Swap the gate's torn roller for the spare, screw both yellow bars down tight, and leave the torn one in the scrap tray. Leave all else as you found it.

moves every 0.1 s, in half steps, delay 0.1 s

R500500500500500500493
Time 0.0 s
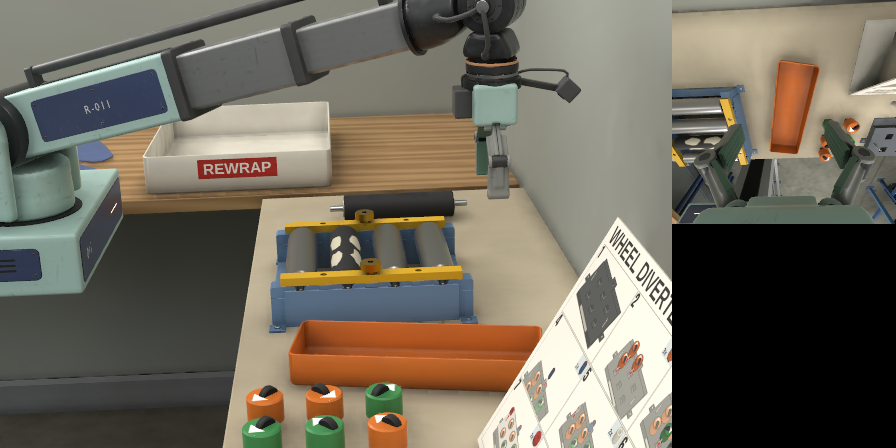C518 R545600585500600500501500400096e522549594

R490508512500504500500
R474518530500512500483
R453534555500520500500
R437546576500526500488
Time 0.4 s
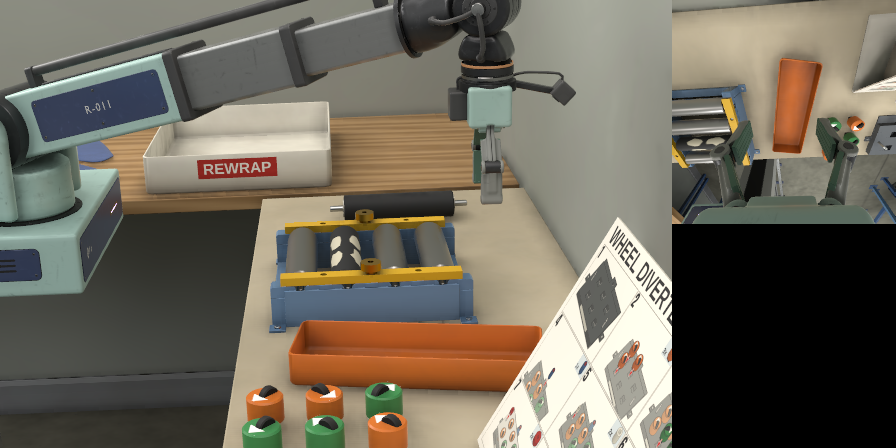C518 R542601587500600500498500400079e521550595

R427554588500530500500
R422556595500534500489
R421556594500534500500
R422556595500534500489
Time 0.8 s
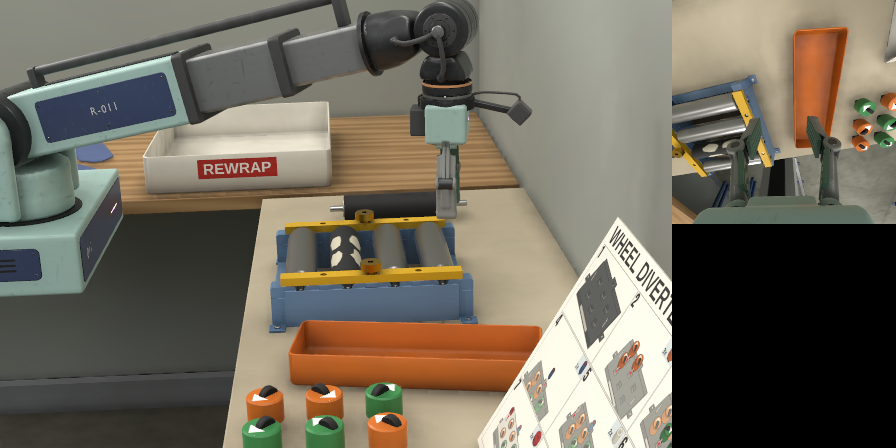C518 R531610601500600500481500402057e509557607

R421558594500534500500
R421556594500534500495
R430550583500530500500
R443540568503526500500
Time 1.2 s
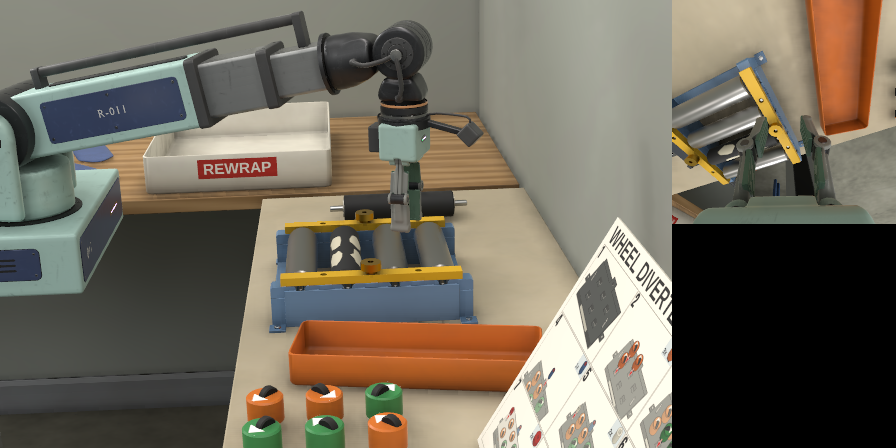C518 R518619616500600499462499407042e496566621

R462528547
R479514525503510500500
R491506511500504500500
hold
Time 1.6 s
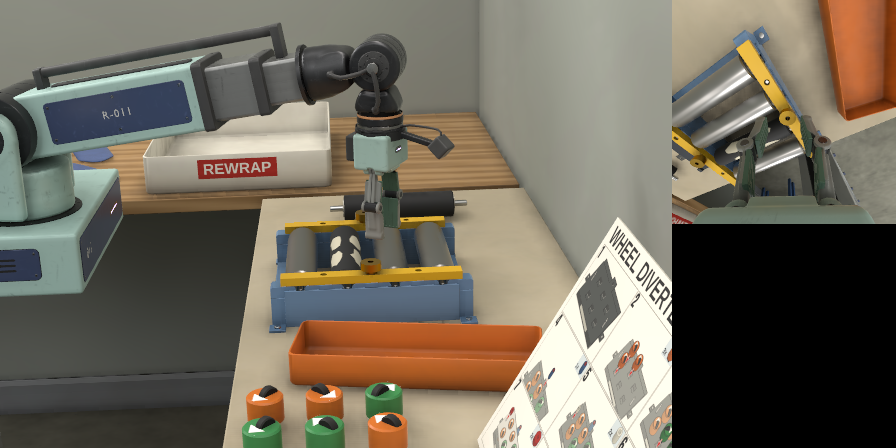C518 R512623624500600500454500411042e488571629

R500500500
hold
R500502500500504500500
R497508500500520500500
R493518501500540500500
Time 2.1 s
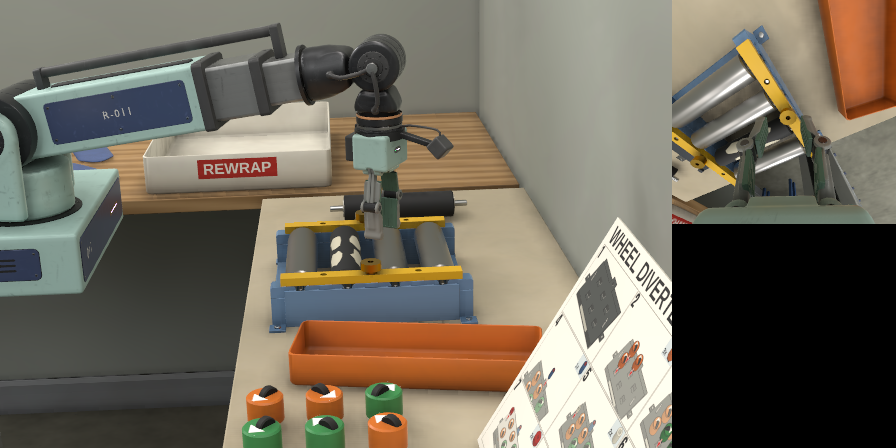C518 R512624624500600500453500412042e487571629

R487528501500564500500
R483536502500580500500
R483538502500590500500
R483538502500590500500
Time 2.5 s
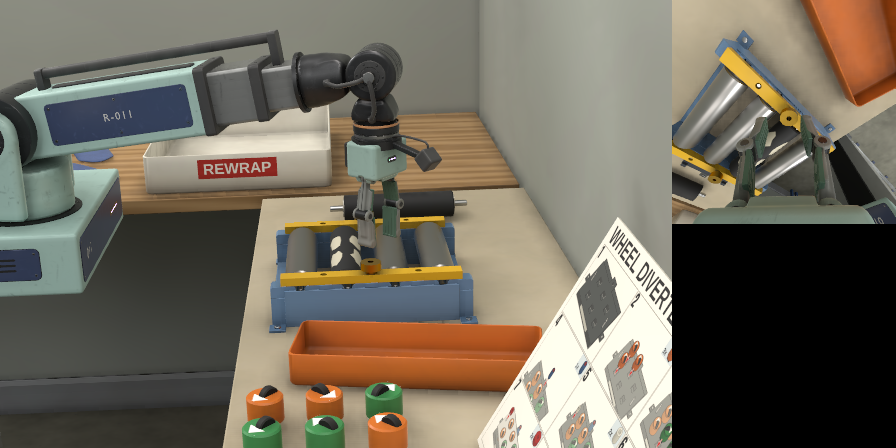C518 R510627624500600500434500425042e486574630

R486534502500578500500
R487532501500560500500
R493532501500536500500
R497532500
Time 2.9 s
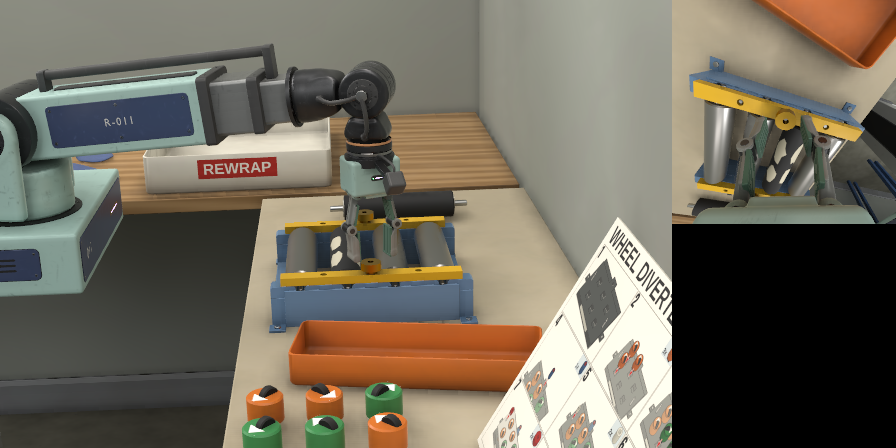C518 R507633625500600500406500467042e483579630

R500524500
R500512500500502500478
R500504500
hold
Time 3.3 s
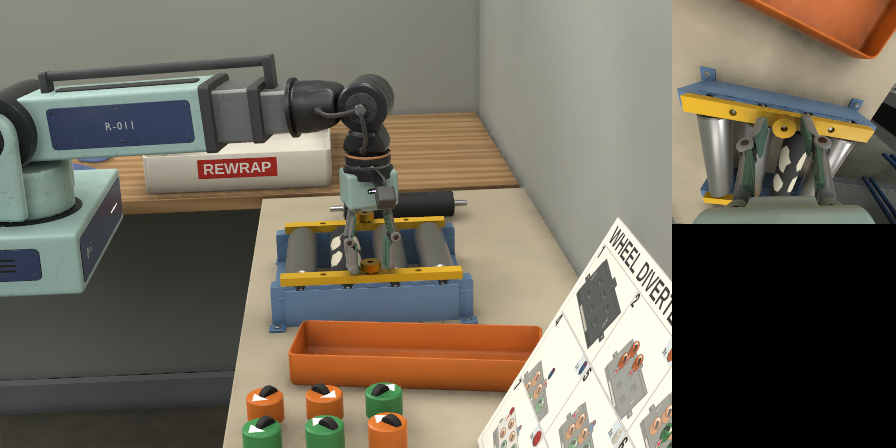C518 R507637625500600500403500474042e483582630

hold
hold
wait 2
R500500500500498500490
hold
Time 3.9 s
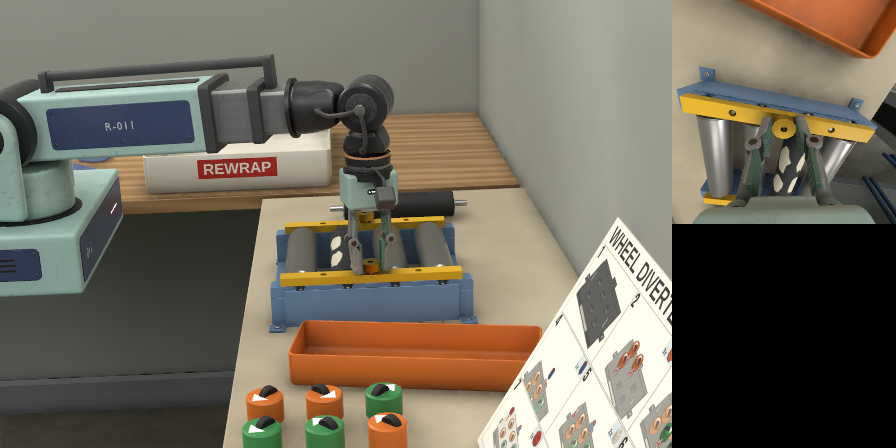C518 R507638625500600500403500475028e483582630

hold
hold
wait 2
R500500500500452500500
R500500500501404499500
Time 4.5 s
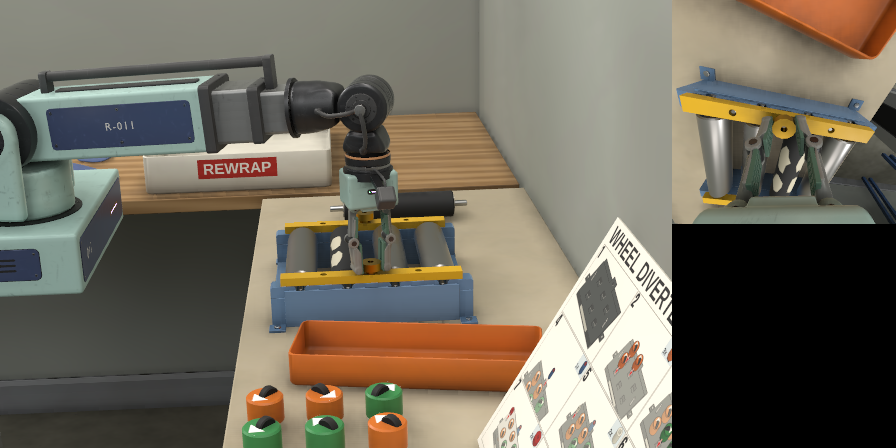C518 R507638625500600500403500474028e483582630

R500500500501362499500
R500500500500348500500
R500500500500344500500
R500500500500342500500
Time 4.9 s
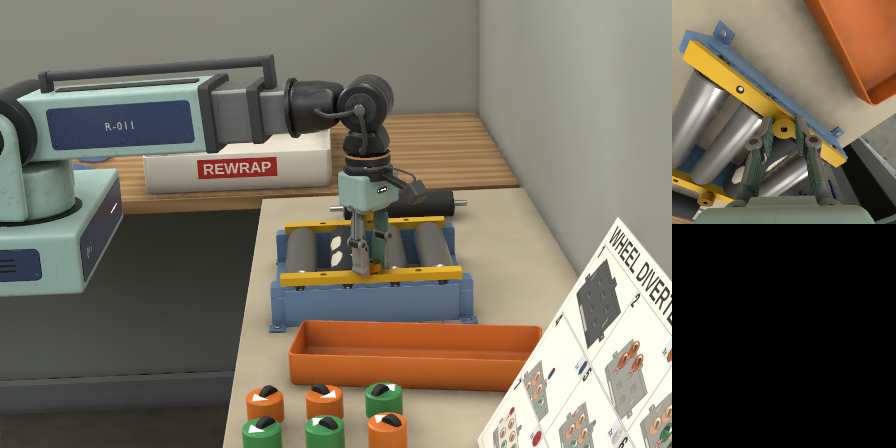C518 R507637625500600500436500423027e483582630

R500500500500342500500
R500500500500342500500
R500500500500342500500
R500500500500342500500
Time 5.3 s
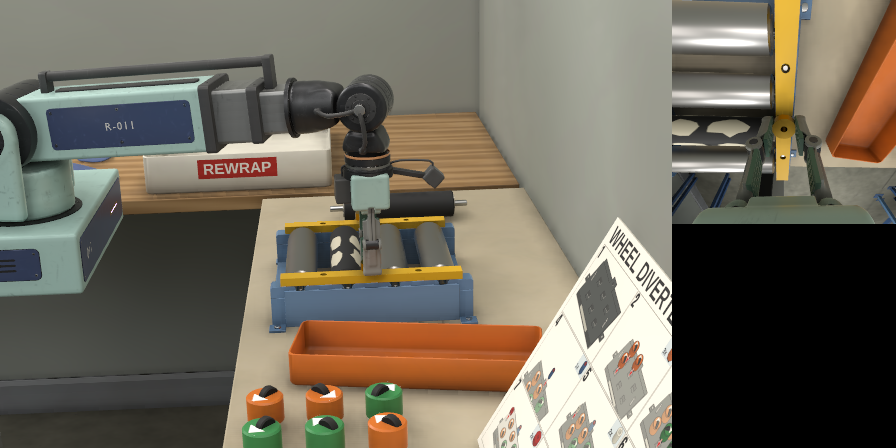C518 R507637625500600500518500402027e483582630

R500500500500342500500
R500500500500342500500
R500500500500342500500
R500500500500342500500
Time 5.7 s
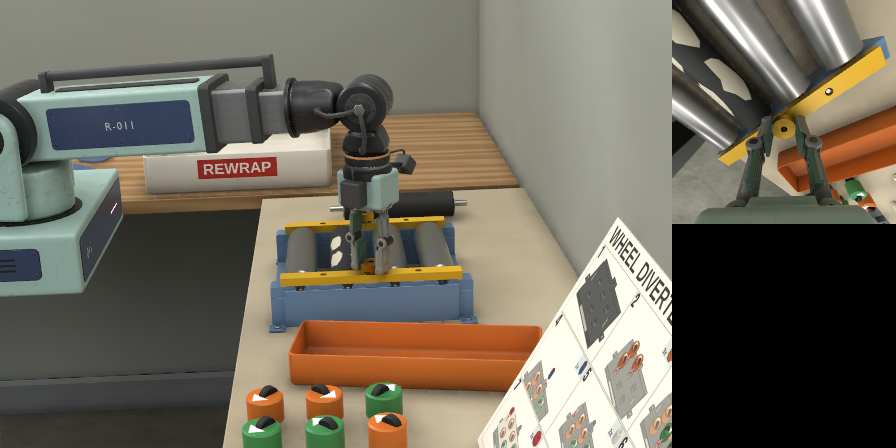C518 R507637625500600500587500452027e482582630

R500500500500342500500
R500500500500342500500
R501500499500342500500
R501500499500352500500
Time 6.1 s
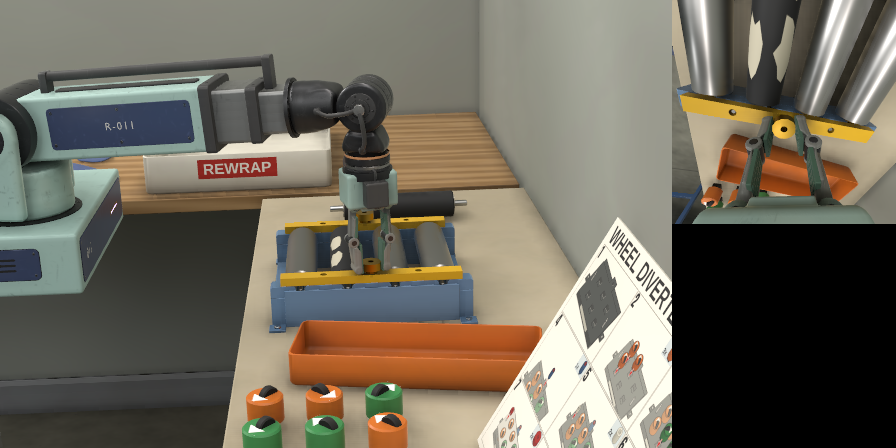C518 R507637625500600500593500536027e482582630

R501500499500392500500
R501500499500438500500
hold
hold
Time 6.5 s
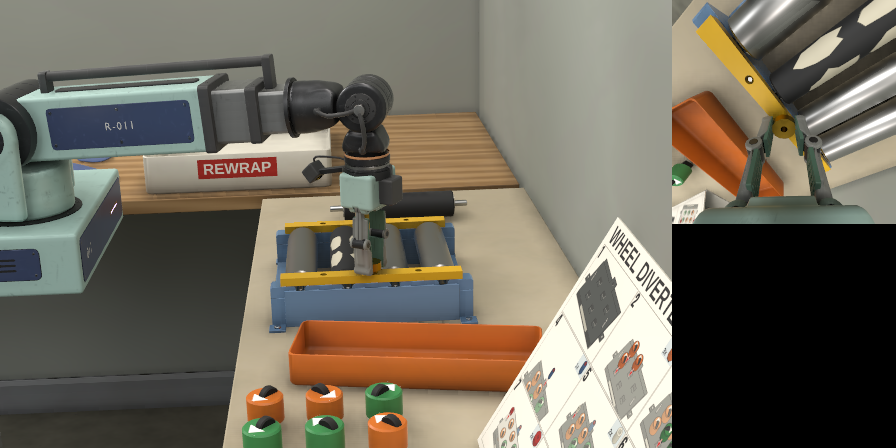C518 R507637625500600500550500586027e483582630

hold
hold
R500500500500510500511
R501500499500524500500
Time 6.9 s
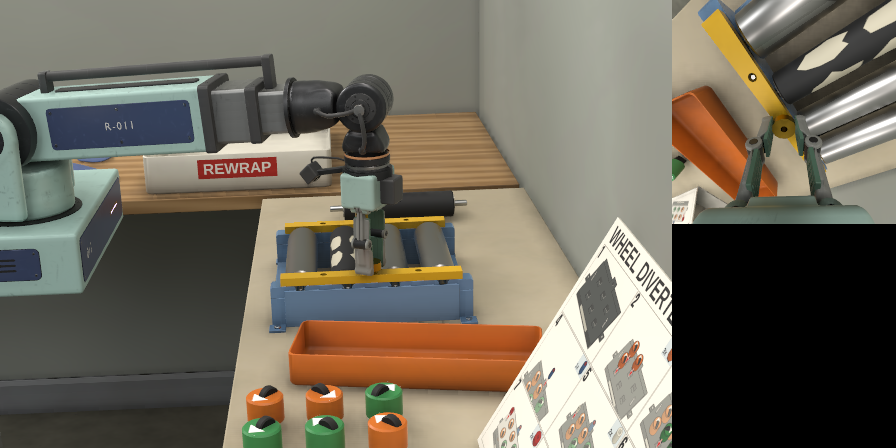C518 R507637625500600500547500588027e483582630

R501500499500566500500
R500500500500608500500
R500500500500640500500
R499500501500654500500
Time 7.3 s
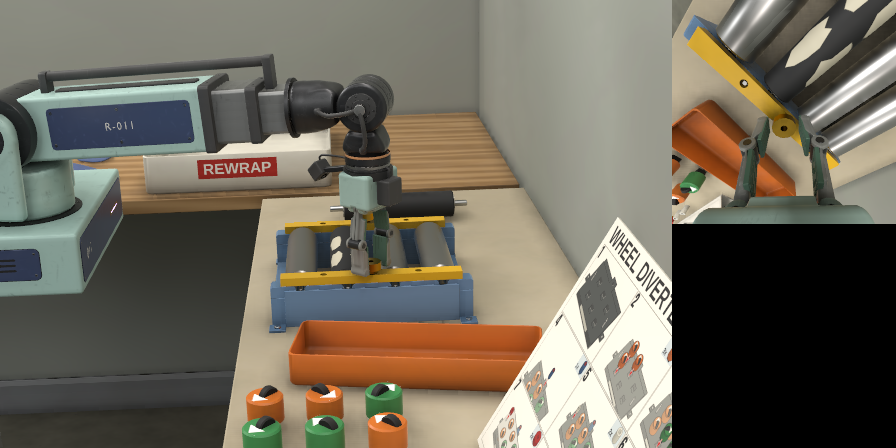C518 R507637624500600500570500571038e483582630

R500500500500658500500
R500500500500660500500
R500500500500660500500
R500500500501660501500
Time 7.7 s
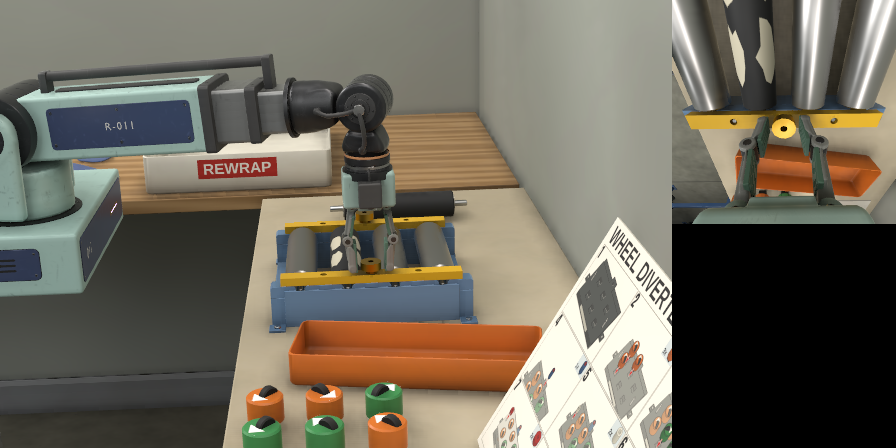C518 R507637624500600500600500493038e482582630

R500500500501660501500
R500500500500660500500
R500500500500660500500
R500500500500660500500
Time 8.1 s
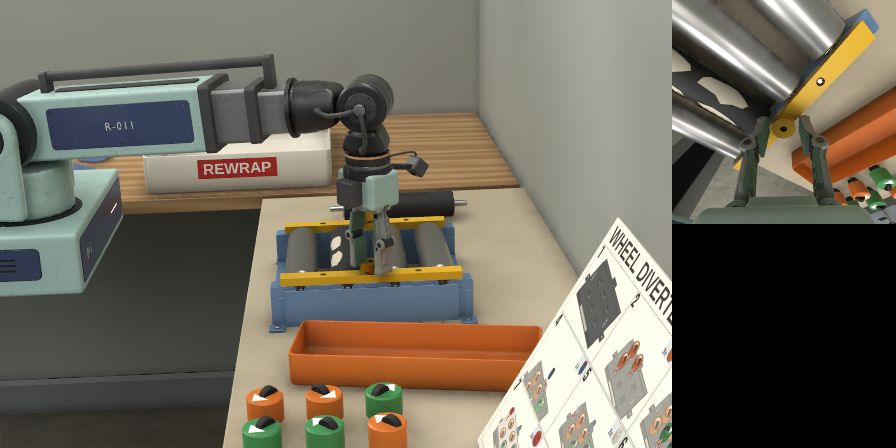C518 R507637624500600500557500418038e483582630

R500500500500662500500
R500500500500662500500
R500500500500662500500
R500500500500660500500
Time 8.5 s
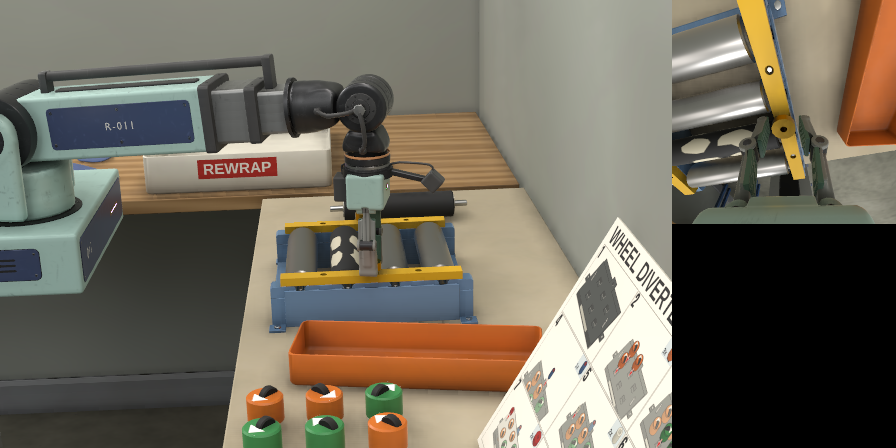C518 R507637624500600500482500402038e483582630

R500500500500660500500
R500500500500660500500
R500500500500660500500
R500500500500660500500
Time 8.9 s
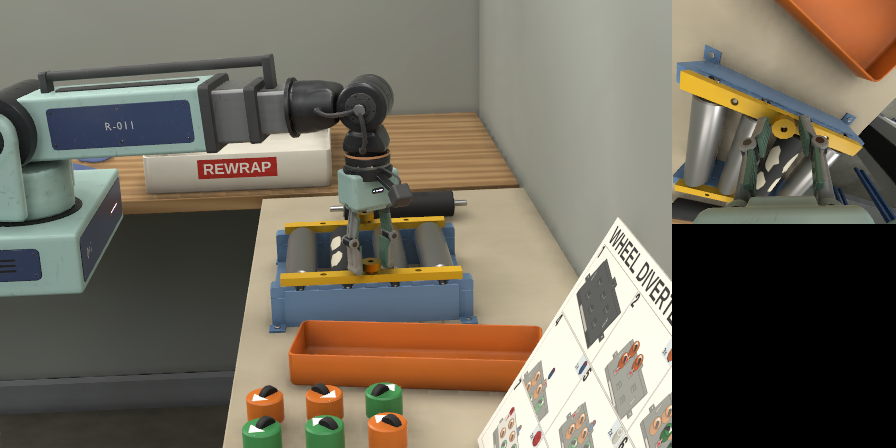C518 R507637624500600500412500452038e483582630

R500500500500660500500
R500500500500660500500
R500500500500662500500
R500500500500656500500
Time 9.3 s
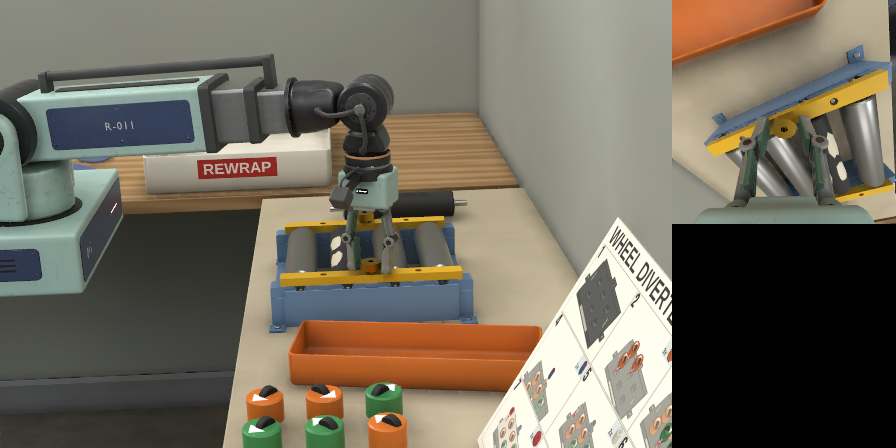C518 R507637624500600500413500549038e483582630

R500500500500624500500
R500500500500584500485
R500500500500546500500
R500500500500522500500
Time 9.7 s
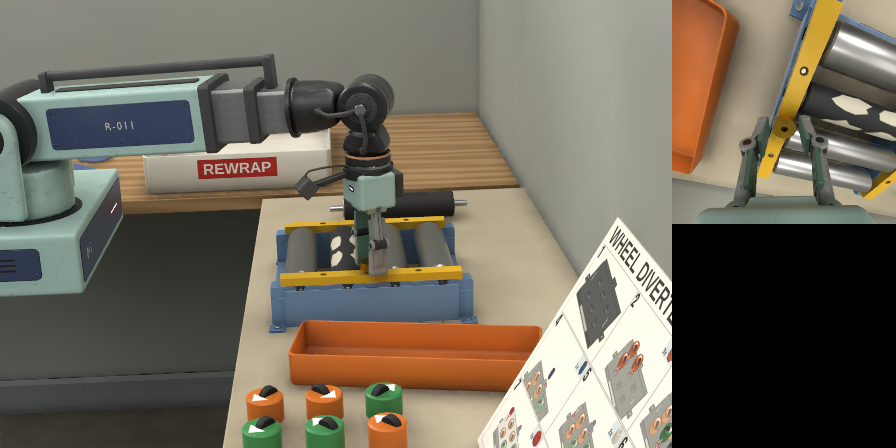C518 R507637624500600500464500593038e483582630

hold
hold
hold
R500500500500500500494
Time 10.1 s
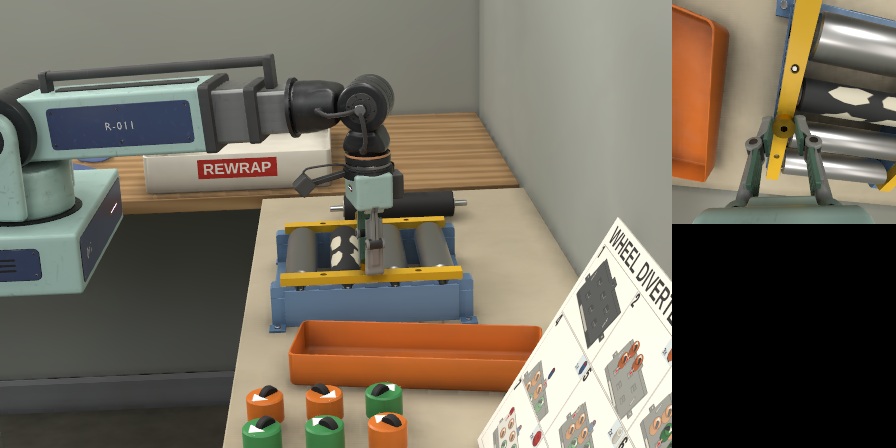C518 R507637625500600500478500597027e483582630

hold
hold
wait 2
R500500500500452500500
R500500500500406500500
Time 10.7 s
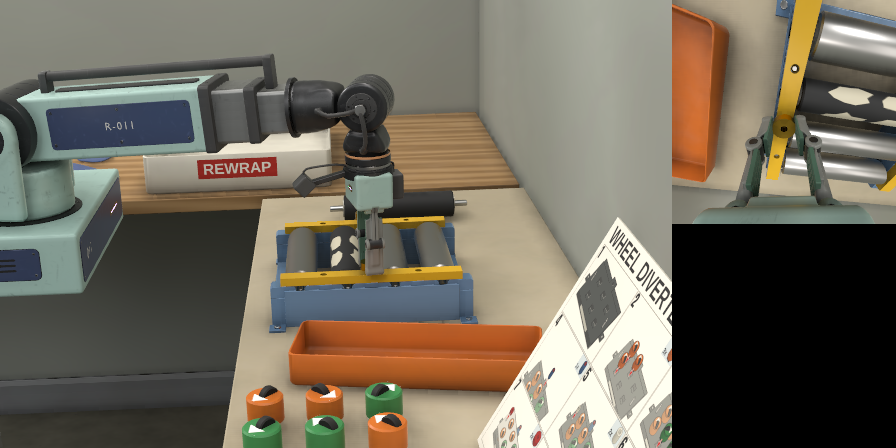C518 R507637625500600500478500597027e483582630

R500500500500366500500
R500500500500352500500
R500500500500348500500
R500500500501346499500
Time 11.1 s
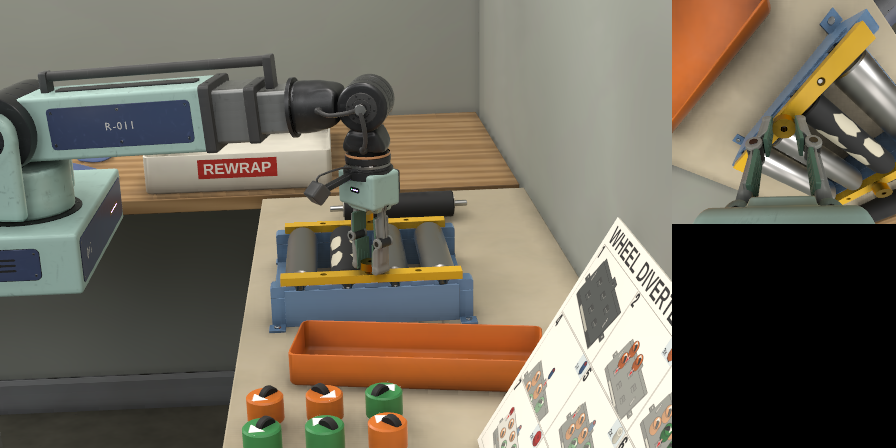C518 R507637625500600500426500568027e483582630

R500500500501346499500
R500500500500346500500
R500500500500346500500
R500500500500346500500
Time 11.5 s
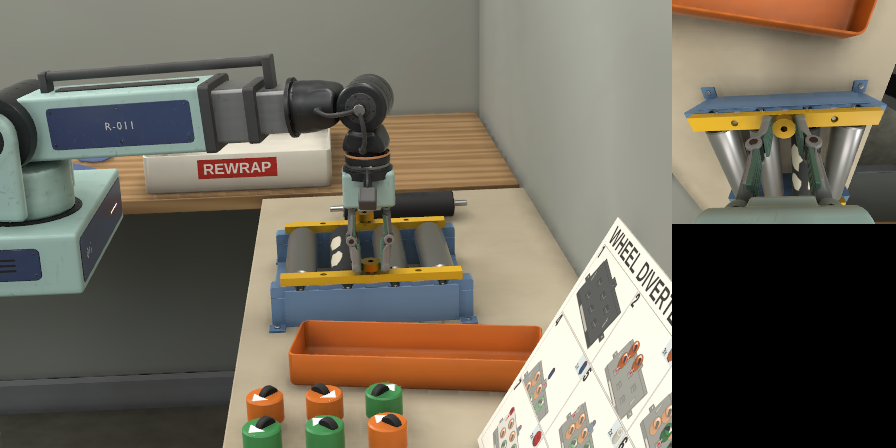C518 R507637625500600500401500489027e483582630

R500500500500348500500
R500500500500348500500
R500500500500346500500
R500500500500346500500
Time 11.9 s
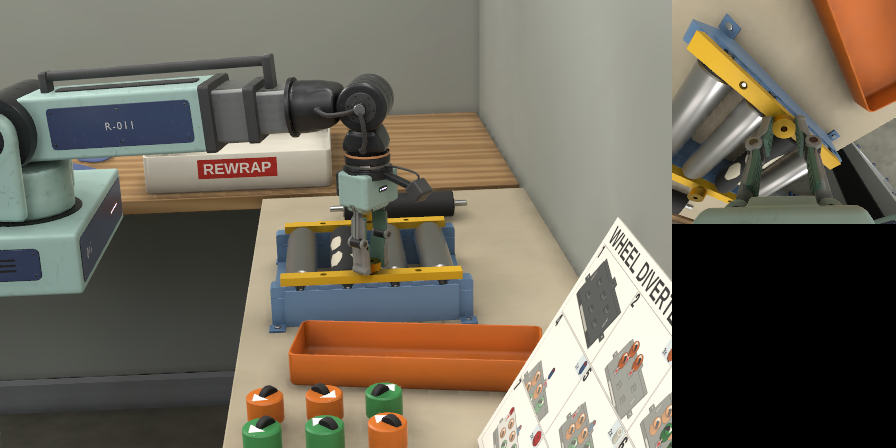C518 R507637625500600500443500418027e483582630

R500500500500346500500
R500500500500346500500
R500500500500346500500
R500500500500346500500
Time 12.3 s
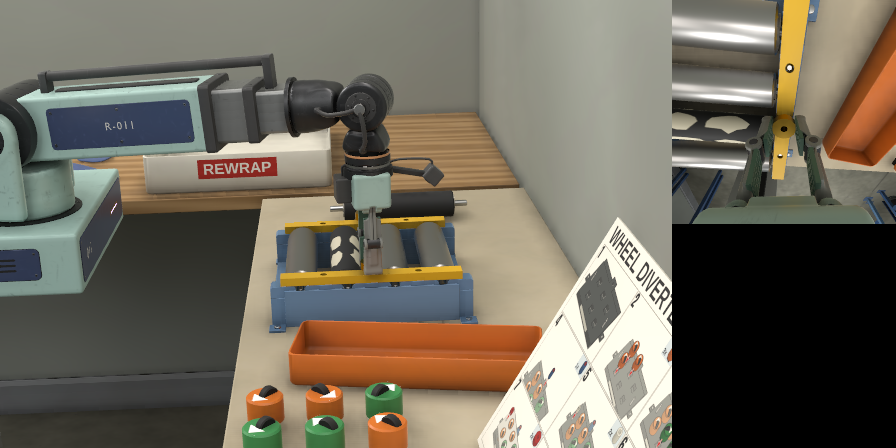C518 R507637625500600500525500403027e483582630

R500500500500346500500
R500500500500346500500
R500500500500346500500
R500500500500346500500
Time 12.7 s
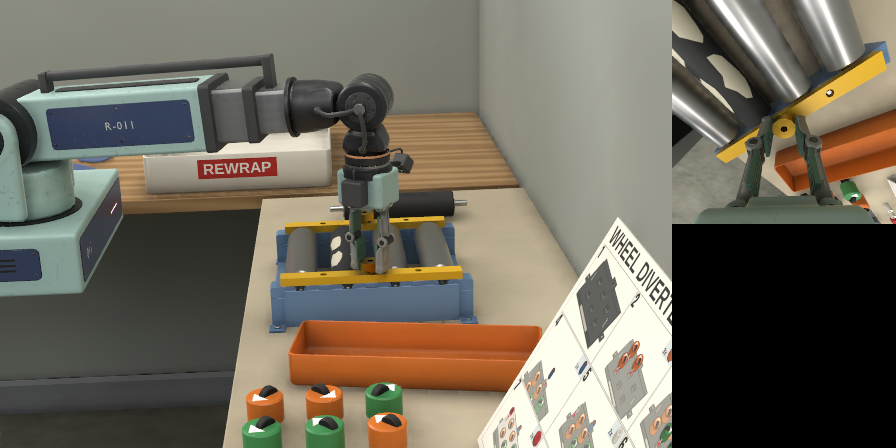C518 R507637625500600500589500455027e483582630

R500500500500348500500
R500500500500348500500
R500500500500346500500
R500500500500354500500
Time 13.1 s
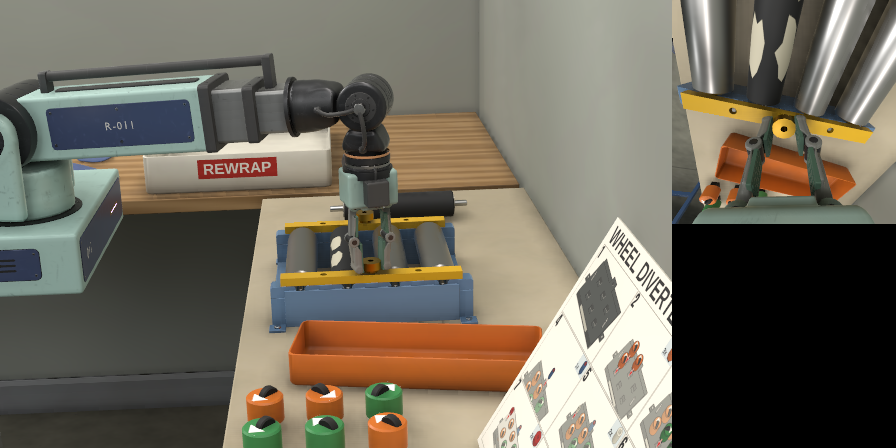C518 R507637625500600500593500538027e483582630

R500500500500394500500
R500500500500440500500
hold
hold
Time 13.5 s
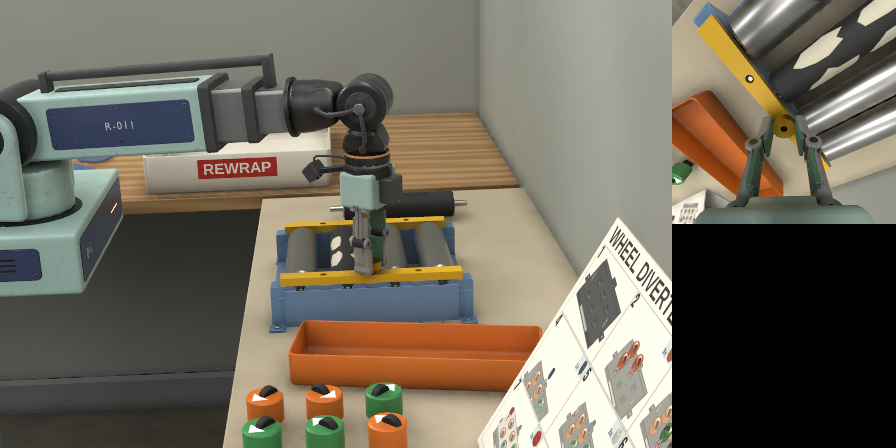C518 R507637625500600500553500585027e482582630

hold
hold
R500500500500508500511
R500500500500522500500
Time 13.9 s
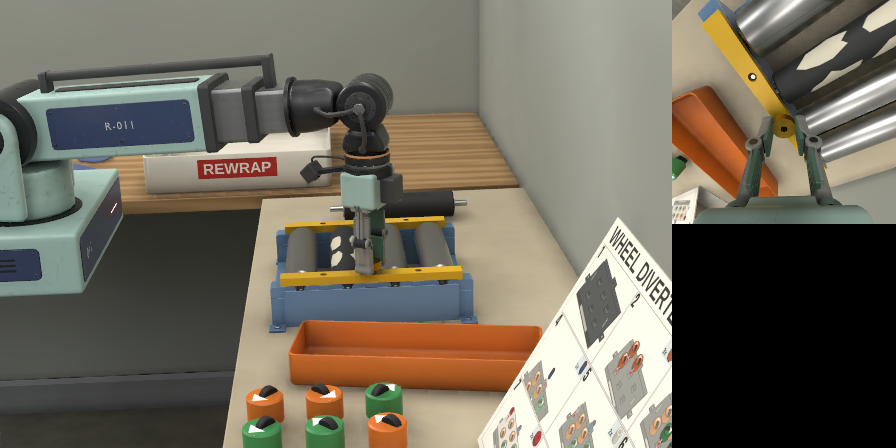C518 R507637625500600500548500588027e483582630

R500500500500564500500
R500500500500606500500
R500500500500640500500
R500500500500654500500
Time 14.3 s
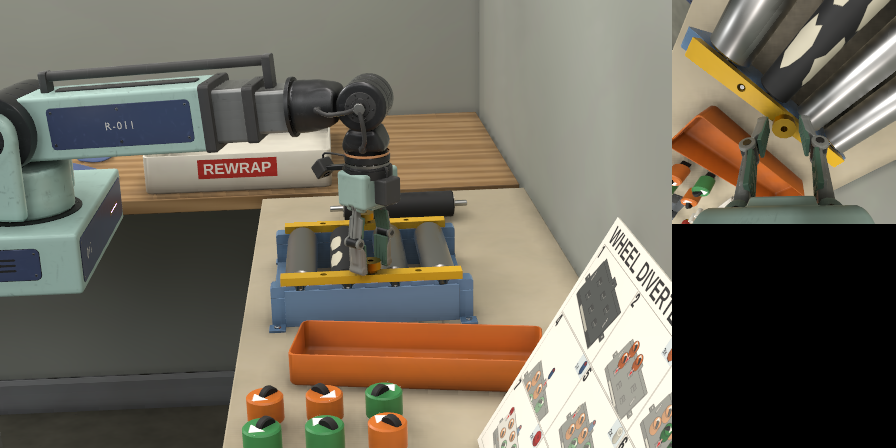C518 R507637625500600500577500564038e483582630

R500500500500660500500
R500500500500660500500
R500500500500660500500
R500500500500660500500
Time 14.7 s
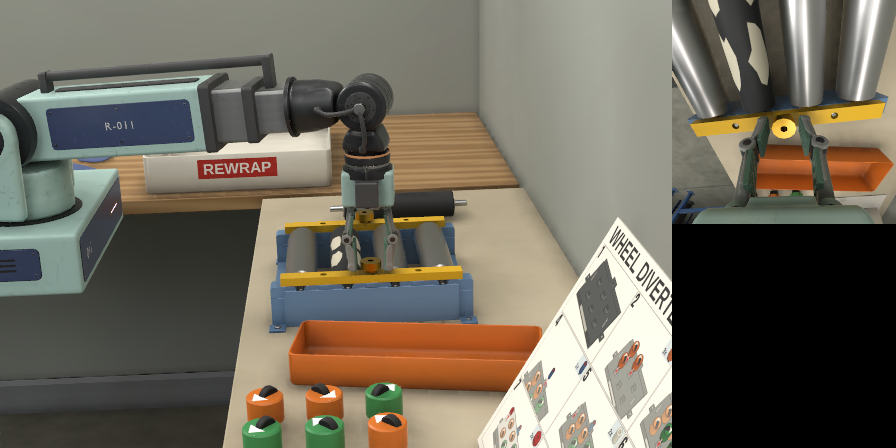C518 R507637625500600500598500482038e483582630

R500500500500660500500
R500500500500660500500
R500500500500660500500
R500500500500660500500
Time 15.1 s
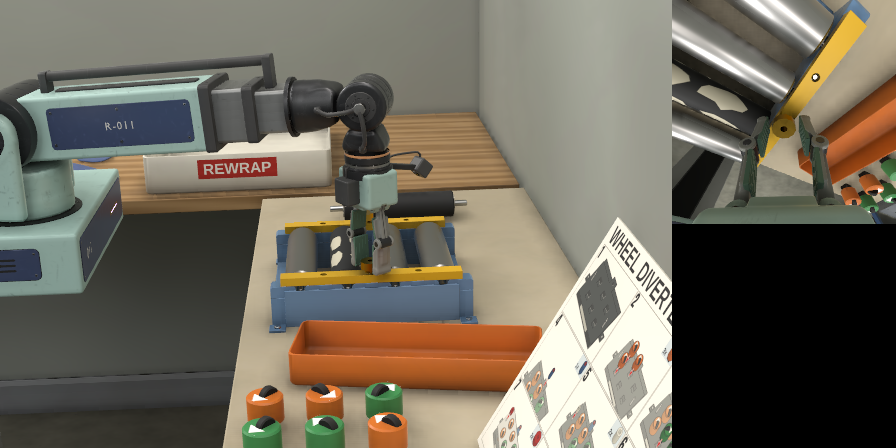C518 R507637625500600500557500418038e483582630

R500500500500662500500
R500500500500662500500
R500500500500662500500
R500500500500660500500
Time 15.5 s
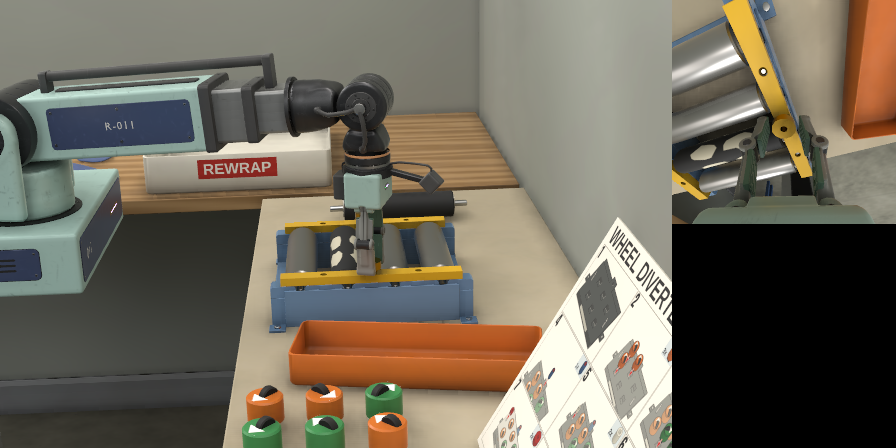C518 R507637625500600500461500408038e483582630

R500500500500660500500
R500500500500660500500
R500500500500660500500
R500500500500660500500
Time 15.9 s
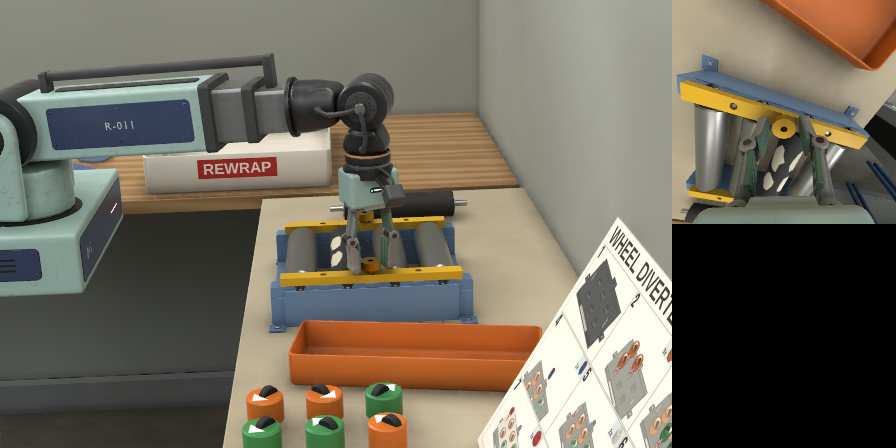C518 R507637625500600500404500473038e483582630

R500500500500660500500
R500500500500660500500
R500500500500660500500
R500500500500654500500
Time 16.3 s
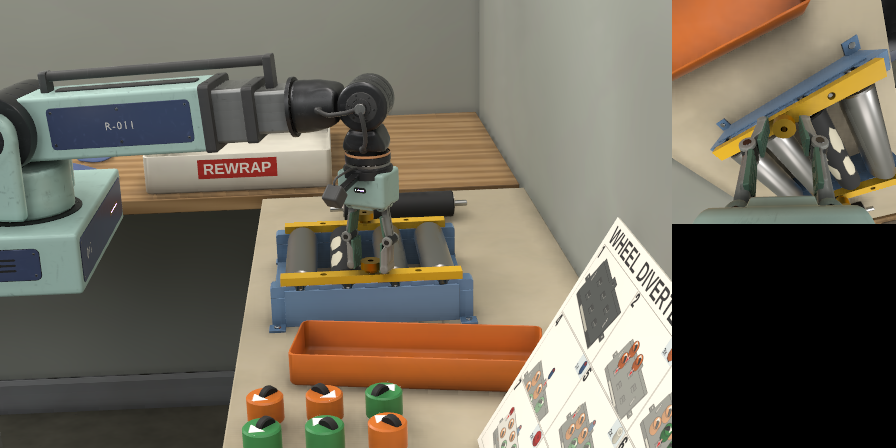C518 R507637625500600500419500558038e483582630

R500500500500624500500
R500500500500586500485
R500500500500548500500
hold
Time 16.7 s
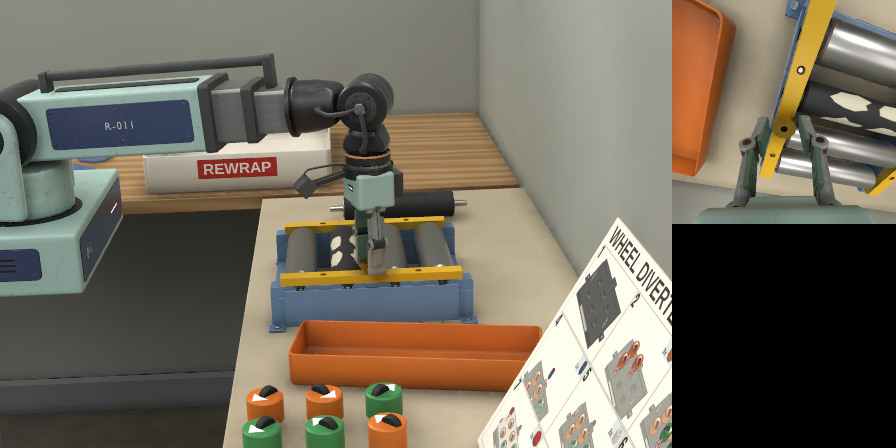C518 R507637625500600500471499596038e483582630

hold
hold
hold
R500500500500500500494
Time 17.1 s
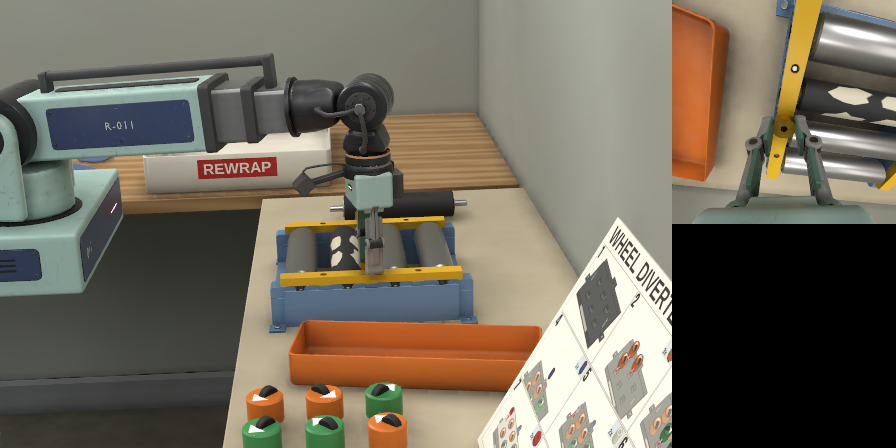C518 R507637625500600500477499597027e483582630

hold
hold
R500500500500454500500
R500500500500406500500
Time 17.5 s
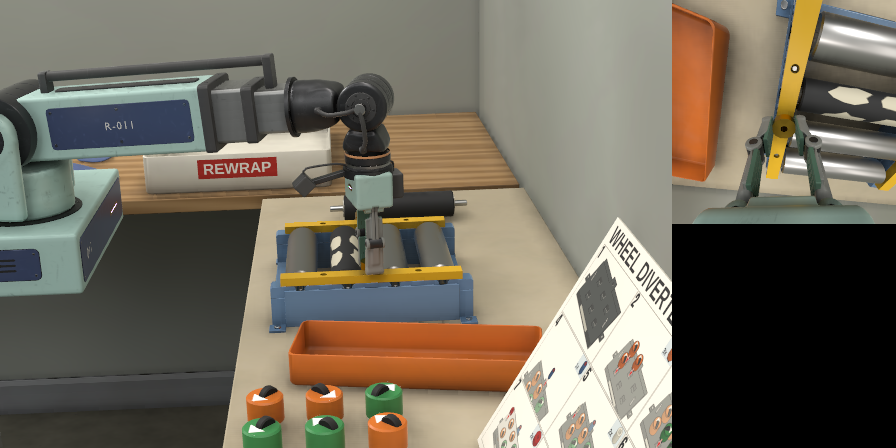C518 R507637625500600500477499597027e483582630

R500500500500366500500
R500500500500352500500
R500500500500348500500
R500500500500346500500
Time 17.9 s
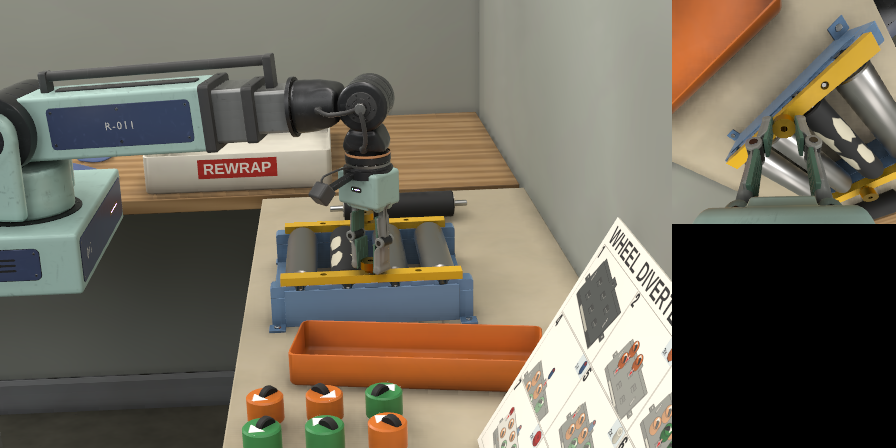C518 R507637625500600500420499560027e483582630

R500500500500346500500
R500500500501346499500
R500500500501348499500
R500500500501348499500
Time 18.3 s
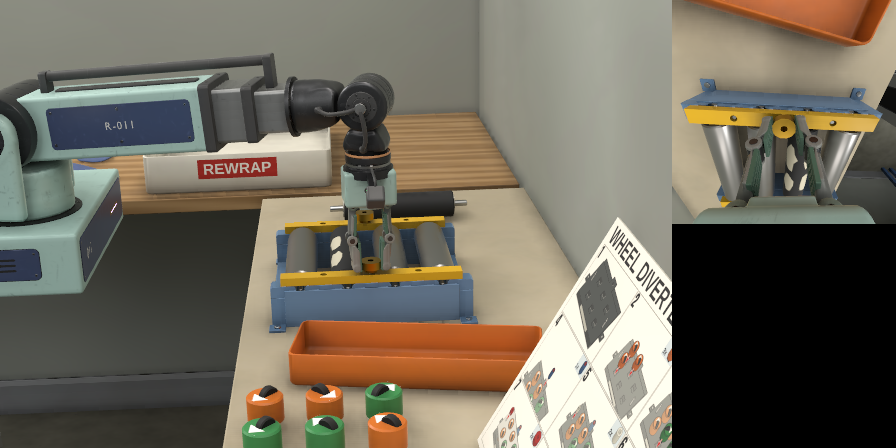C518 R507637625500600500402500478027e483582630

R500500500500346500500
R500500500500346500500
R500500500500346500500
R500500500501346499500
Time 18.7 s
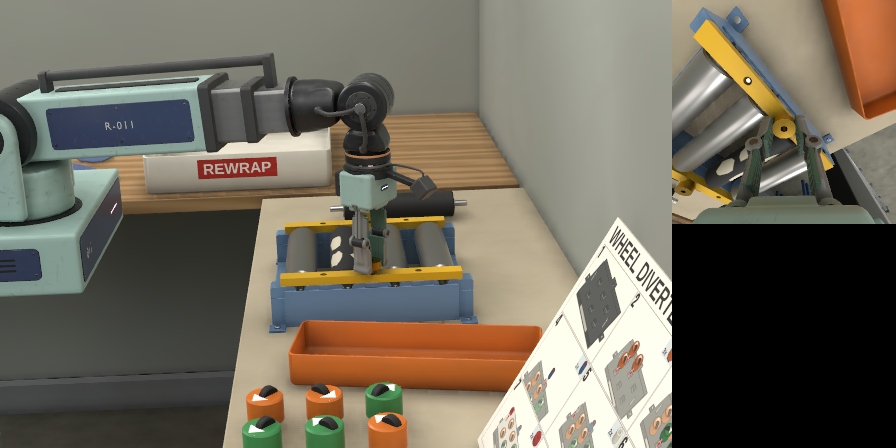C518 R507637625500600500452500412027e483582630

R500500500501346499500
R500500500501346499500
R500500500500348500500
R500500500500348500500
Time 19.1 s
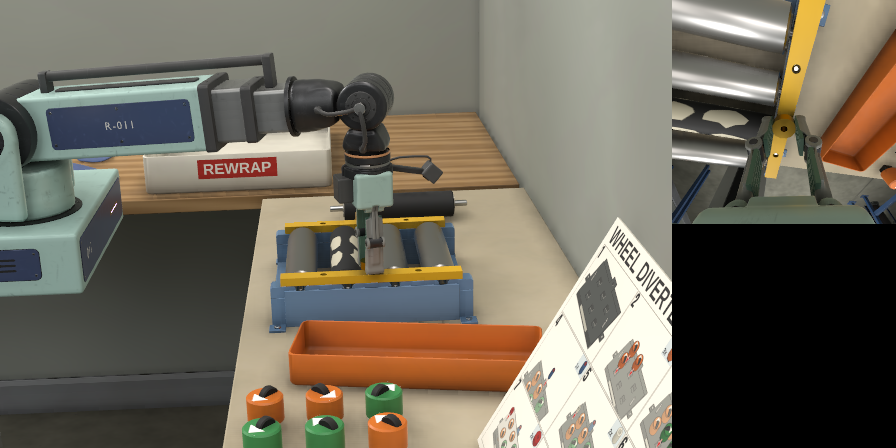C518 R507637625500600500535500406027e483582630

R500500500500346500500
R500500500500346500500
R500500500500346500500
R500500500500346500500
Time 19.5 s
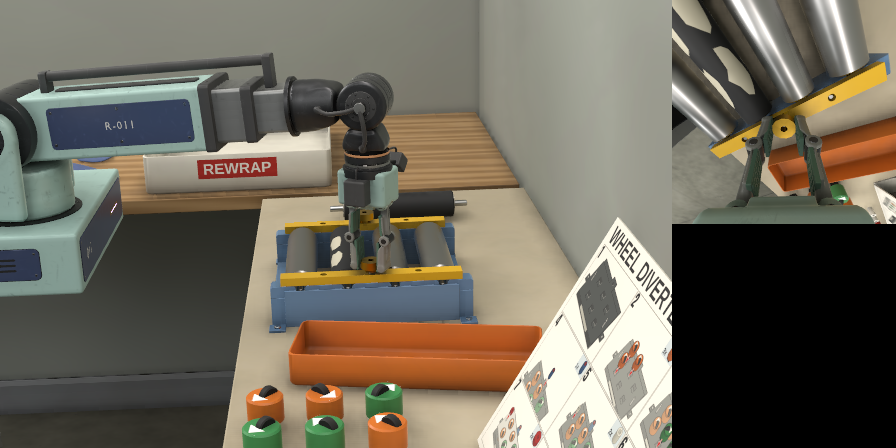C518 R507637625500600500589500455027e483582630

R500500500500346500500
R500500500500346500500
R500500500500346500500
R500500500500354500500
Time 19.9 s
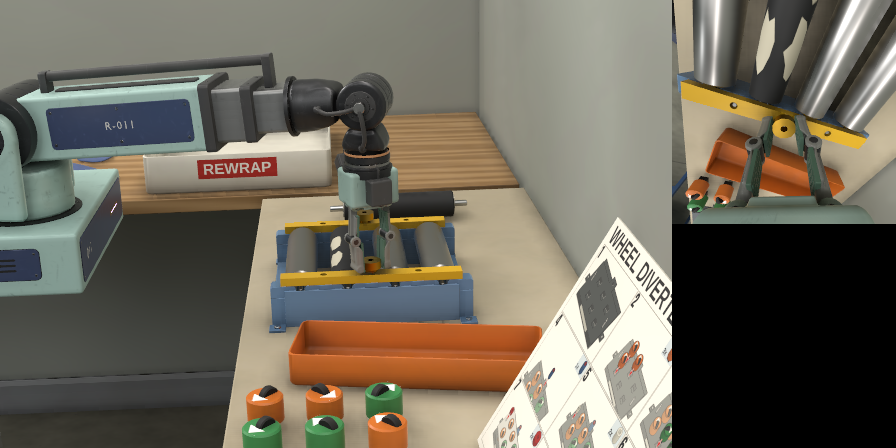C518 R507637625500600500588500548027e482582630

R500500500500394500500
hold
hold
hold
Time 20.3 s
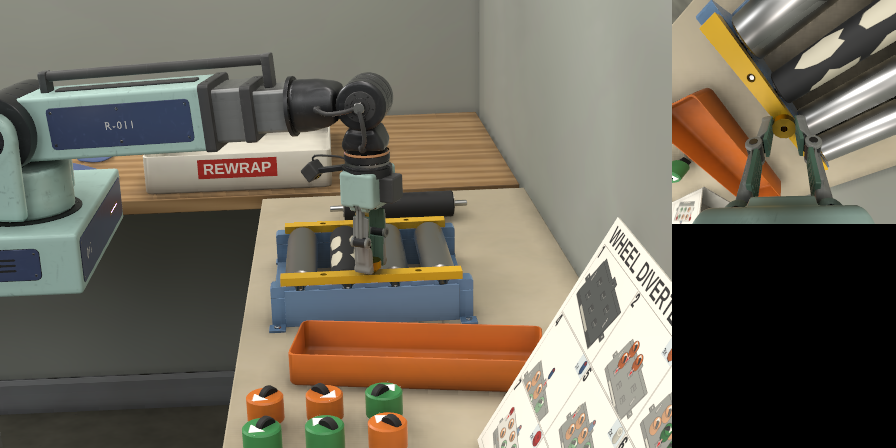C518 R507637625500600500549500587027e482582630

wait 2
R500500500500506500511
R500500500500522500500
R500500500500564500500
R500500500501606501500
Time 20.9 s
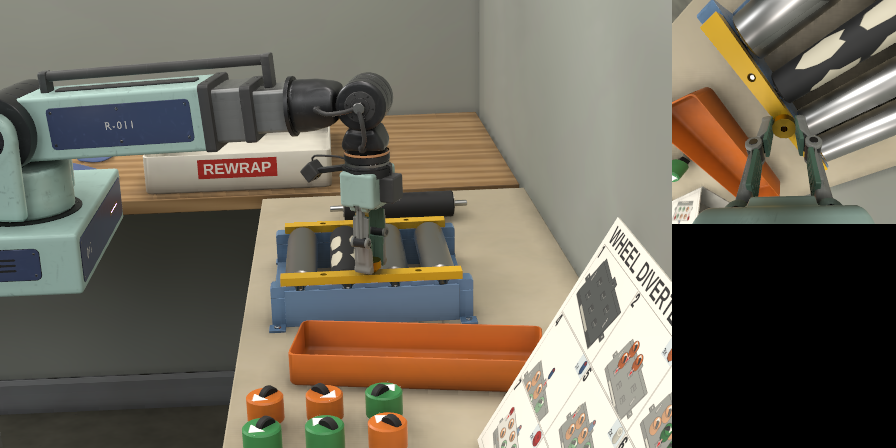C518 R507637625500600500551500586031e482582630

R500500500501640501500
R500500500500654500500
R500500500500658500500
R500500500500660500500
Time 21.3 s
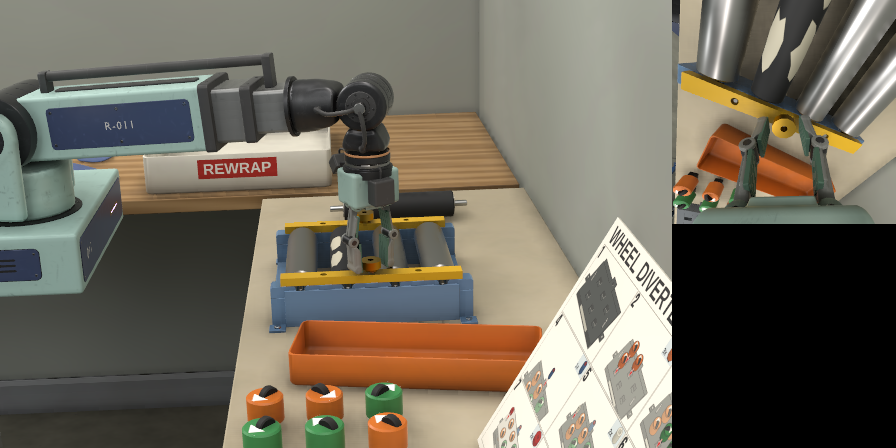C518 R507637625500600500593500536038e483582630

R500500500500660500500
R500500500500660500500
R500500500500660500500
R500500500500660500500
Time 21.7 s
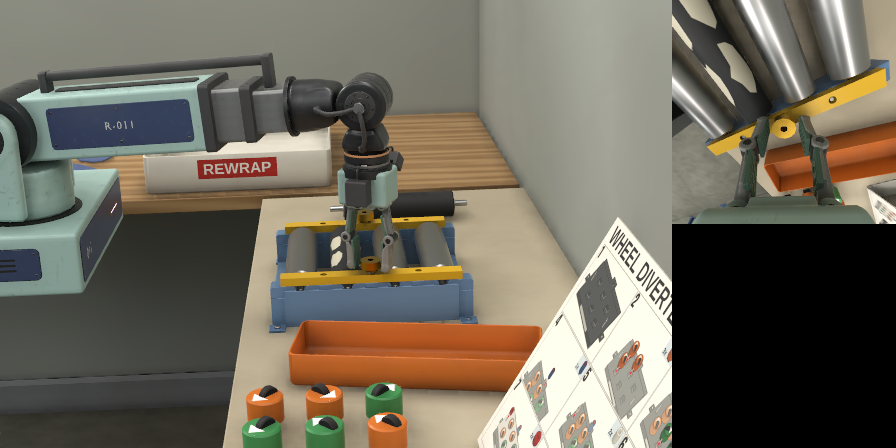C518 R507637625500600500587500450038e482582630

R500500500501662501500
R500500500501662501500
R500500500500662500500
R500500500500660500500
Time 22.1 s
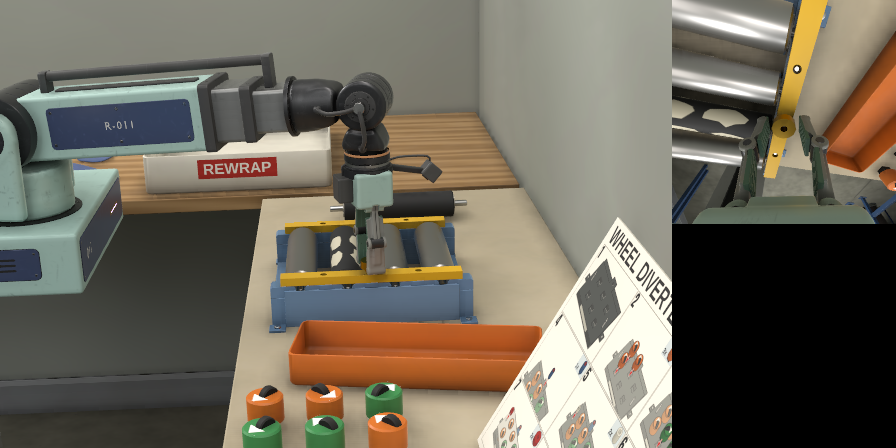C518 R507637625500600500526500404038e483582630

R500500500500660500500
R500500500500660500500
R500500500500660500500
R500500500500660500500
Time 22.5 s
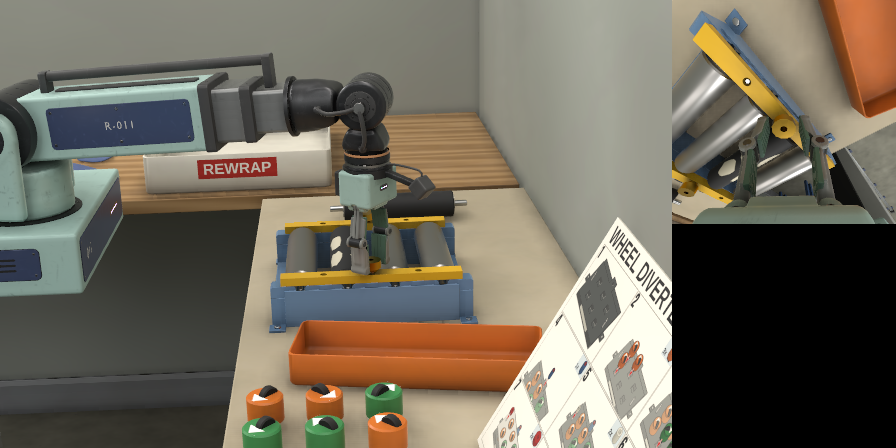C518 R507637625500600500441500419038e482582630

R500500500500660500500
R500500500500660500500
R500500500500660500500
R500500500500660500500
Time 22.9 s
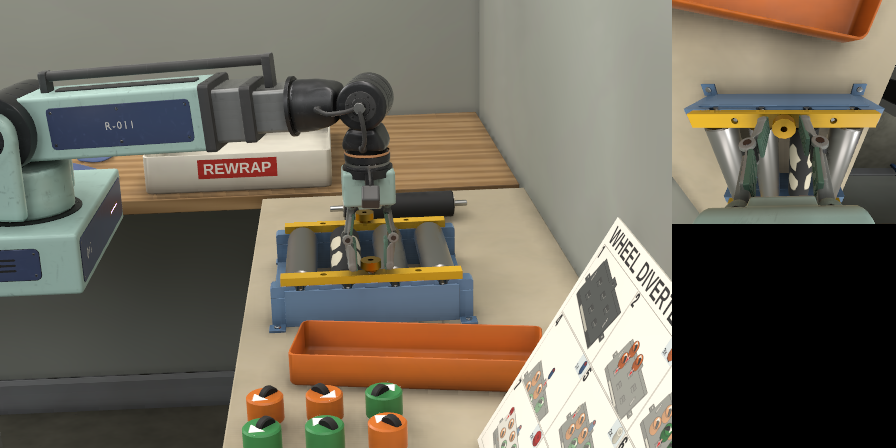C518 R507637625500600500400500506038e483582630

R500500500500662500500
R500500500500656500500
R500500500500624500500
R500500500500584500485
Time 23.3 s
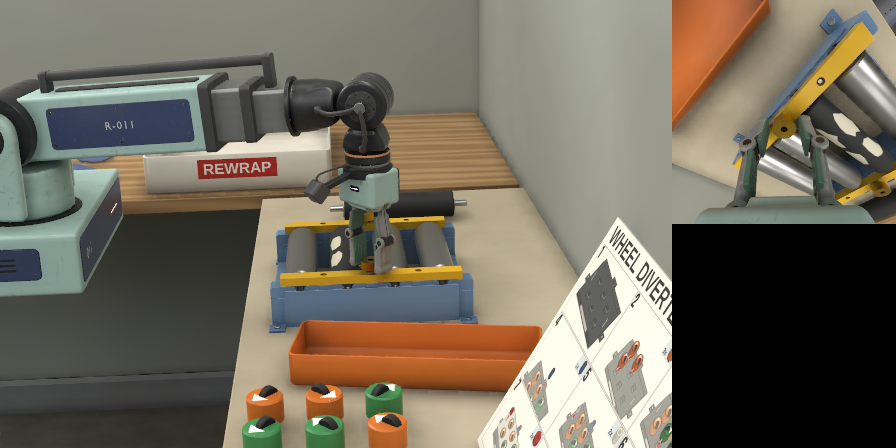C518 R507637625500600500442500582038e483582630

R500500500500546500500
R500500500500522500500
hold
hold
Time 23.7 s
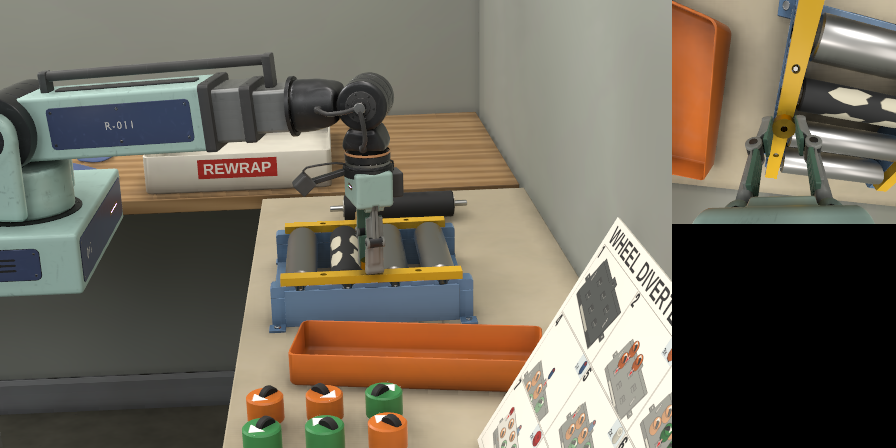C518 R507637625500600500476500597027e483582630

hold
R500500500500500500494
hold
hold
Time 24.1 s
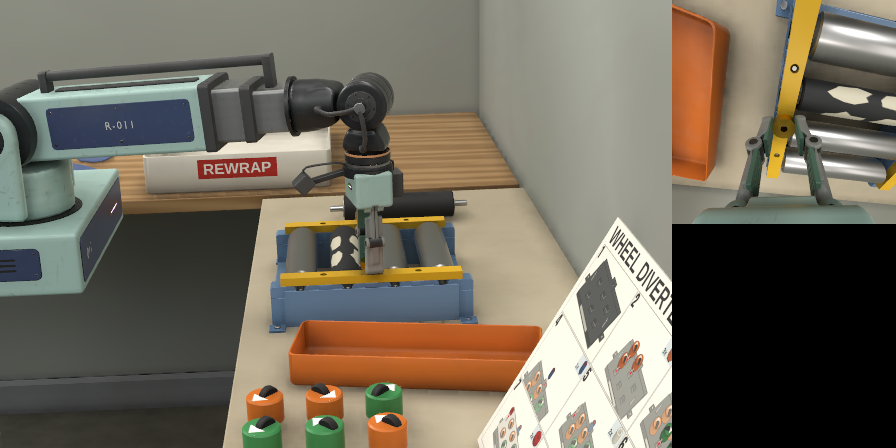C518 R507637625500600500478500597027e483582630

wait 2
R500500500500452500500
R500500500500406500500
R500500500500366500500
R500500500500352500500
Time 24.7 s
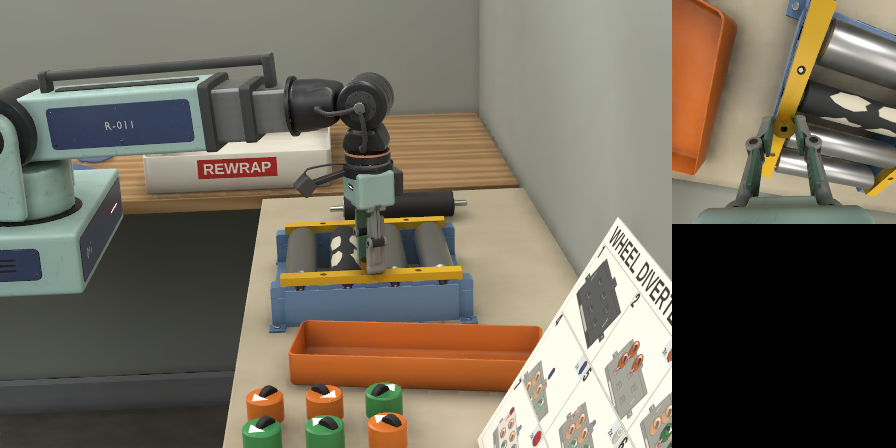C518 R507637625500600500459500591027e483582630

R500500500500348500500
R500500500500346500500
R500500500500346500500
R500500500500346500500
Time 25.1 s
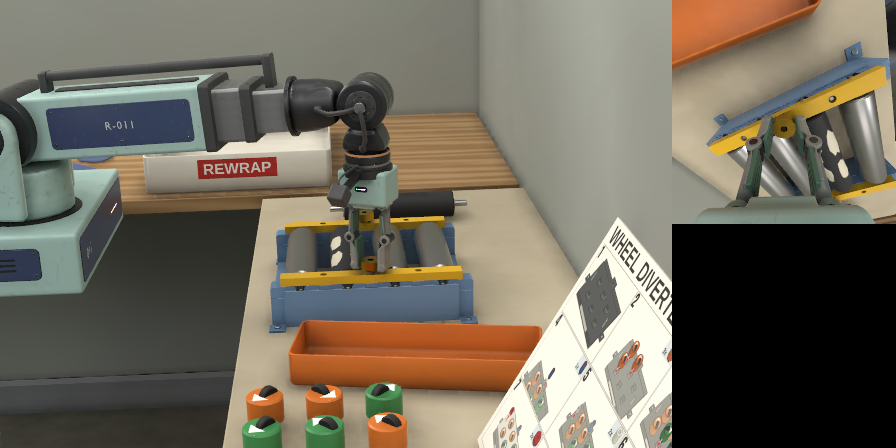C518 R507637625500600500405500531027e483582630

R500500500500346500500
R500500500500346500500
R500500500500346500500
R500500500500348500500
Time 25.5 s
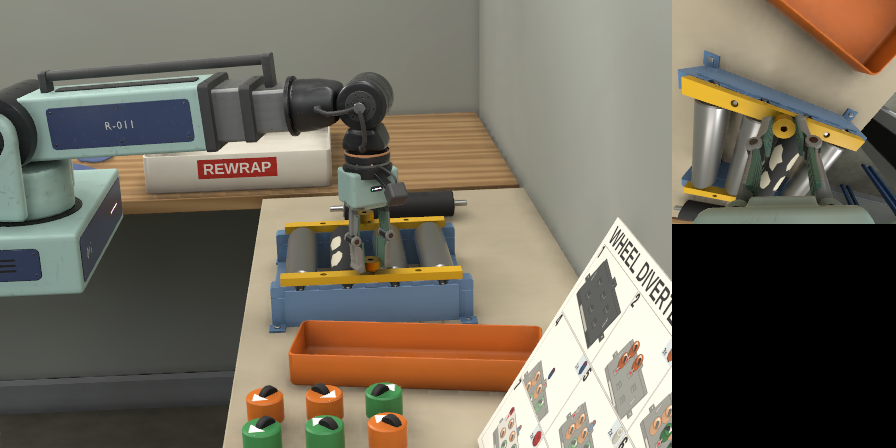C518 R507637625500600500414500449027e483582630

R500500500500348500500
R500500500500346500500
R500500500500346500500
R500500500500346500500
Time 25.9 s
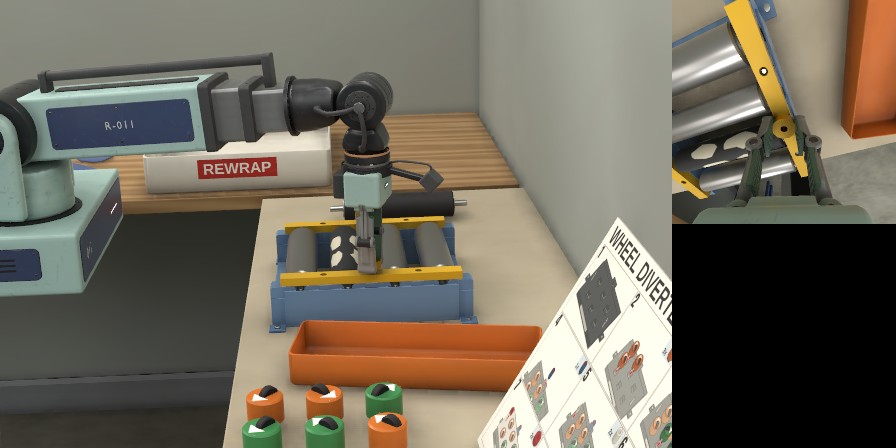C518 R507637625500600500482500402027e482582630

R500500500500346500500
R500500500500346500500
R500500500500346500500
R500500500500346500500
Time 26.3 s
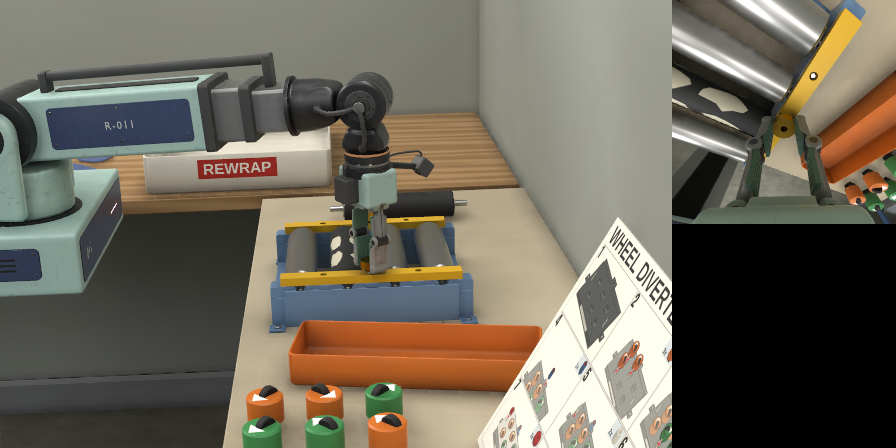C518 R507637625500600500563500422027e482582630

R500500500500346500500
R500500500500346500500
R500500500500346500500
R500500500500346500500
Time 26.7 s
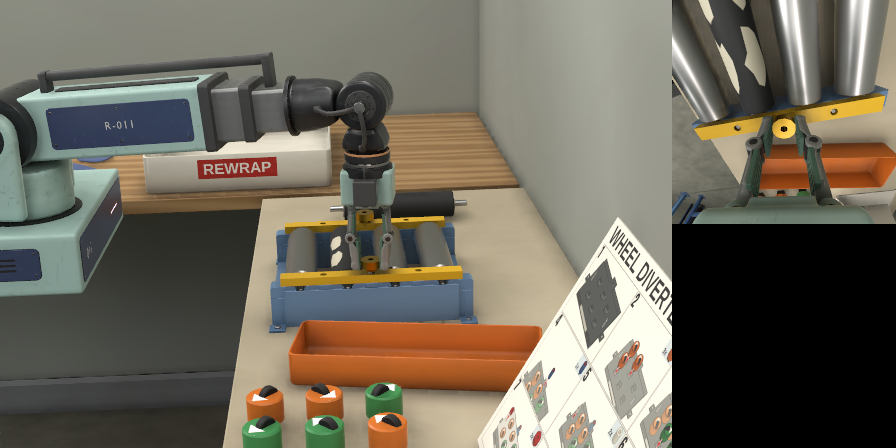C518 R507637625500600500600500496027e483581630

R500500500500346500500
R500500500500354500500
R500500500500394500500
hold
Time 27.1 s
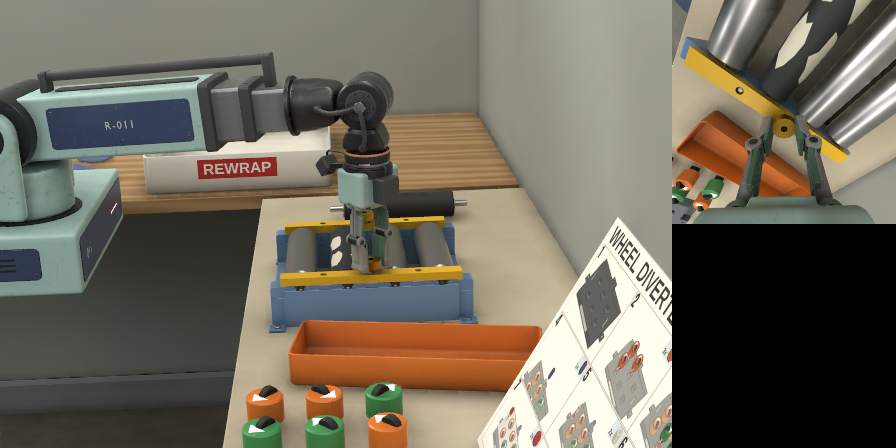C518 R507636625500600500576500565027e483581630

hold
R500500500500494500500
hold
hold
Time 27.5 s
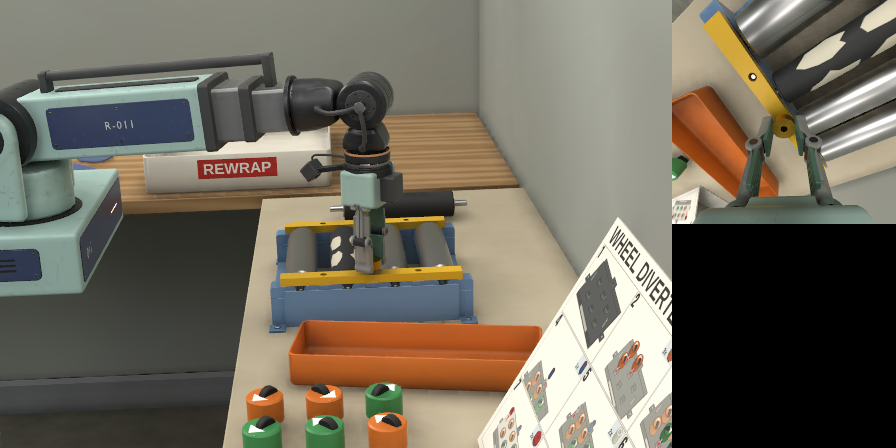C518 R507636625500600500548500588027e483581630

R500500500500508500511
R500500500500522500500
R500500500500564500500
R500500500500606500500
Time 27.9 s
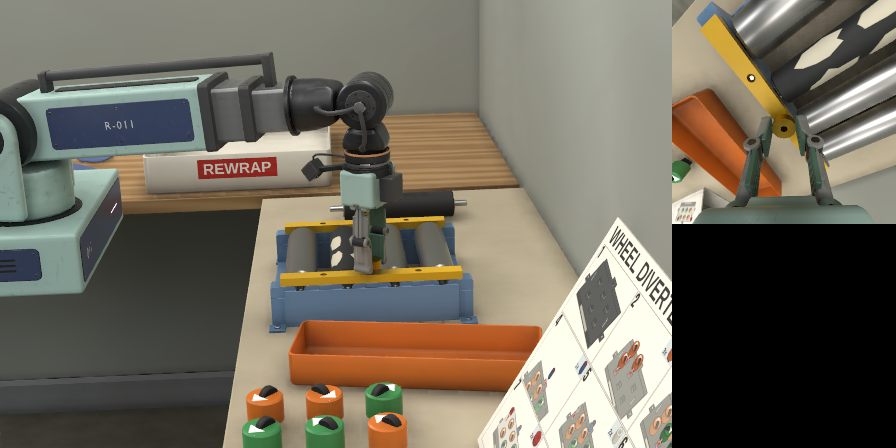C518 R507636625500600500553500584037e483581630

R500500500500640500500
R500500500500654500500
R500500500500658500500
R500500500500660500500
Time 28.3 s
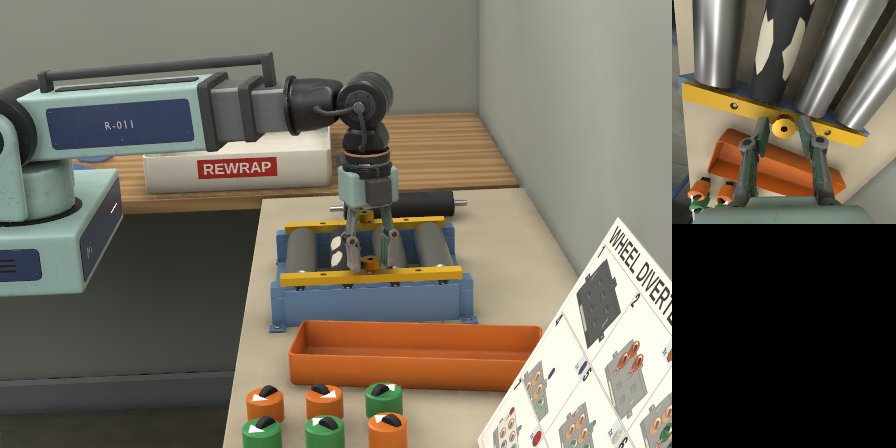C518 R507636625500600500593500536038e483581630

R500500500500660500500
R500500500500660500500
R500500500500660500500
R500500500500660500500
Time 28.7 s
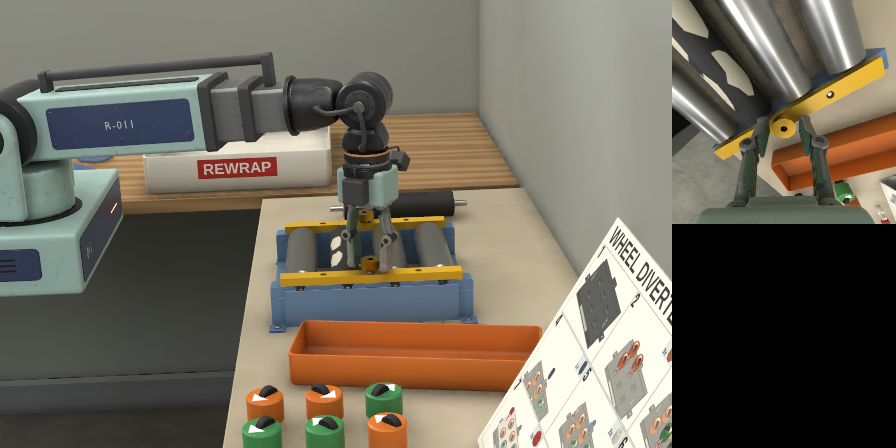C518 R507636625500600500581500441038e482581630

R500500500500660500500
R500500500500662500500
R500500500501662501500
R500500500501662501500
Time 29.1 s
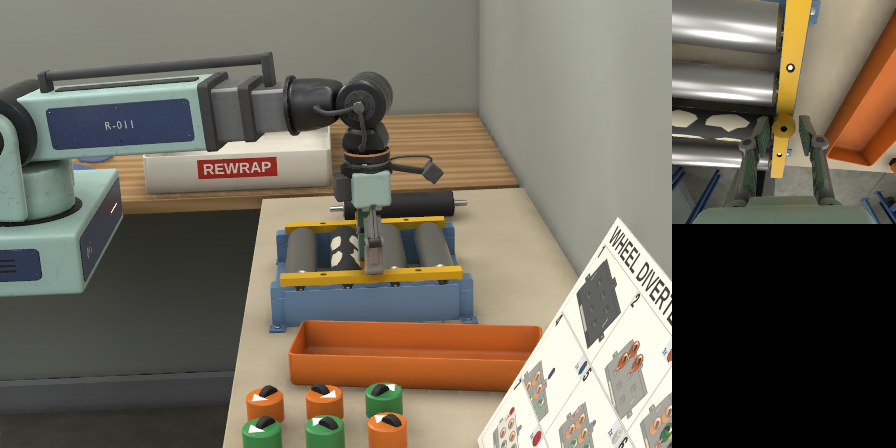C518 R507636625500600500516500401038e482581630

R500500500500660500500
R500500500500660500500
R500500500500660500500
R500500500500660500500
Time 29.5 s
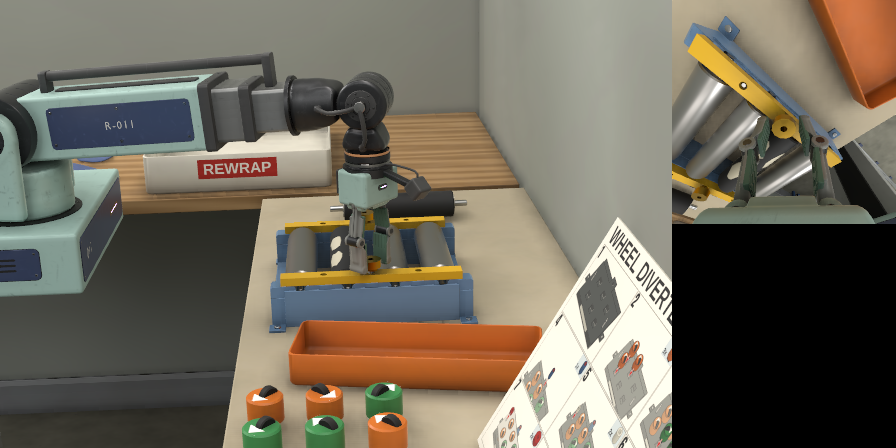C518 R507636625500600500433500426038e483581630

R500500500500660500500
R500500500500660500500
R500500500500660500500
R500500500500660500500
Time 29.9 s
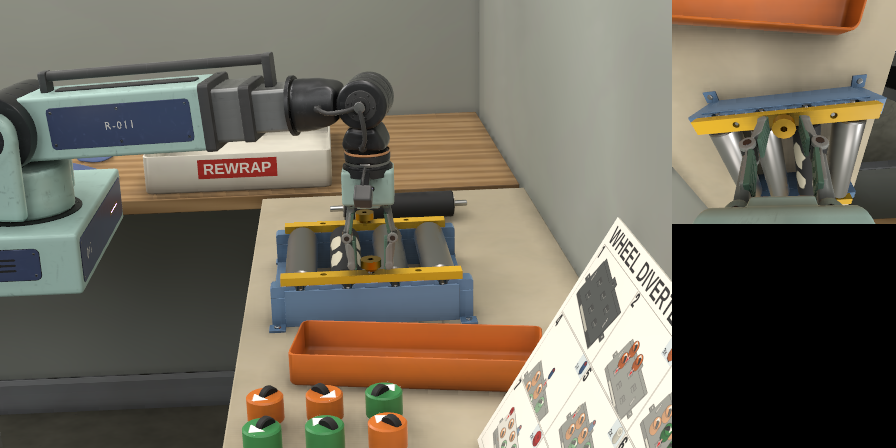C518 R507636625500600500400500506038e483581630

R500500500500662500500
R500500500500656500500
R500500500500624500500
R500500500500584500485
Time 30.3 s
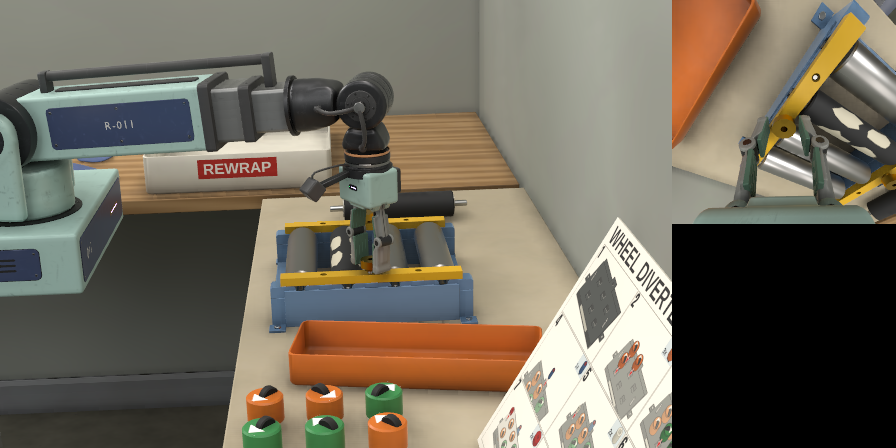C518 R507636625500600500451500587038e483581630

R500500500500546500500
R500500500500522500500
hold
hold
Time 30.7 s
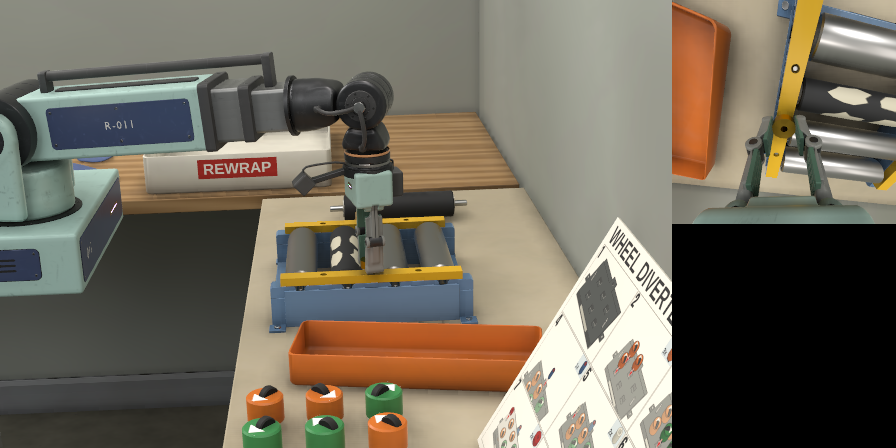C518 R507636625500600500477500597027e483581630

hold
R500500500500500500494
hold
hold
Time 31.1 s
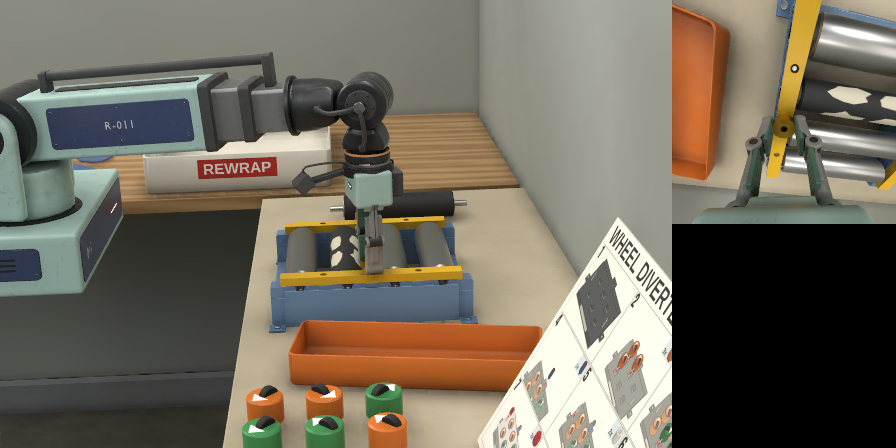C518 R507636625500600500477500597027e483581630

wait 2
R500500500500452500500
R500500500500406500500
R500500500500366500500
R500500500500352500500
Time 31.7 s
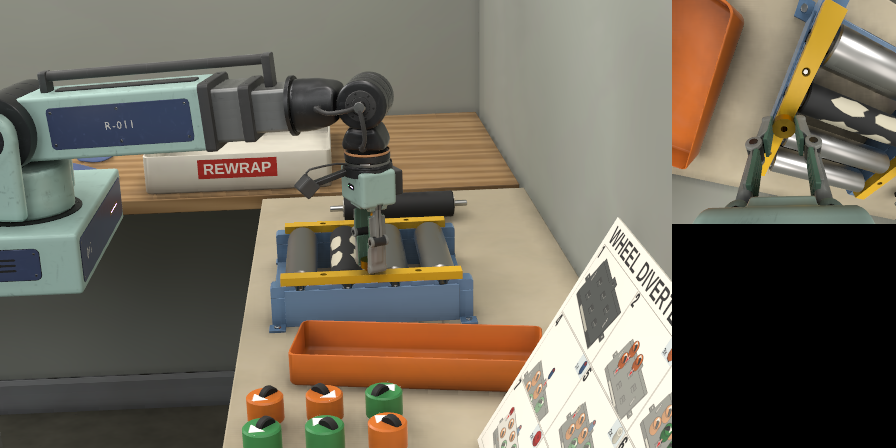C518 R507636625500600500450500587027e483581630

R500500500500348500500
R500500500500346500500
R500500500500346500500
R500500500500346500500
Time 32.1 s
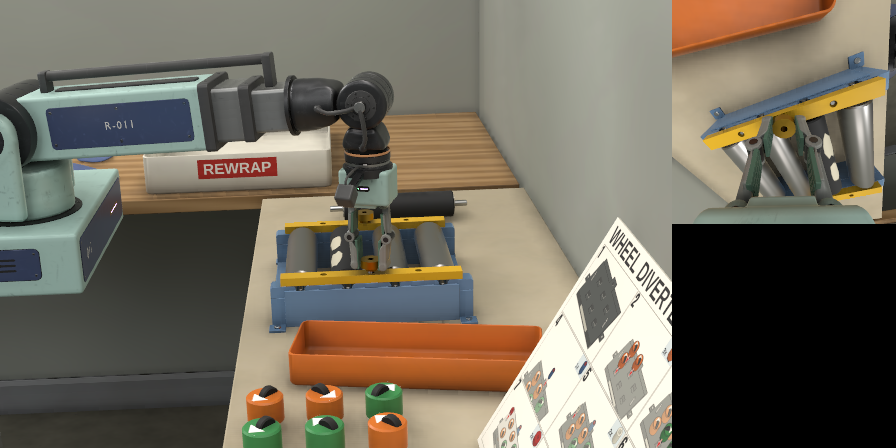C518 R507636625500600500402500521027e483581630

R500500500500348500500
R500500500500348500500
R500500500500346500500
R500500500500346500500
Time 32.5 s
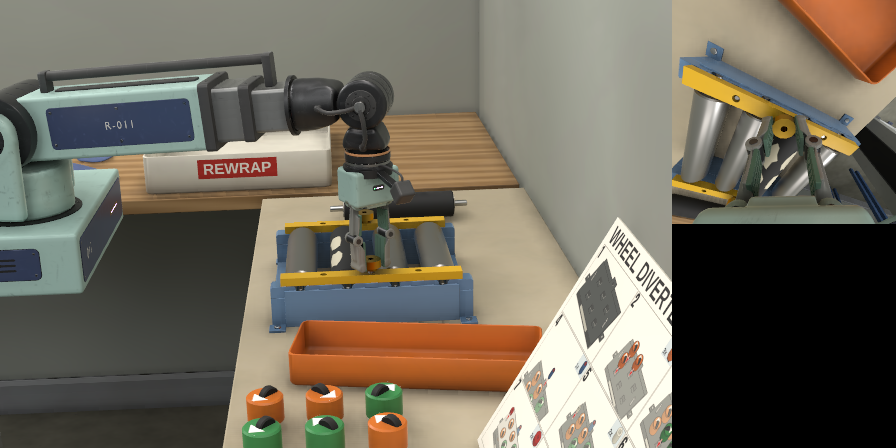C518 R507636625500600500420500440027e483581630

R500500500500346500500
R500500500500346500500
R500500500500346500500
R500500500500346500500
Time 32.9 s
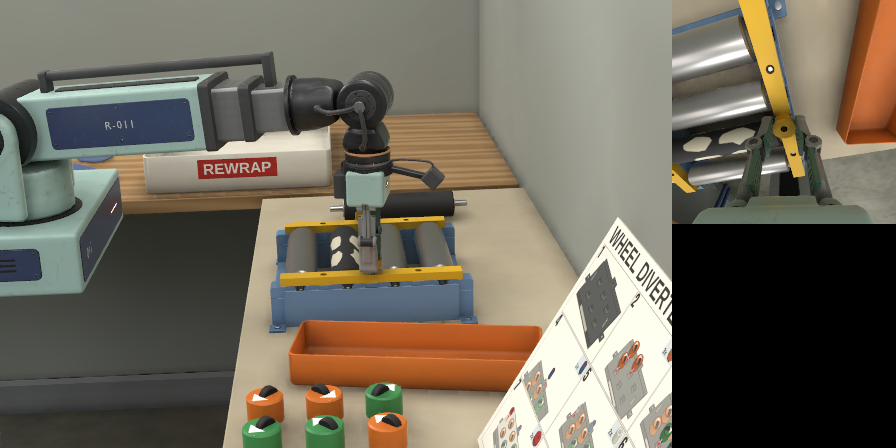C518 R507636625500600500493500400027e483581630

R500498500500346500500
R500498500500346500500
R500498500500348500500
R500498500500348500500
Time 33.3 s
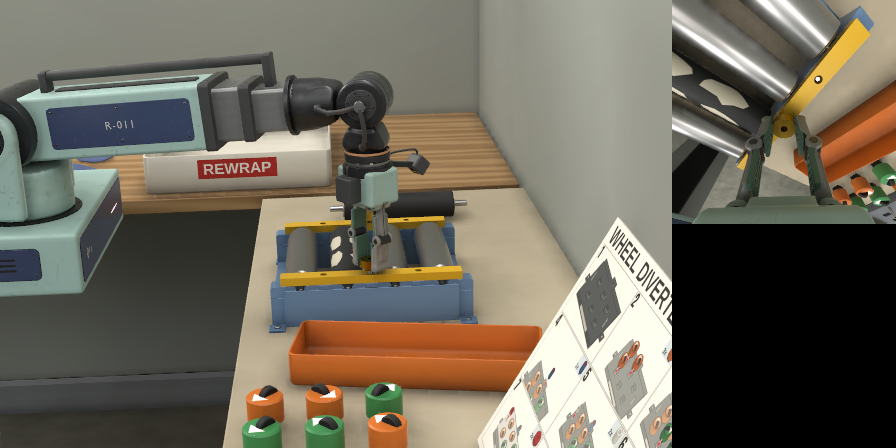C518 R507636625500600500563500422027e483581630

R500498500500346500500
R500498500500346500500
R500498500500346500500
R500496500500346500500
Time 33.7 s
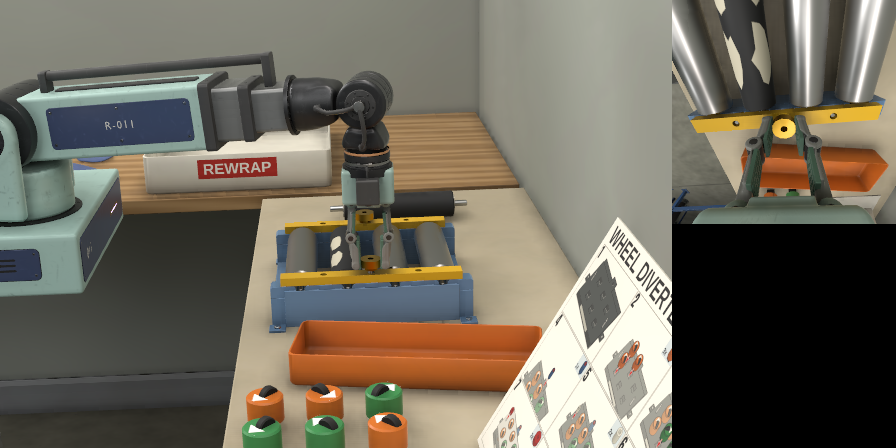C518 R507636625500600500600500507027e482581630

R500494500500346500500
R500492500500354500500
R500496500500394500500
hold
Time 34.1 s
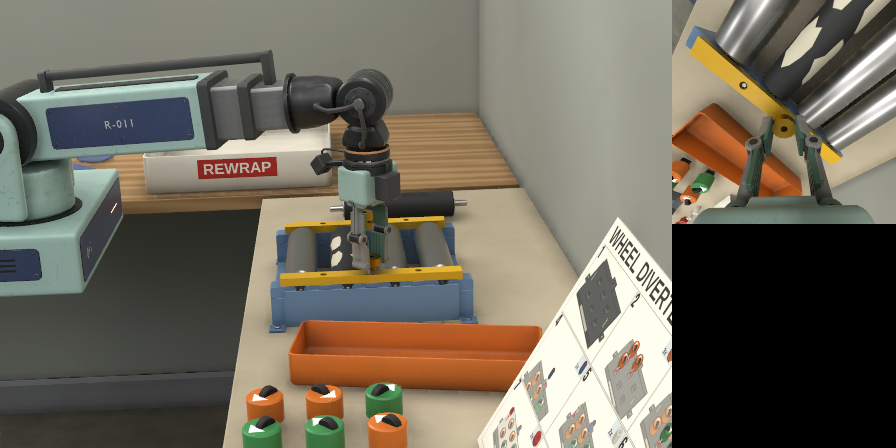C518 R507635625500600500562500579027e482581630

R500500500
R500500500500494500500
hold
hold
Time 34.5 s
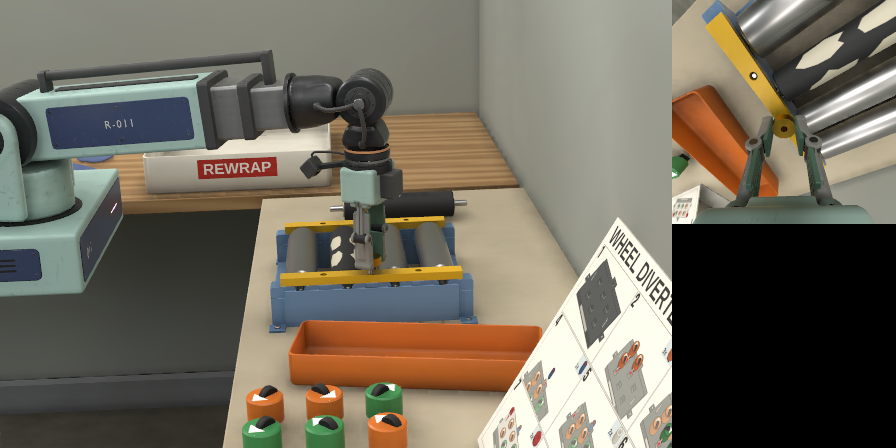C518 R507635625500600500548500588027e483580630

hold
R510474499500514500500
R525452501500530500500
R564450500500552500500
R600466502500566500500
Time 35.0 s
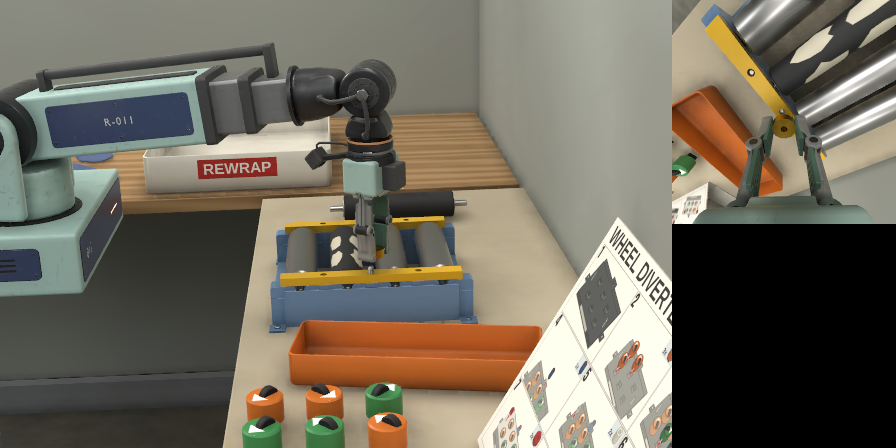C518 R509631625500600500556500583027e484578630

R630486501501574501500
R641496501501576501500
R644500501500576500500
R643504503500578500500
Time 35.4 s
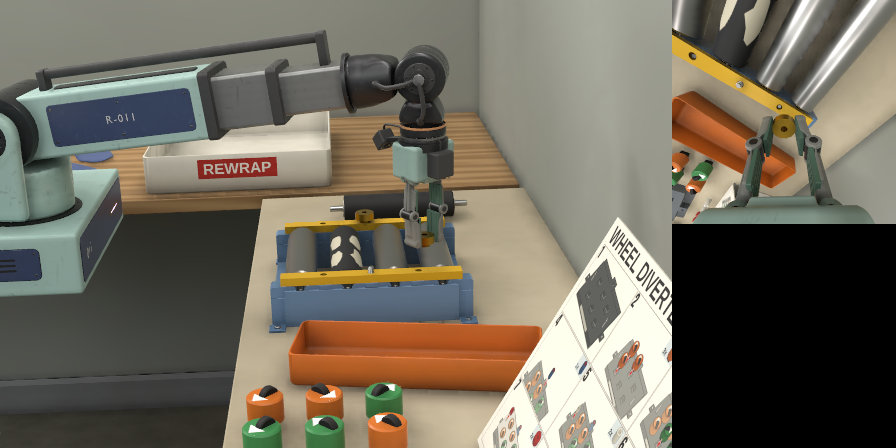C518 R529628625499600500584500554027e502574629

R636522501499584499500
R622548501499592499500
R591584500499594499500
R557610502500590500500
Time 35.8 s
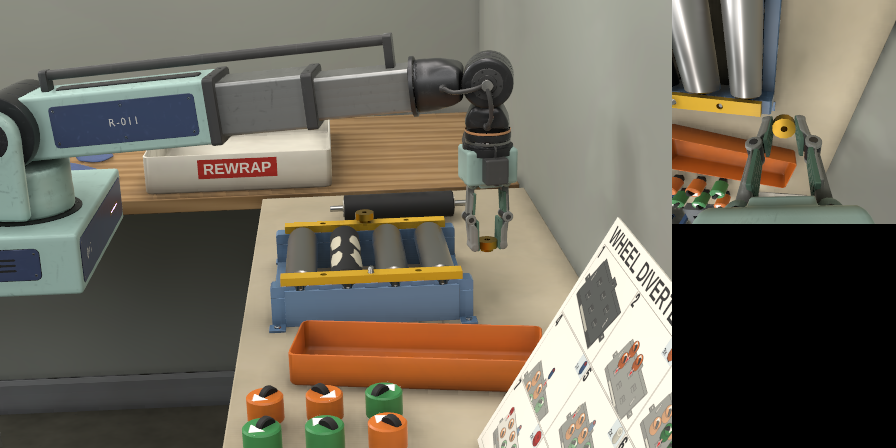C518 R551633625500600500600500510027e524576629

R525616501500572500500
R508604500500554500500
R503580500500532500500
R500556500
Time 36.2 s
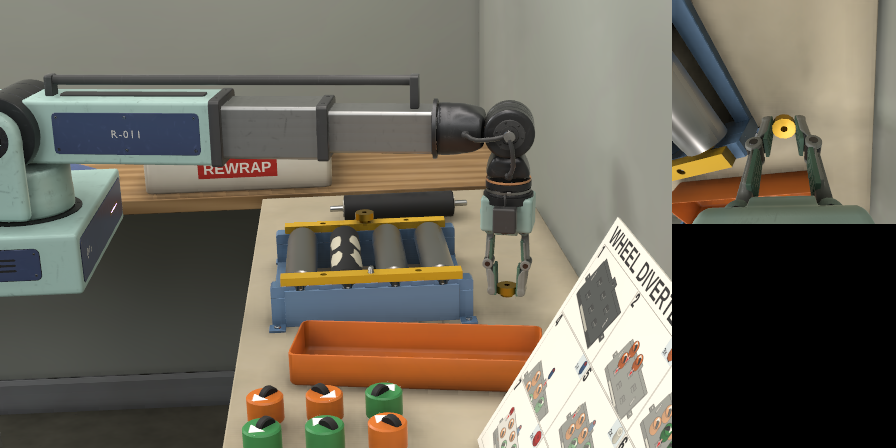C518 R556651625499600500596501471027e531591629

R500532500
hold
hold
hold
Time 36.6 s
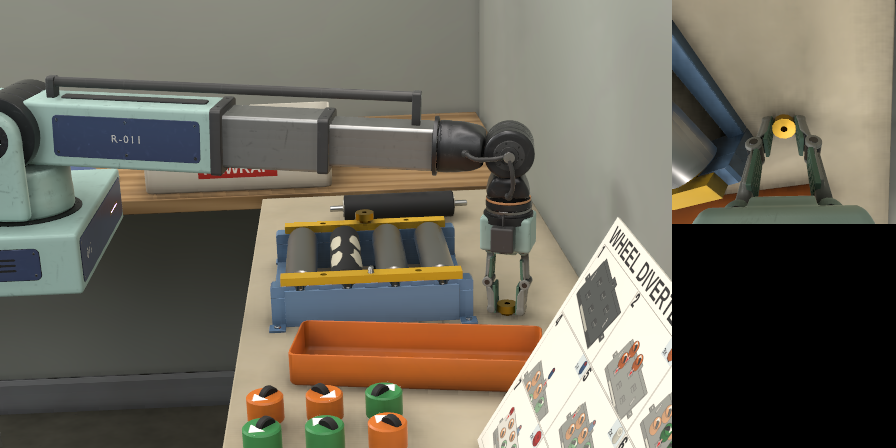C518 R556656625499600500594501466027e531598629

R500502500500500500513
hold
hold
hold
R500486500
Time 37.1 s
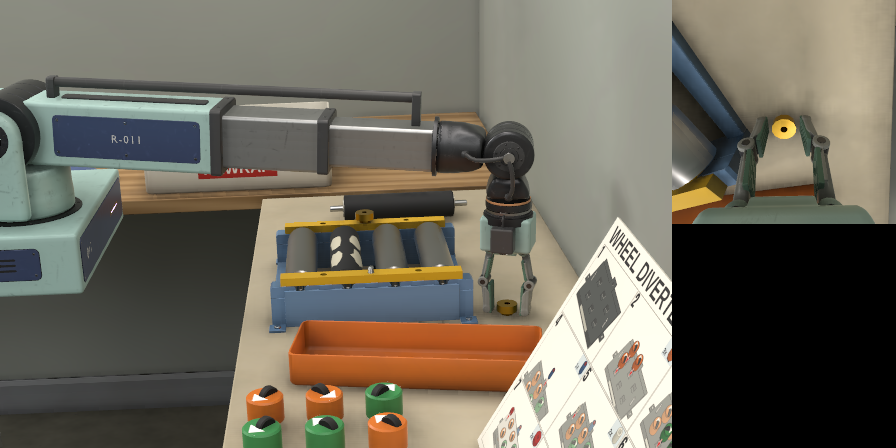C518 R556656625499600500594500466040e531598629

R500464500500504500500
R500432500500514500500
R499406501500530500500
R489390500500548500500
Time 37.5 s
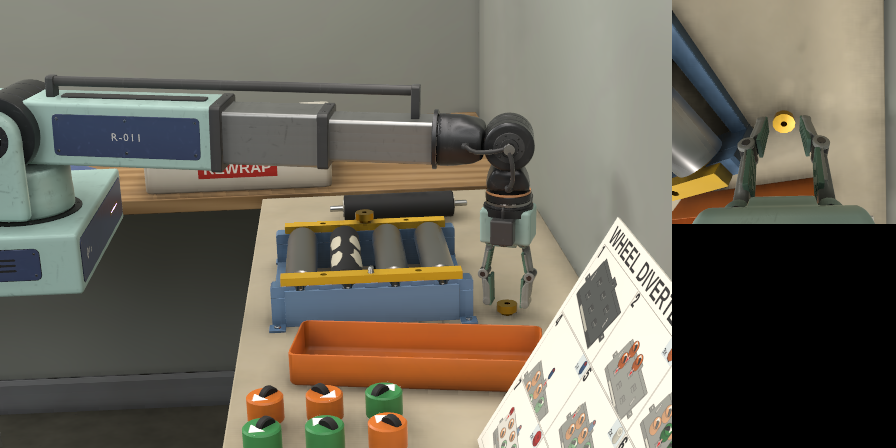C518 R556651625500600500593500464040e531594629

R470382501500564500500
R442398500500572500497
R411426499500576500500
R385458498500572500497
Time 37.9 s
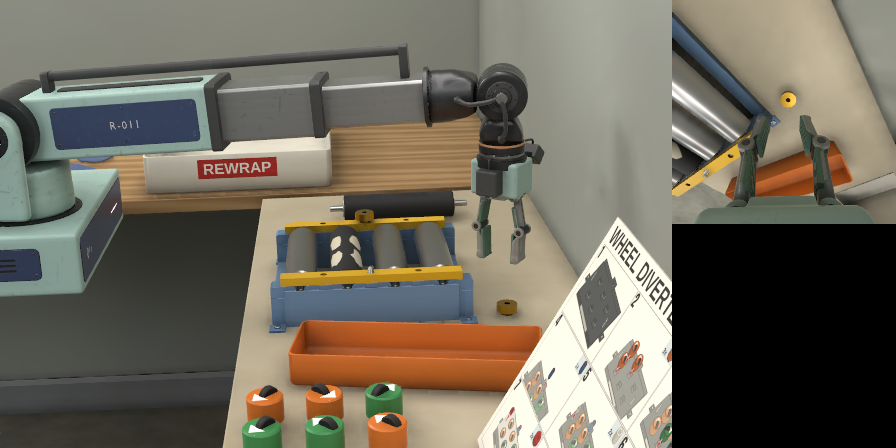C518 R553636625500600500581500442040e528578629

R370480499500568500500
R364494499500564500500
R364498499500562500500
R367504499500562500497
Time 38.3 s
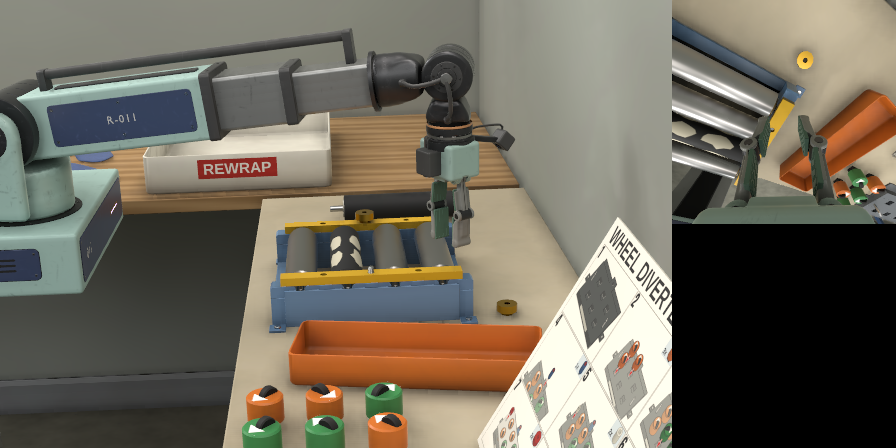C518 R533628625500600500548500412036e508574629

R370512499500564500500
R391530498500560503500
R426552498500548503500
R463564499500532503500
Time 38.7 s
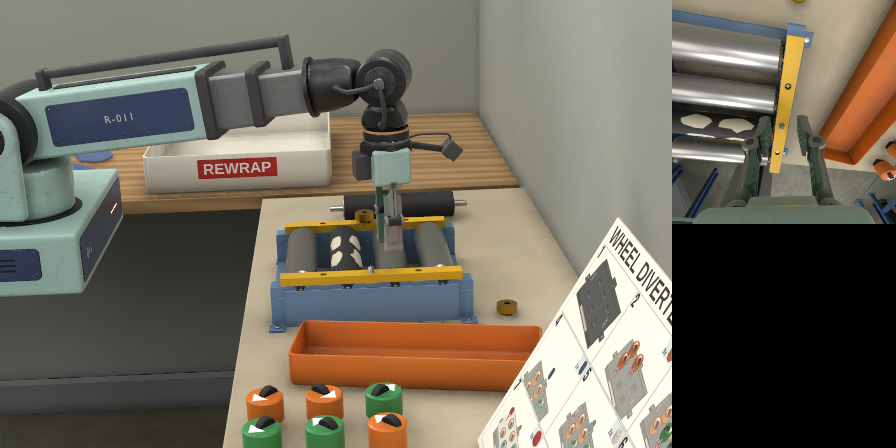C518 R512630625501600500515500401033e487576630

R487560501500516500500
R497544500
R500524500
R500510500500500500480
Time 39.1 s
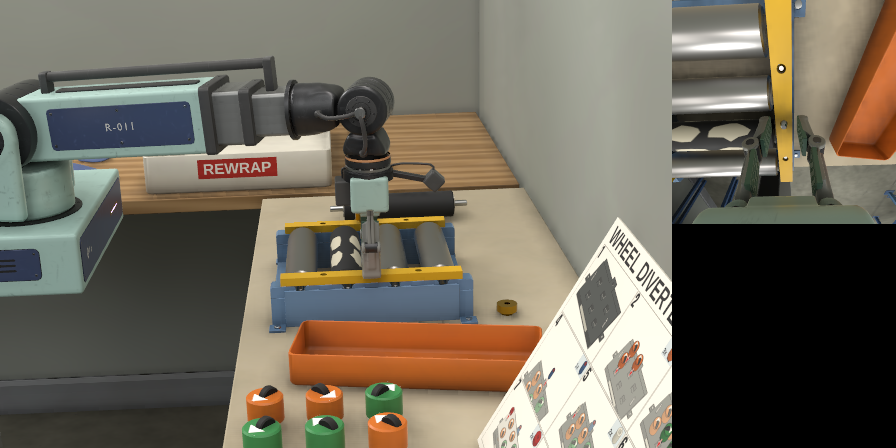C518 R507638625500600500501500400033e483584630

hold
hold
hold
hold
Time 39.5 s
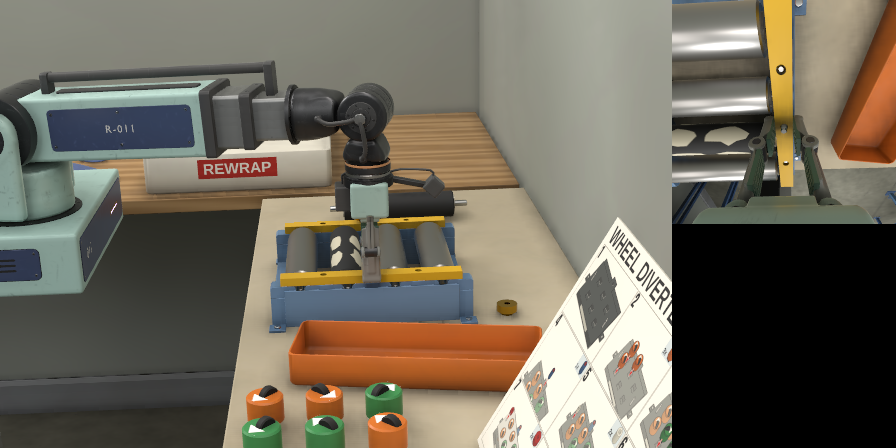C518 R507640625500600500501500400021e483585630

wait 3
R500478500
R500454497
R503428483
R507422463
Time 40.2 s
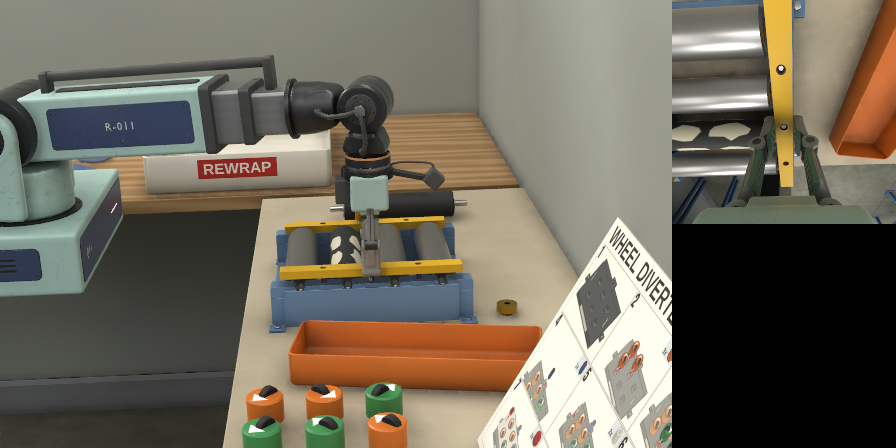C518 R507636624500600500501500400021e483582630

R513454430
R517504410
R514566424
R507608452
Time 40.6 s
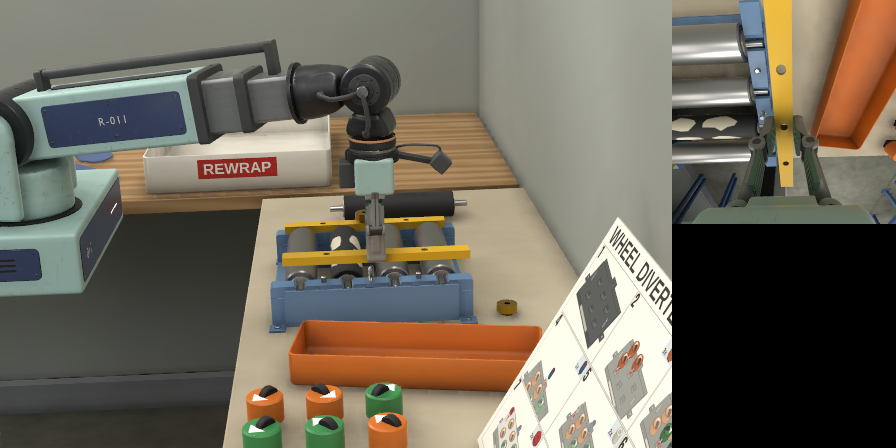C518 R509629616500600500501500400021e485576622

R502622482
R499616496
R500590500
R500562500
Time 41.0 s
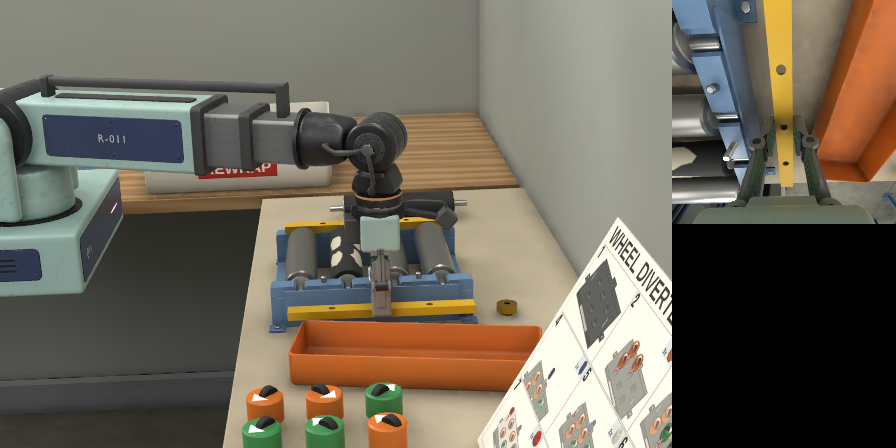C518 R510647610500600500501500400021e486590617

R500534500
hold
hold
hold
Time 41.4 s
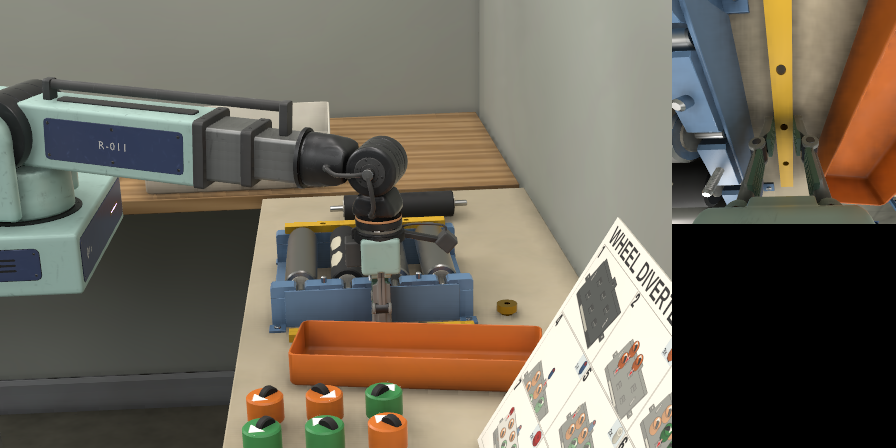C518 R510656610500600500501500400021e486597617

hold
R500500500500500500511
hold
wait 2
R500486500
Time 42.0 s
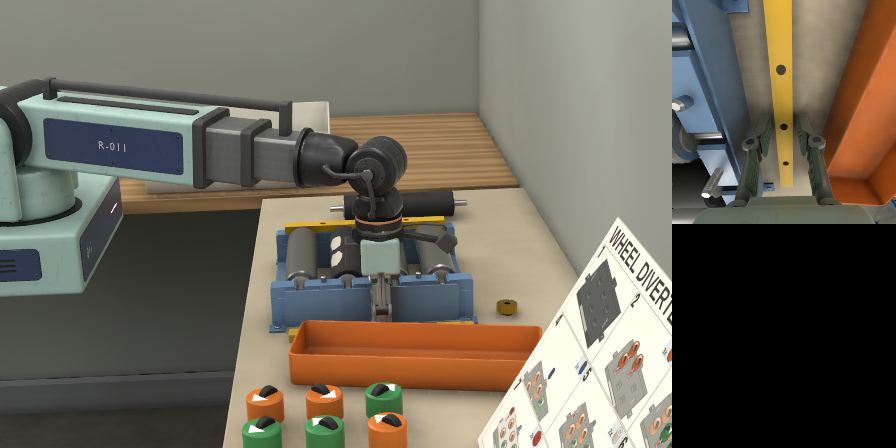C518 R510656610500600500501500400032e486597617

R500462500
R500436500500504500500
R500418500500514500500
R498406507500536500500
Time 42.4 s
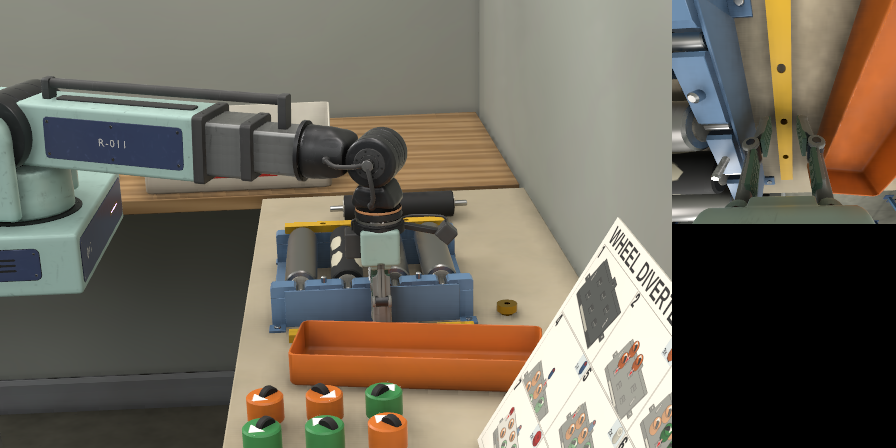C518 R510651610500600500501500400032e486593617

R498396518500564500500
R499402540500590500503
R498418568500604500500
R497446596500610500500
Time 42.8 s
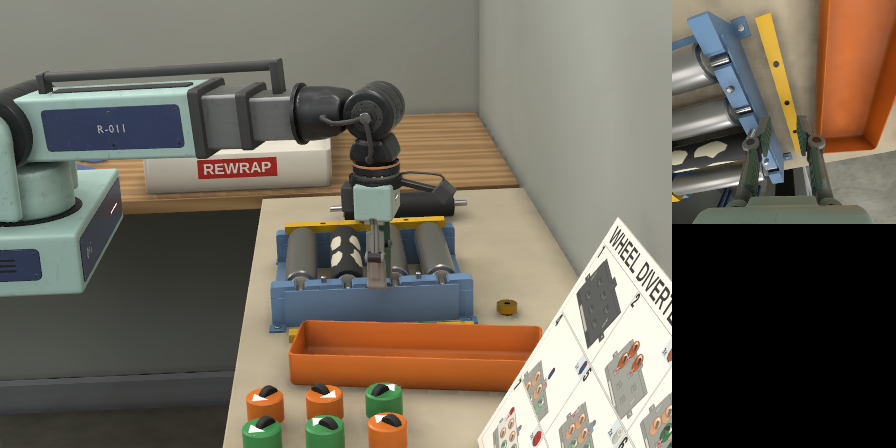C518 R510635612500600500472500404032e486580619

R495470620500610500500
R495488634501610501505
R494496643501608501500
R494500646501608499506
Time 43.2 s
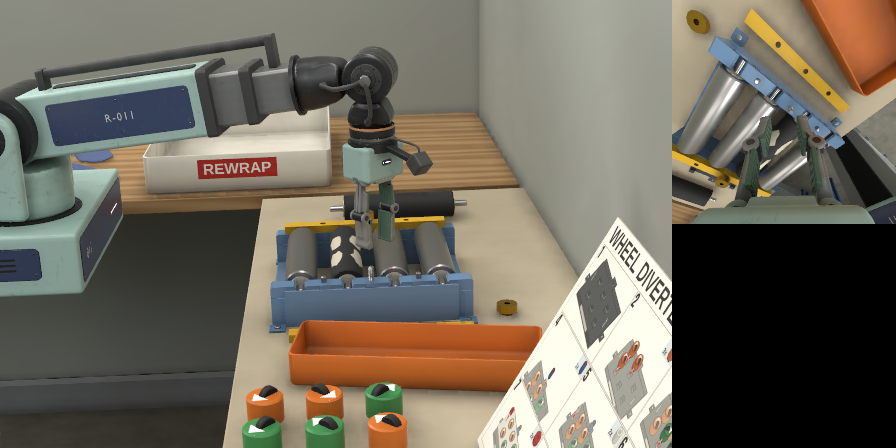C518 R509628627500600499427500431032e485575634

R494500646501608499500
R494500646501608499500
R494500646503608500500
R494500646501608501503
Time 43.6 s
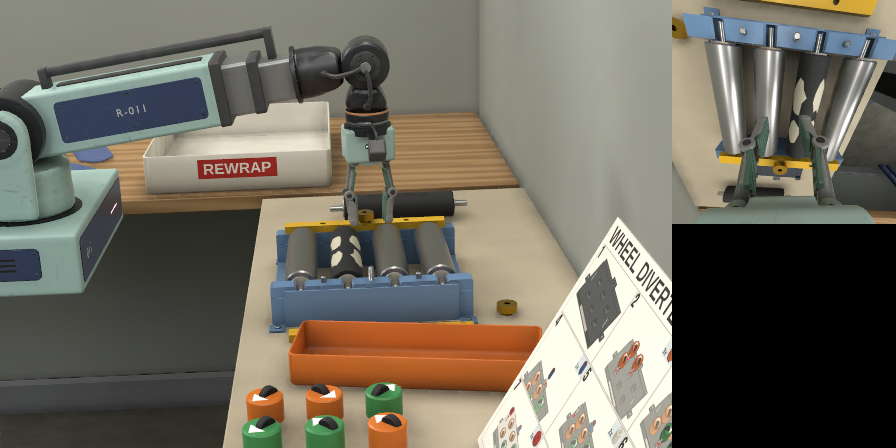C518 R508628653500600499400500492039e483575653

R493502644501608501500
R494514624500600500500
R495534590501586499500
R497548552501562499500
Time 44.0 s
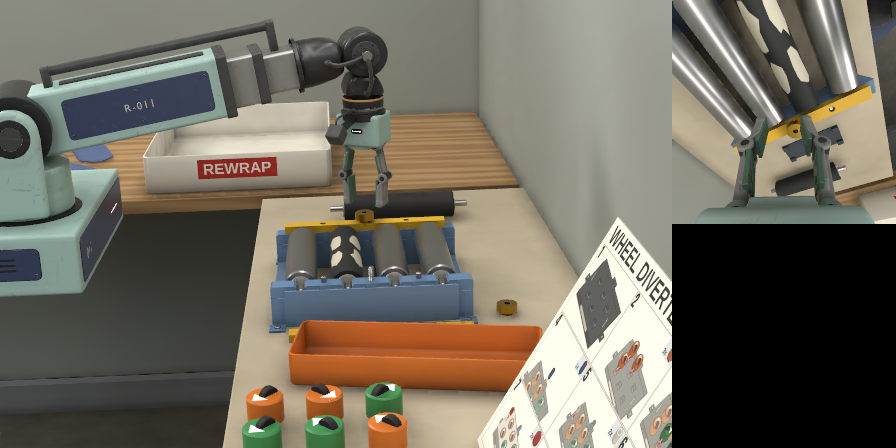C518 R507628673500600500410500543042e483575672

R499552523501536499500
R500542508
hold
R500510500501502501478
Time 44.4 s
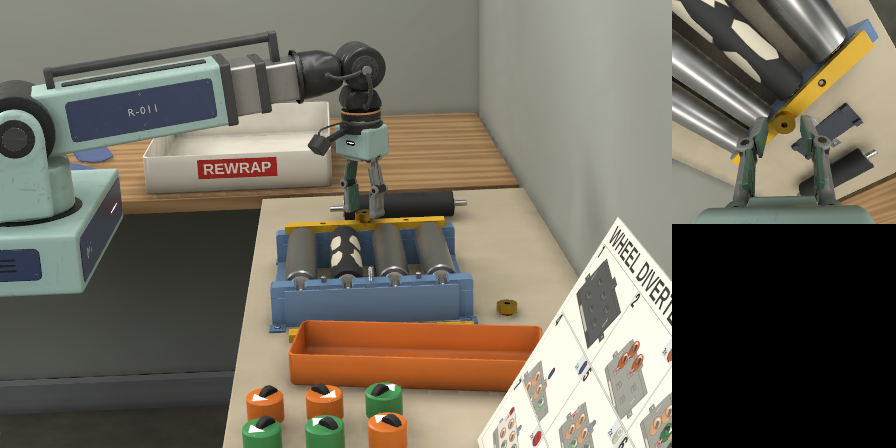C518 R506636683500600500429500571042e482581677

hold
hold
R500500500500500500500
hold
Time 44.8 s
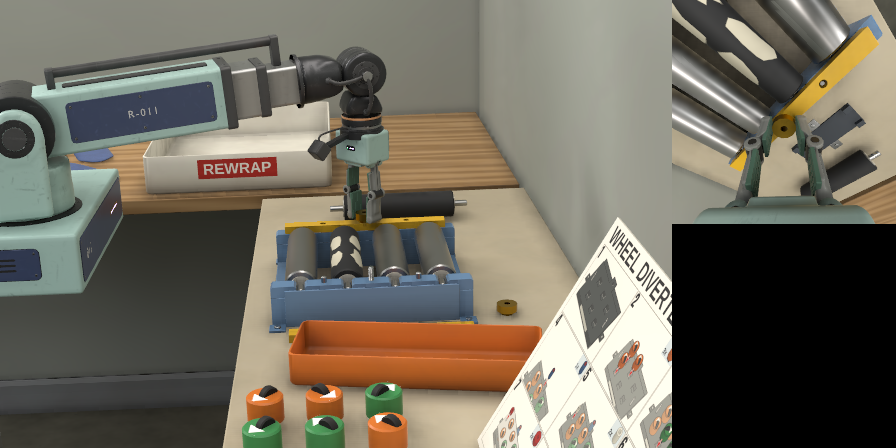C518 R506637683500600500430500572029e482582677

hold
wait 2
R500500500500454500500
R500500500500406500500
R500500500500368500500
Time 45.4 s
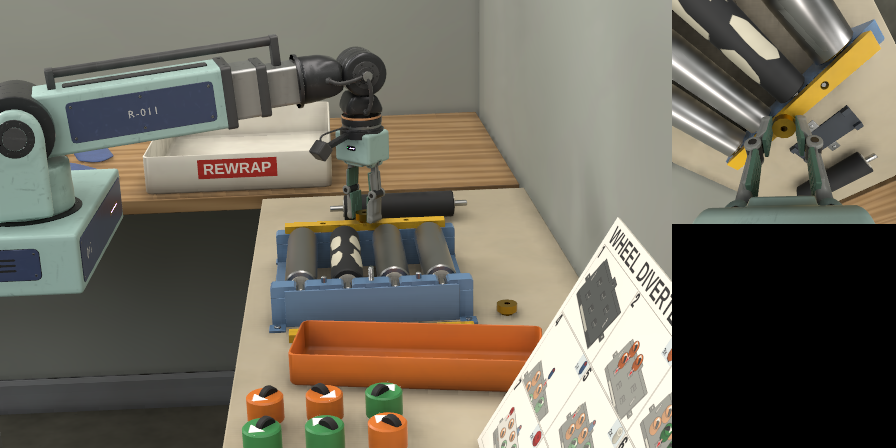C518 R506637683500600500427500569029e482582677

R500500500500354500500
R500500500500350500500
R500500500500350500500
R500500500500350500500
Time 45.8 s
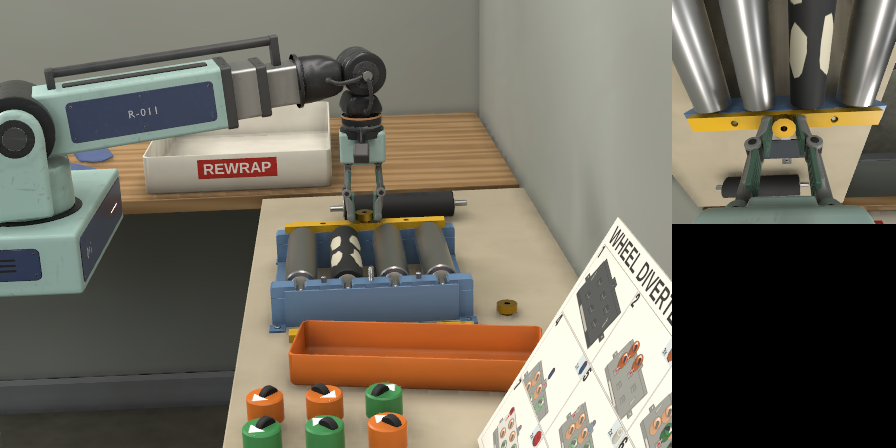C518 R506637683500600500401500489029e482582677

R500500500500350500500
R500500500500350500500
R500500500500348500500
R500500500501348501500
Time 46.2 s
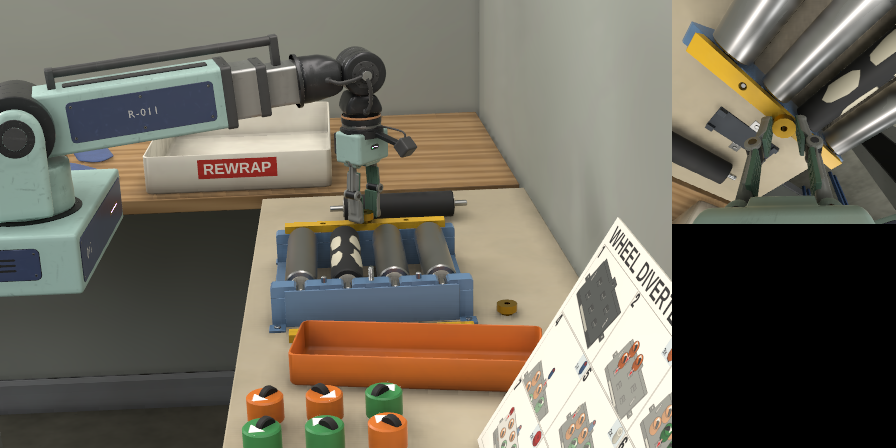C518 R506637683500600500441500419029e482582677

R500500500501348501500
R500500500501350501500
R500500500500350500500
R500500500500350500500
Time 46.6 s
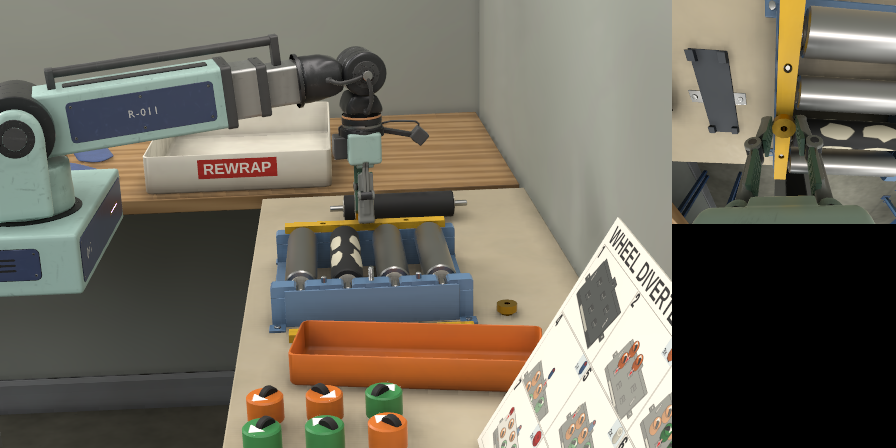C518 R506637683500600500522500402029e482582677

R500500500500350500500
R500500500500348500500
R500500500501348501500
R500500500501348501500
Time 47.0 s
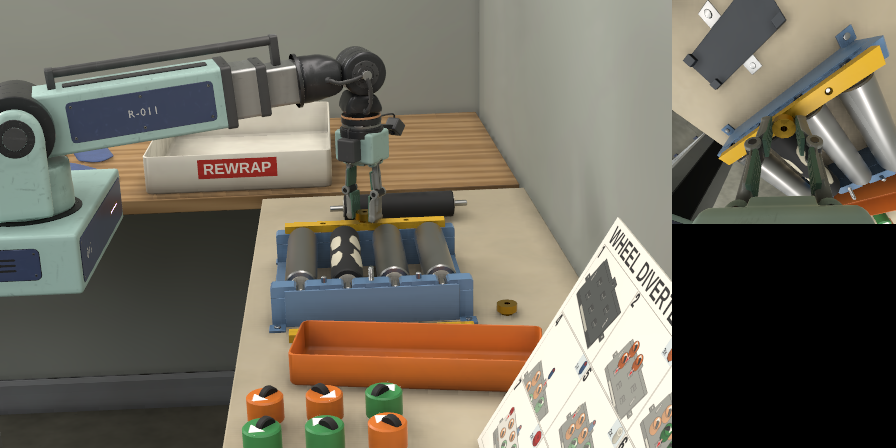C518 R506637683500600500581500442029e482582677

R500500500501350501500
R500500500501350501500
R500500500500350500500
R500500500500350500500
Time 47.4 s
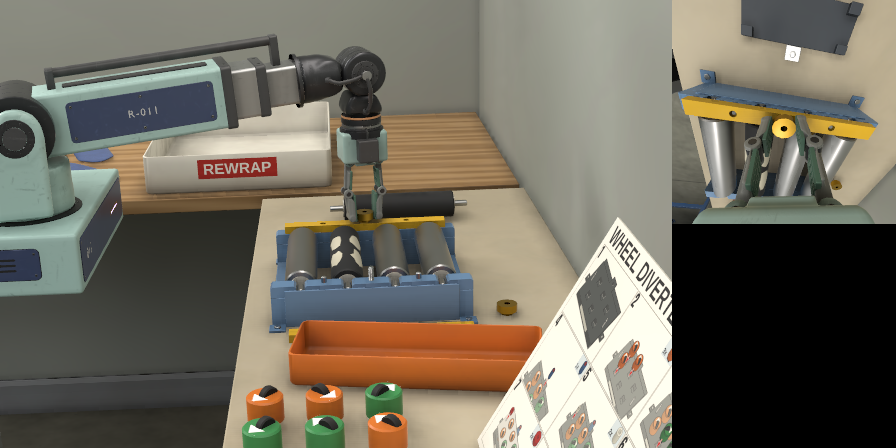C518 R506637683500600500595500532029e482582677

R500500500500348500500
R500500500500348500500
R500500500500356500500
R500500500500396500500
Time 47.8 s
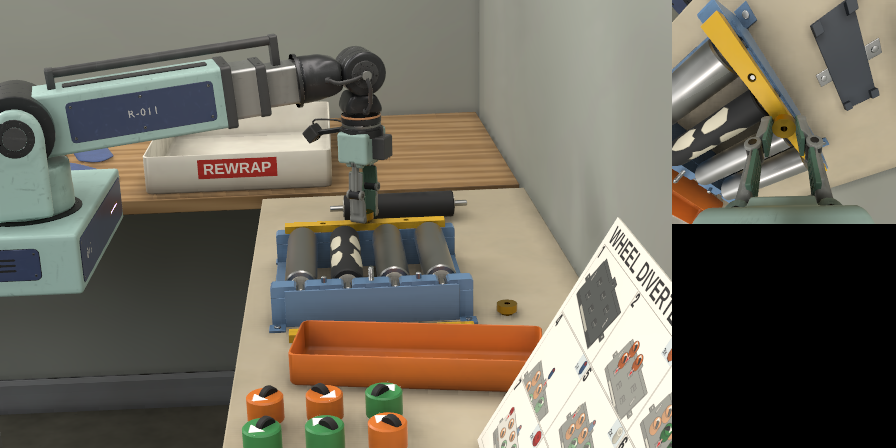C518 R506637683500600500539500592029e482582677

R500500500500442500500
hold
hold
R500500500500498500500
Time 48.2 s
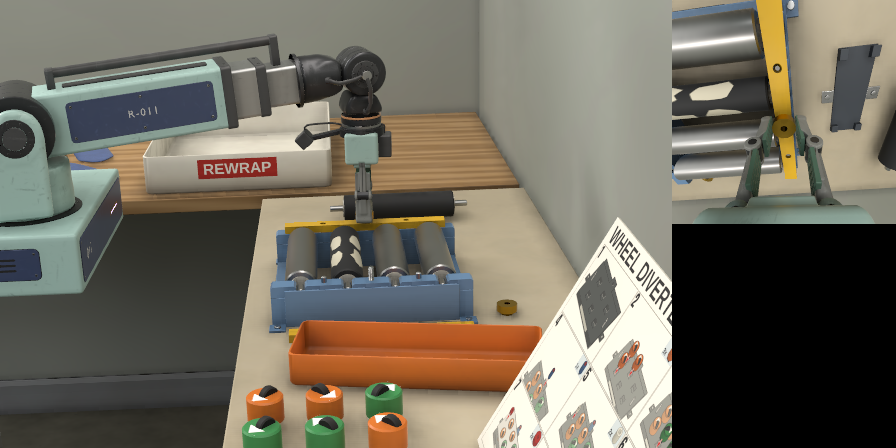C518 R506637683500600500505500600029e482582677

hold
hold
R500500500500508500510
R500500500500522500509
R500500500500564500500
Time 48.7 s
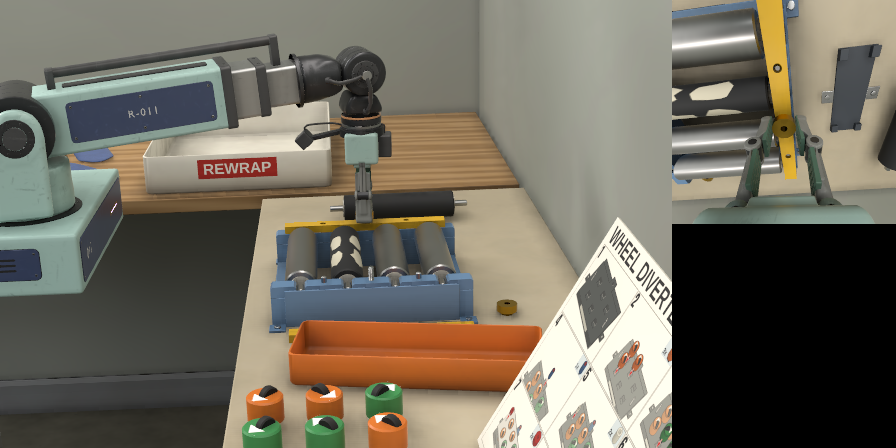C518 R506637683500600500505500600029e482582677

R500500500500606500500
R500500500500640500500
R500500500500654500500
R500500500500660500500
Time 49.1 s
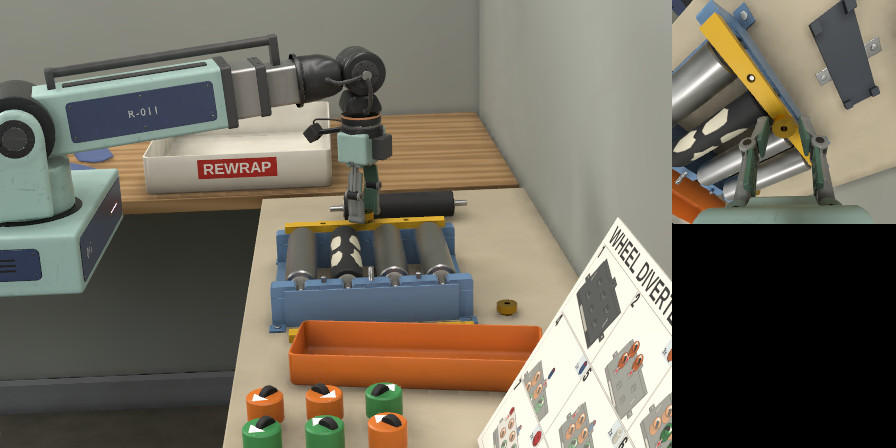C518 R506637683500600500559500580038e482582677

R500500500500660500500
R500500500500660500500
R500500500500660500500
R500500500500660500500
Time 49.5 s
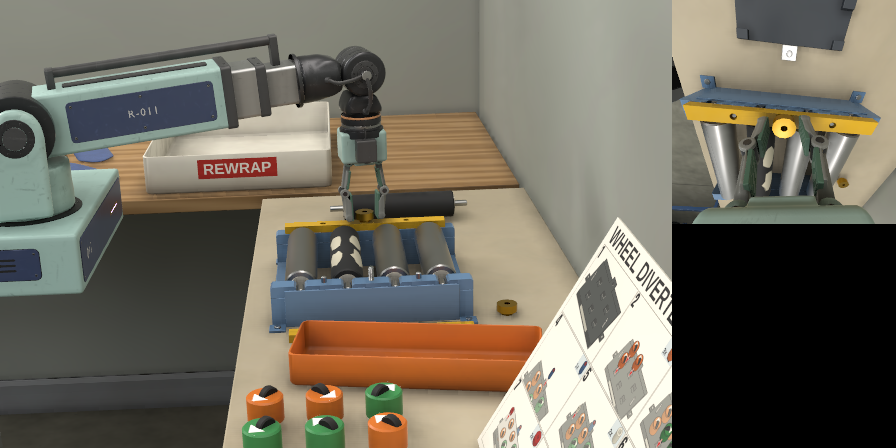C518 R506637683500600500600500504038e482582677

R500500500500660500500
R500500500500660500500
R500500500500660500500
R500500500501662501500
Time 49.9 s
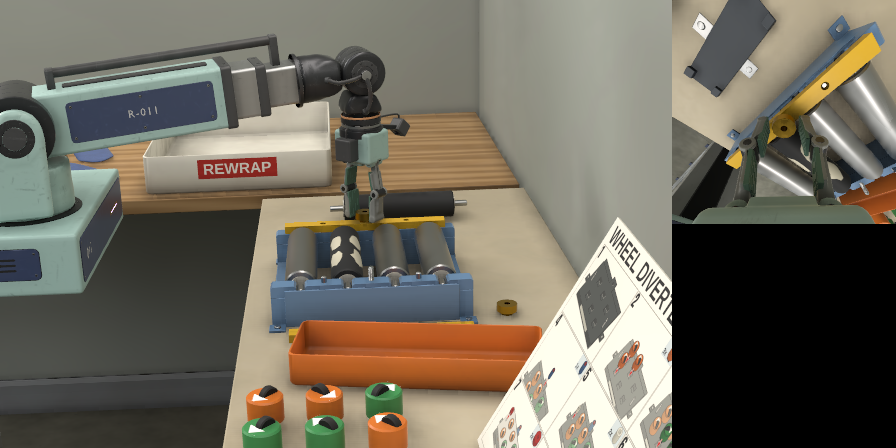C518 R506637683500600500566500425038e482582677

R500500500501662501500
R500500500500662500500
R500500500500660500500
R500500500500660500500
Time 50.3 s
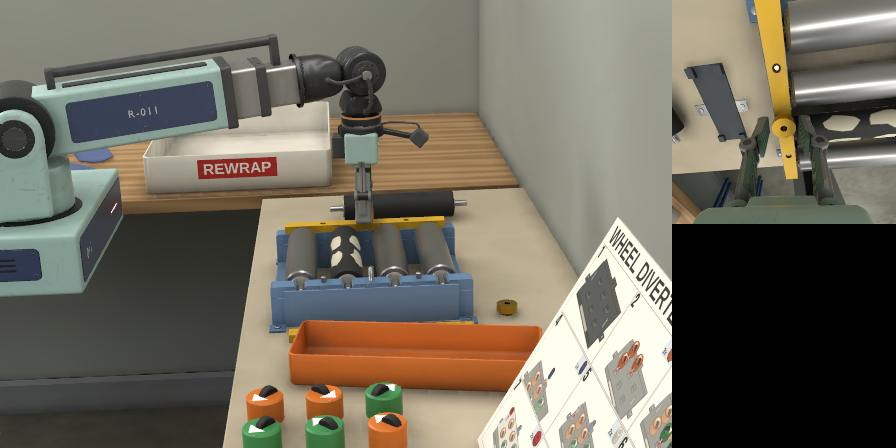C518 R506637683500600500482500402038e482582677

R500500500500660500500
R500500500500660500500
R500500500500660500500
R500500500500660500500
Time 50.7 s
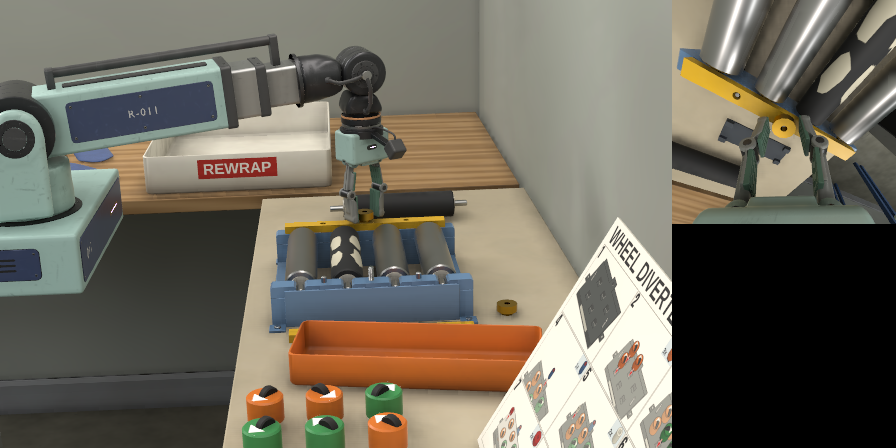C518 R506637683500600500412500452038e482582677

R500500500500660500500
R500500500500660500500
R500500500500654500500
R500500500500624500500
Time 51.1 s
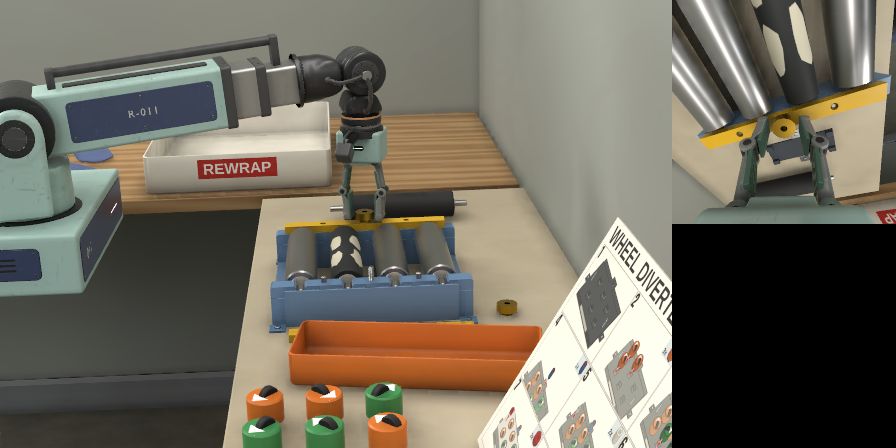C518 R506637683500600500408500538038e482582677

R500500500500586500485
R500500500500548500500
hold
R500500500500508500500
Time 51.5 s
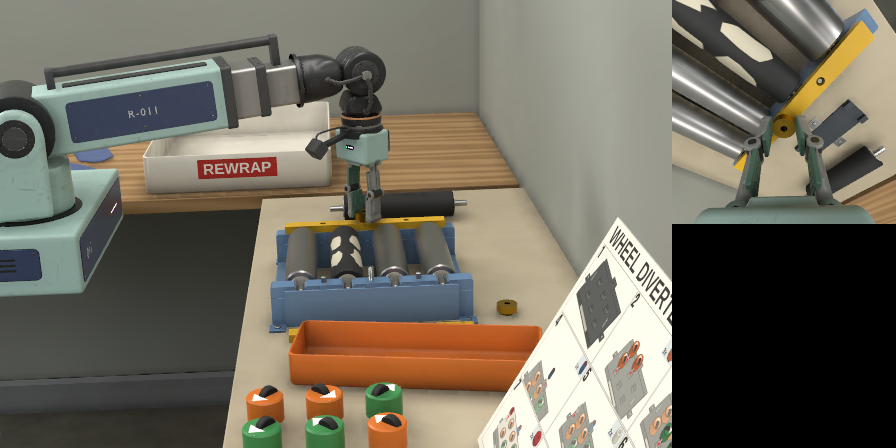C518 R506637683500600500436500577029e482582677

hold
R500500500500500500492
R500500500500500500500
hold
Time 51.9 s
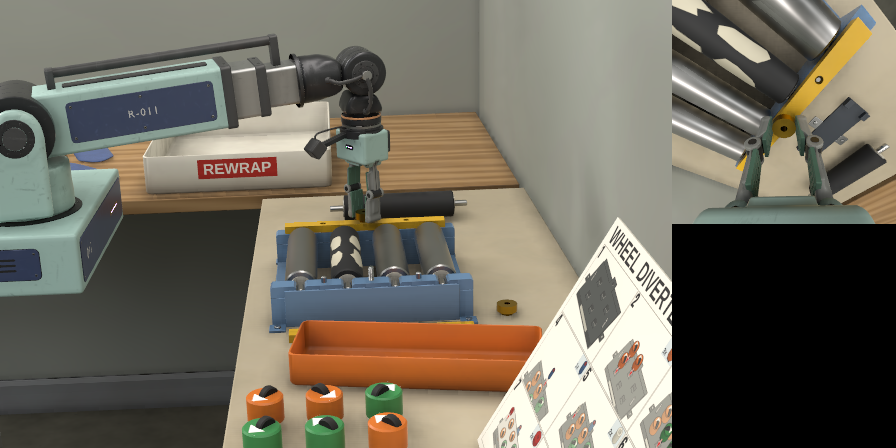C518 R506637683500600500437500578029e482582677

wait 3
R500500500500452500500
R500500500500406500500
R500500500500366500500
R500500500500352500500
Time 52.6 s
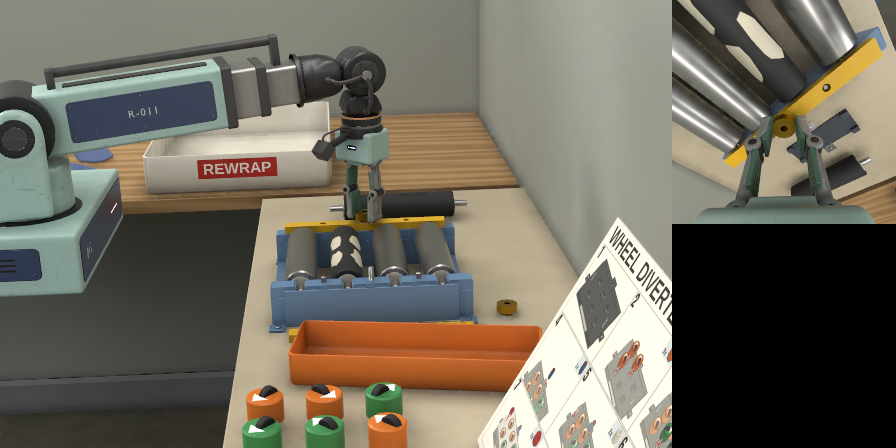C518 R506637683500600500418500557029e482582677

R500500500500348500500
R500500500500348500500
R500500500500348500500
R500500500500346500500
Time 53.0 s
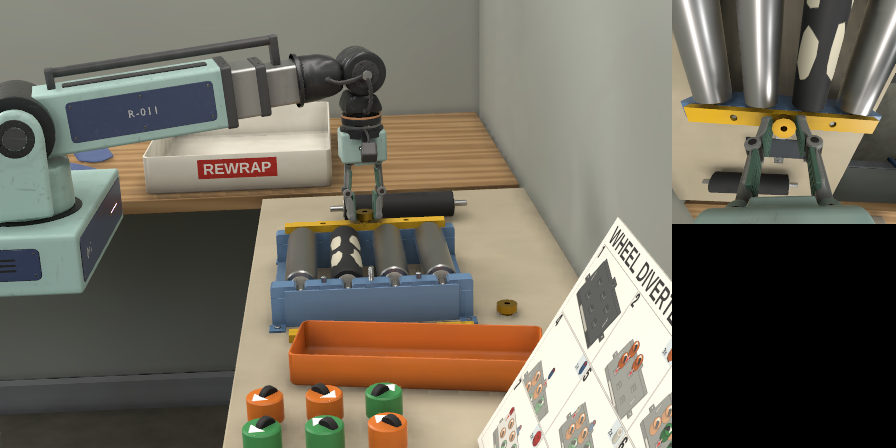C518 R506637683500600500403500477029e482582677

R500500500500346500500
R500500500500346500500
R500500500500346500500
R500500500500346500500
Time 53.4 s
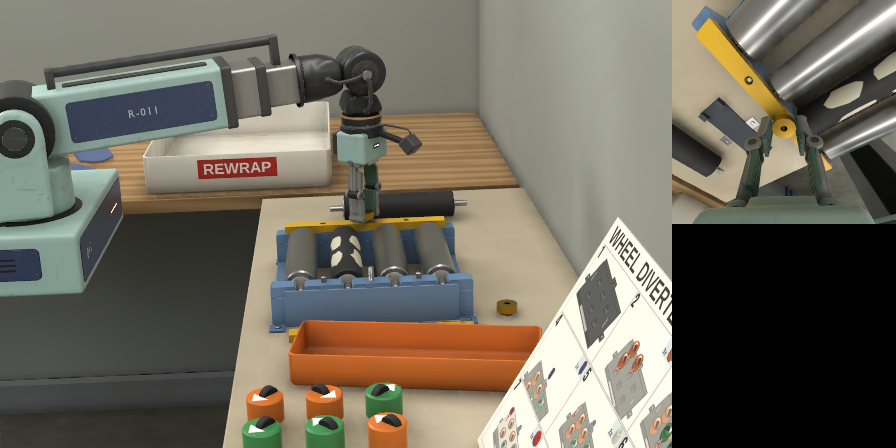C518 R506637683500600500454500411029e482582677

R500500500500346500500
R500500500500346500500
R500500500500346500500
R500500500500346500500
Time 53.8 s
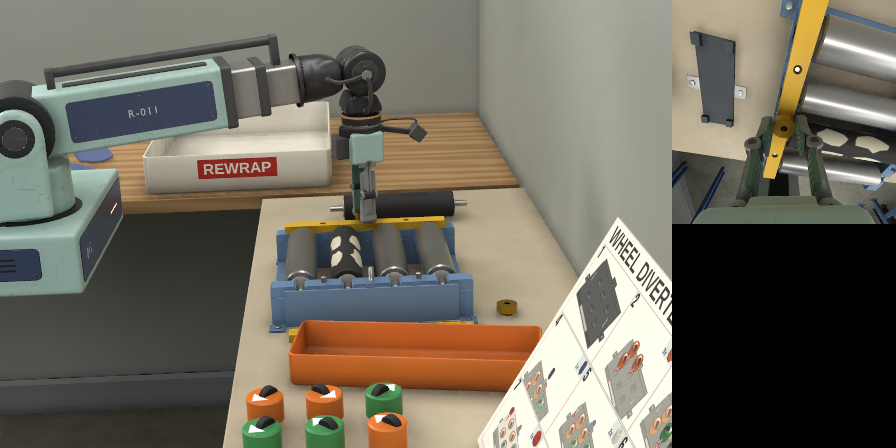C518 R506637683500600500537500407029e482582677

R500500500500348500500
R500500500500348500500
R500500500500346500500
R500500500500346500500
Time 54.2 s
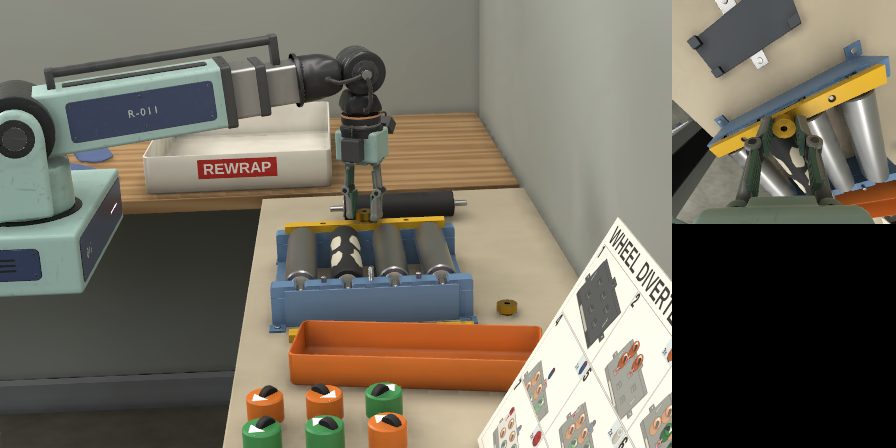C518 R506637683500600500594500467029e482582677

R500500500500346500500
R500500500500346500500
R500500500500346500500
R500500500500346500500
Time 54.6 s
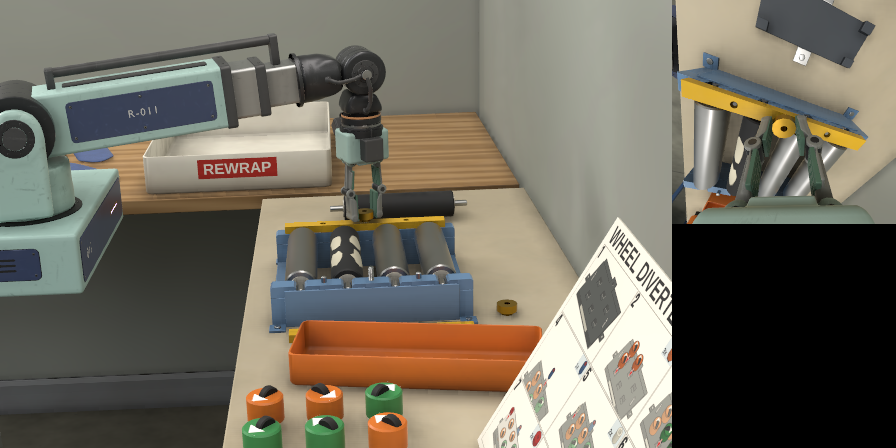C518 R506637683500600500592500540029e482582677

R500500500500346500500
R500500500500354500500
R500500500500394500500
hold
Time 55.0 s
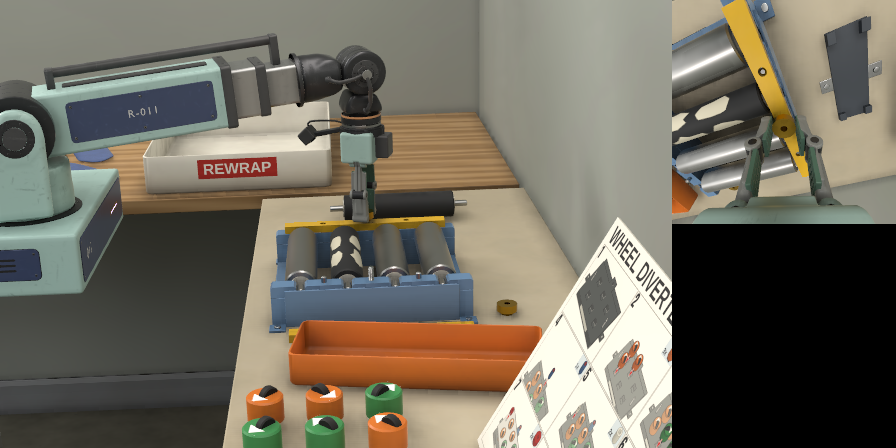C518 R506637683500600500530500595029e482582677

hold
R500500500500494500500
hold
hold
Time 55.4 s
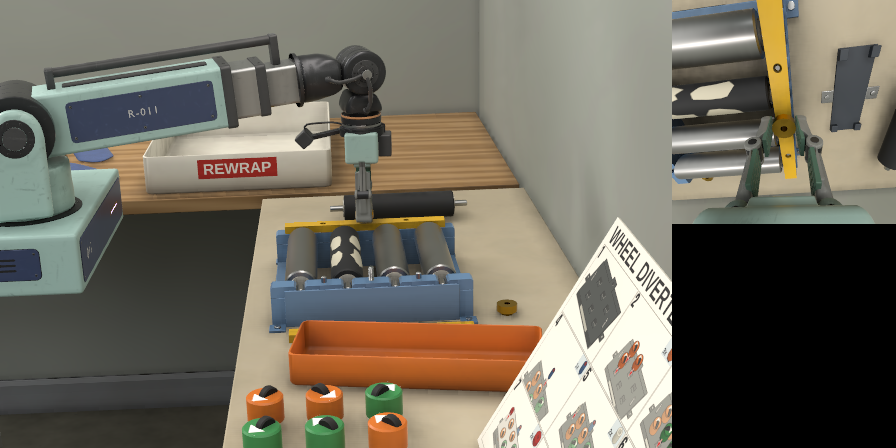C518 R506637683500600500505500600029e482582677

R500500500500508500510
R500500500500522500509
R500500500500564500500
R500500500500606500500
R500500500500640500500
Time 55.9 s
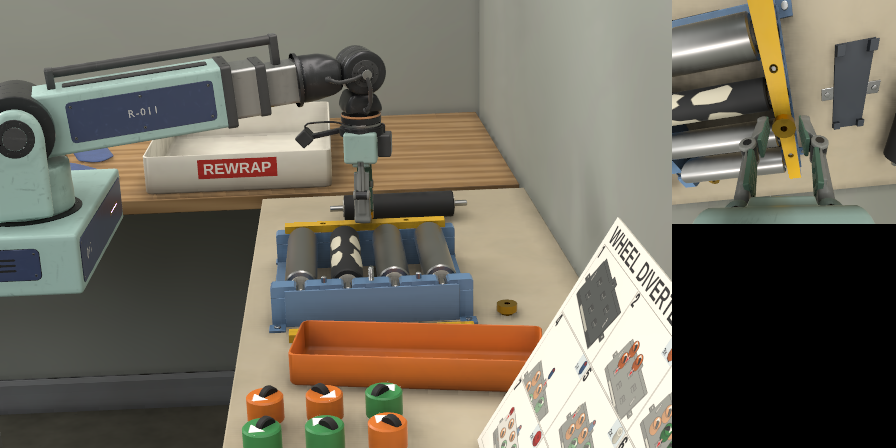C518 R506637683500600500517500599038e482582677

R500500500500654500500
R500500500500658500500
R500500500500660500500
R500500500500660500500
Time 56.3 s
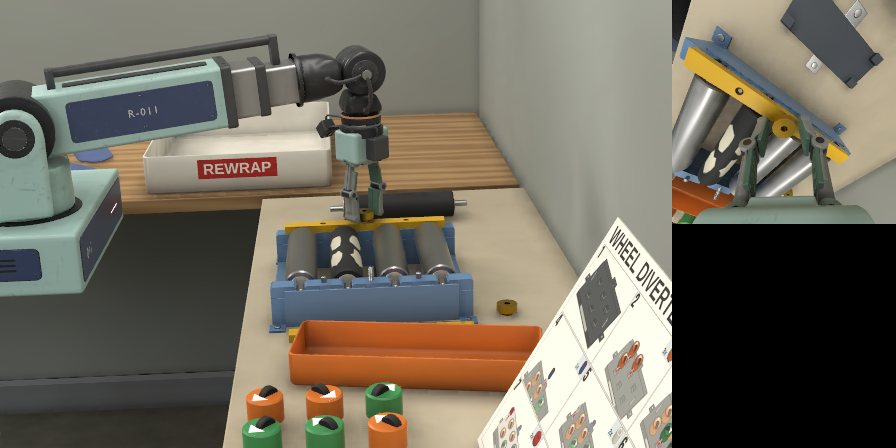C518 R506637683500600500576500565038e482582677

R500500500500660500500
R500500500500660500500
R500500500500660500500
R500500500500660500500
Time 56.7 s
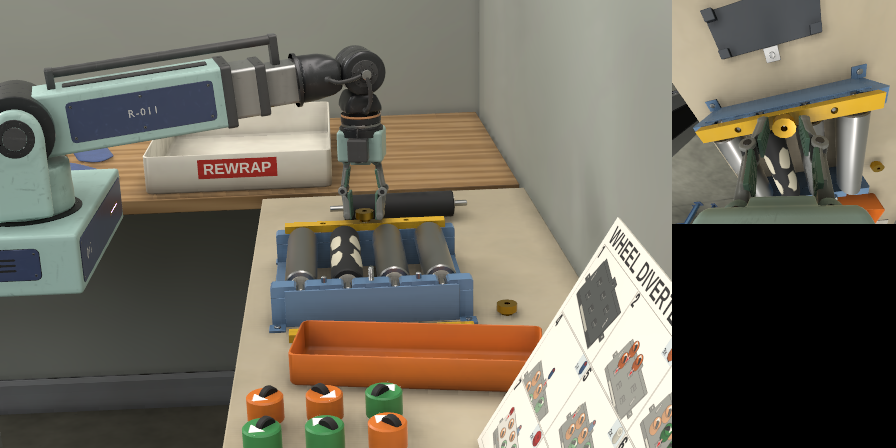C518 R506637683500600500598500482038e482582677

R500500500500660500500
R500500500500662500500
R500500500501662501500
R500500500501662501500
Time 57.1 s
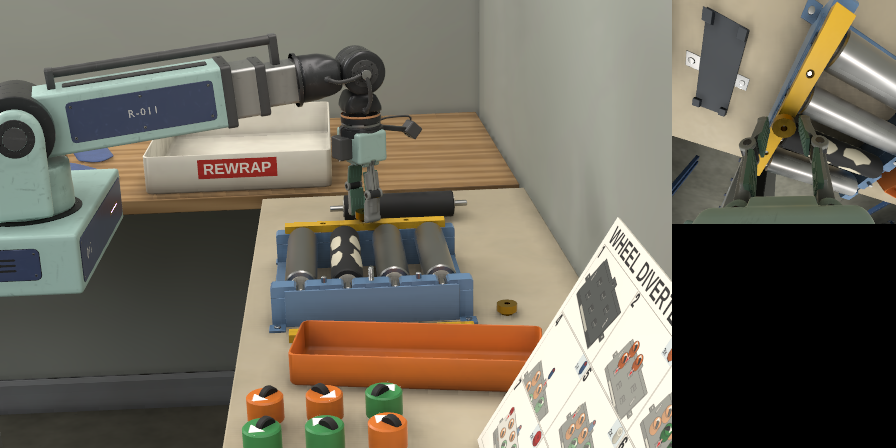C518 R506637683500600500538500407038e482582677

R501500499500660500500
R500500500500660500500
R500500500500660500500
R500500500500660500500
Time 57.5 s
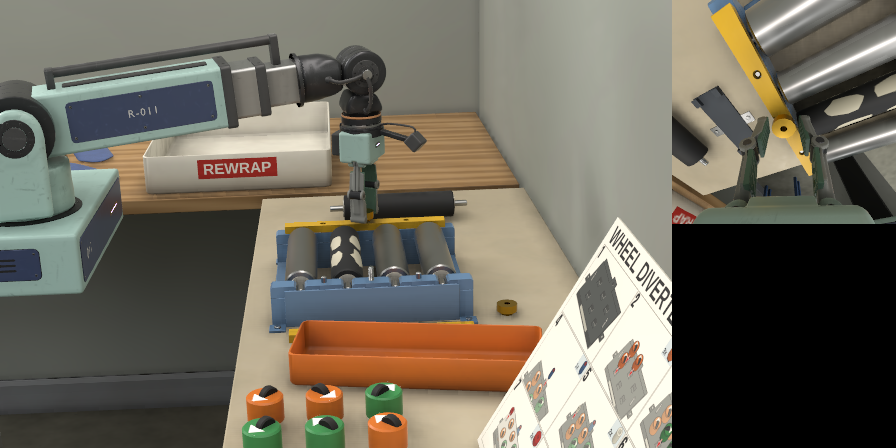C518 R506637682500600500451500413038e482582677

R500500500500660500500
R500500500500660500500
R500500500500660500500
R500500500500660500500
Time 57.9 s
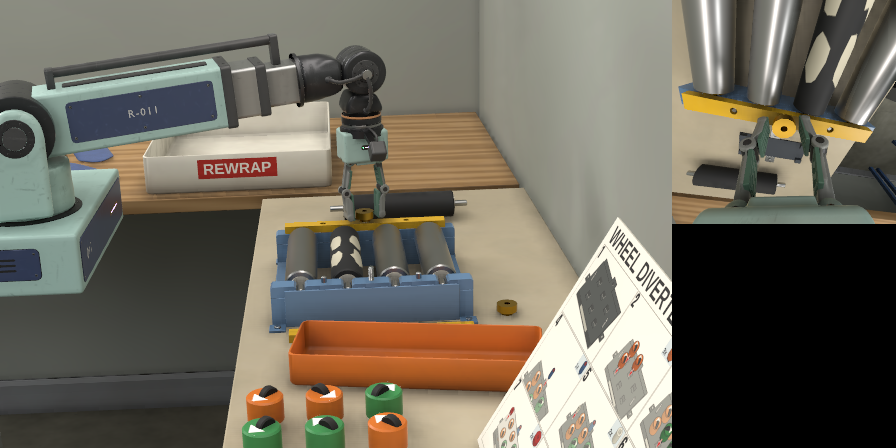C518 R506637682500600500401500484038e482582677

R500500500500654500500
R500500500500624500500
R500500500500586500485
R500500500500548500500
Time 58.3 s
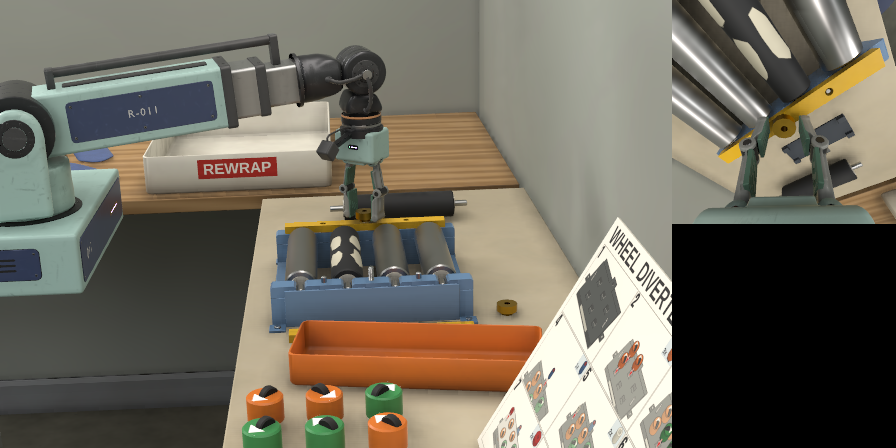C518 R506637682500600500422500563038e482582677

hold
R500500500500508500500
hold
hold
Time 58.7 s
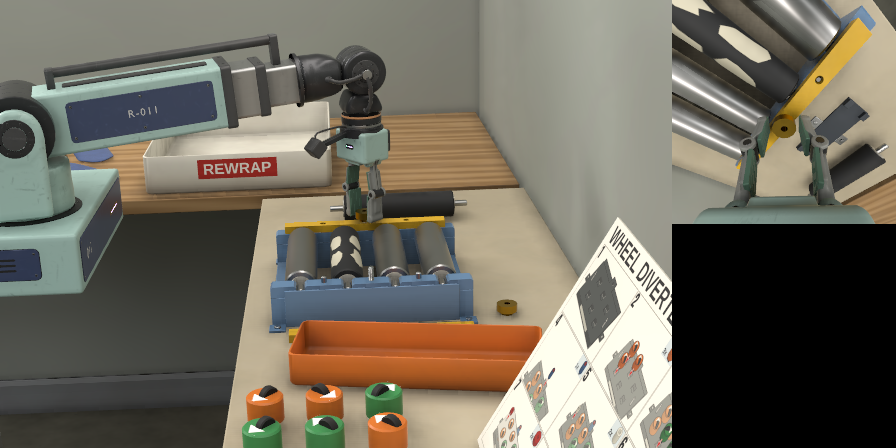C518 R506637682500600500437500578038e482582677

hold
hold
R500500500500500500492
hold
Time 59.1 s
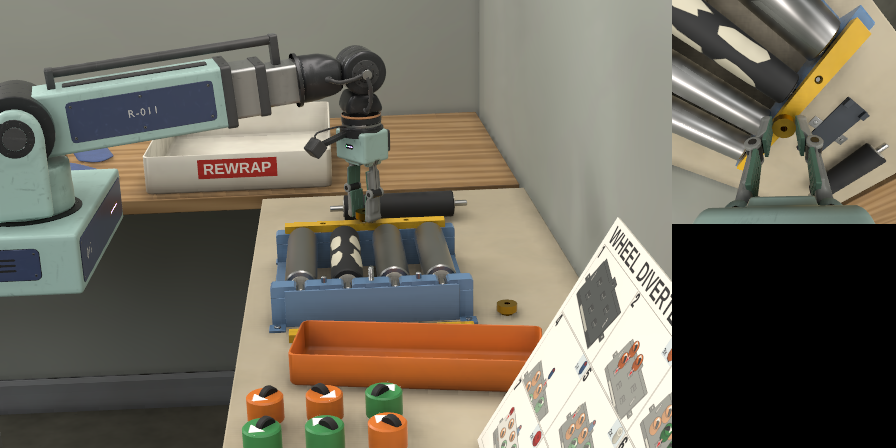C518 R506637683500600500437500578029e482582677

hold
R500500500500452500500
R500500500500406500500
R500500500500366500500
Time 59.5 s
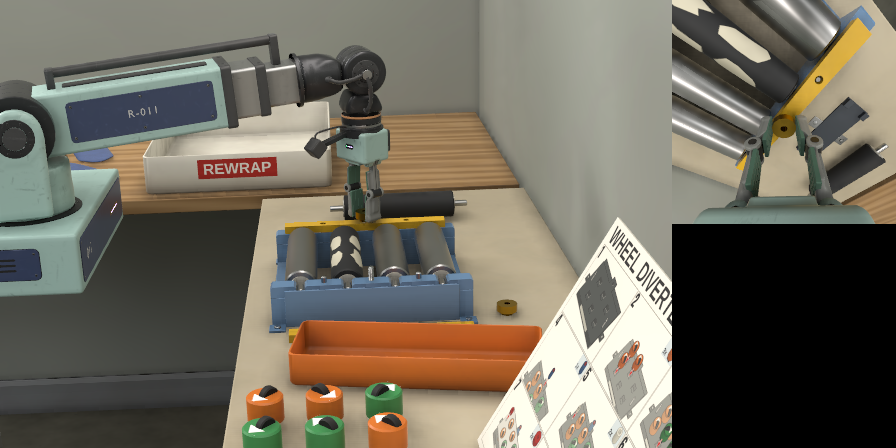C518 R506637683500600500434500575029e482582677

R500500500500352500500
R500500500500348500500
R500500500500346500500
R500500500500346500500
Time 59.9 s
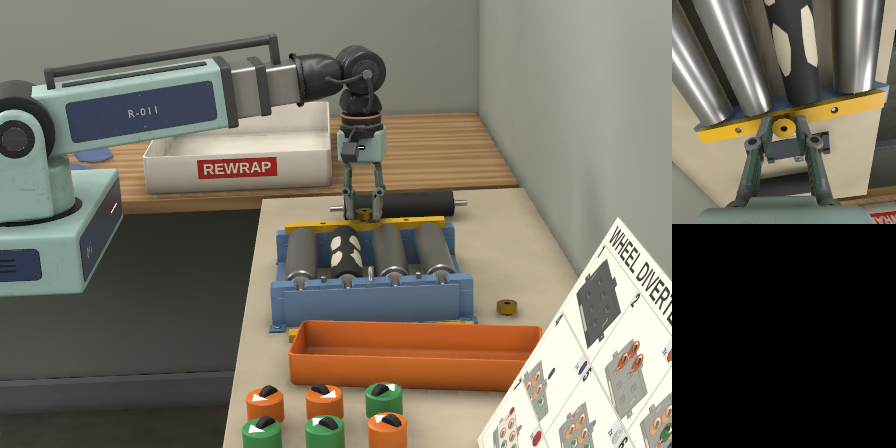C518 R506637683500600500400500508029e482582677

R500500500500346500500
R500500500500348500500
R500500500500348500500
R500500500500346500500
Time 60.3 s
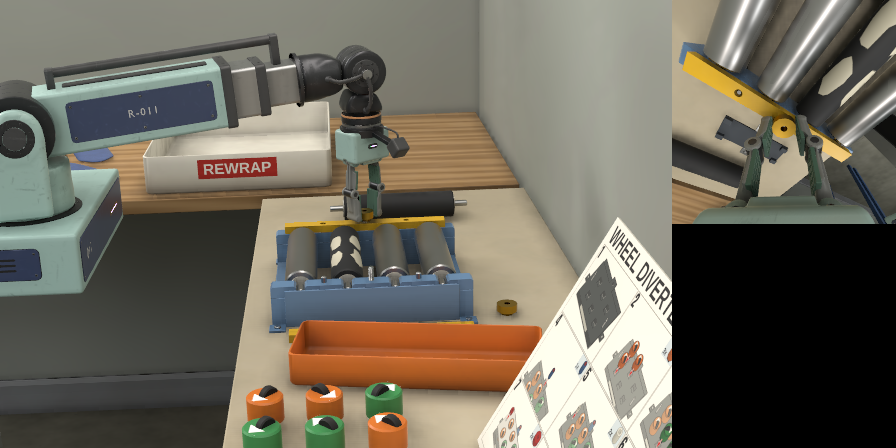C518 R506637683500600500428500430029e482582677

R500500500500346500500
R500500500500346500500
R500500500500346500500
R500500500500346500500
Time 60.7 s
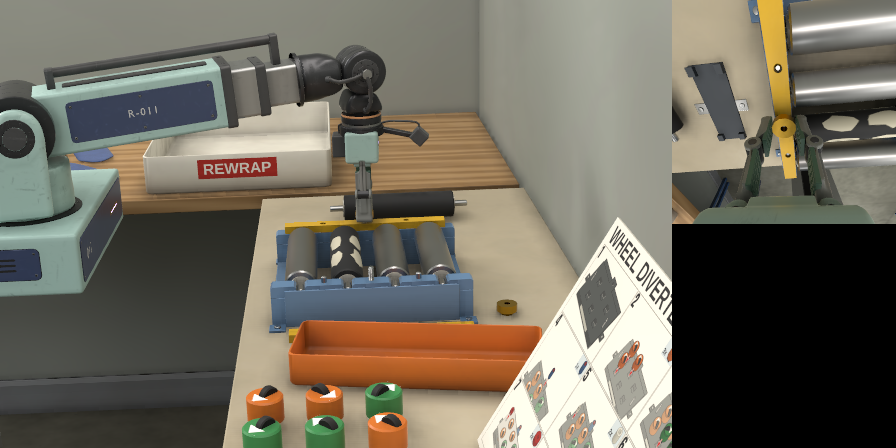C518 R506637683500600500506500400029e482582677

R500500500500346500500
R500500500500346500500
R500500500500346500500
R500500500500348500500
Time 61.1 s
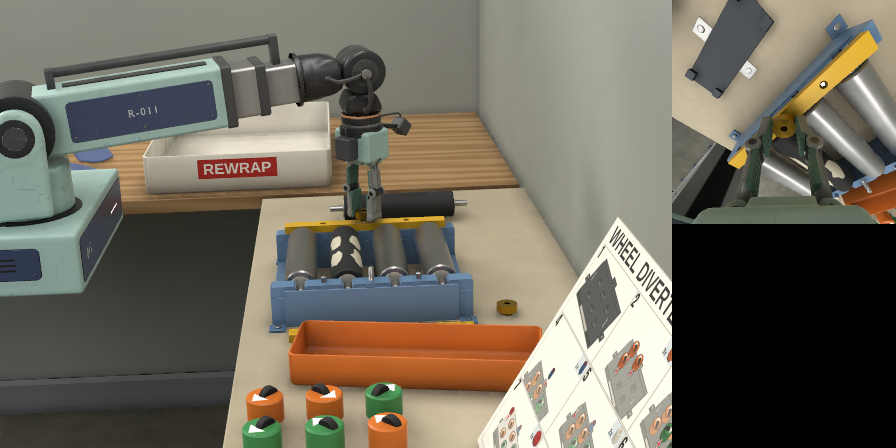C518 R506637683500600500579500439029e482582677

R500500500500348500500
R500500500500346500500
R500500500500346500500
R500500500500346500500
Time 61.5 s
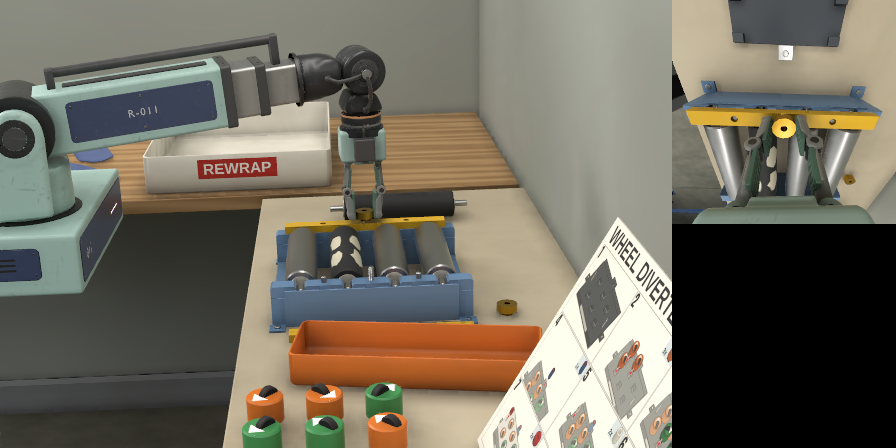C518 R506637683500600500600500509029e482581677

R500500500500346500500
R500500500500346500500
R500500500500354500500
R500500500500394500500
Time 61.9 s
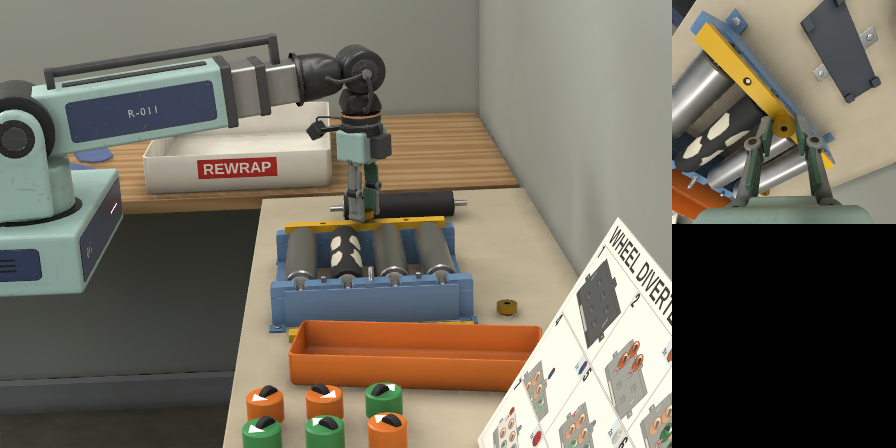C518 R506636683500600500549500587029e482581677

R500500500500440500500
hold
hold
hold
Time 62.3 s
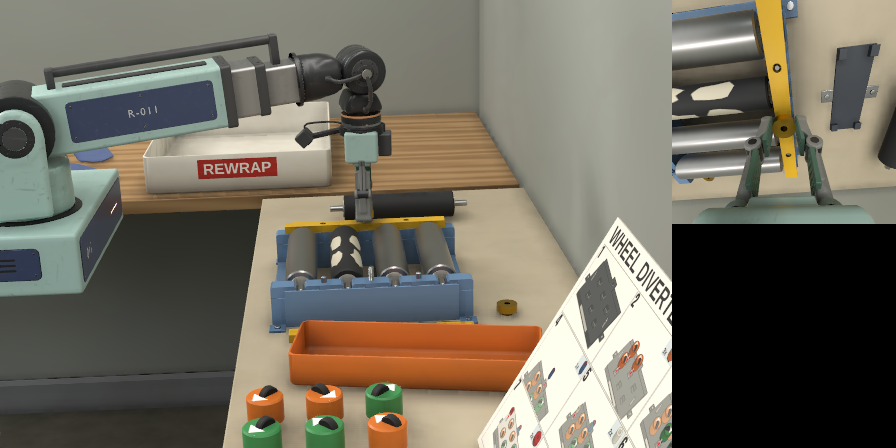C518 R506636683500600500505500600029e482581677

hold
R500500500500508500510
R500500500500522500509
R500500500500564500500
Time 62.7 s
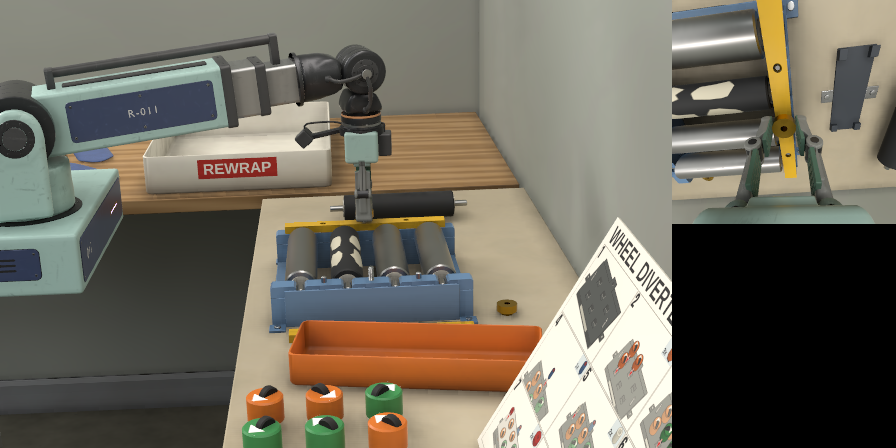C518 R506636683500600500507500600029e482581677

R500500500500608500500
R500500500500640500500
R500500500500654500500
R500500500500658500500
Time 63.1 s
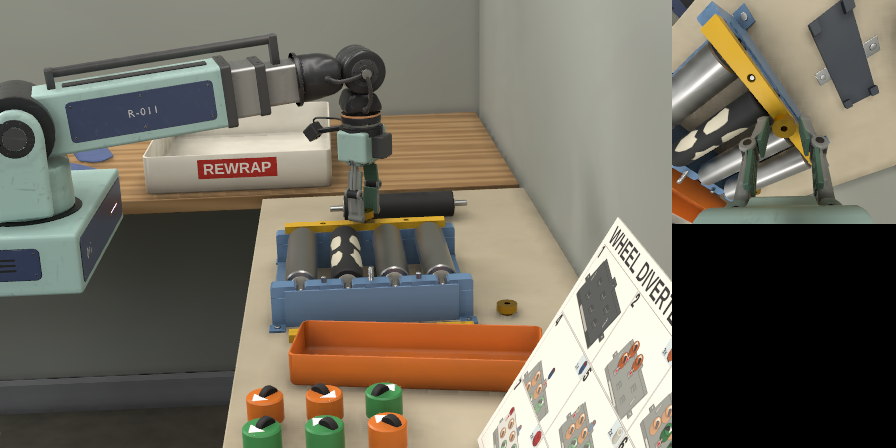C518 R506636683500600500560500580038e482581677

R500500500500660500500
R500500500500660500500
R500500500500660500500
R500500500500660500500
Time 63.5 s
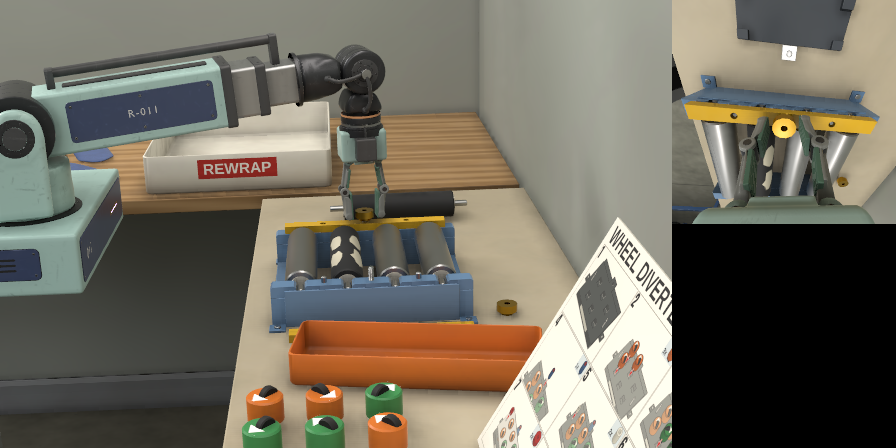C518 R506636683500600500600500504038e482581677

R500500500500660500500
R500500500501662501500
R500500500501662501500
R501500499500662500500
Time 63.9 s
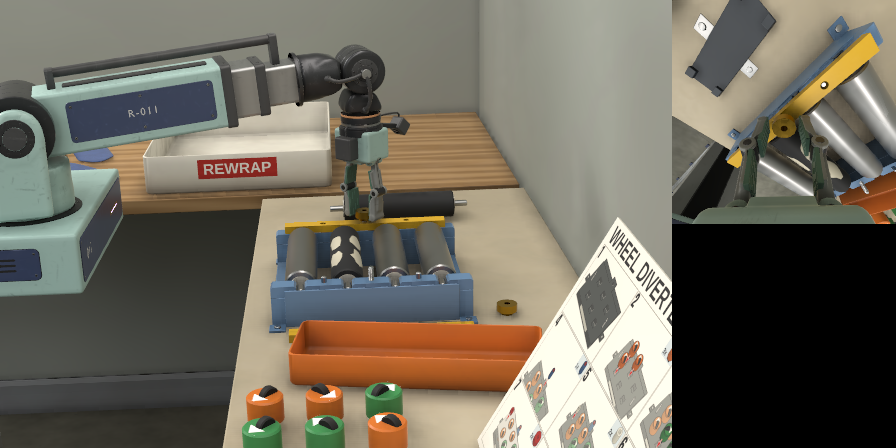C518 R506636683500600500566500425038e482581677

R500500500500660500500
R500500500500660500500
R500500500500660500500
R500500500500660500500
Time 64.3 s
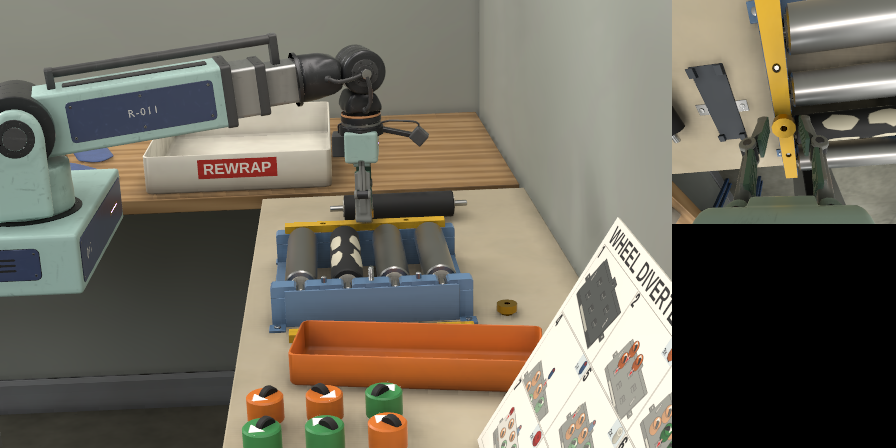C518 R506636683500600500482500402038e482581677

R500500500500660500500
R500500500500660500500
R500500500500660500500
R500500500500660500500
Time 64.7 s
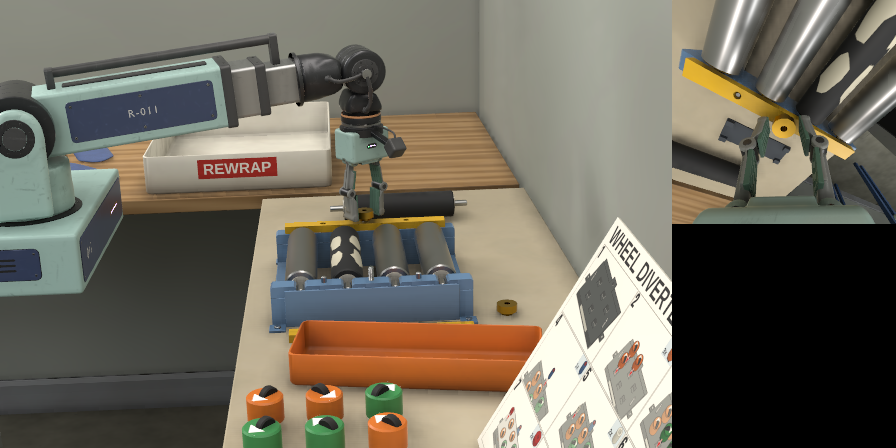C518 R506636683500600500412500452038e482581677

R500500500500662500500
R500500500500662500500
R500500500500654500500
R500500500500622500500
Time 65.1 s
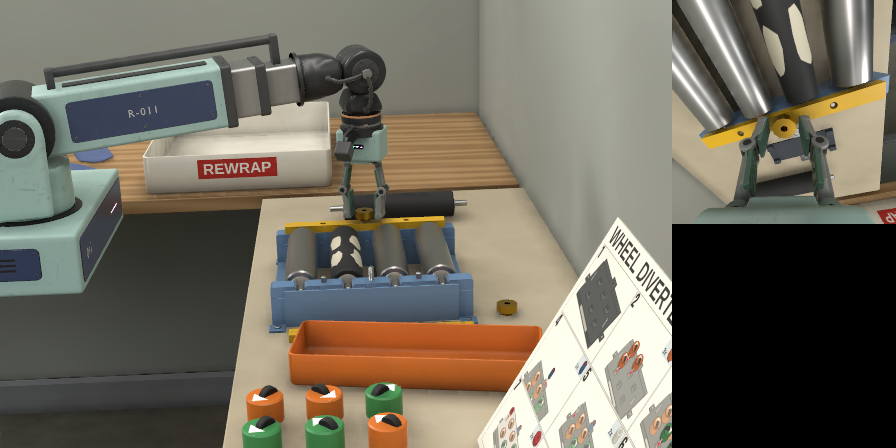C518 R506636683500600500408500539038e482581677

R500500500500584500485
R500500500500548500500
hold
hold
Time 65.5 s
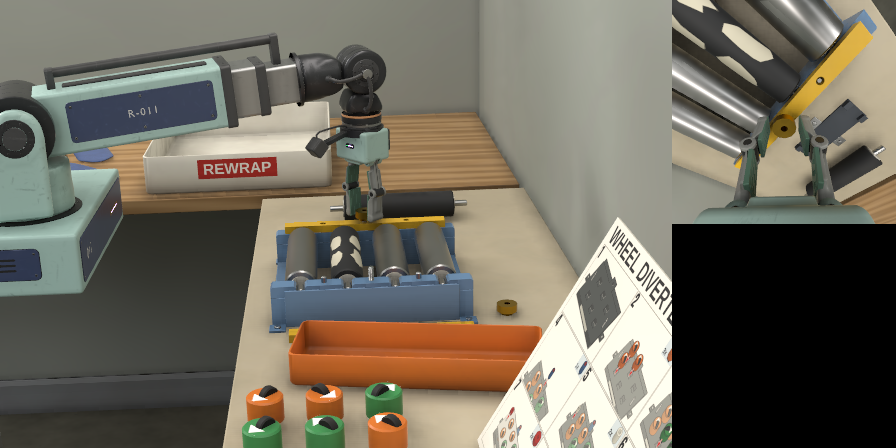C518 R506636682500600500436500577032e482581677

hold
hold
R500500500500500500492
hold
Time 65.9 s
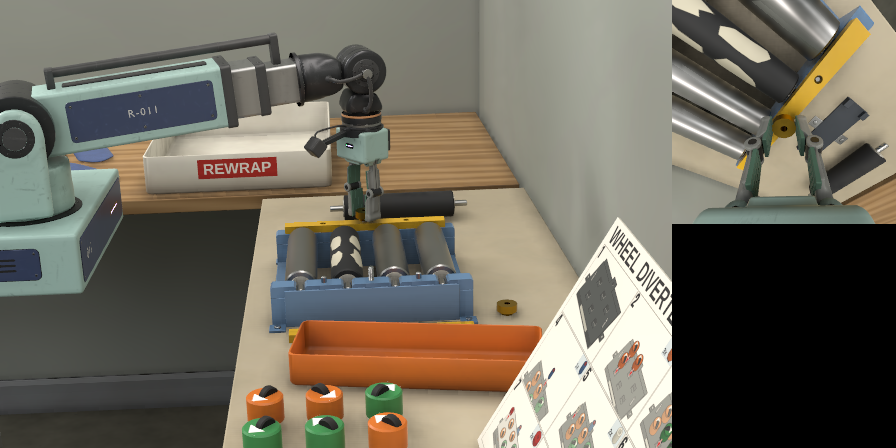C518 R506636683500600500437500578029e482581677

hold
R500500500500454500500
R500500500500406500500
R500500500500366500500
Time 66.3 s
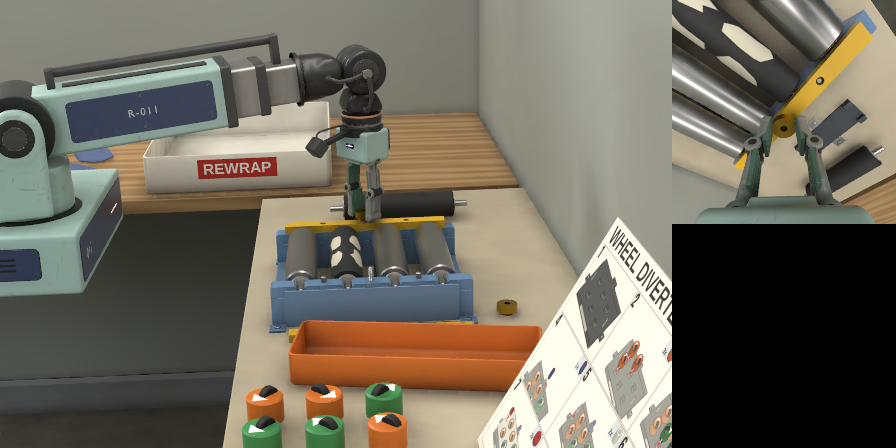C518 R506636683500600500429500571029e482581677

R500500500500352500500
R500500500500348500500
R500500500500346500500
R500500500500346500500
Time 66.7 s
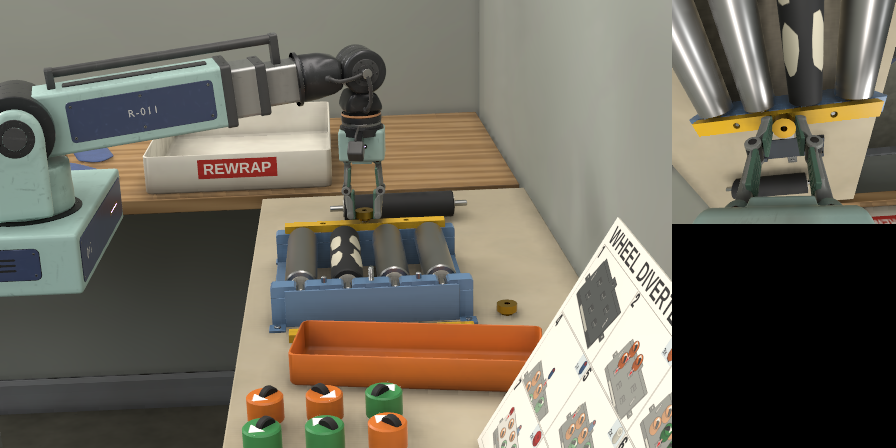C518 R506636683500600500400500498029e482581677

R500500500500346500500
R500500500500346500500
R500500500501346501500
R500500500501346501500
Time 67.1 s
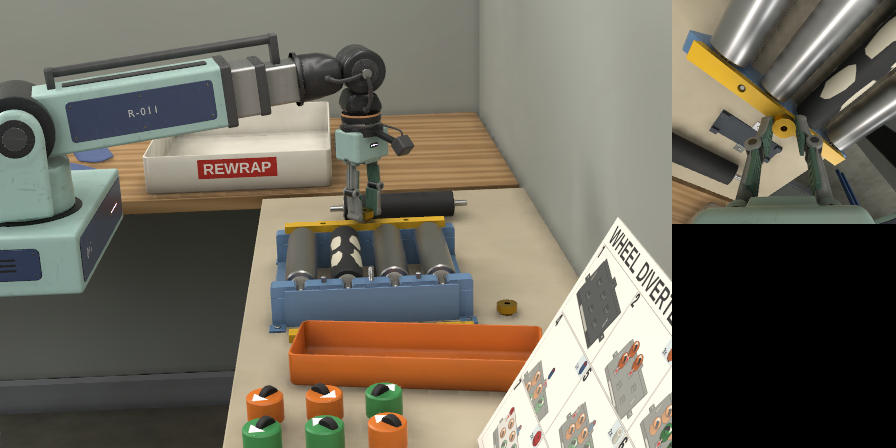C518 R506636683500600500436500423029e482581677

R500500500500348500500
R500498500500348500500
R500498500500346500500
R500498500500346500500
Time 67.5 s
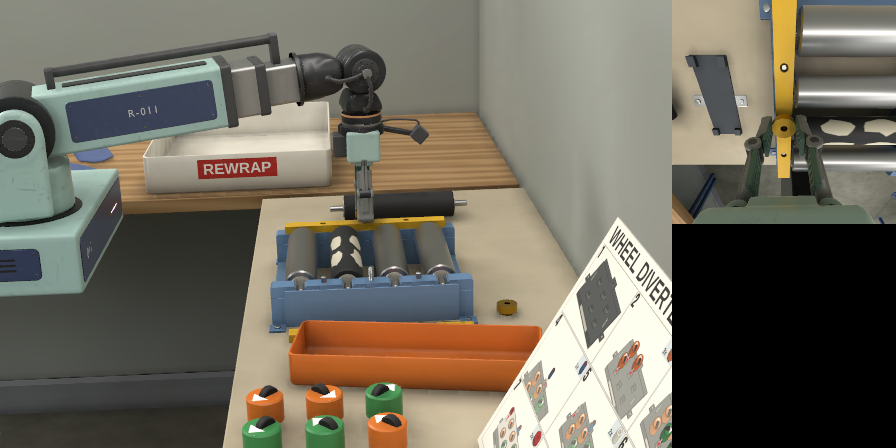C518 R506636683500600500516500401029e482581677

R500498500500346500500
R500498500500346500500
R500498500500346500500
R500498500500346500500
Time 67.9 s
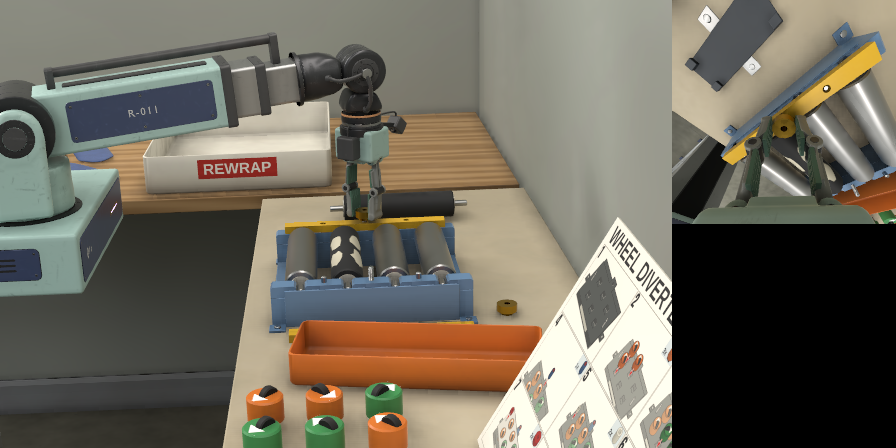C518 R506636683500600500585500448029e482581677

R500498500500346500500
R500498500500348500500
R500498500500348500500
R500498500500346500500
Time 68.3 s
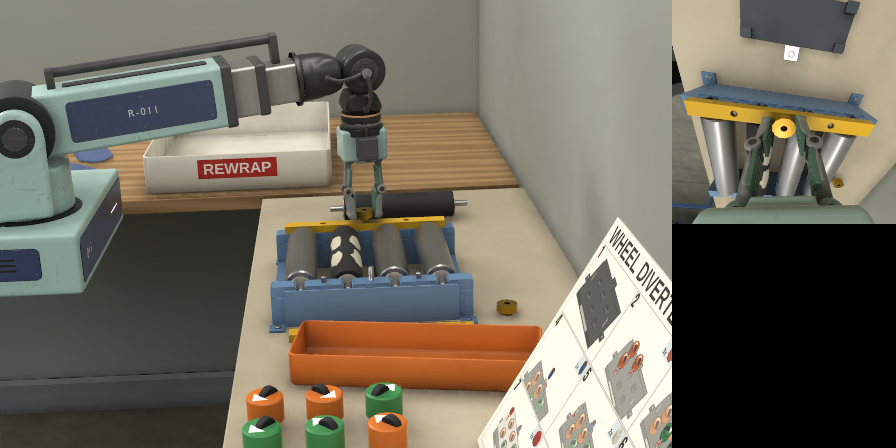C518 R506636683500600500595500530029e482581677

R500498500500346500500
R500498500500346500500
R500498500500354500500
R500498500500394500500
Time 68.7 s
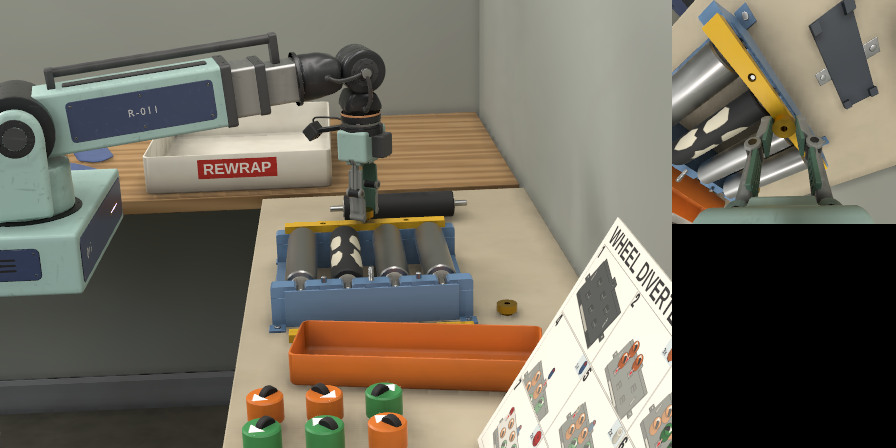C518 R506636683500600500540500592029e482581677

R500498500500440500500
hold
hold
hold
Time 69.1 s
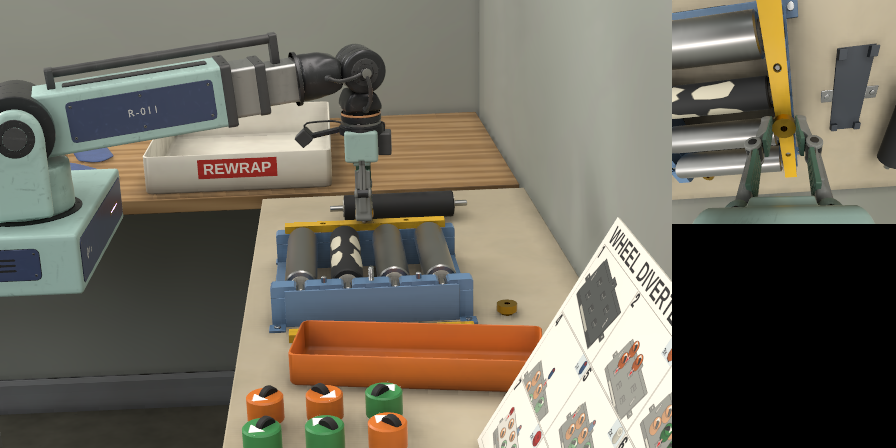C518 R506636683500600500505500600029e482581677

hold
R500500500500508500510
R500500500500522500509
R500500500500564500500
R500500500500606500500
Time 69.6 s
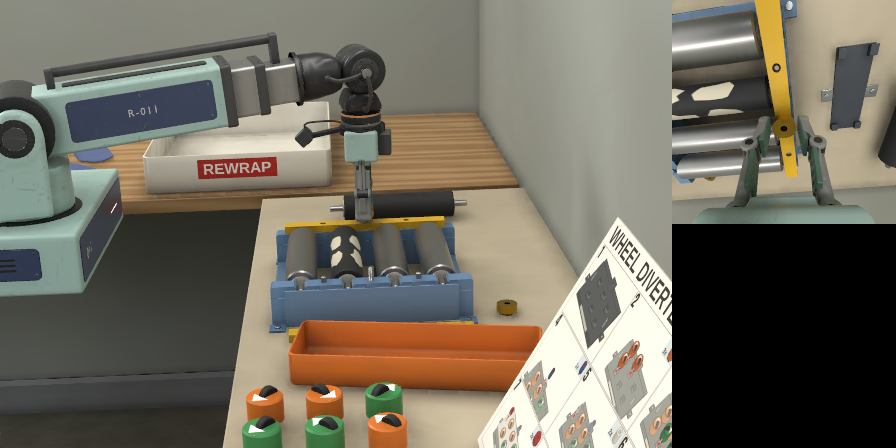C518 R506636683500600500507500600035e482581677

R500500500500638500500
R500500500500652500500
R500500500500658500500
R500500500500660500500
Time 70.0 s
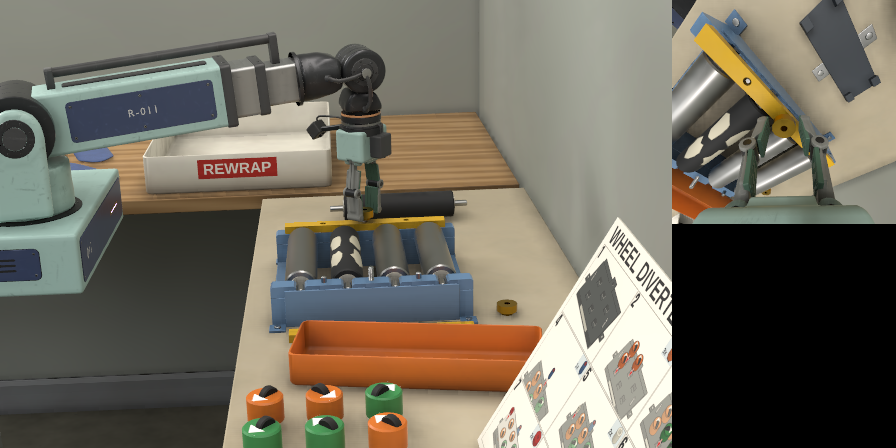C518 R506636683500600500559500580038e482581677

R500500500500660500500
R500500500500660500500
R500500500501660501500
R500500500501660501500
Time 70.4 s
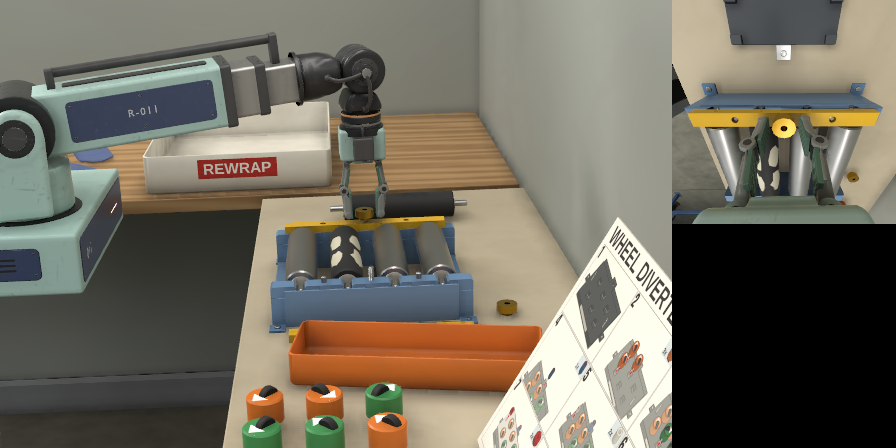C518 R506636683500600500600500494038e482581677

R500500500500660500500
R500500500500660500500
R500500500500660500500
R500500500500660500500
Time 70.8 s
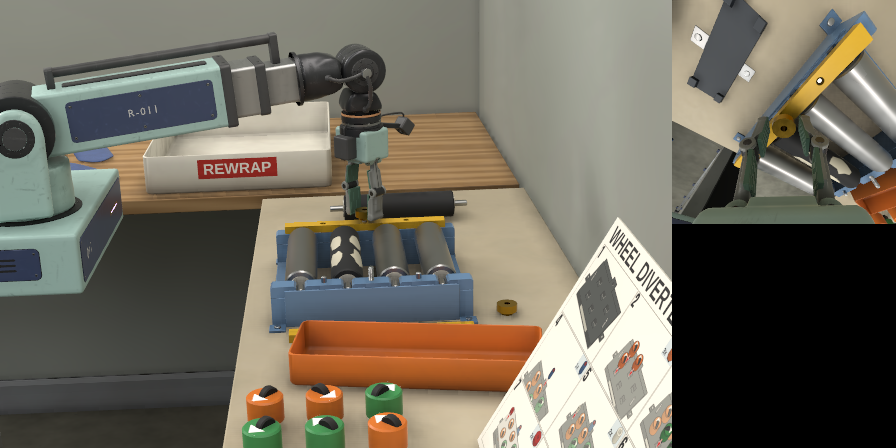C518 R506636683500600500558500418038e482581677

R500500500500660500500
R500500500500660500500
R500500500500660500500
R500500500500652500500
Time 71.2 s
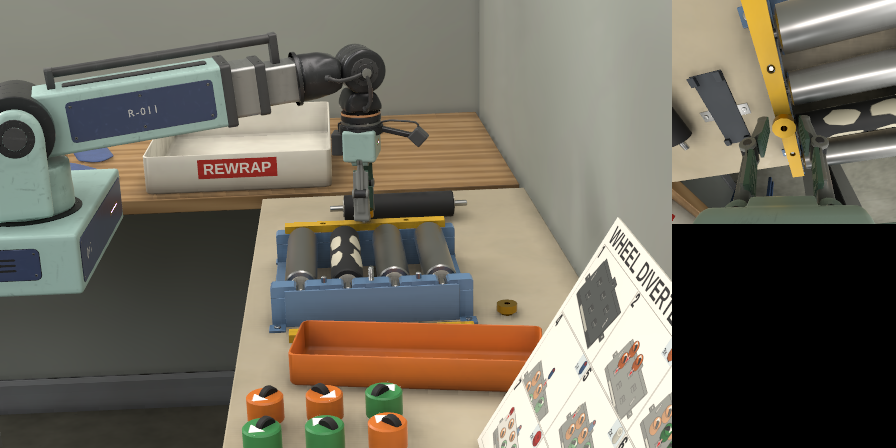C518 R506636683500600500473500404038e482581677

R500500500500622500500
R500500500500584500485
R500500500500546500500
R500500500500522500500
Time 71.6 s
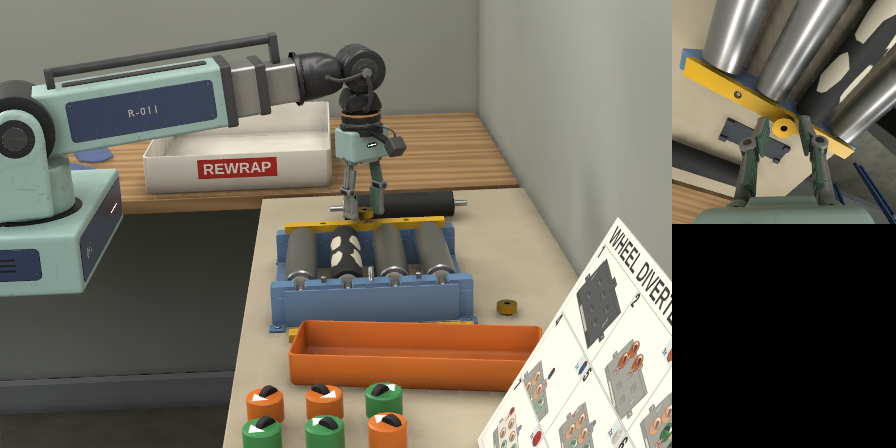C518 R506636683500600500416500446038e482581677

hold
hold
hold
R500500500500500500494
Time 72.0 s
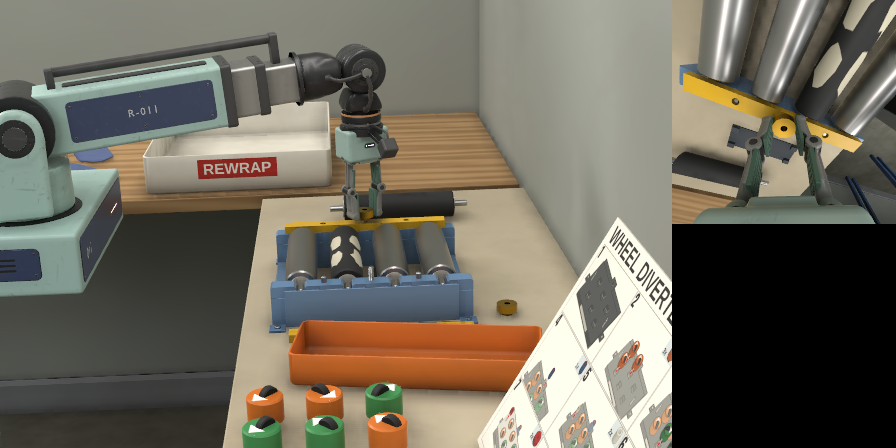C518 R506636683500600500411500455027e482581677

hold
hold
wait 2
R500500500500454500500
R500500500501408501500
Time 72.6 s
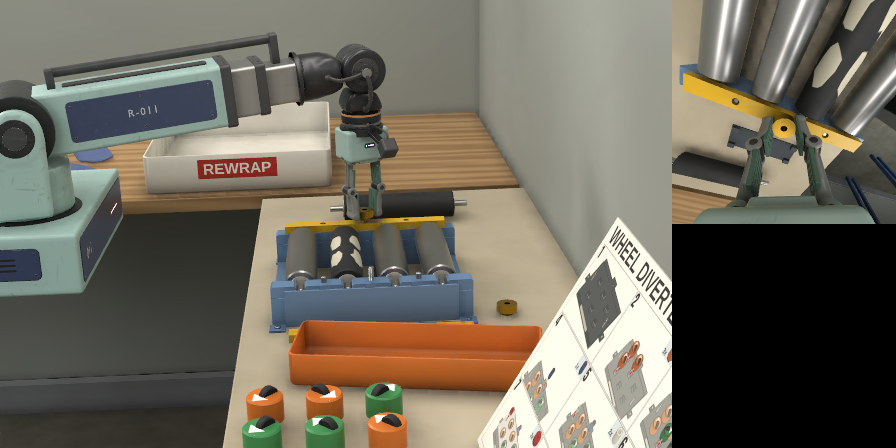C518 R506636683500600500411500455027e482581677

R500498500501368501500
R500498500500354500500
R500498500500350500500
R500498500500350500500
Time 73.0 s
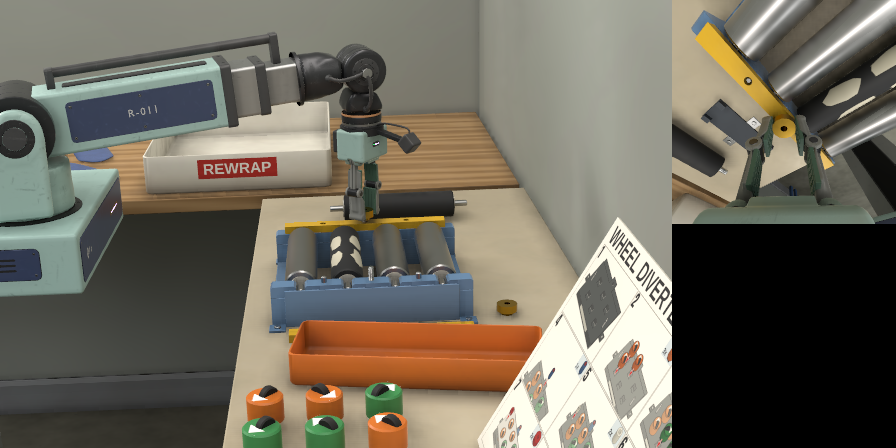C518 R506636683500600500451500413027e482581677

R500498500500350500500
R500498500500350500500
R500498500500350500500
R500498500500350500500
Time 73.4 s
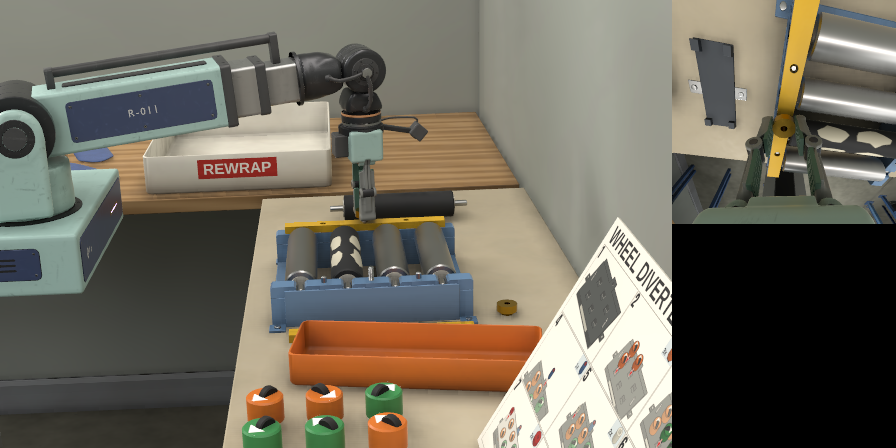C518 R506636683500600500532500405027e482581677

R500498500500348500500
R500498500500348500500
R500498500500348500500
R500498500500350500500
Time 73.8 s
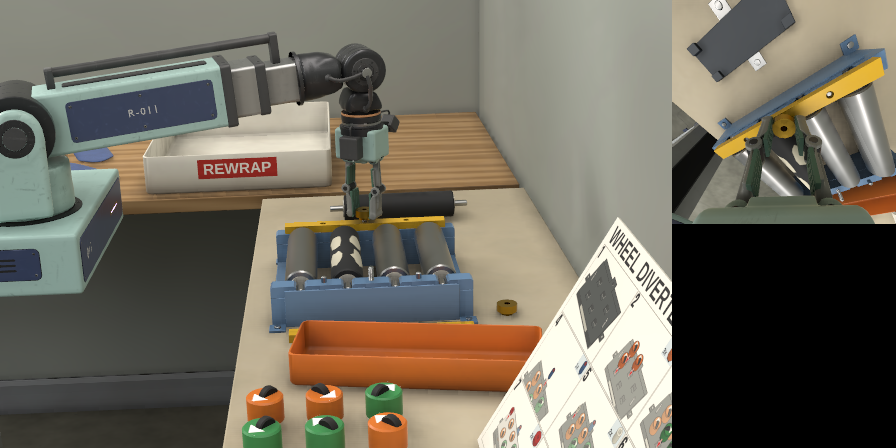C518 R506636683500600500587500451027e482581677

R500498500500350500500
R500498500500350500500
R500498500500350500500
R500496500500348500500
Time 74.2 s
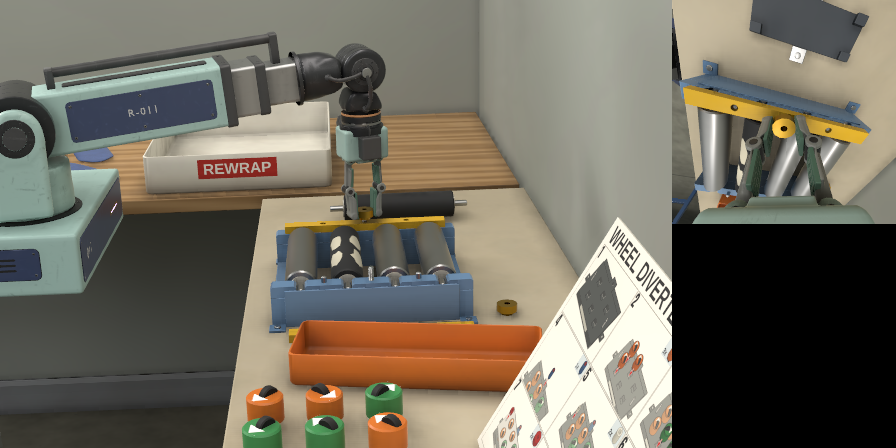C518 R506636683500600500591500542027e482581677

R500496500500348500500
R500494500500356500500
R500496500500396500500
R500498500500442500500
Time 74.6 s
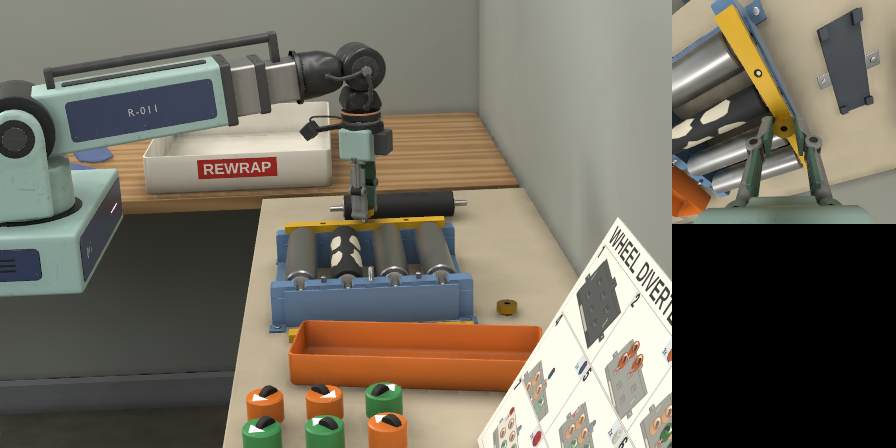C518 R506635683500600500539500592027e482581677

hold
hold
hold
hold
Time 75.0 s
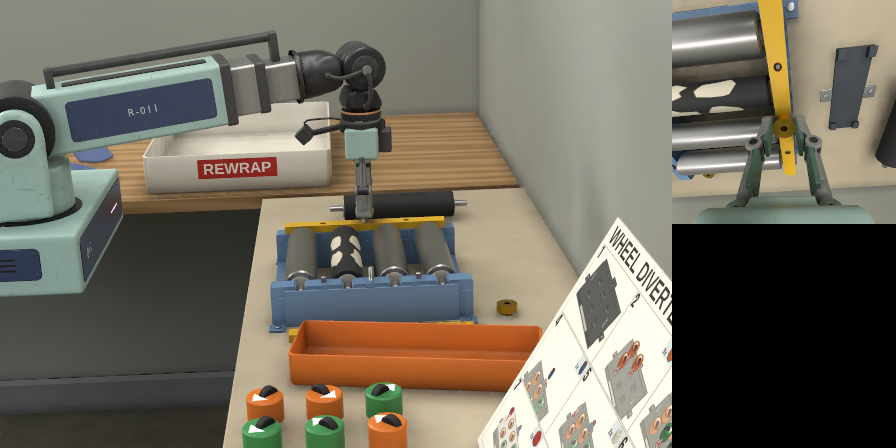C518 R506635683500600500505500600027e482580677

R497474506500514500500
R490452518500530500500
R473450550500550500500
R455466581500566500500
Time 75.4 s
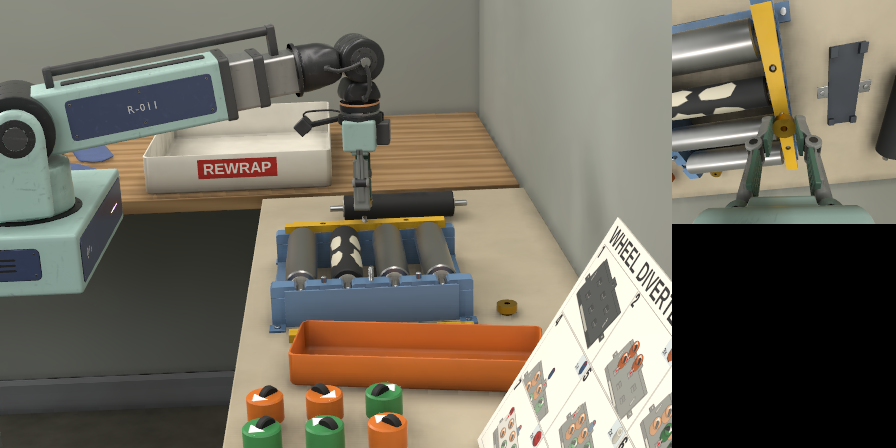C518 R506631684500600500514500599027e482578677

R440486606500574500500
R436494616501578501500
R433498618501578501500
R434500620501580501500
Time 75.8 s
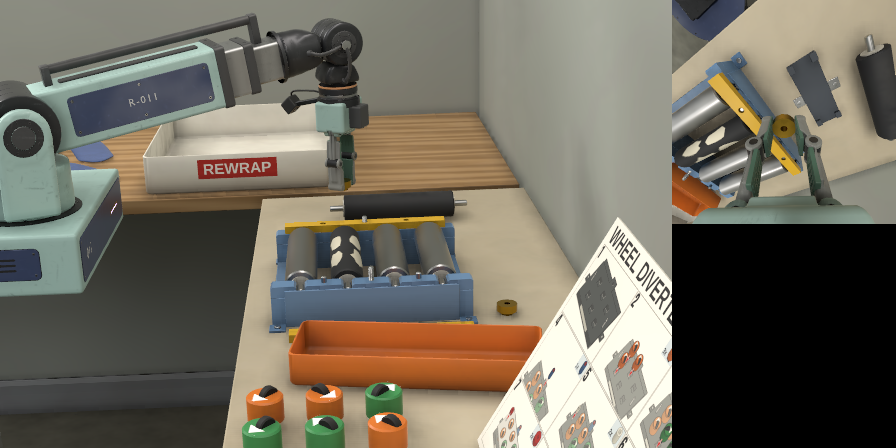C518 R498628698500600499547500588027e474575689

R433502621501580501500
R434508620501582501500
R440530609501588501500
R448556593500596500500
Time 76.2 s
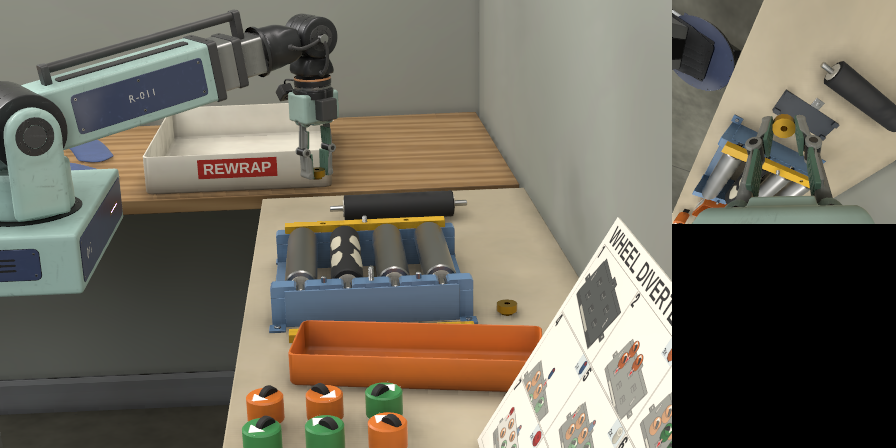C518 R487628717500600500580500559027e466575705

R463590565500596500500
R478610540500590500500
R490610518503570500500
R497596506503552500500
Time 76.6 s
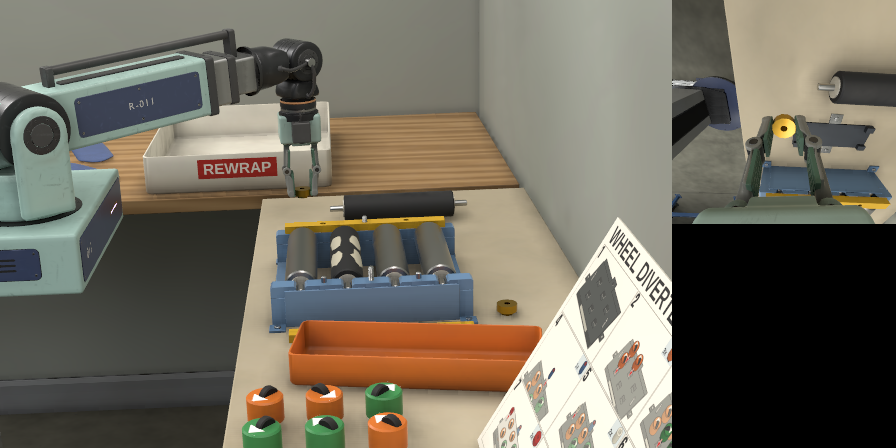C518 R480643730500600499600500506027e460584715

R499572501
R500552500500514500500
R500530500
hold
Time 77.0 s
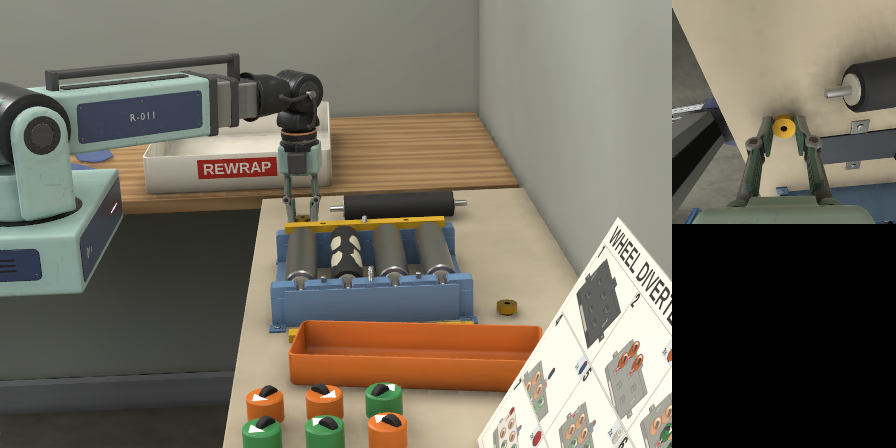C518 R479655731500600500599500489027e460596715

hold
hold
R500500500500500500513
hold
hold
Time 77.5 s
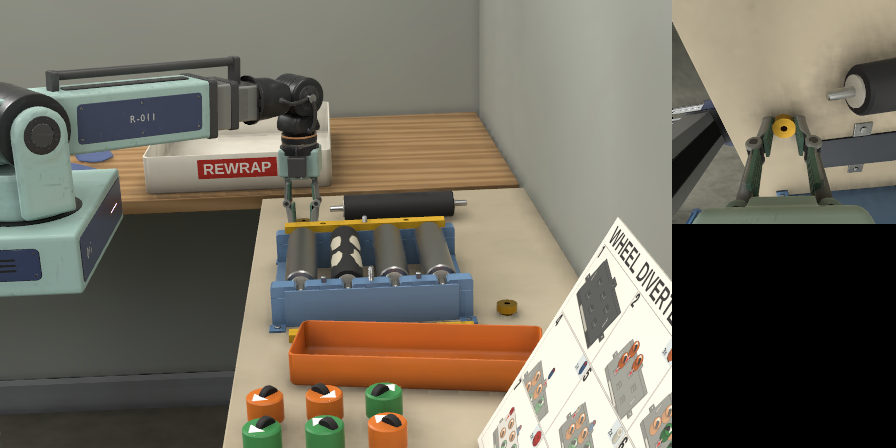C518 R479656731500600500599500488028e460597715

hold
R500496500
R500474500500504500500
R500446500500510500500
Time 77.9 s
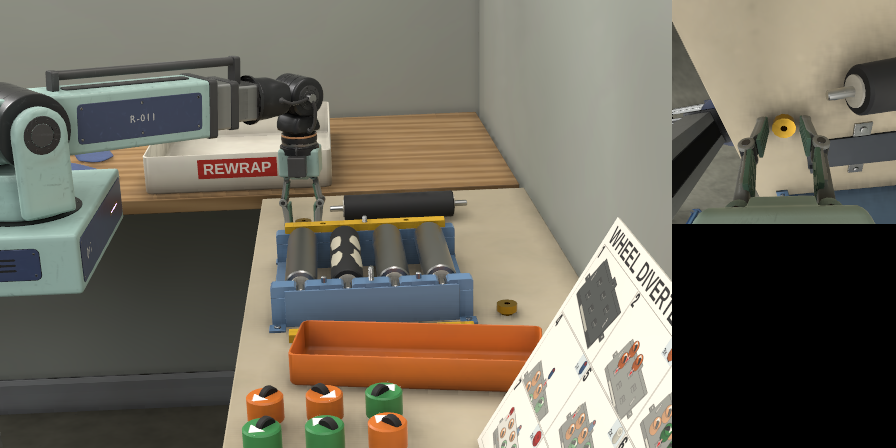C518 R479655731500600500599500488040e460597715

R500412497500528500500
R503388494500548500500
R514380474500570500500
R527388450500582500497
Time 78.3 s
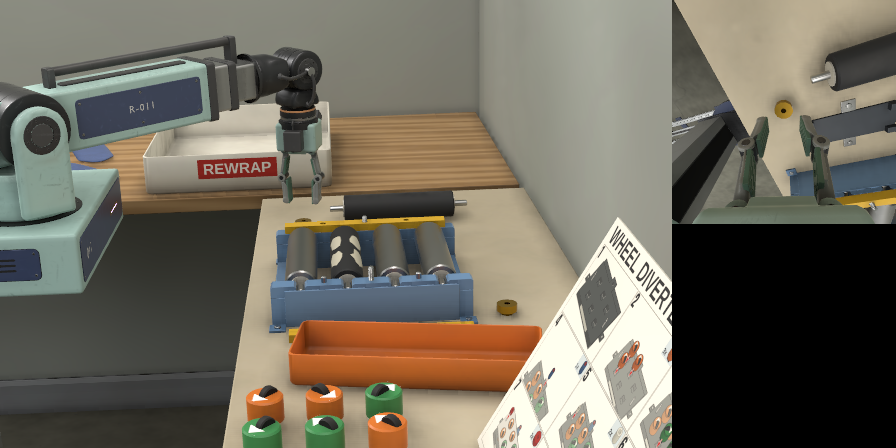C518 R480641730500600500596500472040e460588715

R545418419500586500500
R557450397499584501496
R566478380499580501500
R569492375499576501500
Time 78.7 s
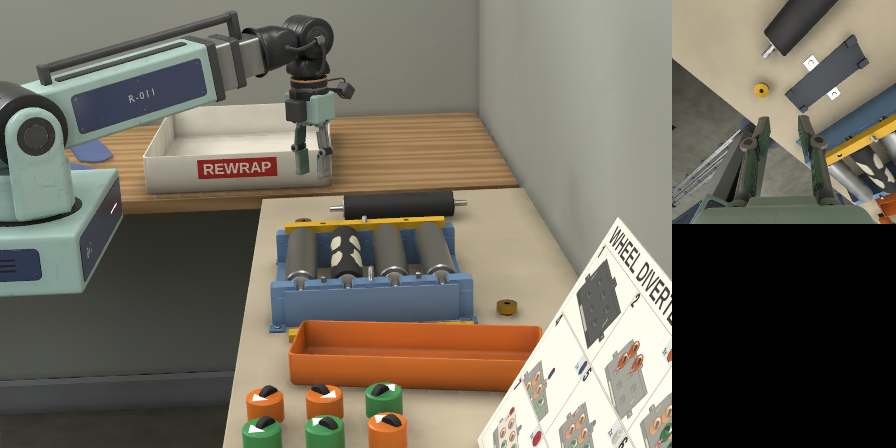C518 R487628718500600500573501432036e465575707

R569498372500574500500
R569500375499572499497
R569504375499572499500
R566512380497572500500
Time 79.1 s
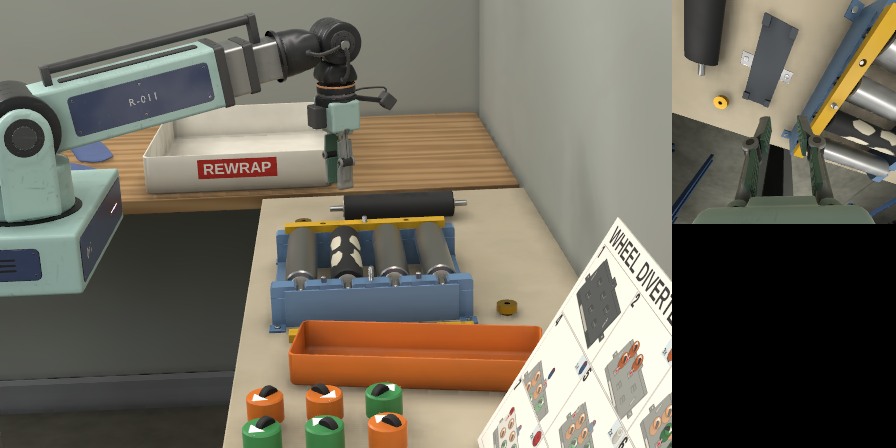C518 R497628700499600501544501410033e474575690

R551538408497564500500
R531562440497552500500
R515570472499532499500
R506558489
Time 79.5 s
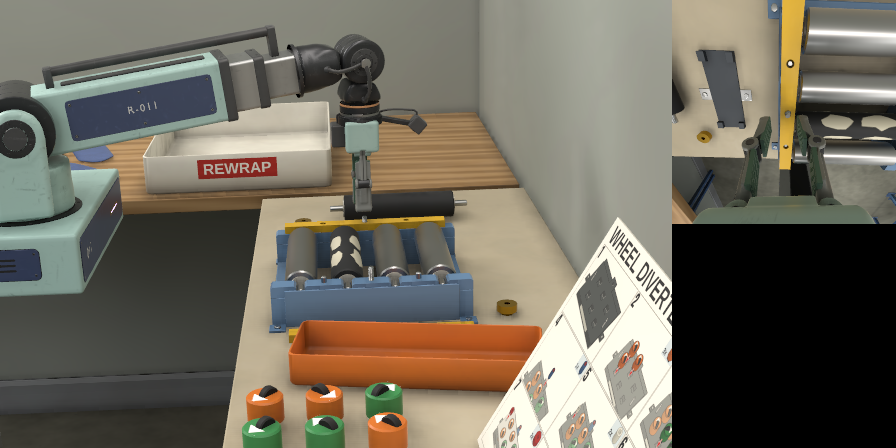C518 R506634683499600500505500400033e482578678

R502536496
R500518500500500500480
hold
hold
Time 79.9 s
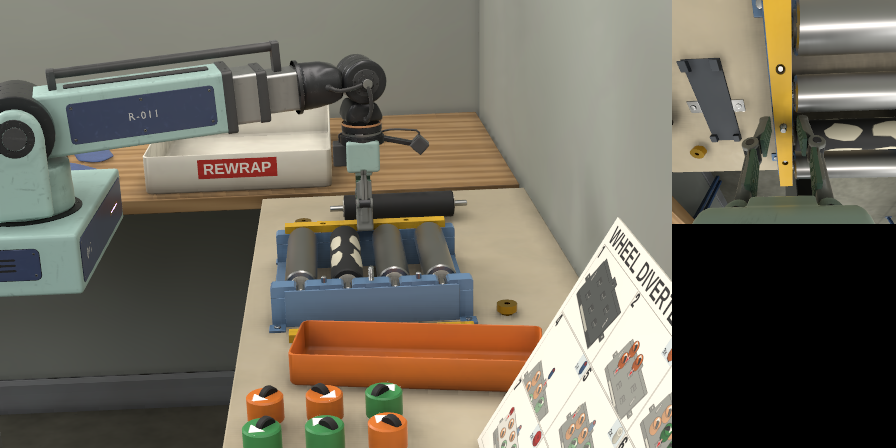C518 R506640682500600500501500400033e482584677

R500500500500500500500
R500500500
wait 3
R500478500
R503454500500502500500
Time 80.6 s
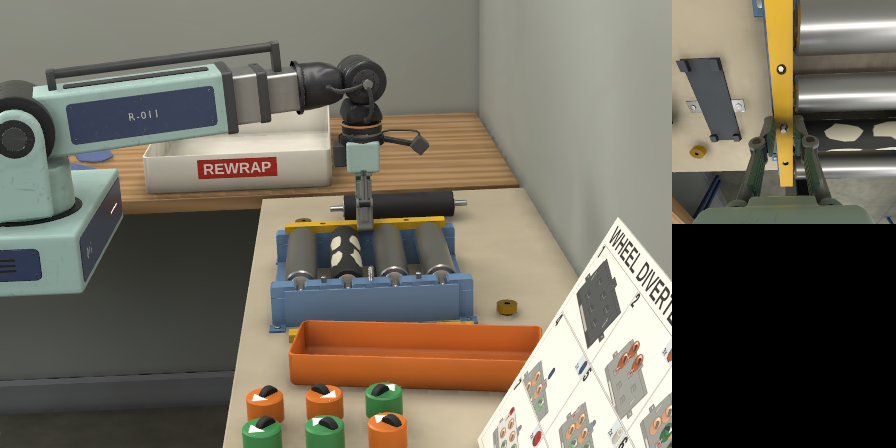C518 R506640682500600500501500400021e482585677

R510430499500508500500
R524424496500518500500
R555438492500546500500
R582460488500576500500
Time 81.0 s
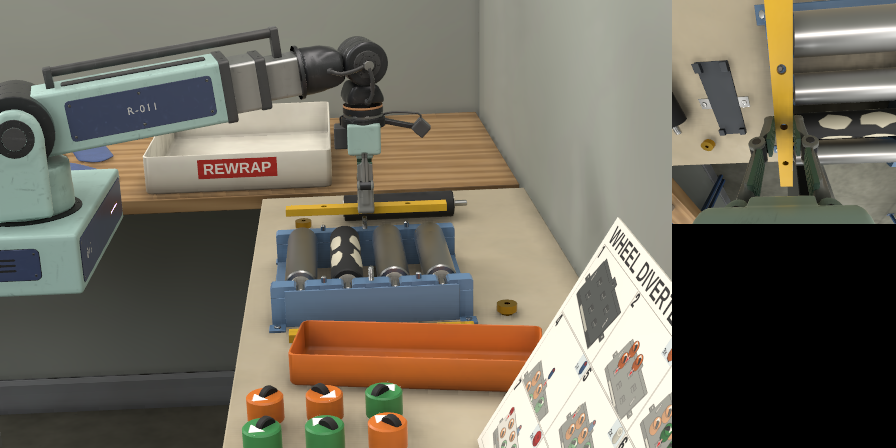C518 R507633682500600500499500400021e484577677

R607482485500600500500
R618494482500610500500
R619498481500612500500
R621500482500614500500
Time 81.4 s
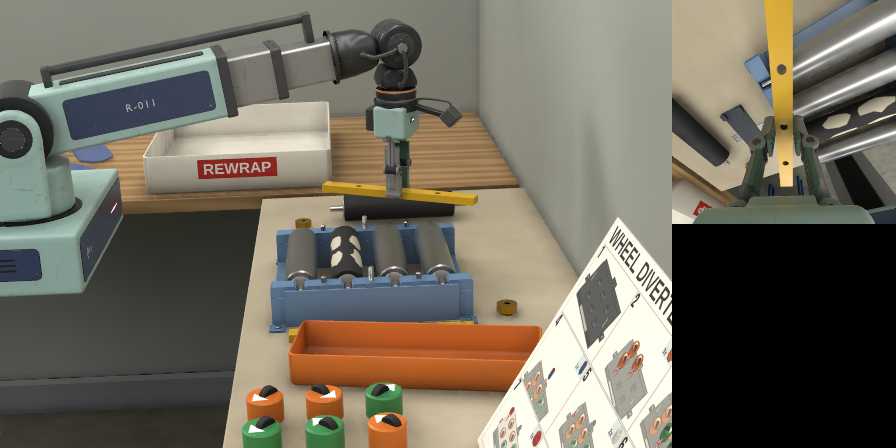C518 R523627680500600500452500412021e498573675

R619502481499614499500
R615508482499612499500
R602526483499604499500
R588548486500590500500
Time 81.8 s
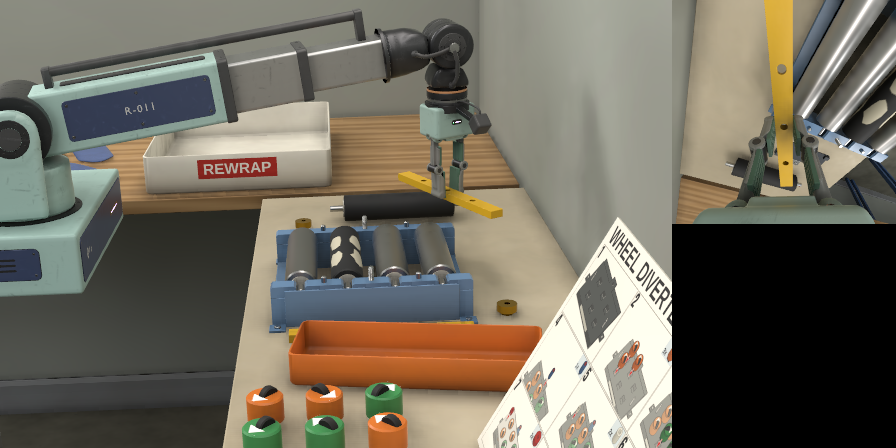C518 R540627678500600500413500451021e518573673

R564582489500562500500
R541610494
R520618498
R507608499
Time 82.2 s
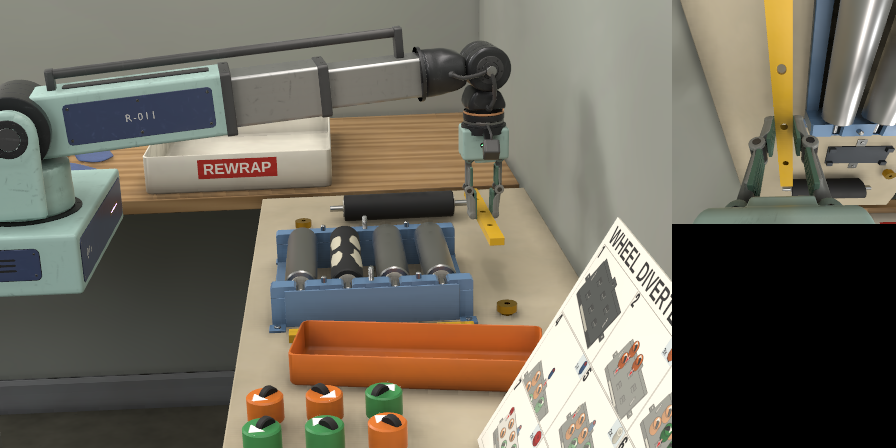C518 R554638675499600500400499498021e530583672

R500582500
R500558500
R500532500
hold
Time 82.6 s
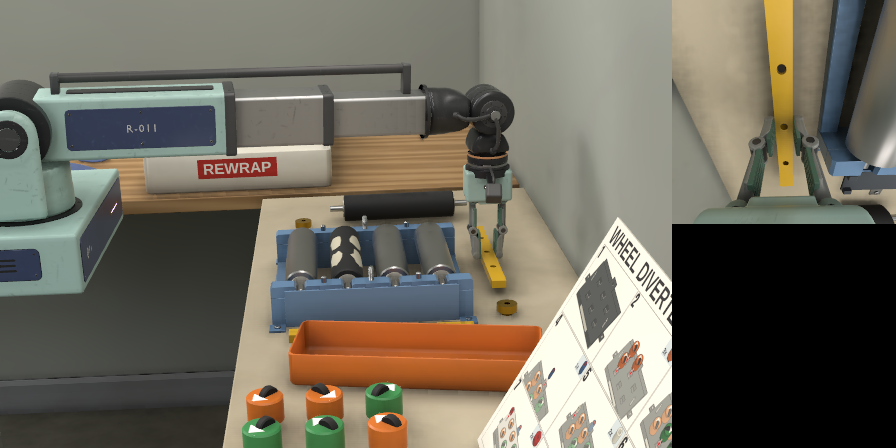C518 R555654675500600500400500499021e530596672

hold
hold
R499500501500500500511
hold
hold
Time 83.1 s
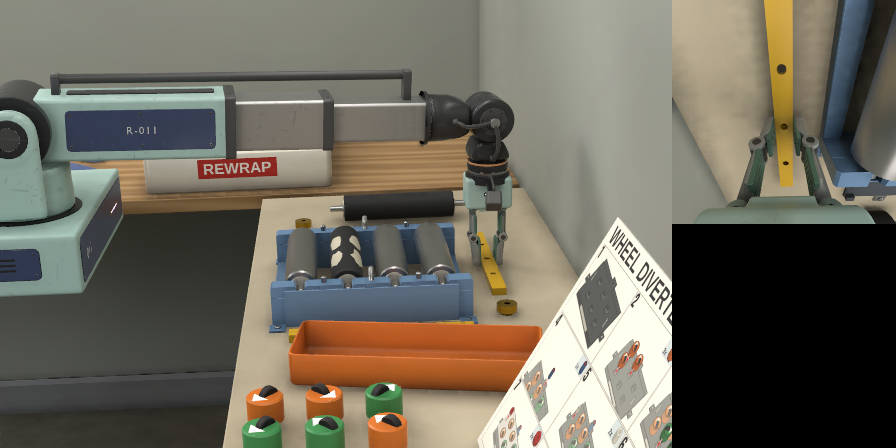C518 R555656675500600500400500499021e530598672

R500500500
R500496500
R500474500
R500450500
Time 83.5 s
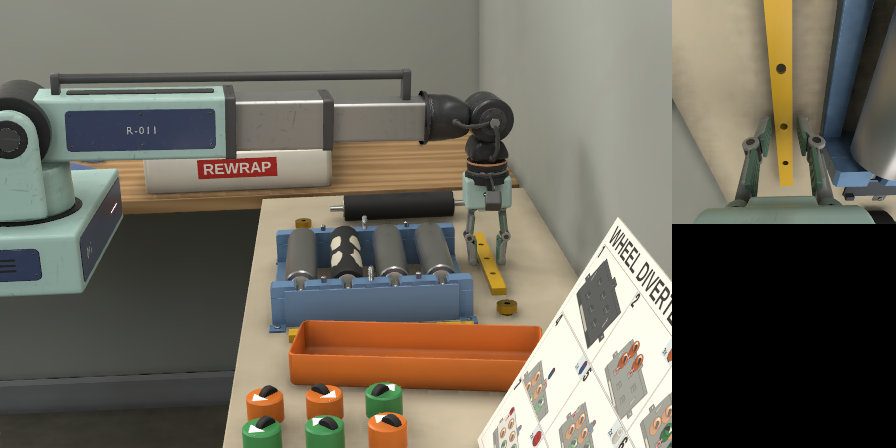C518 R555656675500600500400500499032e530597672

R500426500
R499412499
R493396496
R480384491500500500505
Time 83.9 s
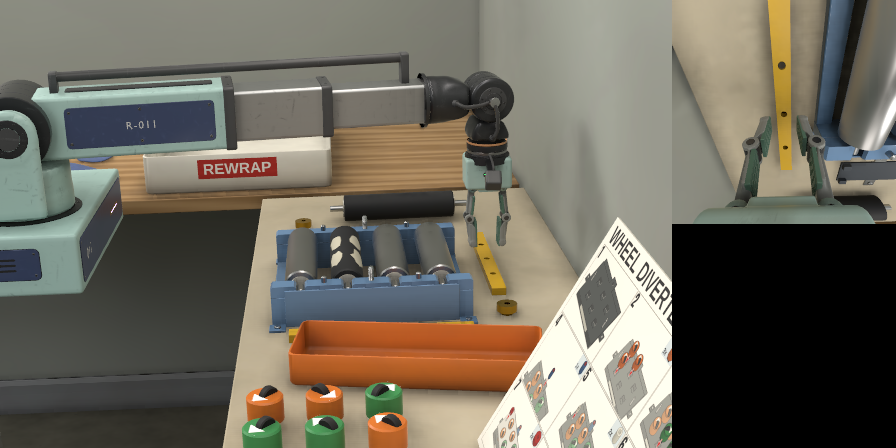C518 R555648675500600500400500499032e530589672

R450394482
R419416469500500500509
R389450459
R374476451500500500504
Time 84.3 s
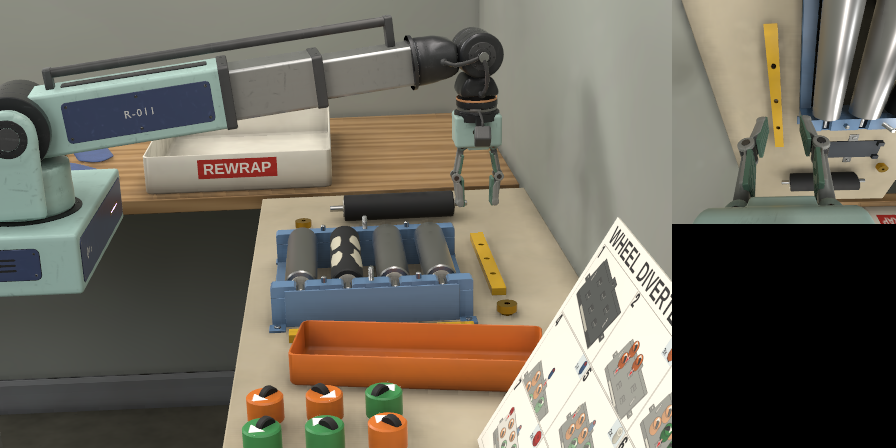C518 R551630674500600500400500499040e524574670

R367492449
R367498449499500501504
R367500449
R367500449499500501505
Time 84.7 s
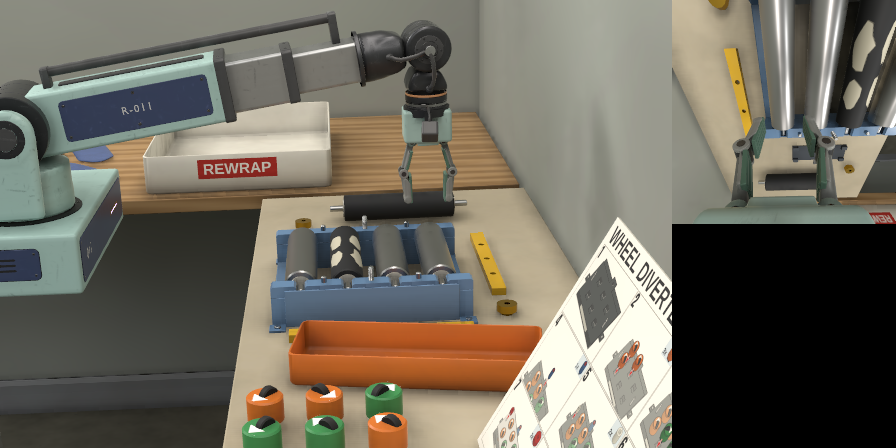C518 R528626665500600500400500499050e503572663

R367506449
R374520454
R401552462
R433582475
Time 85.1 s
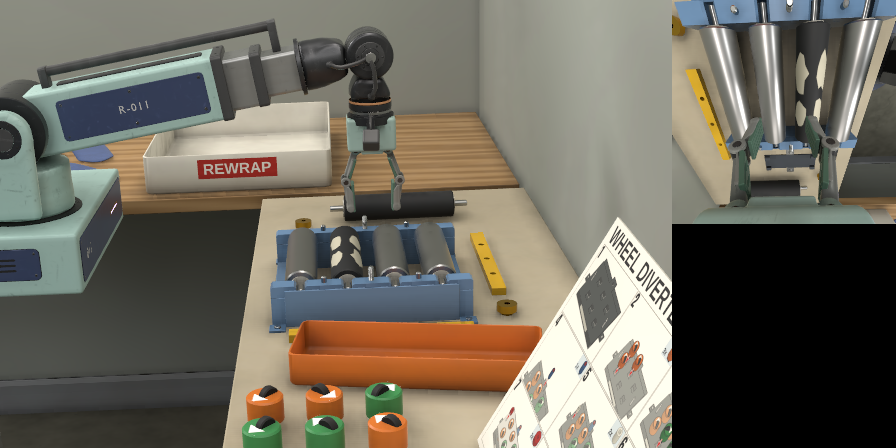C518 R507626657500600500400500499055e482573656

R465592486
R485586495
R496572498
R500560500
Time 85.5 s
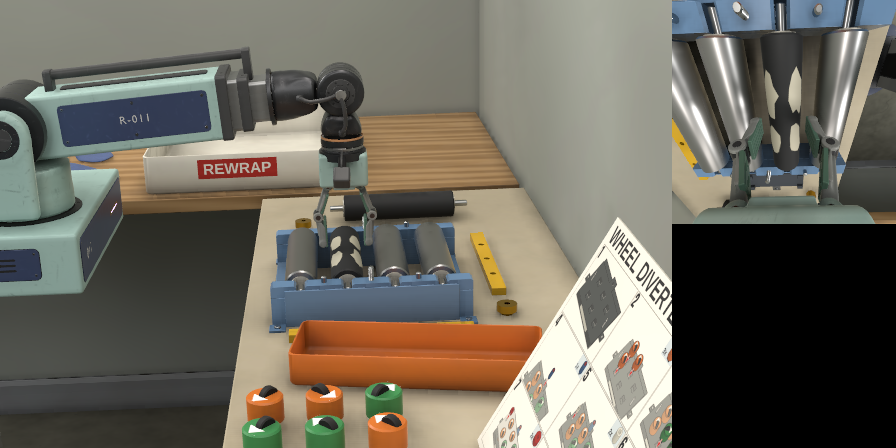C518 R498640653500600500400500499055e473584653

R500540500
hold
hold
hold
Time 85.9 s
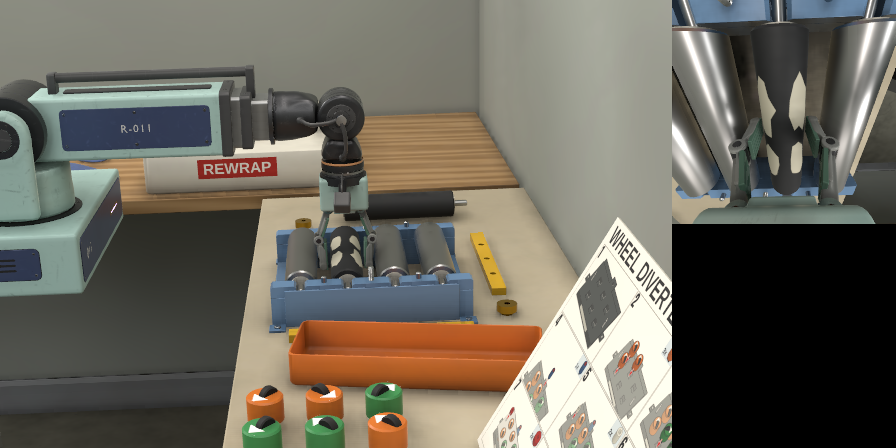C518 R498648653500600500400500499055e473590653

R500500500500500500484
hold
hold
hold
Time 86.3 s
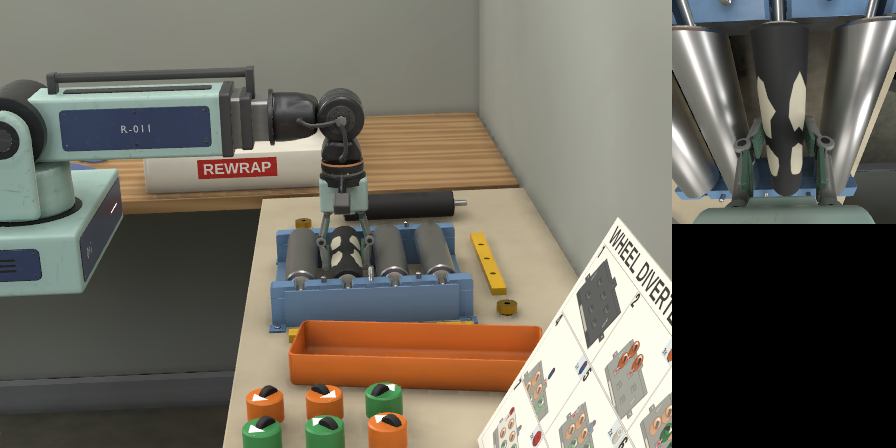C518 R498648653500600500400500499047e473590653

hold
hold
R500476500500500500490
R500450500
R500424500
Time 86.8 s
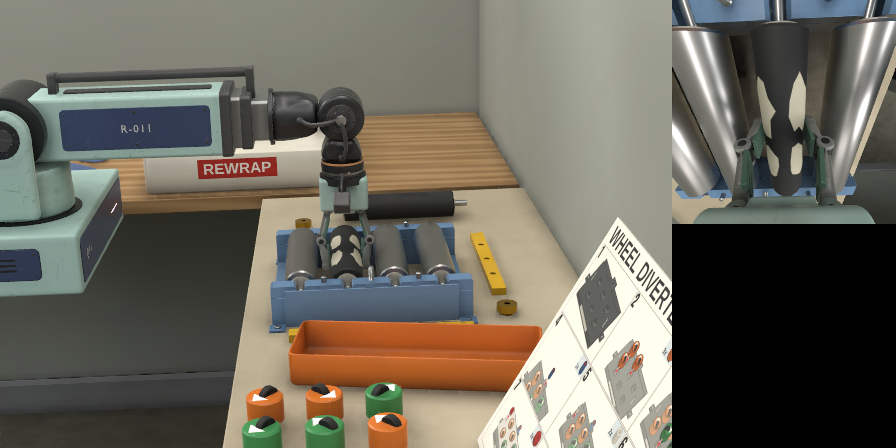C518 R498647653500600500400500499046e473590653

R502410493500498500500
R511408468500484500500
R520414437500466500500
R530438403500446500500
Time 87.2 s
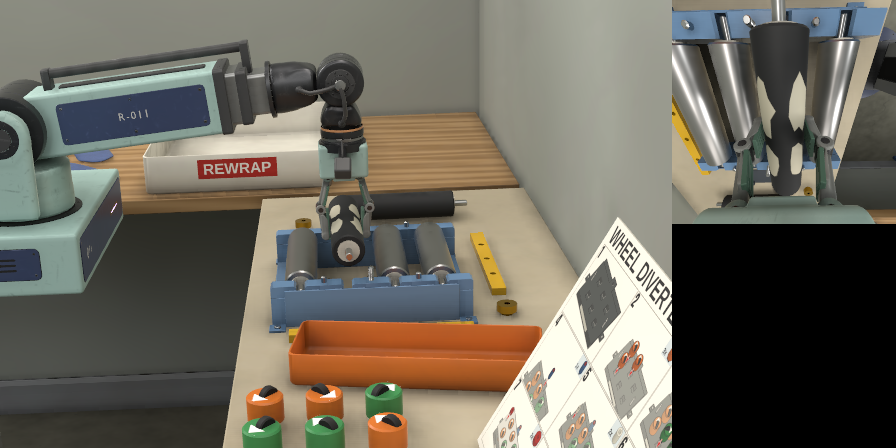C518 R499632651500600500400500494046e474580652

R536466381500434500500
R538486368500428500500
R539496364500424500500
R541498363500424500500
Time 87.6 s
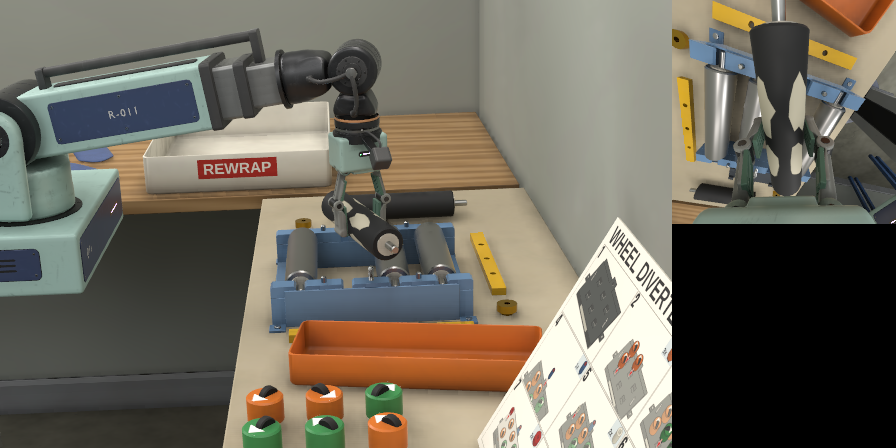C518 R504627635500600500407500464046e479574638

R541498363499424499500
R541498363499424499500
R539498361497422500500
R539498361497422500500
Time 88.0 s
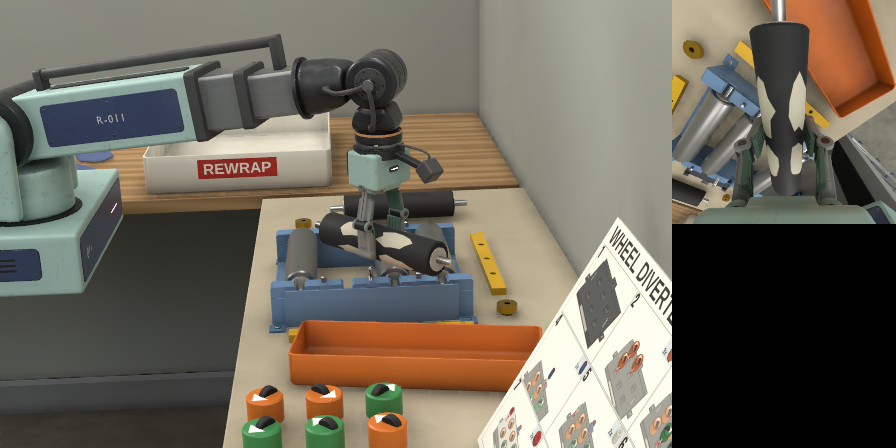C518 R511627610500600501434501425046e487573620

R541504363499424501500
R538524374500428500500
R533548389500436500500
R522564424499456499500
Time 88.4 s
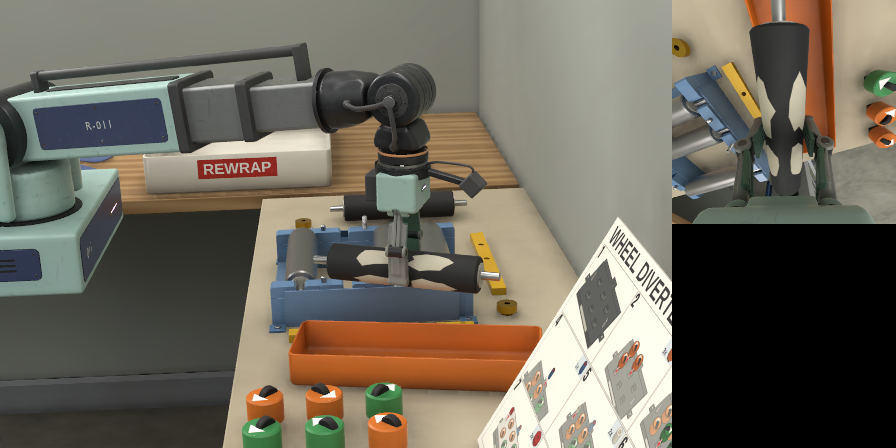C518 R518629588499600501470500405046e495574601

R513564458
R505546485
hold
hold
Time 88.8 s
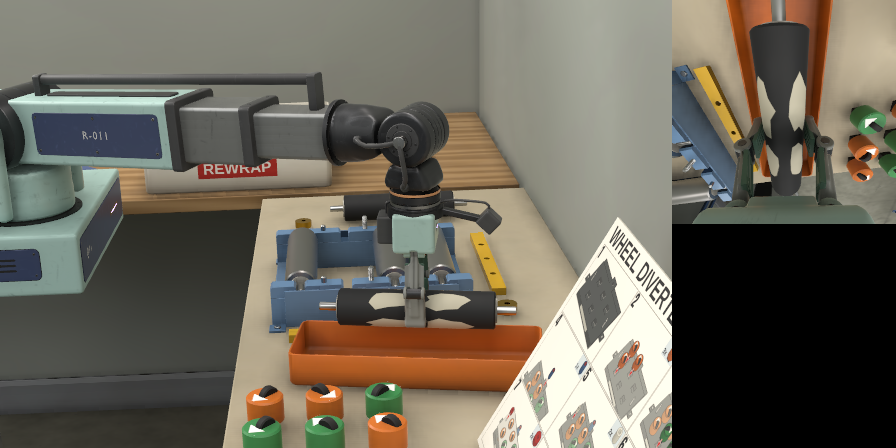C518 R520639581500600500484500401046e498582592

hold
hold
R500522500500498500500
R500546500500496500500
R500564500
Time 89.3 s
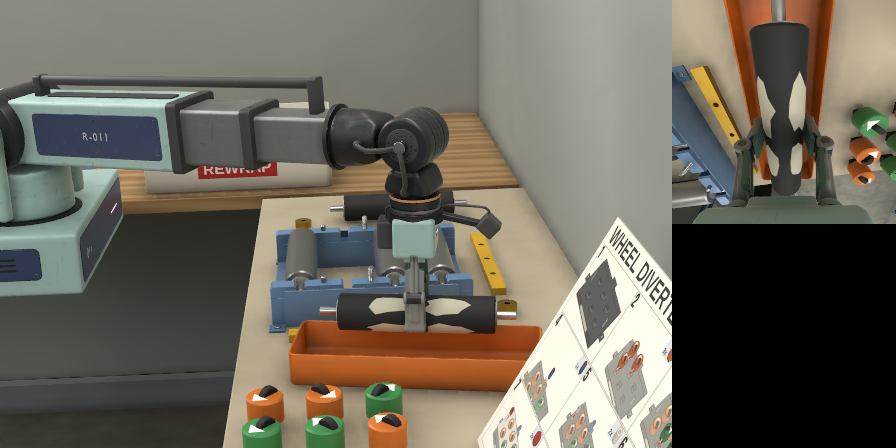C518 R520641581500600500485500401046e498584592

R500564500
R500552500500498500500
R499540501
R500522500
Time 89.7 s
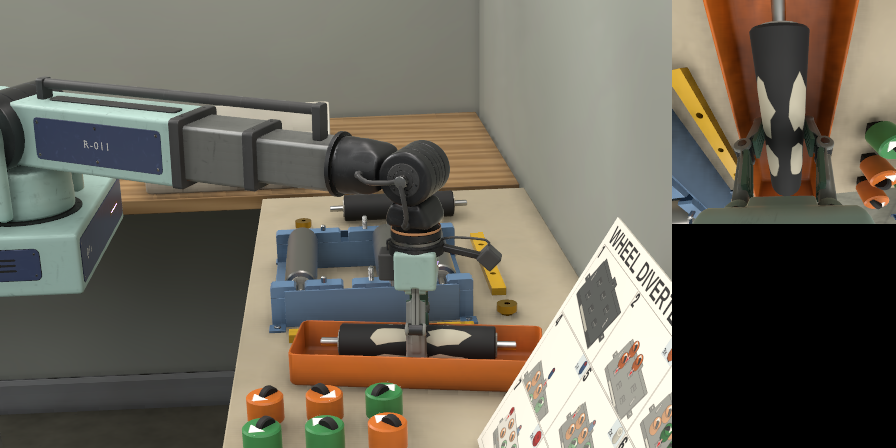C518 R520650581500600500486500401046e498593592

hold
hold
R500500500
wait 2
R500502500500500500510
R500502500500500500507
hold
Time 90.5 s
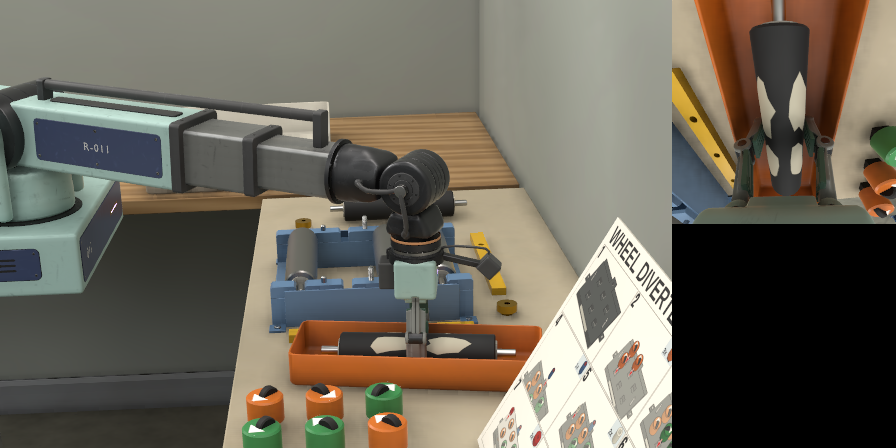C518 R520653581500600500487500401046e498595592

hold
hold
hold
R500486500
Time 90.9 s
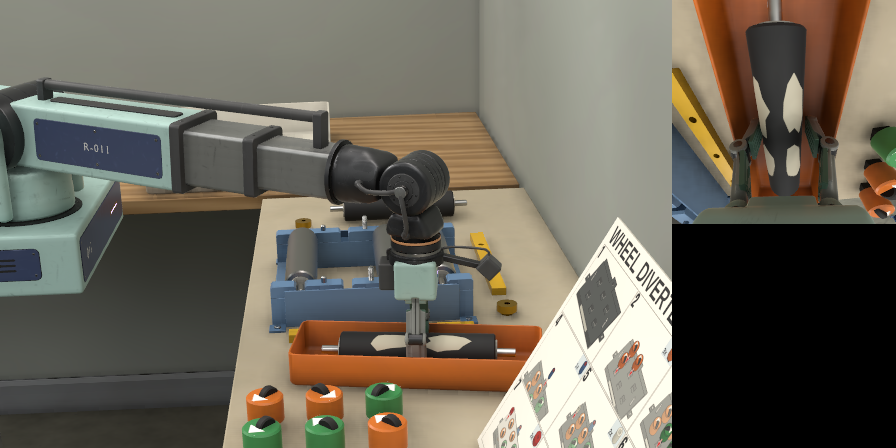C518 R520653581500600500487500401054e498595592

R500460500
R500432500
R499412501
R500398514500498500500
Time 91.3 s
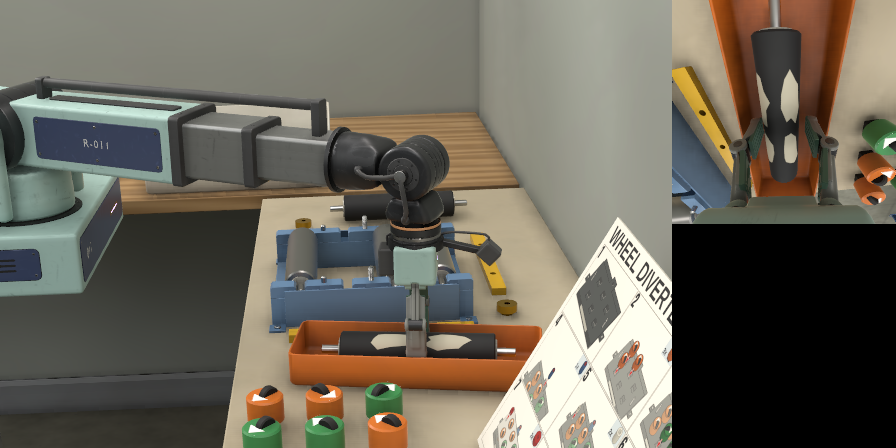C518 R520647581500600500487500401054e498591592

R500390535
R501402571501496501500
R501430603501496501500
R500462629501494501503
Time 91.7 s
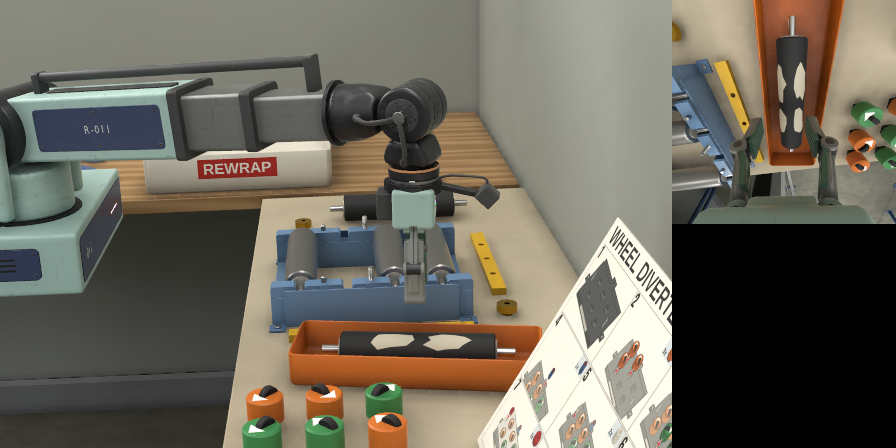C518 R520632585500600500488500401054e498577596

R499484641
R500496646500496500500
R500500646500496500500
R501500647500496500503
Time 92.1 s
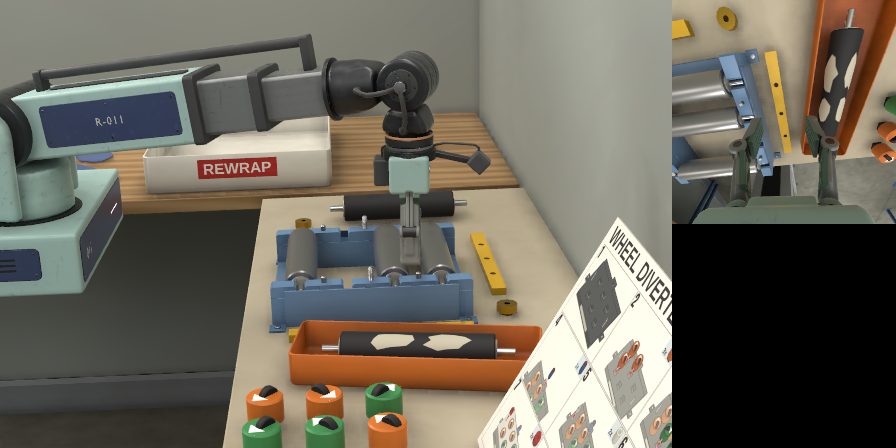C518 R520627610499600500491500400057e497573614

R500500649501496501500
R500500649501496501500
R500500646503496500500
R500500646501496499500
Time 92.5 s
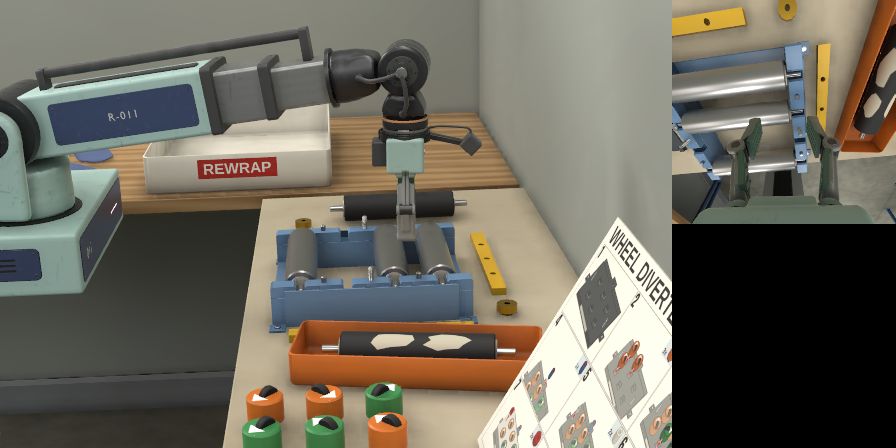C518 R520627631499600499493499400057e496573635

R500500646501496499503
R500500649501496501500
R500500649501496501500
R501500647501496501500
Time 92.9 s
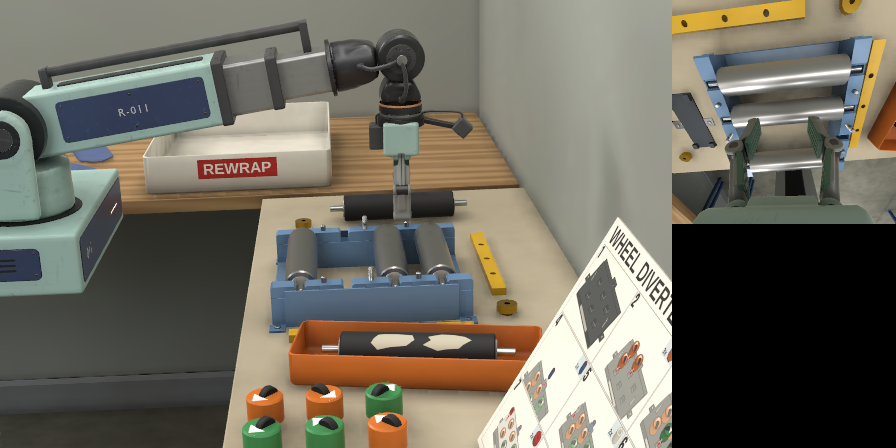C518 R520627655499600499495499400060e496573654

R500500646503496500500
R500500646503496500500
R500500646503496500500
R500500649500496500503
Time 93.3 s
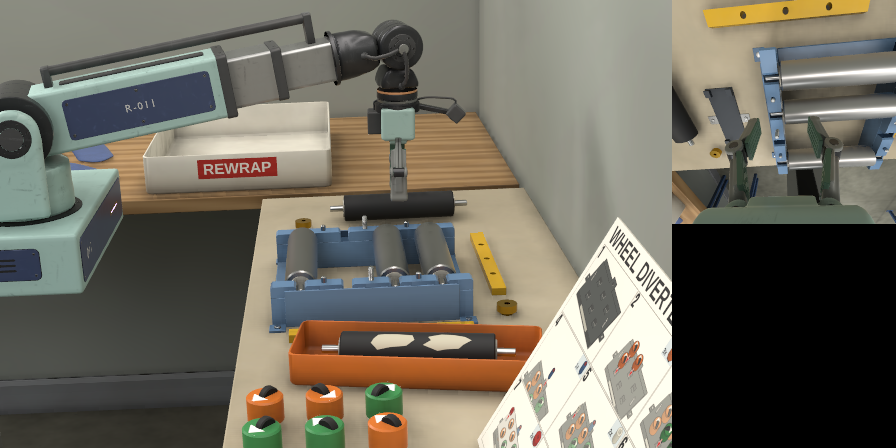C518 R520627681499600500497500400060e496573674

R501500647500496500500
R500500649500496500500
R501500647501496501500
R501500647501496501500
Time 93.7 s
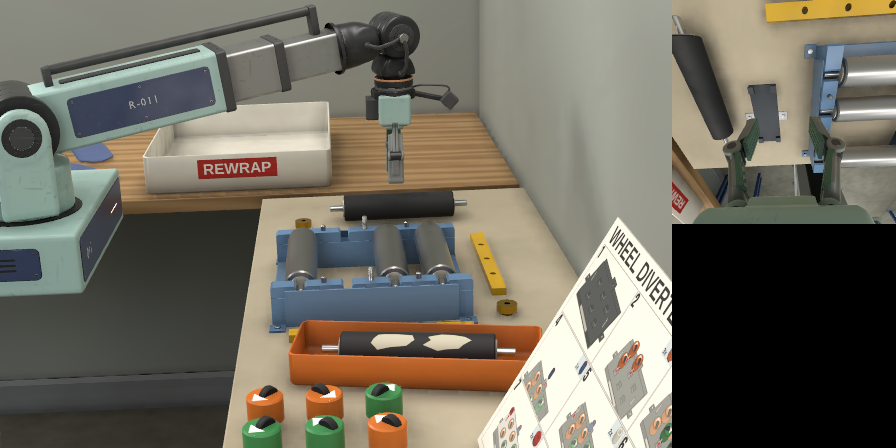C518 R520627705499600499500499400063e497573695

R501500647503496500500
R499506644503494500500
R499520639
R500538613501496501500
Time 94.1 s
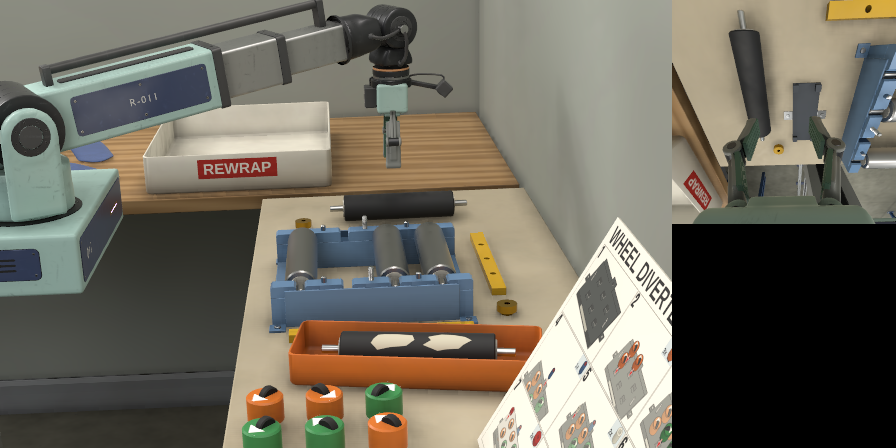C518 R520627729499600500502500400063e499573715

R501554576500496500500
R500552538
R500536514
hold
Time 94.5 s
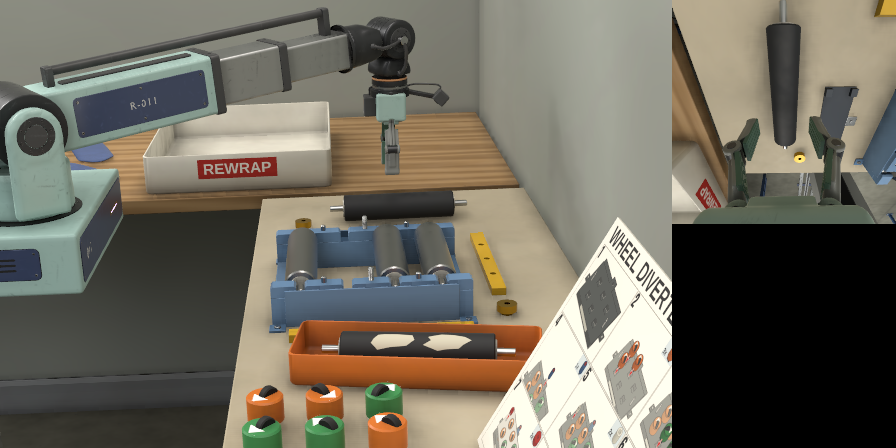C518 R520635742498600499504499400063e500579728

hold
hold
hold
R513524496500502500500
R524550494501504499500
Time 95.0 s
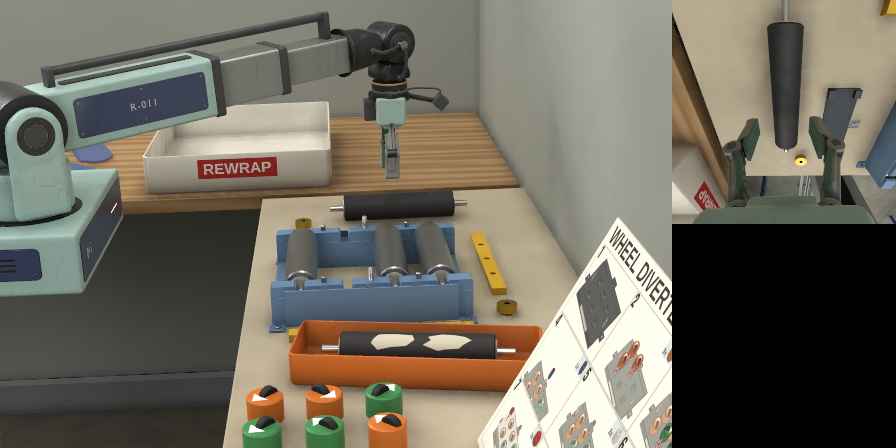C518 R520636742499600500505500400063e500581729

R527576494
R519584496500504500500
R507578499500502500500
R503564500
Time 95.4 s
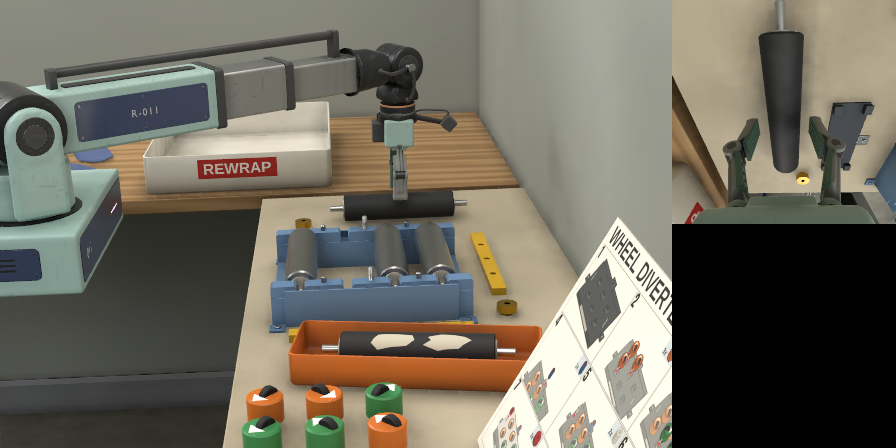C518 R523646741499600500503500400063e503589728

R500542500
hold
hold
hold
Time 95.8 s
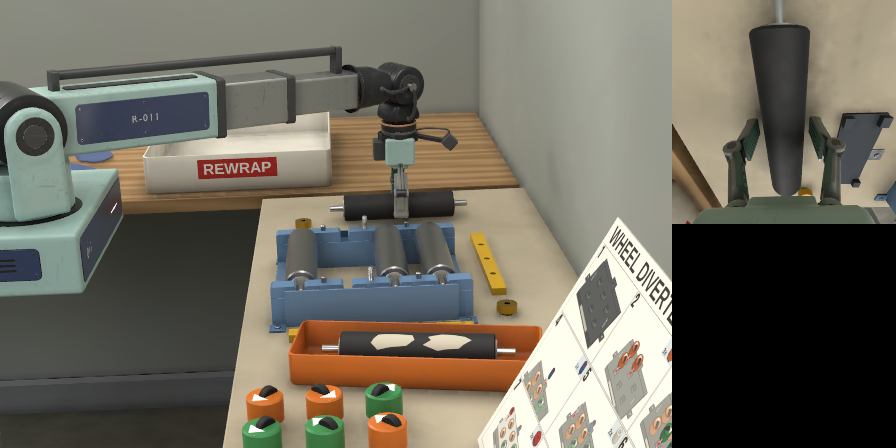C518 R524655741499600500502500400063e503596728

R500500500500500500474
hold
hold
hold
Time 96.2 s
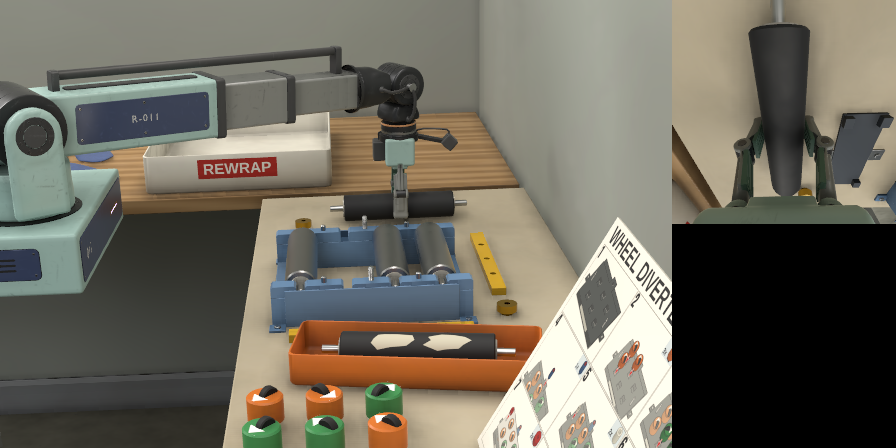C518 R524655741499600500502500400047e503596728

hold
hold
R500476500
R500450500
R501414499
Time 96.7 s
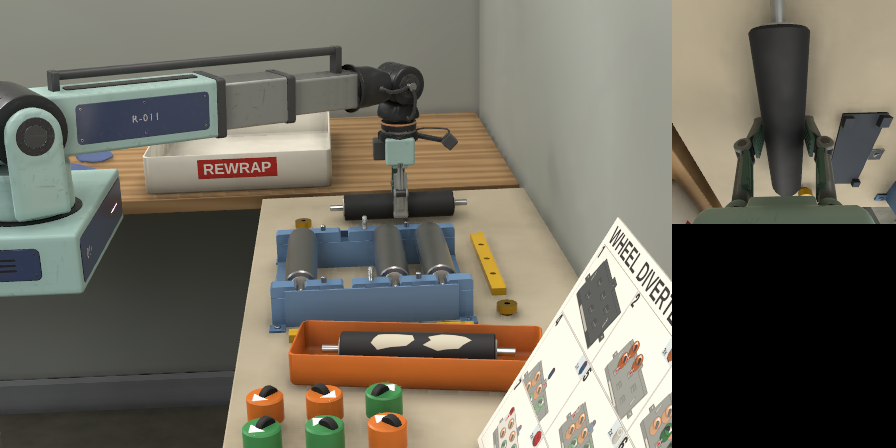C518 R524654741499600500502500400046e503596728

R500388497
R498376483500496500500
R490378463500490500500
R479404431500468500500
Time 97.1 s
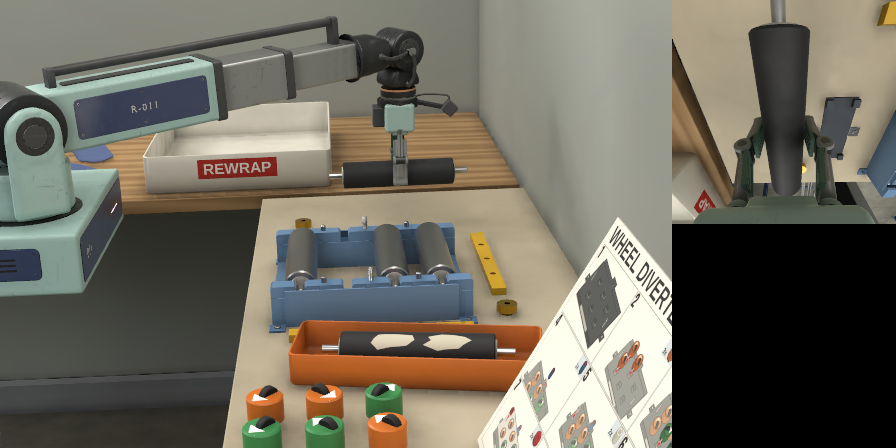C518 R524639740499600500503500400046e503583727

R470434402500448500500
R465464382500434500500
R461484372500430500500
R460494370500430500500
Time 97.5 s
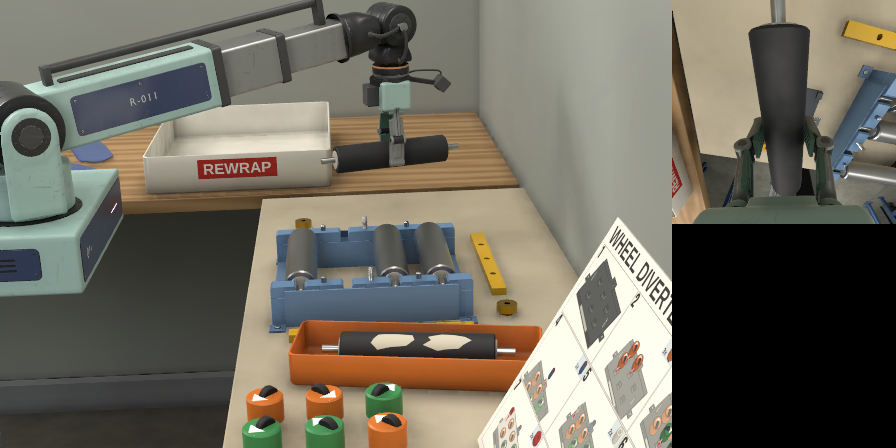C518 R520626727499600500526501403046e499572715

R459498369500432500500
R460498367501432499500
R460498367501432499500
R460498367499432499500
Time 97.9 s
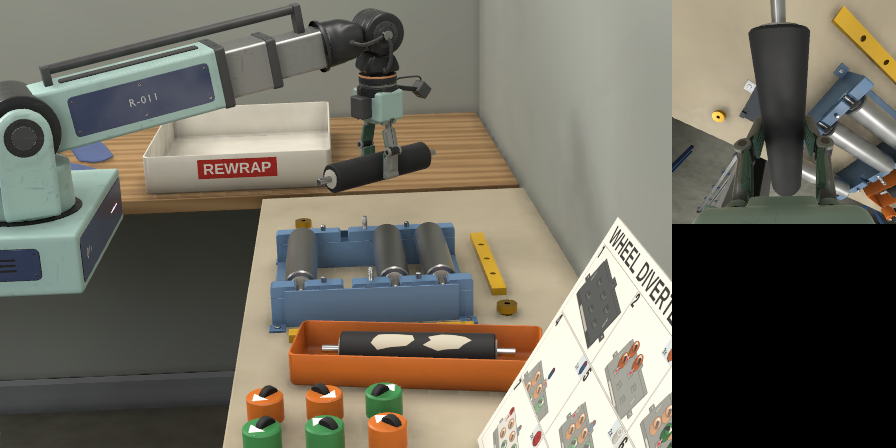C518 R513626703499600501564501423046e491572696

R459498369499432499500
R459498369499432499500
R459498369500432500500
R460498367499432499500
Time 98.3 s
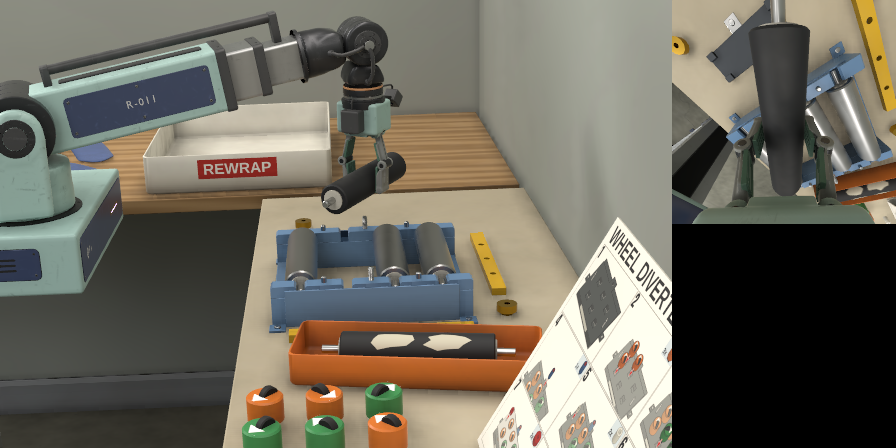C518 R506626681500600501588501453046e483573678

R461502369499432499500
R463522379499436499500
R466544394499444499500
R478560427497462500500
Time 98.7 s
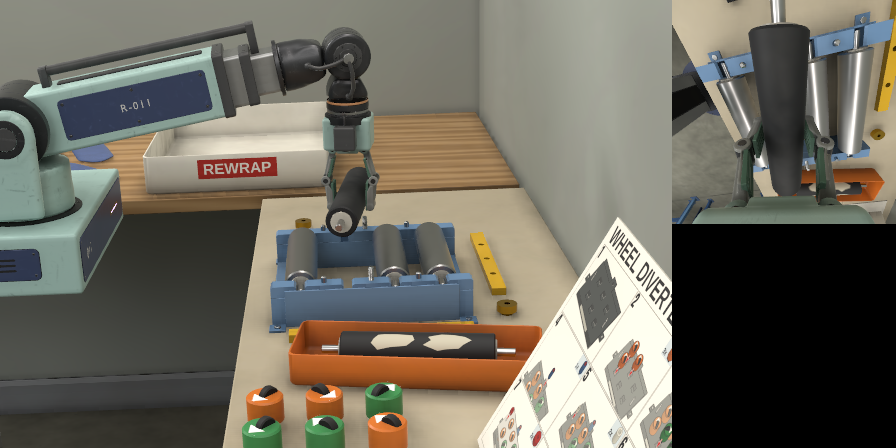C518 R500627661500600501599500488046e476574660

R487560457
R495542483499492501500
hold
hold
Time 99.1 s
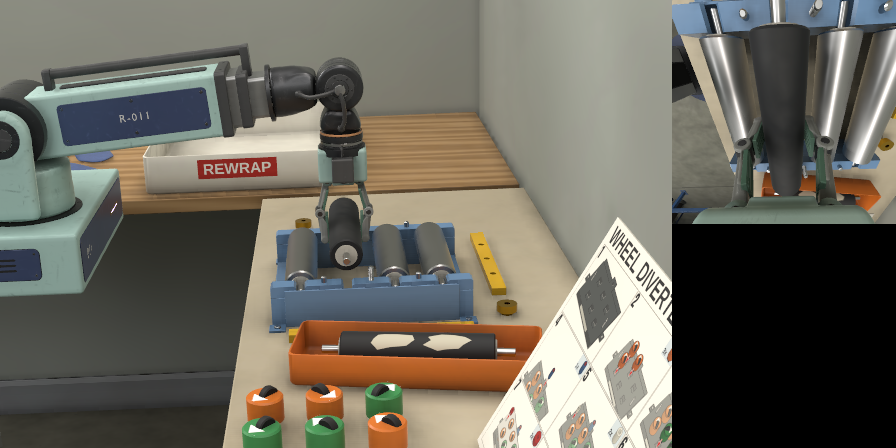C518 R498636653500600500600500501046e473581653

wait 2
R501500501
R501504501499500499500
R501510501
R499512501
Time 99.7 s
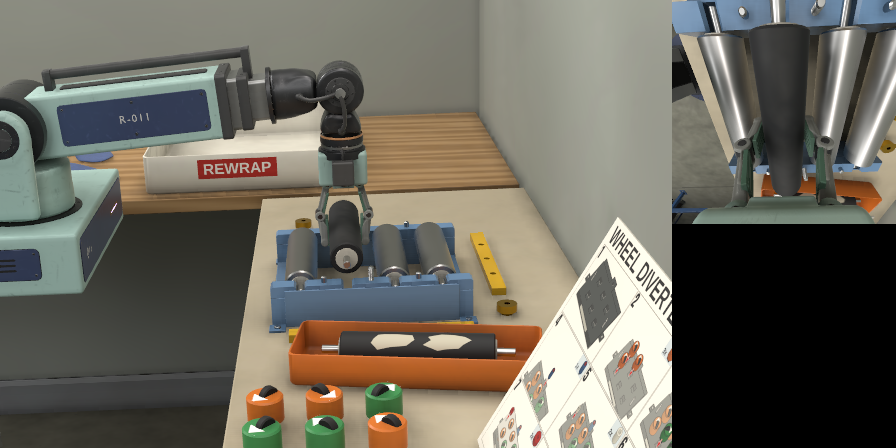C518 R498638653500600500600500501046e473582653

R499512501
R500512500
R500512500
R500512500
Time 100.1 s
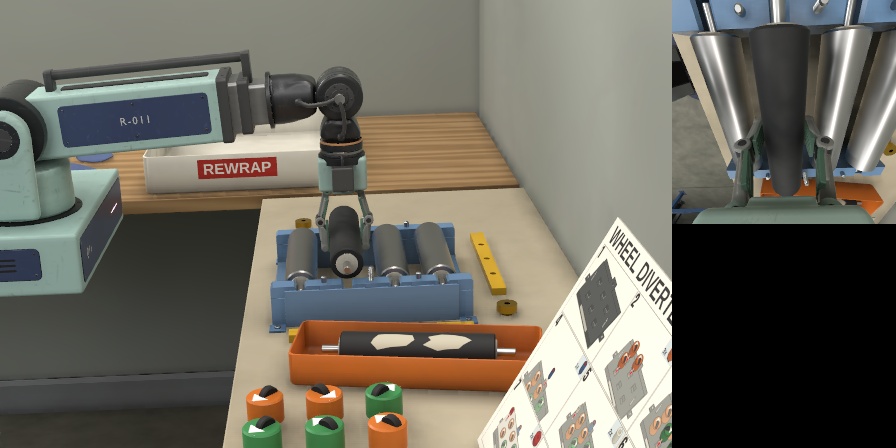C518 R498640653500600500600500501046e473584653

R500512500
R500512500
R500512500
R500514500
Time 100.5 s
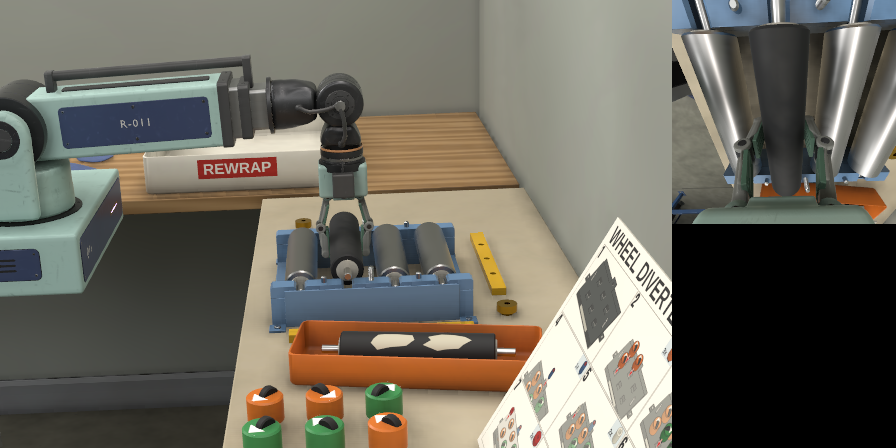C518 R498642653500600500600500501046e473586653

R500514500
R500512500
R500512500
R500512500
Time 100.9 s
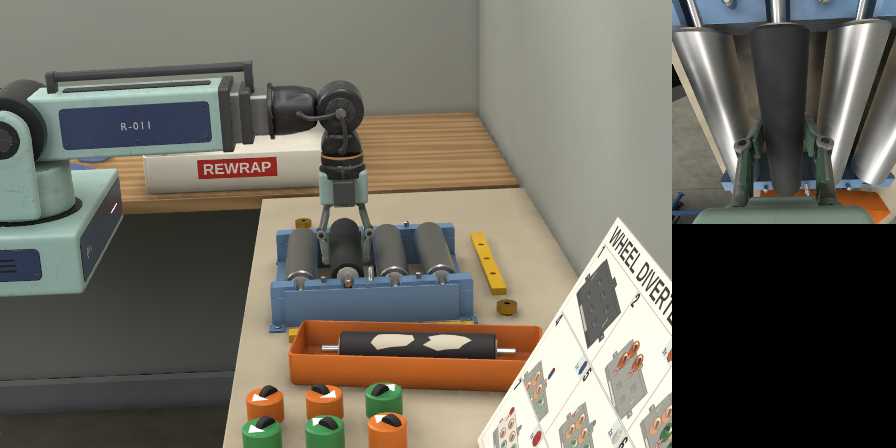C518 R498645653500600500600500501046e473588653

R500514500500500500500
R500514500
R500510500
hold
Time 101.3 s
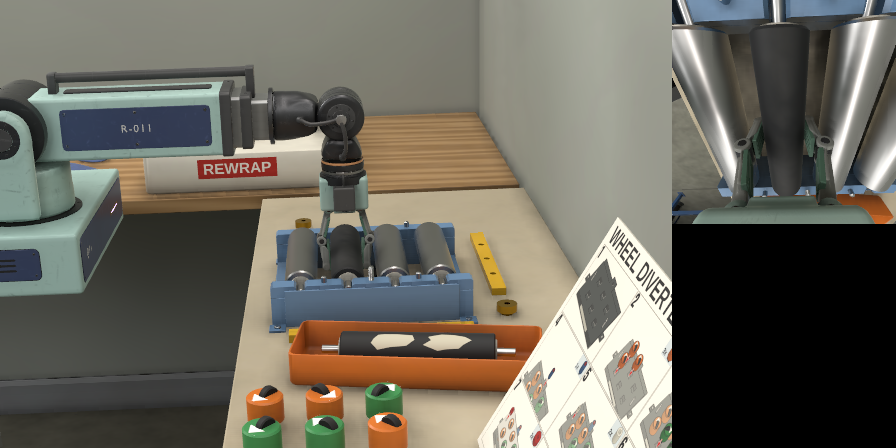C518 R498647653500600499600500501046e473590654

hold
R500498500
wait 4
R500500500500500500510
R500500500500500500508
hold
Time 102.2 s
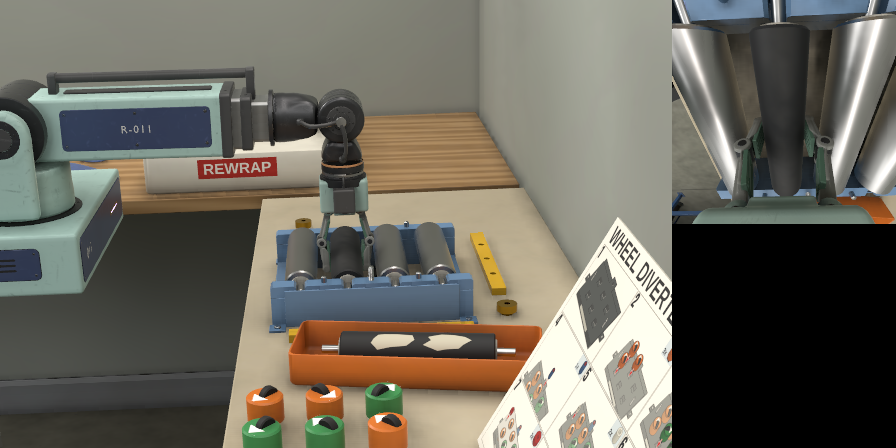C518 R498648653500600499600500501046e473591653

hold
R500490500
R500466500
R500440500
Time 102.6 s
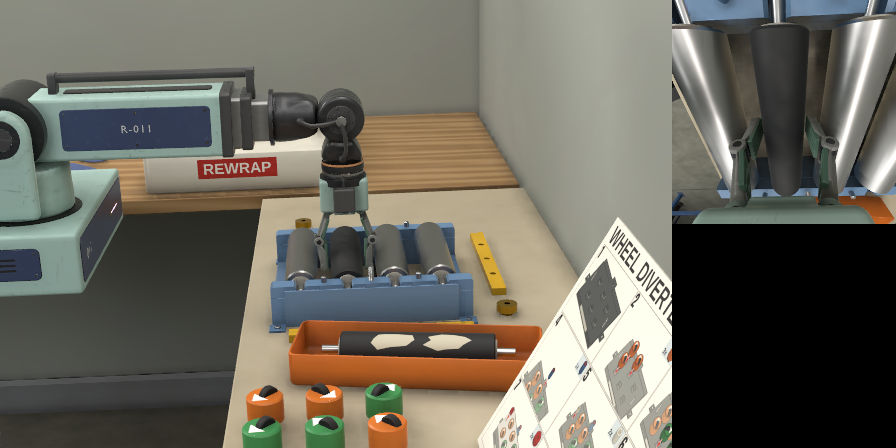C518 R498647653500600499600500501055e473591653

R501420501
R520412509500500500497
R552418520
R585436532500500500495
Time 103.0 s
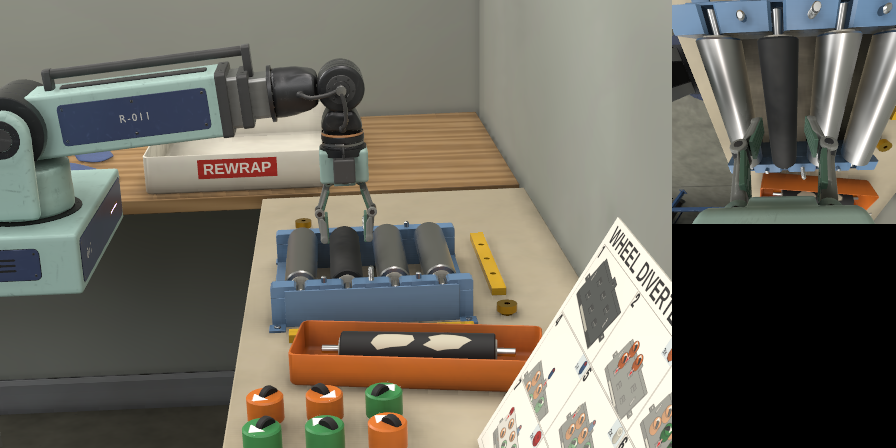C518 R500635654500600499600500501051e474582654

R613462542
R627482548500500500497
R633494551
R636498551500500500496
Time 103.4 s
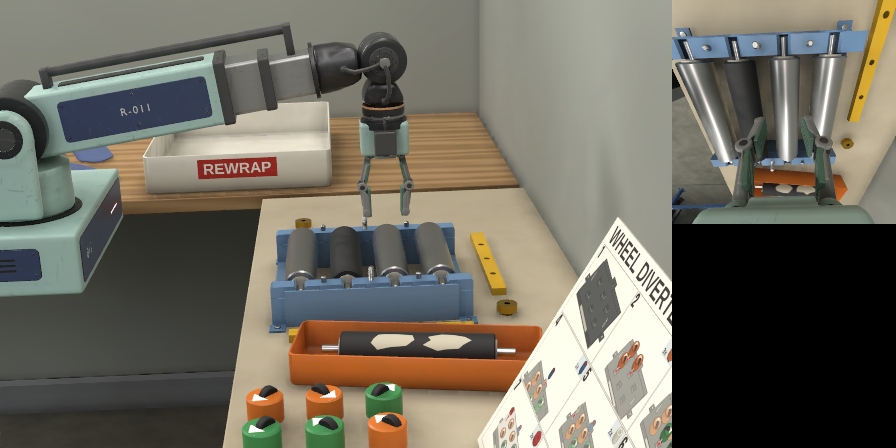C518 R517628661500600499600500501045e490575659

R634500552
R633504551503500500496
R632512549
R619534545
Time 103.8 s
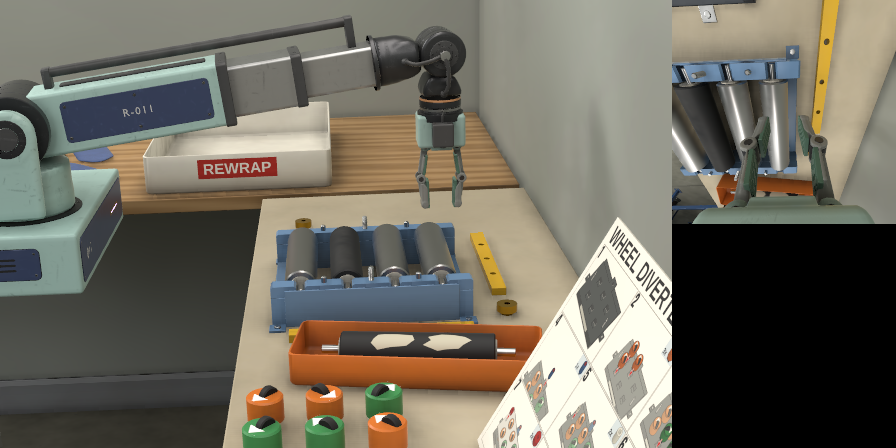C518 R536628668500600499600500501036e512574666

R598566537
R569588526
R538590514
R514572506
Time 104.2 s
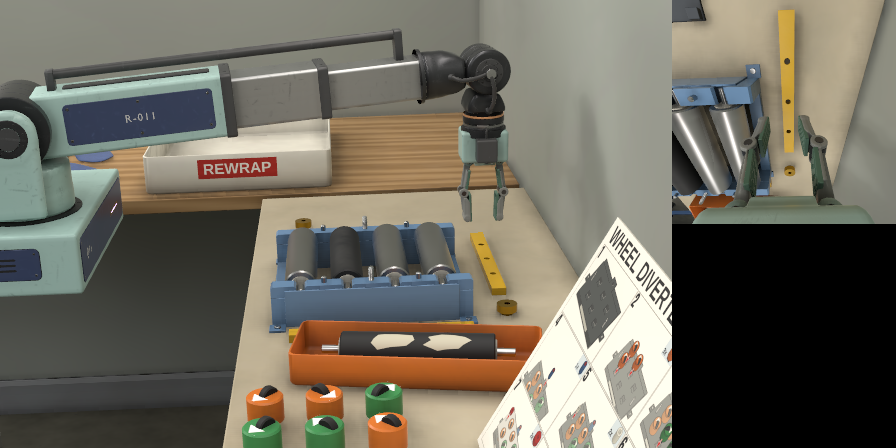C518 R554639675499600500600501501036e529581671

R504542502
R500518500
hold
hold
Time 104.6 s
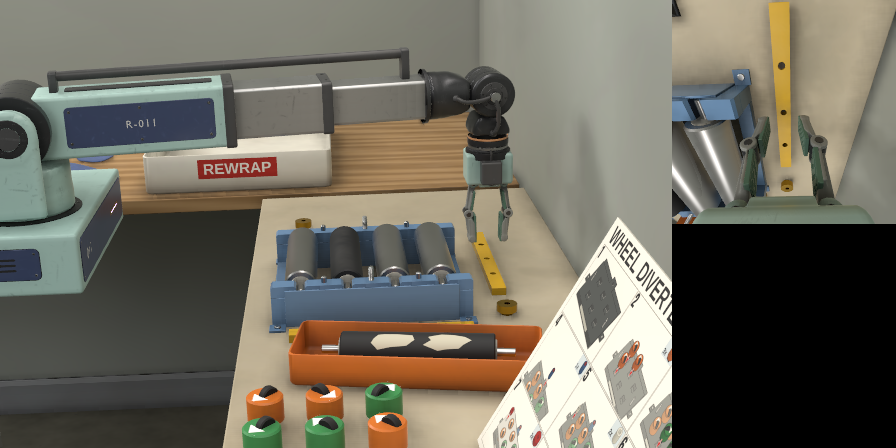C518 R555646675500600500600500501036e531589672

hold
R500524500500500500497
R500548500
R500560500
R500554500
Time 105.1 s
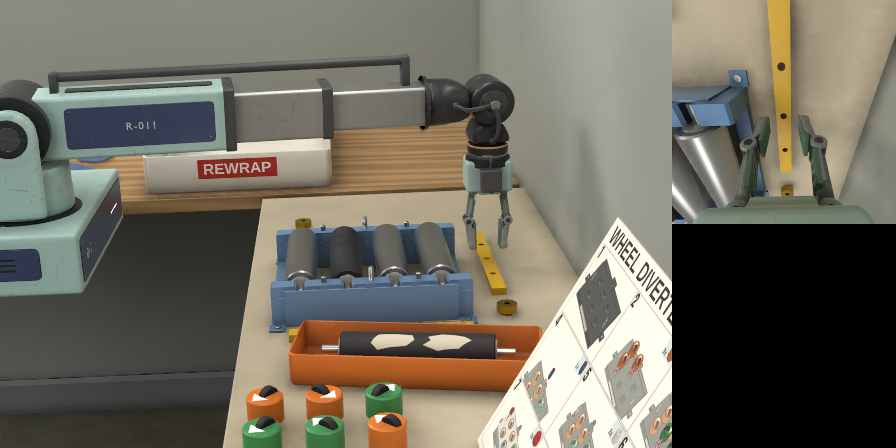C518 R555649675500600500600500501036e531592672

R500534500
hold
R500506500
hold
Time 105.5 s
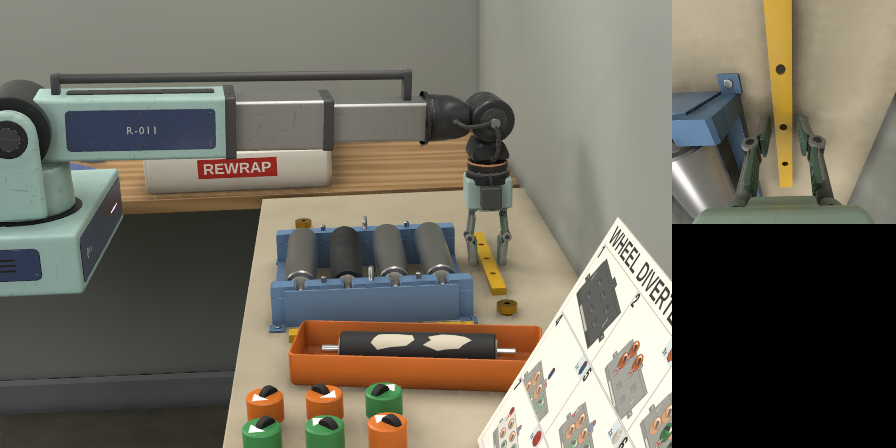C518 R555656675500600500600500501033e531598672

R500500500500500500479
hold
hold
hold
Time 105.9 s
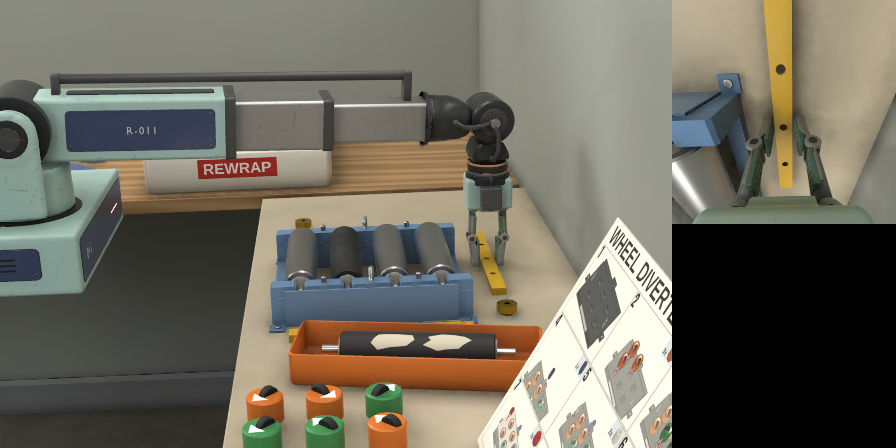C518 R555656675500600500600500501021e531598672

R500500500
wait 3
R500476500
R500448500
R500414500
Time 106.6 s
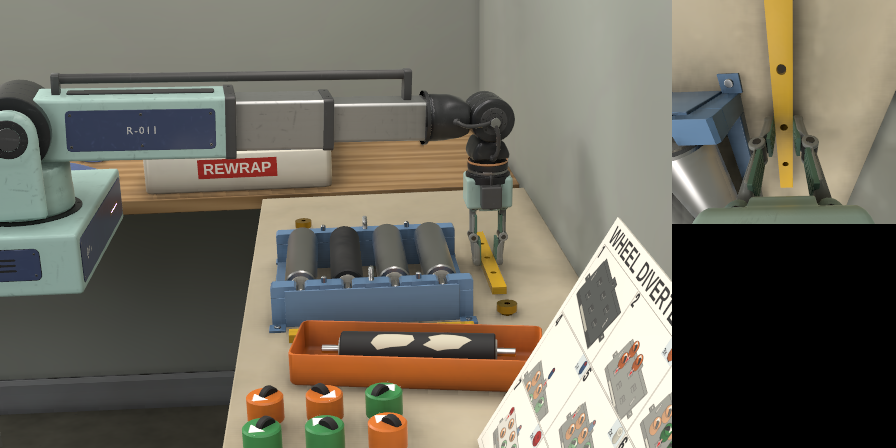C518 R555656675500600500600500501021e531597672

R496394501500502500500
R483384502500504500500
R466384505500514500500
R445406508500540500500
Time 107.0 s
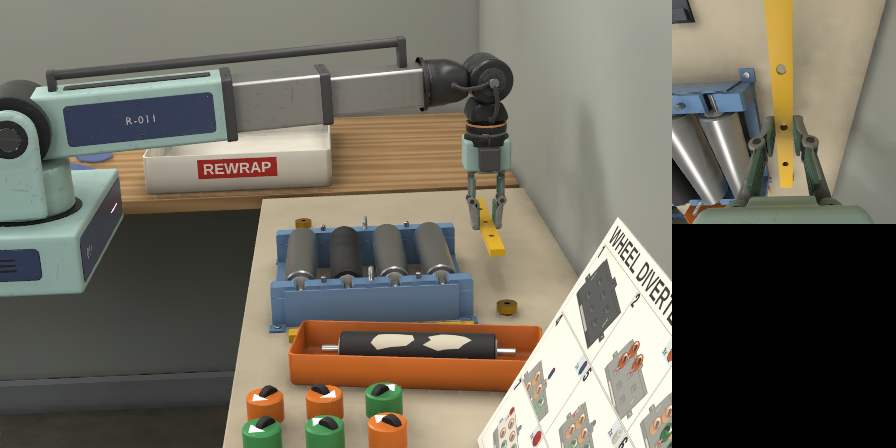C518 R554638676500600500600500500021e530584672

R428434511500572500500
R409464514500596500500
R396484515500606500500
R388494518500608500500
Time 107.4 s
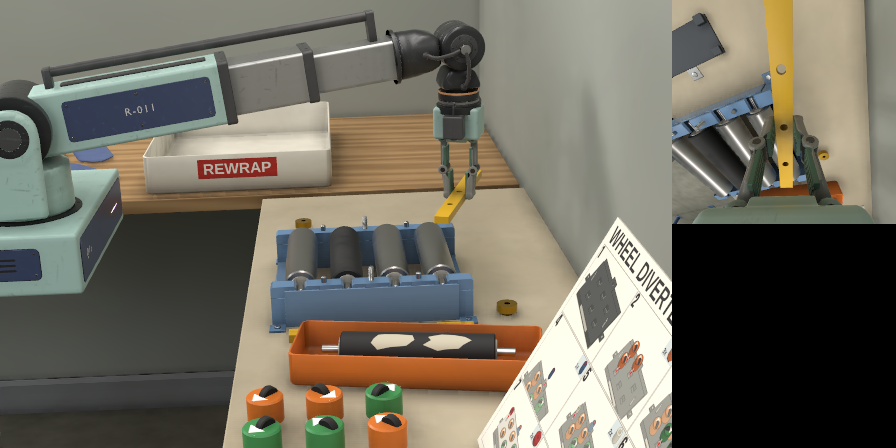C518 R542627677500600500593500462021e520574673

R385498518500610500500
R382500518501610501500
R382500518501610501500
R389506517501608501500
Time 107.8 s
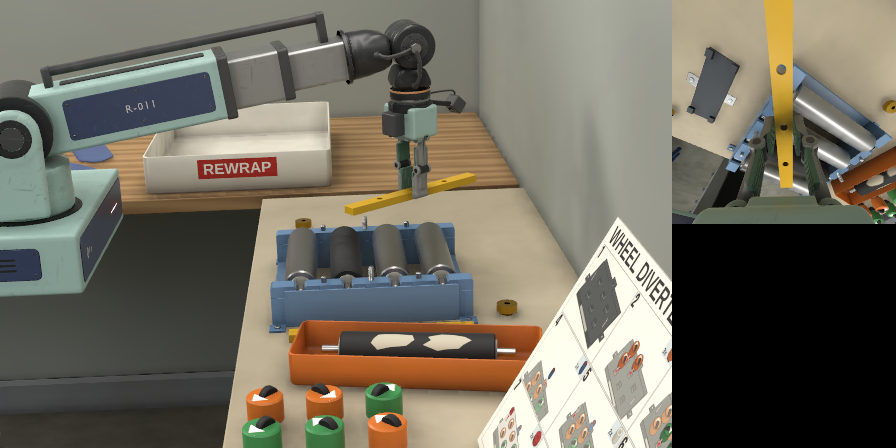C518 R523627680501600500554500416021e501573675

R400514517501602501500
R426530512500574500500
R452542507500542500500
R476536504
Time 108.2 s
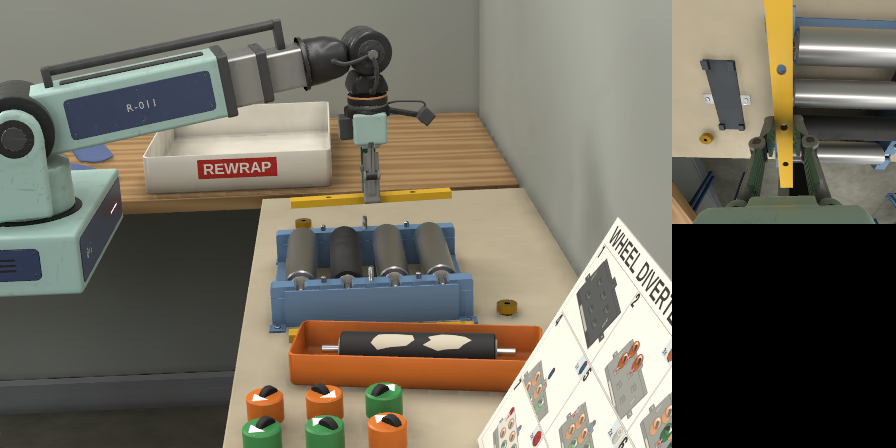C518 R509629682500600500508500400021e485575677

R490522501
hold
hold
hold
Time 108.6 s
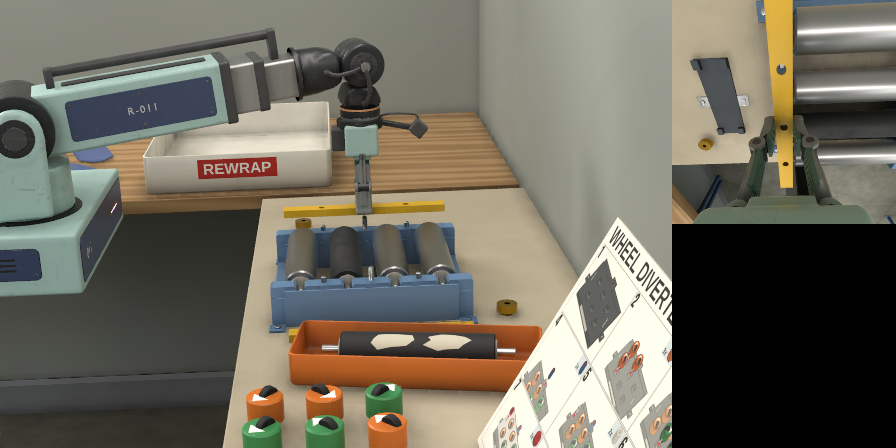C518 R506634683500600500501500400021e482579677

hold
R500502500
R500506500
R500510500
R500514500
R500514500
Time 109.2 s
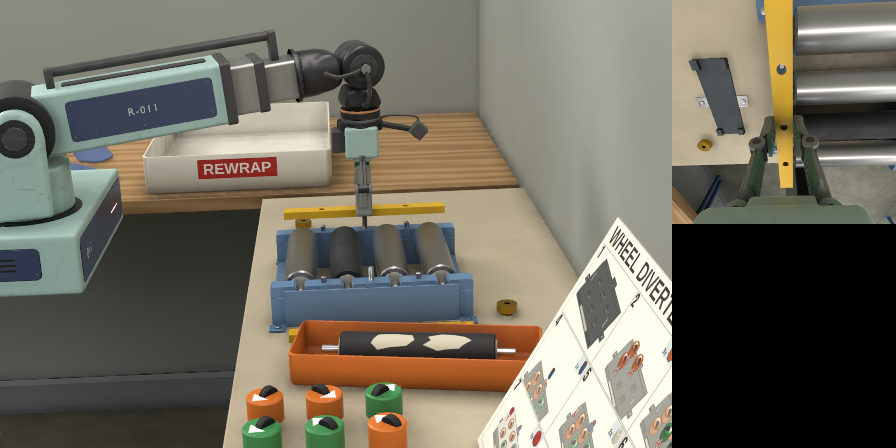C518 R506635683500600500501500400021e482580677

R500514500
R500514500
R500514500
R500514500
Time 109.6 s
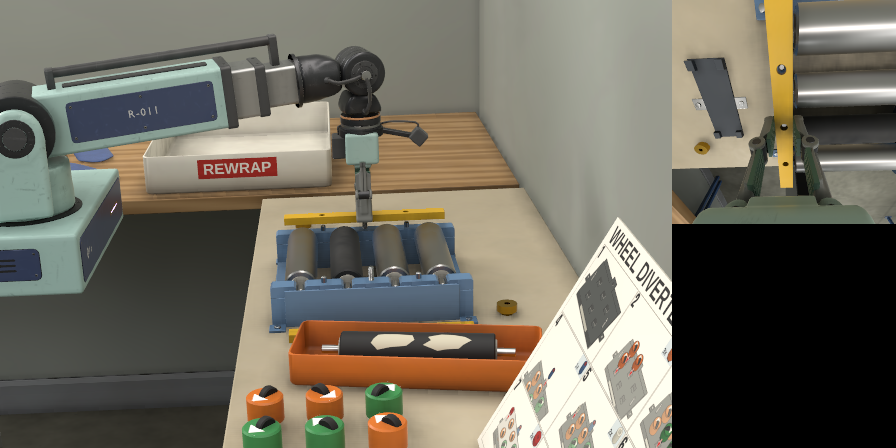C518 R506637683500600500501500400021e482582677

R500514500
R500514500
R500512500
hold
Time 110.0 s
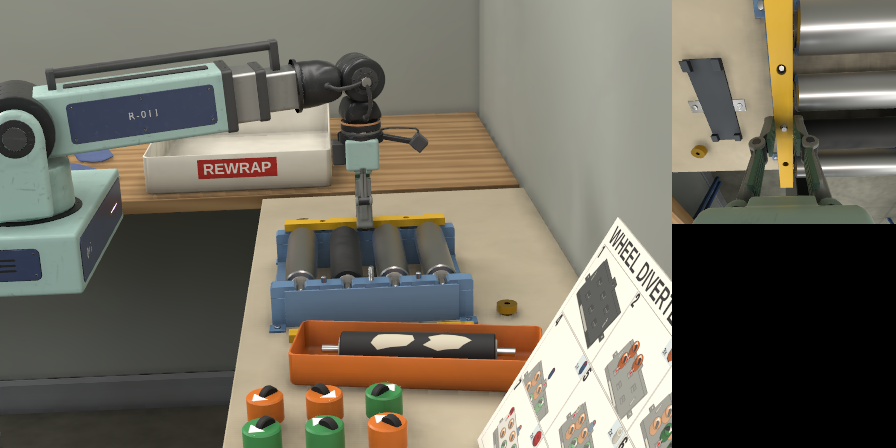C518 R506640683500600500501500400021e482584677

hold
R500502500500500500511
hold
hold
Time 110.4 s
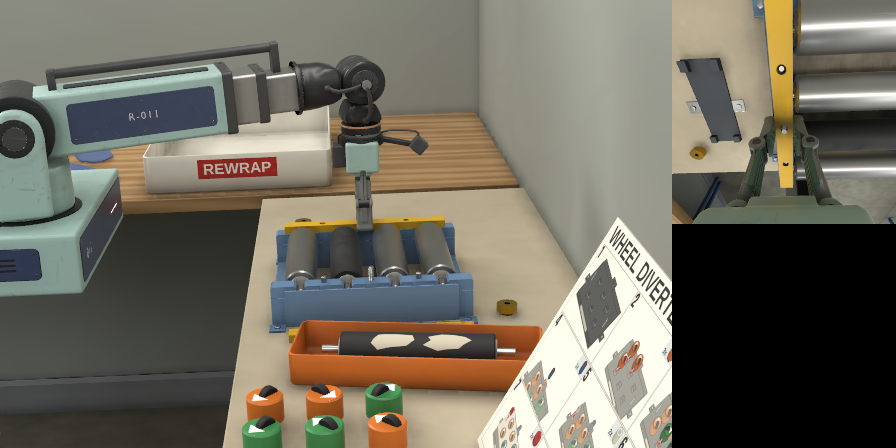C518 R506641683500600500501500400022e482585677

hold
R500498500
R500478500500498500500
R500454503500494500500
R489434521500472500500
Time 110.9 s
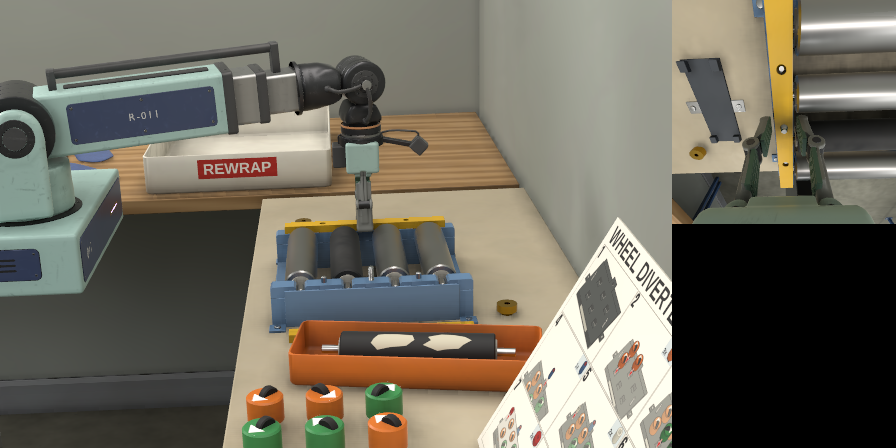C518 R506641683500600500501500400032e482585677

R476428545500446500503
R460446574500428500500
R446470597500422500505
R437490611499422501500
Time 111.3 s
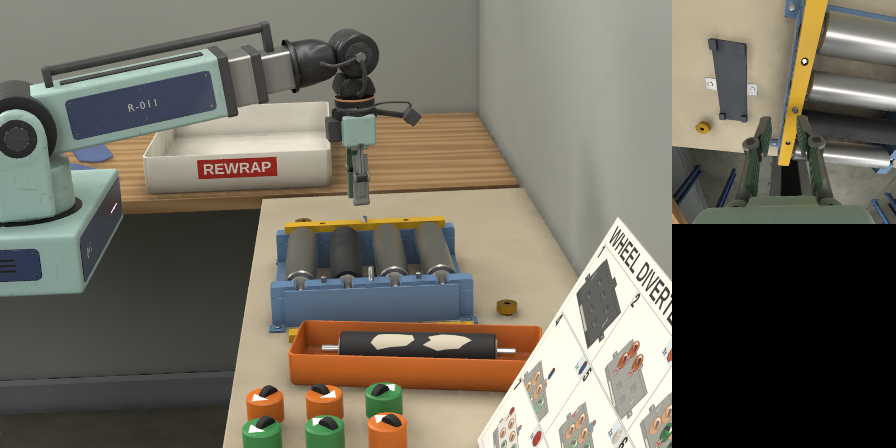C518 R503630688501600500524500403033e479576681

R434498620501422501500
R433498621501422501500
R433500621501422501504
R434510620500420500500
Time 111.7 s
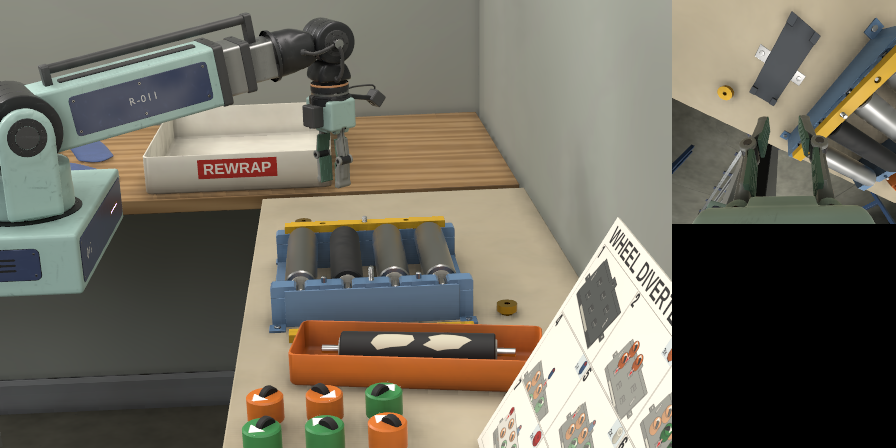C518 R493628707500600500563500423037e471575696

R436524616500416500500
R448554596501412501500
R461580572501410501500
R476590542501422501500
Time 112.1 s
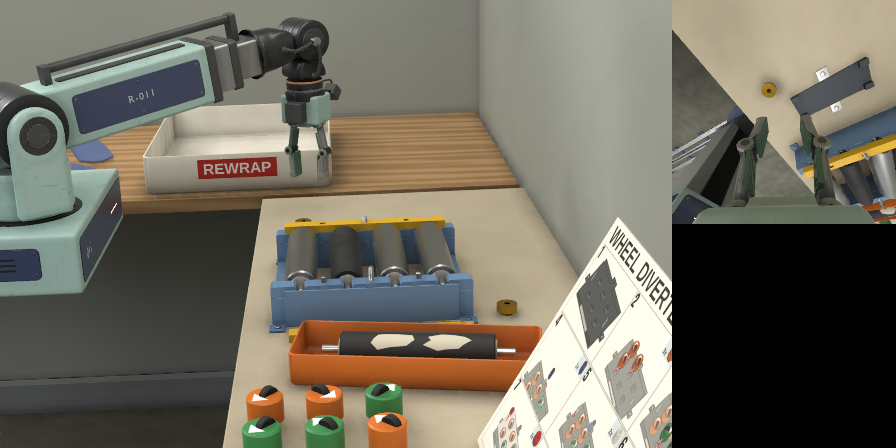C518 R482631725500600499591499459041e462577711

R487582521501440501500
R496554507501464501500
R499528501
hold
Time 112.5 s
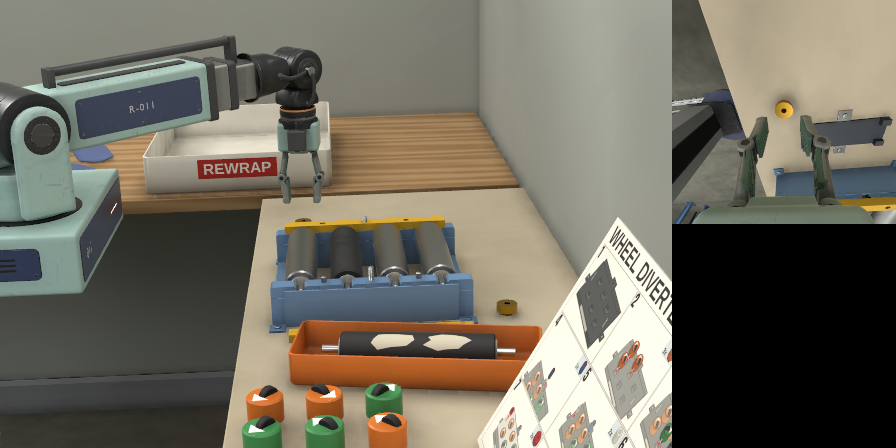C518 R479644731500600500600500494041e460588716

hold
hold
R500524500
R500548500500500497500
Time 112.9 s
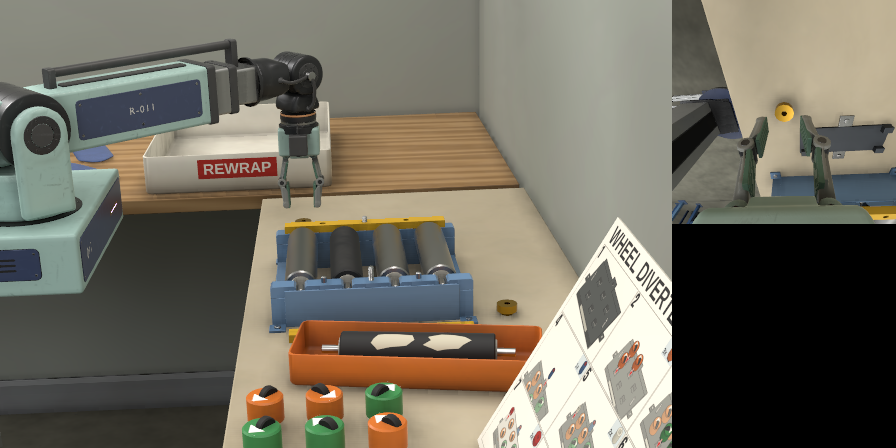C518 R479646731499600500600501498041e460589715

R500560500
R500554500
R500534500500500500500
hold
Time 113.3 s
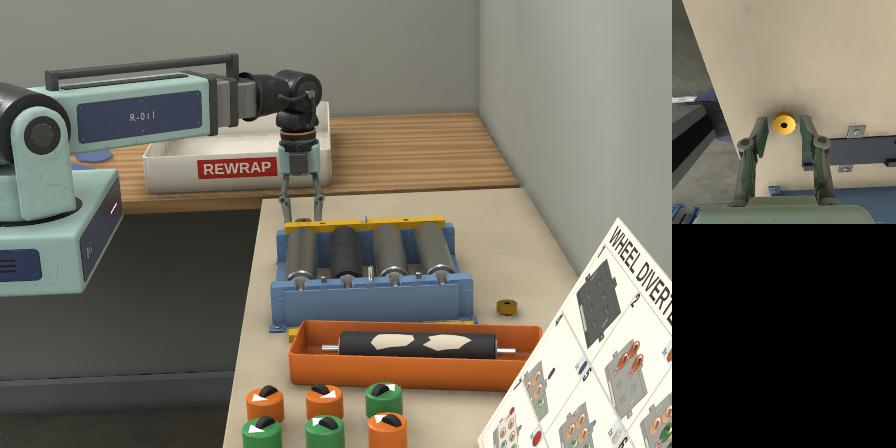C518 R479655731501600500600499498041e459595715

R500506500
hold
R500500500500500500480
hold
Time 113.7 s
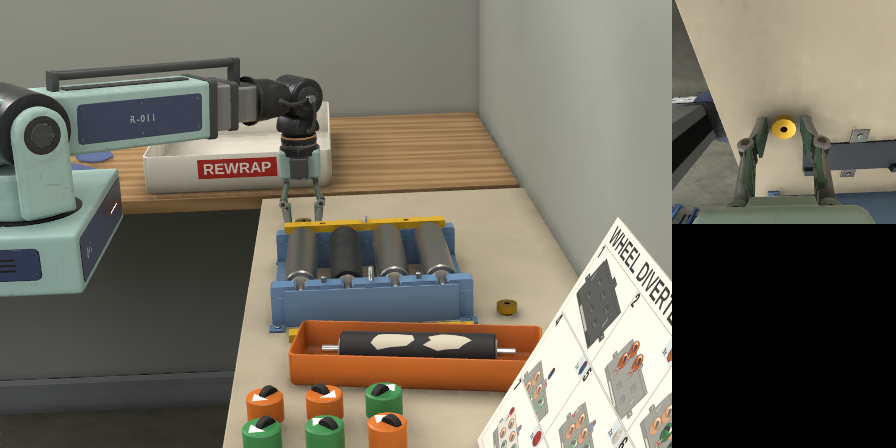C518 R479656731500600500600500498041e460597715

hold
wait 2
R500500500500500500493
hold
hold
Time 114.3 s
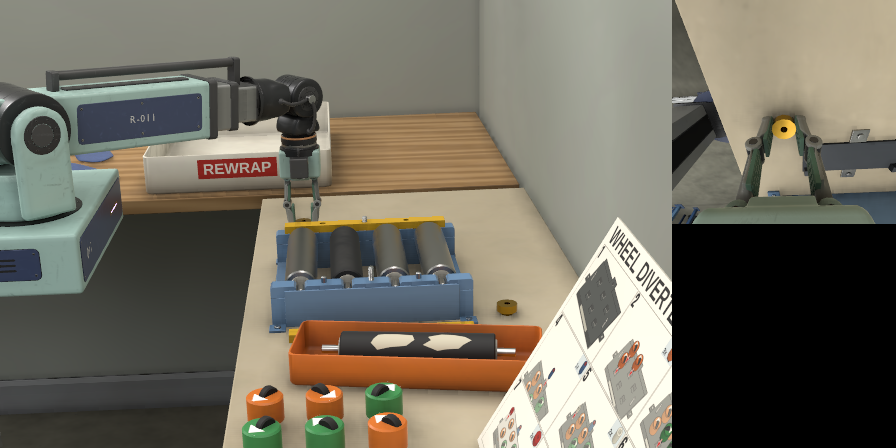C518 R479656731500600500600500498027e460597715

R500474500500496500500
R500444500500490500504
R501408499500472500500
R503386494500450500500
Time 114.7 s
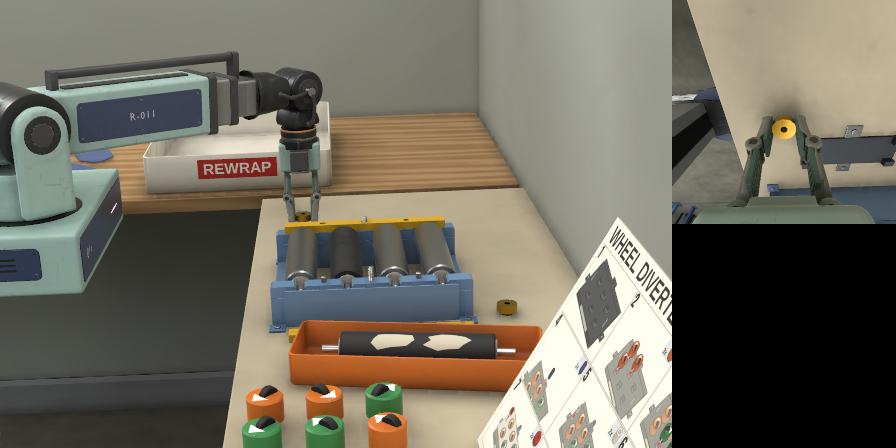C518 R479651731500600500600500502027e460595715

R512380475500428500500
R525388451500412500500
R542418419500410500500
R557450397500412500500
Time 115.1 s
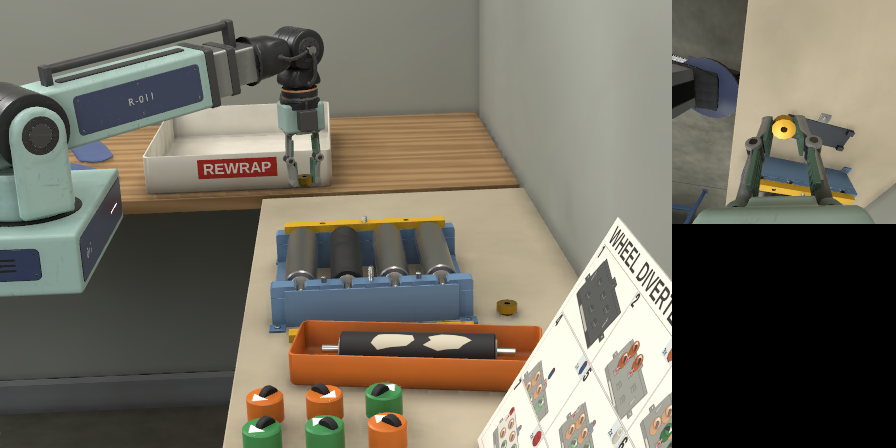C518 R482633726500600500592500539027e461580713

R566478380500416500500
R569492375499420499500
R570498373499422499500
R570500373499424499500
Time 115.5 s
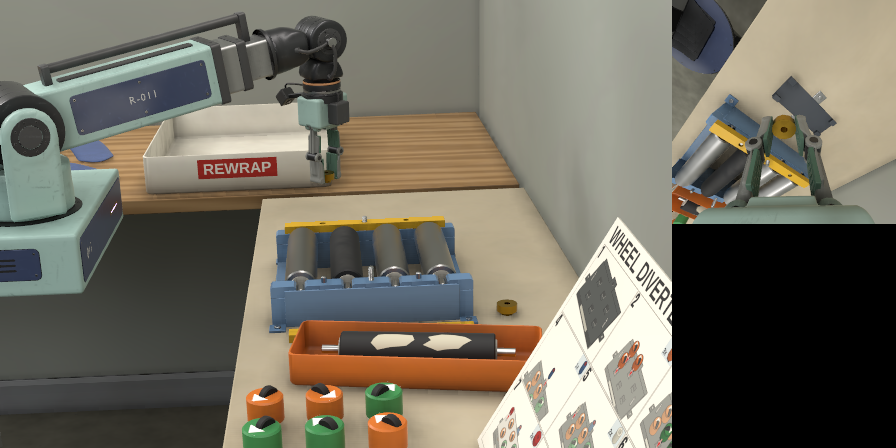C518 R492628708500600501564499577027e469575698

R569502375499424499500
R564508382499426499500
R549524407499432499500
R533538439499444499500
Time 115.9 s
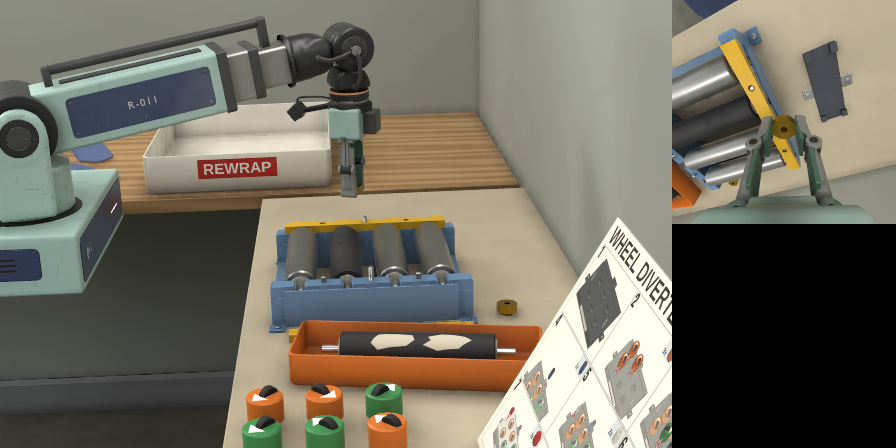C518 R502629690500600501532499595027e478575682

R516536471497464500500
R506522489497480500500
hold
hold
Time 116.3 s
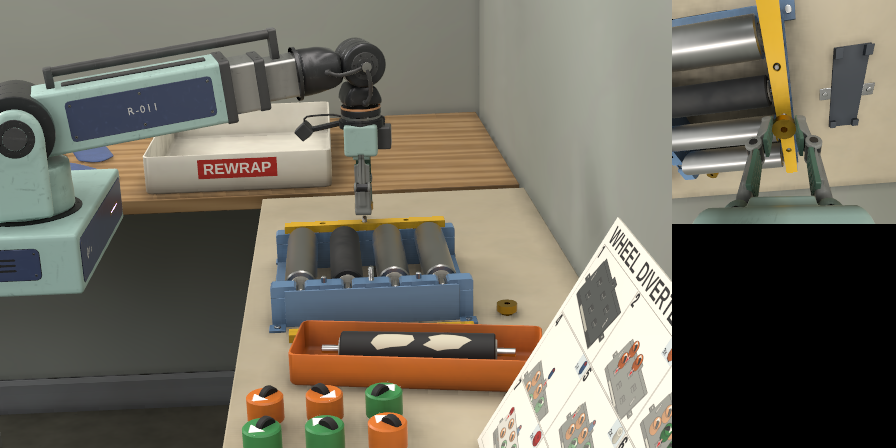C518 R506634683500600500507500600027e482579677

R500500500
hold
R500502500
R500506500
R500512500
R500514500
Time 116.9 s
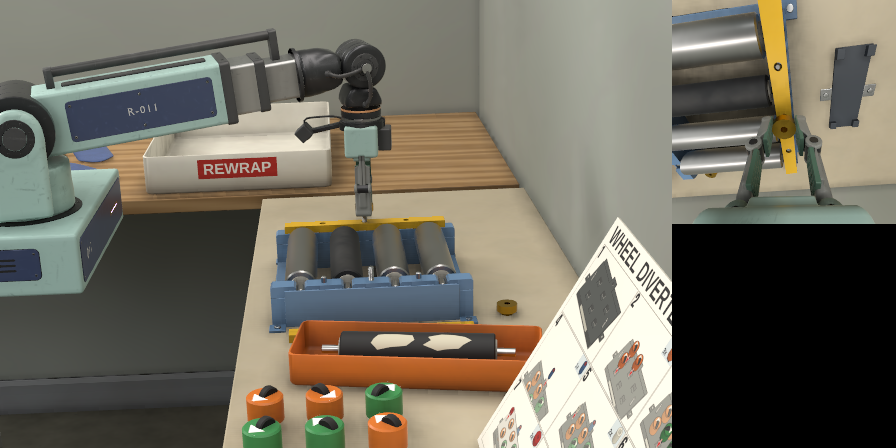C518 R506635683500600500506500600027e482580677

R500514500
hold
hold
hold
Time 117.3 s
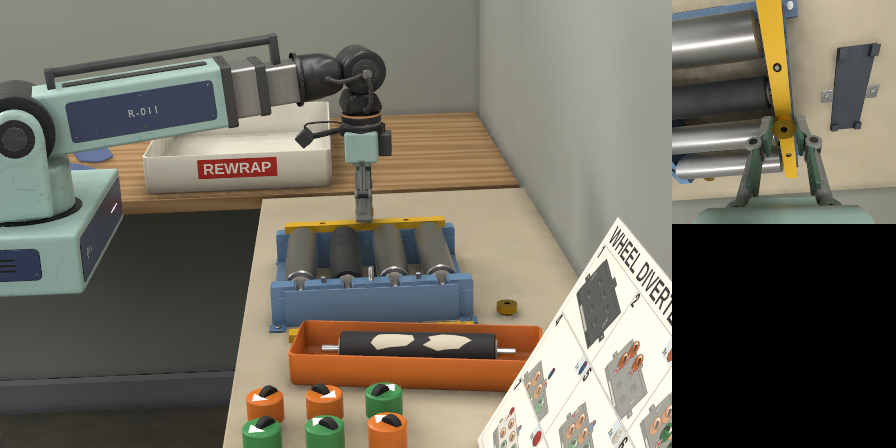C518 R506637683500600500506500600027e482581677

R500500500500550500500
R500500500500598500500
R500500500501638499500
R500500500500650500500
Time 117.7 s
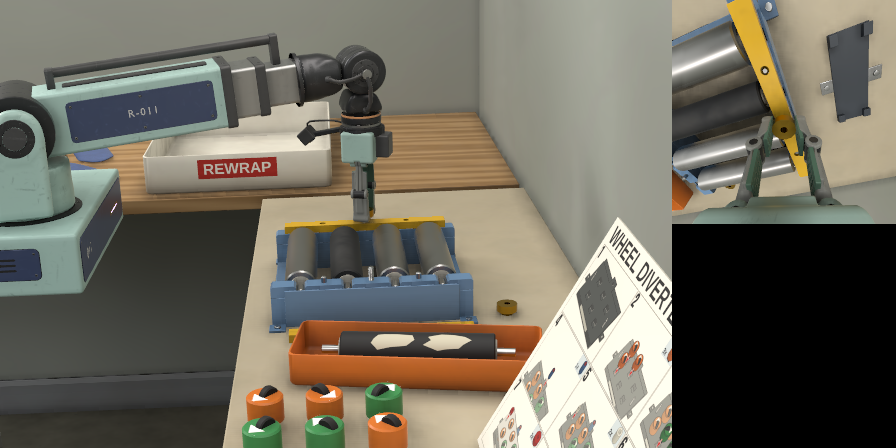C518 R506637683500600500536500593027e482582677

R500500500500656500500
R500500500500656500500
R500500500500658500500
R500500500500658500500
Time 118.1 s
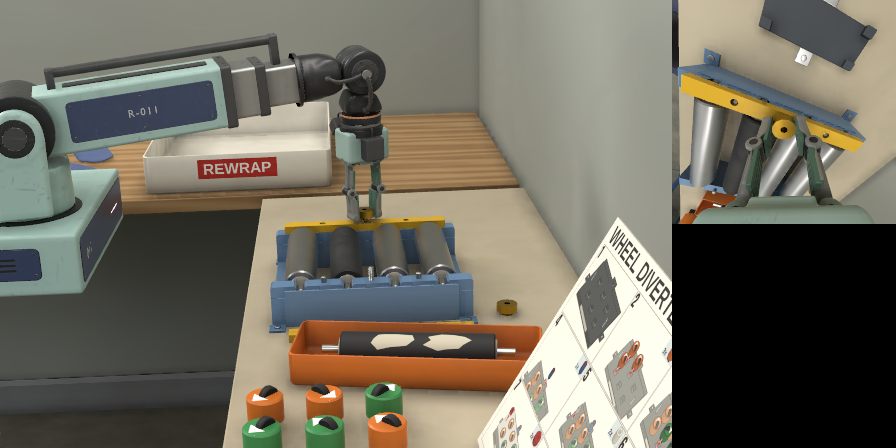C518 R506637683500600500594500534027e482582677

R500500500500658500500
R500500500500658500500
R500500500500658500500
R500500500500658500500
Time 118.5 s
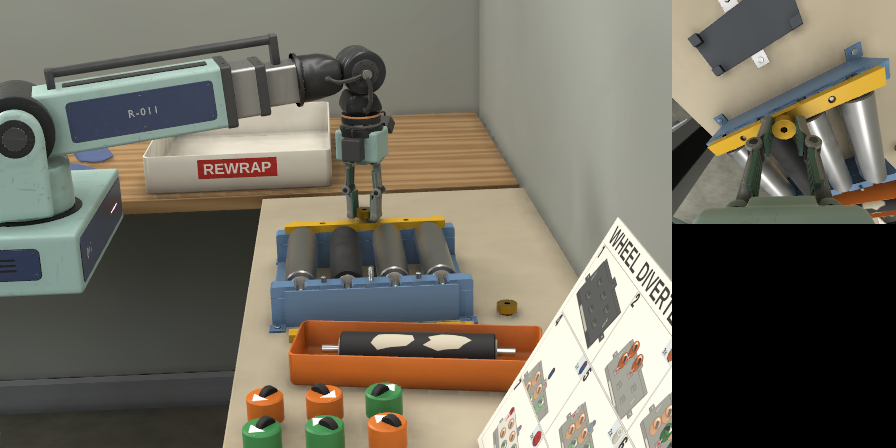C518 R506637683500600500586500449027e482582677

R500500500500658500500
R500500500500656500500
R500500500500656500500
R500500500500658500500
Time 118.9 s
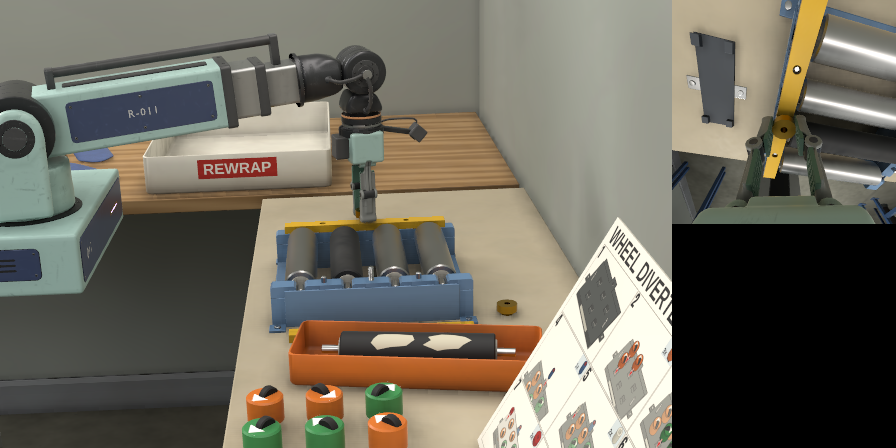C518 R506637683500600500526500404027e482582677

R500500500500658500500
R500500500500658500500
R500500500500658500500
R500500500500658500500
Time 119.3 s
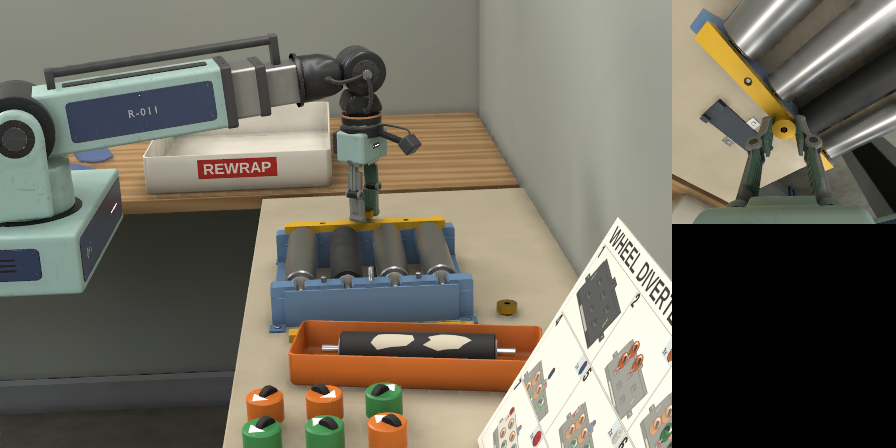C518 R506637683500600500443500418027e482582677

R500500500500658500500
R500500500500658500500
R500500500500658500500
R500500500500658500500
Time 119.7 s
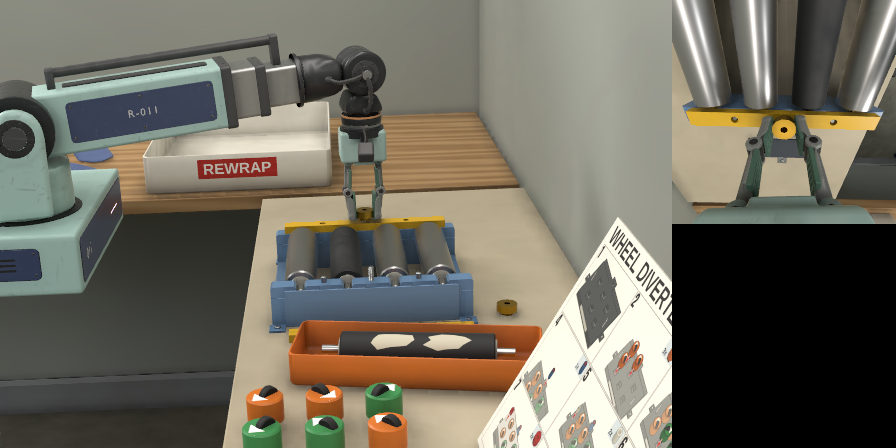C518 R506637683500600500400500503027e482582677

R500500500500656500500
R500500500500648500500
R500500500500608500500
R500500500500562500500
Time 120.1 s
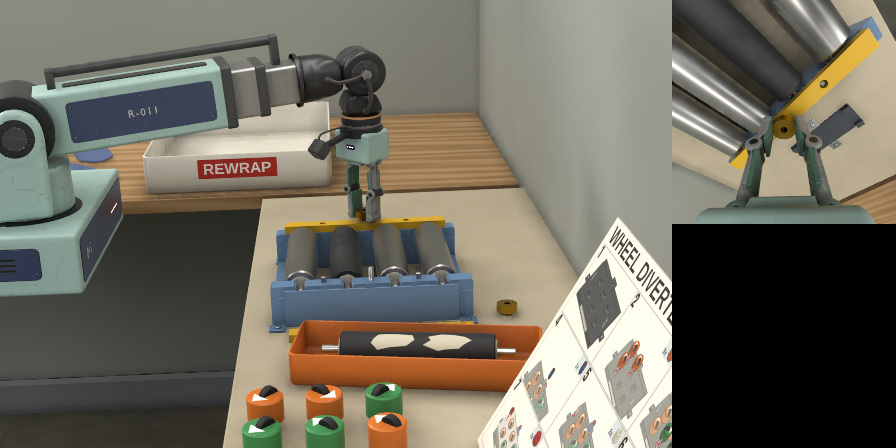C518 R506637683500600500436500577027e482582677

hold
hold
hold
hold
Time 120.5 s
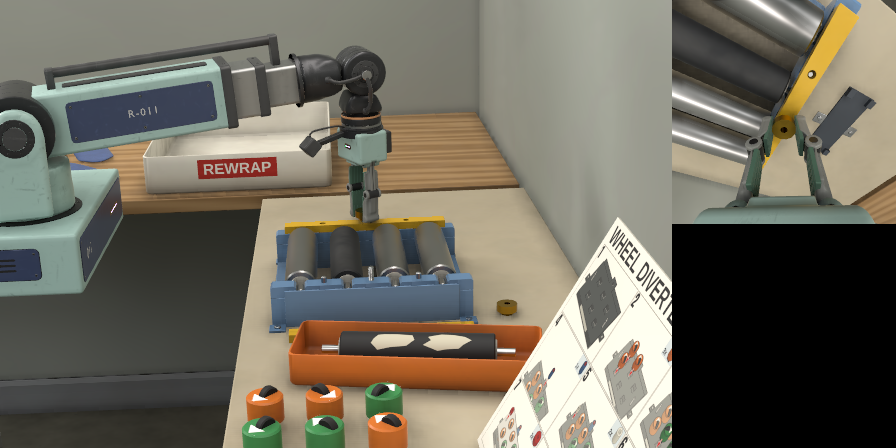C518 R506637683500600500451500587027e482582677

R500500500500492500511
R500500500500478500500
R500500500500438500500
R500500500500396500500
R500500500500362500500
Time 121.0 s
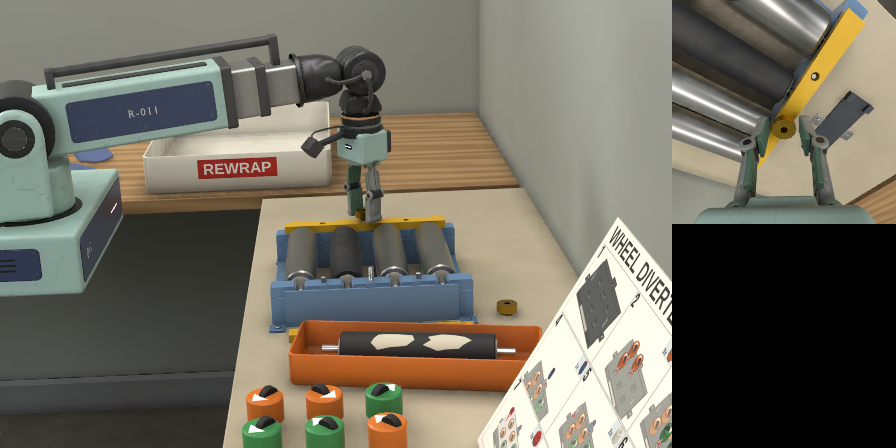C518 R506637683500600500441500581038e482582677

R500500500500348500500
R500500500500342500500
R500500500500342500500
R500500500500342500500
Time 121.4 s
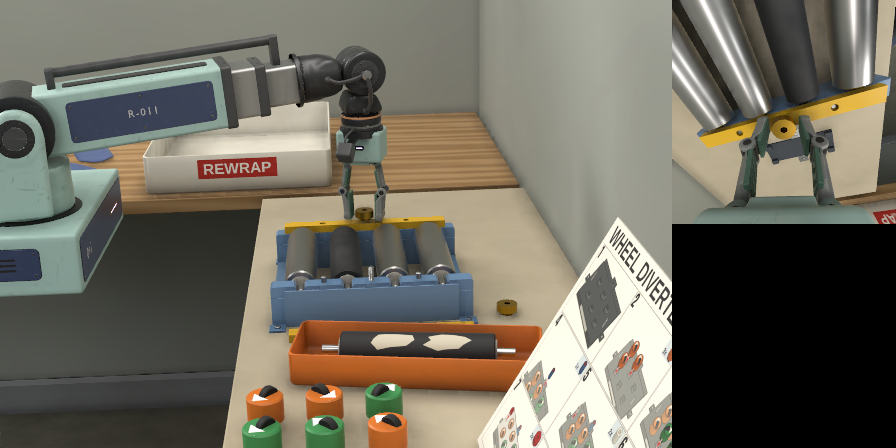C518 R506637683500600500403500526038e482582677

R500500500500342500500
R500500500500342500500
R500500500500340500500
R500500500500340500500
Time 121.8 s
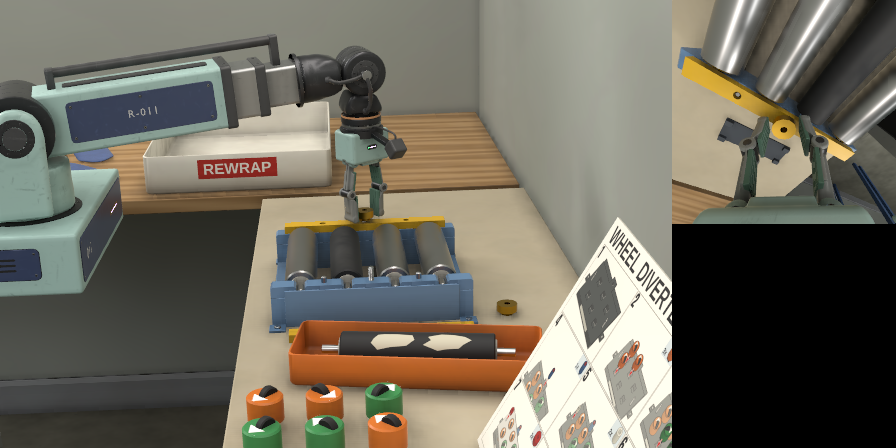C518 R506637683500600500426500433038e482582677

R500500500500340500500
R500500500500342500500
R500500500500342500500
R500500500500342500500
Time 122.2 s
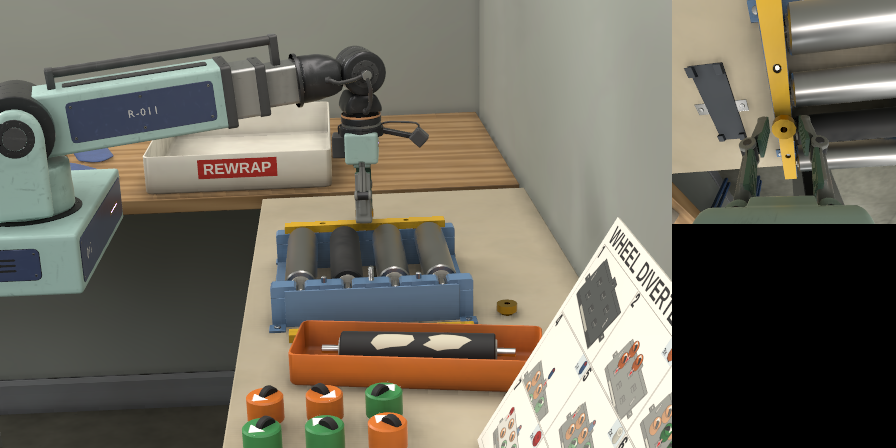C518 R506637683500600500505500400038e482582677

R500500500500342500500
R500500500500342500500
R500500500500342500500
R500500500500340500500
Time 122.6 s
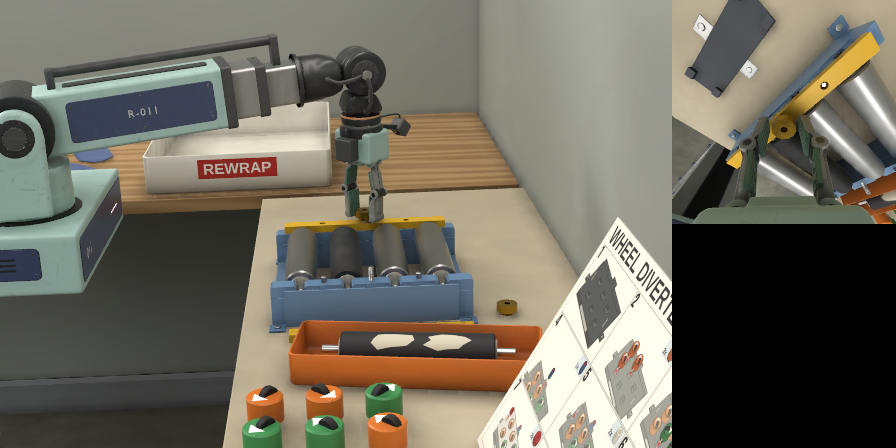C518 R506637683500600500580500440038e482582677

R500500500500340500500
R500500500501340499500
R500500500501342499500
R500500500500342497500
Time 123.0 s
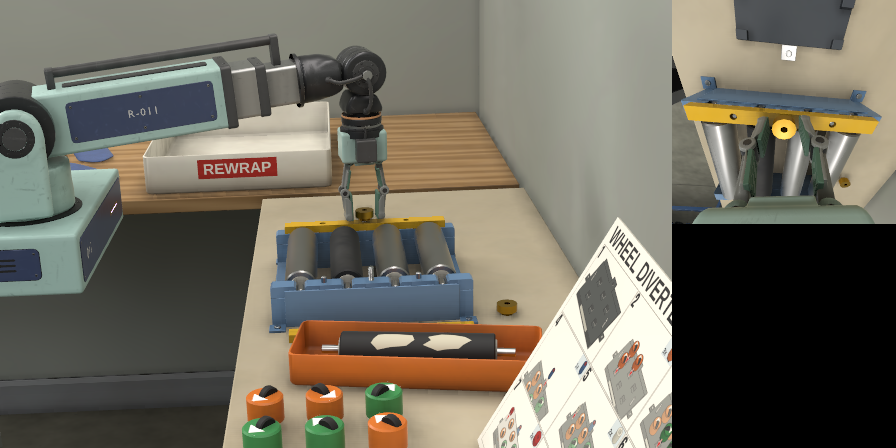C518 R506637683500600500597500525038e482582677

R500500500499348499500
R500500500499378499500
R500500500500416500485
R500500500500454500500
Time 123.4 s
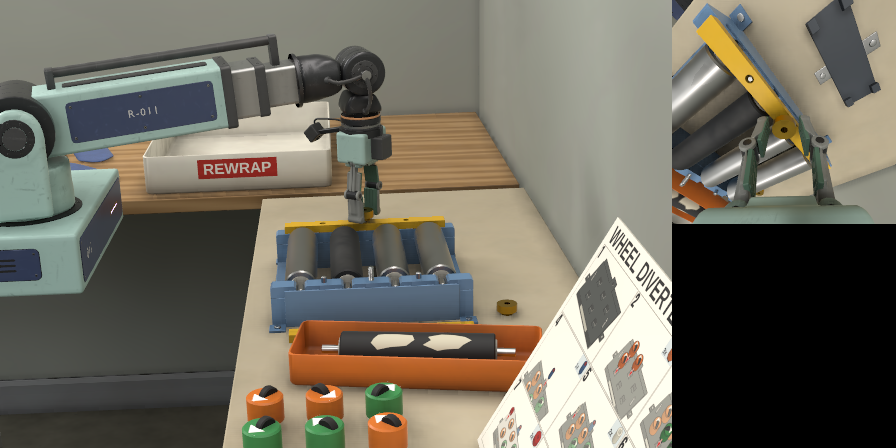C518 R506637683500600500547500589038e482582677

R500500500500478500500
hold
hold
R500500500500500500495
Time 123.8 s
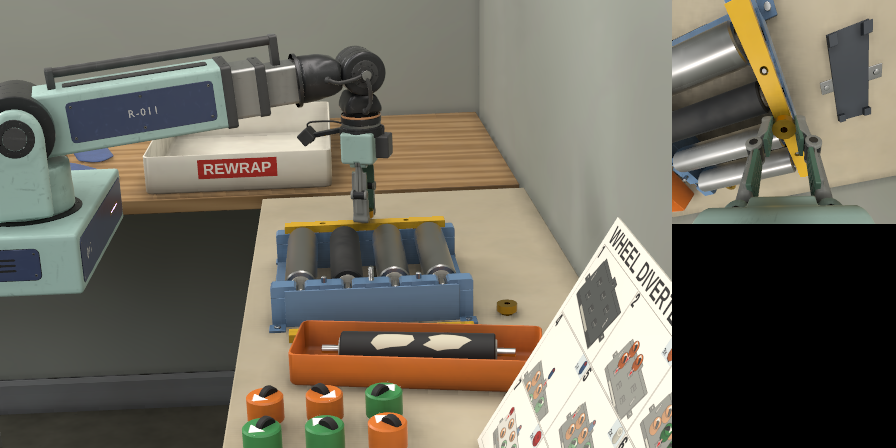C518 R506637683500600500527500596027e482582677

hold
hold
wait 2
R500500500500546500500
R500500500500594500500
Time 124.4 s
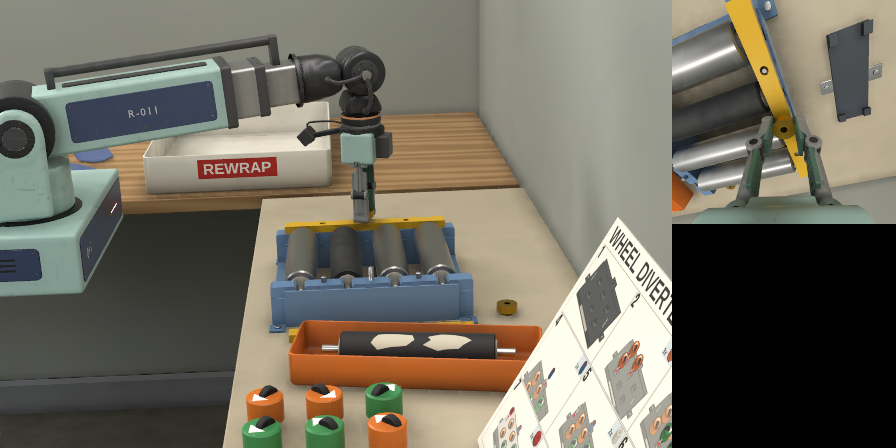C518 R506637683500600500528500596027e482582677

R500500500500632500500
R500500500500646500500
R500500500500650500500
R500500500500652500500
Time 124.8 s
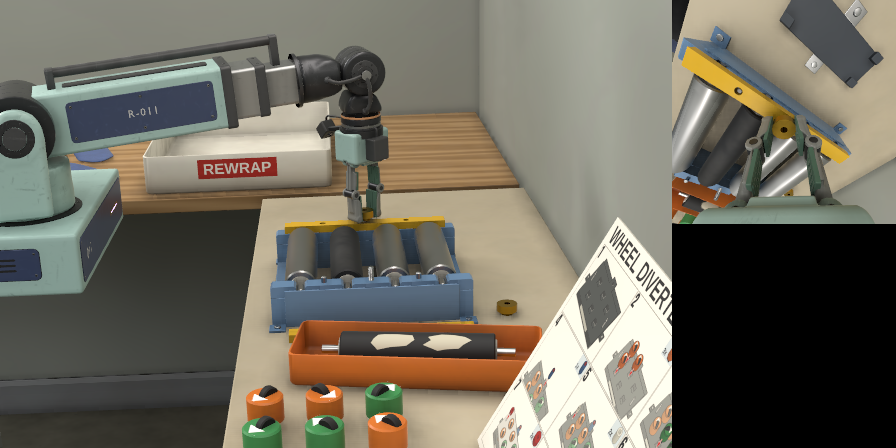C518 R506637683500600500583500556027e482582677

R500500500501652501500
R500500500501652501500
R500500500500652500500
R500500500500652500500
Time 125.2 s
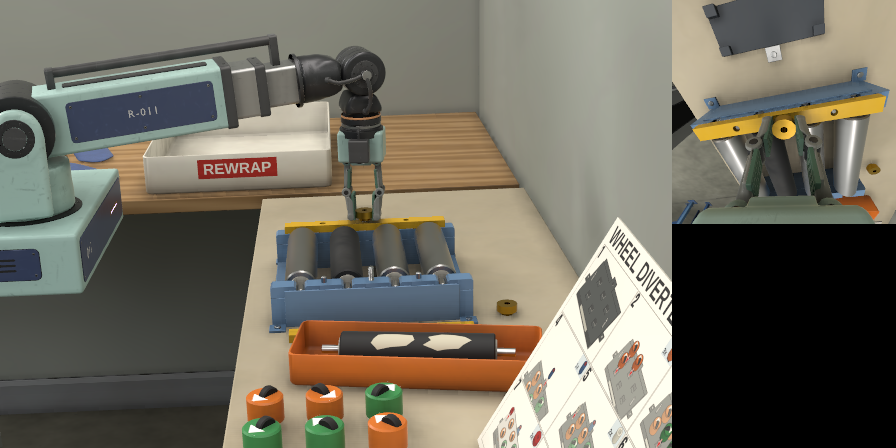C518 R506637683500600500599500486027e482582677

R500500500500652500500
R500502500500652500500
R500502500500652500500
R500502500501650499500
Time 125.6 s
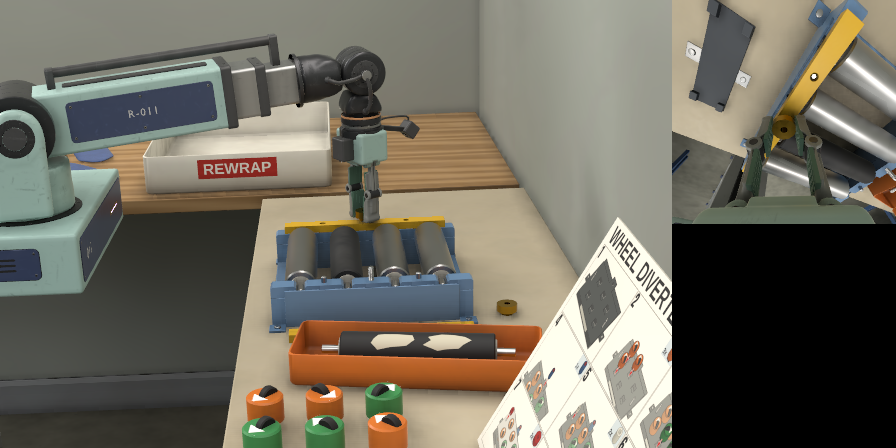C518 R506637683500600500546500411027e482582677

R500502500501650499500
R500502500501652499500
R500502500501652501500
R500502500503652500500
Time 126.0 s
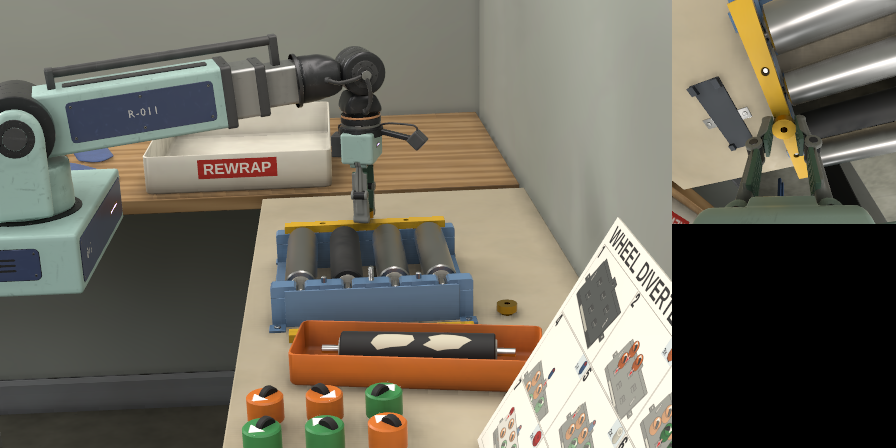C518 R506637683500600500474500403027e482582677

R500502500501652499500
R500502500500652500500
R500502500500652500500
R500502500500652500500
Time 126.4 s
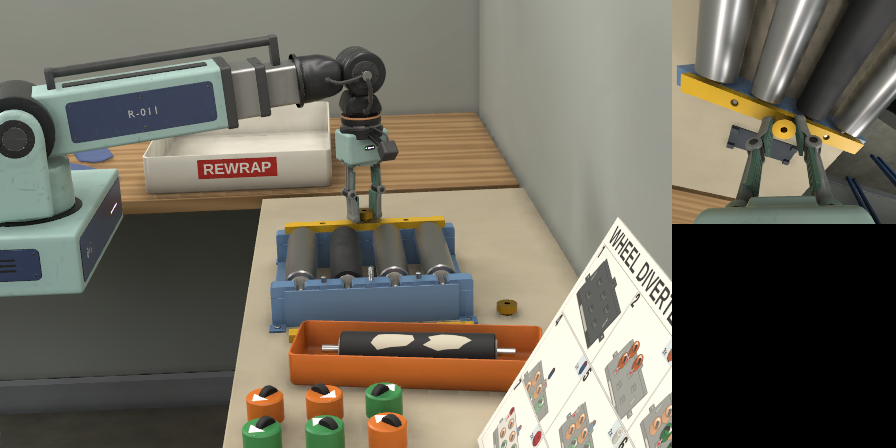C518 R506637683500600500406500465027e482582677

R500502500500652500500
R500502500500652500500
R500502500500652500500
R500502500500644500500
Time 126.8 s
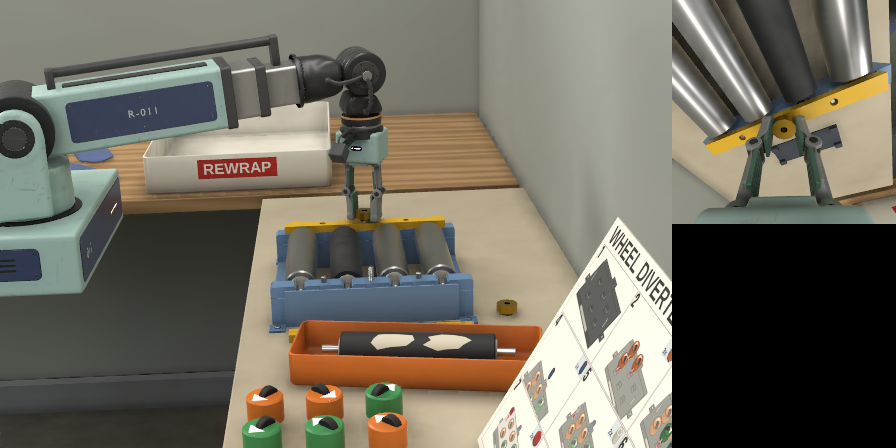C518 R506637683500600500412500547027e482582677

R500502500500604500500
R500500500500558500500
hold
hold
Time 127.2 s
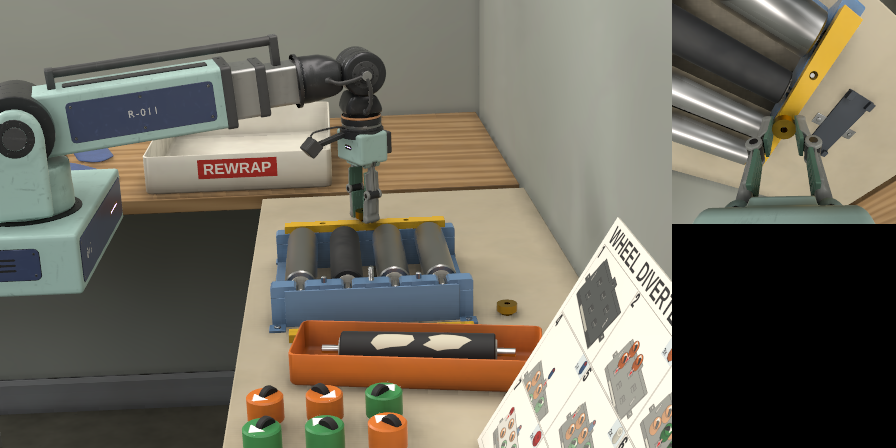C518 R506637683500600500449500586027e482582677

R500500500500502500500
hold
hold
R500500500500492500511
R500500500500478500500
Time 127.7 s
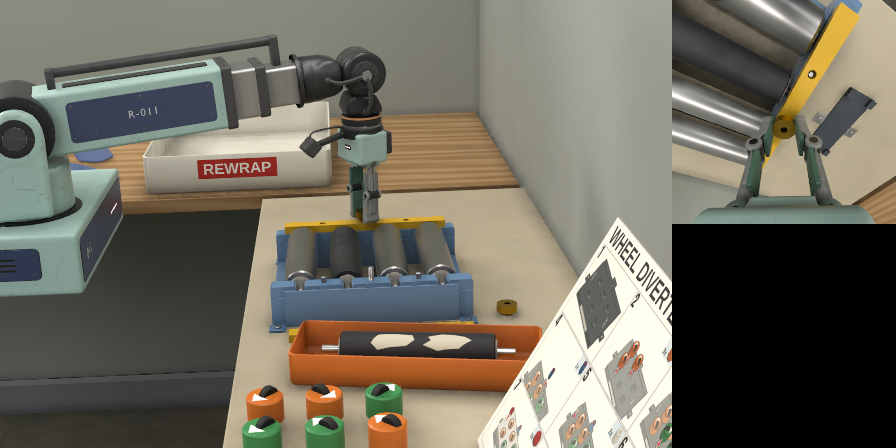C518 R506637683500600500451500587027e482582677

R500500500500438500500
R500500500500394500500
R500500500500362500500
R500500500500348500500
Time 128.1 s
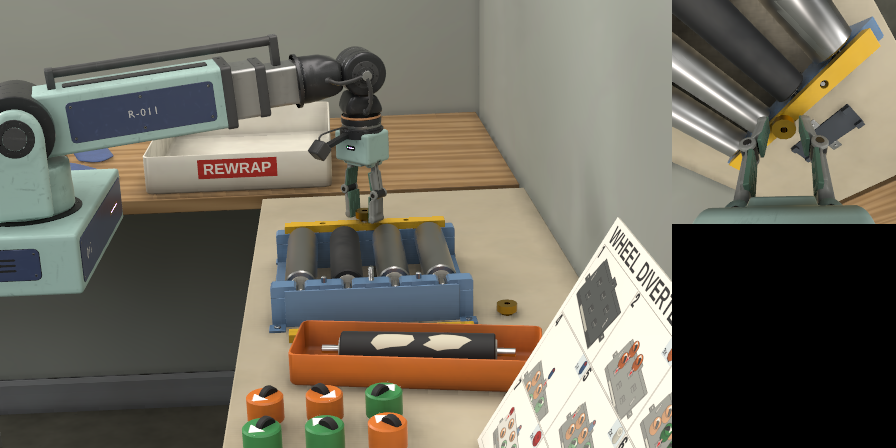C518 R506637683500600500422500563038e482582677

R500500500500344500500
R500500500500342500500
R500500500500342500500
R500500500500340500500
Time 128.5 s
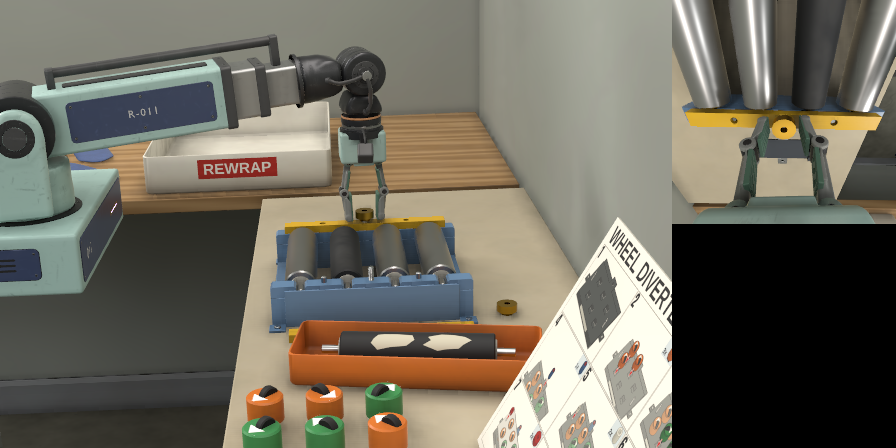C518 R506637683500600500402500482038e482582677

R500500500500340500500
R500500500500340500500
R500500500500342500500
R500500500500342500500
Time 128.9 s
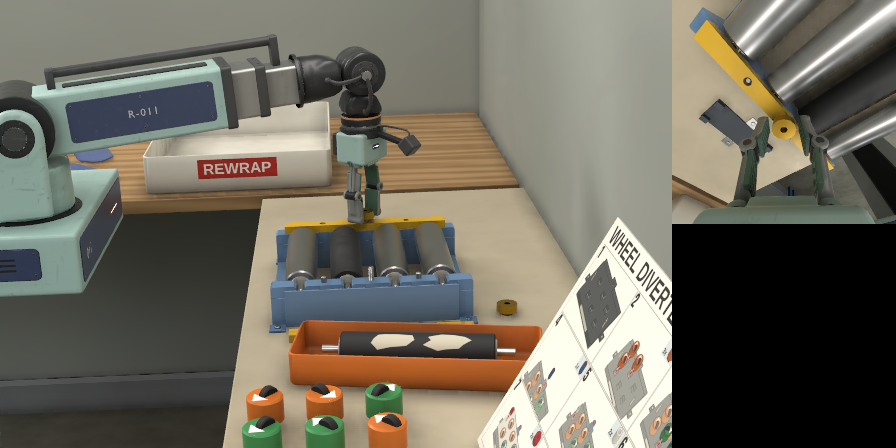C518 R506637683500600500452500412038e482582677

R500500500500342500500
R500500500500342500500
R500500500500342500500
R500500500500342500500
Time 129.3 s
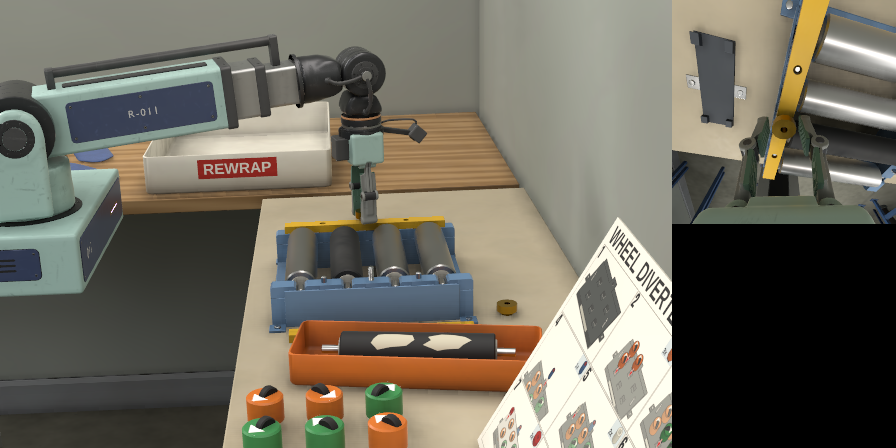C518 R506637683500600500537500407038e482582677

R500500500500340500500
R500502500500340500500
R500502500500340500500
R500500500499342499500
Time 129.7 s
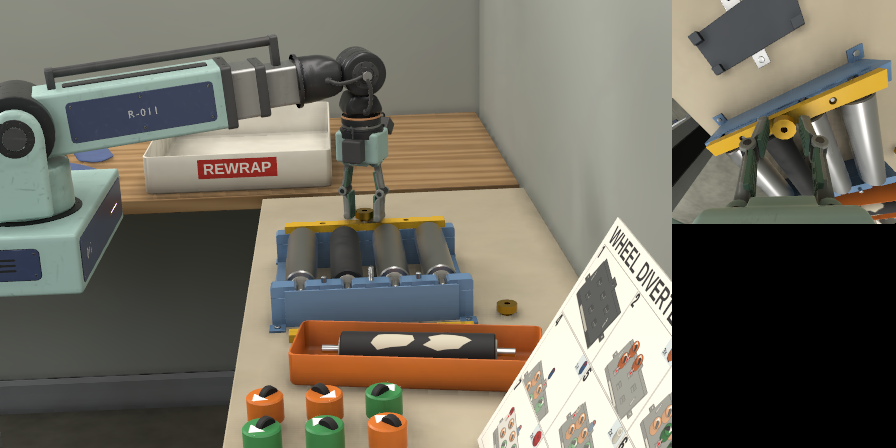C518 R506637683500600500592500460038e482582677

R500500500499342499500
R500500500500342500500
R500500500500342500500
R500500500500348500500
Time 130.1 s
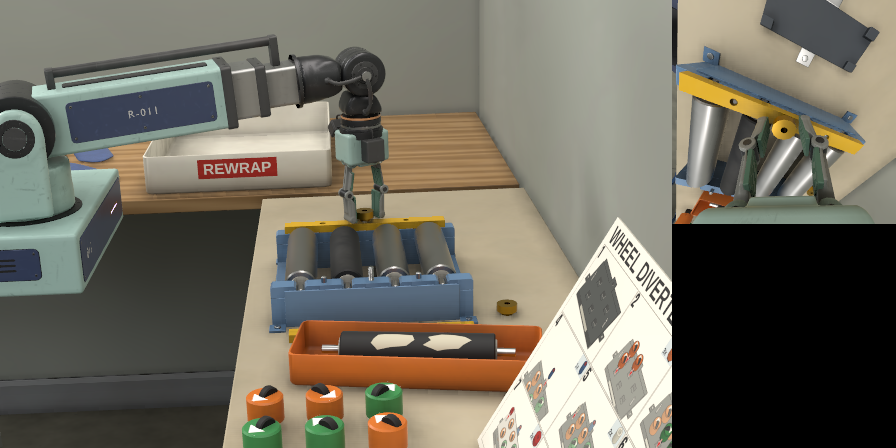C518 R506637683500600500583500555038e482582677

R500500500500378500500
R500500500500416500485
R500500500500454500500
R500500500500478500500
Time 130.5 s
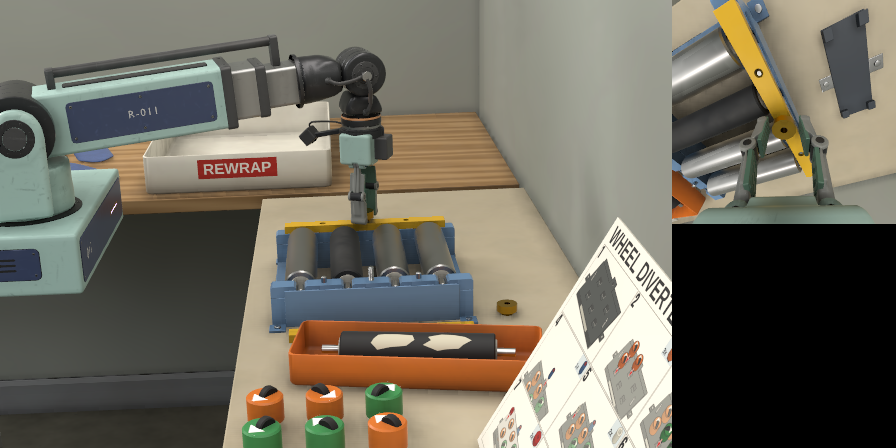C518 R506637683500600500533500594036e482582677

hold
hold
hold
R500500500500500500495
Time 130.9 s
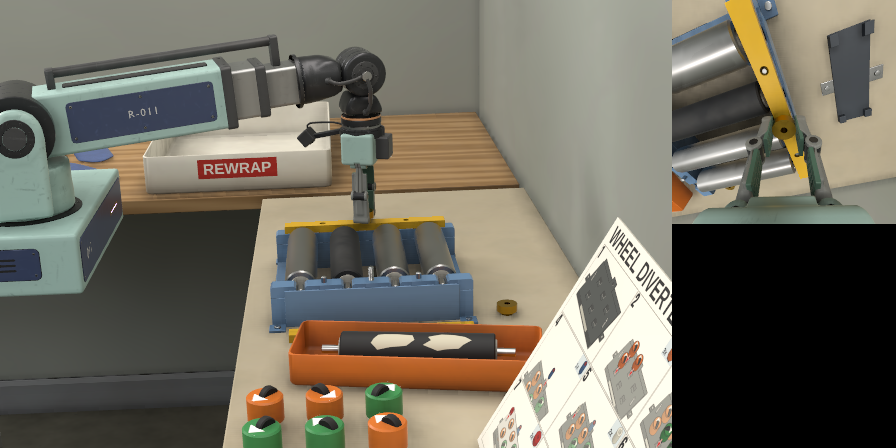C518 R506637683500600500527500596027e482582677

hold
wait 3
R500500500500546500500
R500500500500594500500
R500500500500632500500
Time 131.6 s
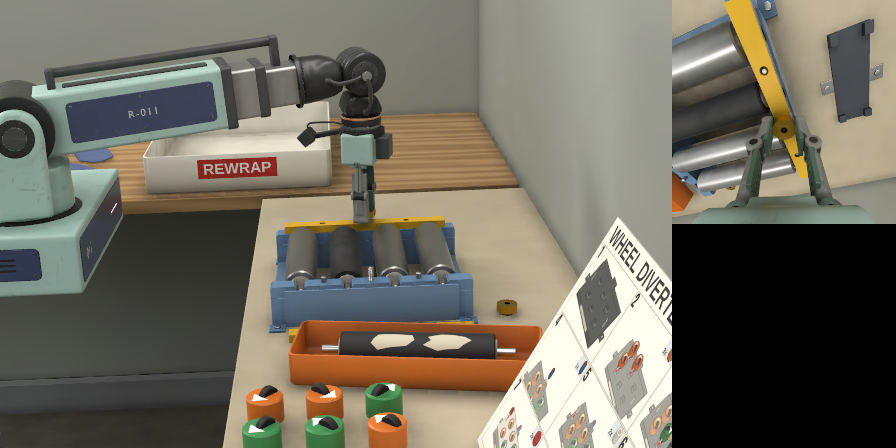C518 R506637683500600500531500595027e482582677

R500500500500646500500
R500500500500650500500
R500500500500652500500
R500500500500652500500
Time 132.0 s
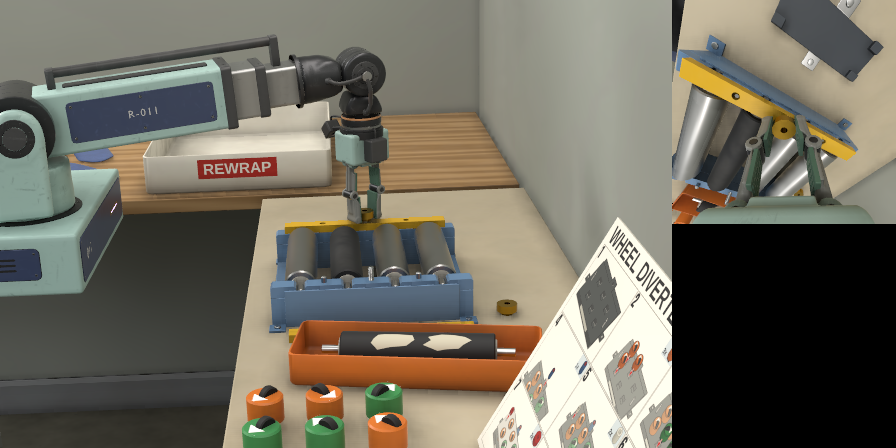C518 R506637683500600500588500548027e482582677

R500500500500652500500
R500500500500652500500
R500500500500652500500
R500500500500652500500
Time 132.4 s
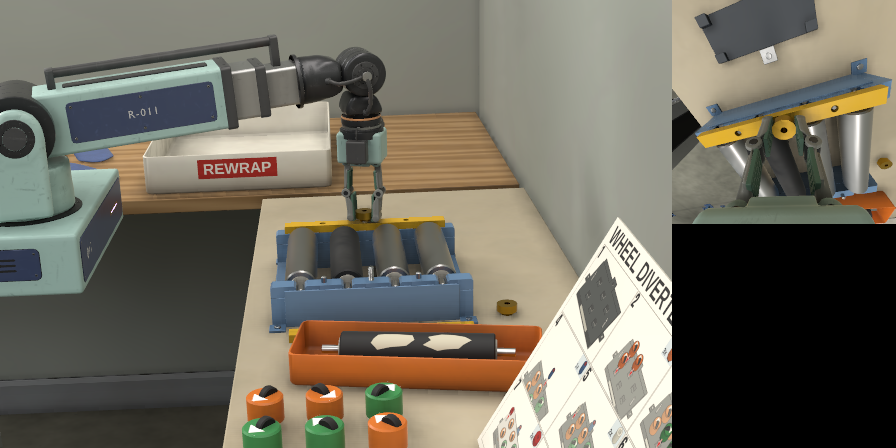C518 R506637683500600500594500466027e482582677

R500500500500652500500
R500500500500652500500
R500500500500652500500
R500500500500652500500
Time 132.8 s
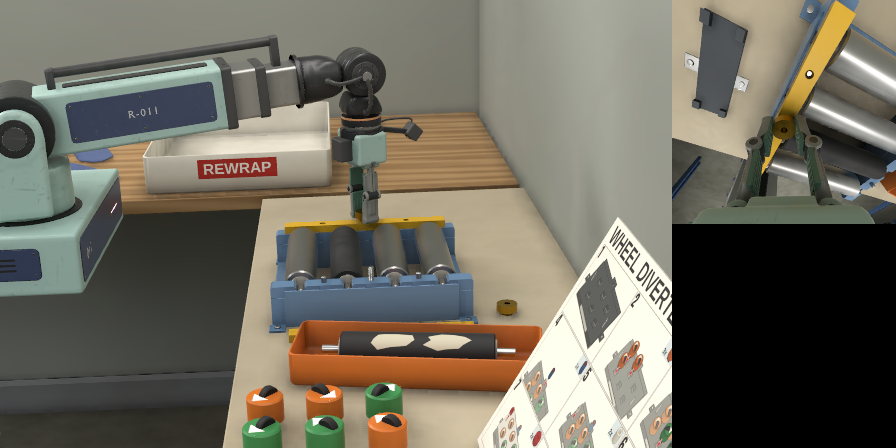C518 R506637683500600500537500407027e482582677

R500500500500652500500
R500500500500652500500
R500500500500652500500
R500500500500652500500
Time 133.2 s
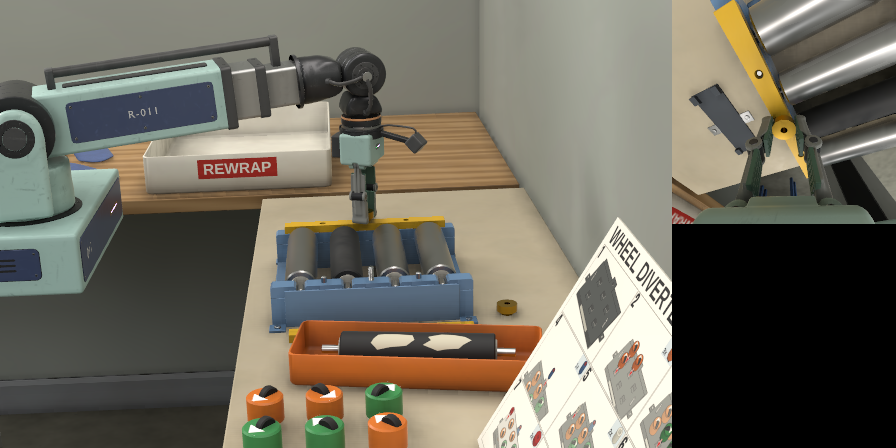C518 R506637683500600500455500411027e482582677

R500500500500650500500
R500500500500650500500
R500500500500652500500
R500500500500652500500
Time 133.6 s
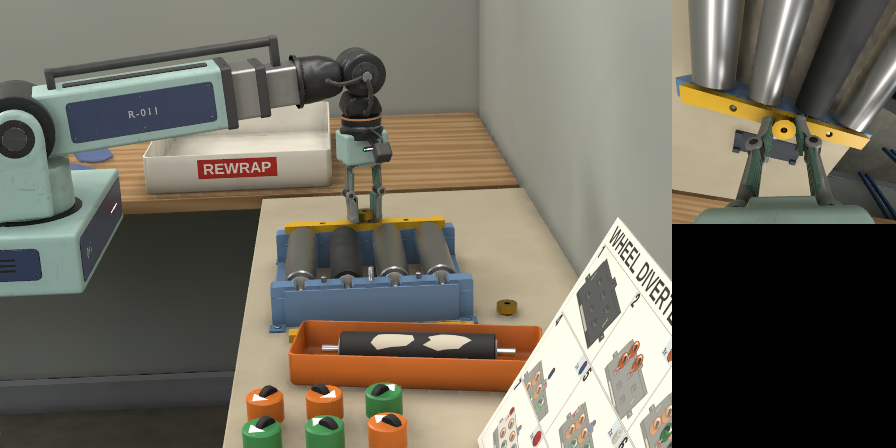C518 R506638683500600500403500474027e482582677

R500500500500652500500
R500500500500652500500
R500500500500644500500
R500500500500606500500
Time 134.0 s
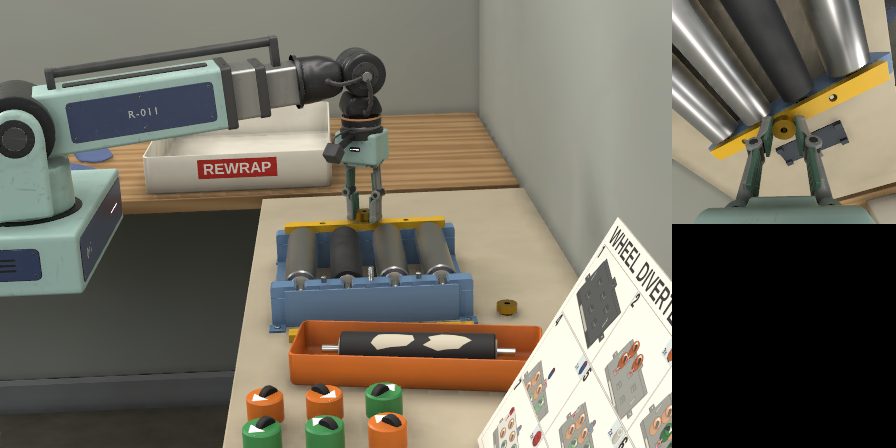C518 R506638683500600500411500546027e482582677

hold
hold
hold
hold
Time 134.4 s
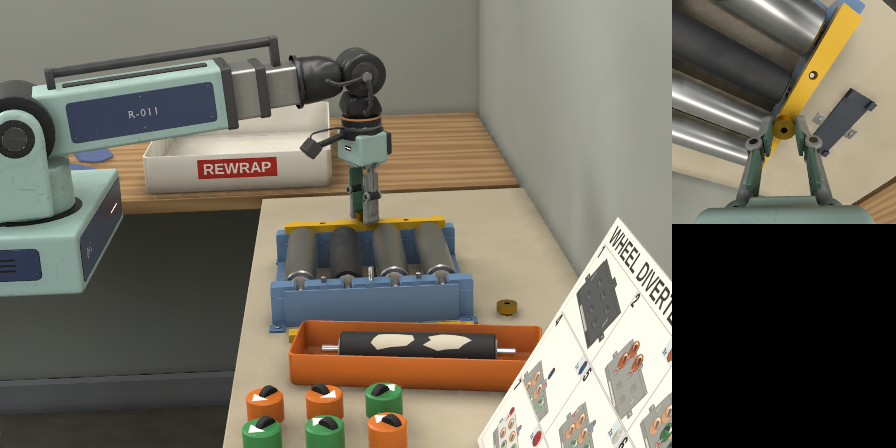C518 R506638683500600500449500586027e482582677

hold
R500500500500492500511
R500500500500478500500
R500500500500438500500
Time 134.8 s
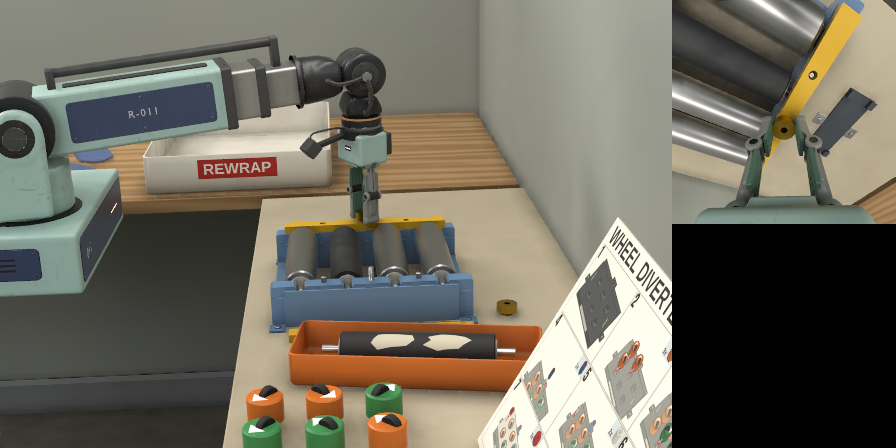C518 R506638683500600500449500586027e482582677

R500500500500394500500
R500500500500362500500
R500500500500348500500
R500500500500344500500
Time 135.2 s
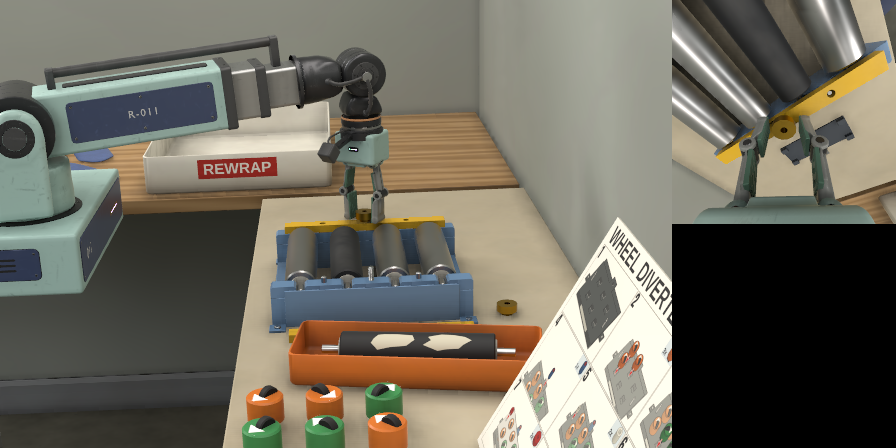C518 R506638683500600500411500545038e482582677

R500500500500342500500
R500500500500342500500
R500500500500342500500
R500500500500342500500
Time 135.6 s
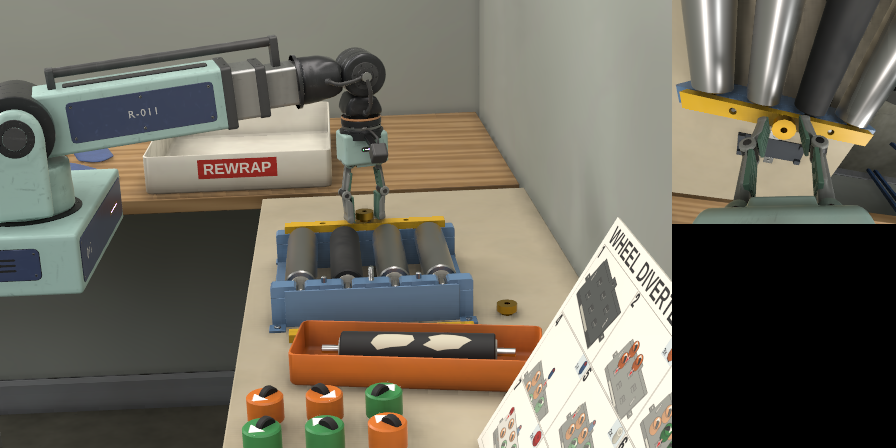C518 R506638683500600500408500460038e482582677

R500500500500340500500
R500500500500340500500
R500500500500340500500
R500500500500342500500
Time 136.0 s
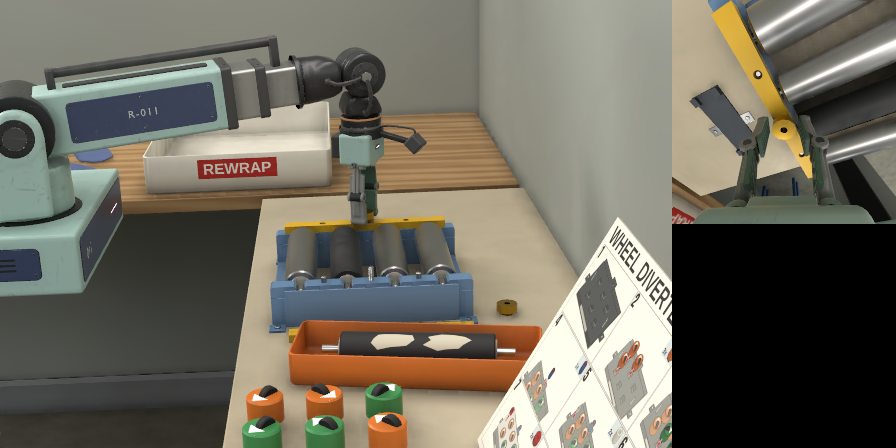C518 R506638683500600500473500404038e482582677

R500500500500342500500
R500500500500342500500
R500500500500342500500
R500500500500342500500
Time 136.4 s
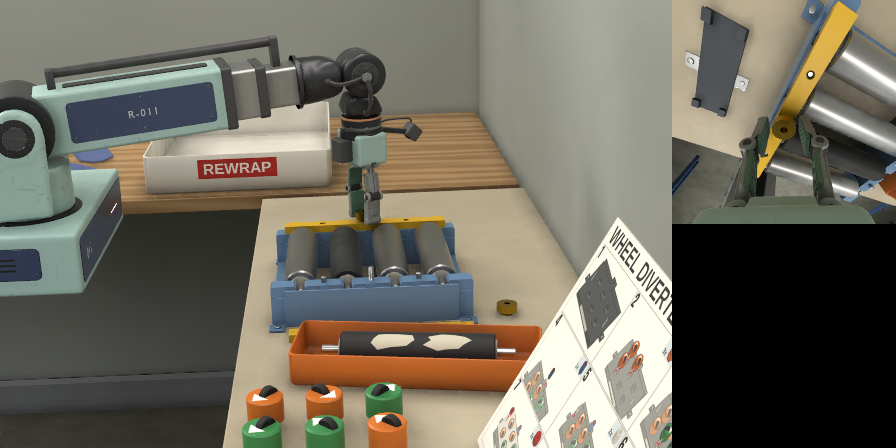C518 R506638683500600500557500418038e482582677

R500500500499342499500
R500500500499340499500
R500500500499340499500
R500500500500340500500
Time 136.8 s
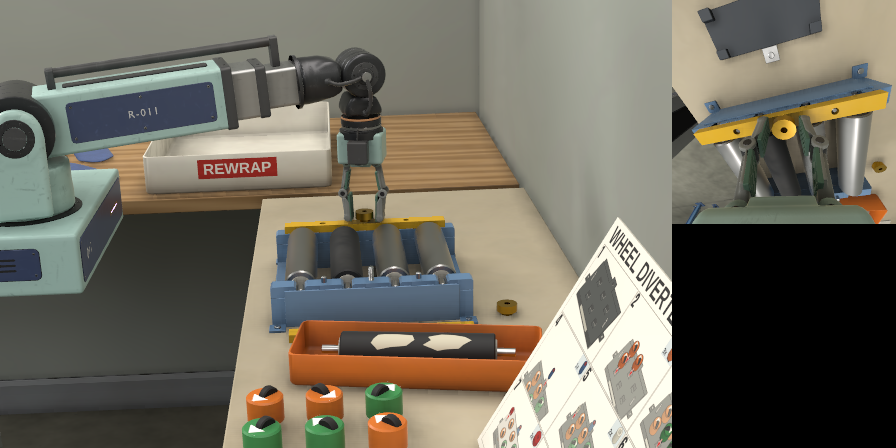C518 R506638683500600500598500481038e482582677

R500500500500342500500
R500500500500342500500
R500500500500348500500
R500500500500378500500
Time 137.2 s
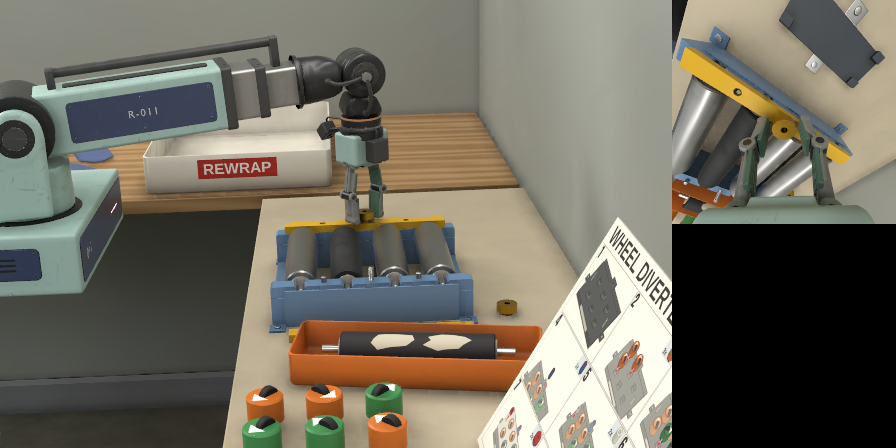C518 R506638683500600500569500572038e482582677

R500500500500416500485
R500500500500454500500
R500500500500478500500
hold
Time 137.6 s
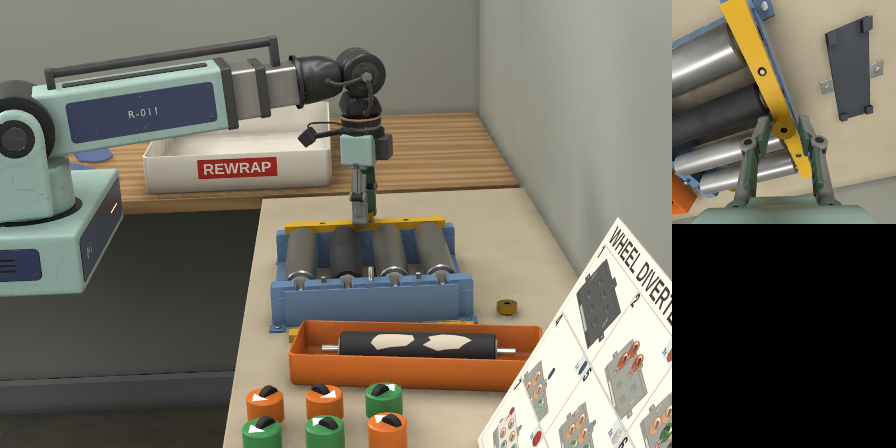C518 R506638683500600500529500596030e482582677

hold
hold
R500500500500500500494
hold
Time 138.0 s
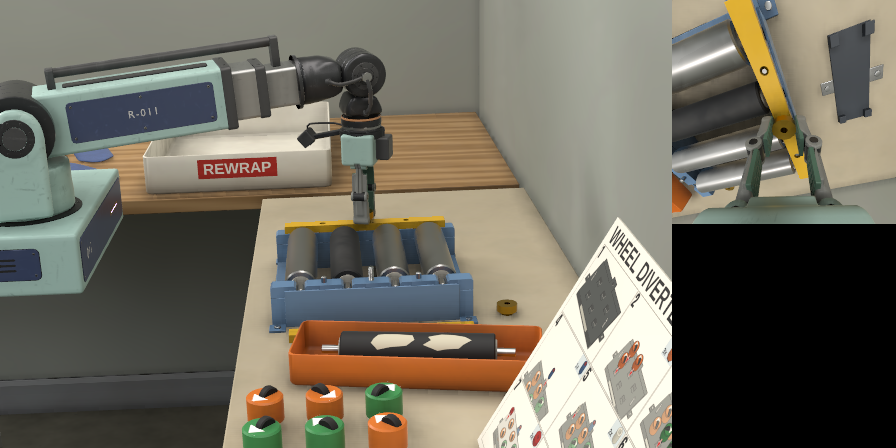C518 R506638683500600500527500596027e482582677

hold
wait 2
R500500500500546500500
R500500500500594500500
R500500500500632500500
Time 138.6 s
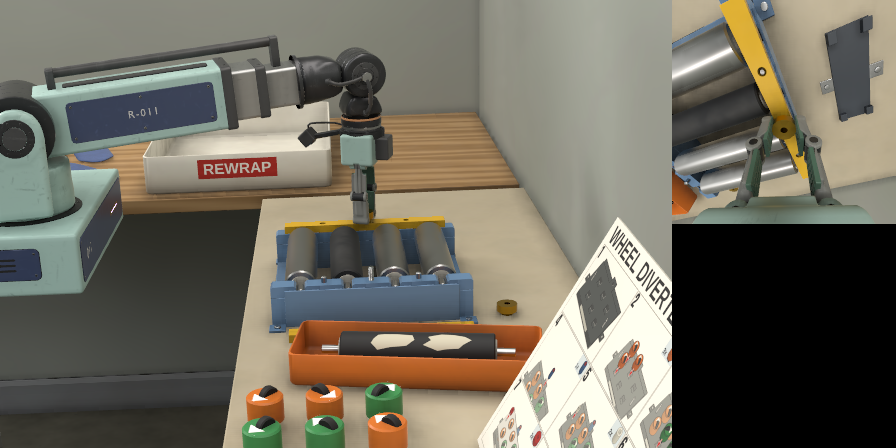C518 R506638683500600500537500593027e482582677

R500500500500646500500
R500500500500650500500
R500500500500652500500
R500500500500652500500
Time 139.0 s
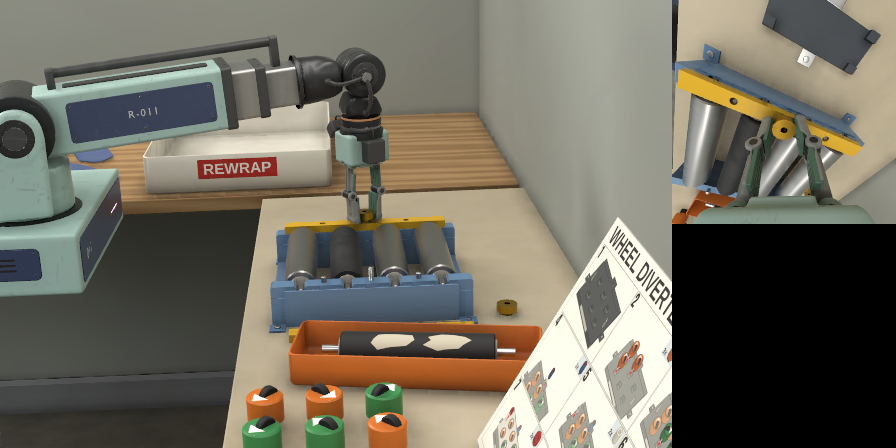C518 R506638683500600500592500538027e482582677

R500500500500652500500
R500500500500652500500
R500500500500652500500
R500500500500652500500
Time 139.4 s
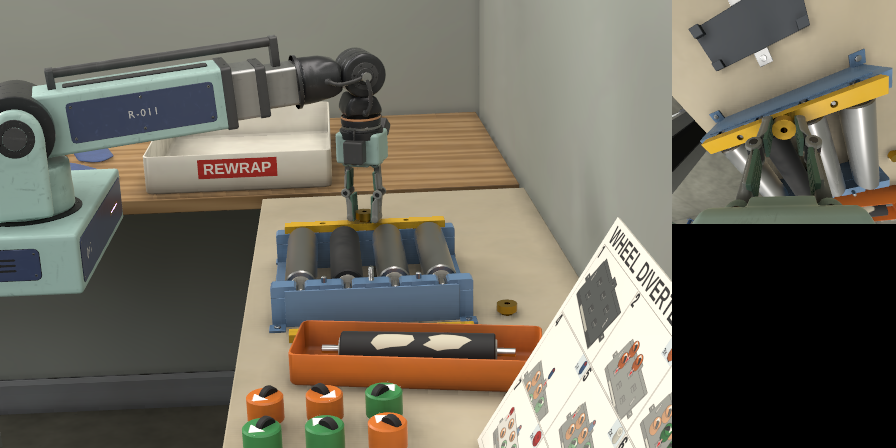C518 R506638683500600500590500456027e482582677

R500500500500652500500
R500500500500652500500
R500500500500652500500
R500500500500652500500
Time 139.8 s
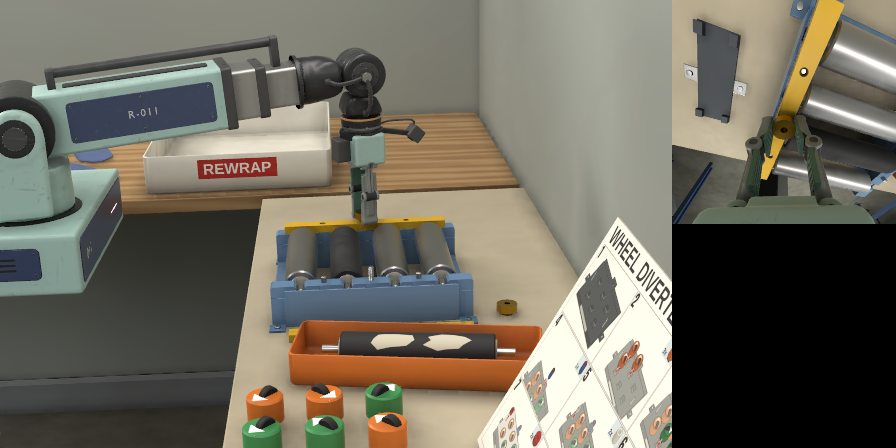C518 R506638683500600500527500404027e482582677

R500500500501652499500
R500500500501652499500
R500500500501652499500
R500500500501652501500
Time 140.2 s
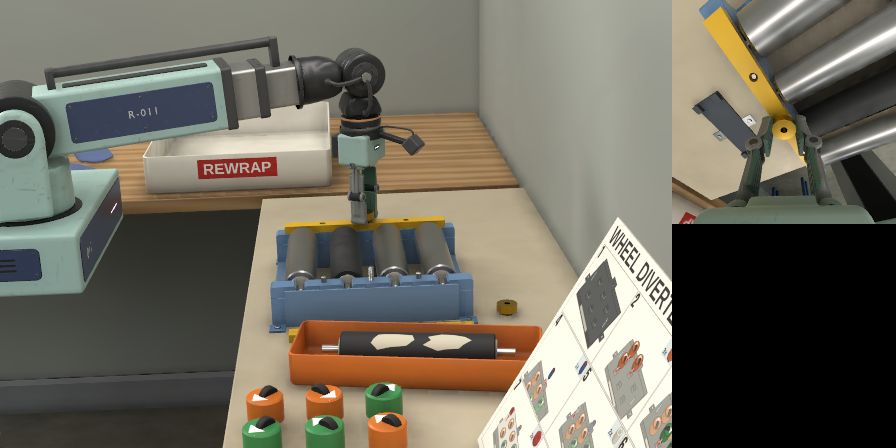C518 R506638683500600500455500411027e482582677

R500500500501652501500
R500500500500652500500
R500502500500652500500
R500502500500652500500
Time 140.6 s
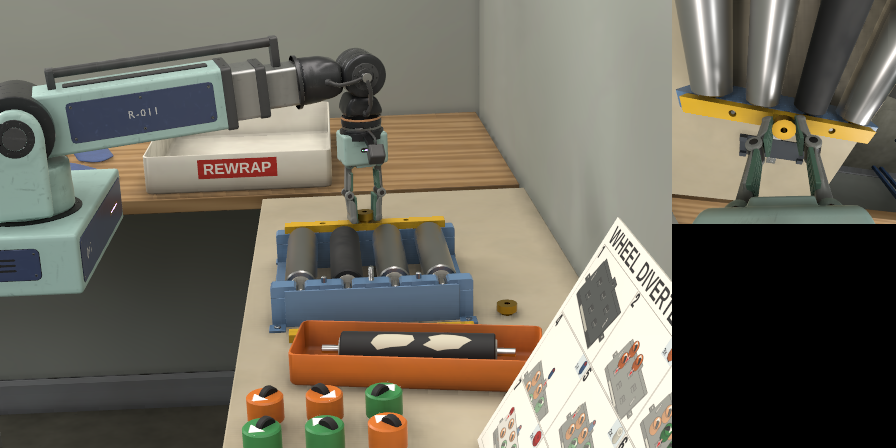C518 R506638683500600500401500485027e482583677

R500502500500652500500
R500502500500652500500
R500502500500644500500
R500500500500606500500
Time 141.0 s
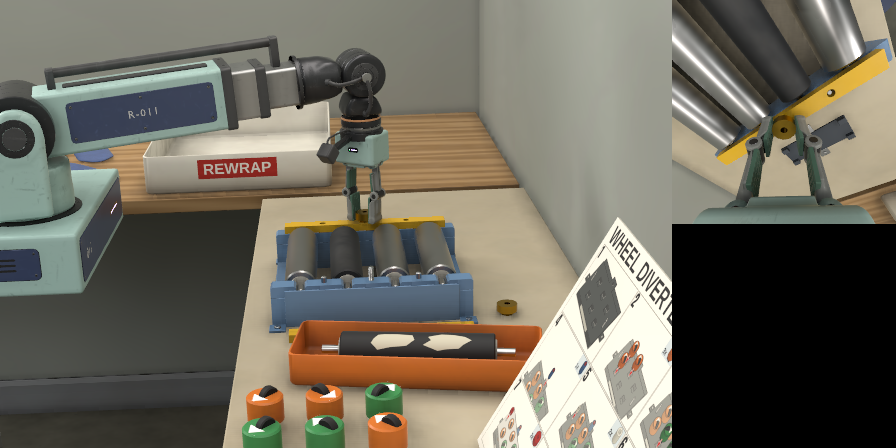C518 R506638683500600500423500564027e482583677

hold
hold
hold
hold
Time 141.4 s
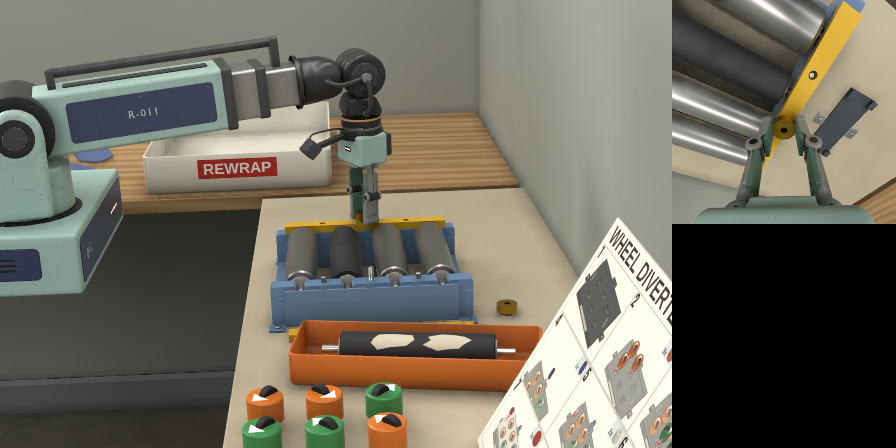C518 R506638683500600500450500587027e482583677

hold
R500500500500492500511
R500500500500478500500
R500500500500440500500
R500500500500400500500
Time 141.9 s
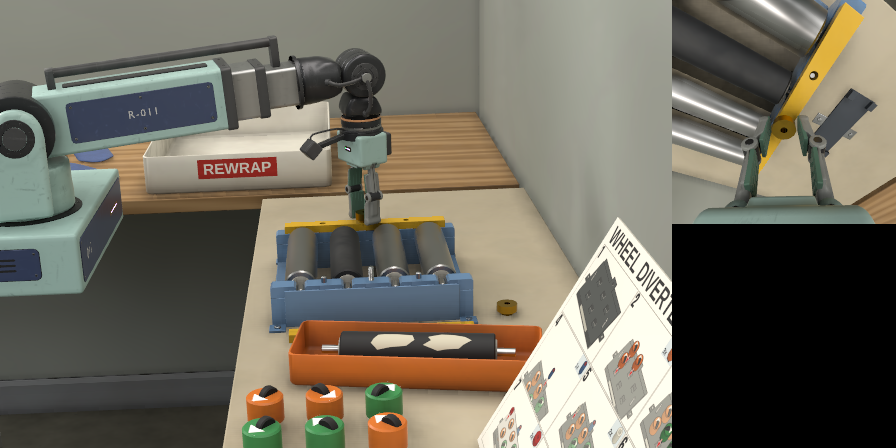C518 R506638683500600500447500585038e482583677

R500500500500370500500
R500500500500358500500
R500500500500354500500
R500500500500352500500
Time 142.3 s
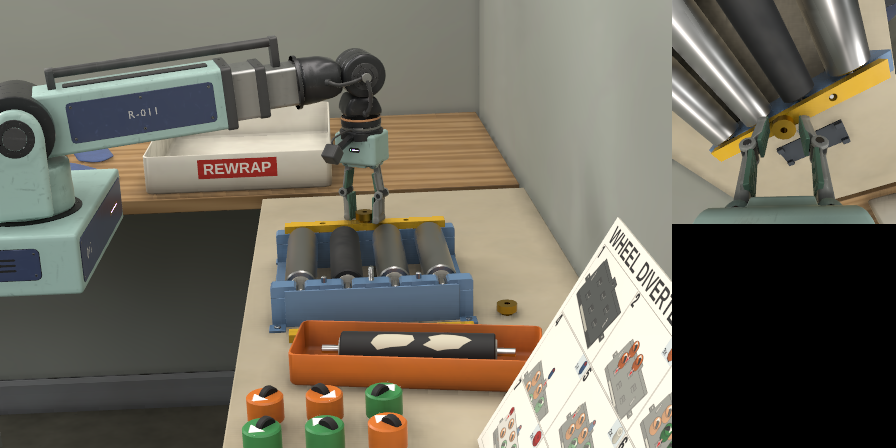C518 R506638683500600500412500548038e482583677

R500500500500352500500
R500500500500350500500
R500500500500350500500
R500500500500350500500
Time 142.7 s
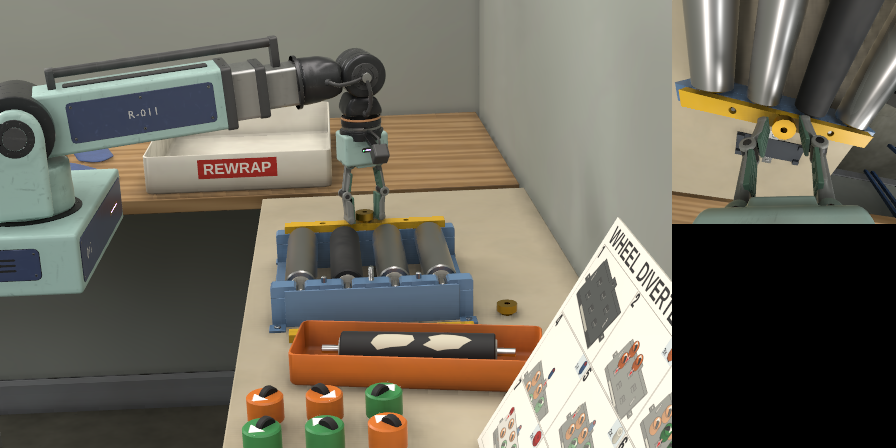C518 R506638683500600500405500468038e482583677

R500500500500352500500
R500500500500352500500
R500500500500352500500
R500500500499352499500
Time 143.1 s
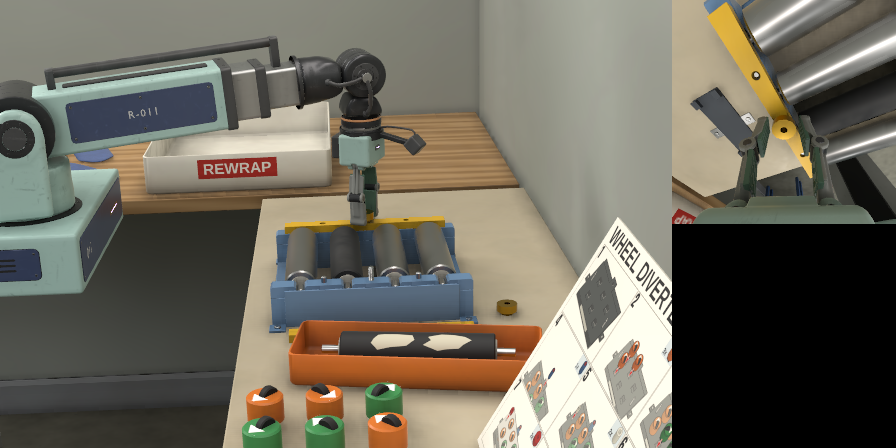C518 R506638683500600500460500409038e482583677

R500500500499352499500
R500500500500350500500
R500500500500350500500
R500500500500356500500
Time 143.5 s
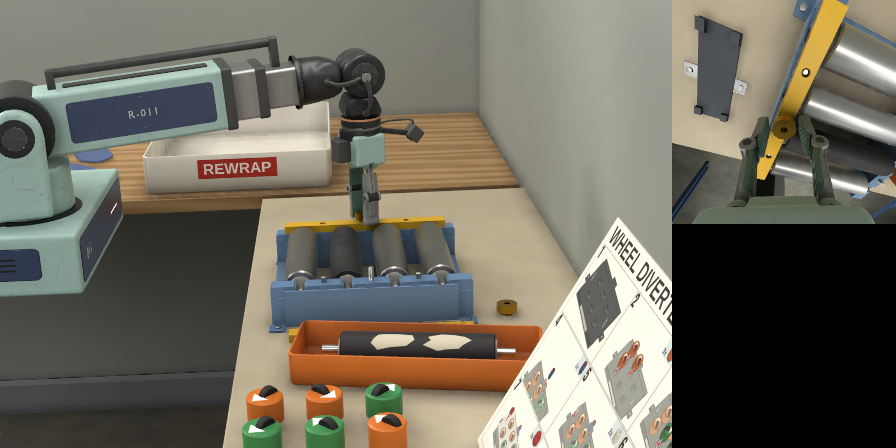C518 R506638683500600500549500413038e482583677

R500500500500386500500
R500500500500420500479
R500500500500456500500
R500500500500478500500
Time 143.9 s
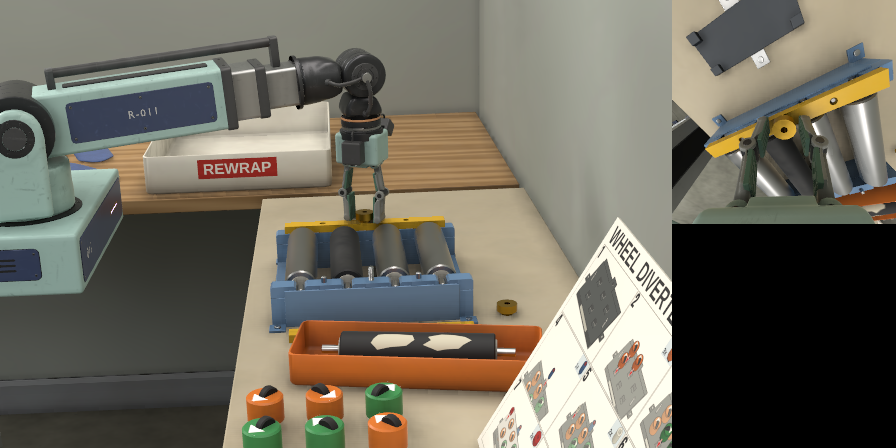C518 R506638683500600500593500464038e482583677

hold
hold
hold
hold
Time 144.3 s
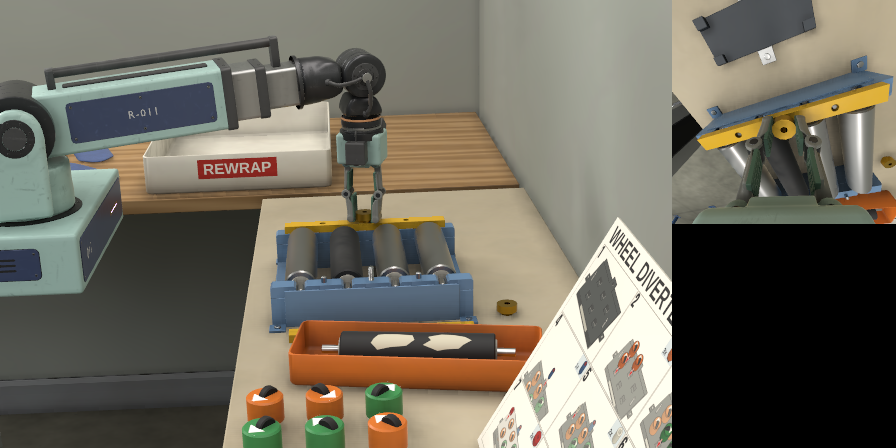C518 R506638683500600500596500473026e482583677

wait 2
R500502500500548500500
R500502500500596500500
R500502500500638500500
R500502500500652500500
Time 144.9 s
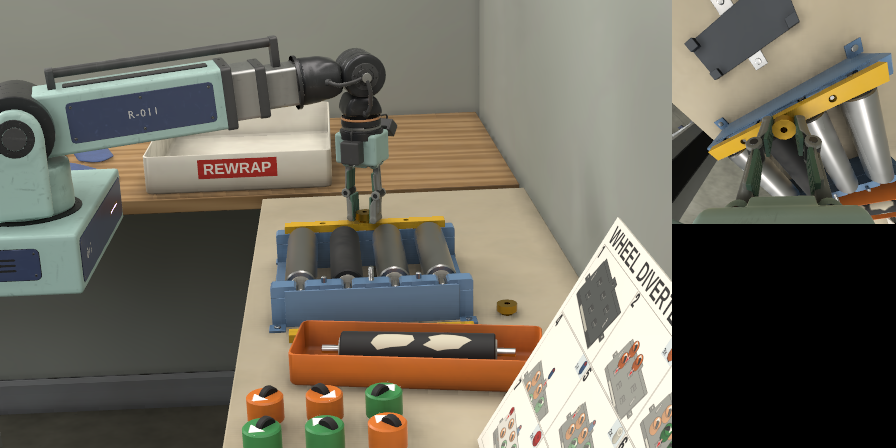C518 R506638683500600500584500446026e482583677

R500502500500656500500
R500502500500656500500
R500502500500656500500
R500502500500656500500
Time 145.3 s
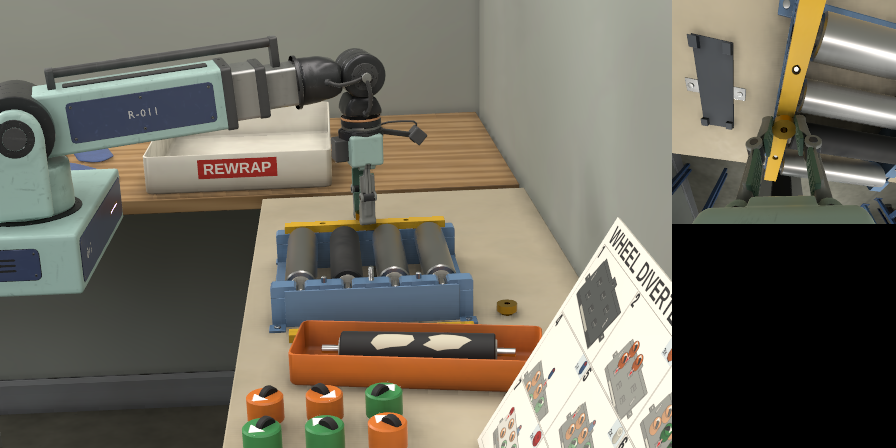C518 R506638683500600500514500401026e482583677

R500502500500658500500
R500502500500658500500
R500502500500658500500
R500502500500656500500
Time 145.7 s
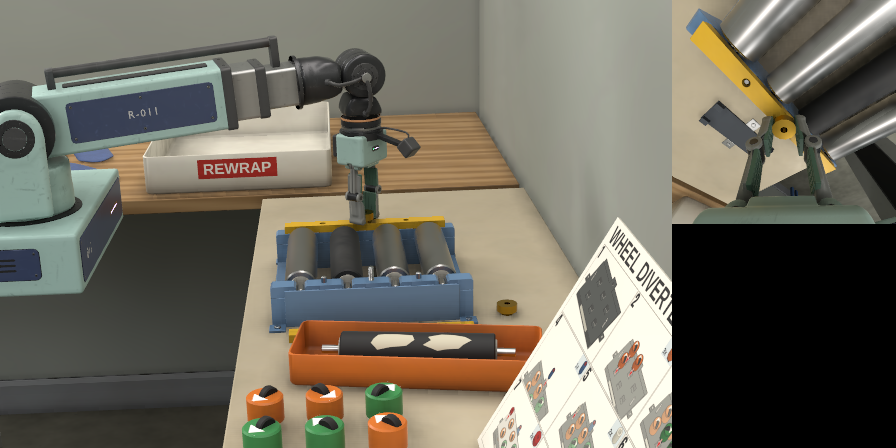C518 R506638683500600500433500426026e482583677

R500502500500656500500
R500502500501652499500
R500502500501630499500
R500502500501602499500
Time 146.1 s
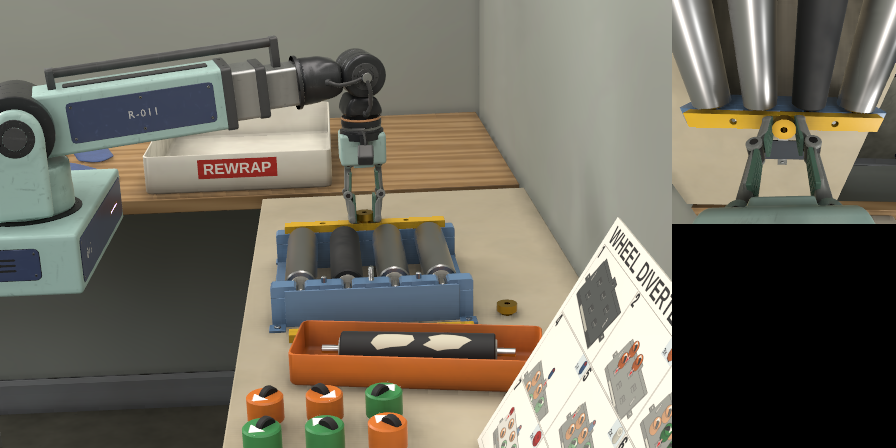C518 R506638683500600500400500502026e482583677

R500502500501572499500
R500502500500550500500
R500502500500532500500
hold
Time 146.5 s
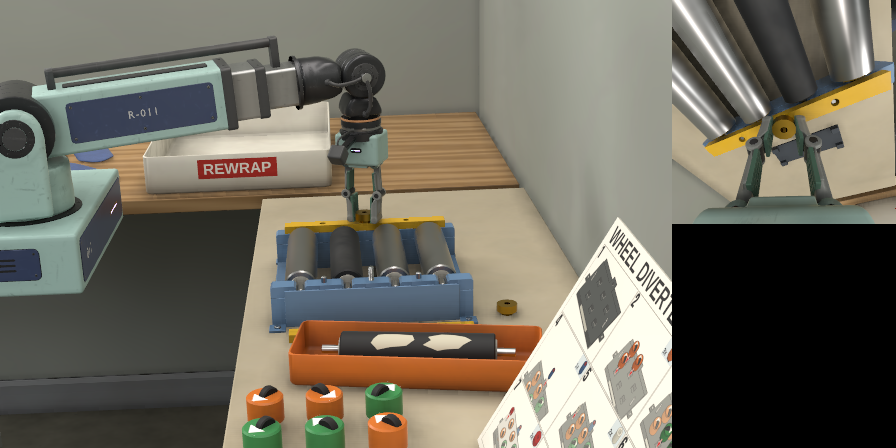C518 R506638683500600500408500538026e482583677

hold
hold
hold
R499502499500504500513
hold
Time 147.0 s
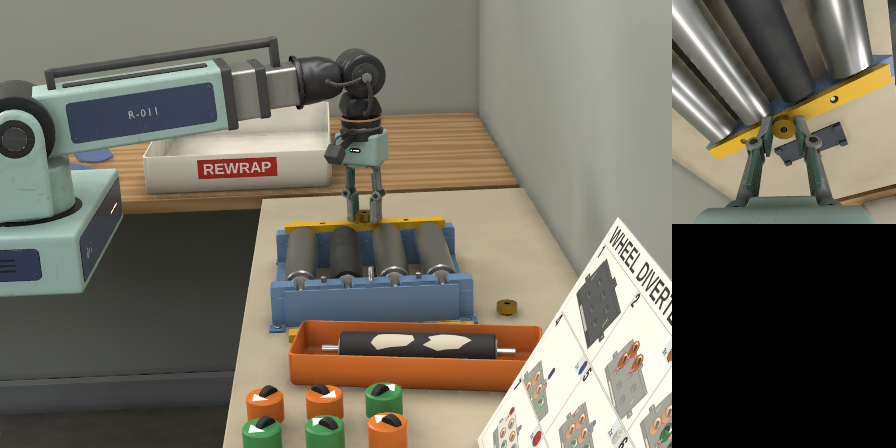C518 R506638683500600500410500544027e482583677

hold
hold
R500500500
hold
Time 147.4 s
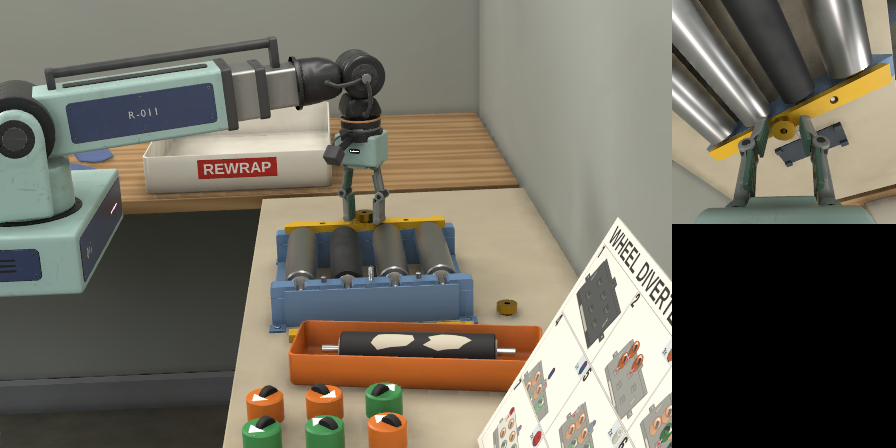C518 R506638682500600500411500545040e482583677

R500484500500496500500
R500458497500488500500
R502444476500468500500
R503444439500444500500
R503462401500424500500
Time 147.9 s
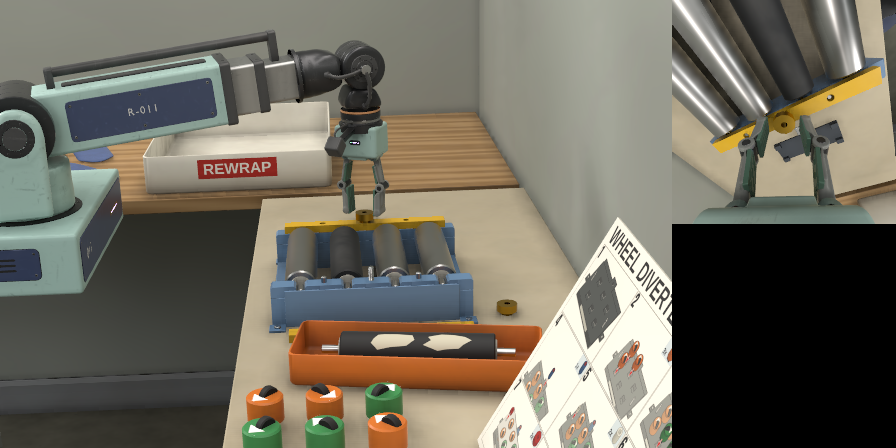C518 R506635682500600500409500542040e482579676

R504480373500414500500
R504492361500410500497
R506498357500410500497
R504500356500410500500
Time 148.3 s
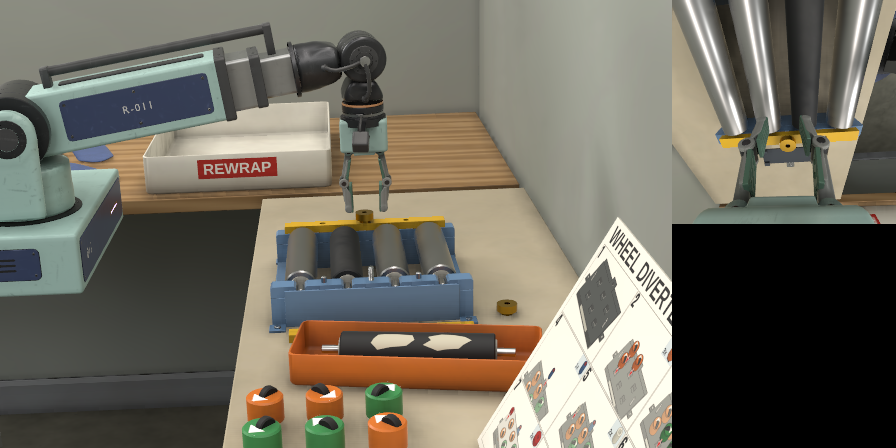C518 R507629667500600500400500503040e482575661

R504500356497410500500
R504500356497410500500
R504500356497410500500
R506506357499408499500
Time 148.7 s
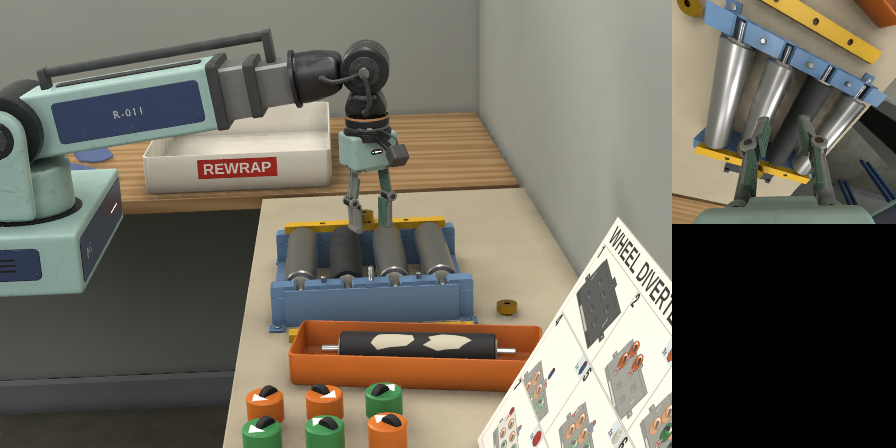C518 R508628641500600501414501449037e483575643

R506516360499404499500
R504538376499400499500
R503570401497398500500
R502588435497406500500
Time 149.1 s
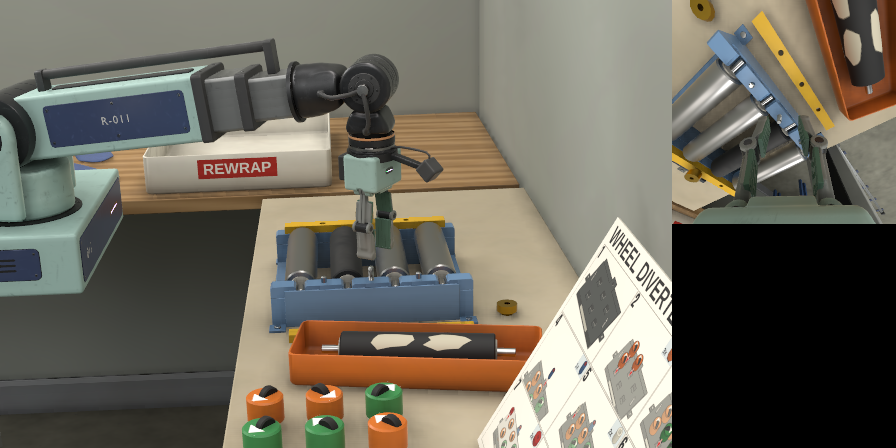C518 R509630621501600501445501416037e485577624

R501590466497424500500
R502568487499448499500
R500540497500470500500
hold
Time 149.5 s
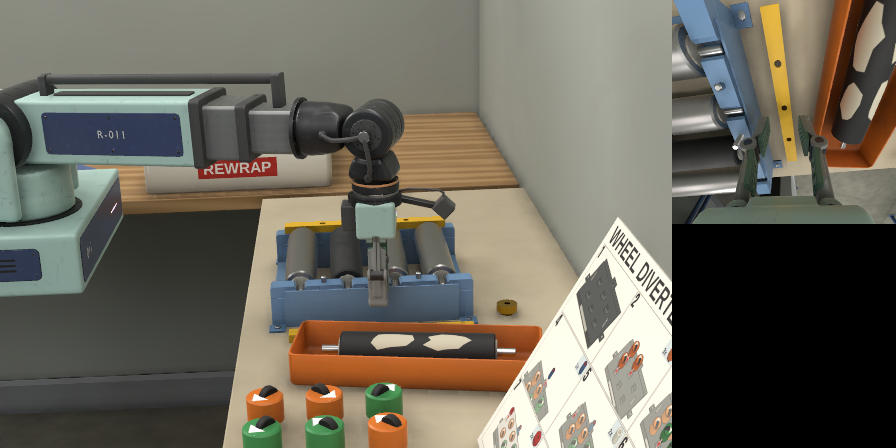C518 R509644610500600500495500400037e485588617

hold
hold
hold
R503524500499500501497
R503546500
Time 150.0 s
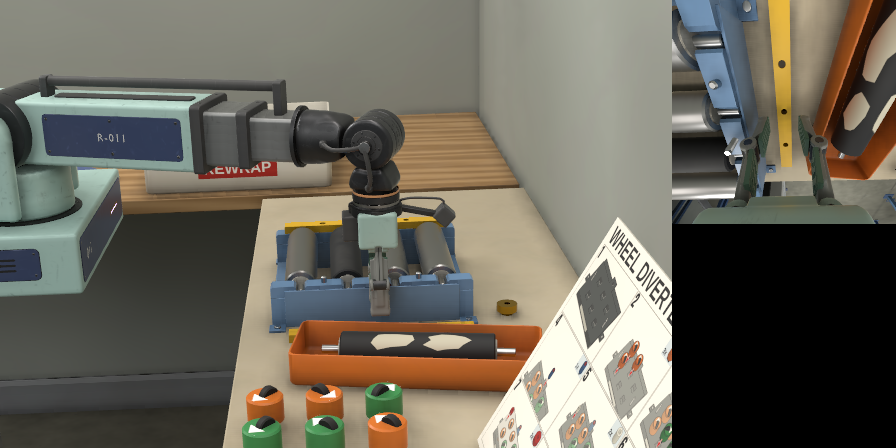C518 R509646610500600501501501400037e485589617

R503558500
R503552500
R500534500
R500518500
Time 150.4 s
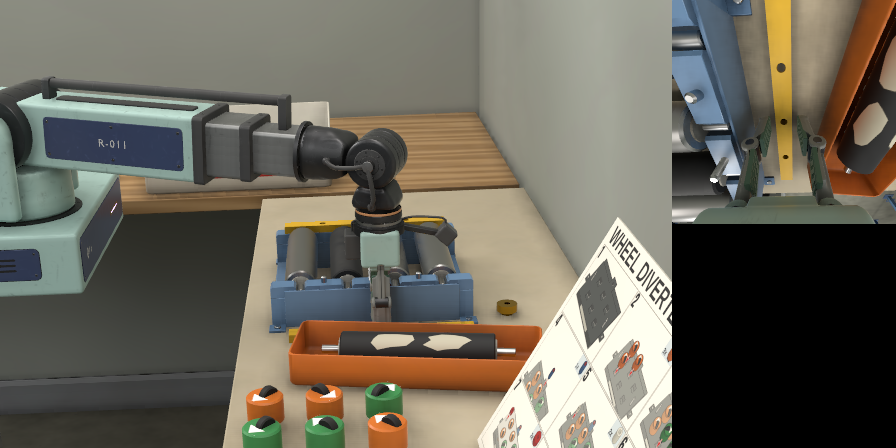C518 R510653610500600500501500400034e486596617

hold
hold
hold
R500500500499500499479
hold
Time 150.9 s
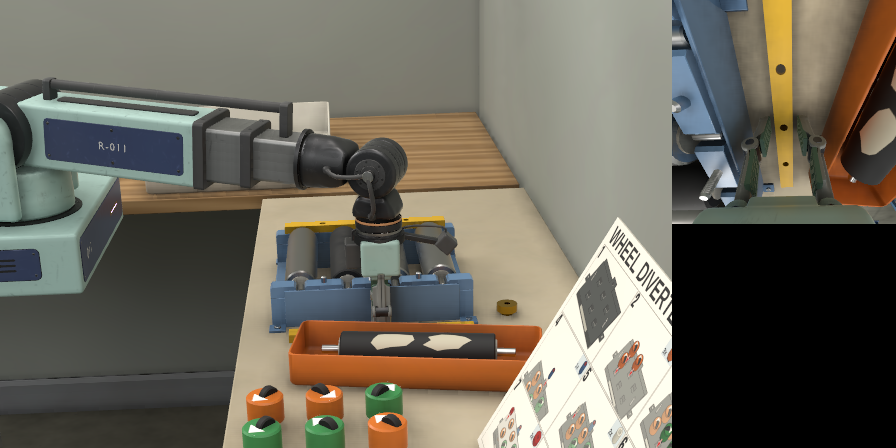C518 R510656610500600500501500400034e486598617

hold
hold
hold
hold
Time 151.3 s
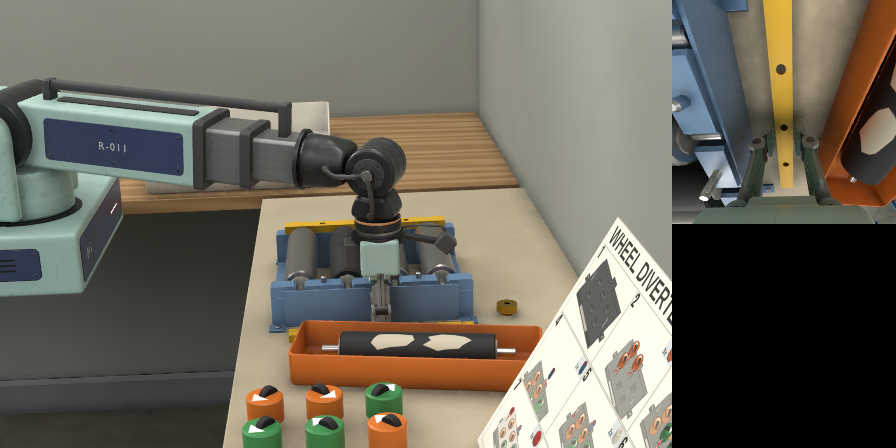C518 R510656610500600499501499400021e486598618

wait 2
R500474500
R500446500
R500414500
R500392503
R498378510
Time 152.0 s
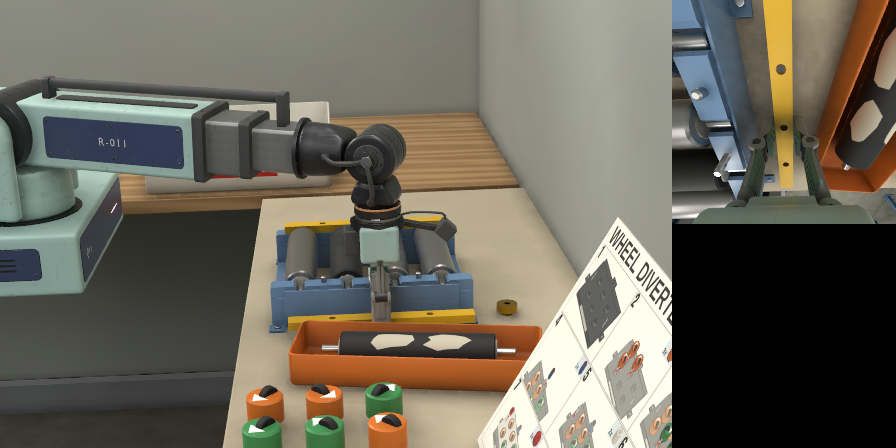C518 R510650610500600499501499400021e486592618

R495376524
R491410558
R486454587
R486504584
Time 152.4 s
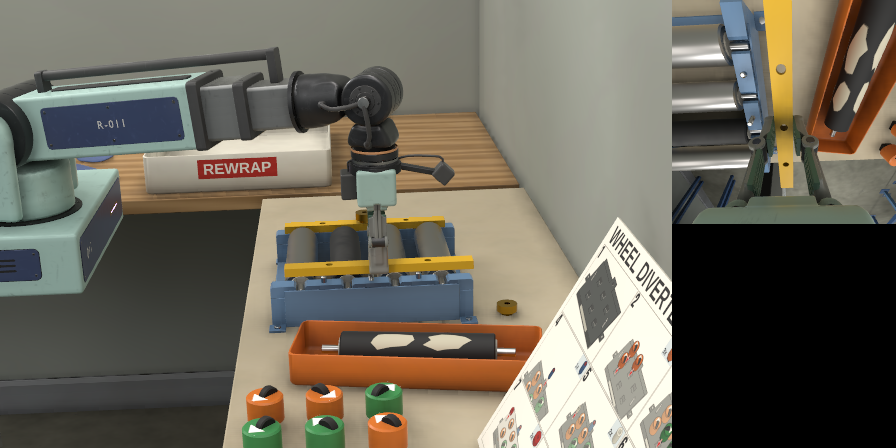C518 R509631613500600499501499400021e485577621

R490534559
R495536527
R498522510
hold
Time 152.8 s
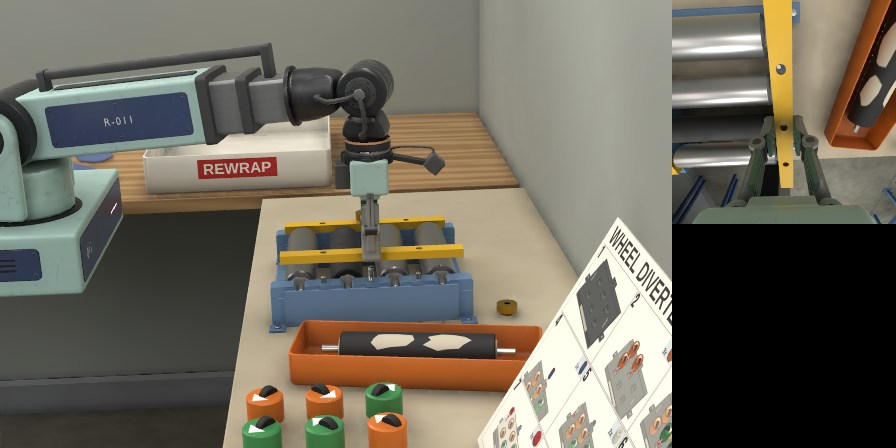C518 R507633624500600499501499400021e483579630

hold
hold
R500502500
R500506500
R500512500
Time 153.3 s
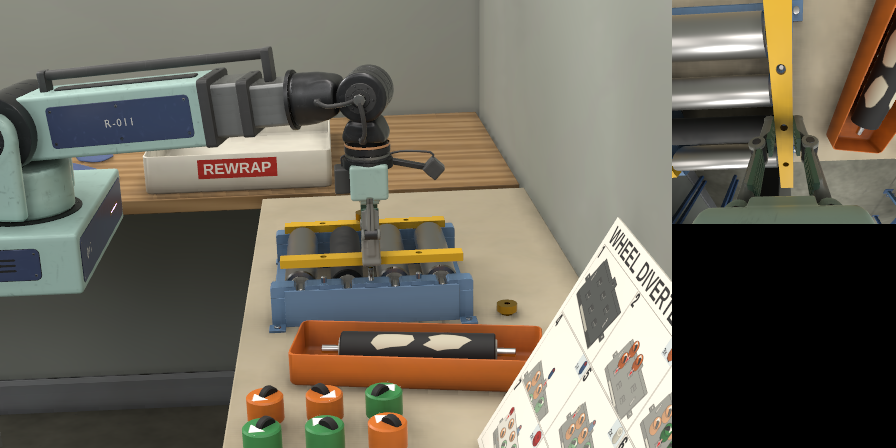C518 R507634625500600499501499400021e483579630

R499514501501502501500
R499514501
R500514500
R500514500
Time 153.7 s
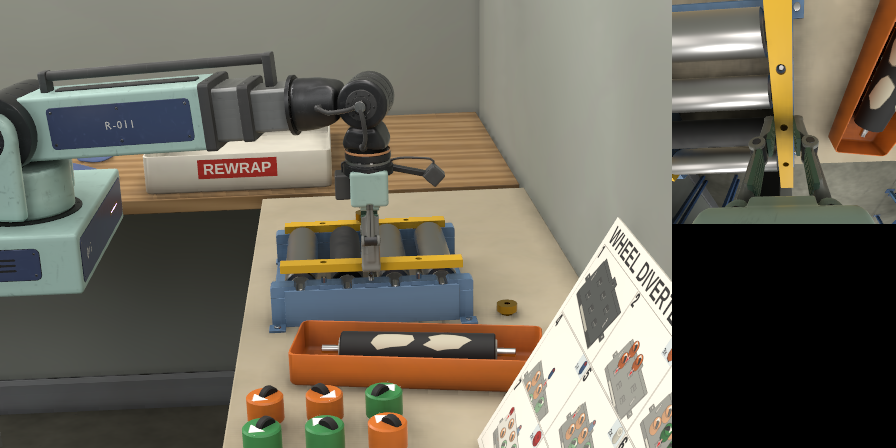C518 R507637625500600500500500400021e483581630

R500514500
R500514500
R500514500
R500514500
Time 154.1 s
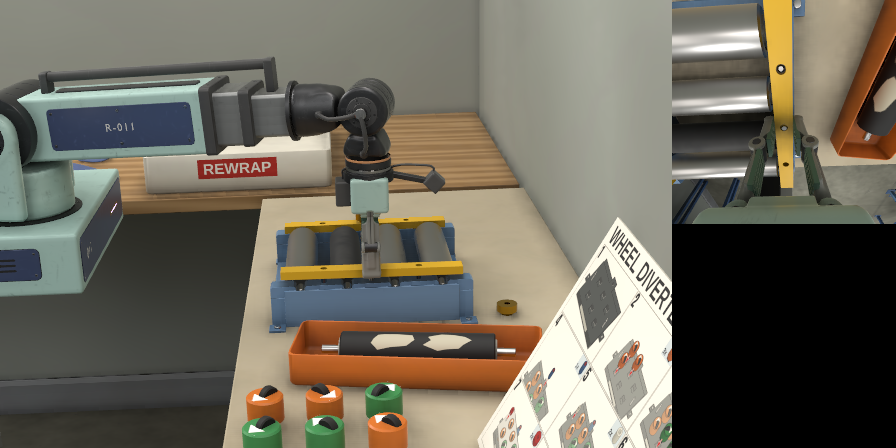C518 R507639625500600500500500400021e483583630

R500512500
R500508500
hold
R500502500500500500500
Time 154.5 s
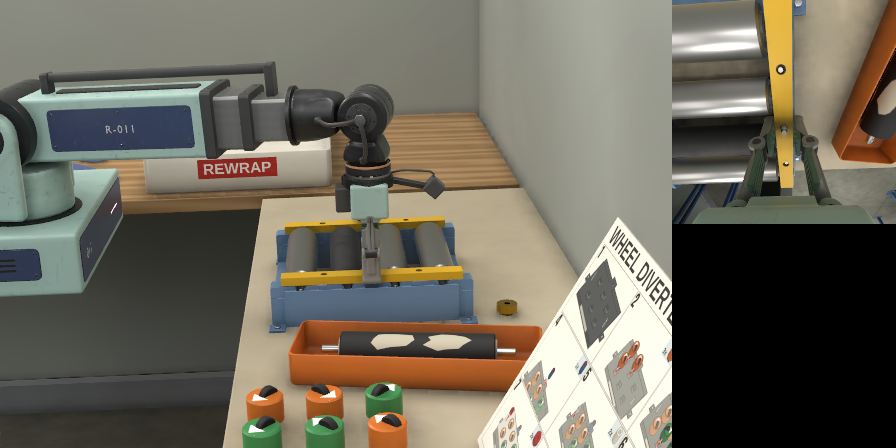C518 R507641625500600500500500400021e483585630

hold
hold
hold
R500500500
hold
hold
hold
R500500500500500500512
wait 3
R500490500500498500500
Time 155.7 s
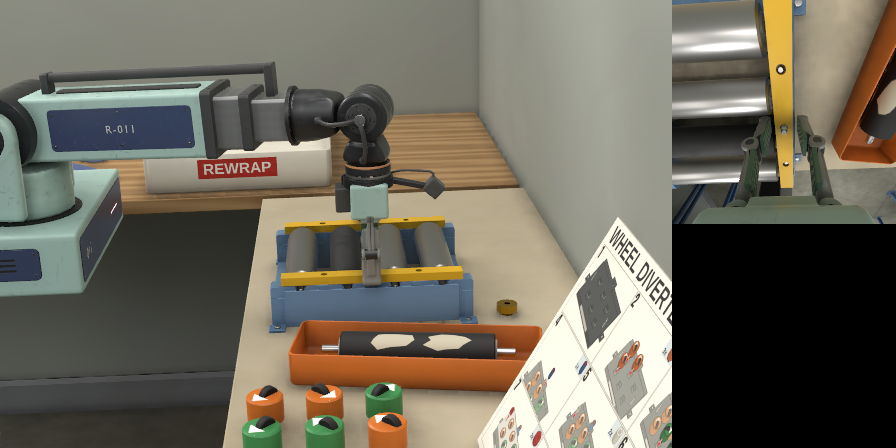C518 R507641625500600500500500400033e483585630

R500468500500496500500
R511444500500484500500
R538430500500460500500
R575436501500438500503
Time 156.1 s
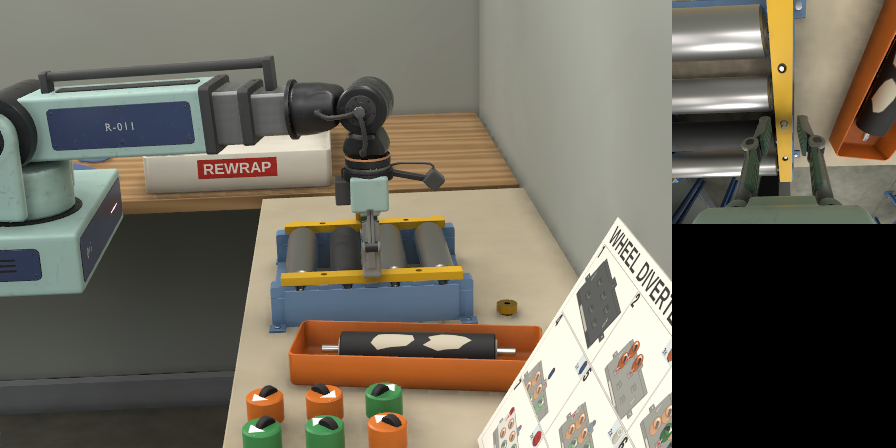C518 R507637625500600500503500400033e483582630

R610458500500426500500
R632480500500422500505
R643494500500424500500
R646502500500422500503
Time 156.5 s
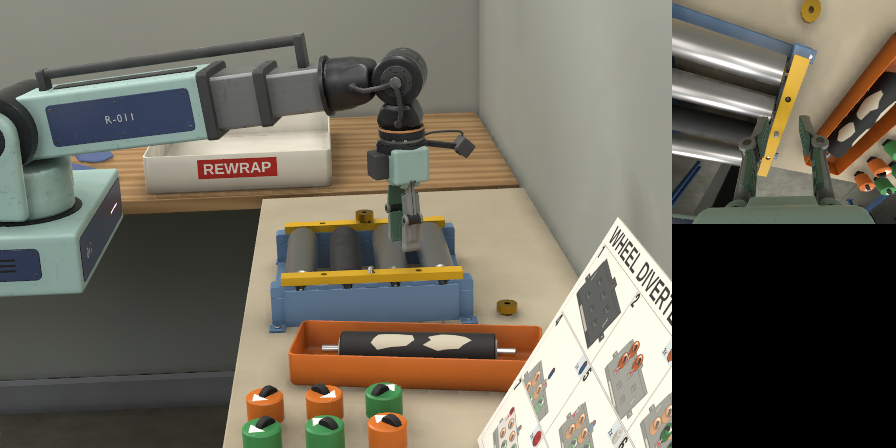C518 R522629625500600500538500408038e497575629

R646508503500420500500
R636528501500416500500
R612560502500410500500
R581588501500414500500
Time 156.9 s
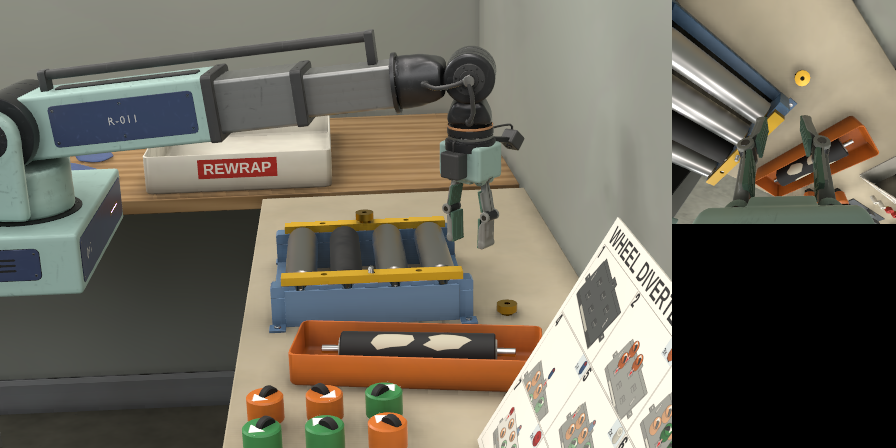C518 R543629625500600500570500429041e521575629

R545594501501428499500
R520578501501450499500
R506546500500472497500
hold
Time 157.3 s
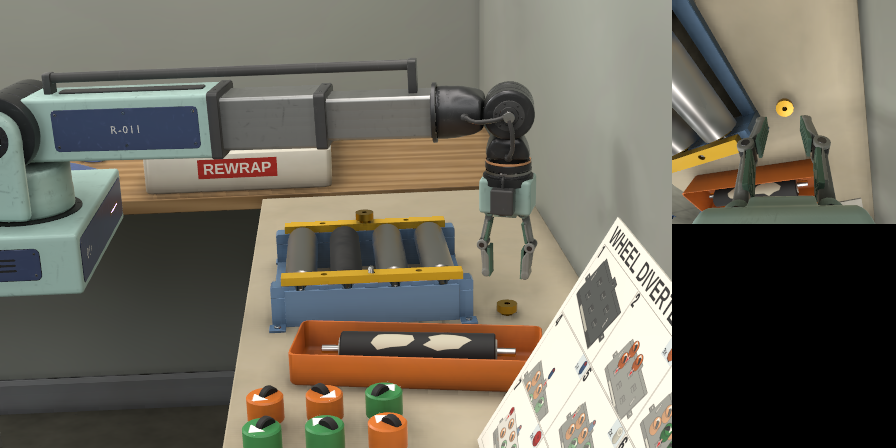C518 R556642625499600500594501467041e531587629

R500506500499496499500
hold
hold
R500524500
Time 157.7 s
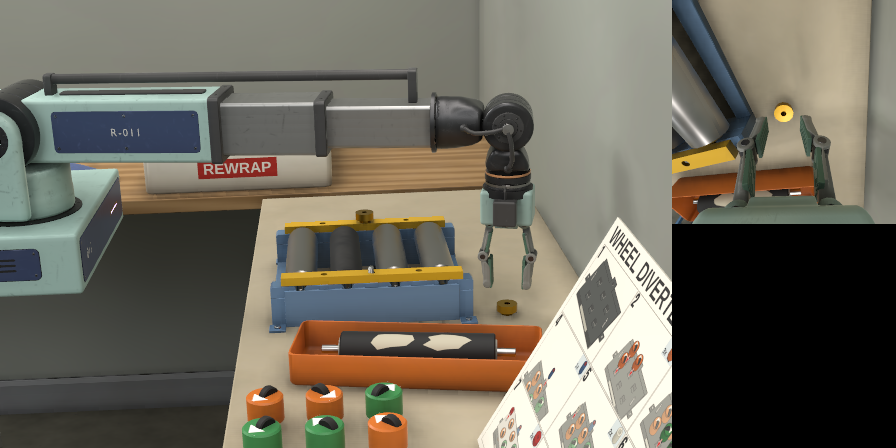C518 R556646625500600500597500475041e531589629

R500546500
R500558500
R500552500
R500534500
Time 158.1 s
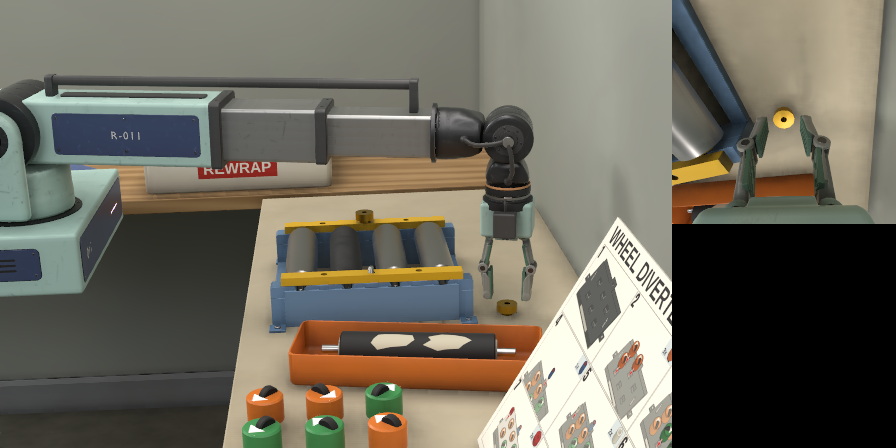C518 R556652625500600500597500475041e531594629

hold
hold
hold
R500500500500500500480
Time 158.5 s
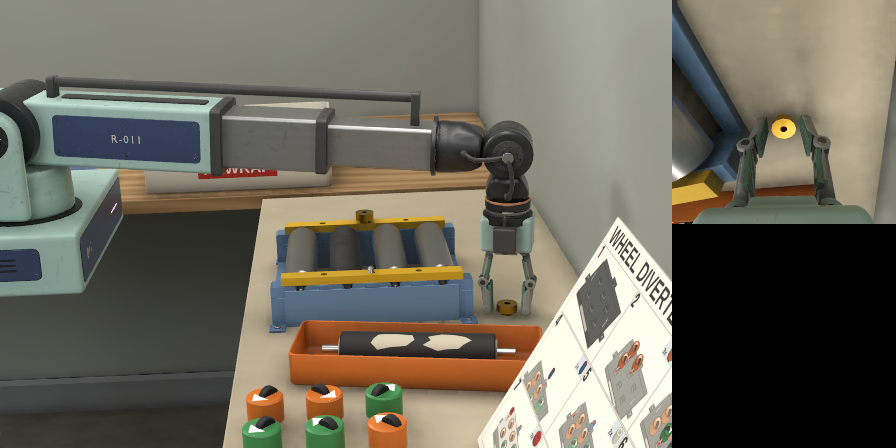C518 R556656625500600500597500475041e531598629

hold
hold
hold
hold
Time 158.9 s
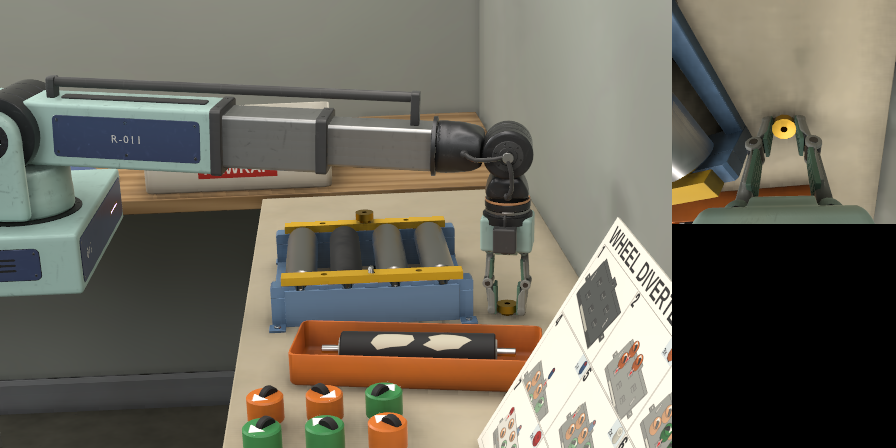C518 R556656625500600500597500475027e531598629

hold
R500500500500500500493
R500500500500500500504
hold
hold
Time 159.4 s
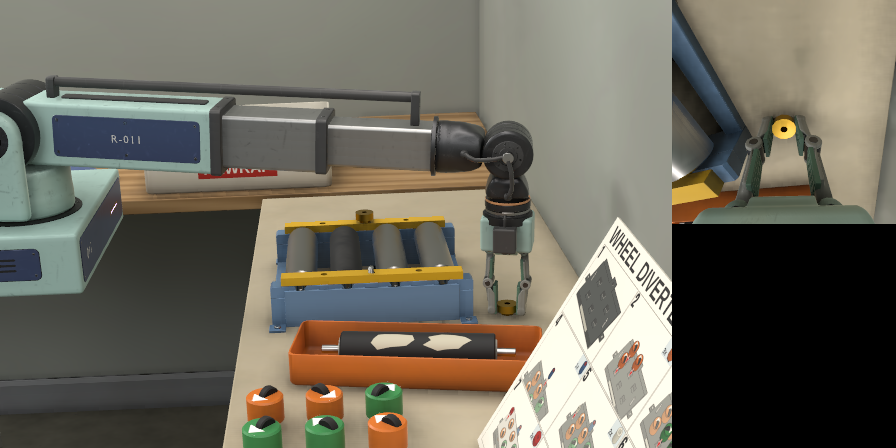C518 R556656625500600500597500475027e531598629

hold
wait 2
R500478500500498500500
R500450500500492500500
R500416500500476500500
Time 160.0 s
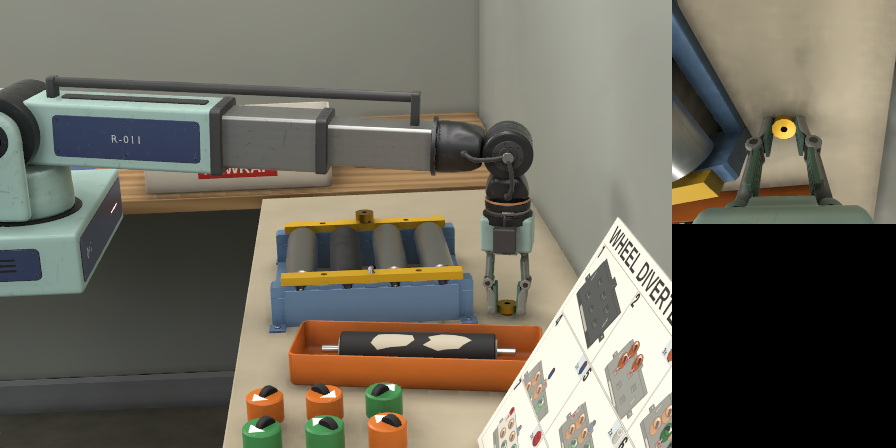C518 R556656625500600500597500475027e531597629

R496394498500458500500
R480386499500440500500
R458388499501428501500
R425412499501422501500
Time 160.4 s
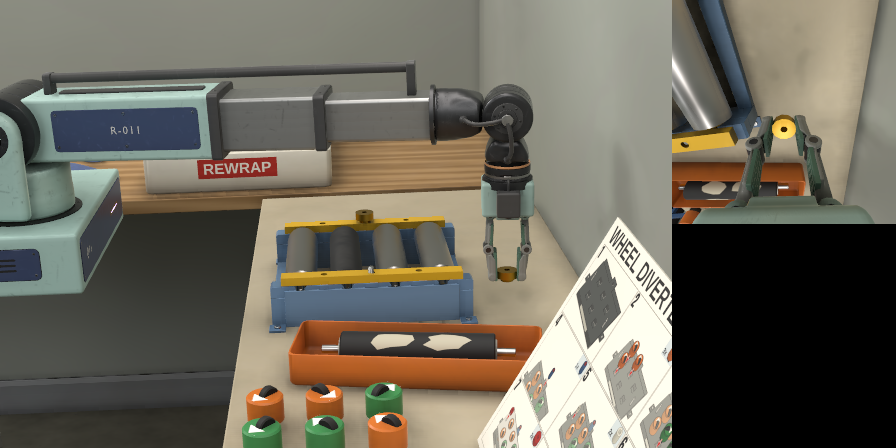C518 R555640625500600500600500494027e530584629

R398440500500422500500
R378470499500426500500
R370488499500430500500
R367496499500434500500
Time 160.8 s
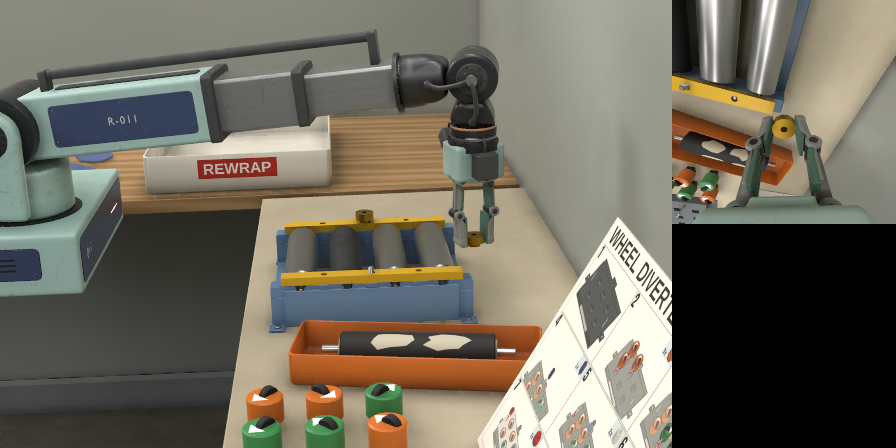C518 R544629625500600500595500532027e516574629

R367500499500434500500
R368504500500434500500
R378510499499436501500
R408526499499444501500
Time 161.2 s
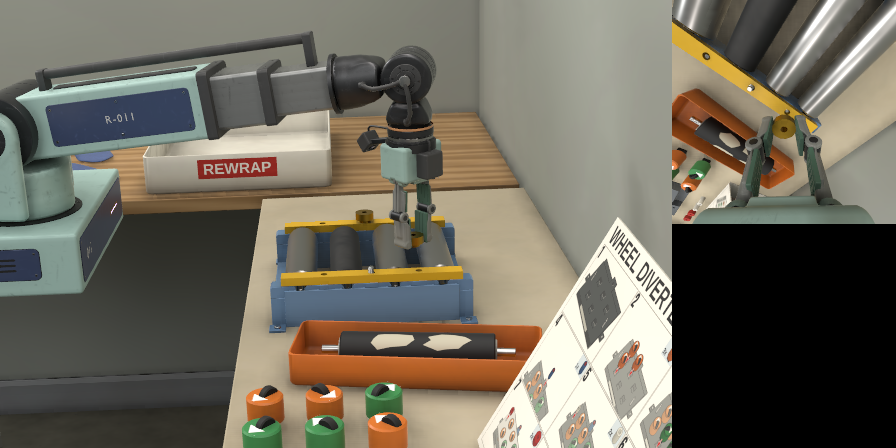C518 R520628625501600500573499568027e495574629

R442536500499454501500
R473534501500470500500
hold
R497506500500494500500
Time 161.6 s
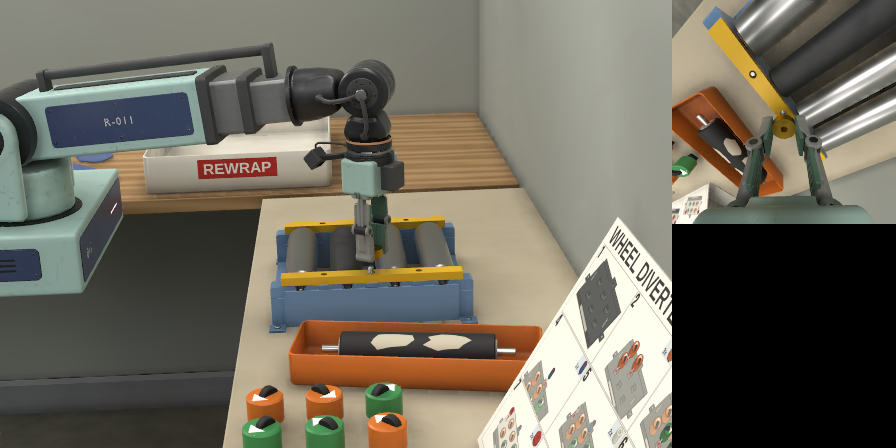C518 R507633625500600500552500586027e483579630

hold
hold
hold
R500502500
R500508500
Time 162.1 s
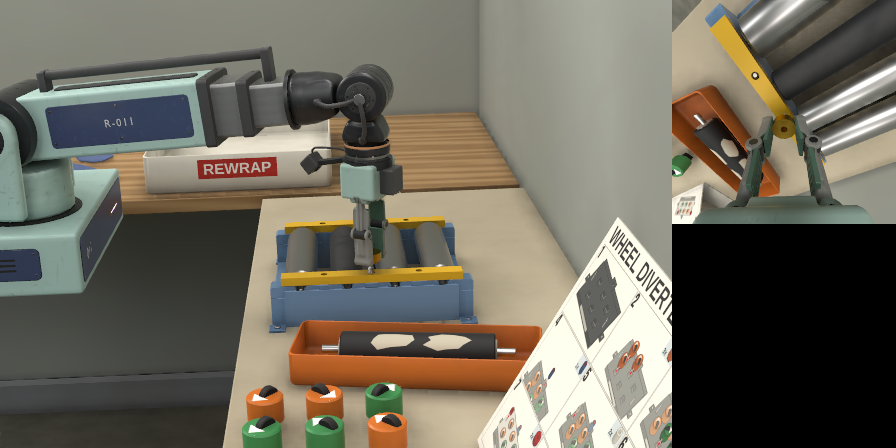C518 R507634624500600500549500587027e483579630

R500512500
R499514501
R499514501
hold
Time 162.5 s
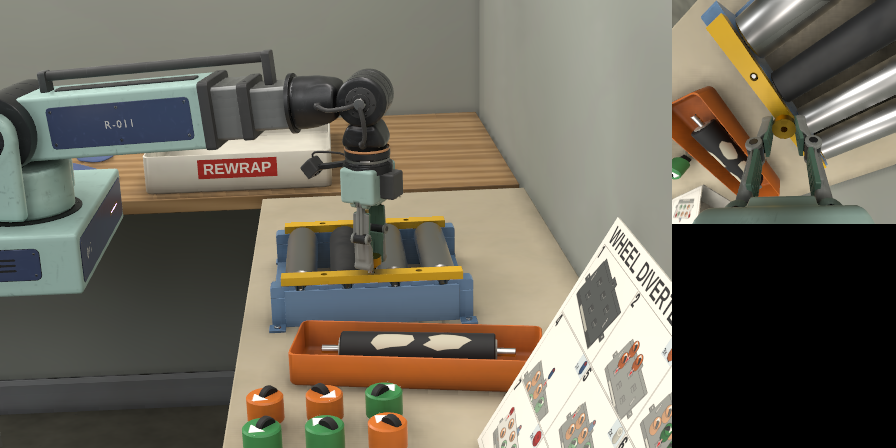C518 R507636625500600500549500587027e483581630

hold
hold
R500502500500548500500
R500502500500598500500
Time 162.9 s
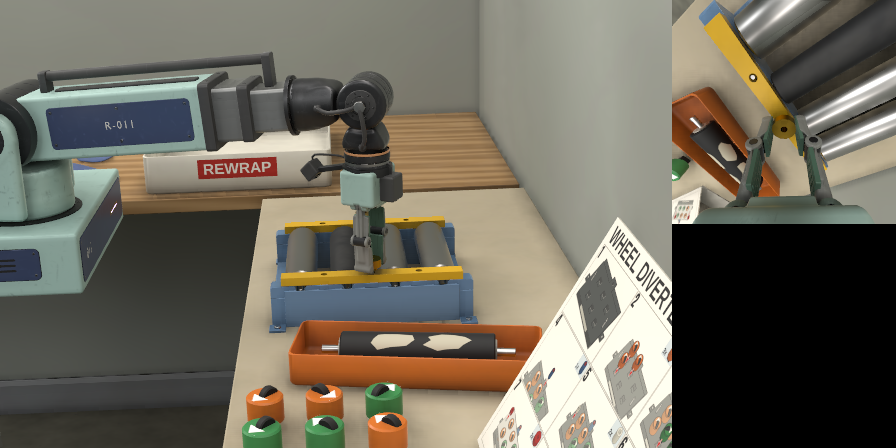C518 R507636625500600500550500587027e483581630

R500502500500638500500
R500502500500652500500
R500502500500656500500
R500502500500658500500
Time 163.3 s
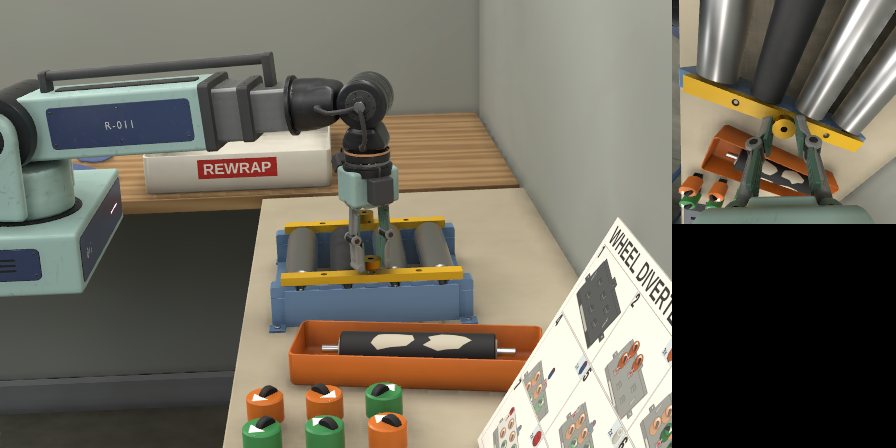C518 R507636625500600500594500533027e483581630

R500502500500660500500
R500502500500660500500
R500502500500660500500
R500502500500658500500
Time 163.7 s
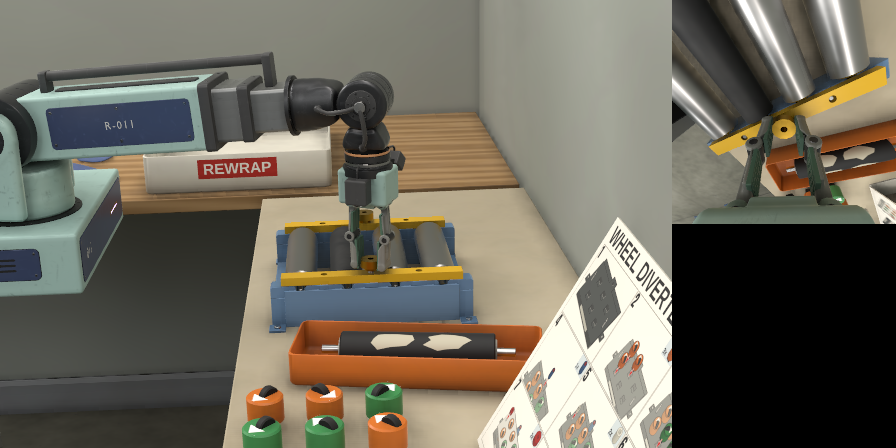C518 R507636625500600500586500448027e483581630

R500502500500658500500
R500502500500658500500
R500502500500658500500
R500502500500658500500
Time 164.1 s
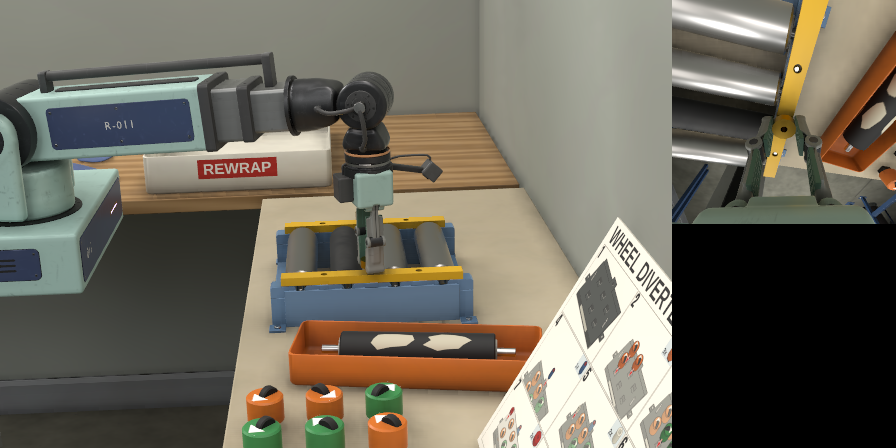C518 R507636625500600500526500403027e483581630

R500502500500658500500
R499502501500660500500
R499502501500660500500
R499502501500660500500
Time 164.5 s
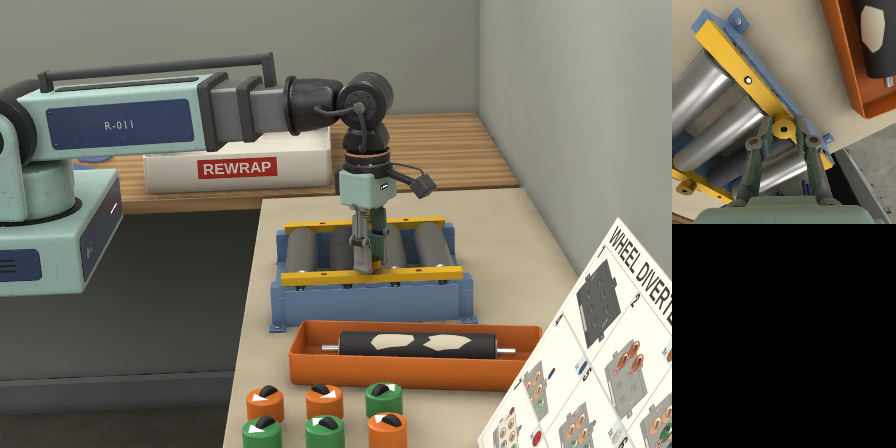C518 R507637625500600500434500425027e483582630

R499502501500658500500
R500502500500658500500
R500502500501658501500
R500502500501658501500
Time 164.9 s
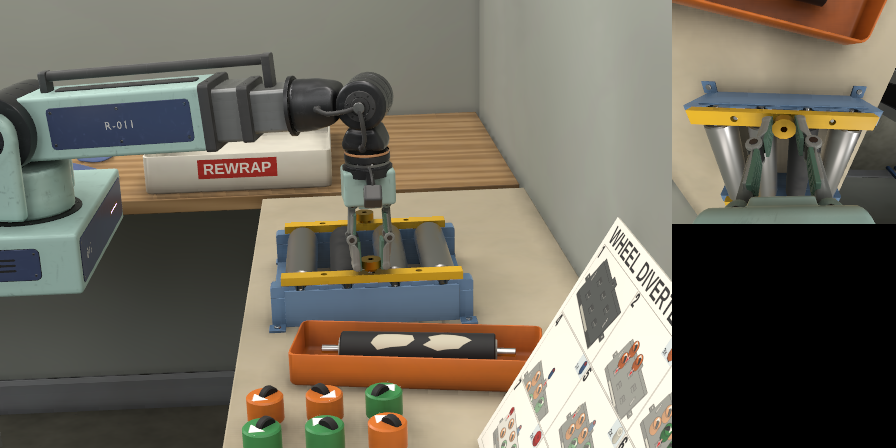C518 R507637625500600500400500503027e482582630

R499502501500658500500
R499502501500658500500
R500502500500658500500
R500502500501650501500
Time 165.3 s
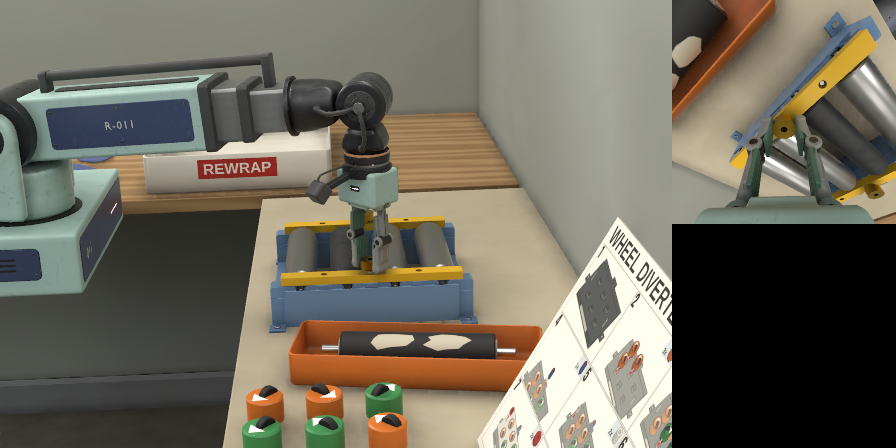C518 R507637625500600500430500571027e482582630

R500502500501610501500
R500502500500562500500
hold
hold
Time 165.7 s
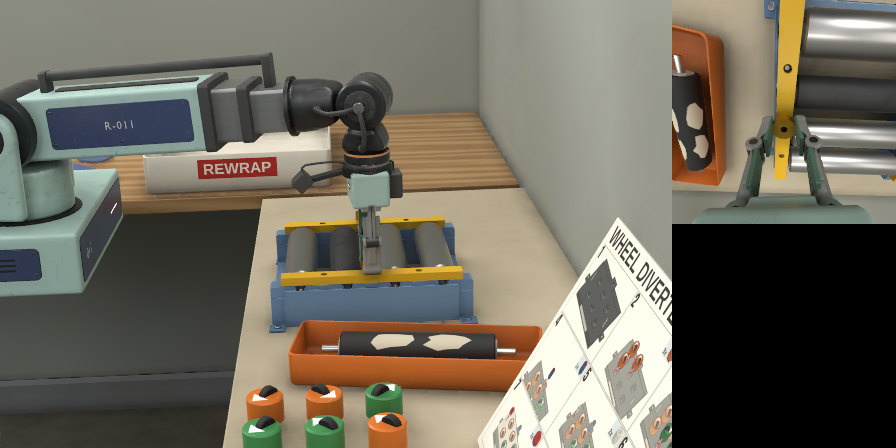C518 R507637625500600500491500600027e482582630

hold
hold
R500502500500492500511
R500502500500478500500
R500502500500436500500
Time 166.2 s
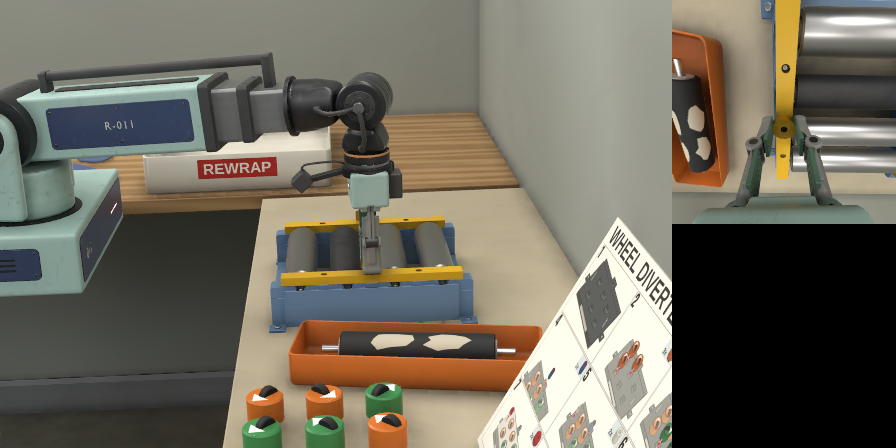C518 R507637625500600500493500600027e482582630

R500502500500394500500
R500500500500362500500
R500500500500348500500
R500500500500342500500
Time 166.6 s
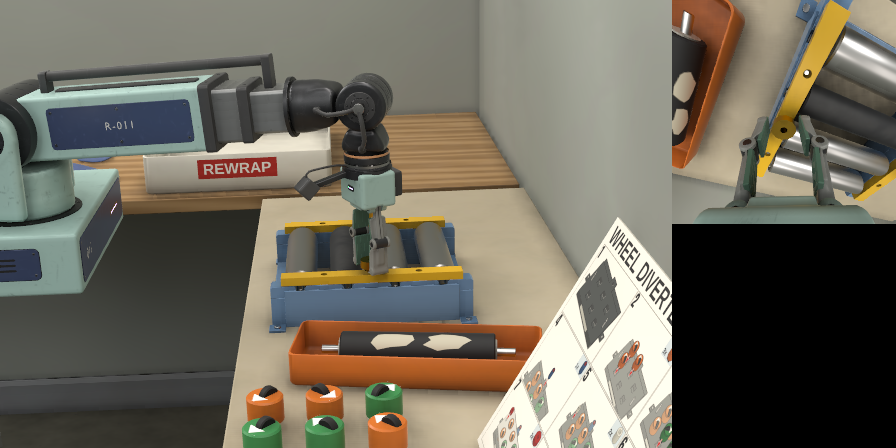C518 R507637625500600500457500590038e482582630

R500500500500340500500
R500500500500340500500
R500500500500342500500
R500500500500342500500
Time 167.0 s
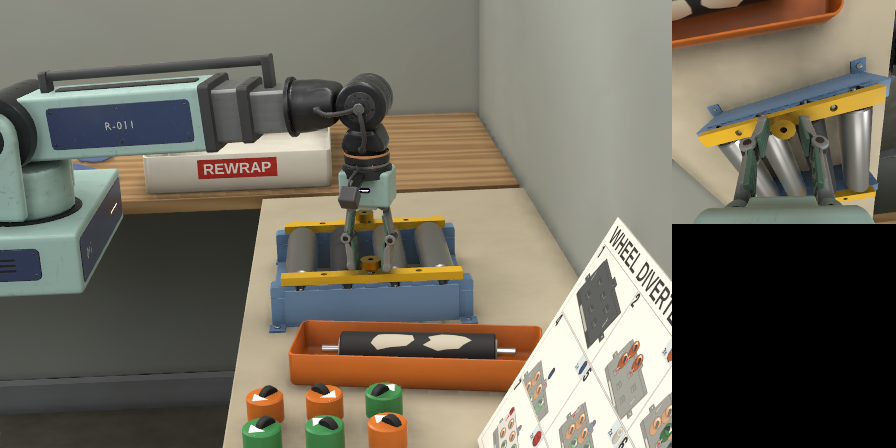C518 R507637625500600500403500525038e482582630

R500500500500342500500
R500500500500342500500
R500500500500342500500
R500500500500342500500
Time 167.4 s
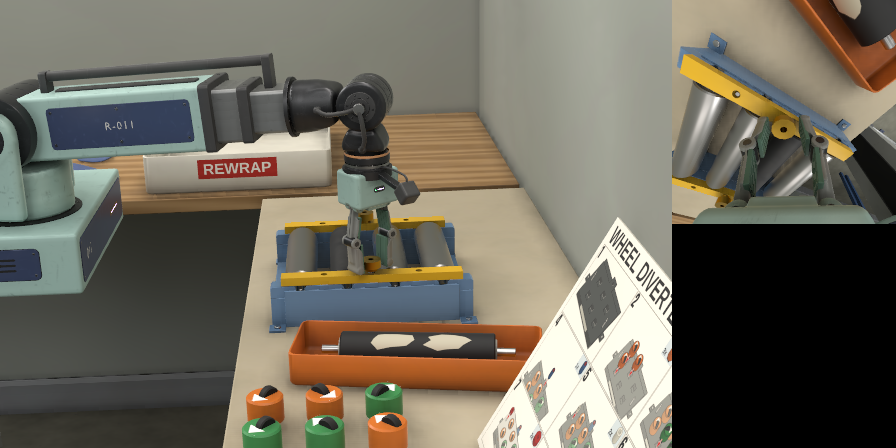C518 R507637625500600500426500433038e482582630

R500500500500340500500
R500500500500340500500
R500500500500340500500
R500500500500342500500
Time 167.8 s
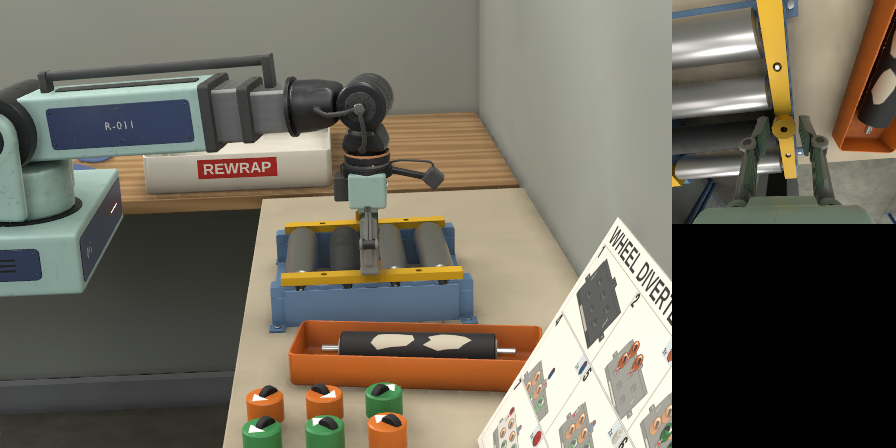C518 R507637625500600500505500400038e483582630

R500500500500342500500
R500500500500342500500
R500500500500342500500
R500500500500342500500
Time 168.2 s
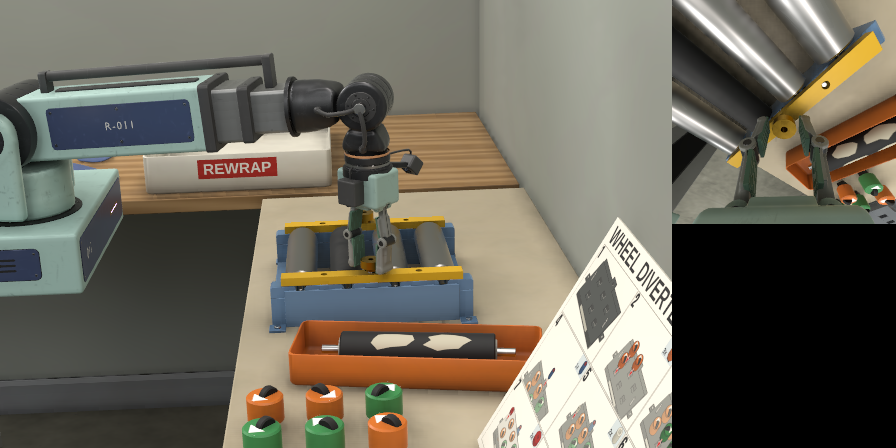C518 R507637625500600500580500441038e483582630

R500500500500342500500
R500500500501340499500
R500500500501346499500
R500500500501378499500
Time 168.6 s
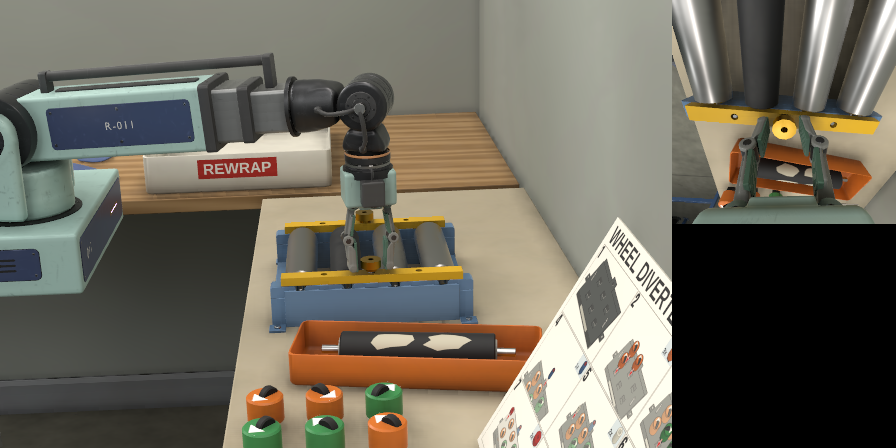C518 R507637625500600500597500524038e483582630

R500500500500416500485
R500500500500454500500
R500500500500478500500
hold
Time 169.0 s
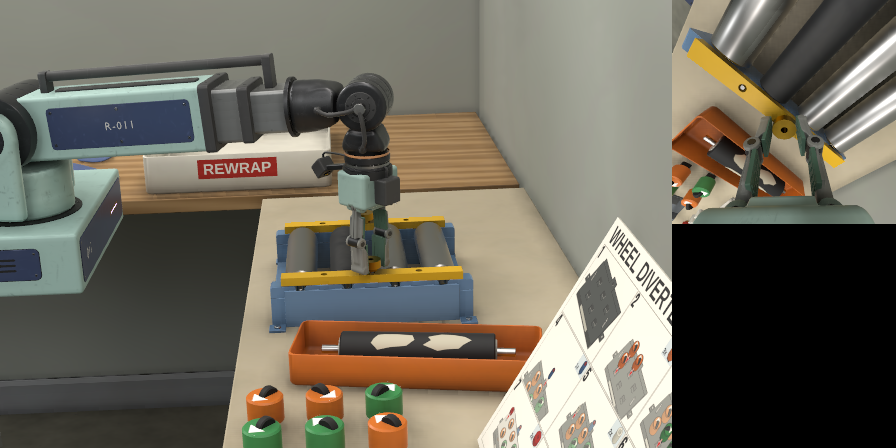C518 R507637625500600500570500571030e483582630

hold
R500500500500500500495
hold
hold
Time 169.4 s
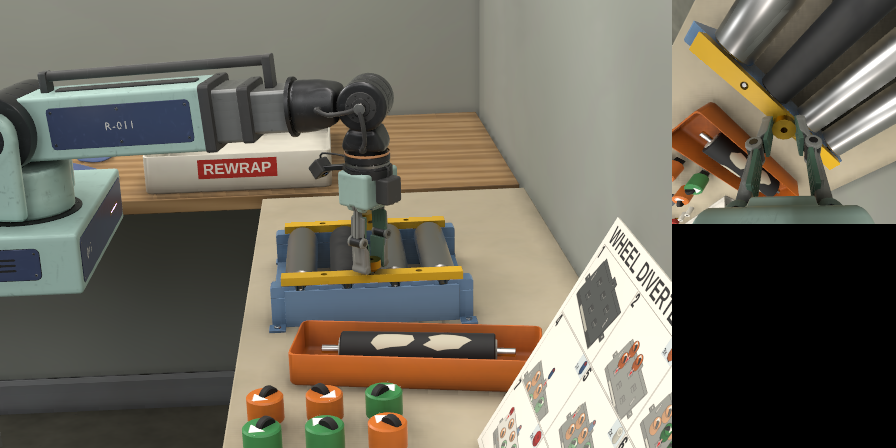C518 R507637625500600500566500575027e483582630

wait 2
R500500500500546500500
R500500500500594500500
R500500500500632500500
R500500500499646501500
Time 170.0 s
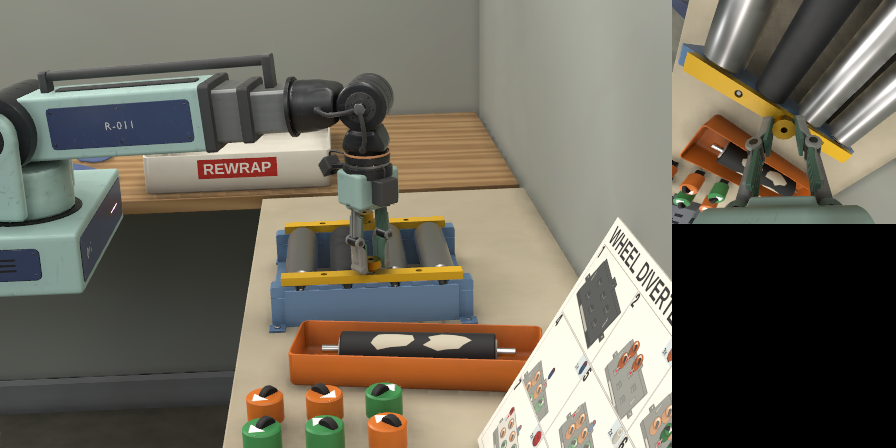C518 R507637625500600501584500553027e483582630

R500500500499650501500
R500500500499652501500
R500500500500652500500
R500500500500652500500
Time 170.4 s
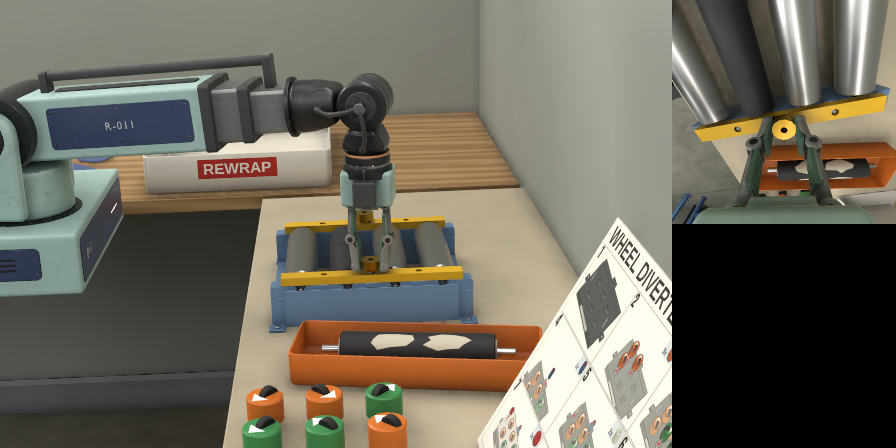C518 R507637625500600500596500474027e483582630

R500502500500652500500
R500502500500652500500
R500502500500652500500
R500502500501652501500
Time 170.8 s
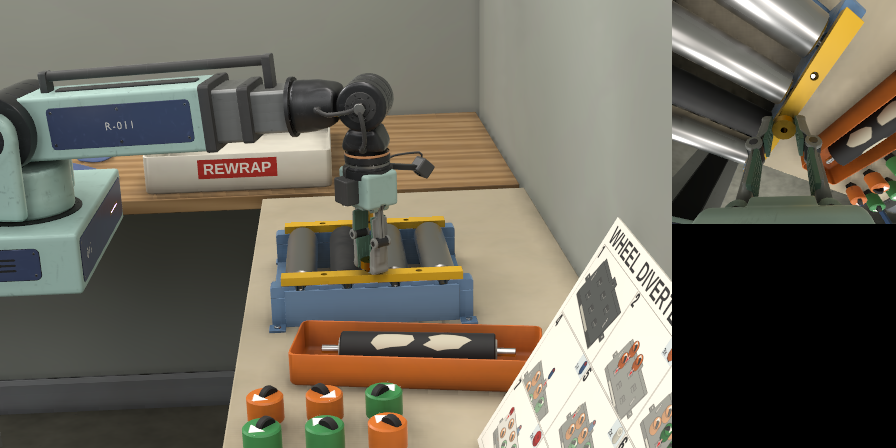C518 R507637625500600500553500415027e483582630

R500502500501652501500
R499502501500652500500
R499502501500652500500
R499502501500652500500
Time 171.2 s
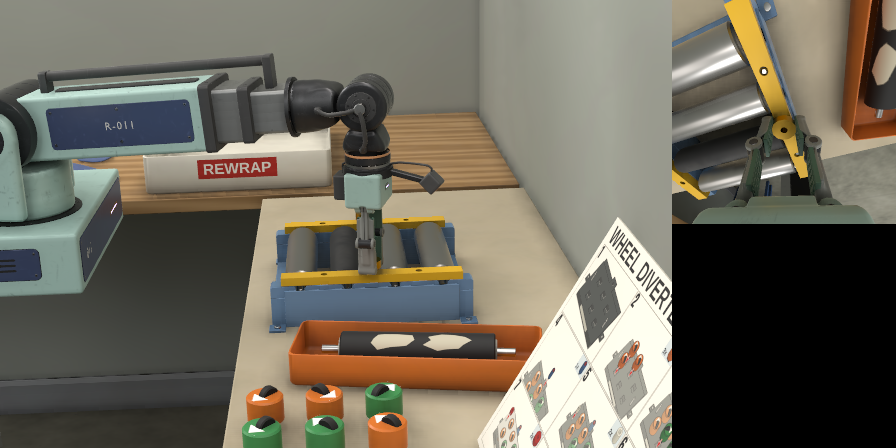C518 R507637625500600500462500407027e483582630

R499502501500652500500
R499502501500652500500
R499502501500652500500
R499502501500652500500
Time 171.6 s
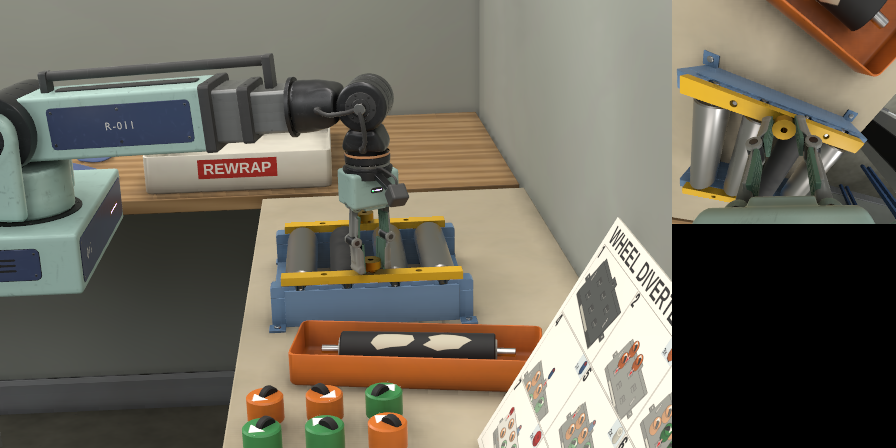C518 R507637624500600500410500457027e483582630

R499502501500652500500
R499502501500652500500
R499502501500652500500
R500502500500652500500
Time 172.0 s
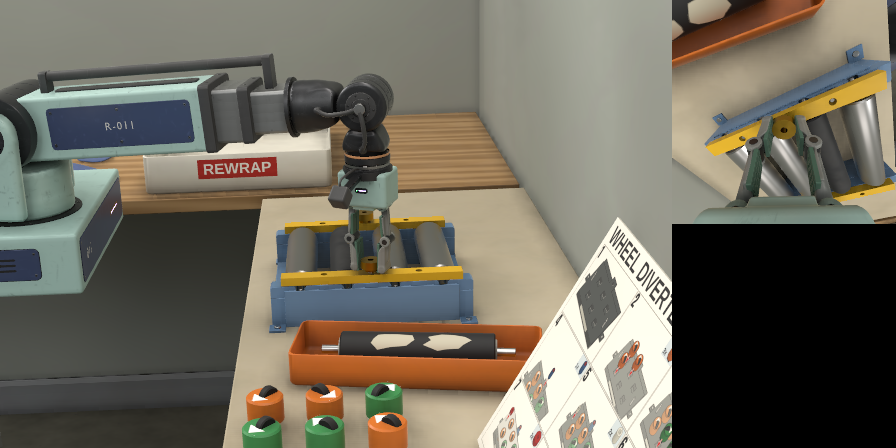C518 R507637624500600500413500549027e483582630

R500502500500650500500
R500502500500644500500
R500502500500604500500
R500502500500560500500
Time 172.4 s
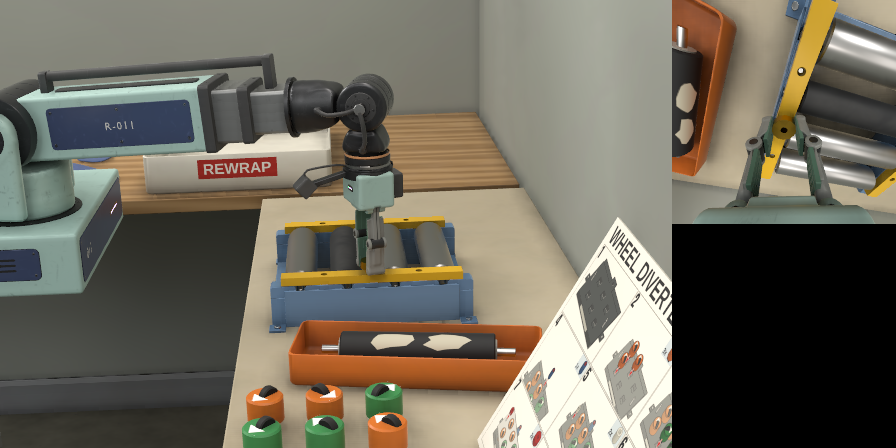C518 R507637625500600500468500595027e483582630

hold
hold
hold
hold
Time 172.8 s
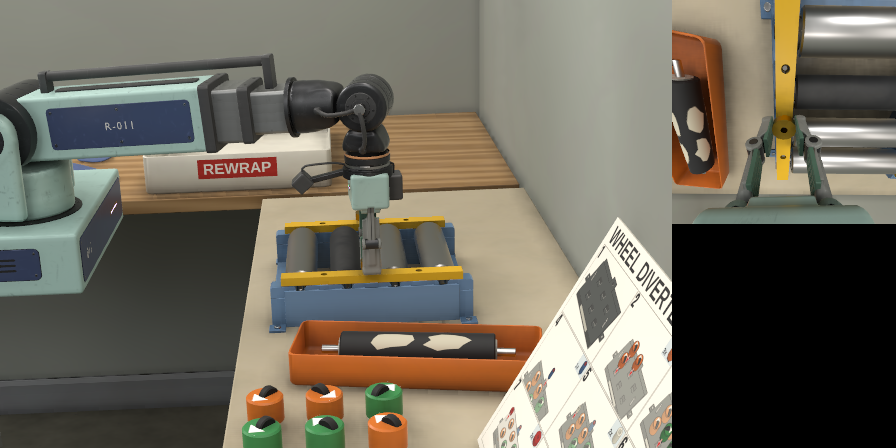C518 R507637625500600500493500600027e483582630

R500500500500492500511
R500500500500476500500
R500502500500436500500
R500500500500392500500
R500500500500362500500
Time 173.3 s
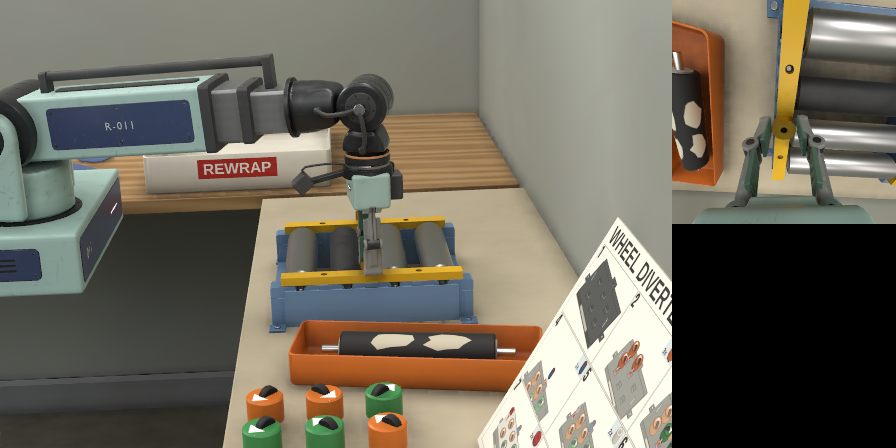C518 R507637625500600500487500599033e483582630

R500500500500348500500
R500500500500344500500
R500500500500342500500
R500500500500340500500
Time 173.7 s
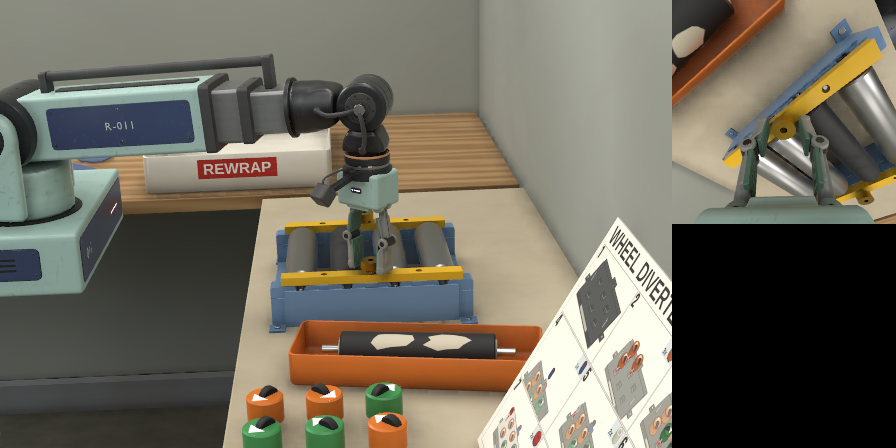C518 R507637625500600500417500556038e482582630

R500500500500340500500
R500500500500342500500
R500500500501342501500
R500500500501342501500
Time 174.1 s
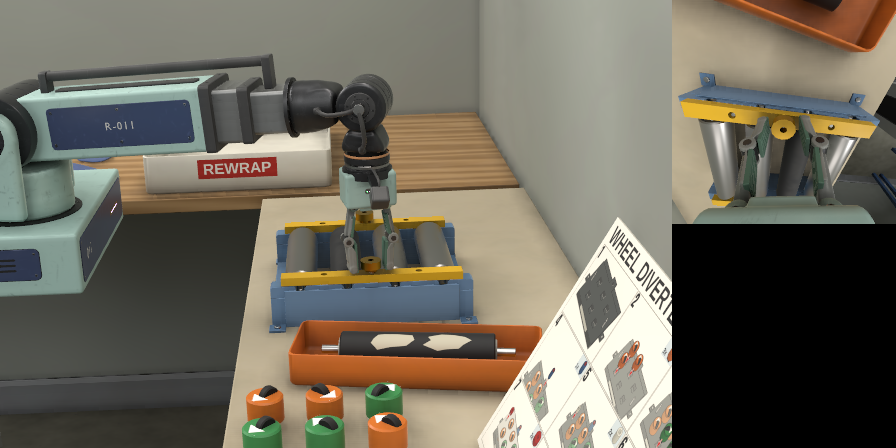C518 R507637625500600500404500471038e482582630

R500500500500340500500
R500500500500342500500
R500500500500342500500
R501500501500342500500
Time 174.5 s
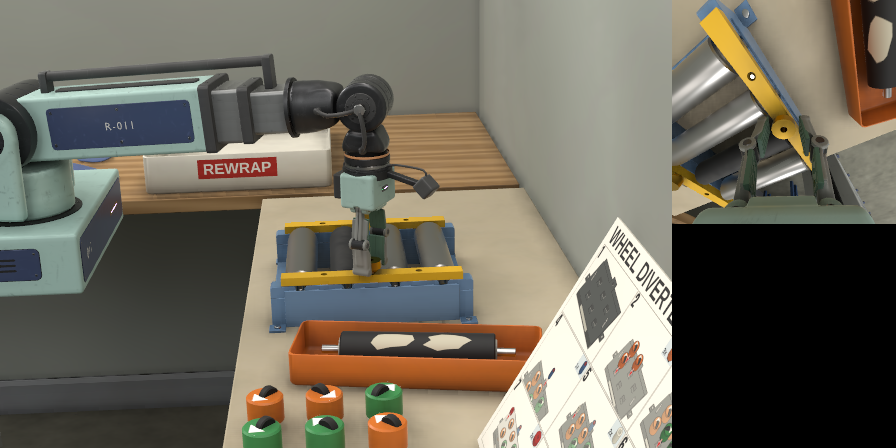C518 R507637625500600500452500412038e482582630

R501500501500340500500
R500500500500340500500
R500500500500342500500
R500500500500342500500
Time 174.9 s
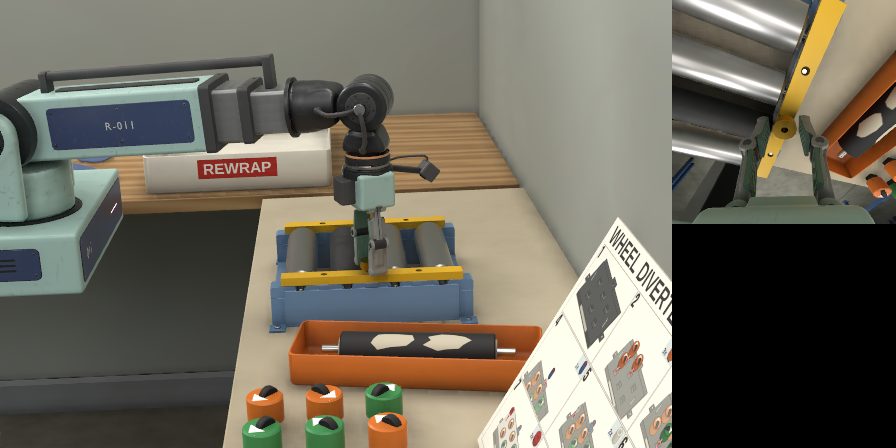C518 R507637625500600500537500407038e483582630

R500500500500342500500
R500500500500340500500
R500500500500340500500
R500500500500342500500
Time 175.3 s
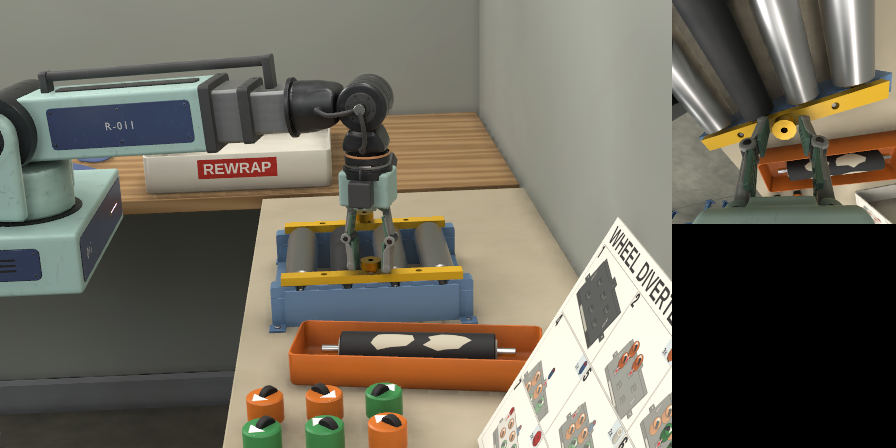C518 R507637625500600500595500470038e483582630

R500500500500348500500
R500500500500378500500
R500500500500416500485
R500500500500454500500
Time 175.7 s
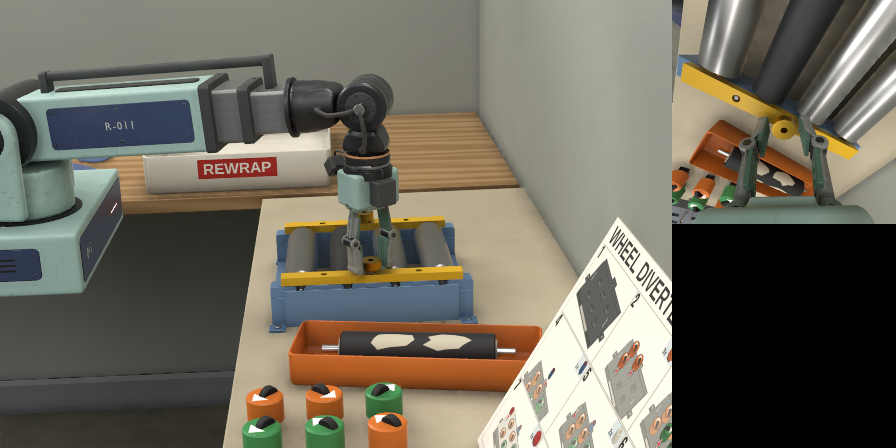C518 R507637625500600500585500553038e483582630

R500500500500478500500
hold
hold
hold
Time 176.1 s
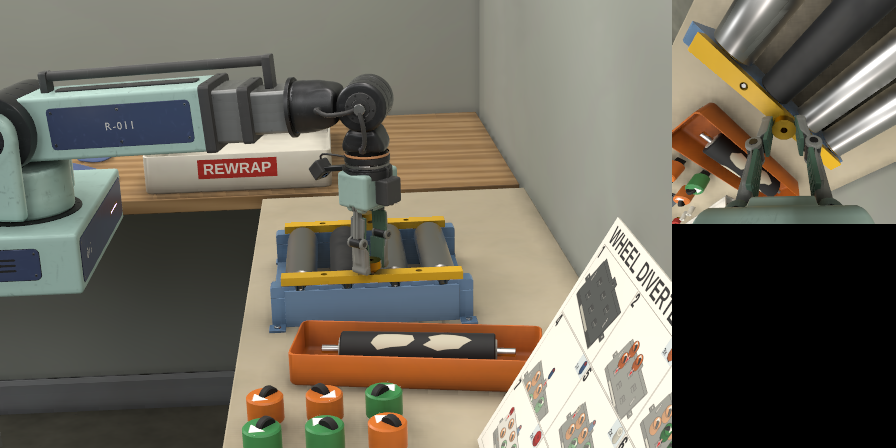C518 R507637625500600500566500575027e483582630

R500500500500500500495
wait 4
R500500500500546500500
R500500500500594500500
R500500500500634500500
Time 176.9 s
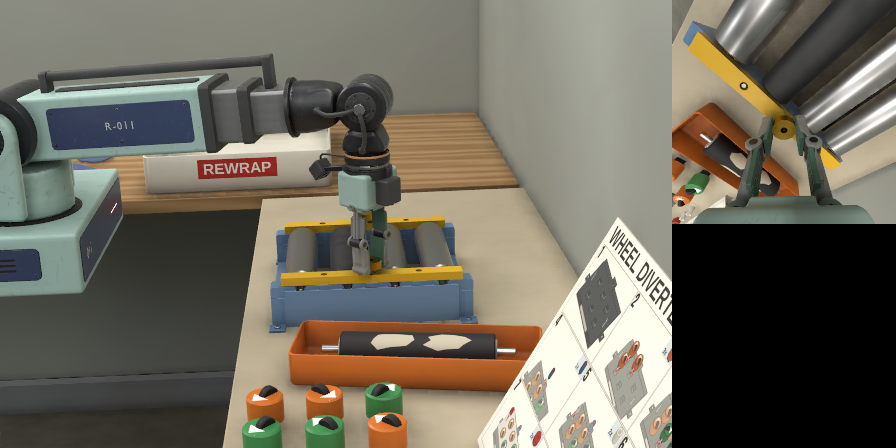C518 R507637625500600500569500573027e482582630

R500500500500646500500
R500500500500650500500
R500500500500652500500
R500500500500652500500
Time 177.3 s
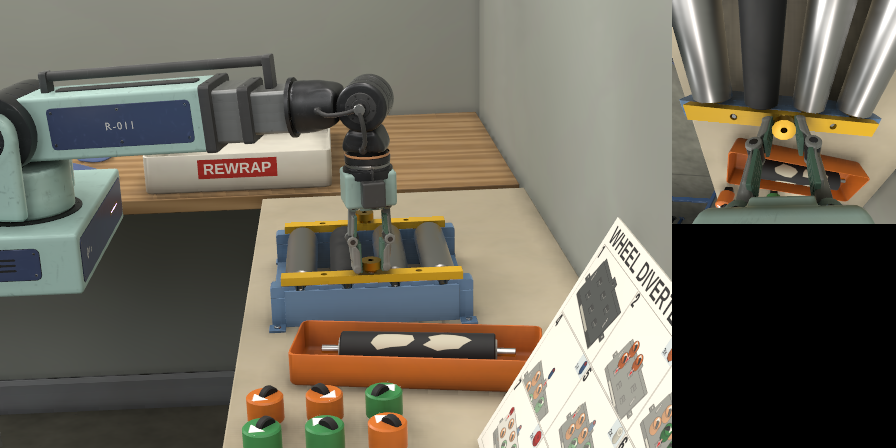C518 R507637625500600500600500505027e483582630

R500500500500652500500
R500502500500652500500
R500502500500652500500
R500502500500652500500
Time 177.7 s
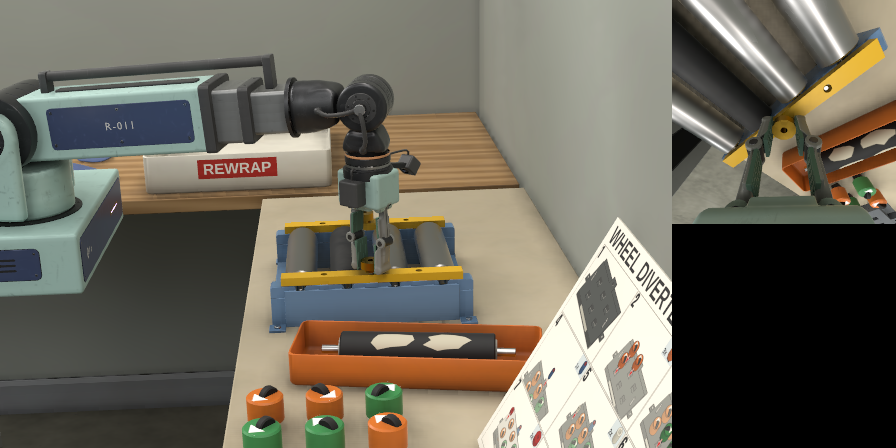C518 R507637625500600500570500428027e483582630

R500502500500652500500
R500502500500652500500
R499502501500652500500
R499502501500652500500
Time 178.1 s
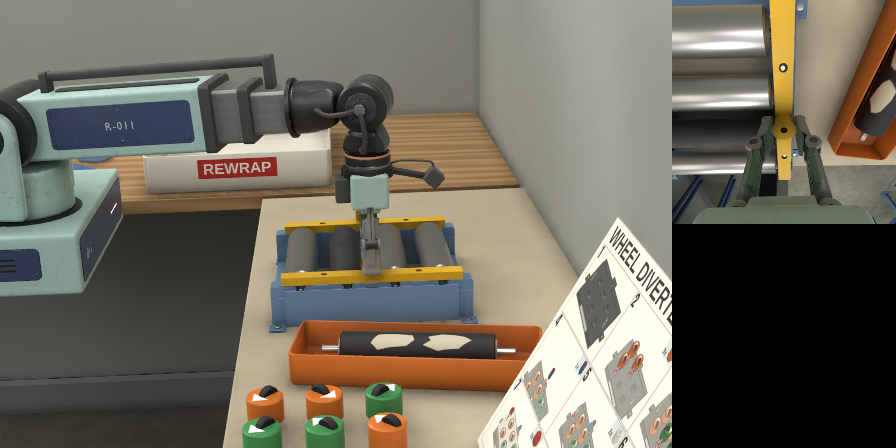C518 R507637625500600500493500400027e483582630

R499502501500652500500
R499502501500652500500
R499502501500652500500
R499502501500652500500
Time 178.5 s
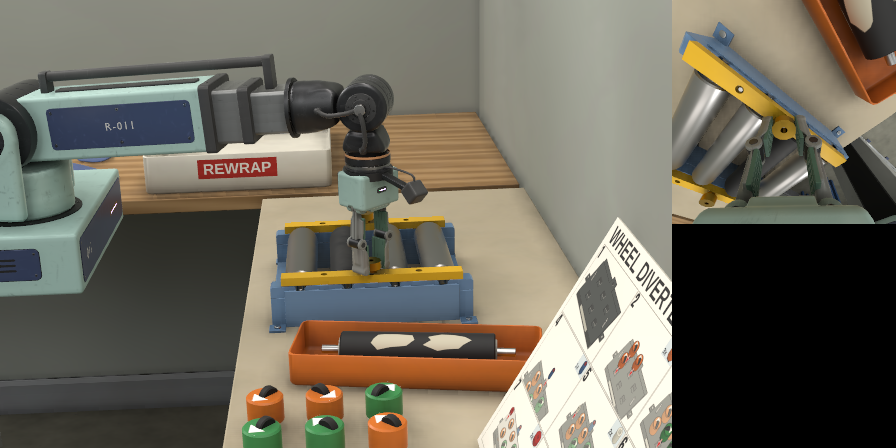C518 R507637625500600500420500439027e483582630

R499502501500652500500
R499502501500652500500
R499502501500650500500
R499502501500650500500
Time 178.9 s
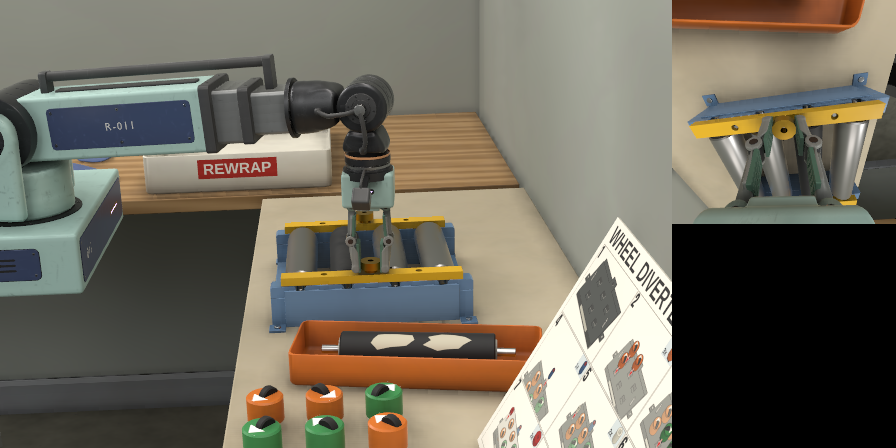C518 R507637624500600500402500519027e483582630

R500502500500652500500
R500502500500652500500
R500502500500644500500
R500502500500604500500
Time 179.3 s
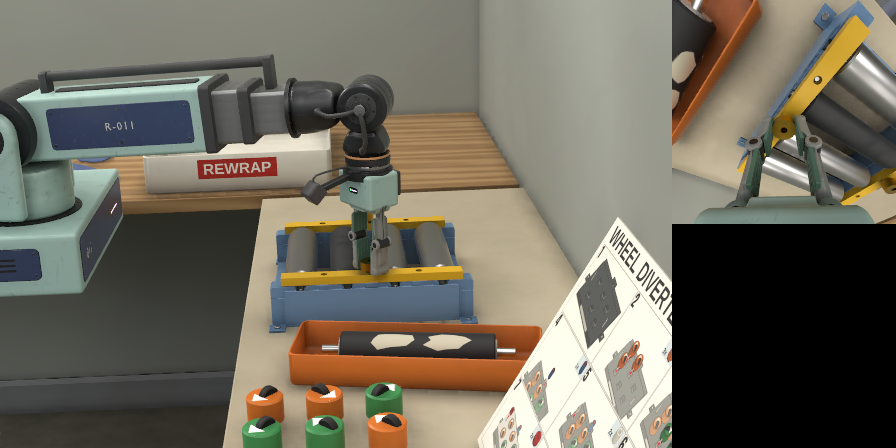C518 R507637625500600500440500580027e483582630

R500502500500560500500
hold
hold
hold
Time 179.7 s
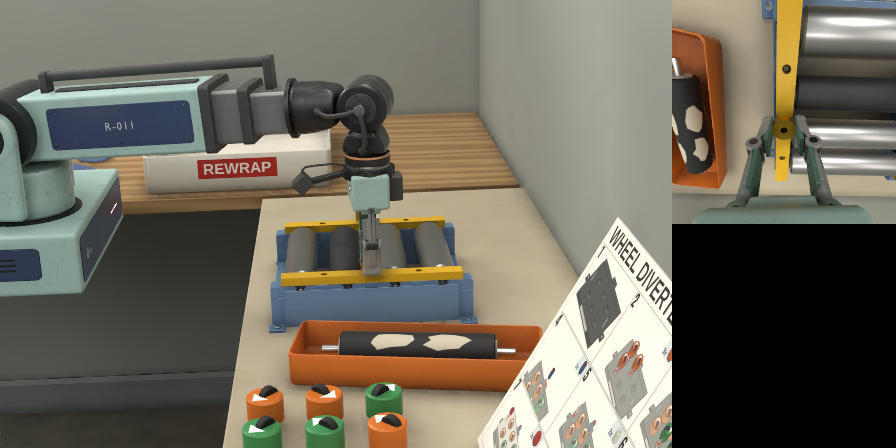C518 R507638625500600500492500600027e483582630

hold
R500500500500492500511
R500500500500476500500
R500500500500436500500
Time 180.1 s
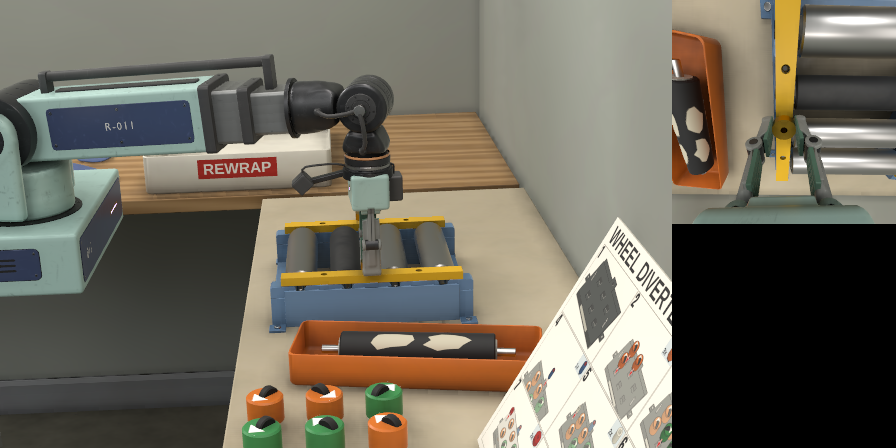C518 R507638625500600500492500600029e483582630

R500500500500394500500
R500500500500362500500
R500500500500348500500
R500500500500342500500
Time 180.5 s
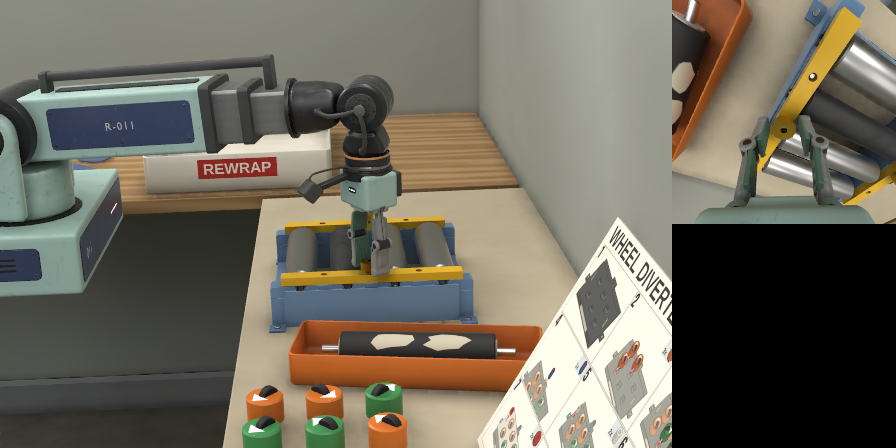C518 R507638625500600500440500580038e483582630

R500500500501342499500
R500500500501340499500
R500500500500342500500
R500500500500342500500
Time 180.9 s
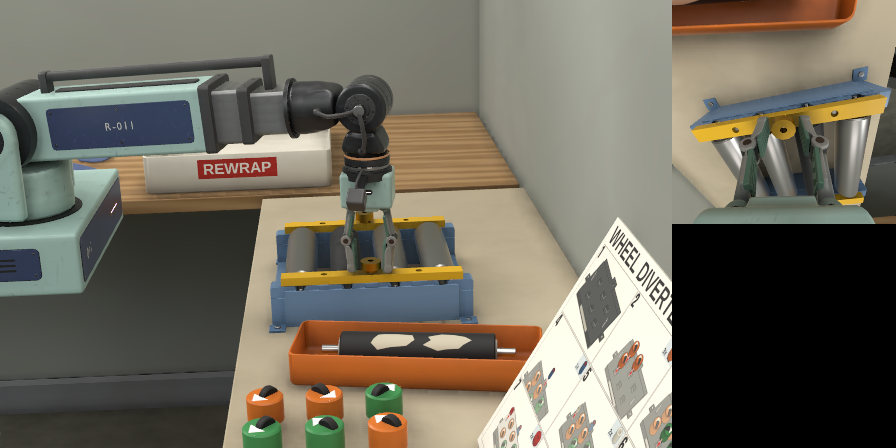C518 R507638625500600500400500504038e482582630

R501500501500342500500
R500500500500340500500
R500500500500340500500
R500500500500340500500
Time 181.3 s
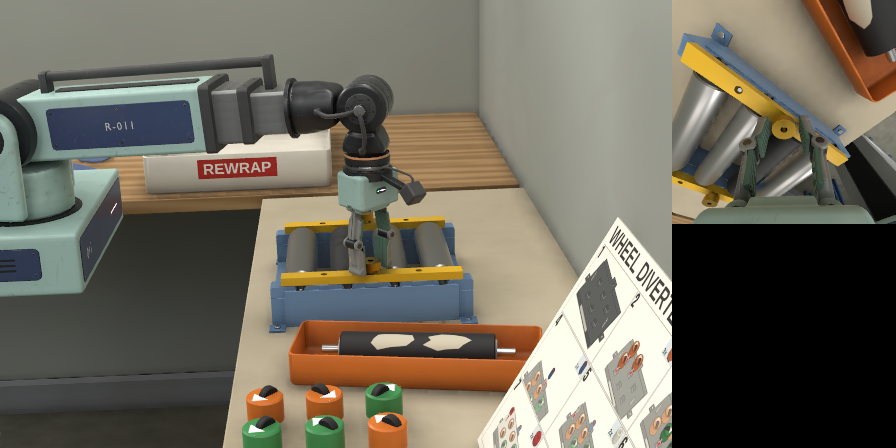C518 R507638625500600500434500425038e483582630

R500500500500342500500
R500500500500342500500
R500500500500342500500
R500500500500342500500
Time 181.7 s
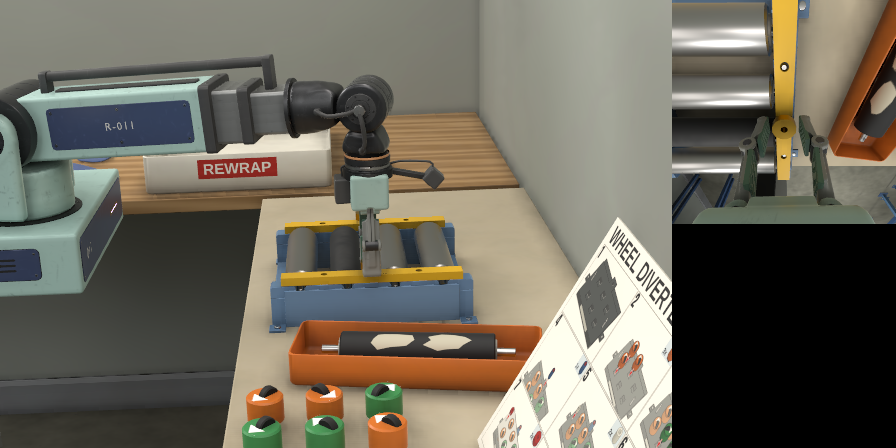C518 R507638625500600500516500401038e483582630

R500500500500342500500
R500500500500342500500
R500500500500340500500
R500500500500340500500
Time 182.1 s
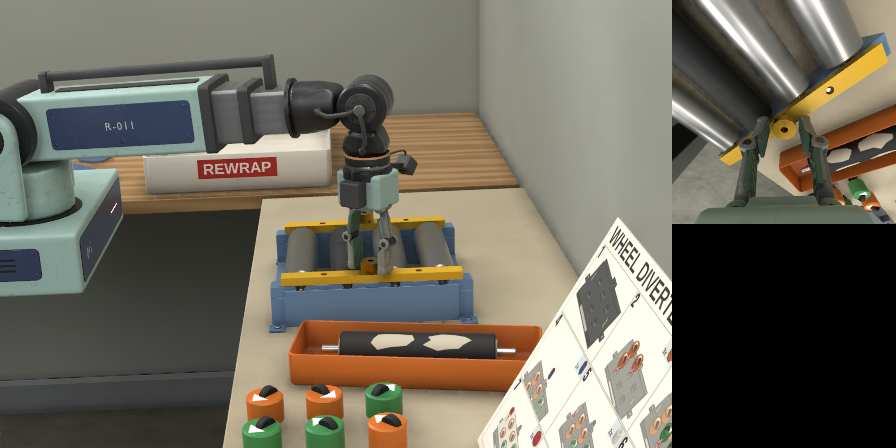C518 R507638625500600500580500440038e483582630

R500502500500340500500
R500502500500342500500
R500500500501348499500
R500500500501378499500
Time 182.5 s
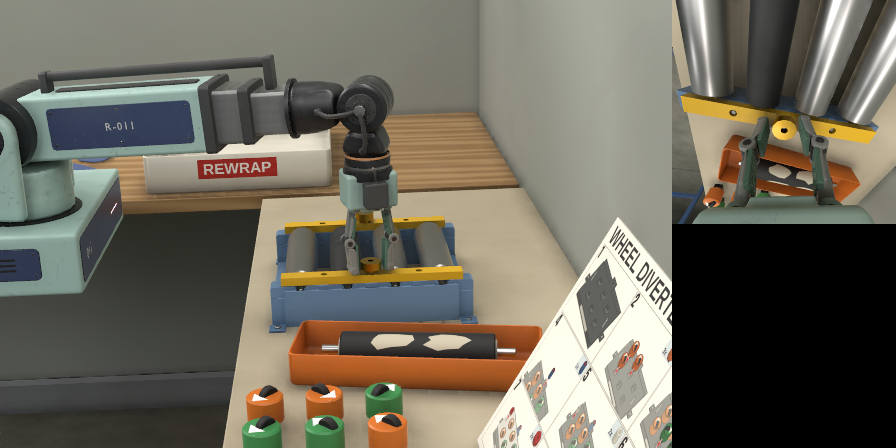C518 R507638625500600500594500535038e483582630

R500500500500416500485
R500500500500454500500
R500500500500478500500
hold
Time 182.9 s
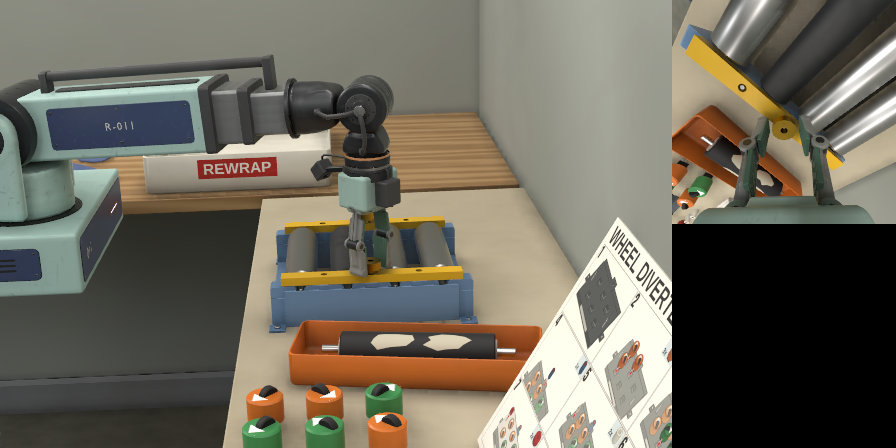C518 R507638625500600500567500574038e483582630

hold
hold
hold
hold
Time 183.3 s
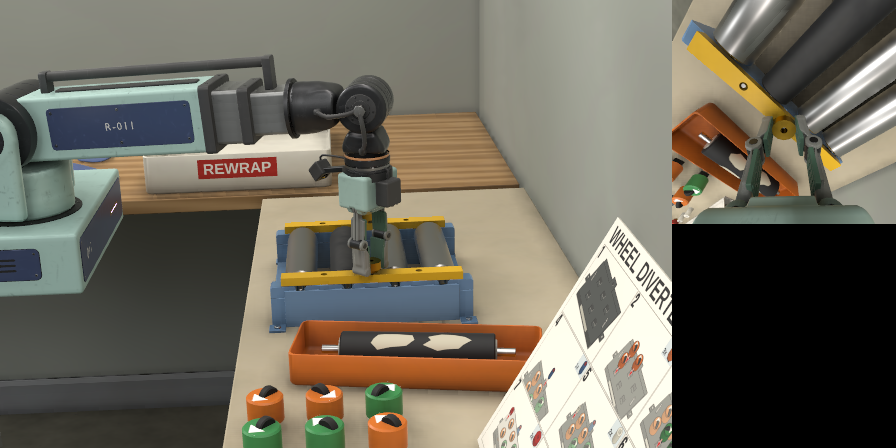C518 R507638625500600500566500575027e483582630

hold
R500500500500500500495
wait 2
R500500500500546500500
R500500500500594500500
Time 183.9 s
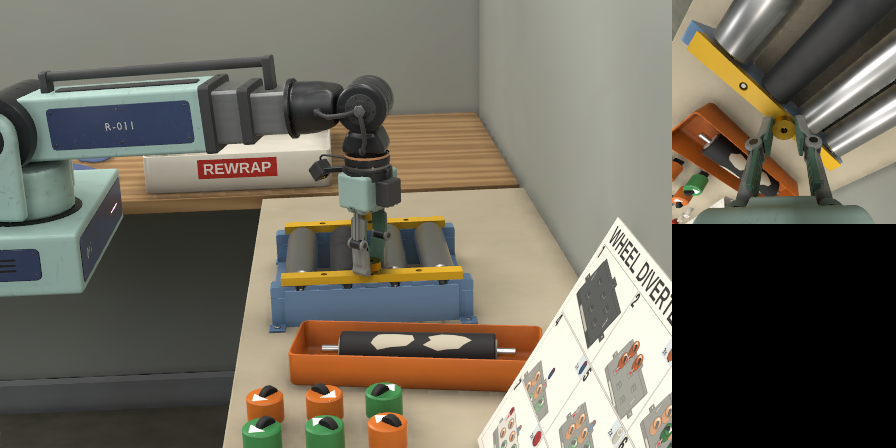C518 R507638625500600500566500575027e483582630

R500500500500634500500
R500500500500646500500
R500500500499650501500
R500500500499652501500
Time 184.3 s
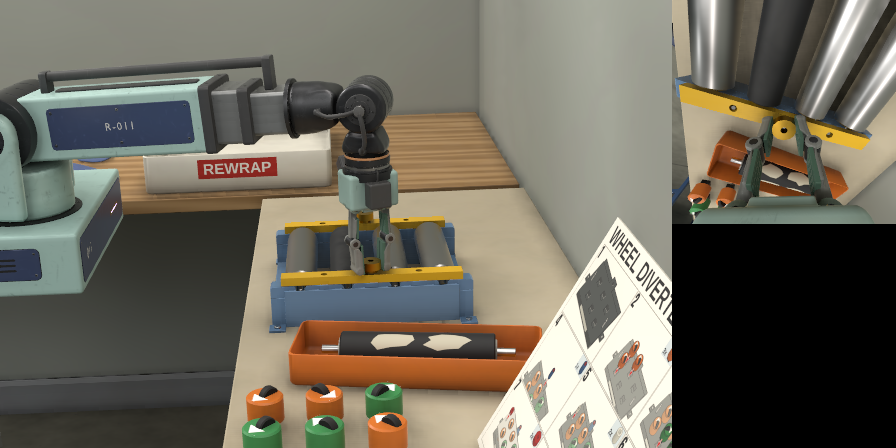C518 R507638625500600500597500525027e482582630

R500500500500652500500
R500500500500652500500
R500500500500652500500
R500500500500652500500
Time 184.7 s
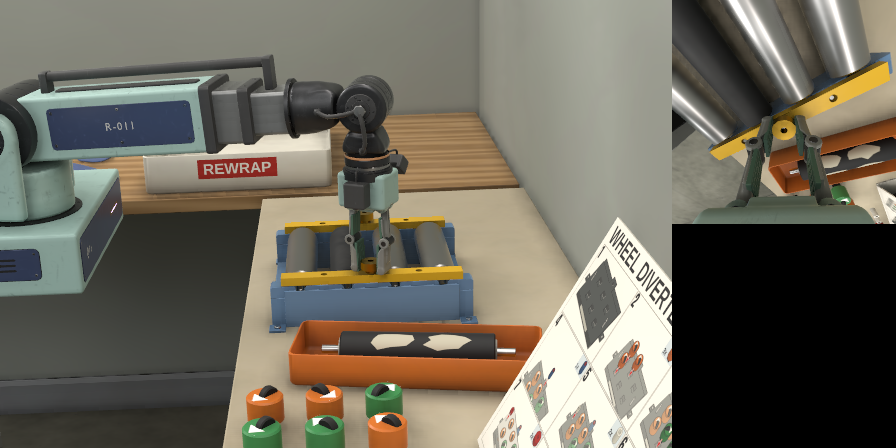C518 R507638625500600500583500445027e482582630

R500500500500652500500
R500500500500652500500
R500500500500652500500
R499500501500652500500
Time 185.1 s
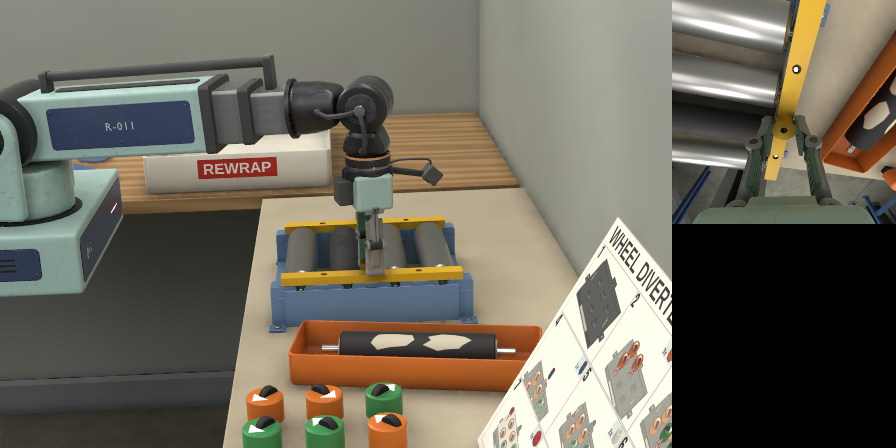C518 R507638625500600500524500403027e483582630

R499500501500652500500
R499500501500652500500
R499500501500652500500
R499500501500652500500
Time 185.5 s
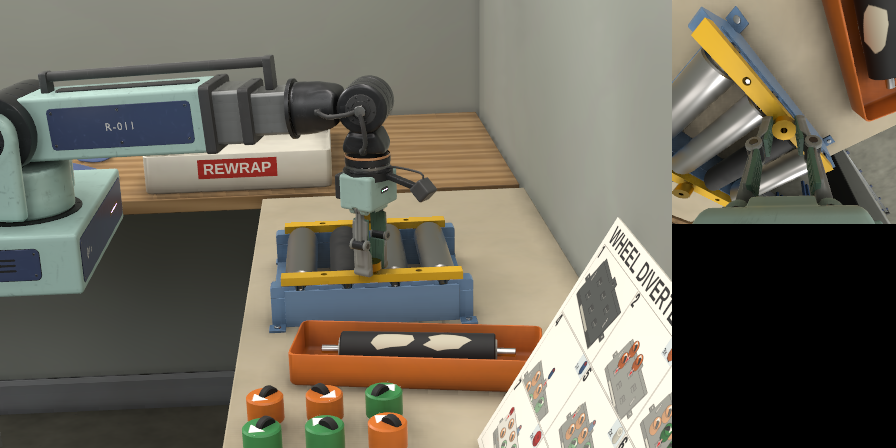C518 R507638625500600500443500418027e483582630

R499500501500652500500
R499500501500652500500
R499500501500652500500
R499500501500652500500
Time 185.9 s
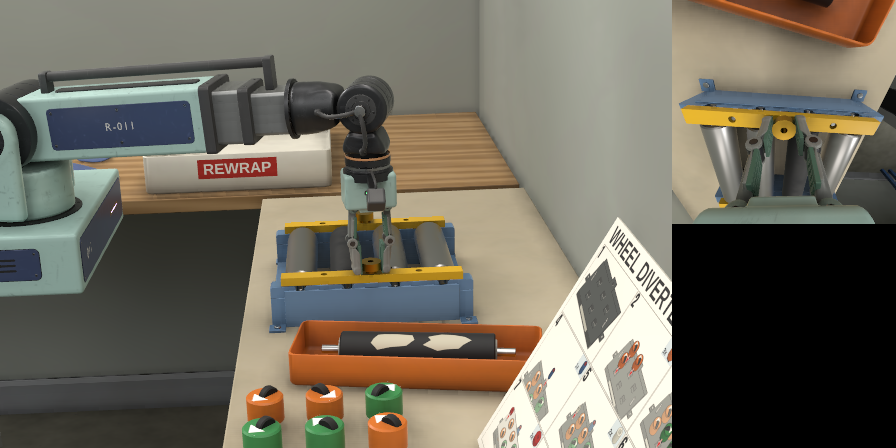C518 R507638624500600500401500488027e483583630

R499500501500652500500
R500500500500652500500
R500500500500652500500
R500500500500644500500
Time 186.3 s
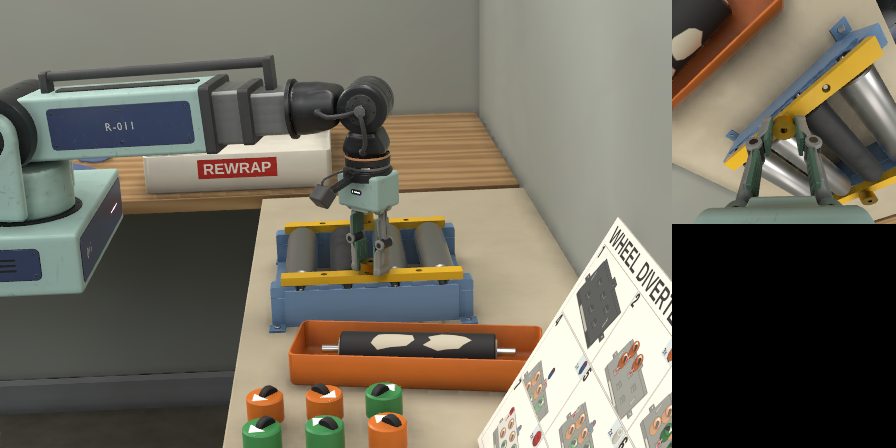C518 R507638625500600500425500566027e483583630

R500500500500604500500
R500500500500558500500
hold
hold
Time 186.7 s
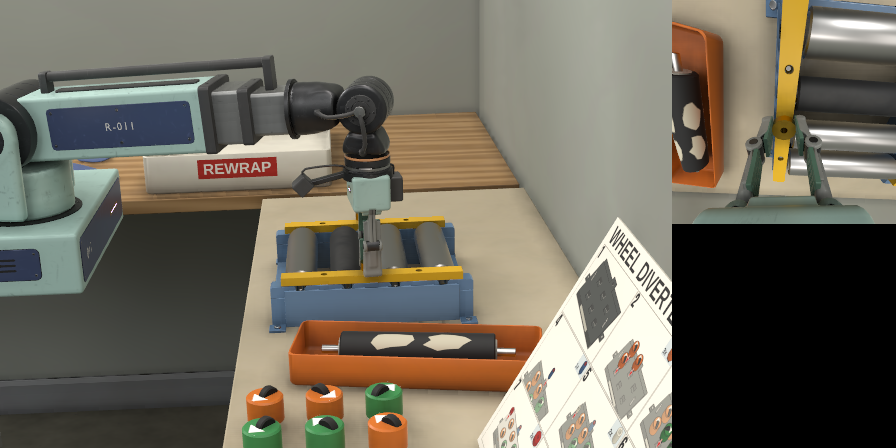C518 R507638625500600500490500600027e483583630

R500500500500502500500
hold
hold
R500500500500492500511
R500500500500478500500
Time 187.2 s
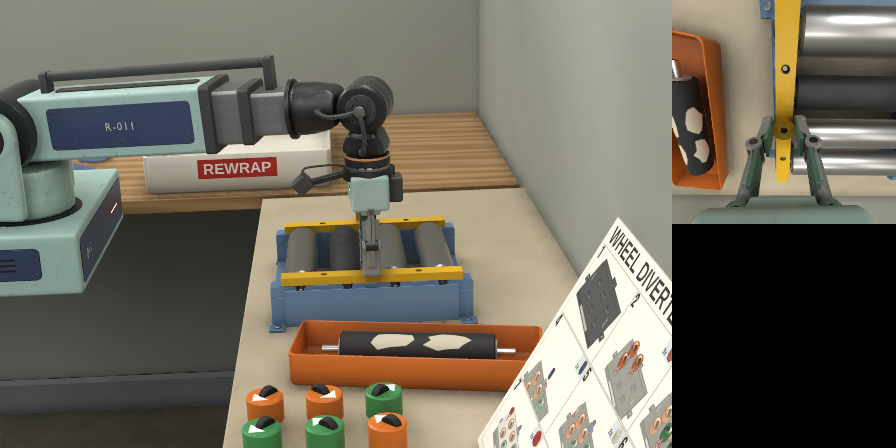C518 R507638625500600500493500600027e483583630

R500500500500440500500
R500500500500400500500
R500500500500370500500
R500500500500358500500
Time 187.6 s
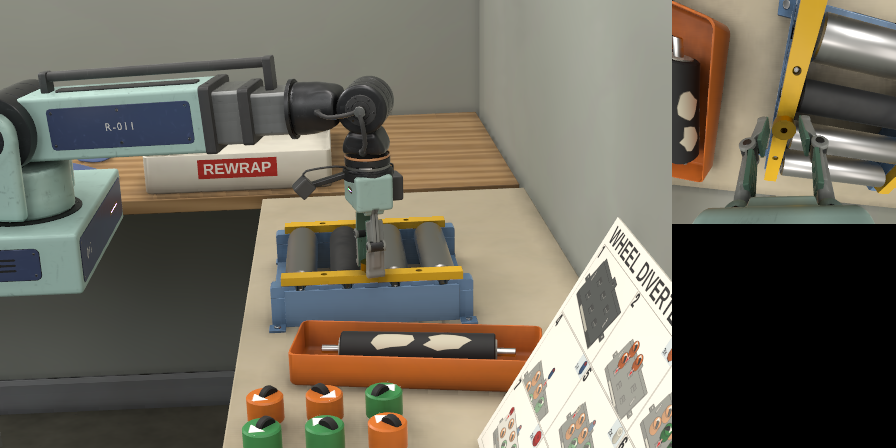C518 R507638625500600500475500597038e483583630

R500500500500354500500
R500500500500352500500
R500500500500350500500
R500500500500350500500
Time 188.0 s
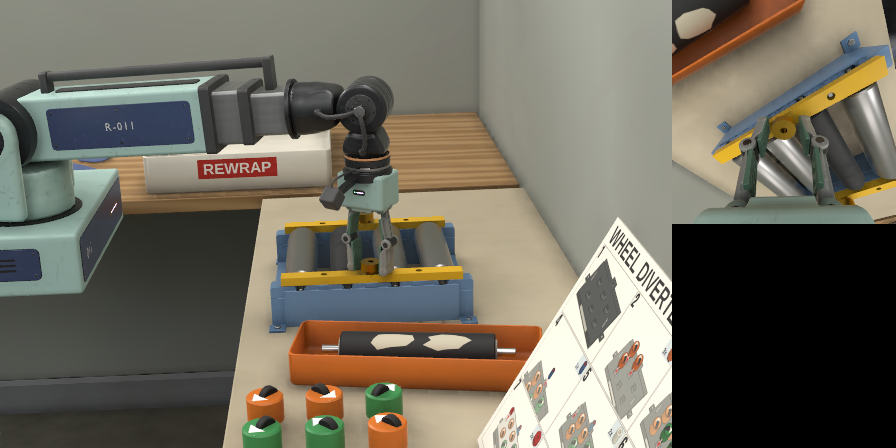C518 R507638625500600500410500543038e483583630

R500500500500350500500
R500500500500352500500
R500500500500352500500
R500500500501352501500
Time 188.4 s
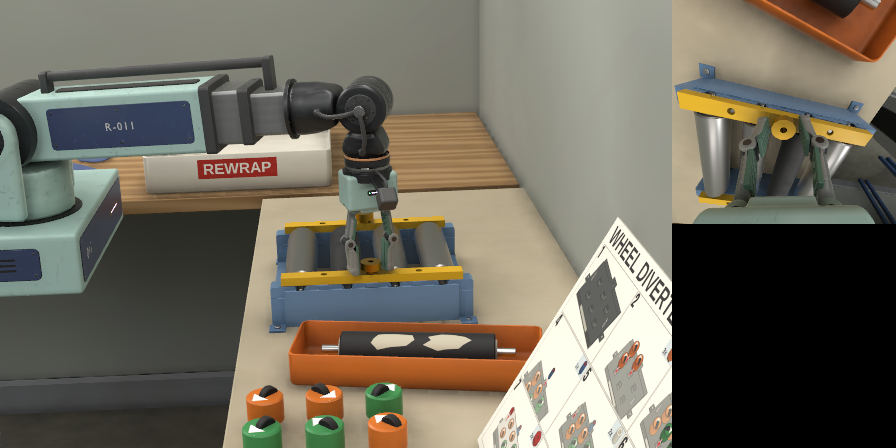C518 R507638625500600500408500461038e482583630

R500500500501352501500
R500500500500350500500
R500500500500350500500
R500500500500350500500
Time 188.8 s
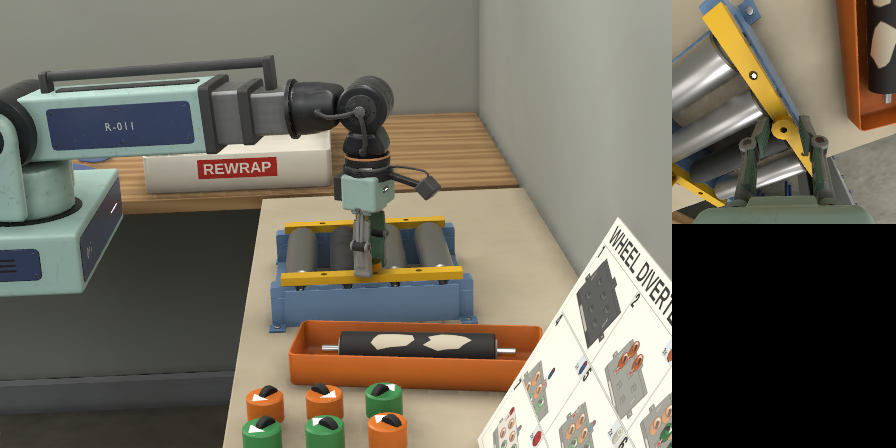C518 R507638625500600500466500406038e483583630

R500500500500352500500
R500500500500358500500
R500500500500386500500
R500500500500420500479
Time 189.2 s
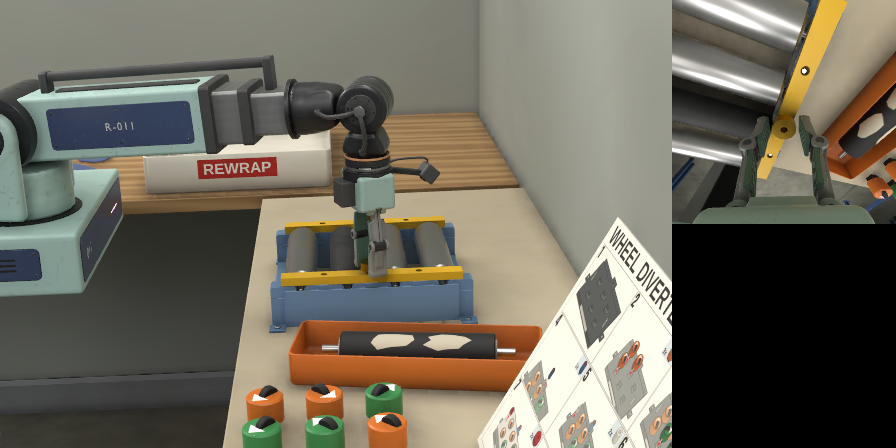C518 R507638625500600500537500407038e483583630

R501500501500454500500
hold
hold
hold
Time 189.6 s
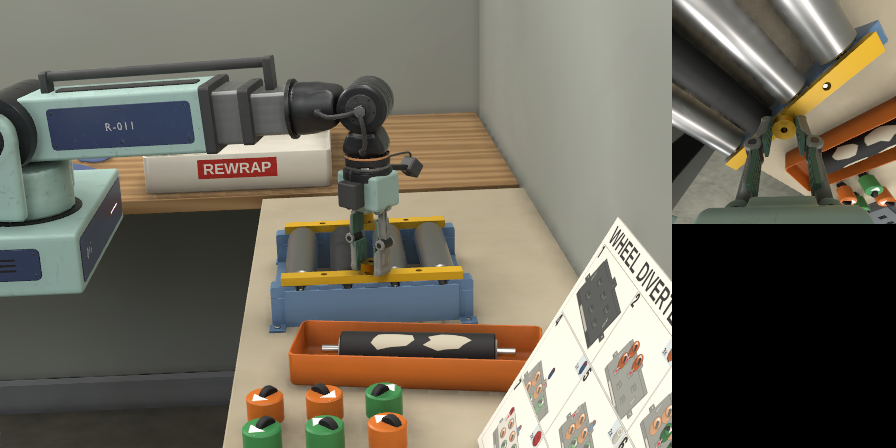C518 R507638625500600500575500433027e483583630

hold
hold
hold
R500500500500548500500
R500500500500596500500
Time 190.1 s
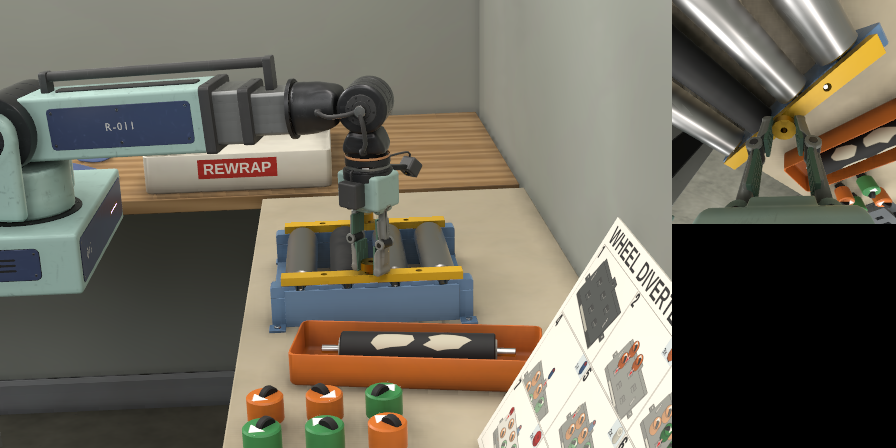C518 R507638625500600500575500433026e483583630

R500500500500636500500
R500500500500650500500
R500500500500654500500
R500500500500656500500
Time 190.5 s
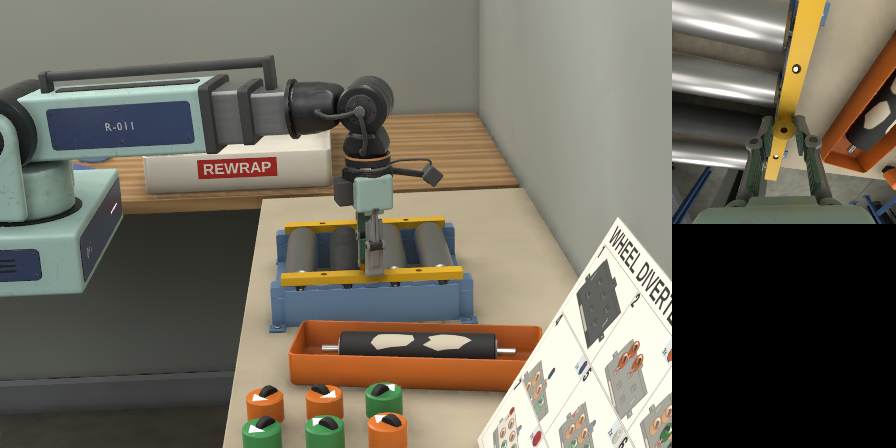C518 R507638625500600500513500401026e483583630

R500500500500656500500
R500502500500658500500
R500502500500658500500
R500502500500658500500
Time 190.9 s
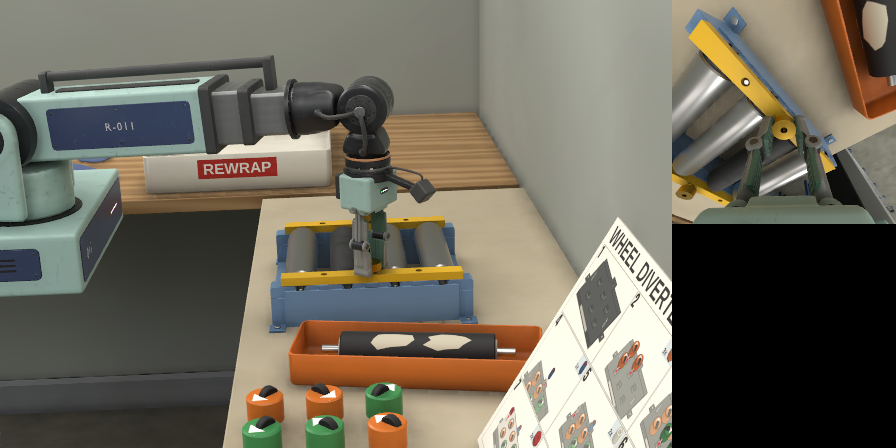C518 R507638625500600500433500426026e483583630

R500502500500656500500
R500502500500656500500
R500502500500656500500
R500502500500652500500
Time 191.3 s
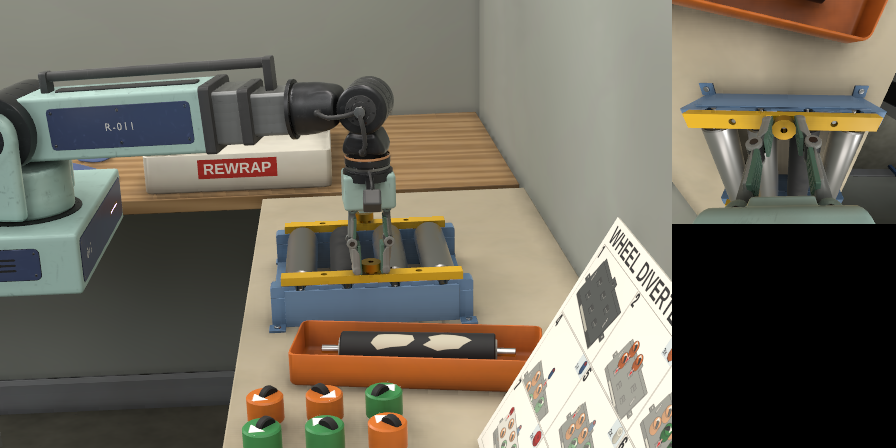C518 R507638625500600500400500504026e483583630

R500500500500630500500
R500500500500600500500
R500500500500570500500
R500500500500550500500
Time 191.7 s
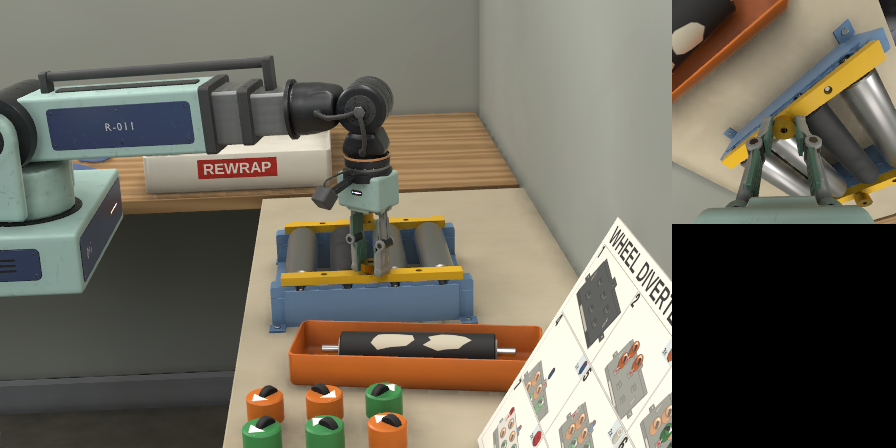C518 R507638625500600500425500566026e482583630

R500500500500532500500
hold
hold
hold
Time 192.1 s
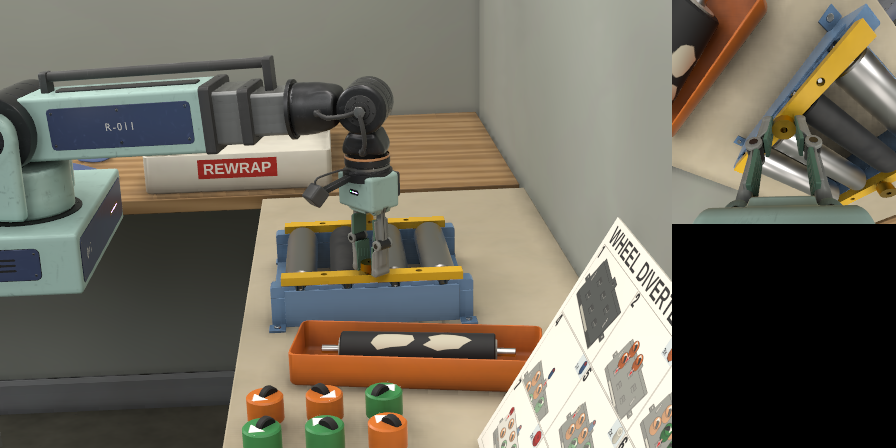C518 R507638625500600500436500577027e482583630

hold
R500500500500506500513
hold
hold
hold
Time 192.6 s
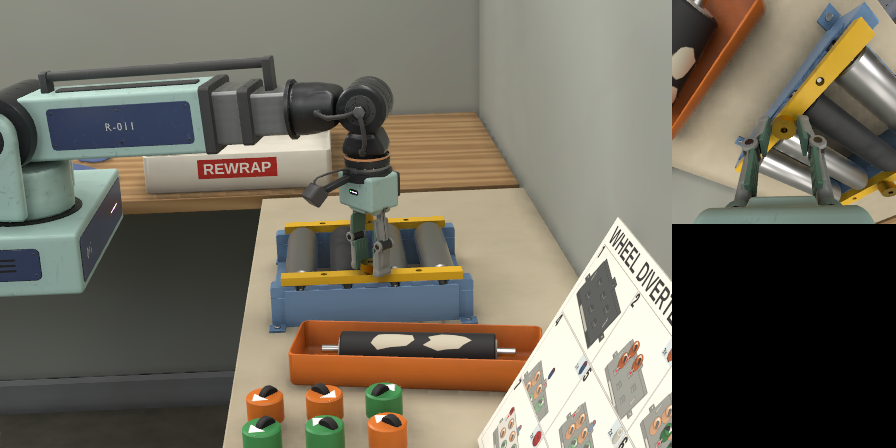C518 R507638625500600500438500578035e482583630

R500488500
R500468500
R500438500500500500523
R500412500
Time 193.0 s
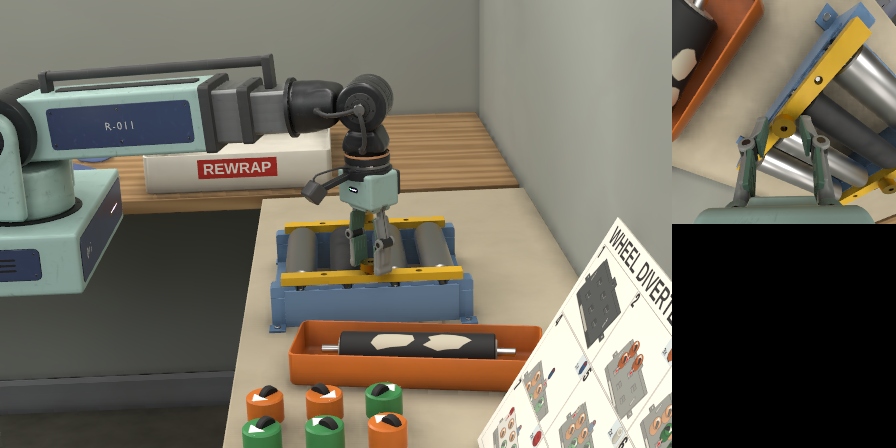C518 R507637625500600500439500579040e482581630

R500394500500500500540
R500384500500500500540
R500392500501500501538
R500410500
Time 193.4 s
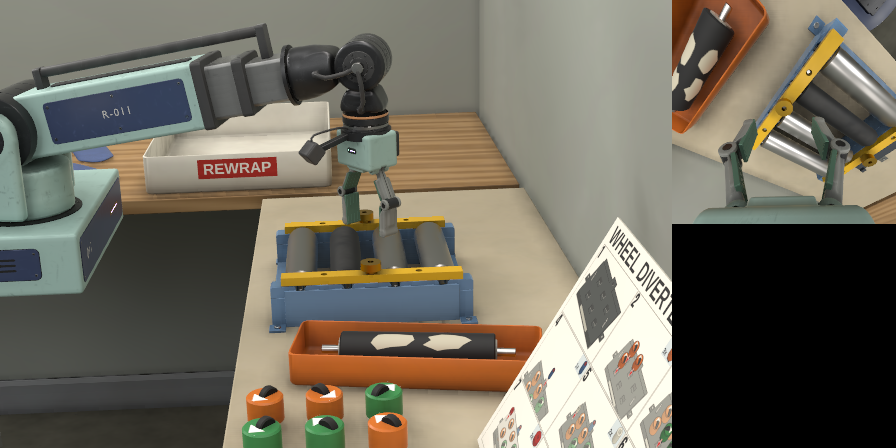C518 R507621625501600500439500579081e483569630

R500438500
R500464500
hold
hold
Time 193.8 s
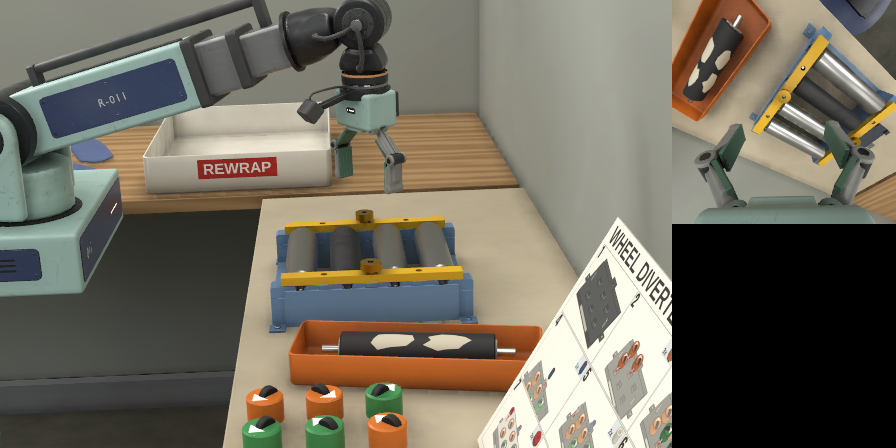C518 R507609625500600501439499579095e484559629

R500500500
hold
hold
hold
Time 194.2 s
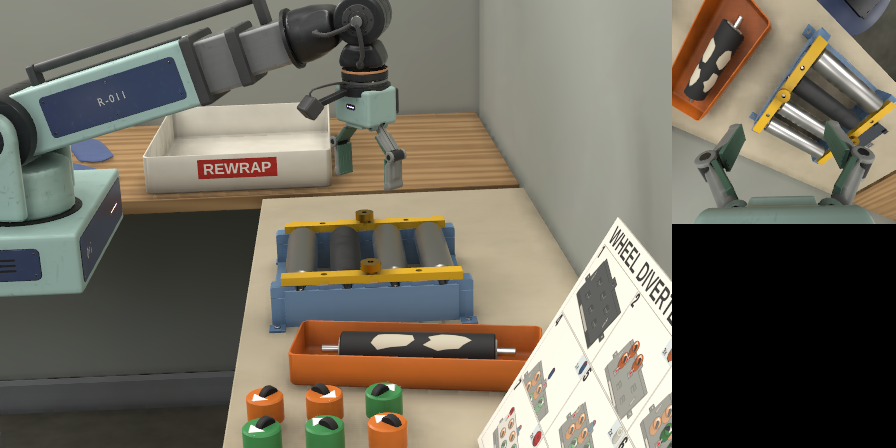C518 R507608625500600501439499579095e484558629

hold
hold
hold
hold
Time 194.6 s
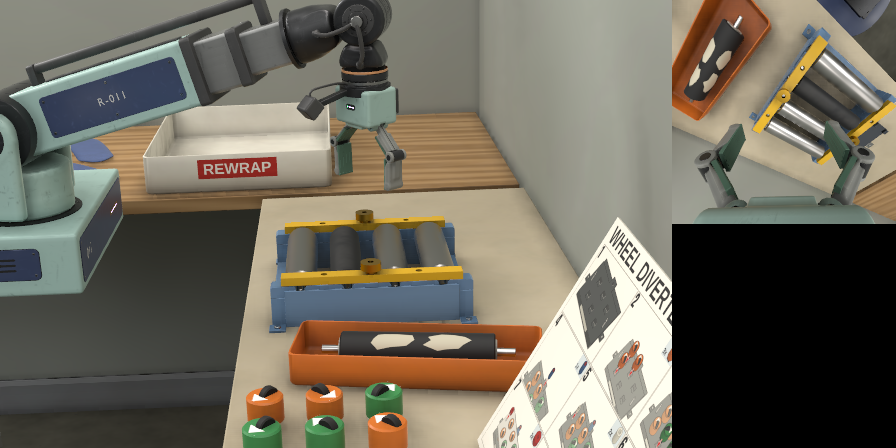C518 R507608625500600501439499579095e484558629

done
